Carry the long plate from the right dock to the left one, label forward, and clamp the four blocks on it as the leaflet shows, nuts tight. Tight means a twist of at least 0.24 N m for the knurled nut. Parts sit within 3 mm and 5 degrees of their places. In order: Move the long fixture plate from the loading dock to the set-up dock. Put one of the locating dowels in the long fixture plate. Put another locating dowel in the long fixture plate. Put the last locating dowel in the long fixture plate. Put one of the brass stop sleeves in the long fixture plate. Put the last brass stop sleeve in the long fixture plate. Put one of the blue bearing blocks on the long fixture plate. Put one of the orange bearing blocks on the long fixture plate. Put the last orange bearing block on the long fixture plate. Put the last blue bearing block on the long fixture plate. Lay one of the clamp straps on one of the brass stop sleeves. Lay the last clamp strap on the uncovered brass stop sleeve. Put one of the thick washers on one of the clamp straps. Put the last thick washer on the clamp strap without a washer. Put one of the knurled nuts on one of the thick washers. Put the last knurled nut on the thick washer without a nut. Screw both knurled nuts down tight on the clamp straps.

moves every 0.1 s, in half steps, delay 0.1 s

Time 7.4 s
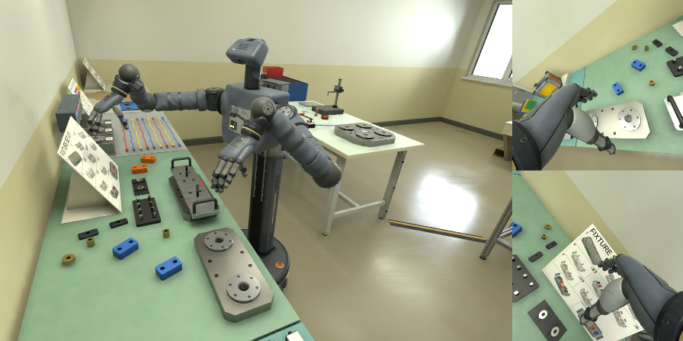C526 R373594507500600500432500426096t515488623i521606624m504606625r487607622l472604602e377587594 L491599434500600500568500574096t515512623i521394624m504394625r487393622l472396602e569602459

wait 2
Li501500500r500511501l500502501
Li502500500m501500500r500542494l502524507
Li502500500m502500500r502563467l506554496
Lr503551448l507561468
Ll505539455
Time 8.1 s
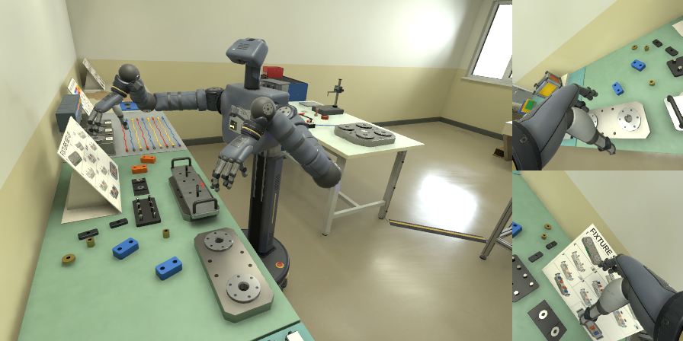C526 R373594507500600500432500426096t515488623i521606624m504606625r487607622l472604602e377587594 L491599434500600500568500573096t515512623i523395624m505394625r488437614l474423609e569602459

Ll501511465
Ll500499484
Lr500500495l500499494
Ll501500497
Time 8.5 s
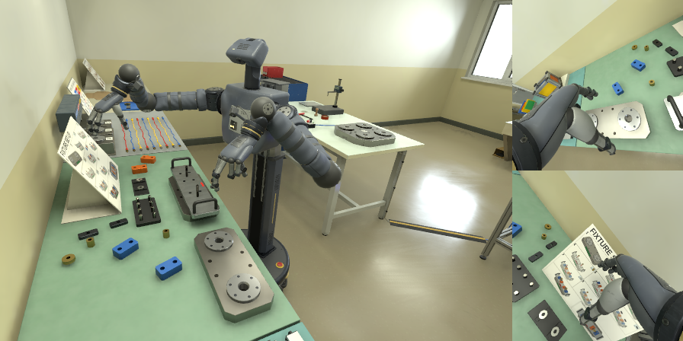C526 R373594507500600500432500426096t515488623i521606624m504606625r487607622l472604602e377587594 L491599434500600500568500574096t515512623i523394624m506394625r490460571l478461563e569602459

Ri501500500r500489501l500498501
Ri502500500m501500500r500458494l502476507
Ri502500500m502500500r502437467l506446496
Rm502500500r503449447l507439468
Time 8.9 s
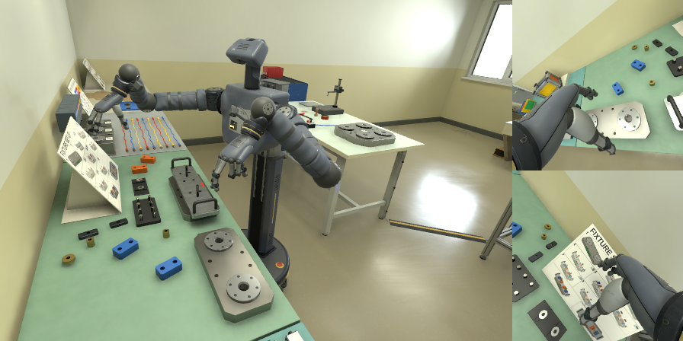C526 R373594507500600500432500426096t515488623i522605624m504606625r487590622l472598605e377587594 L491599434500600500568500573096t515512623i523394624m506394625r490460567l479461560e569602459

Rr502476456l505461455
Rl501489465
Rr500500496l500501484
Rr500500498l500501494
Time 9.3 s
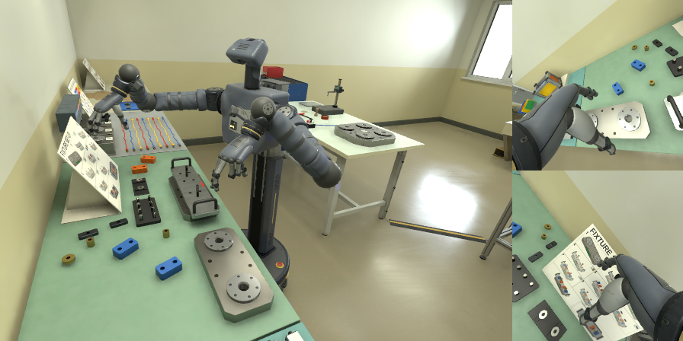C526 R373594507500600500432500426096t515488623i523606624m506606625r490539570l478539564e377587594 L491599434500600500568500573096t515512623i523394624m506394625r490460566l479461560e569602459

R500496500r500501496l501500497 L500496500
R500490500e500490500 L500490500e500490500
R500480500r500500498e500478500 L500480500e501478502
R501470502r500500499e500468500 L501468502e503468501
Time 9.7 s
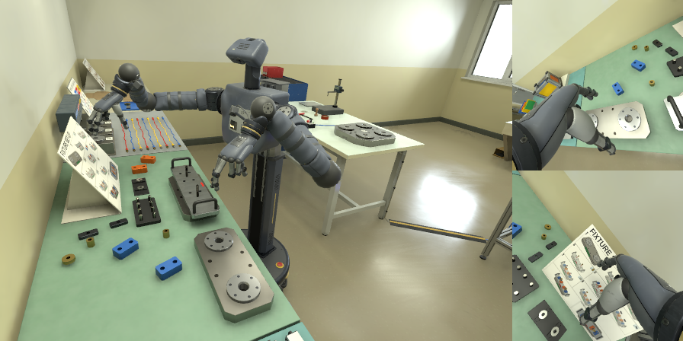C526 R373593507500600500432500426096t515488623i523606624m506606625r490540567l479539560e377586594 L491598433500600500568500573096t515512623i523394624m506394625r490460566l479461560e569601459

R501460502e500462500 L501460502e499462498
R501450502e501456497 L500452500e494460497
R500448500e501454497 L500448500e494456497
R499456498e499458498 L500456500e497458499
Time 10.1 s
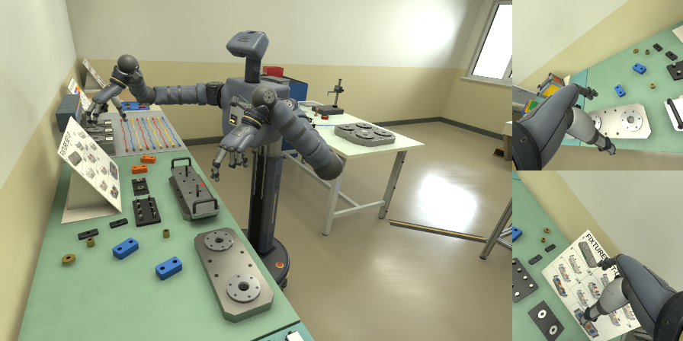C526 R373582508500600500432500426096t515488623i523606624m506606625r490540566l479539560e377575593 L491588434500600500568500573096t515512623i523394624m506394625r490460566l479461560e568591459

R500462500e500460500 L500462500e500460500
R500464500e500462500 L500462500e503460501
R500460500e500462500 L500460500e503460501
R500458500e500458500 L501458502e500460500
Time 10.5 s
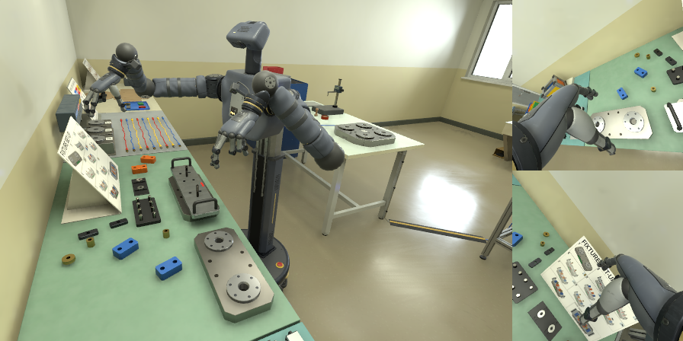C526 R373575507500600500432500426096t515488623i523606624m506606625r490540566l479539560e377569593 L491580433500600500568500573096t515512623i523394624m506394625r490460566l479461560e568584459

R500460500e500460500 L501460502e500460500
R501462502e500462500 L500462500e500462500
R501462502e500462500 L500464500e500462500
R500462500e500462500 L500464500e500464500
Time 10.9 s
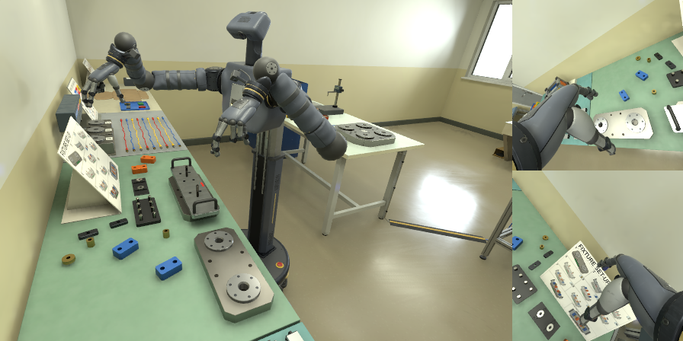C526 R373565508500600500432500426096t515488623i523606624m506606625r490540566l479539560e377558593 L491571434500600500568500573096t515512623i523394624m506394625r490460566l479461560e568574459

R500464500e500464500 L500462500e500464500
R500464500e500464500 L500462500e500462500
R500464500e500464500 L500464500e501462502
R500460500e500460500 L500460500e501460502
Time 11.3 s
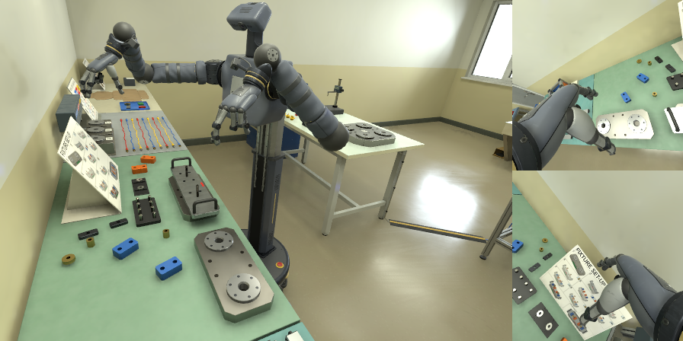C526 R373558507500600500432500426096t515488623i523606624m506606625r490540566l479539560e377552593 L491564434500600500568500573096t515512623i523394624m506394625r490460566l479461560e568568459

R500456500e500456500 L500456500e500456500
R500456500e500456500 L501456502e500456500
R501456502e500456500 L501456502e500456500
R501456502e500456500 L500456500e500456500
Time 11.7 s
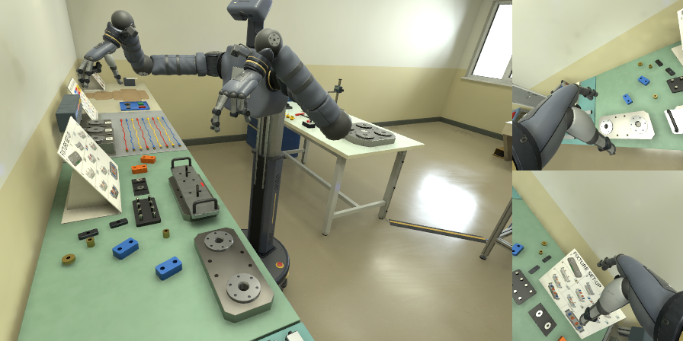C526 R372548507500600500432500426096t515488623i523606624m506606625r490540566l479539560e377541593 L492553434500600500568500573096t515512623i523394624m506394625r490460566l479461560e568556459

R500458500e500458500 L500458500e500458500
R500464500e499462503 L500464500e503460501
R500472500e499468503 L500472500e506466503
R500484500e499478503 L500484500e506476503
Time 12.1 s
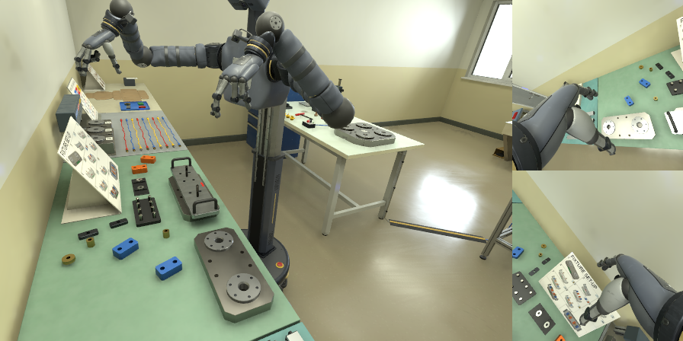C526 R373540507500600500432500426096t515488623i523606624m506606625r490540566l479539560e377534593 L491546434500600500568500574096t515512623i523394624m506394625r490460566l479461560e568550459

R500494500
hold
L500498500
hold
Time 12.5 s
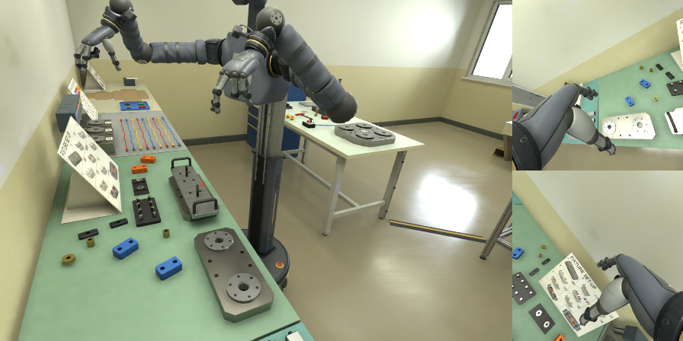C526 R373538507500600500432500426096t515488623i523606624m506606625r490540566l479539560e377531594 L492544434500600500568500574096t515512623i523394624m506394625r490460566l479461560e569547459

hold
R501498502
B500500505
B500500513
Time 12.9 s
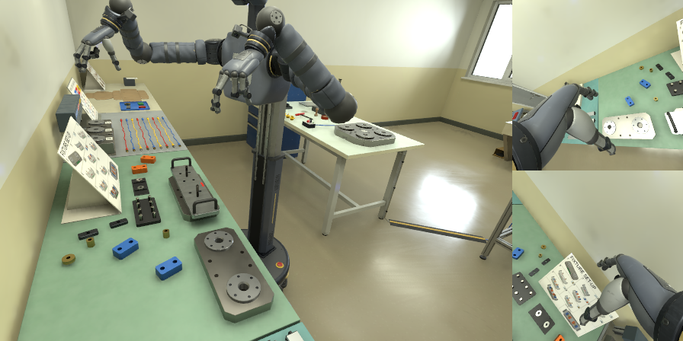C526 R373538507500600500432500426096t515488623i523606624m506606625r490540566l479539560e377531594 L492544434500600500568500574096t515512623i523394624m506394625r490460566l479461560e569547459

B500500522
R503498496 B500500531
B500500539
L504500500 B500500546
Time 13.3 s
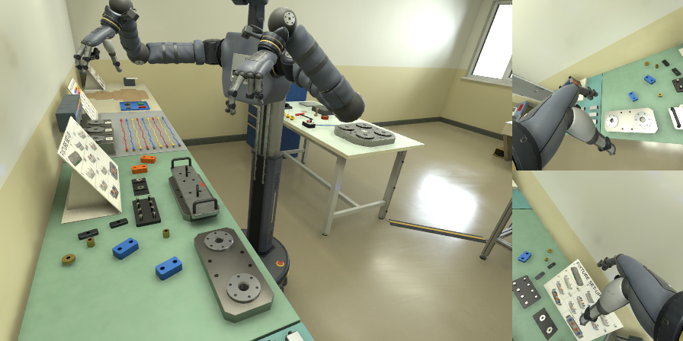C526 R380538495500600500439500421096t515488623i523606624m506606625r490540566l479539560e377531581 L505544432500600500561500579096t515512623i523394624m506394625r490460566l479461560e580547465

R504500498 B500500553
L503498501 B500500560
B500500565
B500500570
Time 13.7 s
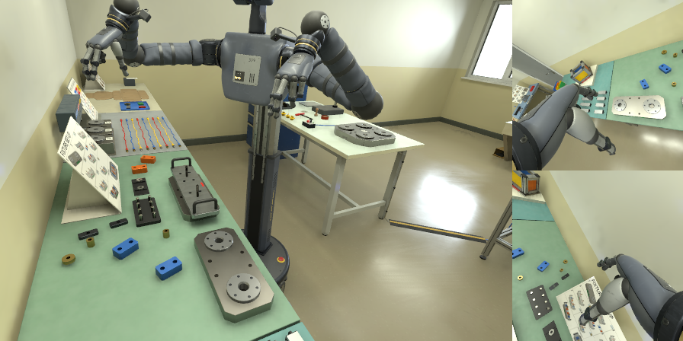C526 R395538476500600500452500412096t515488623i523606624m506606625r490540566l479539560e379531564 L528543433500600500548500588096t515512623i523394624m506394625r490460566l479461560e595546475

L503500501 B500500575
R503498501 B500500579
B500500581
B500500582
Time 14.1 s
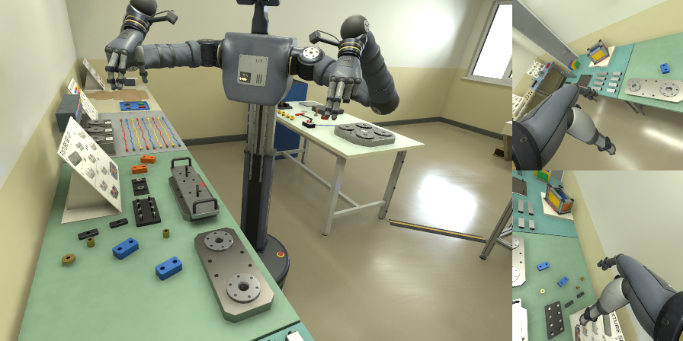C526 R427538450500600500476500403096t515488623i523606624m506606625r490540566l479539560e390531528 L567544443500600500524500597096t515512623i523394624m506394625r490460566l479461560e623546503

B500500583
B500500583
B500500582
B500500580
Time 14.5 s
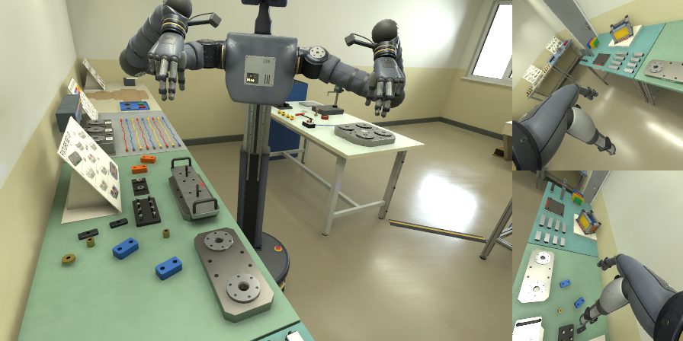C526 R458538435500600500497500400096t515488623i523606624m506606625r490540566l479539560e403531506 L596544458500600500503500600096t515512623i523394624m506394625r490460566l479461560e636546525

B500500577
B500500573
B500500569
B500500563
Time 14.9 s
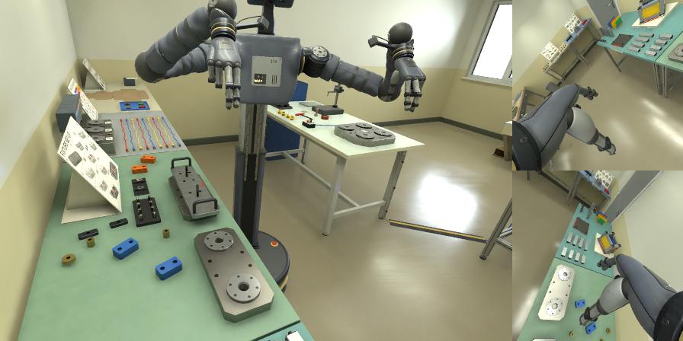C526 R494538427500600500520500402096t515488623i523606624m506606625r490540566l479539560e424531483 L623544481500600500480500598096t515512623i523394624m506394625r490460566l479461560e647546556

B500500557
B500500550
R496500500 B500500543
L497498499 B500500535
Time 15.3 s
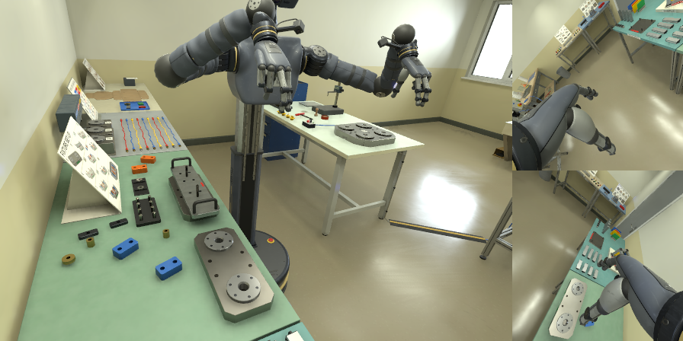C526 R520538427500600500536500407096t515488623i523606624m506606625r490540566l479539560e443531470 L639544501500600500464500593096t515512623i523394624m506394625r490460566l479461560e650546580

B500500527
L496500497 B500500519
R497500499 B500500510
R495500498 L498500496 B503500503
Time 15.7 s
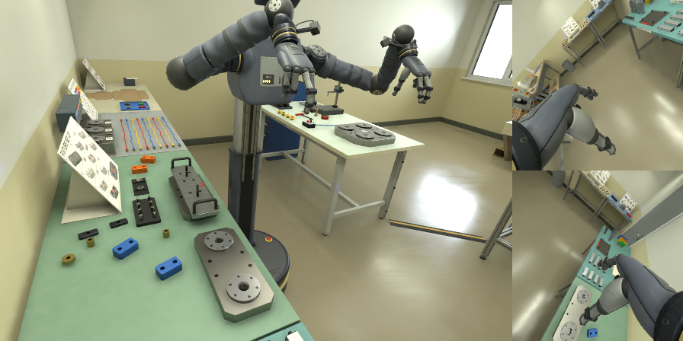C526 R532538428500600500543500410096t515488623i523606624m506606625r490540566l479539560e453531464 L645544510500600500457500590096t515512623i523394624m506394625r490460566l479461560e650546592

B511500499
B523500499
L503502492 B536500499
B546500500
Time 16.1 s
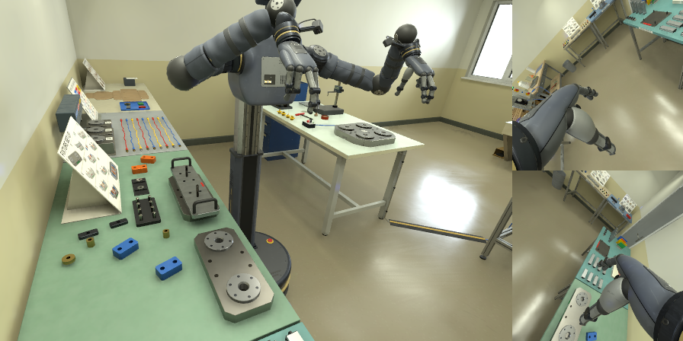C526 R533537423500600499543499410096t515488623i523606624m506606625r490540566l479539560e455531460 L646543506501600499457501590096t515512623i523394624m506394625r490460566l479461560e652547588

B554500500
R505504493 B559500500
B562500500
B561500500
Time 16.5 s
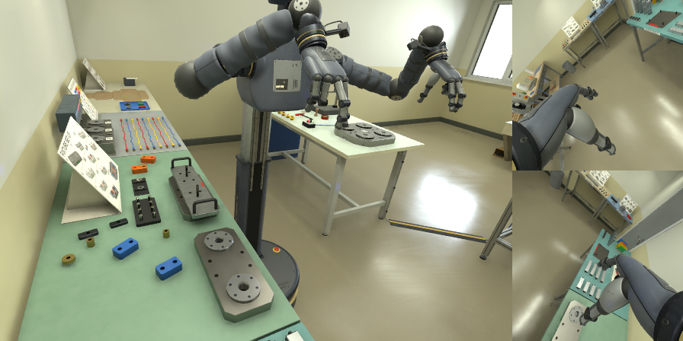C526 R546538397500600500543500410096t515488623i523606624m506606625r490540566l479539560e468531433 L659544479500600500457500590096t515512623i523394624m506394625r490460566l479461560e664547561

B559500500
B554500500
B546500500
B536500500
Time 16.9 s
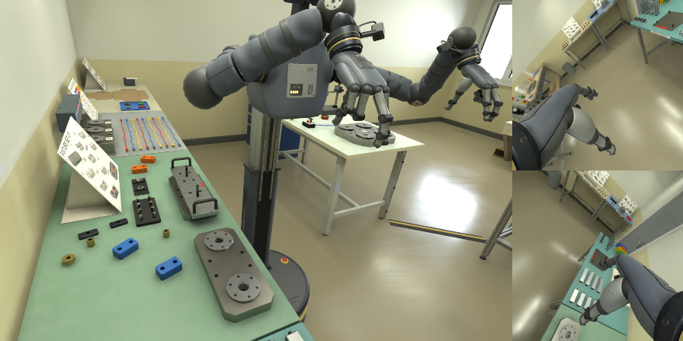C526 R555538377500600500543500410096t515488623i523606624m506606625r490540566l479539560e476531417 L668544460500600500457500590096t515512623i523394624m506394625r490460566l479461560e672546544

B525500500
B512500500
B503500498
B499500493
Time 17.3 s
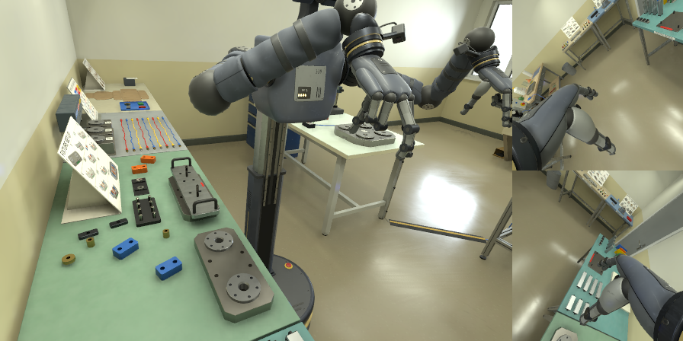C526 R559539369500600501543501410096t515488623i523606624m506606625r490540566l479539560e481531406 L672544451500600500457500590096t515512623i523394624m506394625r490460566l479461560e677546534

B499500485
B500500478
R499504494 B500500471
R497504495 L498502492 B500500465
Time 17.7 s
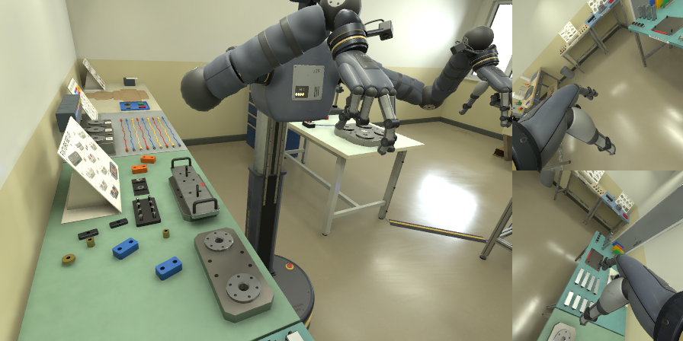C526 R551538370500600500539500408096t515488623i523606624m506606625r490540566l479539560e476531409 L668543447500600500462500592096t515512623i523394624m506394625r490460566l479461560e677546529

R496500500 B500500459
B500500453
B500500447
B500500442
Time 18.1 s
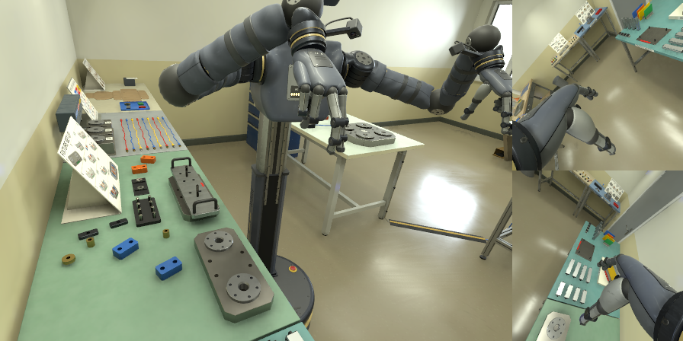C526 R530538369500600500526500404096t515488623i523606624m506606625r490540566l479539560e462531417 L656544430500600500474500597096t515512623i523394624m506394625r490460566l479461560e676547512

B500500437
R496502497 L498500496 B500500433
R496500500 B500500429
B500500425
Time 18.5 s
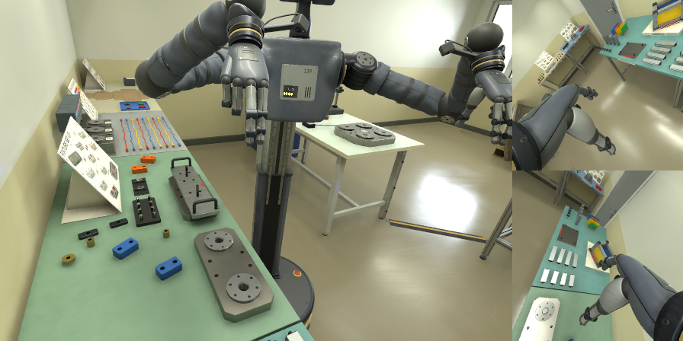C526 R495538374500600500504500400096t515488623i523606624m506606625r490540566l479539560e438531439 L632544406500600500496500600096t515512623i523394624m506394625r490460566l479461560e668547479

B500500422
B500500419
B500500417
B500500416
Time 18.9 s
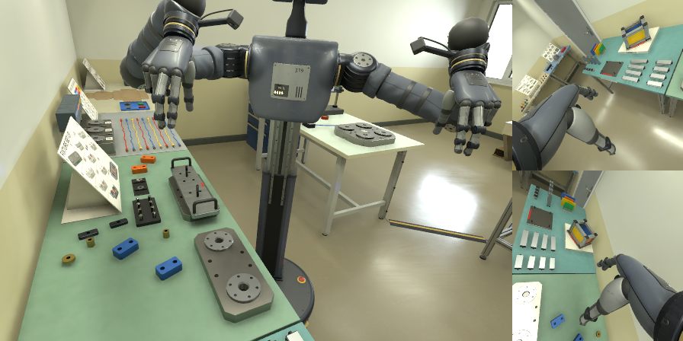C526 R464538387500600500483500401096t515488623i523606624m506606625r490540566l479539560e423531458 L604544389500600500517500599096t515512623i523394624m506394625r490460566l479461560e658547457

B500500415
B500500414
L499498503 B500500414
B500500416
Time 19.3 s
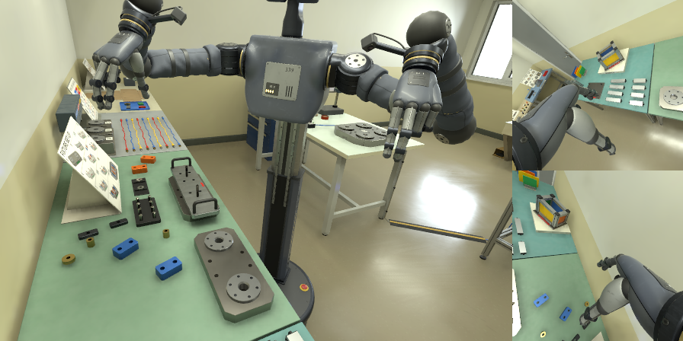C526 R427538414500600500456500410096t515488623i523606624m506606625r490540566l479539560e407531498 L562544376500600500544500590096t515512623i523394624m506394625r490460566l479461560e629547423

B500500417
B500500419
B500500421
B500500424
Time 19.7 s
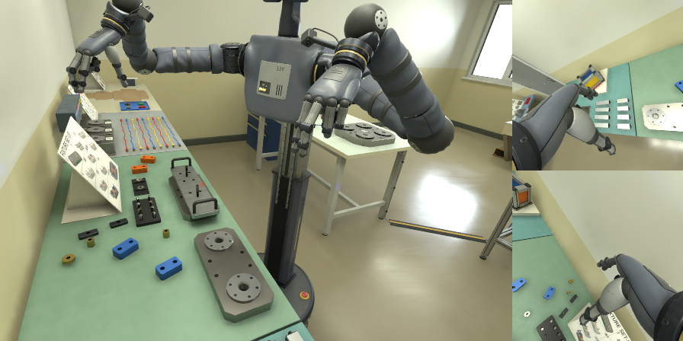C526 R406538440500600500438500422096t515488623i523606624m506606625r490540566l479539560e404531523 L529543375500600500562500578096t515512623i523394624m506394625r490460566l479461560e608547408

B500500428
B500500432
L503500501 B500500437
B500500441
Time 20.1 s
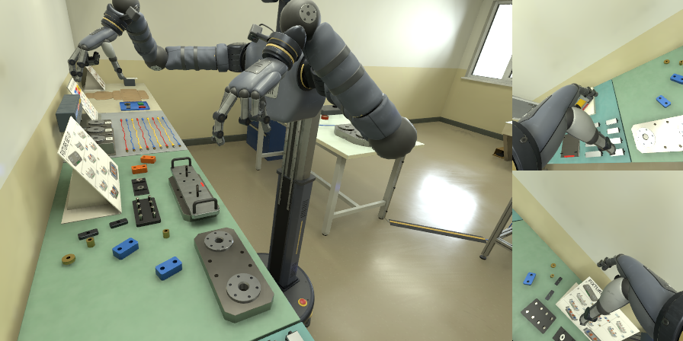C526 R389538474500600500421500438096t515488623i523606624m506606625r490540566l479539560e408531559 L494543382500600500579500561096t515512623i523394624m506394625r490460566l479461560e574547394

B500500447
R502500499 L502500499 B500500453
B500500459
B500500464
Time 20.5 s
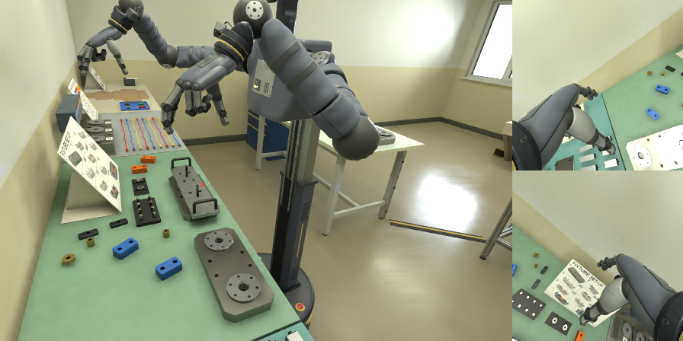C526 R383538494500600500414500449096t515488623i523606624m506606625r490540566l479539560e412531574 L475543389500600500586500550096t515512623i523394624m506394625r490460566l479461560e559547391

R503498496 B500500471
L504500498 B500500478
B500500485
R501500497 L504500498 B500500491
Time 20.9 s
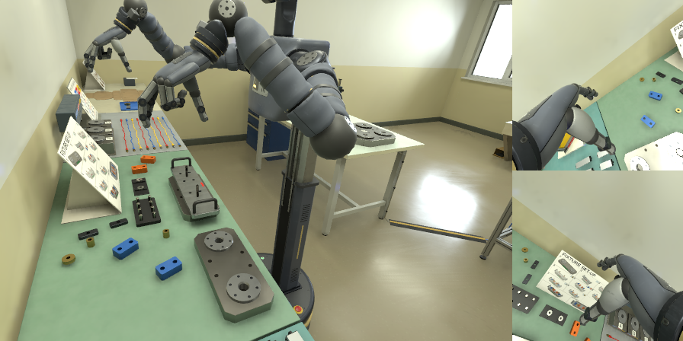C526 R381538507500600500410500457096t515488623i523606624m506606625r490540566l479539560e417531584 L464543394500600500590500543096t515512623i523394624m506394625r490460566l479461560e547547389

hold
hold
hold
hold
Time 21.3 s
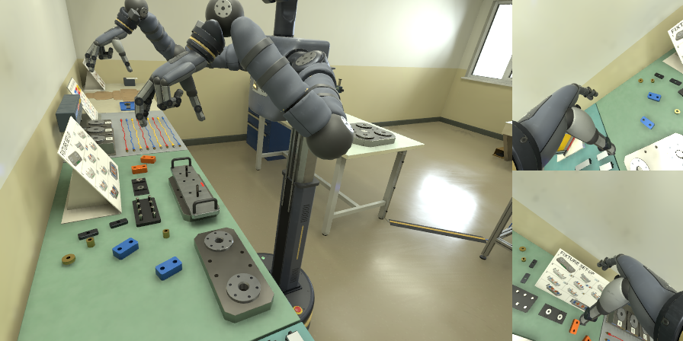C526 R381538508500600500409500458096t515488623i523606624m506606625r490540566l479539560e418531586 L463544395500600500591500542096t515512623i523394624m506394625r490460566l479461560e545546389

R501502497499498498500
R504508491495496496500
R510514484494492492500
R513518477490490489500e501508502
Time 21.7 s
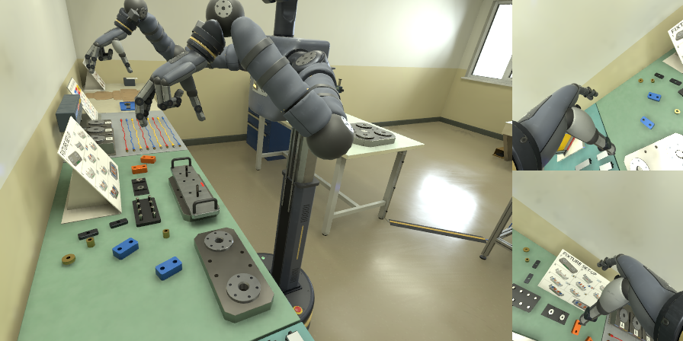C526 R382540506503600498411502454096t515488623i523606624m506606625r490540566l479539560e418533586 L463544395500600500591500542096t515512623i523394624m506394625r490460566l479461560e545547389

R515522469486488487500e501508502
R522526464482484482500e502512504
R528526458479482477500e503520501
R531524456475482475500e503520501
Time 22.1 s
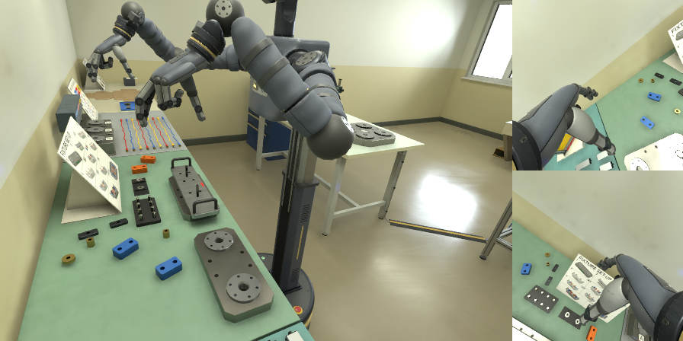C526 R386544499515598488416506446096t515488623i523606624m506606625r490540566l479539560e418534586 L463544395500600500591500542096t515512623i523394624m506394625r490460566l479461560e545547389

R535522450469484471500e504524503
R540518447464486469500e505526504
R544510445459486465500e506528508
R545498447454488461500e507532505
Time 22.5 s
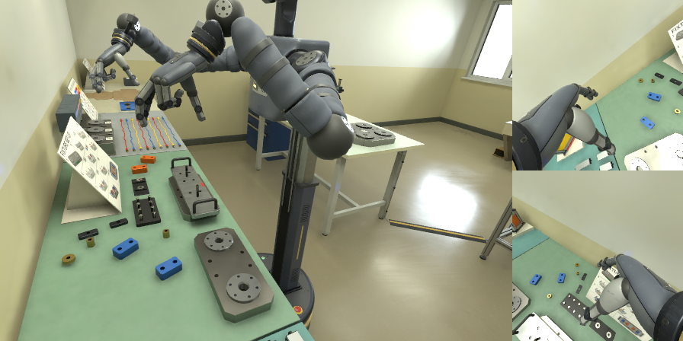C526 R395548487538587469425509434096t515488623i523606624m506606625r490540566l479539560e419539587 L463544395500600500591500542096t515512623i523394624m506394625r490460566l479461560e545546389

R541484449449494455500e509536509
R538470453444500450500e511536512 L498500501
R531456461442506445500e514540513
R521440471440510437500e516544514
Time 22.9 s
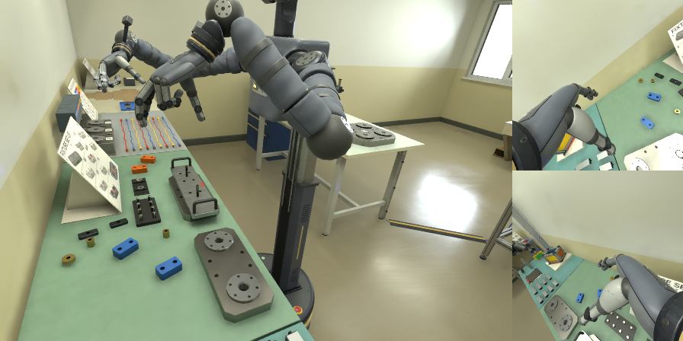C526 R405542475564553444430507429096t515488623i523606624m506606625r490540566l479539560e421546588 L463544395500600500591500542096t515512623i523394624m506394625r490460566l479461560e544547389

R510428485439514431500e519546515
R496418502438518424500e522546520
R482418521439520419500e526546523
R466426538442522411500e529548525
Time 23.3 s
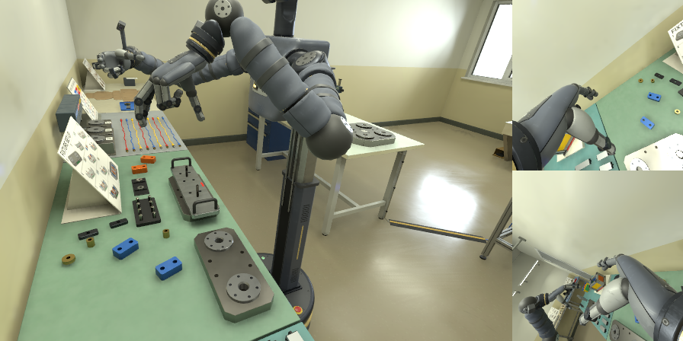C526 R406524473566487426428513432096t515488623i523606624m506606625r490540566l479539560e424555591 L463544395500600500591500542096t515512623i523394624m506394625r490460566l479461560e544547389

R452440555447522404500e533548528
R439462568450520397500e535546529
R426492578453520394500
R418528581457520389500e539542531
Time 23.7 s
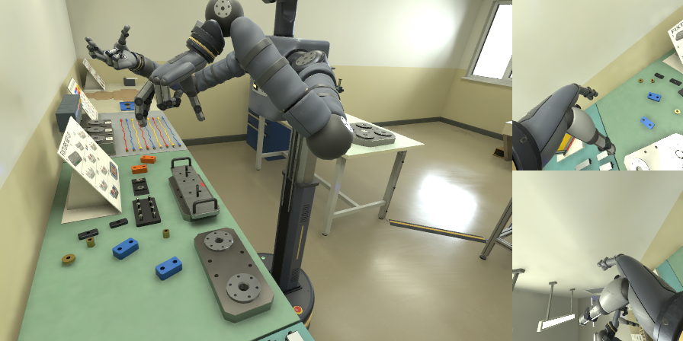C526 R393511485520426436436539434096t515488623i523606624m506606625r490540566l479539560e431564598 L463544395500600500591500542096t515512623i523394624m506394625r490460566l479461560e544547389

R418564581463520386500e541538530
R421600578470518387500e541534530
R434628576473518388500e541528530
R451648573478520390500e539524531
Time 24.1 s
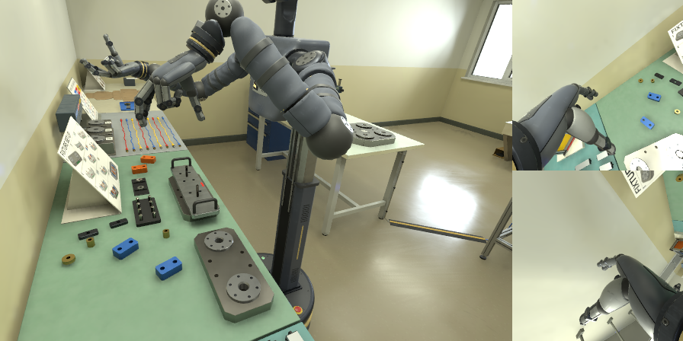C526 R372527503446427459470563428096t515488623i523606624m506606625r490540566l479539560e439572605 L463544395500600500591500542096t515512623i523394624m506394625r490460566l479461560e544547389

R472660571482520392500e538520530
R493666569484520396500e535516529
R517662566487522398500e535512527
R537652562490520404500e532508526
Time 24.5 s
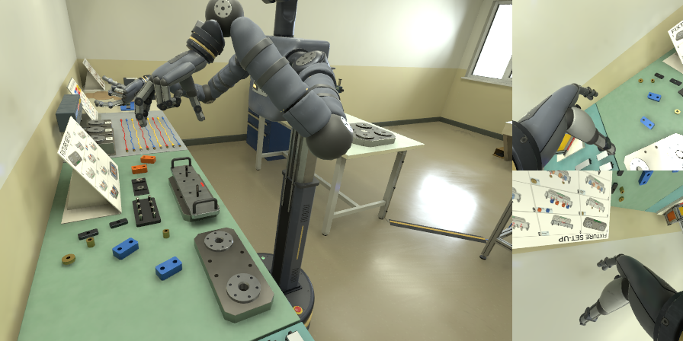C526 R366565520404486477510560421096t515488623i523606624m506606625r490540566l479539560e448576612 L463544395500600500591500542096t515512623i523394624m506394625r490460566l479461560e544547389

R556640559492520407500e529506525
R572626555494518411500e528504524
R582606549496516416500e527502522
R590588546499516421500e525500521
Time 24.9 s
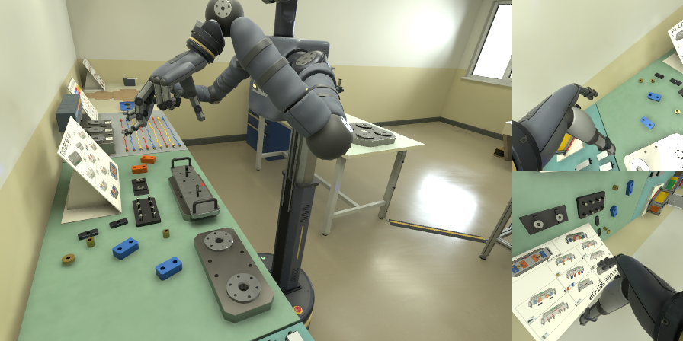C526 R382599534418556490536537414096t515488623i523606624m506606625r490540566l479539560e456577619 L463544395500600500591500542096t515512623i523394624m506394625r490460566l479461560e544547389

R592570542500514428500e522500520
R592552537501510434500e521498518
R587538533502508440500e519498515
R579526531502508444500e516496514
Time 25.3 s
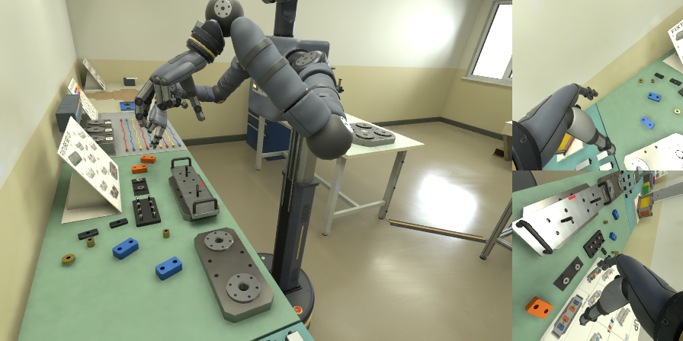C526 R401612542450586496542520412096t515488623i523606624m506606625r490540566l479539560e460577623 L463544395500600500591500542096t515512623i523394624m506394625r490460566l479461560e544547389

R573518527503506451500e514496513
R565510525503504458500e513498511
R556504520502502465500e512498510
R545500517502502470500e508498507
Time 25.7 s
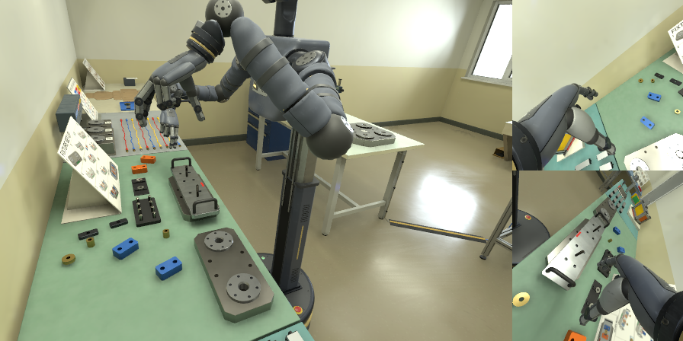C526 R418616547482598499543506410096t515488623i523606624m506606625r490540566l479539560e464577626 L463544395500600500591500542096t515512623i523394624m506394625r490460566l479461560e545547389

R536498513503502476500e505498506
R526498511502500483500e505498504
R517498507501500488500
R508500503
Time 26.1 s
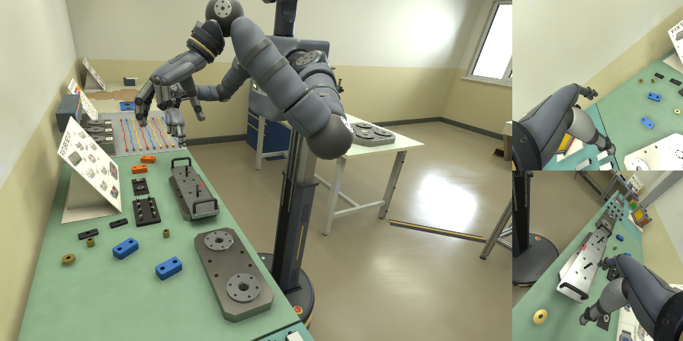C526 R426615550498600500543501410096t515488623i523606624m506606625r490540566l479539560e466576628 L463544395500600500591500542096t515512623i523394624m506394625r490460566l479461560e544547389

R503500501
hold
hold
R500502500t500503501i500498501m500497500 L503522519500512500500t500498501i500502501m500502500
R500506500t500506502i500494502l500500499 L504546541500526500500t500494502i500506502m500503501r500499499l500500499
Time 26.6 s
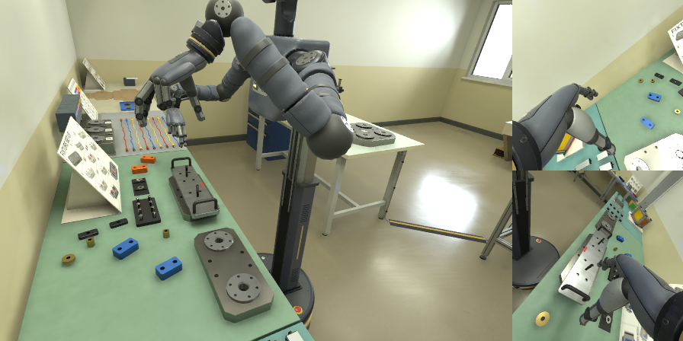C526 R427615551500600500543500410096t515488623i523605624m506606625r490540566l479539560e466576628 L463545396500600500592500539096t515512623i523395624m506394625r490460566l479461560e546547389

R502508499t500503501i500495501m500497500 L504558550500532500500t500497501i500505501m500503500r500499500
R502508499t500506501i500496501m500497500 L505558552500532500500t500494501i501505501m500504500
R500508500t500519504i500491502m500489501r500501498l500501498 L505558552500532500500i501503499
R500508500t500504500i501497500m500495500r500501500l500500501 L504558550500534500500t500496500i500503500m500504500
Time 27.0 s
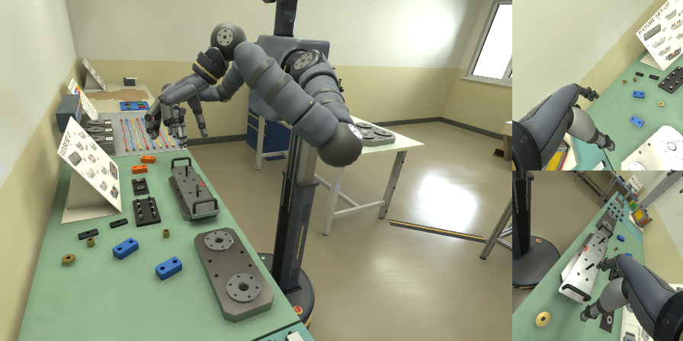C526 R427617550500600500543500410087t515498626i523598626m506600626r490540565l479539559e466576627 L464558407500600499599500516089t515505625i524402626m506399625r490459566l479461559e552552391

R500508500t500500499m500496500r500500501l500500501 L504560550500534500500t500497500i500503500m500505500
R500508500i500498498m500496499 L505560552503532501500t500496500i500504500
R500506500t500500499i500499499 L505558552503532501500t500496500m500505500
R500506500t500503500i500497500m500495500 L505558552500534500500t500497500i500503500m500505500
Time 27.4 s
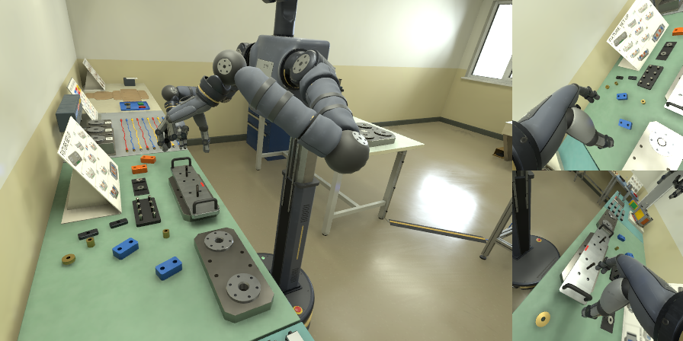C526 R427619550500600500543500410080t515498625i524593626m506593625r490540566l478539560e467577627 L465571418500600500600500491080t515500625i524407626m506404625r490459566l479461559e557557393

R500508500t500504500i500496500m500495500 L502560551500534500500t500497500i500504500m500505500
R500508500t500504500m500495500 L502560551500532500500t500497500i500504500m500505500
R500508500i500497500m500495500 L504558550500532500500t500497500i500504500m501505500
R500508500t500507500i500496500m500495500 L505558552500532500500t500497500i500504500m501505500
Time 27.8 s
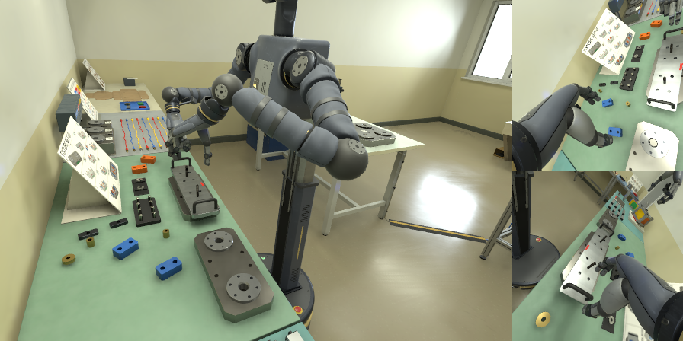C526 R427620550500600500543500410071t515503625i524590626m506588625r490540566l478539560e467577627 L465582428500600499595500470072t515497625i524410626m506410625r490459566l479461559e558561395

R501508502t500503500i500496500m500495500 L505560552502532499500t500497500i500504500m500505500
R501508502499500498500t500507500i500493500m500495500 L504560550502534499500t500493500i500504500m500505500
R500508500t500503500i500496500m500495500 L504558550500534500500t500497500i500504500m500505500
R499508498t500507500i500496500m500495500 L503558553501532502500t500494500i500504500m500505500
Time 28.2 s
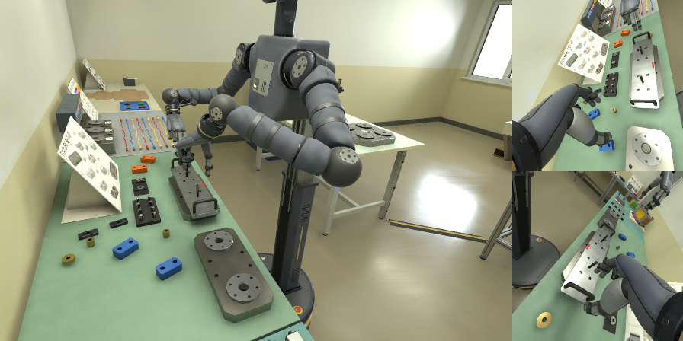C526 R427622551500600500543500410059t515509625i524584626m506582625r490540566l478539560e468578627 L466595439500600500585500447061t515492625i524415626m506416625r490459566l479461559e557567399

R500510500t500503500i500495500m500495500 L502560551501532502500t500497500i500504500m500505500
R500510500t500507500i500491500m500495500 L504560550500532500500t500493500i500505500m500505500
R500510500t500503500i500495500m500495500 L505560552500532500500t500497500i500505500m500505500
R500512500t500507500i500494500m500495500 L505560552500532500500t500493500i500505500m500505500
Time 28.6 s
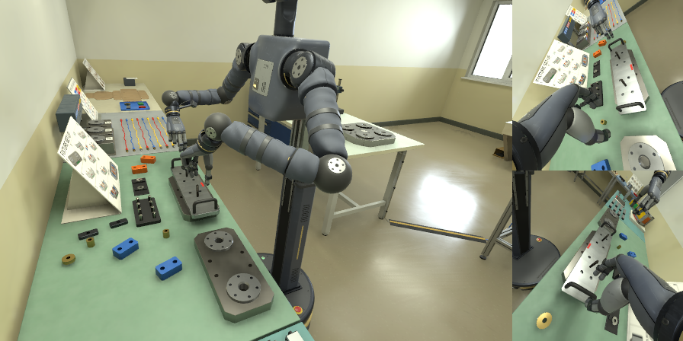C526 R427624550500600500543500410046t515515625i524576626m506575625r490540566l478539560e468578626 L467608450500600500570500428050t515487625i524421626m506422626r490459566l479461559e554574403

R500518500t500504500i500495500m500496500 L504562550500534500500t500496500i500506500m500505500
R500522500t500505500 L503564548500532500500t500496500i500506500m500505500
R500520500 L503562544500528500500t499496500i500505500
R500516500t500511498i500494499m500495499r500501498l501500498 L503556537500522500500t499495500
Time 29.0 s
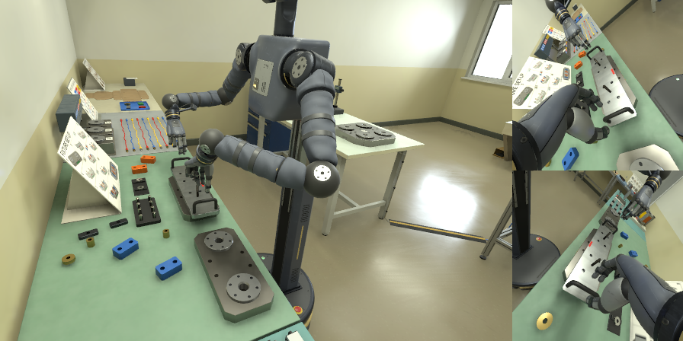C526 R427628550501600500543499410036t515520625i524571626m506571625r490540566l478539560e469580626 L467622461500600500550500414039t515482625i524428626m506428625r490459566l479461559e550581408

R500510500t500503500i500499500m501500500r500501500l501500500 L501540520500514500500t500497499i500502499m500502499
R500506500 L501524506t501491498i500505499m500504499r500500498l500500499e502514512
Rr500500501l500500501 L500510500t500498500i500499500m499500500r500501500l500500501
L502504499i500499500m500499500l500500501
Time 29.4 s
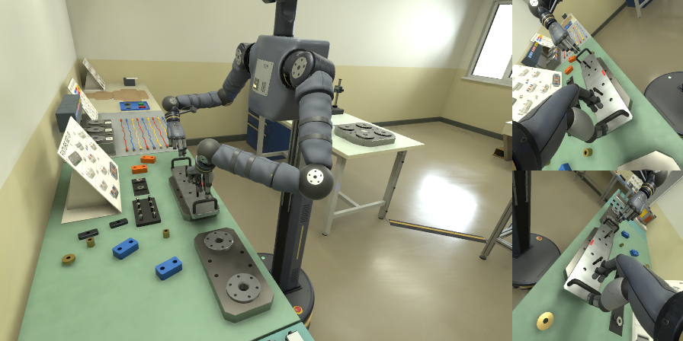C526 R427630550500600500543500410030t515524625i524569626m507570625r490541566l479539560e469580625 L468630465500600500543500410028t515475624i524432625m506432625r490460565l479461559e548585412

Ri500501500 Lr500500501l500500501
Lt500501500
hold
L500500500
R500502500 L500502500
R502512499 L499512498
R501522497503498501500 L501524497503498501500
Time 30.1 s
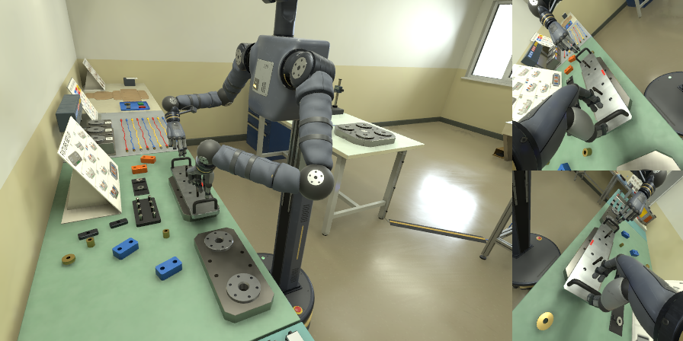C526 R427631550500600500543500410032t515524625i524570626m507571625r490541566l479539560e469581625 L468630465500600500543500410031t515476624i524430625m506430625r490460566l479461560e548586412

R499528498 L502530499
R500528500500500500500 L500530500500500500500
R502526499 L500526500
R500522500 L500522500
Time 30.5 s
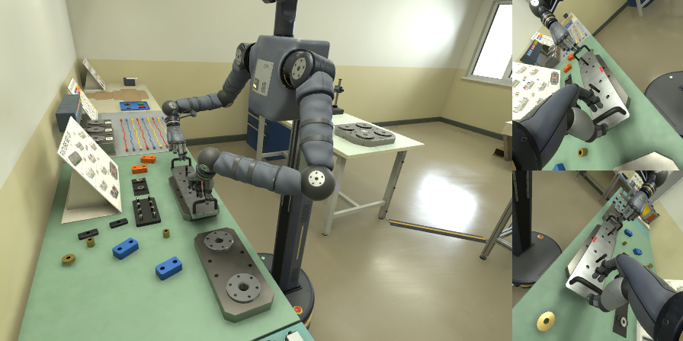C526 R427636550500600501544500410032t515524625i524570626m507571625r490541566l479539560e469582624 L468636465500600501543501410031t515476624i524430625m506430625r490460566l479461560e549587413

R500514500 L500514500
R500504500 L500504500
hold
Rt500506500i500495500m500496500 Lt500496500i500503500m500503500
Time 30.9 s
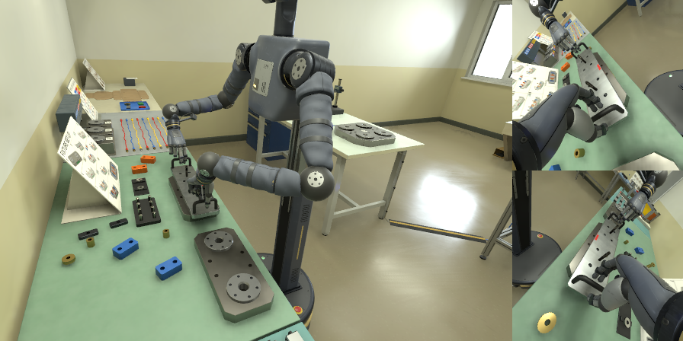C526 R427639550500600500544500410032t515524625i524570626m507571625r490541566l479539560e470583623 L468639465500600500543500410031t515476624i524430625m506430625r490460566l479461560e549587414

Ri500494500m500495500 Lt500495500m500504500
Rt500506500i500494500 Li500504500
Rt500505500i500494500m500495500 Lt500496500i500504500m500504500
Rt500505500i500494500m500495501 Lt500496500m500504500
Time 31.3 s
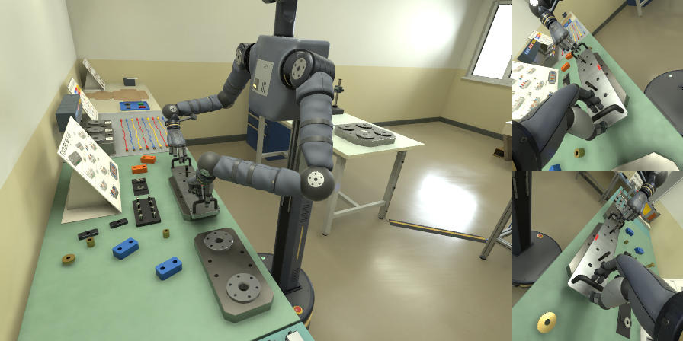C526 R427639550500600500544500410020t515530625i524564626m507566625r490541566l479539560e470583623 L468639464500600500543500410023t515472624i524434625m506434625r490460566l479461560e549587414

Rt500505499i500494499m500495500 Lt500496500i500504500m500504500
Rt499506500i500494500m500495500 Lt500496500i500504500m500504500
Ri500495500m500494500 Lt500496500m500504500
Rt500504500i500495500m500495500 Lt500496500i500504500m500504500
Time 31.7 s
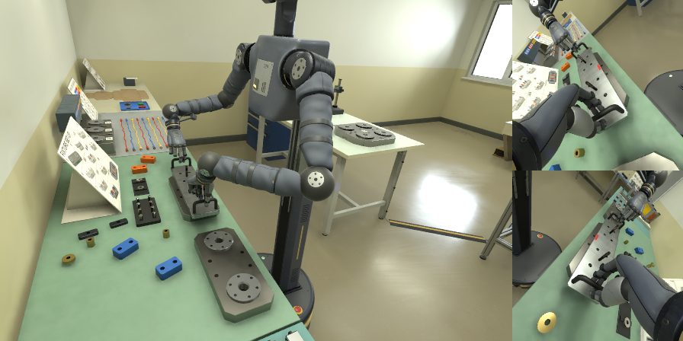C526 R427639550500600500544500410008t515536625i524558626m507560625r490541566l479539560e470583623 L468639464500600500543500410013t515467624i524439625m506439625r490460566l479461560e549587414

Rt500499499i500500499m500494499 Lt500496500i500504500m500504500
Rt501508497i499495498m499496498 Lt500496500i500504500m500504500
Rt502521492i497489496m499492495r500500497l500500498 Lt500501500i500504500m500499500
Rt504532486i496484494m498487493l501500497 Lt500494498i499502499m500502499
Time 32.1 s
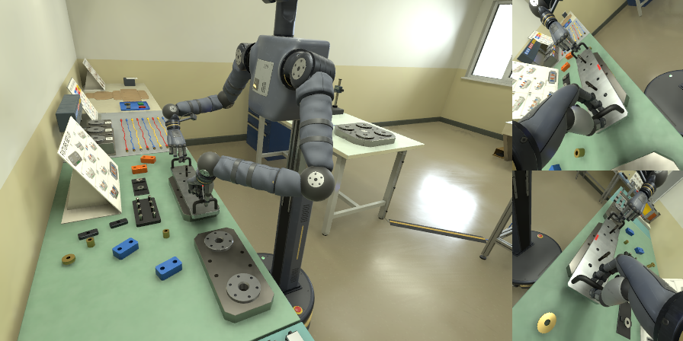C526 R427639550500600500544500410004t515537624i524556625m507556626r490541566l479539560e470583623 L468639464500600500543500410007t515464625i524442625m506442626r490460566l479461560e549587414

Rt504534484i496482493m499485492r500500497 Lt502481493i498507497m499508496r500500497l500500498
Rt504532484i497482492m499485492r500500497l501501497 Lt503469486i497512494m499514493l501500497
Rt504530485r500500497 Lt504468484i497514494m499514493r500500497
Rr500500497l500500498 Li498514494m499514493r500500497l501499497
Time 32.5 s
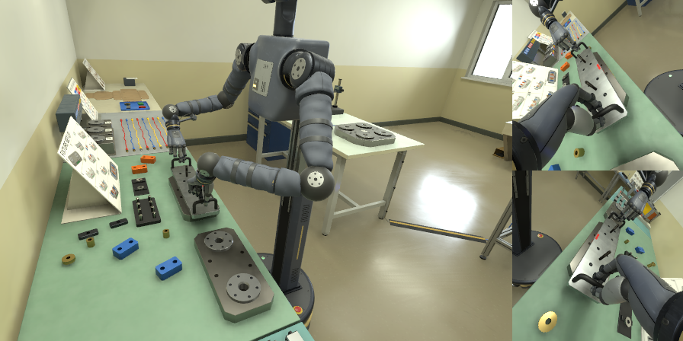C526 R426640550500600501543500410000t515541624i525554626m508554625r490540562l479540556e470583623 L468639464500600500543500410002t515461624i523444624m506444624r490460564l479461558e549587414

Rm498489493r500500497l500500498 Lr500500497
Lt503473486m499514492r500500497l500500498
Ri493485493r500501497l500501498 Li497514494r500500497l500500498
hold
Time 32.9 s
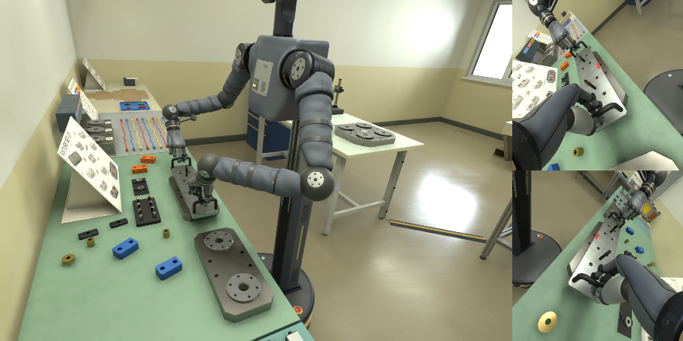C526 R426640550501600501543500410000t516541623i527553625m504552624r490540559l479540554e470583623 L468640464501600500543500410000t516459623i524444624m504445624r491460560l479460555e550587414

R504490498 L498488505t503474487i497514494r500499497l500499498
R504476498i493484492r500501498l500501498 L497476504
R502462499 L497460504
R504450498 L499446503r499499499l500499498
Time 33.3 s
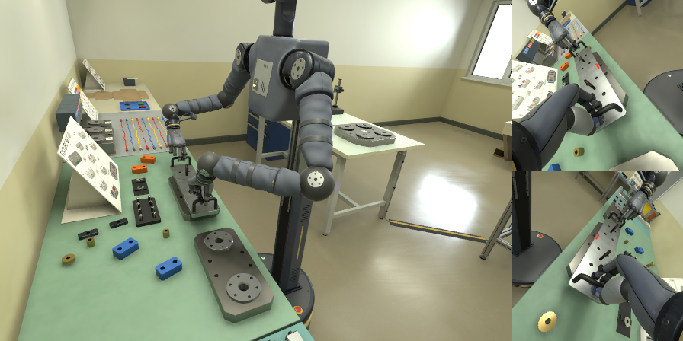C526 R426637550501600501543500410000t515541623i527552625m504551623r490542556l478541551e470582624 L468637464501600500543500410000t515459623i523445624m504446624r491459557l479460553e549587413

R505444493t504530484i493487494m501490494r499501499 L502442499
R517450468 L514450475
R530456441 L527454448t503474487r500499499
R541470420t505528486i498485493r500501500 L536468427
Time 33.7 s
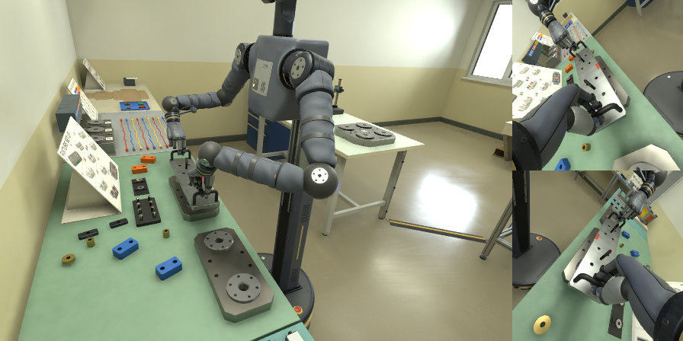C526 R428629547500600501543500410000t514543623i521554625m505551623r490542555l478542551e468581624 L470629460501600500544500410000t515459623i523445624m504446624r490458557l478459551e550584410

R545482409e494540449 L542482417
R548490407 L544492416
R546490412 L540490418
R545490413 L539490420
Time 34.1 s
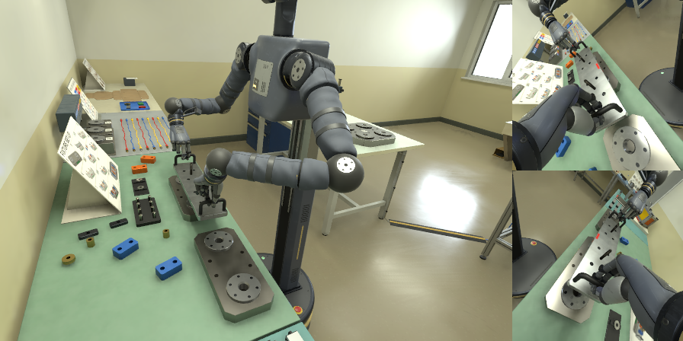C526 R438627526500600501543501410000t516543623i525553625m505550623r490543556l478542551e466590612 L480627439500600500544500410000t515459623i523445624m504447624r490458556l478459551e564570402

R544492411t502527486i495486494 L539490420
R546490410 L540490418
R547490410 L541490415t502474488r500499500
R547490410i498484493e504530421 L540490418
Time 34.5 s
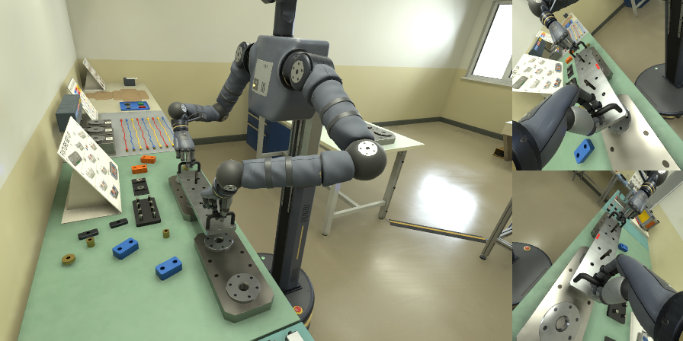C526 R445627510500600501543501410000t515544623i522554625m505550623r490543556l478542551e465595601 L487627424500600500544500410000t515459623i523445624m504447623r490458556l478459551e570562399

R546490410 L540490418
R546490410 L541488420
R546488410i496487494m500492495 L540488418
R546490412 L539490419
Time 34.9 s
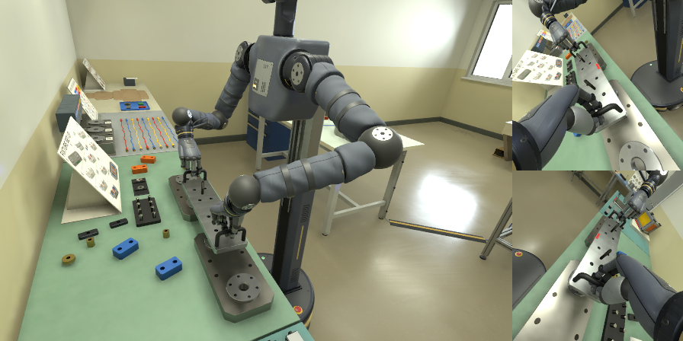C526 R455627489501600501543501410000t516543623i526553625m505550622r490543556l478542551e466601581 L497627403500600500544500410000t515459623i523446624m504447623r490457556l478459551e576551396

R546488410e498504424 L540490418
R546488410e474488433 L540490418
R546488410e469482433 L540488418
R545490413e489488424 L539490419
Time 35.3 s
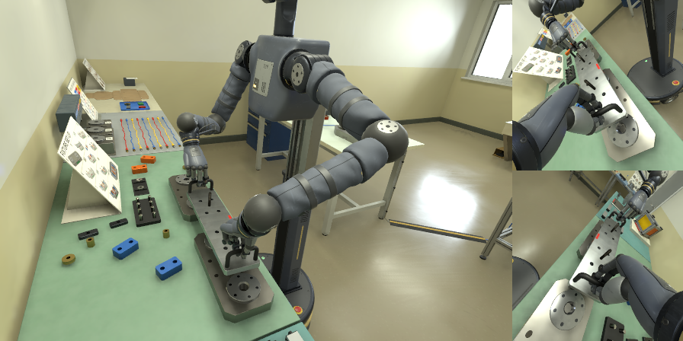C526 R463627473500600502543501410000t516543623i526553625m505550622r490543556l478542551e464600569 L505627386500600501544500410000t515459623i523446624m504447623r490457556l478459551e577549396

R546492415e510494420 L537490420
R545496418e516496424 L537496424
R541504427 L533506433
R526520455i495488495m501493496 L520520460
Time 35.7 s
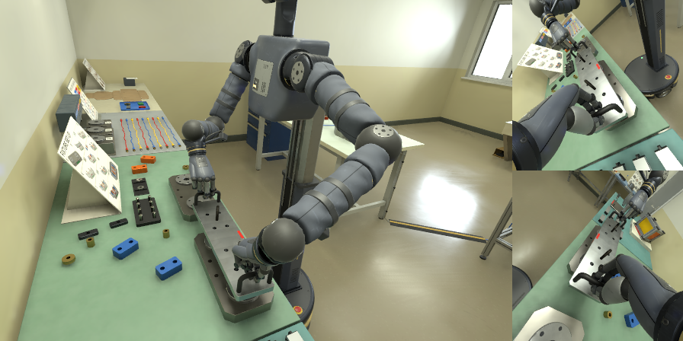C526 R473629453500600502543501410000t516543623i526553625m505550622r490543556l478542551e465598550 L515629367500600501544500410000t515459623i523446624m504447623r490457556l478459551e572553396

R510530481 L505530488t501474487i497514494
R504528498 L497528506
R504518503t501526486i496486494m498491495 L496516509
R505512502 L497510508
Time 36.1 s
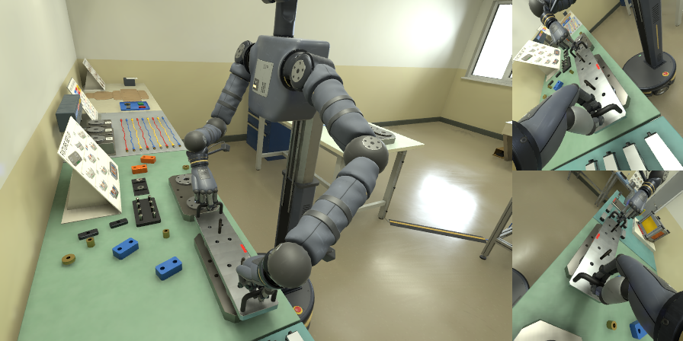C526 R474636451500600502543501410000t516543623i524553625m507550623r490543556l478542551e467599549 L516636364501600501544500410000t513459623i521447624m504448623r490457556l478459551e569558396

R506512499 L498514505
R504514495m502494496 L497516504
R501512497 L496512505
R502502499 L494504505i500512494m501509495
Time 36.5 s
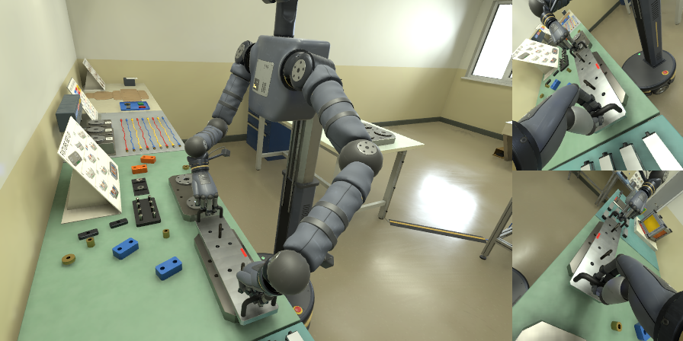C526 R474640451500600501543501410000t514544623i523552625m505549623r490543556l478542551e468599550 L516640365501600500544500410000t513458622i521448623m504449622r490457556l478459551e567561397

Rt501526486m500491494
hold
Rt500526486
R504500498t499521490i498490496m497493496 L498498505t501480491i497508496m500506497
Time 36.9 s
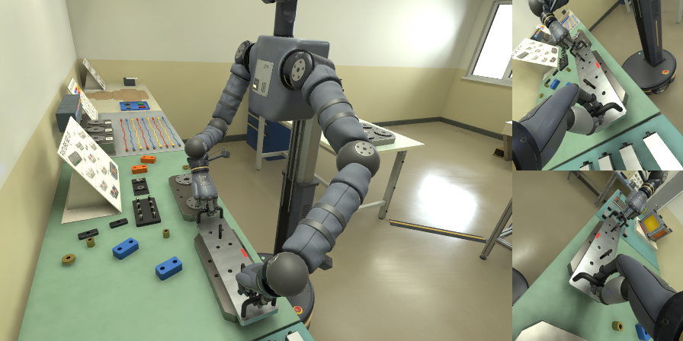C526 R474641451500600501543501410000t516543623i523552625m508549622r490543556l478542551e468600550 L516641365501600500544500410000t514457622i524449623m505450622r490457556l478459551e566562398

Rt499507497i500497499m499498499 Lt500493498i499503499m500502499
Rt500499500i500501500m501501500 Lt500501500i500499500m500499500
Rt500498500i500503500m502503500 Lt500502500i501498500m500497500
R502498499t500498500i500504500m501504500 Lt500503499i501496500m500496500
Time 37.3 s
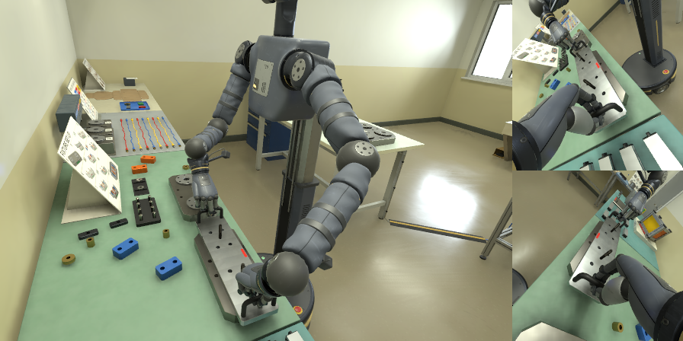C526 R474641451500600500543500410000t516541623i523552625m508550622r490543556l478542551e468600550 L515641365500600500544500410000t514460623i523448623m505449622r490457556l478459551e566563398

Rt500497499i500505500m501505500 Lt500503499i501495500m500495500
Rt500487501i501513501m502514502r500498504l500499504 Lt500513501i501487502m500487502r500502503l500500503
Rt500483501i501513501m501515503r500499504l500499503 Lt501516501i500488502m501487502r500503504l500501503
Rt499487501m498512502r500498507l501498506 L500500500t501512502i500490502m501489503r500502506l501502506
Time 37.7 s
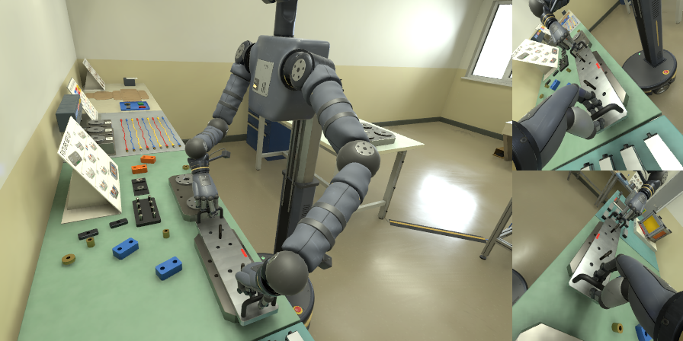C526 R474641451500600500544500410014t516532624i524562625m509560623r490542558l478541553e468599549 L515641365500600500543500410014t514468623i524439624m504440623r490458558l478459552e566562398

Rt500495500i500504500r500499504l500499503 Lt501505501l500501504
Rr500500503l500500503 Lt500500501i500497501m501497501l500500503
Rr500500502l500500502 Lr500500502l500500502
R499498503r500500502 L500498500t500499500r500500502
R498492501r500500502 L500492500r500500502
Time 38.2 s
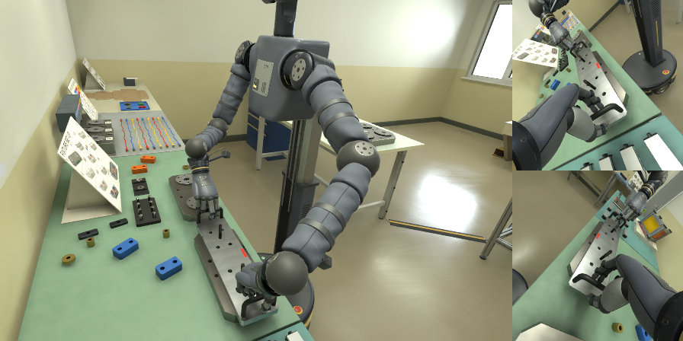C526 R474641451500600500544500410030t515524624i524569625m507569625r490541563l478540557e468600549 L515641365500600500543500410030t515476625i524431626m506431625r490460563l478460557e566563398

R500484500r500500502l501500501 L500482500r500500502l500500501
R500472500 L500472500
R499462503r500499501 L498462501
R493448517500504500500 L491444509501498502500l501501501
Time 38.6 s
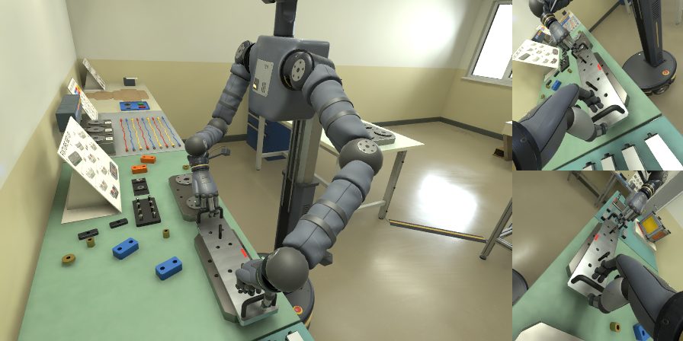C526 R474637451500600500543500410030t515524624i524569625m507569625r490541566l479540559e467599549 L515637365500600500543500410029t515475625i524431626m506431625r490460566l478460559e568559397

R483436536500510500500 L479432520500494500500
R469442561500518500500m499501500 L455446544500486500500e525458491
R458456583500524500500 L432470565500480500500t500499500i500501500m500501500
R452472598502526499500 L422494575500476500500
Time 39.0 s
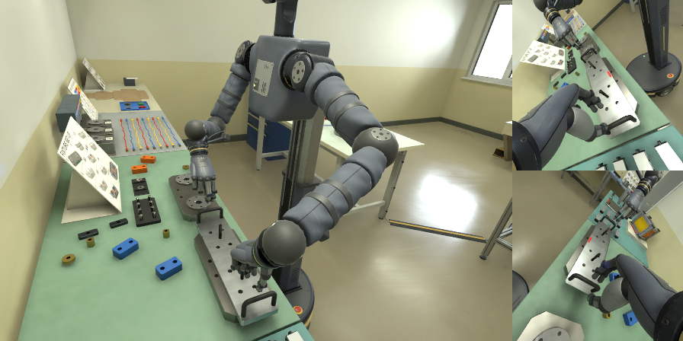C526 R471626458500600500537500407030t515524624i524569625m507569625r490540566l479540559e465599555 L510626370500600500548500412029t515475625i524431626m506431625r490460566l479461560e573553396

R450482599502526499500e486500598 L417508575501476502500i500502500
R450490599502528499500 L417514575501476502500i500501500
R450494599502528499500 L418514572501476502500t500499500m500501500
R450494599500528500500 L419514574501476502500
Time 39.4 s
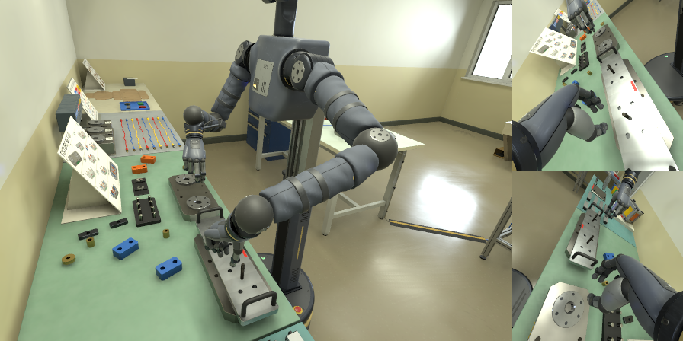C526 R460621479500600500517500401030t515524624i524569625m506570625r490540566l479540559e463600576 L493627386500600500563500422027t515475624i524433626m506432625r490460566l479461560e572555396

R451494600500528500500 L417514575500476500500i500501500
R451494600502528499500 L417514575500476500500
R448496599502528499500 L419514574499476503500t500499500
R448496599501528502500e524466593 L419514574499476503500m500501500
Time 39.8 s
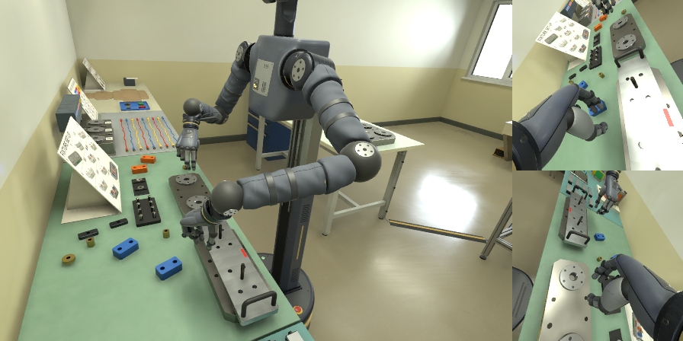C526 R449620501501600500496500400030t515524624i524569625m506570625r490540566l479540559e465596598 L475630402501600500575500434026t515474625i524433626m506433625r490460566l479461560e566564399

R450496599501528502500e527462590 L419514574500476500500i500501500
R452494598500528500500e526454588 L419514574500476500500t500499500m500501500
R451494600502526499500e524444584 L419514574500476500500
R451496600502528499500 L418514572500476500500t500499500m500501500
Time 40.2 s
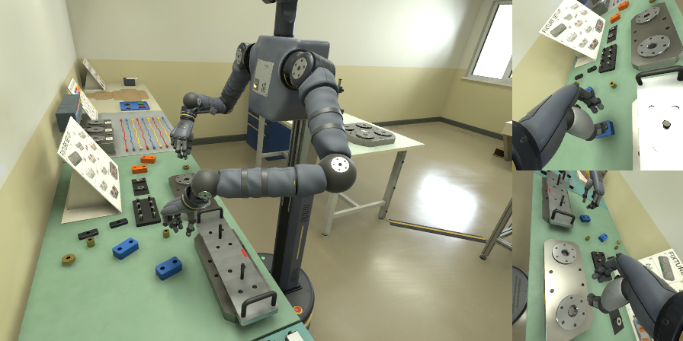C526 R437618525500600499472500404030t515524624i524569625m506570625r490540566l479540559e472584623 L455634420500600500587500451024t515473625i524434626m506434625r490460566l479461560e551577405

R450496599500528500500 L418514572499476503500t500499500i500501500
R450496599500528500500 L421514573499476503500m500501500
R450494599503528501500e532440556 L421514573500476500500t500499500i500501500
R450494599503528501500e537450544 L421514573500476500500m500501500
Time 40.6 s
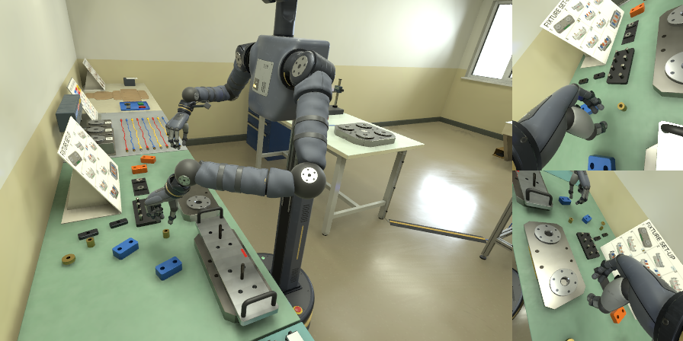C526 R428617544501600499455500410030t515524624i524569625m506570625r490540566l479540559e476573635 L440636433500600500594500465022t515472625i524435626m506435625r490460566l479461560e540585412

R450496599500528500500e539458536 L419516574498476501500t500499500i500501500
R451496600500528500500e539470527 L419516574498476501500
R451496600503528501500 L423518572500478500500t500499500
R450494599503528501500 L435526561500482500500m500501500
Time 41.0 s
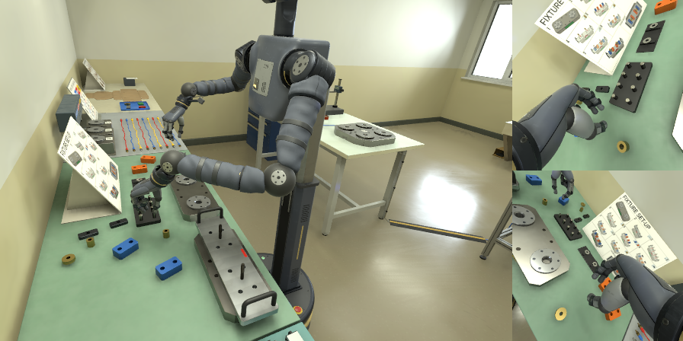C526 R417616565501600499438500422030t515524624i524569625m506570625r490540566l479540559e485564643 L422640449500600500598500482020t515471625i524436626m506435625r490460566l479461560e524593427

R452494598500528500500 L451532544498486501500
R458496588500526500500 L475528522498490501500
R466498572502520499500 L494520505
R480498540503512501500 L502512499
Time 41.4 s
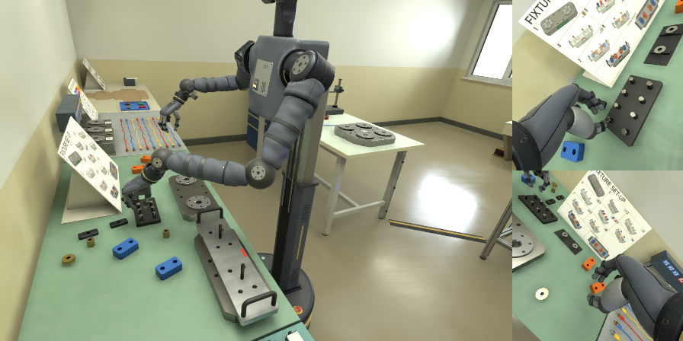C526 R406615586500600499423500436030t515524624i524569625m506570625r490540566l479540559e491563645 L411645460500600500600500492019t515470625i524436626m506436625r490460566l479461560e513595438

R493500513 L504508498
hold
hold
hold
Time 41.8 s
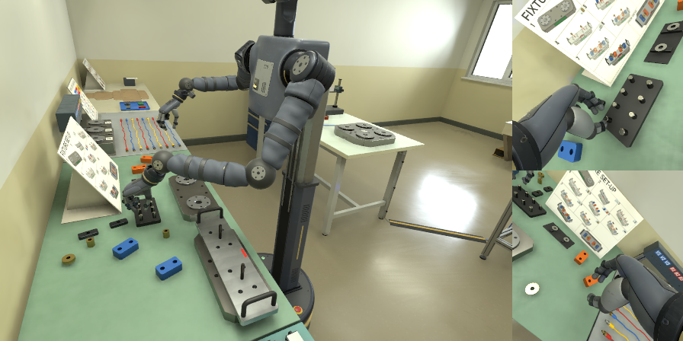C526 R404615591500600500420500440030t515524624i524569625m506570625r490540566l479540559e492563645 L411647460500600500600500493019t515470625i524436626m506436625r490460566l479461560e513595439

L500510500
L501520497500502500500
L502526499
L502526499t500495500i500506500m500504500
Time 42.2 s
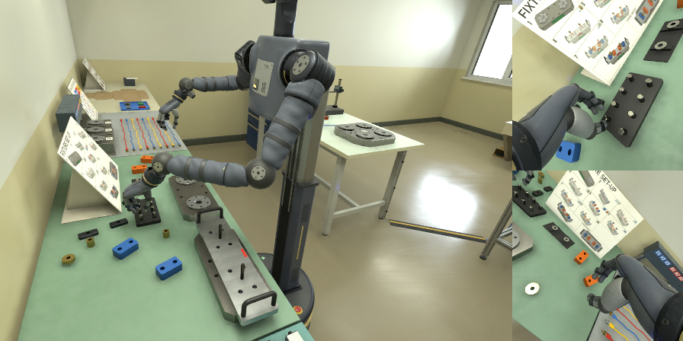C526 R404615591500600500420500440030t515524624i524569625m506570625r490540566l479540559e492563645 L411649459500600500600500492019t515470625i524436626m506436625r490460566l479461560e513595439

L500524500m500505500
L500522500t500495500i500507500m500505500
L501514502t500495500i500507500m500505500
Lt500495500i500507500m500505500
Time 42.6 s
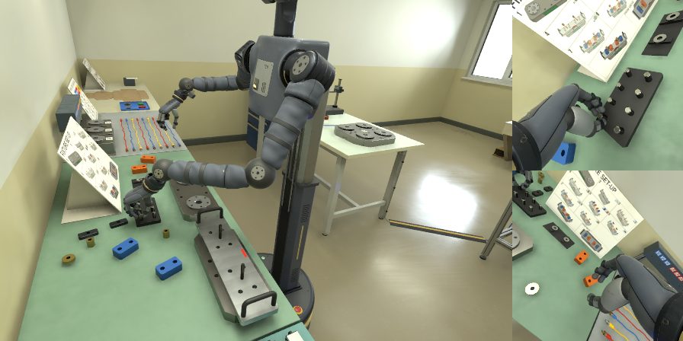C526 R404615591500600500420500440030t515524624i524569625m506570625r490540566l479540559e492563645 L411654459500600500600500492009t515466625i524442626m506441625r490460566l479461560e513596441

Lt500497500i499506499m500505500
Lt500497499i499504499m500501500
Lt500492497i499504498m500502498r500500498l500499498
Lt501490496r500500497l500500497
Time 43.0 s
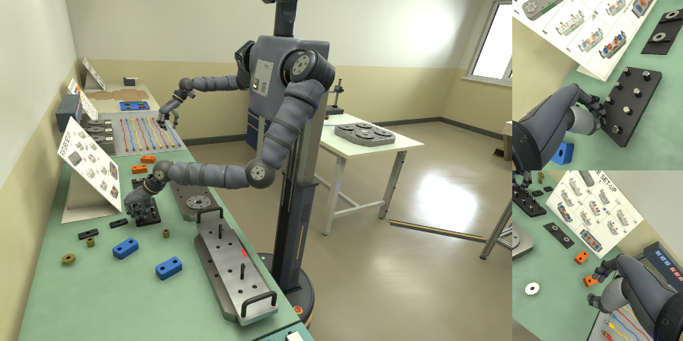C526 R404615591500600500420500440030t515524624i524569625m506570625r490540566l479540559e492563645 L412655460500600500600500492004t515465625i524447626m506444626r490460566l479461560e513596441

Lt501491497i499504498m500504498
Lt501493498r500500497l501500497
L499496498i498505499m500505498r500500497
L499486498l500499498
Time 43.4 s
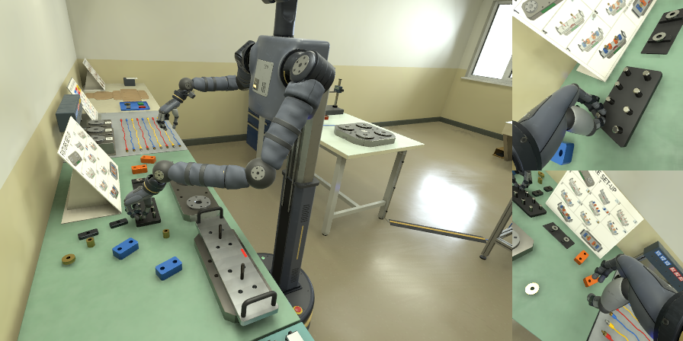C526 R404615591500600500420500440030t515524624i524569625m506570625r490540566l479540559e492563645 L412655459500600500600500492002t515463624i525447626m506443625r490460563l479461557e513596441

L503476496500498500500t501492498r500499498l500499498
L525466482500492500500
L550462462500486500500
L570466445500480500500r499499498l500499499
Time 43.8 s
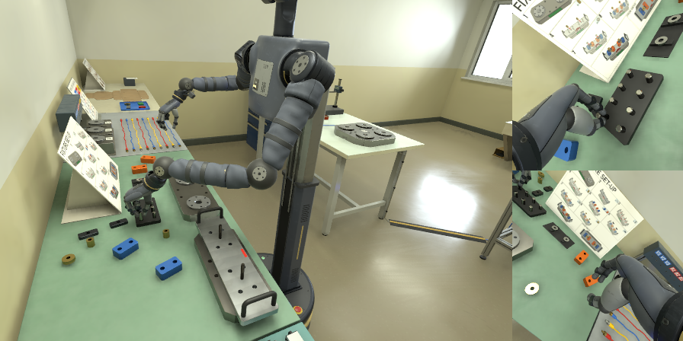C526 R404615591500600500420500440030t515524624i524569625m506570625r490540566l479540559e492563645 L413650458500600500600500495003t515463624i524447626m506444625r491459560l479460554e516596439

L582472437500476500500m500505498
L585476435501476497500l500499499
L585478435501474497500r500499499
L585478435499474498500
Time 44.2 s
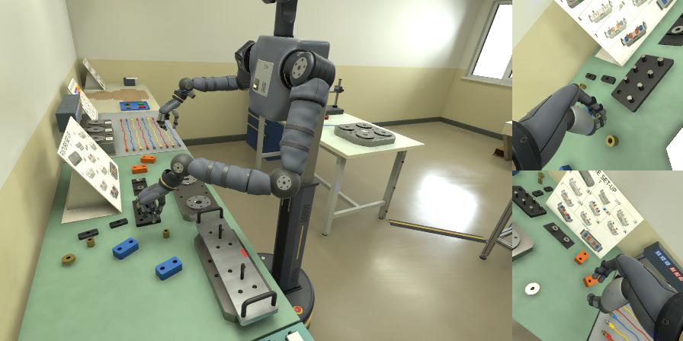C526 R404615591500600500420500440030t515524624i524569625m506570625r490540566l479540559e492563645 L432643443500600500599500513003t515463625i524447626m507444625r490458558l478459553e538598430

L588478436500474500500
L587476434500474500500
R502498499 L587478434499474498500e582474471
L587478434499476498500
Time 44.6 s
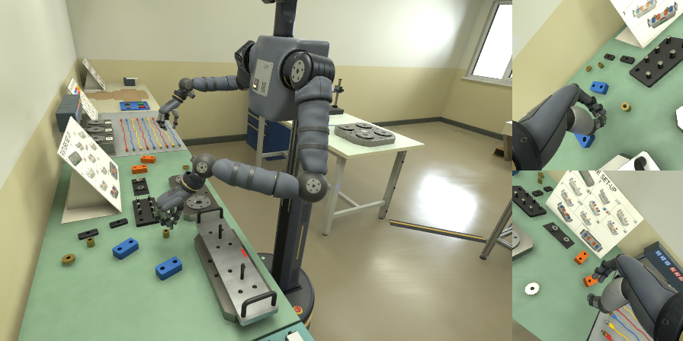C526 R404615591500600500420500440030t515524624i524569625m506570625r490540566l479540559e492563645 L449638431499600500595501530003t515463625i524447626m507444625r490458558l478459553e552596426

L584478433499476498500
L585478435502474499500
L585478435502474499500
L587476434499474498500
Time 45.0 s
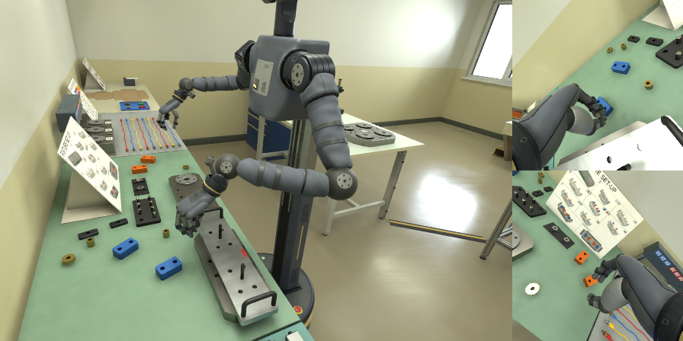C526 R404615591500600500420500440030t515524624i524569625m506570625r490540566l479540559e492562645 L470633415499600500587500550003t515463625i524447626m507444625r490458558l478459552e574586420

L585476435499474498500
L585478435499474498500
L585478435500474500500
L585476435500476500500
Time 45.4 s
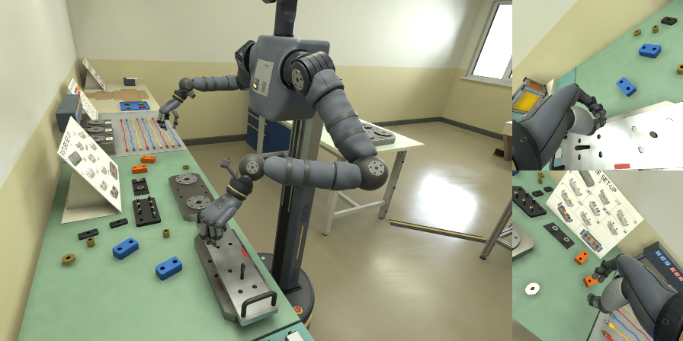C526 R404615591500600500420500440030t515524624i524569625m506570625r490540566l479540559e492562645 L486628403500600500577500564003t515463625i524447626m507444625r490458558l478459552e586578419

L585478435499476498500
L585490435499474498500
L580508437499476498500
L558538456499482498500
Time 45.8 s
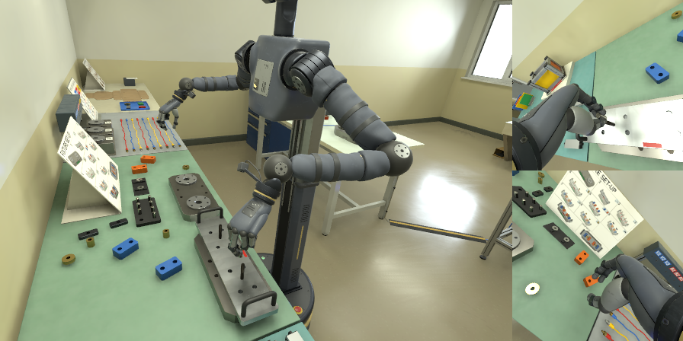C526 R404615591500600500420500440030t515524624i524569625m506570625r490540566l479540559e492562645 L504624388499600500564500577003t515463625i524447626m507444625r490458558l478459552e600569422

L533558476499490498500e507514521
L512548489
L503526496
L500512500
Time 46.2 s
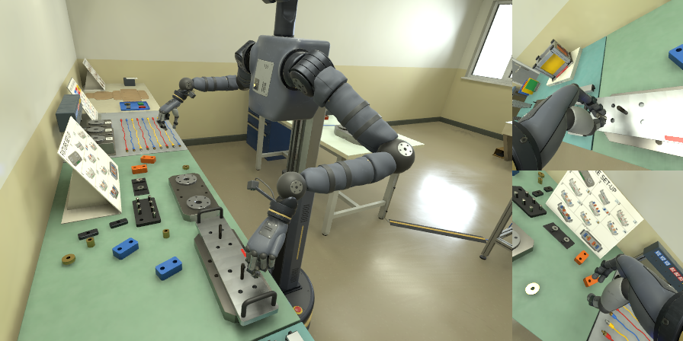C526 R404615591500600500420500440030t515524624i524569625m506570625r490540566l479540559e492562645 L513633382500600500557500582003t515463625i524447626m507444625r490458558l478459552e603570427

hold
hold
hold
hold
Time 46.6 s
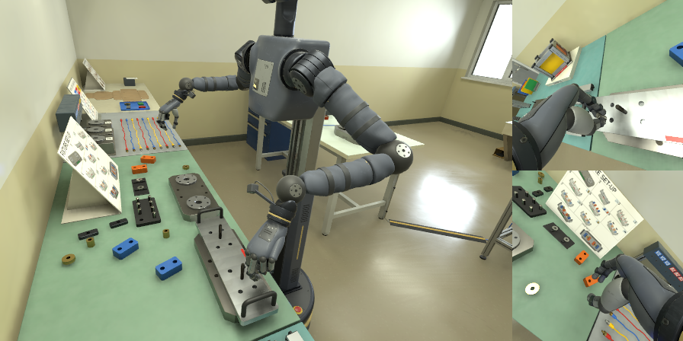C526 R404615591500600500420500440030t515524624i524569625m506570625r490540566l479540559e492562645 L513635382500600500557500582003t515463625i524447626m507444625r490458558l478459552e602571428

L498512501
L497524504501498502500
L497528504
L499524503
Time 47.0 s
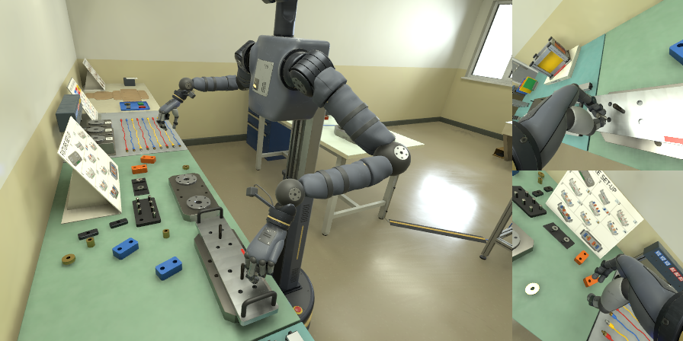C526 R404615591500600500420500440030t515524624i524569625m506570625r490540566l479540559e492562645 L513638382500600500556500583003t515463625i524447626m507444625r490458558l478459552e602572428

L500520500
L500516500
L500516500
L500516500i500504499m499505498
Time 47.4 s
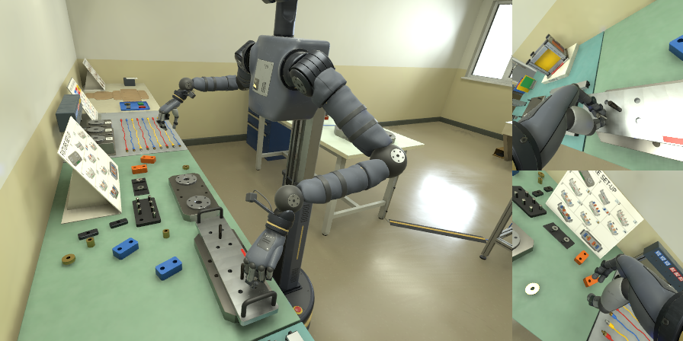C526 R404615591500600500420500440030t515524624i524569625m506570625r490540566l479540559e492562645 L513643382500600500556500583003t515463625i524447626m507444625r490458558l478459552e601575430

L500510500
hold
hold
L500504500
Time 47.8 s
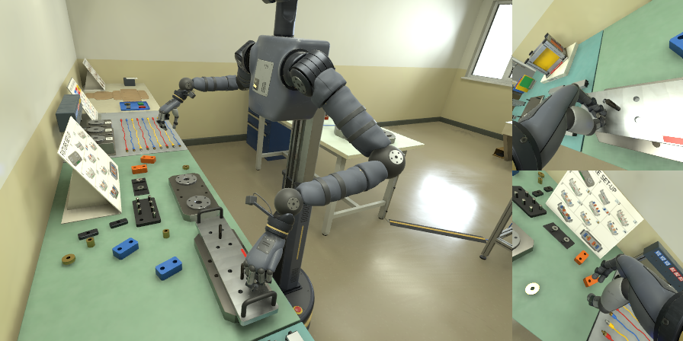C526 R404615591500600500420500440030t515524624i524569625m506570625r490540566l479540559e492562645 L513644382500600500556500583002t516463625i525448626m506444625r490458558l478459552e600576430

L500508500t501494498i499502499m500504498
Lt500498500i500501500m500501500
L500502500500502500500t500501500i500499500m500499500
L500500500t500502500i501495501m500497500
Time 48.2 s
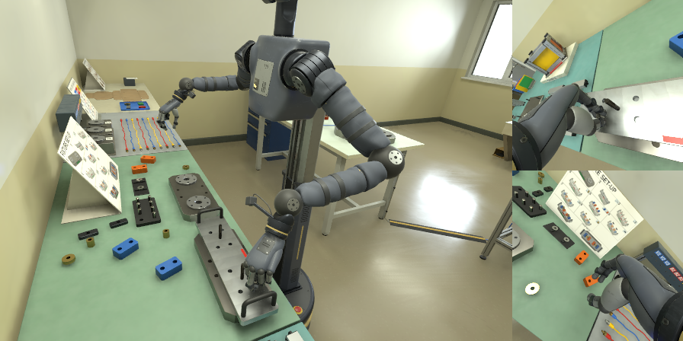C526 R404615591500600500420500440030t515524624i524569625m506570625r490540566l479540559e492562645 L513645382500600500556500583002t515465625i525450626m506444625r490458558l478459552e600576431

L500498500t500503500i501494501m500496500
L500484500t500503499i500495500m500495500
L500466500t500505499i500487499m500494500r500502503l500502502
L495444507500502500500t500502500i500489499m500497500r500501505l500501504e510472481
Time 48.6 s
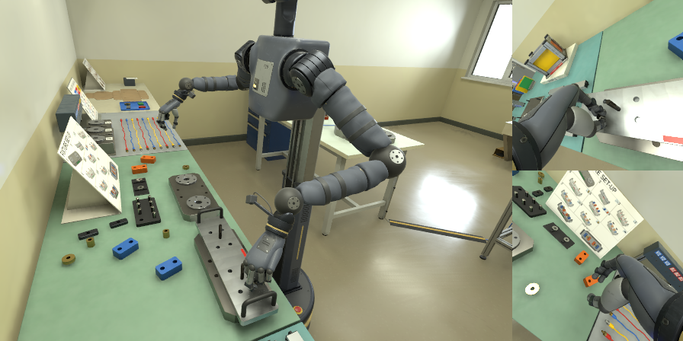C526 R404615591500600500420500440030t515524624i524569625m506570625r490540566l479540559e492563645 L513643382500600500557500582009t515468624i524448626m506439625r490458558l478459553e600575430

L483428516500506500500t500501500i500490500
L461432534500512500500i500496500r500500504l500500503
L439448552500520500500r500500502
L427470563499524498500r500500502l500500502
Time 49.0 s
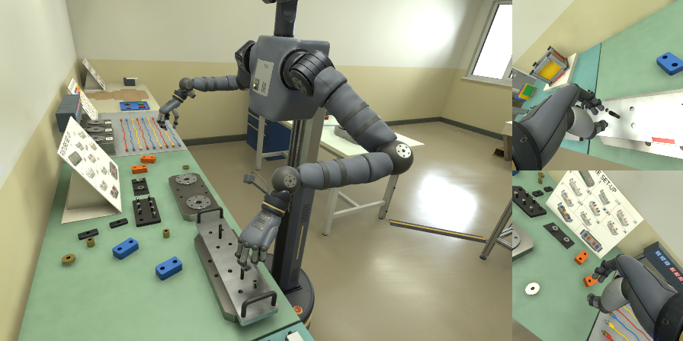C526 R404615591500600500420500440030t515524624i524569625m506570625r490540566l479540559e492563645 L507629388499600500562501578017t515469624i524437626m506437625r490459563l478460557e601570426

L422488571500526500500r500500502
L420502571500526500500
L422510571502526499500r500501501l501501501
L422514571501526502500
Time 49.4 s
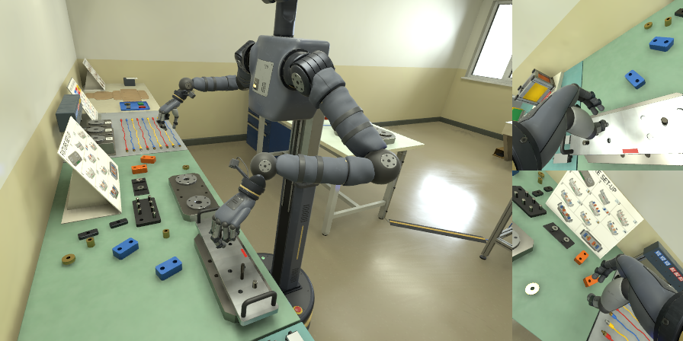C526 R404615591500600500420500440030t515524624i524569625m506570625r490540566l479540559e492563645 L490627403500600499576500565017t515469624i524437626m506437625r490459565l478460559e592575420

L422516571501526502500
L421516573500526500500
L421516573500526500500
L422516571501526502500
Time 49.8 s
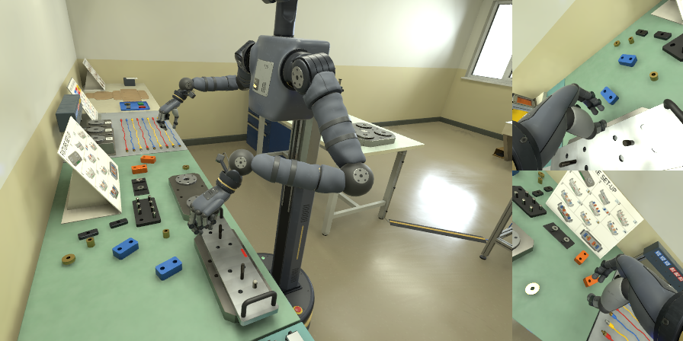C526 R404615591500600500420500440030t515524624i524569625m506570625r490540566l479540559e492563645 L473631418500600499587500549017t515469624i524437626m506437625r490460566l479461559e577585420

L422516571503526501500m500499500
L422516571501526502500
L422516571501526502500
L422516571501526502500
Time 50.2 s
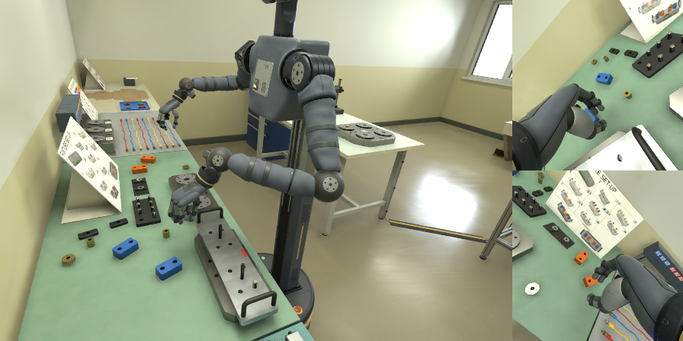C526 R404615591500600500420500440030t515524624i524569625m506570625r490540566l479540559e492563645 L456634434500600500595500531017t515469624i524437626m506436625r490460566l479461559e560594424

L422516571500526500500
L422516571500526500500
L422516571501526502500t500501500i500499500
L422518571501526502500
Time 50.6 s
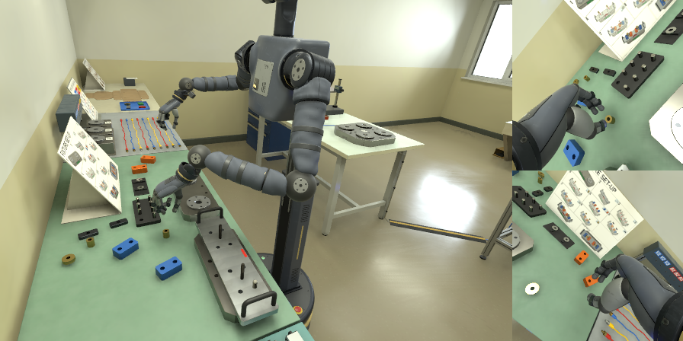C526 R404615591500600500420500440030t515524624i524569625m506570625r490540566l479540559e492563645 L439638449500600500599500512017t515469624i524437626m506436625r490460566l479461559e542598430

L425522569501524502500
L436526559501520502500
L452528546500516500500
L473524526
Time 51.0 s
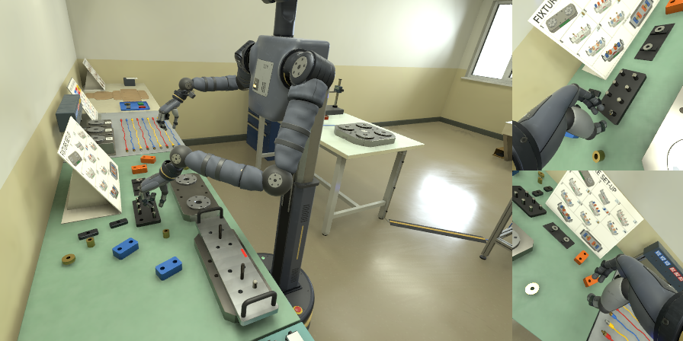C526 R404615591500600500420500440030t515524624i524569625m506570625r490540566l479540559e492563645 L424643463500600500600500495019t515470624i524436626m506436625r490460566l479461559e526599437

L493518508501502502500
L502510499
L503506496
hold
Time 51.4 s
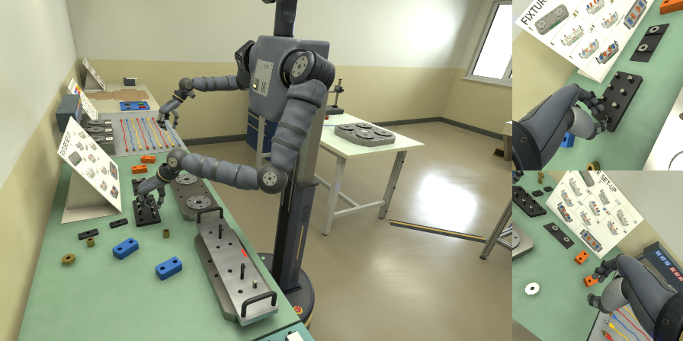C526 R404615591500600500420500440030t515524624i524569625m506570625r490540566l479540559e492563645 L422647465500600500600500493019t515470624i524436626m506436625r490460566l479461559e522599439

hold
hold
L500510500
L501520497
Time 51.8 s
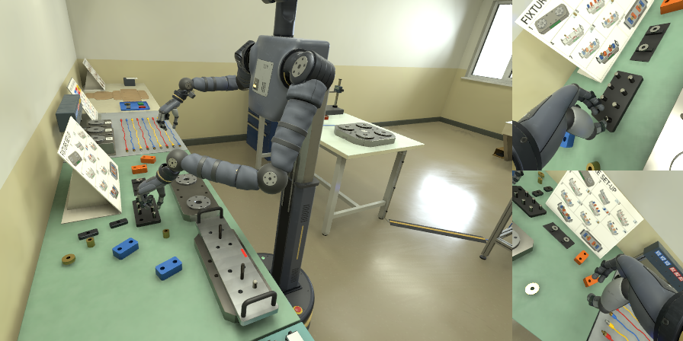C526 R404615591500600500420500440030t515524624i524569625m506570625r490540566l479540559e492563645 L421648465500600500600500493019t515470624i524436626m506436625r490460566l479461559e523599439

L502524499
L502524499t500496500i500505500m500504500
L500526500t500495500i500506500m500505500
L500524500i500506500m500505500
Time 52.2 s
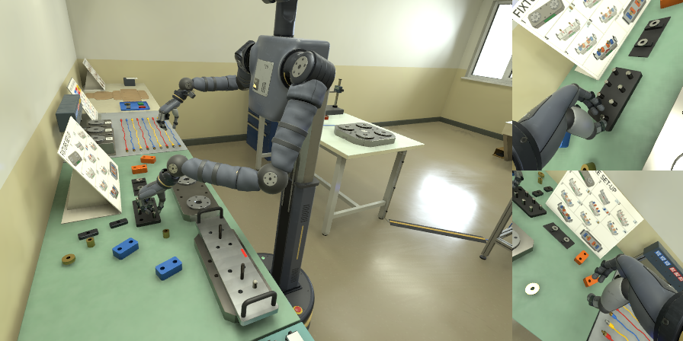C526 R404615591500600500420500440030t515524624i524569625m506570625r490540566l479540559e492563645 L422652464500600500600500493015t515469624i524438626m506438625r490460566l479461559e523599440

L500514500t500496500i500506500m500505500
Lt500496500i500506500m500505500
Lt500496500i500507500m500505500
Lt500501500i499502499
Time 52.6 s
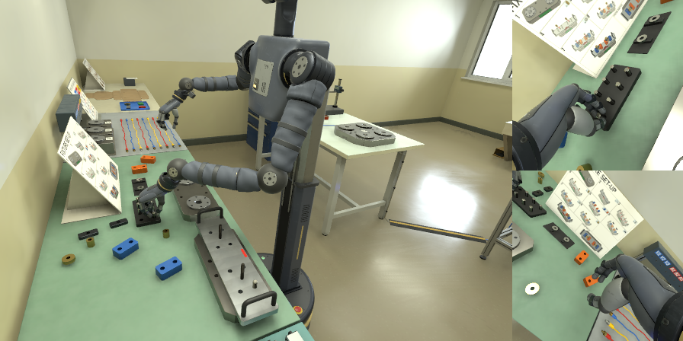C526 R404615591500600500420500440030t515524624i524569625m506570625r490540566l479540559e492563645 L422655464500600500600500493005t515465625i525445627m506444626r490460566l479461559e523600441

Lt500495498i499503498m500502498
Lt501491497i498504498m500502498r500500497l500500498
Lt501491498i500501499
Lt502493498i500500499r500500497l501500497
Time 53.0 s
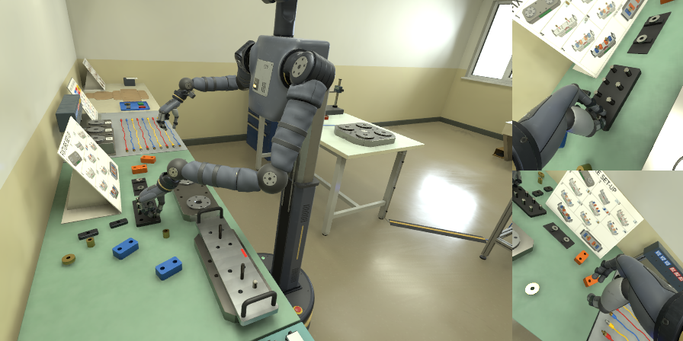C526 R404615591500600500420500440030t515524624i524569625m506570625r490540566l479540559e492563645 L421655464500600500600500493003t514465625i523448626m506445625r490460564l479461558e523600441

L502498499i500500499r500500497
L502488499i500499499l500499498e497494490
L504476495500502500500i500500499r500499498
L519466476500508500500
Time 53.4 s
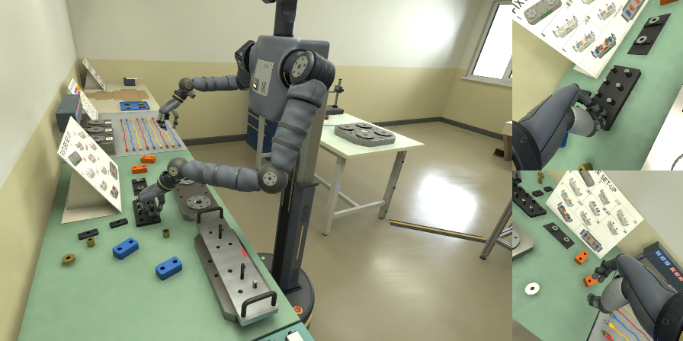C526 R404615591500600500420500440030t515524624i524569625m506570625r490540566l479540559e492562645 L422653464500600500600500493003t515465624i524448626m506445625r490460561l479460555e523599440

L542464455500512500500
L560468434500516500500
L571474424502520499500t502492498i500500499r500499499l500500499
L575478420502520499500t502491498i499500499r500499498l500499498
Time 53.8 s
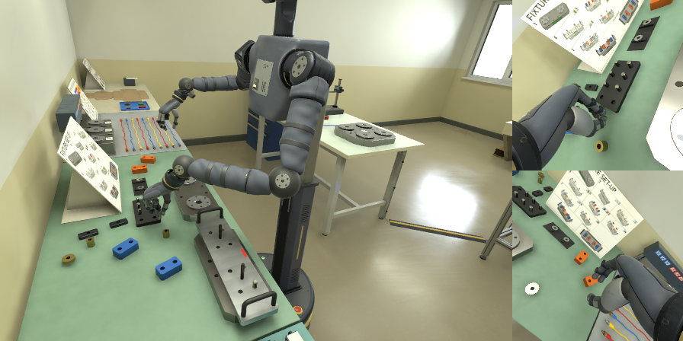C526 R404615591500600500420500440030t515524624i524569625m506570625r490540566l479540559e492562645 L432646454499600500599500483003t515465624i524449626m506445625r490459560l478460555e530596429

L575478420500520500500i499500499
L574480422499522498500i500500499r499499498
L574480422502522499500i500500499
L573478421502520499500i500500499l501500499
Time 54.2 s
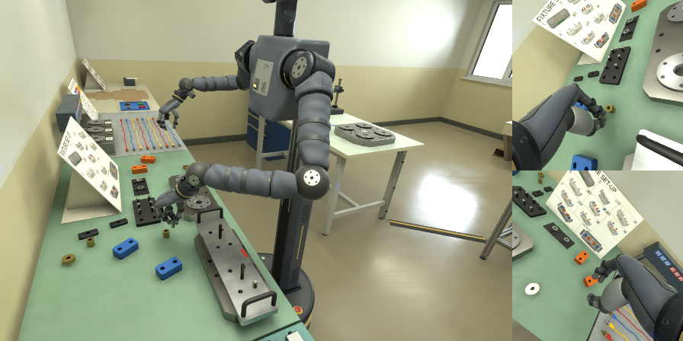C526 R404615591500600500420500440030t515524624i524569625m506570625r490540566l479540559e492562645 L450641435500600500594500466003t515464625i524448626m506445625r490458558l478459553e549583409

L575480420502520499500
L575480420502520499500
L575480420500520500500
L574480422500522500500
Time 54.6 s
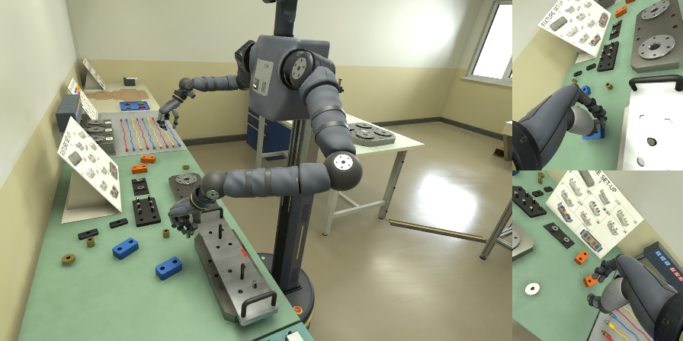C526 R404615591500600500420500440030t515524624i524569625m506570625r490540566l479540559e492562645 L466636417499600500588500452003t515464625i524448626m506445625r490458558l479459552e562567400

L574480422502522499500
L573478421502520499500
L574480422500520500500
L574480422499522498500
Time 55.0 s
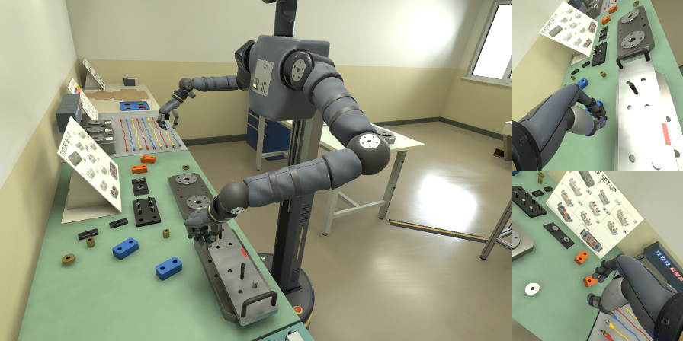C526 R404615591500600500420500440030t515524624i524569625m506570625r490540566l479540559e492562645 L482632400499600500580501439003t515464625i524448626m506445625r490458558l479459552e572554396

L573480421499522498500
L573482421500520500500
L571492424502520499500
L559514440502518499500
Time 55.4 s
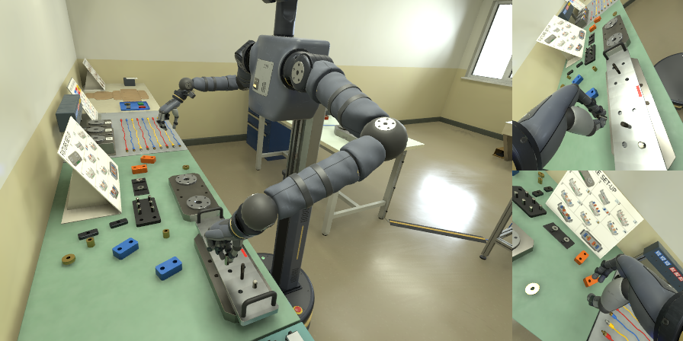C526 R404615591500600500420500440030t515524624i524569625m506570625r490540566l479540559e492562645 L496628385500600500571500429003t515464625i524448626m506445625r490458558l479459552e575548395

L541534458500512500500
L522534477499506498500
L507520492t501493498i500500499
L500510500t501494498i500499499m500501499l500500501
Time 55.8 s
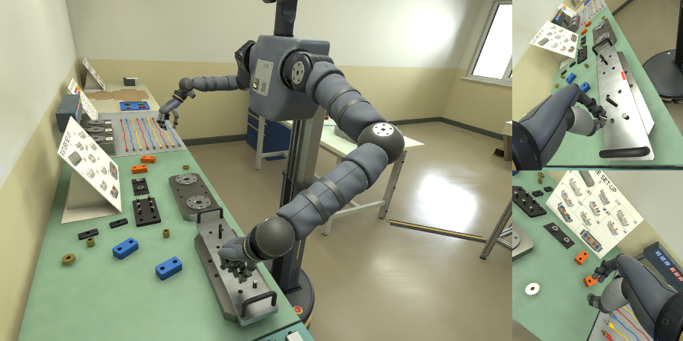C526 R404615591500600500420500440030t515524624i524569625m506570625r490540566l479540559e492562645 L504634377500600501565501424003t515464625i524448626m506445625r490458558l479459552e575551396

L499504503i500499499r500501501
Li500499499
Li500499499m500502500
hold
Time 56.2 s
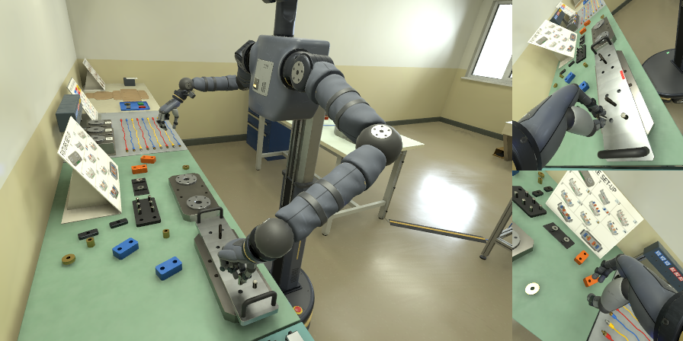C526 R404615591500600500420500440030t515524624i524569625m506570625r490540566l479540559e492562645 L504635378500600500565500424003t514464624i524448626m506444625r490458559l478459553e574552396

hold
L501512502
L501522502
L501526502
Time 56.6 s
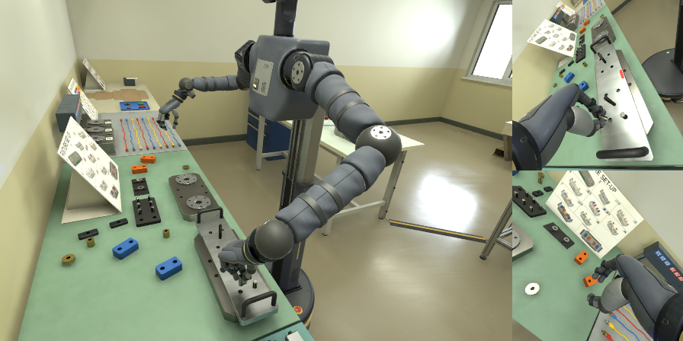C526 R404615591500600500420500440030t515524624i524569625m506570625r490540566l479540559e492562645 L504637378500600500565500424003t514465624i524448626m506444626r490459559l478459553e574554396

L500524500
L500522500
L500518500
L500514500
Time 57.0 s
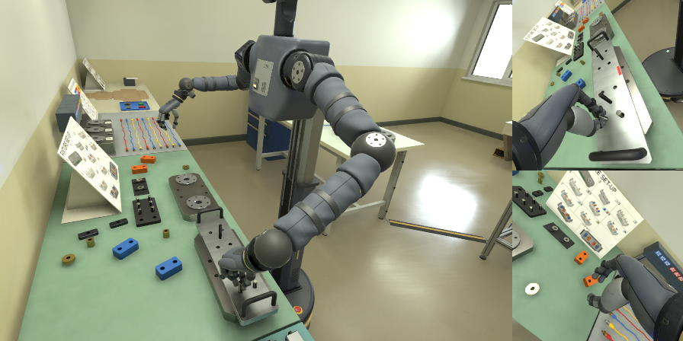C526 R404615591500600500420500440030t515524624i524569625m506570625r490540566l479540559e492562645 L504642378500600500565500424003t514465624i524448626m506444626r490459559l478459553e573557397

L500514500
L500510500
hold
hold
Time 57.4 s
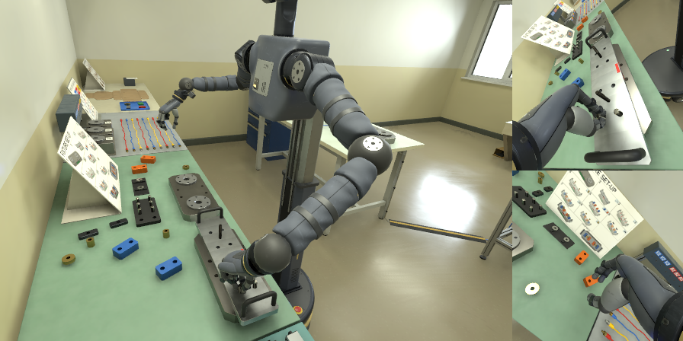C526 R404615591500600500420500440030t515524624i524569625m506570625r490540566l479540559e492562645 L504644378500600500565500424003t514465624i524448626m506444626r490459559l478459553e572559398

hold
L500504500
L500508500t502495499r500500501l501500501
Lt501498500m500501500r500500501l500500501
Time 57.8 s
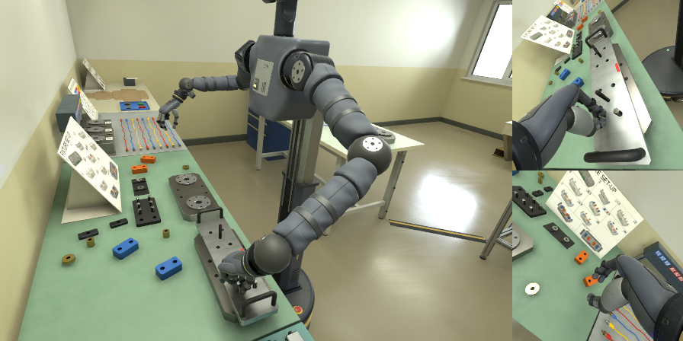C526 R404615591500600500420500440030t515524624i524569625m506570625r490540566l479540559e492562645 L504645378500600500565500424003t514465624i524448626m506444626r490459559l478459553e572559398

Lt500501500m500499500r500500499l500500499
L500500500t500502500i500497501m500497500r500500499l500500499
L500496500t500503499i500495501m500496500
L500484500t500503499i501493501m500495500
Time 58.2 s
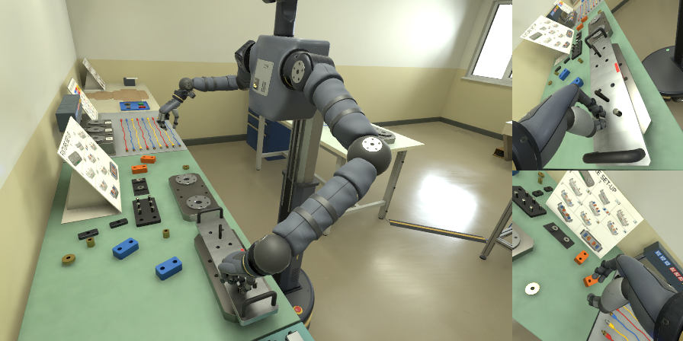C526 R404615591500600500420500440030t515524624i524569625m506570625r490540566l479540559e492562645 L504645378500600500565500424007t514467625i523448626m506443626r490459558l478459553e572560398

L496470502t500505500i501486499m500495500r500501503l501501502
L480458517500498500500t501503500i500492498r500501505l501501504
L460456539500494500500t501500501i500492499r500500504l500500503e505468488
L440470558500490500500t501498500i500498500r500499503l500500503
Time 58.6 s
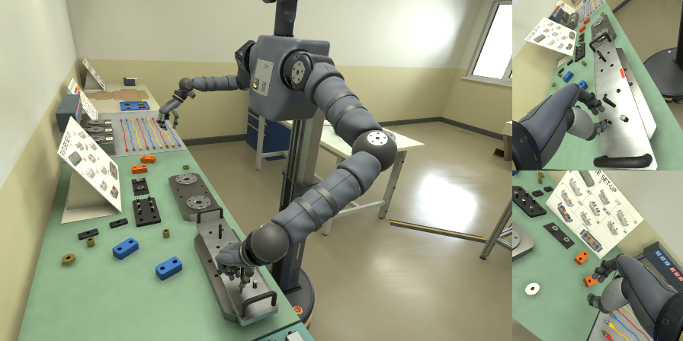C526 R404615591500600500420500440030t515524624i524569625m506570625r490540566l479540559e492562645 L501638380500600500566500425018t515471624i523439625m506437626r490460562l478460556e573556397

L428484569500488500500r500500502
L422496575500488500500r500500502
L419500574500488500500l500500501
L419504574501488502500r500500501
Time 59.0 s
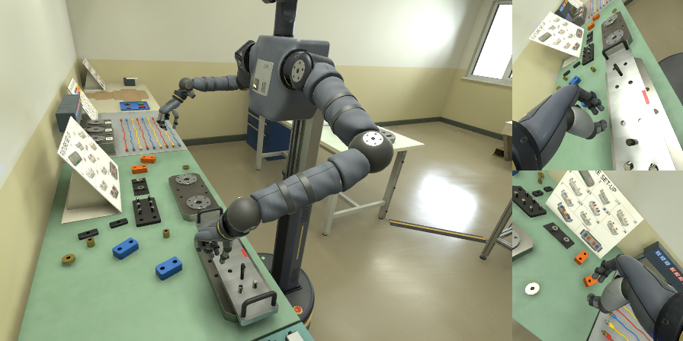C526 R404615591500600500420500440030t515524624i524569625m506570625r490540566l479540559e492562645 L486635395501600500572499431017t515469624i524437626m506437626r490459565l478460558e571556396

L419506574501488502500r500501501
L422506575500486500500
L420506576498486501500l501501501
L420506576498488501500
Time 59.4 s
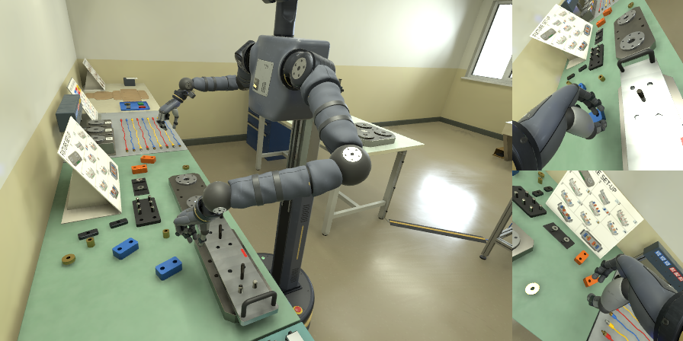C526 R404615591500600500420500440030t515524624i524569625m506570625r490540566l479540559e492562645 L466637413501600500579499439017t515469624i524437626m506437626r490460566l478460559e559568399

L421506573500488500500t500501500i500499500
L421506573501486502500
L422506575501486502500
L422506575500488500500
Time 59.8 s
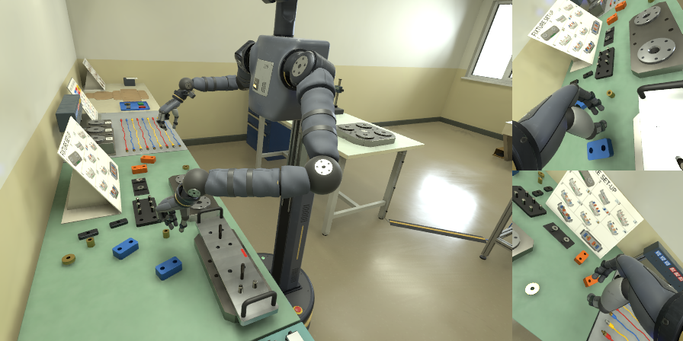C526 R404615591500600500420500440030t515524624i524569625m506570625r490540566l479540559e492562645 L449638430500600500585500447018t515470624i524436626m506437626r490460566l479461559e545578405

L421506573498488501500
L420506576498488501500
L422506575500488500500m500499500
L421506573500486500500
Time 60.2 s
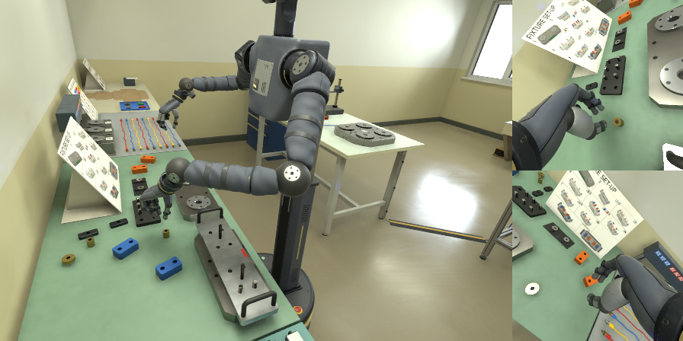C526 R404615591500600500420500440030t515524624i524569625m506570625r490540566l479540559e492562645 L434639444501600500588499453018t515470624i524436626m506437626r490460566l479461559e533584413

L421508573499486503500
L422510575499488503500
L424512574500488500500
L434518564500490500500
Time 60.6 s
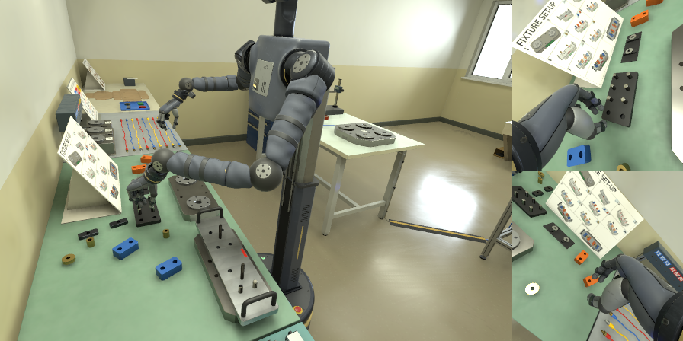C526 R404615591500600500420500440030t515524624i524569625m506570625r490540566l479540559e492562645 L416641460501600500593499462019t515470624i524436626m506436626r490460566l479461559e516589426

L447522550499492503500
L471522527
L492516506
L501510497500500500500
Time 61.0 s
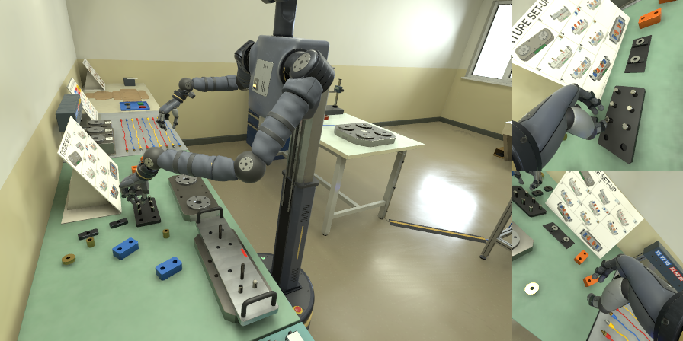C526 R404615591500600500420500440030t515524624i524569625m506570625r490540566l479540559e492562645 L407646469500600500594500467019t515470624i524436626m506436626r490460566l479461559e505590437

L502506499
hold
hold
hold
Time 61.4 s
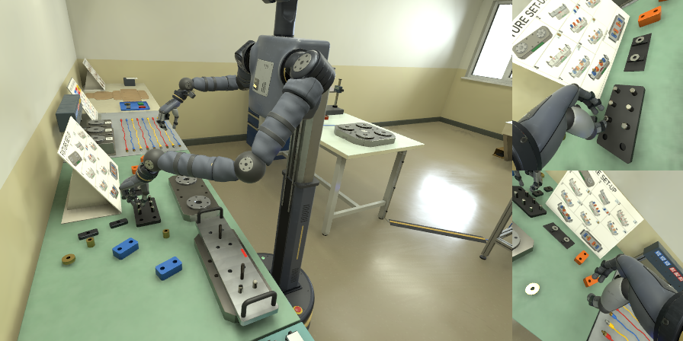C526 R404615591500600500420500440030t515524624i524569625m506570625r490540566l479540559e492562645 L407647469500600500594500467019t515470624i524436626m506436626r490460566l479461559e505590438

hold
hold
hold
L502510499
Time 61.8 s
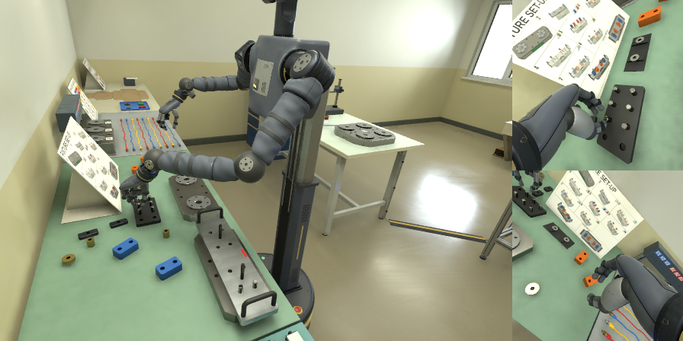C526 R404615591500600500420500440030t515524624i524569625m506570625r490540566l479540559e492562645 L407647469500600500594500467019t515470624i524436626m506436626r490460566l479461559e505590438

L502520499
L502526499
L499526498t500496500i500506499m500505499
L500524500t500495500i500507499
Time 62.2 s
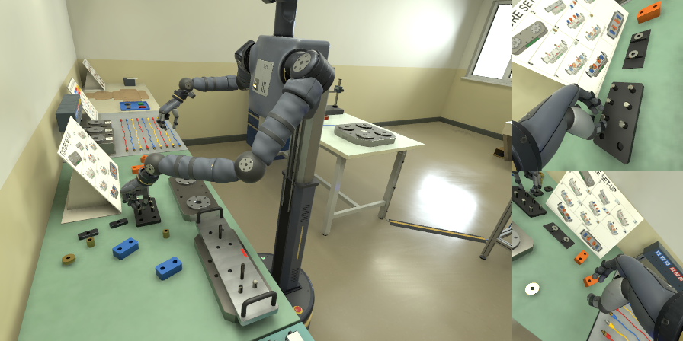C526 R404615591500600500420500440030t515524624i524569625m506570625r490540566l479540559e492562645 L407651468500600500594500467019t515470624i524436626m506436626r490460566l479461559e505590439

L500522500m500505500
L500514500t500496500i500505500m500504500
Lt500496500i500504500m500504500
Lt500496500i500504500m500505500
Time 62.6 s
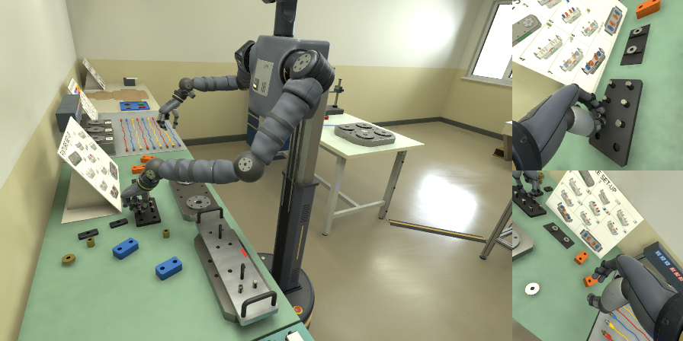C526 R404615591500600500420500440030t515524624i524569625m506570625r490540566l479540559e492562645 L407655468500600500594500467007t515465624i524444625m506443625r490460566l479461559e505591440

Lt500499500i500501500m501500500
Lt500494498i499502499m500501499r500500499l500500499
L502500499500498500500t500492497i499503499m500502498r500500497l500500497
Ll501500497
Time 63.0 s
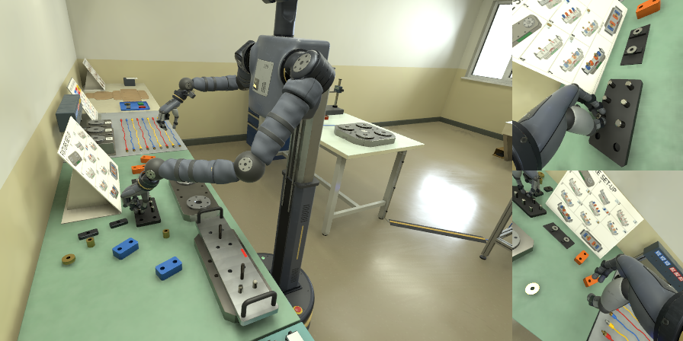C526 R404615591500600500420500440030t515524624i524569625m506570625r490540566l479540559e492562645 L407655468500600500594500467005t515464625i524445625m506443625r490460565l479461559e505591440

L500500500t501493498i499504499m500505498r500500497
L500498500r500500497l501499498
L500488500l500500498
L504476495500502500500r500500497l500500498
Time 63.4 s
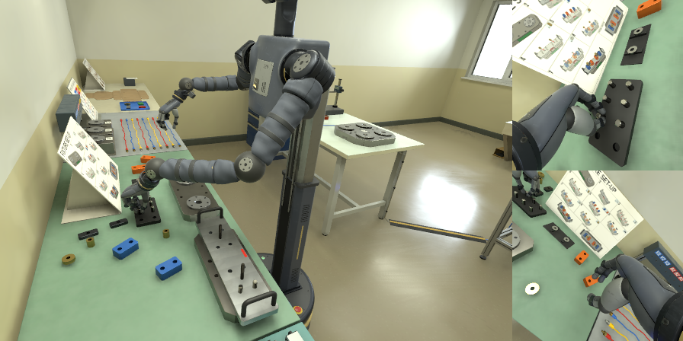C526 R404615591500600500420500440030t515524624i524569625m506570625r490540566l479540559e492562645 L407655468500600500595500467004t515463624i524446626m507444625r490460562l479460555e505591440

L526468480500506500500l500499498
L550468462500512500500
L572472448500516500500r500499498l500499499e566494427
L584476440502520499500
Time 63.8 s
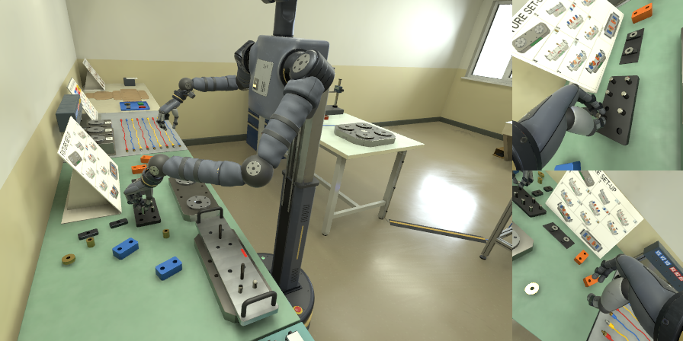C526 R404615591500600500420500440030t515524624i524569625m506570625r490540566l479540559e492563645 L417647461500600499592500460004t515464624i524446626m507444625r490460559l479459553e514591429

L589480437502520499500
L587482438502520499500r500498499l500499499
L587482438502522499500
L587484438500522500500
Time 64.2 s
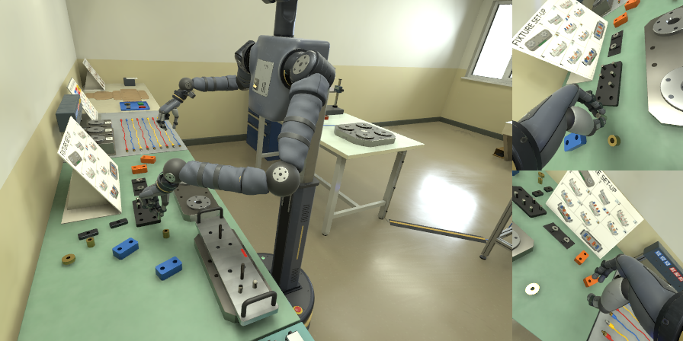C526 R404615591500600500420500440030t515524624i524569625m506570625r490540566l479540559e492563645 L436643448500600500585500447004t515464624i524446626m507444625r490458558l478459552e531586414

L589484437500520500500
L588484436502520499500
L586484436502520499500
L586484436501520497500
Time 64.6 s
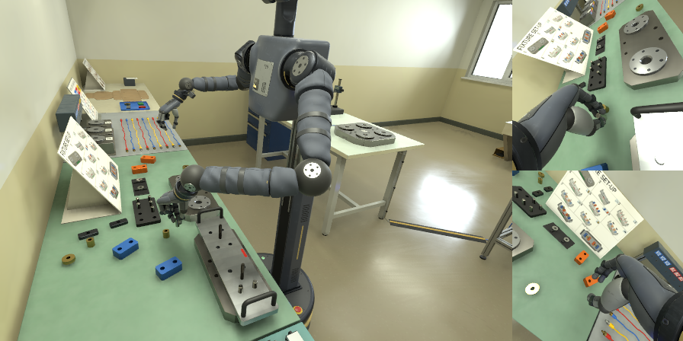C526 R404615591500600500420500440030t515524624i524569625m506570625r490540566l479540559e492563645 L452640436499600500577501436004t515464624i524446626m507444625r490458557l478458552e544579406

L586482436501520497500
L586482436502520499500
L587484438500520500500
L587484438500522500500
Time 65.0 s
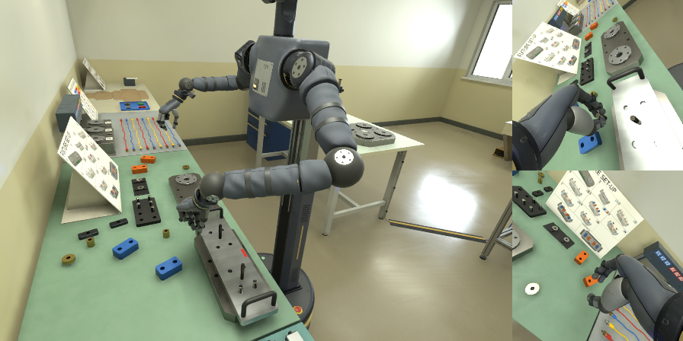C526 R404615591500600500420500440030t515524624i524569625m506570625r490540566l479540559e492563645 L473636421499600500565500424004t515464624i524446626m507444625r490458557l478458552e562564398

L587484438502522499500
L586486436501520497500
L586488436499520498500
L586490439500520500500
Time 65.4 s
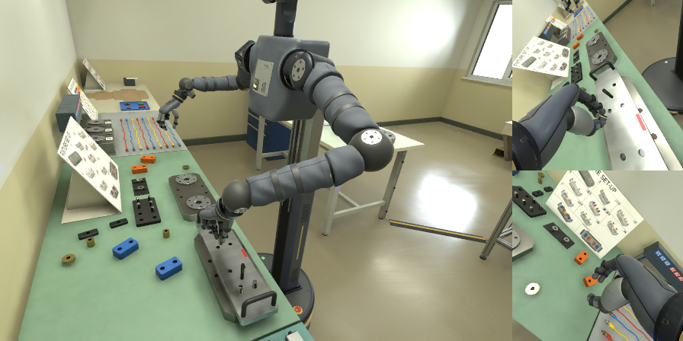C526 R404615591500600500420500440030t515524624i524569625m506570625r490540566l479540559e492563645 L490633409500600500554500416004t515464624i524446626m507444625r490458557l478458552e570555395

L576498447500518500500
L561508457500514500500
L533514476
L511514490
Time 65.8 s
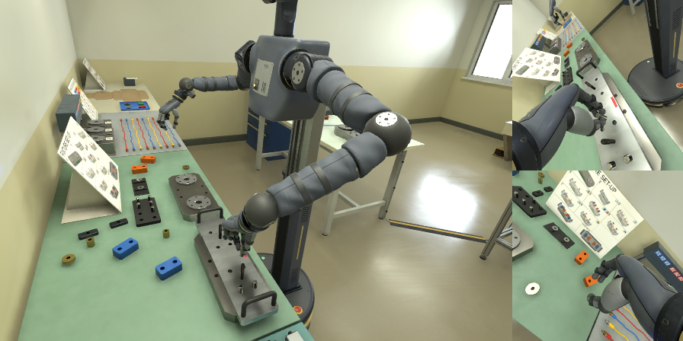C526 R404615591500600500420500440030t515524624i524569625m506570625r490540566l479540559e492563645 L505633399499600500544500410004t515464624i524446626m507444625r490458557l478458552e576544394

L500510500
L498504501499502498500
R500500500
L500500500
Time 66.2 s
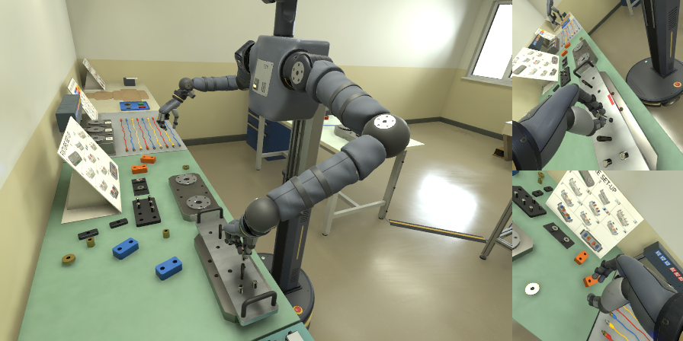C526 R404615591500600500420500440030t515524624i524569625m506570625r490540566l479540559e492563645 L505635398500600500543500410004t515464624i524446626m507444625r490458557l478458552e576546395

hold
hold
L501512502
L501524502500498500500
L501528502
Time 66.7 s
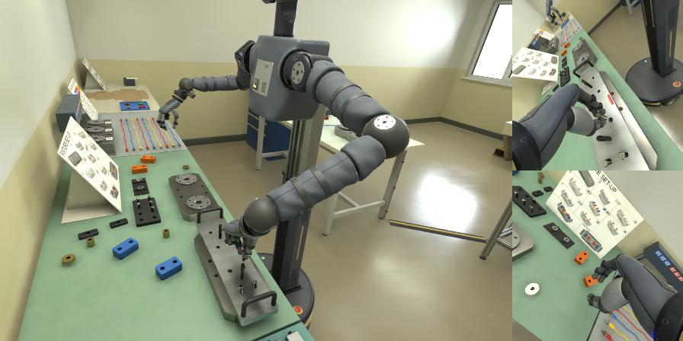C526 R404615591500600500420500440030t515524624i524569625m506570625r490540566l479540559e492563645 L505637399500600500543500410004t515464624i524446626m507444625r490458557l478458552e576548395

L502526499
L500520500
L499516498
L500516500
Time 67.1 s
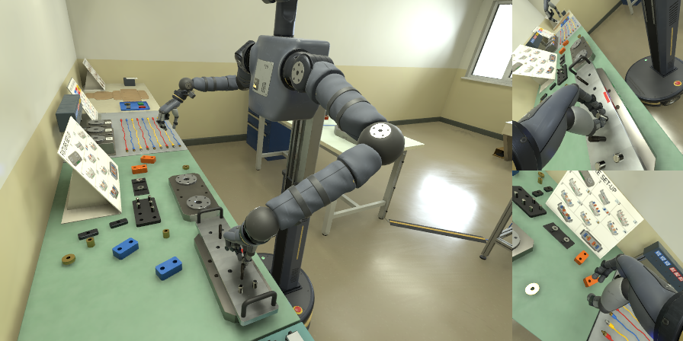C526 R404615591500600500420500440030t515524624i524569625m506570625r490540566l479540559e492563645 L505641398500600500544500410004t515464624i524446626m507444625r490458557l478458552e575551396

L501516502
hold
L500502500
hold
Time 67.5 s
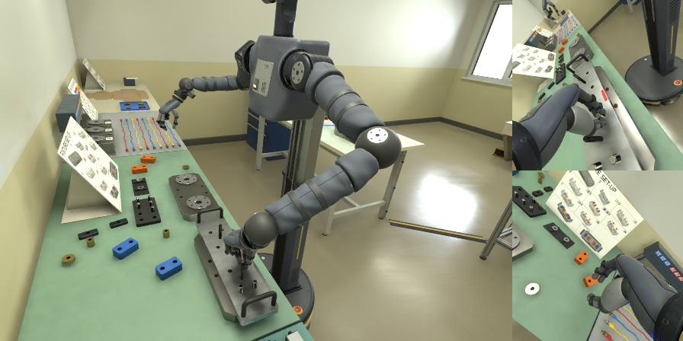C526 R404615591500600500420500440030t515524624i524569625m506570625r490540566l479540559e492563645 L505644399500600500544500410004t515464624i524446626m507444625r490458557l478458552e574553396

L500500500
hold
L500504500e494498497
L500508500t501495499i500503499m499503499
Lt500498500i500501500m500501500
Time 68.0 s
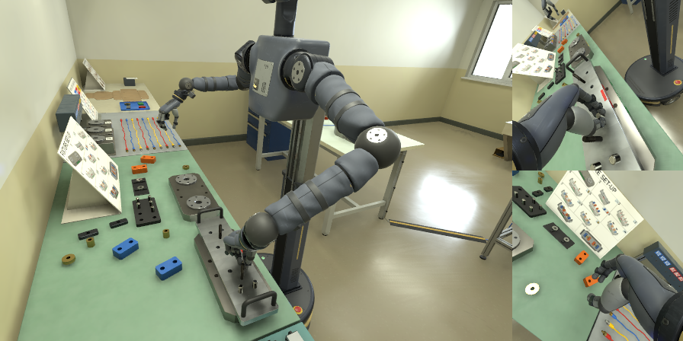C526 R404615591500600500420500440030t515524624i524569625m506570625r490540566l479540559e492562645 L505645398500600500544500410004t515464624i524446626m506444625r490458557l478458552e574553396

L500502500500502500500t500501500i500499500m500499500
L500500500t500502500i500497500m501497500
L500498500t500503500i500496500m500496500
L500484500t500504500i500495500m500495500
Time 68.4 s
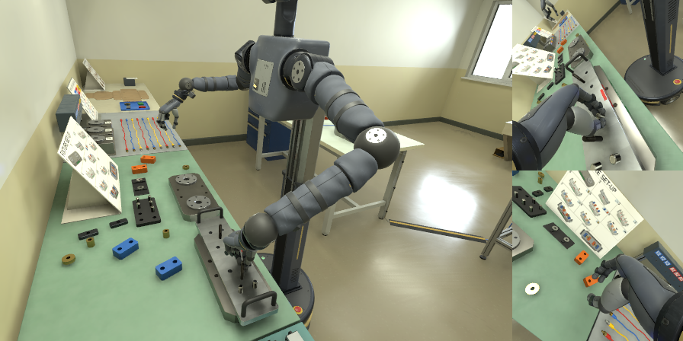C526 R404615591500600500420500440030t515524624i524569625m506570625r490540566l479540559e492563645 L505645398500600500543500410009t515466625i524443626m507441625r490458557l478458552e574553396

L499466503i500494500r500502503l500501502
L488448511500496500500r500503504l501503503
L471440527500492500500r500501506l500501503
L449452545500486500500
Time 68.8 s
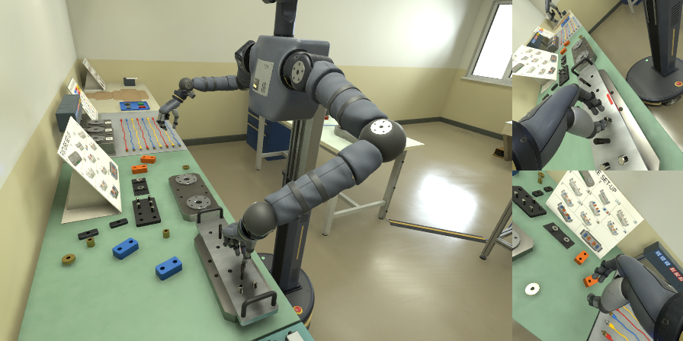C526 R404615591500600500420500440030t515524624i524569625m506570625r490540566l479540559e492563645 L503637400500600500545500411016t515469625i524438626m507438625r490460561l479460554e575549395

L430472560500482500500m500499500r500499503l500500502
L418490568502480499500r500500502
L418500568502478499500r500500502l500500502
L418506568500478500500l500500502
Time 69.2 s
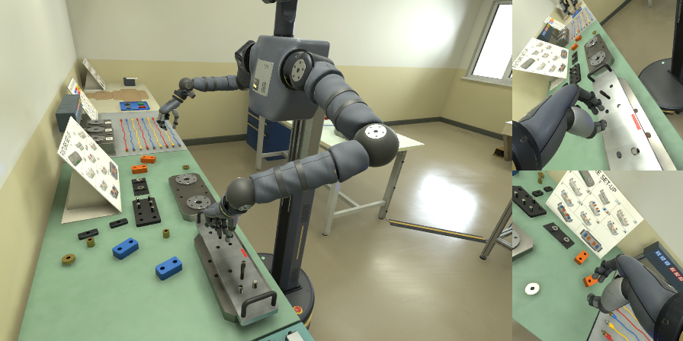C526 R404615591500600500420500440030t515524624i524569625m506570625r490540566l479540559e492562645 L488632413501600500556500417017t515469625i524437626m507437625r490460565l478461557e572551395

L419508570498480501500
L419510570499478503500
L419510570501478502500t500501500i500499500l501500501
L420512571500478500500
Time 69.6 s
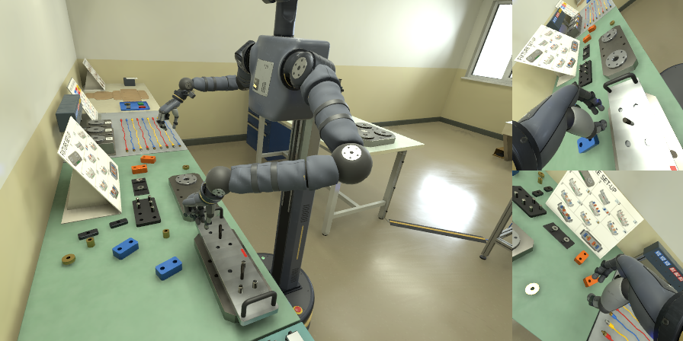C526 R404615591500600500420500440030t515524624i524569625m506570625r490540566l479540559e492562645 L471634428500600500569500428017t515469625i524437626m507437625r490459566l478461558e562564398

L419512570500478500500
L419512570500478500500
L421512569500480500500
L421510569499480503500
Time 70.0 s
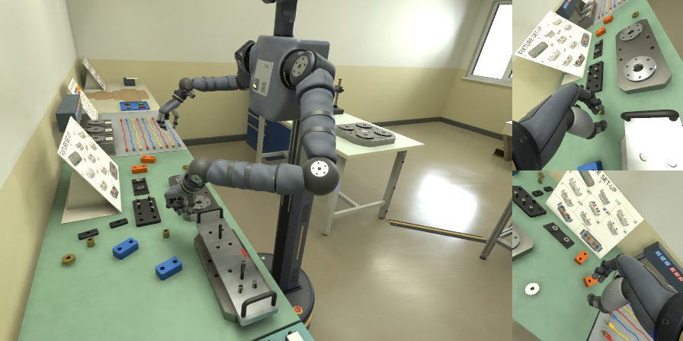C526 R404615591500600500420500440030t515524624i524569625m506570625r490540566l479540559e492562645 L453637443501600500579499439018t515470625i524436626m507437625r490459566l479460559e548577405

L421510569499478503500
L419512570498478501500
L418514568500478500500
L421516569500480500500
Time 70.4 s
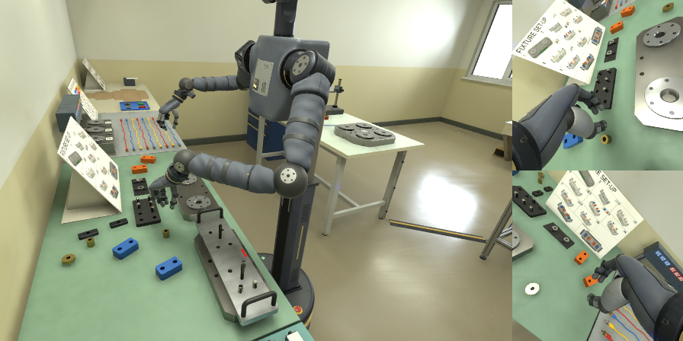C526 R404615591500600500420500440030t515524624i524569625m506570625r490540566l479540559e492562645 L435639458501600500588499453018t515470625i524436626m507437625r490459566l479460559e532587416

L423518568499480503500
L433522558499482503500
L449526545500486500500
L472524524500492500500
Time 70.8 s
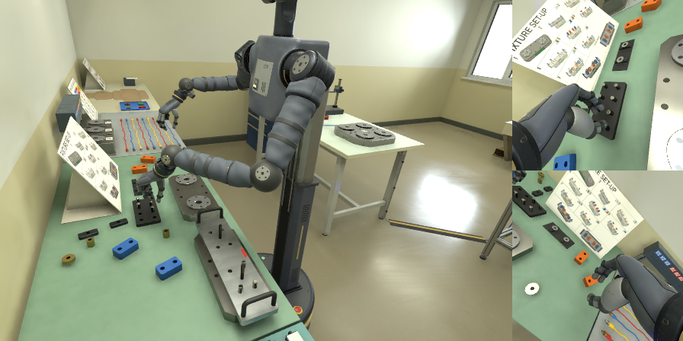C526 R404615591500600500420500440030t515524624i524569625m506570625r490540566l479540559e492562645 L420643471500600500594500465018t515470625i524436626m507437625r490459566l479460559e517593431

L492518506
L502512499
L504506498
hold
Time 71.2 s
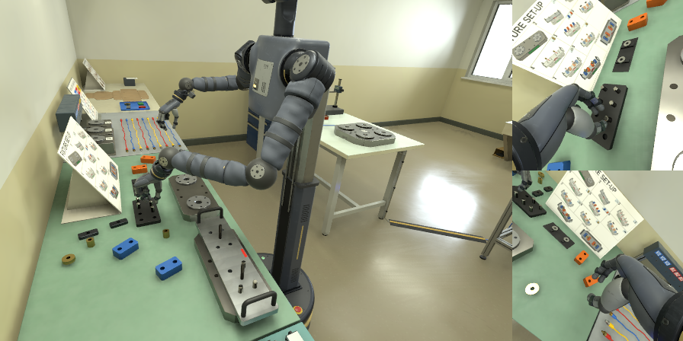C526 R404615591500600500420500440030t515524624i524569625m506570625r490540566l479540559e492562645 L417647473500600500595500467018t515470625i524436626m507437625r490459566l479460559e514594436

hold
hold
L500510500
L499522498
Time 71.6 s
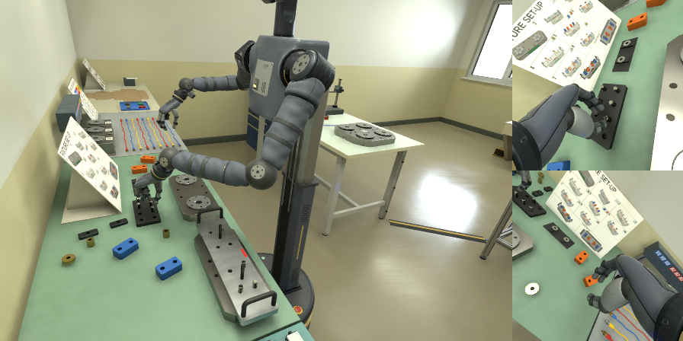C526 R404615591500600500420500440030t515524624i524569625m506570625r490540566l479540559e492563645 L417647473500600500595500467018t515470625i524436626m507437625r490459566l479460559e514594436

L500526500
L500524500t500495500i500505500m500504500
L500524500t500494500i500506500m500505500
L500522500499500503500t500494500i500506500m500505500
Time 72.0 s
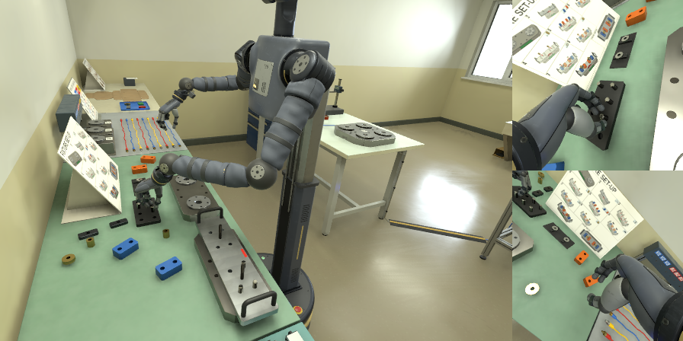C526 R404615591500600500420500440030t515524624i524569625m506570625r490540566l479540559e492562645 L417653473500600500595500467014t515468625i524439626m507439625r490459566l479460559e514595437

L500514500t500494500i500506500m500505500
Lt500495500i500506500m500505500
L502500499t500500499i499507500m500501500
Lt500494498i499503499m500502499
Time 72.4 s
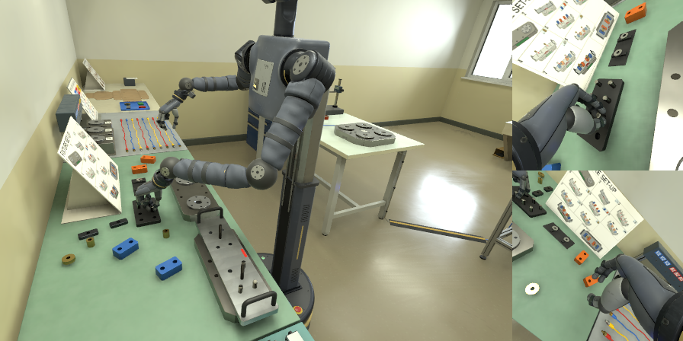C526 R404615591500600500420500440030t515524624i524569625m506570625r490540566l479540559e492562645 L417655473499600500594501467005t515464625i525445627m507443626r490459566l479460559e514595438

Lt501490497i498503498m499503498r500500497l500500498
Lt501491497i499501498
Lt501493498m500502499l500500497
Lt501495499r500500497
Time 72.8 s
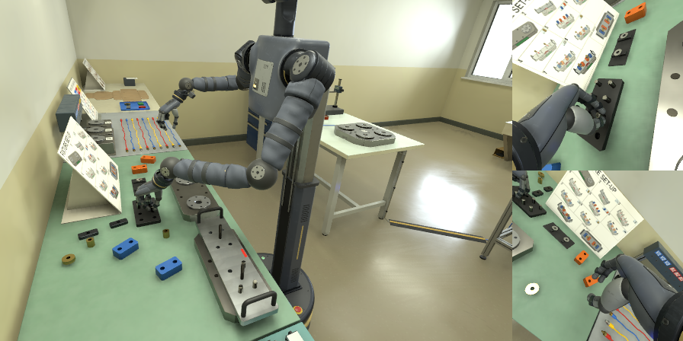C526 R404615591500600500420500440030t515524624i524569625m506570625r490540566l479540559e492563645 L417655473499600500595501467003t515462624i524445626m506443625r490459563l479460557e515595438

L500498500l500500498
L500488500t500495498m500503498l500499498
L503476496500502500500r499499498
L522468477500510500500t500494498
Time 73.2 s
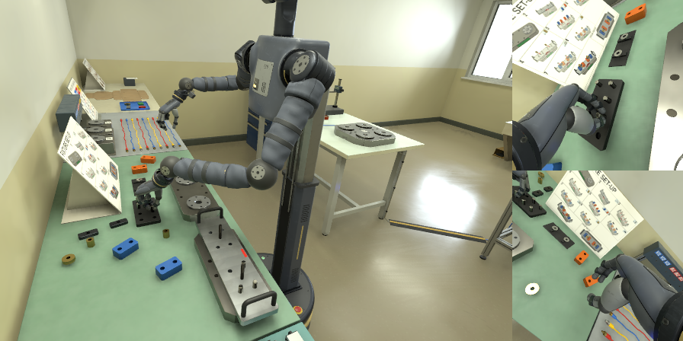C526 R404615591500600500420500440030t515524624i524569625m506570625r490540566l479540559e492562645 L418653473499600500594500467004t515463624i524444626m506443625r490459561l479460555e515595438

L546466453500518500500
L565470434502524499500
L575474424502528499500t501493498i499504499m500504499r500499499l500500499
L580478420500530500500r500499498
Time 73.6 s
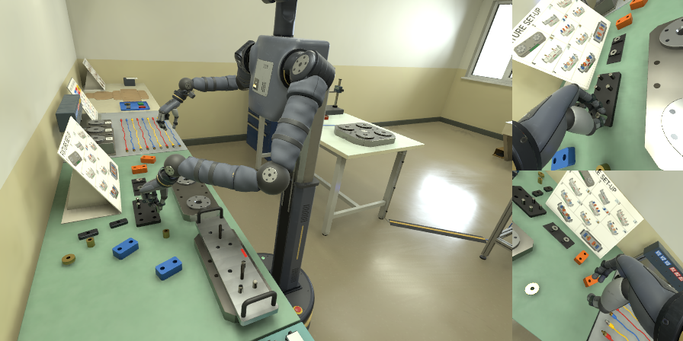C526 R404615591500600500420500440030t515524624i524569625m506570625r490540566l479540559e492563645 L430646460499600500588501452004t515462624i524445626m507443625r490458559l478459554e525590422

L579480422499530498500l500500499
L577480423501530497500
L577480423502530499500
L578482421502530499500
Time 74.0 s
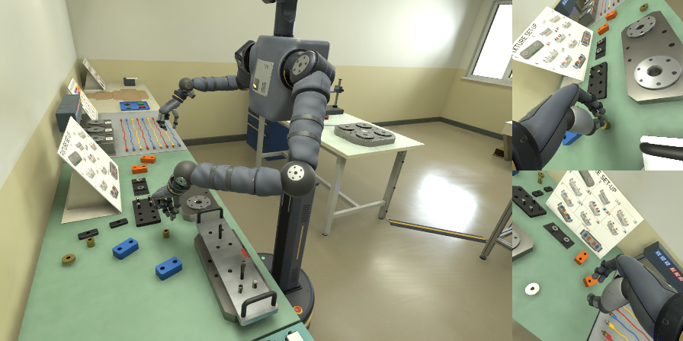C526 R404615591500600500420500440030t515524624i524569625m506570625r490540566l479540559e492562645 L445642446499600499577500436003t515463624i524445626m507443625r490458558l478459553e536583411

L580482420502530499500
L580482420502530499500
L578482421500530500500
L576482421499530498500
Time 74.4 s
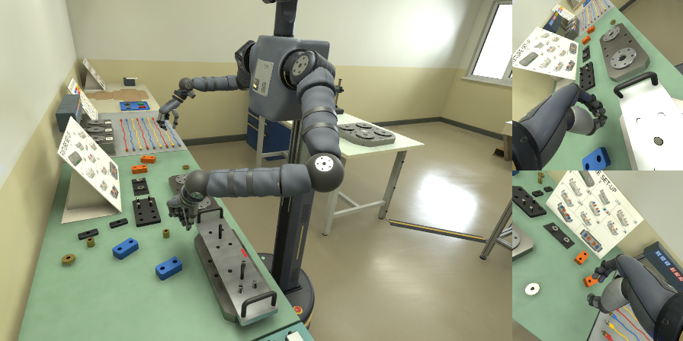C526 R404615591500600500420500440030t515524624i524569625m506570625r490540566l479540559e492562645 L462638429499600500561501421003t515463624i524445626m507443625r490458558l478459553e549573401

L576482421501530497500
L576482421502530499500
L578482421500530500500e534454482
L578486421499530498500e528456485
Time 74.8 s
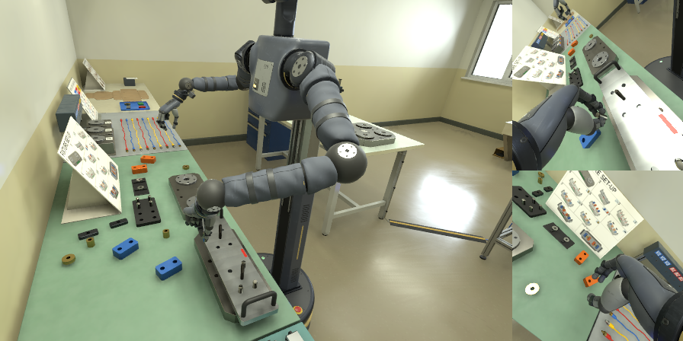C526 R404615591500600500420500440030t515524624i524569625m506570625r490540566l479540559e492562645 L480634410499600500539500408003t515463624i524445626m507443625r490458558l478459553e561561396

L577488423499530498500
L567498433500526500500
L553506447500522500500
L531512468
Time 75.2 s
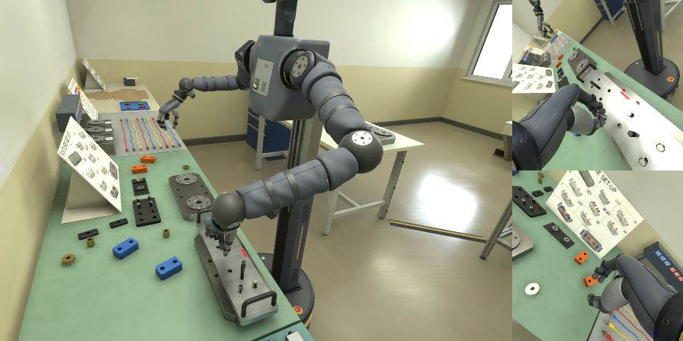C526 R404615591500600500420500440030t515524624i524569625m506570625r490540566l479540559e492562645 L494633397499600500522500403003t515463624i524445626m507443625r490458558l478459553e564556394

L510514488499504498500
L500512500
hold
hold
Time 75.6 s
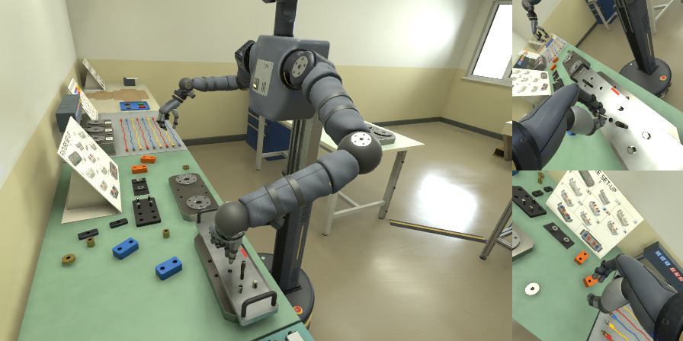C526 R404615591500600500420500440030t515524624i524569625m506570625r490540566l479540559e492562645 L496635394499600500518500402003t515463624i524445626m507443625r490458558l478459553e564556394

hold
L500512500
L498524501499500498500
L498530501m499505498l501499499
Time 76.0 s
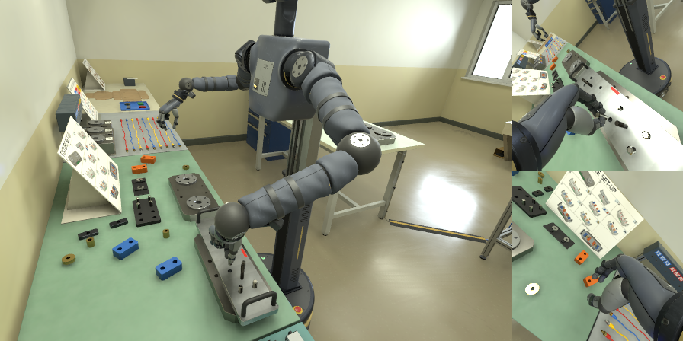C526 R404615591500600500420500440030t515524624i524569625m506570625r490540566l479540559e492562645 L496637394500600500519500402003t515463624i524445626m507443625r490458558l478459553e564557395

L498526501
L500520500
L500516500
L500516500
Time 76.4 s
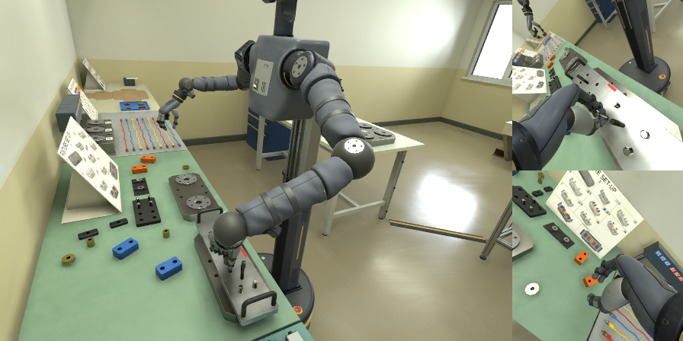C526 R404615591500600500420500440030t515524624i524569625m506570625r490540566l479540559e492562645 L496642394500600500518499402003t515463624i524445626m506444625r490458558l479458552e562560396

L500516500
hold
hold
hold
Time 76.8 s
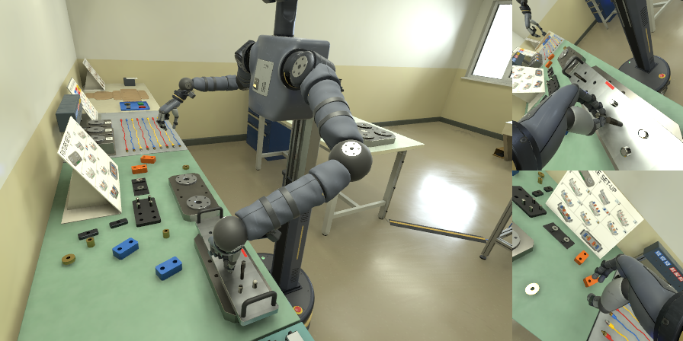C526 R404615591500600500420500440030t515524624i524569625m506570625r490540566l479540559e492562645 L496644394500600499518499402003t515463624i524445626m506444625r490458558l479458552e561562396

L500504500
L500508500t500495499i499503499m500503499
Lt500498500i500501500m500501500
Lt500501500i500499500m500499500
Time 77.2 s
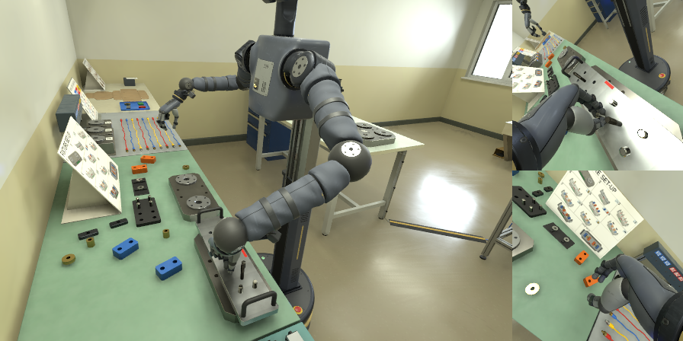C526 R404615591500600500420500440030t515524624i524569625m506570625r490540566l479540559e492562645 L496645394500600499519499402003t515463625i524445626m506444625r490458558l479458552e561562397

Lt500502500i500497500m500497500
L500498500t500503500i500496500m500496500
L500482500t500504500i500495500m500495500
L496468502t500504500i500494500m500496500r500502503l500501502
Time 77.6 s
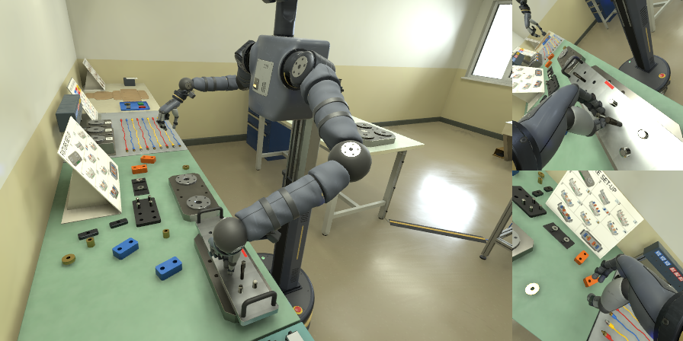C526 R404615591500600500420500440030t515524624i524569625m506570625r490540566l479540559e492562645 L496645394500600499518499402010t515466625i524442626m506441625r490458558l479458552e561563397

L482460516500494500500i500496500r500501505l501503503
L464458535500484500500l501503504
L444468552500476500500r500500502
L430484564502472499500m500499500r500500502l500500502e482510500
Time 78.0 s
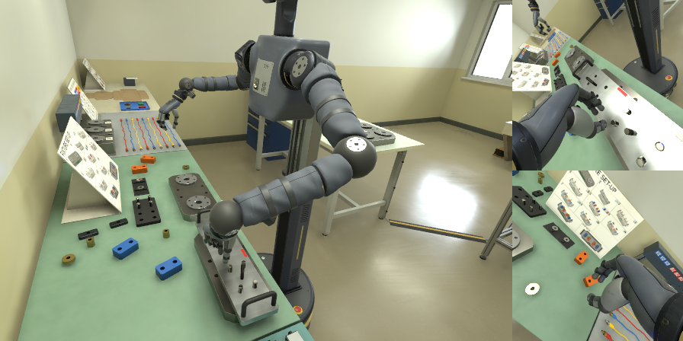C526 R404615591500600500420500440030t515524624i524569625m506570625r490540566l479540559e492562645 L489636401500600499529499404017t515469625i524437626m506438625r490459562l479462556e562560395

L423496568503470501500r500500502l500500502
L423500568501468502500r500500502
L424504570498468501500r500500502l500500502
L424504570498468501500
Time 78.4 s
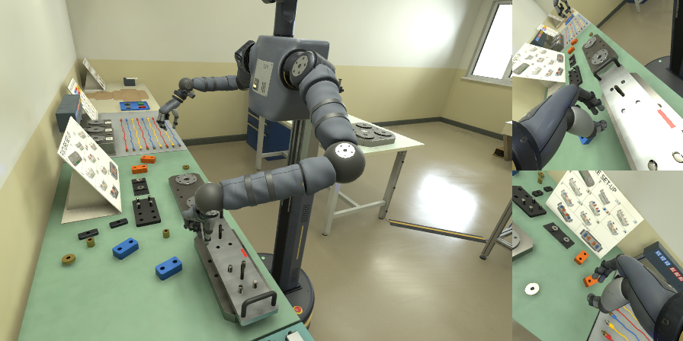C526 R404615591500600500420500440030t515524624i524569625m506570625r490540566l479540559e492563645 L474636414501600500547500412017t515469625i524437626m506437625r490459565l479462558e557563396

L424506570501468502500r500501501
L424506570501468502500
L424506570500468500500
L424506570500470500500
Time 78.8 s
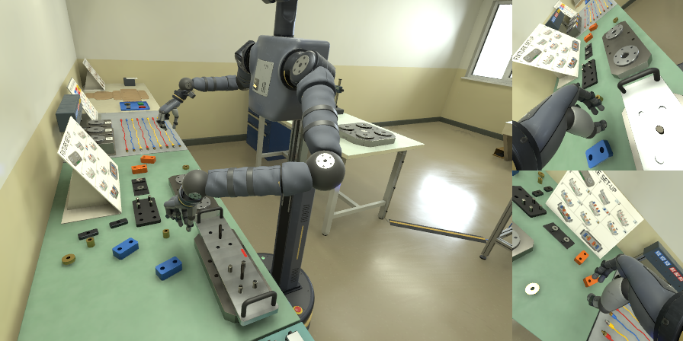C526 R404615591500600500420500440030t515524624i524569625m506570625r490540566l479540559e492562645 L455637431501600500569499427017t515469625i524437626m506437625r490460566l479461559e546573401

L423506568498470501500
L425506569498468501500
L424506570501468502500
L424508570501468502500
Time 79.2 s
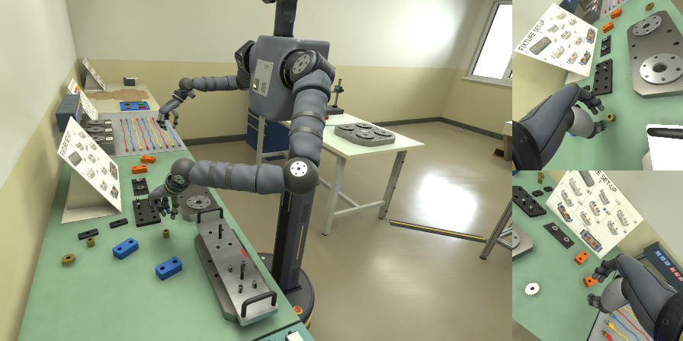C526 R404615591500600500420500440030t515524624i524569625m506570625r490540566l479540559e492563645 L440638444501600500582499443017t515469625i524437626m506437625r490460566l479461559e536579407

L424506570498468501500
L424506567498468501500
L424508567500468500500
L425508569500468500500
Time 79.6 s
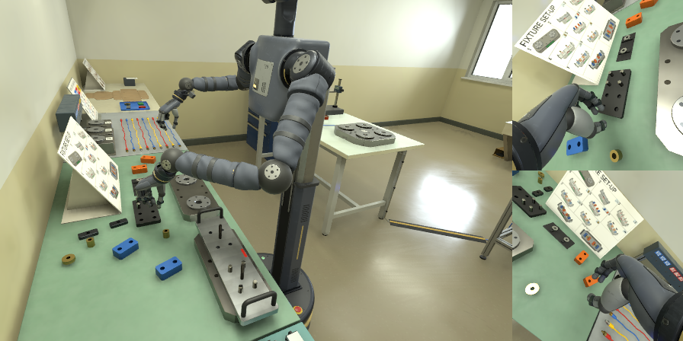C526 R404615591500600500420500440030t515524624i524569625m506570625r490540566l479540559e492563645 L422640460501600500594500466017t515470625i524437626m506437625r490460566l479461559e518589424

L424510570498468501500
L426514566498468501500
L438518558498474501500
L453524543500480500500
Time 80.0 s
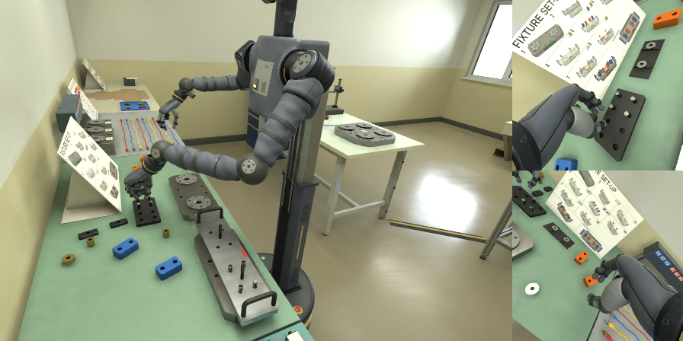C526 R404615591500600500420500440030t515524624i524569625m506570625r490540566l479540559e492563645 L407642473500600500599500486017t515469625i524437626m506437625r490460566l479461559e507591438

L474522523500488500500
L492518506
L502512499
hold
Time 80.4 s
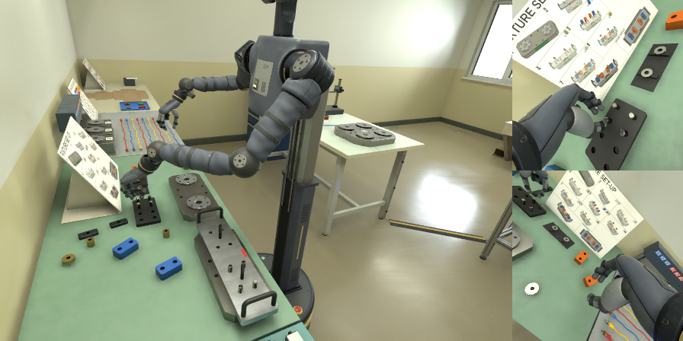C526 R404615591500600500420500440030t515524624i524569625m506570625r490540566l479540559e492563645 L402647478501600500600499493017t515470625i524437626m506437625r490460566l479461559e501591447

L501502497
hold
hold
hold
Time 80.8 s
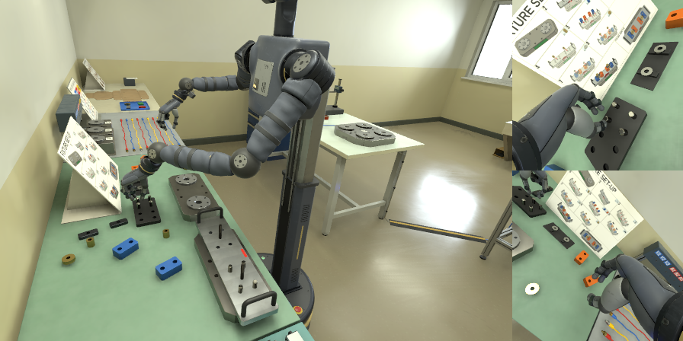C526 R404615591500600500420500440030t515524624i524569625m506570625r490540566l479540559e492563645 L403647478500600500600500493017t515470625i524437626m506437625r490460566l479461559e501591447

L502510499
L502520499
L502524499
L500524500t500494500i500506500m500504500
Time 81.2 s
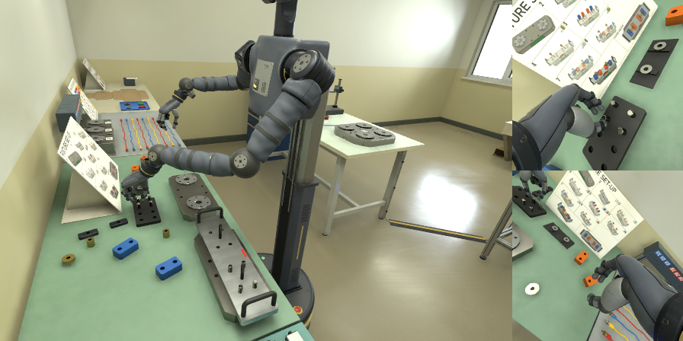C526 R404615591500600500420500440030t515524624i524569625m506570625r490540566l479540559e492563645 L403650478500600500600500493017t515469625i524437626m506437625r490460566l479461559e502592448

L500524500t500493500m500505500
L500522500i500507499m500505500
L502514499t500494499i500507499m500505500
Lt500497500i500506500m500505500
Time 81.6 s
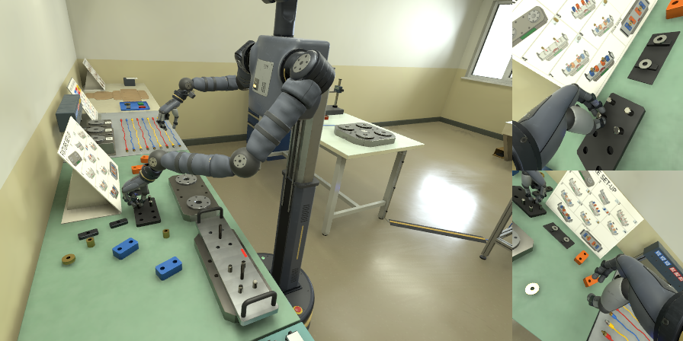C526 R404615591500600500420500440030t515524624i524569625m506570625r490540566l479540559e492563645 L403655477500600500600500492006t515464625i524443626m506442625r490460566l479461559e501592449

Lt500497499i499501500m500501500
L500502500t501493498i498501499m500501499r500500499
L500502500t501490496i499501498m500502498r500500497l501499498
Lt501491497i499503498
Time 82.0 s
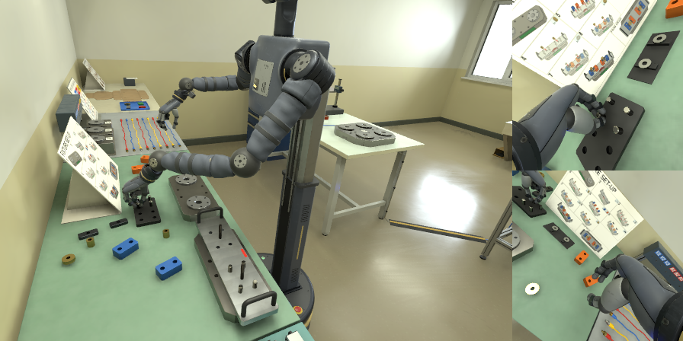C526 R404615591500600500420500440030t515524624i524569625m506570625r490540566l479540559e492563645 L403655478500600500600500493004t515463625i524445626m506443626r490460565l479461559e501592450

Lr500500497l501499497
Lt500494498m500504498r500500497
L500498500i499504499l500500498
L500488500r500500497l500500498
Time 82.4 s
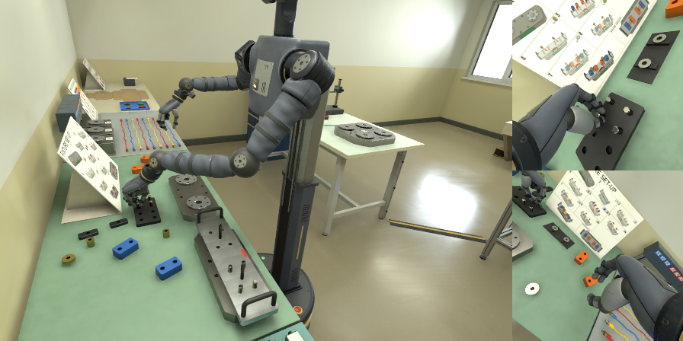C526 R404615591500600500420500440030t515524624i524569625m506570625r490540566l479540559e492563645 L403655478500600500600500493003t515462624i524444625m506443625r490460561l479460555e502592450

L504476498
L524464485501494502500r500499498l500499498
L549460469500488500500e549516456
L571460454500482500500e566518449
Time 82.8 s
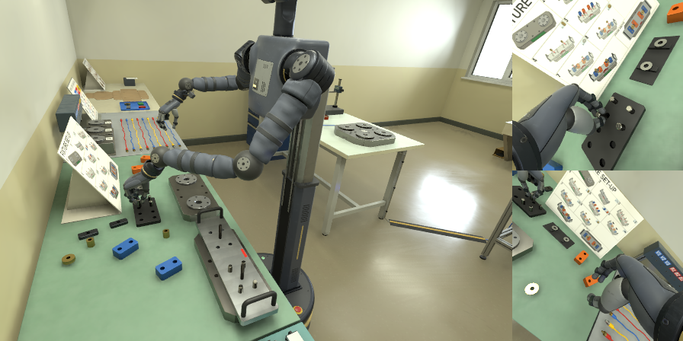C526 R404615591500600500420500440030t515524624i524569625m506570625r490540566l479540559e492563645 L408648474500600500600500497003t515462624i524444625m506443625r490459559l479459553e507594444

L581462448500480500500r500499499l500499499e577518453
L586466448500480500500e580516455
L586468448499480498500
L587468447499478498500
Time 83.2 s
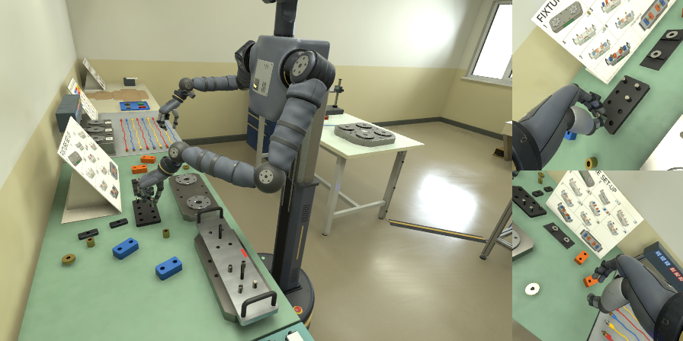C526 R404615591500600500420500440030t515524624i524569625m506570625r490540566l479540559e492562645 L423641465499600500600501510003t515462624i524444625m506443625r490459558l478459552e520597437

L587468445500478500500
L587468445500478500500
L587468445499478498500
L587468447501478497500
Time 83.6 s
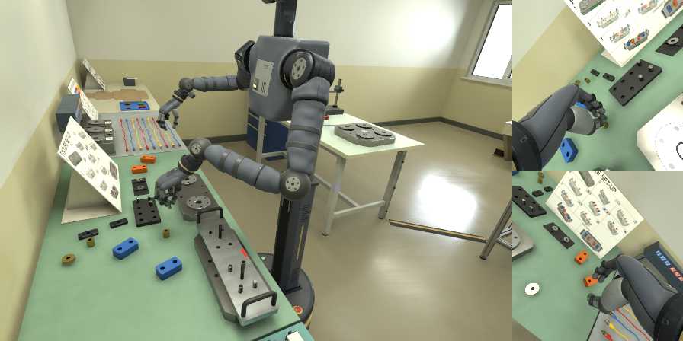C526 R404615591500600500420500440030t515524624i524569625m506570625r490540566l479540559e492563645 L442634453499600500597501526003t515462624i524444625m506443625r490459558l478459552e538598429

L587468447501478497500
L587470445499480498500e578470463
L585470446499480498500e580462463
L587470445499478498500e580456467
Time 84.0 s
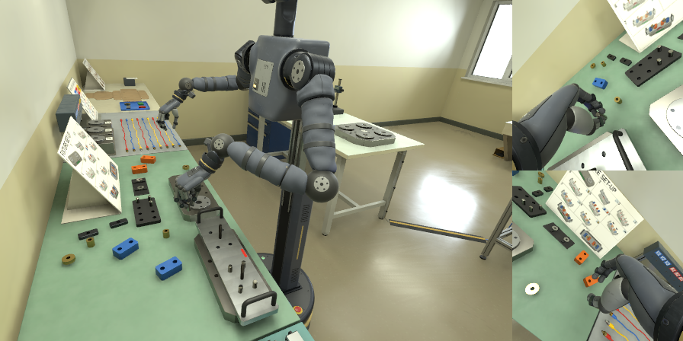C526 R404615591500600500420500440030t515524624i524569625m506570625r490540566l479540559e492563645 L461627442499600500591501541003t515462624i524444625m506443625r490459558l478459552e555593422

L587472447500478500500e583450468
L589478446500478500500
L589488446499478498500
L585508446499478498500
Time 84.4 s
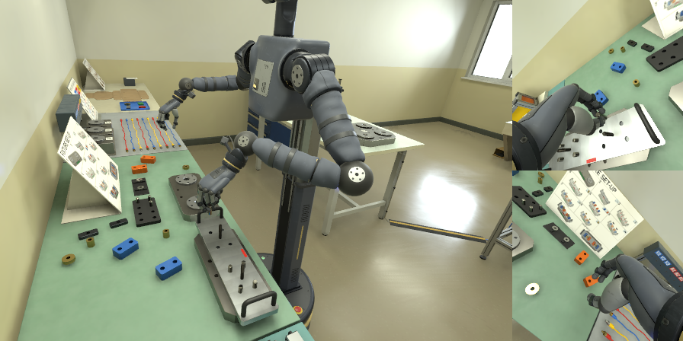C526 R404615591500600500420500440030t515524624i524569625m506570625r490540566l479540559e492563645 L480622430499600500583501555003t515462624i524444625m506443625r490459558l478459552e574582415

L576530451499480498500
L553550468500488500500
L527562483500494500500
L509548495
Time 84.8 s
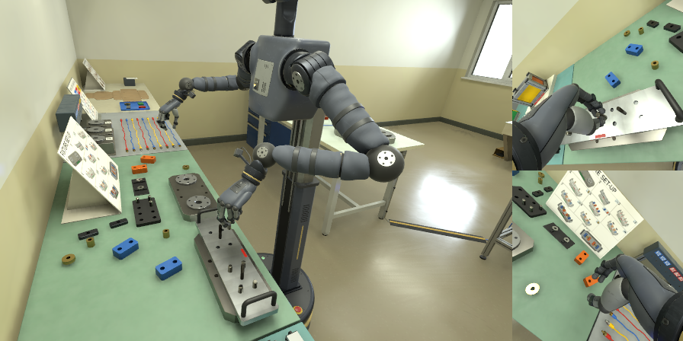C526 R404615591500600500420500440030t515524624i524569625m506570625r490540566l479540559e492562645 L494629422499600500576500564003t515462624i524444625m506443625r490459558l478459552e589570413

L502526499
L500512500
hold
hold
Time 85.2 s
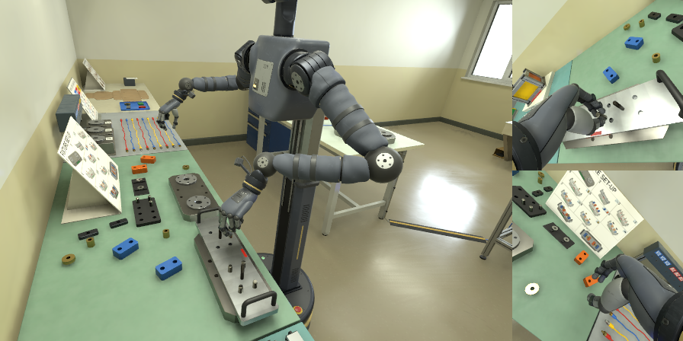C526 R404615591500600500420500440030t515524624i524569625m506570625r490540566l479540559e492562645 L494635422500600500576500565003t515462624i524444625m506443625r490459558l478459552e590572416

L499500498
hold
hold
L499510503
L500522504
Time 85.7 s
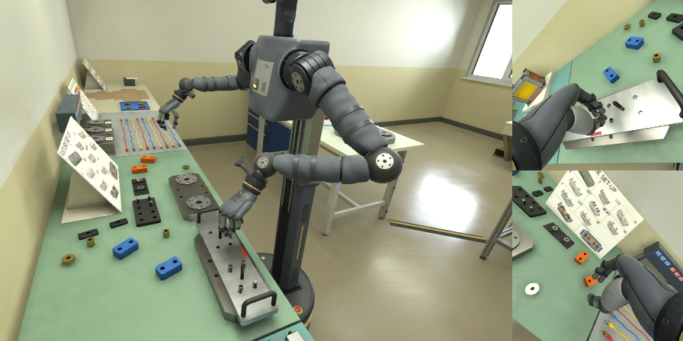C526 R404615591500600500420500440030t515524624i524569625m506570625r490540566l479540559e492562645 L494635421500600500576500565003t515462624i524444625m506443625r490459558l478459552e590572416

L502526504
L501524502
L500520500e496504502
L500516500
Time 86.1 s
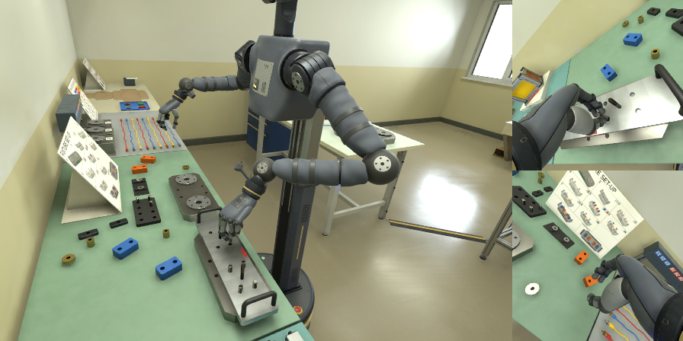C526 R404615591500600500420500440030t515524624i524569625m506570625r490540566l479540559e492562645 L494640422500600500576500565003t515462624i524444625m506443625r490459558l478459552e590575419

L502516499
L500516500
L500510500
hold
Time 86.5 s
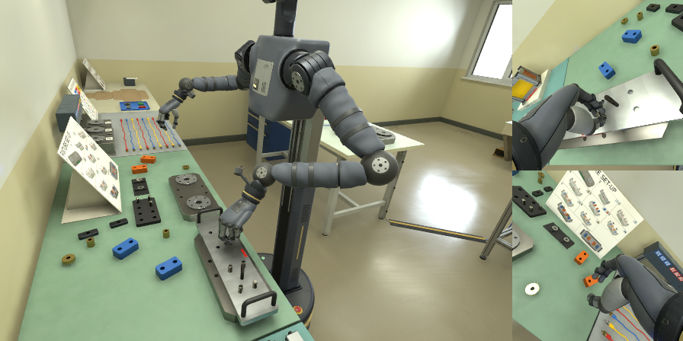C526 R404615591500600500420500440030t515524624i524569625m506570625r490540566l479540559e492562645 L494644422500600500576500565003t515462624i524444625m506443625r490459558l478459552e590576419

L500500500
hold
hold
L500504500
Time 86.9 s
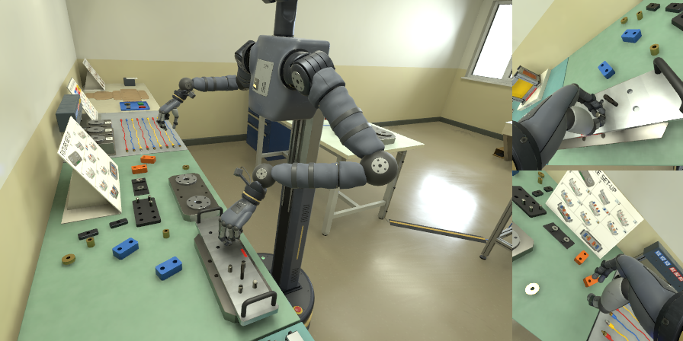C526 R404615591500600500420500440030t515524624i524569625m506570625r490540566l479540559e492562645 L494644422500600500576500565003t515462624i524445625m506443625r490459558l478459552e590576419

L500508500t500495499i499503499m500502499r500499499
Lt500498500i500501500m500501500r500499500
Lt500501500i500499500m500499500r500501500
L499500498t500502500i500497500m500497500r500501500
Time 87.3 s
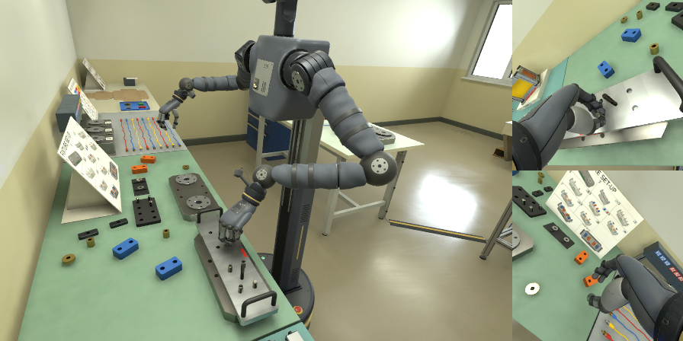C526 R404615591500600500420500440030t515524624i524569625m506570625r490540566l479540559e492562645 L494645422500600500576500565005t515463625i524444626m506443625r490458558l478459552e590576420

L499496498t500503500i500496500m500496500
L500484500t500504500i500495500m500495500
L499466503t500504499i500495500m500497500r500500503l500501502
L492442506500502500500r500501504l501503503
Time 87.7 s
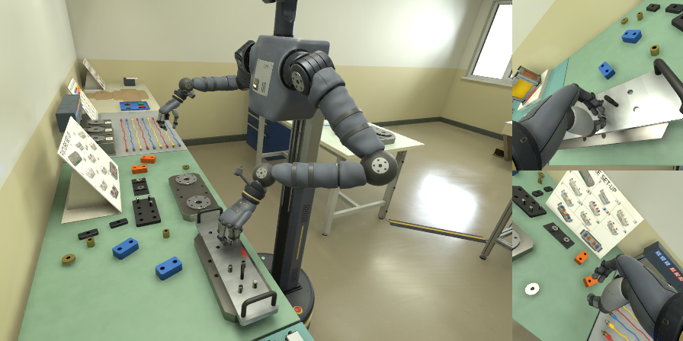C526 R404615591500600500420500440030t515524624i524569625m506570625r490540566l479540559e492562645 L494643422500600500576500565013t515467625i524440625m506438625r490459558l478459552e590576419

L481426515500506500500t500502500l501502504
L456432532500514500500
L433448549499520498500r500500502l500500502
L419472561501522497500l500500502
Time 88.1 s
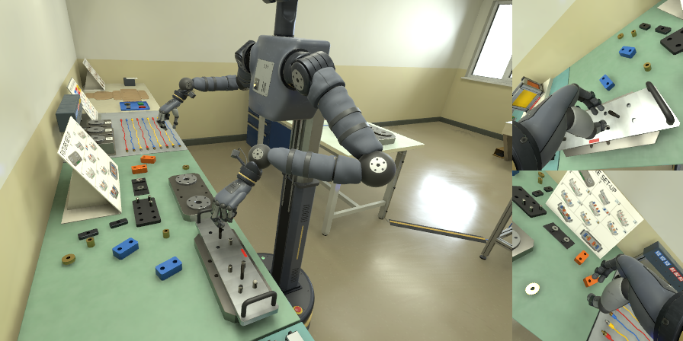C526 R404615591500600500420500440030t515524624i524569625m506570625r490540566l479540559e492562645 L487629427500600500580501560017t515469624i524437625m506437625r491460562l479461556e586575416

L412490564502524499500r500500502
L410504565500524500500r500500502l500500502e408558523
L413512566501524502500r500500502e408548526
L413514566501524502500r500500502
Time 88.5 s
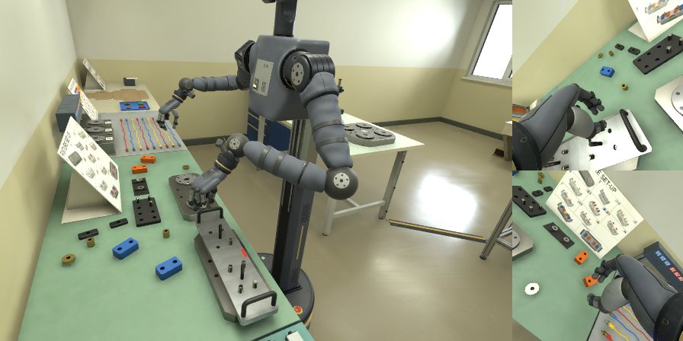C526 R404615591500600500420500440030t515524624i524569625m506570625r490540566l479540559e492562645 L468627441501600499589500545017t515469625i524437625m506437625r491460564l479461559e567589420

L415516565501524502500m500499500l500500501
L412516564500524500500
L412518564500524500500
L413516566501524502500
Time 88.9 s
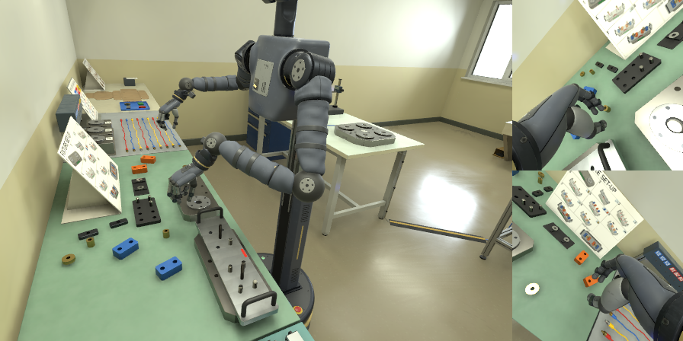C526 R404615591500600500420500440030t515524624i524569625m506570625r490540566l479540559e492562645 L449631455501600499596499528017t515469625i524437625m506437625r491460566l478461560e547597427

L415516565501524502500
L414518564501524502500
L414522564501524502500t500501500i500499500
L415526563501524502500
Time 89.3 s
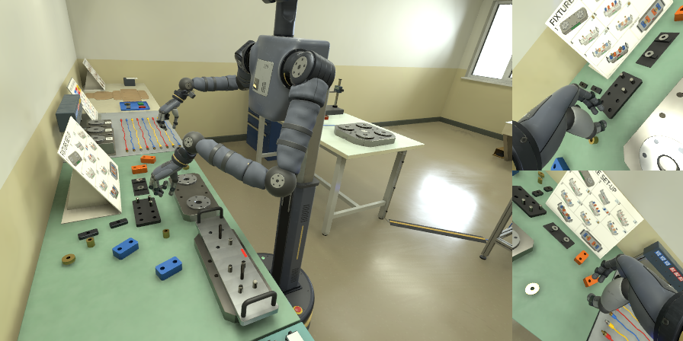C526 R404615591500600500420500440030t515524624i524569625m506570625r490540566l479540559e492562645 L430635469500600499600500510017t515469625i524437625m506437625r491460566l478461560e528599435

L419532561501522502500e424486536
L436540550501518502500
L455546535501512502500
L477538517503506501500
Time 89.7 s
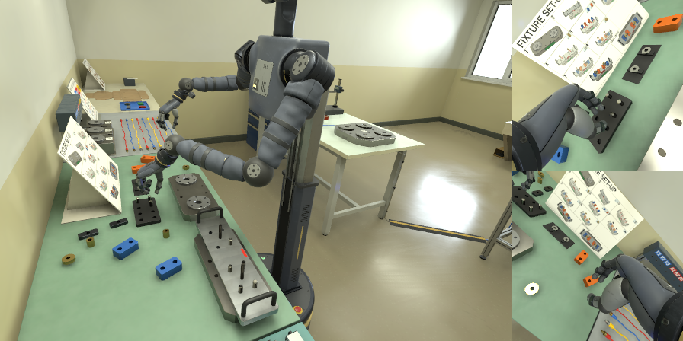C526 R404615591500600500420500440030t515524624i524569625m506570625r490540566l479540559e492563645 L415642481500600499600500494019t514470625i524436625m506437625r491460566l478461560e512596443

L493524504
L501512497
hold
hold
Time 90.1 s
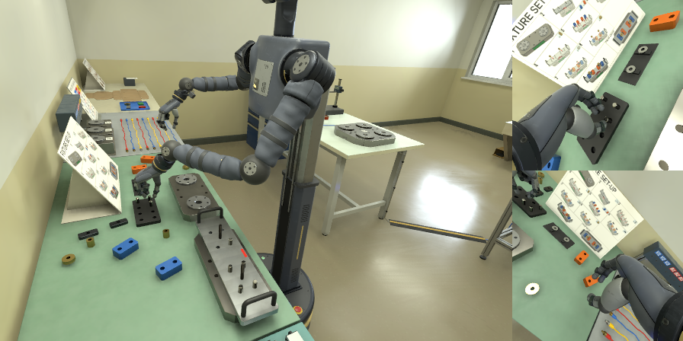C526 R404615591500600500420500440030t515524624i524569625m506570625r490540566l479540559e492563645 L413647483500600500600500493019t514470625i524436625m506437625r491460566l478461560e509596446

hold
L502512499
L504522498
L504526498
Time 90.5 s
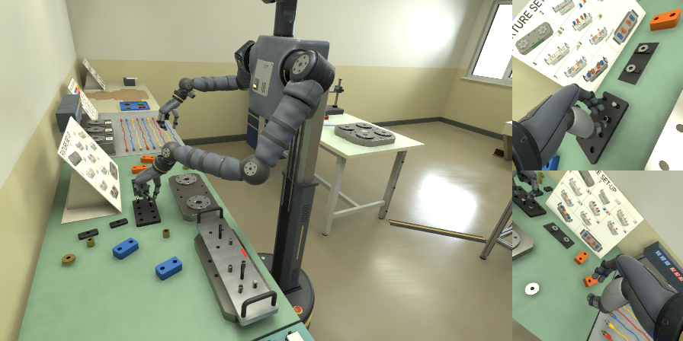C526 R404615591500600500420500440030t515524624i524569625m506570625r490540566l479540559e492562645 L413648482500600500600500493019t514470625i524436625m506437625r491460566l478461560e510596446

L502526499t501495500i500504500m500503500
L500526500t501494500i500505500m500504500
L500522500498500501500t500494500i500505500m500504500
L500512500t500495500i500506500m500504500
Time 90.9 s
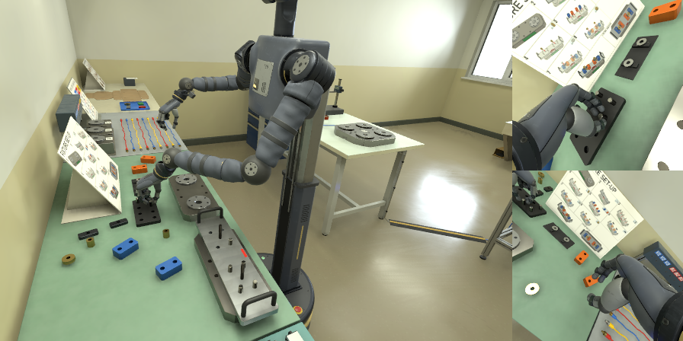C526 R404615591500600500420500440030t515524624i524569625m506570625r490540566l479540559e492562645 L413654482500600500600500493011t515466625i524440626m506440625r491460566l478461560e510597447

Lt500495500i500506500m500504500
L500500500t500495500i500506500m500504501
Lt500500499i500501499m500505500
Lt501494498i499503499m500501499
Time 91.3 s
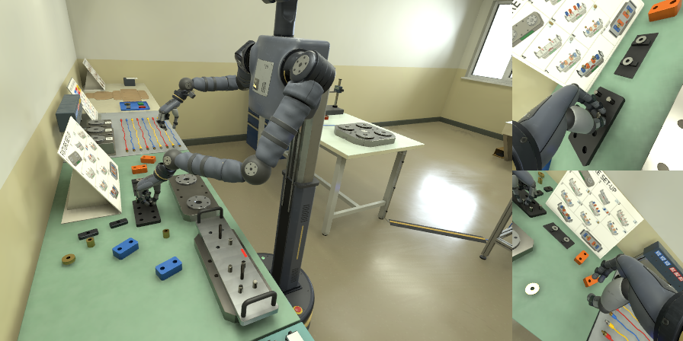C526 R404615591500600500420500440030t515524624i524569625m506570625r490540566l479540559e492562645 L413655482500600500600500493004t515463625i525445626m506443626r491460566l478461560e510597448

Lt501490497i498504498m500502498r500500497l501500497
Lt501492498i499503499m500500499
Lm500501499
L500498500i499504499m500502499r500500497l500500498
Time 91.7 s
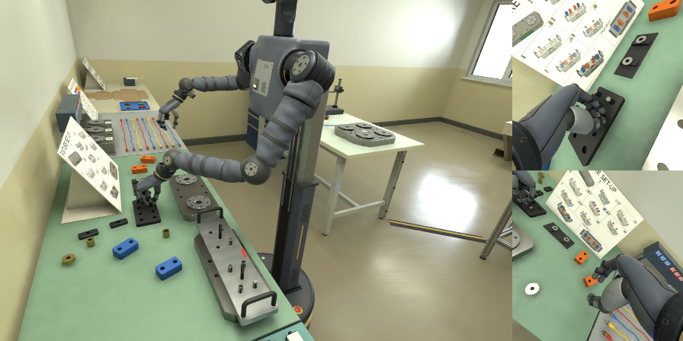C526 R404615591500600500420500440030t515524624i524569625m506570625r490540566l479540559e492563645 L413655482500600500600500493004t515462625i524444626m506443625r491460563l479461557e510597448

L500488500
L503476496l500499498
L515460485500502500500i499505498r499499498
L532450470500504500500l500499499
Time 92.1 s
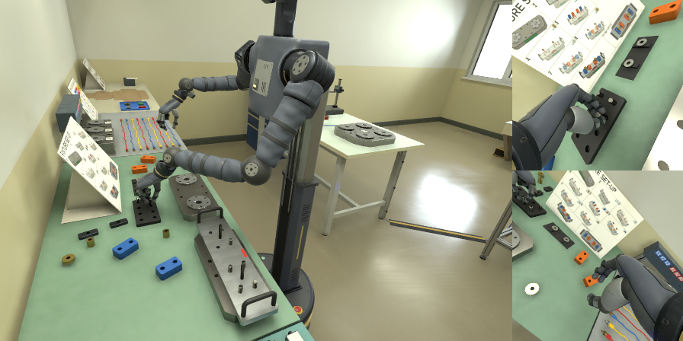C526 R404615591500600500420500440030t515524624i524569625m506570625r490540566l479540559e492563645 L414651482500600500600500493004t515462625i524444626m506443625r491460561l479460555e511597447

L552454452500506500500l500499499
L566462440502506499500t501492497m500503498r500499499l500499498
L574470434501508497500r500499498e566486424
L573474432499508498500e568480423
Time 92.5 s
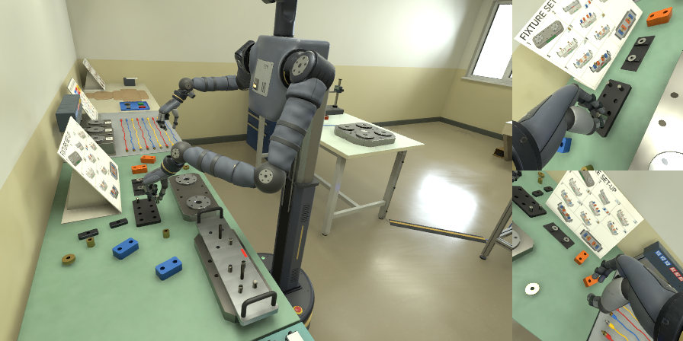C526 R404615591500600500420500440030t515524624i524569625m506570625r490540566l479540559e492562645 L427641469499600500599501488003t515462624i524444626m506443625r490459559l478459553e524596431

L574480434500508500500r500499499e571476429
L574482434502508499500
L576482433501508497500
L575482431499508498500
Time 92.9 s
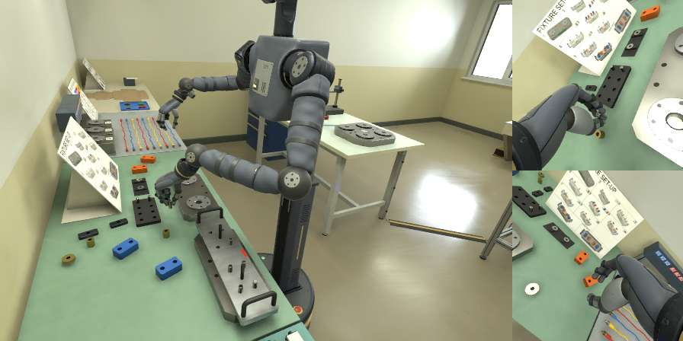C526 R404615591500600500420500440030t515524624i524569625m506570625r490540566l479540559e492563645 L441637457499600500598501483003t515462624i524444626m506443625r490458558l478459553e536591420

L573482432500508500500
L574482434500508500500
L574482434500508500500
L574482434502508499500
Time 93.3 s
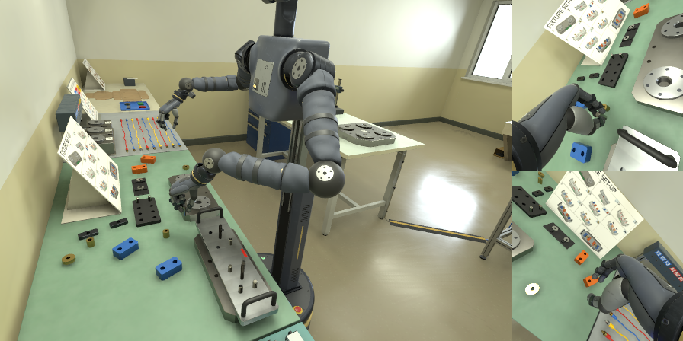C526 R404615591500600500420500440030t515524624i524569625m506570625r490540566l479540559e492563645 L457633442499600499597501477003t515462624i524444626m506443625r490458558l478459553e553580407

L573482432502508499500
L575486431499508498500
L575492431499508498500
L572498435502508499500
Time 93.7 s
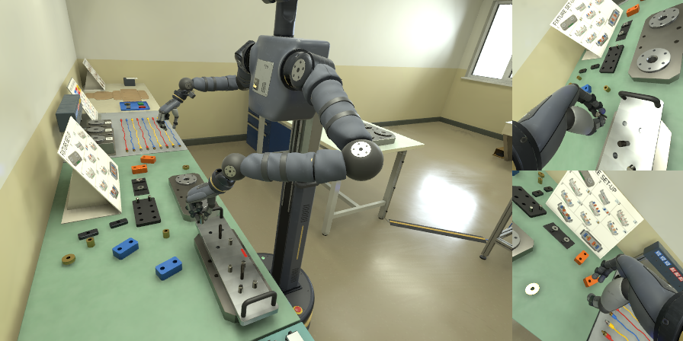C526 R404615591500600500420500440030t515524624i524569625m506570625r490540566l479540559e492563645 L473630428499600499596500471003t515462624i524444626m506443625r490458558l478459553e568562398

L560512446502506499500
L542526460500504500500
L523528479
L508518494
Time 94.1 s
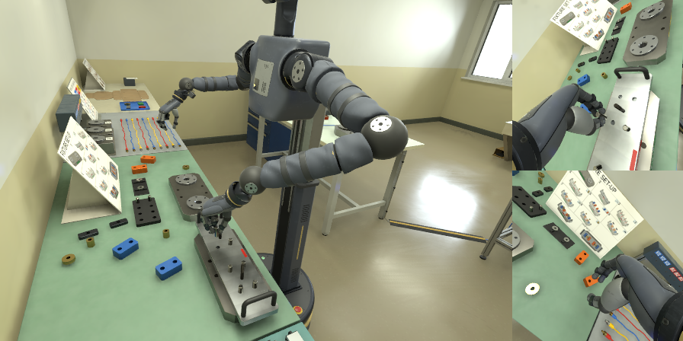C526 R404615591500600500420500440030t515524624i524569625m506570625r490540566l479540559e492563645 L485634417499600500594501467003t515462624i524444626m506443625r490458558l478459553e575546394

L501510502
L499506503
hold
hold
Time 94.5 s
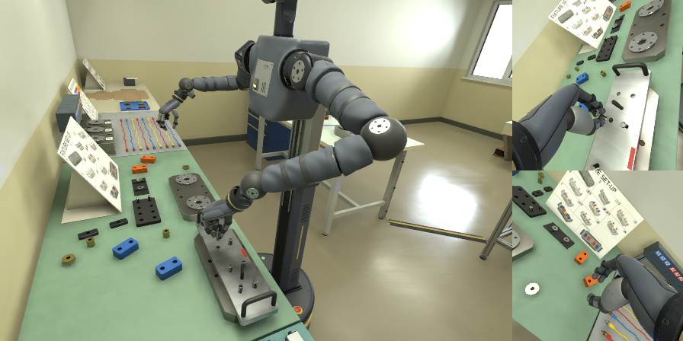C526 R404615591500600500420500440030t515524624i524569625m506570625r490540566l479540559e492563645 L485635417499600500594500467003t515462624i524444626m506443625r490458558l478459553e575547395

hold
L502510499t500493498i499505498r500500499
L503522501
L502528504
L501526502
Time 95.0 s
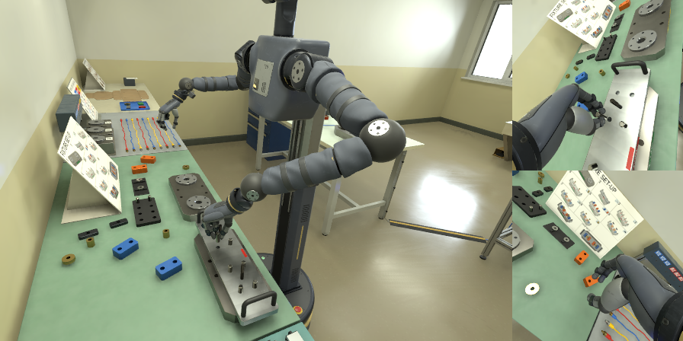C526 R404615591500600500420500440030t515524624i524569625m506570625r490540566l479540559e492563645 L485638417500600500594500467003t514462624i524445625m506443625r490458557l478459552e575550395

L500520500
L499516498
L500514500
L500514500
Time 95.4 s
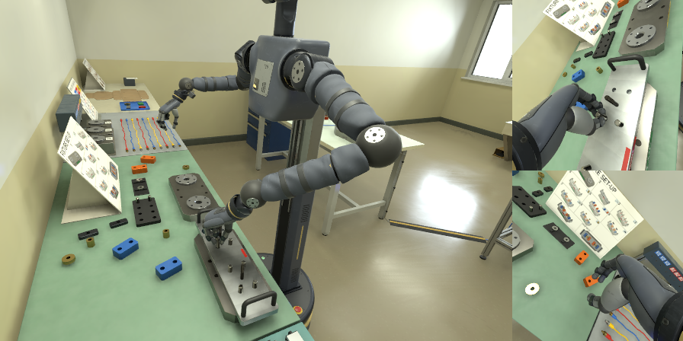C526 R404615591500600500420500440030t515524624i524569625m506570625r490540566l479540559e492563645 L485643417500600500594500467003t514462624i524445625m506443625r490458557l478459552e574553396

L500510500
hold
L500500500
hold
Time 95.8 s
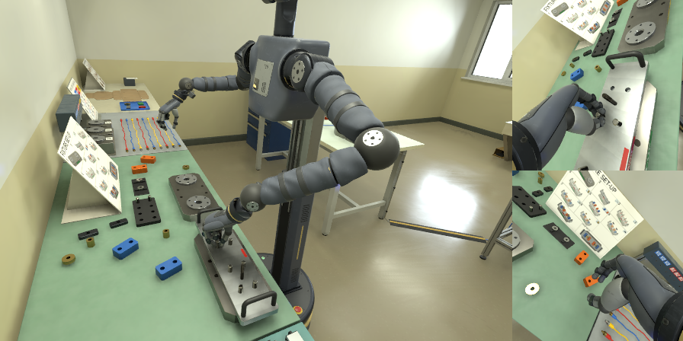C526 R404615591500600500420500440030t515524624i524569625m506570625r490540566l479540559e492563645 L485644417500600500594500467003t514462624i524445625m506443625r490458557l478459552e574554396

L500500500t502493498
L500504500
L500508500t501495499i499503499
Lt500498500i500501500m500501500
L500500500t500501500i500499500m500499500
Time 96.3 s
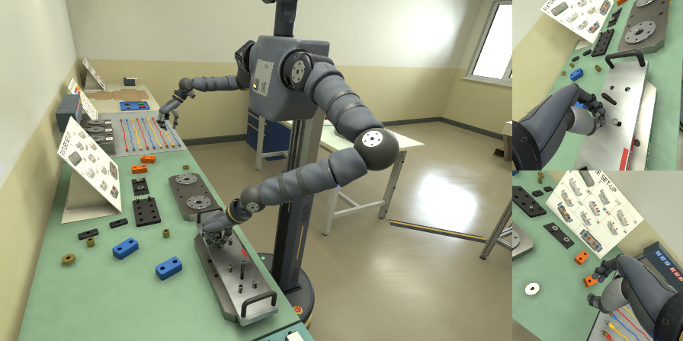C526 R404615591500600500420500440030t515524624i524569625m506570625r490540566l479540559e492562645 L485645417499600500594500467003t515463625i524445625m506443624r490458557l478459552e574554396

Lt500502500i500498500m500497501
L500496500t500503499i500496500m500496500
L500484500t500504500i500495500m500495500
L498468501t500504500i500494500r500501504l500502502
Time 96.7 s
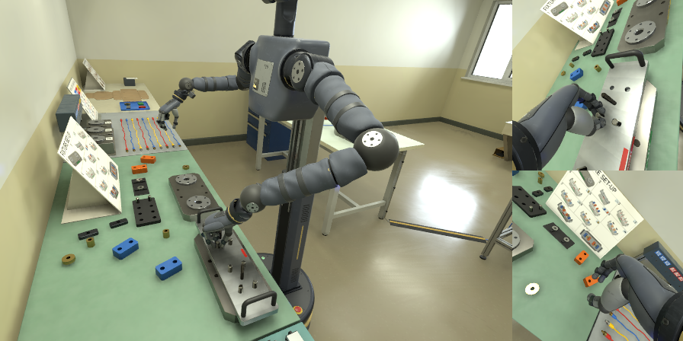C526 R404615591500600500420500440030t515524624i524569625m506570625r490540566l479540559e492563645 L485645417500600500594500467009t515465624i524442625m506440625r490458557l478459552e574553396

L484456513m500498500l501502503
L467452527l501502503
L445466545r500500502l500500504
L428486556r500500502
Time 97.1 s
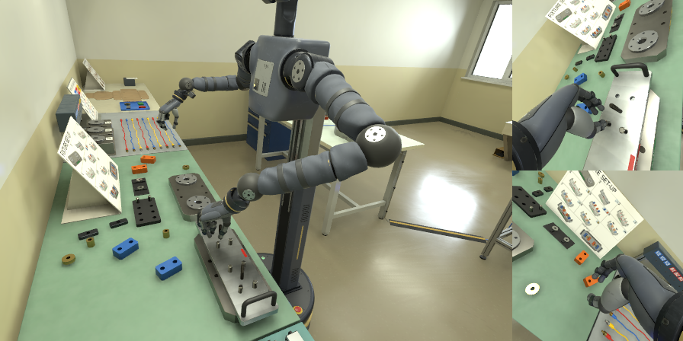C526 R404615591500600500420500440030t515524624i524569625m506570625r490540566l479540559e492563645 L482637420499600500594500467016t514469624i524437625m506437625r490459561l479461555e573552396

L420500563r500500502l500499503
L420506563i499500500r500500502l501500502
L421506564r500500502
L421506564r500500502
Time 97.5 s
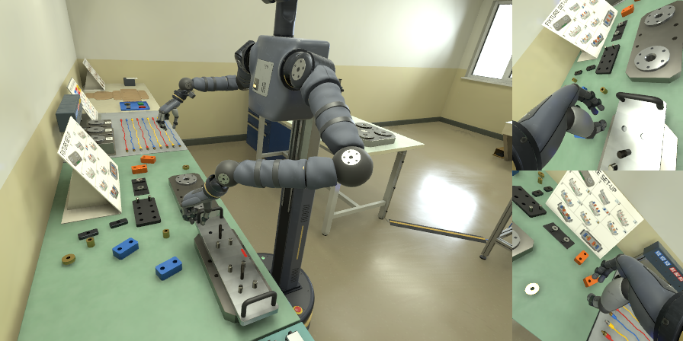C526 R404615591500600500420500440030t515524624i524569625m506570625r490540566l479540559e492563645 L463636435500600500594500467017t515469624i524437625m506437625r490459564l479461559e558573403

L421506564
L421508564t500501500m500499501r500501501
L421506564500500500500r500501501
L421506564
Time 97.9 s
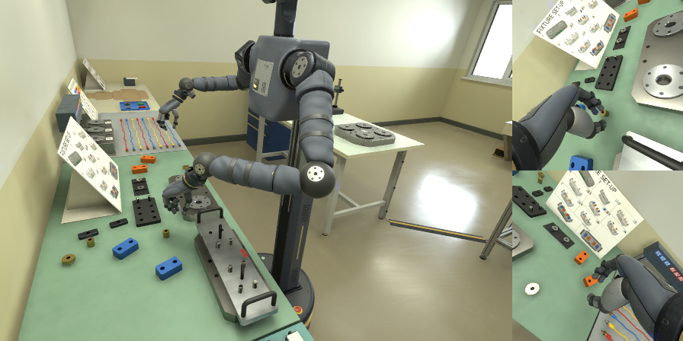C526 R404615591500600500420500440030t515524624i524569625m506570625r490540566l479540559e492563645 L448637447500600500594500467017t515469625i523437625m506437625r490459565l479461559e545583410

L420506563
L421508564
L421506564
L421506564
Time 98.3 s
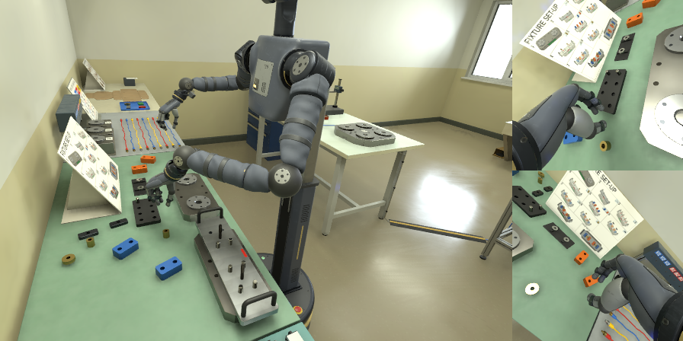C526 R404615591500600500420500440030t515524624i524569625m506570625r490540566l479540559e492563645 L431639461500600500594500467018t514470625i523437625m506436626r490460566l479461559e527590421

L421506564
L421506564
L421508564e422486562
L423510561
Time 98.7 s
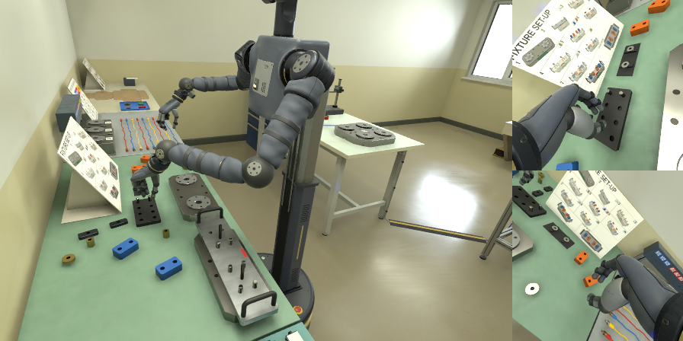C526 R404615591500600500420500440030t515524624i524569625m506570625r490540566l479540559e492563645 L414640475501600500594499467018t514470625i523437625m506436626r490460566l479461559e509591434

L436518550
L452526539
L474524520
L494518505
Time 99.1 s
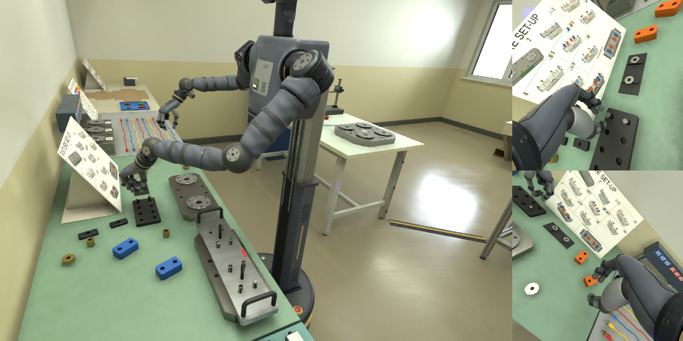C526 R404615591500600500420500440030t515524624i524569625m506570625r490540566l479540559e492563645 L399645487501600500594499467018t514470625i523437625m506436626r490460566l479461559e494586449

L501510497
hold
L502502499
L500502500
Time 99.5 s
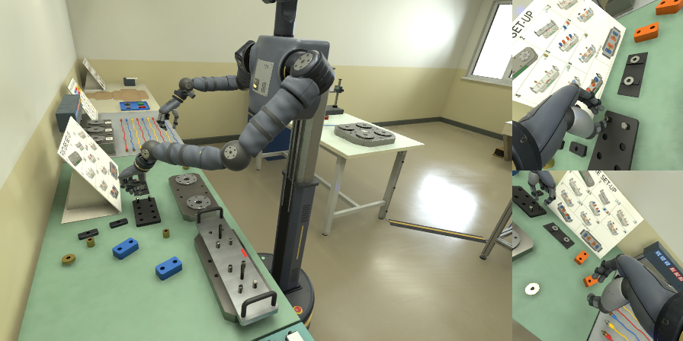C526 R404615591500600500420500440030t515524624i524569625m506570625r490540566l479540559e492563645 L398647487500600500594500467018t514470625i523437625m506436626r490460566l479461559e494587449

hold
hold
L502510499
L501520497
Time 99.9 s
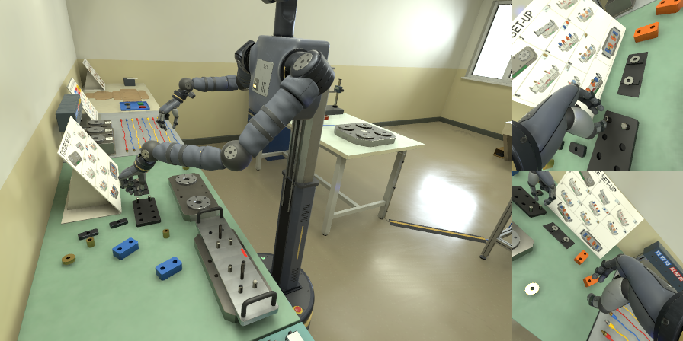C526 R404615591500600500420500440030t515524624i524569625m506570625r490540566l479540559e492563645 L398647487500600500594500467018t514470625i523437625m506436626r490460566l479461559e494587449

L500524500
L500524500t501495500i500504500m500505500
L500526500t501494500i500505500m500506500
L500524500i500505500m500506500e493494504
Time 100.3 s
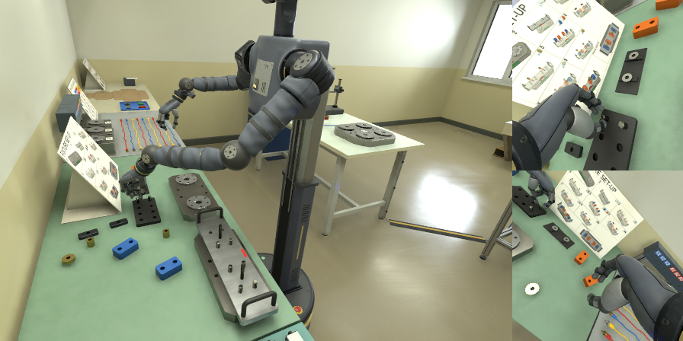C526 R404615591500600500420500440030t515524624i524569625m506570625r490540566l479540559e492563645 L398652486500600500594500467016t515469625i523438626m506437626r490460566l479461559e494587451

Lt500495500i500506500m500506500
L501502497t500495500i500505500m500506500
Lt500500499i500506500m500501500
Lt500495498i500502499m500502498
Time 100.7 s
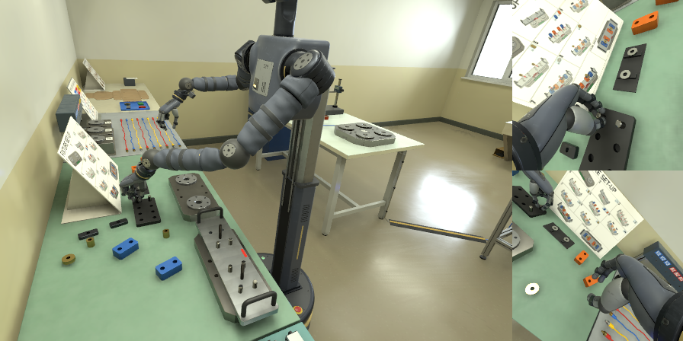C526 R404615591500600500420500440030t515524624i524569625m506570625r490540566l479540559e492562645 L398655486500600500594500467005t515464625i524444626m506444627r490460566l479461559e493586452

Lt501490497i499503498m500504497r500500497l500500498
Lt501491498i499501499m500504498
Lt501494498m500503499r500500497l500500497
Lr500500497
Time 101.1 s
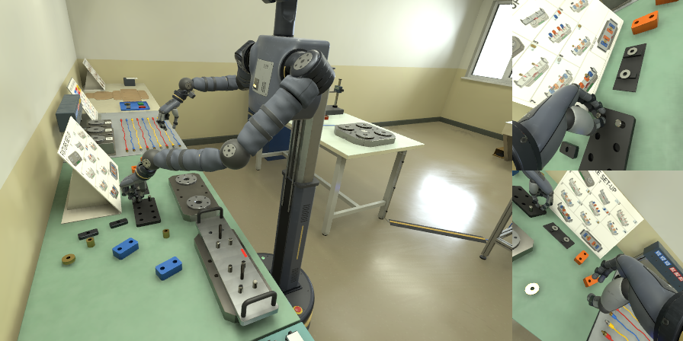C526 R404615591500600500420500440030t515524624i524569625m506570625r490540566l479540559e492562645 L398655486500600500594500467004t515463625i524444626m506444626r490460563l479461558e494586451

L500498500i499503498l500499498
L500488500r500499498l500499498
L504476498
L526464484500502500500i500503499r500499499l500499498
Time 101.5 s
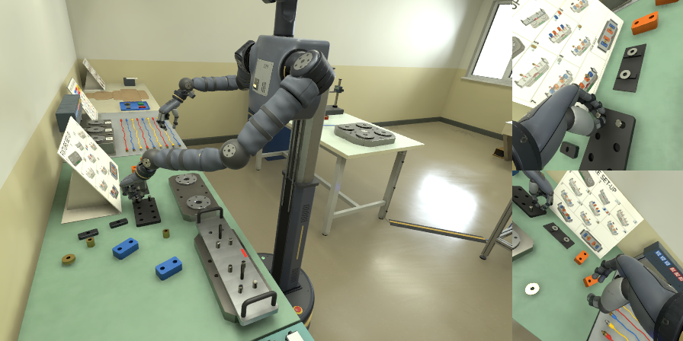C526 R404615591500600500420500440030t515524624i524569625m506570625r490540566l479540559e492562645 L398654486500600500594500467004t516463624i523444625m506444626r490460561l479460555e494586451

L554458469500504500500r499499499
L575458458500506500500m500504498
L588460452499508498500t500493498r500499499
L593462449501508497500r500499498
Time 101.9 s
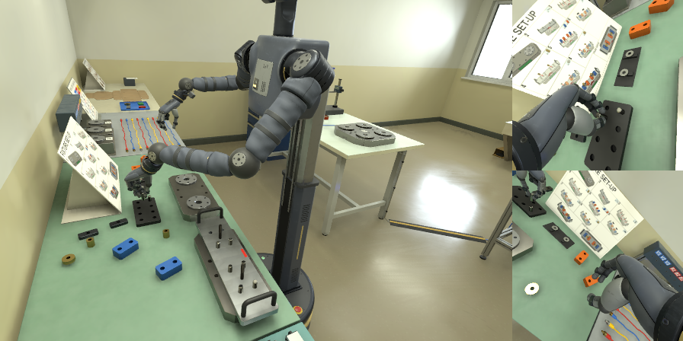C526 R404615591500600500420500440030t515524624i524569625m506570625r490540566l479540559e492562645 L408645481499600500593501464004t516463624i524444625m506444626r490459560l478459554e503589439

L591464450502508499500l500500499
L591464450502508499500
L593466449501508497500i499504499e578476425
L593466449499508498500
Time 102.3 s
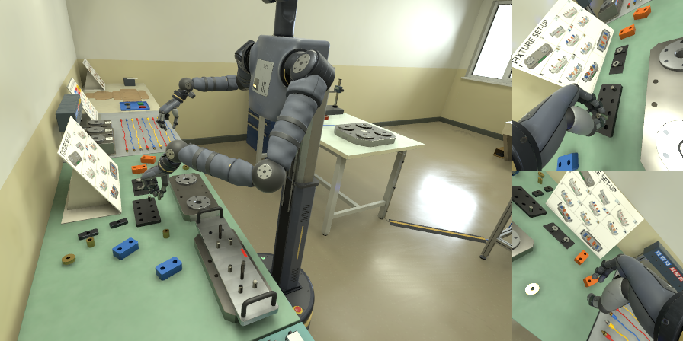C526 R404615591500600500420500440030t515524624i524569625m506570625r490540566l479540559e492562645 L427637470499600500591501459004t516463624i524444625m507444626r490458558l478459553e521589423

L593466449499508498500
L593466449501508497500
L593464449501510497500
L593464449502510499500
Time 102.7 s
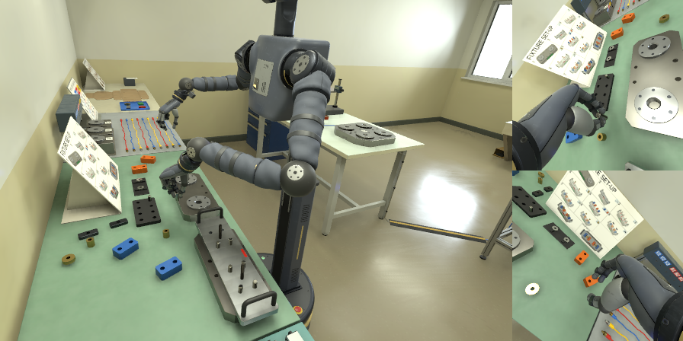C526 R404615591500600500420500440030t515524624i524569625m506570625r490540566l479540559e492562645 L447630459499600499589500454004t516463624i524445625m507444626r490458558l478459553e538582409

L593468449502508499500
L595474448499508498500
L595482448499508498500
L591502450502508499500
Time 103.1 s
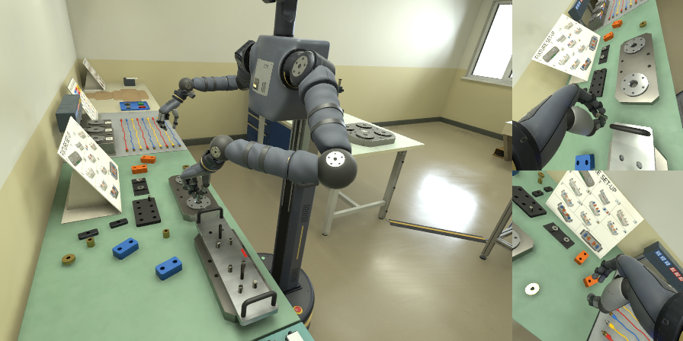C526 R404615591500600500420500440030t515524624i524569625m506570625r490540566l479540559e492562645 L467623448500600499586500449004t516463624i524445625m507444626r490458558l478459553e558567398

L584526454502508499500
L559550467
L531564481
L511550494
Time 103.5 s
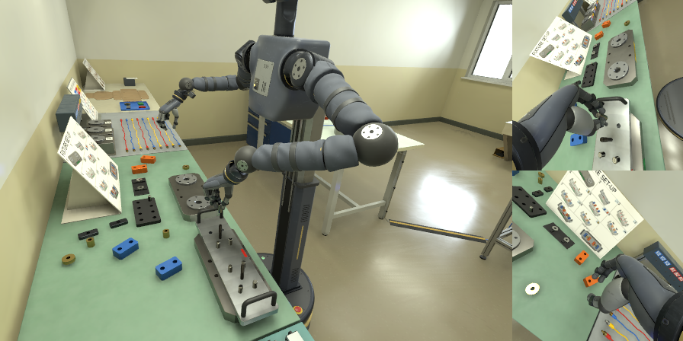C526 R404615591500600500420500440030t515524624i524569625m506570625r490540566l479540559e492562645 L485627439499600500583500444004t516463624i524445625m507444626r490458558l478459553e571551394

L502526499
L499512498
L500506500
L500502500500502500500
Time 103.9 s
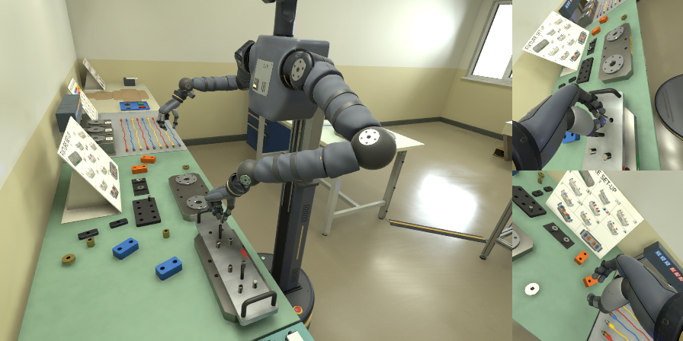C526 R404615591500600500420500440030t515524624i524569625m506570625r490540566l479540559e492562645 L486635438500600500583500444004t516463624i524445625m507444626r490458558l478459553e571553395

L500500500
hold
hold
L500510500
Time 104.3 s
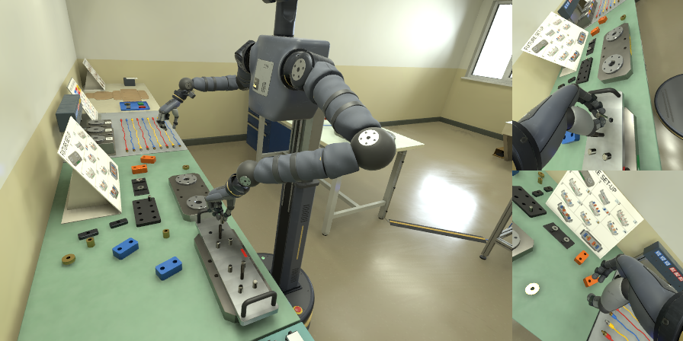C526 R404615591500600500420500440030t515524624i524569625m506570625r490540566l479540559e492562645 L486635438500600500583500444004t516463624i524445625m507444626r490458558l478459553e571554395

L502520499
L502526499
L500524500
L498520501
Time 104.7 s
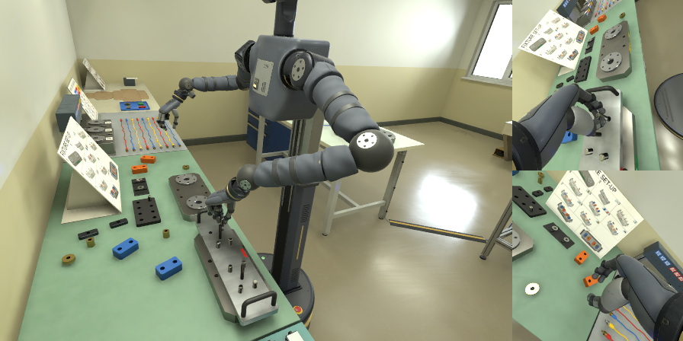C526 R404615591500600500420500440030t515524624i524569625m506570625r490540566l479540559e492562645 L486639438500600500583500444004t516463624i524445625m507444626r490458558l478459553e571556396

L500516500
L500516500
L500516500
hold
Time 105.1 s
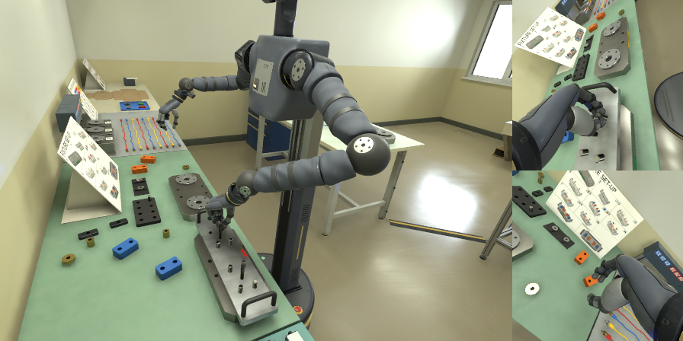C526 R404615591500600500420500440030t515524624i524569625m506570625r490540566l479540559e492562645 L486643438500600500583500444004t516463624i524445625m507444626r490458558l478459553e570558397

hold
L500500500
hold
hold
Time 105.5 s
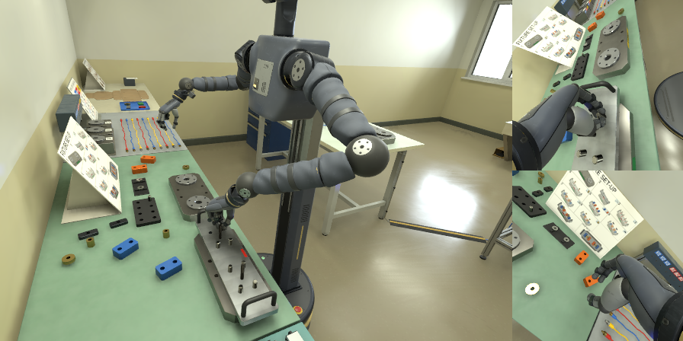C526 R404615591500600500420500440030t515524624i524569625m506570625r490540566l479540559e492562645 L486644438500600500583500444004t516463624i524445625m507444626r490458558l478459553e570559397

L500504500
L500508500t501495498i499502499
Lt500498500i500501500m500501500
L500500500500502500500t500501500i500499500m500499500
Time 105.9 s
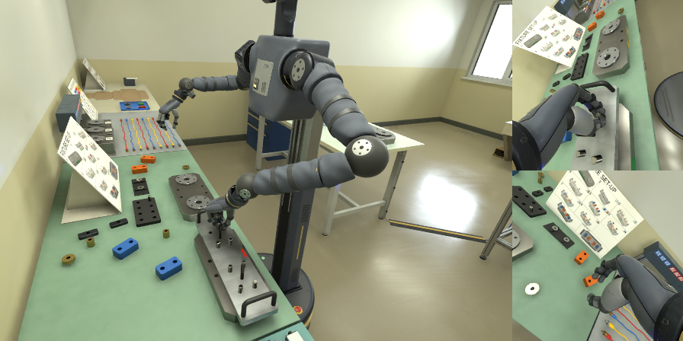C526 R404615591500600500420500440030t515524624i524569625m506570625r490540566l479540559e492562645 L486645438500600500583500444004t516463624i524445625m507444626r490458558l478459553e570560397

Lt500502500i500498500m500497500
L500496500t500503500i500496500m500496500
L500482500t500504500i500495500m500495500
L500466500t500504500i500495500m500495500r500502503l501501502
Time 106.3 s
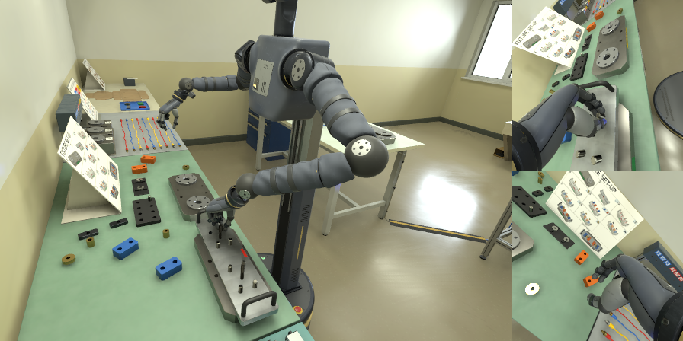C526 R404615591500600500420500440030t515524624i524569625m506570625r490540566l479540559e492562645 L486645438500600500582500443009t516466624i524442625m507442626r490458558l478459553e570559397

L493446504t500502500r500501505l501501504
L483432511500498500500l500501503
L460436528500496500500r500500503
L439450543500494500500r500500502l500500502
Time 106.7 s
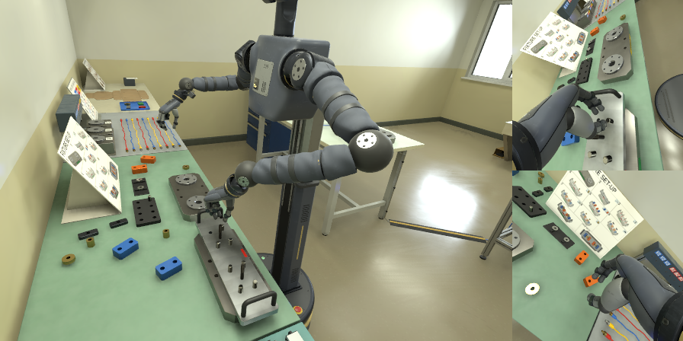C526 R404615591500600500420500440030t515524624i524569625m506570625r490540566l479540559e492562645 L484634439500600500582500443017t515469624i524438625m507437626r490459562l479460556e570555396

L421472553500492500500r500500502
L416492555500492500500r500500502
L415506558500492500500l500500502
L417512557500492500500r500501501
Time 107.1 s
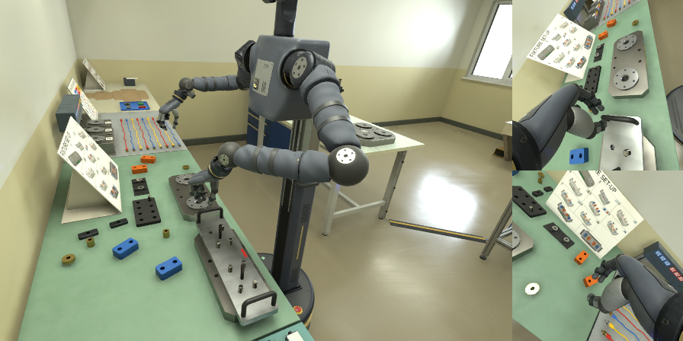C526 R404615591500600500420500440030t515524624i524569625m506570625r490540566l479540559e492562645 L469627450500600500585500448017t516469624i524437625m507437626r490459565l478460558e559569400

L418516559500492500500r500501501
L420520558500492500500t499501500i500499500l501501501
L419520556498490501500
L419520556498490501500
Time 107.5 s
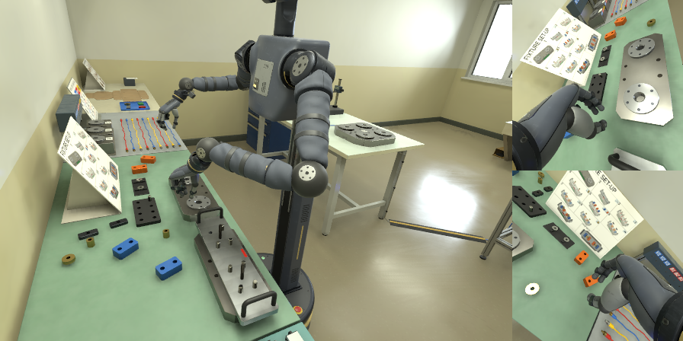C526 R404615591500600500420500440030t515524624i524569625m506570625r490540566l479540559e492562645 L449631464501600500589499454017t515470624i524437625m507437626r490460566l479461560e536586414

L417520557501492502500
L419520556501492502500
L419520556499492503500
L419522556499492503500
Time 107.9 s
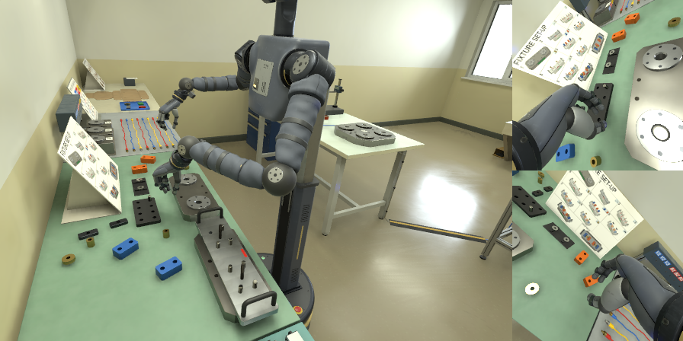C526 R404615591500600500420500440030t515524624i524569625m506570625r490540566l479540559e492562645 L433635474501600500591499459018t515470624i524437625m507437626r490460566l479461560e523591424

L419524556501492502500
L422526554500492500500
L434530546498492501500
L449530536499494503500
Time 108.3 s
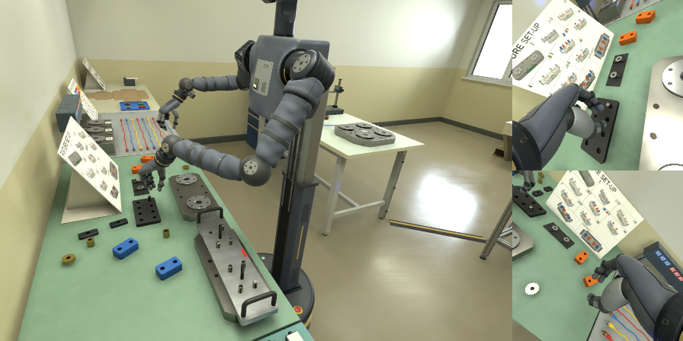C526 R404615591500600500420500440030t515524624i524569625m506570625r490540566l479540559e492562645 L416641487501600500593499464018t515470624i524436625m507437626r490460566l479461560e508592439

L474526518
L490518503
L500510496
L502506499
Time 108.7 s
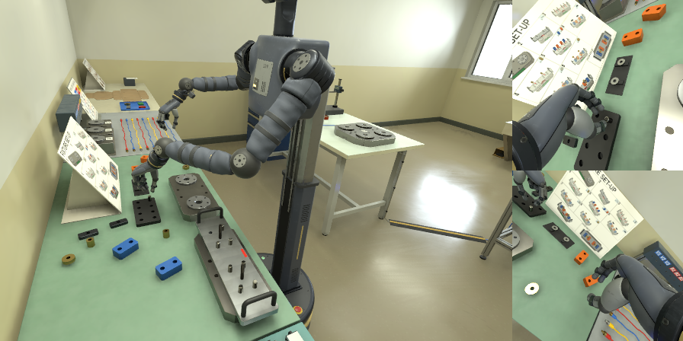C526 R404615591500600500420500440030t515524624i524569625m506570625r490540566l479540559e492562645 L408646492500600500594499467018t515470624i524436625m507437626r490460566l479461560e502591447

hold
hold
hold
hold
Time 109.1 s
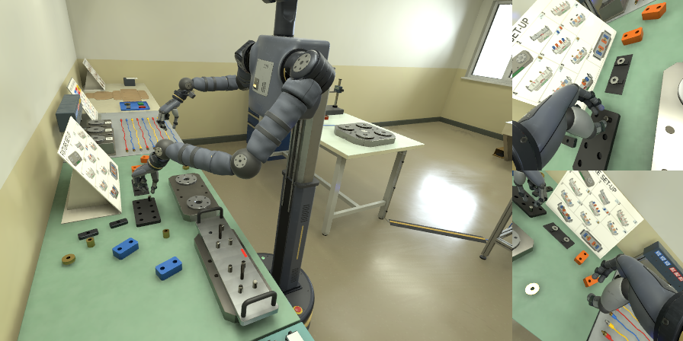C526 R404615591500600500420500440030t515524624i524569625m506570625r490540566l479540559e492562645 L408647492500600500594500467018t515470624i524436625m507437626r490460566l479461560e502592447

L501510497
L501520497
L500526500
L500526500t500495500i500504500m500505500
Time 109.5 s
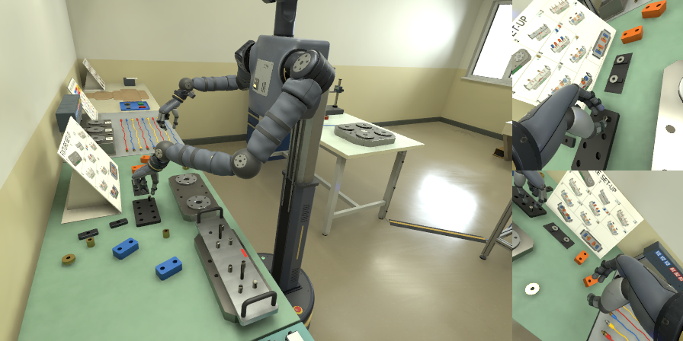C526 R404615591500600500420500440030t515524624i524569625m506570625r490540566l479540559e492562645 L409649491500600500594500467018t515470624i524436625m507437626r490460566l479461560e502592448

L500524500i500505500m500506500
L502522499t500495500i500505500m500506500
L502514499t500495500i500505500m500506500
Lt500495500i500505500m500506500
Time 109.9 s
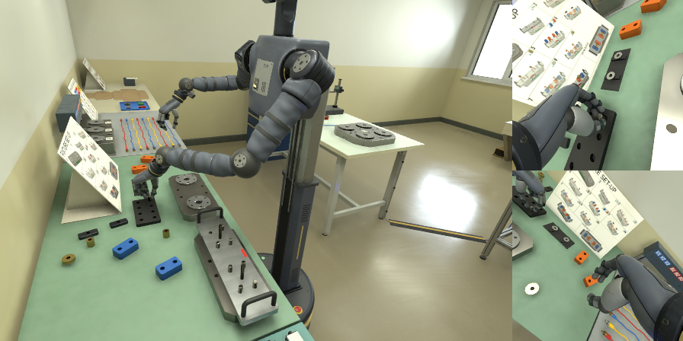C526 R404615591500600500420500440030t515524624i524569625m506570625r490540566l479540559e492562645 L409655491500600500594500467008t515465625i524441625m507443626r490460566l479461560e502592449

Lt500499500i500506500m500506500
L500500500t501496498i499502499m499502498
Lt501491497i498503498m499503497r500499498l500499498
Lt501490497m499502498r500500497l501500497
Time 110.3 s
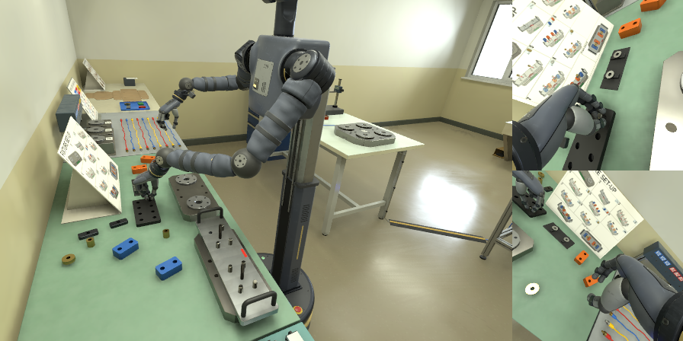C526 R404615591500600500420500440030t515524624i524569625m506570625r490540566l479540559e492562645 L409655491500600500594500467004t515465625i524444626m506447626r490460566l479461560e502592449

Ll501500497
Lt500494499m500501500r500500497l500500497
L500498500r500500497
L500488500e497496490
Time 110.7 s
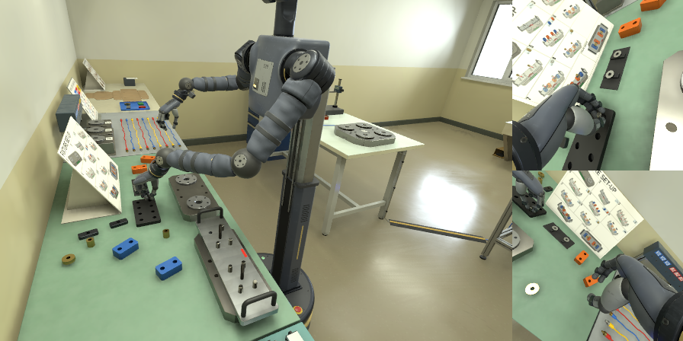C526 R404615591500600500420500440030t515524624i524569625m506570625r490540566l479540559e492562645 L409655491500600500594500467003t515463624i524443626m506446625r490460563l479461556e502592449

L504476498m500502499r500499498l500499499
L524462481500496500500
L547454460502494499500
L565454443502494499500
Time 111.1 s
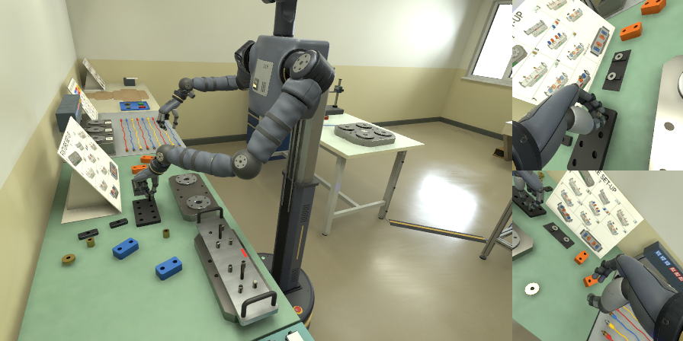C526 R403615591500600500420500440030t515524624i524569625m506570625r490540566l479540559e492562645 L412649489500600500595500469004t515463625i523443626m506446625r490459560l478460555e507593442

L575456436500492500500t500493498i500505499r500499499l500500499
L580458433500490500500m500503499
L580460433499492498500t500492497r500499498l500499498
L580460433499492498500
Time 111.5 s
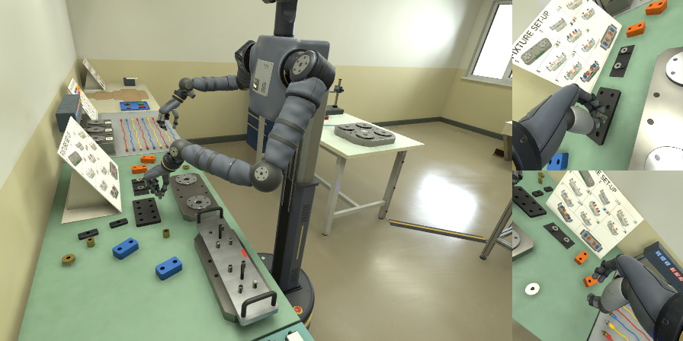C526 R404615591500600500420500440030t515524624i524569625m506570625r490540566l479540559e492562645 L428639475499600500597501474003t514463625i524444626m506446626r490458559l478460554e524594428

L579460431501492497500i498505498
L581460430502492499500
L581462430500492500500e582462437
L582462432499490498500e581452439
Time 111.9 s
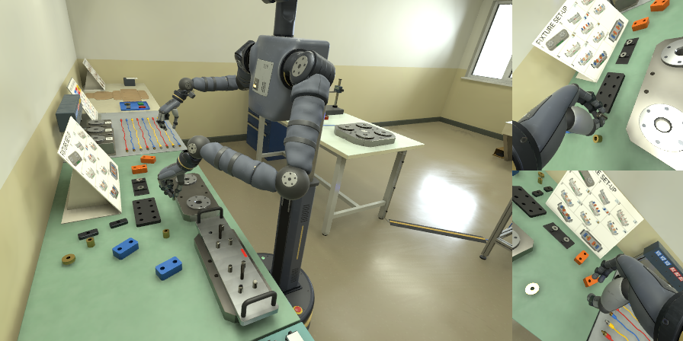C526 R404615591500600500420500440030t515524624i524569625m506570625r490540566l479540559e492563645 L445630461499600500598501480002t514462624i524443626m506447625r490458558l478459552e541588415

L582462432499490498500
L582468432501492497500
L581478430501492497500
L581498430500492500500
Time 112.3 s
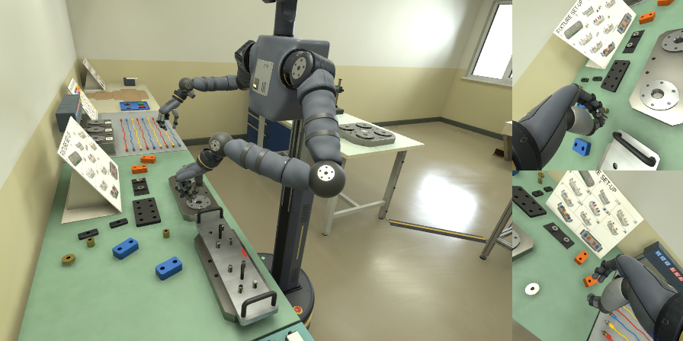C526 R404615591500600500420500440030t515524624i524569625m506570625r490540566l479540559e492562645 L460624448500600500599500486002t514462624i524443626m506447625r490458558l478459552e556579406

L576520438500492500500
L554546456500494500500t502493498i499506498
L528562476
L511552490499498498500
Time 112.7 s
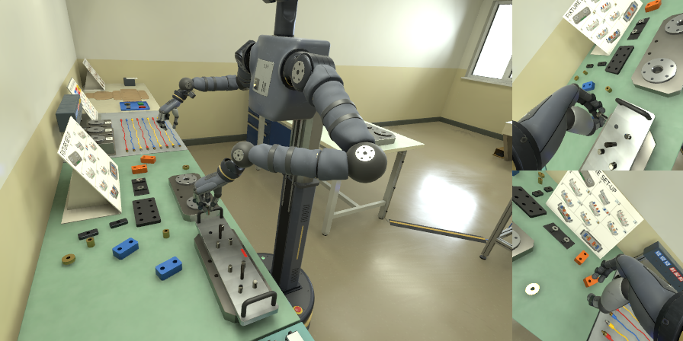C526 R404615591500600500420500440030t515524624i524569625m506570625r490540566l479540559e492562645 L476627435499600500600501492002t514462624i524443626m506447625r490458558l478459552e572564401

L501528497
L498510501t501494498m500501499
L500504500t501496499
Li498505498r500500501l501501501
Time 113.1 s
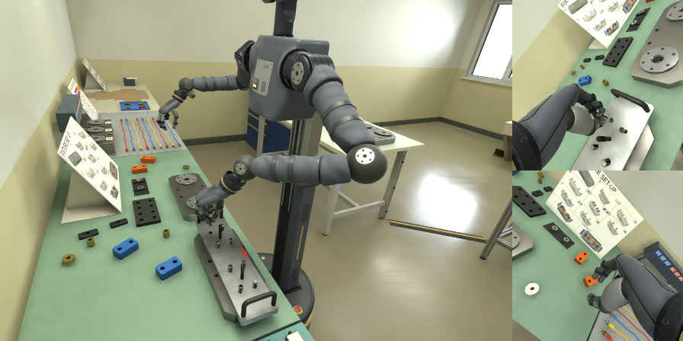C526 R404615591500600500420500440030t515524624i524569625m506570625r490540566l479540559e492562645 L477635434500600500600500492002t514463624i524443626m506447625r490458558l478459552e573566402

Lm500501500
hold
hold
L501512502
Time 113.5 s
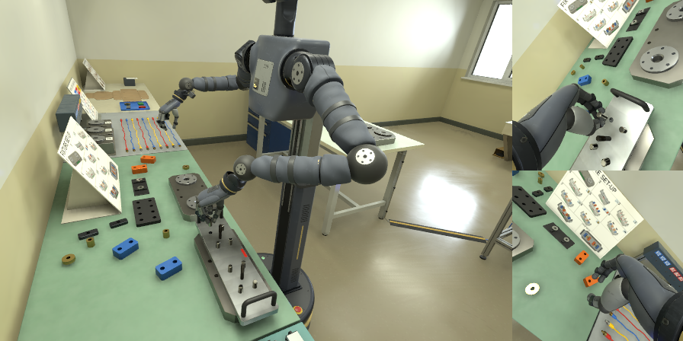C526 R404615591500600500420500440030t515524624i524569625m506570625r490540566l479540559e492562645 L477635434500600500600500492003t514463624i524443626m506447625r490458559l479460553e573566402

L501522502
L503528501
L502526499
L500520500
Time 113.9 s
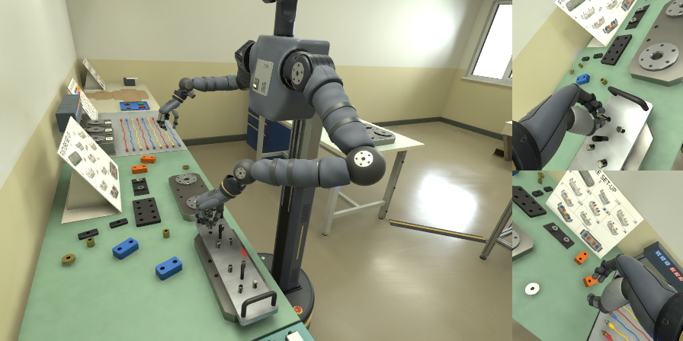C526 R404615591500600500420500440030t515524624i524569625m506570625r490540566l479540559e492562645 L477639434500600500600500492003t514463624i523443626m506447625r490458559l479460553e573568403

L500516500
L500516500
L500516500
L500510500
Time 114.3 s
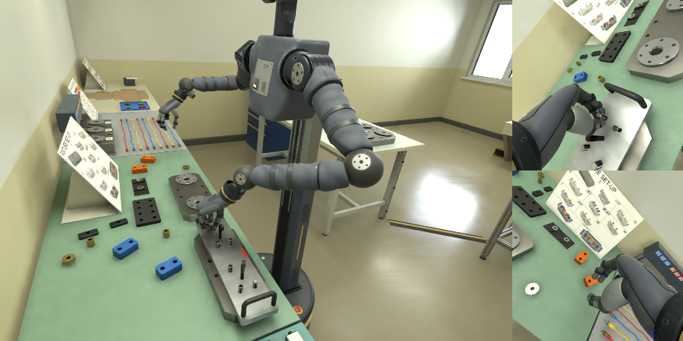C526 R404615591500600500420500440030t515524624i524569625m506570625r490540566l479540559e492562645 L477643434500600500600500492003t514463624i523443626m506447625r490458559l479460553e573570405

hold
hold
hold
L500504500
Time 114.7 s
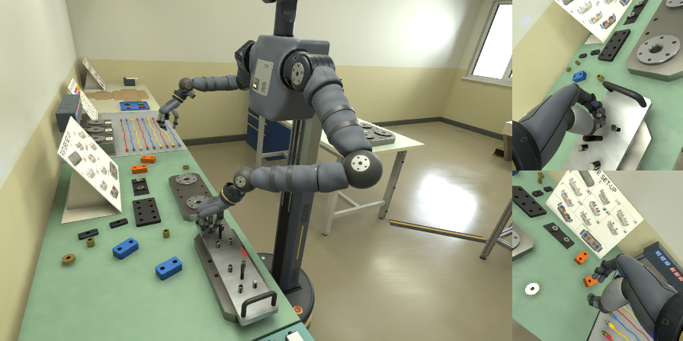C526 R404615591500600500420500440030t515524624i524569625m506570625r490540566l479540559e492562645 L477644434500600500600500492003t514463624i523443625m506447625r490458559l479460553e573571405

L500508500t501496499i500504499
Lt500499500i500501500
L500502500t500501500i500499500m500499500
L500500500502502499500t500502500i499497500m500497500
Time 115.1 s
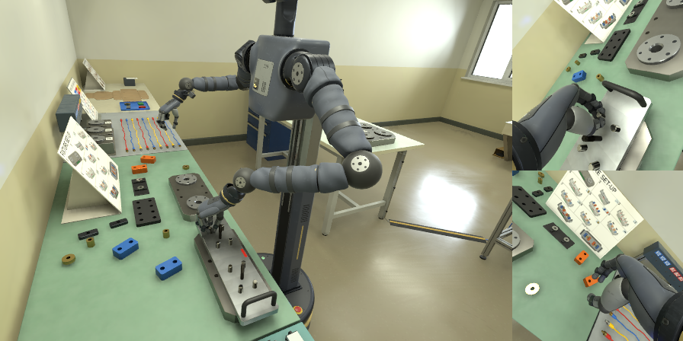C526 R404615591500600500420500440030t515524624i524569625m506570625r490540566l479540559e492562645 L477645434500600500600500492003t514464625i524444626m506447625r490458559l479460553e573571406

L500496500t500503500i500496500m500495501
L500484500500500500500t500504500i500495500m500495501
L498470501t501503500i500497500m500494500r500500502l500500502
L482462505t501503500i500497500m500493500r500501505
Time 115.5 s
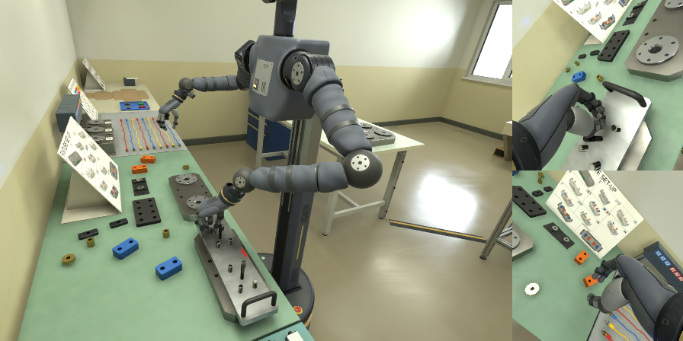C526 R404615591500600500420500440030t515524624i524569625m506570625r490540566l479540559e492562645 L477644434500600500600500492011t514467625i524439626m506443626r490458559l479460553e573570405

L460464510m500495500
L433480515t501503500i500497500m500495500r500501504l500500502
L415502520
L409516521t500504500i500496500m500496500r500500502l500500502
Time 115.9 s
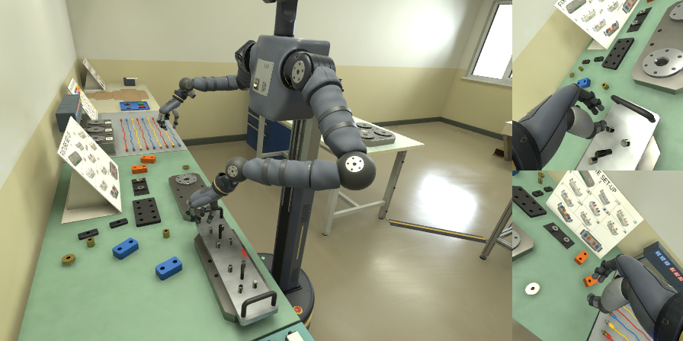C526 R404615591500600500420500440030t515524624i524569625m506570625r490540566l479540559e492562645 L469637436500600500600500492019t515470625i524436626m506436626r490459564l479460556e567574405

L409522521l500500502
L412528522t500504500i500496500m500497500
L418530520
L431532516501498502500t500503500i500498500m500498500r500501500l500501501
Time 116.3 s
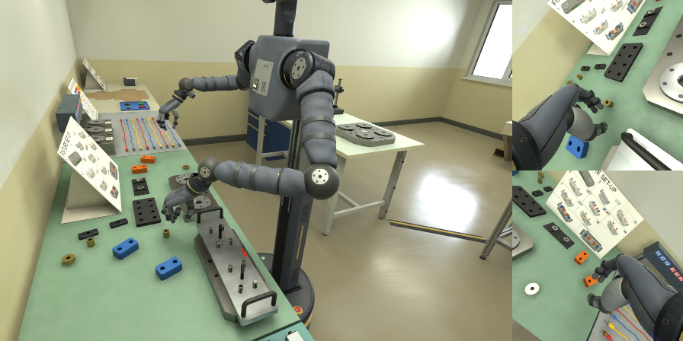C526 R404615591500600500420500440030t515524624i524569625m506570625r490540566l479540559e492562645 L449642440501600500600499492027t515474625i524432626m506432626r490459566l478460558e549585412

L450534513
L474528507
L491516500
L502510499
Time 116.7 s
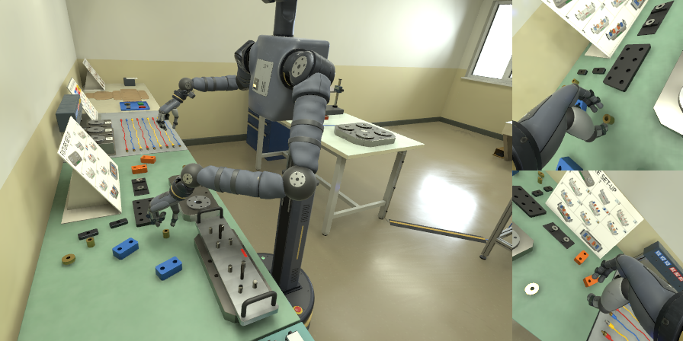C526 R404615591500600500420500440030t515524624i524569625m506570625r490540566l479540559e492562645 L438649443500600501600500492031t515476625i524430626m506430626r490460566l478461559e538590418

hold
hold
hold
hold
L500500500e505514518
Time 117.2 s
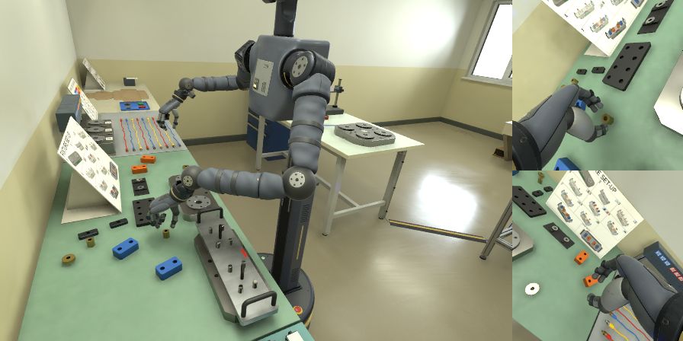C526 R404615591500600500420500440030t515524624i524569625m506570625r490540566l479540559e492562645 L438650443500600501600500493031t515477625i524430626m506430626r490460566l478461559e539590419

Le512530539
Le513538554
L500500500e511538560
Le508536562
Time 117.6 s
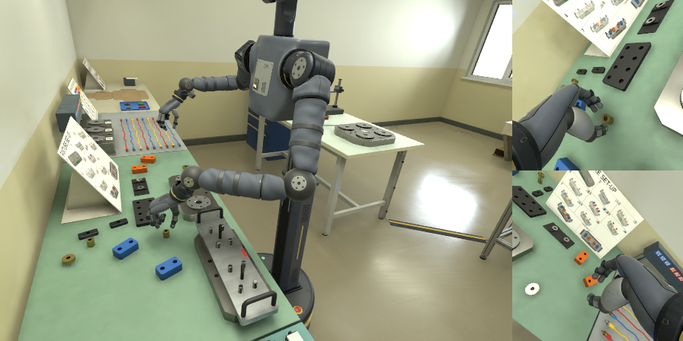C526 R404615591500600500420500440030t515524624i524569625m506570625r490540566l479540559e492562645 L438650443500600501600500493031t515477625i524430626m506430626r490460566l478461559e541597429

Le503534566
Le501530570
L502500499e499522562
Le498512535
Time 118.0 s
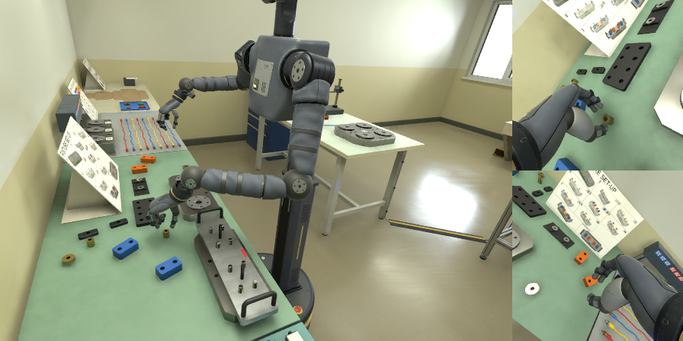C526 R404615591500600500420500440030t515524624i524569625m506570625r490540566l479540559e492562645 L438650443500600501600500493031t515477625i524430626m506430626r490460566l478461559e541603439

hold
hold
hold
L500510500
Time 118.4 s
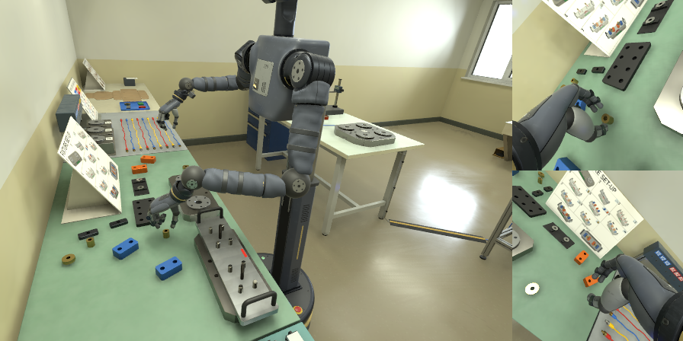C526 R404615591500600500420500440030t515524624i524569625m506570625r490540566l479540559e492562645 L438650443500600501600500493031t515477625i524430626m506430626r490460566l478461559e541604444

L500520500497500499500
L500526500
L498524501t500494500i500505500m500505500
L500524500i500506500m500506500
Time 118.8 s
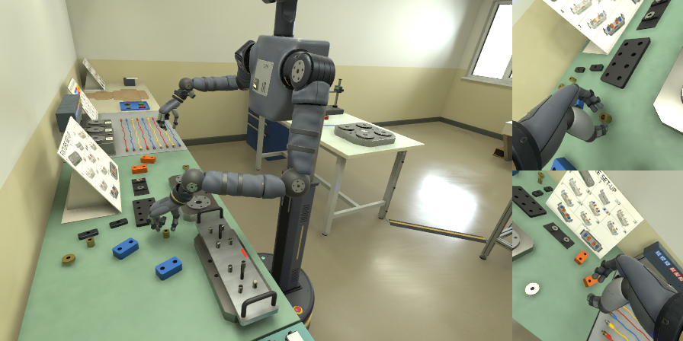C526 R404615591500600500420500440030t515524624i524569625m506570625r490540566l479540559e492562645 L438654443500600500600500493031t515477625i524430626m506430626r490460566l478461559e541604445

L500524500t500494500i500506500m500506500
L500516500t500495500i500506500m500506500
Lt500495500i500506500m500506500
Lt500497500i500506500m500506500
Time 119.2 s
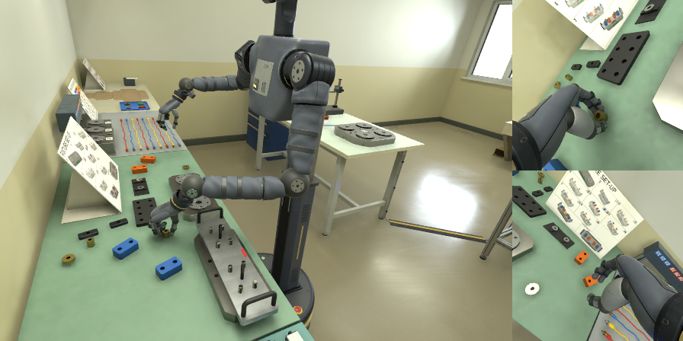C526 R404615591500600500420500440030t515524624i524569625m506570625r490540566l479540559e492562645 L438658443500600500600500493018t515470625i524437626m506437626r490460566l478461559e541605445

Lt500497499i500502499m500502499
Lt501492498i499503499m500503498r500499499l501500499
Lt501490497i499503498r500500497l501499497
Lt501490497i499505499m500505498
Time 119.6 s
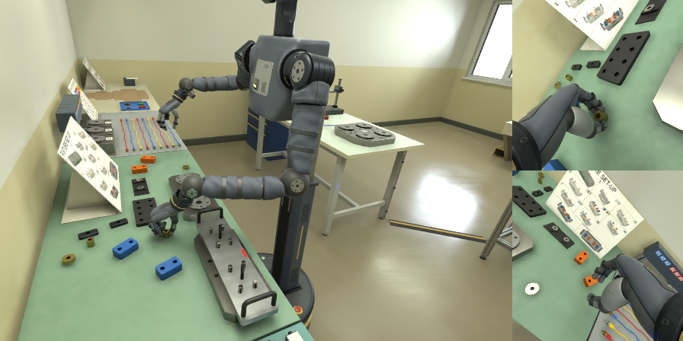C526 R404615591500600500420500440030t515524624i524569625m506570625r490540566l479540559e492562645 L438658443500600500600500493015t515470625i524440626m506439626r490460565l478461559e541605445

Lr500500497
L500498500r500500497l500500498
L500488500
L504476495i499505498r499500497l500500498
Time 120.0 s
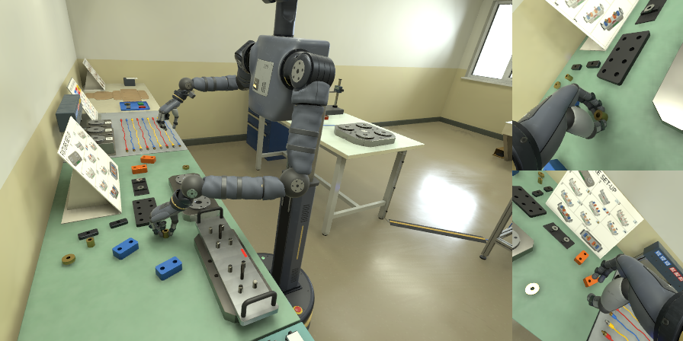C526 R404615591500600500420500440030t515524624i524569625m506570625r490540566l479540559e492562645 L438658443500600500600500493014t515468624i524440626m506440626r491460562l479460556e541605445

L522466482500498500500
L543460466500496500500t501492498r500499498l500499498
L558460451500494500500
L568462444500492500500
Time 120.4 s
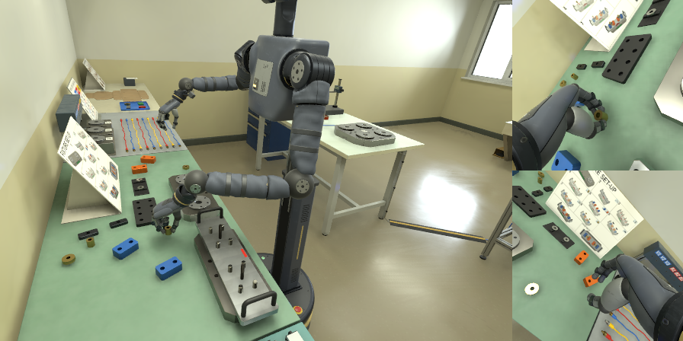C526 R404615591500600500420500440030t515524624i524569625m506570625r490540566l479540559e492562645 L444650438500600499600500495014t515469624i524440626m506440626r490460559l478459553e549603441

L572466439500492500500r500499499
L574468439500492500500
L574468439500492500500
L572468439500492500500e568470475
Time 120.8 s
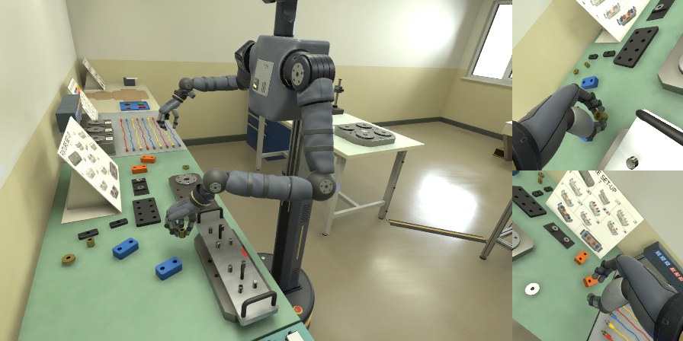C526 R404615591500600500420500440030t515524624i524569625m506570625r490540566l479540559e492562645 L458644427500600499600500500014t515469624i524440626m506440626r490459558l478459553e561600435

L572468439502492499500e565468477
L575470440501492497500
L574470439499492498500
L572468439500492500500
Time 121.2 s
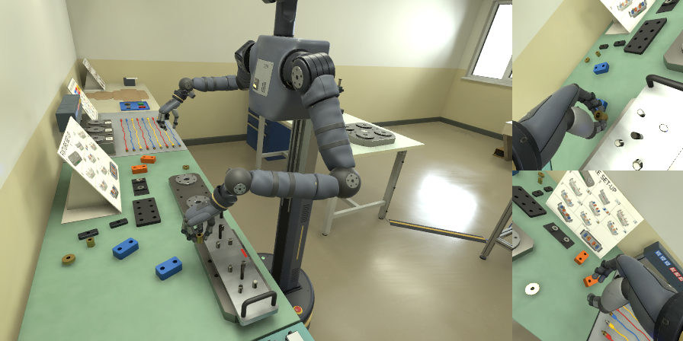C526 R404615591500600500420500440030t515524624i524569625m506570625r490540566l479540559e492562645 L474637414500600500600500506014t515469624i524440626m506440626r490458558l478459553e575592430

L572470439500492500500
L574472439500492500500
L574472439500492500500e554458499
L573474441499492498500e548464504
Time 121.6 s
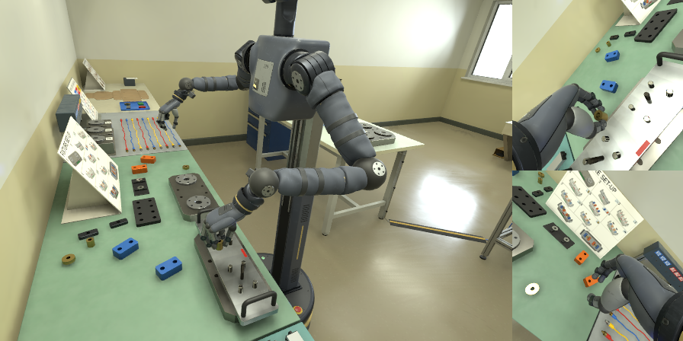C526 R404615591500600500420500440030t515524624i524569625m506570625r490540566l479540559e492562645 L489630400499600500599501512014t515469624i524440626m506440626r490458558l478459553e589582426

L565486448499492498500
L550498458499494498500
L528508476
L509512491
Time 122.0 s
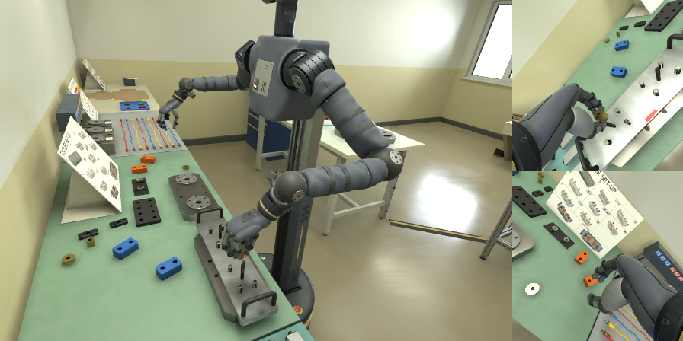C526 R404615591500600500420500440030t515524624i524569625m506570625r490540566l479540559e492562645 L503627389500600499598500518014t515469624i524440626m506440626r490458558l478459553e598576428

L502510499
L498504501
hold
L500500500
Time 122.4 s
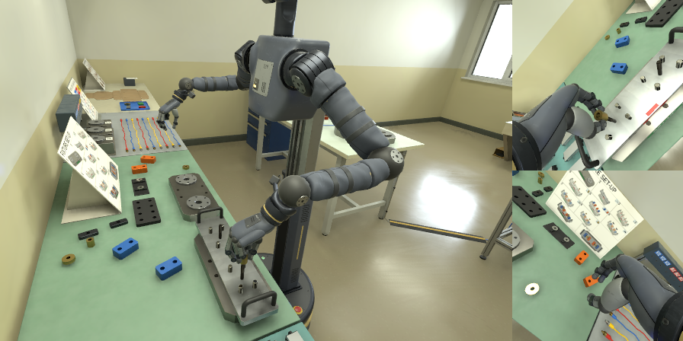C526 R404615591500600500420500440030t515524624i524569625m506570625r490540566l479540559e492562645 L504629388500600499598500518014t515469624i524440626m506440626r490458558l478459553e598576428

hold
hold
L500506500503498501500
L502510499
L502512499
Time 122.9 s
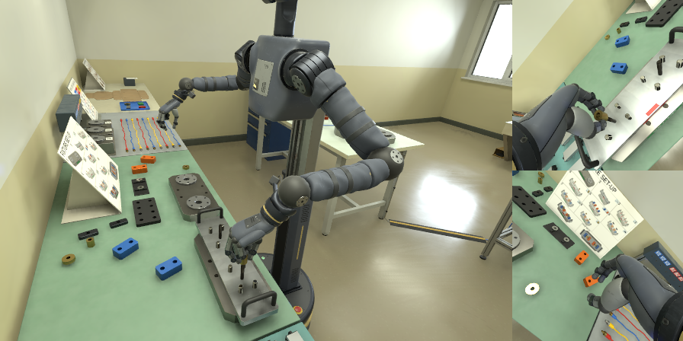C526 R404615591500600500420500440030t515524624i524569625m506570625r490540566l479540559e492562645 L504630388500600500598500518014t515469624i524440626m506440626r490458558l478459553e598576428

L500512500
L500514500
L500516500
L500522500
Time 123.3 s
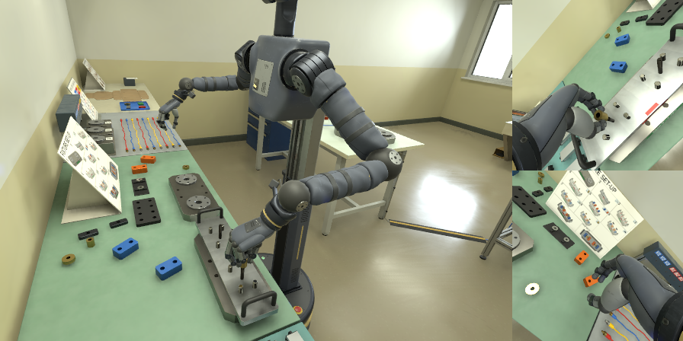C526 R404615591500600500420500440030t515524624i524569625m506570625r490540566l479540559e492562645 L505632388500600500598500519014t515469624i524440626m506440626r490458558l478459553e597577429

L500530500
L500534500
L500534500
L500532500
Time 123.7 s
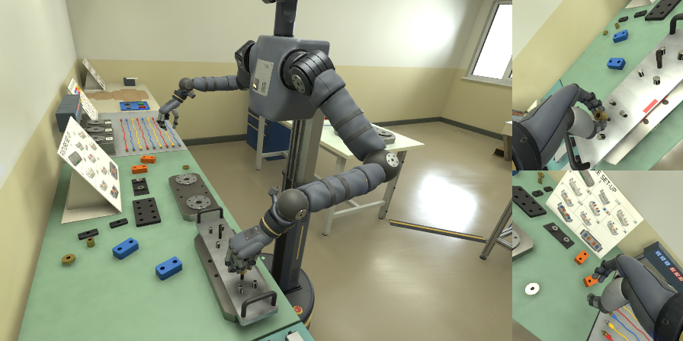C526 R404615591500600500420500440030t515524624i524569625m506570625r490540566l479540559e492562645 L505638388500600500598500519014t515469624i524440626m506440626r490458558l478459553e596579430

L501530502
L500518500
L500506500
hold
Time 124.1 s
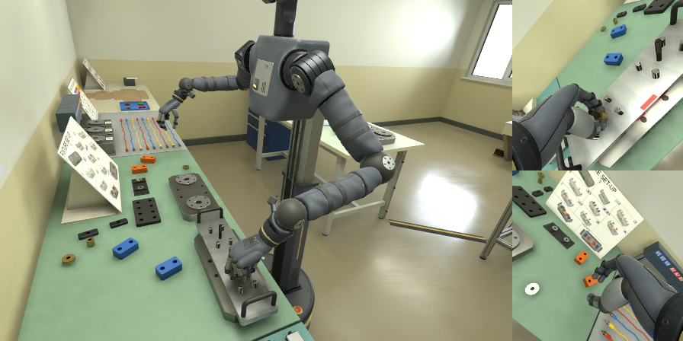C526 R404615591500600500420500440030t515524624i524569625m506570625r490540566l479540559e492562645 L505644388500600500598500519013t515469624i524440626m506440626r490458558l478459553e595581431

hold
Lt501496499i499503499m500502499
Lt500499500i500499500m500500501
L500498500500502500500t500501500i500498500m500498500
L500496500t500503500i500497500m500497500
L500484500t500504500i500496500m500496499
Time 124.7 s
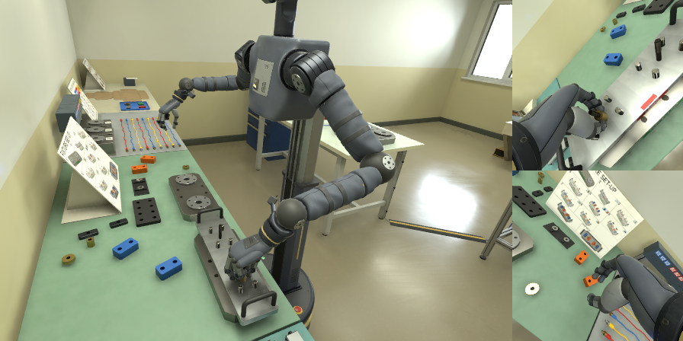C526 R404615591500600500420500440030t515524624i524569625m506570625r490540566l479540559e492562645 L505644388500600500598500518018t515471625i524438626m506438626r490458558l478459553e595581430

L500468500t500506500i500493500m500493500r500500502l500500502
L500456500t500504500m500494500r500502503
L500448500t500502500r500501506l501503503
L501436502l501502503
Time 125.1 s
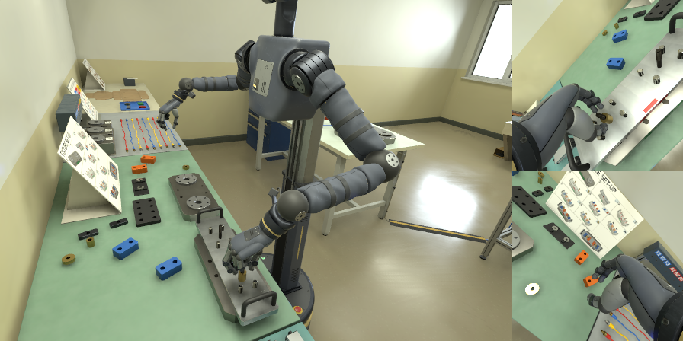C526 R404615591500600500420500440030t515524624i524569625m506570625r490540566l479540559e492562645 L505637388500600500598500518029t515476625i524431626m506432626r490460560l478459554e596579429

L500428500l500501504
L500438500r500500502
L500456500r500500502l500500502
L500478500
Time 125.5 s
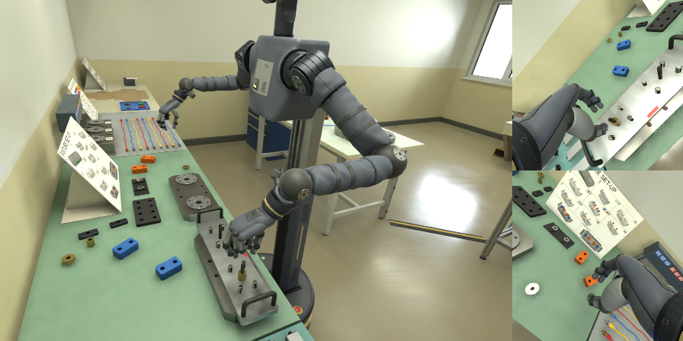C526 R404615591500600500420500440030t515524624i524569625m506570625r490540566l479540559e492562645 L505622388500600500598500518030t515476625i524431626m506431626r491460565l478461559e599573427

hold
hold
L500500500
L502500499 B500500498
B500500490
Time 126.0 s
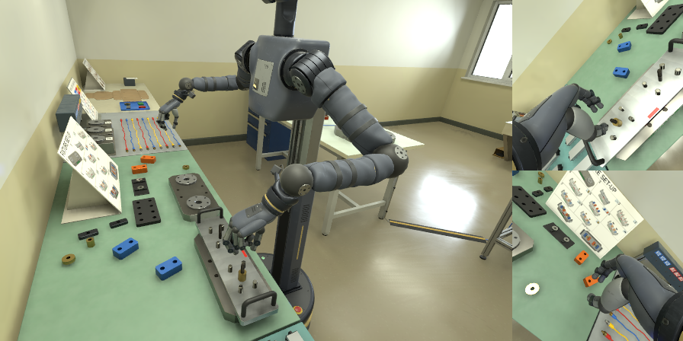C526 R404615591500600500420500440030t515524624i524569625m506570625r490540566l479540559e492562645 L505621388500600500598500518030t515476625i524431626m506431626r491460566l479461559e599573426

B500500475
L498498501 B500500458
L496498502 B500500444
R500500504 B500500436
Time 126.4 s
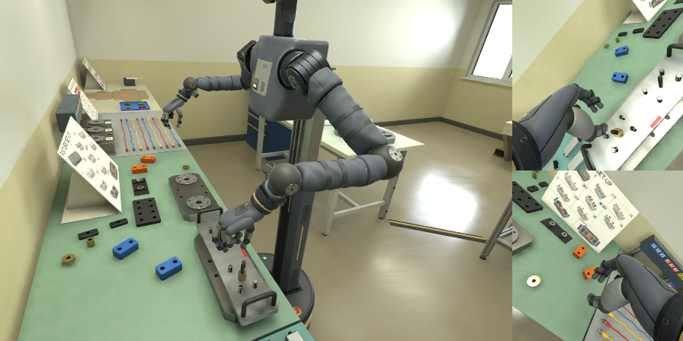C526 R408615600500600500416500446030t515524624i524569625m506570625r490540566l479540559e500562648 L495622390500600500599500511030t515476625i524431626m506431626r491460566l479461559e592573422

L499500503 B500500433
B500500436
R502500499 B500500444
B500500457
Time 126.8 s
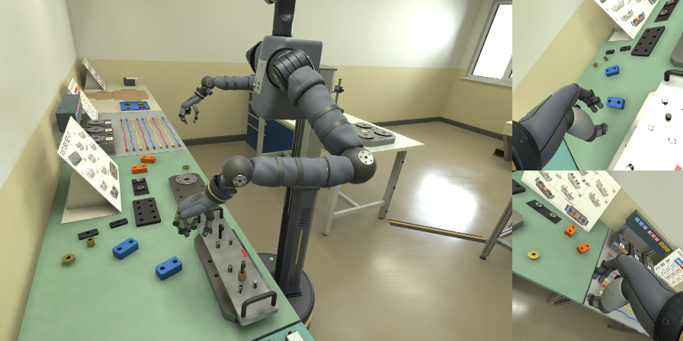C526 R425615624500600500407500463030t515524624i524569625m506570625r490540566l479540559e524562653 L469621402500600500600500492030t515476625i524431626m506431626r491460566l479461559e571573414

R499500498 L501500497 B500500474
R498498496
R496498497 L503500496
R498500496
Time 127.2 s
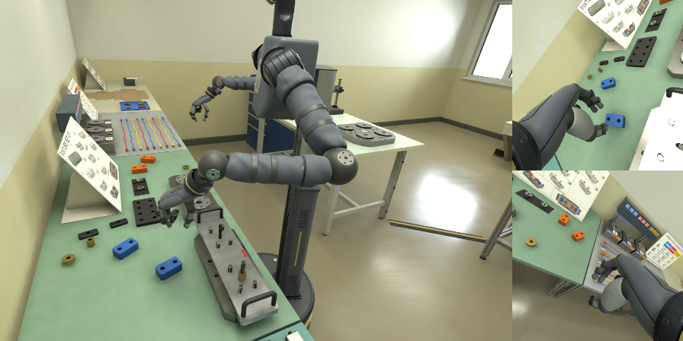C526 R434615634500600500404500471030t515524624i524569625m506570625r490540566l479540559e535562654 L459621408500600500599500483030t515476625i524431626m506431626r491460566l479461559e561573411

hold
hold
R501500502
hold
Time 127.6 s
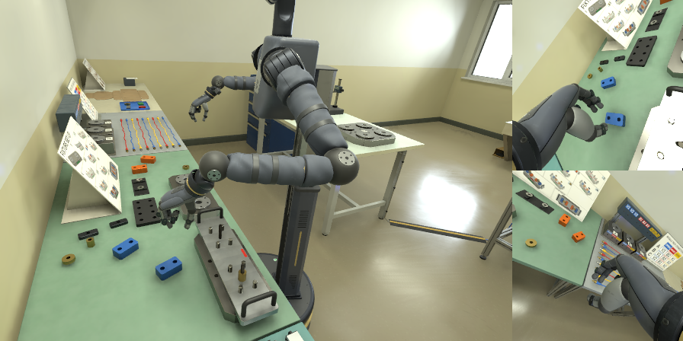C526 R433615633500600500404500471030t515524624i524569625m506570625r490540566l479540559e534562654 L459621408500600500599500483030t515476625i524431626m506431626r491460566l479461559e561573412

hold
hold
Le494530523
Le484570556
L500500500e471590578
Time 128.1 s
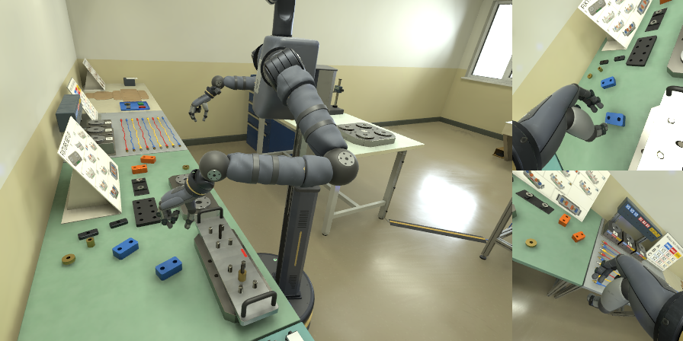C526 R433615633500600500404500471030t515524624i524569625m506570625r490540566l479540559e534562654 L459621408500600500599500483030t515476625i524431626m506431626r491460566l479461559e561575413

Le458588583
Le445580585
Le435572586
Le427562584
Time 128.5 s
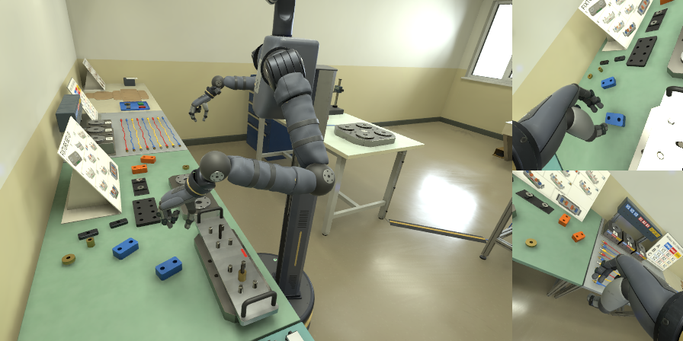C526 R433615633500600500404500471030t515524624i524569625m506570625r490540566l479540559e534562654 L459621408500600500599501483030t515476625i524431626m506431626r491460566l479461559e552594431

Le418550581
Le412540578
L500500500e408528573
Le405518568
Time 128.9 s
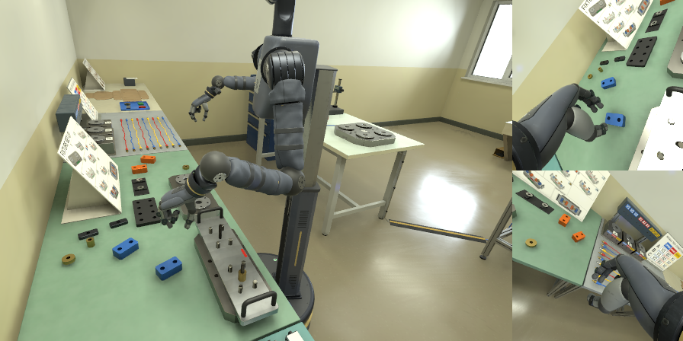C526 R433615633500600500404500471030t515524624i524569625m506570625r490540566l479540559e534562654 L459621408499600500599501483030t515476625i524431626m506431626r491460566l479461559e535605449

Le402508563
Le399498558
Le400488550
Le402480545
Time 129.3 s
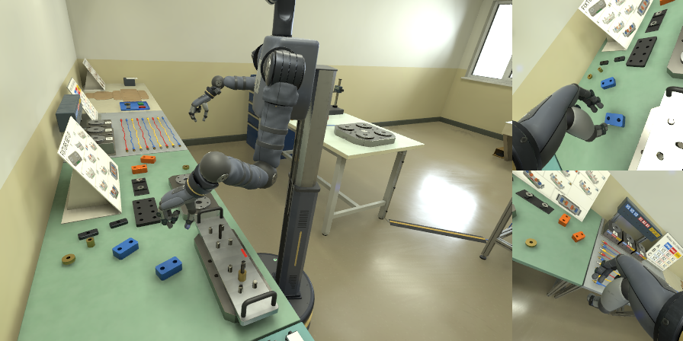C526 R433615633500600500404500471030t515524624i524569625m506570625r490540566l479540559e534563654 L459621408499600501599501483030t515476625i524431626m506431626r491460566l479461559e514607463

Le404472537
Le406466531
Le409458525
Le414452521
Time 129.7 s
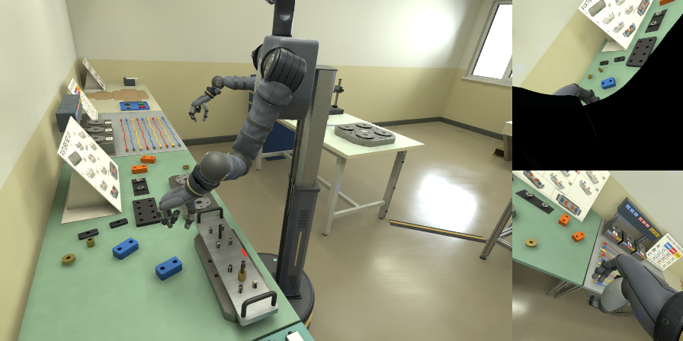C526 R433615633500600500404500471030t515524624i524569625m506570625r490540566l479540559e534563654 L459621408499600500599501483030t515476625i524431626m506431626r491460566l479461559e493601471

Le415446515
L500500500e421444510
Le448462505
hold
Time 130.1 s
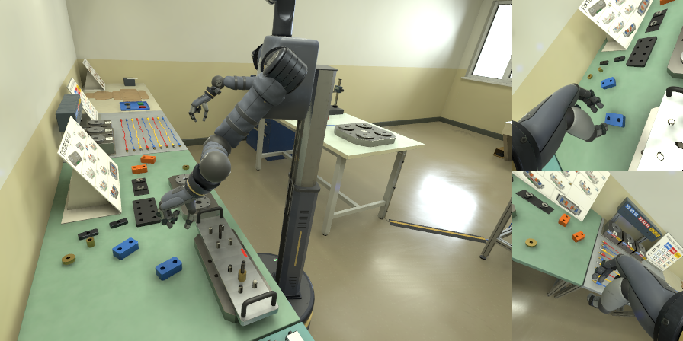C526 R433615633500600500404500471030t515524624i524569625m506570625r490540566l479540559e534562654 L459621408499600500599501483030t515476625i524431626m506431626r491460566l479461559e475590475

hold
hold
L502500499
L490502503
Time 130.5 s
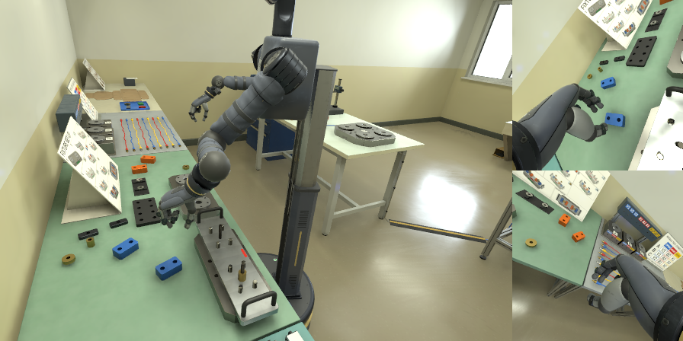C526 R434615633500600500404500471030t515524624i524569625m506570625r490540566l479540559e534563654 L459621408500600500599500483030t515476625i524431626m506431626r491460566l479461559e473588475

L462512509500498500500e511506517
L432520518e523516526
L415526522500498500500e532520526
L407528524500496500500e533522519
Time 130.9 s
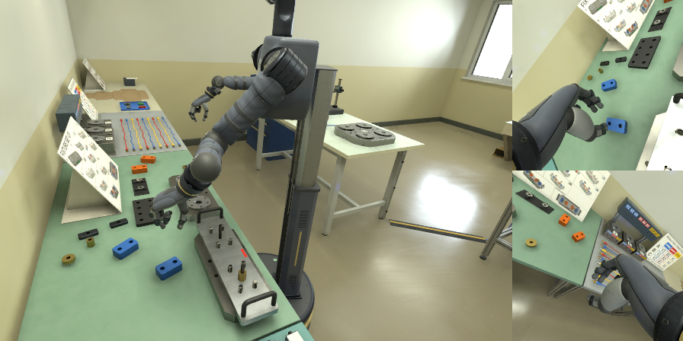C526 R433615633500600500404500471030t515524624i524569625m506570625r490540566l479540559e534562654 L449624410501600500599499484030t515476625i524431626m506431626r491460566l479461559e477591479

L404530523e532522510
L404530523499496503500m500499500e531522499
L404530523499496503500e527520488
L402530524499496503500e523518479
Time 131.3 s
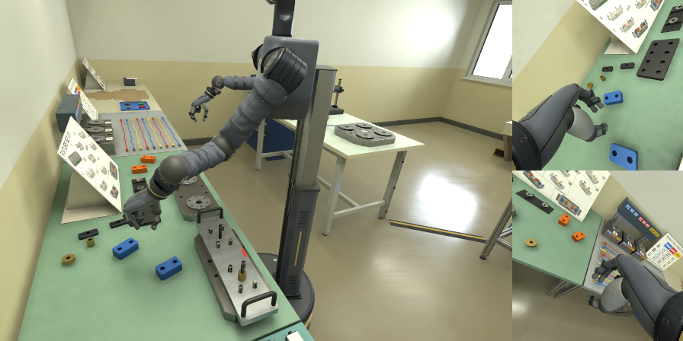C526 R433615633500600500404500471030t515524624i524569625m506570625r490540566l479540559e534562654 L431630415501600500599499486030t515476625i524431626m506431626r491460566l479461559e481594480

L402528524499496503500e517514468
L404528523499496503500t500501500i500499500e511508460
L404530523501496502500e503502453
L404532523501496502500e494496449
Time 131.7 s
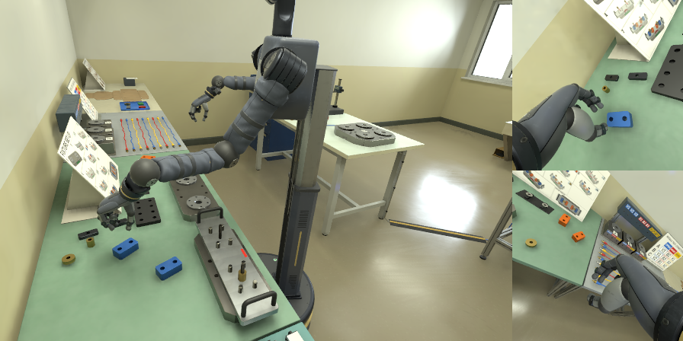C526 R433615633500600500404500471030t515524624i524569625m506570625r490540566l479540559e534562654 L410636420501600500599499489030t515476625i524430626m506430626r491460566l479461559e485597473

L404534523499496503500e485488445
L408534523499496503500e478480446
L424536519499496503500e474476450
L446534513e474478468
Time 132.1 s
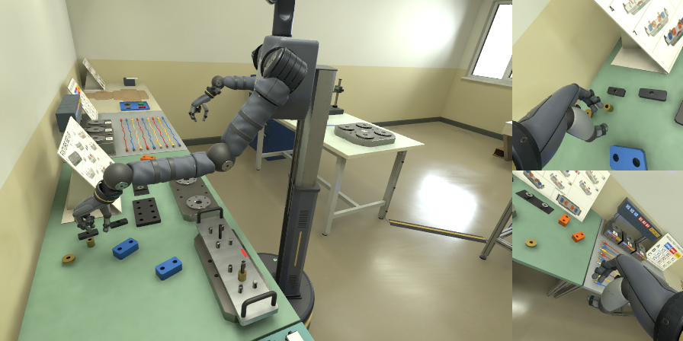C526 R433615633500600500404500471030t515524624i524569625m506570625r490540566l479540559e534562654 L390644426501600500600499491031t515476625i524430626m506430626r490460566l479461559e481594461

L473526505
L491516500501498502500
L499508498
hold
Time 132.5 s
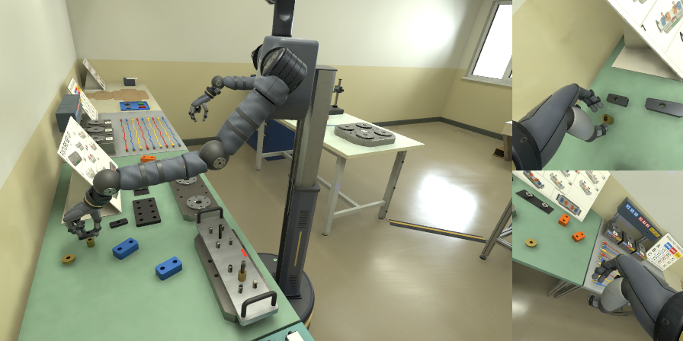C526 R433615633500600500404500471030t515524624i524569625m506570625r490540566l479540559e534563654 L383650427500600500600500492031t515476625i524430626m506430626r491460566l479461559e477591457

hold
hold
hold
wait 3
L500510500
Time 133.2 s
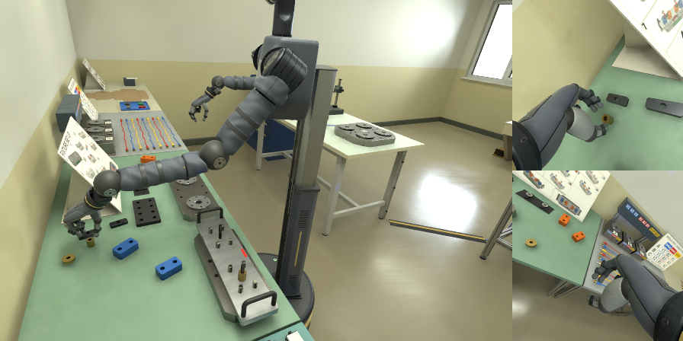C526 R433615633500600500404500471030t515524624i524569625m506570625r490540566l479540559e534562654 L383650427500600500600500493031t515476625i524430626m506430626r490460566l479461559e477591457

L499522498498500501500
L501526497
L499524498t500495500i500506500m500505500
L500524500t500494500m500506500
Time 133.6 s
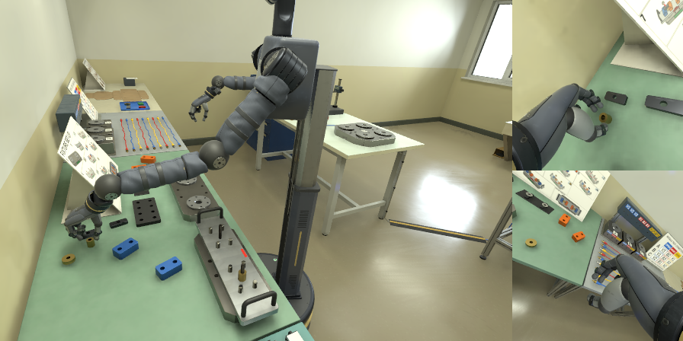C526 R433615633500600500404500471030t515524624i524569625m506570625r490540566l479540559e534562654 L383654427500600500600500493031t515476625i524430626m506430626r491460566l479461559e477590456

L500522500t500494500i500507500m500506500
L500514500t500495500i499507500m500506500
Lt500495500i499507500m500506500
Lt500495500i500507500m500506500
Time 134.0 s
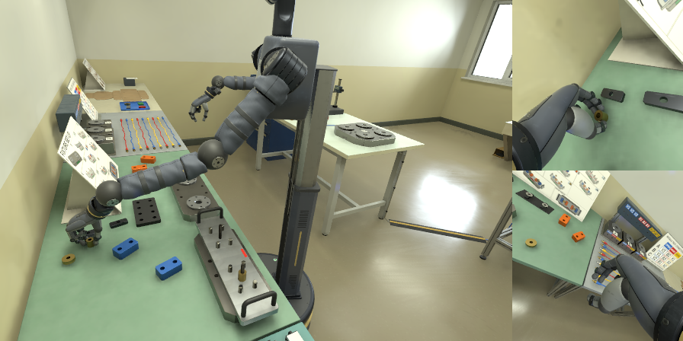C526 R433615633500600500404500471030t515524624i524569625m506570625r490540566l479540559e534562654 L383658427500600500600500493017t515470625i524438626m506438626r490460566l479461559e476589455

Lt500497499i500503499m500502499
Lt501493498i499504498m500503498r500500499l500500499
Lt501490497i499504498r500500497l501500497
Li499506498m500504498
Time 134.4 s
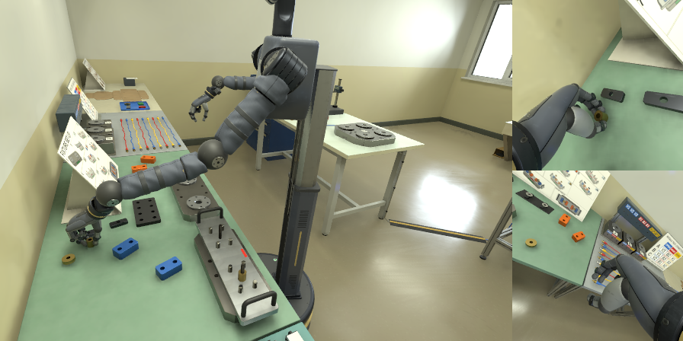C526 R433615633500600500404500471030t515524624i524569625m506570625r490540566l479540559e534563654 L383658427500600500600500493015t514470625i524440626m506440626r491460566l479461559e476589455

Lr500500497
L500496500r499500497l500500498
L500488500
L500476500t502491498r500500497l500500498
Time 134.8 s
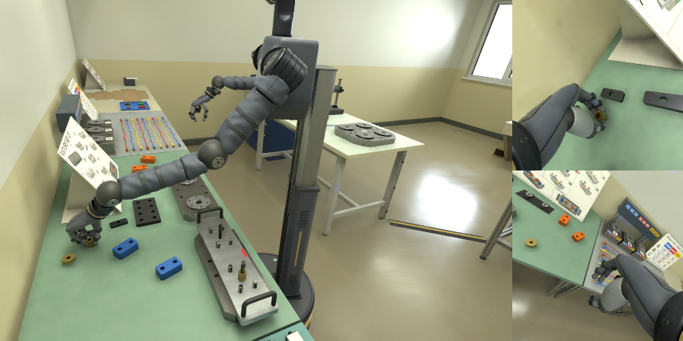C526 R433615633500600500404500471030t515524624i524569625m506570625r490540566l479540559e534563654 L383658427500600500600500493013t514469625i524440626m506440625r490460562l479461556e476590455

L500466500
L500462500r500499498l500499498
L502476499
hold
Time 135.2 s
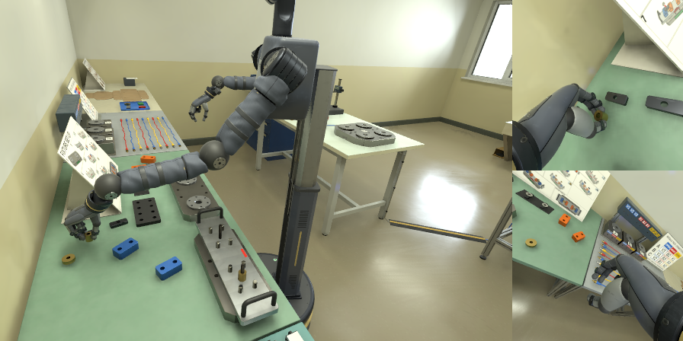C526 R433615633500600500404500471030t515524624i524569625m506570625r490540566l479540559e534563654 L383652427499600499600501493013t515469625i524440626m506440625r490460559l479461554e477591456

L500500500r500499499l500499499
hold
hold
Le491496514
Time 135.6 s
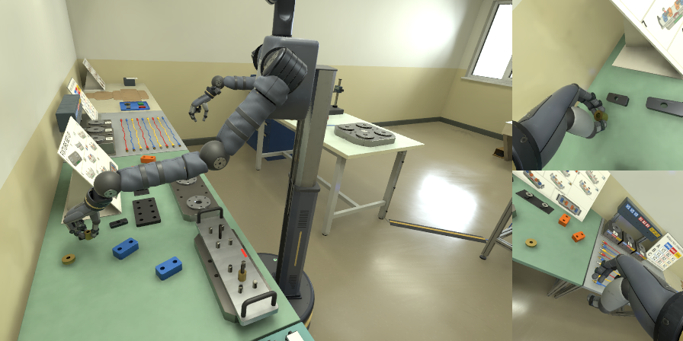C526 R433615633500600500404500471030t515524624i524569625m506570625r490540566l479540559e534562654 L383651427500600500600500493013t515469625i524440626m506440625r490458558l478459552e477591457

Le484492524
Le481490528
Le479488529
Le478486527
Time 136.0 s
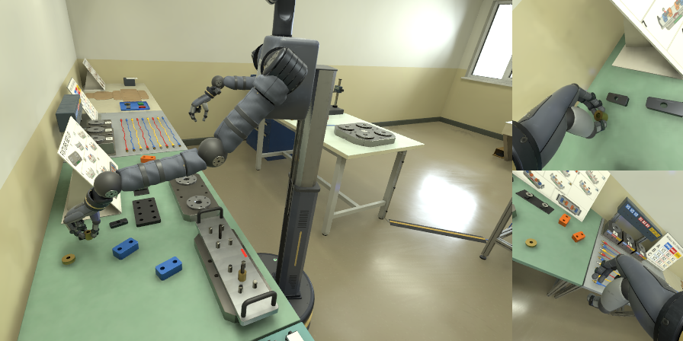C526 R433615633500600500404500471030t515524624i524569625m506570625r490540566l479540559e534562654 L383651427500600500600500493013t515469625i524440626m506440625r490458558l478459552e474589462

Le483488520
hold
hold
hold
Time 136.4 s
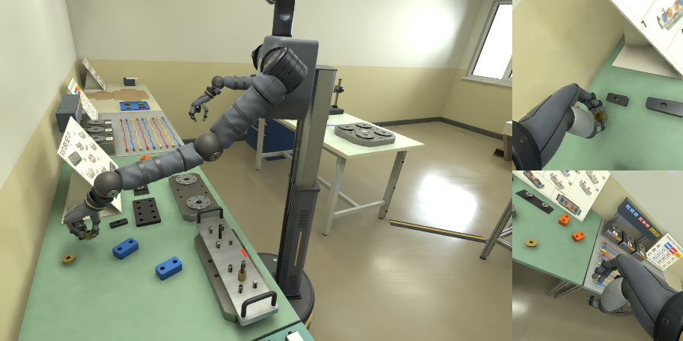C526 R433615633500600500404500471030t515524624i524569625m506570625r490540566l479540559e534562654 L383651427500600500600500493013t515469625i524440626m506440625r490458558l478459552e472587465

L530484498500496500500e528526515
L563470499500492500500e561550526
L587466502500488500500e586562522
L598468502500486500500e601560508
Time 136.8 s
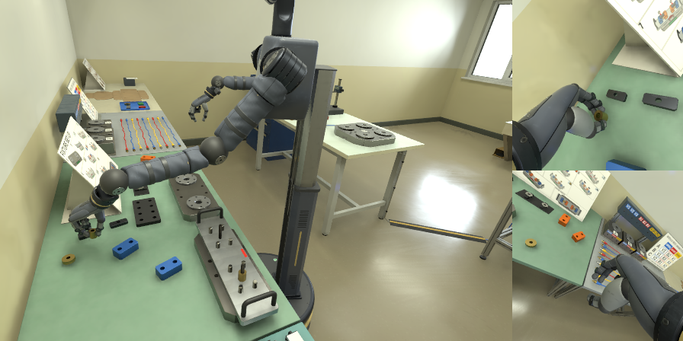C526 R433615633500600500404500471030t515524624i524569625m506570625r490540566l479540559e534562654 L389648427500600499600500496013t515469625i524440626m506440625r490458558l478459552e478593468

L602472501502486499500e610556494
L602476501502486499500e612546482
L602478501502486499500e617536473
L602476501501484497500e619524464
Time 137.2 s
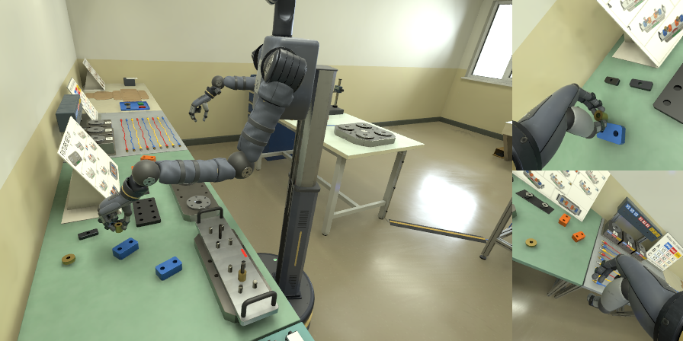C526 R434615633500600500404500471030t515524624i524569625m506570625r490540566l479540559e534563654 L410641427499600499600501506013t515469625i524440626m506440625r490458558l478459552e501604468

L605476501501484497500e621514459
L605476501502486499500e622504454
L603478502502486499500e625492450
L602478501502486499500e626478447
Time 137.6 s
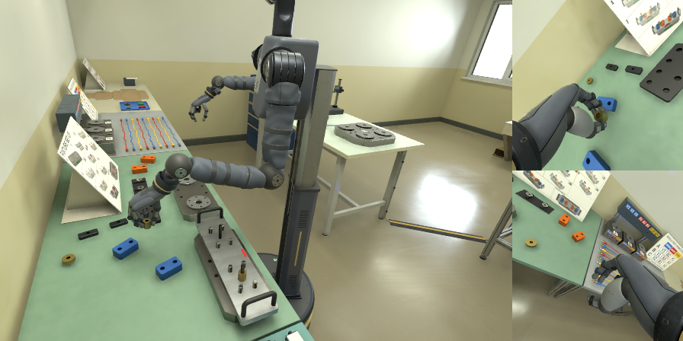C526 R433615633500600500404500471030t515524624i524569625m506570625r490540566l479540559e534562654 L432636427500600499598500518013t515469625i524440626m506440625r490458558l478459552e527608460

L602476501502486499500m500503499r500499499e617472465
L602476501502486499500e612466482
L602478501502486499500e610462494
L602478501500486500500e605458510
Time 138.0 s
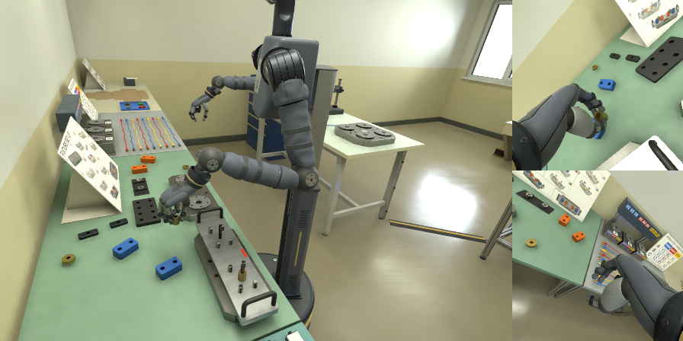C526 R433615633500600500404500471030t515524624i524569625m506570625r490540566l479540559e534562654 L454631427500600500596500528013t515469625i524440626m506440625r490458557l478459552e552602453

L602480501500484500500e607444509
L600484501501484497500e609428501
L589492501501488497500e594428503
L570502499500490500500e570442517
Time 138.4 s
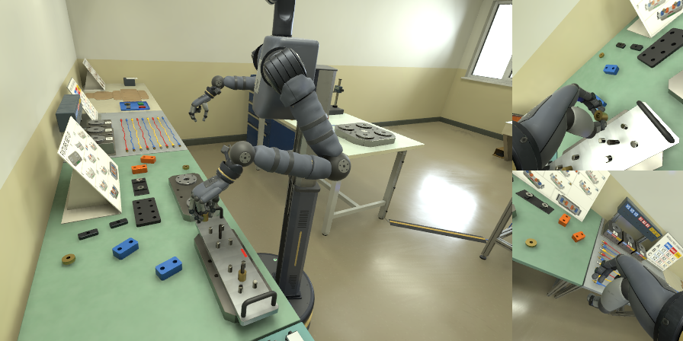C526 R434615633500600500404500471030t515524624i524569625m506570625r490540566l479540559e534562654 L476627428500600500592500539013t515469625i524440626m506440625r490457557l478459552e576590454

L538510500500494500500e539466514
L512514501e512484498
L500512500e503496492
L499506498
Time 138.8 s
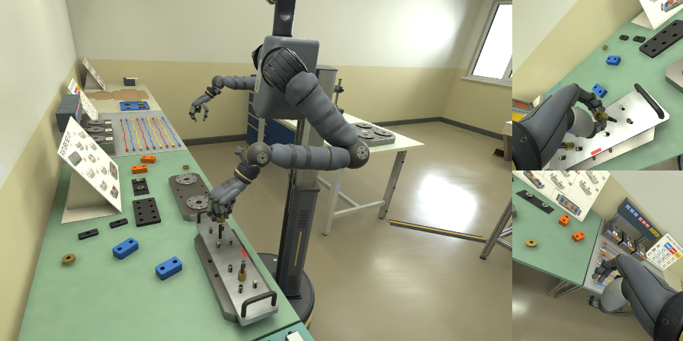C526 R434615633500600500404500471030t515524624i524569625m506570625r490540566l479540559e534562654 L486628428500600500590500543013t515469625i524440626m506440625r490457557l478459552e586581456

L499502498
hold
hold
hold
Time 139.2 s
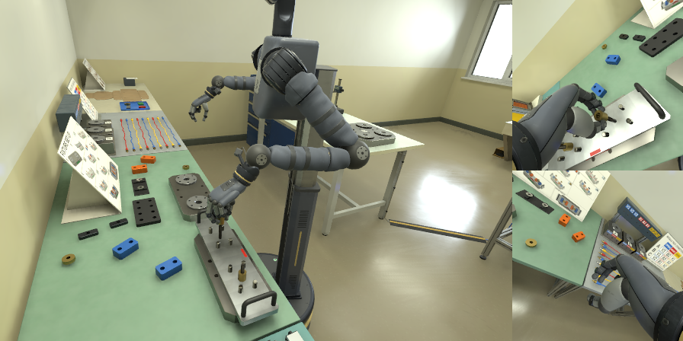C526 R434615633500600500404500471030t515524624i524569625m506570625r490540566l479540559e534563654 L486629428500600500590500543013t515469625i524440626m506440625r490457557l478459552e586581455

L498506501
L498512501
L500512500
L500510500
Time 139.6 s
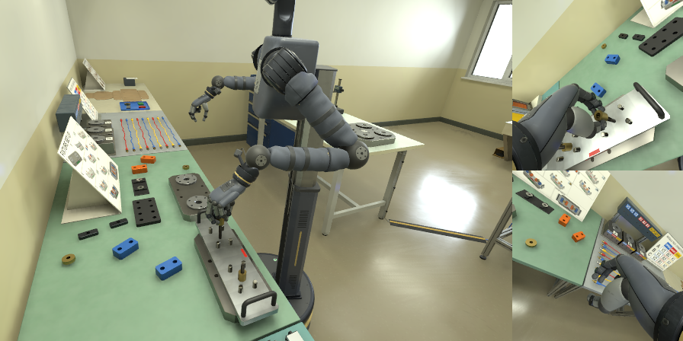C526 R433615633500600500404500471030t515524624i524569625m506570625r490540566l479540559e534563654 L485630428500600500590500543013t515469625i524440626m506440625r490457557l478459552e586582456

L500512500
L500516500
L500524500e502496495
L500530500e502496490
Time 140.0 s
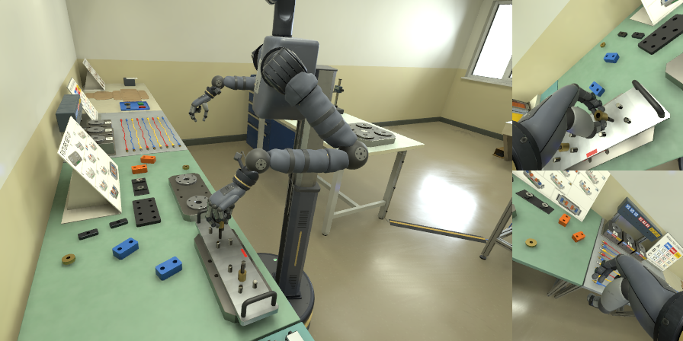C526 R433615633500600500404500471030t515524624i524569625m506570625r490540566l479540559e534563654 L485633428500600500590500543013t515469625i524440626m506440625r490457557l478459552e585582457

L500534500e501496488
L500534500e499500494
L500534500
L500530500
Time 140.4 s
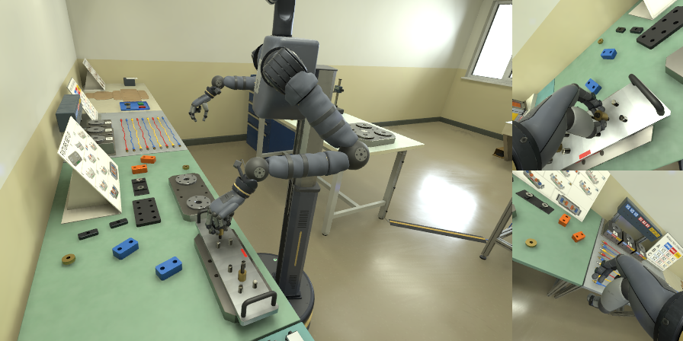C526 R433615633500600500404500471030t515524624i524569625m506570625r490540566l479540559e534562654 L485640428500600500590500543013t515469625i524440626m506440625r490457557l478459552e585582455

L500518500
hold
hold
Lt502493498i499505499m500502500
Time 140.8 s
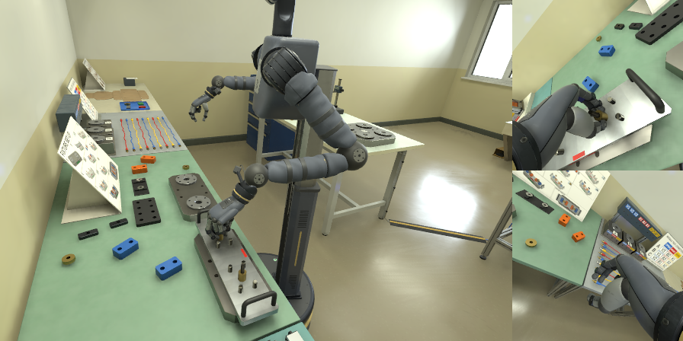C526 R433615633500600500404500471030t515524624i524569625m506570625r490540566l479540559e534562654 L485644428500600500590500543013t515469625i525440626m506440626r490457557l478459552e585583455

Lt501498500i499502500m500501500
L500498500t500501500i500499500m500499500
L500496500t500502500i500498500m500498500
L500484500t500503500i500497500m500496500
L500466500t500504500i500496500m500495500
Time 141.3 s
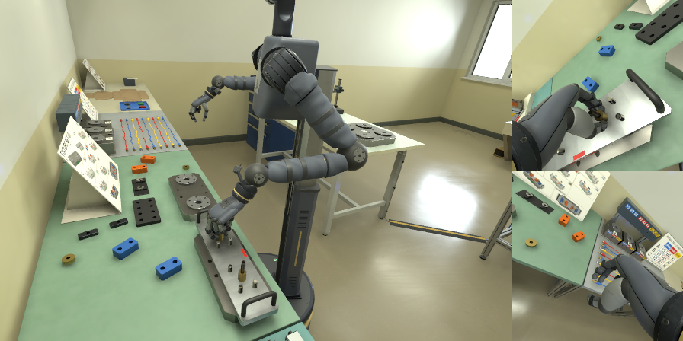C526 R433615633500600500404500471030t515524624i524569625m506570625r490540566l479540559e534562654 L485644428500600500590500543017t515471625i525438626m506438626r490457557l478459552e585583455

L500446500t500506499i500492499m500493499r500500503l500501503
L496436500t500500499i499497499m500498499r500501504
L471446497500494500500t500504500i499494500m500494500
L448468496500488500500m500496500r500503504l501502503
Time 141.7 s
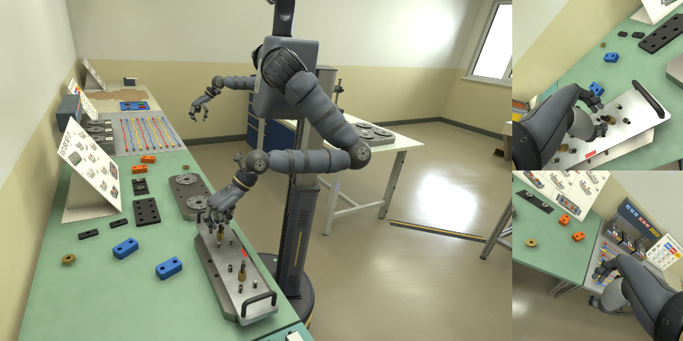C526 R434615633500600500404500471030t515524624i524569625m506570625r490540566l479540559e534562654 L485632428500600500590500544027t515475624i524433625m506433625r490458560l478460555e586581453

L434492494500486500500t500506500i500494500m500493500r500502504l501502503
L429508494502484499500t500502500i500497500m500498500
L427516495502484499500t500505500i500494500m500495500r500500502l500500502
L427516495500484500500t500503500i500497500m500497500r500500502
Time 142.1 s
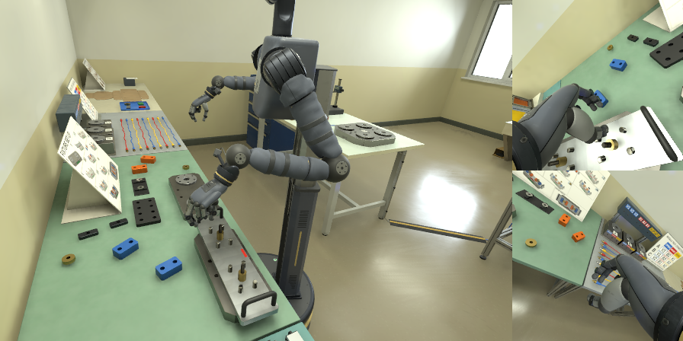C526 R433615633500600500404500471030t515524624i524569625m506570625r490540566l479540559e534562654 L470631427500600500584500554037t515479624i524427626m506427625r490460564l479462558e572592452

L430516496498484501500t500506500i500494500m500494500l500499501
L430514496498484501500t500503500i500498500m500498500r500499501l500499501e421534505
L429514494500484500500t500506500i500494500m500494500e424524493
L429516494500484500500t500503500i500497500m500497500e426518480
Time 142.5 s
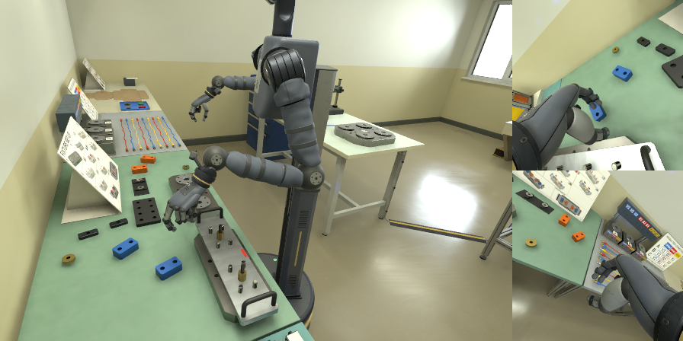C526 R434615633500600500404500471030t515524624i524569625m506570625r490540566l479540559e534562654 L455634426500600500577500563048t515485625i524422626m506422625r490460566l478461559e554602454

L429516494500484500500t500507500i500494500m500493500e426516489
L431516493500484500500t500503500i500497500m500497500
L430514496500484500500t501506500i500494500m500494500e423510504
L428516497500484500500m500497500e427504486
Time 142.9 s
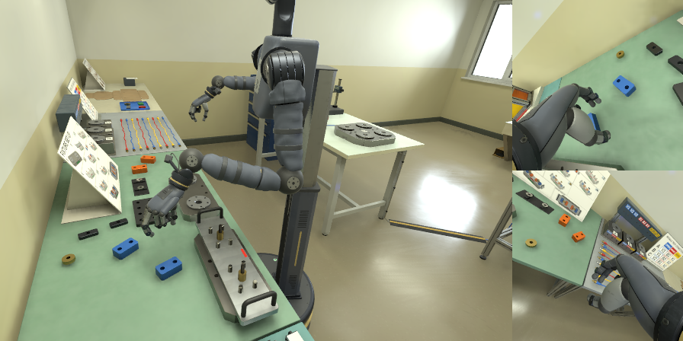C526 R433615633500600500404500471030t515524624i524569625m506570625r490540566l479540559e534562654 L440638424501600500569499572059t514490625i524416626m506416625r490460566l478461559e537606452

L429516494498484501500t500507500i500494500m500494500e428500488
L431516493499484503500t500504500
L430514496501484502500t500506500i500495500m500494500e426496505
L431516498500486500500t500505500i500495500m500495500e428488488
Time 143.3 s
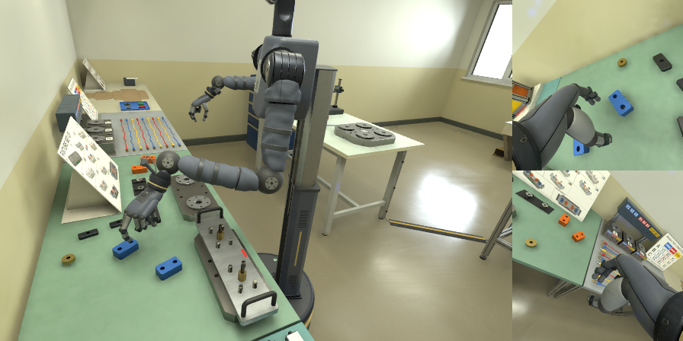C526 R433615633500600500404500471030t515524624i524569625m506570625r490540566l479540559e534562654 L424642423500600500560500580072t515496625i524410626m506410625r490460566l478461559e521606451

L441524495500488500500m500496500e440486489
L456532494500490500500t500502500
L476530497500494500500
L493520499
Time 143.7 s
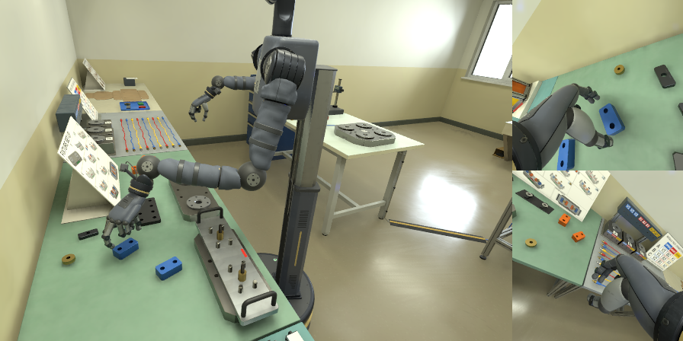C526 R433615633500600500404500471030t515524624i524569625m506570625r490540566l479540559e534562654 L413647422501600500553499585081t515501625i524405626m506405625r490460566l478461559e507604450

L501508502
L503504501
hold
hold
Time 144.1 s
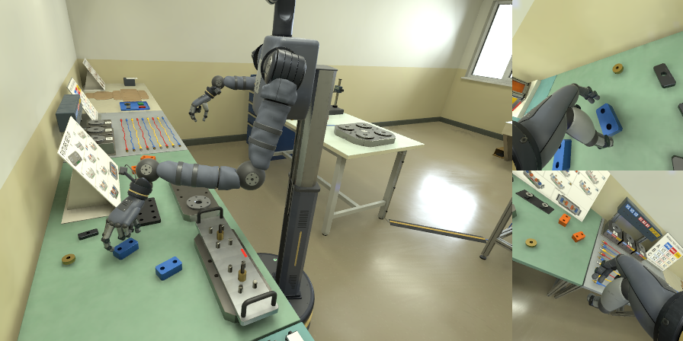C526 R434615633500600500404500471030t515524624i524569625m506570625r490540566l479540559e534562654 L413649422500600500553500585081t515501625i524405626m506405625r490460566l478461559e506604451

hold
L500510500
L502520499499500503500
L500524500
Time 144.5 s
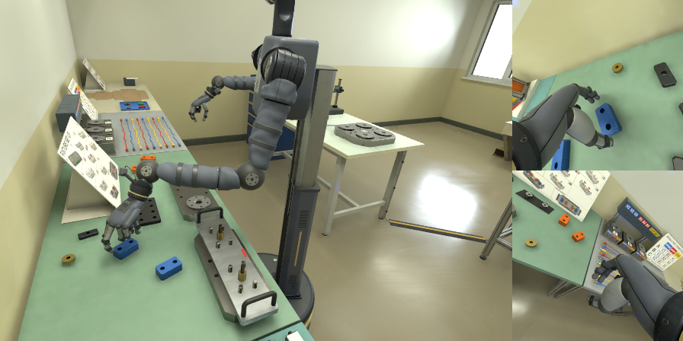C526 R433615633500600500404500471030t515524624i524569625m506570625r490540566l479540559e534562654 L412651422500600500553500585081t515501625i524405626m506405625r490460566l478461559e506604451

L500526500t500497500i500502500m500504500
L500526500t500496500i500503500m500505500
L502522499m500505500
L502512499t500497500i500503500m500505500
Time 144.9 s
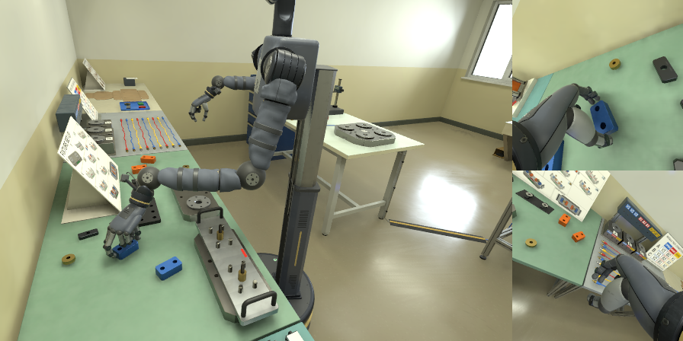C526 R433615633500600500404500471030t515524624i524569625m506570625r490540566l479540559e534562654 L412656422499600500553500585075t515498625i524408626m506409625r490460566l478461559e507604452

L500504500t500497500m500505500
Lt500497500i500503500m500505500
Lt500497500m500505500
Lt500497500i500503500m500500499
Lt500501500m500499500
Li500503500
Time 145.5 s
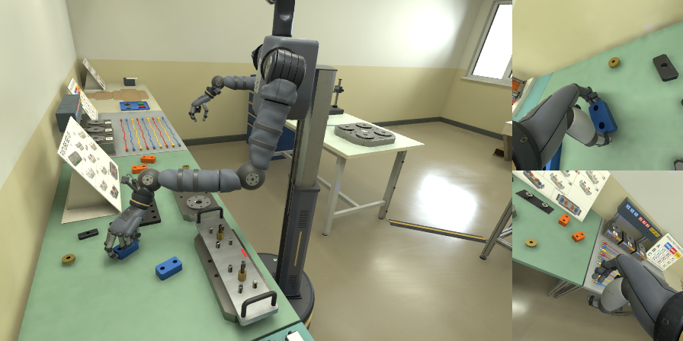C526 R433615633500600500404500471030t515524624i524569625m506570625r490540566l479540559e534562654 L412657422499600500553500585067t515495625i524412626m506414625r490460566l478461559e507604452

Li500503500
Lt500501500
Lt500498500i500499500m500501500
Lt500492500i500501500m500504500r500500498l501500499
Lt500487500i500504500m500506499r500500497l501500497
Lt501486500i499506500m500507499
Lt501486500i499507500m500508499r500500497l501500497
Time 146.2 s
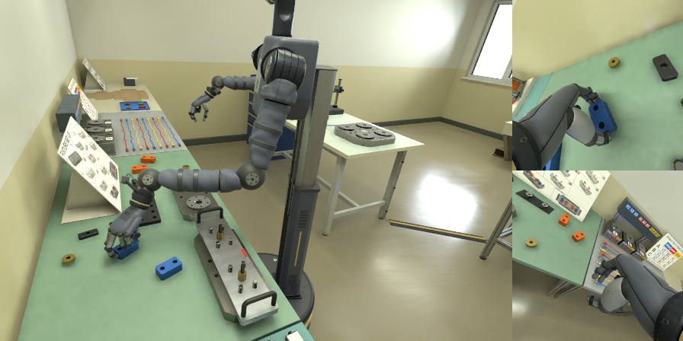C526 R433615633500600500404500471030t515524624i524569625m506570625r490540566l479540559e534562654 L413657422499600500553500585064t515493625i524414626m506414625r491460564l479461558e507604452

L500500500t501486499m500509499r499500497l501500497
hold
Lt500486499m500508499r500500497l500500498
Ll500500498
hold
Lr500499498l500499498
hold
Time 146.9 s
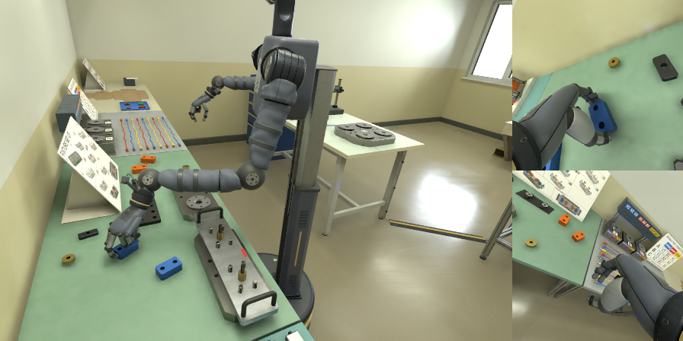C526 R433615633500600500404500471030t515524624i524569625m506570625r490540566l479540559e534562654 L412657422499600500553501585063t515493625i523415626m506415625r490459558l479460552e507604452

L500498500
L500488500r499499498l500499499
L505476502500502500500
L527460504500506500500
L552450509500512500500r500498499l500499500
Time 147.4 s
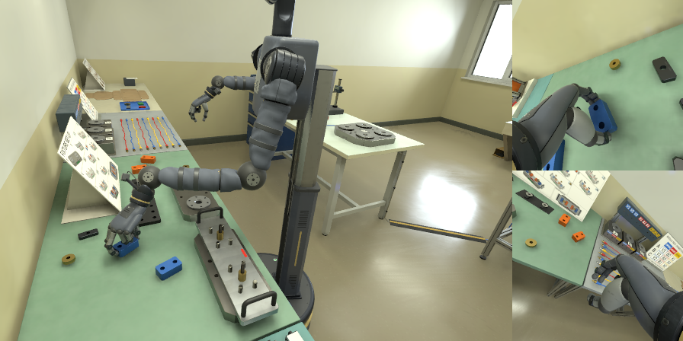C526 R433615633500600500404500471030t515524624i524569625m506570625r490540566l479540559e534562654 L413654423499600500554500584063t515493625i523415626m506415625r490458556l478459551e507604452

L573446514500518500500
L585448516500520500500e592502472
L591448518500520500500e597494469
L591450518499522498500
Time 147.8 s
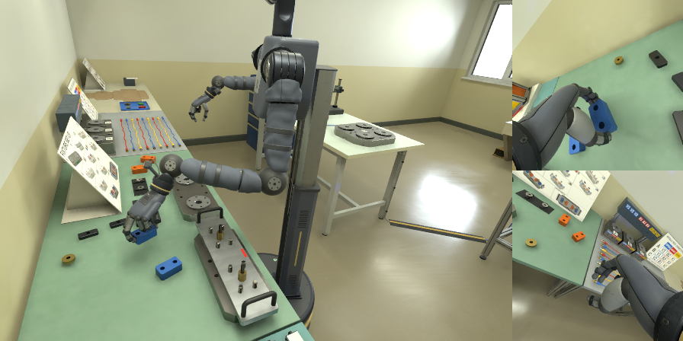C526 R434615633500600500404500471030t515524624i524569625m506570625r490540566l479540559e534562654 L429643426499600500564501577063t515493625i523415626m506415625r490457556l478458551e524605448

L591452518501522497500
L593454519502522499500
L593454519502522499500
L593454519500522500500
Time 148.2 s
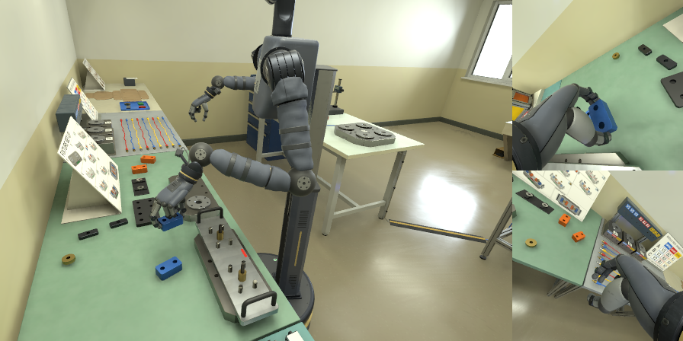C526 R433615633500600500404500471030t515524624i524569625m506570625r490540566l479540559e534562654 L449633430499600500576501566063t515493625i523415626m506415625r490457556l478458551e545601443

L595458518500522500500e606444474
L596468519500524500500
L596490519501524497500
L591514518501522497500
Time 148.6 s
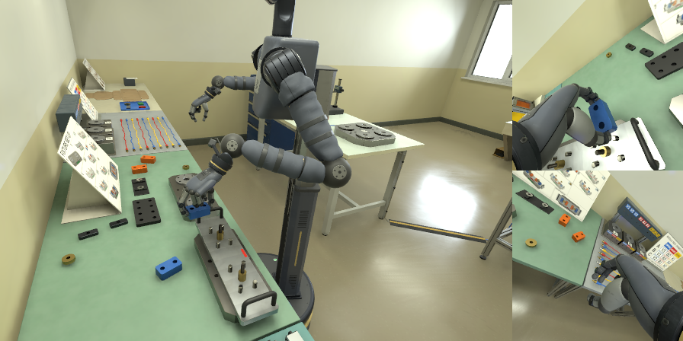C526 R433615633500600500404500471030t515524624i524569625m506570625r490540566l479540559e534563654 L472625434499600500587501550063t515493625i523415626m506415625r490457556l478458551e574585438

L563540512500514500500
L532556506500506500500
L511548503
L500526500
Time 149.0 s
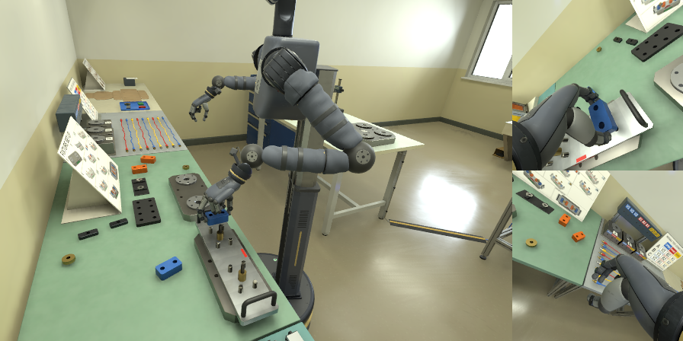C526 R434615633500600500404500471030t515524624i524569625m506570625r490540566l479540559e534563654 L482634436500600500590500544063t515493625i523415626m506415625r490457556l478458551e584578442

L497510499
L502504499
L503502501
hold
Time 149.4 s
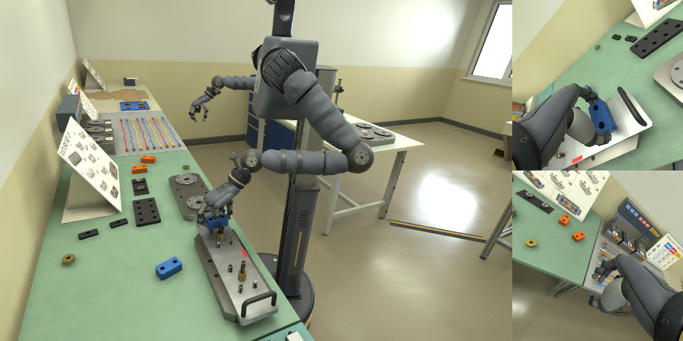C526 R434615633500600500404500471030t515524624i524569625m506570625r490540566l479540559e534563654 L482636436500600500590500544063t515493625i523415626m506415625r490457556l478458551e584579443

hold
hold
L498502501500502500500
L498504501
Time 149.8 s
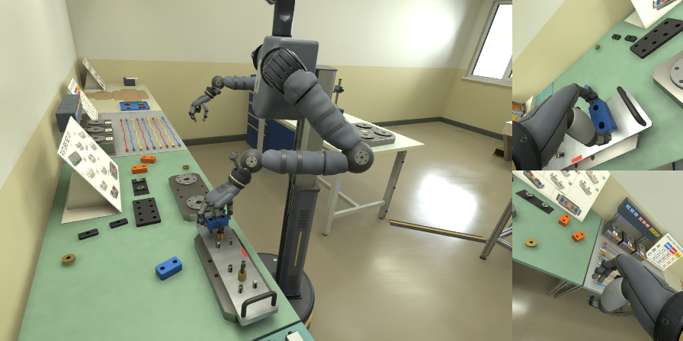C526 R433615633500600500404500471030t515524624i524569625m506570625r490540566l479540559e534563654 L481637436500600500590500544063t515493625i523415626m506415625r490457556l478458551e584579443

L498508501500502500500
L500508500
L500510500
L500512500
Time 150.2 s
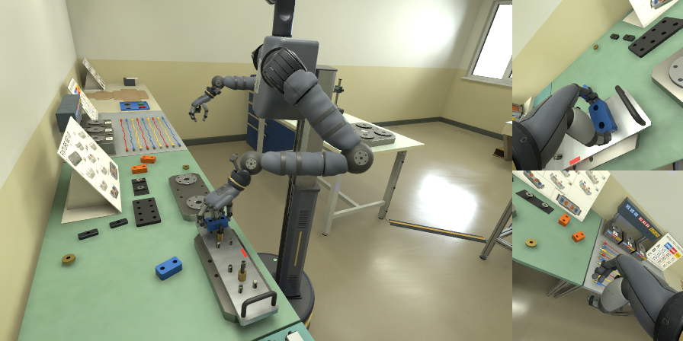C526 R433615633500600500404500471030t515524624i524569625m506570625r490540566l479540559e534563654 L481638436500600500591500542063t515493625i523415626m506415625r490457556l478458551e583579443

L500520500
L500524500
L500518500
hold
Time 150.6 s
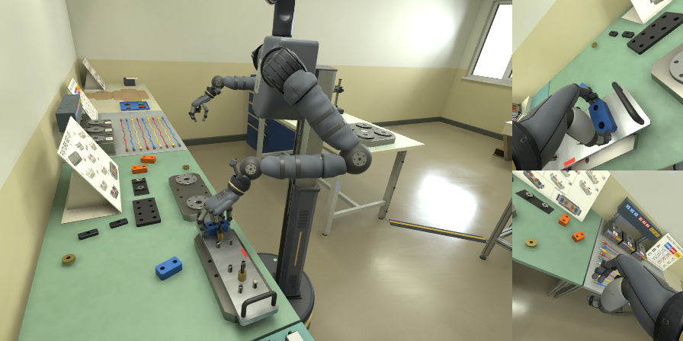C526 R433615633500600500404500471030t515524624i524569625m506570625r490540566l479540559e534563654 L481643436500600500591500542063t515493625i523415626m506415625r490457556l478458551e583581444

hold
hold
Re502516490
Re504546473 Li501506500m499508499
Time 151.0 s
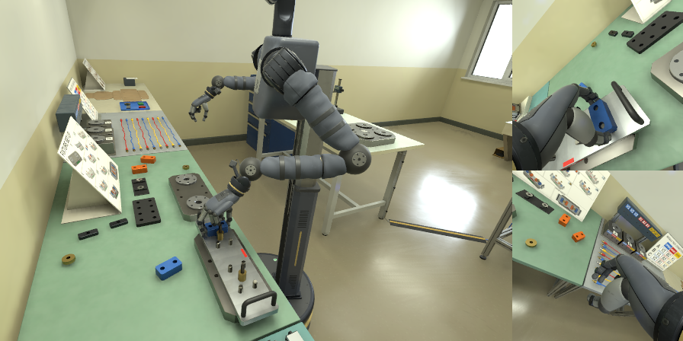C526 R433615633500600500404500471030t515524624i524569625m506570625r490540566l479540559e534563654 L481643436500600500591500542063t515493625i523415626m506415625r490457556l478458551e583581444

Re503566458
Re496572450
Re493570447
Re486568444
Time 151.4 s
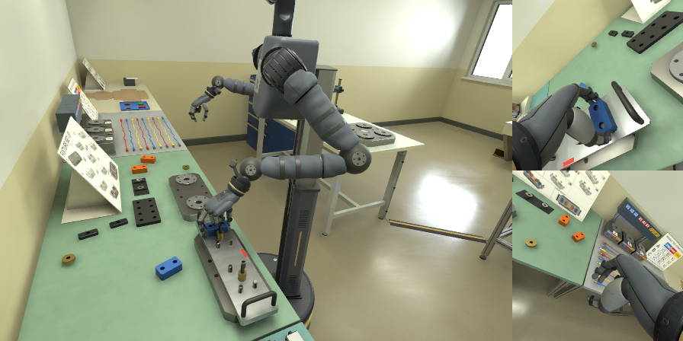C526 R434615633500600500404500471030t515524624i524569625m506570625r490540566l479540559e535575646 L481643436500600500591500542063t515493625i524415626m506415625r490457556l478458551e583580444

Re484560448
hold
hold
hold
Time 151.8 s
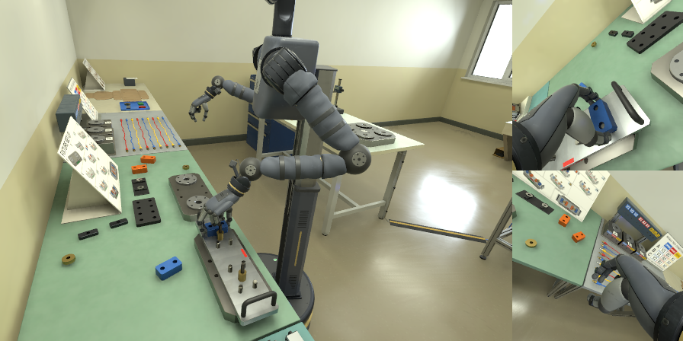C526 R433615633500600500404500471030t515524624i524569625m506570625r490540566l479540559e532586636 L481643436500600500591500542063t515493625i524415626m506415625r490457556l478458551e583581444

R476512481500504500500t500498500i500503500m500502500 Lt499488500m500507499
R451524463500508500500t500495500i500506500m500505500e458522484 Lt500494500i500503500m500503500
R437530454500510500500e445528477 L500498500t500501500i500499500m500499500
R435530450500510500500t500496500i500504500m500504500e444528475 L498494501t501502500i500498500m500498500
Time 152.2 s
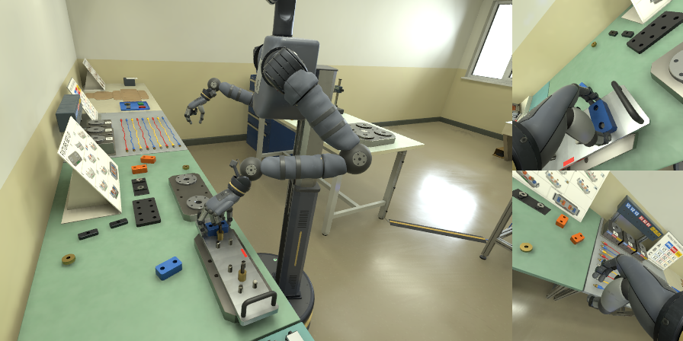C526 R425619627500600500403500476038t515520624i524574625m506574625r490540566l479540559e524590634 L481643436500600500591500542065t515494625i524414626m506414626r490457556l478458551e583580444

R437530449500510500500t500495500i500504500m500504500e444526471 L500482500t500503500i500497500m500497500
R438530451501510502500i500504500m500504500e444526466 L499468498500502500500t500503500i500496500m500496500
R438530451501510502500t500494500i500505500m500505500e444524462 L491452487500508500500t500504500i500496500m500495500r500501502l500501501
R437530449501510502500e444524457 L478440471500514500500i500497500m500496500r500502506l501502505
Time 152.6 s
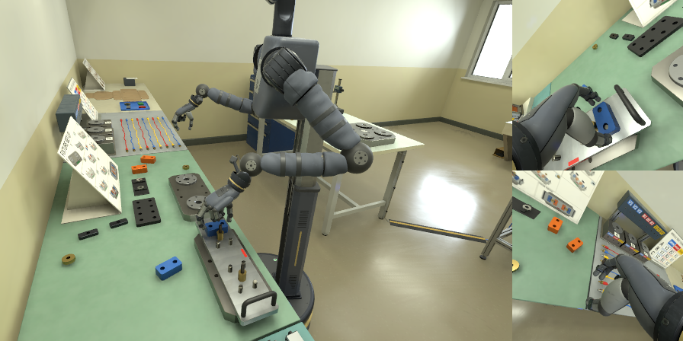C526 R413625618500600500402500482047t515516624i524578625m506578625r490540566l479540559e515594629 L481638436500600500591500541071t515497625i524411626m506411626r490457556l478458551e583579443

R437530449500510500500t500494500i500506500m500506500e444520455 L461440451500522500500i499498500r500502504l500501504
R437530449500510500500t500497500i500503500m500503500e445518452 L447448438502530499500r500503504l500501503
R437530449501510502500t500494500i500506500m500506500 L440454430502534499500r500502504l501502503
R438532451501510502500t500497500i500503500m500503500 L439458428500536500500
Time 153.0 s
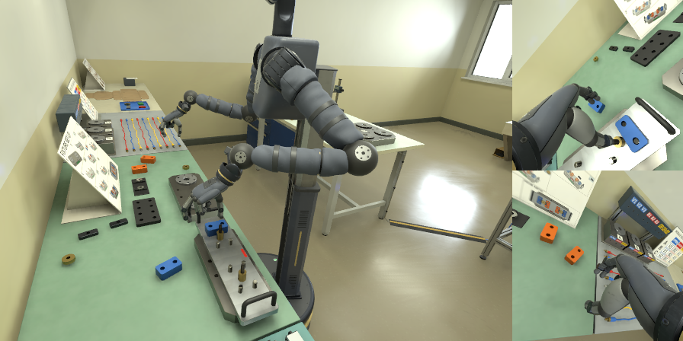C526 R398633605501600500400501491059t515510624i524584625m506584625r490540566l479540559e499599616 L470625423500600500598500521077t515500625i524408626m506408626r490461562l478461556e573567415

R439532453501510502500t500494500i500506500m500506500 L439460428500536500500l501501503e437434415
R437532454499510503500t500497500i500503500m500503500 L440462430501534502500r500500502e442454440
R436534452498510501500t500493500i500506500m500506500 L447466438501530502500e445460452
R439536453500510500500t500497500i500503500m500503500 L458474450500524500500t500499500r500499501l500499501
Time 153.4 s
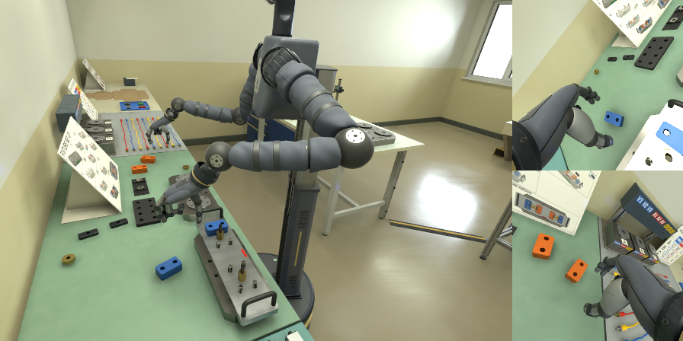C526 R386639596500600500400500497069t515505624i524589625m506589625r490540566l479540559e490600608 L459618409500600500600500498077t515500625i523408626m506407626r490461565l479462559e563557403

R445538456501508502500t500494500i500506500m500506500 L473484471500514500500r500499501
R456540464501506502500
R476532481
R494520497
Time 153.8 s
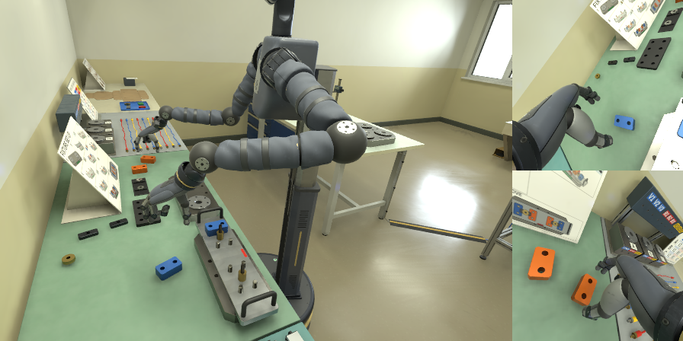C526 R375647587500600500400500502081t515499624i524595626m506595625r490540566l479540559e479598598 L454615404500600500599500489076t515499625i523408626m506407626r490460566l479461559e556551397

R502510504
R503506501
hold
hold
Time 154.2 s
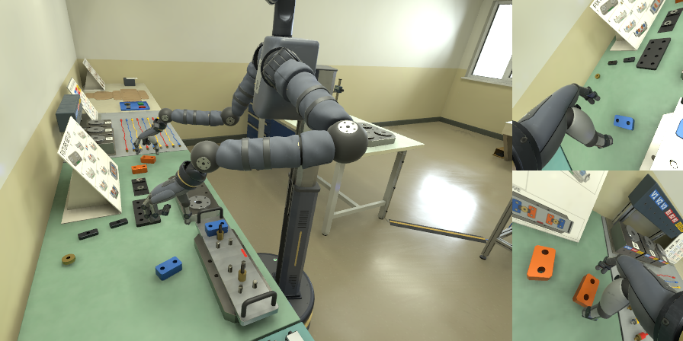C526 R375649587500600500400500502082t515498624i524595626m506595625r490540566l479540559e478598596 L454615404500600500599500489076t515499625i523408626m506407626r490460566l479461559e556551397

hold
hold
R501510502500502500500
R498520501 L500500500
R498524501
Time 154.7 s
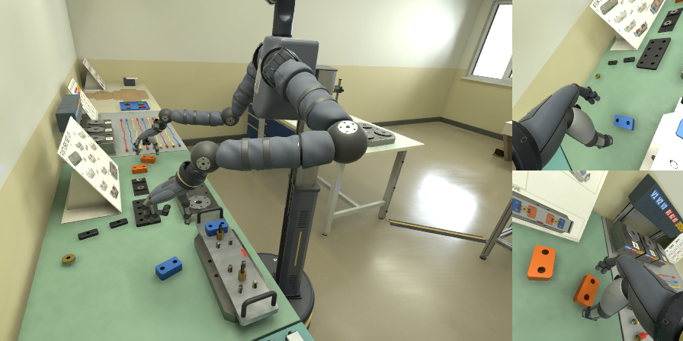C526 R375650588500600500400500503082t515498624i524595626m506595625r490540566l479540559e478598596 L454615404500600500599500489076t515499625i523408626m506407626r490460566l479461559e556551397

R500524500t500506500i500496500m500495500
R500524500t500507500
R500522500t500507500i500496500m500495500
R501514502t500506500i500496500m500495500
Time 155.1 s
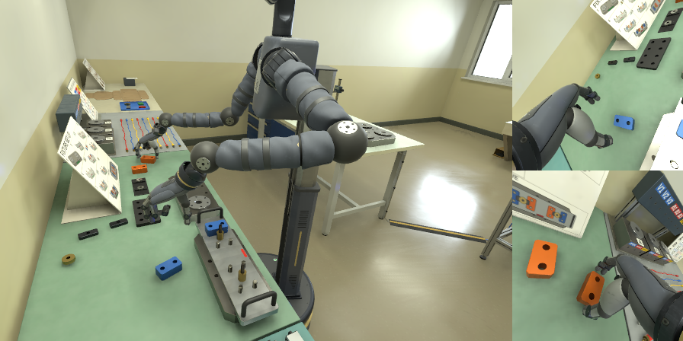C526 R375656587500600500400500503074t515503624i524592626m506592625r490540566l479540559e478598595 L454615404500600500599500489076t515499625i523408626m506407626r490460566l479461559e556552397

Rt500506500i500495500m500495500
Rt500501500m500495500
R500500500i500495500m500500501
Rt500503500i500499500m500499500
Rt500510500i499498500m500497500r500500499l500500499
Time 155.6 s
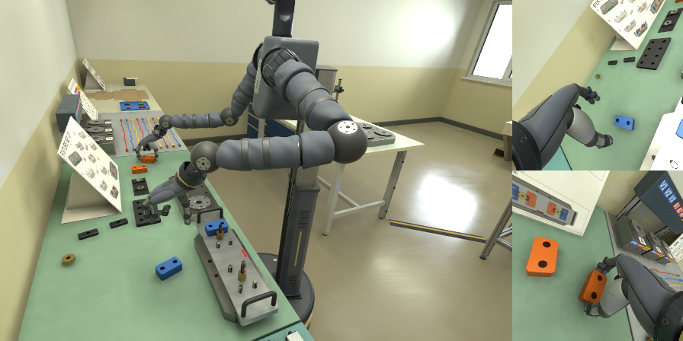C526 R375657588500600500400500503066t515506624i524587625m506587626r490540566l479540559e478598595 L454615404500600500599500489076t515499625i523408626m506407626r490460566l479461559e556551397

Rt501516500i499495500m500493499r500500497l500500497
Rt501517499i499494500m500493499
Rt501516499i500492500m500492499r500500497
Rr500500497l501501498
Rl501501498
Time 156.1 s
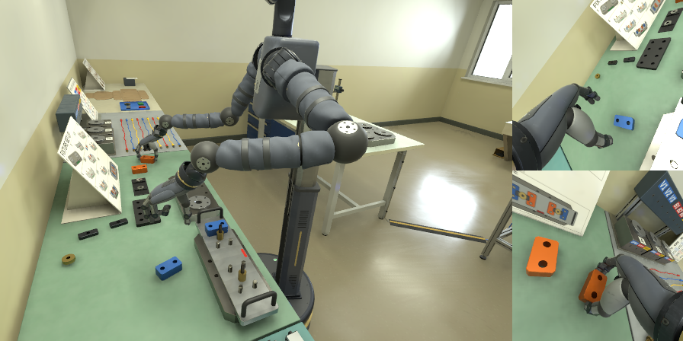C526 R375657588500600500400500503063t515509624i524587625m506587625r490540563l479540556e478598595 L454615404500600500599500489076t515499625i523408626m506407626r490460566l479461559e556551397

Rr500500497l501501498
R500498500r500500497l500500498
R500488500
R500474500r500501497l500500498
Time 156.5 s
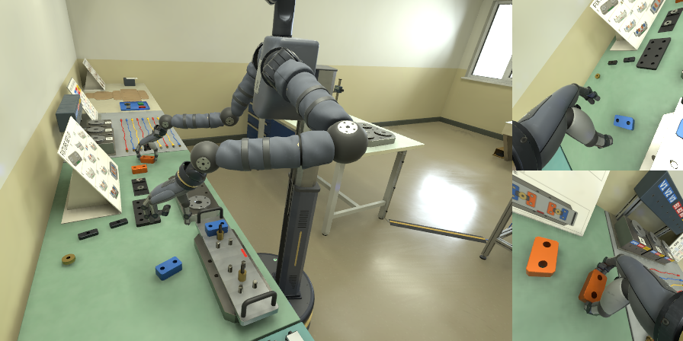C526 R375657587500600500400500503063t515509624i524587625m506587625r490540559l479541553e478598595 L454615404500600500599500489076t515499625i523408626m506407626r490460566l479461559e556551397

R498456501
R500438500
R500418500r500501499l500501499
R500406500
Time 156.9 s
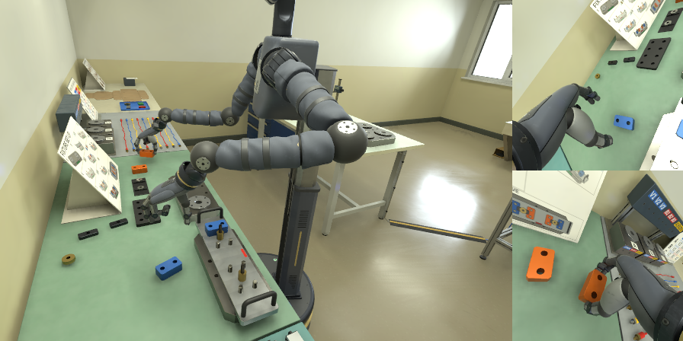C526 R375644587500600500400500503063t515509624i524587625m506587625r490541557l479541551e478598597 L454615404500600500599500489076t515499625i523408626m506407626r490460566l479461559e556551397

R500400500
R500404500r499502499
R500424500
R500446500
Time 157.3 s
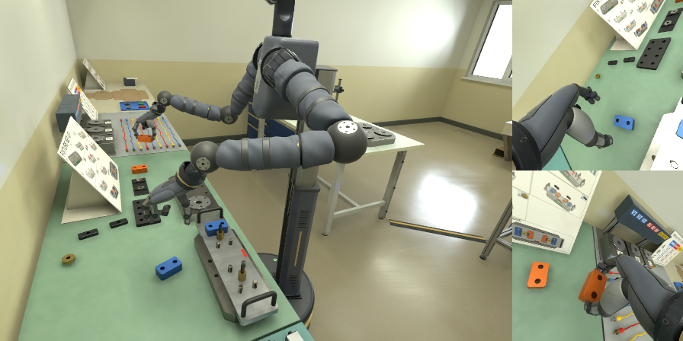C526 R375626588499600500400499503063t515509624i524587625m506587625r490542556l478542551e477597598 L454615404500600500599500489076t515499625i523408626m506407626r490460566l479461559e556551397

R500472500
hold
hold
R500498500
B500500501
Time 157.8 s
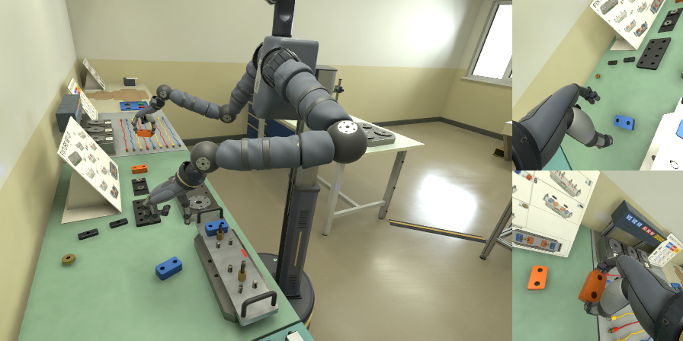C526 R375621588500600500400500503063t515509624i524587625m506587625r490543556l478542551e475595599 L454615404500600500599500489076t515499625i523408626m506407626r490460566l479461559e556551397

B497500507
B491500518
B485500531
R505494497 L510498497 B479499543
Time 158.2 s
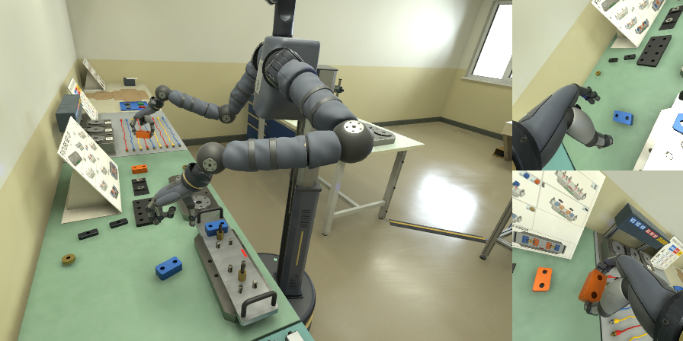C526 R374622582500600500400500500063t515509624i524587625m506587625r490543556l478542551e475595598 L460615402501600500600499493076t515499625i523408626m506407626r490460566l479461559e561551398

L510498497501500502500 B473499554
R504494495 B469498563
L504498500 B466498570
R502498499 B463497574
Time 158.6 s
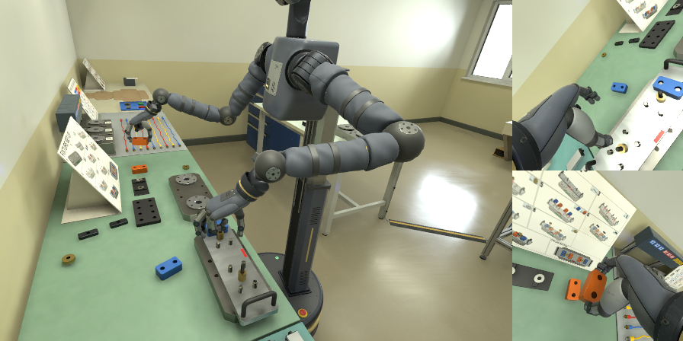C526 R380621555500600500401500483063t515509624i524587625m506587625r490543556l478542551e475595589 L495615392500600500600500510076t515499625i523408626m506407626r490460566l479461559e591552405

B462497575
R503498501 B462497576
B463497573
B465498569
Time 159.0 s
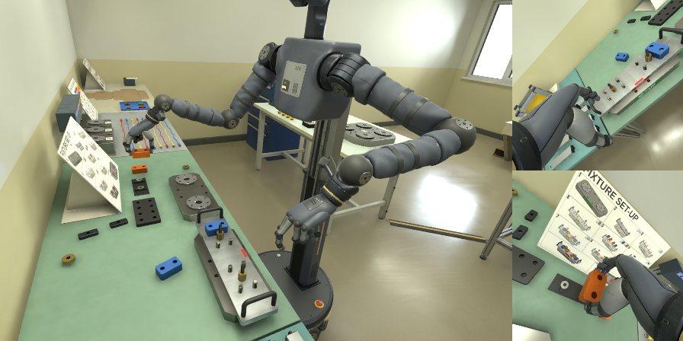C526 R396621518500600500409500458063t515509624i524587625m506587625r490543556l478542551e480595573 L550615389500600500594500535076t515499625i523408626m506407626r490460566l479461559e644552429

B469498562
B473498555
R496502502 B477499545
B483499532
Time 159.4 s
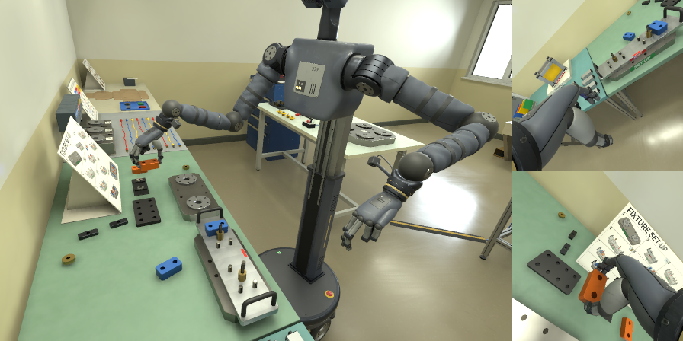C526 R410621497500600500417500445063t515509624i524587625m506587625r490543556l478542551e484595566 L582615395499600500587500549076t515499625i523408626m506407626r490460566l479461559e666552446

R496500502 L496500500 B490499521
R494500501 B496499511
R494502501 L492500497 B499500510
B500500523
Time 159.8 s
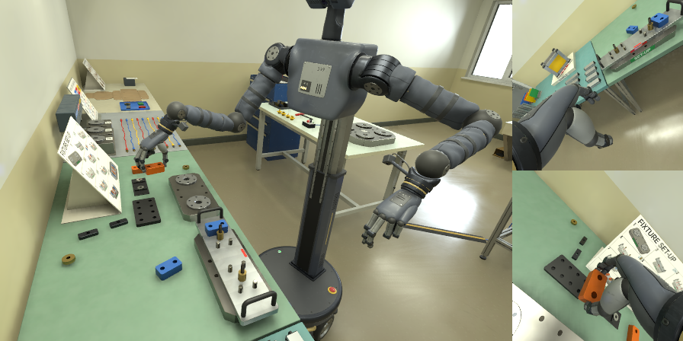C526 R416621492500600500420500441063t515509624i524587625m506587625r490543556l478542551e487595563 L592615398499600500585501553076t515499625i523408626m506407626r490460566l479461559e676552456

L502500499 B500500541
R505494497 B500500555
R507494496 B500500564
L504502500 B500499569
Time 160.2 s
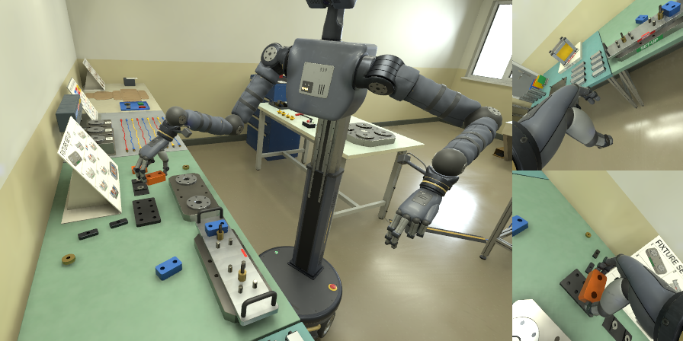C526 R424621471500600500428500431063t515509624i524587625m506587625r490543556l478542551e486595553 L611615400500600500577500564076t515499625i523408626m506407626r490460566l479461559e685552466

B500499569
R498500501 B501499564
L499498503 B501499554
B500499541
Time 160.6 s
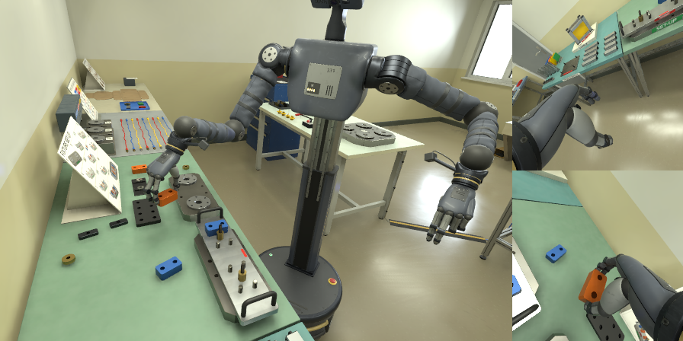C526 R444621438500600500445500417063t515509624i524587625m506587625r490543556l478542551e487595529 L642615410500600500561500579076t515499625i523408626m506407626r490460566l479461559e701552494

R499498503 B500499525
L497498499
R496500505 L495498498
hold
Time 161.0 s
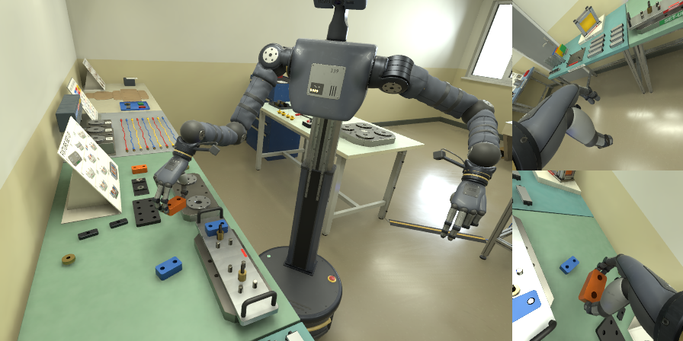C526 R450621432500600500448500414063t515509624i524587625m506587625r490543556l478542551e488595525 L649615413499600500558500582076t515499625i523408626m506407626r490460566l479461559e704552499

hold
hold
hold
R526488493500510500500 B500500500
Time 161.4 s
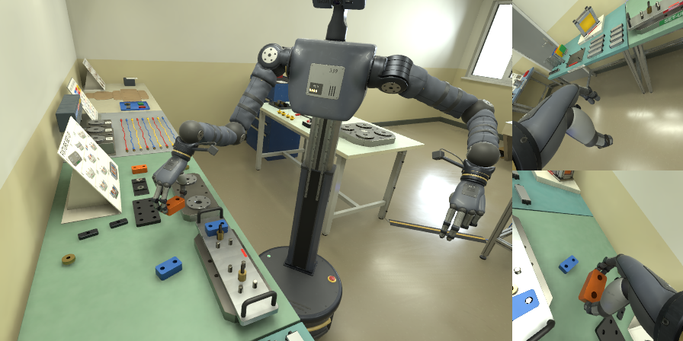C526 R449621433500600500448500414063t515509624i524587625m506587625r490543556l478542551e488595526 L648615413500600500558500582076t515499625i523408626m506407626r490460566l479461559e704552498

R551482485500520500500e521504484
R571490476500528500500e513500486
R581500473500534500500e503494485
R585506473500534500500e501490477
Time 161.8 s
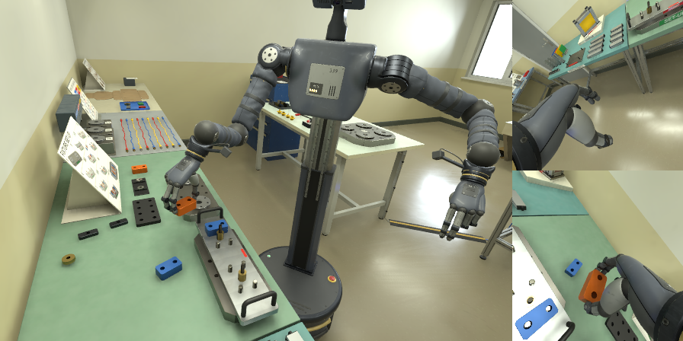C526 R462620428500600500433500426063t515509624i524587625m506587625r490543556l478542551e491595523 L648615413500600500558500582076t515499625i523408626m506407626r490460566l479461559e704552498

R585506473500534500500e503486467
R583506472500534500500e505482459
R581510473499534498500e509478452
R574528477499532498500e520484456
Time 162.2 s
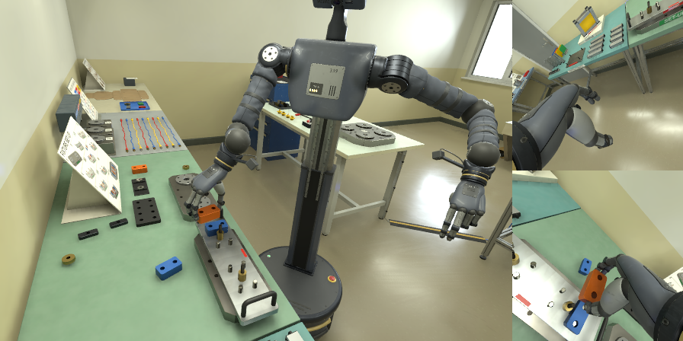C526 R478621423499600500418499443063t515509624i524587625m506587625r490543556l478542551e491593517 L648615413500600500558500582076t515499625i523408626m506407626r490460566l479461559e704552498

R564546480502526499500e538494464
R537556489502516499500
R512554496
R499540503
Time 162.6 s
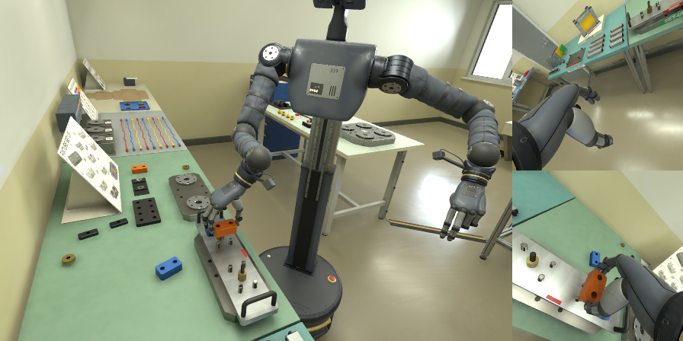C526 R489633420500600501410500457063t515509624i524587625m506587625r490543556l478542551e498592510 L648615413500600500558500582076t515499625i523408626m506407626r490460566l479461559e704552498

R499522503
R500510500
Rt499515499
hold
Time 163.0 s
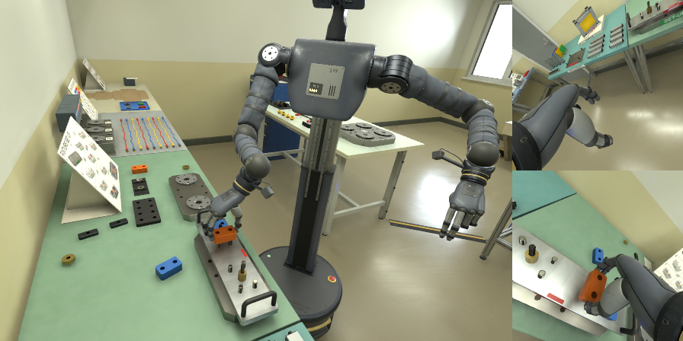C526 R489636420500600500410500457063t515509624i524587625m506587625r490543556l478542551e499592511 L648615413500600500558500582076t515499625i523408626m506407626r490460566l479461559e704552498

R500498500
hold
hold
Rt502515499
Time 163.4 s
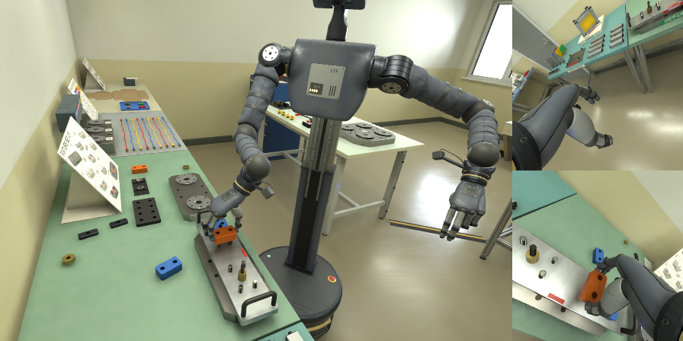C526 R489636420500600500410500457063t514509624i524587625m506587625r490543556l478542551e499592511 L648615413500600500558500582076t515499625i523408626m506407626r490460566l479461559e704552498

hold
R503502501498502501500
R504506500498504501500
R503510501500504500500
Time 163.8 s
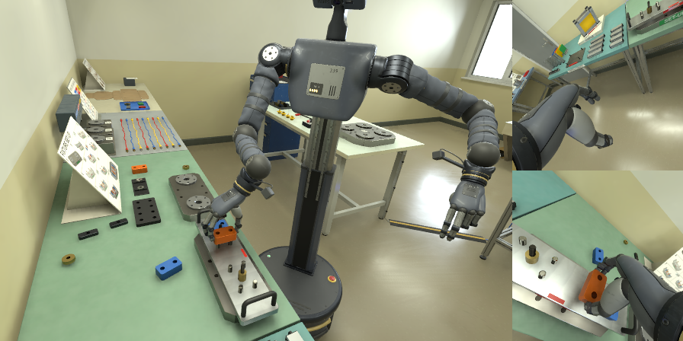C526 R489637420500600500409500458063t515509624i524587625m506587625r490543556l478542551e499593511 L648615413500600500558500582076t515499625i523408626m506407626r490460566l479461559e704552498

R500510500
R500510500
R500512500
R501520502
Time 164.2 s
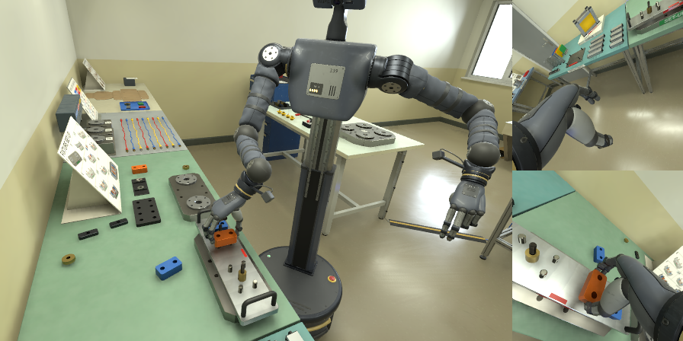C526 R490640420500600500409500459063t515509624i524587625m506587625r490543556l478542551e500593511 L648615413500600500558500582076t515499625i523408626m506407626r490460566l479461559e704552498

R501524502
R500518500
hold
hold
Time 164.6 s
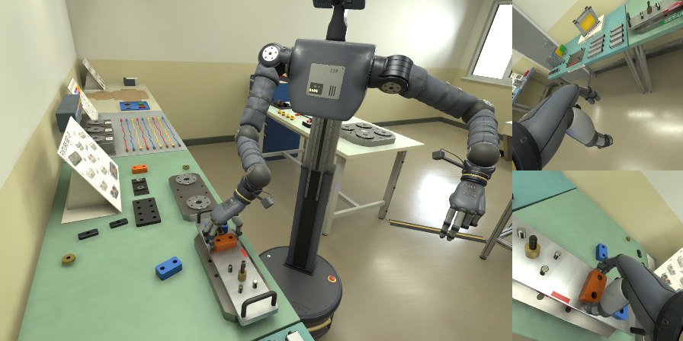C526 R490643420500600500409500459063t515509624i524587625m506587625r490543556l478542551e501593511 L648615413500600500558500582076t515499625i523408626m506407626r490460566l479461559e704552498

hold
Rt501508500i500496500m500496500
Rt499500500i500500501m500499500
R501496502t500498500i500502500m500502500
R501494502t500497500i500503500m500503500
R498482501t500497500i500504500m500504500
R498470501t500494500i500505500m500505500r500499502l500499501
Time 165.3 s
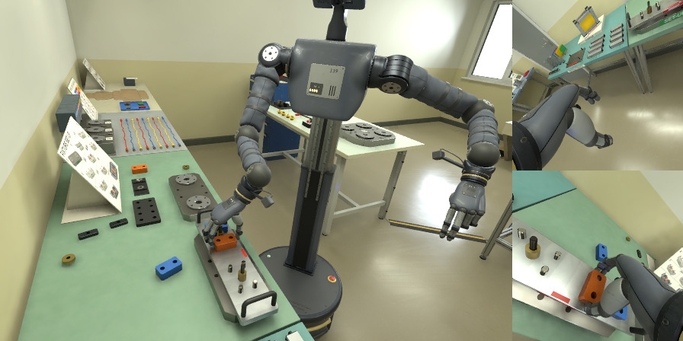C526 R490643420500600500409500459068t515506624i524589626m506589625r490543556l478542551e501593511 L648615413500600500558500582076t515499625i523408626m506407626r490460566l479461559e704552498

R500460500i500502500m500503500r501497503l501497503
R500462500r500498506l501498505
R500476500t500499500r500499504l500499503
Rl500500502
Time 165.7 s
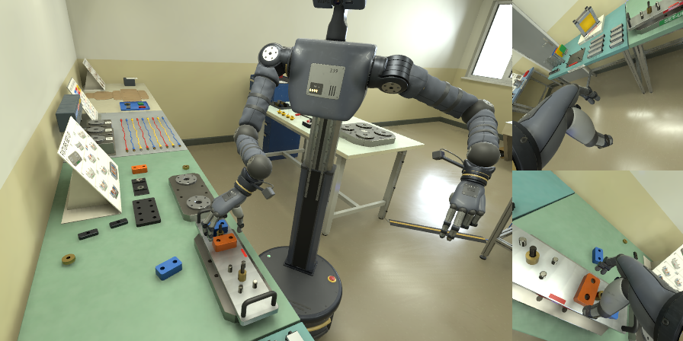C526 R490635420500600500409500459077t515501624i524592626m506593625r490540559l479539554e500593511 L648615413500600500558500582076t515499625i523408626m506407626r490460566l479461559e704552498

Rr500500502l500500502
hold
Rr500500502e490496498
Rr500500502l500500502e475488495
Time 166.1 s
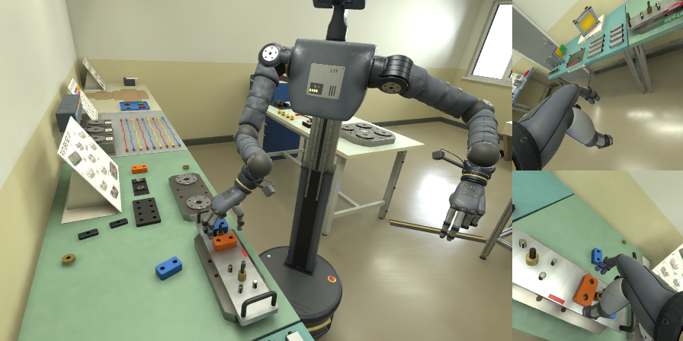C526 R490634420500600500409500459077t515501624i524592626m506593625r490540563l478539557e499592510 L648615413500600500558500582076t515499625i523408626m506407626r490460566l479461559e704552498

Rr500500502e461480494
Rr500500502e457474491
Rr500500502l501500501e456472489
Re459470487
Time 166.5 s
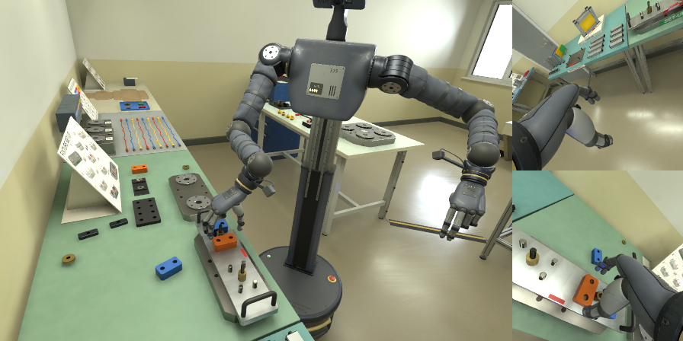C526 R490634420500600500409499459077t515501624i524592626m506593625r490540565l478539559e493589509 L648615413500600500558500582076t515499625i523408626m506407626r490460566l479461559e704552498

Re467472488
hold
hold
R482480521
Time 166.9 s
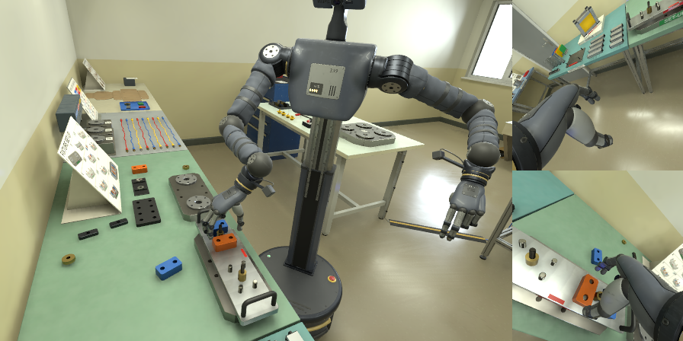C526 R490634420500600500409500459077t515501624i524592626m506593625r490540566l479539559e486584507 L648615413500600500558500582076t515499625i523408626m506407626r490460566l479461559e704552498

R461462546i500501500
R442470567e436498563
R434488580
R428498586
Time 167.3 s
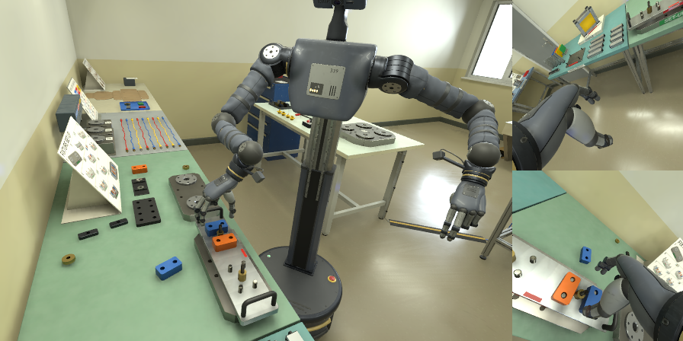C526 R481629430500600500409500459078t515501624i524593626m506593625r490540566l479539559e478584515 L648615413499600500558500582076t515499625i523408626m506407626r490460566l479461559e704552498

R428502586
R429506585
R431508584500498500500e446476591
R429508585e449466592
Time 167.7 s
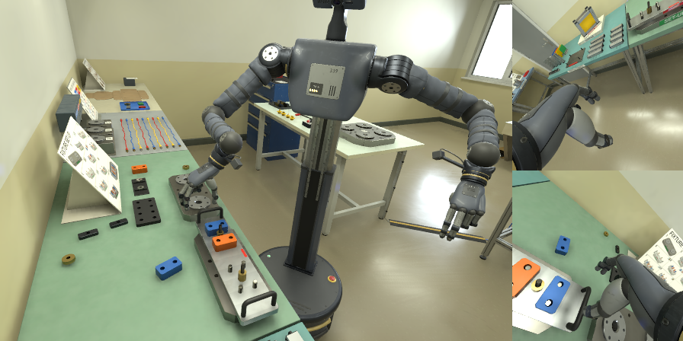C526 R465630449500600500409500459078t515501624i524593626m506593625r490540566l479539559e466583535 L648615413500600500558500582076t515499625i523408626m506407626r490460566l479461559e704552498

R428508586t500499500m500501500
R428508586502500499500
R429508585
R429508585
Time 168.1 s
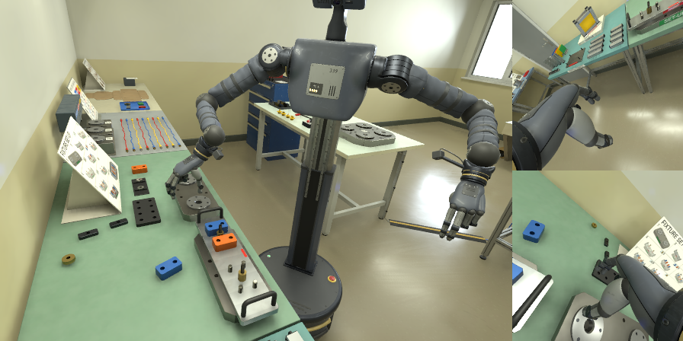C526 R448632469500600500409500458079t515500624i524593626m506594625r490540566l479539559e454572559 L648615413500600500558500582076t515499625i523408626m506407626r490460566l479461559e704552498

R429508585500498500500i500501500
R429508585e474424570
R429508585
R428508586
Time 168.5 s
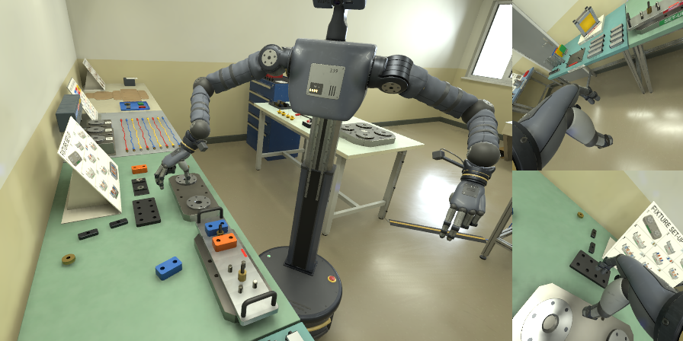C526 R434633485500600500410500457080t515500624i524594626m506594625r490540566l479539559e450561571 L648615413500600500558500582076t515499625i523408626m506407626r490460566l479461559e704552498

R429508585
R429508585
R429508585500498500500
R429508585
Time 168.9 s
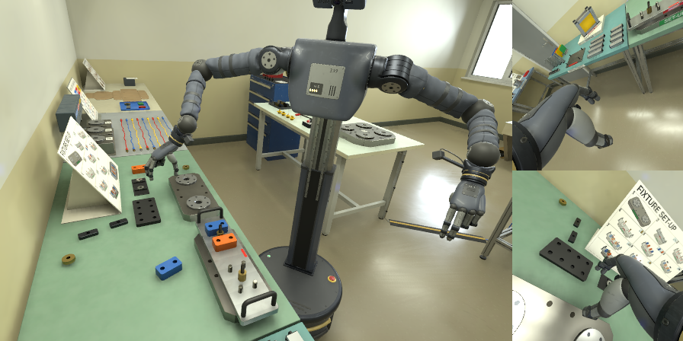C526 R419635504500600500410500457080t515500624i524594626m506594625r490540566l479539559e447544581 L648615413500600500558500582076t515499625i523408626m506407626r490460566l479461559e704552498

R429508585t500499500m500501500
R429508585
R429508585
R429508585
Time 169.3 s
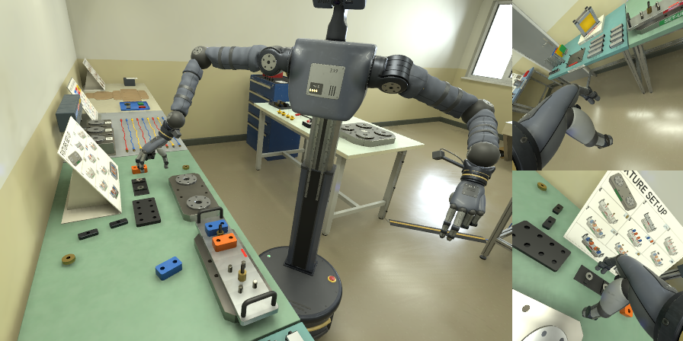C526 R404637522500600500410500456081t515499624i524594626m507595625r490540566l479539559e446531584 L648615413500600500558500582076t515499625i523408626m506407626r490460566l479461559e704552498

R430508586500498500500i499501500
R428510586
R434512580
R454510558
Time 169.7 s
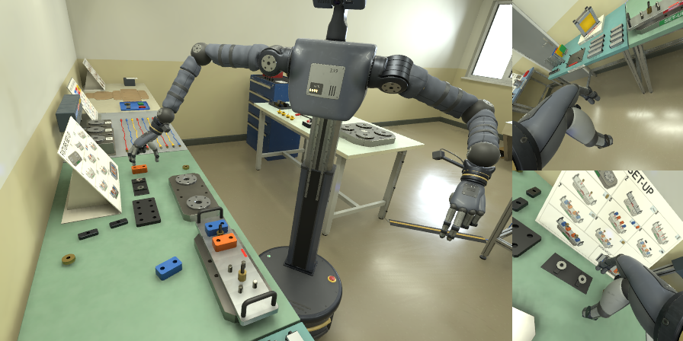C526 R388639540500600500411500455081t515498624i523595626m507595625r490540566l479539559e446527584 L648615413500600500558500582076t515499625i523408626m506407626r490460566l479461559e704552498

R474506532
R483506520
R484506517
R484506517
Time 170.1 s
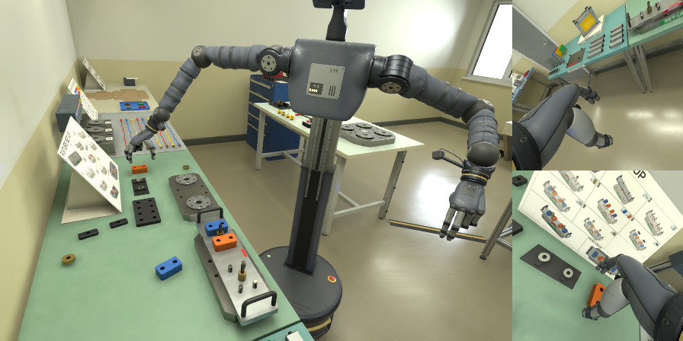C526 R382640548500600500411500455082t515498624i523595626m507595625r490540566l479539559e446530585 L648615413500600500558500582076t515499625i523408626m506407626r490460566l479461559e704552498

R484504517
R484504517
R482506518e497508490 Le498500501
R481512519e497516490
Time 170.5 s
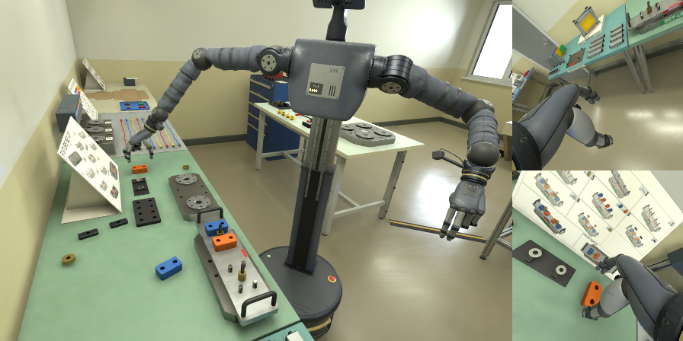C526 R379642552500600500411500455082t515498624i523595626m507595625r490540566l479539559e447533585 L648615413500600500558500582076t515499625i523408626m506407626r490460566l479461559e704552498

R474526527e495532478
R472538533e497546472
R475534522500498500500e498546474
R491522509
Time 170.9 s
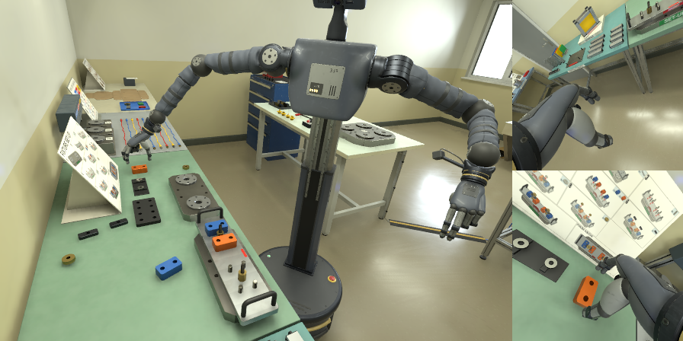C526 R374647558500600499411500455082t515498624i523595626m507595625r490540566l479539559e446539582 L648615413500600500558500582076t515499625i523408626m506407626r490460566l479461559e704551498

R499508503
R502504499
hold
hold
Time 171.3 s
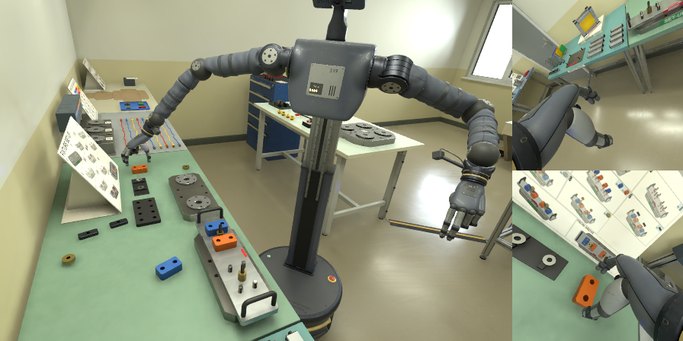C526 R373649558501600500411501455082t515498624i523595626m507595625r490540566l479539559e446543580 L648615413500600500558500582076t515499625i523408626m506407626r490460566l479461559e704551498

hold
R501510502
R504520503501500502500
R504526500
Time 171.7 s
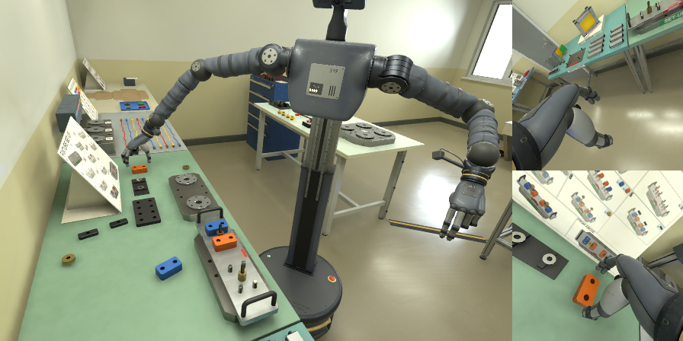C526 R374651558501600500411501455082t515498624i523595626m507595625r490540566l479539559e446544580 L648615413500600500558500582076t515499625i523408626m506407626r490460566l479461559e704551498

R503524501t500505500i500498500m500496500
R500524500i500497500m500495500
R500524500t500505500m500495500
Rt500505500i501497500m500495500
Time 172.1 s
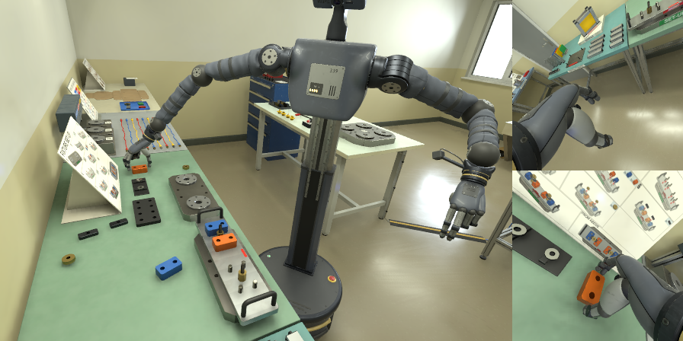C526 R374657558500600500411500455073t515503624i523592626m506590625r490540566l479539559e448551578 L648615413500600500558500582076t515499625i523408626m506407626r490460566l479461559e704551498

R500504500t500505500i501497500m500495500
Rt500505500i500497500m500495500
R500500500t500505500i500497500m500500499
Rt500499500i500497500m500501500
Rt500499500i500497500
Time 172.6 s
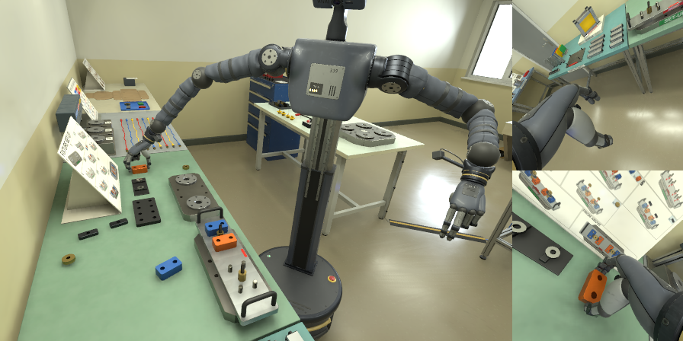C526 R374657558500600500411500455066t515507624i524589626m506588625r490540566l479539559e448551577 L648615413500600500558500582076t515499625i523408626m506407626r490460566l479461559e704551498

Ri500501500
Rt500507500i500499500m500497500r500500499
Rt501513500i499496500m500494499r500500497l500500498
Rt501517499i499494500m500493499
Rt501515499i499494500m500493499r500500497l501500497
Ri500493500m500492499r500500497
R500498500r500500497l501501497
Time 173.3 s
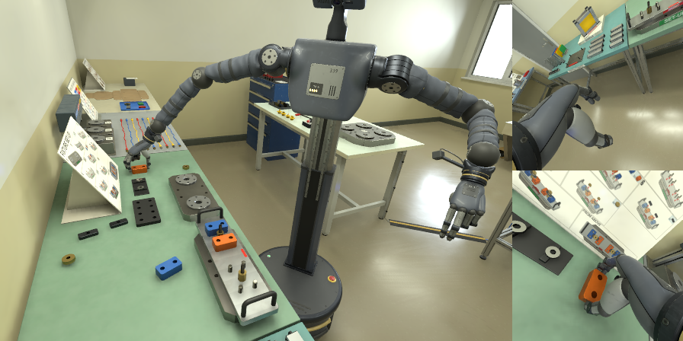C526 R374657558500600500411500455064t515509624i523588626m507588625r490540563l479539557e448551577 L648615413500600500558500582076t515499625i523408626m506407626r490460566l479461559e704551498

R500488500t500514499r500500497
R503476496r500500497l500500498
R511462478l500500498
R528456454r500501497l500500498
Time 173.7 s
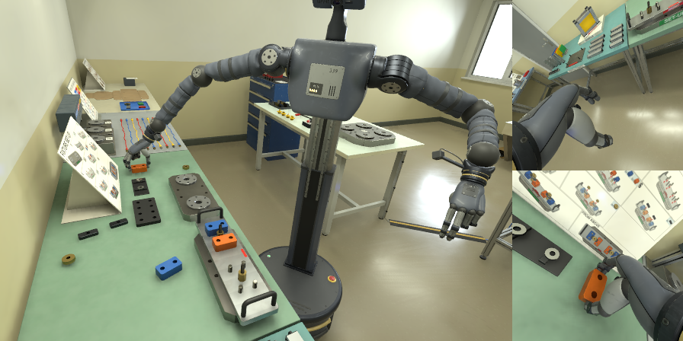C526 R374655558500600500411500455063t515509624i524588626m507587625r490540560l479540554e447548578 L648615413500600500558500582076t515499625i523408626m506407626r490460566l479461559e704551498

R540454434
R549458425
R550460419r499501499l500501499
R549462418
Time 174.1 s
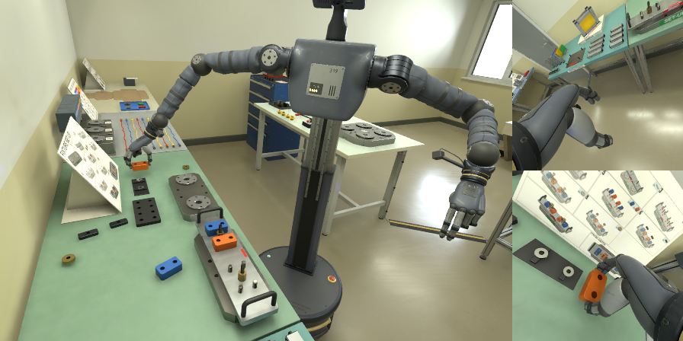C526 R383645543500600501411500455063t515509624i524588626m507587625r490541557l479540552e446535583 L648615413500600500558500582076t515499625i523408626m506407626r490460566l479461559e704551498

R549462418
R549464418r500501499l500501499
R549464418
R549464418
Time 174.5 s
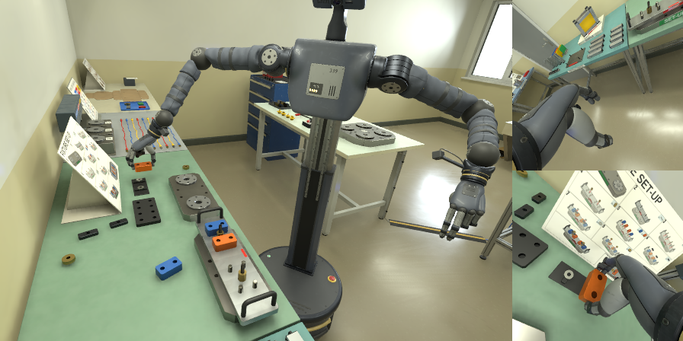C526 R392638527500600500411500455063t515509624i524588626m507587625r490542556l478541551e446532583 L648615413500600500558500582076t515499625i523408626m506407626r490460566l479461559e704551498

R549464418
R549466418
R549466418
R549464418
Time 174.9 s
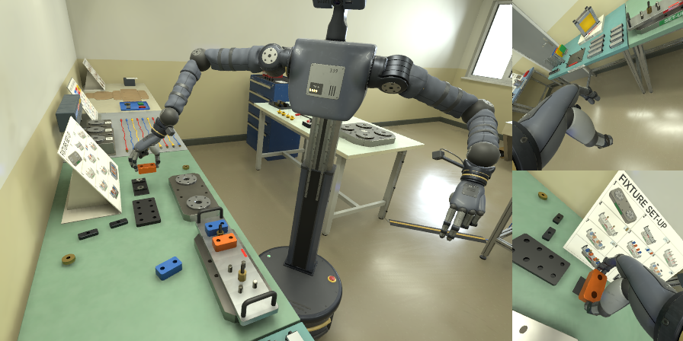C526 R404630507500600500411500455063t515509624i524588626m507587625r490542556l478542551e445535581 L648615413500600500558500582076t515499625i523408626m506407626r490460566l479461559e704551498

R549464418
R549464418
R549464418
R548466418
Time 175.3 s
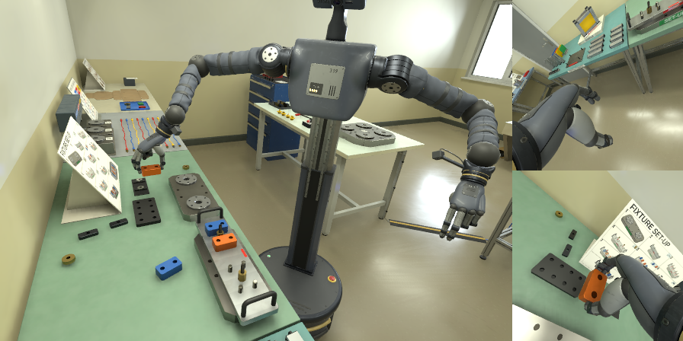C526 R413623492500600500411500455063t515509624i524588626m507587625r490542556l478542551e445540576 L648615413500600500558500582076t515499625i523408626m506407626r490460566l479461559e704551498

R543470428
R536476440
R521484466500498500500
hold
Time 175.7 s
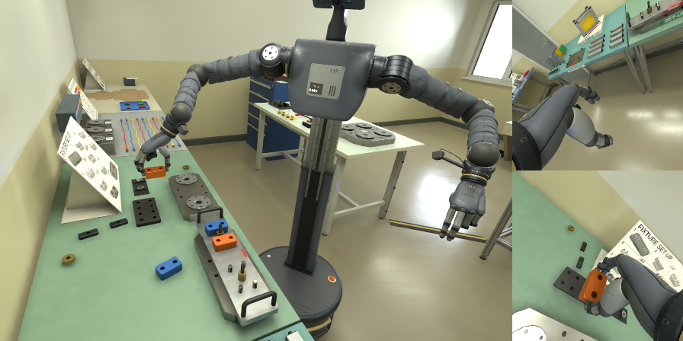C526 R422617476500600500411500455063t515509624i524588626m507587625r490542556l478542551e444549566 L648615413500600500558500582076t515499625i523408626m506407626r490460566l479461559e704551498

hold
hold
R500500500
hold
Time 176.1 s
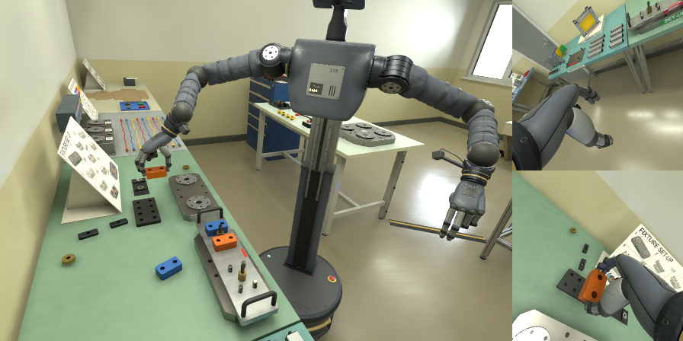C526 R423616475500600500411500454063t515509624i524588626m507587625r490542556l478542551e444549566 L648615413500600500558500582076t515499625i523408626m506407626r490460566l479461559e704551498

B507500498
B518500494
B530500490
B541500487
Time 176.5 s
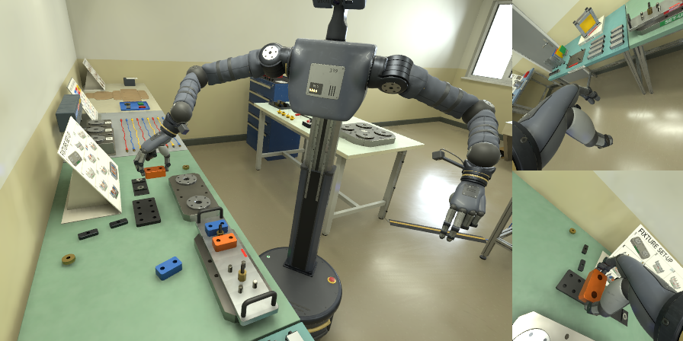C526 R421616473500600500411500455063t515509624i524587626m507587625r490542556l478542551e442549561 L645615409499600499559501581076t515499625i523408626m506407626r490460566l479461559e700552490

B552499484
B559499481
B563499480
B564499480
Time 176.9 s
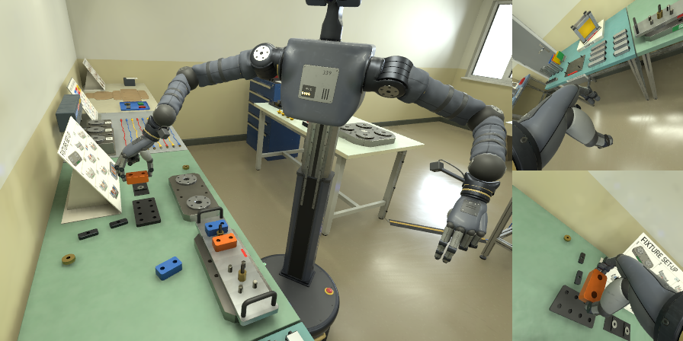C526 R407616460500600500409500460063t515509624i524588626m507587625r490542556l478542551e432549547 L627615384500600500563500578076t515499625i523408626m506407626r490460566l479461559e686552462

R499498503 B563499480
B559499481
R501498502 B553499483
B544499486
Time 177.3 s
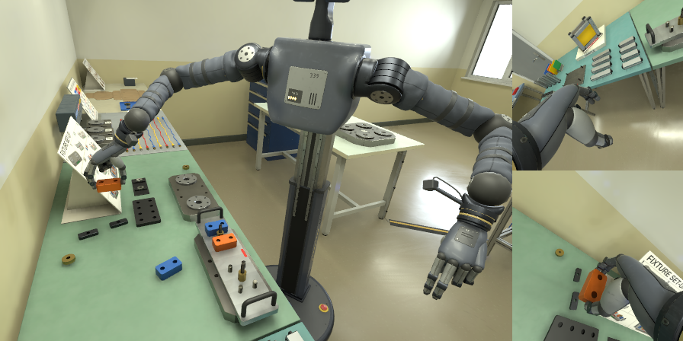C526 R392617447500600500407500464063t515509624i524588626m507587625r490542556l478542551e424549535 L608615360500600500567500574076t515499625i523408626m506407626r490460566l479461559e674551439

B534500490
B522500494
hold
hold
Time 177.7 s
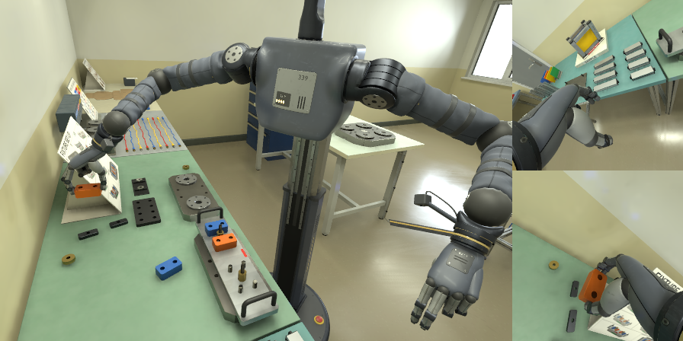C526 R382617439500600501405501468063t515509624i524588626m507587625r490542556l478542551e417549527 L595615345500600500569500572076t515499625i523408626m506407626r490460566l479461559e664551422

hold
hold
hold
hold
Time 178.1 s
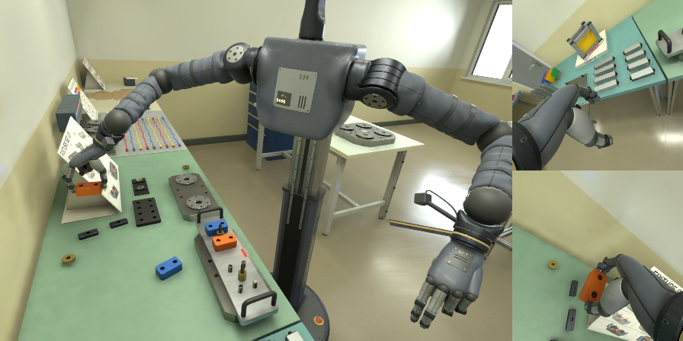C526 R383616441500600500405500468063t515509624i524588626m507587625r490542556l478542551e417549527 L596615346500600500569500572076t515499625i523408626m506407626r490460566l479461559e664551422

R535504486
R573506475500498500500
R598510467500496500500
R603510464
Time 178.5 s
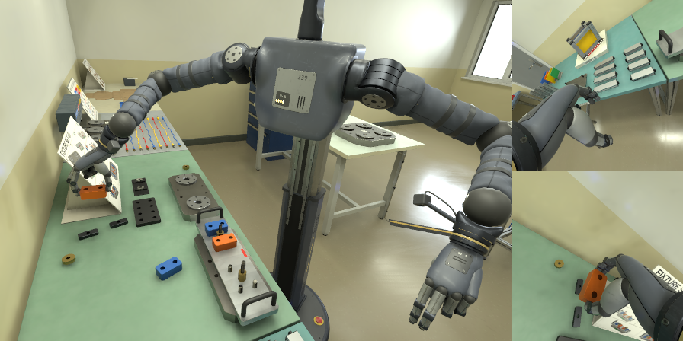C526 R390617437500600500406500467063t515509624i524588626m507587625r490542556l478542551e417552525 L595615345500600500569500572076t515499625i523408626m506407626r490460566l479461559e663551422

R606512460500496500500
R603514459
R604514461500498500500e512546446
R605512463500496500500
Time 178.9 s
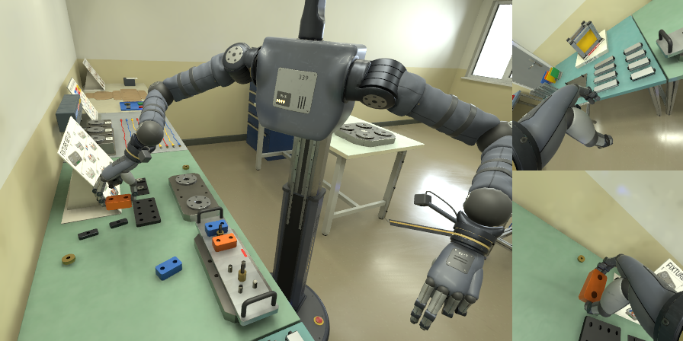C526 R415621428500600500406500465063t515509624i524587626m507587625r490542556l478542551e420564514 L596615345500600500569500572076t515499625i523408626m506407626r490460566l479461559e663552422

R604510461
R606512460
R606514460502496499500t502514499m499492499r500501500
R604514461e538546430
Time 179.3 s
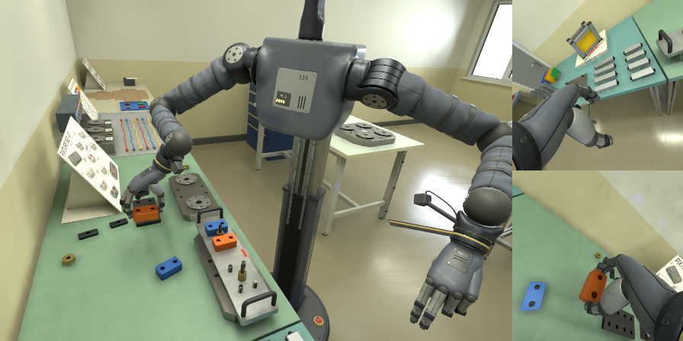C526 R435623421500600500407500463063t515509624i524587626m507587625r490542556l478542551e425573504 L596615346500600500569500572076t515499625i523408626m506407626r490460566l479461559e663552422

R605512463500496500500e541542428
R605510463e550542428
R605512463499496498500e558540429
R604514461e563534431
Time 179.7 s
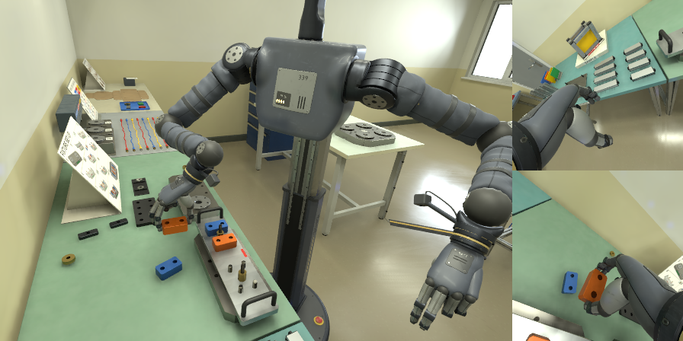C526 R457626413500600500408500461063t516509624i524588626m506587625r490543556l478542551e434582489 L596615345500600500569500572076t515499625i523408626m506407626r490460566l479461559e663552422

R604514461500496500500e567530431
R604514461t499514499e571526433
R605514463500496500500e576522438
R600516463e577518444
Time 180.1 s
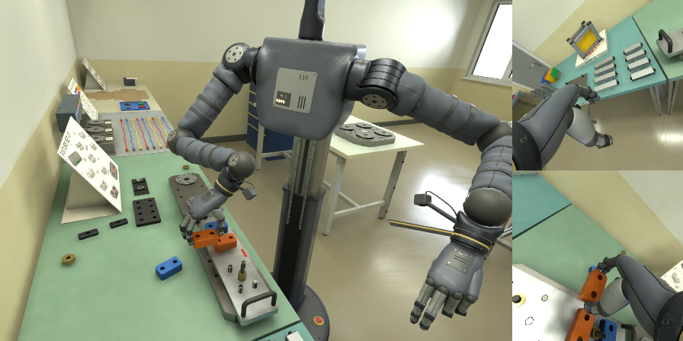C526 R480629404500600500409500459063t516509624i524588626m506587625r490543556l478542551e449589474 L596615345500600500569500572076t515499625i523408626m506407626r490460566l479461559e663551422

R588522470e569514455
R568526475499498498500
R538524487
R512516496
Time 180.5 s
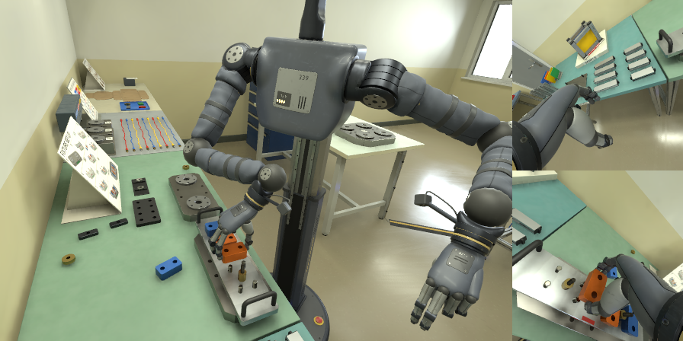C526 R499634397500600500410500457063t515509624i524587626m506587625r490543556l478542551e464592464 L596615345500600500569500572076t515499625i523408626m506407626r490460566l479461559e663552422

R498508501
R498504501
hold
hold
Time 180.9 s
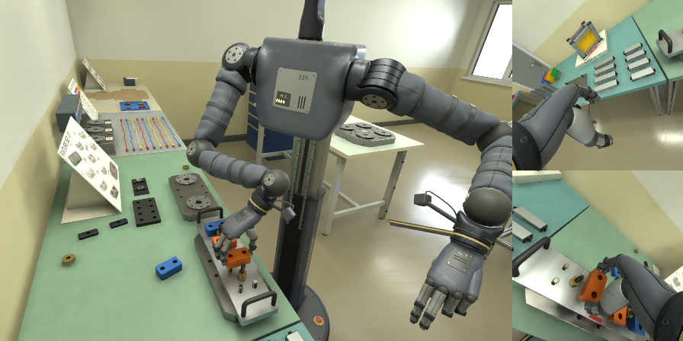C526 R500637397500600500410500457063t515509624i524587626m506587625r490543556l478542551e465593464 L596615346500600500569500572076t515499625i523408626m506407626r490460566l479461559e663552422

hold
hold
hold
hold
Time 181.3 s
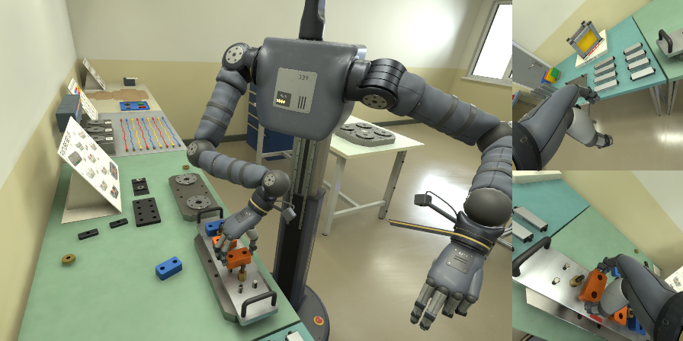C526 R501637397500600500410500457063t515509624i524587626m506587625r490543556l478542551e465593464 L596615345500600500569500572076t515499625i523408626m506407626r490460566l479461559e663552422

R500502500
R502506499501500502500
R502508499
R500510500
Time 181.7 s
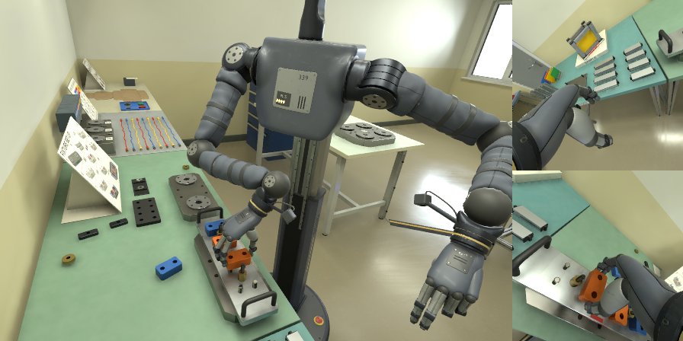C526 R501638396500600500410500457063t515509624i524587626m506587625r490543556l478542551e466593464 L596615345500600500569500572076t515499625i523408626m506407626r490460566l479461559e663552422

R499510503
R499512503
R500520500
R500526500
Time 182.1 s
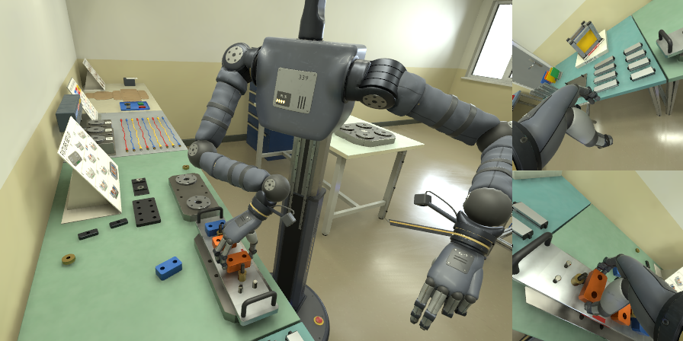C526 R501640397500600500410500457063t515509624i524587626m506587625r490543556l478542551e466594464 L596615346500600500569500572076t515499625i523408626m506407626r490460566l479461559e663552422

R500516500
R500504500
hold
hold
Rt500507500i500496500m500496500
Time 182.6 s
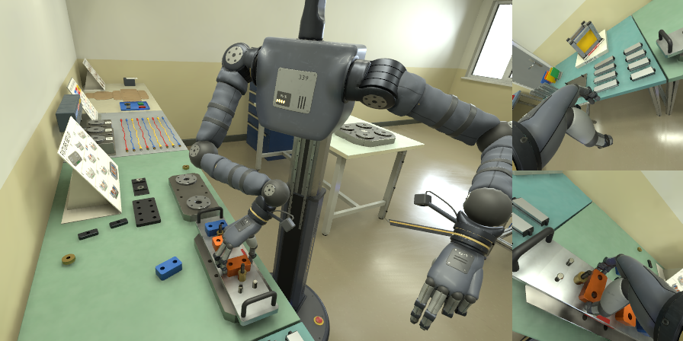C526 R501644397500600500410500457064t514509624i524588626m506588625r490543556l478542551e467595465 L596615345500600500569500572076t515499625i523408626m506407626r490460566l479461559e663552422

Rt499500500i500500501m500499500
R500498500t500499500i500502500m500502500
R500494500t500498500i500503500m500503500
R500482500t500497500i500504500m500504500
R496468502t500499500i500501500m500501500
R478460505500496500500t500494500i500503500m500503500r500499502l500499501e470486500
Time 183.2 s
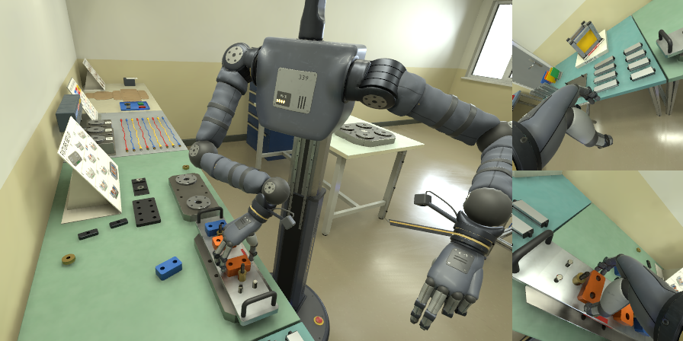C526 R501641397500600500410500457071t514506624i524592626m506591626r490543556l478542551e467594465 L596615346500600500569500572076t515499625i523408626m506407626r490460566l479461559e663552422

R455462508500492500500i500501500r500500504l501498505e448482509
R430478512500486500500t501495500r500499504l500499504e431480527
R411494515500482500500i500501500m500501500r500497504l500500504e420478545
R404506515500482500500m500501500r500497504l500499504e418476554
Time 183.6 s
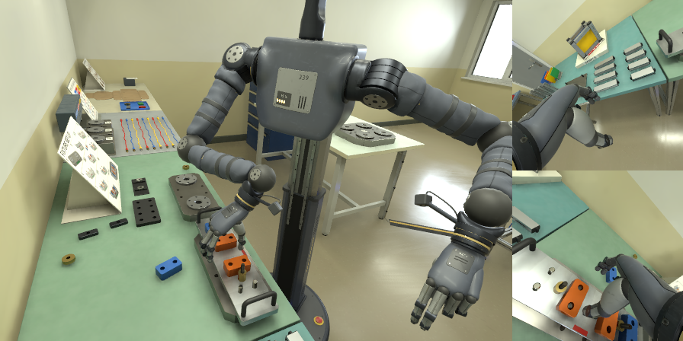C526 R487635399499600500414500448078t515500625i524593626m506593626r490542561l478540555e452590470 L596615345500600500569500572076t515499625i523408626m506407626r490460566l479461559e663551422

R404512515500482500500t500499500r500499504l501499504e423472556
R406518515500480500500t500499500m500501500r500501503l501499503e430468560
R406520515500480500500t500499500i500501500m500501500r500500502e437466560
R409526516500482500500t500499500r500500502e445468558
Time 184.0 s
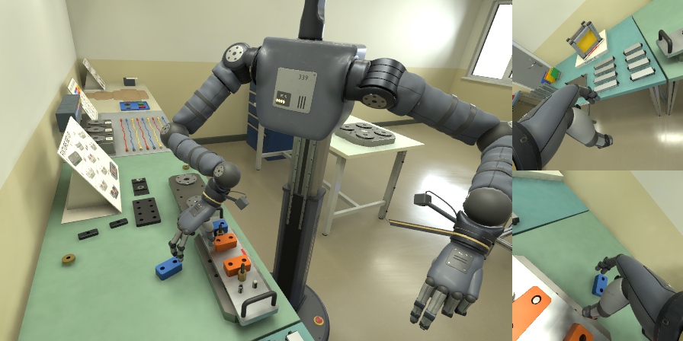C526 R469638402499600500422500438080t515499624i524594626m506594626r490541565l479539559e440585479 L596615346500600500569500572076t515499625i523408626m506407626r490460566l479461559e663551422

R413532514500484500500
R431540511500486500500
R455542508499490498500
R480534504
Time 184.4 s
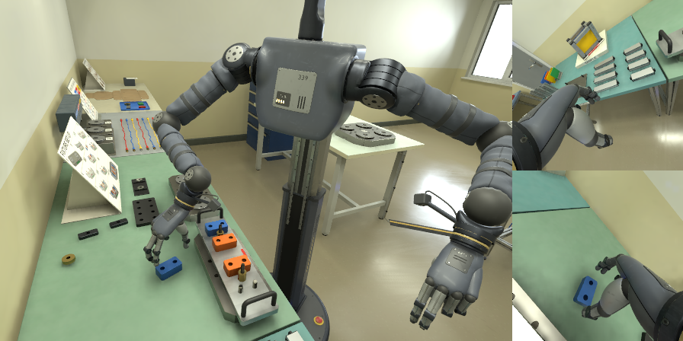C526 R451646404500600500430500429081t515498624i524595626m506595626r490540566l479539559e431579491 L596615346500600500569500572076t515499625i523408626m506407626r490460566l479461559e664552422

R494522501
R502512499
hold
hold
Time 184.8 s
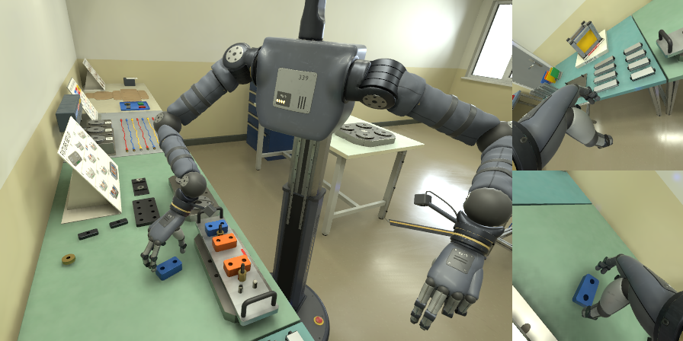C526 R451649404500600500430500429081t515498624i524595626m506595626r490540566l479539559e431580492 L596615345500600500569500572076t515499625i523408626m506407626r490460566l479461559e664552422

hold
R501510502
R503520501
R503526501
R500526500t500504500i500498500m500496500
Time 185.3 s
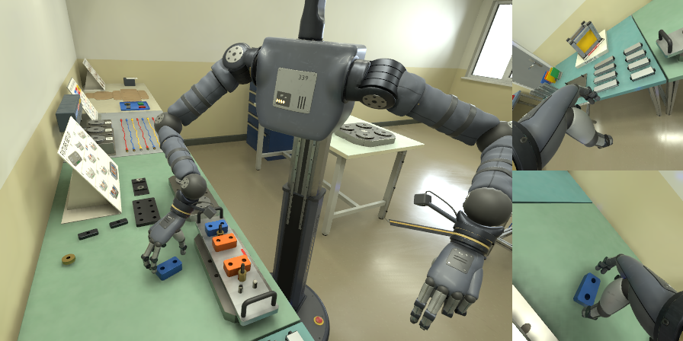C526 R451652405500600500430500429081t515498624i524595626m506595626r490540566l479539559e432581492 L596615346500600500569500572076t515499625i523408626m506407626r490460566l479461559e664552422

R500524500t500505500m500495500
R500522500i500498500e506504495
R501514502t500504500i500498500m500495500e502500495
Rt500504500i500498500m500495500
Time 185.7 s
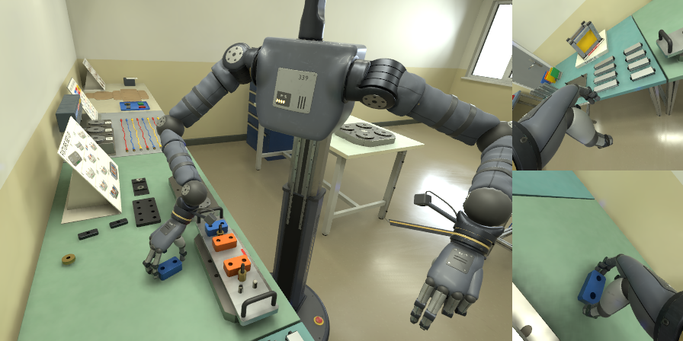C526 R451657405500600500430500429074t515503624i524593626m506590626r490540566l479539559e434582491 L596615346500600500569500572076t515499625i523408626m506407626r490460566l479461559e663551422

R500500500t500504500i500498500m500495500
Rt500504500i500498500m500500499
Rt500499500i500498500m500501500
Ri500498500
Ri500498499
Ri500498500
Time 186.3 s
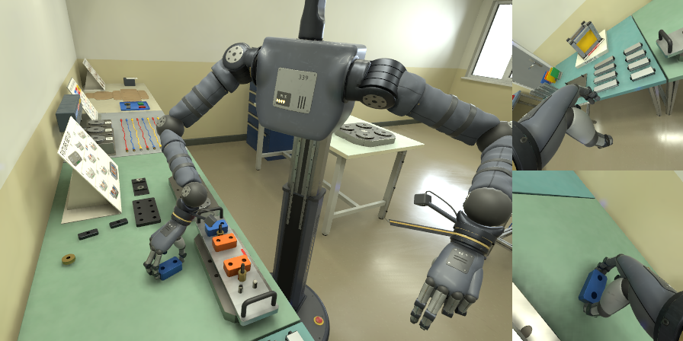C526 R451658405500600500430500429068t515505624i524588625m506588626r490540566l479539559e434582491 L596615346500600500569500572076t515499625i523408626m506407626r490460566l479461559e663552422

Ri500496500
Ri500495500
Ri500501500
Rt500506500i499500500m500497499r500500499
Rt500512500i499497500m500494499r500500497l500500498
Rt501516500i500494500m500493499l501500497
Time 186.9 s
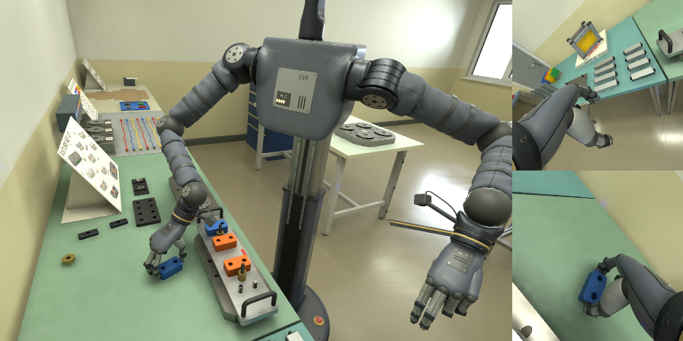C526 R451658405500600500430500429066t515506624i523587626m506587625r490540566l479539559e434582491 L596615346500600500569500572076t515499625i523408626m506407626r490460566l479461559e663551422

Rr500500497
Rt501514499i500492500m500492499r500500497l501501497
Rr500500497
Rr500500497l500500498
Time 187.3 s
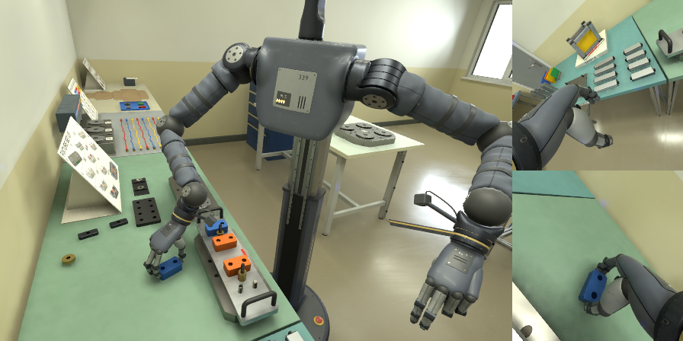C526 R451658405500600500430500429064t515508625i524586626m506586625r490540562l479540555e434582491 L596615346500600500569500572076t515499625i523408626m506407626r490460566l479461559e663551422

Rr500500497l500500498
hold
hold
R500488500r500501498l500501498
R504474498
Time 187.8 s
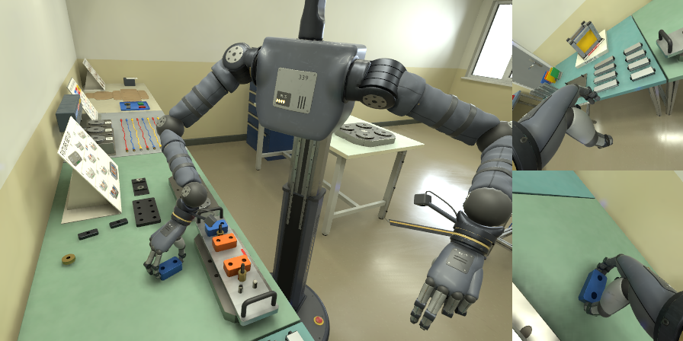C526 R451657405500600500430500429063t515508624i524586626m506586625r490540558l479540553e434582491 L596615346500600500569500572076t515499625i523408626m506407626r490460566l479461559e663552422

R519458490500504500500
R541448483500508500500r499501499l500501499
R563442474500512500500
R577444466501514502500e535514441
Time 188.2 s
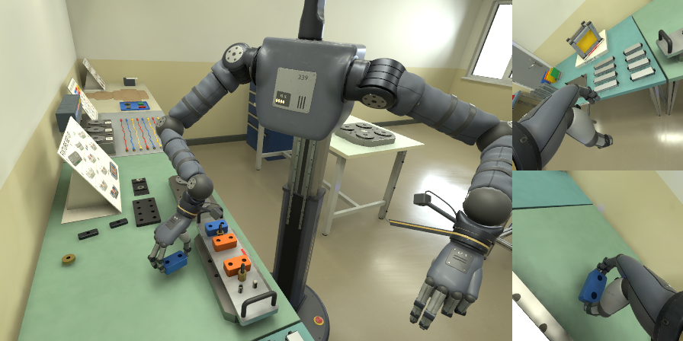C526 R457648402500600500427500432063t515508624i524586626m506586625r490541557l478541551e434582489 L596615346500600500569500572076t515499625i523408626m506407626r490460566l479461559e663552422

R584446462501514502500r500502499e542514430
R584448462500514500500e549514429
R582448463500514500500
R582448466500514500500
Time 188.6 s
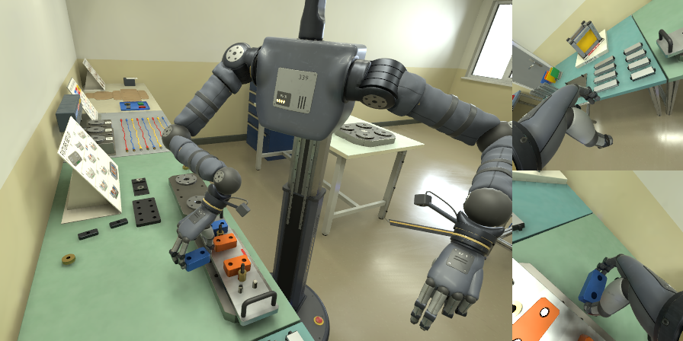C526 R475637394500600500420500440063t515508624i524586626m506586625r490543556l478542551e443585475 L596615345500600500569500572076t515499625i523408626m506407626r490460566l479461559e664551422

R583448465500514500500
R583450465500514500500e568498428
R585450464500514500500e573490428
R583460465500514500500e576486433
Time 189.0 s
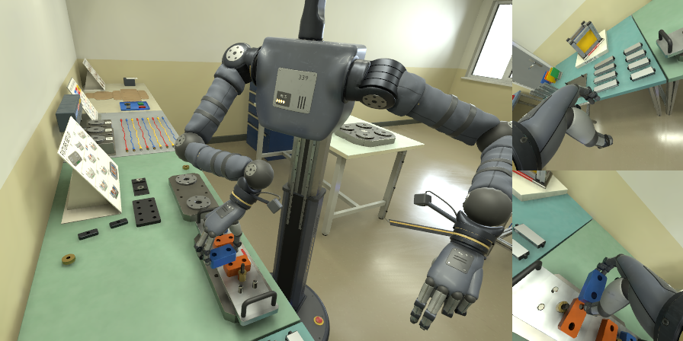C526 R492626387500600500414500449063t515508624i524586626m506586625r490543556l478542551e457587460 L596615346500600500569500572076t515499625i523408626m506407626r490460566l479461559e664552422

R575496467500512500500e566480440
R563534474500510500500e548474450
R537556485500506500500e524476465
R513558495e509490486
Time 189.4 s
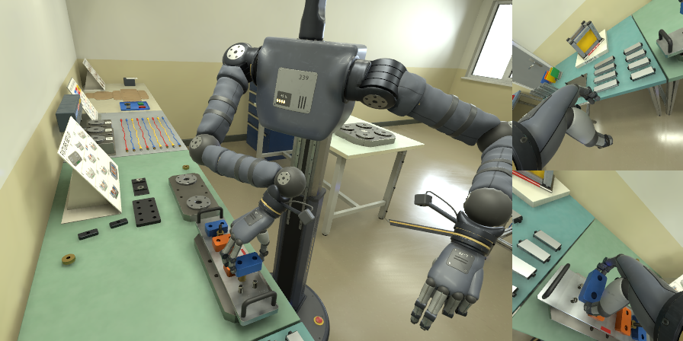C526 R508628380499600500410499456063t515508624i524586626m506586625r490543556l478542551e471583447 L596615345500600500569500572076t515499625i523408626m506407626r490460566l479461559e663551422

R500544500e503502501
R498524501e502504504
R498510501
hold
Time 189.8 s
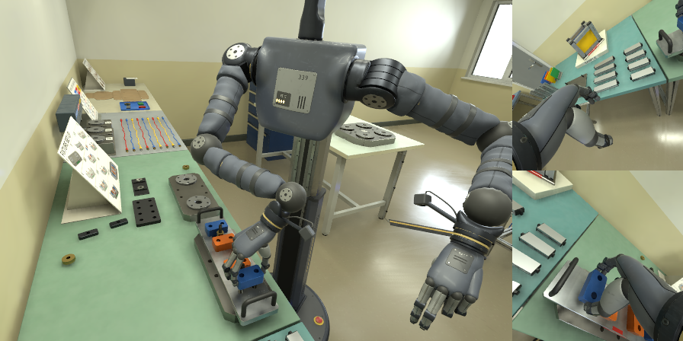C526 R508636380500600500410500457063t515508624i524586626m506586625r490543556l478542551e472582446 L596615346500600500569500572076t515499625i523408626m506407626r490460566l479461559e663551422

hold
R500500500
hold
hold
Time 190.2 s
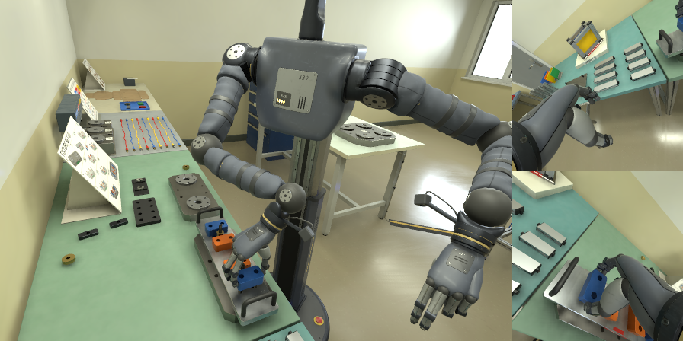C526 R508637380500600500410500457063t515508624i524586626m506586625r490543556l478542551e472582446 L596615345500600500569500572076t515499625i523408626m506407626r490460566l479461559e663551422

R501500502500502500500
R501504502
R500508500
R500510500
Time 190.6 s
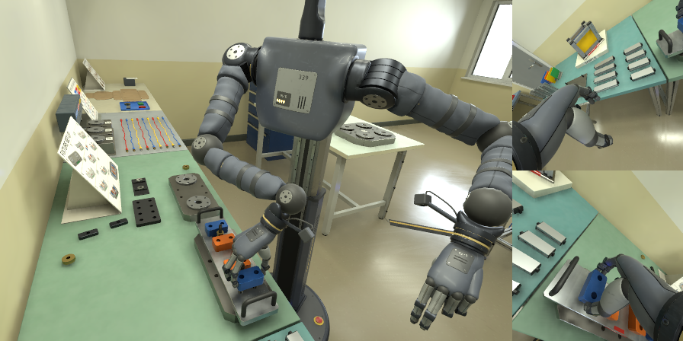C526 R508638380500600500410500457063t515508624i524586626m506586625r490543556l478542551e473582446 L596615345500600500569500572076t515499625i523408626m506407626r490460566l479461559e663551422

R500510500
R500512500
R501520502
R501526502
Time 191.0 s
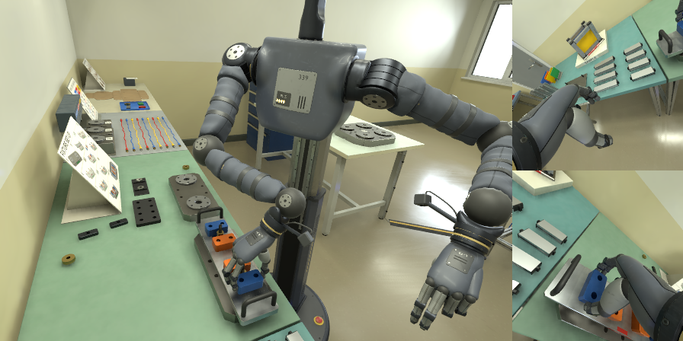C526 R508640380500600500410500457063t515508624i524586626m506586625r490543556l478542551e474583447 L596615345500600500569500572076t515499625i523408626m506407626r490460566l479461559e663551422

hold
R500504500
hold
hold
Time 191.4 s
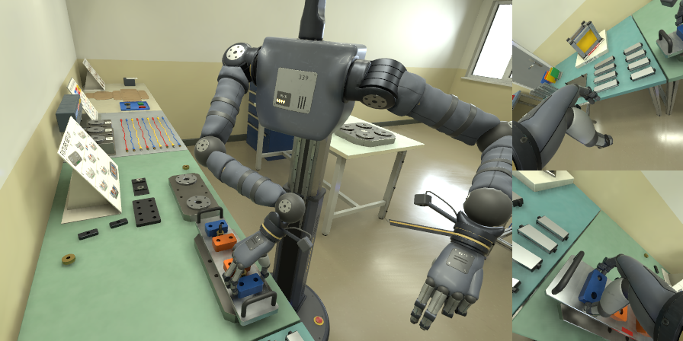C526 R508644380500600500410500457063t515508624i524586626m506586625r490543556l478542551e475584447 L596615345500600500569500572076t515499625i523408626m506407626r490460566l479461559e663551422

Rt500511500i500495500m500495500
R498498501500502500500t500504500i500498500m500498500
R498496501t500499500i500501500m500501500
R500494500t500498500i500502500m500502500
R500482500t500497500i500504500m500503500
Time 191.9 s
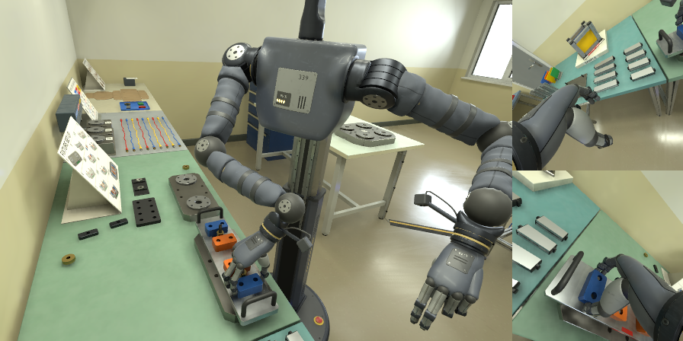C526 R508643380500600500409500458065t515506624i524587626m506587625r490543556l478542551e475584447 L596615345500600500569500572076t515499625i523408626m506407626r490460566l479461559e663551422

R498466501t500499500i500501500m500501500
R489446506500502500500t500496500i500504500m500504500r500499501l500500501e474480489
R475434513500508500500t500498500i500501500m500502500r500498504l500499504e456466485
R445448524500516500500l501497504e444474500
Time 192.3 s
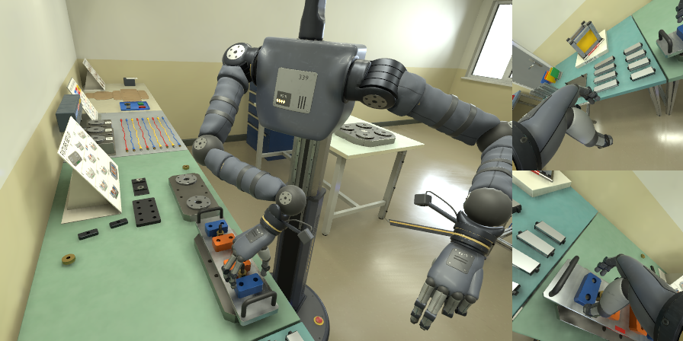C526 R508636380500600500409500459071t515504624i524589626m507589625r490543556l478542551e472582446 L596615346500600500569500572076t515499625i523408626m506407626r490460566l479461559e663551422

R419472536502522499500t500502500i500498500m500499500r500498509l501498508e436492525
R405494543502526499500t500504500i500499500m500498500l501499505e437506540
R401508543500528500500t500503500i500498500m500497500l500500504e440508545
R401514543500530500500t500503500i500499500e445508549
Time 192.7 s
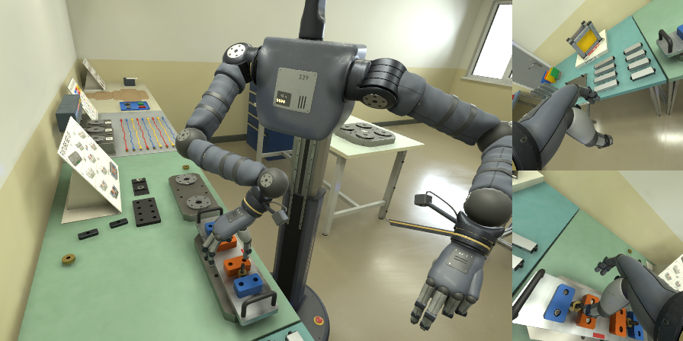C526 R493629387500600500404500473071t515504625i524589626m507590625r490540565l479539558e459579450 L596615345500600500569500572076t515499625i523408626m506407626r490460566l479461559e663551422

R405514543500528500500t500508500i499496500m500496500r500501498l500500499e447506550
R405516543503528501500t499500500i500501500m500499500r500501500l501500500e452502550
R403516544503528501500t500504500i500498500m500497500r500500499e455500551
R402514542500528500500t500499500i500498500r500500501l500500501e457498552
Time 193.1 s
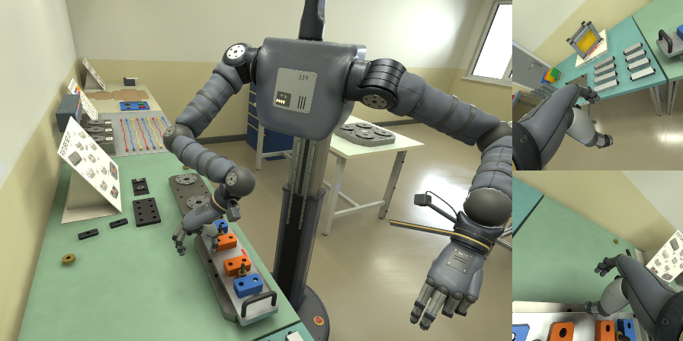C526 R469632397500600500400500497064t515509625i524588626m506586625r490541565l479539559e445580464 L596615346500600500569500572076t515499625i523408626m506407626r490460566l479461559e663551422

R403514544500528500500t500503500i500499500e459496551
R403514544500528500500t500508500i500497500m500496500r500500499l500500498e463494549
R404514541500528500500t500503500i500496500r500500501l501500500e466492547
R404514541501528502500e470492545
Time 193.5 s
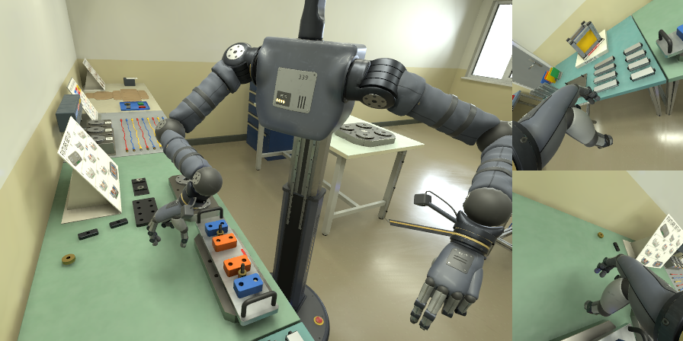C526 R451635406501600500401501515058t515512625i524586626m506584625r490541565l479539559e438580472 L596615346500600500569500572076t515499625i523408626m506407626r490460566l479461559e663551422

R402514542501528502500t500499500i500496500m500497500l500500501e470490543
R403514544500528500500t500502500i500499500m500498500e474488541
R403514544500528500500t500508499i500498499m500496499r500500498l500500498e477488537
R403514544500528500500t500501500i500499500m500499500r500499500l500501500e479488534
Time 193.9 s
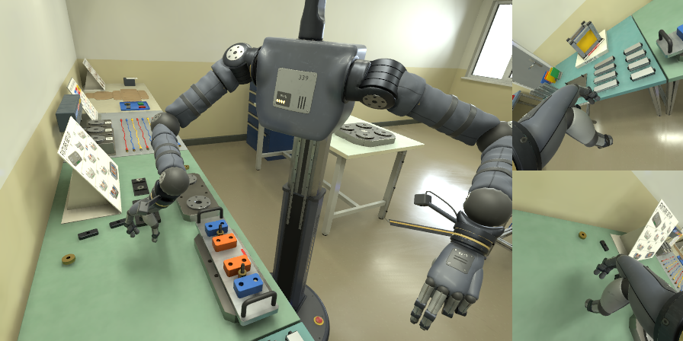C526 R430638415500600500406500535052t515513625i524581626m506580625r490541566l479539559e432577482 L596615346500600500569500572076t515499625i523408626m506407626r490460566l479461559e663551422

R402514542500528500500t500504500i500496500m500496500r500500499l500500499e481488528
R404512541501528502500t500499500m500498500r500500501l500500501e484486522
R404512541501528502500t500503500i500498500m500499500e489488517
R405514543498528501500t500508499i500497500m500497500r500500498l500500499e489488513
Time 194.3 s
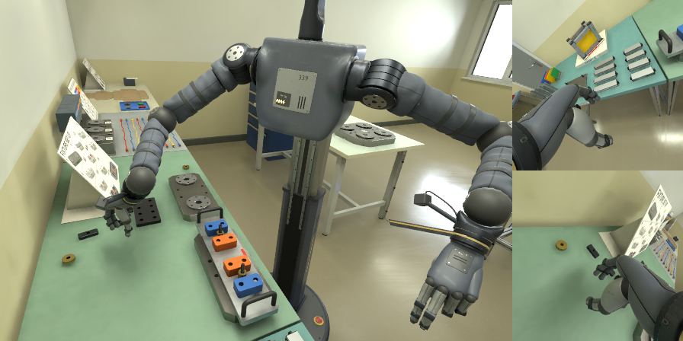C526 R409641424500600501416500554044t515518624i524578626m506576625r490540565l479539559e428575488 L596615346500600500569500572076t515499625i523408626m506407626r490460566l479461559e664552422

R403516544498528501500t500501500i500499500m500499500r499500500l500500501
R402514542500528500500t500505499i500496499m500496499r500500499l500500499
R409516541500526500500t500499500i500499500m500499500r500500501l500500501
R423524534501522502500t500504500i500497500m500498500r500500499l501500500
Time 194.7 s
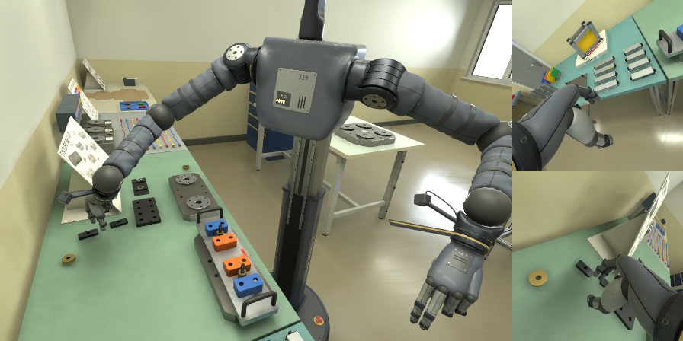C526 R385645434501600500431501573037t515523624i524575625m506574625r490540565l478539559e426572489 L596615346500600500569500572076t515499625i523408626m506407626r490460566l479461559e664551422

R442530526501518502500t500498501r500500501
R469524514t500503500m500498500
R491516505t500498500m500499500
R500510500
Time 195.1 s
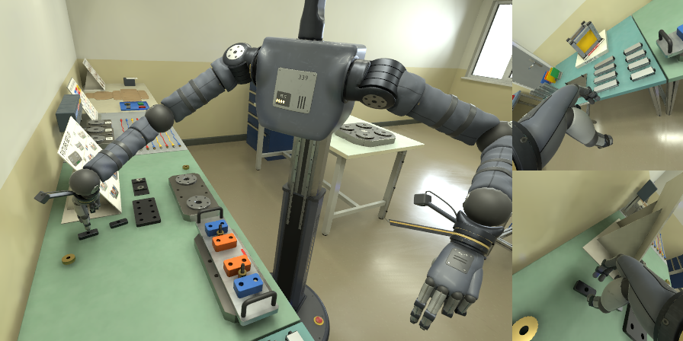C526 R375650439501600500439500579034t515524624i523573625m506572625r490540566l479539559e427573484 L596615345500600500569500572076t515499625i523408626m506407626r490460566l479461559e663552422

R502506499
hold
hold
hold
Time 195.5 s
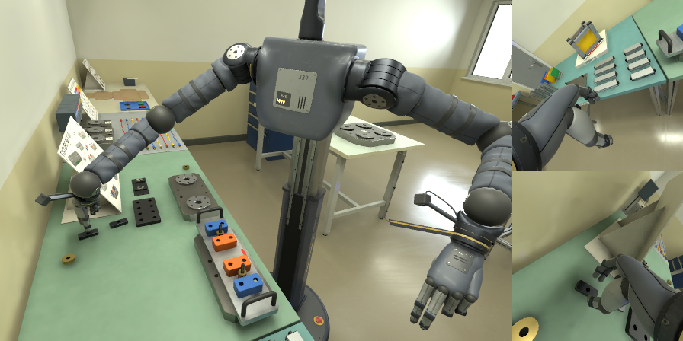C526 R375652439500600500439500579036t515522624i523572625m506572625r490540566l479539559e428573483 L596615346500600500569500572076t515499625i523408626m506407626r490460566l479461559e663551422

R500510500
R503520501
R502526499
R502526499t500504500i500496500m500497500
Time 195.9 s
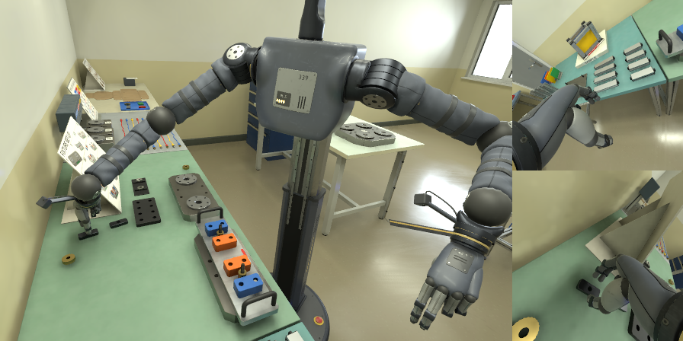C526 R375654439500600500439500579036t515522624i523572625m506572625r490540566l479539559e429574482 L596615346500600500569500572076t515499625i523408626m506407626r490460566l479461559e663551422

R502524499i500495500m500496500
R500522500t500504500i500495500m500496500
R500514500t500504500i500495500m500496500
Ri500495500m500496500
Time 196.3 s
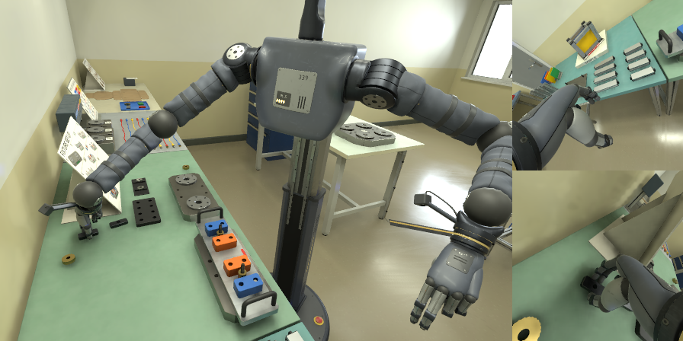C526 R375659439500600500439500579027t515526624i523567625m506568625r490540566l479539559e431575479 L596615346500600500569500572076t515499625i523408626m506407626r490460566l479461559e663551422

Rt500504500i500495500m500496500
Rt500504500i500495500m500496500
Rt500499500i500499500m500501500
R500502500t500504499i500498499m500499499r500500499
Rt501509497i499496498m500497498r500500497l500500498
Rt501509498
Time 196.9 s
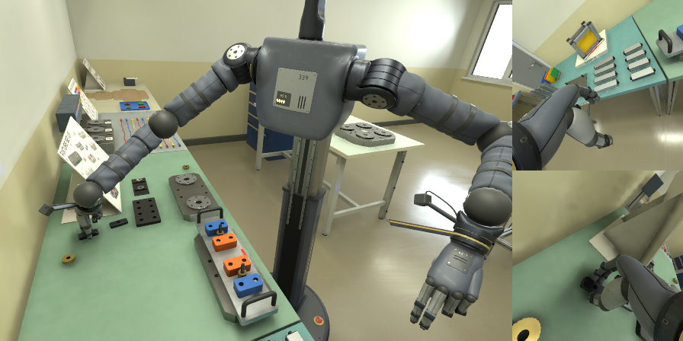C526 R375659439500600500439500579022t515528624i524564626m506565625r490540565l479539559e432575478 L596615346500600500569500572076t515499625i523408626m506407626r490460566l479461559e663551422

R500500500i499495499r500500497l501500497
R500490500r500500497
R504478498500498500500r500500497l501501498
R526468489500492500500r500500497l500500498e483492536
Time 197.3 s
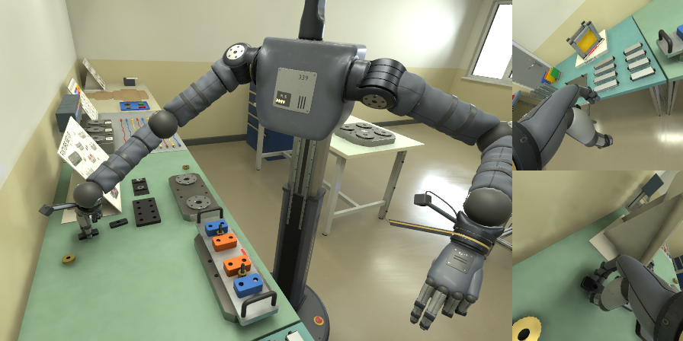C526 R375659439500600500439500579020t515529624i523564625m506564624r490540562l479539556e431575479 L596615345500600500569500572076t515499625i523408626m506407626r490460566l479461559e663552422

R555464480500484500500e481494546
R580466471500476500500r500501497l500500498e488500545
R592470465500472500500e494504532
R598474462500472500500e500506518
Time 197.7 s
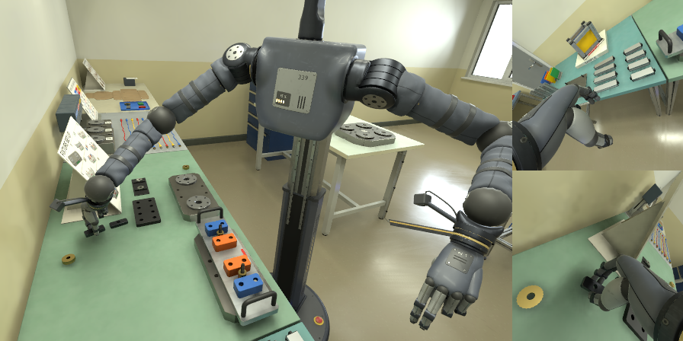C526 R385652435500600500430500572020t515529624i523564626m506564624r490540559l479539554e428574487 L596615346500600500569500572076t515499625i523408626m506407626r490460566l479461559e664552422

R598476462500472500500r499501498l500501498e504506507
R596478463499472498500
R595480461501470497500
R597478460502470499500r500502499l500501499
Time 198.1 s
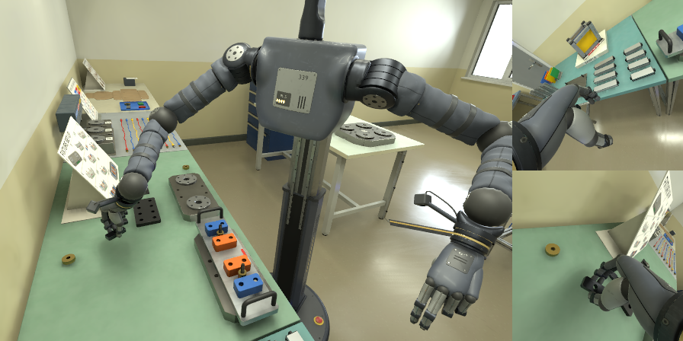C526 R407647427499600500417500555020t515529624i523564626m506564624r490541557l479541552e428576490 L596615345500600500569500572076t515499625i523408626m506407626r490460566l479461559e664551422

R598478462500470500500
R596478463499472498500e514508475
R596480463500472500500e515506467
R597478460500470500500e519508463
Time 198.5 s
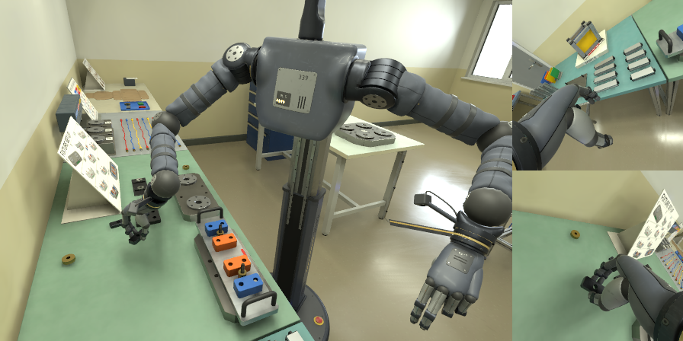C526 R427642419500600500407500536020t515529624i523564626m506564624r490543556l478542551e432578486 L596615345500600500569500572076t515499625i523408626m506407626r490460566l479461559e663551422

R598480462500470500500e524510460
R596478463500472500500e527508456
R596478463499472498500e530508455
R595478461499470498500e531506452
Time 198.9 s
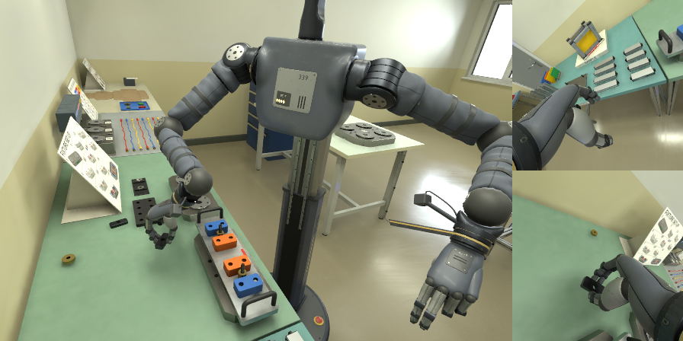C526 R448638410499600500401499514020t515529624i523564626m506564624r490543556l478542551e437580477 L596615346500600500569500572076t515499625i523408626m506407626r490460566l479461559e663551422

R598480462502470499500e537506449
R596478463502472499500e540504447
R596478463500472500500e543502448
R596478463500470500500e545498447
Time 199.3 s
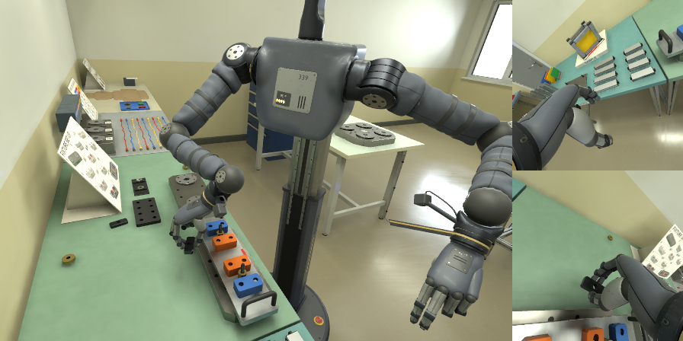C526 R472632401500600500401500490020t515529624i523564626m506564624r490543556l478542551e447582463 L596615345500600500569500572076t515499625i523408626m506407626r490460566l479461559e663551422

R598480462499470498500e547496448
R598482462499470498500e552494448
R596486463500472500500e554494451
R583492468500476500500e551494460
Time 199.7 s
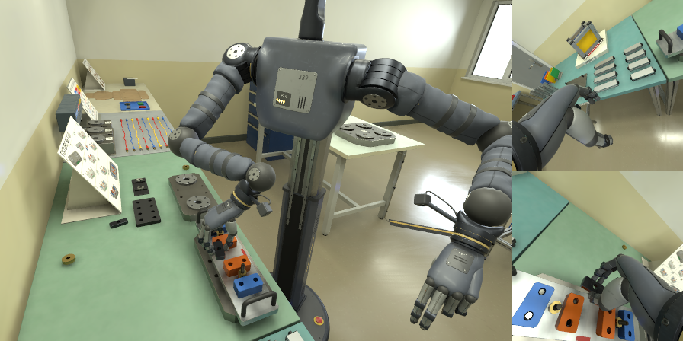C526 R490629394500600500404500471020t515529624i523564626m506564624r490543556l478542551e455581455 L596615346500600500569500572076t515499625i523408626m506407626r490460566l479461559e664551422

R566502474499480498500e541498471
R538510487499488498500e522500486
R512512496
R498508501
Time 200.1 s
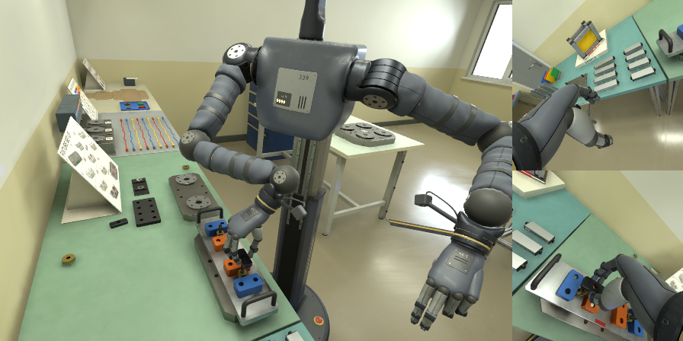C526 R505629388500600500410500457020t515529624i523564626m506564624r490543556l478542551e464580448 L596615345500600500569500572076t515499625i523408626m506407626r490460566l479461559e664552422

R498506501
hold
hold
R501498502
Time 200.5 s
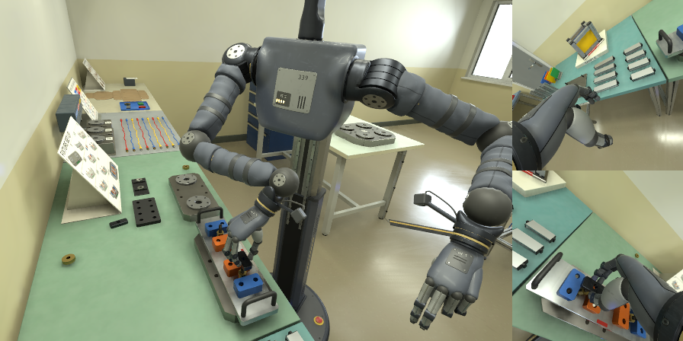C526 R505631388500600500410500457020t515529624i523564626m506564624r490543556l478542551e464581449 L596615346500600500569500572076t515499625i523408626m506407626r490460566l479461559e664551422

hold
hold
R498502501
R497506499
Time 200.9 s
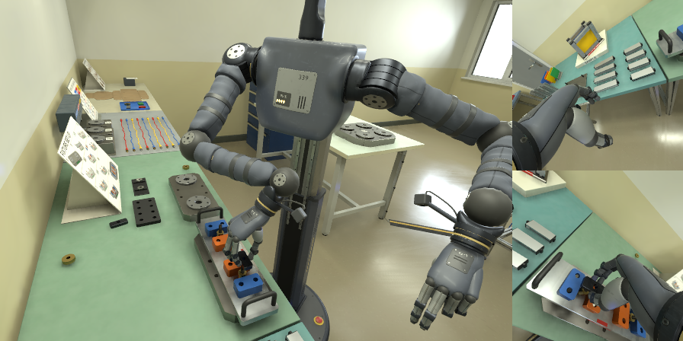C526 R505631388500600500410500457020t515529624i523564626m506564624r490543556l478542551e464581449 L596615346500600500569500572076t515499625i523408626m506407626r490460566l479461559e663551422

R498510501
R498510501
R500514500
R500518500
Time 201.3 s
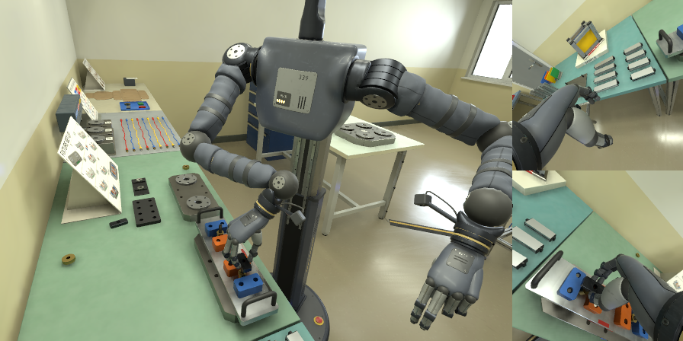C526 R504634388500600500410500457020t515529624i523564626m506564624r490543556l478542551e464582449 L596615345500600500569500572076t515499625i523408626m506407626r490460566l479461559e663551422

R500526500
R501528502
R501518502
R500506500498500501500
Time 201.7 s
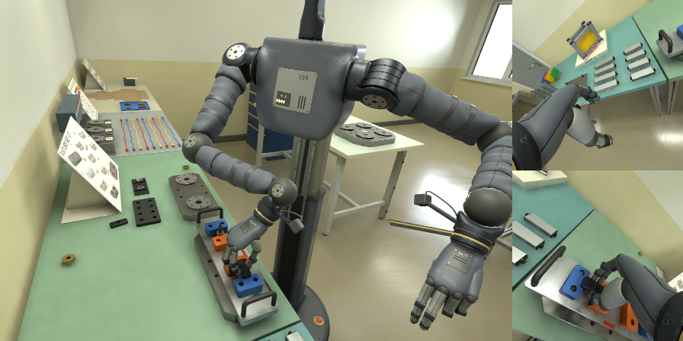C526 R504639388500600500410500457020t515529624i523564626m506564624r490543556l478542551e465583450 L596615345500600500569500572076t515499625i523408626m506407626r490460566l479461559e663551422

R500500500
hold
Rt500506499i500496499m500498500
Rt500502500i500499500m500499500
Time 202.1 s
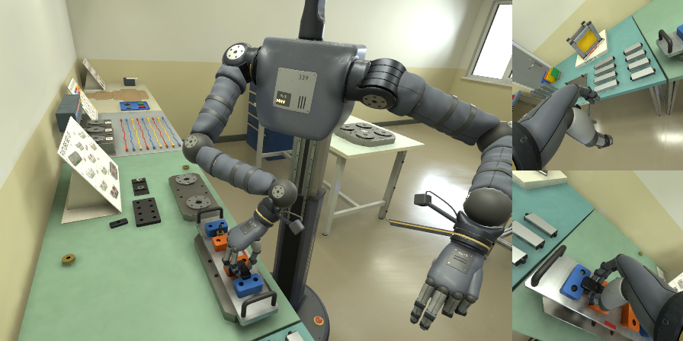C526 R504639388500600499410500457020t515529624i523564626m506564624r490543556l478542551e465583451 L596615345500600500569500572076t515499625i523408626m506407626r490460566l479461559e663551422

Rt500499500i500501500m500501500
R500496500t500498500i500502500m500502500
R500494500t500497500i500504500m500503500
R500482500t500496500i500505500m500504500
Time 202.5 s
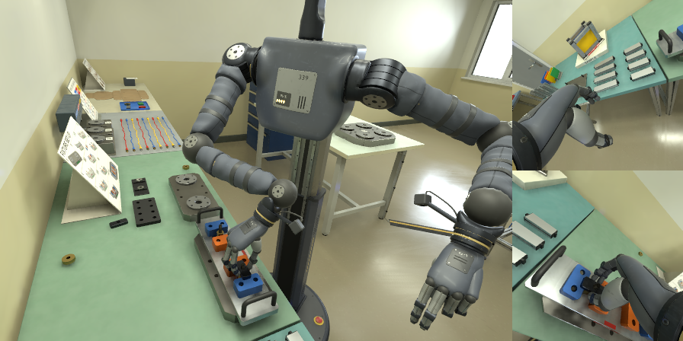C526 R504638388500600499410500457024t515527624i524565626m507566625r490543556l478542551e465583451 L596615346500600500569500572076t515499625i523408626m506407626r490460566l479461559e663551422

R496468502500502500500i500505500r500499502l500499501
R481450512500508500500m500502500r500497503l501498505e478486496
R463442524500512500500m500502500r500499505l500499504
R436458538502520499500r500499503l500499503e449486520
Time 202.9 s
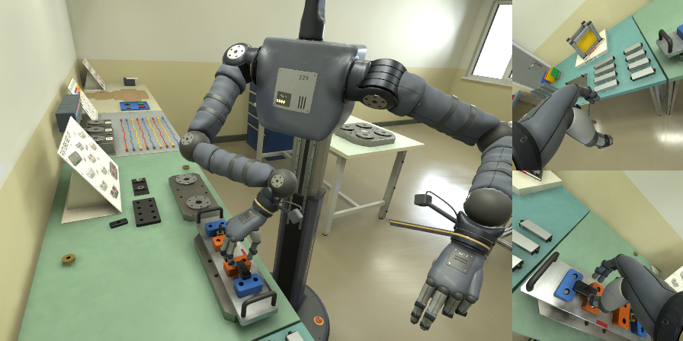C526 R501629391500600499408500462032t515523624i524571626m507570625r490541559l478540554e461581450 L596615345500600500569500572076t515499625i523408626m506407626r490460566l479461559e664552422

R415480549502530499500t500499500r500501505l500499504e427466520
R405500557501534502500r500499505l501499504e419458522
R404510557501532502500r500499505l501500504e426468535
R406516558502532499500r500500502e435486552
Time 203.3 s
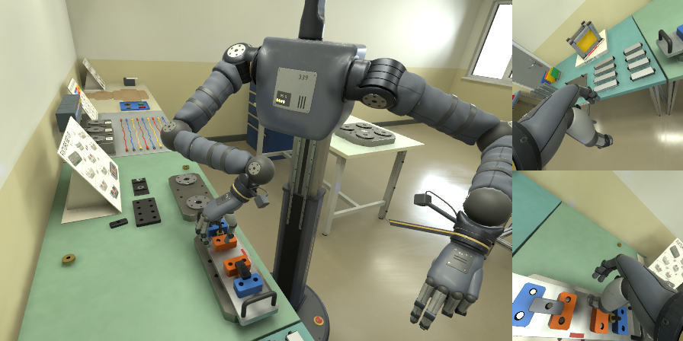C526 R484627400499600499402499481033t515523624i524571626m507571625r490541564l478539558e449575454 L596615346500600500569500572076t515499625i523408626m506407626r490460566l479461559e663551422

R406518558502532499500r500500501e445496563
R406520558502532499500e451498566
R407520556500532500500e457498568
R407522556501534502500e461496568
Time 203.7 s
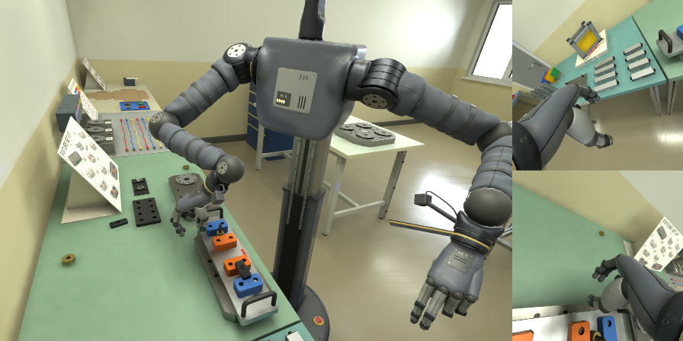C526 R461631414500600500400500507033t515523624i524571626m507571625r490540566l479539560e433573471 L596615346500600500569500572076t515499625i523408626m506407626r490460566l479461559e664551422

R407522556501532502500i500501500m500501501e463492567
R407522556500532500500e466488568
R407520556500532500500m500501500e469486566
R406520558500532500500e474484561
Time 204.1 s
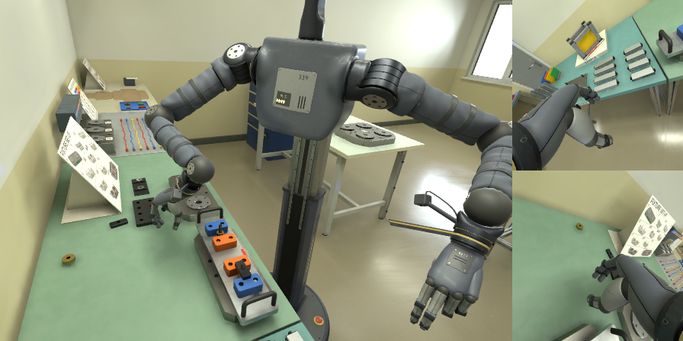C526 R444635425500600500404500529034t515522624i524572626m507572626r490540566l479539560e428572482 L596615345500600500569500572076t515499625i523408626m506407626r490460566l479461559e664551422

R406520558500532500500t500499500
R407518556500532500500
R407520556501532502500
R407520556501532502500
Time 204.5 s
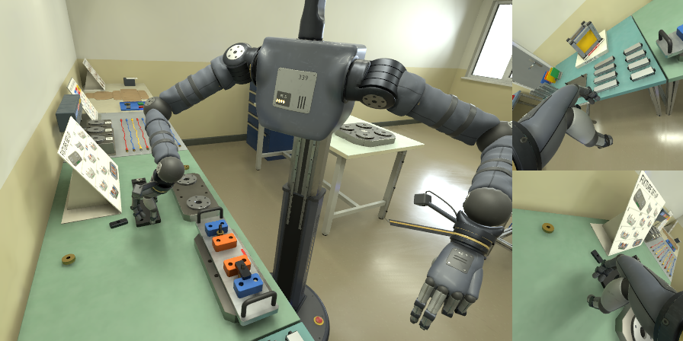C526 R423640437500600500414500551035t515522624i524572626m507572625r490540566l479539560e422568495 L596615346500600500569500572076t515499625i523408626m506407626r490460566l479461559e663551422

R407522556500532500500e487480536
R407522556500532500500
R411524554500530500500
R423530547500526500500
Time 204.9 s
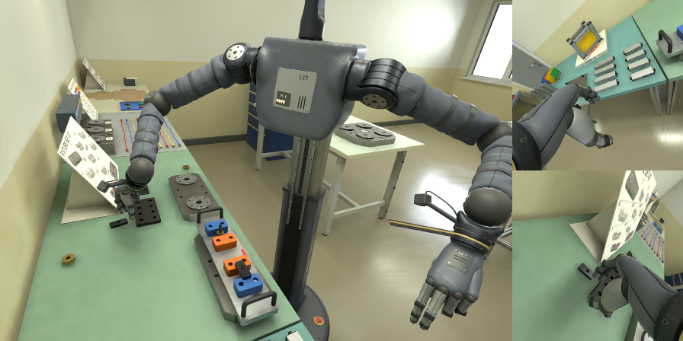C526 R403645449500600500428500570035t515522624i524572626m507572625r490540566l479539560e420565504 L596615346500600500569500572076t515499625i523408626m506407626r490460566l479461559e664551422

R441532538500522500500
R466526520
R489518506501504502500
R500510500
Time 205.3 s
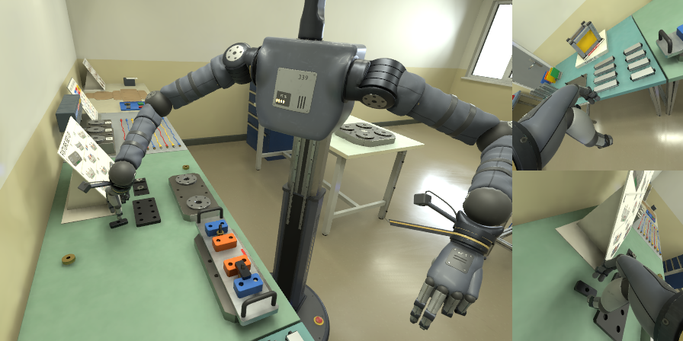C526 R393651456500600500438500578035t515522624i524572626m507572625r490540566l479539560e420565506 L596615346500600500569500572076t515499625i523408626m506407626r490460566l479461559e663551422

hold
hold
hold
R502512499
R502522499500498500500
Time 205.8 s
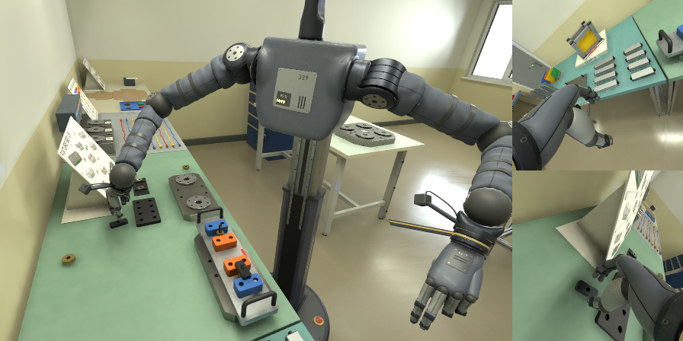C526 R393651456500600500438500579035t515522624i524572626m507572625r490540566l479539560e421566505 L596615346500600500569500572076t515499625i523408626m506407626r490460566l479461559e663551422

R503526501
R500524500t500504500i500494500m500496500
R500524500t500505500m500495500
R500524500t500505500i500493500m500495500
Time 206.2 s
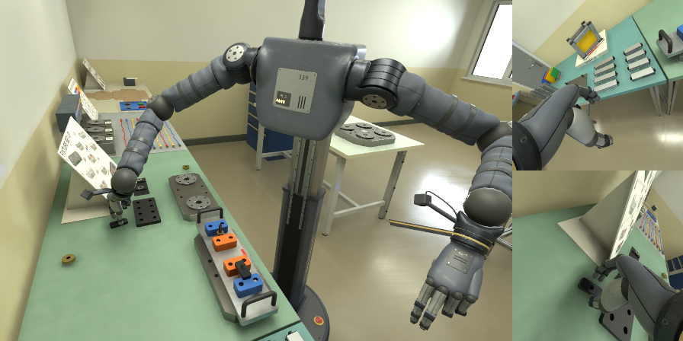C526 R393657456500600501438499578034t515522624i524571626m507571625r490540566l479539560e422569504 L596615345500600500569500572076t515499625i523408626m506407626r490460566l479461559e664551422

R501516502t500504500i500493499m500495500e501500493
Rt500504500i500493499m500495500
Rt500504500i500498500m500495500
Rt500499500m500495500
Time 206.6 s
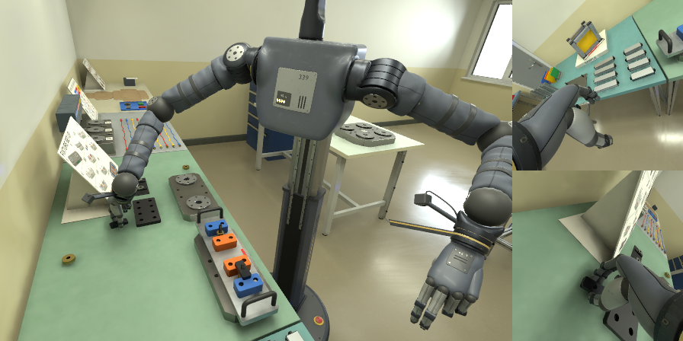C526 R393659456500600500437500578022t515527624i524563626m507565625r490540566l479539560e423569502 L596615346500600500569500572076t515499625i523408626m506407626r490460566l479461559e664551422

Rt501504499i499497499m500499499
Rt501508498i499495498m499497498r500500498l500500498
Rt501510497i499495498r500500497l501500497
R500502500500500500500t501510498i499495499
Rr500500497l501501497
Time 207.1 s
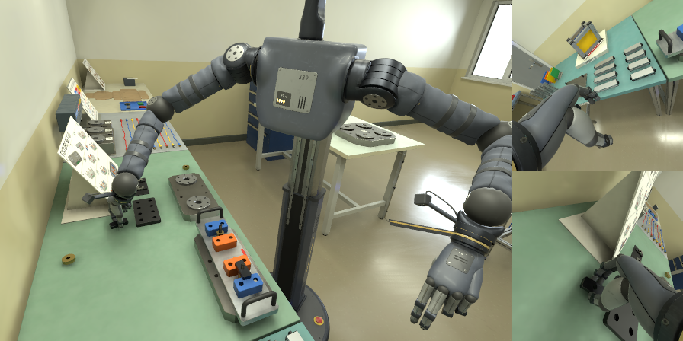C526 R393659456500600500437500578020t515527624i524562625m506563625r490540564l479539558e423569502 L596615346500600500569500572076t515499625i523408626m506407626r490460566l479461559e664551422

R498490501m500497499r500500497
R504478500500498500500l500500498
R527464490500488500500r500500497l500500498
R557456484500478500500
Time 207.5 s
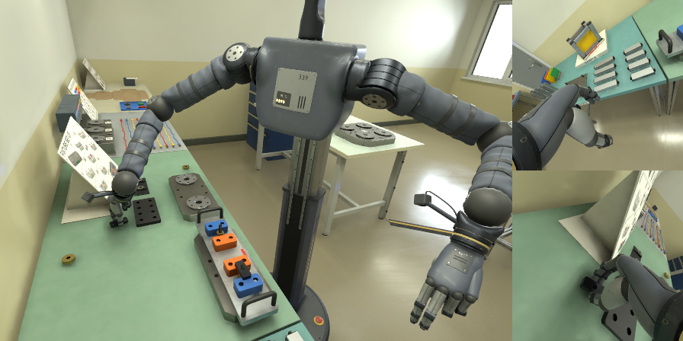C526 R393658456500600500437500578020t515528624i524563626m506563625r490540561l479540555e422568503 L596615346500600500569500572076t515499625i523408626m506407626r490460566l479461559e664551422

R578456477500468500500r500501497l500501498
R588460474500464500500
R592466472500462500500
R590468473500462500500t500509498r499501498l500501498e500500491
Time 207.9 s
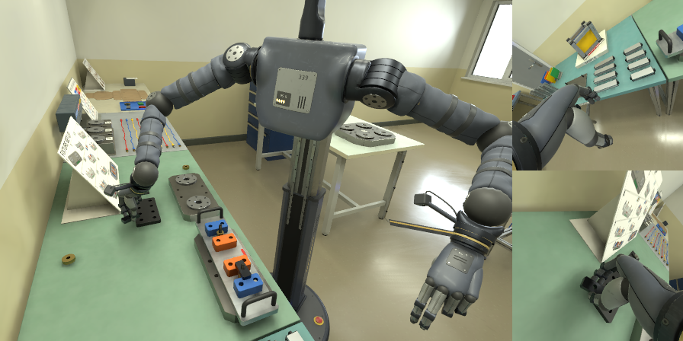C526 R411647450499600500420500559020t515528624i524563626m506563625r490541558l479541553e421566507 L596615346500600500569500572076t515499625i523408626m506407626r490460566l479461559e664551422

R590468473500462500500e499500485
R592468472500462500500
R594468473501462497500r500502499
R592468472501462497500
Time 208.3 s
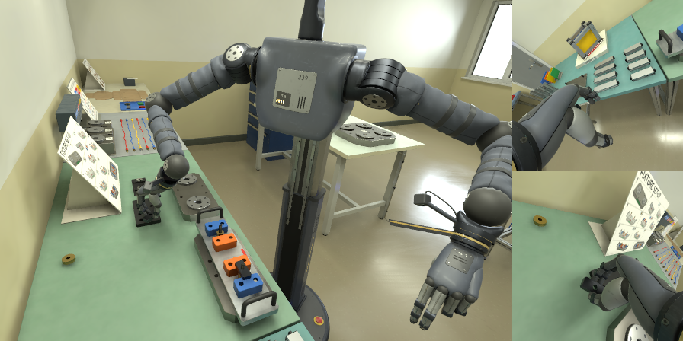C526 R431641444499600500406499534020t514528624i524562626m506564625r490542556l478542551e422568503 L596615346500600500569500572076t515499625i523408626m506407626r490460566l479461559e664552422

R590470473500462500500e510512463
R590470473500462500500e511512456
R592468472500462500500e515516451
R592468472500462500500e520518449
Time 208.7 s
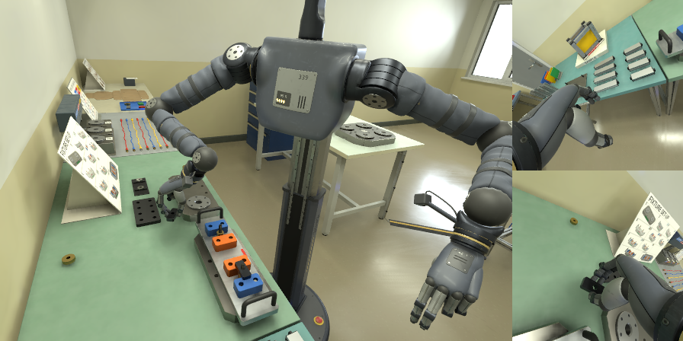C526 R450634439500600500400500506020t514528624i524562626m506564625r490543555l478542551e424571494 L596615346500600500569500572076t515499625i523408626m506407626r490460566l479461559e664551422

R592470474500462500500e523518445
R592474474500462500500e522506430
R592476472500462500500e519488411
R587482472502464499500e521480407
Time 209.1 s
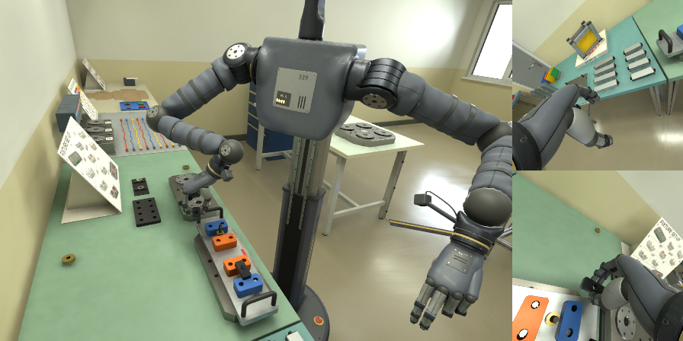C526 R470628433499600499403499477020t514528624i524562626m506564625r490543555l478542551e429572478 L596615346500600500569500572076t515499625i523408626m506407626r490460566l479461559e663551422

R576500478501468497500e528492429
R559518483499476498500e529508456
R532522492500486500500
R511516499
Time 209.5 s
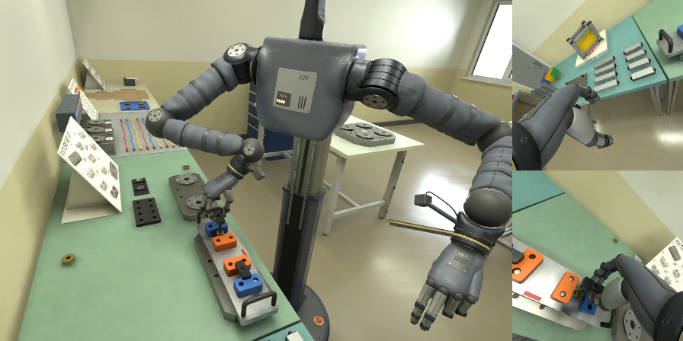C526 R484628428500600500409499459020t514528624i524562626m506564625r490543555l478542551e434572468 L596615345500600500569500572076t515499625i523408626m506407626r490460566l479461559e664552422

R501508502
R498504501
hold
hold
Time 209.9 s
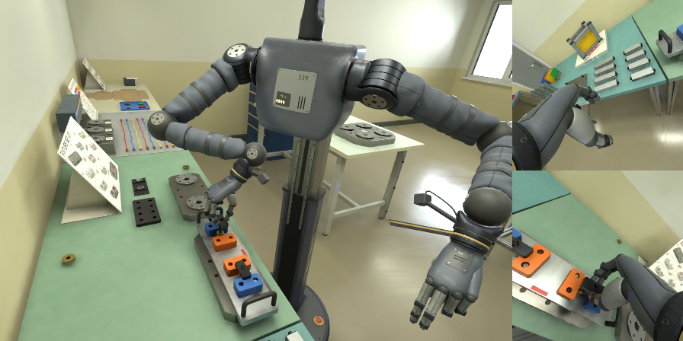C526 R486631428500600500410500456020t514528624i524562626m506564625r490543555l478542551e435573467 L596615346500600500569500572076t515499625i523408626m506407626r490460566l479461559e664552422

hold
hold
R497502499500506500500
R495506498502510499500
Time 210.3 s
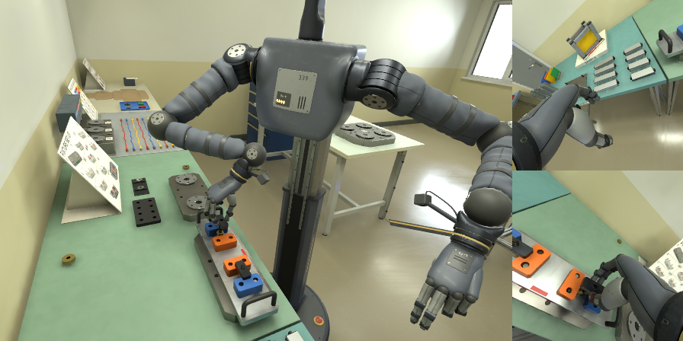C526 R486631428500600500410500457020t514528624i524562626m506564625r490543555l478542551e435573468 L596615346500600500569500572076t515499625i523408626m506407626r490460566l479461559e664552422

R497510499501508497500
R498512501
R500514500
R500518500
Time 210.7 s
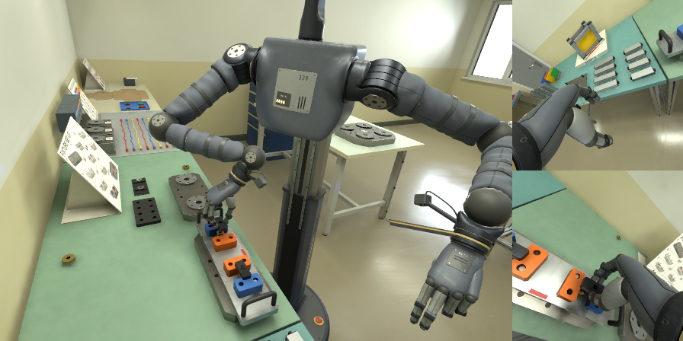C526 R485633428501600500408501461020t514528624i524562626m506564625r490543555l478542551e435574469 L596615345500600500569500572076t515499625i523408626m506407626r490460566l479461559e664552422

R501524502
R500528500
R500520500t502509498i499494498
hold
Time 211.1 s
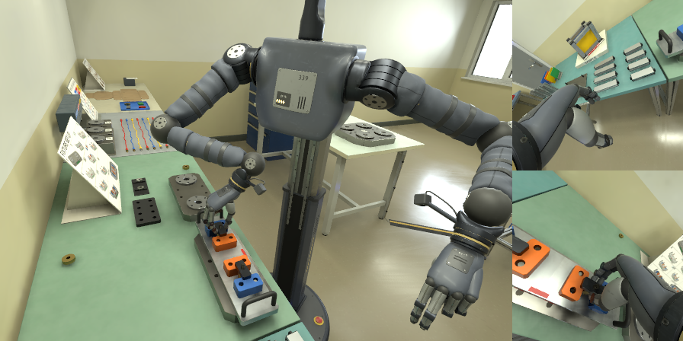C526 R485639428501600500408501461020t514528624i524562626m506564625r490543555l478542551e436576470 L596615346500600500569500572076t515499625i523408626m506407626r490460566l479461559e664552422

hold
hold
Rt501507499i500496499m500497499
R500498500t500502500i500499500m500499500
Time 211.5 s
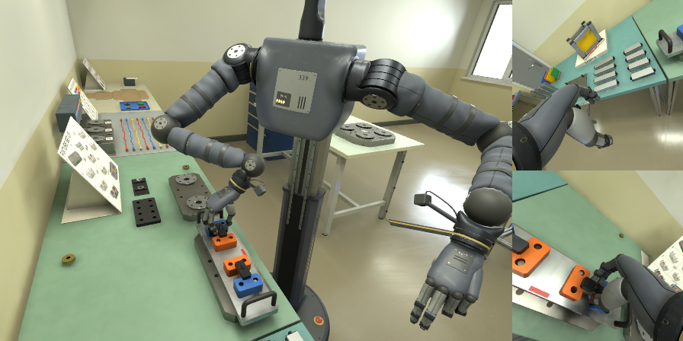C526 R485639428501600500408501461020t514528624i524562626m506564625r490543555l478542551e436576470 L596615346500600500569500572076t515499625i523408626m506407626r490460566l479461559e664552422

Rt500499500i500501500m500501500
R500494500t500498500i500502500m500502500e501494493
R500482500t500497500i500503500m500504500e498490492
R497466504500502500500t500496500i500504500m500505500e495486494
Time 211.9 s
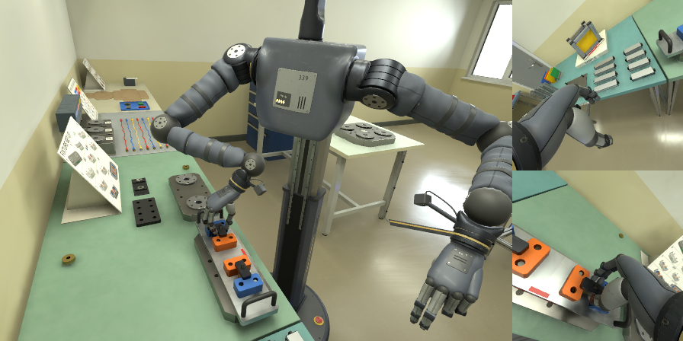C526 R485638428501600500408501461024t514526625i524564626m506565625r490543555l478542551e436576469 L596615346500600500569500572076t515499625i523408626m506407626r490460566l479461559e664552422

R487452514500506500500i500507500m500505500r500498504l500499504
R473444526500510500500t501498500i500505500l500499503e471466504
R453456548500516500500r500498507l501498506e456452516
R435474566501522502500m500501500l500499503e448456543
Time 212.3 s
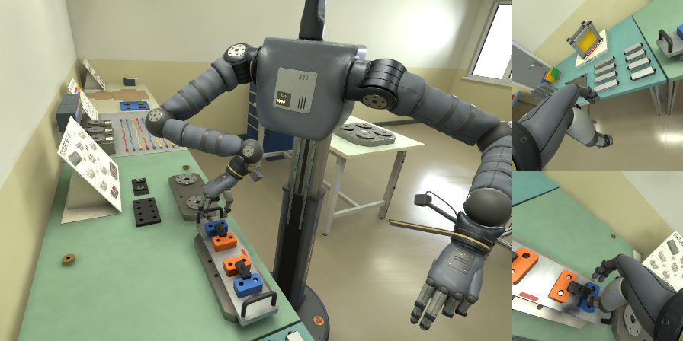C526 R481628432501600500406501466033t515522625i524570626m506570625r490541559l478541554e433571469 L596615345500600500569500572076t515499625i523408626m506407626r490460566l479461559e664552422

R428492574501526502500r500500502l500500503e450468569
R426504575500526500500r500500502l500500502e455474587
R427512577502526499500r500500502e460474596
R429514576500526500500r500499503e467470596
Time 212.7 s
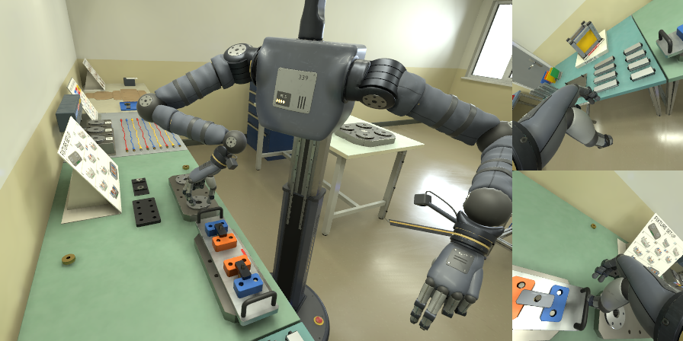C526 R466626448500600500401500484034t515522625i524571626m506571625r490541563l478540558e422563483 L596615346500600500569500572076t515499625i523408626m506407626r490460566l479461559e664551422

R428516574501526502500r500500502l501500501
R427516572501526502500r500500501
R428516574500526500500
R426516575500526500500e490450593
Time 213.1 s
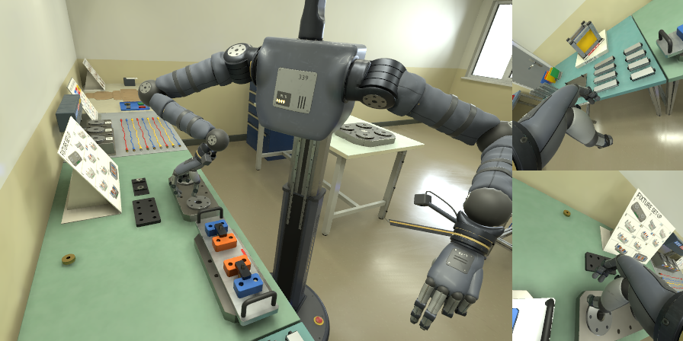C526 R450630463500600500400500504034t515522625i524571626m506571625r490540566l479540559e416556504 L596615345500600500569500572076t515499625i523408626m506407626r490460566l479461559e664551422

R426516575500526500500e497448585
R428516574500524500500i500501500
R430516573500524500500
R428514574500526500500
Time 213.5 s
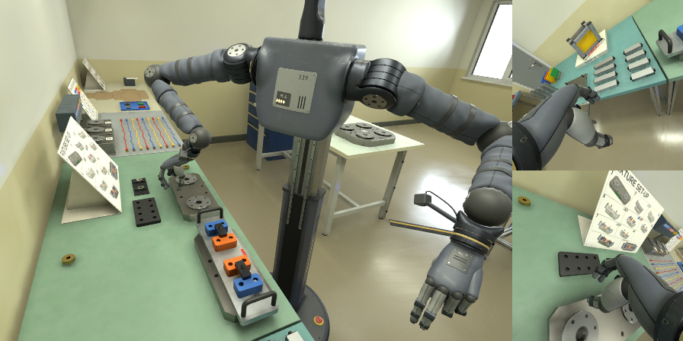C526 R434634480501600500403501522034t515522625i524571626m506571625r490540566l479540559e415546524 L596615346500600500569500572076t515499625i523408626m506407626r490460566l479461559e664551422

R428514574500526500500
R428516574501526502500
R428516574501526502500
R427516572500526500500t500499500m500501500
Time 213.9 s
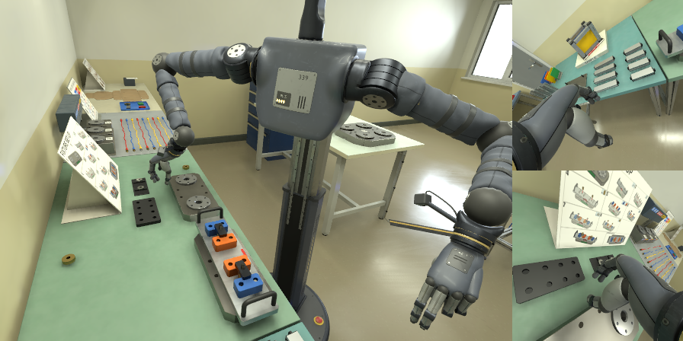C526 R419637496500600500409500541034t515522625i524572626m506571625r490540566l479540559e419536538 L596615346500600500569500572076t515499625i523408626m506407626r490460566l479461559e664551422

R427516572500526500500
R428516574500526500500
R428516574500524500500
R428516574500524500500
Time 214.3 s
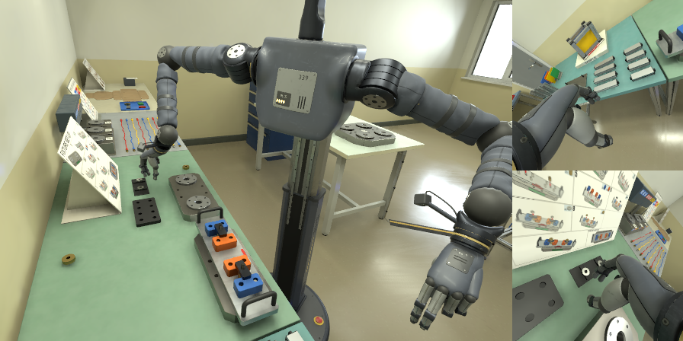C526 R401641514500600499420501560036t515521625i524572626m506572625r490540566l479540559e422529547 L596615346500600500569500572076t515499625i523408626m506407626r490460566l479461559e664551422

R428518574501526502500
R431520570503526501500
R441526560502522499500
R454528545500516500500
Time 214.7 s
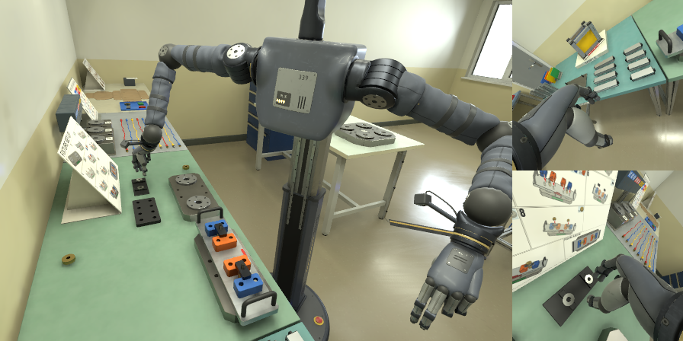C526 R388645527500600500431500572036t515521625i524572626m506572625r490540566l479540559e423529547 L596615346500600500569500572076t515499625i523408626m506407626r490460566l479461559e664551422

R474524527
R491516509
R500508500
R502504499
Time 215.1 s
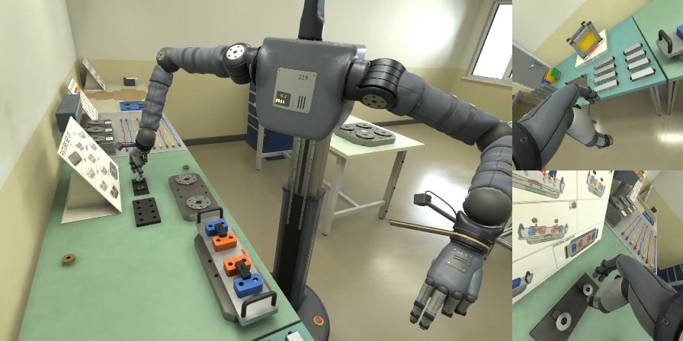C526 R383650532500600500435500576036t515521625i524572626m506572625r490540566l479540559e421532544 L596615346500600500569500572076t515499625i523408626m506407626r490460566l479461559e664551422

hold
hold
hold
R500510500500502500500
R502520499
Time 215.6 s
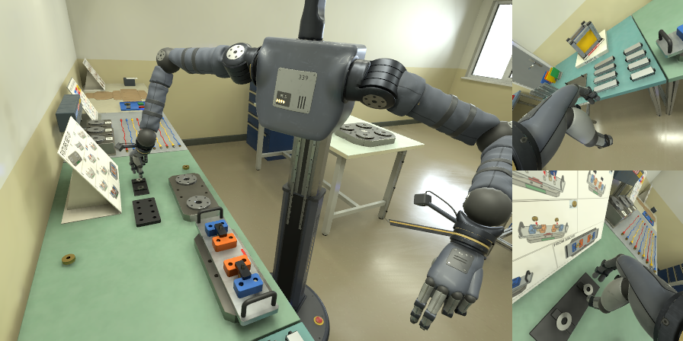C526 R383650532500600500435500576036t515521625i524572626m506572625r490540566l479540559e421532544 L596615346500600500569500572076t515499625i523408626m506407626r490460566l479461559e664551422

R502526499
R500524500
R500524500e492514481
R501522502e492514480
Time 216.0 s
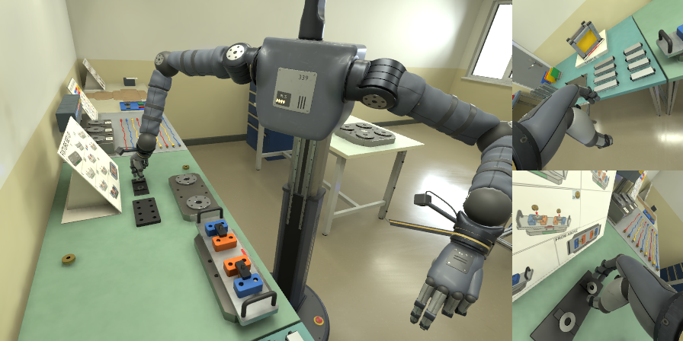C526 R383655532500600500435500576036t515521625i524572626m506572625r490540566l479540559e420536541 L596615346500600500569500572076t515499625i523408626m506407626r490460566l479461559e664551422

R501514497
R500504500
hold
Rt500506500i500494500m500496500
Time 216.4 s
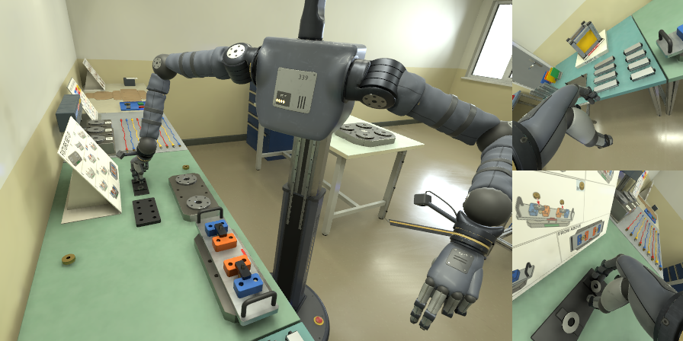C526 R383658532500600500435500576036t515521625i524572626m506572625r490540566l479540559e419537539 L596615345500600500569500572076t515499625i523408626m506407626r490460566l479461559e663551422

Ri500493500m500495500
Rt500506500i500493500m500495500
Rt500506500i500493500m500495500
Rt500505500i500493500m500495500
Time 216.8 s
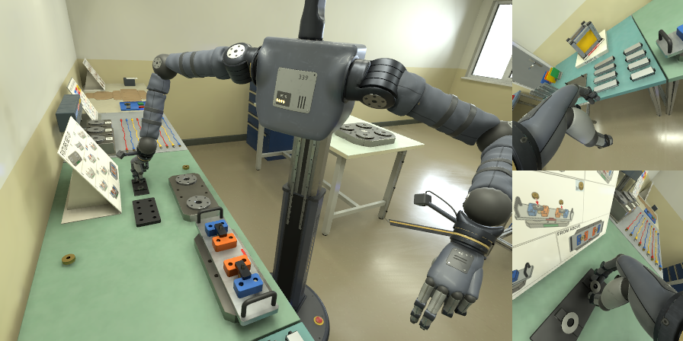C526 R383658532500600500435500576022t515528625i524564626m506566625r490540566l479540559e419537539 L596615346500600500569500572076t515499625i523408626m506407626r490460566l479461559e664551422

Rt500500499i500498500m500495500
Ri499499499m500495500
Rm500495500
Rt501503500i499496499m500499500
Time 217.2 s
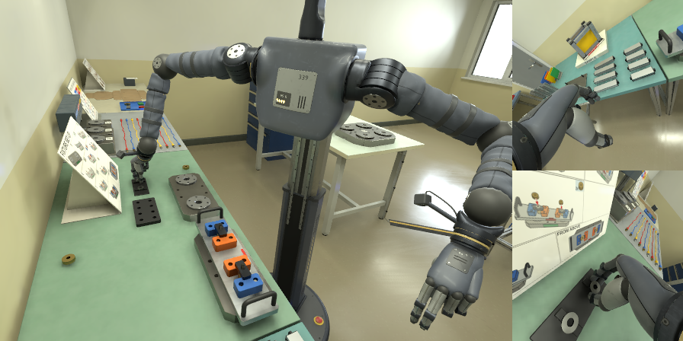C526 R383658532500600500435500576021t515527624i524563626m506562626r490540566l479540559e419537539 L596615346500600500569500572076t515499625i523408626m506407626r490460566l479461559e664551422

Rt501508499i500494499m500499499r500500499
Rt501512498i499493499m500498498r500500497l500500497
Rm500497498
Rt501509498r500500497
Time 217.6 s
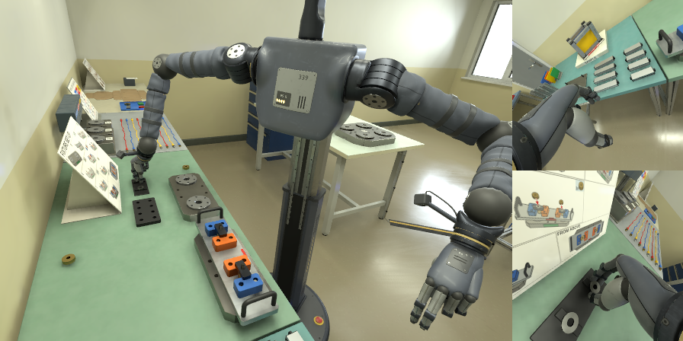C526 R384658532500600500435500576018t515528625i524562626m506561625r490540564l479540557e419537539 L596615346500600500569500572076t515499625i523408626m506407626r490460566l479461559e664551422

Ri499493498r500500497l501500498
Rl501501498
Rt501509498r500500497l500501498
R500496500
R500490500r500501497l500500498
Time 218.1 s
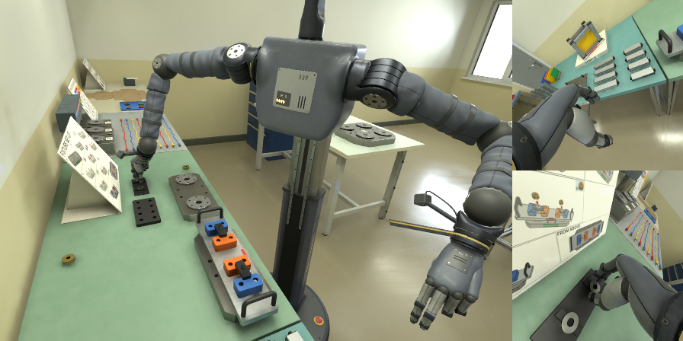C526 R383658532500600500435500576018t514528625i524561626m506561625r490540560l479541554e419537539 L596615346500600500569500572076t515499625i523408626m506407626r490460566l479461559e664551422

R500480500
R503472496500498500500
R524466476500490500500r499501499l500501499
R546466453500484500500
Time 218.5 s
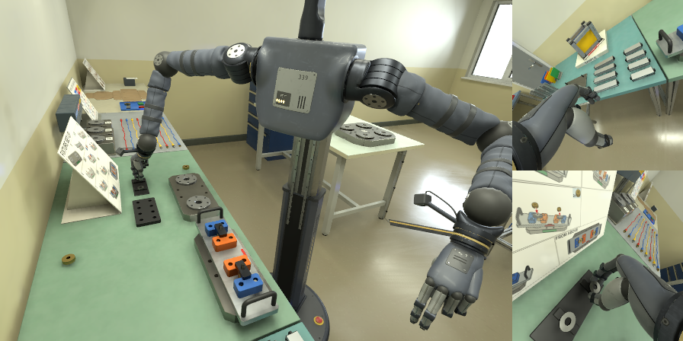C526 R384654532500600500435500576018t514528625i524561626m506561625r490541558l479540552e420535541 L596615346500600500569500572076t515499625i523408626m506407626r490460566l479461559e664551422

R563468435500478500500t501510497r499501499
R572472426500474500500r500501499
R576476421500472500500l500500499
R576480421500472500500t502510498r500501499
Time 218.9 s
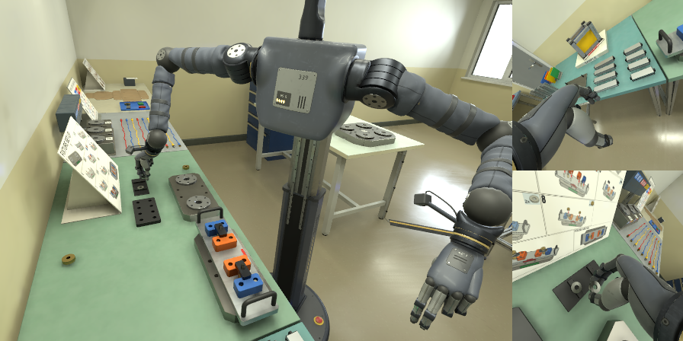C526 R396647519500600500424500565018t514528624i524561626m506561625r490542557l478541552e421532544 L596615346500600500569500572076t515499625i523408626m506407626r490460566l479461559e664551422

R576482421500472500500
R577482423499470498500
R579480422499470498500
R576480421500472500500e484530456
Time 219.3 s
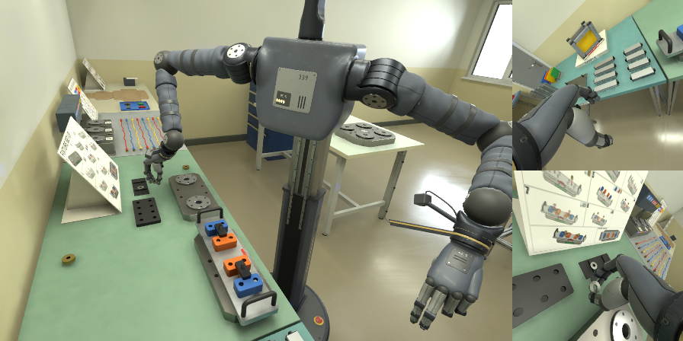C526 R413643502500600500412500547018t514528624i524561626m506561625r490543556l478541551e420535540 L596615346500600500569500572076t515499625i523408626m506407626r490460566l479461559e664551422

R576480421500472500500e483534446
R576480421500472500500e484538439
R577482423500472500500
R576480421500472500500
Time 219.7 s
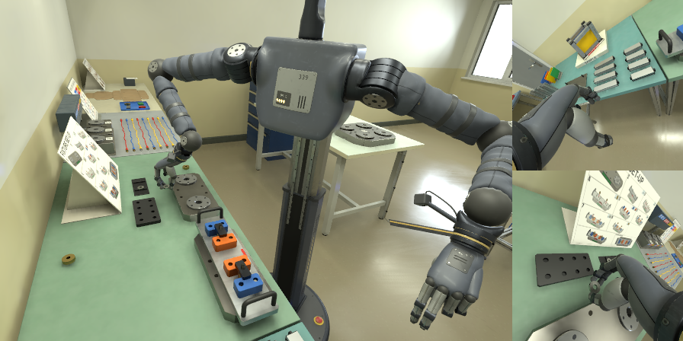C526 R429638485500600500404500527018t514528624i524561626m506561625r490543556l478541551e416543529 L596615346500600500569500572076t515499625i523408626m506407626r490460566l479461559e663551422

R576480421499472498500
R576480421499472498500e501546411
R577480423500472500500e505544402
R576480421500472500500e513542400
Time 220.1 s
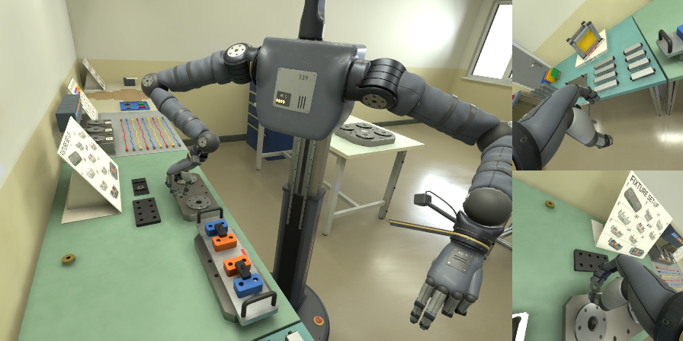C526 R446634468500600500400500507018t514528624i524561626m506561625r490543556l478541551e415553512 L596615346500600500569500572076t515499625i523408626m506407626r490460566l479461559e664551422

R576480421500472500500e520540401
R576480421500472500500e527536400
R577482423500472500500e533530399
R579484422499470498500e539524403
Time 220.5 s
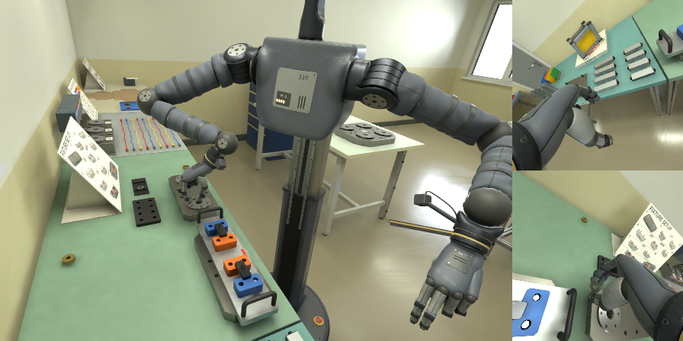C526 R462629451500600500401500485018t514528624i524561626m506561625r490543556l478541551e420562490 L596615346500600500569500572076t515499625i523408626m506407626r490460566l479461559e664551422

R578486421499470498500e547520405
R575494424500472500500e548516411
R564510437500478500500e545514431
R546524451499484498500e537512454
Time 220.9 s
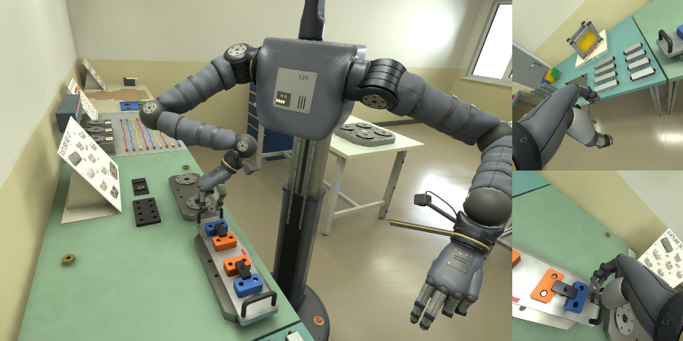C526 R479627435500600501407500464018t514528624i524561626m506561625r490543556l478541551e429566470 L596615345500600500569500572076t515499625i523408626m506407626r490460566l479461559e664551422

R525526475499490498500
R506518495t503510498i499493498
R498510501
R496506502
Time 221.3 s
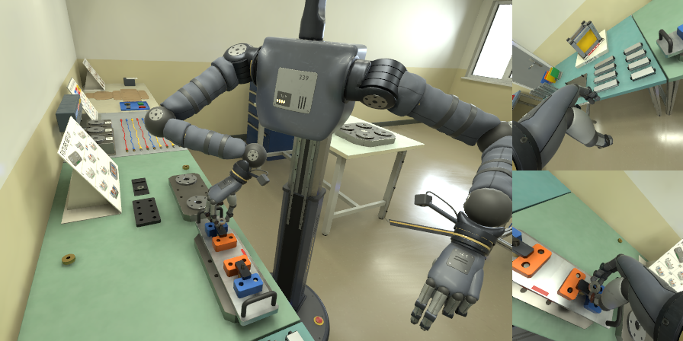C526 R486631428500600500410500457018t514528624i524561626m506561625r490543556l478541551e434569463 L596615345500600500569500572076t515499625i523408626m506407626r490460566l479461559e664551422

hold
hold
hold
hold
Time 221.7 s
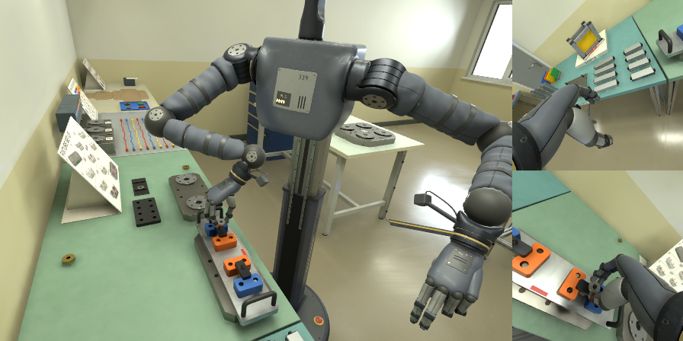C526 R486632428500600500410500457018t515528625i525561626m506561625r490543556l478541551e434569464 L596615345500600500569500572076t515499625i523408626m506407626r490460566l479461559e664551422

R498504501
R498508501
R500510500
R500508500
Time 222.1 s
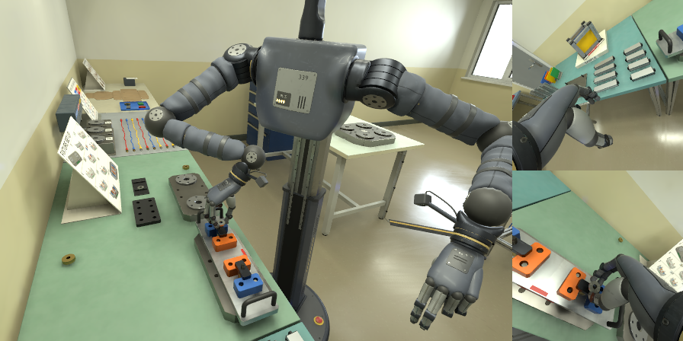C526 R485633428500600500410500457018t515528625i525561626m506561625r490543556l478541551e434569464 L596615346500600500569500572076t515499625i523408626m506407626r490460566l479461559e664551422

R500508500
R500508500498500501500
R500512500
R500516500m500498500
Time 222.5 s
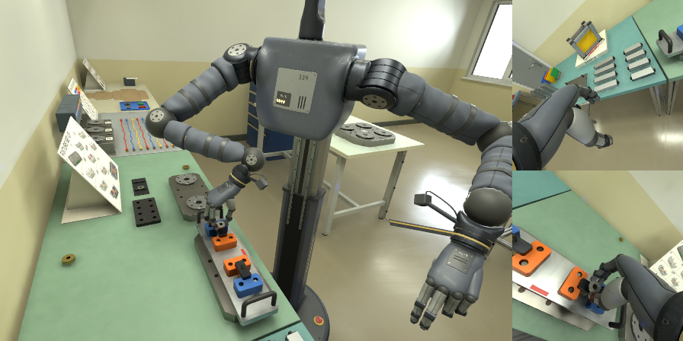C526 R485635428500600500410500457017t515529625i525562626m506560625r490543556l478541551e435570465 L596615346500600500569500572076t515499625i523408626m506407626r490460566l479461559e664551422

Rt502508498m500498500
Rt500504499i499496499m500501501r500500501l501500501
R498504501t500505498m500500501r500499502l501500502
Rt500506498
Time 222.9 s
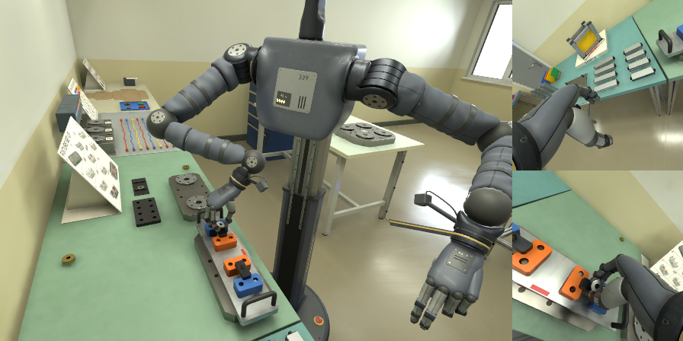C526 R485636428500600499410499457013t516530624i524558626m506558624r490543556l478541551e435571465 L596615346500600500569500572076t515499625i523408626m506407626r490460566l479461559e664551422

Rt500505499m500500501
R499502503t500502500i500499500m500501500r500501499l500500499
R498500501t500499500i500501500
Rt500498500i500503500m500503500
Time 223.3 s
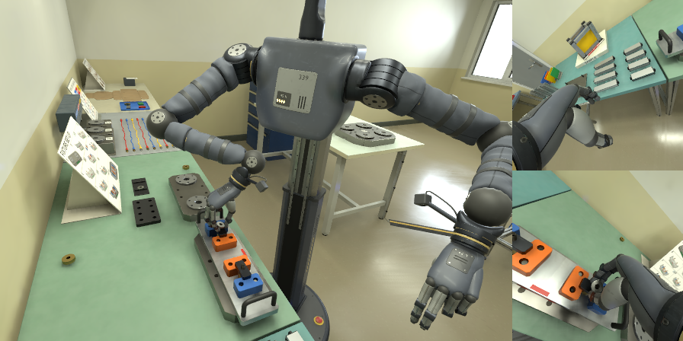C526 R485636428500600499410499457013t516530624i524558626m506557624r490542558l478541553e435571465 L596615346500600500569500572076t515499625i523408626m506407626r490460566l479461559e664551422

R496500500t500497500i500504500m500504500
Rt500496500i500506500m500505500
R497500499t500491500i500512500m500512501r500499502l500500502
Ri500510500m500510501r500497504l500499503
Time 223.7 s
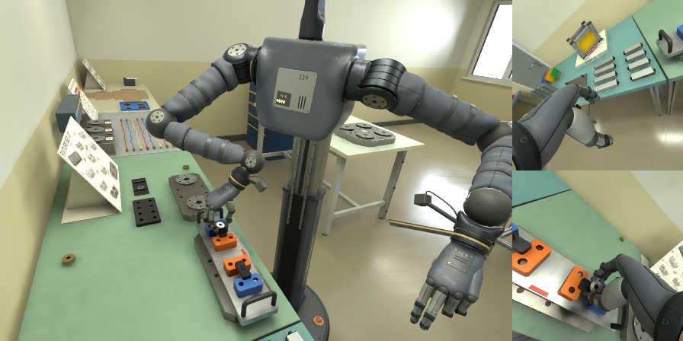C526 R485636428500600500410500457021t516526624i524562626m506561624r490543557l478541552e435570465 L596615346500600500569500572076t515499625i523408626m506407626r490460566l479461559e664551422

Rt500497500i500506500r500499504
Rt500502500r500497504l501497504
Rr500498503l501498503
Rr500499503l501499503
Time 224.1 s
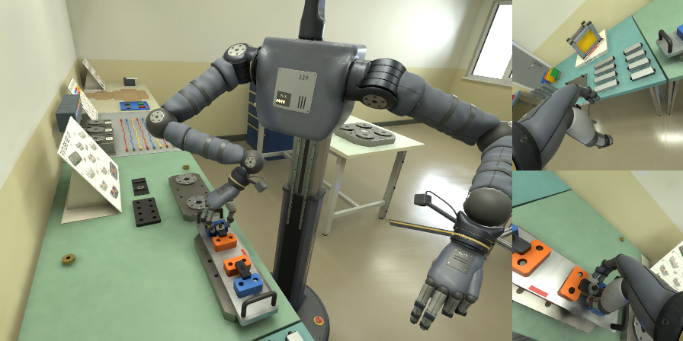C526 R485636428500600500410500457036t516521624i524571626m506571625r490541561l478540555e434570465 L596615345500600500569500572076t515499625i523408626m506407626r490460566l479461559e664551422

Rr500500502
R500496500l500500502
R500486500r500501502
R495474503500502500500
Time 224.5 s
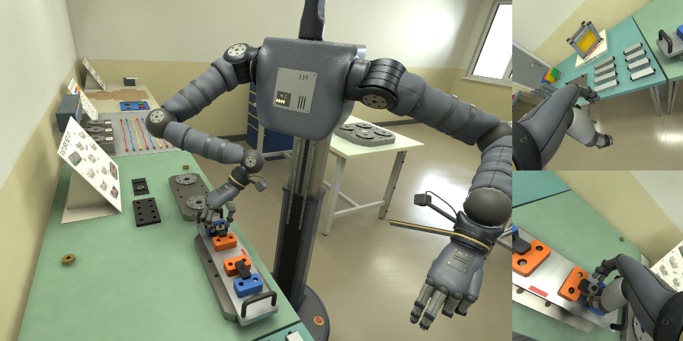C526 R485636428500600500410500457034t516522624i524571626m506571625r490539565l479539559e434570465 L596615346500600500569500572076t515499625i523408626m506407626r490460566l479461559e664551422

R478464518500508500500e481480510
R459462538500516500500e468478530
R441476556500524500500e457482556
R428492569502530499500e454484576
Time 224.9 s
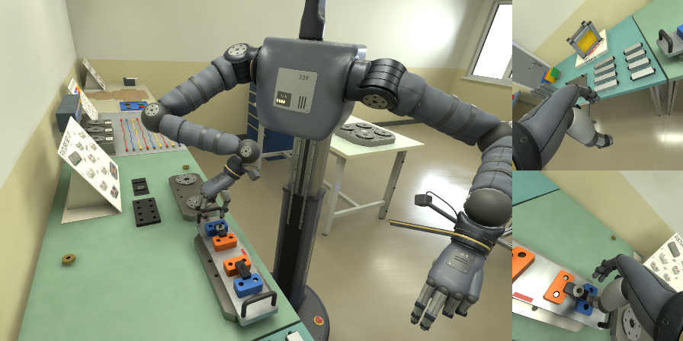C526 R479629433500600499406500465034t516522624i524571626m506571625r490540566l479538559e430567468 L596615345500600500569500572076t515499625i523408626m506407626r490460566l479461559e664551422

R422502575502532499500e456480589
R419508574500532500500t499499500e461476593
R421512573501530502500e465472593
R423512572501530502500e471468595
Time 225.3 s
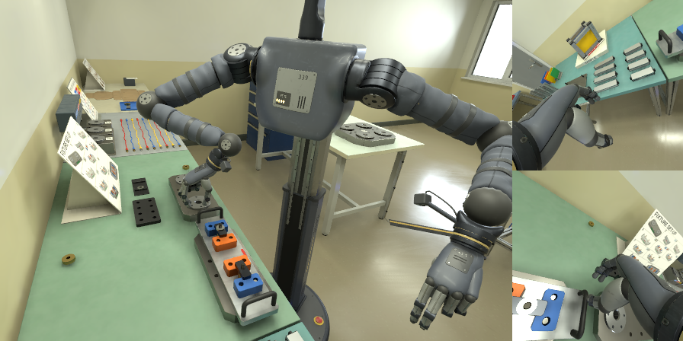C526 R462629449500600500401500488034t515522624i524571626m506571625r490540566l479538559e421562487 L596615346500600500569500572076t515499625i523408626m506407626r490460566l479461559e664551422

R423512572500532500500e478464595
R424514574500532500500e484460594
R422514575500532500500e489456591
R421512573501532502500i500501500e495454584
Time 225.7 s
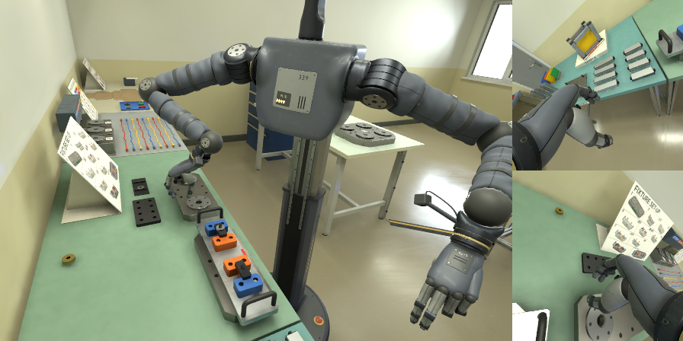C526 R445632465500600500401500511035t515522624i524571626m506571625r490540566l479538559e415555507 L596615346500600500569500572076t515499625i523408626m506407626r490460566l479461559e664551422

R423512572501532502500
R423512572500530500500
R423512572500530500500
R421512573500532500500
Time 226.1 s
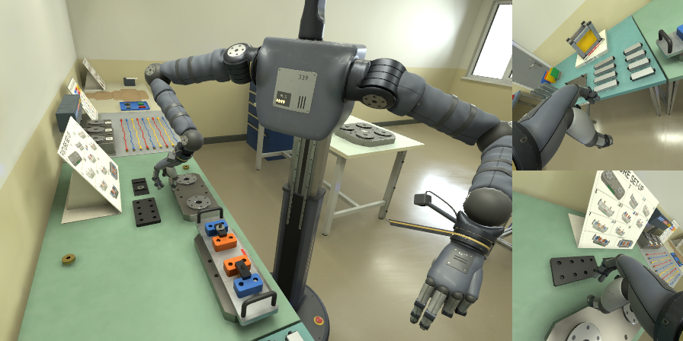C526 R426635482500600500407500536035t515522624i524572626m506571625r490540566l479538559e416542529 L596615346500600500569500572076t515499625i523408626m506407626r490460566l479461559e664551422

R421512573500532500500
R423514572500530500500m500501501
R423514572500530500500
R423516572500532500500m500501500
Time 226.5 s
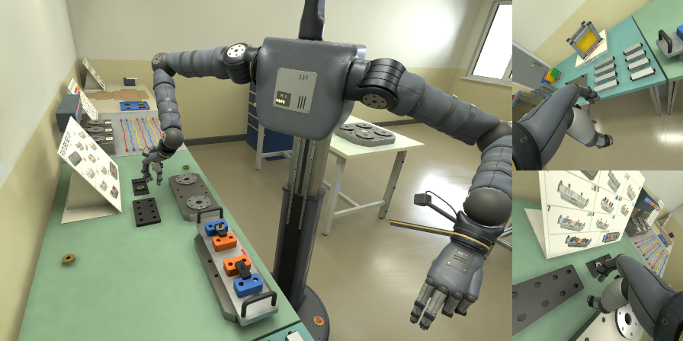C526 R409638498500600500418500557036t515522624i524572626m506572626r490540566l479538559e419535540 L596615346500600500569500572076t515499625i523408626m506407626r490460566l479461559e664551422

R423522572501530502500
R427528568503528501500
R441536556502524499500
R457542538500518500500
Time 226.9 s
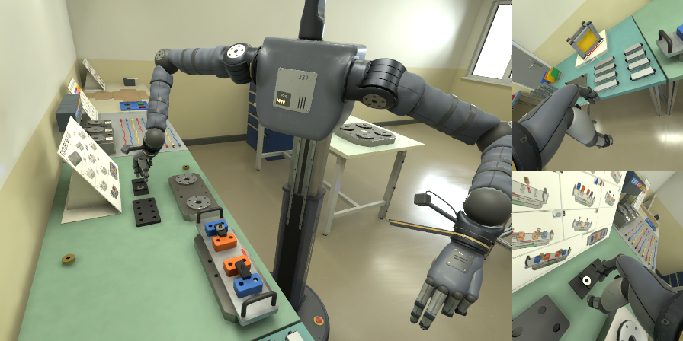C526 R395643511500600500430500572036t515522624i524572626m506573625r490540566l479538559e420533542 L596615346500600500569500572076t515499625i523408626m506407626r490460566l479461559e664551422

R479534520
R494520505
R500508500
R502504499
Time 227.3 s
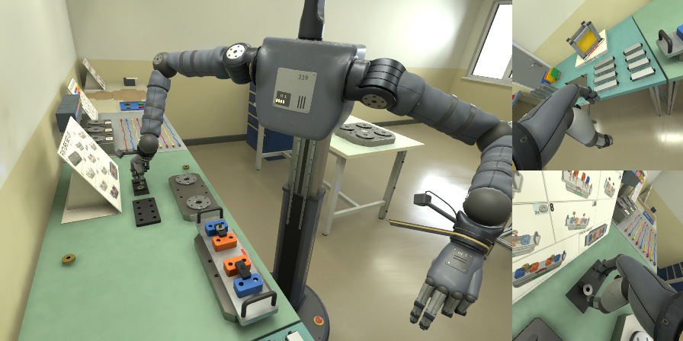C526 R391650515500600500435500576036t515522624i524572626m506573625r490540566l479538559e419536540 L596615346500600500569500572076t515499625i523408626m506407626r490460566l479461559e664551422

hold
R500502500500502500500
hold
R500500500500500500500
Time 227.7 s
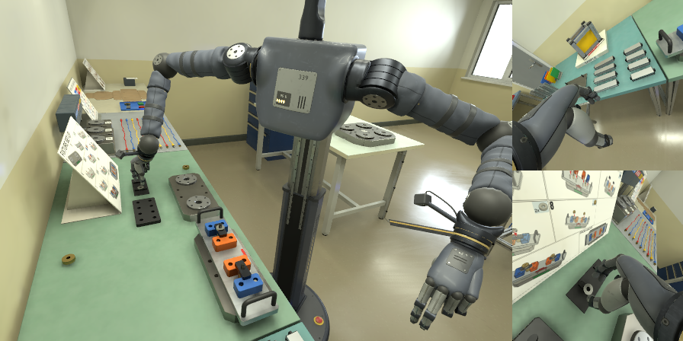C526 R391650515500600500435500576036t515522624i524572626m506573625r490540566l479538559e419537539 L596615346500600500569500572076t515499625i523408626m506407626r490460566l479461559e664551422

R500500500
R501508502
R501520502
R500526500e492510481
R499524498
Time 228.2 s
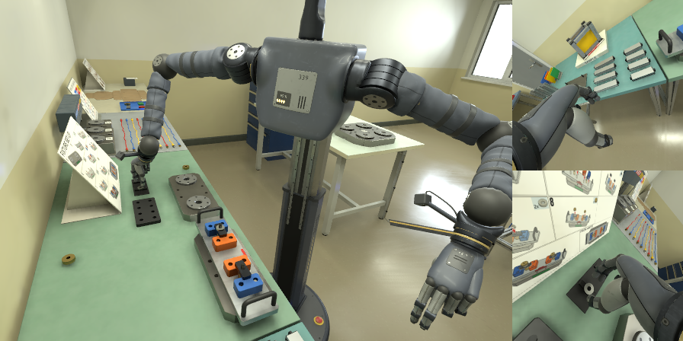C526 R391652515500600500435500576036t515522624i524572626m506573625r490540566l479538559e419538538 L596615346500600500569500572076t515499625i523408626m506407626r490460566l479461559e664551422

R497522499
R501522502
R501514502
hold
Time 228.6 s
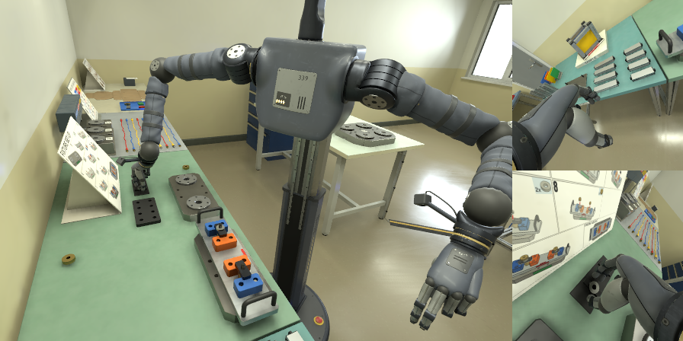C526 R391657515500600500435500576036t515522624i524572626m506573625r490540566l479538559e418541534 L596615345500600500569500572076t515499625i523408626m506407626r490460566l479461559e664552422

hold
Rt500504500i500495500m500496500
Rt500505500i500494500m500495500
Rt500505500i500494500
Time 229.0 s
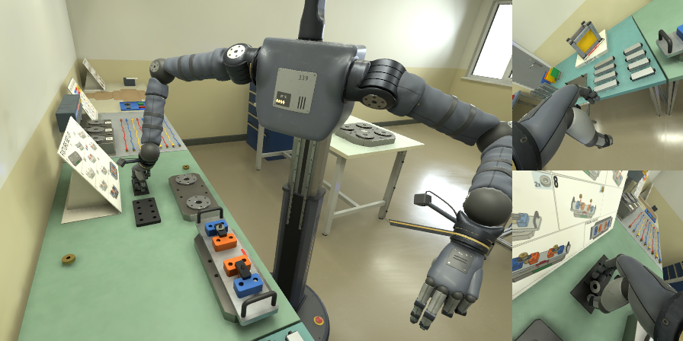C526 R391658515500600500435500576032t515523624i524570626m506571625r490540566l479538559e418541534 L596615346500600500569500572076t515499625i523408626m506407626r490460566l479461559e664552422

Rt500504500i500494500m500495500
Rt500504500i500494500m500495500
Rt500504500i500494500m500495500
Rt500499500i500499500m500495500
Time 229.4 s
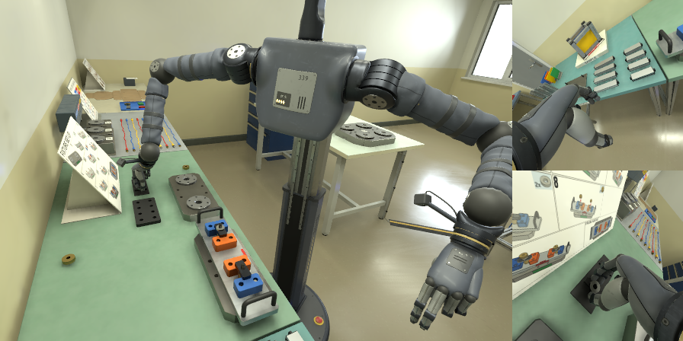C526 R391658515500600500435500576021t515528625i524563626m506564625r490540566l479538559e418541534 L596615346500600500569500572076t515499625i523408626m506407626r490460566l479461559e664552422

Rt500499500m500495500
Rm500495500
Rt501505499i499496499m500500499
Rt501510498i499494499m500499499r500500498l500501499
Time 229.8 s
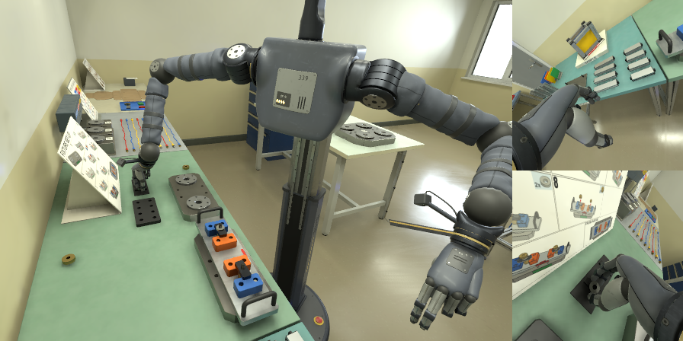C526 R391658515500600500435500576020t515526625i524563626m506560626r490540566l479538559e418541534 L596615346500600500569500572076t515499625i523408626m506407626r490460566l479461559e664552422

Rt501507498i499496499m500501499r500500497l501501498
Rt500506499m500499500l501500497
Ri499495498m500498499r500500497l501500497
Rt501506499r500500497
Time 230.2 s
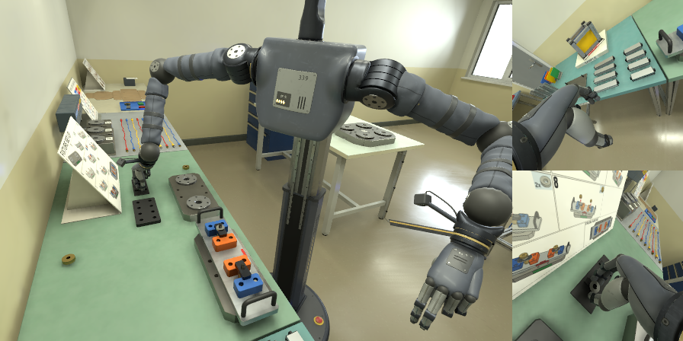C526 R391658515500600500435500576019t514528624i524562626m506561625r490540563l479539556e418541534 L596615346500600500569500572076t515499625i523408626m506407626r490460566l479461559e664552422

Rl500501498
Rt501507498r500501498
hold
R500494500r500501498l500501499
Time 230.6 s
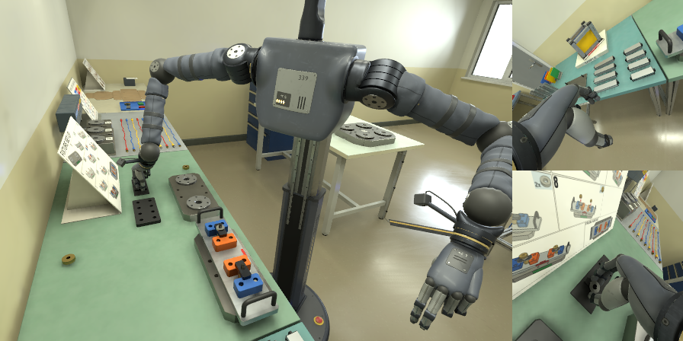C526 R391658515500600500435500576018t514528624i524562625m506561625r490541560l479540554e418541534 L596615346500600500569500572076t515499625i523408626m506407626r490460566l479461559e664552422

R500488500
R500480500
R503472496
R518458482500496500500
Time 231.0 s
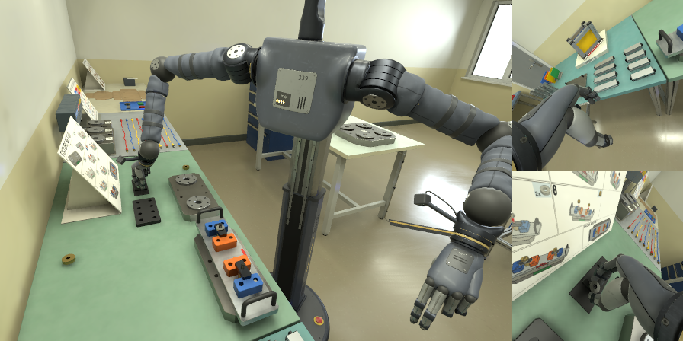C526 R391655515500600500435500576018t514528624i524562626m506561625r490541559l479541554e418540535 L596615346500600500569500572076t515499625i523408626m506407626r490460566l479461559e664552422

R536450461500488500500
R552454441500482500500r499501500
R566466424500478500500t502508499r499501499l500500499
R573474416500476500500t502509498i499494499m500497499
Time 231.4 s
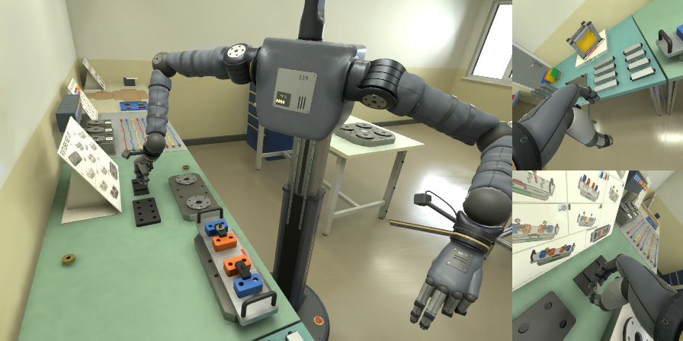C526 R400645506500600500428500569018t514528624i524562626m506561625r490542559l479541553e419536539 L596615346500600500569500572076t515499625i523408626m506407626r490460566l479461559e664552422

R573480416500476500500r500501498l500501498
R573484416500476500500r500501498
R575486415500474500500e485532442
R576486417500474500500t501507498m500498499e487534432
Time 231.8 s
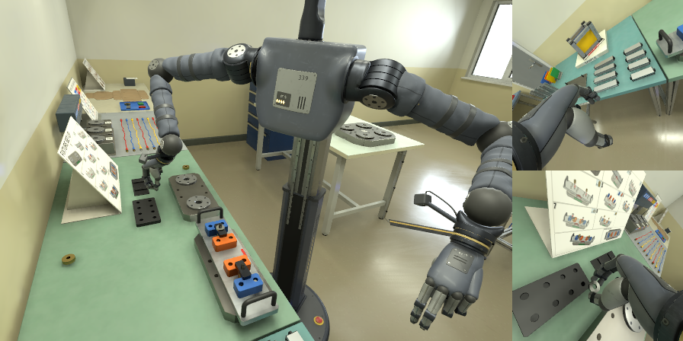C526 R416641487500600500416500555018t515529624i524562626m506561625r490543557l478542552e417541532 L596615346500600500569500572076t515499625i523408626m506407626r490460566l479461559e664552422

R573486416500476500500i499494498e490536429
R573486416499476498500t501506499i500495498r500500501l501499501e496540423
R573486416499476498500e499540421
R574486418500476500500m500499500r500499501e504540414
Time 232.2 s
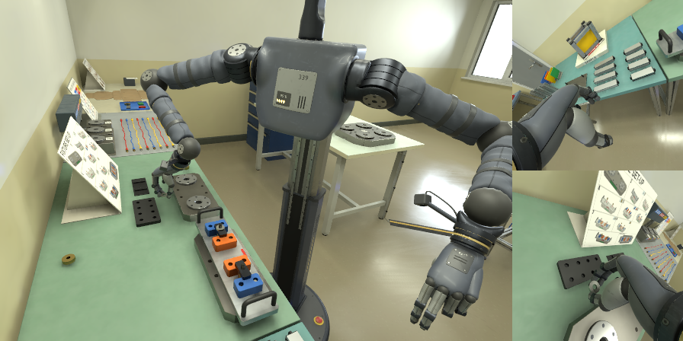C526 R432638469500600500408500538018t514528624i524562626m506560625r490543557l478541552e415549516 L596615345500600500569500572076t515499625i523408626m506407626r490460566l479461559e664551422

R574486418500474500500e511538409
R574484418500474500500e516536406
R574484418500476500500e522532405
R575486415500476500500e528528404
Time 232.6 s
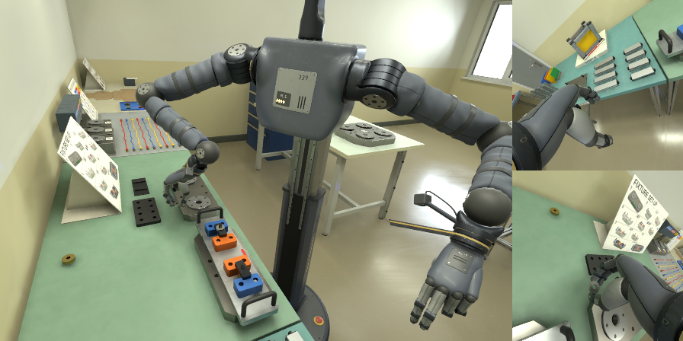C526 R448634451500600500402500520018t514528624i525562626m507561625r490542558l479541552e417557497 L596615346500600500569500572076t515499625i523408626m506407626r490460566l479461559e664551422

R573486416499476498500e535524407
R574486418499476498500e538520410
R574484418500474500500e543514410
R574484418500474500500e548508411
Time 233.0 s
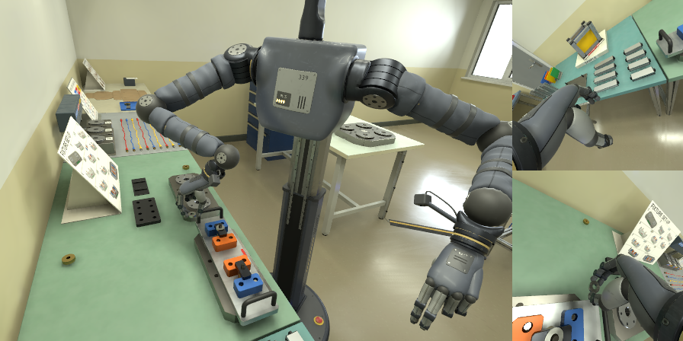C526 R464631433500600500400500502018t514528624i525562626m507561625r490542558l479541552e424562476 L596615345500600500569500572076t515499625i523408626m506407626r490460566l479461559e664551422

R573484416500476500500e551504417
R574484418499476498500e556500421
R574486418499476498500e558496426
R573486416497474499500e560492430
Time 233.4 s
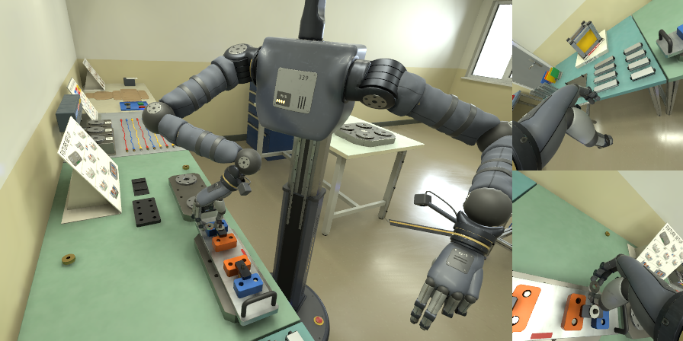C526 R482628413500600500402500482018t514528624i525562626m507561625r490542558l479541552e438563454 L596615346500600500569500572076t515499625i523408626m506407626r490460566l479461559e664551422

R574488418498474501500e562490433
R574492418500476500500t502508498i498495499m500497499e565490439
R573498419499476498500t502509498i498494499r500501500e567492447
R559514433499480498500r500501499l500501499e559498462
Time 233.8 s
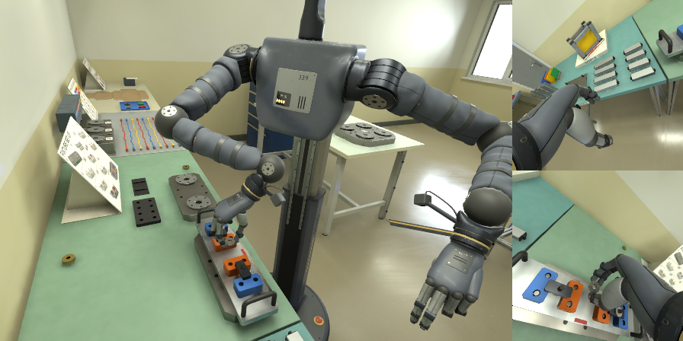C526 R496626397500600501406500466018t515528624i524562626m507560625r490542558l479541552e449562443 L596615345500600500569500572076t515499625i523408626m506407626r490460566l479461559e664551422

R545528452497484499500i499493498
R523528474r500501498
R506520495e512520505
R498512501500500500500t501508498i499494498m499498499e502516508
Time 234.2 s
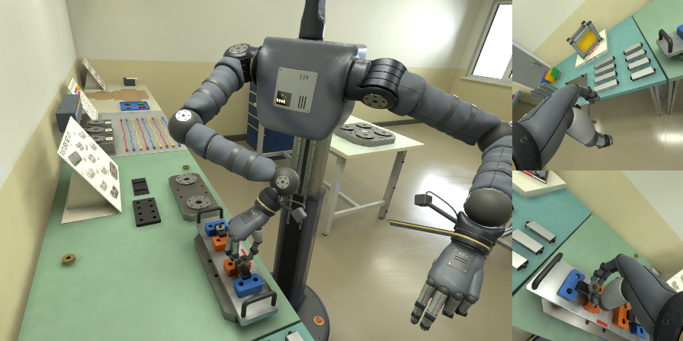C526 R505631388500600500410500457018t515528624i524562626m507560625r490543556l478542551e459562437 L596615345500600500569500572076t515499625i523408626m506407626r490460566l479461559e664551422

R496506502t501507499i499495499m499499500r500500501
Rr500499501l500499501
Rr500499502
Ri499494498
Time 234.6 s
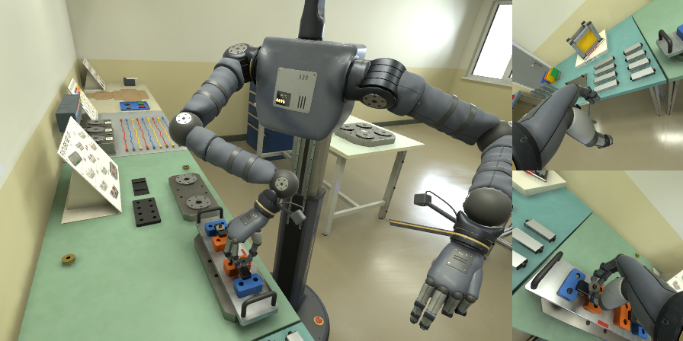C526 R504632388500600500410500457018t515528625i524562626m506561625r490542557l478541552e460564438 L596615345500600500569500572076t515499625i523408626m506407626r490460566l479461559e664551422

hold
hold
hold
R499506503
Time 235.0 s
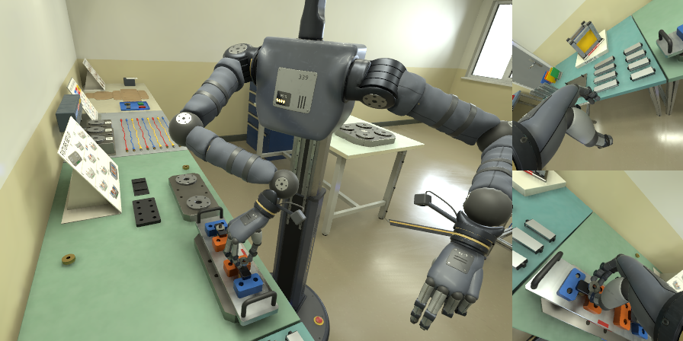C526 R504632388500600500410500457018t515528625i524562626m506560625r490542558l478541552e460564438 L596615346500600500569500572076t515499625i523408626m506407626r490460566l479461559e664551422

R497510504500498500500
R497510504
R498508501
R500508500
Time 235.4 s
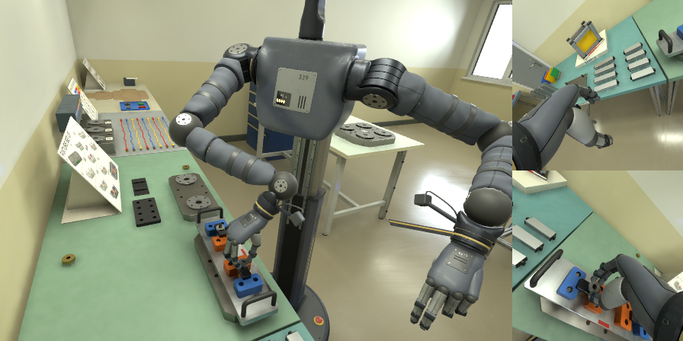C526 R504634389500600500410500456018t515528625i524562626m506560625r490542558l478541552e460565439 L596615345500600500569500572076t515499625i523408626m506407626r490460566l479461559e664551422

R500508500
R500512500
R500514500
R500510500
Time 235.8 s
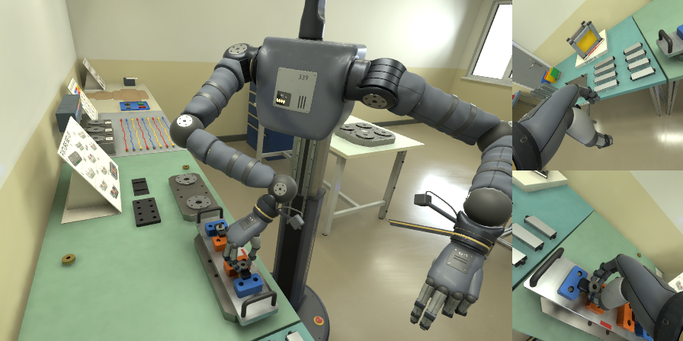C526 R504637389500600500410500456018t515528625i524562626m506560625r490542558l478541552e460567439 L596615345500600500569500572076t515499625i523408626m506407626r490460566l479461559e664551422

hold
Rt501508498l501500501
Rt501509498i499494498l501500500
Rt501507498i499495498r500500499
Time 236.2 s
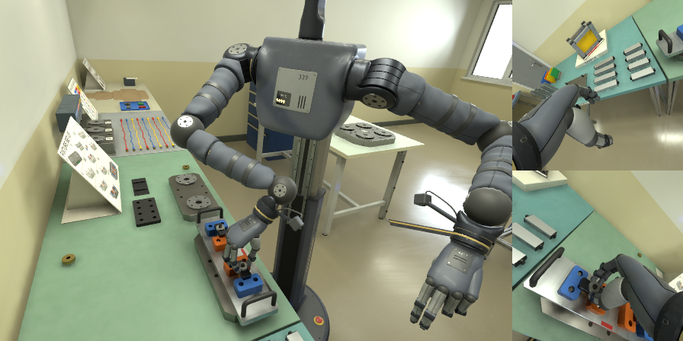C526 R504637388500600500410500456018t514528625i524562626m506560625r490542558l479541553e460567439 L596615346500600500569500572076t515499625i523408626m506407626r490460566l479461559e664551422

R501502502t501502500i500498500r500500499l500500499
R501502502500502500500t500499500i500501500m500501500r499500500l499500500
R501500502t500498500i500502500m500502500r500500501
R501496502t500497500i500503500m500504500
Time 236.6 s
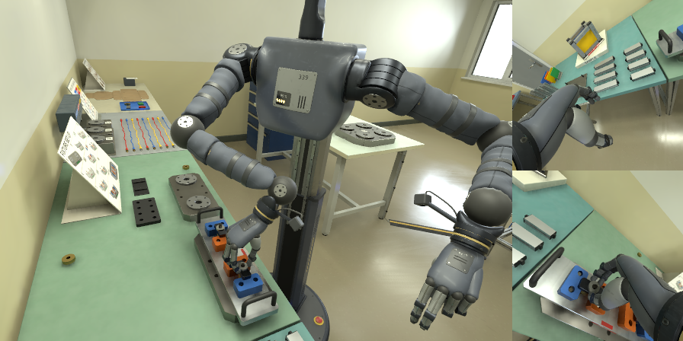C526 R504637389500600500410499457020t514527625i524563626m506560625r490542558l478541552e461567439 L596615346500600500569500572076t515499625i523408626m506407626r490460566l479461559e664551422

R500484500t500496500i500504500m500505500
R496468500t500497500i500505500m500505501r500499502l501500502
R475456504t501496500i499507500m500508501r500498503
R450456508t501500499i499503499m501504500r500498504l501498503e448468509
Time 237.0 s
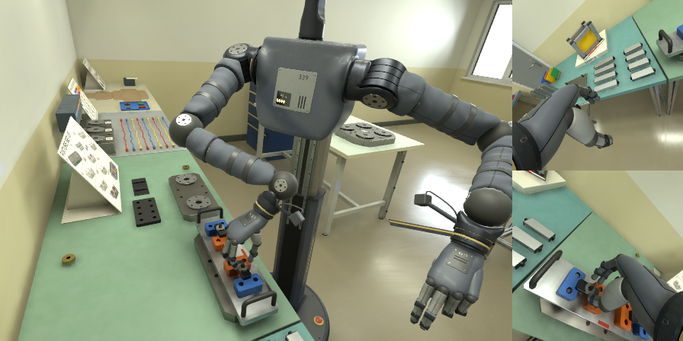C526 R503632389500600500410500457029t514523625i524568626m506566625r490541559l478541553e460566439 L596615345500600500569500572076t515499625i523408626m506407626r490460566l479461559e664551422

R422474511t501498500i500503500m501505500r500498503l500499503e432468525
R403498517t500499500i500502500r500500502e425478542
R392512518i500502500r500500502l500500502e423482552
R392516518t500499500i500502500m500502500r500500502e430484555
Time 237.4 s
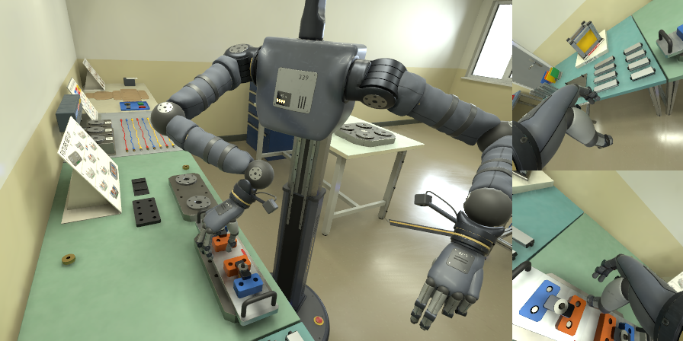C526 R486628392500600500410500457036t515521625i524572626m507572625r490540563l478540557e446560444 L596615345500600500569500572076t515499625i523408626m506407626r490460566l479461559e664551422

R394516517r500500502l501500502e435482557
R394516517t500499500i500501500e440480558
R394516517r500501501e448482559
R394518517t500499500i500501500m500501500l500500501e454484558
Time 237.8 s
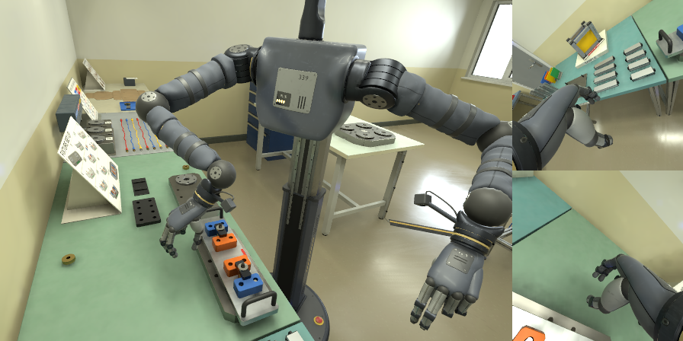C526 R463632395500600500410500457038t515521625i524573626m507573625r490540565l479540559e432556456 L596615346500600500569500572076t515499625i523408626m506407626r490460566l479461559e664551422

R394518517e458484558
R394516517500500500500t500499500e464484555
R394516517t500499500e469484553
R394516517t500498500i500501500m500501500e473486548
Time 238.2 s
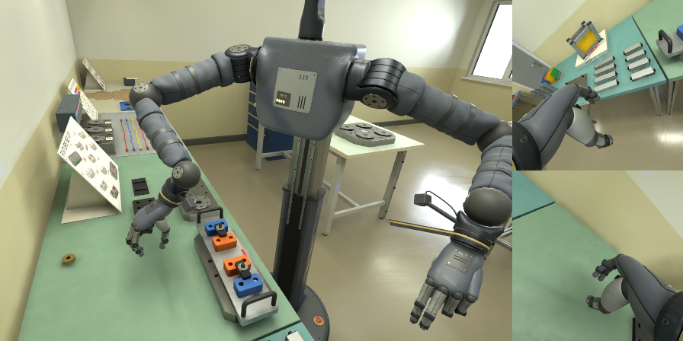C526 R440636399500600500410500457039t515520625i524574626m507574625r490540566l479539559e423552469 L596615346500600500569500572076t515499625i523408626m506407626r490460566l479461559e664551422

R394516517t500499500e479490545
R394516517t500499500e483492541
R394518517e486490534
R394518517t500499500i500501500m500501500e489490526
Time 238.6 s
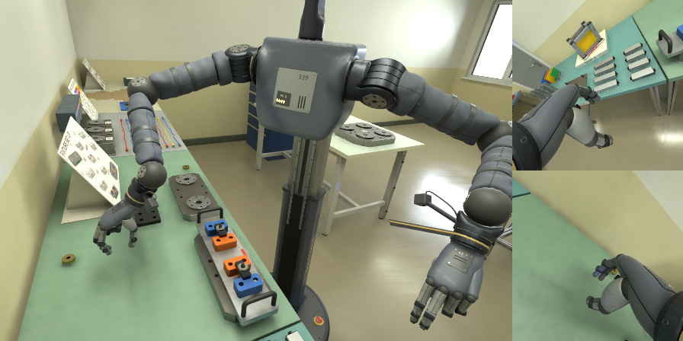C526 R417639403500600500410500457041t515519625i524575626m507575625r490540566l479539559e418550479 L596615346500600500569500572076t515499625i523408626m506407626r490460566l479461559e664551422

R396516516
R394516517t500499500i500501500
R394518517t500499500
R398520517t500499500i500501500m500501500
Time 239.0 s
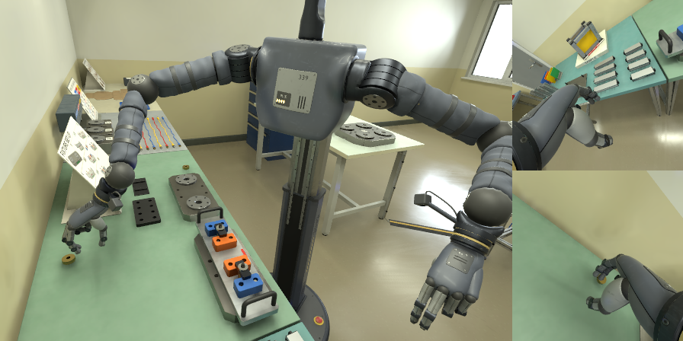C526 R394643406500600500410500457043t515518625i524576626m507576625r490540566l479539559e416549483 L596615345500600500569500572076t515499625i523408626m506407626r490460566l479461559e664551422

R414526513e507510492
R436532511e510516481
R464526505
R489518501
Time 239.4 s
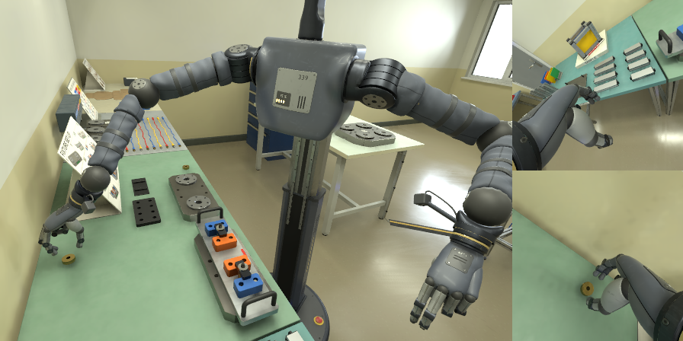C526 R376650409500600500410500457045t515517625i524577626m507577625r490540566l479539560e418553481 L596615346500600500569500572076t515499625i523408626m506407626r490460566l479461559e664551422

R500510500
hold
hold
hold
R502512499
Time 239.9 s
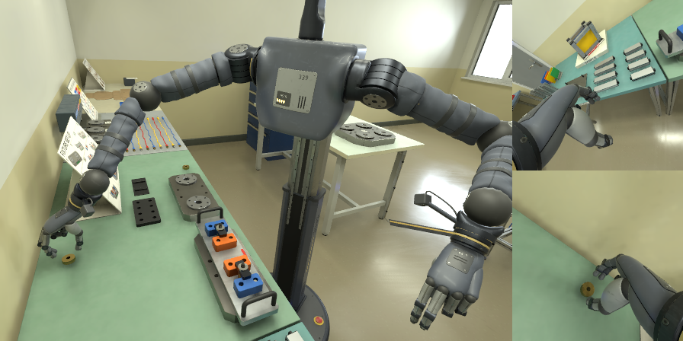C526 R376651409500600500410500457045t515517625i524577626m507577625r490540566l479539560e418554481 L596615346500600500569500572076t515499625i523408626m506407626r490460566l479461559e664551422

R502522499
R502526499500498500500
R500524500t500505500i500495500m500495500
R502524499t500506500i500494500
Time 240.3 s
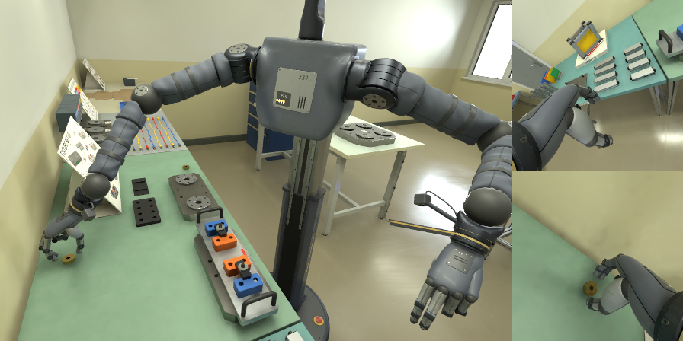C526 R377655409500600500410500456044t515517625i524577626m507577625r490540566l479539560e421557479 L596615345500600500569500572076t515499625i523408626m506407626r490460566l479461559e664551422

R500522500i500494500m500495500
R501514502t500505500i500493500m500495500
Rt500505500i500493500m500495500
Ri500493500m500495500
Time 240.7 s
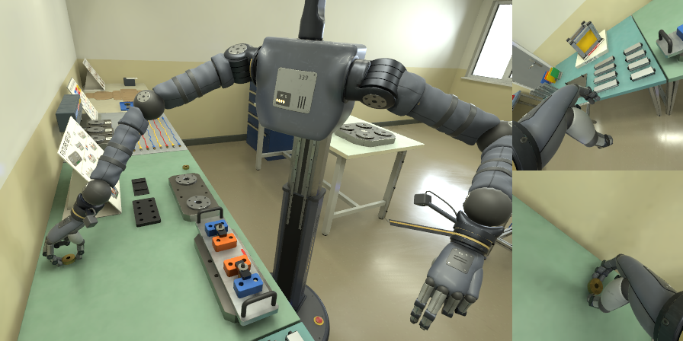C526 R377659409500600500410500456032t515523625i524569626m507571625r490540566l479539560e422560477 L596615346500600500569500572076t515499625i523408626m506407626r490460566l479461559e664551422

R500500500t500500499i500499500m500494500
Rt501505499i499496499m500498499
Rt501508498i499496498r500500497l500500498
Rt501508499
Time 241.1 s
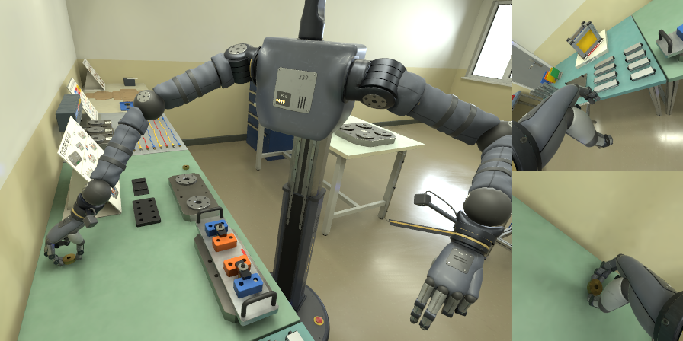C526 R377659409500600500410500456028t515524625i524566626m507567626r490540566l479539559e422560477 L596615346500600500569500572076t515499625i523408626m506407626r490460566l479461559e664551422

Rt501507499r500500497l501500497
R500498500t500506499r500500497
R500488500t500505499l500501498
R504476500r500501498
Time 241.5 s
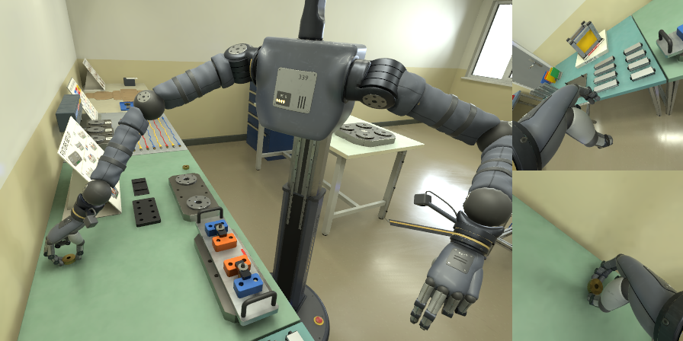C526 R377659409500600500410500456028t515525624i524566625m507568625r490540562l479540557e422560477 L596615346500600500569500572076t515499625i523408626m506407626r490460566l479461559e664551422

R529466496500498500500
R561464491500494500500e480468522
R584466488500490500500t501507499l501500499e482470518
R598468485500488500500m499498499r499500499e489478513
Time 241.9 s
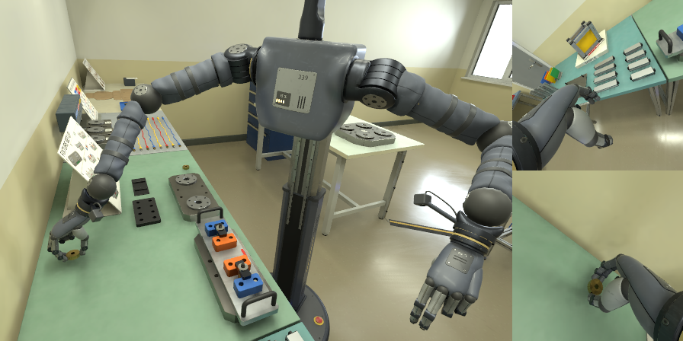C526 R385652407500600500411500454028t514525624i524566625m507568625r490541560l478540555e418553482 L596615346500600500569500572076t515499625i523408626m506407626r490460566l479461559e664552422

R603472482500488500500e495488507
R603476482502488499500l500500499e498492501
R604478484501486497500r500501499e500496491
R604476484499486498500e502498487
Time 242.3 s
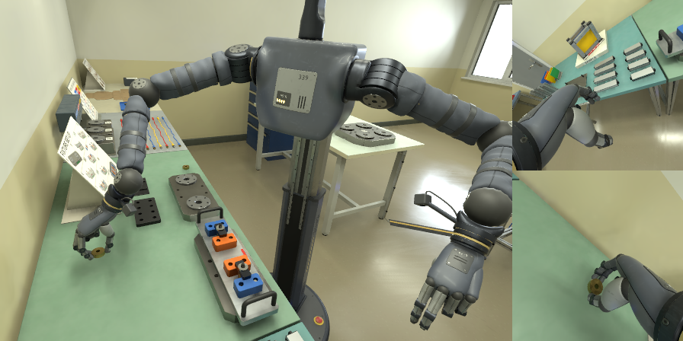C526 R405647404499600500415499447027t514525625i524566625m506567625r490541560l479541554e417552483 L596615346500600500569500572076t515499625i523408626m506407626r490460566l479461559e664551422

R604478484500488500500e506500481
R604478484502488499500e510504472
R604478484502488499500e511504469
R604476484500488500500e514504466
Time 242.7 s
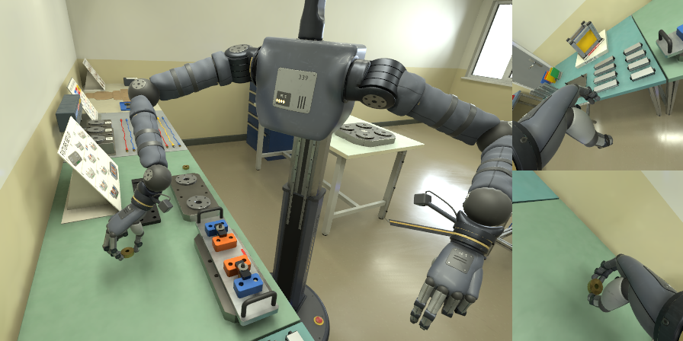C526 R427642401500600500421500439027t514525625i524566625m506567625r490542559l478541554e418552479 L596615346500600500569500572076t515499625i523408626m506407626r490460566l479461559e664551422

R604478484500488500500e518506461
R602478483500488500500e521506458
R603478484502488499500e525508453
R604476484502488499500e529508451
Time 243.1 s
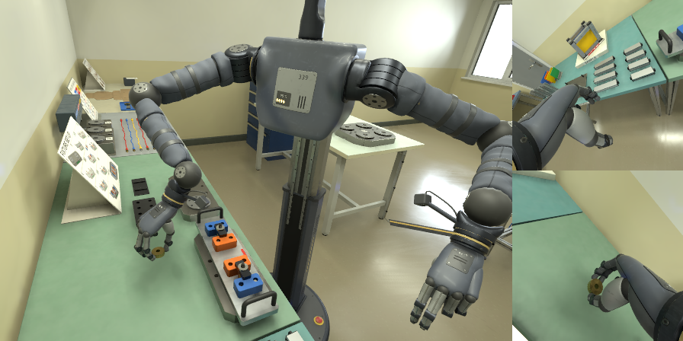C526 R450637397499600500427499432027t515525625i524566625m506567625r490542559l478541554e422553470 L596615346500600500569500572076t515499625i523408626m506407626r490460566l479461559e664551422

R603476482499486498500e534510448
R604478484500486500500e539510446
R604478484500488500500e544510443
R604478484500488500500e549510443
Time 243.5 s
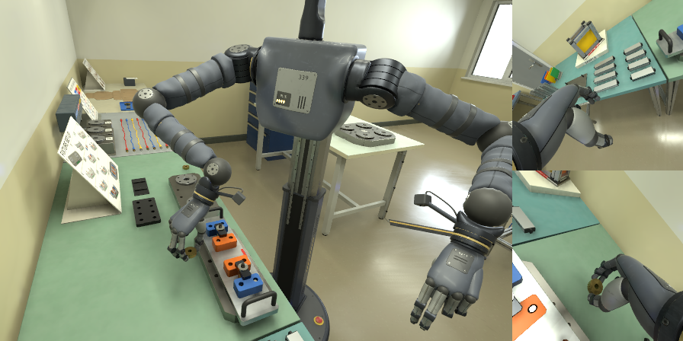C526 R472632393500600500434500425027t515525625i524566625m506567625r490542559l478541554e429555459 L596615345500600500569500572076t515499625i523408626m506407626r490460566l479461559e664551422

R604480484500488500500e554510444
R603482484500488500500e558510447
R590492486502490499500e555512455
R571502490502492499500e549514468
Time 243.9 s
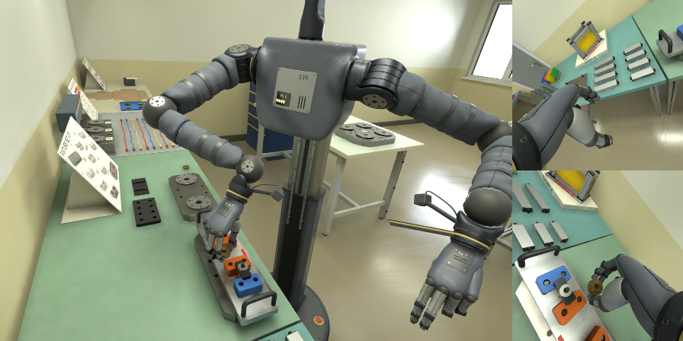C526 R497628389500600500441500419027t515525625i524566625m506567625r490542559l478541554e444558445 L596615345500600500569500572076t515499625i523408626m506407626r490460566l479461559e664551422

R539510493499494498500e529510482
R512512498
R498510501
R498504501
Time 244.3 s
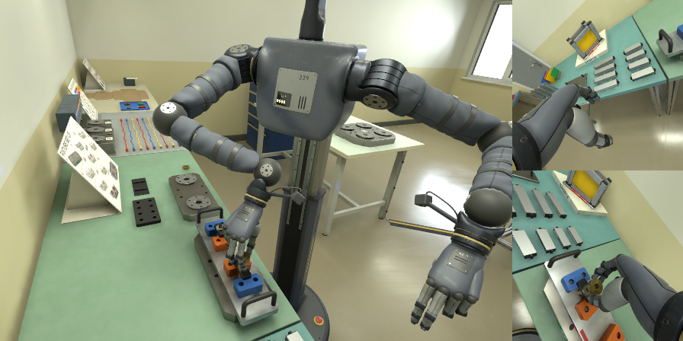C526 R505629388500600500444500417027t515525625i524566625m506567625r490542559l478541554e448560443 L596615345500600500569500572076t515499625i523408626m506407626r490460566l479461559e664552422

hold
hold
R500506500t500509498i499494499m501498500
R500510500501502502500t501513497i499492499m501496499r500500499l500500499
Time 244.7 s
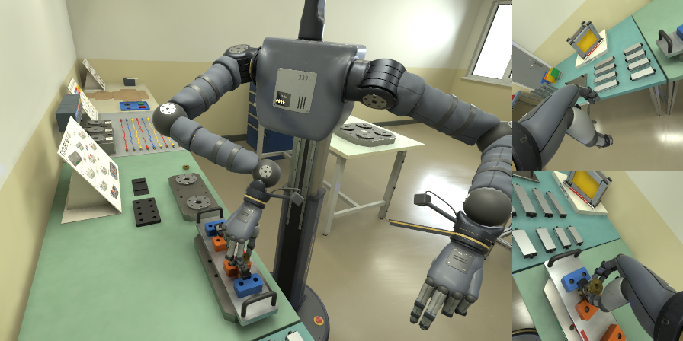C526 R505630388500600500444500417027t515525625i524566625m506567625r490542559l478541554e448560443 L596615346500600500569500572076t515499625i523408626m506407626r490460566l479461559e664551422

R499510503t501516496i499491498m500494498r500501498l500501498
R498508501i499490498
R498508501i498490497m500493498r500501498
R500508500t503515496l500500499
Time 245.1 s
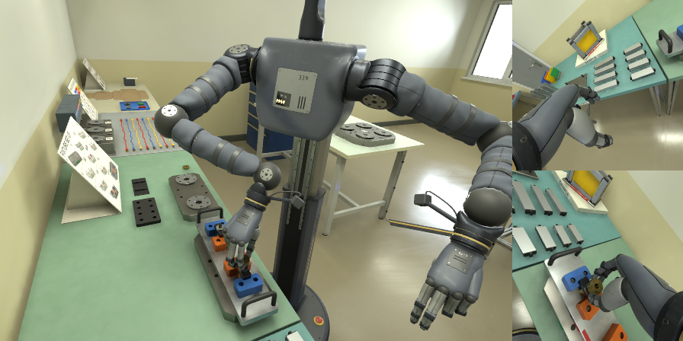C526 R505632388500600500443500418026t514526624i524566626m506567625r490543557l478541552e449561443 L596615345500600500569500572076t515499625i523408626m506407626r490460566l479461559e664551422

hold
hold
R500502500500534500500
R500502500500570500500e553536488
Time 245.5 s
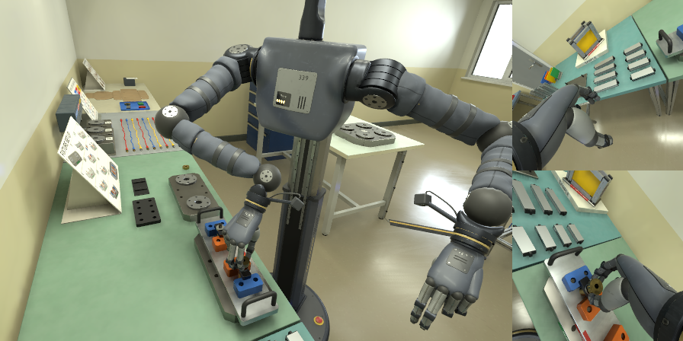C526 R504633388500600500443500418026t514526624i524566626m507567625r490543556l478541551e449562443 L596615346500600500569500572076t515499625i523408626m506407626r490460566l479461559e664551422

R500502500500584500500
R500502500500584500500
R501502502500584500500
R501500502500580500500
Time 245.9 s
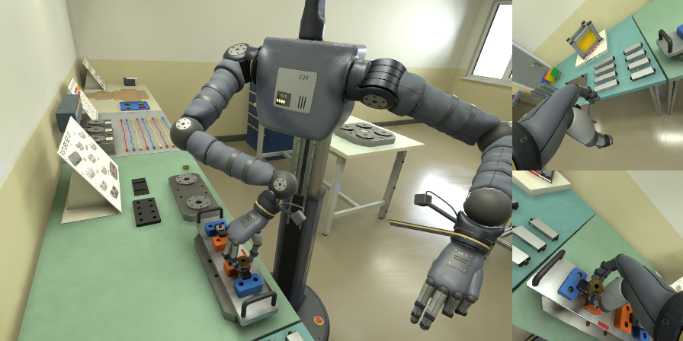C526 R504633388500600500405500467026t514525624i524565626m507566625r490543556l478541551e465572441 L596615346500600500569500572076t515499625i523408626m506407626r490460566l479461559e664551422

R501496502500550500500
R501494502500518500500
R500494500
hold
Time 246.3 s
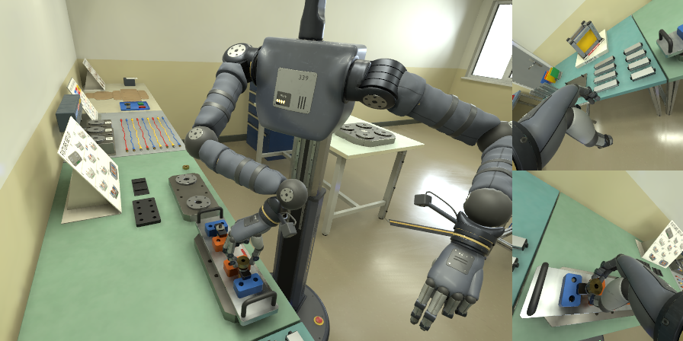C526 R504633388500600500400500497026t514526624i524566626m507567625r490543556l478541551e470574441 L596615345500600500569500572076t515499625i523408626m506407626r490460566l479461559e664551422

hold
hold
R501498502500502500500t502512497i499493498m499496498
R501500502t501504499i500498499m500499499
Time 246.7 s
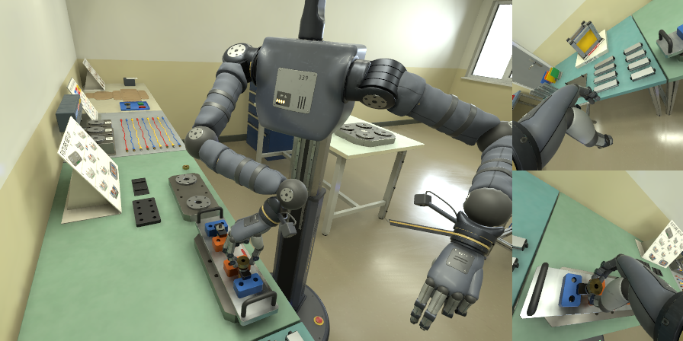C526 R504633388500600500400500497026t514526624i524566626m507567625r490543556l478541551e470574440 L596615345500600500569500572076t515499625i523408626m506407626r490460566l479461559e664551422

R501498502t500499500i500501500m500501500
R501494502t500498500i500502500m501502500
R500482500t500497500i499503500m500503500e494486492
R500470500t500496500i500504500m500504500e488468481
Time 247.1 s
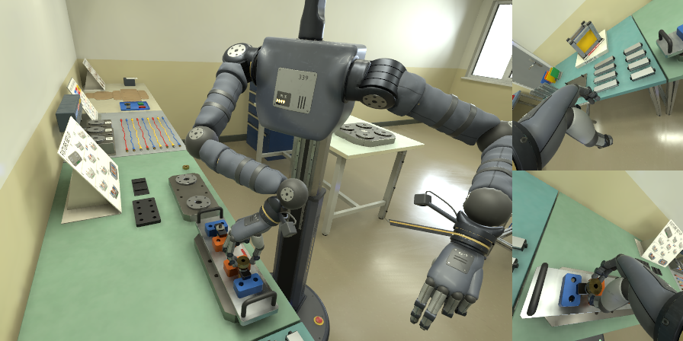C526 R505632388500600500400500498030t514524624i524569626m507569625r490543556l478541551e470574440 L596615346500600500569500572076t515499625i523408626m506407626r490460566l479461559e664551422

R498464501t501495500i500507500m500505500r500499502l500499501e485458476
R498464501t501497500i500505500m500504500r500498506l501498505e485456476
R498466501r500499504l501499504e489458479
R500470500r500499503e492466484
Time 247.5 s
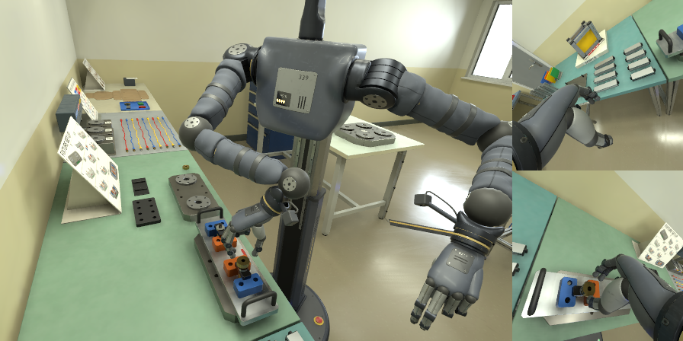C526 R504624388500600500400500498040t515519624i524575626m507574625r490541561l478540555e466564435 L596615345500600500569500572076t515499625i523408626m506407626r490460566l479461559e664551422

R500482500r500500502l500500502e497480490
hold
Rr500500502
Rr500500502l500500502
Rr500500502 B500500499
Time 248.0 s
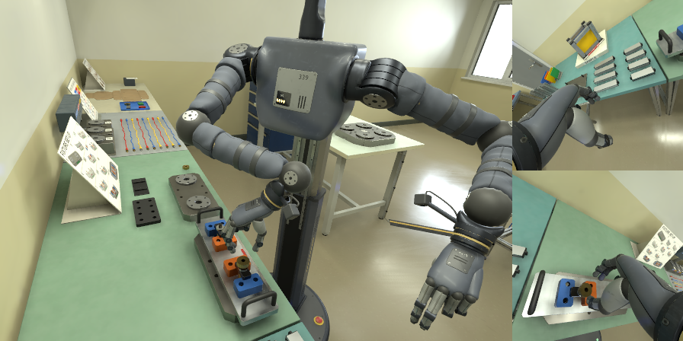C526 R505621388500600500400500498041t515519624i524575626m507574625r490541563l478540557e466562434 L596615345500600500569500572076t515499625i523408626m506407626r490460566l479461559e664551422

Rr500500502 B500500493
Rl501500501 B500500481
Rr500499501 B500500466
R496500502r500499501 L496500500 B500500453
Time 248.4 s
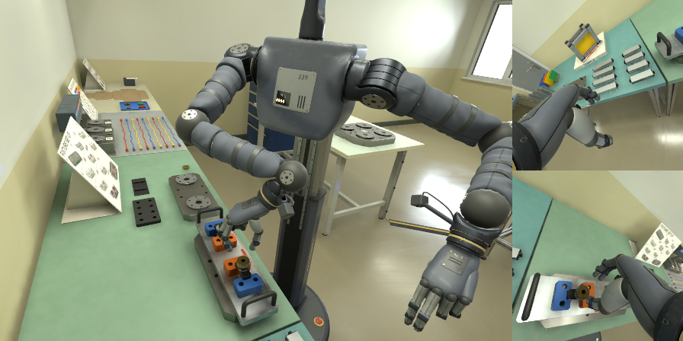C526 R501621390500600500400500502041t515519624i524575626m507574625r490541565l479539559e465562436 L591615344499600500572500569076t515499625i523408626m506407626r490460566l479461559e662551419

B500500442
L496498500 B500500434
R496500502 B500500429
L498498501 B500500426
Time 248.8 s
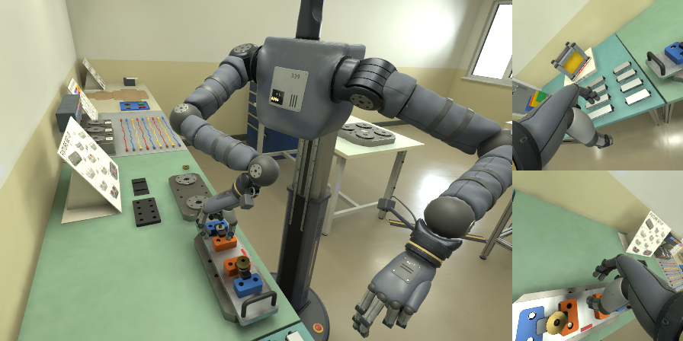C526 R484621400500600500402500519041t515519624i524575626m507574625r490540566l479539559e457562451 L564615339500600500583500556076t515499625i523408626m506407626r490460566l479461559e649551401

B500500425
B500500427
B500500433
L501500502 B500500441
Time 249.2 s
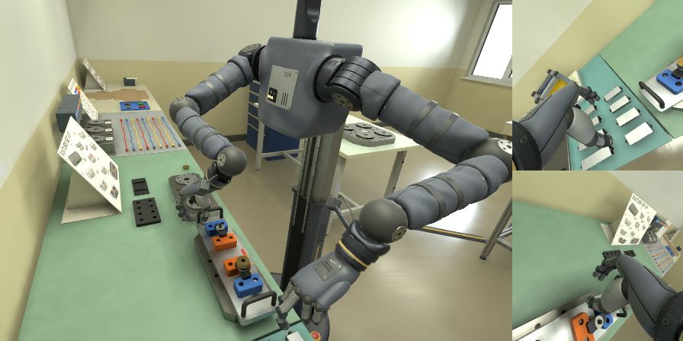C526 R466622417500600500409500540041t515519624i524575626m507575625r490540566l479539559e451562473 L531615339500600500593500536076t515499625i523408626m506407626r490460566l479461559e627551381

B500500452
B500500464
R504498498 L504500500 B501500477
B500500491
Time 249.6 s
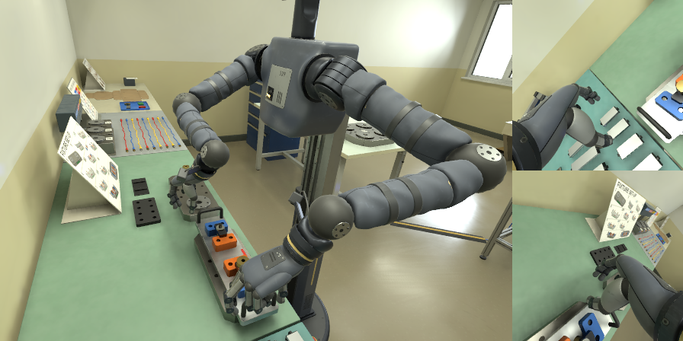C526 R458621429500600500415500552041t515519624i524575626m507575625r490540566l479539559e450562488 L511615344500600500597500523076t515499625i523408626m506407626r490460566l479461559e611551371

R501500497 L504500498 B491500508
B476500525
R510496502 L510498502 B461499541
R518492504 L518494504 B452498551
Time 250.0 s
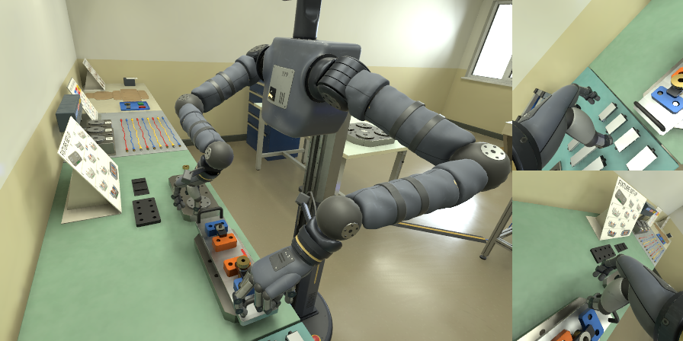C526 R464622428501600500413501549041t515519624i524575626m507575625r490540566l479539559e454562488 L520616344501600501597499526076t515499625i523408626m506407626r490460566l479461559e616551374

B450497552
B455498545
L492500502 B467499531
B484500515
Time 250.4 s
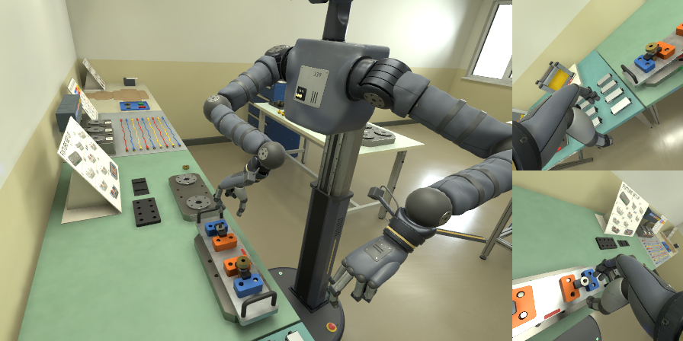C526 R497620427499600500407499536041t515519624i524575626m507575625r490540566l479539559e476562483 L566614353499600500591501541076t515499625i523408626m506407626r490460566l479461559e655551398

R482508496 L479504495
hold
R496502497
hold
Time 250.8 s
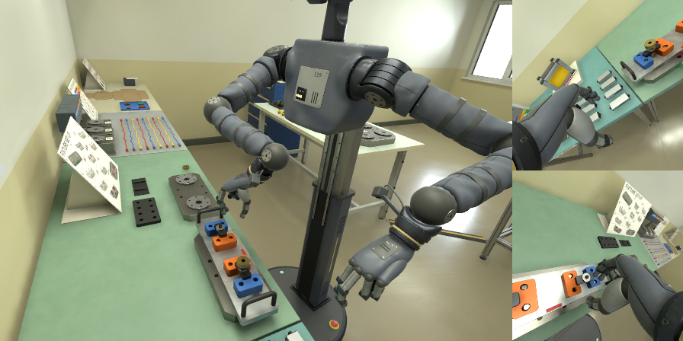C526 R495622426500600500406500535041t515519624i524575626m507575625r490540566l479539559e477562483 L564615352500600500591500541076t515499625i523408626m506407626r490460566l479461559e656551399

hold
hold
hold
hold
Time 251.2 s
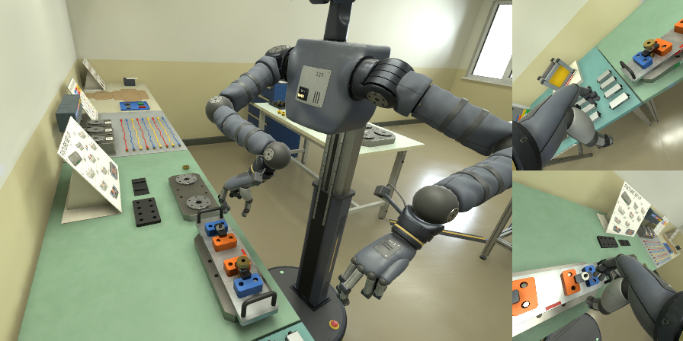C526 R496621427500600500406500535041t515519624i524575626m507575625r490540566l479539559e477562483 L565615353499600500591500541076t515499625i523408626m506407626r490460566l479461559e656551399

hold
R487496532500502500500e475490518
R473492564500506500500e451482539
R461500584500508500500e442488558
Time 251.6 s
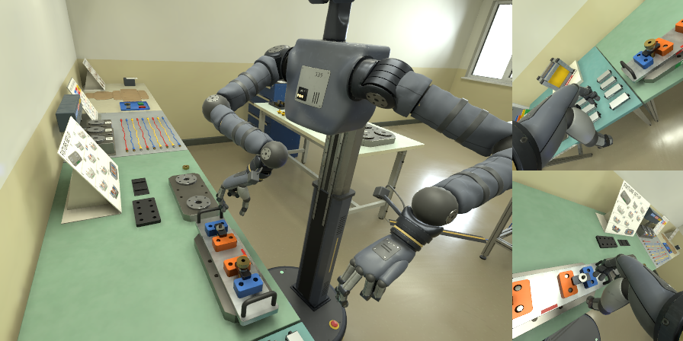C526 R494621430500600500407500536041t515519624i524575626m507575625r490540566l479539559e475561485 L565615353500600500591500541076t515499625i523408626m506407626r490460566l479461559e656551399

R454510592500510500500e444496570
R453514595500510500500e449502579
R455516594500510500500t500499500e452494580
R457518595502510499500e456490580
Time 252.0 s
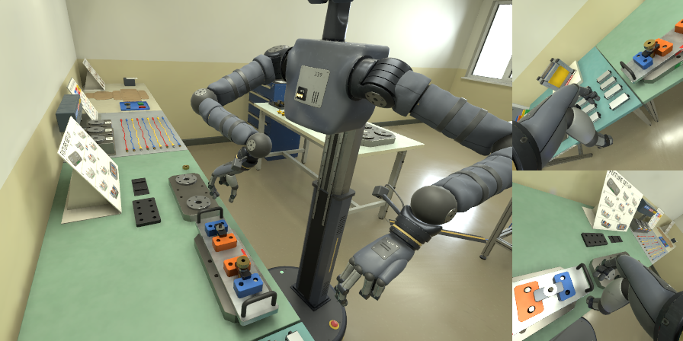C526 R483624453500600499410500543041t515519624i524575626m507575625r490540566l479539559e460559504 L564615353500600500591500541076t515499625i523408626m506407626r490460566l479461559e656551399

R456516593502510499500e461492584
R455518594502508499500e468494589
R453518595502508499500m499501500e473492591
R455518594500510500500e479488593
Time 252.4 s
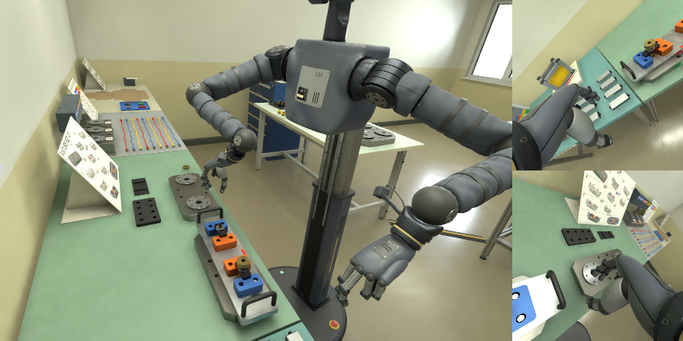C526 R475627470500600500412500548041t515518624i524575626m507575625r490540566l479539559e454558518 L565615353500600500591500541076t515499625i523408626m506407626r490460566l479461559e656551399

R455516594500510500500e484486594
R457516595501510502500e489484596
R457518595501510502500e495480593
R455518594500510500500e500476595
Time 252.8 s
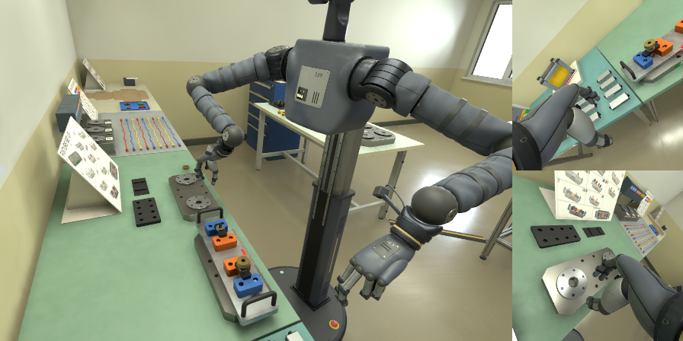C526 R465630491500600500416500555042t515518624i524575626m506575625r490540566l479539559e450555539 L565615353500600500591500541076t515499625i523408626m506407626r490460566l479461559e656551399

R454516592500508500500e506474594
R455516594502508499500e513474593
R455518596502510499500t500499500i500501499e517472588
R455518594500510500500e521472584
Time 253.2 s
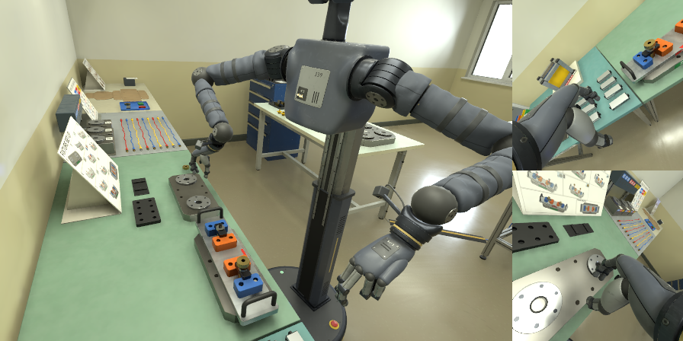C526 R454635514501600500421500561042t515518624i524575626m506575625r490540566l479539559e452548564 L565615353500600500591500541076t515499625i523408626m506407626r490460566l479461559e656551399

R455516594500510500500i500501500e526470579
R456516593501510502500
R456518593501508502500m500501500
R455518594500508500500
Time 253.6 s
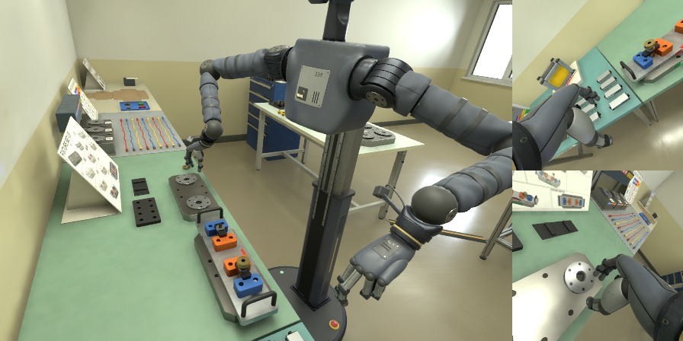C526 R444639534500600500425500566043t515518624i524576626m506576625r490540566l479539559e459542580 L565615353500600500591500541076t515499625i523408626m506407626r490460566l479461559e656551399

R455516594500510500500
R455516594500510500500
R455518594500510500500t500499500i500501500
R456520593501510502500
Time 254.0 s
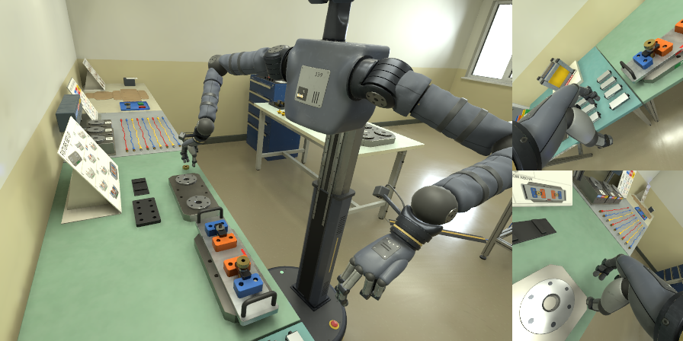C526 R434643554501600500430501572044t515518624i524576626m506576625r490540566l479539559e466538591 L565615353500600500591500541076t515499625i523408626m506407626r490460566l479461559e656551399

R457524590501508502500
R462526579500508500500
R471528561500506500500e501498502
R484524533e495502494
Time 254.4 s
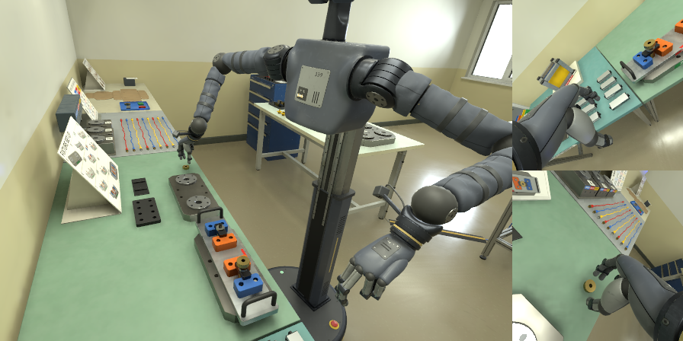C526 R427648570501600500434500575045t515517624i524577626m506576625r490540566l479539559e468537594 L565615353500600500591500541076t515499625i523408626m506407626r490460566l479461559e656551399

R494516510e494506492
R502510499e494504492
hold
R499502498
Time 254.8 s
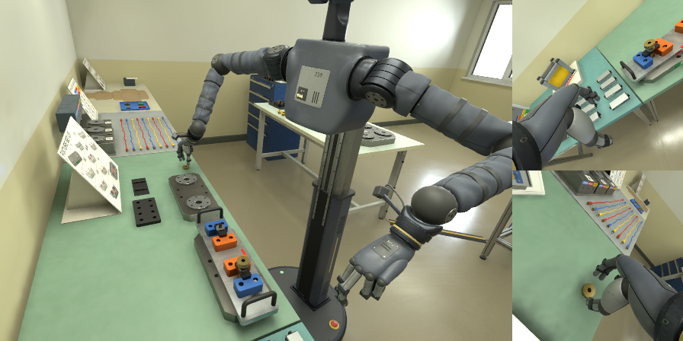C526 R426651573500600500434500575045t515517624i524577626m506576625r490540566l479539559e467537593 L565615353500600500591500541076t515499625i523408626m506407626r490460566l479461559e656551399

hold
hold
hold
R504508503500502500500
R506518503
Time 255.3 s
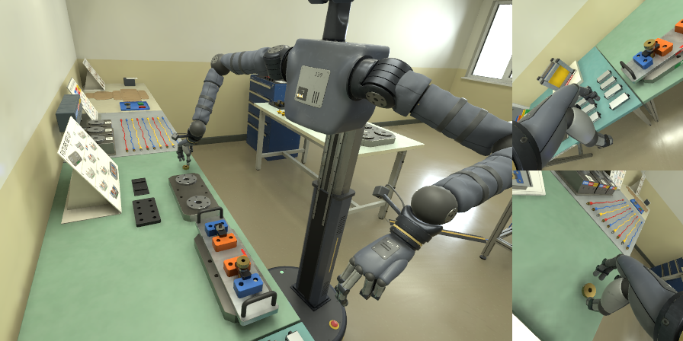C526 R426651573500600500435500576045t515517624i524577626m506576625r490540566l479539559e467538592 L565615353500600500591500541076t515499625i523408626m506407626r490460566l479461559e656551399

R505524502
R503526501t500504500i500495500m500496500
R500526500t500505500m500495500
R500522500i500495500
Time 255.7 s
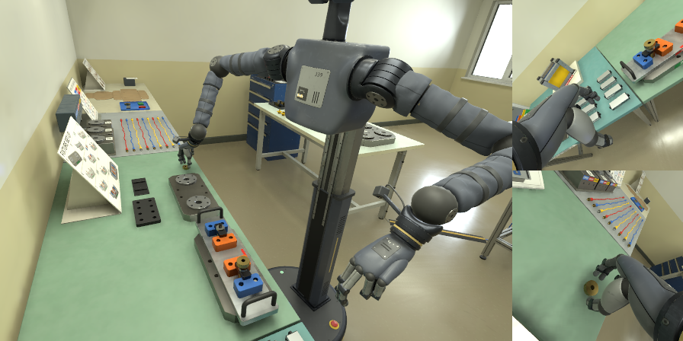C526 R426656573500600500435500576044t515517624i524576626m506576625r490540566l479539559e465540590 L565615353500600500591500541076t515499625i523408626m506407626r490460566l479461559e656551399

R500512500t500504500i500494500m500495500
Rt500504500i500494500m500495500
Ri500494500m500495500
R500500500t500504500i500494500m500495500
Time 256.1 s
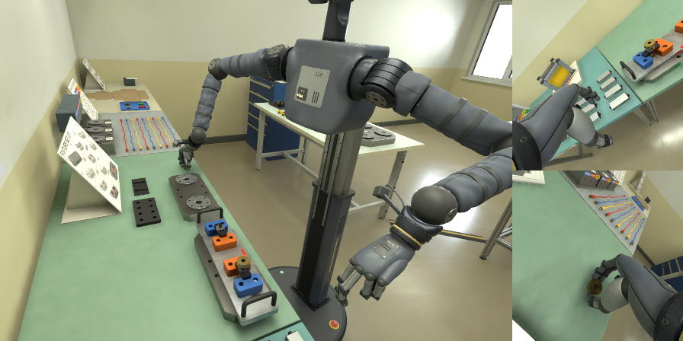C526 R426659573500600500435500576031t515523624i524568626m506569625r490540566l479539559e464542588 L565615353500600500591500541076t515499625i523408626m506407626r490460566l479461559e656551399

Rt500499500i500499500m500495500
Rt500504499i499498499m500499499
Rt501507499i499497499m500499499r500500497l500500498
Rt501507499i499498499m500500499
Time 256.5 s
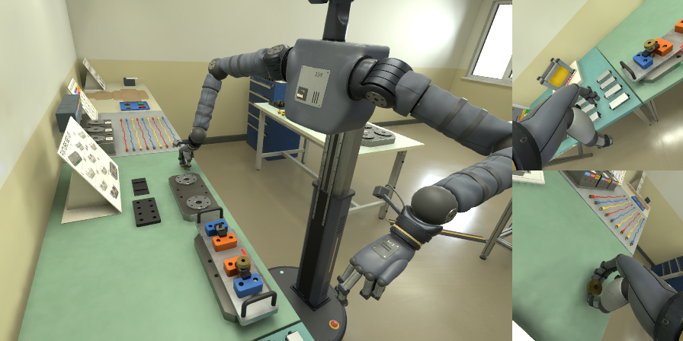C526 R426659573500600500435500576028t515523624i524566626m506566625r490540566l479539559e464542588 L565615353500600500591500541076t515499625i523408626m506407626r490460566l479461559e656551399

R500498500i500497499m500498499r500500497l500500497
R500488500t500505499r500501498
R501476497r500501498l500501498
R509460479498492501500
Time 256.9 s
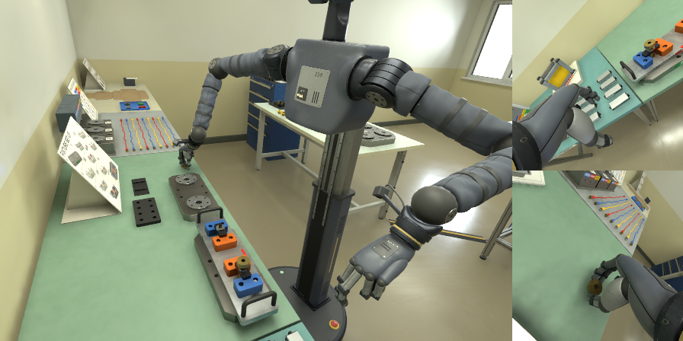C526 R426657573500600500435500576027t515524624i524566625m506567625r490540562l479540556e465542589 L565615353500600500591500541076t515499625i523408626m506407626r490460566l479461559e656551399

R518448457498482501500
R526450434500472500500t501506499r500501499
R531462418500466500500r499501498l500500499
R535472412500464500500
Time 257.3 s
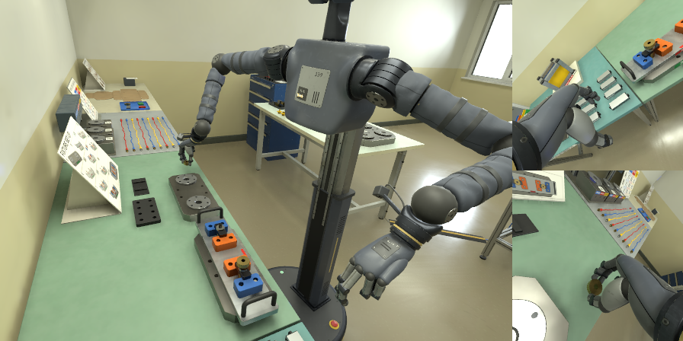C526 R431647562500600500424500565027t515524624i524566625m506567625r490541561l478541555e467537593 L565615353500600500591500541076t515499625i523408626m506407626r490460566l479461559e656551399

R537478411500462500500e485506481
R535482412500462500500r500500499
R535482412500464500500
R538482412500464500500
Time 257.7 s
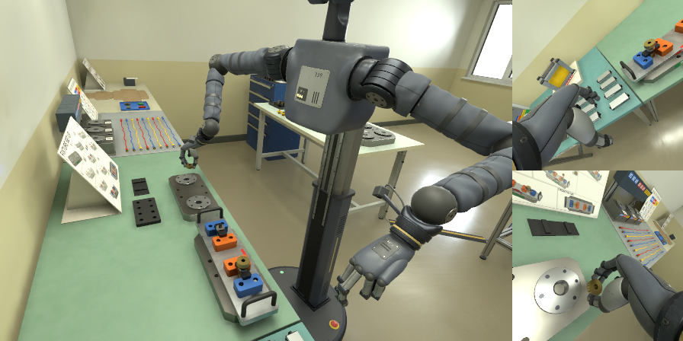C526 R438643543500600500409500542027t515524624i524566625m506567625r490542559l478541554e465538590 L565615353500600500591500541076t515499625i523408626m506407626r490460566l479461559e656551399

R538484412500464500500
R536484413500464500500e476512463
R535484412499464498500e474510459
R535482412499462498500e477512456
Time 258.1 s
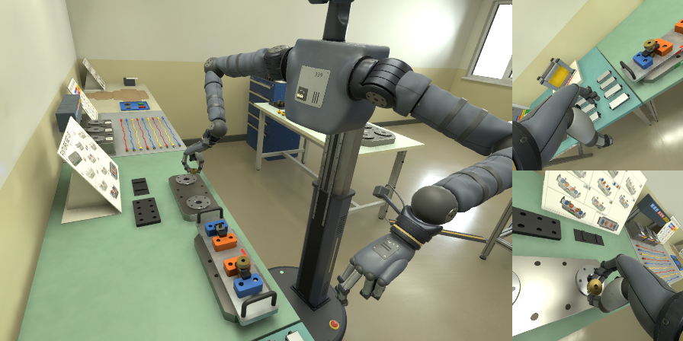C526 R446639524500600500401500516027t515524624i524566625m506567625r490542559l478541554e460541583 L565615353500600500591500541076t515499625i523408626m506407626r490460566l479461559e656551399

R537482411500462500500e476512454
R535482412498464501500e475510448
R537484411497464499500
R536484413500464500500
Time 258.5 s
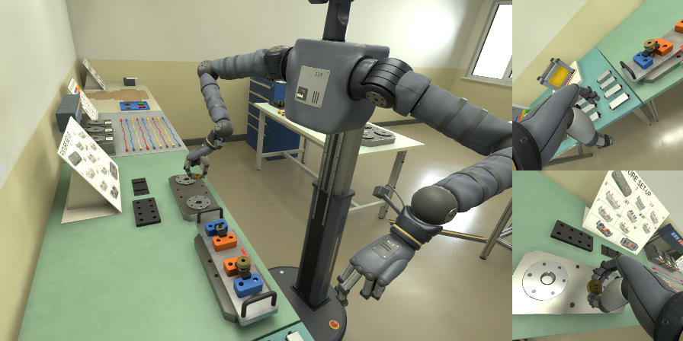C526 R454635505500600500401500488027t515524624i524566625m506567625r490542559l478541554e455544573 L565615353500600500591500541076t515499625i523408626m506407626r490460566l479461559e656551399

R536482413500464500500
R535482412500462500500e479502434
R537482411499462498500e481498429
R537482411499464498500e483496430
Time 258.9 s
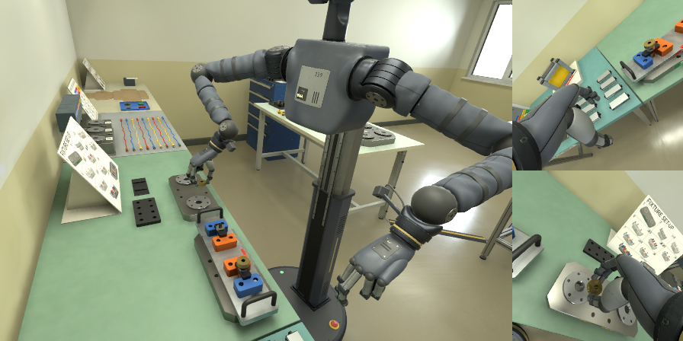C526 R462632485500600500408500461027t515524624i524566625m506567625r490542559l478541554e450546560 L565615353500600500591500541076t515499625i523408626m506407626r490460566l479461559e656551399

R536482413500464500500e489500431
R535482412498464501500e490496430
R535482412498464501500e492492429
R536482413500462500500e496488428
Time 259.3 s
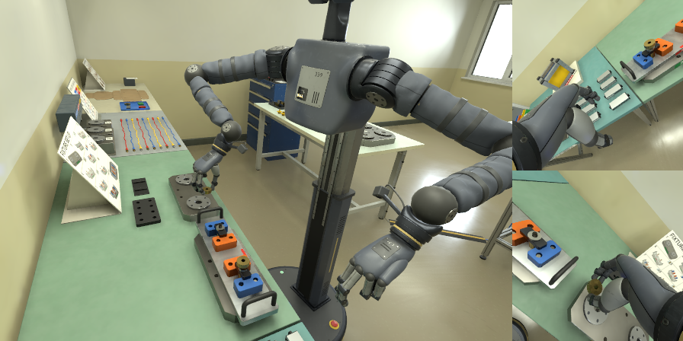C526 R470628466500600500422500438027t515524624i524566625m506567625r490542559l478541554e448545544 L565615353500600500591500541076t515499625i523408626m506407626r490460566l479461559e656551399

R536484413499462498500e499484428
R537484411499464498500
R535486412500464500500
R536490413498464501500e510488429
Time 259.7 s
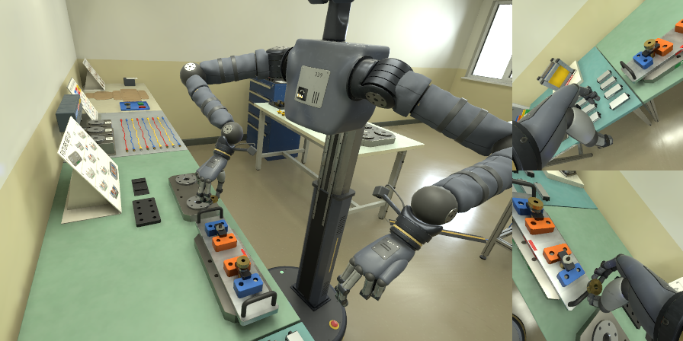C526 R477625447500600500442501418027t515524624i524566625m506567625r490542559l478541554e447542528 L565615353500600500591500541076t515499625i523408626m506407626r490460566l479461559e656551399

R535498416497464499500e515488426
R530512428499470498500
R521524446500478500500
R512526471500488500500
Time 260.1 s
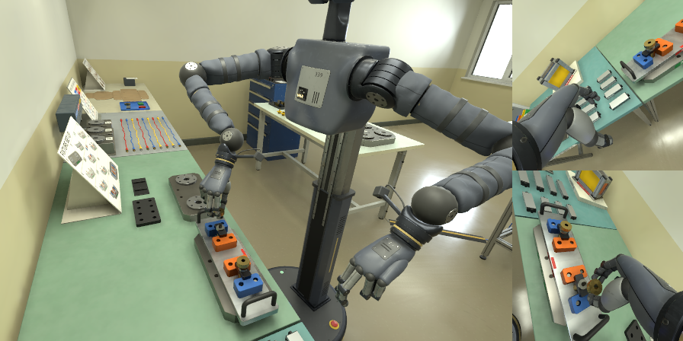C526 R484626430500600500463500407027t515524624i524566625m506567625r490542559l478541554e450540513 L565615353500600500591500541076t515499625i523408626m506407626r490460566l479461559e656551399

R503518494
R499510503
hold
hold
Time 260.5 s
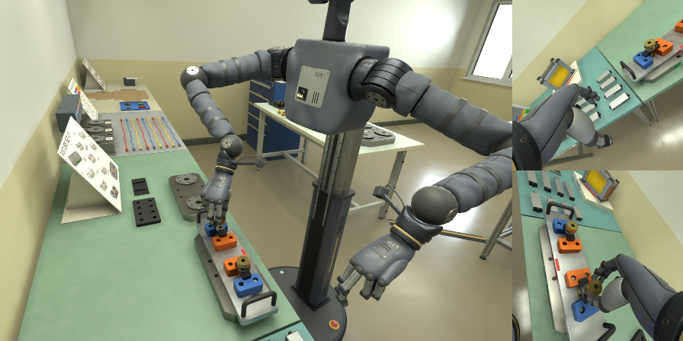C526 R485630428500600500467501406027t515524624i524566625m506567625r490542559l478541554e452543509 L565615353500600500591500541076t515499625i523408626m506407626r490460566l479461559e656551399

hold
R502504499498500501500t500508498i499496499m500497499
R503510501t501513497i499493499m500494499l501500499
R501510502t501515496i499492498m500493498r500501498l501501498
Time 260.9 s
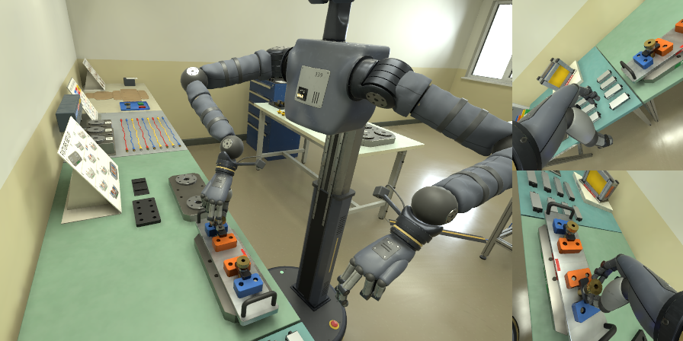C526 R485631428500600500467500406027t515525624i524566625m506567625r490542559l478541554e452544510 L565615353500600500591500541076t515499625i523408626m506407626r490460566l479461559e656551399

R500508500
R500508500r500501498l500501498
R502508499r500501498
hold
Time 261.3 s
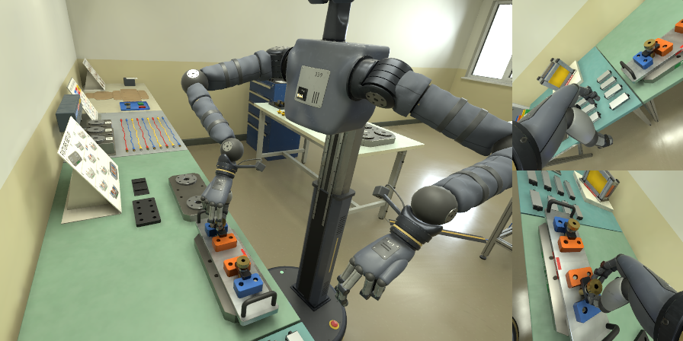C526 R485633428500600500466500406025t515525624i524565625m506566625r490542557l478542552e452546510 L565615353500600500591500541076t515499625i523408626m506407626r490460566l479461559e656551399

hold
R500500500500546500500e513526486
R500500500502590499500
R500500500500608500500e545562452
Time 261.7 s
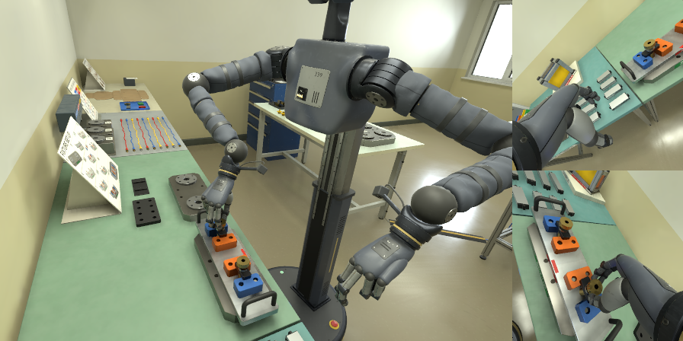C526 R485633428500600500439500421025t514525624i524565625m506566625r490543556l478542551e456552507 L565615353500600500591500541076t515499625i523408626m506407626r490460566l479461559e656551399

R500500500500612500500
R500500500500612500500e560556442
R501500502503612501500t504515497m500493498
R501500502503610501500e570546445
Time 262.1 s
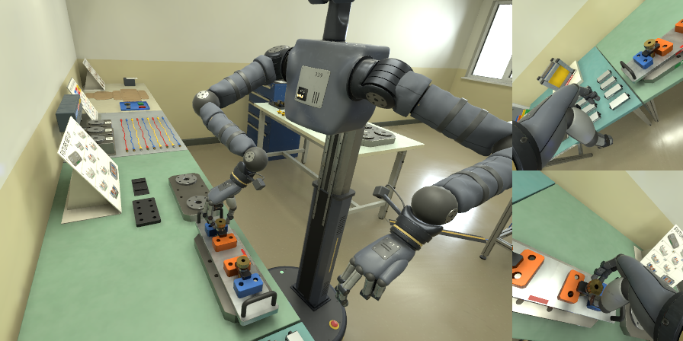C526 R485633428500600499402500481025t513525624i524565625m506566625r490543556l478542551e464561498 L565615353500600500591500541076t515499625i523408626m506407626r490460566l479461559e656551399

R503500501501604502500
R503496501501566502500
R503492501500524500500
hold
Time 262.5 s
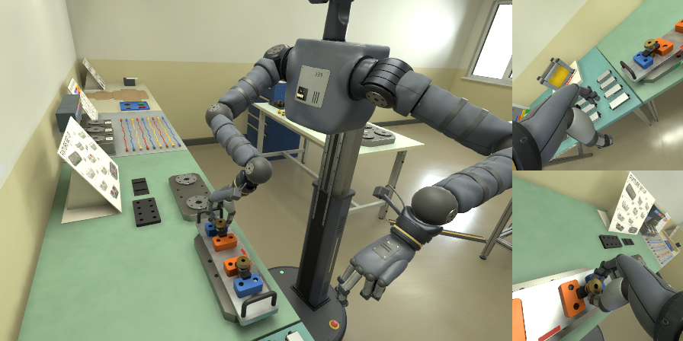C526 R485633428500600500408500539025t515526624i525566625m506567626r490543556l478542551e476569489 L565615353500600500591500541076t515499625i523408626m506407626r490460566l479461559e656551399

R500494500i498491498m499491497
hold
hold
hold
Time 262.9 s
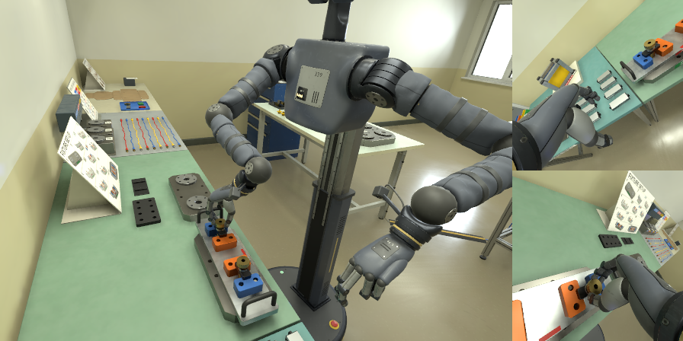C526 R485633428500600500408500540025t515526624i524566626m506566626r490543556l478542551e477569489 L564615353500600500591500541076t515499625i523408626m506407626r490460566l479461559e656551399

Le499530514
Le494558528
Le488570533
Le482572534
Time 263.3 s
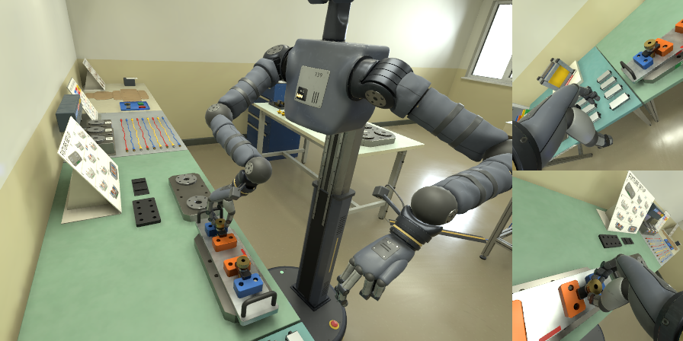C526 R485633428500600500408500539025t515526624i524566626m506566626r490543556l478542551e477569489 L565615353500600500591500541076t515499625i523408626m506407626r490460566l479461559e655561403

Le476572535
Le470570534
Le472556528
hold
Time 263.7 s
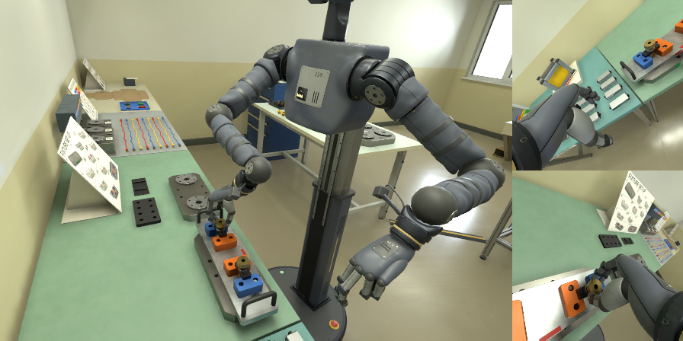C526 R485633428500600500408500539025t515526624i524565626m506566626r490543556l478542551e477569489 L564615353500600500591500541076t515499625i523408626m506407626r490460566l479461559e650572409

hold
hold
L473502517500506500500t500499500i500498500
L442504535500514500500t500495501i500501500m500503500r500500499l500500499
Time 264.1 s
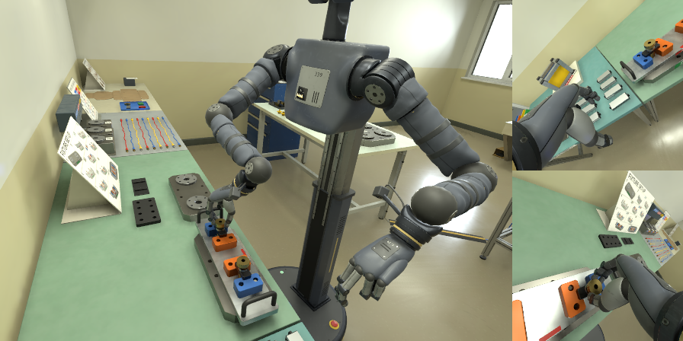C526 R485632428500600500408500540025t515526624i524565626m506566626r490543556l478542551e477569489 L564615353500600500591500541076t515499625i523408626m506407626r490460566l479461559e648576411

Rt501514496m500491496 L422504545500518500500t500497500r499500500l501500500
L416506551500520500500t500497500m500505500r499500500l500500501e459518470
L414506552498522501500i500502499m500504499r500500501l500500501
L414506552500522500500t500497500i500506500m500505500
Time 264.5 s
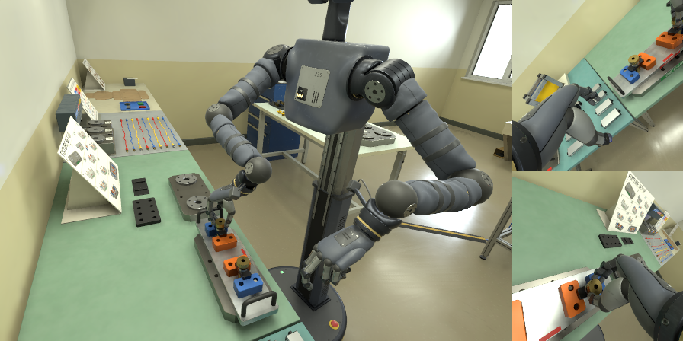C526 R485633428500600500408500540025t515526624i524565626m506566626r490543556l478542551e477569489 L544617364500600500597500526069t515495625i523410626m506412625r490460566l478461560e639579403

L414506552500520500500i500503500m500504500
L414506552501520502500t500497500i500505500m500505500
L414506552501520502500t500497500
L414508552501520502500i500504500m500505500e421534492
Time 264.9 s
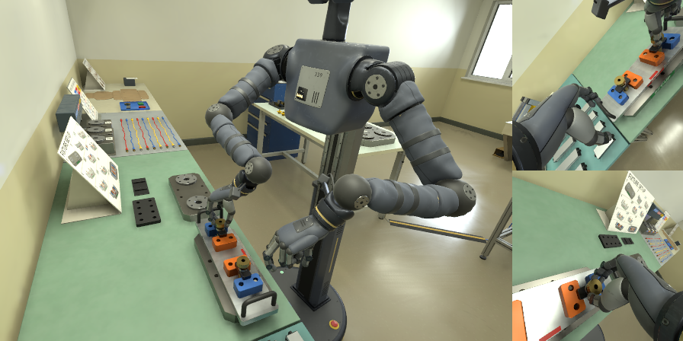C526 R485632428500600500408500540025t515526624i524565626m506566626r490543556l478542551e477569489 L528618374501600500599499512061t515492625i523415626m506417625r490460566l478461560e629583398

L414510552499522503500t500497500i500505500e418534498
L415512549499520503500t500497500m500504500e420530502
L429516542500518500500t500497500i500505500e430522505
L446520535500514500500t500497500
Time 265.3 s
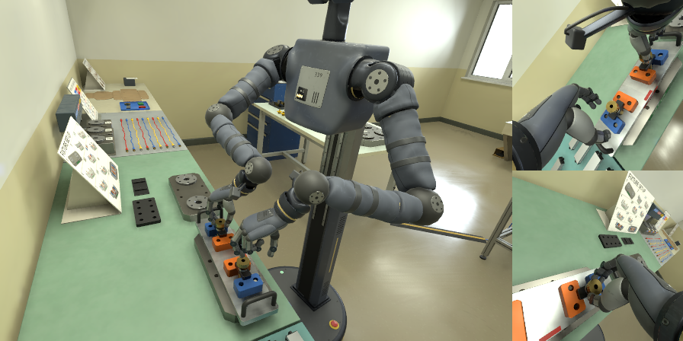C526 R485632428500600500408500540025t515526624i524565626m506566626r490543556l478542551e477569489 L509621385500600500600500497053t515489625i523420626m506422625r490460567l478461560e611589397

L472520519t500496500
L492516506t500496500
L503508501501500502500i500503500m500502500r500500499l500500499
L503504501i501500500m501500500
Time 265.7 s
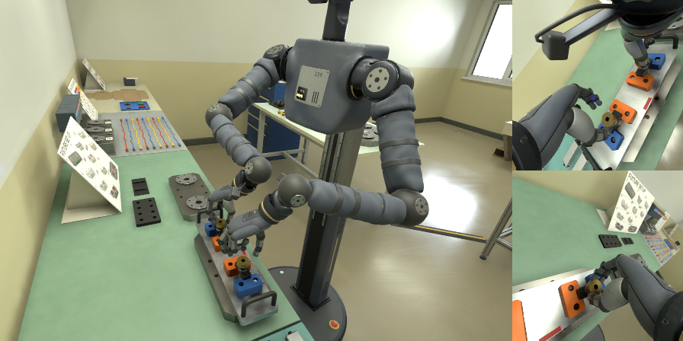C526 R485633428500600500408500540025t515526624i524565626m506566626r490543556l478542551e477569489 L504625388501600500600499493047t515485625i523422626m506423625r490460566l478461560e604592398

hold
Li500499500m500499500l501500500
hold
hold
hold
Rt500514497i499492498
L503498501
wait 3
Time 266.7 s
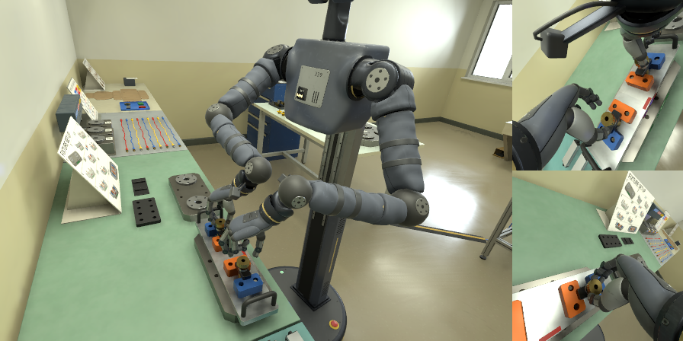C526 R485632428500600500408500540025t515526624i524565626m506566626r490543556l478542551e477569489 L504625388500600500600500492046t515484625i524423626m506423625r490460566l479461559e604592398

R503496501500504500500t500507498i499496499m500496498 L504510503
R503496501500500500500t501500500i500499500m500499500 L504520503
R502496499500464500500t500498500i500502500m500501500e474482511 L504524503
R500496500500424500500t500497500i500502500m500502500 L503524501
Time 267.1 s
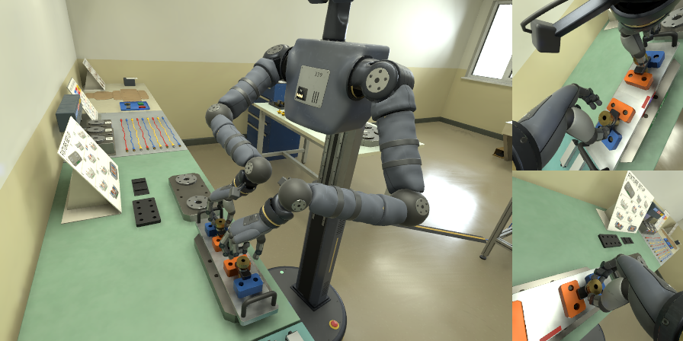C526 R485632427500600500405500531028t515525625i524567626m506568626r490543556l478542551e475568490 L505628388500600500600500492046t515484625i524423626m506423625r490460566l479461559e605593399

R499498503500404500500t500496500i500504500m500503500 L501524502
R499500503500400500500t500495500i500507500m500505500r500499502l500499501e438456546 L501522502500502500500t500495500i500505500m500504500
R501500502500402500500t500498500i499505499m500504499r500500504l500500503 L500514500500508500500t500496500i500502500m500501500
R501500502500402500500i499502499m501502499r500499504l500499503e446448551 L499504498500512500500t500491498i500504499m500504499r500500498l500500498
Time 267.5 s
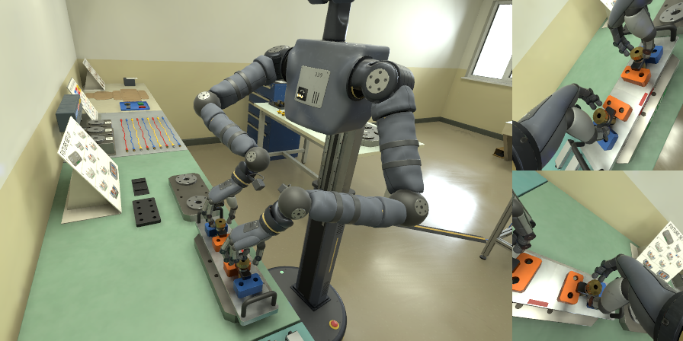C526 R485632428500600500405500468037t515520625i524572626m506572626r490542557l478541552e465561497 L505633389500600500600500491042t515482625i524425626m506425625r490460566l479461559e605593400

R500500500500402500500t500501500r500498506l501498506 L499498498498516501500t500499500i500502500m500501500r500500501l500500501
R498500501500402500500m500499500r500498505e456444550 L500500500500516500500t500496499i500504500m500503500r500500499l500499500
R499500503499402498500t500501500m500499500r500499504l500500503 L500500500500516500500t500502501i500501501r500500501l500500501
R498500501501400497500t500505500i500496500m500496500r500500503l500500502e472432524 L500498500500516500500t500497500i500501500
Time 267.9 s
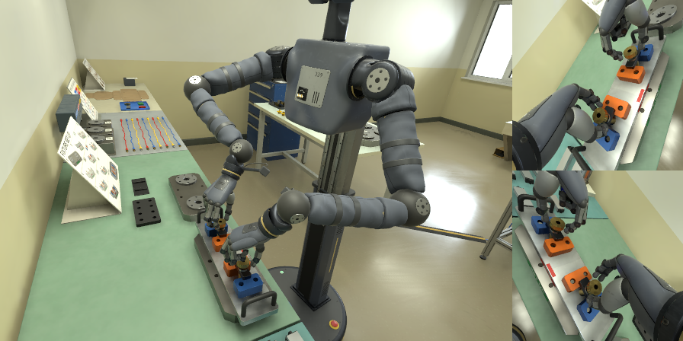C526 R486632428499600500451500413037t515521625i523573625m506573625r490540564l479539558e455550507 L505633388500600500598500480034t515477624i524429625m506427625r490460565l479460559e605592398

R500500500501400497500t500505500m500495500e485414490 L500500500500516500500t500498500i500504499m500502500r500500501
R499500498499408498500t500505500i500495500m500495500 L502500499500516500500t500495500i500507500m500504501
R496502497499440498500t500505500i500495500m501500500 L502500499500506500500t500499500i500505500m500504500
R497506499499480498500t499500500i500495500m500501500 L502500499500504500500t500501500i500499500m500505500
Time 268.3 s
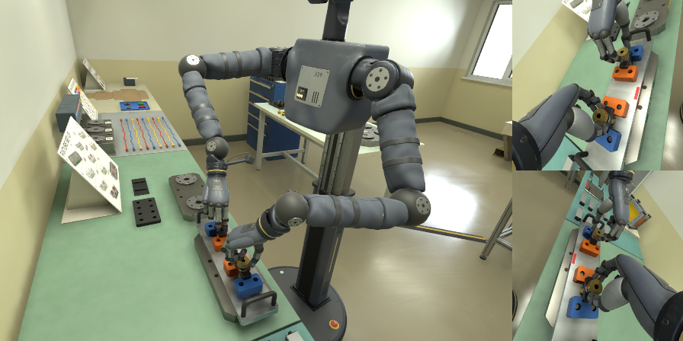C526 R486632428500600500521500402028t515525625i524568625m506569626r490540566l479539559e452530504 L505633388500600500595500469029t516475625i524432626m506431626r490460566l479461559e603590396

R500508500499530498500t500501500i501500500m500499500e493546529 L501500502500534500500m500506500
R498504501500570500500t500507498i500499499m499496499r500500499e491590552 L501500502500568500500t500496499i500505499m500502499
R496502500500586500500t502512497i499498499m500494498r500500497l500500498 L499500503502586499500t500491498i499508499m500504498r500500498l500500498
R496500500500590500500t502513497i499495499m500493498l501500497e515580512 L501500502502592499500t500487497i499509498m500505497r500500497l501500497
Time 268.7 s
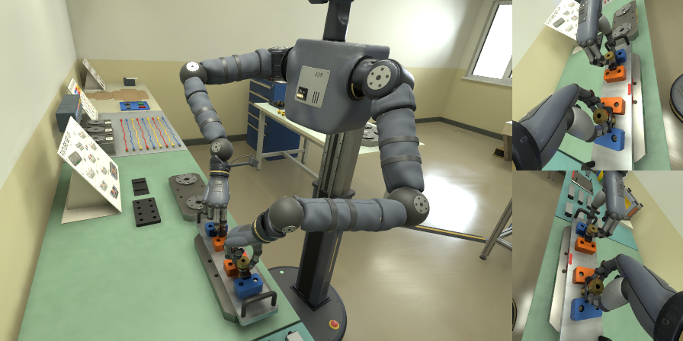C526 R486633428501600500490500400028t515526624i524567625m506570626r490540566l479539559e451539509 L505633388500600499580500440028t515475624i524432625m506432626r490460566l479461559e599588392

R497498499501590502500t501510498r500500497 L503500501500592500500t501489498i499506499m500504499
R497498499499588503500t499508498i499495499m500494498r500500497l501501498e532554470 L502498499500590500500t501488498i499506499m500504499r500500497l501499497
R498498501499588503500t499508498i499496499m500495498r500500497l501500498 L500498500500590500500t502489498r500500497
R498500501501588502500r500500497l500500498e543546453 L501500502500590500500i499507498m500505498l500500498
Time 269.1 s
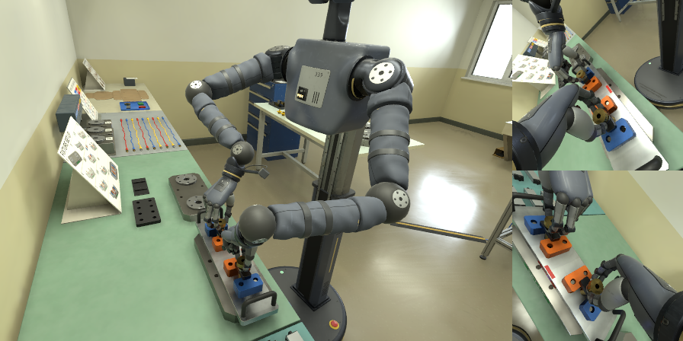C526 R486633428500600499426500433027t516526624i524567625m507569625r490540561l479540556e458557506 L505633388500600500517500401026t515474624i524433626m506433625r490460562l479460555e579581386

R498500501503588501500t499509498r500500497l500500498 L501500502500590500500r500500497l500500498
R499498503501582502500t500507498i499497499m500497499 L501498502500584500500t501492498i500505499m500503499e431464493
R500498504501554502500t500503500i500499500m500499500r500500501l501500500 L501498502499556498500t500497499i500501500m500501500r500499500l500499500
Rt500499500i500501500m500501500l500500501 L501498502499518498500t499500500i500499500m500499500r500500502l500500501
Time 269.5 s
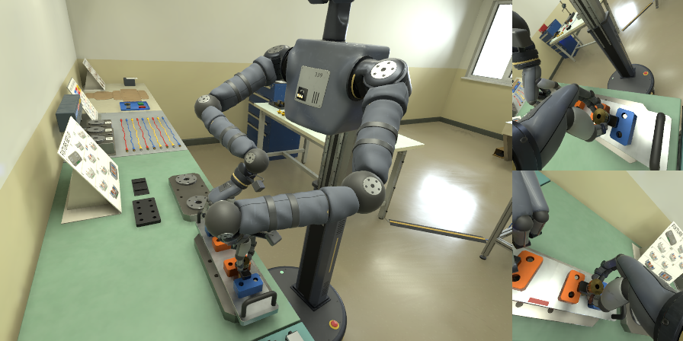C526 R486633428500600499402500480027t516526624i524567625m507569625r490540559l479540554e466564499 L505633388500600500463500407026t515475624i524433626m506433625r490460559l479460553e568576386

R499498503500472500500t500498500i500502500m500502500e481482512 L501498502500470500500t500502500i499498500m500497500
R501498502500432500500t500497500i500504500m500504500l500500501 L501500502500430500500t500503500i500496500m500496500
R501498502500412500500m500503500e451454544 L501500502500412500500t500503500i500496500m500496500
R501500502500408500500 L500500500500410500500i500497500
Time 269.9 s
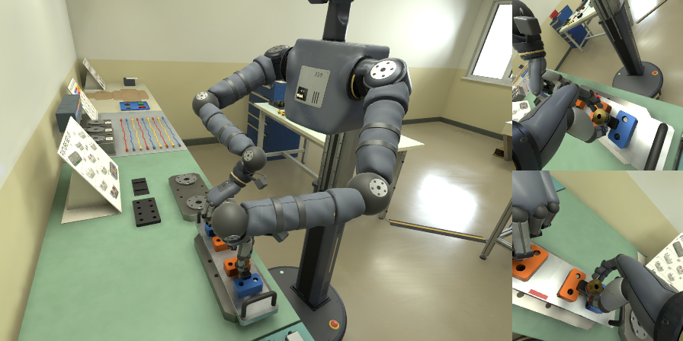C526 R485633428500600500411500455033t516523625i524570625m507572625r491540560l479540555e463562501 L505633388501600500491500400033t514478624i524430626m506430625r490460561l479460555e571576385

R501500502500410500500i500502500r500500502l500500502e456450546 L500498500501408502500i500497500r500500501l501500501
R503500501500410500500 L500500500501408502500i500499500r500500502l501501502
R503498501499408498500t499500500r500500502e468442530 L500498500500408500500m501500500r500499503l500501504
R501498502499408498500t499506500i500495500m500496500r500500504l500499503e475432513 L500498500498408501500t501495500i500506500m501504500r500500504l500501504
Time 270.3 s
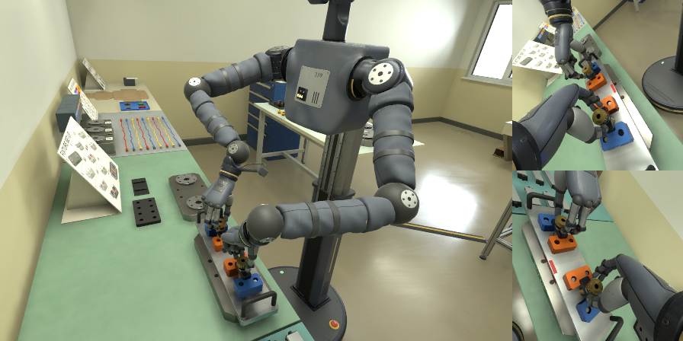C526 R485634428499600501457500410036t516522625i524572625m507573625r491540562l479540557e455552509 L505633388501600500555500417036t514479624i524427626m506428625r491460563l479461556e588582386

R501498502499410498500m500495500e485416485 L500500500499410503500m501505500l500500503
R503498501499416498500t499506500i499495500m500495500 L500500500499416503500t500495500i500507500m500505500
R500496500497442499500t499500499i499495500m500495500 L499498498501442502500t500496500i500507500m499500500
R500498500499480498500t500505498i499498499m500498499 L501500497501480502500t500497499i500502499m500502499
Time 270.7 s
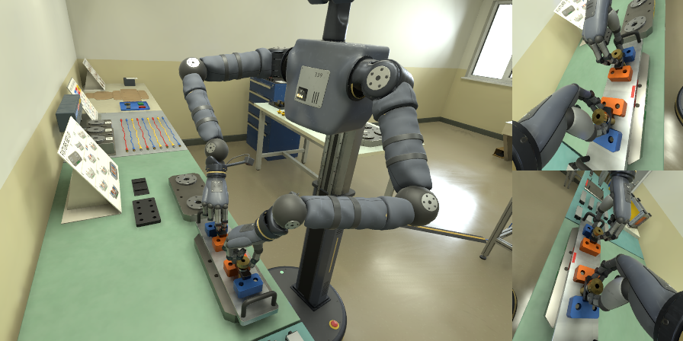C526 R486633428500600500521500402029t515524625i524568626m507568626r491540566l478539559e452533505 L505633389500600500595500468028t514475625i524433626m506431626r491460566l479461560e604586391

R503500501501528497500t500510498i500496499m499497499r499500498l501501499e493536529 L501500497498530501500t501493498i499503498m500505498r499499498l500500498
R501500502500566500500t501515497i500495498m499496498r500500497l501501497 L500500500497570499500t502489497i498506498m500507498r500500497
R498498501500586500500t503514497e504596543 L500500500500588500500t501490498r500500497l501500497
R498498501500590500500i499495499m500495498r500500497l501500497 L500498500502592499500t499490498r500500497
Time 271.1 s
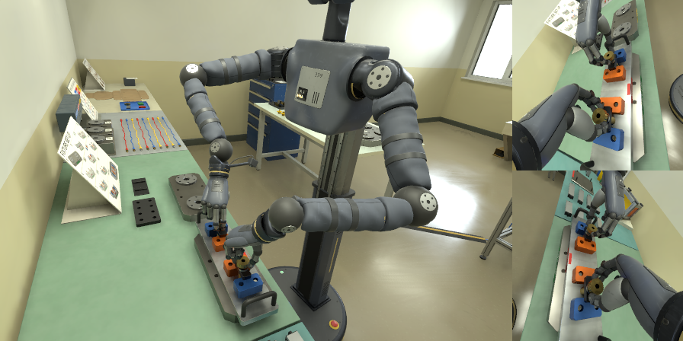C526 R486634428500600500491500400026t513527624i524567625m506568625r490540564l479540557e451541510 L505633388500600499580499441025t517474624i523434625m506432625r490460564l479461558e601584388

R501500497498590501500t504511497r500500497e527564486 L500498500503592501500r500500497l501499497
R501498497499588503500i498493498l500500498 L500498500501592502500r500500497
R499498498501588502500r500500497l500500498 L500498500500592500500r500500497l500500498
R499498498500590500500e545548452 L498498501500592500500t498490497r500500497l500500498
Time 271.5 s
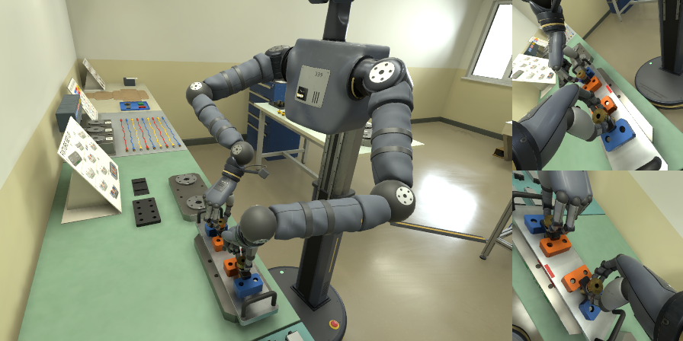C526 R485634428500600500432500427026t515527624i524567625m506567625r491540561l479540555e456556509 L505633388500600500526500403025t516474624i523434626m506432625r490460560l479460555e585580385

R500498500500590500500i499494499m500497499r500501497l500501498 L498498501500592500500
R502498499501584502500t502509498i499496499 L498498501500586500500t498492498i500504499m500503499
R500498500501556502500t501503500i500499500m500499500r500500501l501500500 L498498501502558499500t500497500i500501500m500501500r500500501
R500498500501526502500t500499500i500501500m500501500l500499501 L499498503502526499500t500501500i500499500m500499500l500500501
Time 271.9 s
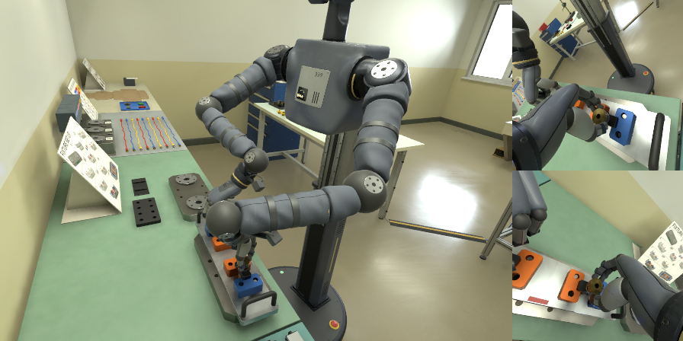C526 R486634428501600500402501483027t514526624i524568625m506568625r491541558l479540553e468568499 L505633388500600500461500408026t516474624i524434626m506432625r491460558l479460553e566574385

Rt500498500i500502500m500502500 L499498503499508498500t500502500i500498500m500498500
Rt501497500i500504500m500504500 Lt499503500i500496500m500496500
Lt500503500i500496500
Ri500501500r500500501l500500501 Lt500502500
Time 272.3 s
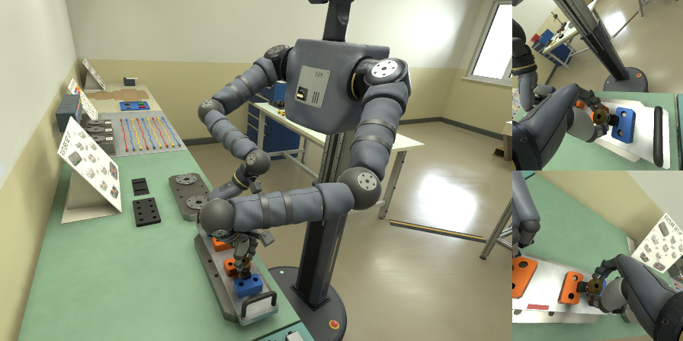C526 R486633428500600500401500486032t515523624i524571625m506570625r491540560l479539554e468568498 L505633388500600500458500409032t517477624i524431626m506429625r491460559l479460554e565574385

Rt500498500i500501500r500500502l500500502 Lt499501500i500497500r500500502l500500502
Rt500499500
R500500500500480500500m500501500r500500502l500500502e484484508 L500500500500480500500i500499500
R500500500500442500500r500500502 L501500502500444500500r500500502l500500502
R498498501500416500500l500500502e448456543 L503500501500418500500
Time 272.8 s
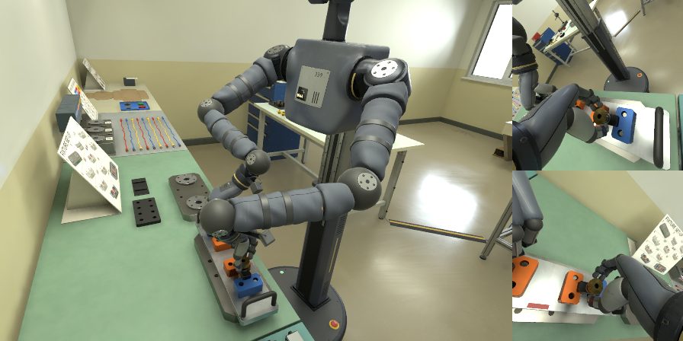C526 R486634428500600500402500481035t515522624i524572625m506572625r491540562l478539556e467567499 L505633388500600500463500407036t516479624i524427626m506428625r491460561l478460556e566574385

R501498502500408500500r499500502 L503500501500410500500r500500502l500500502
R501498502499406498500r499500502l500500502e452448550 L500498500498410501500r500500502l500500502
R501500502499406498500r500500502 L500498500498408501500
R501500502497406499500r500500502l501500502e464438535 L500500500501408502500r499500502
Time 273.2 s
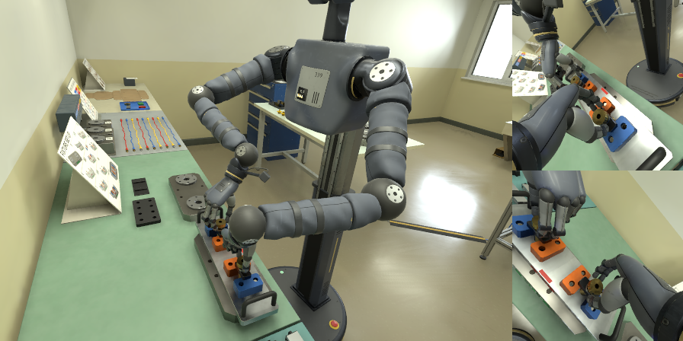C526 R485634428500600501434500425036t515522624i524572625m506572625r490540564l478539558e457557508 L505633388501600500525499403036t516479624i524428626m506428625r491460564l478460558e582579385

R500500500497406499500 L500500500501408502500l501501501
R500498500499406498500t500505500i500495500m500495500 L502500499498408501500t499495500i500506500m500505500
R503500501501406497500e499388446 L502500499498410501500
R499496498499426498500t500505500i500495500m500495500 L500500500499428503500t500495500i500507500m500505500
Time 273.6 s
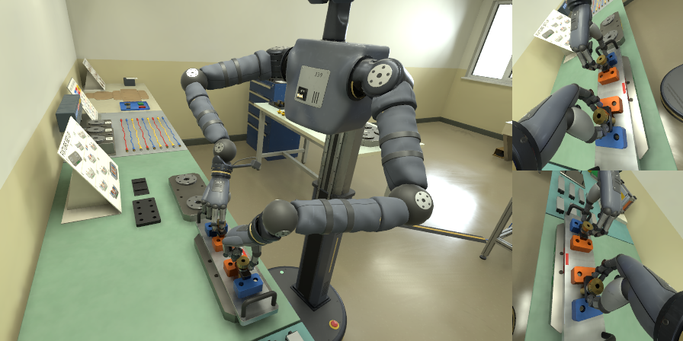C526 R486634428500600500498500400034t515522624i524571625m506572625r490540566l479539560e451543511 L505633388501600500581499441034t515478624i524429626m506429625r490460565l479461559e599583387

R494496497498460501500t500500499i500495500m501500500 L500500500501460502500t500496500i500507500m500500499
R499498498500500500500t500503499i500499499m500499499e497510508 L500500500500502500500t501498499i500503499m500503499
R501500502501538497500t500509498i499497499m500498499r500500498l500500498e482582564 L501502502500542500500t501494498i499504498m500505498r500499499l500500499
R497500504501564497500i499500499m500497499r500500497e486610580 L501502502500566500500t501490497i499507497m500508497r500500497l501500497
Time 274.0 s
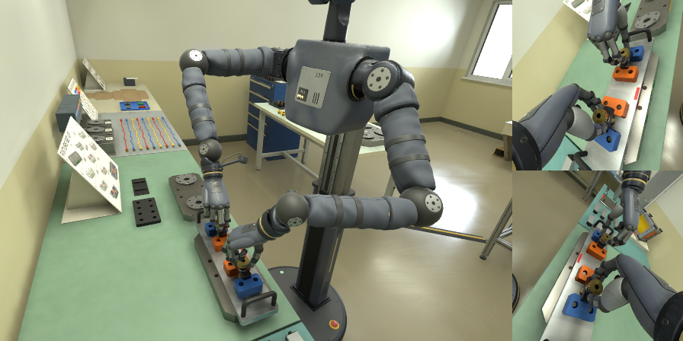C526 R486633428500600500529500404030t515523624i524566625m506569625r490540566l479539560e453531503 L505633388500600500595500468027t515474625i524433627m506431626r490460566l479461559e605585390

R496500502500578500500t503509498i499499500l501500497 L501500502500580500500m500506498
R499498498499586503500t503508499i499496500m500495499r500500497e517590527 L500500500500588500500t499489498r500500497
R501498497499590503500i499494499r500500497l501500498 L502498499501590502500i499504499r500500497l501500497
R500498496499590503500t502509498i499493498m500495498l500500498e534562475 L500498500500590500500
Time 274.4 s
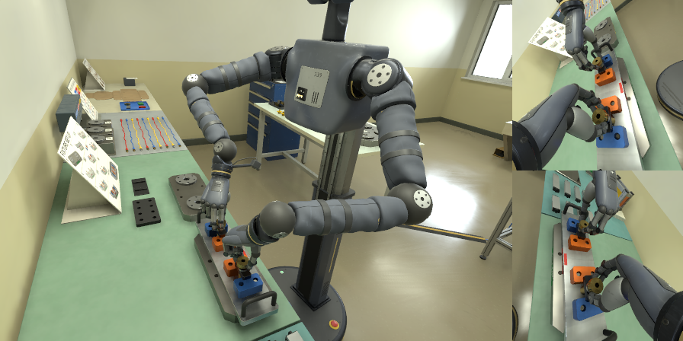C526 R485634428501600500476501403027t515527624i524569625m506569625r490540563l479539557e452552515 L505633388500600499563499423025t516474624i524435625m506433625r490460563l479461557e594581385

R499498498500590500500t502511497r500500497l500500498 L498500501500590500500i499505499r500500497
R499498498498590501500l500500498e545550452 L498500501502590499500r500499497l500500498
R500498500499590503500r500501497l500501498 L499498503502590499500
R499498498501584502500t502508498i500496499m500497499 L499498503500586500500t500492498i499503499m500504499
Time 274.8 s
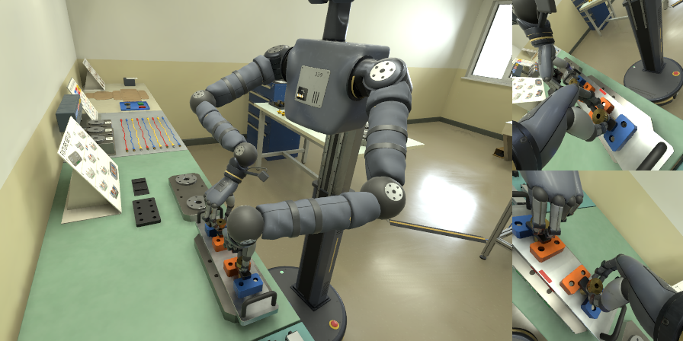C526 R485634428501600500421501438026t515526624i524567625m506567625r490540560l479540554e460564509 L505633388500600500502500400025t515474624i524435625m506433625r490460559l479461554e576577384

R500498500501556502500t501503500i500499500m500499500r500500501l500500501e535522463 L499500503500558500500t500497500i500501500m500501500r500500501l500500501
R500498500501520502500t500499500i500501500m500501500 L499500503499520498500t500501500i500499500m500499500
R500498500499472503500t500498500i500503500m500502500 L500500504497470499500t499502500i500498500m500497500r500501501
R500498500498432501500t500497500i500504500m500504500 L499500503498430501500t499503500i500496500m500496500
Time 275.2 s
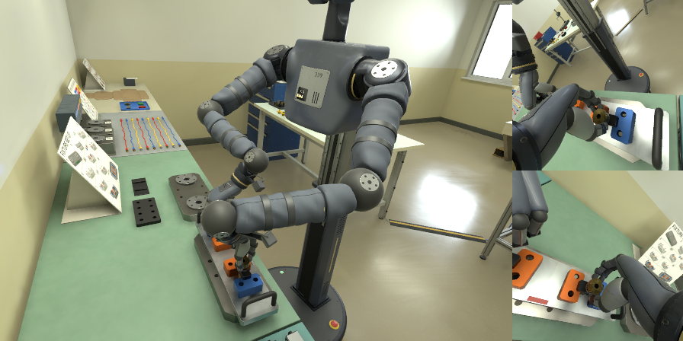C526 R485634428500600500404500472029t514524624i524568625m506568625r490540560l478540554e466569503 L505633388500600500464500407028t516476625i524434625m506432625r490460559l479461554e568574385

R500498500500416500500m500503500e450456547 L501500502500412500500i500496500
R500500500500412500500i500501500 L502500499500408500500t500502500m500498500
R501500502500410500500t501499500r500500502l500500502e457446543 L502500499500408500500
R501500502499410498500i500501500l501499502 L500500500501408502500
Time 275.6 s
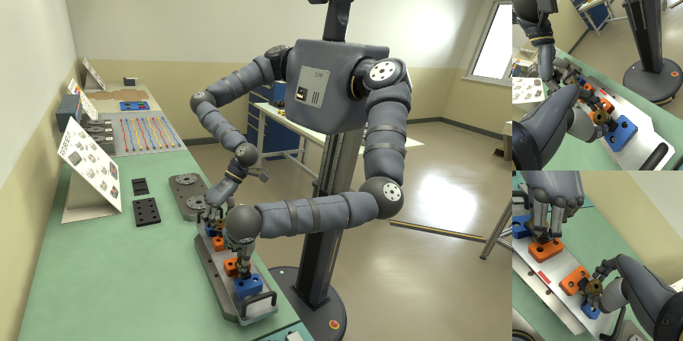C526 R485634428499600500438500421035t514522624i524571625m506571625r490540560l478540554e456559513 L505633388501600500526499404034t515479625i524430625m506429625r490461559l479461554e584580384

R500498500499412498500r500500503l501499502e467434519 L500500500501410502500i500498500r500500503l501500502
R501500502499412498500t500505500i500497500m500497500r500500505l500500504 L502500499500410500500t500494500i500504500m500504500r500499507l500500506
R503498501499416498500i500496500m500496500l500500503 L500500500498414501500i500505500m500505500l500500505
R502498499499422498500t500505500i500496500e502388431 L500500500499420503500t500494500m500505500
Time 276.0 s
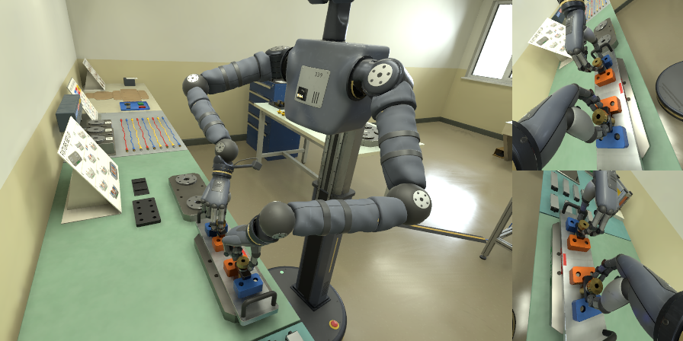C526 R486634428500600500491500400034t515522624i524571625m506571625r490540564l479539557e452548514 L505633388501600500575499434034t515478625i524429625m506429625r490461562l479461556e597582386

R499498498499444498500t500501500i500496500m500501500 L500500500499442503500t500499500i500505500m501500500
R495498498500472500500t500499500i500496500e512444458 L501500497500470500500i500505500m500499500
R499500498500504500500i500498500 L499500498500504500500t500495499i499502500m500504499r500500499e498494492
R500500500502532499500t500507499i499499500m500498500r500500499 L500500500500534500500t501490497i499504498m499506498r500500497l500500498e485484481
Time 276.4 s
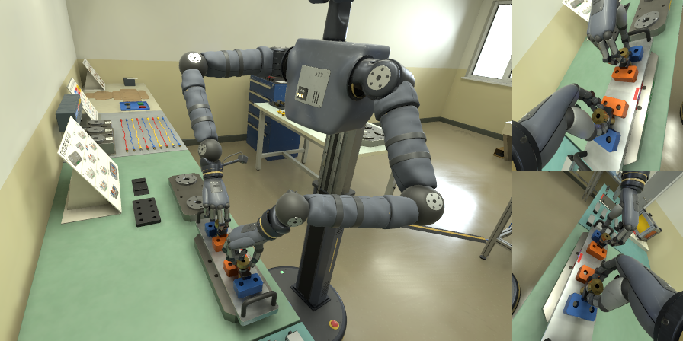C526 R486634428500600500532500405030t516523625i524567625m506570625r490540566l479539559e452533505 L505633389500600501596500471027t515475625i525434626m507430626r490460566l479461559e605584389

R496500502500548500500t501513497i499499499m500495499r500500497l500501498 L500500500500550500500t501487497i498505498m500507498l501500497
R497500499500556500500t502514497i499497499m500494499l501500497 L500500500500558500500t500489497r500500497
R499500498500570500500t501510498m500496499r500500497l501500497 L500500500500572500500t499491498i499504499m500504499r500500497l501499497
R498500496498582501500t501507499r500500497l501501498 L500500500500584500500t499492498m500503499
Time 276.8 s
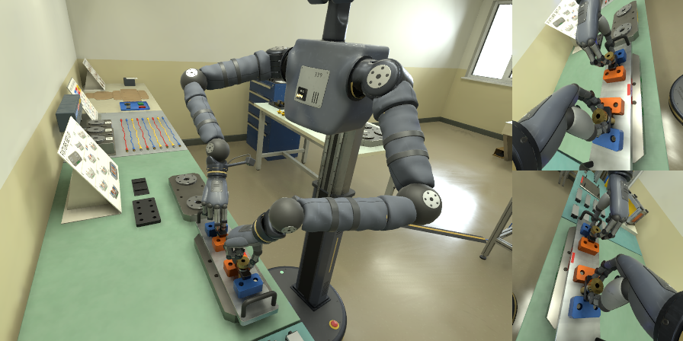C526 R486634428501600500502500400027t515527624i524568625m507569625r490540564l479540558e451548515 L505633389500600500582500443025t516474624i523435625m506433625r490460563l479461557e600582386

R497498499498588501500t501508498r500500497l500500498e532568492 L500500500500590500500r500500497l500500498
R497498499501588502500t501510498i499496499r500500497l500500498 L500500500500590500500r500500497l500500498
R499500498501588502500t501508498m499498499r500500497l500500498 L498500501500590500500t499490498m500504499l500500498
R499500498501588502500t501509498m500498499l500501498e546548451 L498498501500590500500t499489498r499499497l500499498
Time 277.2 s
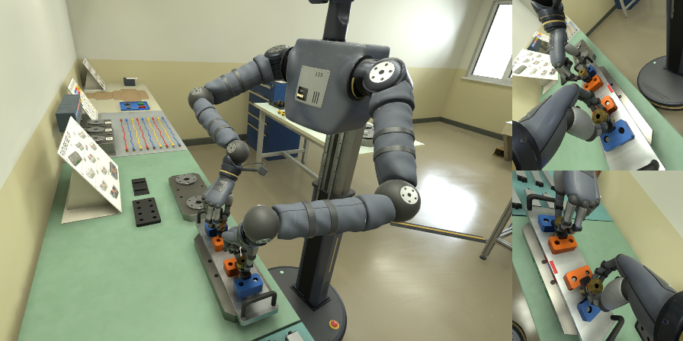C526 R486634428501600500442500418027t515526624i524567625m507568625r491540561l479540555e458563515 L505633388500600500531500405025t516474624i523435625m506433625r491460560l479460554e584578383

R498500501501588502500t501511497m500497499r500501498l500501498 L498498501500590500500t499488497i500505499m500505499l500499498
R498500501501578502500t501507498i500497499m500498499l500500499 L498500501499580498500t499492498i500503499m500503499r500500499l500500499
R498500501501548502500t500502500i500499500m500499500r500500501l500499501 L497498504499550498500t500498500i500501500m500501500r501501501l500501501
R499498503501520502500t500499500i500501500m500501500 L497498504500522500500t500501500i499499500m500499500
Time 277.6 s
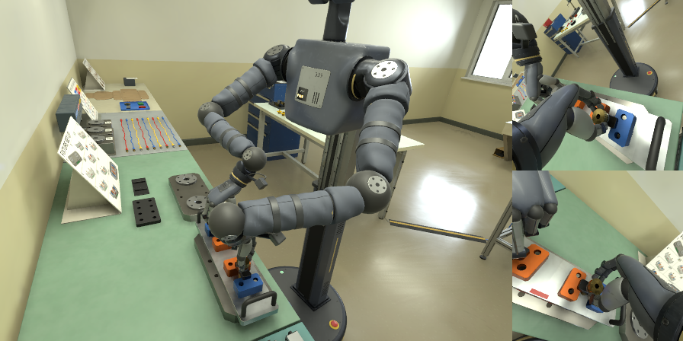C526 R485634428500600499404500472027t515525624i524566625m506568624r491540558l479540553e469574504 L505633388500600500464500407025t516474624i524435625m506433625r490459557l478460552e566573384

Rt501498500i500503500m500503500 Lt500502500i499497500m500497500
Rt501498500i500504500m500505500 L499500503t499503500i500496500m500496500
Rt500498500m500503500 Lt499503500i500496500m500496500
Ri500502500m500501500
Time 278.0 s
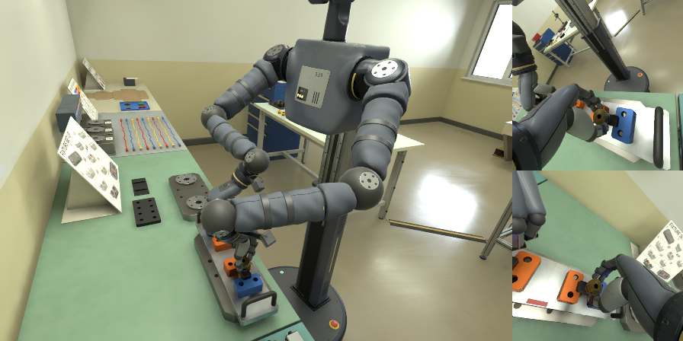C526 R485633428500600500403500477033t515522625i524570625m506571625r491540559l478539554e470574504 L505633388499600500459500409032t516478625i523431625m506429626r491460558l478461553e565573385

Rr500500502l500500502
R502500499i500501500l500500503 Li500498500r499500503l501500502
Rm500500501l500500503 L502502499r499500504l500500503
R502500499m500501501r500500502l500500503 Lr500501503
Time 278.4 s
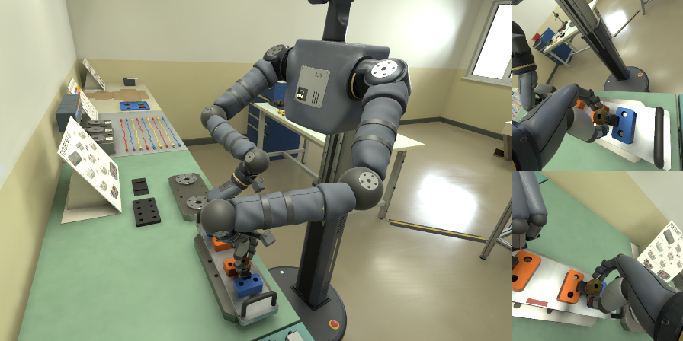C526 R485633428500600500403500477035t515521625i524571625m506572625r491540561l478539556e470574504 L505633388500600500459500409036t516479625i523429625m506428626r490460560l479461554e565573385

Lr500500502
Ri500501500r499500502 Lr500500502l500500502
Rr499500502l501500501 Lt499499500r500500502
Rr500500502 Lr500500502
R501500502500474500500r500500502e480482513 L500500500499474498500r500500502l501500502
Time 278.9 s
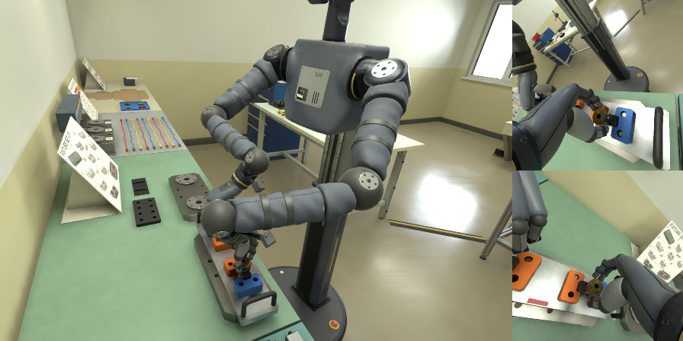C526 R485633428500600500403500477036t515521625i524572625m506572625r490540564l479539559e470574503 L505634388500600500459500409036t515479625i523428625m506428626r490461564l478461557e565573385

R501500502500436500500l500500501 L500500500499436498500
R498500501500414500500 L501500502500414500500r500499501
R501498502499410498500e446452551 L501498502501410502500l500500501
R501498502499410498500 L500498500501410502500
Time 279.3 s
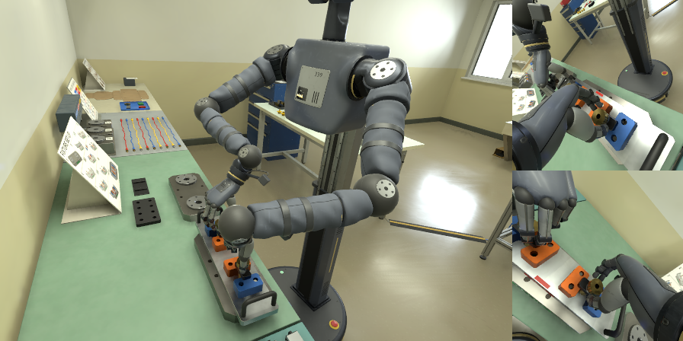C526 R485634428500600500424500435036t515521625i524572625m506572625r490540566l479539560e463569510 L505634388501600500505500400035t515478625i523428625m506428626r490460566l479461559e574576384

R500498500499408498500e457442538 L502500499500410500500
R500498500499408498500 L502500499498408501500
R500498500499408498500t500502500i500499500m500498500e467420502 L500500500498408501500t500497500i500502500m500502500
R501500502499418498500t500506500i500496500m500495500 L500498500501418502500t500494500i500505500m500506500
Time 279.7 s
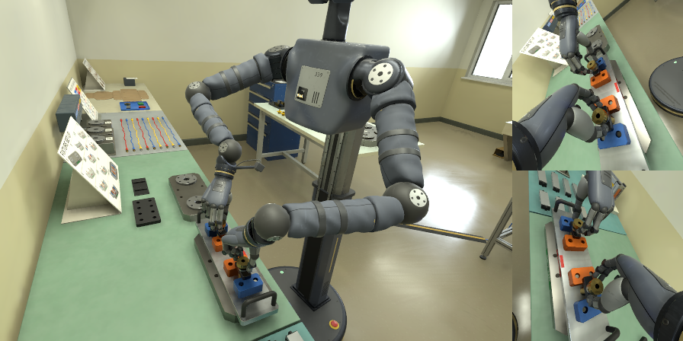C526 R486634428500600501481501402036t515521625i524572625m506572625r490540566l479539560e454557517 L505634388501600500567499426035t515478625i523428625m506428626r490460566l479461560e592581385

R498498501499432498500m500495500 L500498500501432502500t500494500
R502498499499438498500t500505500i500496500m500494500e503388428 L500500500498440501500t500494500i500505500m500506500
R499498498499454498500t500500499i500496500m500500499 L500500500498456501500t500499499i500505500m500500499
R494496497500478500500i500496500 L500500500500476500500t501495499i500501500m500503499
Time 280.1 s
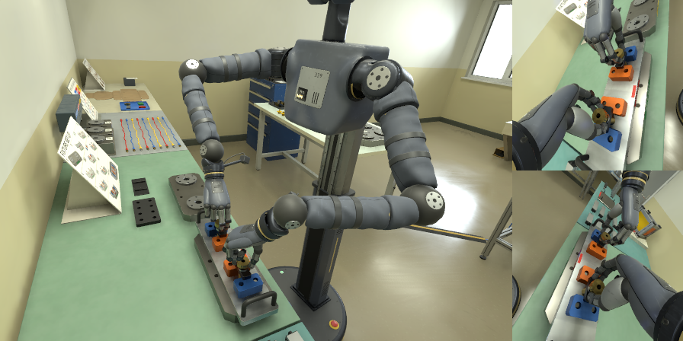C526 R486634428500600500532500405028t516526625i524568625m506568626r490540566l479539560e451537508 L505633389500600500594500466027t514475625i524433626m506432626r490460566l479461560e604583387

R499498498500502500500i500496500m500501499 L501502497500500500500t502490498i500502499m500505498r500500499l500500498
R503500501500524500500t499500500i500501500 L500502500500524500500t502487497i499504498m500508497r500500497
R496500502500538500500t500506500i500499500m500498500l500500499 L498500501500540500500t501489497i499505498l501500497
R494500501500542500500t500510498i499498499m500496499r500501498l500500497 L498500501500544500500t500489497i499506498r500500497
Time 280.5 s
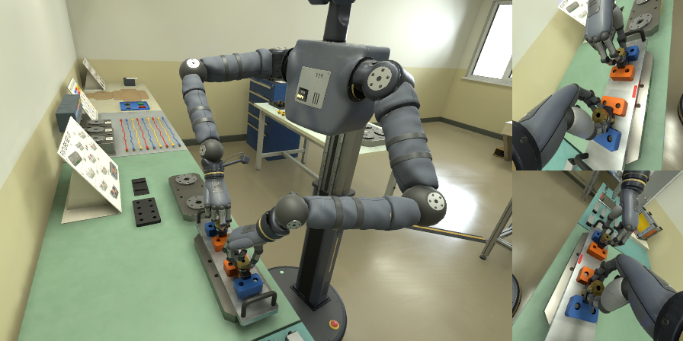C526 R486634428501600500526500403029t515524624i524565625m506569625r490540566l479539560e451536508 L505634388500600500592500461025t516472625i524433625m506432625r490460564l479461558e605583387

R497500499500552500500t500510498i499496499m500495499r500500497l501500497 L500500500500552500500t499488497r500500497l501499498
R499500498501570502500t500506499m500496499r500500497 L502500499500570500500m500506498l500500498
R497500499499582503500t501507499r500500497l501501498 L500500500500586500500i499505499r500500497l500500498
R497500499498588501500t501508498r500500497l501501498e535570493 L498500501502590499500
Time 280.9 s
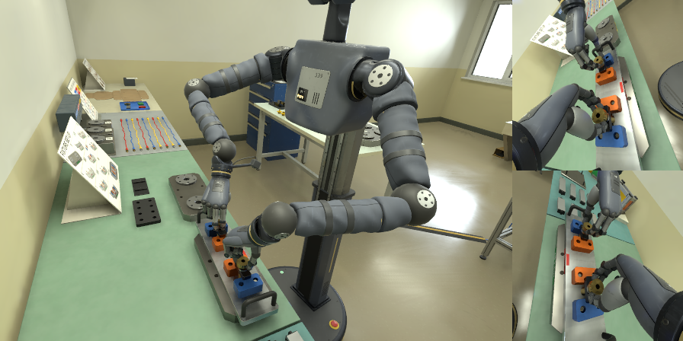C526 R486634428501600500482501402026t515526624i524565625m507568625r490540563l479539557e452555518 L505634388500600499566500425025t515473624i524433625m506432625r491460561l479460555e597581384

R498500501500590500500t501509498i499495499m499495499l500500498 L498500501502590499500r500500497l500499498
R498500501501588502500t501506498i500497499m500497499r500500497l500500498 L499500503500590500500
R498500501501588502500l500500498e549546452 L499500503500590500500
R499500503501588502500m500497499r500501497l500501498 L499500503500590500500r499499499l500499498
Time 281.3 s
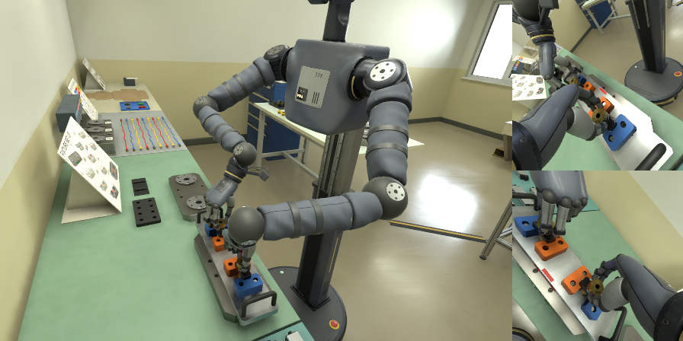C526 R486634428501600499420500440026t516526624i524565625m507568625r490540559l479540554e464571512 L505634388500600500496500400025t515473625i523434625m506432625r491460558l479459553e574576383

R499500503501572502500t500504500i499498500m500498500r500500499l500500499 L499498503500576500500t500493498i500502499m500504499l500500499
R500498504501542502500t500501500i499500500m499500500r500500501l500500501 L500498504499544498500t500499500i500501500m500501500r500500501l500500501
R500498504501500502500t500499500i500501500m500501500e497494495 L500500504499500498500t500501500i500499500m500498500r501501501
R501500502500454500500t500498500i500503500m500503500e466474525 L502500504498452501500t499502500i500497500m500497500
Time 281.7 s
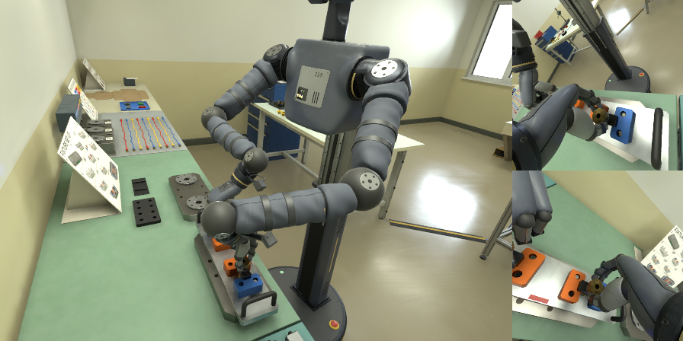C526 R486634428500600500405499468028t516525624i524566625m506569625r490540559l478540554e469575506 L505634388500600500465500406027t516475625i524433625m506432625r490460558l478459553e566573384

R501500502500422500500t500496500i500504500m500504500 L501500502498422501500t499503500i500496500m500496500
R502500504500410500500i500503500m500503500 L501500502500410500500i500496500
R501498502500408500500e448448548 L500500500500408500500t500502500i500499500
R501498502500410500500i500502500r500500502l500500502 L502500499500408500500e589516498
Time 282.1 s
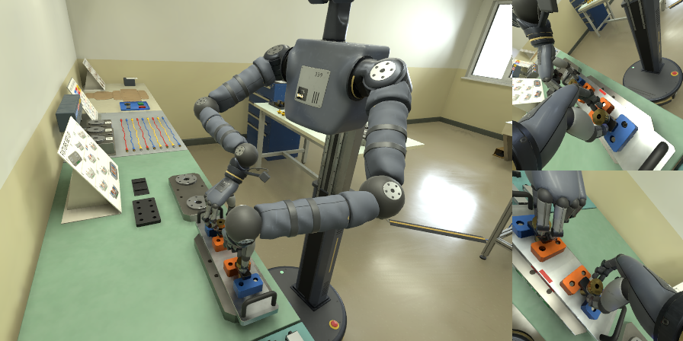C526 R486634428500600500434500425035t516522624i524570625m506572625r490540559l478540554e462570513 L505634388500600500517500401035t515478625i524429625m506428625r491460558l478459553e577577383

R501498502499410498500t499500500r500499503 L502500499500410500500
R503500501501408497500i500502500r500500502e464426510 L502500499501410502500t500501500i500500501r500500502l500501502
R501498502499416498500t499505500i500495500m500495500r500500505l501499504 L500500500499416503500t500493500i500503501m500505500r499500508l500502506
R500496500499430498500i500495500 L500500500498430501500i500504501
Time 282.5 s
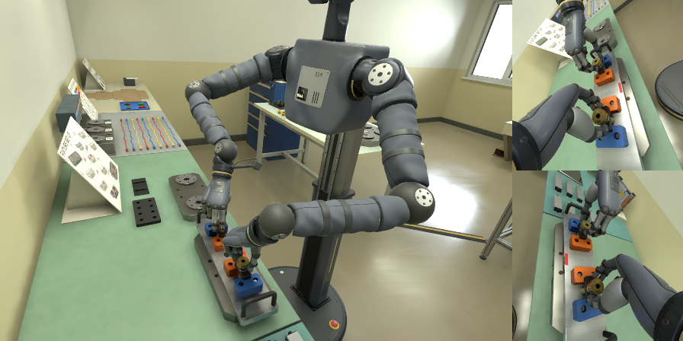C526 R486634428500600501493501400036t515521624i524572625m506572625r490540562l478540556e453556518 L505634388501600500574500433035t515479625i524429626m506428625r491460559l478460554e595580384

R503498501499442498500t500505500i500495500m500495500e490410451 L500500500500442500500i500506500m500505500
R500498500499450498500t500501500i500495500m500500499 L500500500501450502500t500499499i500507499m500501499
R496498500499466498500t500499500i500495500m500501500e509422443 L500500500499466503500t501495499i500503499m500503499
R497498499i500495500 L501500497498486501500t501490498i499504499m500504499r500499498l501499499
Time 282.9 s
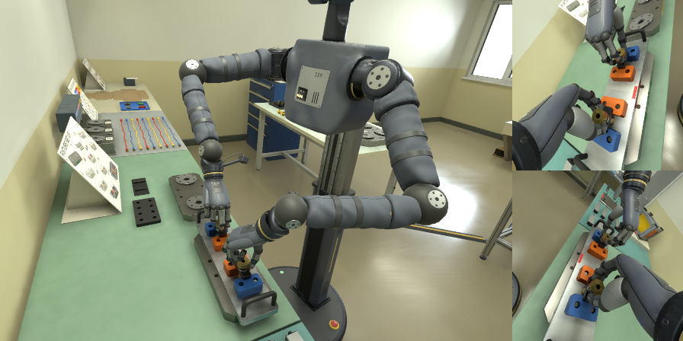C526 R486634428500600500534500406028t515525625i524565626m506569625r490540566l479539559e451537508 L505634389500600500595500469027t514475625i524435626m507431626r490460566l478461559e605582387

R503500501500510500500t500505499i499499499m500498500 L501500497500510500500t502487497i499505498m499506498r500500497l501499497
R501502502500530500500t500511498i499498499m500495499r500501498l500500499 L499500498500530500500t501487497i498507498m499508498
R496500500500540500500t501515497i499497499m500494498r500500497l500500497 L497500499499540498500r500500497l501500498
R495498498500540500500t502512497i499496499 L498498501500542500500m500507498r500500497l500500498
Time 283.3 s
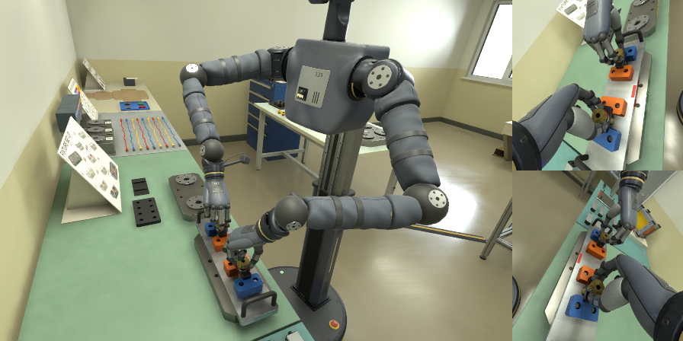C526 R486634428501600500523500403025t515526624i524564625m506568625r490540565l479539559e451541511 L505634388500600500591500459025t516473625i524434626m506432625r490460563l479460557e605581386

R496500497500552500500t501507499i499496499m500496499r500500497 L500500500500556500500t499488497m500506498l500500498
R497500499499572503500r500500497l501501498e521578527 L499500498500576500500t498488497r500500497l500500498
R497500499499586503500l501501498 L500500500500586500500l500499498
R496500500498588501500r500500497l501501498 L500500500500590500500
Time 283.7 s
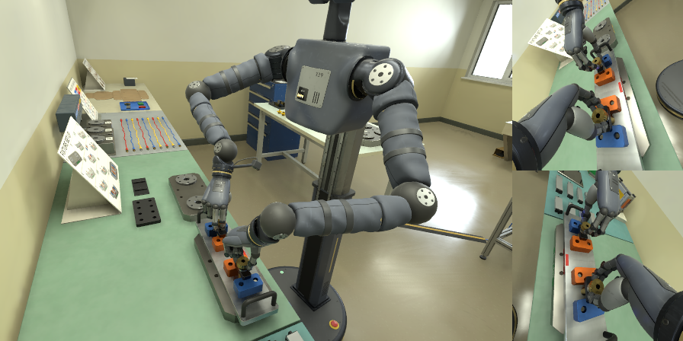C526 R486634428500600500478500402025t516527624i524565626m507569626r491540561l479540556e453557519 L505634388500600500563500422025t516473625i524434626m506432626r490460560l479460554e596579384

R496500500500588500500l500500498e540558472 L498500501502592499500r500499498l500499498
R496500502501588502500 L498500501502592499500
R496500502501588502500t499507498r499501498l500500498e550544449 L498498501500590500500
R499500503501588502500 L499498503499590498500i500505499m501505498r500499499l500499499
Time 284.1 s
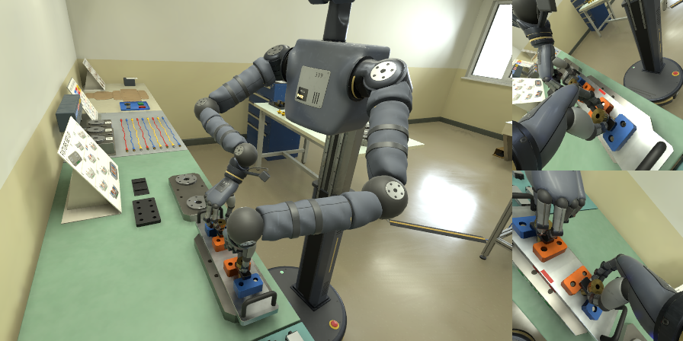C526 R486634427501600499423500436025t516526625i524565626m507568626r491540559l479540553e462571514 L505634388499600500501500400025t515473625i523434625m506432625r490459558l478459552e578576382

R500498504503568501500t500503499i500498499m500498499r500500499 L497498504499570498500t499494498i500503499m500503499
R500498504503536501500t501500500i500501500m500501500r501499501l500500501 L497498504499538498500t501500500i500499500m499500500r500500501l500500501
R500500504501512502500t500498500i500502500m500502500 L500498504500514500500t500502500i499498500m499498500r500501501l500501501
Rt500497500i500503500m500503500r500500501 Lt499503500i499497500m500497500
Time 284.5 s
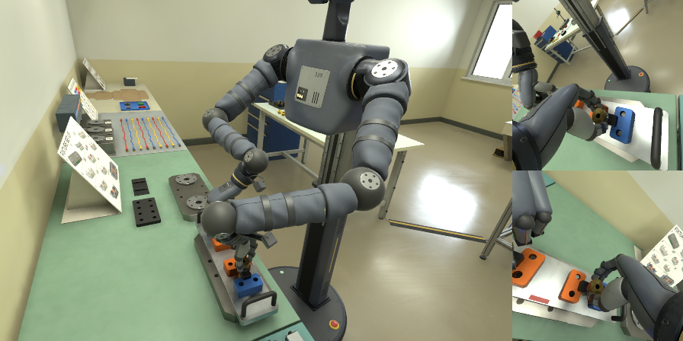C526 R486634427500600500404500472028t516525625i524566626m507569626r491540559l479540553e471577506 L505634388500600500460500408028t516475625i524433626m505432626r490459558l478459552e566572384

Rt500496500i500504500m500504500 Lt499503500i500496500m500496500
Rt500496500i499506500r500500502l500500502 Lt499504500i500495500r500500502l500500502
Rt499498500i499505500m500501500l501498503 Lm501498500r500500504l501502503
R500498500500488500500i500502500r499501504l501498503 L500500500500490500500t499501500l500501502
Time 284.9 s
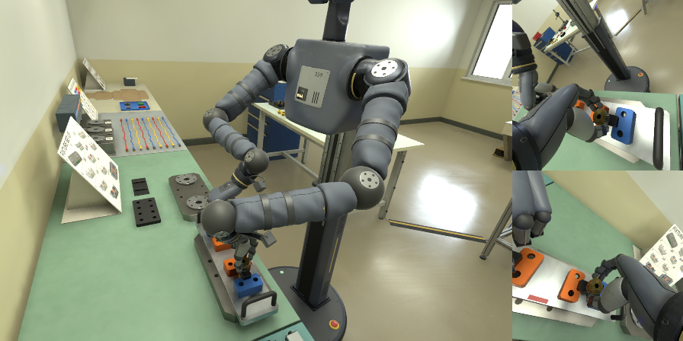C526 R486634428500600500404500472037t516521625i523573626m507573626r491540560l479540555e471577506 L505634388500600500460500408037t515480625i523428626m506428626r490460560l478460554e566573384

R500498500500456500500r499501504l501499503e467476524 L500500500500456500500l500500502
R500500500500428500500l500500502 L502500499499424498500r500500502l500500502
R501500502500416500500r500500502l500500502 L502500499499410498500
R501500502499414498500r500500502e448452548 L501500502500410500500r500500502l500500502
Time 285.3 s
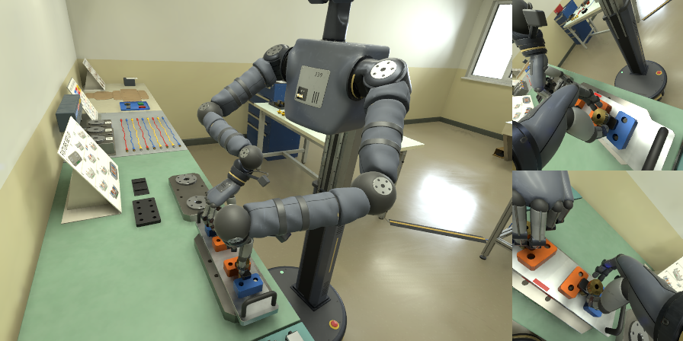C526 R486634428499600500426500433037t515521625i524573626m507573626r490540564l479539558e463571513 L505634388501600500506500400037t515480625i523427626m506427626r490460563l478460557e576576383

R501498502499412498500l500500501 L501498502501410502500r500500502l500500502
R501498502499412498500 L502498499499408503500
R501500502499412498500e463432515 L501500497498408501500r500500502l501501502
R500500500499416498500t500505500i500494500m499494500 L500500500500414500500t500493500i500506500m500506500
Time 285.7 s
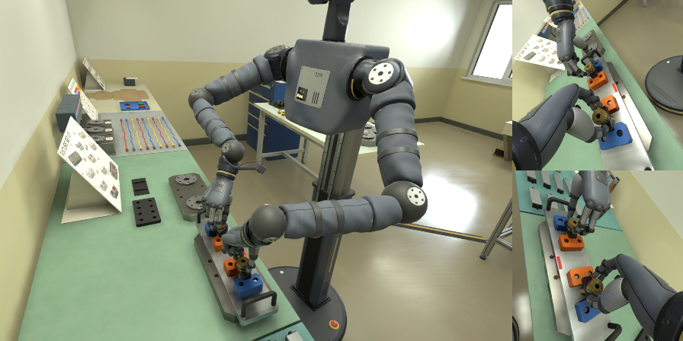C526 R486634428500600500473500404037t515521625i524573626m507573626r490540566l479539559e456563519 L505634388501600500561499420037t515479625i523427626m506427626r490460565l478460559e591579383

R500498500499426498500 L500500500501424502500
R502498499499436498500t500505500i500494500m500494500 L500500500499434503500t500493500i500506500m500506500
R500498500499448498500t500505500m500499499 L500500500500446500500t500499500m500501500e534502509
R496498500500468500500t500503499m500497498 L501500502500466500500t501494498m500503498r500500499l500500499
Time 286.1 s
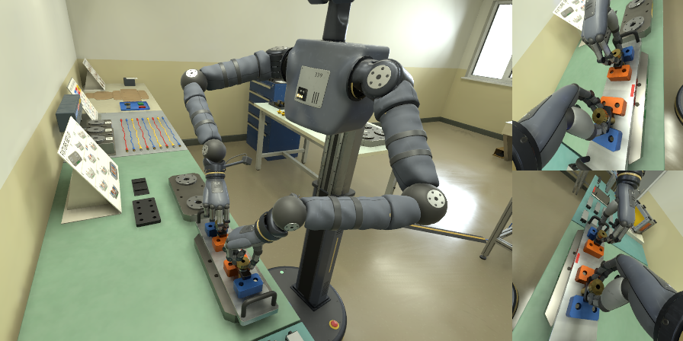C526 R486634428500600500529500404027t516525625i524566626m506568626r490540566l479539559e451541511 L505634388500600500594500467028t514475625i524433626m507432626r490460566l479461560e605581386

R498498501500492500500t500507498i499497499m500496498r500500498l500501499 L501500502500490500500t501490497i500504499m500505498r500500497l500500498
R502500499502520499500t500511497i499495498m500493498r500500497l501500497e498554539 L500500500500520500500l501500497
R500500500502542499500t499508498i499496499m500495499l501501497 L498500501500542500500i499505498m499507498r500500497
R496498502500552500500t501509498i500498499r500500497 L498500501500552500500r500500497l501499497
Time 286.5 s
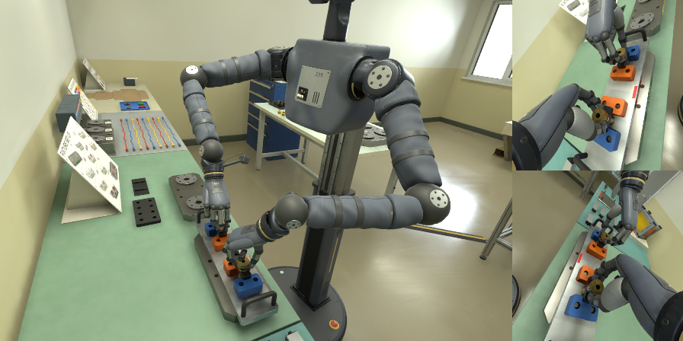C526 R486634428501600501520501402025t515526624i524565625m506568625r490540563l479539557e451548516 L505634388500600500591500458025t516473624i524434625m506432625r491460563l479461557e604580385

R498500501498562501500t502509498r500500497l501500498 L500500500500564500500t500491498i499504499
R498500501498578501500t502510498i499496499m500494498l500500498 L500500500500578500500m500504499r499500497l500500498
R498498501500588500500r500500497l500500498e535574502 L500500500500588500500t499490498m500505498r499500497l500500498
R498500501501590502500t501509498i499495499m500493498l500500498 L500498500500592500500t499489497i500505499l500500498
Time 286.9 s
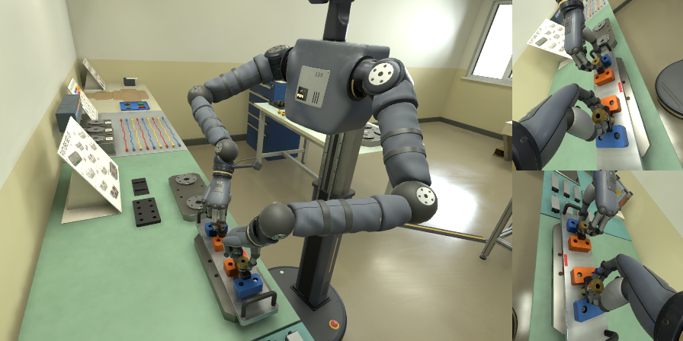C526 R486634428501600500475500403025t516527624i524566625m506569626r490540560l479540555e455561521 L505634388500600500562500422025t516474624i523434625m506433625r490460560l479461555e595579383

R498500501501590502500r500501497l500501498 L499498503500592500500t499488497m500506498r500499497l500499498
R498498501501590502500l500501498e549550456 L499498503500590500500l500499498
R499498503501588502500t499508498m499494498 L499498503502590499500t498487497
R499498503501586502500t499505499i499497499m499496499r500501499e555538446 L499498503502590499500t498489498r500499499
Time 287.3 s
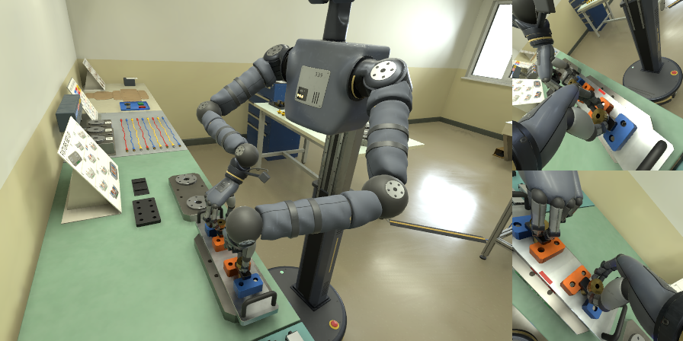C526 R486634428500600500420500439025t516527624i524566625m507568626r490541557l479541552e464574515 L505634388499600500500500400025t516473624i524434625m506433625r490459557l479460552e578575382

R500498504501564502500t500502500i500499500m500498500 L498498505499566498500t499495499i500502499m500502499
R500498504501532502500t501500500i500501500m501500500r500500501l500500501 L498498505497532499500t501500500i500499500m500499500r500500501l500500501
R500498504500486500500t500499500i500502500m501502500r500499501 L500498504497486499500t500502500i500498500m500498500r500501501
R500500504500440500500t500498500i500503500m500503500e458472536 L500500504499440498500t500503500i500497500m500497500
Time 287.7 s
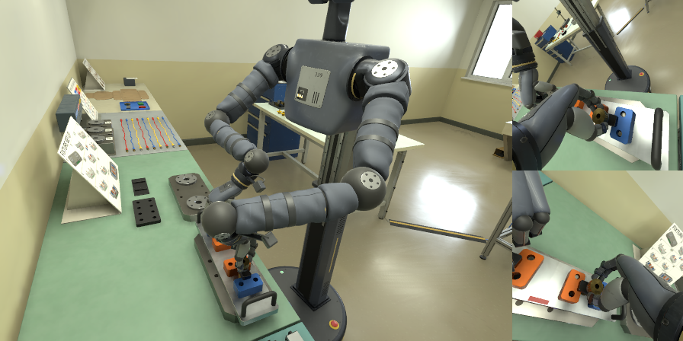C526 R486634428500600500404500472028t517526625i524567625m507569626r490542557l478541552e473580507 L505634388500600500463500407027t517475625i524433625m506432625r490459557l478459552e566572384

R499500503500416500500t500496500i500504500m500504500 L502500504500416500500t499503500i500496500m500496500
R501500502500410500500 L501500502500410500500
R503500501500410500500e447448546 L502500499500408500500t500501499
R503498501499410498500t499499500i500501500r500500502l500500502 L502500499500408500500
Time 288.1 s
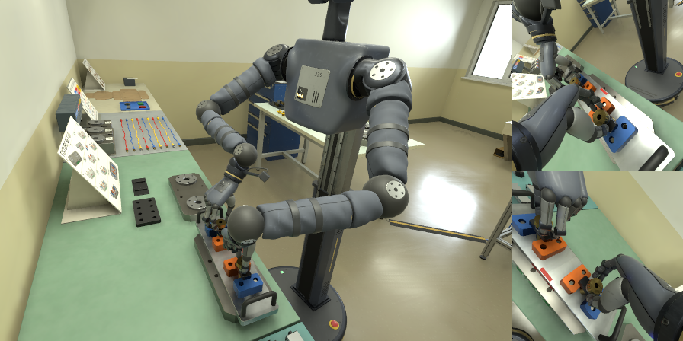C526 R486634428499600500442500419036t517522625i524571625m507573626r490541558l478541553e461570518 L505634389501600500530500405035t516479625i524429625m506428625r490460558l478459553e583577382

R500498500499410498500r500499504l500500503 L502500499500408500500i500499500
R501498502499410498500t498503500i499498500m499497499r500499508l501498507e461426507 L500500500500410500500t499499500i499501500m501502500r500500506l501501506
R501498502499418498500t499506500i499494500m499493499 L500500500499418503500t499496501i499505500m501505500r500500508l501502507
R500496500499432498500 L500500500499430503500i500505500m500505500
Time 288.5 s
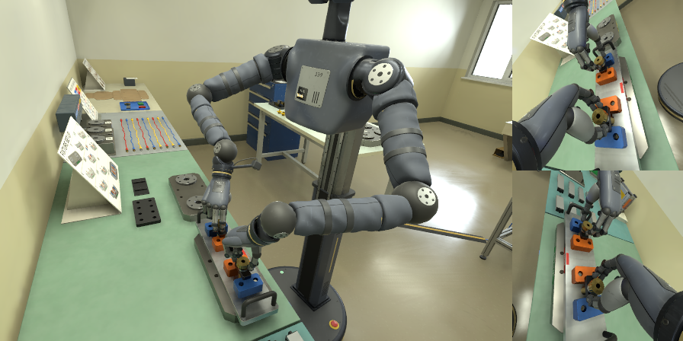C526 R486634428500600501495501400034t515523625i524571625m506572625r491540564l479539558e454560520 L505634388501600500578499437034t515478624i524429625m506429625r490460561l479460556e596579383

R502498499499440498500t500505500i500499500m501500500l500500501 L500500500501440502500t500496500i500505500m500505500
R500498500497454499500t500502499i500498499m500499499e492424455 L500500500500456500500t500499500i500505500m499500500
R496498500497476499500t500506498i500497499m500497499r500501499l500501499 L501500502498476501500t500495499i500501500m500502499e514500501
R498498501499502498500t500510498i500495499m499495499r500500497l501500497 L500500500498502501500t501491498i499503499m500505498r500500498l500499498
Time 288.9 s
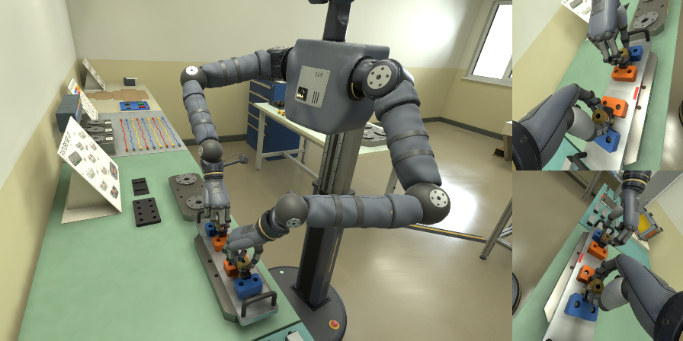C526 R486634428500600500533500406027t516526625i523567625m506569625r490540566l479539560e451543513 L505634389500600500596500471027t515476625i524434626m506431626r490460566l479461559e605581386

R502500499500528500500t500511498i499494499m500494499l501500497e504562541 L501500497500530500500t501489498m500506498r500500497l501500497
R499500498500546500500t500511497r500500497l501500497e511590555 L500500500500548500500t501493498m500505498l501500497
R497498499500554500500t502512497r500500497l500500497 L500500500500556500500t499493498i499504498m500505498r500500497l501500497
R497500499500568500500m500494498 L500500500500570500500t498492498i500505498m500506498r500500497
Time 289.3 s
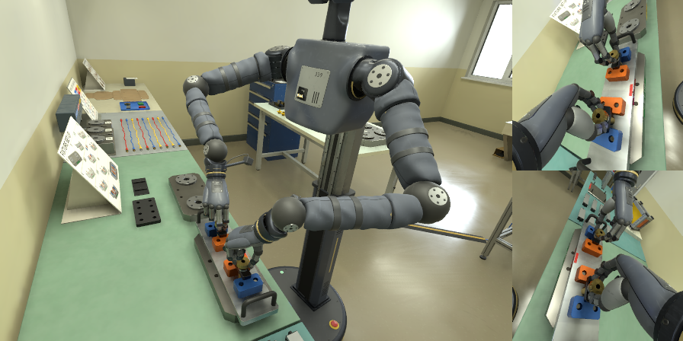C526 R486634428501600500511500401025t515527624i523565625m506569625r491540563l479539556e452552518 L505634388500600500587500450025t517473624i523434625m506432625r490460563l479461557e603579384

R497500499500582500500r500500497l500500498 L500500500500584500500t498491498i500505499l500500498
R497498499501588502500r499500497l500501498e540570495 L500500500500590500500r500500497l500500498
R498498501501590502500 L498500501500590500500t499490498l500500498
R498500501499590503500r500501498l500501498e548552461 L498500501502590499500r500499497l500499498
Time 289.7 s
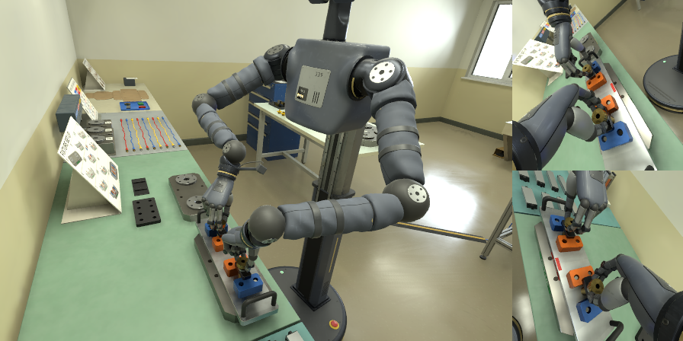C526 R486634428501600500453501412025t516527624i523566625m507568625r490540559l479540554e459568521 L505634388500600500542500409025t516474624i524435625m506433625r491460559l479461554e590577382

R498500501501588502500 L499498503500590500500
R499498503501588502500 L499500503500590500500l500499499
R497498504501580502500t500508498i500496499m500496499e553534450 L499500503499584498500t499492498i499502499m500503499
R500498504500552500500t500502500i500499500m500499500 L497498504499554498500t500498500i500501500m500501500
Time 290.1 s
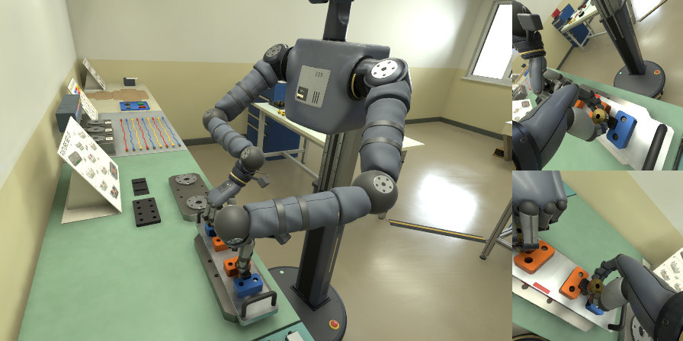C526 R486634428500600499409500459025t517527624i524566625m507568625r491541558l479540552e470579512 L505634388499600501477500403025t516474624i524435625m506433625r491459557l479460552e572573382

R500498504502522499500t500499500i500501500m500501500 L497498504499524498500t500501500i500499500m500499500r500500501l500501501
Rt500498500i499503500m500502500 Lt499502500i500498500m500498500
R500500504501500502500t500497500i499504500m500503500 Lt499503500i500496500m500496500
Rt500496500i500503500m500504500 Lt499503500i500496500
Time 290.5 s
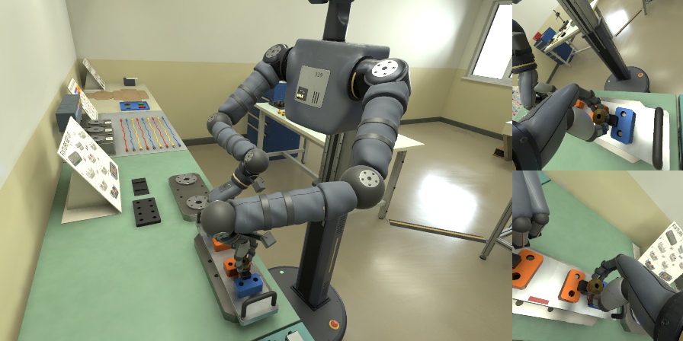C526 R486634428500600500403500475030t517525625i524569626m507570626r491541558l479540552e475582508 L505634388500600500460500408029t517477625i524433625m506431625r491459558l478461553e565572384

Ri500502500m500502500
R502500499500498500500 L500500500500498500500
R500500500500470500500t499499500i500501500r500500503l500499502 L501500502500470500500i500498500r500501501l500500501
R500500500500434500500r500500504l500499505e452470541 L503502501498434501500t499500500m500499500r500502503l500500503
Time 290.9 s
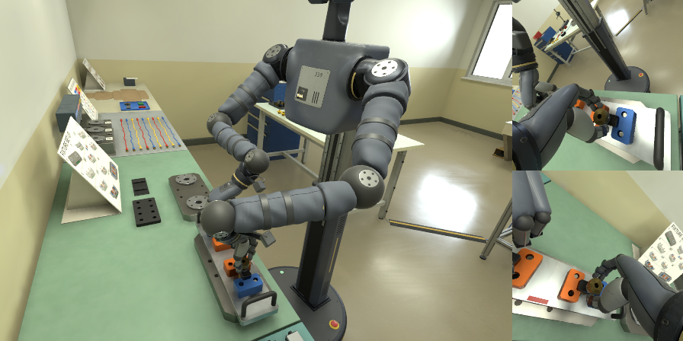C526 R486634428500600500404500472035t517522625i524571626m507573626r491541558l479540552e475582508 L504634389500600500463500407035t516479625i524430625m506429625r491459558l478461553e565572384

R501500502500414500500 L502500499500414500500
R501498502499410498500t499500500 L502498499500410500500r499499504
R501498502499408498500r499500502l500500502e446448547 L502500499500408500500r499499504l501500502
R500498500499408498500 L500500500500408500500
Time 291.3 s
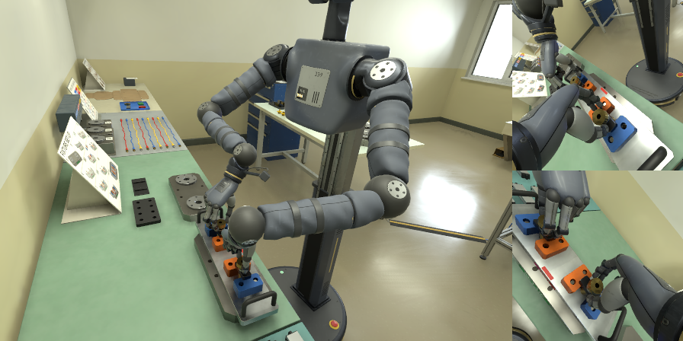C526 R486634428500600500438500421036t516522625i524572626m507573626r491541562l478539557e464575517 L505634388501600500524499403036t515479625i524428625m506428625r490460562l478461556e579576382

R500498500499408498500r500500502l500500502 L500500500501410502500r500500502l500500502
R500500500499410498500t500503500i500496500m499497500r500500503e458422502 L500500500499410503500t500496500i500502500m500503500r500500502l500500503
R500498500499422498500t500506500i500494500m499494500 L501500502499422503500t500494500i500505500m500505500l500500502
R497496499499436498500i500494500l501500501 L501498502501436502500t500494500m500505500e548498504
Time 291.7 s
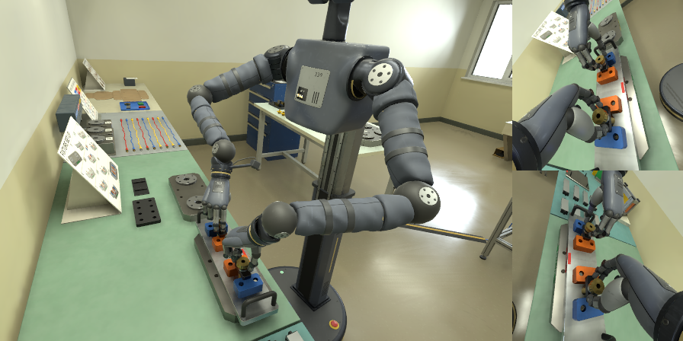C526 R486634428500600500500500400033t515523625i524570626m506571626r490540565l478539559e454561522 L505634388500600500579499439033t515477625i524429625m506429625r490460565l478461559e597579383

R500498500499444498500t500505500i500494500m500499500 L500498500500444500500t500499500i500505500m500505500
R497498499500456500500t499500500i500493500 L500500500500456500500i500505500m500501500
R495498498498474501500t500504499i500498499m500496499 L500500500500474500500t500497499i499500500m500502499
R496500500500498500500t499509498i499496498m500494498r500500498l500500498 L502502499500498500500t501492498i499501499m500503498r500500499l501500499
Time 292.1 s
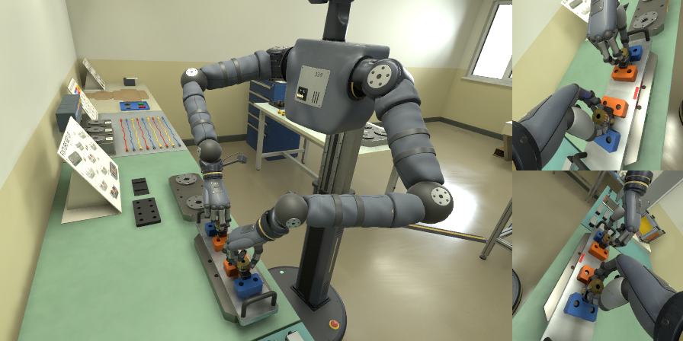C526 R486634428500600500536500407027t516525625i524565627m506570626r490541566l479539560e451545514 L505634389500600500596500471028t515476625i524434626m507432626r490460566l478461559e605579384

R499500503502524499500t500514496i499495497m500493497r500500497e501538529 L500502500498526501500t501490498i499503499m500505498r500500497l501500497
R498500501500542500500t499511497i499495498m500495498l501500497 L500500500500544500500
R497500499500550500500t501511497i499495499m500494498r500500497 L498500501500550500500i500505499m500506498r500500497l501500497
R497500499500564500500i499494499m500493498r500500497l501501497 L498500501500564500500t498493499m500505499r500500497l501500498
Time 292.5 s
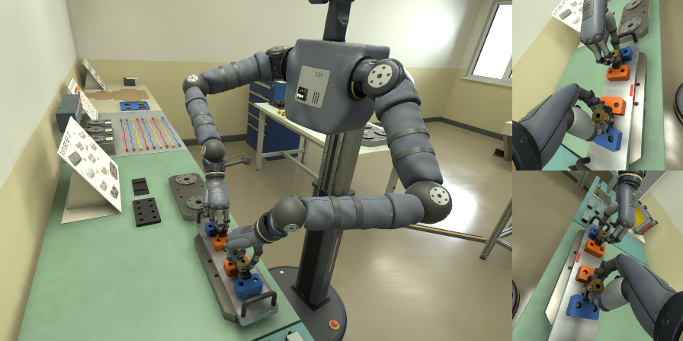C526 R486634428500600500517500402025t515527624i524566625m506569625r490540563l479539557e451551518 L505634388500600500588500452025t516473624i524433625m507432625r490460563l479461557e603578383

R497500499498578501500 L501500502500580500500i499504499l500500498
R496500500498586501500r500500497l500500498e537574505 L500500500500588500500i499503499r500500497l500500498
R496498500500590500500l500500498 L498500501500590500500t499492498l500500498
R496498502501590502500 L498500501500590500500t500491498r500499497l500499498
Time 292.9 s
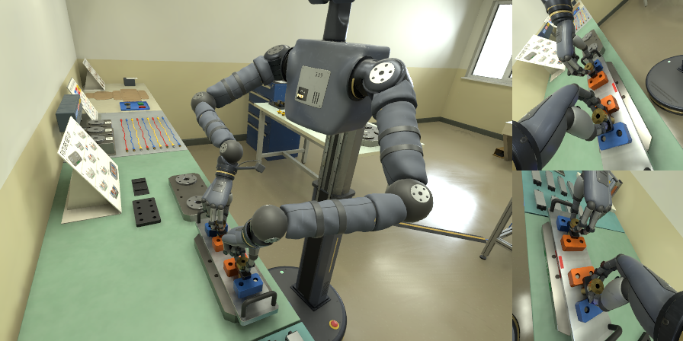C526 R486634428501600500461500408025t516527624i524566626m507568625r490540560l479540554e458567522 L505634388500600500547500412025t515474625i523434625m507432625r490460560l479461554e591577381

R496500502501588502500r500501497l500501498e549548456 L498500501500590500500t500489497i500504499m500505498l500499498
R496500502501588502500 L499500503500590500500t500488497m499506498r500499498
R497498504501586502500t500510498m500495499e550528440 L497500504499588498500t500490497m500505498r500499499
R498498505501562502500t500505499i499498499m500498499r500500501 L497498504499564498500t500496499i500501499m500502499
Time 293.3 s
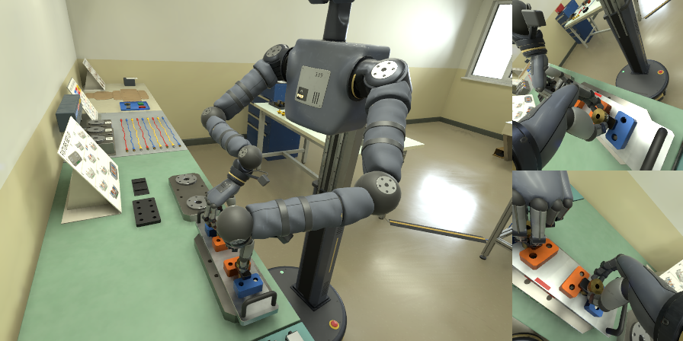C526 R486634428500600499409500458025t516526624i524565626m507568625r490541557l479541552e471580511 L505634388499600500474500403025t516474624i524435625m506433625r490459557l478460552e569572382

Rt500501500i500501500m500501500l500499501 L498498505499530498500t500501500i500499500m501499500r500500501l500500501
R498498505502480499500t500499500i500503500m500502500 L500500504497480499500t499502500i499498500m500498500r500501501
R500498504500438500500t500498500i500504500m500504500r500499501e455468535 L500500504498436501500t499503500i499497500m500496500
R500500504500416500500t499497500i500504500m500505500 L499500503500414500500t499503500i500495500m500495500
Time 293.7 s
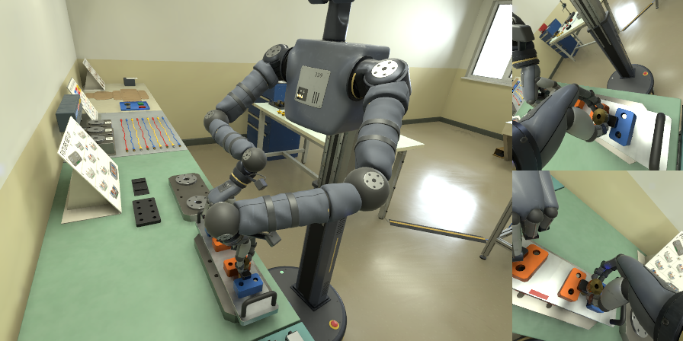C526 R485634428500600500409500458029t517524625i524567626m507569625r490541558l478540553e472580510 L505634388500600500475500403029t516477625i524433625m507431625r490460558l478460553e567572383

R501500502500410500500t499497499m500503500 L500500500500410500500i500497500
R503500501500408500500i500503500e449448545 L502500499500408500500t500501500
R503500501500408500500t499499500r500500502l500500502 L502500499500408500500
R504498503499408498500 L502500499501408502500r500500501l500501501
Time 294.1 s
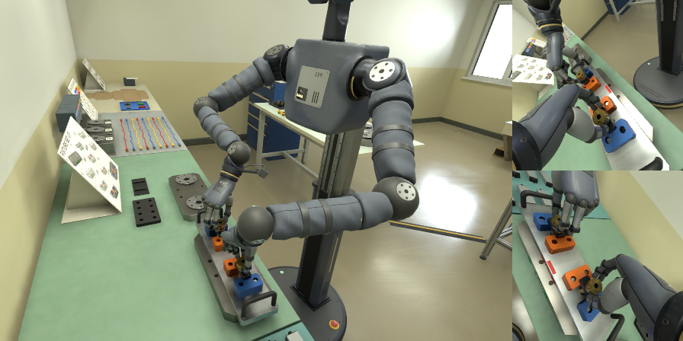C526 R485634428499600500461500408036t516521624i524572626m507573625r490540559l478540553e458567521 L505634389501600500548499412036t515479625i523429625m507427625r490460558l478460553e589577382

R504498503499408498500t499502501i499497500m500497500r500500507l501499506e458420502 L500500500499410503500t500496500i500501501m500503500r500500508l501501507e581502503
R503498501499422498500t499505500i499494500m500495500 L500498500498422501500t500494500i500503501m500505500
R500498500499438498500t499506500m500495500 L500500500501438502500i500504500
R501498502501446497500t500506500i500499500m500499500 L499500498501446502500t500499500i500506500m500505500
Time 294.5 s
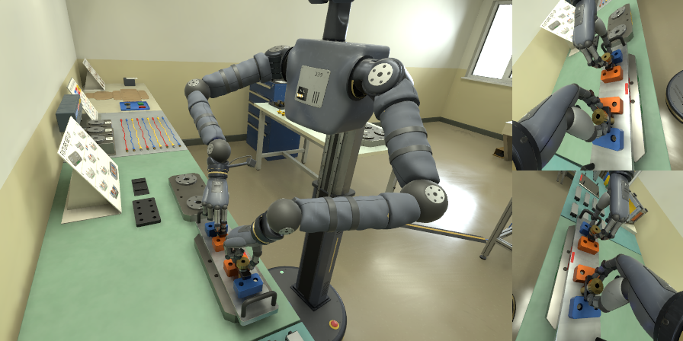C526 R486634428499600500511500401031t515524625i524569626m507570626r490540565l479539559e453555520 L505634389501600500585499448030t515476625i523431626m507430625r490460565l479461559e600577382

R498498501499454498500t500505500e492438463 L500500500498454501500i500506500m500501500
R497498499497472499500t500503499i500497499m500497499 L501500502498472501500t500497500i500501500
R500498500499494498500t499507498i500494499m499494499r500501498l500501498e500506504 L500500500500496500500t500492499i500502499m499503499r500500499l500500499
R502498499499522498500t500511497i499492499m499493498r500500497e503546532 L499500498500524500500t501488497i499503498m499505498r500500497l500500497
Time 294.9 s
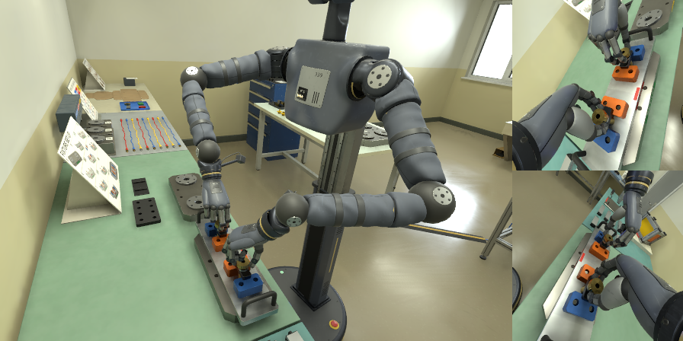C526 R486634428500600500536500407027t516526625i524567625m506569626r490540566l479539559e451545514 L505634389500600500596500471027t515474625i524434626m507431626r490460566l479461560e606578384

R500500500500542500500i499494499l501500497 L499500498500544500500t501490497i499504498
R498500501500550500500t501513497i499494499m500493498r500500497l501500498 L500500500500552500500t500490497i499505498m500505498r500500497l501500497
R498500501500562500500r500500497l501500498 L500500500500566500500t498490497m500505498r500500497l501499498
R498500501500578500500l500500498 L500500500500580500500l501499498
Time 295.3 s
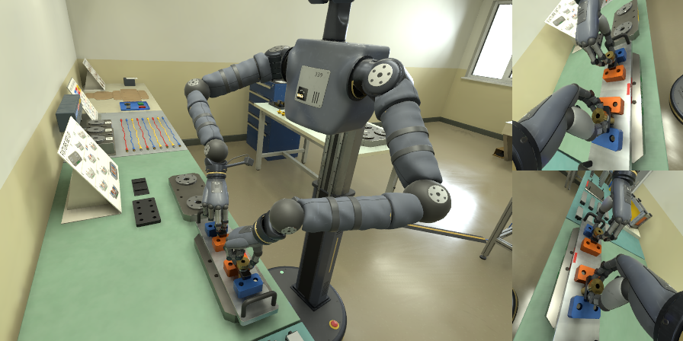C526 R486634428501600500507500400025t515527625i524566626m506568626r491540562l479539556e452555520 L505634388500600500582500443025t517473624i523434625m506432625r490460563l479461556e602577382

R498500501498588501500i499494498r500500497l500500498 L498500501500588500500r500500497l500500498
R498500501499590503500e544566484 L498498501500590500500
R498498501501588502500r499500497l500501498 L498498501502592499500t498490498r500500497l500500498
R498498501501588502500 L496498502502592499500
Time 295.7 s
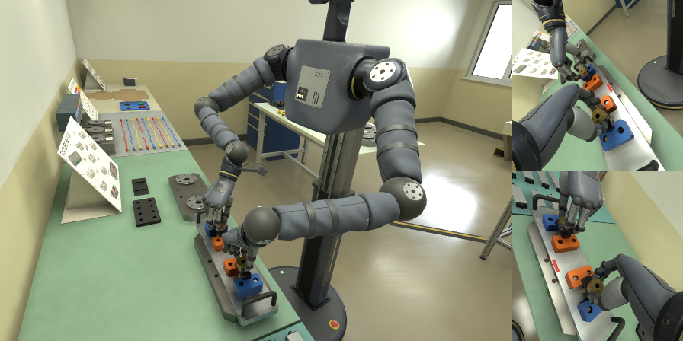C526 R486634428500600499446500416025t516527625i524566626m506568626r491540559l479539554e461571522 L505634388500600500532500405025t516473624i523434625m506432625r491460560l479460554e587576381

R496498502501588502500e554542449 L497498504500592500500
R497498504500586500500t501510498i499495499m500494498r500501499l500501499e547526439 L497498504500588500500t498491498i500504500m500504499l500500499
R497498504500562500500t500504499i500498499m500498499l500500499 L497498504499564498500t499496499i500501500m500502500
R499498503503530501500t499500500i500501500m500501500r500500501l500500501 L498498505499532498500t500500499i500499500m500499500r500500501l500500501
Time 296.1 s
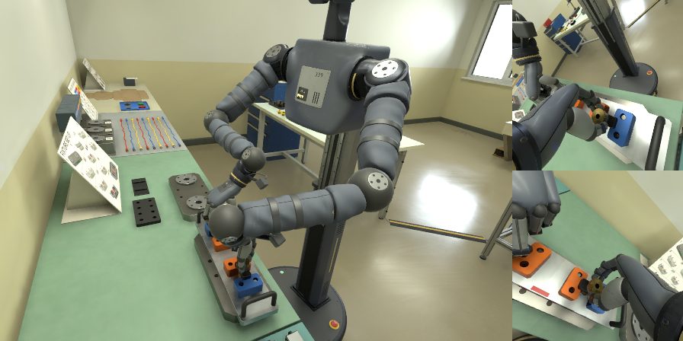C526 R486634428500600499407500464025t516527625i524566626m507568626r490540557l478541552e471580511 L505634388499600500468500405025t516474624i524434625m506432625r491460558l479460552e569572382

Rt500499500i500502500m500502500r500499501 Lt500502500i500498500m500498500l500500501
Rt500498500i500504500m500504500 Lt499503500i500497500m500496500
R499500503500500500500t500497500i500504500m500505500 Lt499502500i500497500m500497500
Rt499495499i500504500m500503500r500500502l501499502
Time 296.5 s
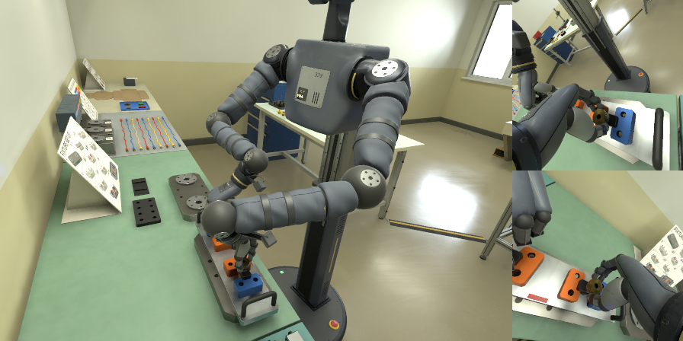C526 R485634428500600500404500471031t516524625i524569625m507571626r490540558l478541553e474581508 L505634388500600500461500408032t517477624i524432625m506429625r491460559l479460553e566571383

Rt499497500r500500503l501498503
Rt499499500i499501500r500499503
R503500501500486500500r500500502l500499503 L500500500500488500500
R503500501500454500500r500500502e466478529 L500500500500452500500t499499500
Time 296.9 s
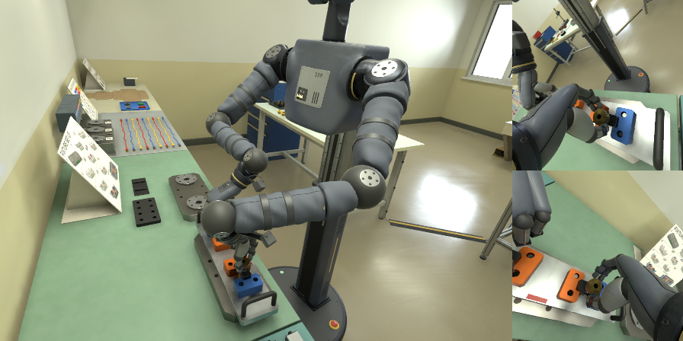C526 R485634428500600500405500467037t515521625i524572625m507573626r490539562l479539556e473581509 L505634389500600500464500407033t516478624i524430625m506429625r491460559l479460553e566571383

R500500500500426500500r500500502 L500500500500422500500
R498498501500414500500r500500502l500500502 L501500502500412500500t500500499
R501498502499414498500r500500502e446450549 L503500501500410500500t500501500i500499500r500500502l500500502
R501498502499414498500 L502498499500408500500
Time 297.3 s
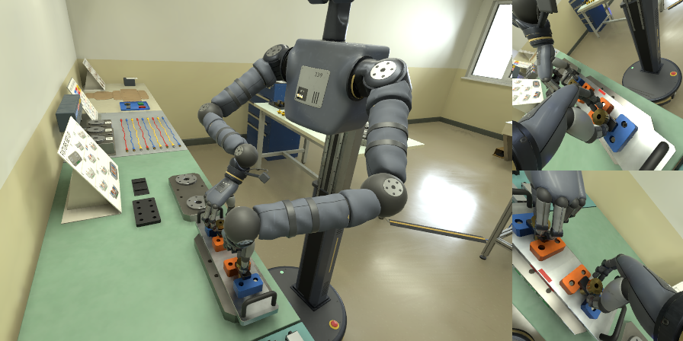C526 R485634428500600501433500426037t515521625i523572625m507573626r490539564l478538558e465576516 L505634389501600500516500401034t515479624i524430625m506429625r491460559l479460553e577574382

R500498500499412498500r500501501l500501501 L500498500499408503500
R500500500499412498500r500501501e457432513 L500500500499410503500i500499500r500500502l500500502e586504500
R500498500499418498500t500507500i500495500m500494500 L500500500501414502500t500495500i500504500m500504500r499500505l501501505
R498498501499430498500 L500500500501426502500i500504500
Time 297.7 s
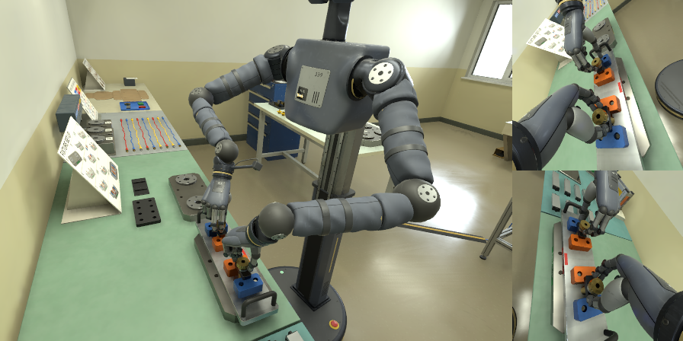C526 R486634428500600501498501400034t515522625i523571626m507572626r490540566l478539560e454559521 L505634388500600500579500439033t516478624i524430625m506429625r490460563l479460557e599577381

R498498501499438498500t500507500i500495500m500494500e478418466 L500500500500436500500m500504500
R498498501499450498500t500502499i500499500m500498499 L500498500500448500500t500501500i500504500m500504500
R497498499497470499500t500505498i500498499m500496498l501500499 L500500500498468501500t500498500i499500500m500501500
R497500499499494498500t499510497i500496498m500494497r500500497l501500497 L500500500498494501500t500494499i499502500m500503499r500500499l500500498
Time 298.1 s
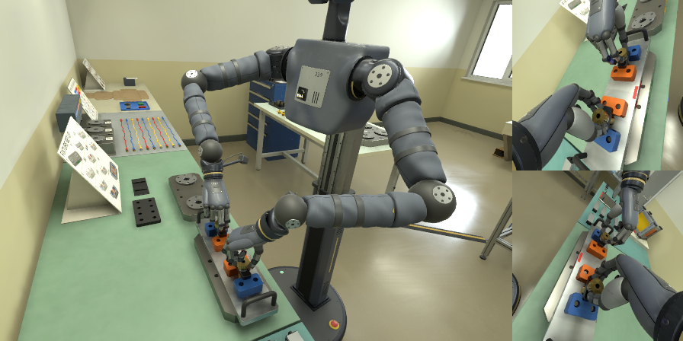C526 R486634428500600500532500405028t516526625i524568626m507569626r490540566l478539560e451547515 L505634389500600500595500470028t515476624i524434625m506432626r490460566l479461560e605577383

R502500499502522499500t499513497i499494499m500493498 L502500499500524500500t501489498i499503499m500505498r500500497l500500497
R502500499500544500500t499512497r500500497e512572544 L500500500500546500500i500505499l501500497
R500498500500556500500i499496499r500500497l501500498 L500500500500556500500t500490498i500507499m500507498r500500497l501499497
R498498501500570500500t502512497i500497499m499494498l501500498 L500500500500570500500r500500497
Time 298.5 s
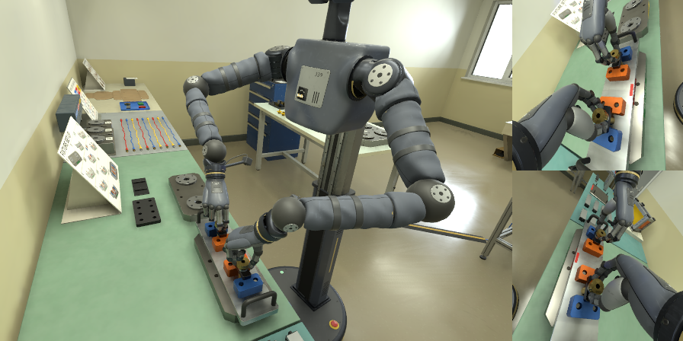C526 R486634428501600500513500401025t514527624i523566625m507569626r490540563l479539557e452552519 L505634388500600499587500451025t517473624i524434625m506432625r490460563l479461557e603576382

R497500499501582502500r500500497l500500498 L500500500502584499500t498490497l500500498
R497498499499588503500t502511497m499493497r500500497l500500498 L500500500502590499500i499505498r500500497l500500498
R497498499498590501500e542560478 L500500500500590500500
R497498499500588500500r500501497l500501498 L498500501500590500500r500499497l500499498
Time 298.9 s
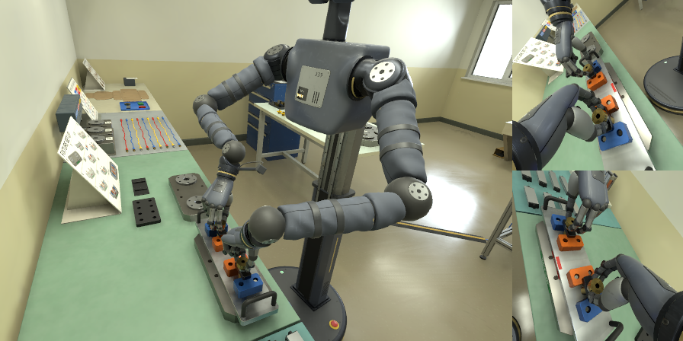C526 R486634428501600500447500415025t516528624i524567625m506568625r491540559l479539554e461572521 L505634388500600500536500407025t516474624i524435625m506433625r490460559l479460554e586575380

R498498501501588502500 L498500501500590500500
R498498501501588502500e555540446 L498498501500590500500
R496498502501584502500t500509498i499497499m500496499l500500499e548522441 L499498503500586500500t500491499i500503500m500504499l500500499
R497498504501556502500t500503500i500499500m500499500l501500500 L499498503500558500500t500497500i500501500m500501500
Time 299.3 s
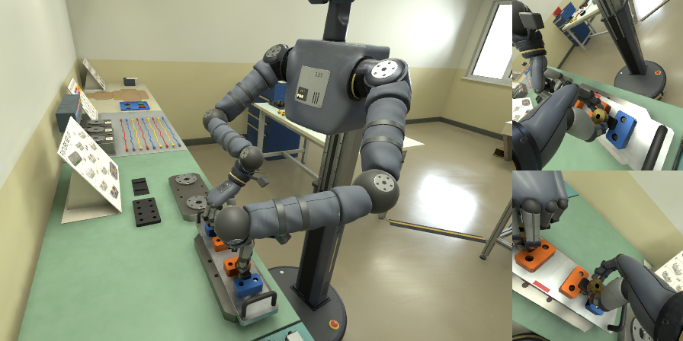C526 R486634428501600499410500457025t516527624i524567625m506568625r491541557l479540552e470580513 L505634388500600501479501402025t516474624i524435625m506433625r490459558l478459553e572572381

R499498503501518502500t500499500i500501500m500501500r500500501l500500501 L499500503497520499500t500501500i500499500m500499500r500500501l500500501
R499498503503470501500t500499500i500503500m500503500l500500501 L500500504497470499500t499502500i500498500m500498500l500500501
R499500503502432499500t500498500i500504500m500504500e449468540 L499500503499430498500t499503500i500497500m500497500
R499500503500414500500t500498500 L498500501500412500500t500502500i500497500m500496500
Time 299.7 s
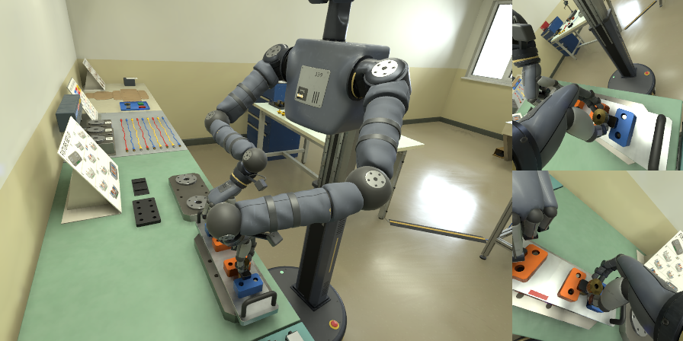C526 R485634428500600500409500458030t516524625i524569625m506570625r491541558l478540553e473580509 L505634388500600500478500402029t516477625i524433625m506432626r490459558l478459553e568571382

R502500504500410500500 L500500500500410500500
R504500503499408498500t499499499e447446546 L502500499500410500500
R504500503499408498500i500501500r500500502l500500502 L502500499498408501500
R501500502499410498500 L500500500499408503500i500498500m500499500r500500502l500500502e587502497
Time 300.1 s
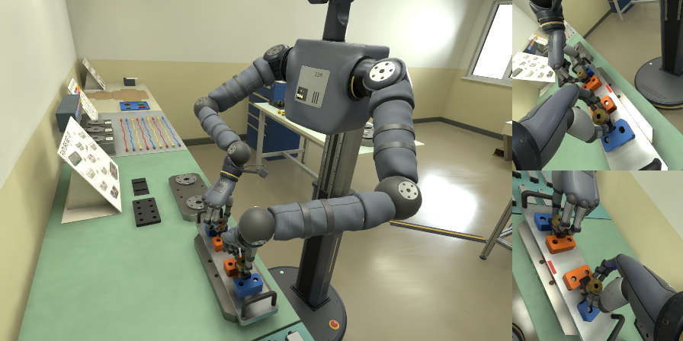C526 R485634428499600500454500411034t516522624i524571625m506572625r491541558l478540553e461571519 L505634388501600500543499410034t516479625i524431625m506428626r490459559l478459553e585575381

R501500502501412497500t499504500i500496500m500496500r499500508l501499506 L500500500501410502500t499494500i500503500m500505500r500500508l501502507
R503498501499422498500m500495500e467420484 L500500500501422502500i500504500r500500507
R501498502499434498500i500496500m500495500 L500498500499434503500t499494500m500506500l501501504
R501500502499442498500t500504500i499500500m500499500l500500501 L500498500498442501500t500500499i500505500m500501499
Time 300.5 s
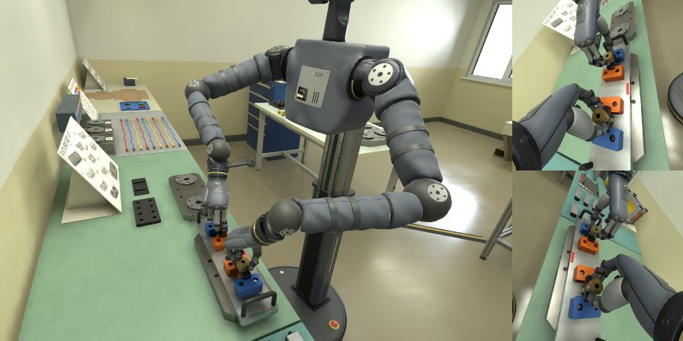C526 R486634428499600500517501402029t515525624i524568625m506569626r490541566l479539559e452552518 L505634388500600500590500456028t514475625i524433625m506432626r490460566l479461560e603576381

R498498501499462498500t500501500i499500500m500498499 L500500500500460500500t501495499i499501500m500503499
Rt500504499i499498500m500497499r500500499l500500499 L500500500t501491498i499502499m500505498r500500498l500499498
R500500500499514498500t500508498i500495499m500494498r500500497l500500497 L500500500500516500500t501489498i499503499m500506498r500500497l501500497
R503502501499538498500t500510498i500494499m500494498l501500497e509568543 L500500500498542501500t501492498i499503499m500505498l501500497
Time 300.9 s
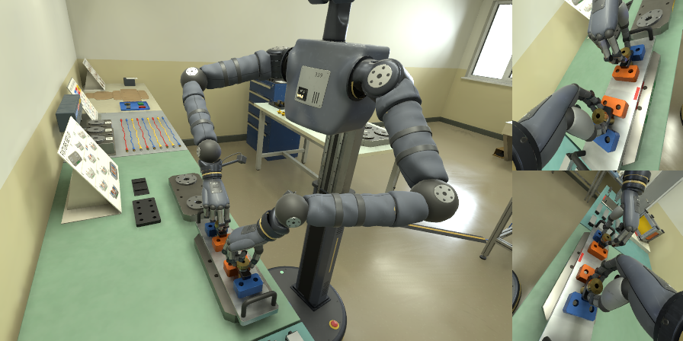C526 R485634428500600500532500405028t515526624i523568626m506568626r490541566l479539559e451545514 L505634389500600500596500471026t515474624i524434625m506432626r490460565l479461559e606577382

R500500500500552500500t501510498r500500497 L500500500500554500500i499504499m500506498r500500497l501500497
R498500501500566500500t502511497m500494498r500500497l501501498 L500500500500566500500t499491498r500500497
R498500501500580500500i499495499m500493498l500500498 L500500500500580500500t499490498i500505499l500500498
R498500501501586502500r500500497l500500498 L500500500500588500500t499489498m500506498r500500497l500500498
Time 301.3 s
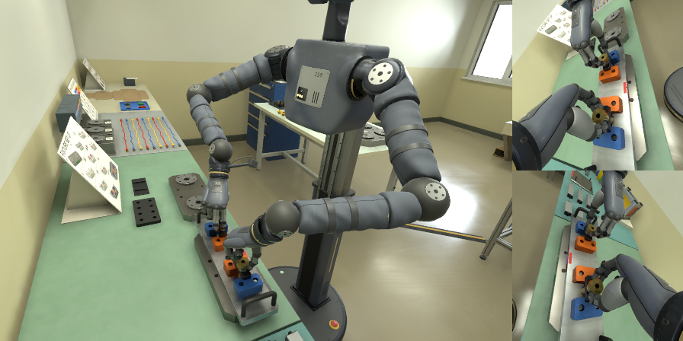C526 R486634428501600500490500400026t515527624i524567625m506568625r490540562l479540556e454560522 L505634388500600499574500433025t516473624i523434625m506432625r490460561l479461555e599575380

R500500500501588502500t501510498l500500498e543564479 L498500501502590499500l500500498
R498500501501590502500r500501497l500501498 L499500503502592499500r500499497l500499498
R498500501500590500500e551548455 L499500503500592500500t499489497l500499498
R498500501501588502500r500501498l500501498 L499500503500590500500
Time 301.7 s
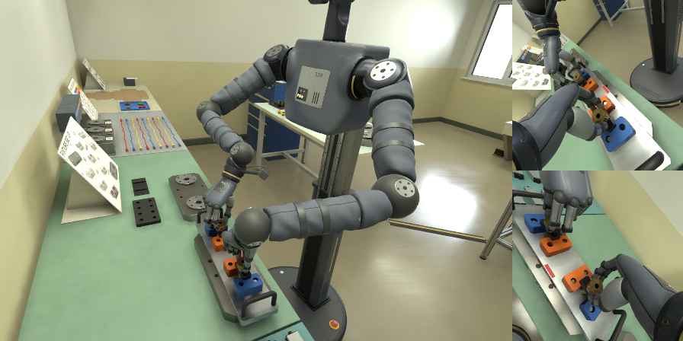C526 R486634428501600500431500427026t515526624i524567625m507568625r490541559l478540553e463574519 L505634388500600500516500401025t516474625i524434625m506433625r490459558l479460553e582574380

R499500503501586502500t501510498i499496499m499495499e552530441 L499500503500588500500t499490497i499503499m500505498
R500500504501564502500t500505499i500498499m500498499l500500499 L499498503500566500500t499495499i500501499m500502499
R499500503501532502500t500499500i500501500m500501500r500500501l500499501 L499498503499534498500t500500501i500499500m500499500l500500501
Rt500498500i500502500m500502500 L500498504497512499500t500501500i500498500m500498500
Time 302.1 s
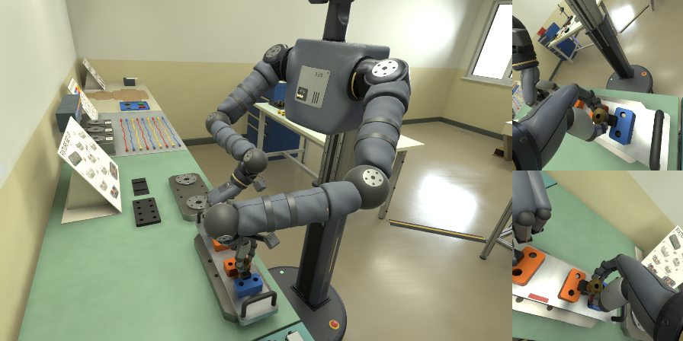C526 R485634428500600500404500472027t515526624i524566625m506568625r490541557l478541552e473581509 L505634388500600501463501407026t516474624i524434625m506432625r490459557l479460552e567570382

R502500504500502500500t500498500i500504500m500503500 Lt500503500i500497500m500497500
R501500502t500497500i500504500m500504500 L499502503500500500500t499503499i500496500m500496500
L498502501i500496500
Ri500502500 Lt499502500
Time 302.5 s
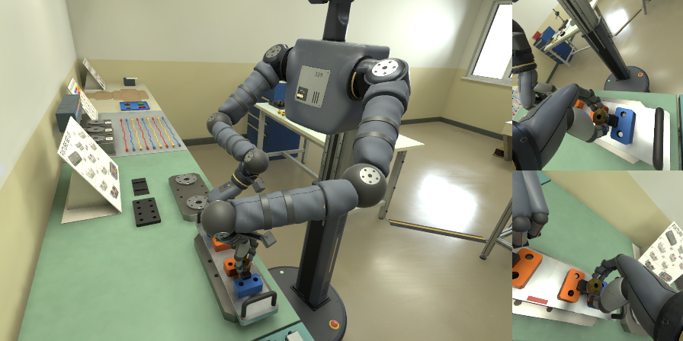C526 R485634428500600500403500474035t515522624i524571625m506572625r490541558l478540553e475582508 L505634389500600500460500408034t516479624i524430625m506428625r490459557l478460553e565570383

Rr500500502l501500502 Li500499500
R501498502500474500500e478486514 L500498500500474500500i500499500r500500502l500500501
R501500502500440500500r500498504l501499505 L500500500500436500500t500499500r500500504l501501504
R498500501500418500500r500498504 L503500501500414500500r500501503l500501503
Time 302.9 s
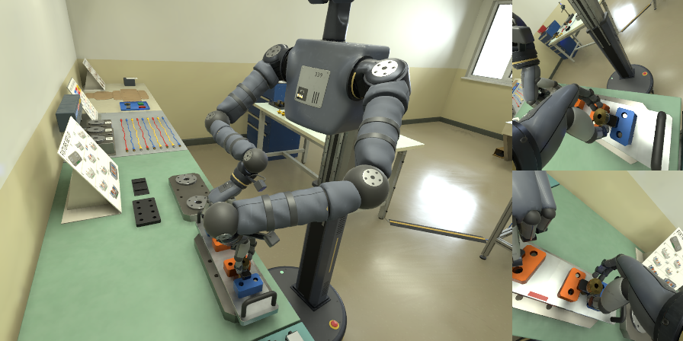C526 R485634428500600500408500462036t515521624i524572625m506572625r490541560l479540555e473581509 L504634388500600500474500404037t516480625i524428625m506428625r490459558l478460553e567571382

R501500502500412500500l500499504e443454550 L503500501500410500500l500500503
R501498502500412500500r500500502 L502500499500410500500r500500502l500500503
R500498500499412498500r500500502 L502500499500410500500t499500500r500500502l500500502
R500498500499412498500e455438526 L500500500498408501500l500500502e588502496
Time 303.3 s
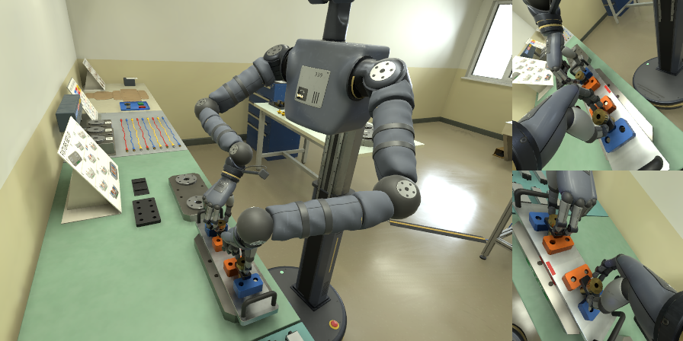C526 R485634428499600501449500414036t515521624i524572625m506572625r490539564l479539559e462572519 L505634388501600500539500408036t516479625i524428625m506428625r491460562l478460557e584575380

R500500500499412498500t500502500i500498500m500498500r500501501 L500500500498408501500t499498500i500501500m500502500r500500504l501500502
R500498500499420498500t500505500i500495500m500495500r500501501 L500498500501418502500t500494500i500504500m500505500
R500498500499430498500t500505500m500495500e473420474 L500498500501430502500
R500498500499438498500t500505500i500495500m500499500 L500500500499438503500t500495500i500504500m500505500
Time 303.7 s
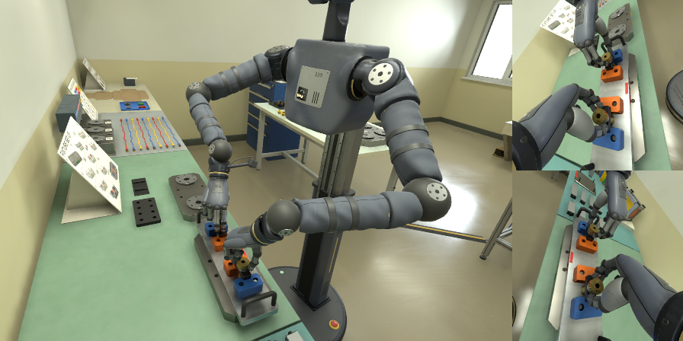C526 R486634428500600500514500401029t515525624i524569625m506570626r490540566l479539559e452554519 L505634388501600500589499454029t515476625i524431625m506431625r491460566l479461560e602575381

R497498499499458498500t500504500i499501500 L501500502499456503500t500501500i500504501m501500500
R497498499499480498500t500502500i499499500m500497499 L501500502500478500500
R500500500500510500500t499506498i499497499m500495498r500500498l500501499 L500500500500510500500t501497499i499500500m500502499
R502500499500538500500t499510497i499494499m500493498r500500497l501500497e509562538 L500502500500540500500t501491499i499502499m499505499r499500499l500500499
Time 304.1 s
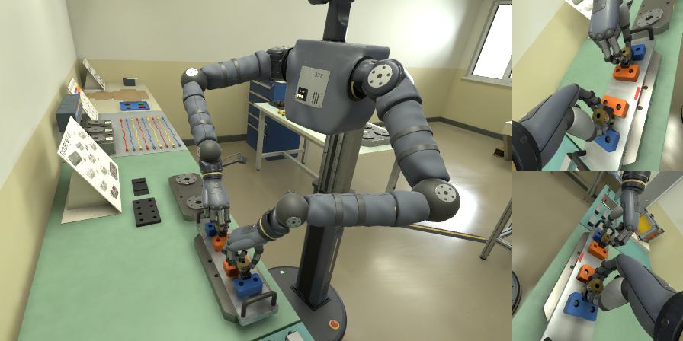C526 R486634428500600500529500404027t516526625i523568625m506569625r490540566l478539559e451547515 L505634389500600500595500469028t515476625i524433626m507431626r491460566l479461560e605576381

R500500500500552500500t500511497l501501497 L500502500500554500500t501487497i499503498m499507498r499500497l500500497
R497500499500564500500t502510498i500497500m500495499r500500497 L498500501500564500500t499491498m500505499
R497500499500578500500t502510497i500496499m499494498r500500497l501501498 L500500500500578500500t499490498i500504499r500500497
R497500499498586501500l500500498 L498500501500588500500t498490497m500505498r500500497l501500498
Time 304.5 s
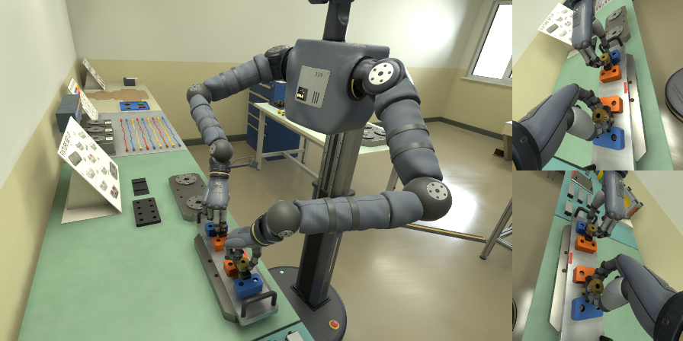C526 R486634428501600500491500400026t515527624i524566626m507568625r490540562l479540556e454559521 L505634388500600500576500434025t516473624i524433625m506432625r490460563l479460557e600574380

R497500499498588501500r500500497l500500498 L498500501500592500500t499488497i499505499m500506498l501499498
R498498501501590502500l500500498e548554466 L499500503502592499500r500500497l501499498
R498498501501590502500r500501497l500501498 L499500503502590499500t499488497i499504499r500499497l500500498
R498500501501588502500e553540445 L499500503500590500500l500500498
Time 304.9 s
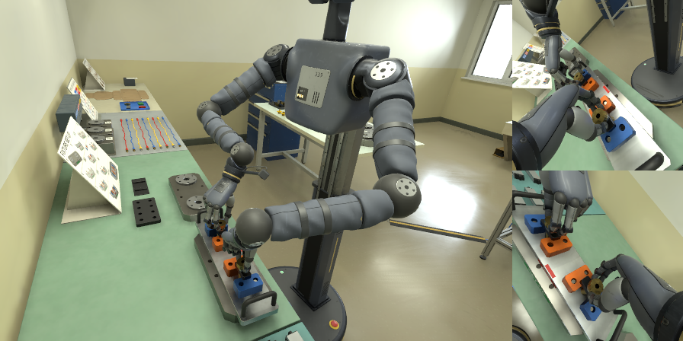C526 R486634428500600499426500433026t516526624i524566625m506568625r490540559l479540553e466577517 L505635388499600501510501401025t516474624i523434625m506433625r490460560l479460554e578573380

R499498503502588499500i499497499m500495499l500500499e549528438 L499498503497590499500t498489497
R499498503503568501500t500505499i500499499m500498499 L497498504499570498500t499494499i500502500m500503499
R499498503501534502500t500499500i501500500m500500499r500499501l500500501 L497498504499536498500t501500500i500499500m500499500r500500501l500500501
R500498504501488502500t500498500i500502500m500502500l500500501 L500498504499490498500t500501500i500498500m500498500
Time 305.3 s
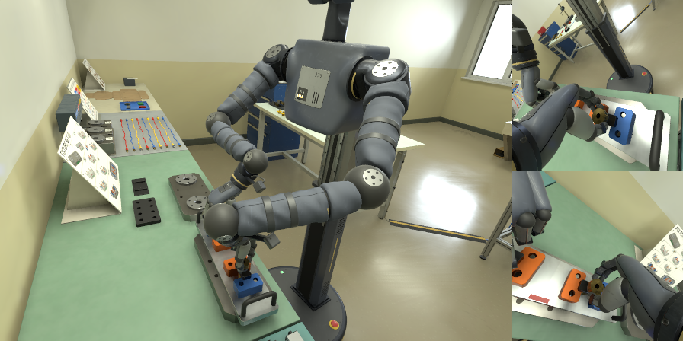C526 R486634428500600500404500474026t516526624i524566625m506568625r490541558l479540552e474581508 L505634388500600501463501407026t516474625i524434625m506433625r490459559l479460553e567570382

R500498504500444500500t500497500i500503500m500503500e459474533 L500500504497444499500t499503500i500497500m500497500
R501500502500420500500i499503500m500503500 L499500503498418501500t499503500i500496500m500496500
R501500502500412500500t500498500i500502500m500502500 L501500502500410500500
R503500501500410500500e445450549 L502500499500408500500
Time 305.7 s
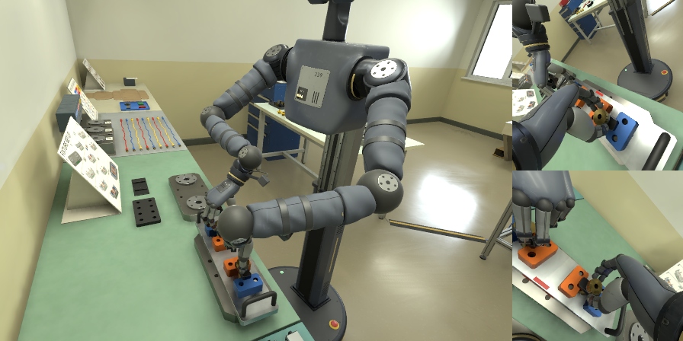C526 R485634428499600500422500438033t516523624i524569625m506571625r491540559l478540553e468577513 L504634389500600500504500400034t516478625i524430625m506429625r490459560l478460554e574572381

R503498501499410498500i500502500r500500502l500500502 L504500498500408500500e591506493
R501498502499410498500t499499500m500501500 L502500499500408500500
R501500502501408497500t499500500i499500500m500500501r500500505l501499506 L500500500501408502500t499497500m500501500r500501504l501501504
R501500502501416497500t499504500i500496500m500496500r499500506e463422490 L500500500499416503500t499493500i500504500m500505500r500501506l501501505
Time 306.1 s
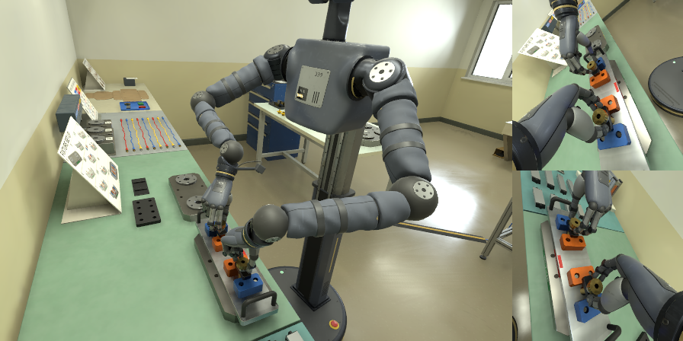C526 R486635428499600500477500403035t516522624i524571625m506572625r491540561l478540555e457566521 L505634388501600500566499425035t516479625i524429625m506428625r490459560l478460554e592574379

R500498500499428498500 L502500499498428501500
R500498500498436496500i500496501m500495500 L500500500500436500500t500498500i500504500m500505500
R500498500498454496500t500503500i500502500m500501500 L498500501501454502500i500505500m500501500
R497498499497478499500t500501500i499500500m500499500e496458475 L501500502499476503500t501495499i500501500m500502499
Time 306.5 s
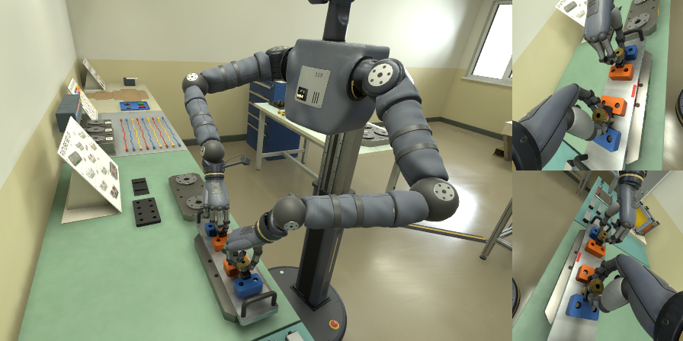C526 R486635428500600500528500404028t515525624i524567626m506568626r490540566l479539560e451550517 L505634388501600500594499467028t514476625i524433625m506432626r490460565l479461559e604575380

R501500502500508500500t500506499i500498499m500497499r500501498l500500499 L501500502498506501500t501490498i500501500m500503499r500499499l500500499
R503500501500534500500t500510498i499494499m500495498r500500497l500500497e509562538 L500500500500536500500t501488497i499502499m500505498r500500497l500500497
R500500500500550500500m500495498 L500500500500554500500t501490498
R498500501500564500500t502511497i500496499m500494498r500500497 L498500501500564500500t500491498i499504499r500500497
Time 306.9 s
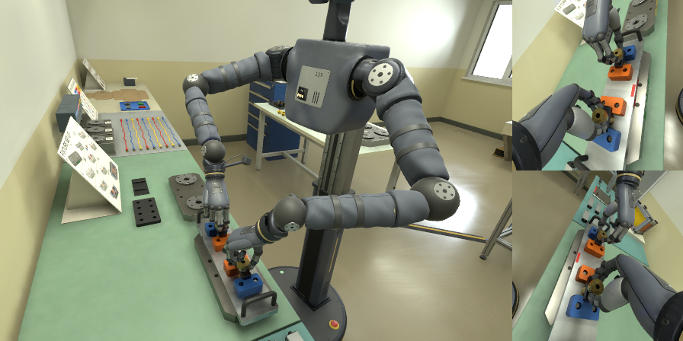C526 R486634428500600500512500401026t514526624i523566625m506568625r490540563l479539557e452555520 L505635388500600500588500452026t516473624i524433625m506432625r490460563l479461557e602574380

R497500499500578500500t503511498r500500497l501501498 L498500501500578500500t499490498m500506498r500500497l501499498
R497500499498586501500m500493498l501501498 L498498501500588500500t499488497i500505499l501499498
R498500501498588501500t502510498i499495499r500500497l501501498e544568486 L498498501500590500500r500500497l501499498
R498500501501588502500l500500498 L499498503502590499500l500500498
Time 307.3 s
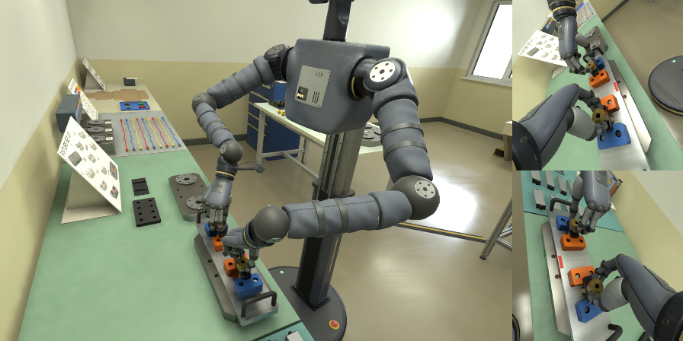C526 R486635428501600500461500408025t516527624i524566625m506568625r490540561l479540555e458568523 L505635388500600499551500414025t516473625i524434625m507432625r490460560l479460555e592574379

R498500501501588502500r500501497l500500498 L499498503502592499500t498488497i499504499r500499497l500500498
R498500501501590502500e555544446 L499498503500592500500
R499500503500590500500t500511497i499496499m500495498r500501498l500501498e551526437 L497498504499590498500l500499498
R501500502501570502500t500506499i500498500m500497500r500500499l500500499 L497498504499572498500t499494498i500502499m500503499l500500499
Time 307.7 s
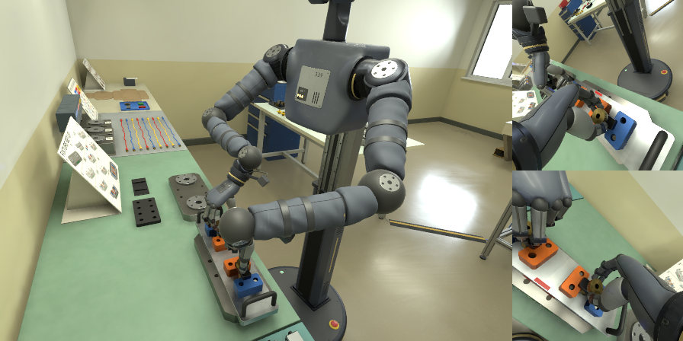C526 R486634428501600499409500460025t516526624i524566625m506567625r490541558l478541553e472580511 L505635388499600500478500402025t515474625i524434625m507433625r490459557l479459552e570571381

R501498502501538502500t500500501i501500500m500499500r500499501l500500501 L498498505499540498500t501500500i501500500m500501500r500501501l500500501
Rt500498500i500502500m500501500 L500498504499516498500t500501500i500499500m500498500
R500500504500502500500t501497500i500503500m500503500 Lt500502500i500497500m500497500
Rt501497499i499504499m500504499 Lt499503500i500495500m500495500
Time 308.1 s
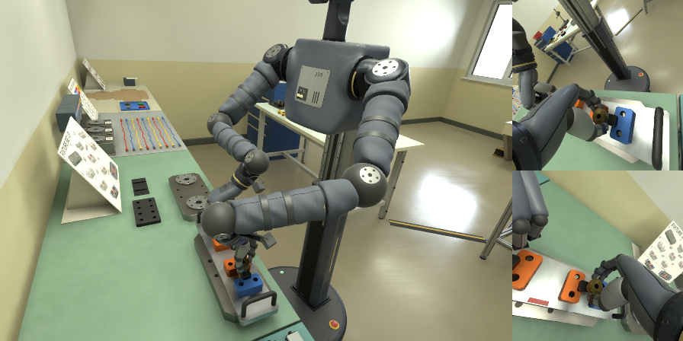C526 R486634428500600499403500476030t516524625i524568625m507569626r490540559l478541553e475582508 L505634388500600500460500408030t516477625i524433625m507431625r491460558l478459553e565569382

Ri500503500 Lm500497500
Rm500501500 Lt499502500
R500500500500480500500t499499500r500500502l500500501 L500500500500480500500
R500500500500444500500r500500503l500500502e458476531 L500500500500444500500r500500501
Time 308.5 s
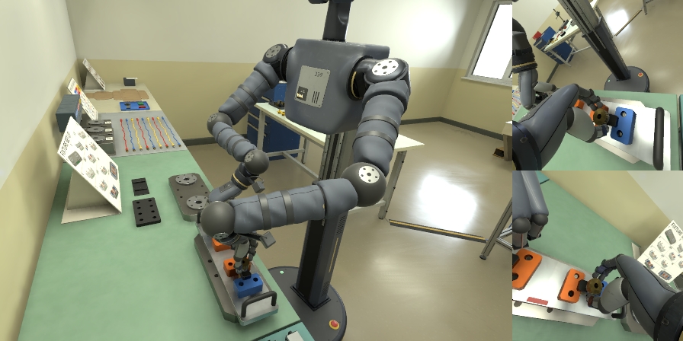C526 R485634428500600500404500470035t517522624i524571625m507572625r490540559l478541554e474581509 L505634389500600500466500406036t515479625i524429625m507428625r491460558l478459553e566570382

R500500500500418500500r500500503 L502500499500418500500r500500502l501501502
R500498500500410500500i499501500l500500502 L503500501500410500500i499499500r499499505l500501504e586514484
R503498501500410500500t499500500r500500502 L501498502498410501500t500499499l500501504
R501498502499410498500r500500502l500500502e449442540 L500500500498410501500r500500504l500501504
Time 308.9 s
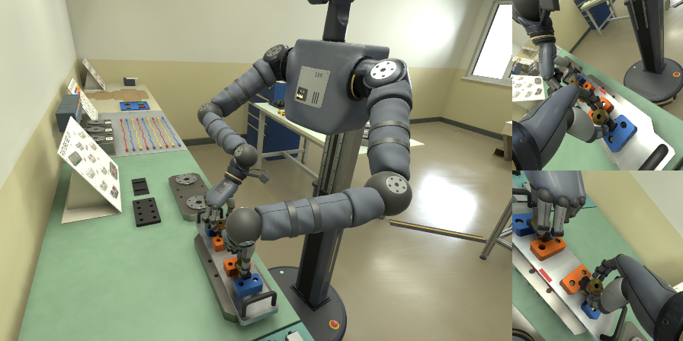C526 R485635428499600500434500425036t516521624i524572625m507572625r490540562l478541556e465575516 L505635388501600500520500402036t515480625i524428625m507428625r490460562l479460556e578572380

R500498500499408498500r500500502 L500500500501408502500r500500502l500500502
R500498500499408498500r500500502 L502500499501408502500r500500502l501500502
R500498500499416498500t500505500i500495500m500495500r500501503l501498502e463420490 L502500499501418502500t500496500i500504500m500505500r500500502
R499498498499432498500 L500498500501434502500
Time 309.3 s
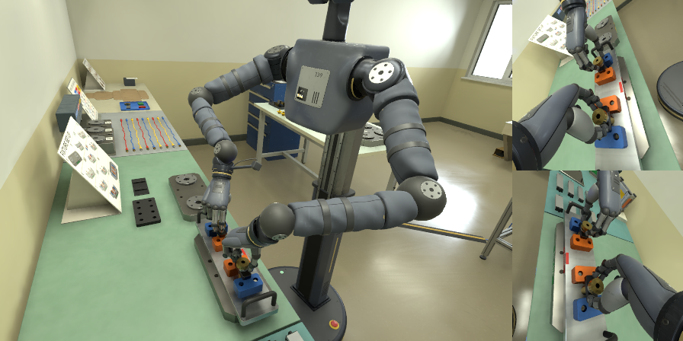C526 R486635428500600501495501400036t515521624i523572625m507572625r490540564l478540558e455562522 L505635388501600500576499435035t515478624i523428625m507428625r490460565l479461559e596574379

R499498498499444498500i500495500m499500500l501499502 L498498501501444502500i500504500m500505500
R500500500499452498500t500504500i501500500 L500500500498452501500t500502500i500504500m500501500e530518518
R498498501499468498500t500503500i500499500m500497499r500500499 L501500502498466501500i500504500
Rt500507498i500497499m500494498r500500497l500500498e498468483 L501502502500486500500i500504500
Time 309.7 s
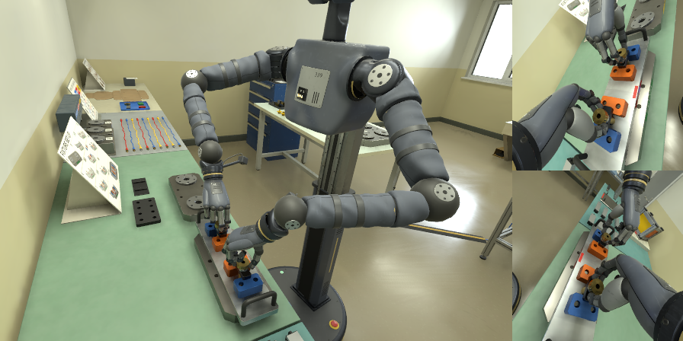C526 R486635428500600500535500406028t516526625i524568625m506570625r490541566l479539560e451545513 L505634389500600500596500471030t515477624i523433625m507432626r490460566l479461560e606576382

R500500500500512500500t500510497i499495499m500492498 L502502499500514500500t500496500i500501500m500503499r500500499
R502500499500534500500t500508498m500495499r500500497l501500497e505560540 L502502499500538500500t500491499i500502499m499505498r500500498l500500498
R500498500500546500500t500509498m500494499r500500497l501501497 L502500499500548500500t501488498i499504499m499507498r500500497l500500497
R498500501500556500500t502511497r500500497 L501500502499556498500r500500497
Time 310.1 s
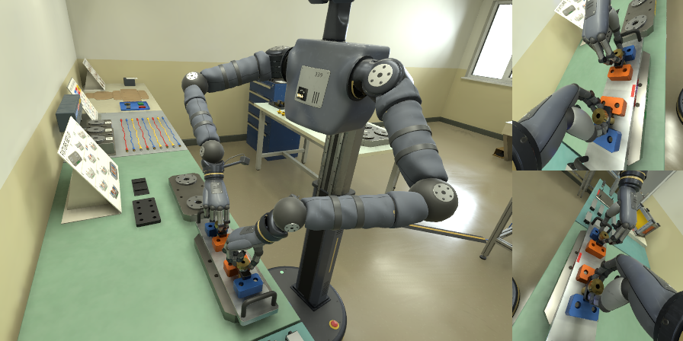C526 R486635428501600500517500401026t515527624i523566625m506568625r490540563l479539556e452553519 L505635388500600500588500452026t516475624i524434625m506433625r490460564l479461558e603575381

R498500501500570500500t502510498i500496499m500493498r500500497l500500498 L501500502499572498500t500490498i499506499r500500497l501500497
R498500501500584500500r500500497l500500498 L500500500500584500500t499490498m500506498r500500497
R497500499501590502500l500500498e541570492 L500500500502590499500r500500497l501499498
R498498501501590502500r500501497l500501498 L500500500500590500500r500500497l500500498
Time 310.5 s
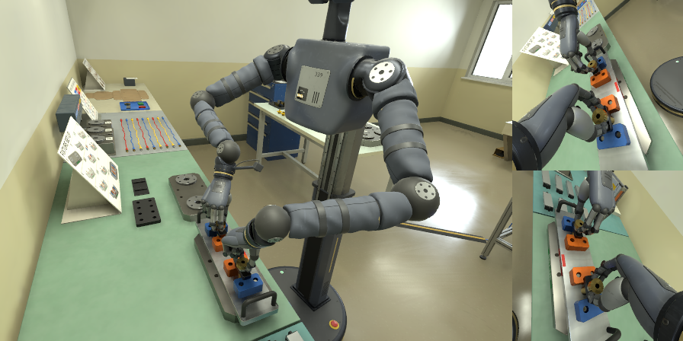C526 R486635428501600500468500405025t516527624i524567625m507568626r490540560l479540554e457566523 L505635388500600500554500416025t516474624i523434625m506433625r490460561l479461555e593575380

R500498500501588502500 L500500500500590500500
R498500501501588502500e552546452 L499498503500590500500r500499497l500500498e412478505
R499500503501588502500t499510497r499501499l500501498e549532443 L499498503500590500500
R499498503501576502500t499506499i499498500m500496499r500501499l500500499e542520446 L499498503500578500500t500493498i500502499m500503499r500500499
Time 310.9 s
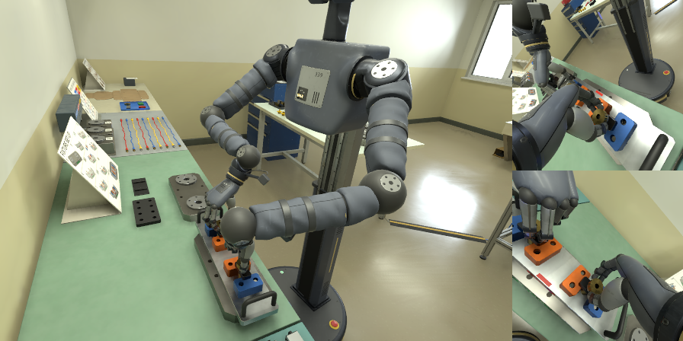C526 R486635428500600500416500445025t517527624i524566625m507568625r490541557l479541552e467578515 L505635388500600500490500401025t516475624i523435625m506434625r490460558l479460553e575572380

R499498503501546502500t500501500i500499500m500499500r500500501l500500501 L499498503499546498500t500499500i500500499m500501500r500501501l500500501
R500498504500504500500t500499500i500502500m500502500r500499501 L499500503499506498500t500501500i500498500m500498500
R500498504500456500500t501498500i500503500m500503500l500500501 L499500503498458501500t499502500i500497500m500497500r500500501
R501500502500424500500t500497500i500504500m500504500e446464544 L499500503498424501500t499503500i500496501m500496500
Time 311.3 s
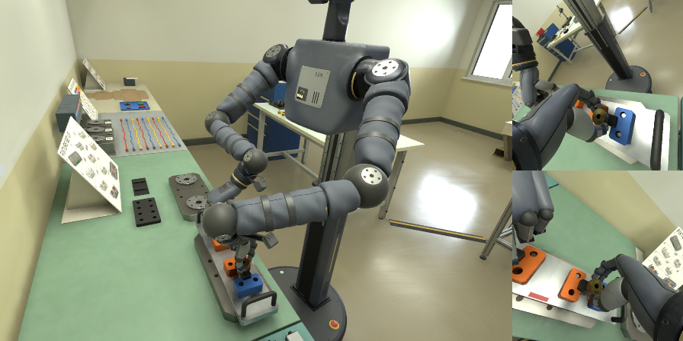C526 R486634428500600499407500464029t517525625i524568625m507569626r490541558l478541553e473581509 L505635388500600500468500405028t516477624i523434625m506433625r491460559l479460553e566570382

R501500502500412500500i500503500 L501500502500410500500i500497500m500496500
R501500502500410500500t499498500m500502500 L500500500500408500500t500502500e588510487
R503500501500410500500i500501500r500500502l500500502 L502500499500408500500
R503498501499408498500t499499500i500501500r500498503e453436527 L502498499501408502500
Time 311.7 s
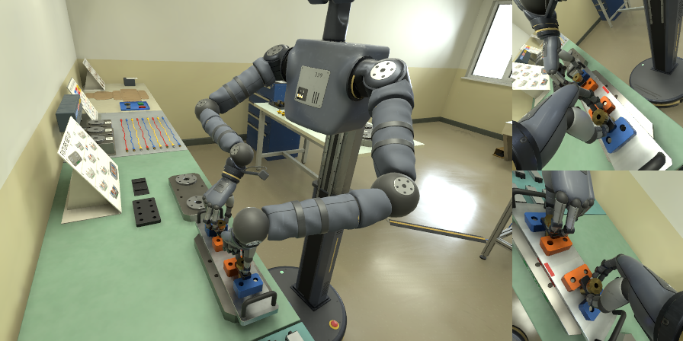C526 R485635428499600500446500416035t517522625i524571625m507572626r490541558l478541553e462572518 L505635389501600500532499405035t515479624i523430625m506429625r491460559l479460554e582573379

R504498503499408498500r500499506l501498503 L502500499499408503500t500499500i500498500r500500503l500500502
R501498502499416498500t499506500i499495500m499494500r500500506l501498506 L500500500498414501500t500494500i500504500m501505500r499500507l500501506
R500498500499430498500r500501505l501499505e474420476 L498498501501428502500
R500498500499440498500i500495500m500497500 L498498501501442502500t500495500m500505500
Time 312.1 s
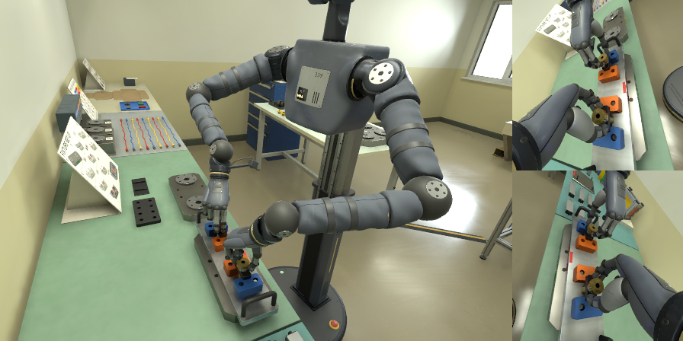C526 R486635428499600500511500401029t516525625i524569626m506570626r490540565l479539559e452554519 L505635389501600500586499448029t515476625i523432625m506431625r490460565l478461559e601573379

R501500502499448498500i500500499m500501499 L500500500501450502500t499500500i500505500m500499500e532518517
R500498500499464498500t500505498i500498499m500496498 L501500502498464501500t500496499i500501499m500502499
R498498501499484498500t500509498i499496499m500494498r500500497l500500498 L501500502498482501500t501492498i500502499m500504498r500499499l501499499
R500498500499508498500t500512497i499494499m500492498e500518513 L501500497500510500500t501491498i500503499r500500497l501499497
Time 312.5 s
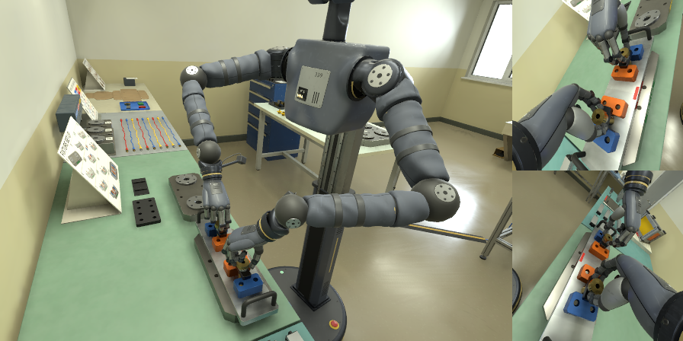C526 R486635428500600500536500407027t516527624i524568625m506569625r490540566l479539560e451543512 L505634389500600500596500472027t515475624i524434625m506432625r490460566l478461560e605576381

R502500499500530500500r500500497l501500497e504560541 L500500500500534500500t501493499
R500500500500544500500m500494498r500500497l501501497e512584553 L500500500500544500500i499504499m500505499r500500497l501500497
R498498501500550500500r500500497 L500500500500550500500t499492498i499505499r500500497l501500498
R498500501500564500500t502511497r500500497l500500498 L500500500500566500500t498494498i499503499m500504499l500500498
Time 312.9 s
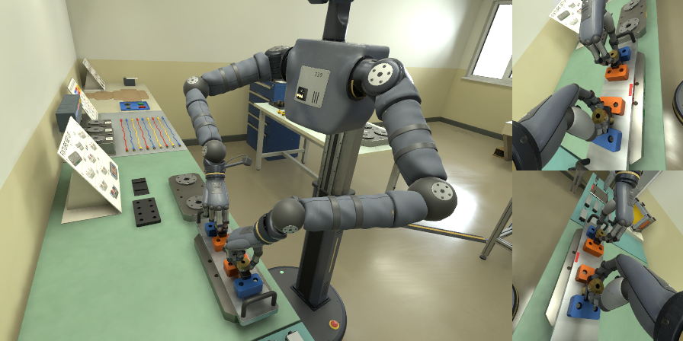C526 R486635428501600500514500401025t515527624i524566625m506568625r490540562l479540556e452553519 L505635388500600500587500450026t516474624i524434625m506432625r490460562l479460556e603574380

R497500499501578502500r500500497l500500498 L500500500500582500500r500500497l500500498
R497498499499588503500 L500500500500588500500t498493498l500500498
R498498501498590501500r500501497l500501498e546564480 L498500501500590500500t499492498i500504499r500499497l500499498
R498498501500588500500 L498498501500592500500t499490498m500505498l500499498
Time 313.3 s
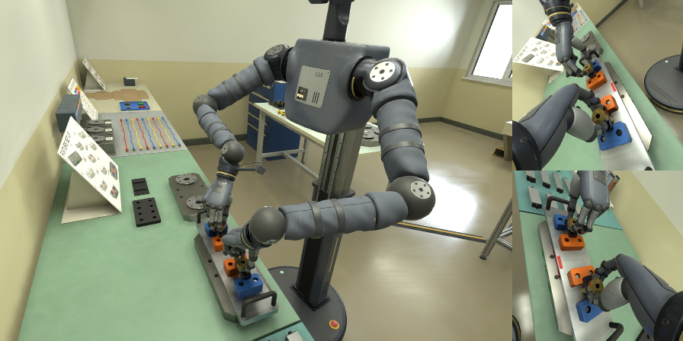C526 R486635428501600500457500410025t515527624i524567625m507569625r490540559l479540554e459570523 L505635388500600500544500410026t516474624i523434625m506433625r490460559l479460554e590574379

R498500501501588502500 L499498503500592500500r500499498
R496498502501588502500m499493498r499501499l500501498e555542446 L499498503499590498500i499504499r500499499l500499498e412478508
R497498504501584502500t503508498i499497499m499495498l500501499e545524440 L499498503499584498500t498492498i499503499m500503499l500499499
R498500505503556501500t502503500i500499500m500498500r500500499l501500500 L497498504499556498500t498497499i500501500m500501500l500500501
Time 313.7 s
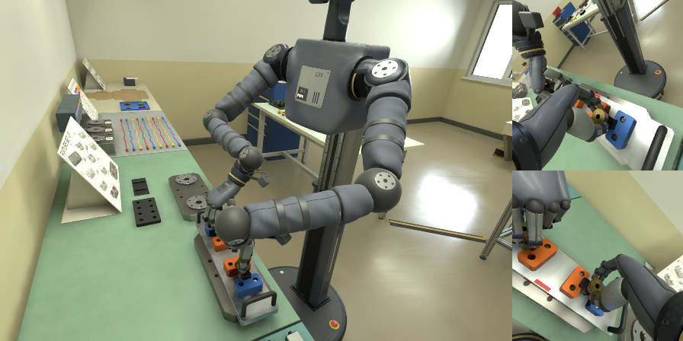C526 R486635428501600499411500454026t513527624i524566625m507569626r490542557l478541552e470580514 L505635388499600500479500402025t517474624i524435625m506433625r490459557l478459551e572571380

R500500504503526501500t502500500i500501500m501501500r501499501l500499501 L497498504499526498500t498501500i501499500m500499500r500501501
Rt502498500i500502500m501504501 Lt497502500i501498500m500497500
Rt501497500i500503500m500505500 Lt497502500i500496500m500496500
Rt501497500 L499502503500502500500i500497500
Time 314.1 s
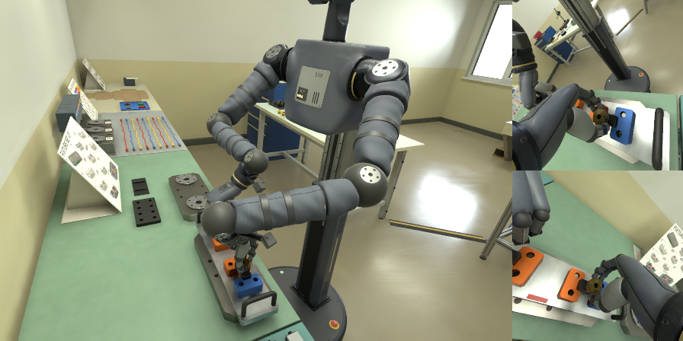C526 R485635428500600500404500472030t514525624i524569625m507570626r491541558l478541552e474582508 L505634388500600500461500408030t518478624i524433625m506431625r490460558l478459553e565569382

hold
Rt501498500i500501500r499500503l500500503 Lt499500500
R501498502500494500500i499501500l500499503 L500500500500494500500
R500498500500464500500i499501500 L500500500500462500500t499500499
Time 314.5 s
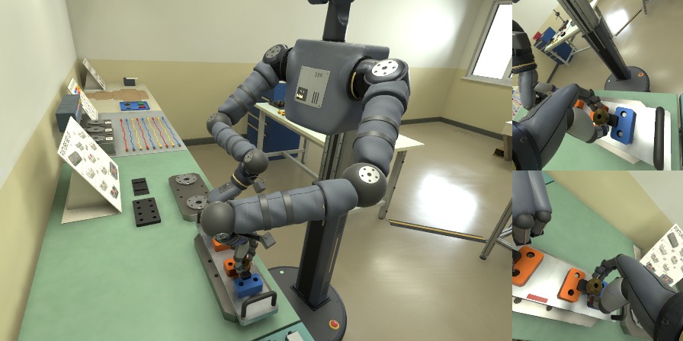C526 R485635428500600500404500471035t514522624i524571625m507573625r490541559l478540554e474582508 L505635389500600500461500408034t517479624i524430625m506429625r490460558l478459553e565569382

R500500500500432500500i500501500r500500502l500500502e451468544 L502500499498428501500
R501500502500416500500r500500502l501500502 L502500499498412501500
R501498502499412498500r500500502e445452549 L503498501500410500500t500499500
R501500502499412498500r500500502l501500502 L503498501500408500500t500500501i500498500m500499500r500500503l500500502
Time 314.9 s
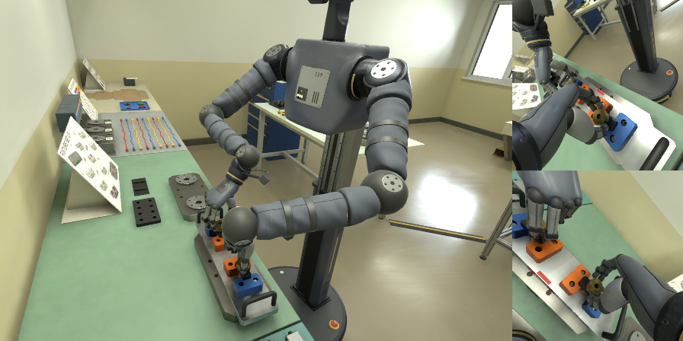C526 R486635428500600501435500424036t515521624i524572625m507573625r490541562l478540557e464574518 L505635389500600500519500402033t516478623i524430625m506429625r490460558l478459553e581573380

R498500501499414498500r500500502e452442534 L499498498500408500500r500500504e588502492
R500500500499414498500r500500502l500500502 L499500498501408502500r500501503
R500498500499414498500t500504500i500496500m500496500r500500502l500499502 L500500500501410502500t499496500i499503500m500504500r500500506l501502506
R501498502499422498500t500505500i500495500m500495500e467420484 L500500500501420502500t499495500l501502505
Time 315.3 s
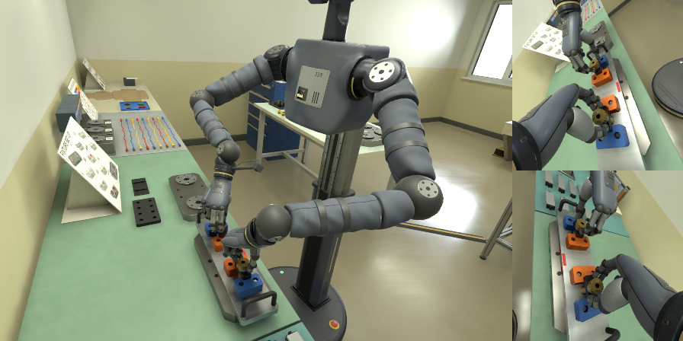C526 R486635428500600501486501401036t515522624i524572625m507573625r490541565l479540559e457565522 L505635388501600500571499429035t516478624i524429625m506428625r490460562l478459555e594573379

R498498501499434498500i500495500m500495500 L500498500499432503500t499495500i500504500m500504500
R497498499499444498500t500504500i500495500m499500500r500500501 L500500500498442501500t500501500i500503500m500499500e537518519
R497498499497464499500t500499500i500499500m500499500 L500500500500462500500i500504500
R497498499497490499500t500505499i499498499m500497499r500500499l500500499 L500500500500488500500t501496499i500499500m500501500
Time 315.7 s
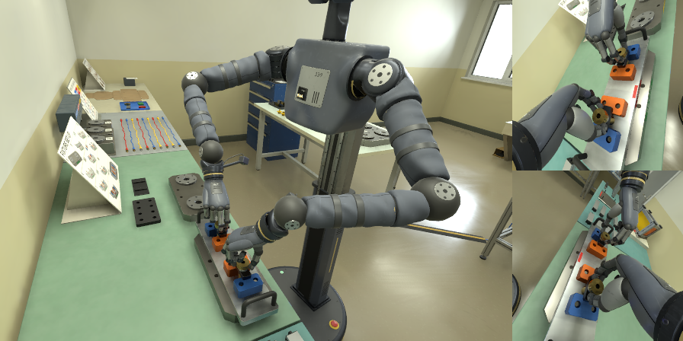C526 R486635428500600500532500405029t515524625i524567626m506570626r490540566l478539560e451548516 L505635388500600500595500470029t514476625i524433625m506431625r490460566l479461559e605574381

R502500499502518499500t500510498i499496499m500495499r500500497l501500497 L500500500500520500500t501491498i499501499m500504499r500500498l500500499
R503500501502540499500t500513497i499495499m500494498e511564537 L500500500500544500500t501492499r500500497l501500497
R500500500500554500500t501511497m500495498r500500497l501501497 L498500501500554500500t500494499i499503499
R498500501500568500500t504512497r500500497l501501497 L499500503500566500500t500494499i500504499r500500497l501499497
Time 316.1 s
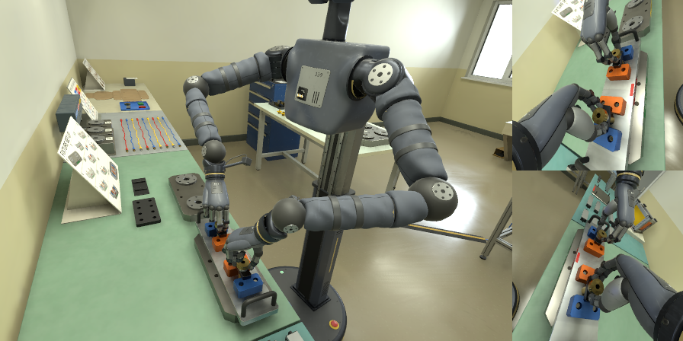C526 R486635428501600501510500400027t512526624i524566625m507568625r490540563l479539557e453557520 L505635388500600500586500449027t516474624i523432625m506432625r490460564l479461557e601574380

R497500499498580501500 L502500504500580500500t499492498r500500497l500500498
R497500499499588503500t504509498m499494498r500500497l500500498e542574498 L500498500500588500500t498492498i500504500m500503499l500500498
R495500498501590502500m499493498l500500498 L497498499500592500500t497492498m500505499r500500497l500500498
R493500499501590502500m499491497r500501497l500500498 L495500498500592500500t496491498l501499498
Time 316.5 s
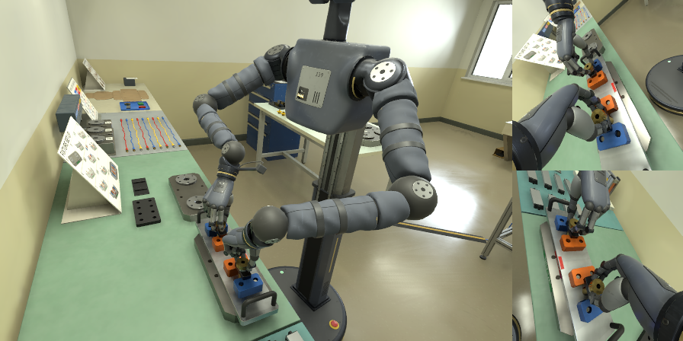C526 R486635428501600500451500413026t513527624i524565625m506570626r490540560l479540554e461572521 L505635388500600500539500408025t519473624i523434625m506432625r490460560l479461554e587574379

R494500501501590502500e551548455 L496500500500590500500t494491498i500503499r500499497l500499498
R500500500500588500500t505511498m500496499r500501498l500501498 L496498500500590500500t491491498l500499498e411478506
R502500499501586502500t505509498m500497499e552528439 L493498499500590500500t493493499
R501502502501562502500t500503499i500499499m500498499l500501500 L489498501500564500500t496499500i500499501m500501500r500501500l501500500
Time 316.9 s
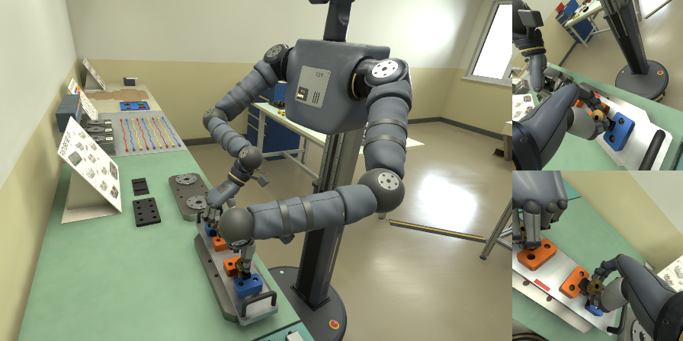C526 R486634428501600499411500454026t514527624i524566625m506569625r490541557l479540552e470580514 L506635388500600500482500402020t522470624i523437624m506433625r490459558l479460552e574571380

R498502505501528502500t498498500i500501500m499498499r500500501l500499501 L488498504500530500500t498504500i500497501m500499500r500501501l500500501
R497502506502482499500t499497500i500503500m499498499l500499501 L489498506497482499500t496506501i500496501m500498500
R498502505502438499500t499496500i500503500m500501499e454472538 L494500505497438499500t497505500i500496500m500497500r500500501
R501500502500416500500i500503500m500502500 L501500502499414498500m500497500
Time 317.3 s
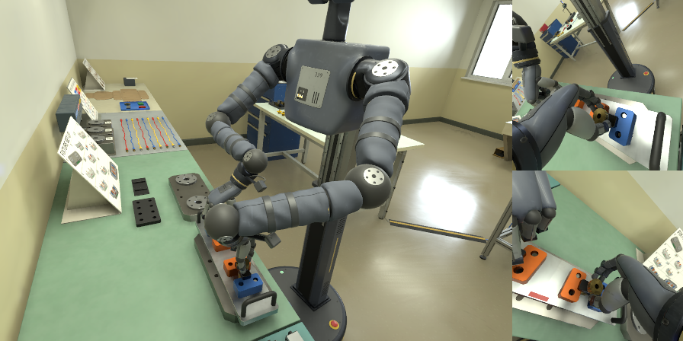C526 R485635428500600500408500461030t513524624i524568625m506569625r490541558l478540552e474582509 L504635388500600500475500403028t523475624i524433625m506431625r491460559l479460553e567570381

R504498498500410500500e441452551 L504500500500410500500
R504498500500410500500t501500500i500503500r500500502l501500502 L504500498500410500500i500499500
R503498501499408498500t502500500i499502500m500501500l500500502 L502500499500408500500e590504491
R501498502499408498500r500498504l500499505e454434524 L502500499498408501500i500499500r500500501l501500501
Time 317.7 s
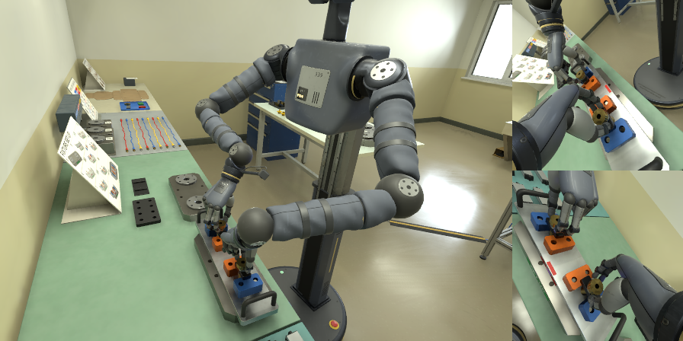C526 R486635428499600501450500413035t513522624i524572625m506571625r490541559l479540554e462572519 L505635388501600500540500408032t521477624i524430625m506428625r491460559l478460553e584573379

R499498503499410498500t502502501i499497500m500498501r500499507l500499506 L500500500498410501500t494499500i500501500m500502500r499500507l500501507
R501498502499420498500t501504501i500495500m500496501 L500500500501420502500t494497500i500504500m500505500
R500498500499432498500i500495500m500496500e472420472 L500500500501432502500l500501505
R499498498499440498500t500505500i500495500m500494500 L500500500498440501500t498502500i500504500m500505500e537510510
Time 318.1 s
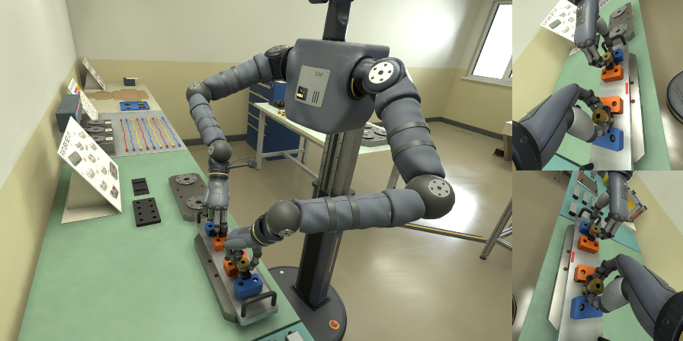C526 R486635428499600501509501400030t515524625i524569625m506569626r491540566l478539560e454558521 L505635388501600500586500449029t516476624i524432625m506431625r490460565l478461559e600572379

R496498497499458498500t500501500i500495500m500499500 L500502500498458501500t500498500i499500500m500501499
R497496499497480499500t500504499i500499500m500498499r500500499 L501502502500478500500t502493499i500501500m500502499r500500498l500500498
R501498502499508498500t500509498i500498499m500498498r500500498l500501498 L502500499500510500500t501489498i500503499m500504498r500500497l501500497
R503500501501536497500t501514496i499496498m500495498r500500497l501500497e507558539 L501500502500538500500t500493499i500503499m500503499
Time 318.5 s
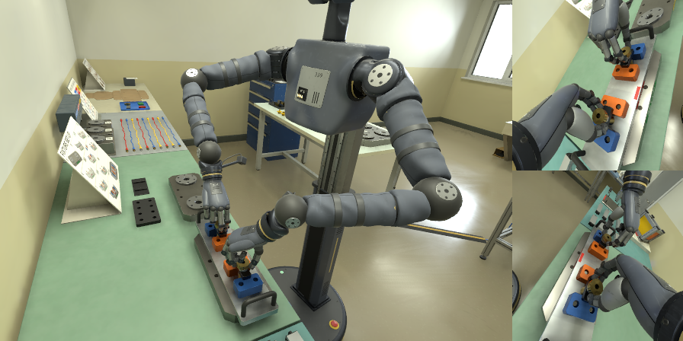C526 R486635428500600500533500406028t515524625i524567626m506568626r491540566l478539560e451546514 L505635388500600500596500472027t515475624i524433625m506432625r490460565l478461559e605574380

R502500499500550500500t501513497i499494498r500500497l501501497 L500500500500552500500t499494499i499505499m500505499r500500497l501499497
R500498500500562500500t504513497r500500497l501501497 L501500502500562500500t498493499r500500497
R500498500498576501500r500500497 L501500502500578500500t497491498l500500498
R499498498498588501500t508512498m500494498r499500497l500500498 L502500504502588499500t498491498i500506499r500499497l500500498
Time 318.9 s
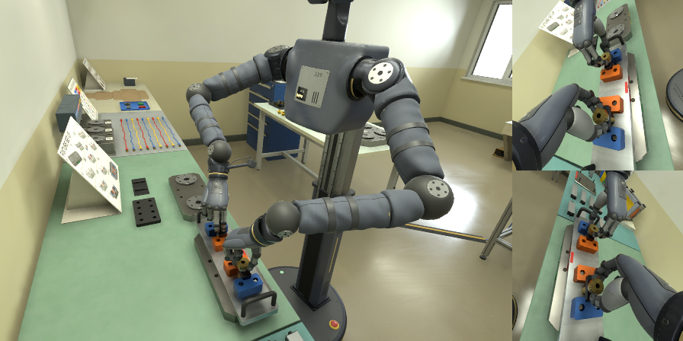C526 R486635428501600500487500401026t512527624i524566625m506568625r491540562l479540556e456564523 L504635388500600499571499430026t516475624i523432626m506434625r490460561l479460555e596573378

R497498499499592503500t506511498r499500497l500500498e544568486 L504500503502592499500t498490498i500508498m501504499l500500498
R496498500501590502500 L500498500500592500500i500505498m500505498r500499497l500499498
R494500501501590502500i499497499m499491497r500501497l500501498 L497500499500590500500t497490498i499503499m500506498l500499498
R496500502501590502500e557546450 L497500499500590500500t494491497r500499498
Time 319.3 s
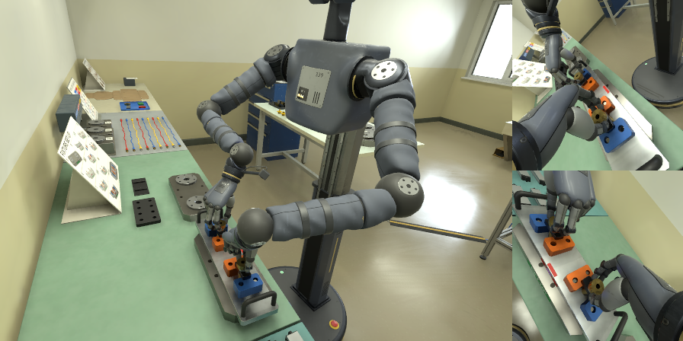C526 R486635428501600500434500425026t513526624i524566625m506568625r490540559l479540554e463574520 L505635388500600500520500402024t520473624i524435625m506433625r490459558l478460553e583572379

R502500499501588502500t507512497i499495499m500496499l500501498e553532438 L497498499500592500500t490491497l500499498
R504500498501570502500t503506499i499497499m500498499l500500499 L493498499500574500500t494496499i500501500m500503499l500500499
R501500502502540499500t498499500i499500500m500498499r500499501l500499501e524508469 L489498501500540500500t499502501i501498500m500499500r500501501l500500501
R498500505502516499500t498497500i500502500m500498499 L489498506498516501500t498505501i501496500m500499500
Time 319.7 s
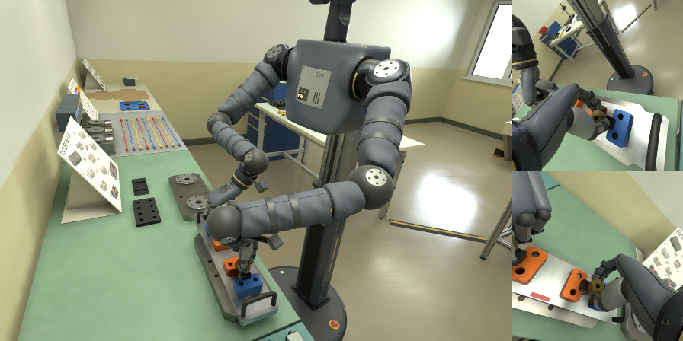C526 R486635427500600499404500471027t514527624i524566625m506571626r490541557l478541552e474582509 L506635388500600501464501407022t522472624i523436625m506433625r490459557l478459551e568570381

Rt499496500i500503500m500500499 Lt500504500i500496500m500498500
Rt500496500i500504500m500503500 Lt500504500i500496500m500496500
R502500499m500503500
Rr500500502l501500502 Lt499501500
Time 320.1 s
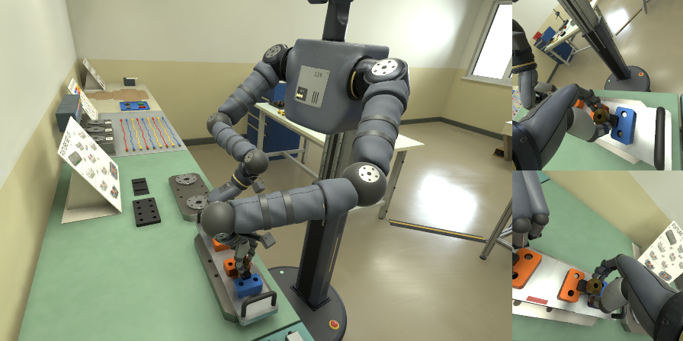C526 R485635428500600500403500475034t513522624i524570625m506571625r490540558l478540553e475582508 L505635389500600500461500408032t521478625i524431625m506429626r490460558l478459553e565569382

Rt501499500r500500503l501499503
Rt502500500r500499503l501498503 Lt497501500i500499501r500500502l501502503
R498500501r500500502l501499503 Lt496500500i500498501
Rr500500502l500500502 Lt496500500r500499505l500501502
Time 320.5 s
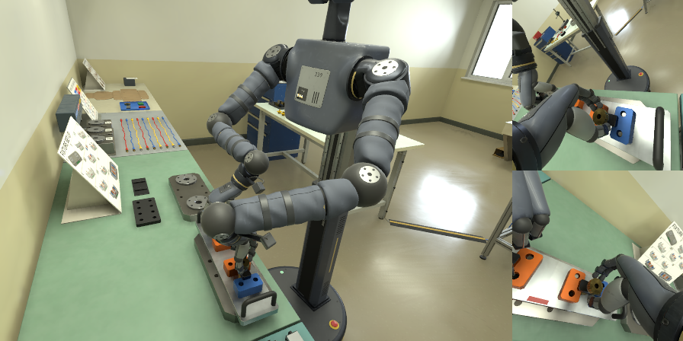C526 R485635428500600500403500475036t514521624i524572625m506572625r490539562l479539556e475582507 L505635389500600500461500408035t520479625i524430625m506428626r490460559l478460554e565569382

Rr500500502l500500502 Lt497500500i500499500r500500504l500500502
Rr500500502
Rr500500502l500500502 Lt498500500r500500502
R498500501500498500500 L500500500500498500500t499500500r500500502l501500502
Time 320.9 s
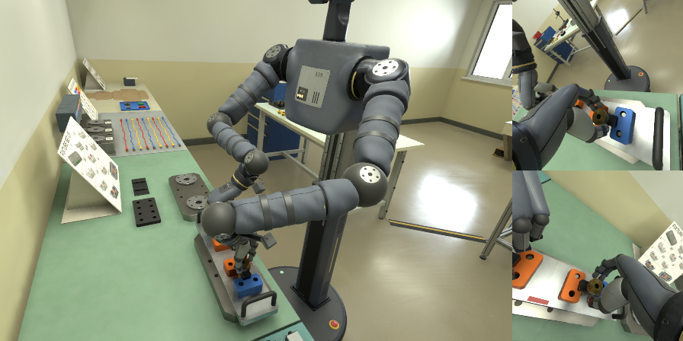C526 R486635428500600500403500475036t515521624i524572625m506572625r490539564l479538558e475582507 L505635388500600500461500408035t516479625i524428625m506428626r490460563l478461557e565569382

R500500500500484500500r500501501 L500498500500484500500
R500498500500464500500r500501501 L502498499500466500500
R500498500500434500500 L502500499499434498500l500500501
R500498500497406499500t500505500i500496500m500496500e437454556 L500500500500406500500t499495500i500505500m500505500r500500501l500500501
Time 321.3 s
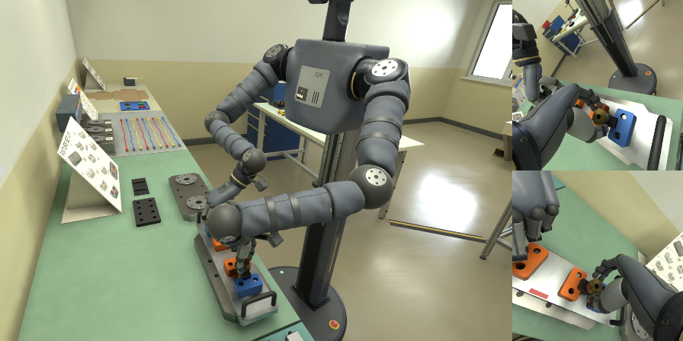C526 R485635428500600501414500449036t515521624i524572625m506572625r490540566l479539560e470579512 L505635388500600500487500401036t516479625i524428625m506428626r490460565l479461558e572571381

R501500502499392498500 L500500500500392500500t499494500l500500501
R501498502499398498500t500505500i500495500m500496500e441436547 L502498499500396500500i500506500m501505500e601508490
R500498500497436499500t500499500i500495500m500496500 L503498501501434502500t501500500i500506500m501506500
R500498500497476499500t500501500i499500500m500501500 L500498500i500506500m500501500
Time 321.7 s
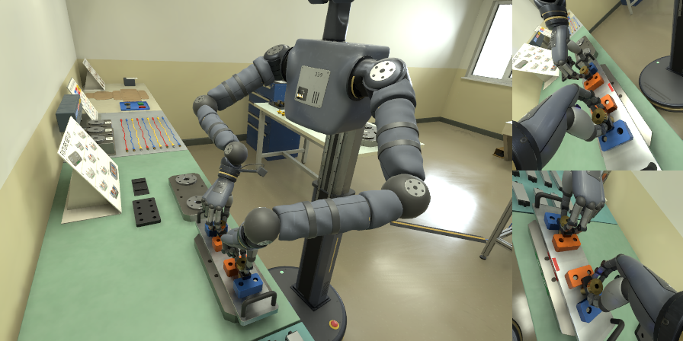C526 R485635428500600500463500407029t515524625i524568626m506568625r490540566l479539560e458568521 L505635388500600500551500414027t514475625i524434626m507432626r490460566l479461559e590573379

Rt501516496i498494498m500494498r500500499l500500499 Lt501490498i499504499m499505498r500500499
Rt503531489i498486495m500487494r500500497l501500497 Lt502473492i498509497m499512495r500500497l500500498
Rt503535486i498483494m499484493 Lt504461484i497516493m499518491
R500498500500504500500t503533487r500500497l501501497 L500500500500504500500t504460482i497519492m499520490r500500497l501500497
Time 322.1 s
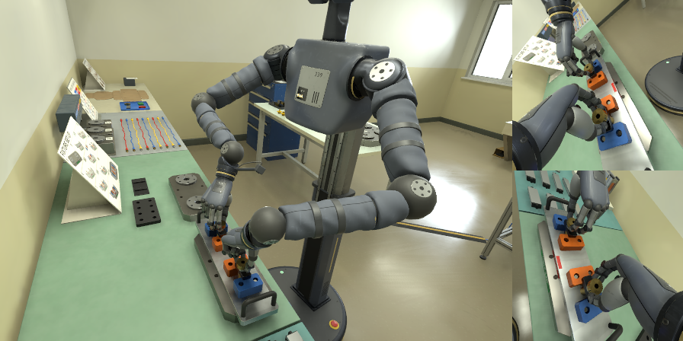C526 R485635428500600500465500406025t515527624i524567625m506567625r490540564l479539558e458567522 L505635388500600500553500415024t515473624i524436626m506433626r490460564l479461558e591573379

R501498497500522500500i497483495r500500497l501500497 L498500501500522500500t504460482i497520492m499521490r500500497
R499498498500542500500t504532487l500500498 L498498501500544500500t503464484i497518493m500520491r500500497l501499498
R499498498500552500500t505529489i498485495m501487495r500500497l500500498 L498498501500554500500t501470488i497515495m501516493r500500497l501499498
R499498498500554500500t508532487i498483494m501485494r500500497l500500498e526528473 L500498500500552500500t499466486i497517494m501517493r500500497l500500498
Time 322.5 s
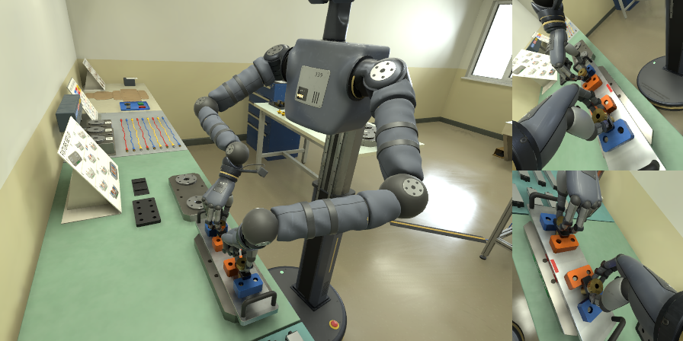C526 R486635428500600500447500415024t511528624i524566625m505566624r490540561l479539555e461571521 L505635388500600500533500406022t519472624i524436625m505435625r490460561l479460555e586573379

R498498501500550500500t511536484i497482493m500483493l500501498 L503498501500548500500t496462483i497520493m500518492l500500498
R500498500501544502500t513538483m499482493r500501498l500501498 L503498501500544500500t495461482i497521492r500499497l500500498
R500498500501540502500i496483494m498482492 L503500501500540500500t494461482l500499498
R498498501501536502500t517537483r499501499l500501499 L503498501500536500500
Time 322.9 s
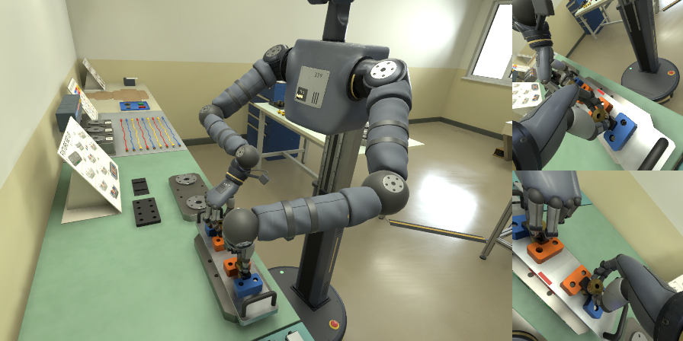C526 R486635428500600500421500438022t506529623i525564624m507567624r491541558l479540552e466577516 L505635388500600500500500400022t522472624i523435625m505435625r490459558l479460553e576572380

R498498501500530500500m498481492r499501499l500501499 L503498501499532498500t493461482i498522492r499499499l500499499
R498498501500526500500t519537483i496483494 L501500502499528498500
R498498501500524500500e513504482 L503500501500524500500t491461482r499499499l500499499
R500498500503522501500t520538482r500502499l500501499 L503498501500520500500
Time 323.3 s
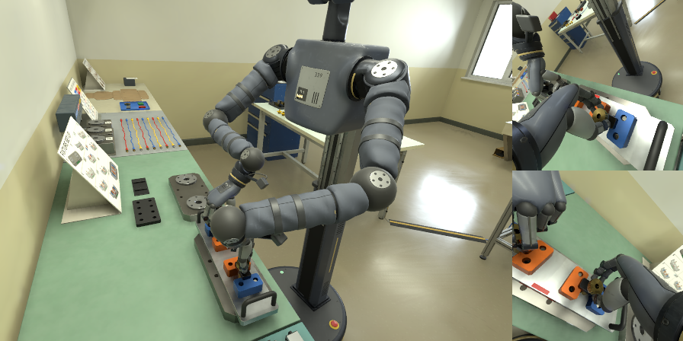C526 R486635428500600499410500457021t506529623i525564624m505566624r490542557l478541551e471580511 L505635388500600500478500403021t522472624i524435625m505436625r490458556l478459551e569571381

R500498500503520501500 L503498501500518500500t489461481i497521492r500499499
R500498500500518500500t522538482i496482493 L503500501500518500500
R500498500500514500500 L503500501500516500500t487461481
R500498500500512500500t523539481 L503498501500514500500
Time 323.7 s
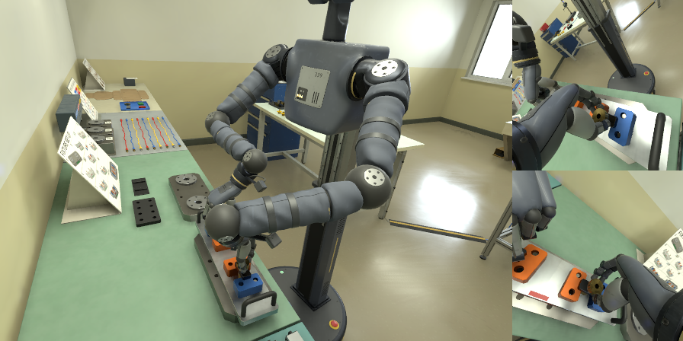C526 R485635428500600500405500468021t506529623i525564624m505566624r490543556l478542550e473581509 L505635388500600500467500405021t522472624i525437625m505435625r490457556l478458551e567570382

R500498500500510500500 L499498503500510500500i496518493m501519491
R500498500500508500500 L497500504500508500500i496515494
R500498500500508500500 L497498504500508500500
R500498500500508500500 L497498504500508500500
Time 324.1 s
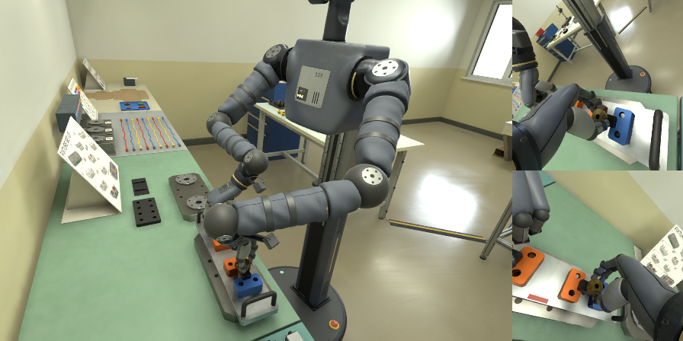C526 R485635428500600500404500471021t507529623i525564624m505566624r490543556l478542550e474582508 L505635388500600500464500407020t521472624i525438625m505434625r490457556l478458551e566570382

Rt523539481i495481493
hold
Lt492463482i498510496
L489498508
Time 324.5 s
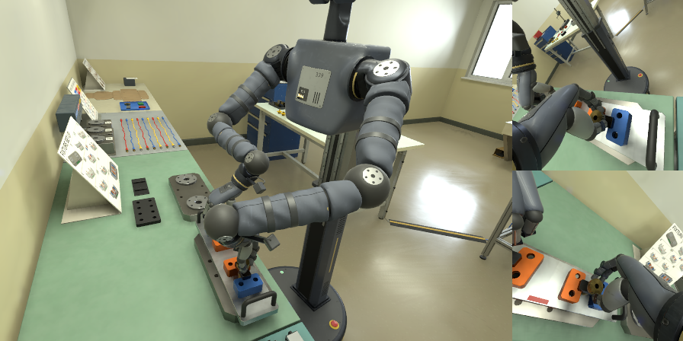C526 R485635428499600500404499473022t507529623i524564625m505566625r490543556l478542550e475582508 L507635387501600500462500408018t516470624i523442623m507433626r490457556l478458551e566570382

Rt516530489i497485494m500486494 Lt497472488i499507497m499517493
R500498500499498498500t507511498i499495498m500495498 L489498508499498503500t497490497i500503499m500506498
R500498500499494498500t500499500i500501500m500501500 L488498507499492503500t500501500i500499500m500499500
R500498500502486499500t501498500i500502500m500502500 L489498506501484502500t499502500i500498500m500498500
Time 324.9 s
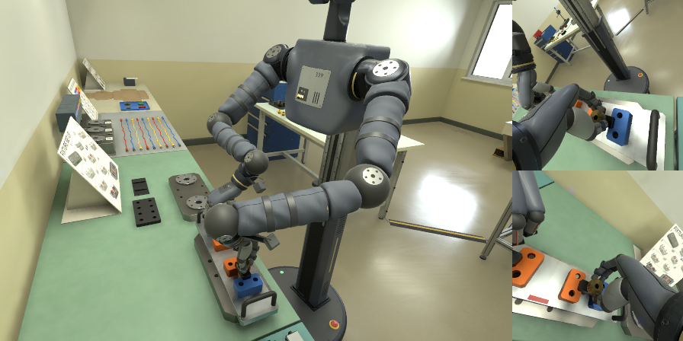C526 R485635428500600499404500471023t506528623i525565625m505567625r490543556l478542550e474582508 L506635387501600500463500407020t518471624i524441624m508432626r490457556l478458551e566570382

R500500500502476499500t501497500i500503500m500503500 L489498506501474502500t498503500i499497500m500497500
R498500501500458500500t501496500i500504500m500504500e468480526 L491498505501460502500t498503500i499497500m500497500e531502490
R499500503500444500500t509501501i499497500m501497500r500497510l501497509 L493498504500448500500t497493499i499500501m498505499r500502510l501503509
R499500503500436500500t509501501i499497500 L495498503498440501500t499477494i498509498m498513496r500502508l501502507
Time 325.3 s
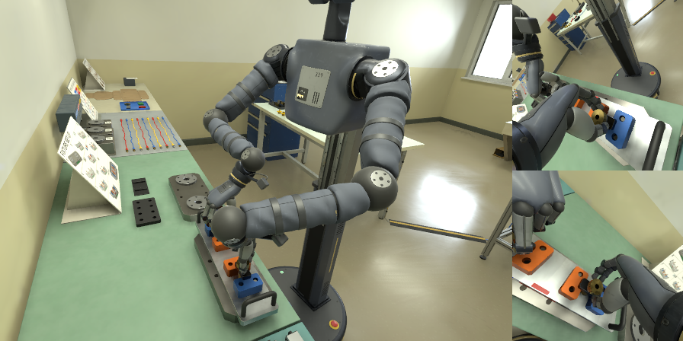C526 R485634428499600500414499449031t506524623i525569625m505571625r490543556l478542551e471580511 L505635388500600500485500401029t518476624i524435624m508429626r490457556l478458551e570570381

R499500503499438498500t507501501i499497501e461466537 L498500501500444500500t501469490i498514496m498516494r500501503l500501503
R501500502499462498500t502502500i500501500m501501500 L498498501501466502500t502475492i498513496m500511496r500500497l501500498
R500500500499486498500t501517496i499493498m500495498r500500499l500500499 L496498502501486502500t505472490i498514496m500513495l501499498
R500500500t502531489i498485495m500487495r500500497l500500497 Lt507468488i498515495m500515494r500499497l501499498
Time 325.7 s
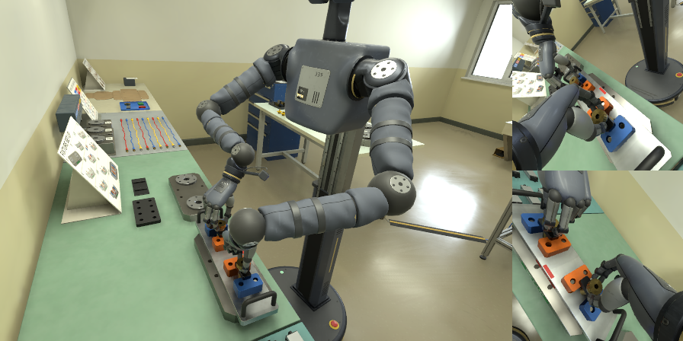C526 R485635428500600500437500422029t515525624i524568626m506568625r490540566l479539559e463573518 L505635388501600500516500401023t514473624i524437625m506433625r490459561l479461556e580572379

Rt503534487i498483494m499483493l501500497 Lt508464485i497516494m499517493l500500498
Rt502527491i498486496m500486495r500500497 Lt509461482i496518492m498519491r500499497l500500498
R498500501500504500500i498487496r500500497l501501498 L496500500500502500500l500500498
R498500501500516500500l501501498 L496498500500514500500r500499498l500499498
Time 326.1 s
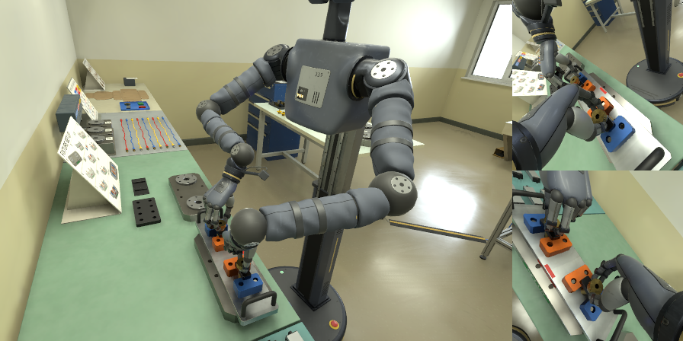C526 R486635428500600500437500422025t514527624i524566625m506567625r490540562l479539556e463573518 L506635388501600500517500401022t514472624i523437625m506433625r490458558l479460553e580572379

R500500500500528500500t502527490r500500497l500500498 L496498500499526503500m500519492
R498500501500534500500l500500498 L496498500501532502500
R498500501500536500500t505530488i497486495m499484493r500501497l500500498 L496498502500530500500
R498500501500532500500t507534486i497484495m499482492l500501498 L498498501500528500500i498521492m500517492r500499499l500499499
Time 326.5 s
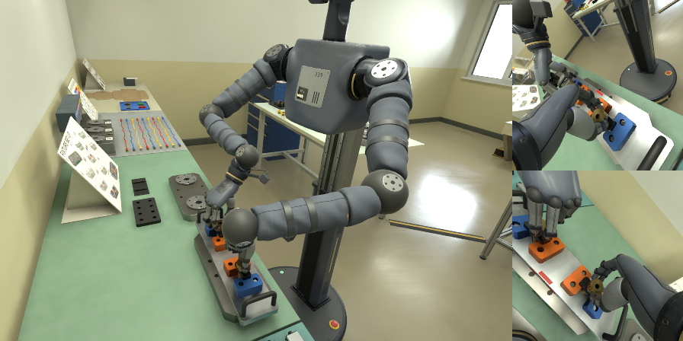C526 R486635428500600500423500437024t510527624i525566625m507568625r490540559l479540553e466577516 L505635388500600500498500400022t519472624i522436625m506434625r490458557l478459552e576571380

R498498501501528502500t509537484i497483494m499481491r500501498e515508481 L498498501500526500500t502466485i498520493m500515493
R498498501501526502500t511537484r500501498l500501499 L498498501500524500500t499473490i499516495m500511496
R496498502500524500500l500501499 L501498502500522500500t498470488i499518493m500512495
R497498504500520500500t513536484m498481492r499501499 L501498502500518500500t497466486i498520492m500513494
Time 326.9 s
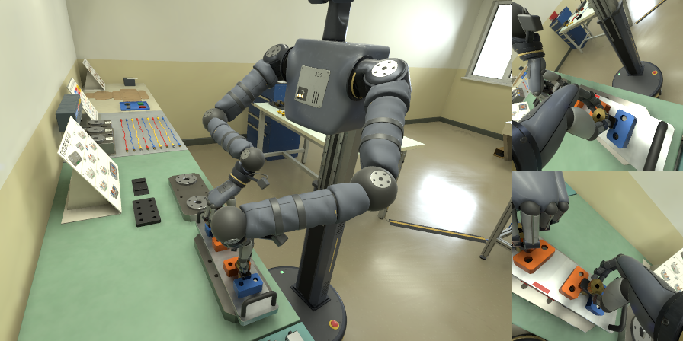C526 R486635428500600500411500454022t506528623i525564624m508567625r490541557l478541552e470579512 L505635388500600500480500402021t523472624i523435625m505435625r490457556l478458551e570571381

R499498503500518500500 L500498500499514498500t497463483i497522491m500515493
R499498503500516500500t515536484r500501500 L503498501499514498500t495463483
R498498501500514500500 L503498501500514500500
R498498501503512501500t517536484i496484494m498480491 L503498501500512500500t493464484m501514494
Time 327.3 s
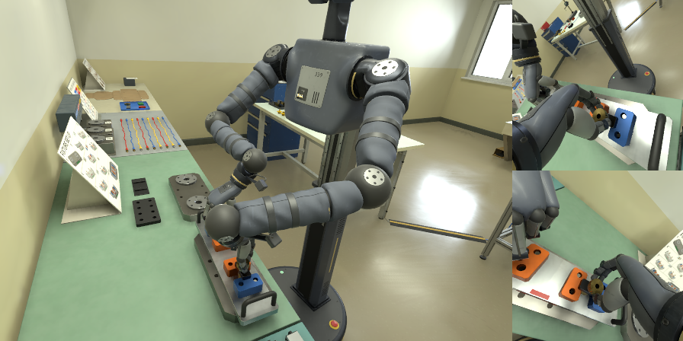C526 R486635428500600499407500464021t505529623i525564624m508567625r490542556l478541551e473581510 L505635388500600500470500405020t525471624i522435625m505436624r490457556l478458551e567570382

R499498503503510501500 L502498499498510501500
R499498503500510500500t519536483 L502498499500508500500
R499498503500508500500 L502498499500508500500t490464483
R498498501500506500500
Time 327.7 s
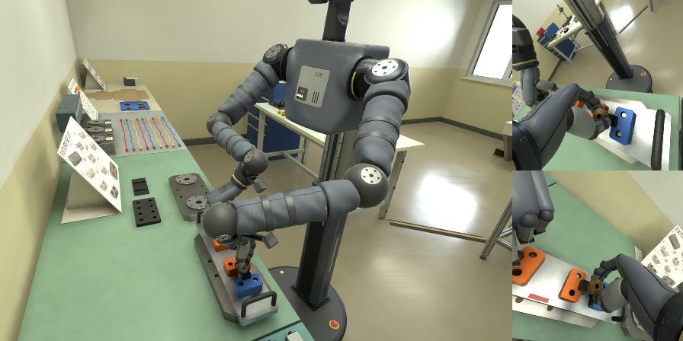C526 R486635428500600500404500471021t505529623i525564624m508567625r490543556l478542551e475582508 L505635388500600501464500407020t526471624i522435625m505436625r490457556l478458551e566570382

R498498501500506500500t520536483i496483494 L503498501500506500500
R500498500500506500500 Lt488464483i499523491m501513494
Rt522537483
L502498499500504500500t487464483
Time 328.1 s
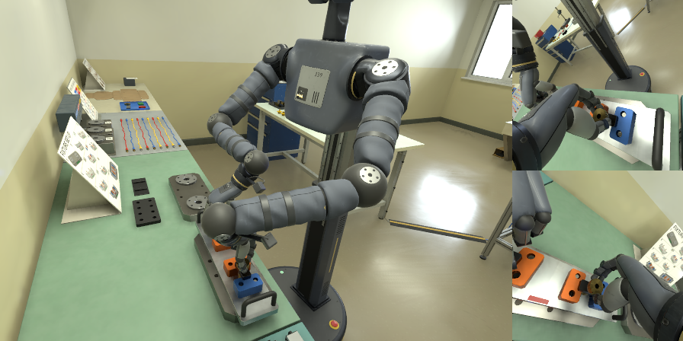C526 R485635428500600500404500473021t505529623i525564624m508567625r490543556l478541551e475582508 L505635388500600501463500407020t526471624i523435625m505436625r490457556l478458551e565569382

hold
Rt523537482 Lt487464483i496518492m500515493
hold
hold
R500498500 Lt487465483i495516494m501517493
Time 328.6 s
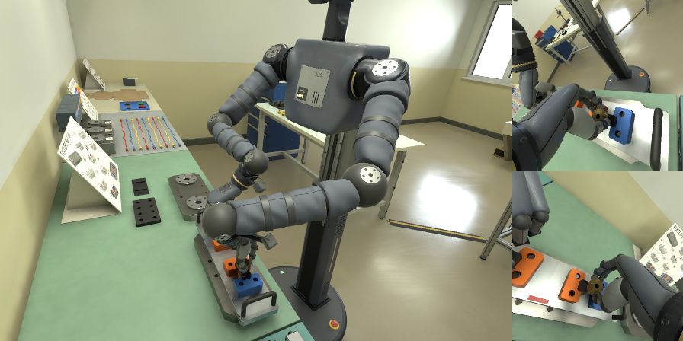C526 R486635428500600500404500473021t506529623i525564625m508567625r490543556l478541551e475582508 L505635388500600501462500407018t523470624i526438624m504434625r490457556l478458551e566569382

Rt513520494i497491497m498490496 Lt493482494i497508497m501509497
R500498500500500500500t499500500i500499500m500499500 L497498504498500501500t501500500i501500500m501500500
Rt500498500i500501500m500501500 Lt501502500i501499500m501499500
Rt501498500i500503500m501503500 L499498503500500500500t500503500i501498500m500497500
R501496502t502497500i500504500m500504500 L499496503t498503500i500497500m500496500
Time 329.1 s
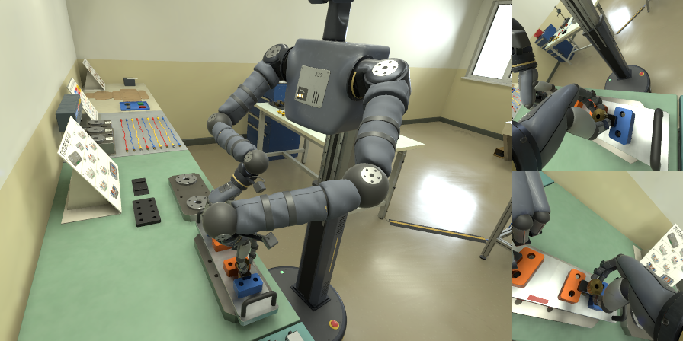C526 R485635428499600500404499472025t504526623i526565625m507568625r490543556l478541551e475582508 L505635388500600500463500407023t525472624i527436625m504433625r490457556l478458551e566569382

R500492500t504491500i500509500m500508500r500499502l500499501 L498492501t496508500i500492500m500492500r500501502l500501501
R500484500t507489501i499510500m499508500r500499504l501497503e493490495 L500484500t492511500i498489501m501492500r500504503l501503503
R500474500t507493501i499506500m499504500l501498505 L500474500t490511500m502495500r500501505l500501504
R499462514t505496501i499504500m499503500r500499506 L509460491t494506500i498494500m502497500r500501504l500501503
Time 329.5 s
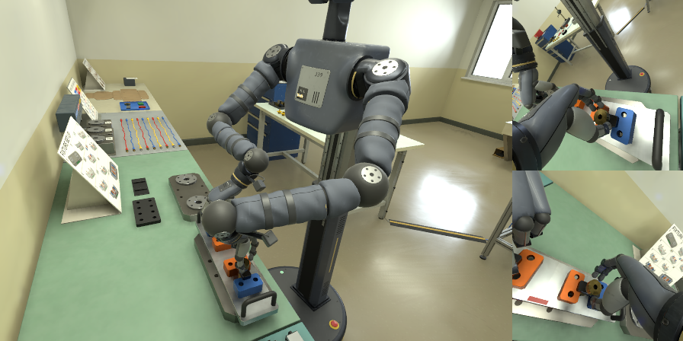C526 R485633428500600499404499473041t509519623i525574625m507575625r490542558l478540552e474581508 L505633388500600500462500407037t521480624i526429625m504426625r490458557l478459552e566569381

R494446535 L524446474t498501500i499497500r499499505l501501506
R489436556t502498500i499504500m500503500r500499505l500500502 L538436455t500501500i499496500m500496500r500501505
R485432574502502499500r500500502e459480551 L547432444500502500500m500497500e542452460
R483432584t501496500i500505500m500504500r500500502l500500502e460478557 L552430436t500504500i500495500m500495500r500500502e546440458
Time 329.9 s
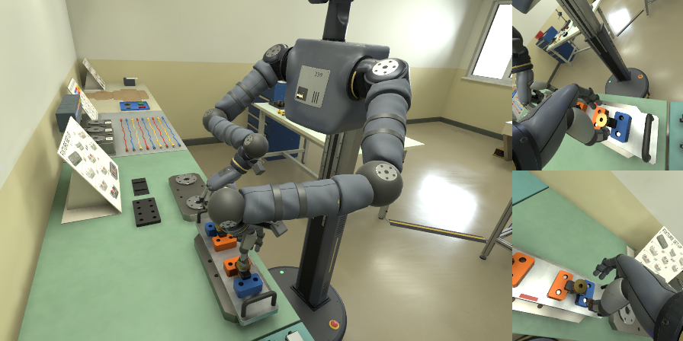C526 R484622434500600499404499473048t514515624i524578625m506578625r490540564l479539557e470579513 L509622383500600500462500407048t515485624i524422625m506422625r490459564l479461558e571565377

R482432586l500500502e463478563 L556432434r500500501e546436462
R484438581500502500500t500496500i500504500m500504500e468476560 L553438438502502499500t500504500i500496500m500496500e541440470
R485448571e464462548 L545448444e534446478
R490464550502502499500e467458531 L531464461
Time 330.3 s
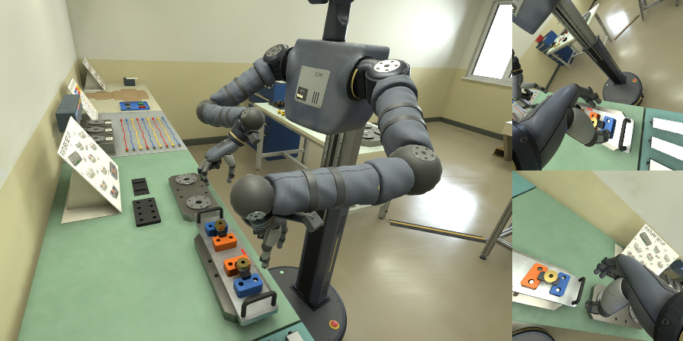C526 R480607452500600499403499474057t515511624i524583625m507582625r490540566l478539559e461574526 L521608369499600500461500408057t515489624i524417625m506417625r490460566l479461559e581552369

R494484523e481474512 L516484483
L503496496
hold
hold
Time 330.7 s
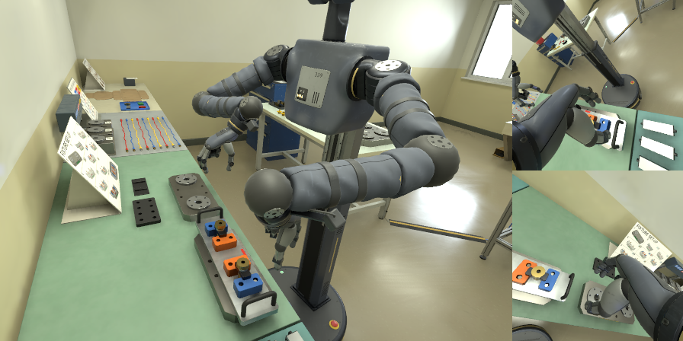C526 R479603459500600500403500475059t515510624i524584625m507584625r490540566l478539559e457568530 L525603364500600501461500408059t515490624i524416625m506416625r490460566l479461559e585547367

L500500500
hold
hold
hold
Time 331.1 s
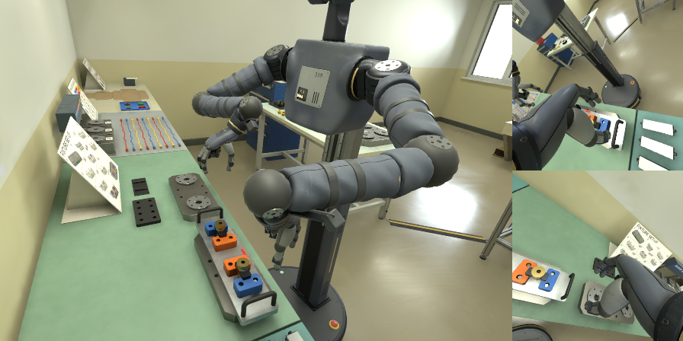C526 R479603459500600500403500475059t515510624i524584625m507584625r490540566l478539559e457568530 L525603364500600501461500408059t515490624i524416625m506416625r490460566l479461559e584547367

hold
hold
hold
hold
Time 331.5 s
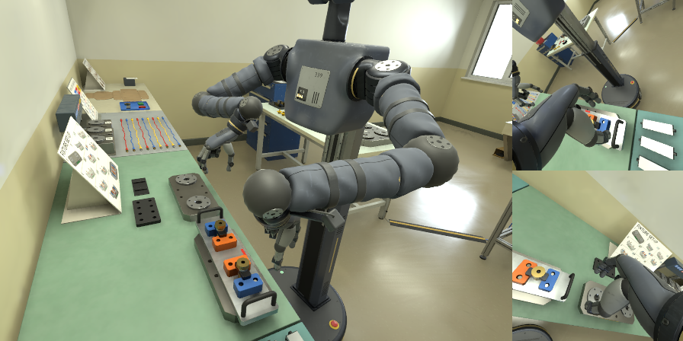C526 R479603459500600500403500475059t515510624i524584625m507584625r490540566l478539559e457568530 L525603364500600501461500408059t515490624i524416625m506416625r490460566l479461559e584547367

hold
hold
hold
hold
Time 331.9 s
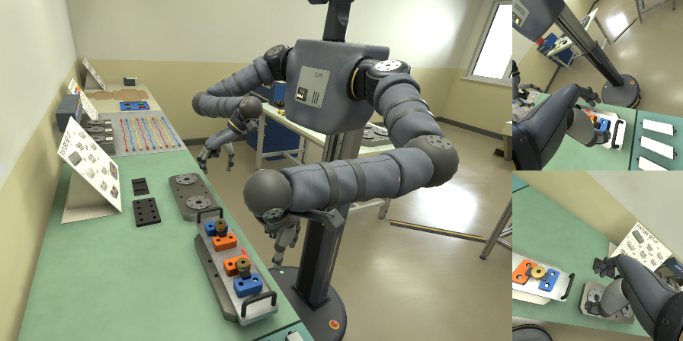C526 R479603459500600500403500475059t515510624i524584625m507584625r490540566l478539559e457568530 L525603364500600501461500408059t515490624i524416625m506416625r490460566l479461559e584547367

done
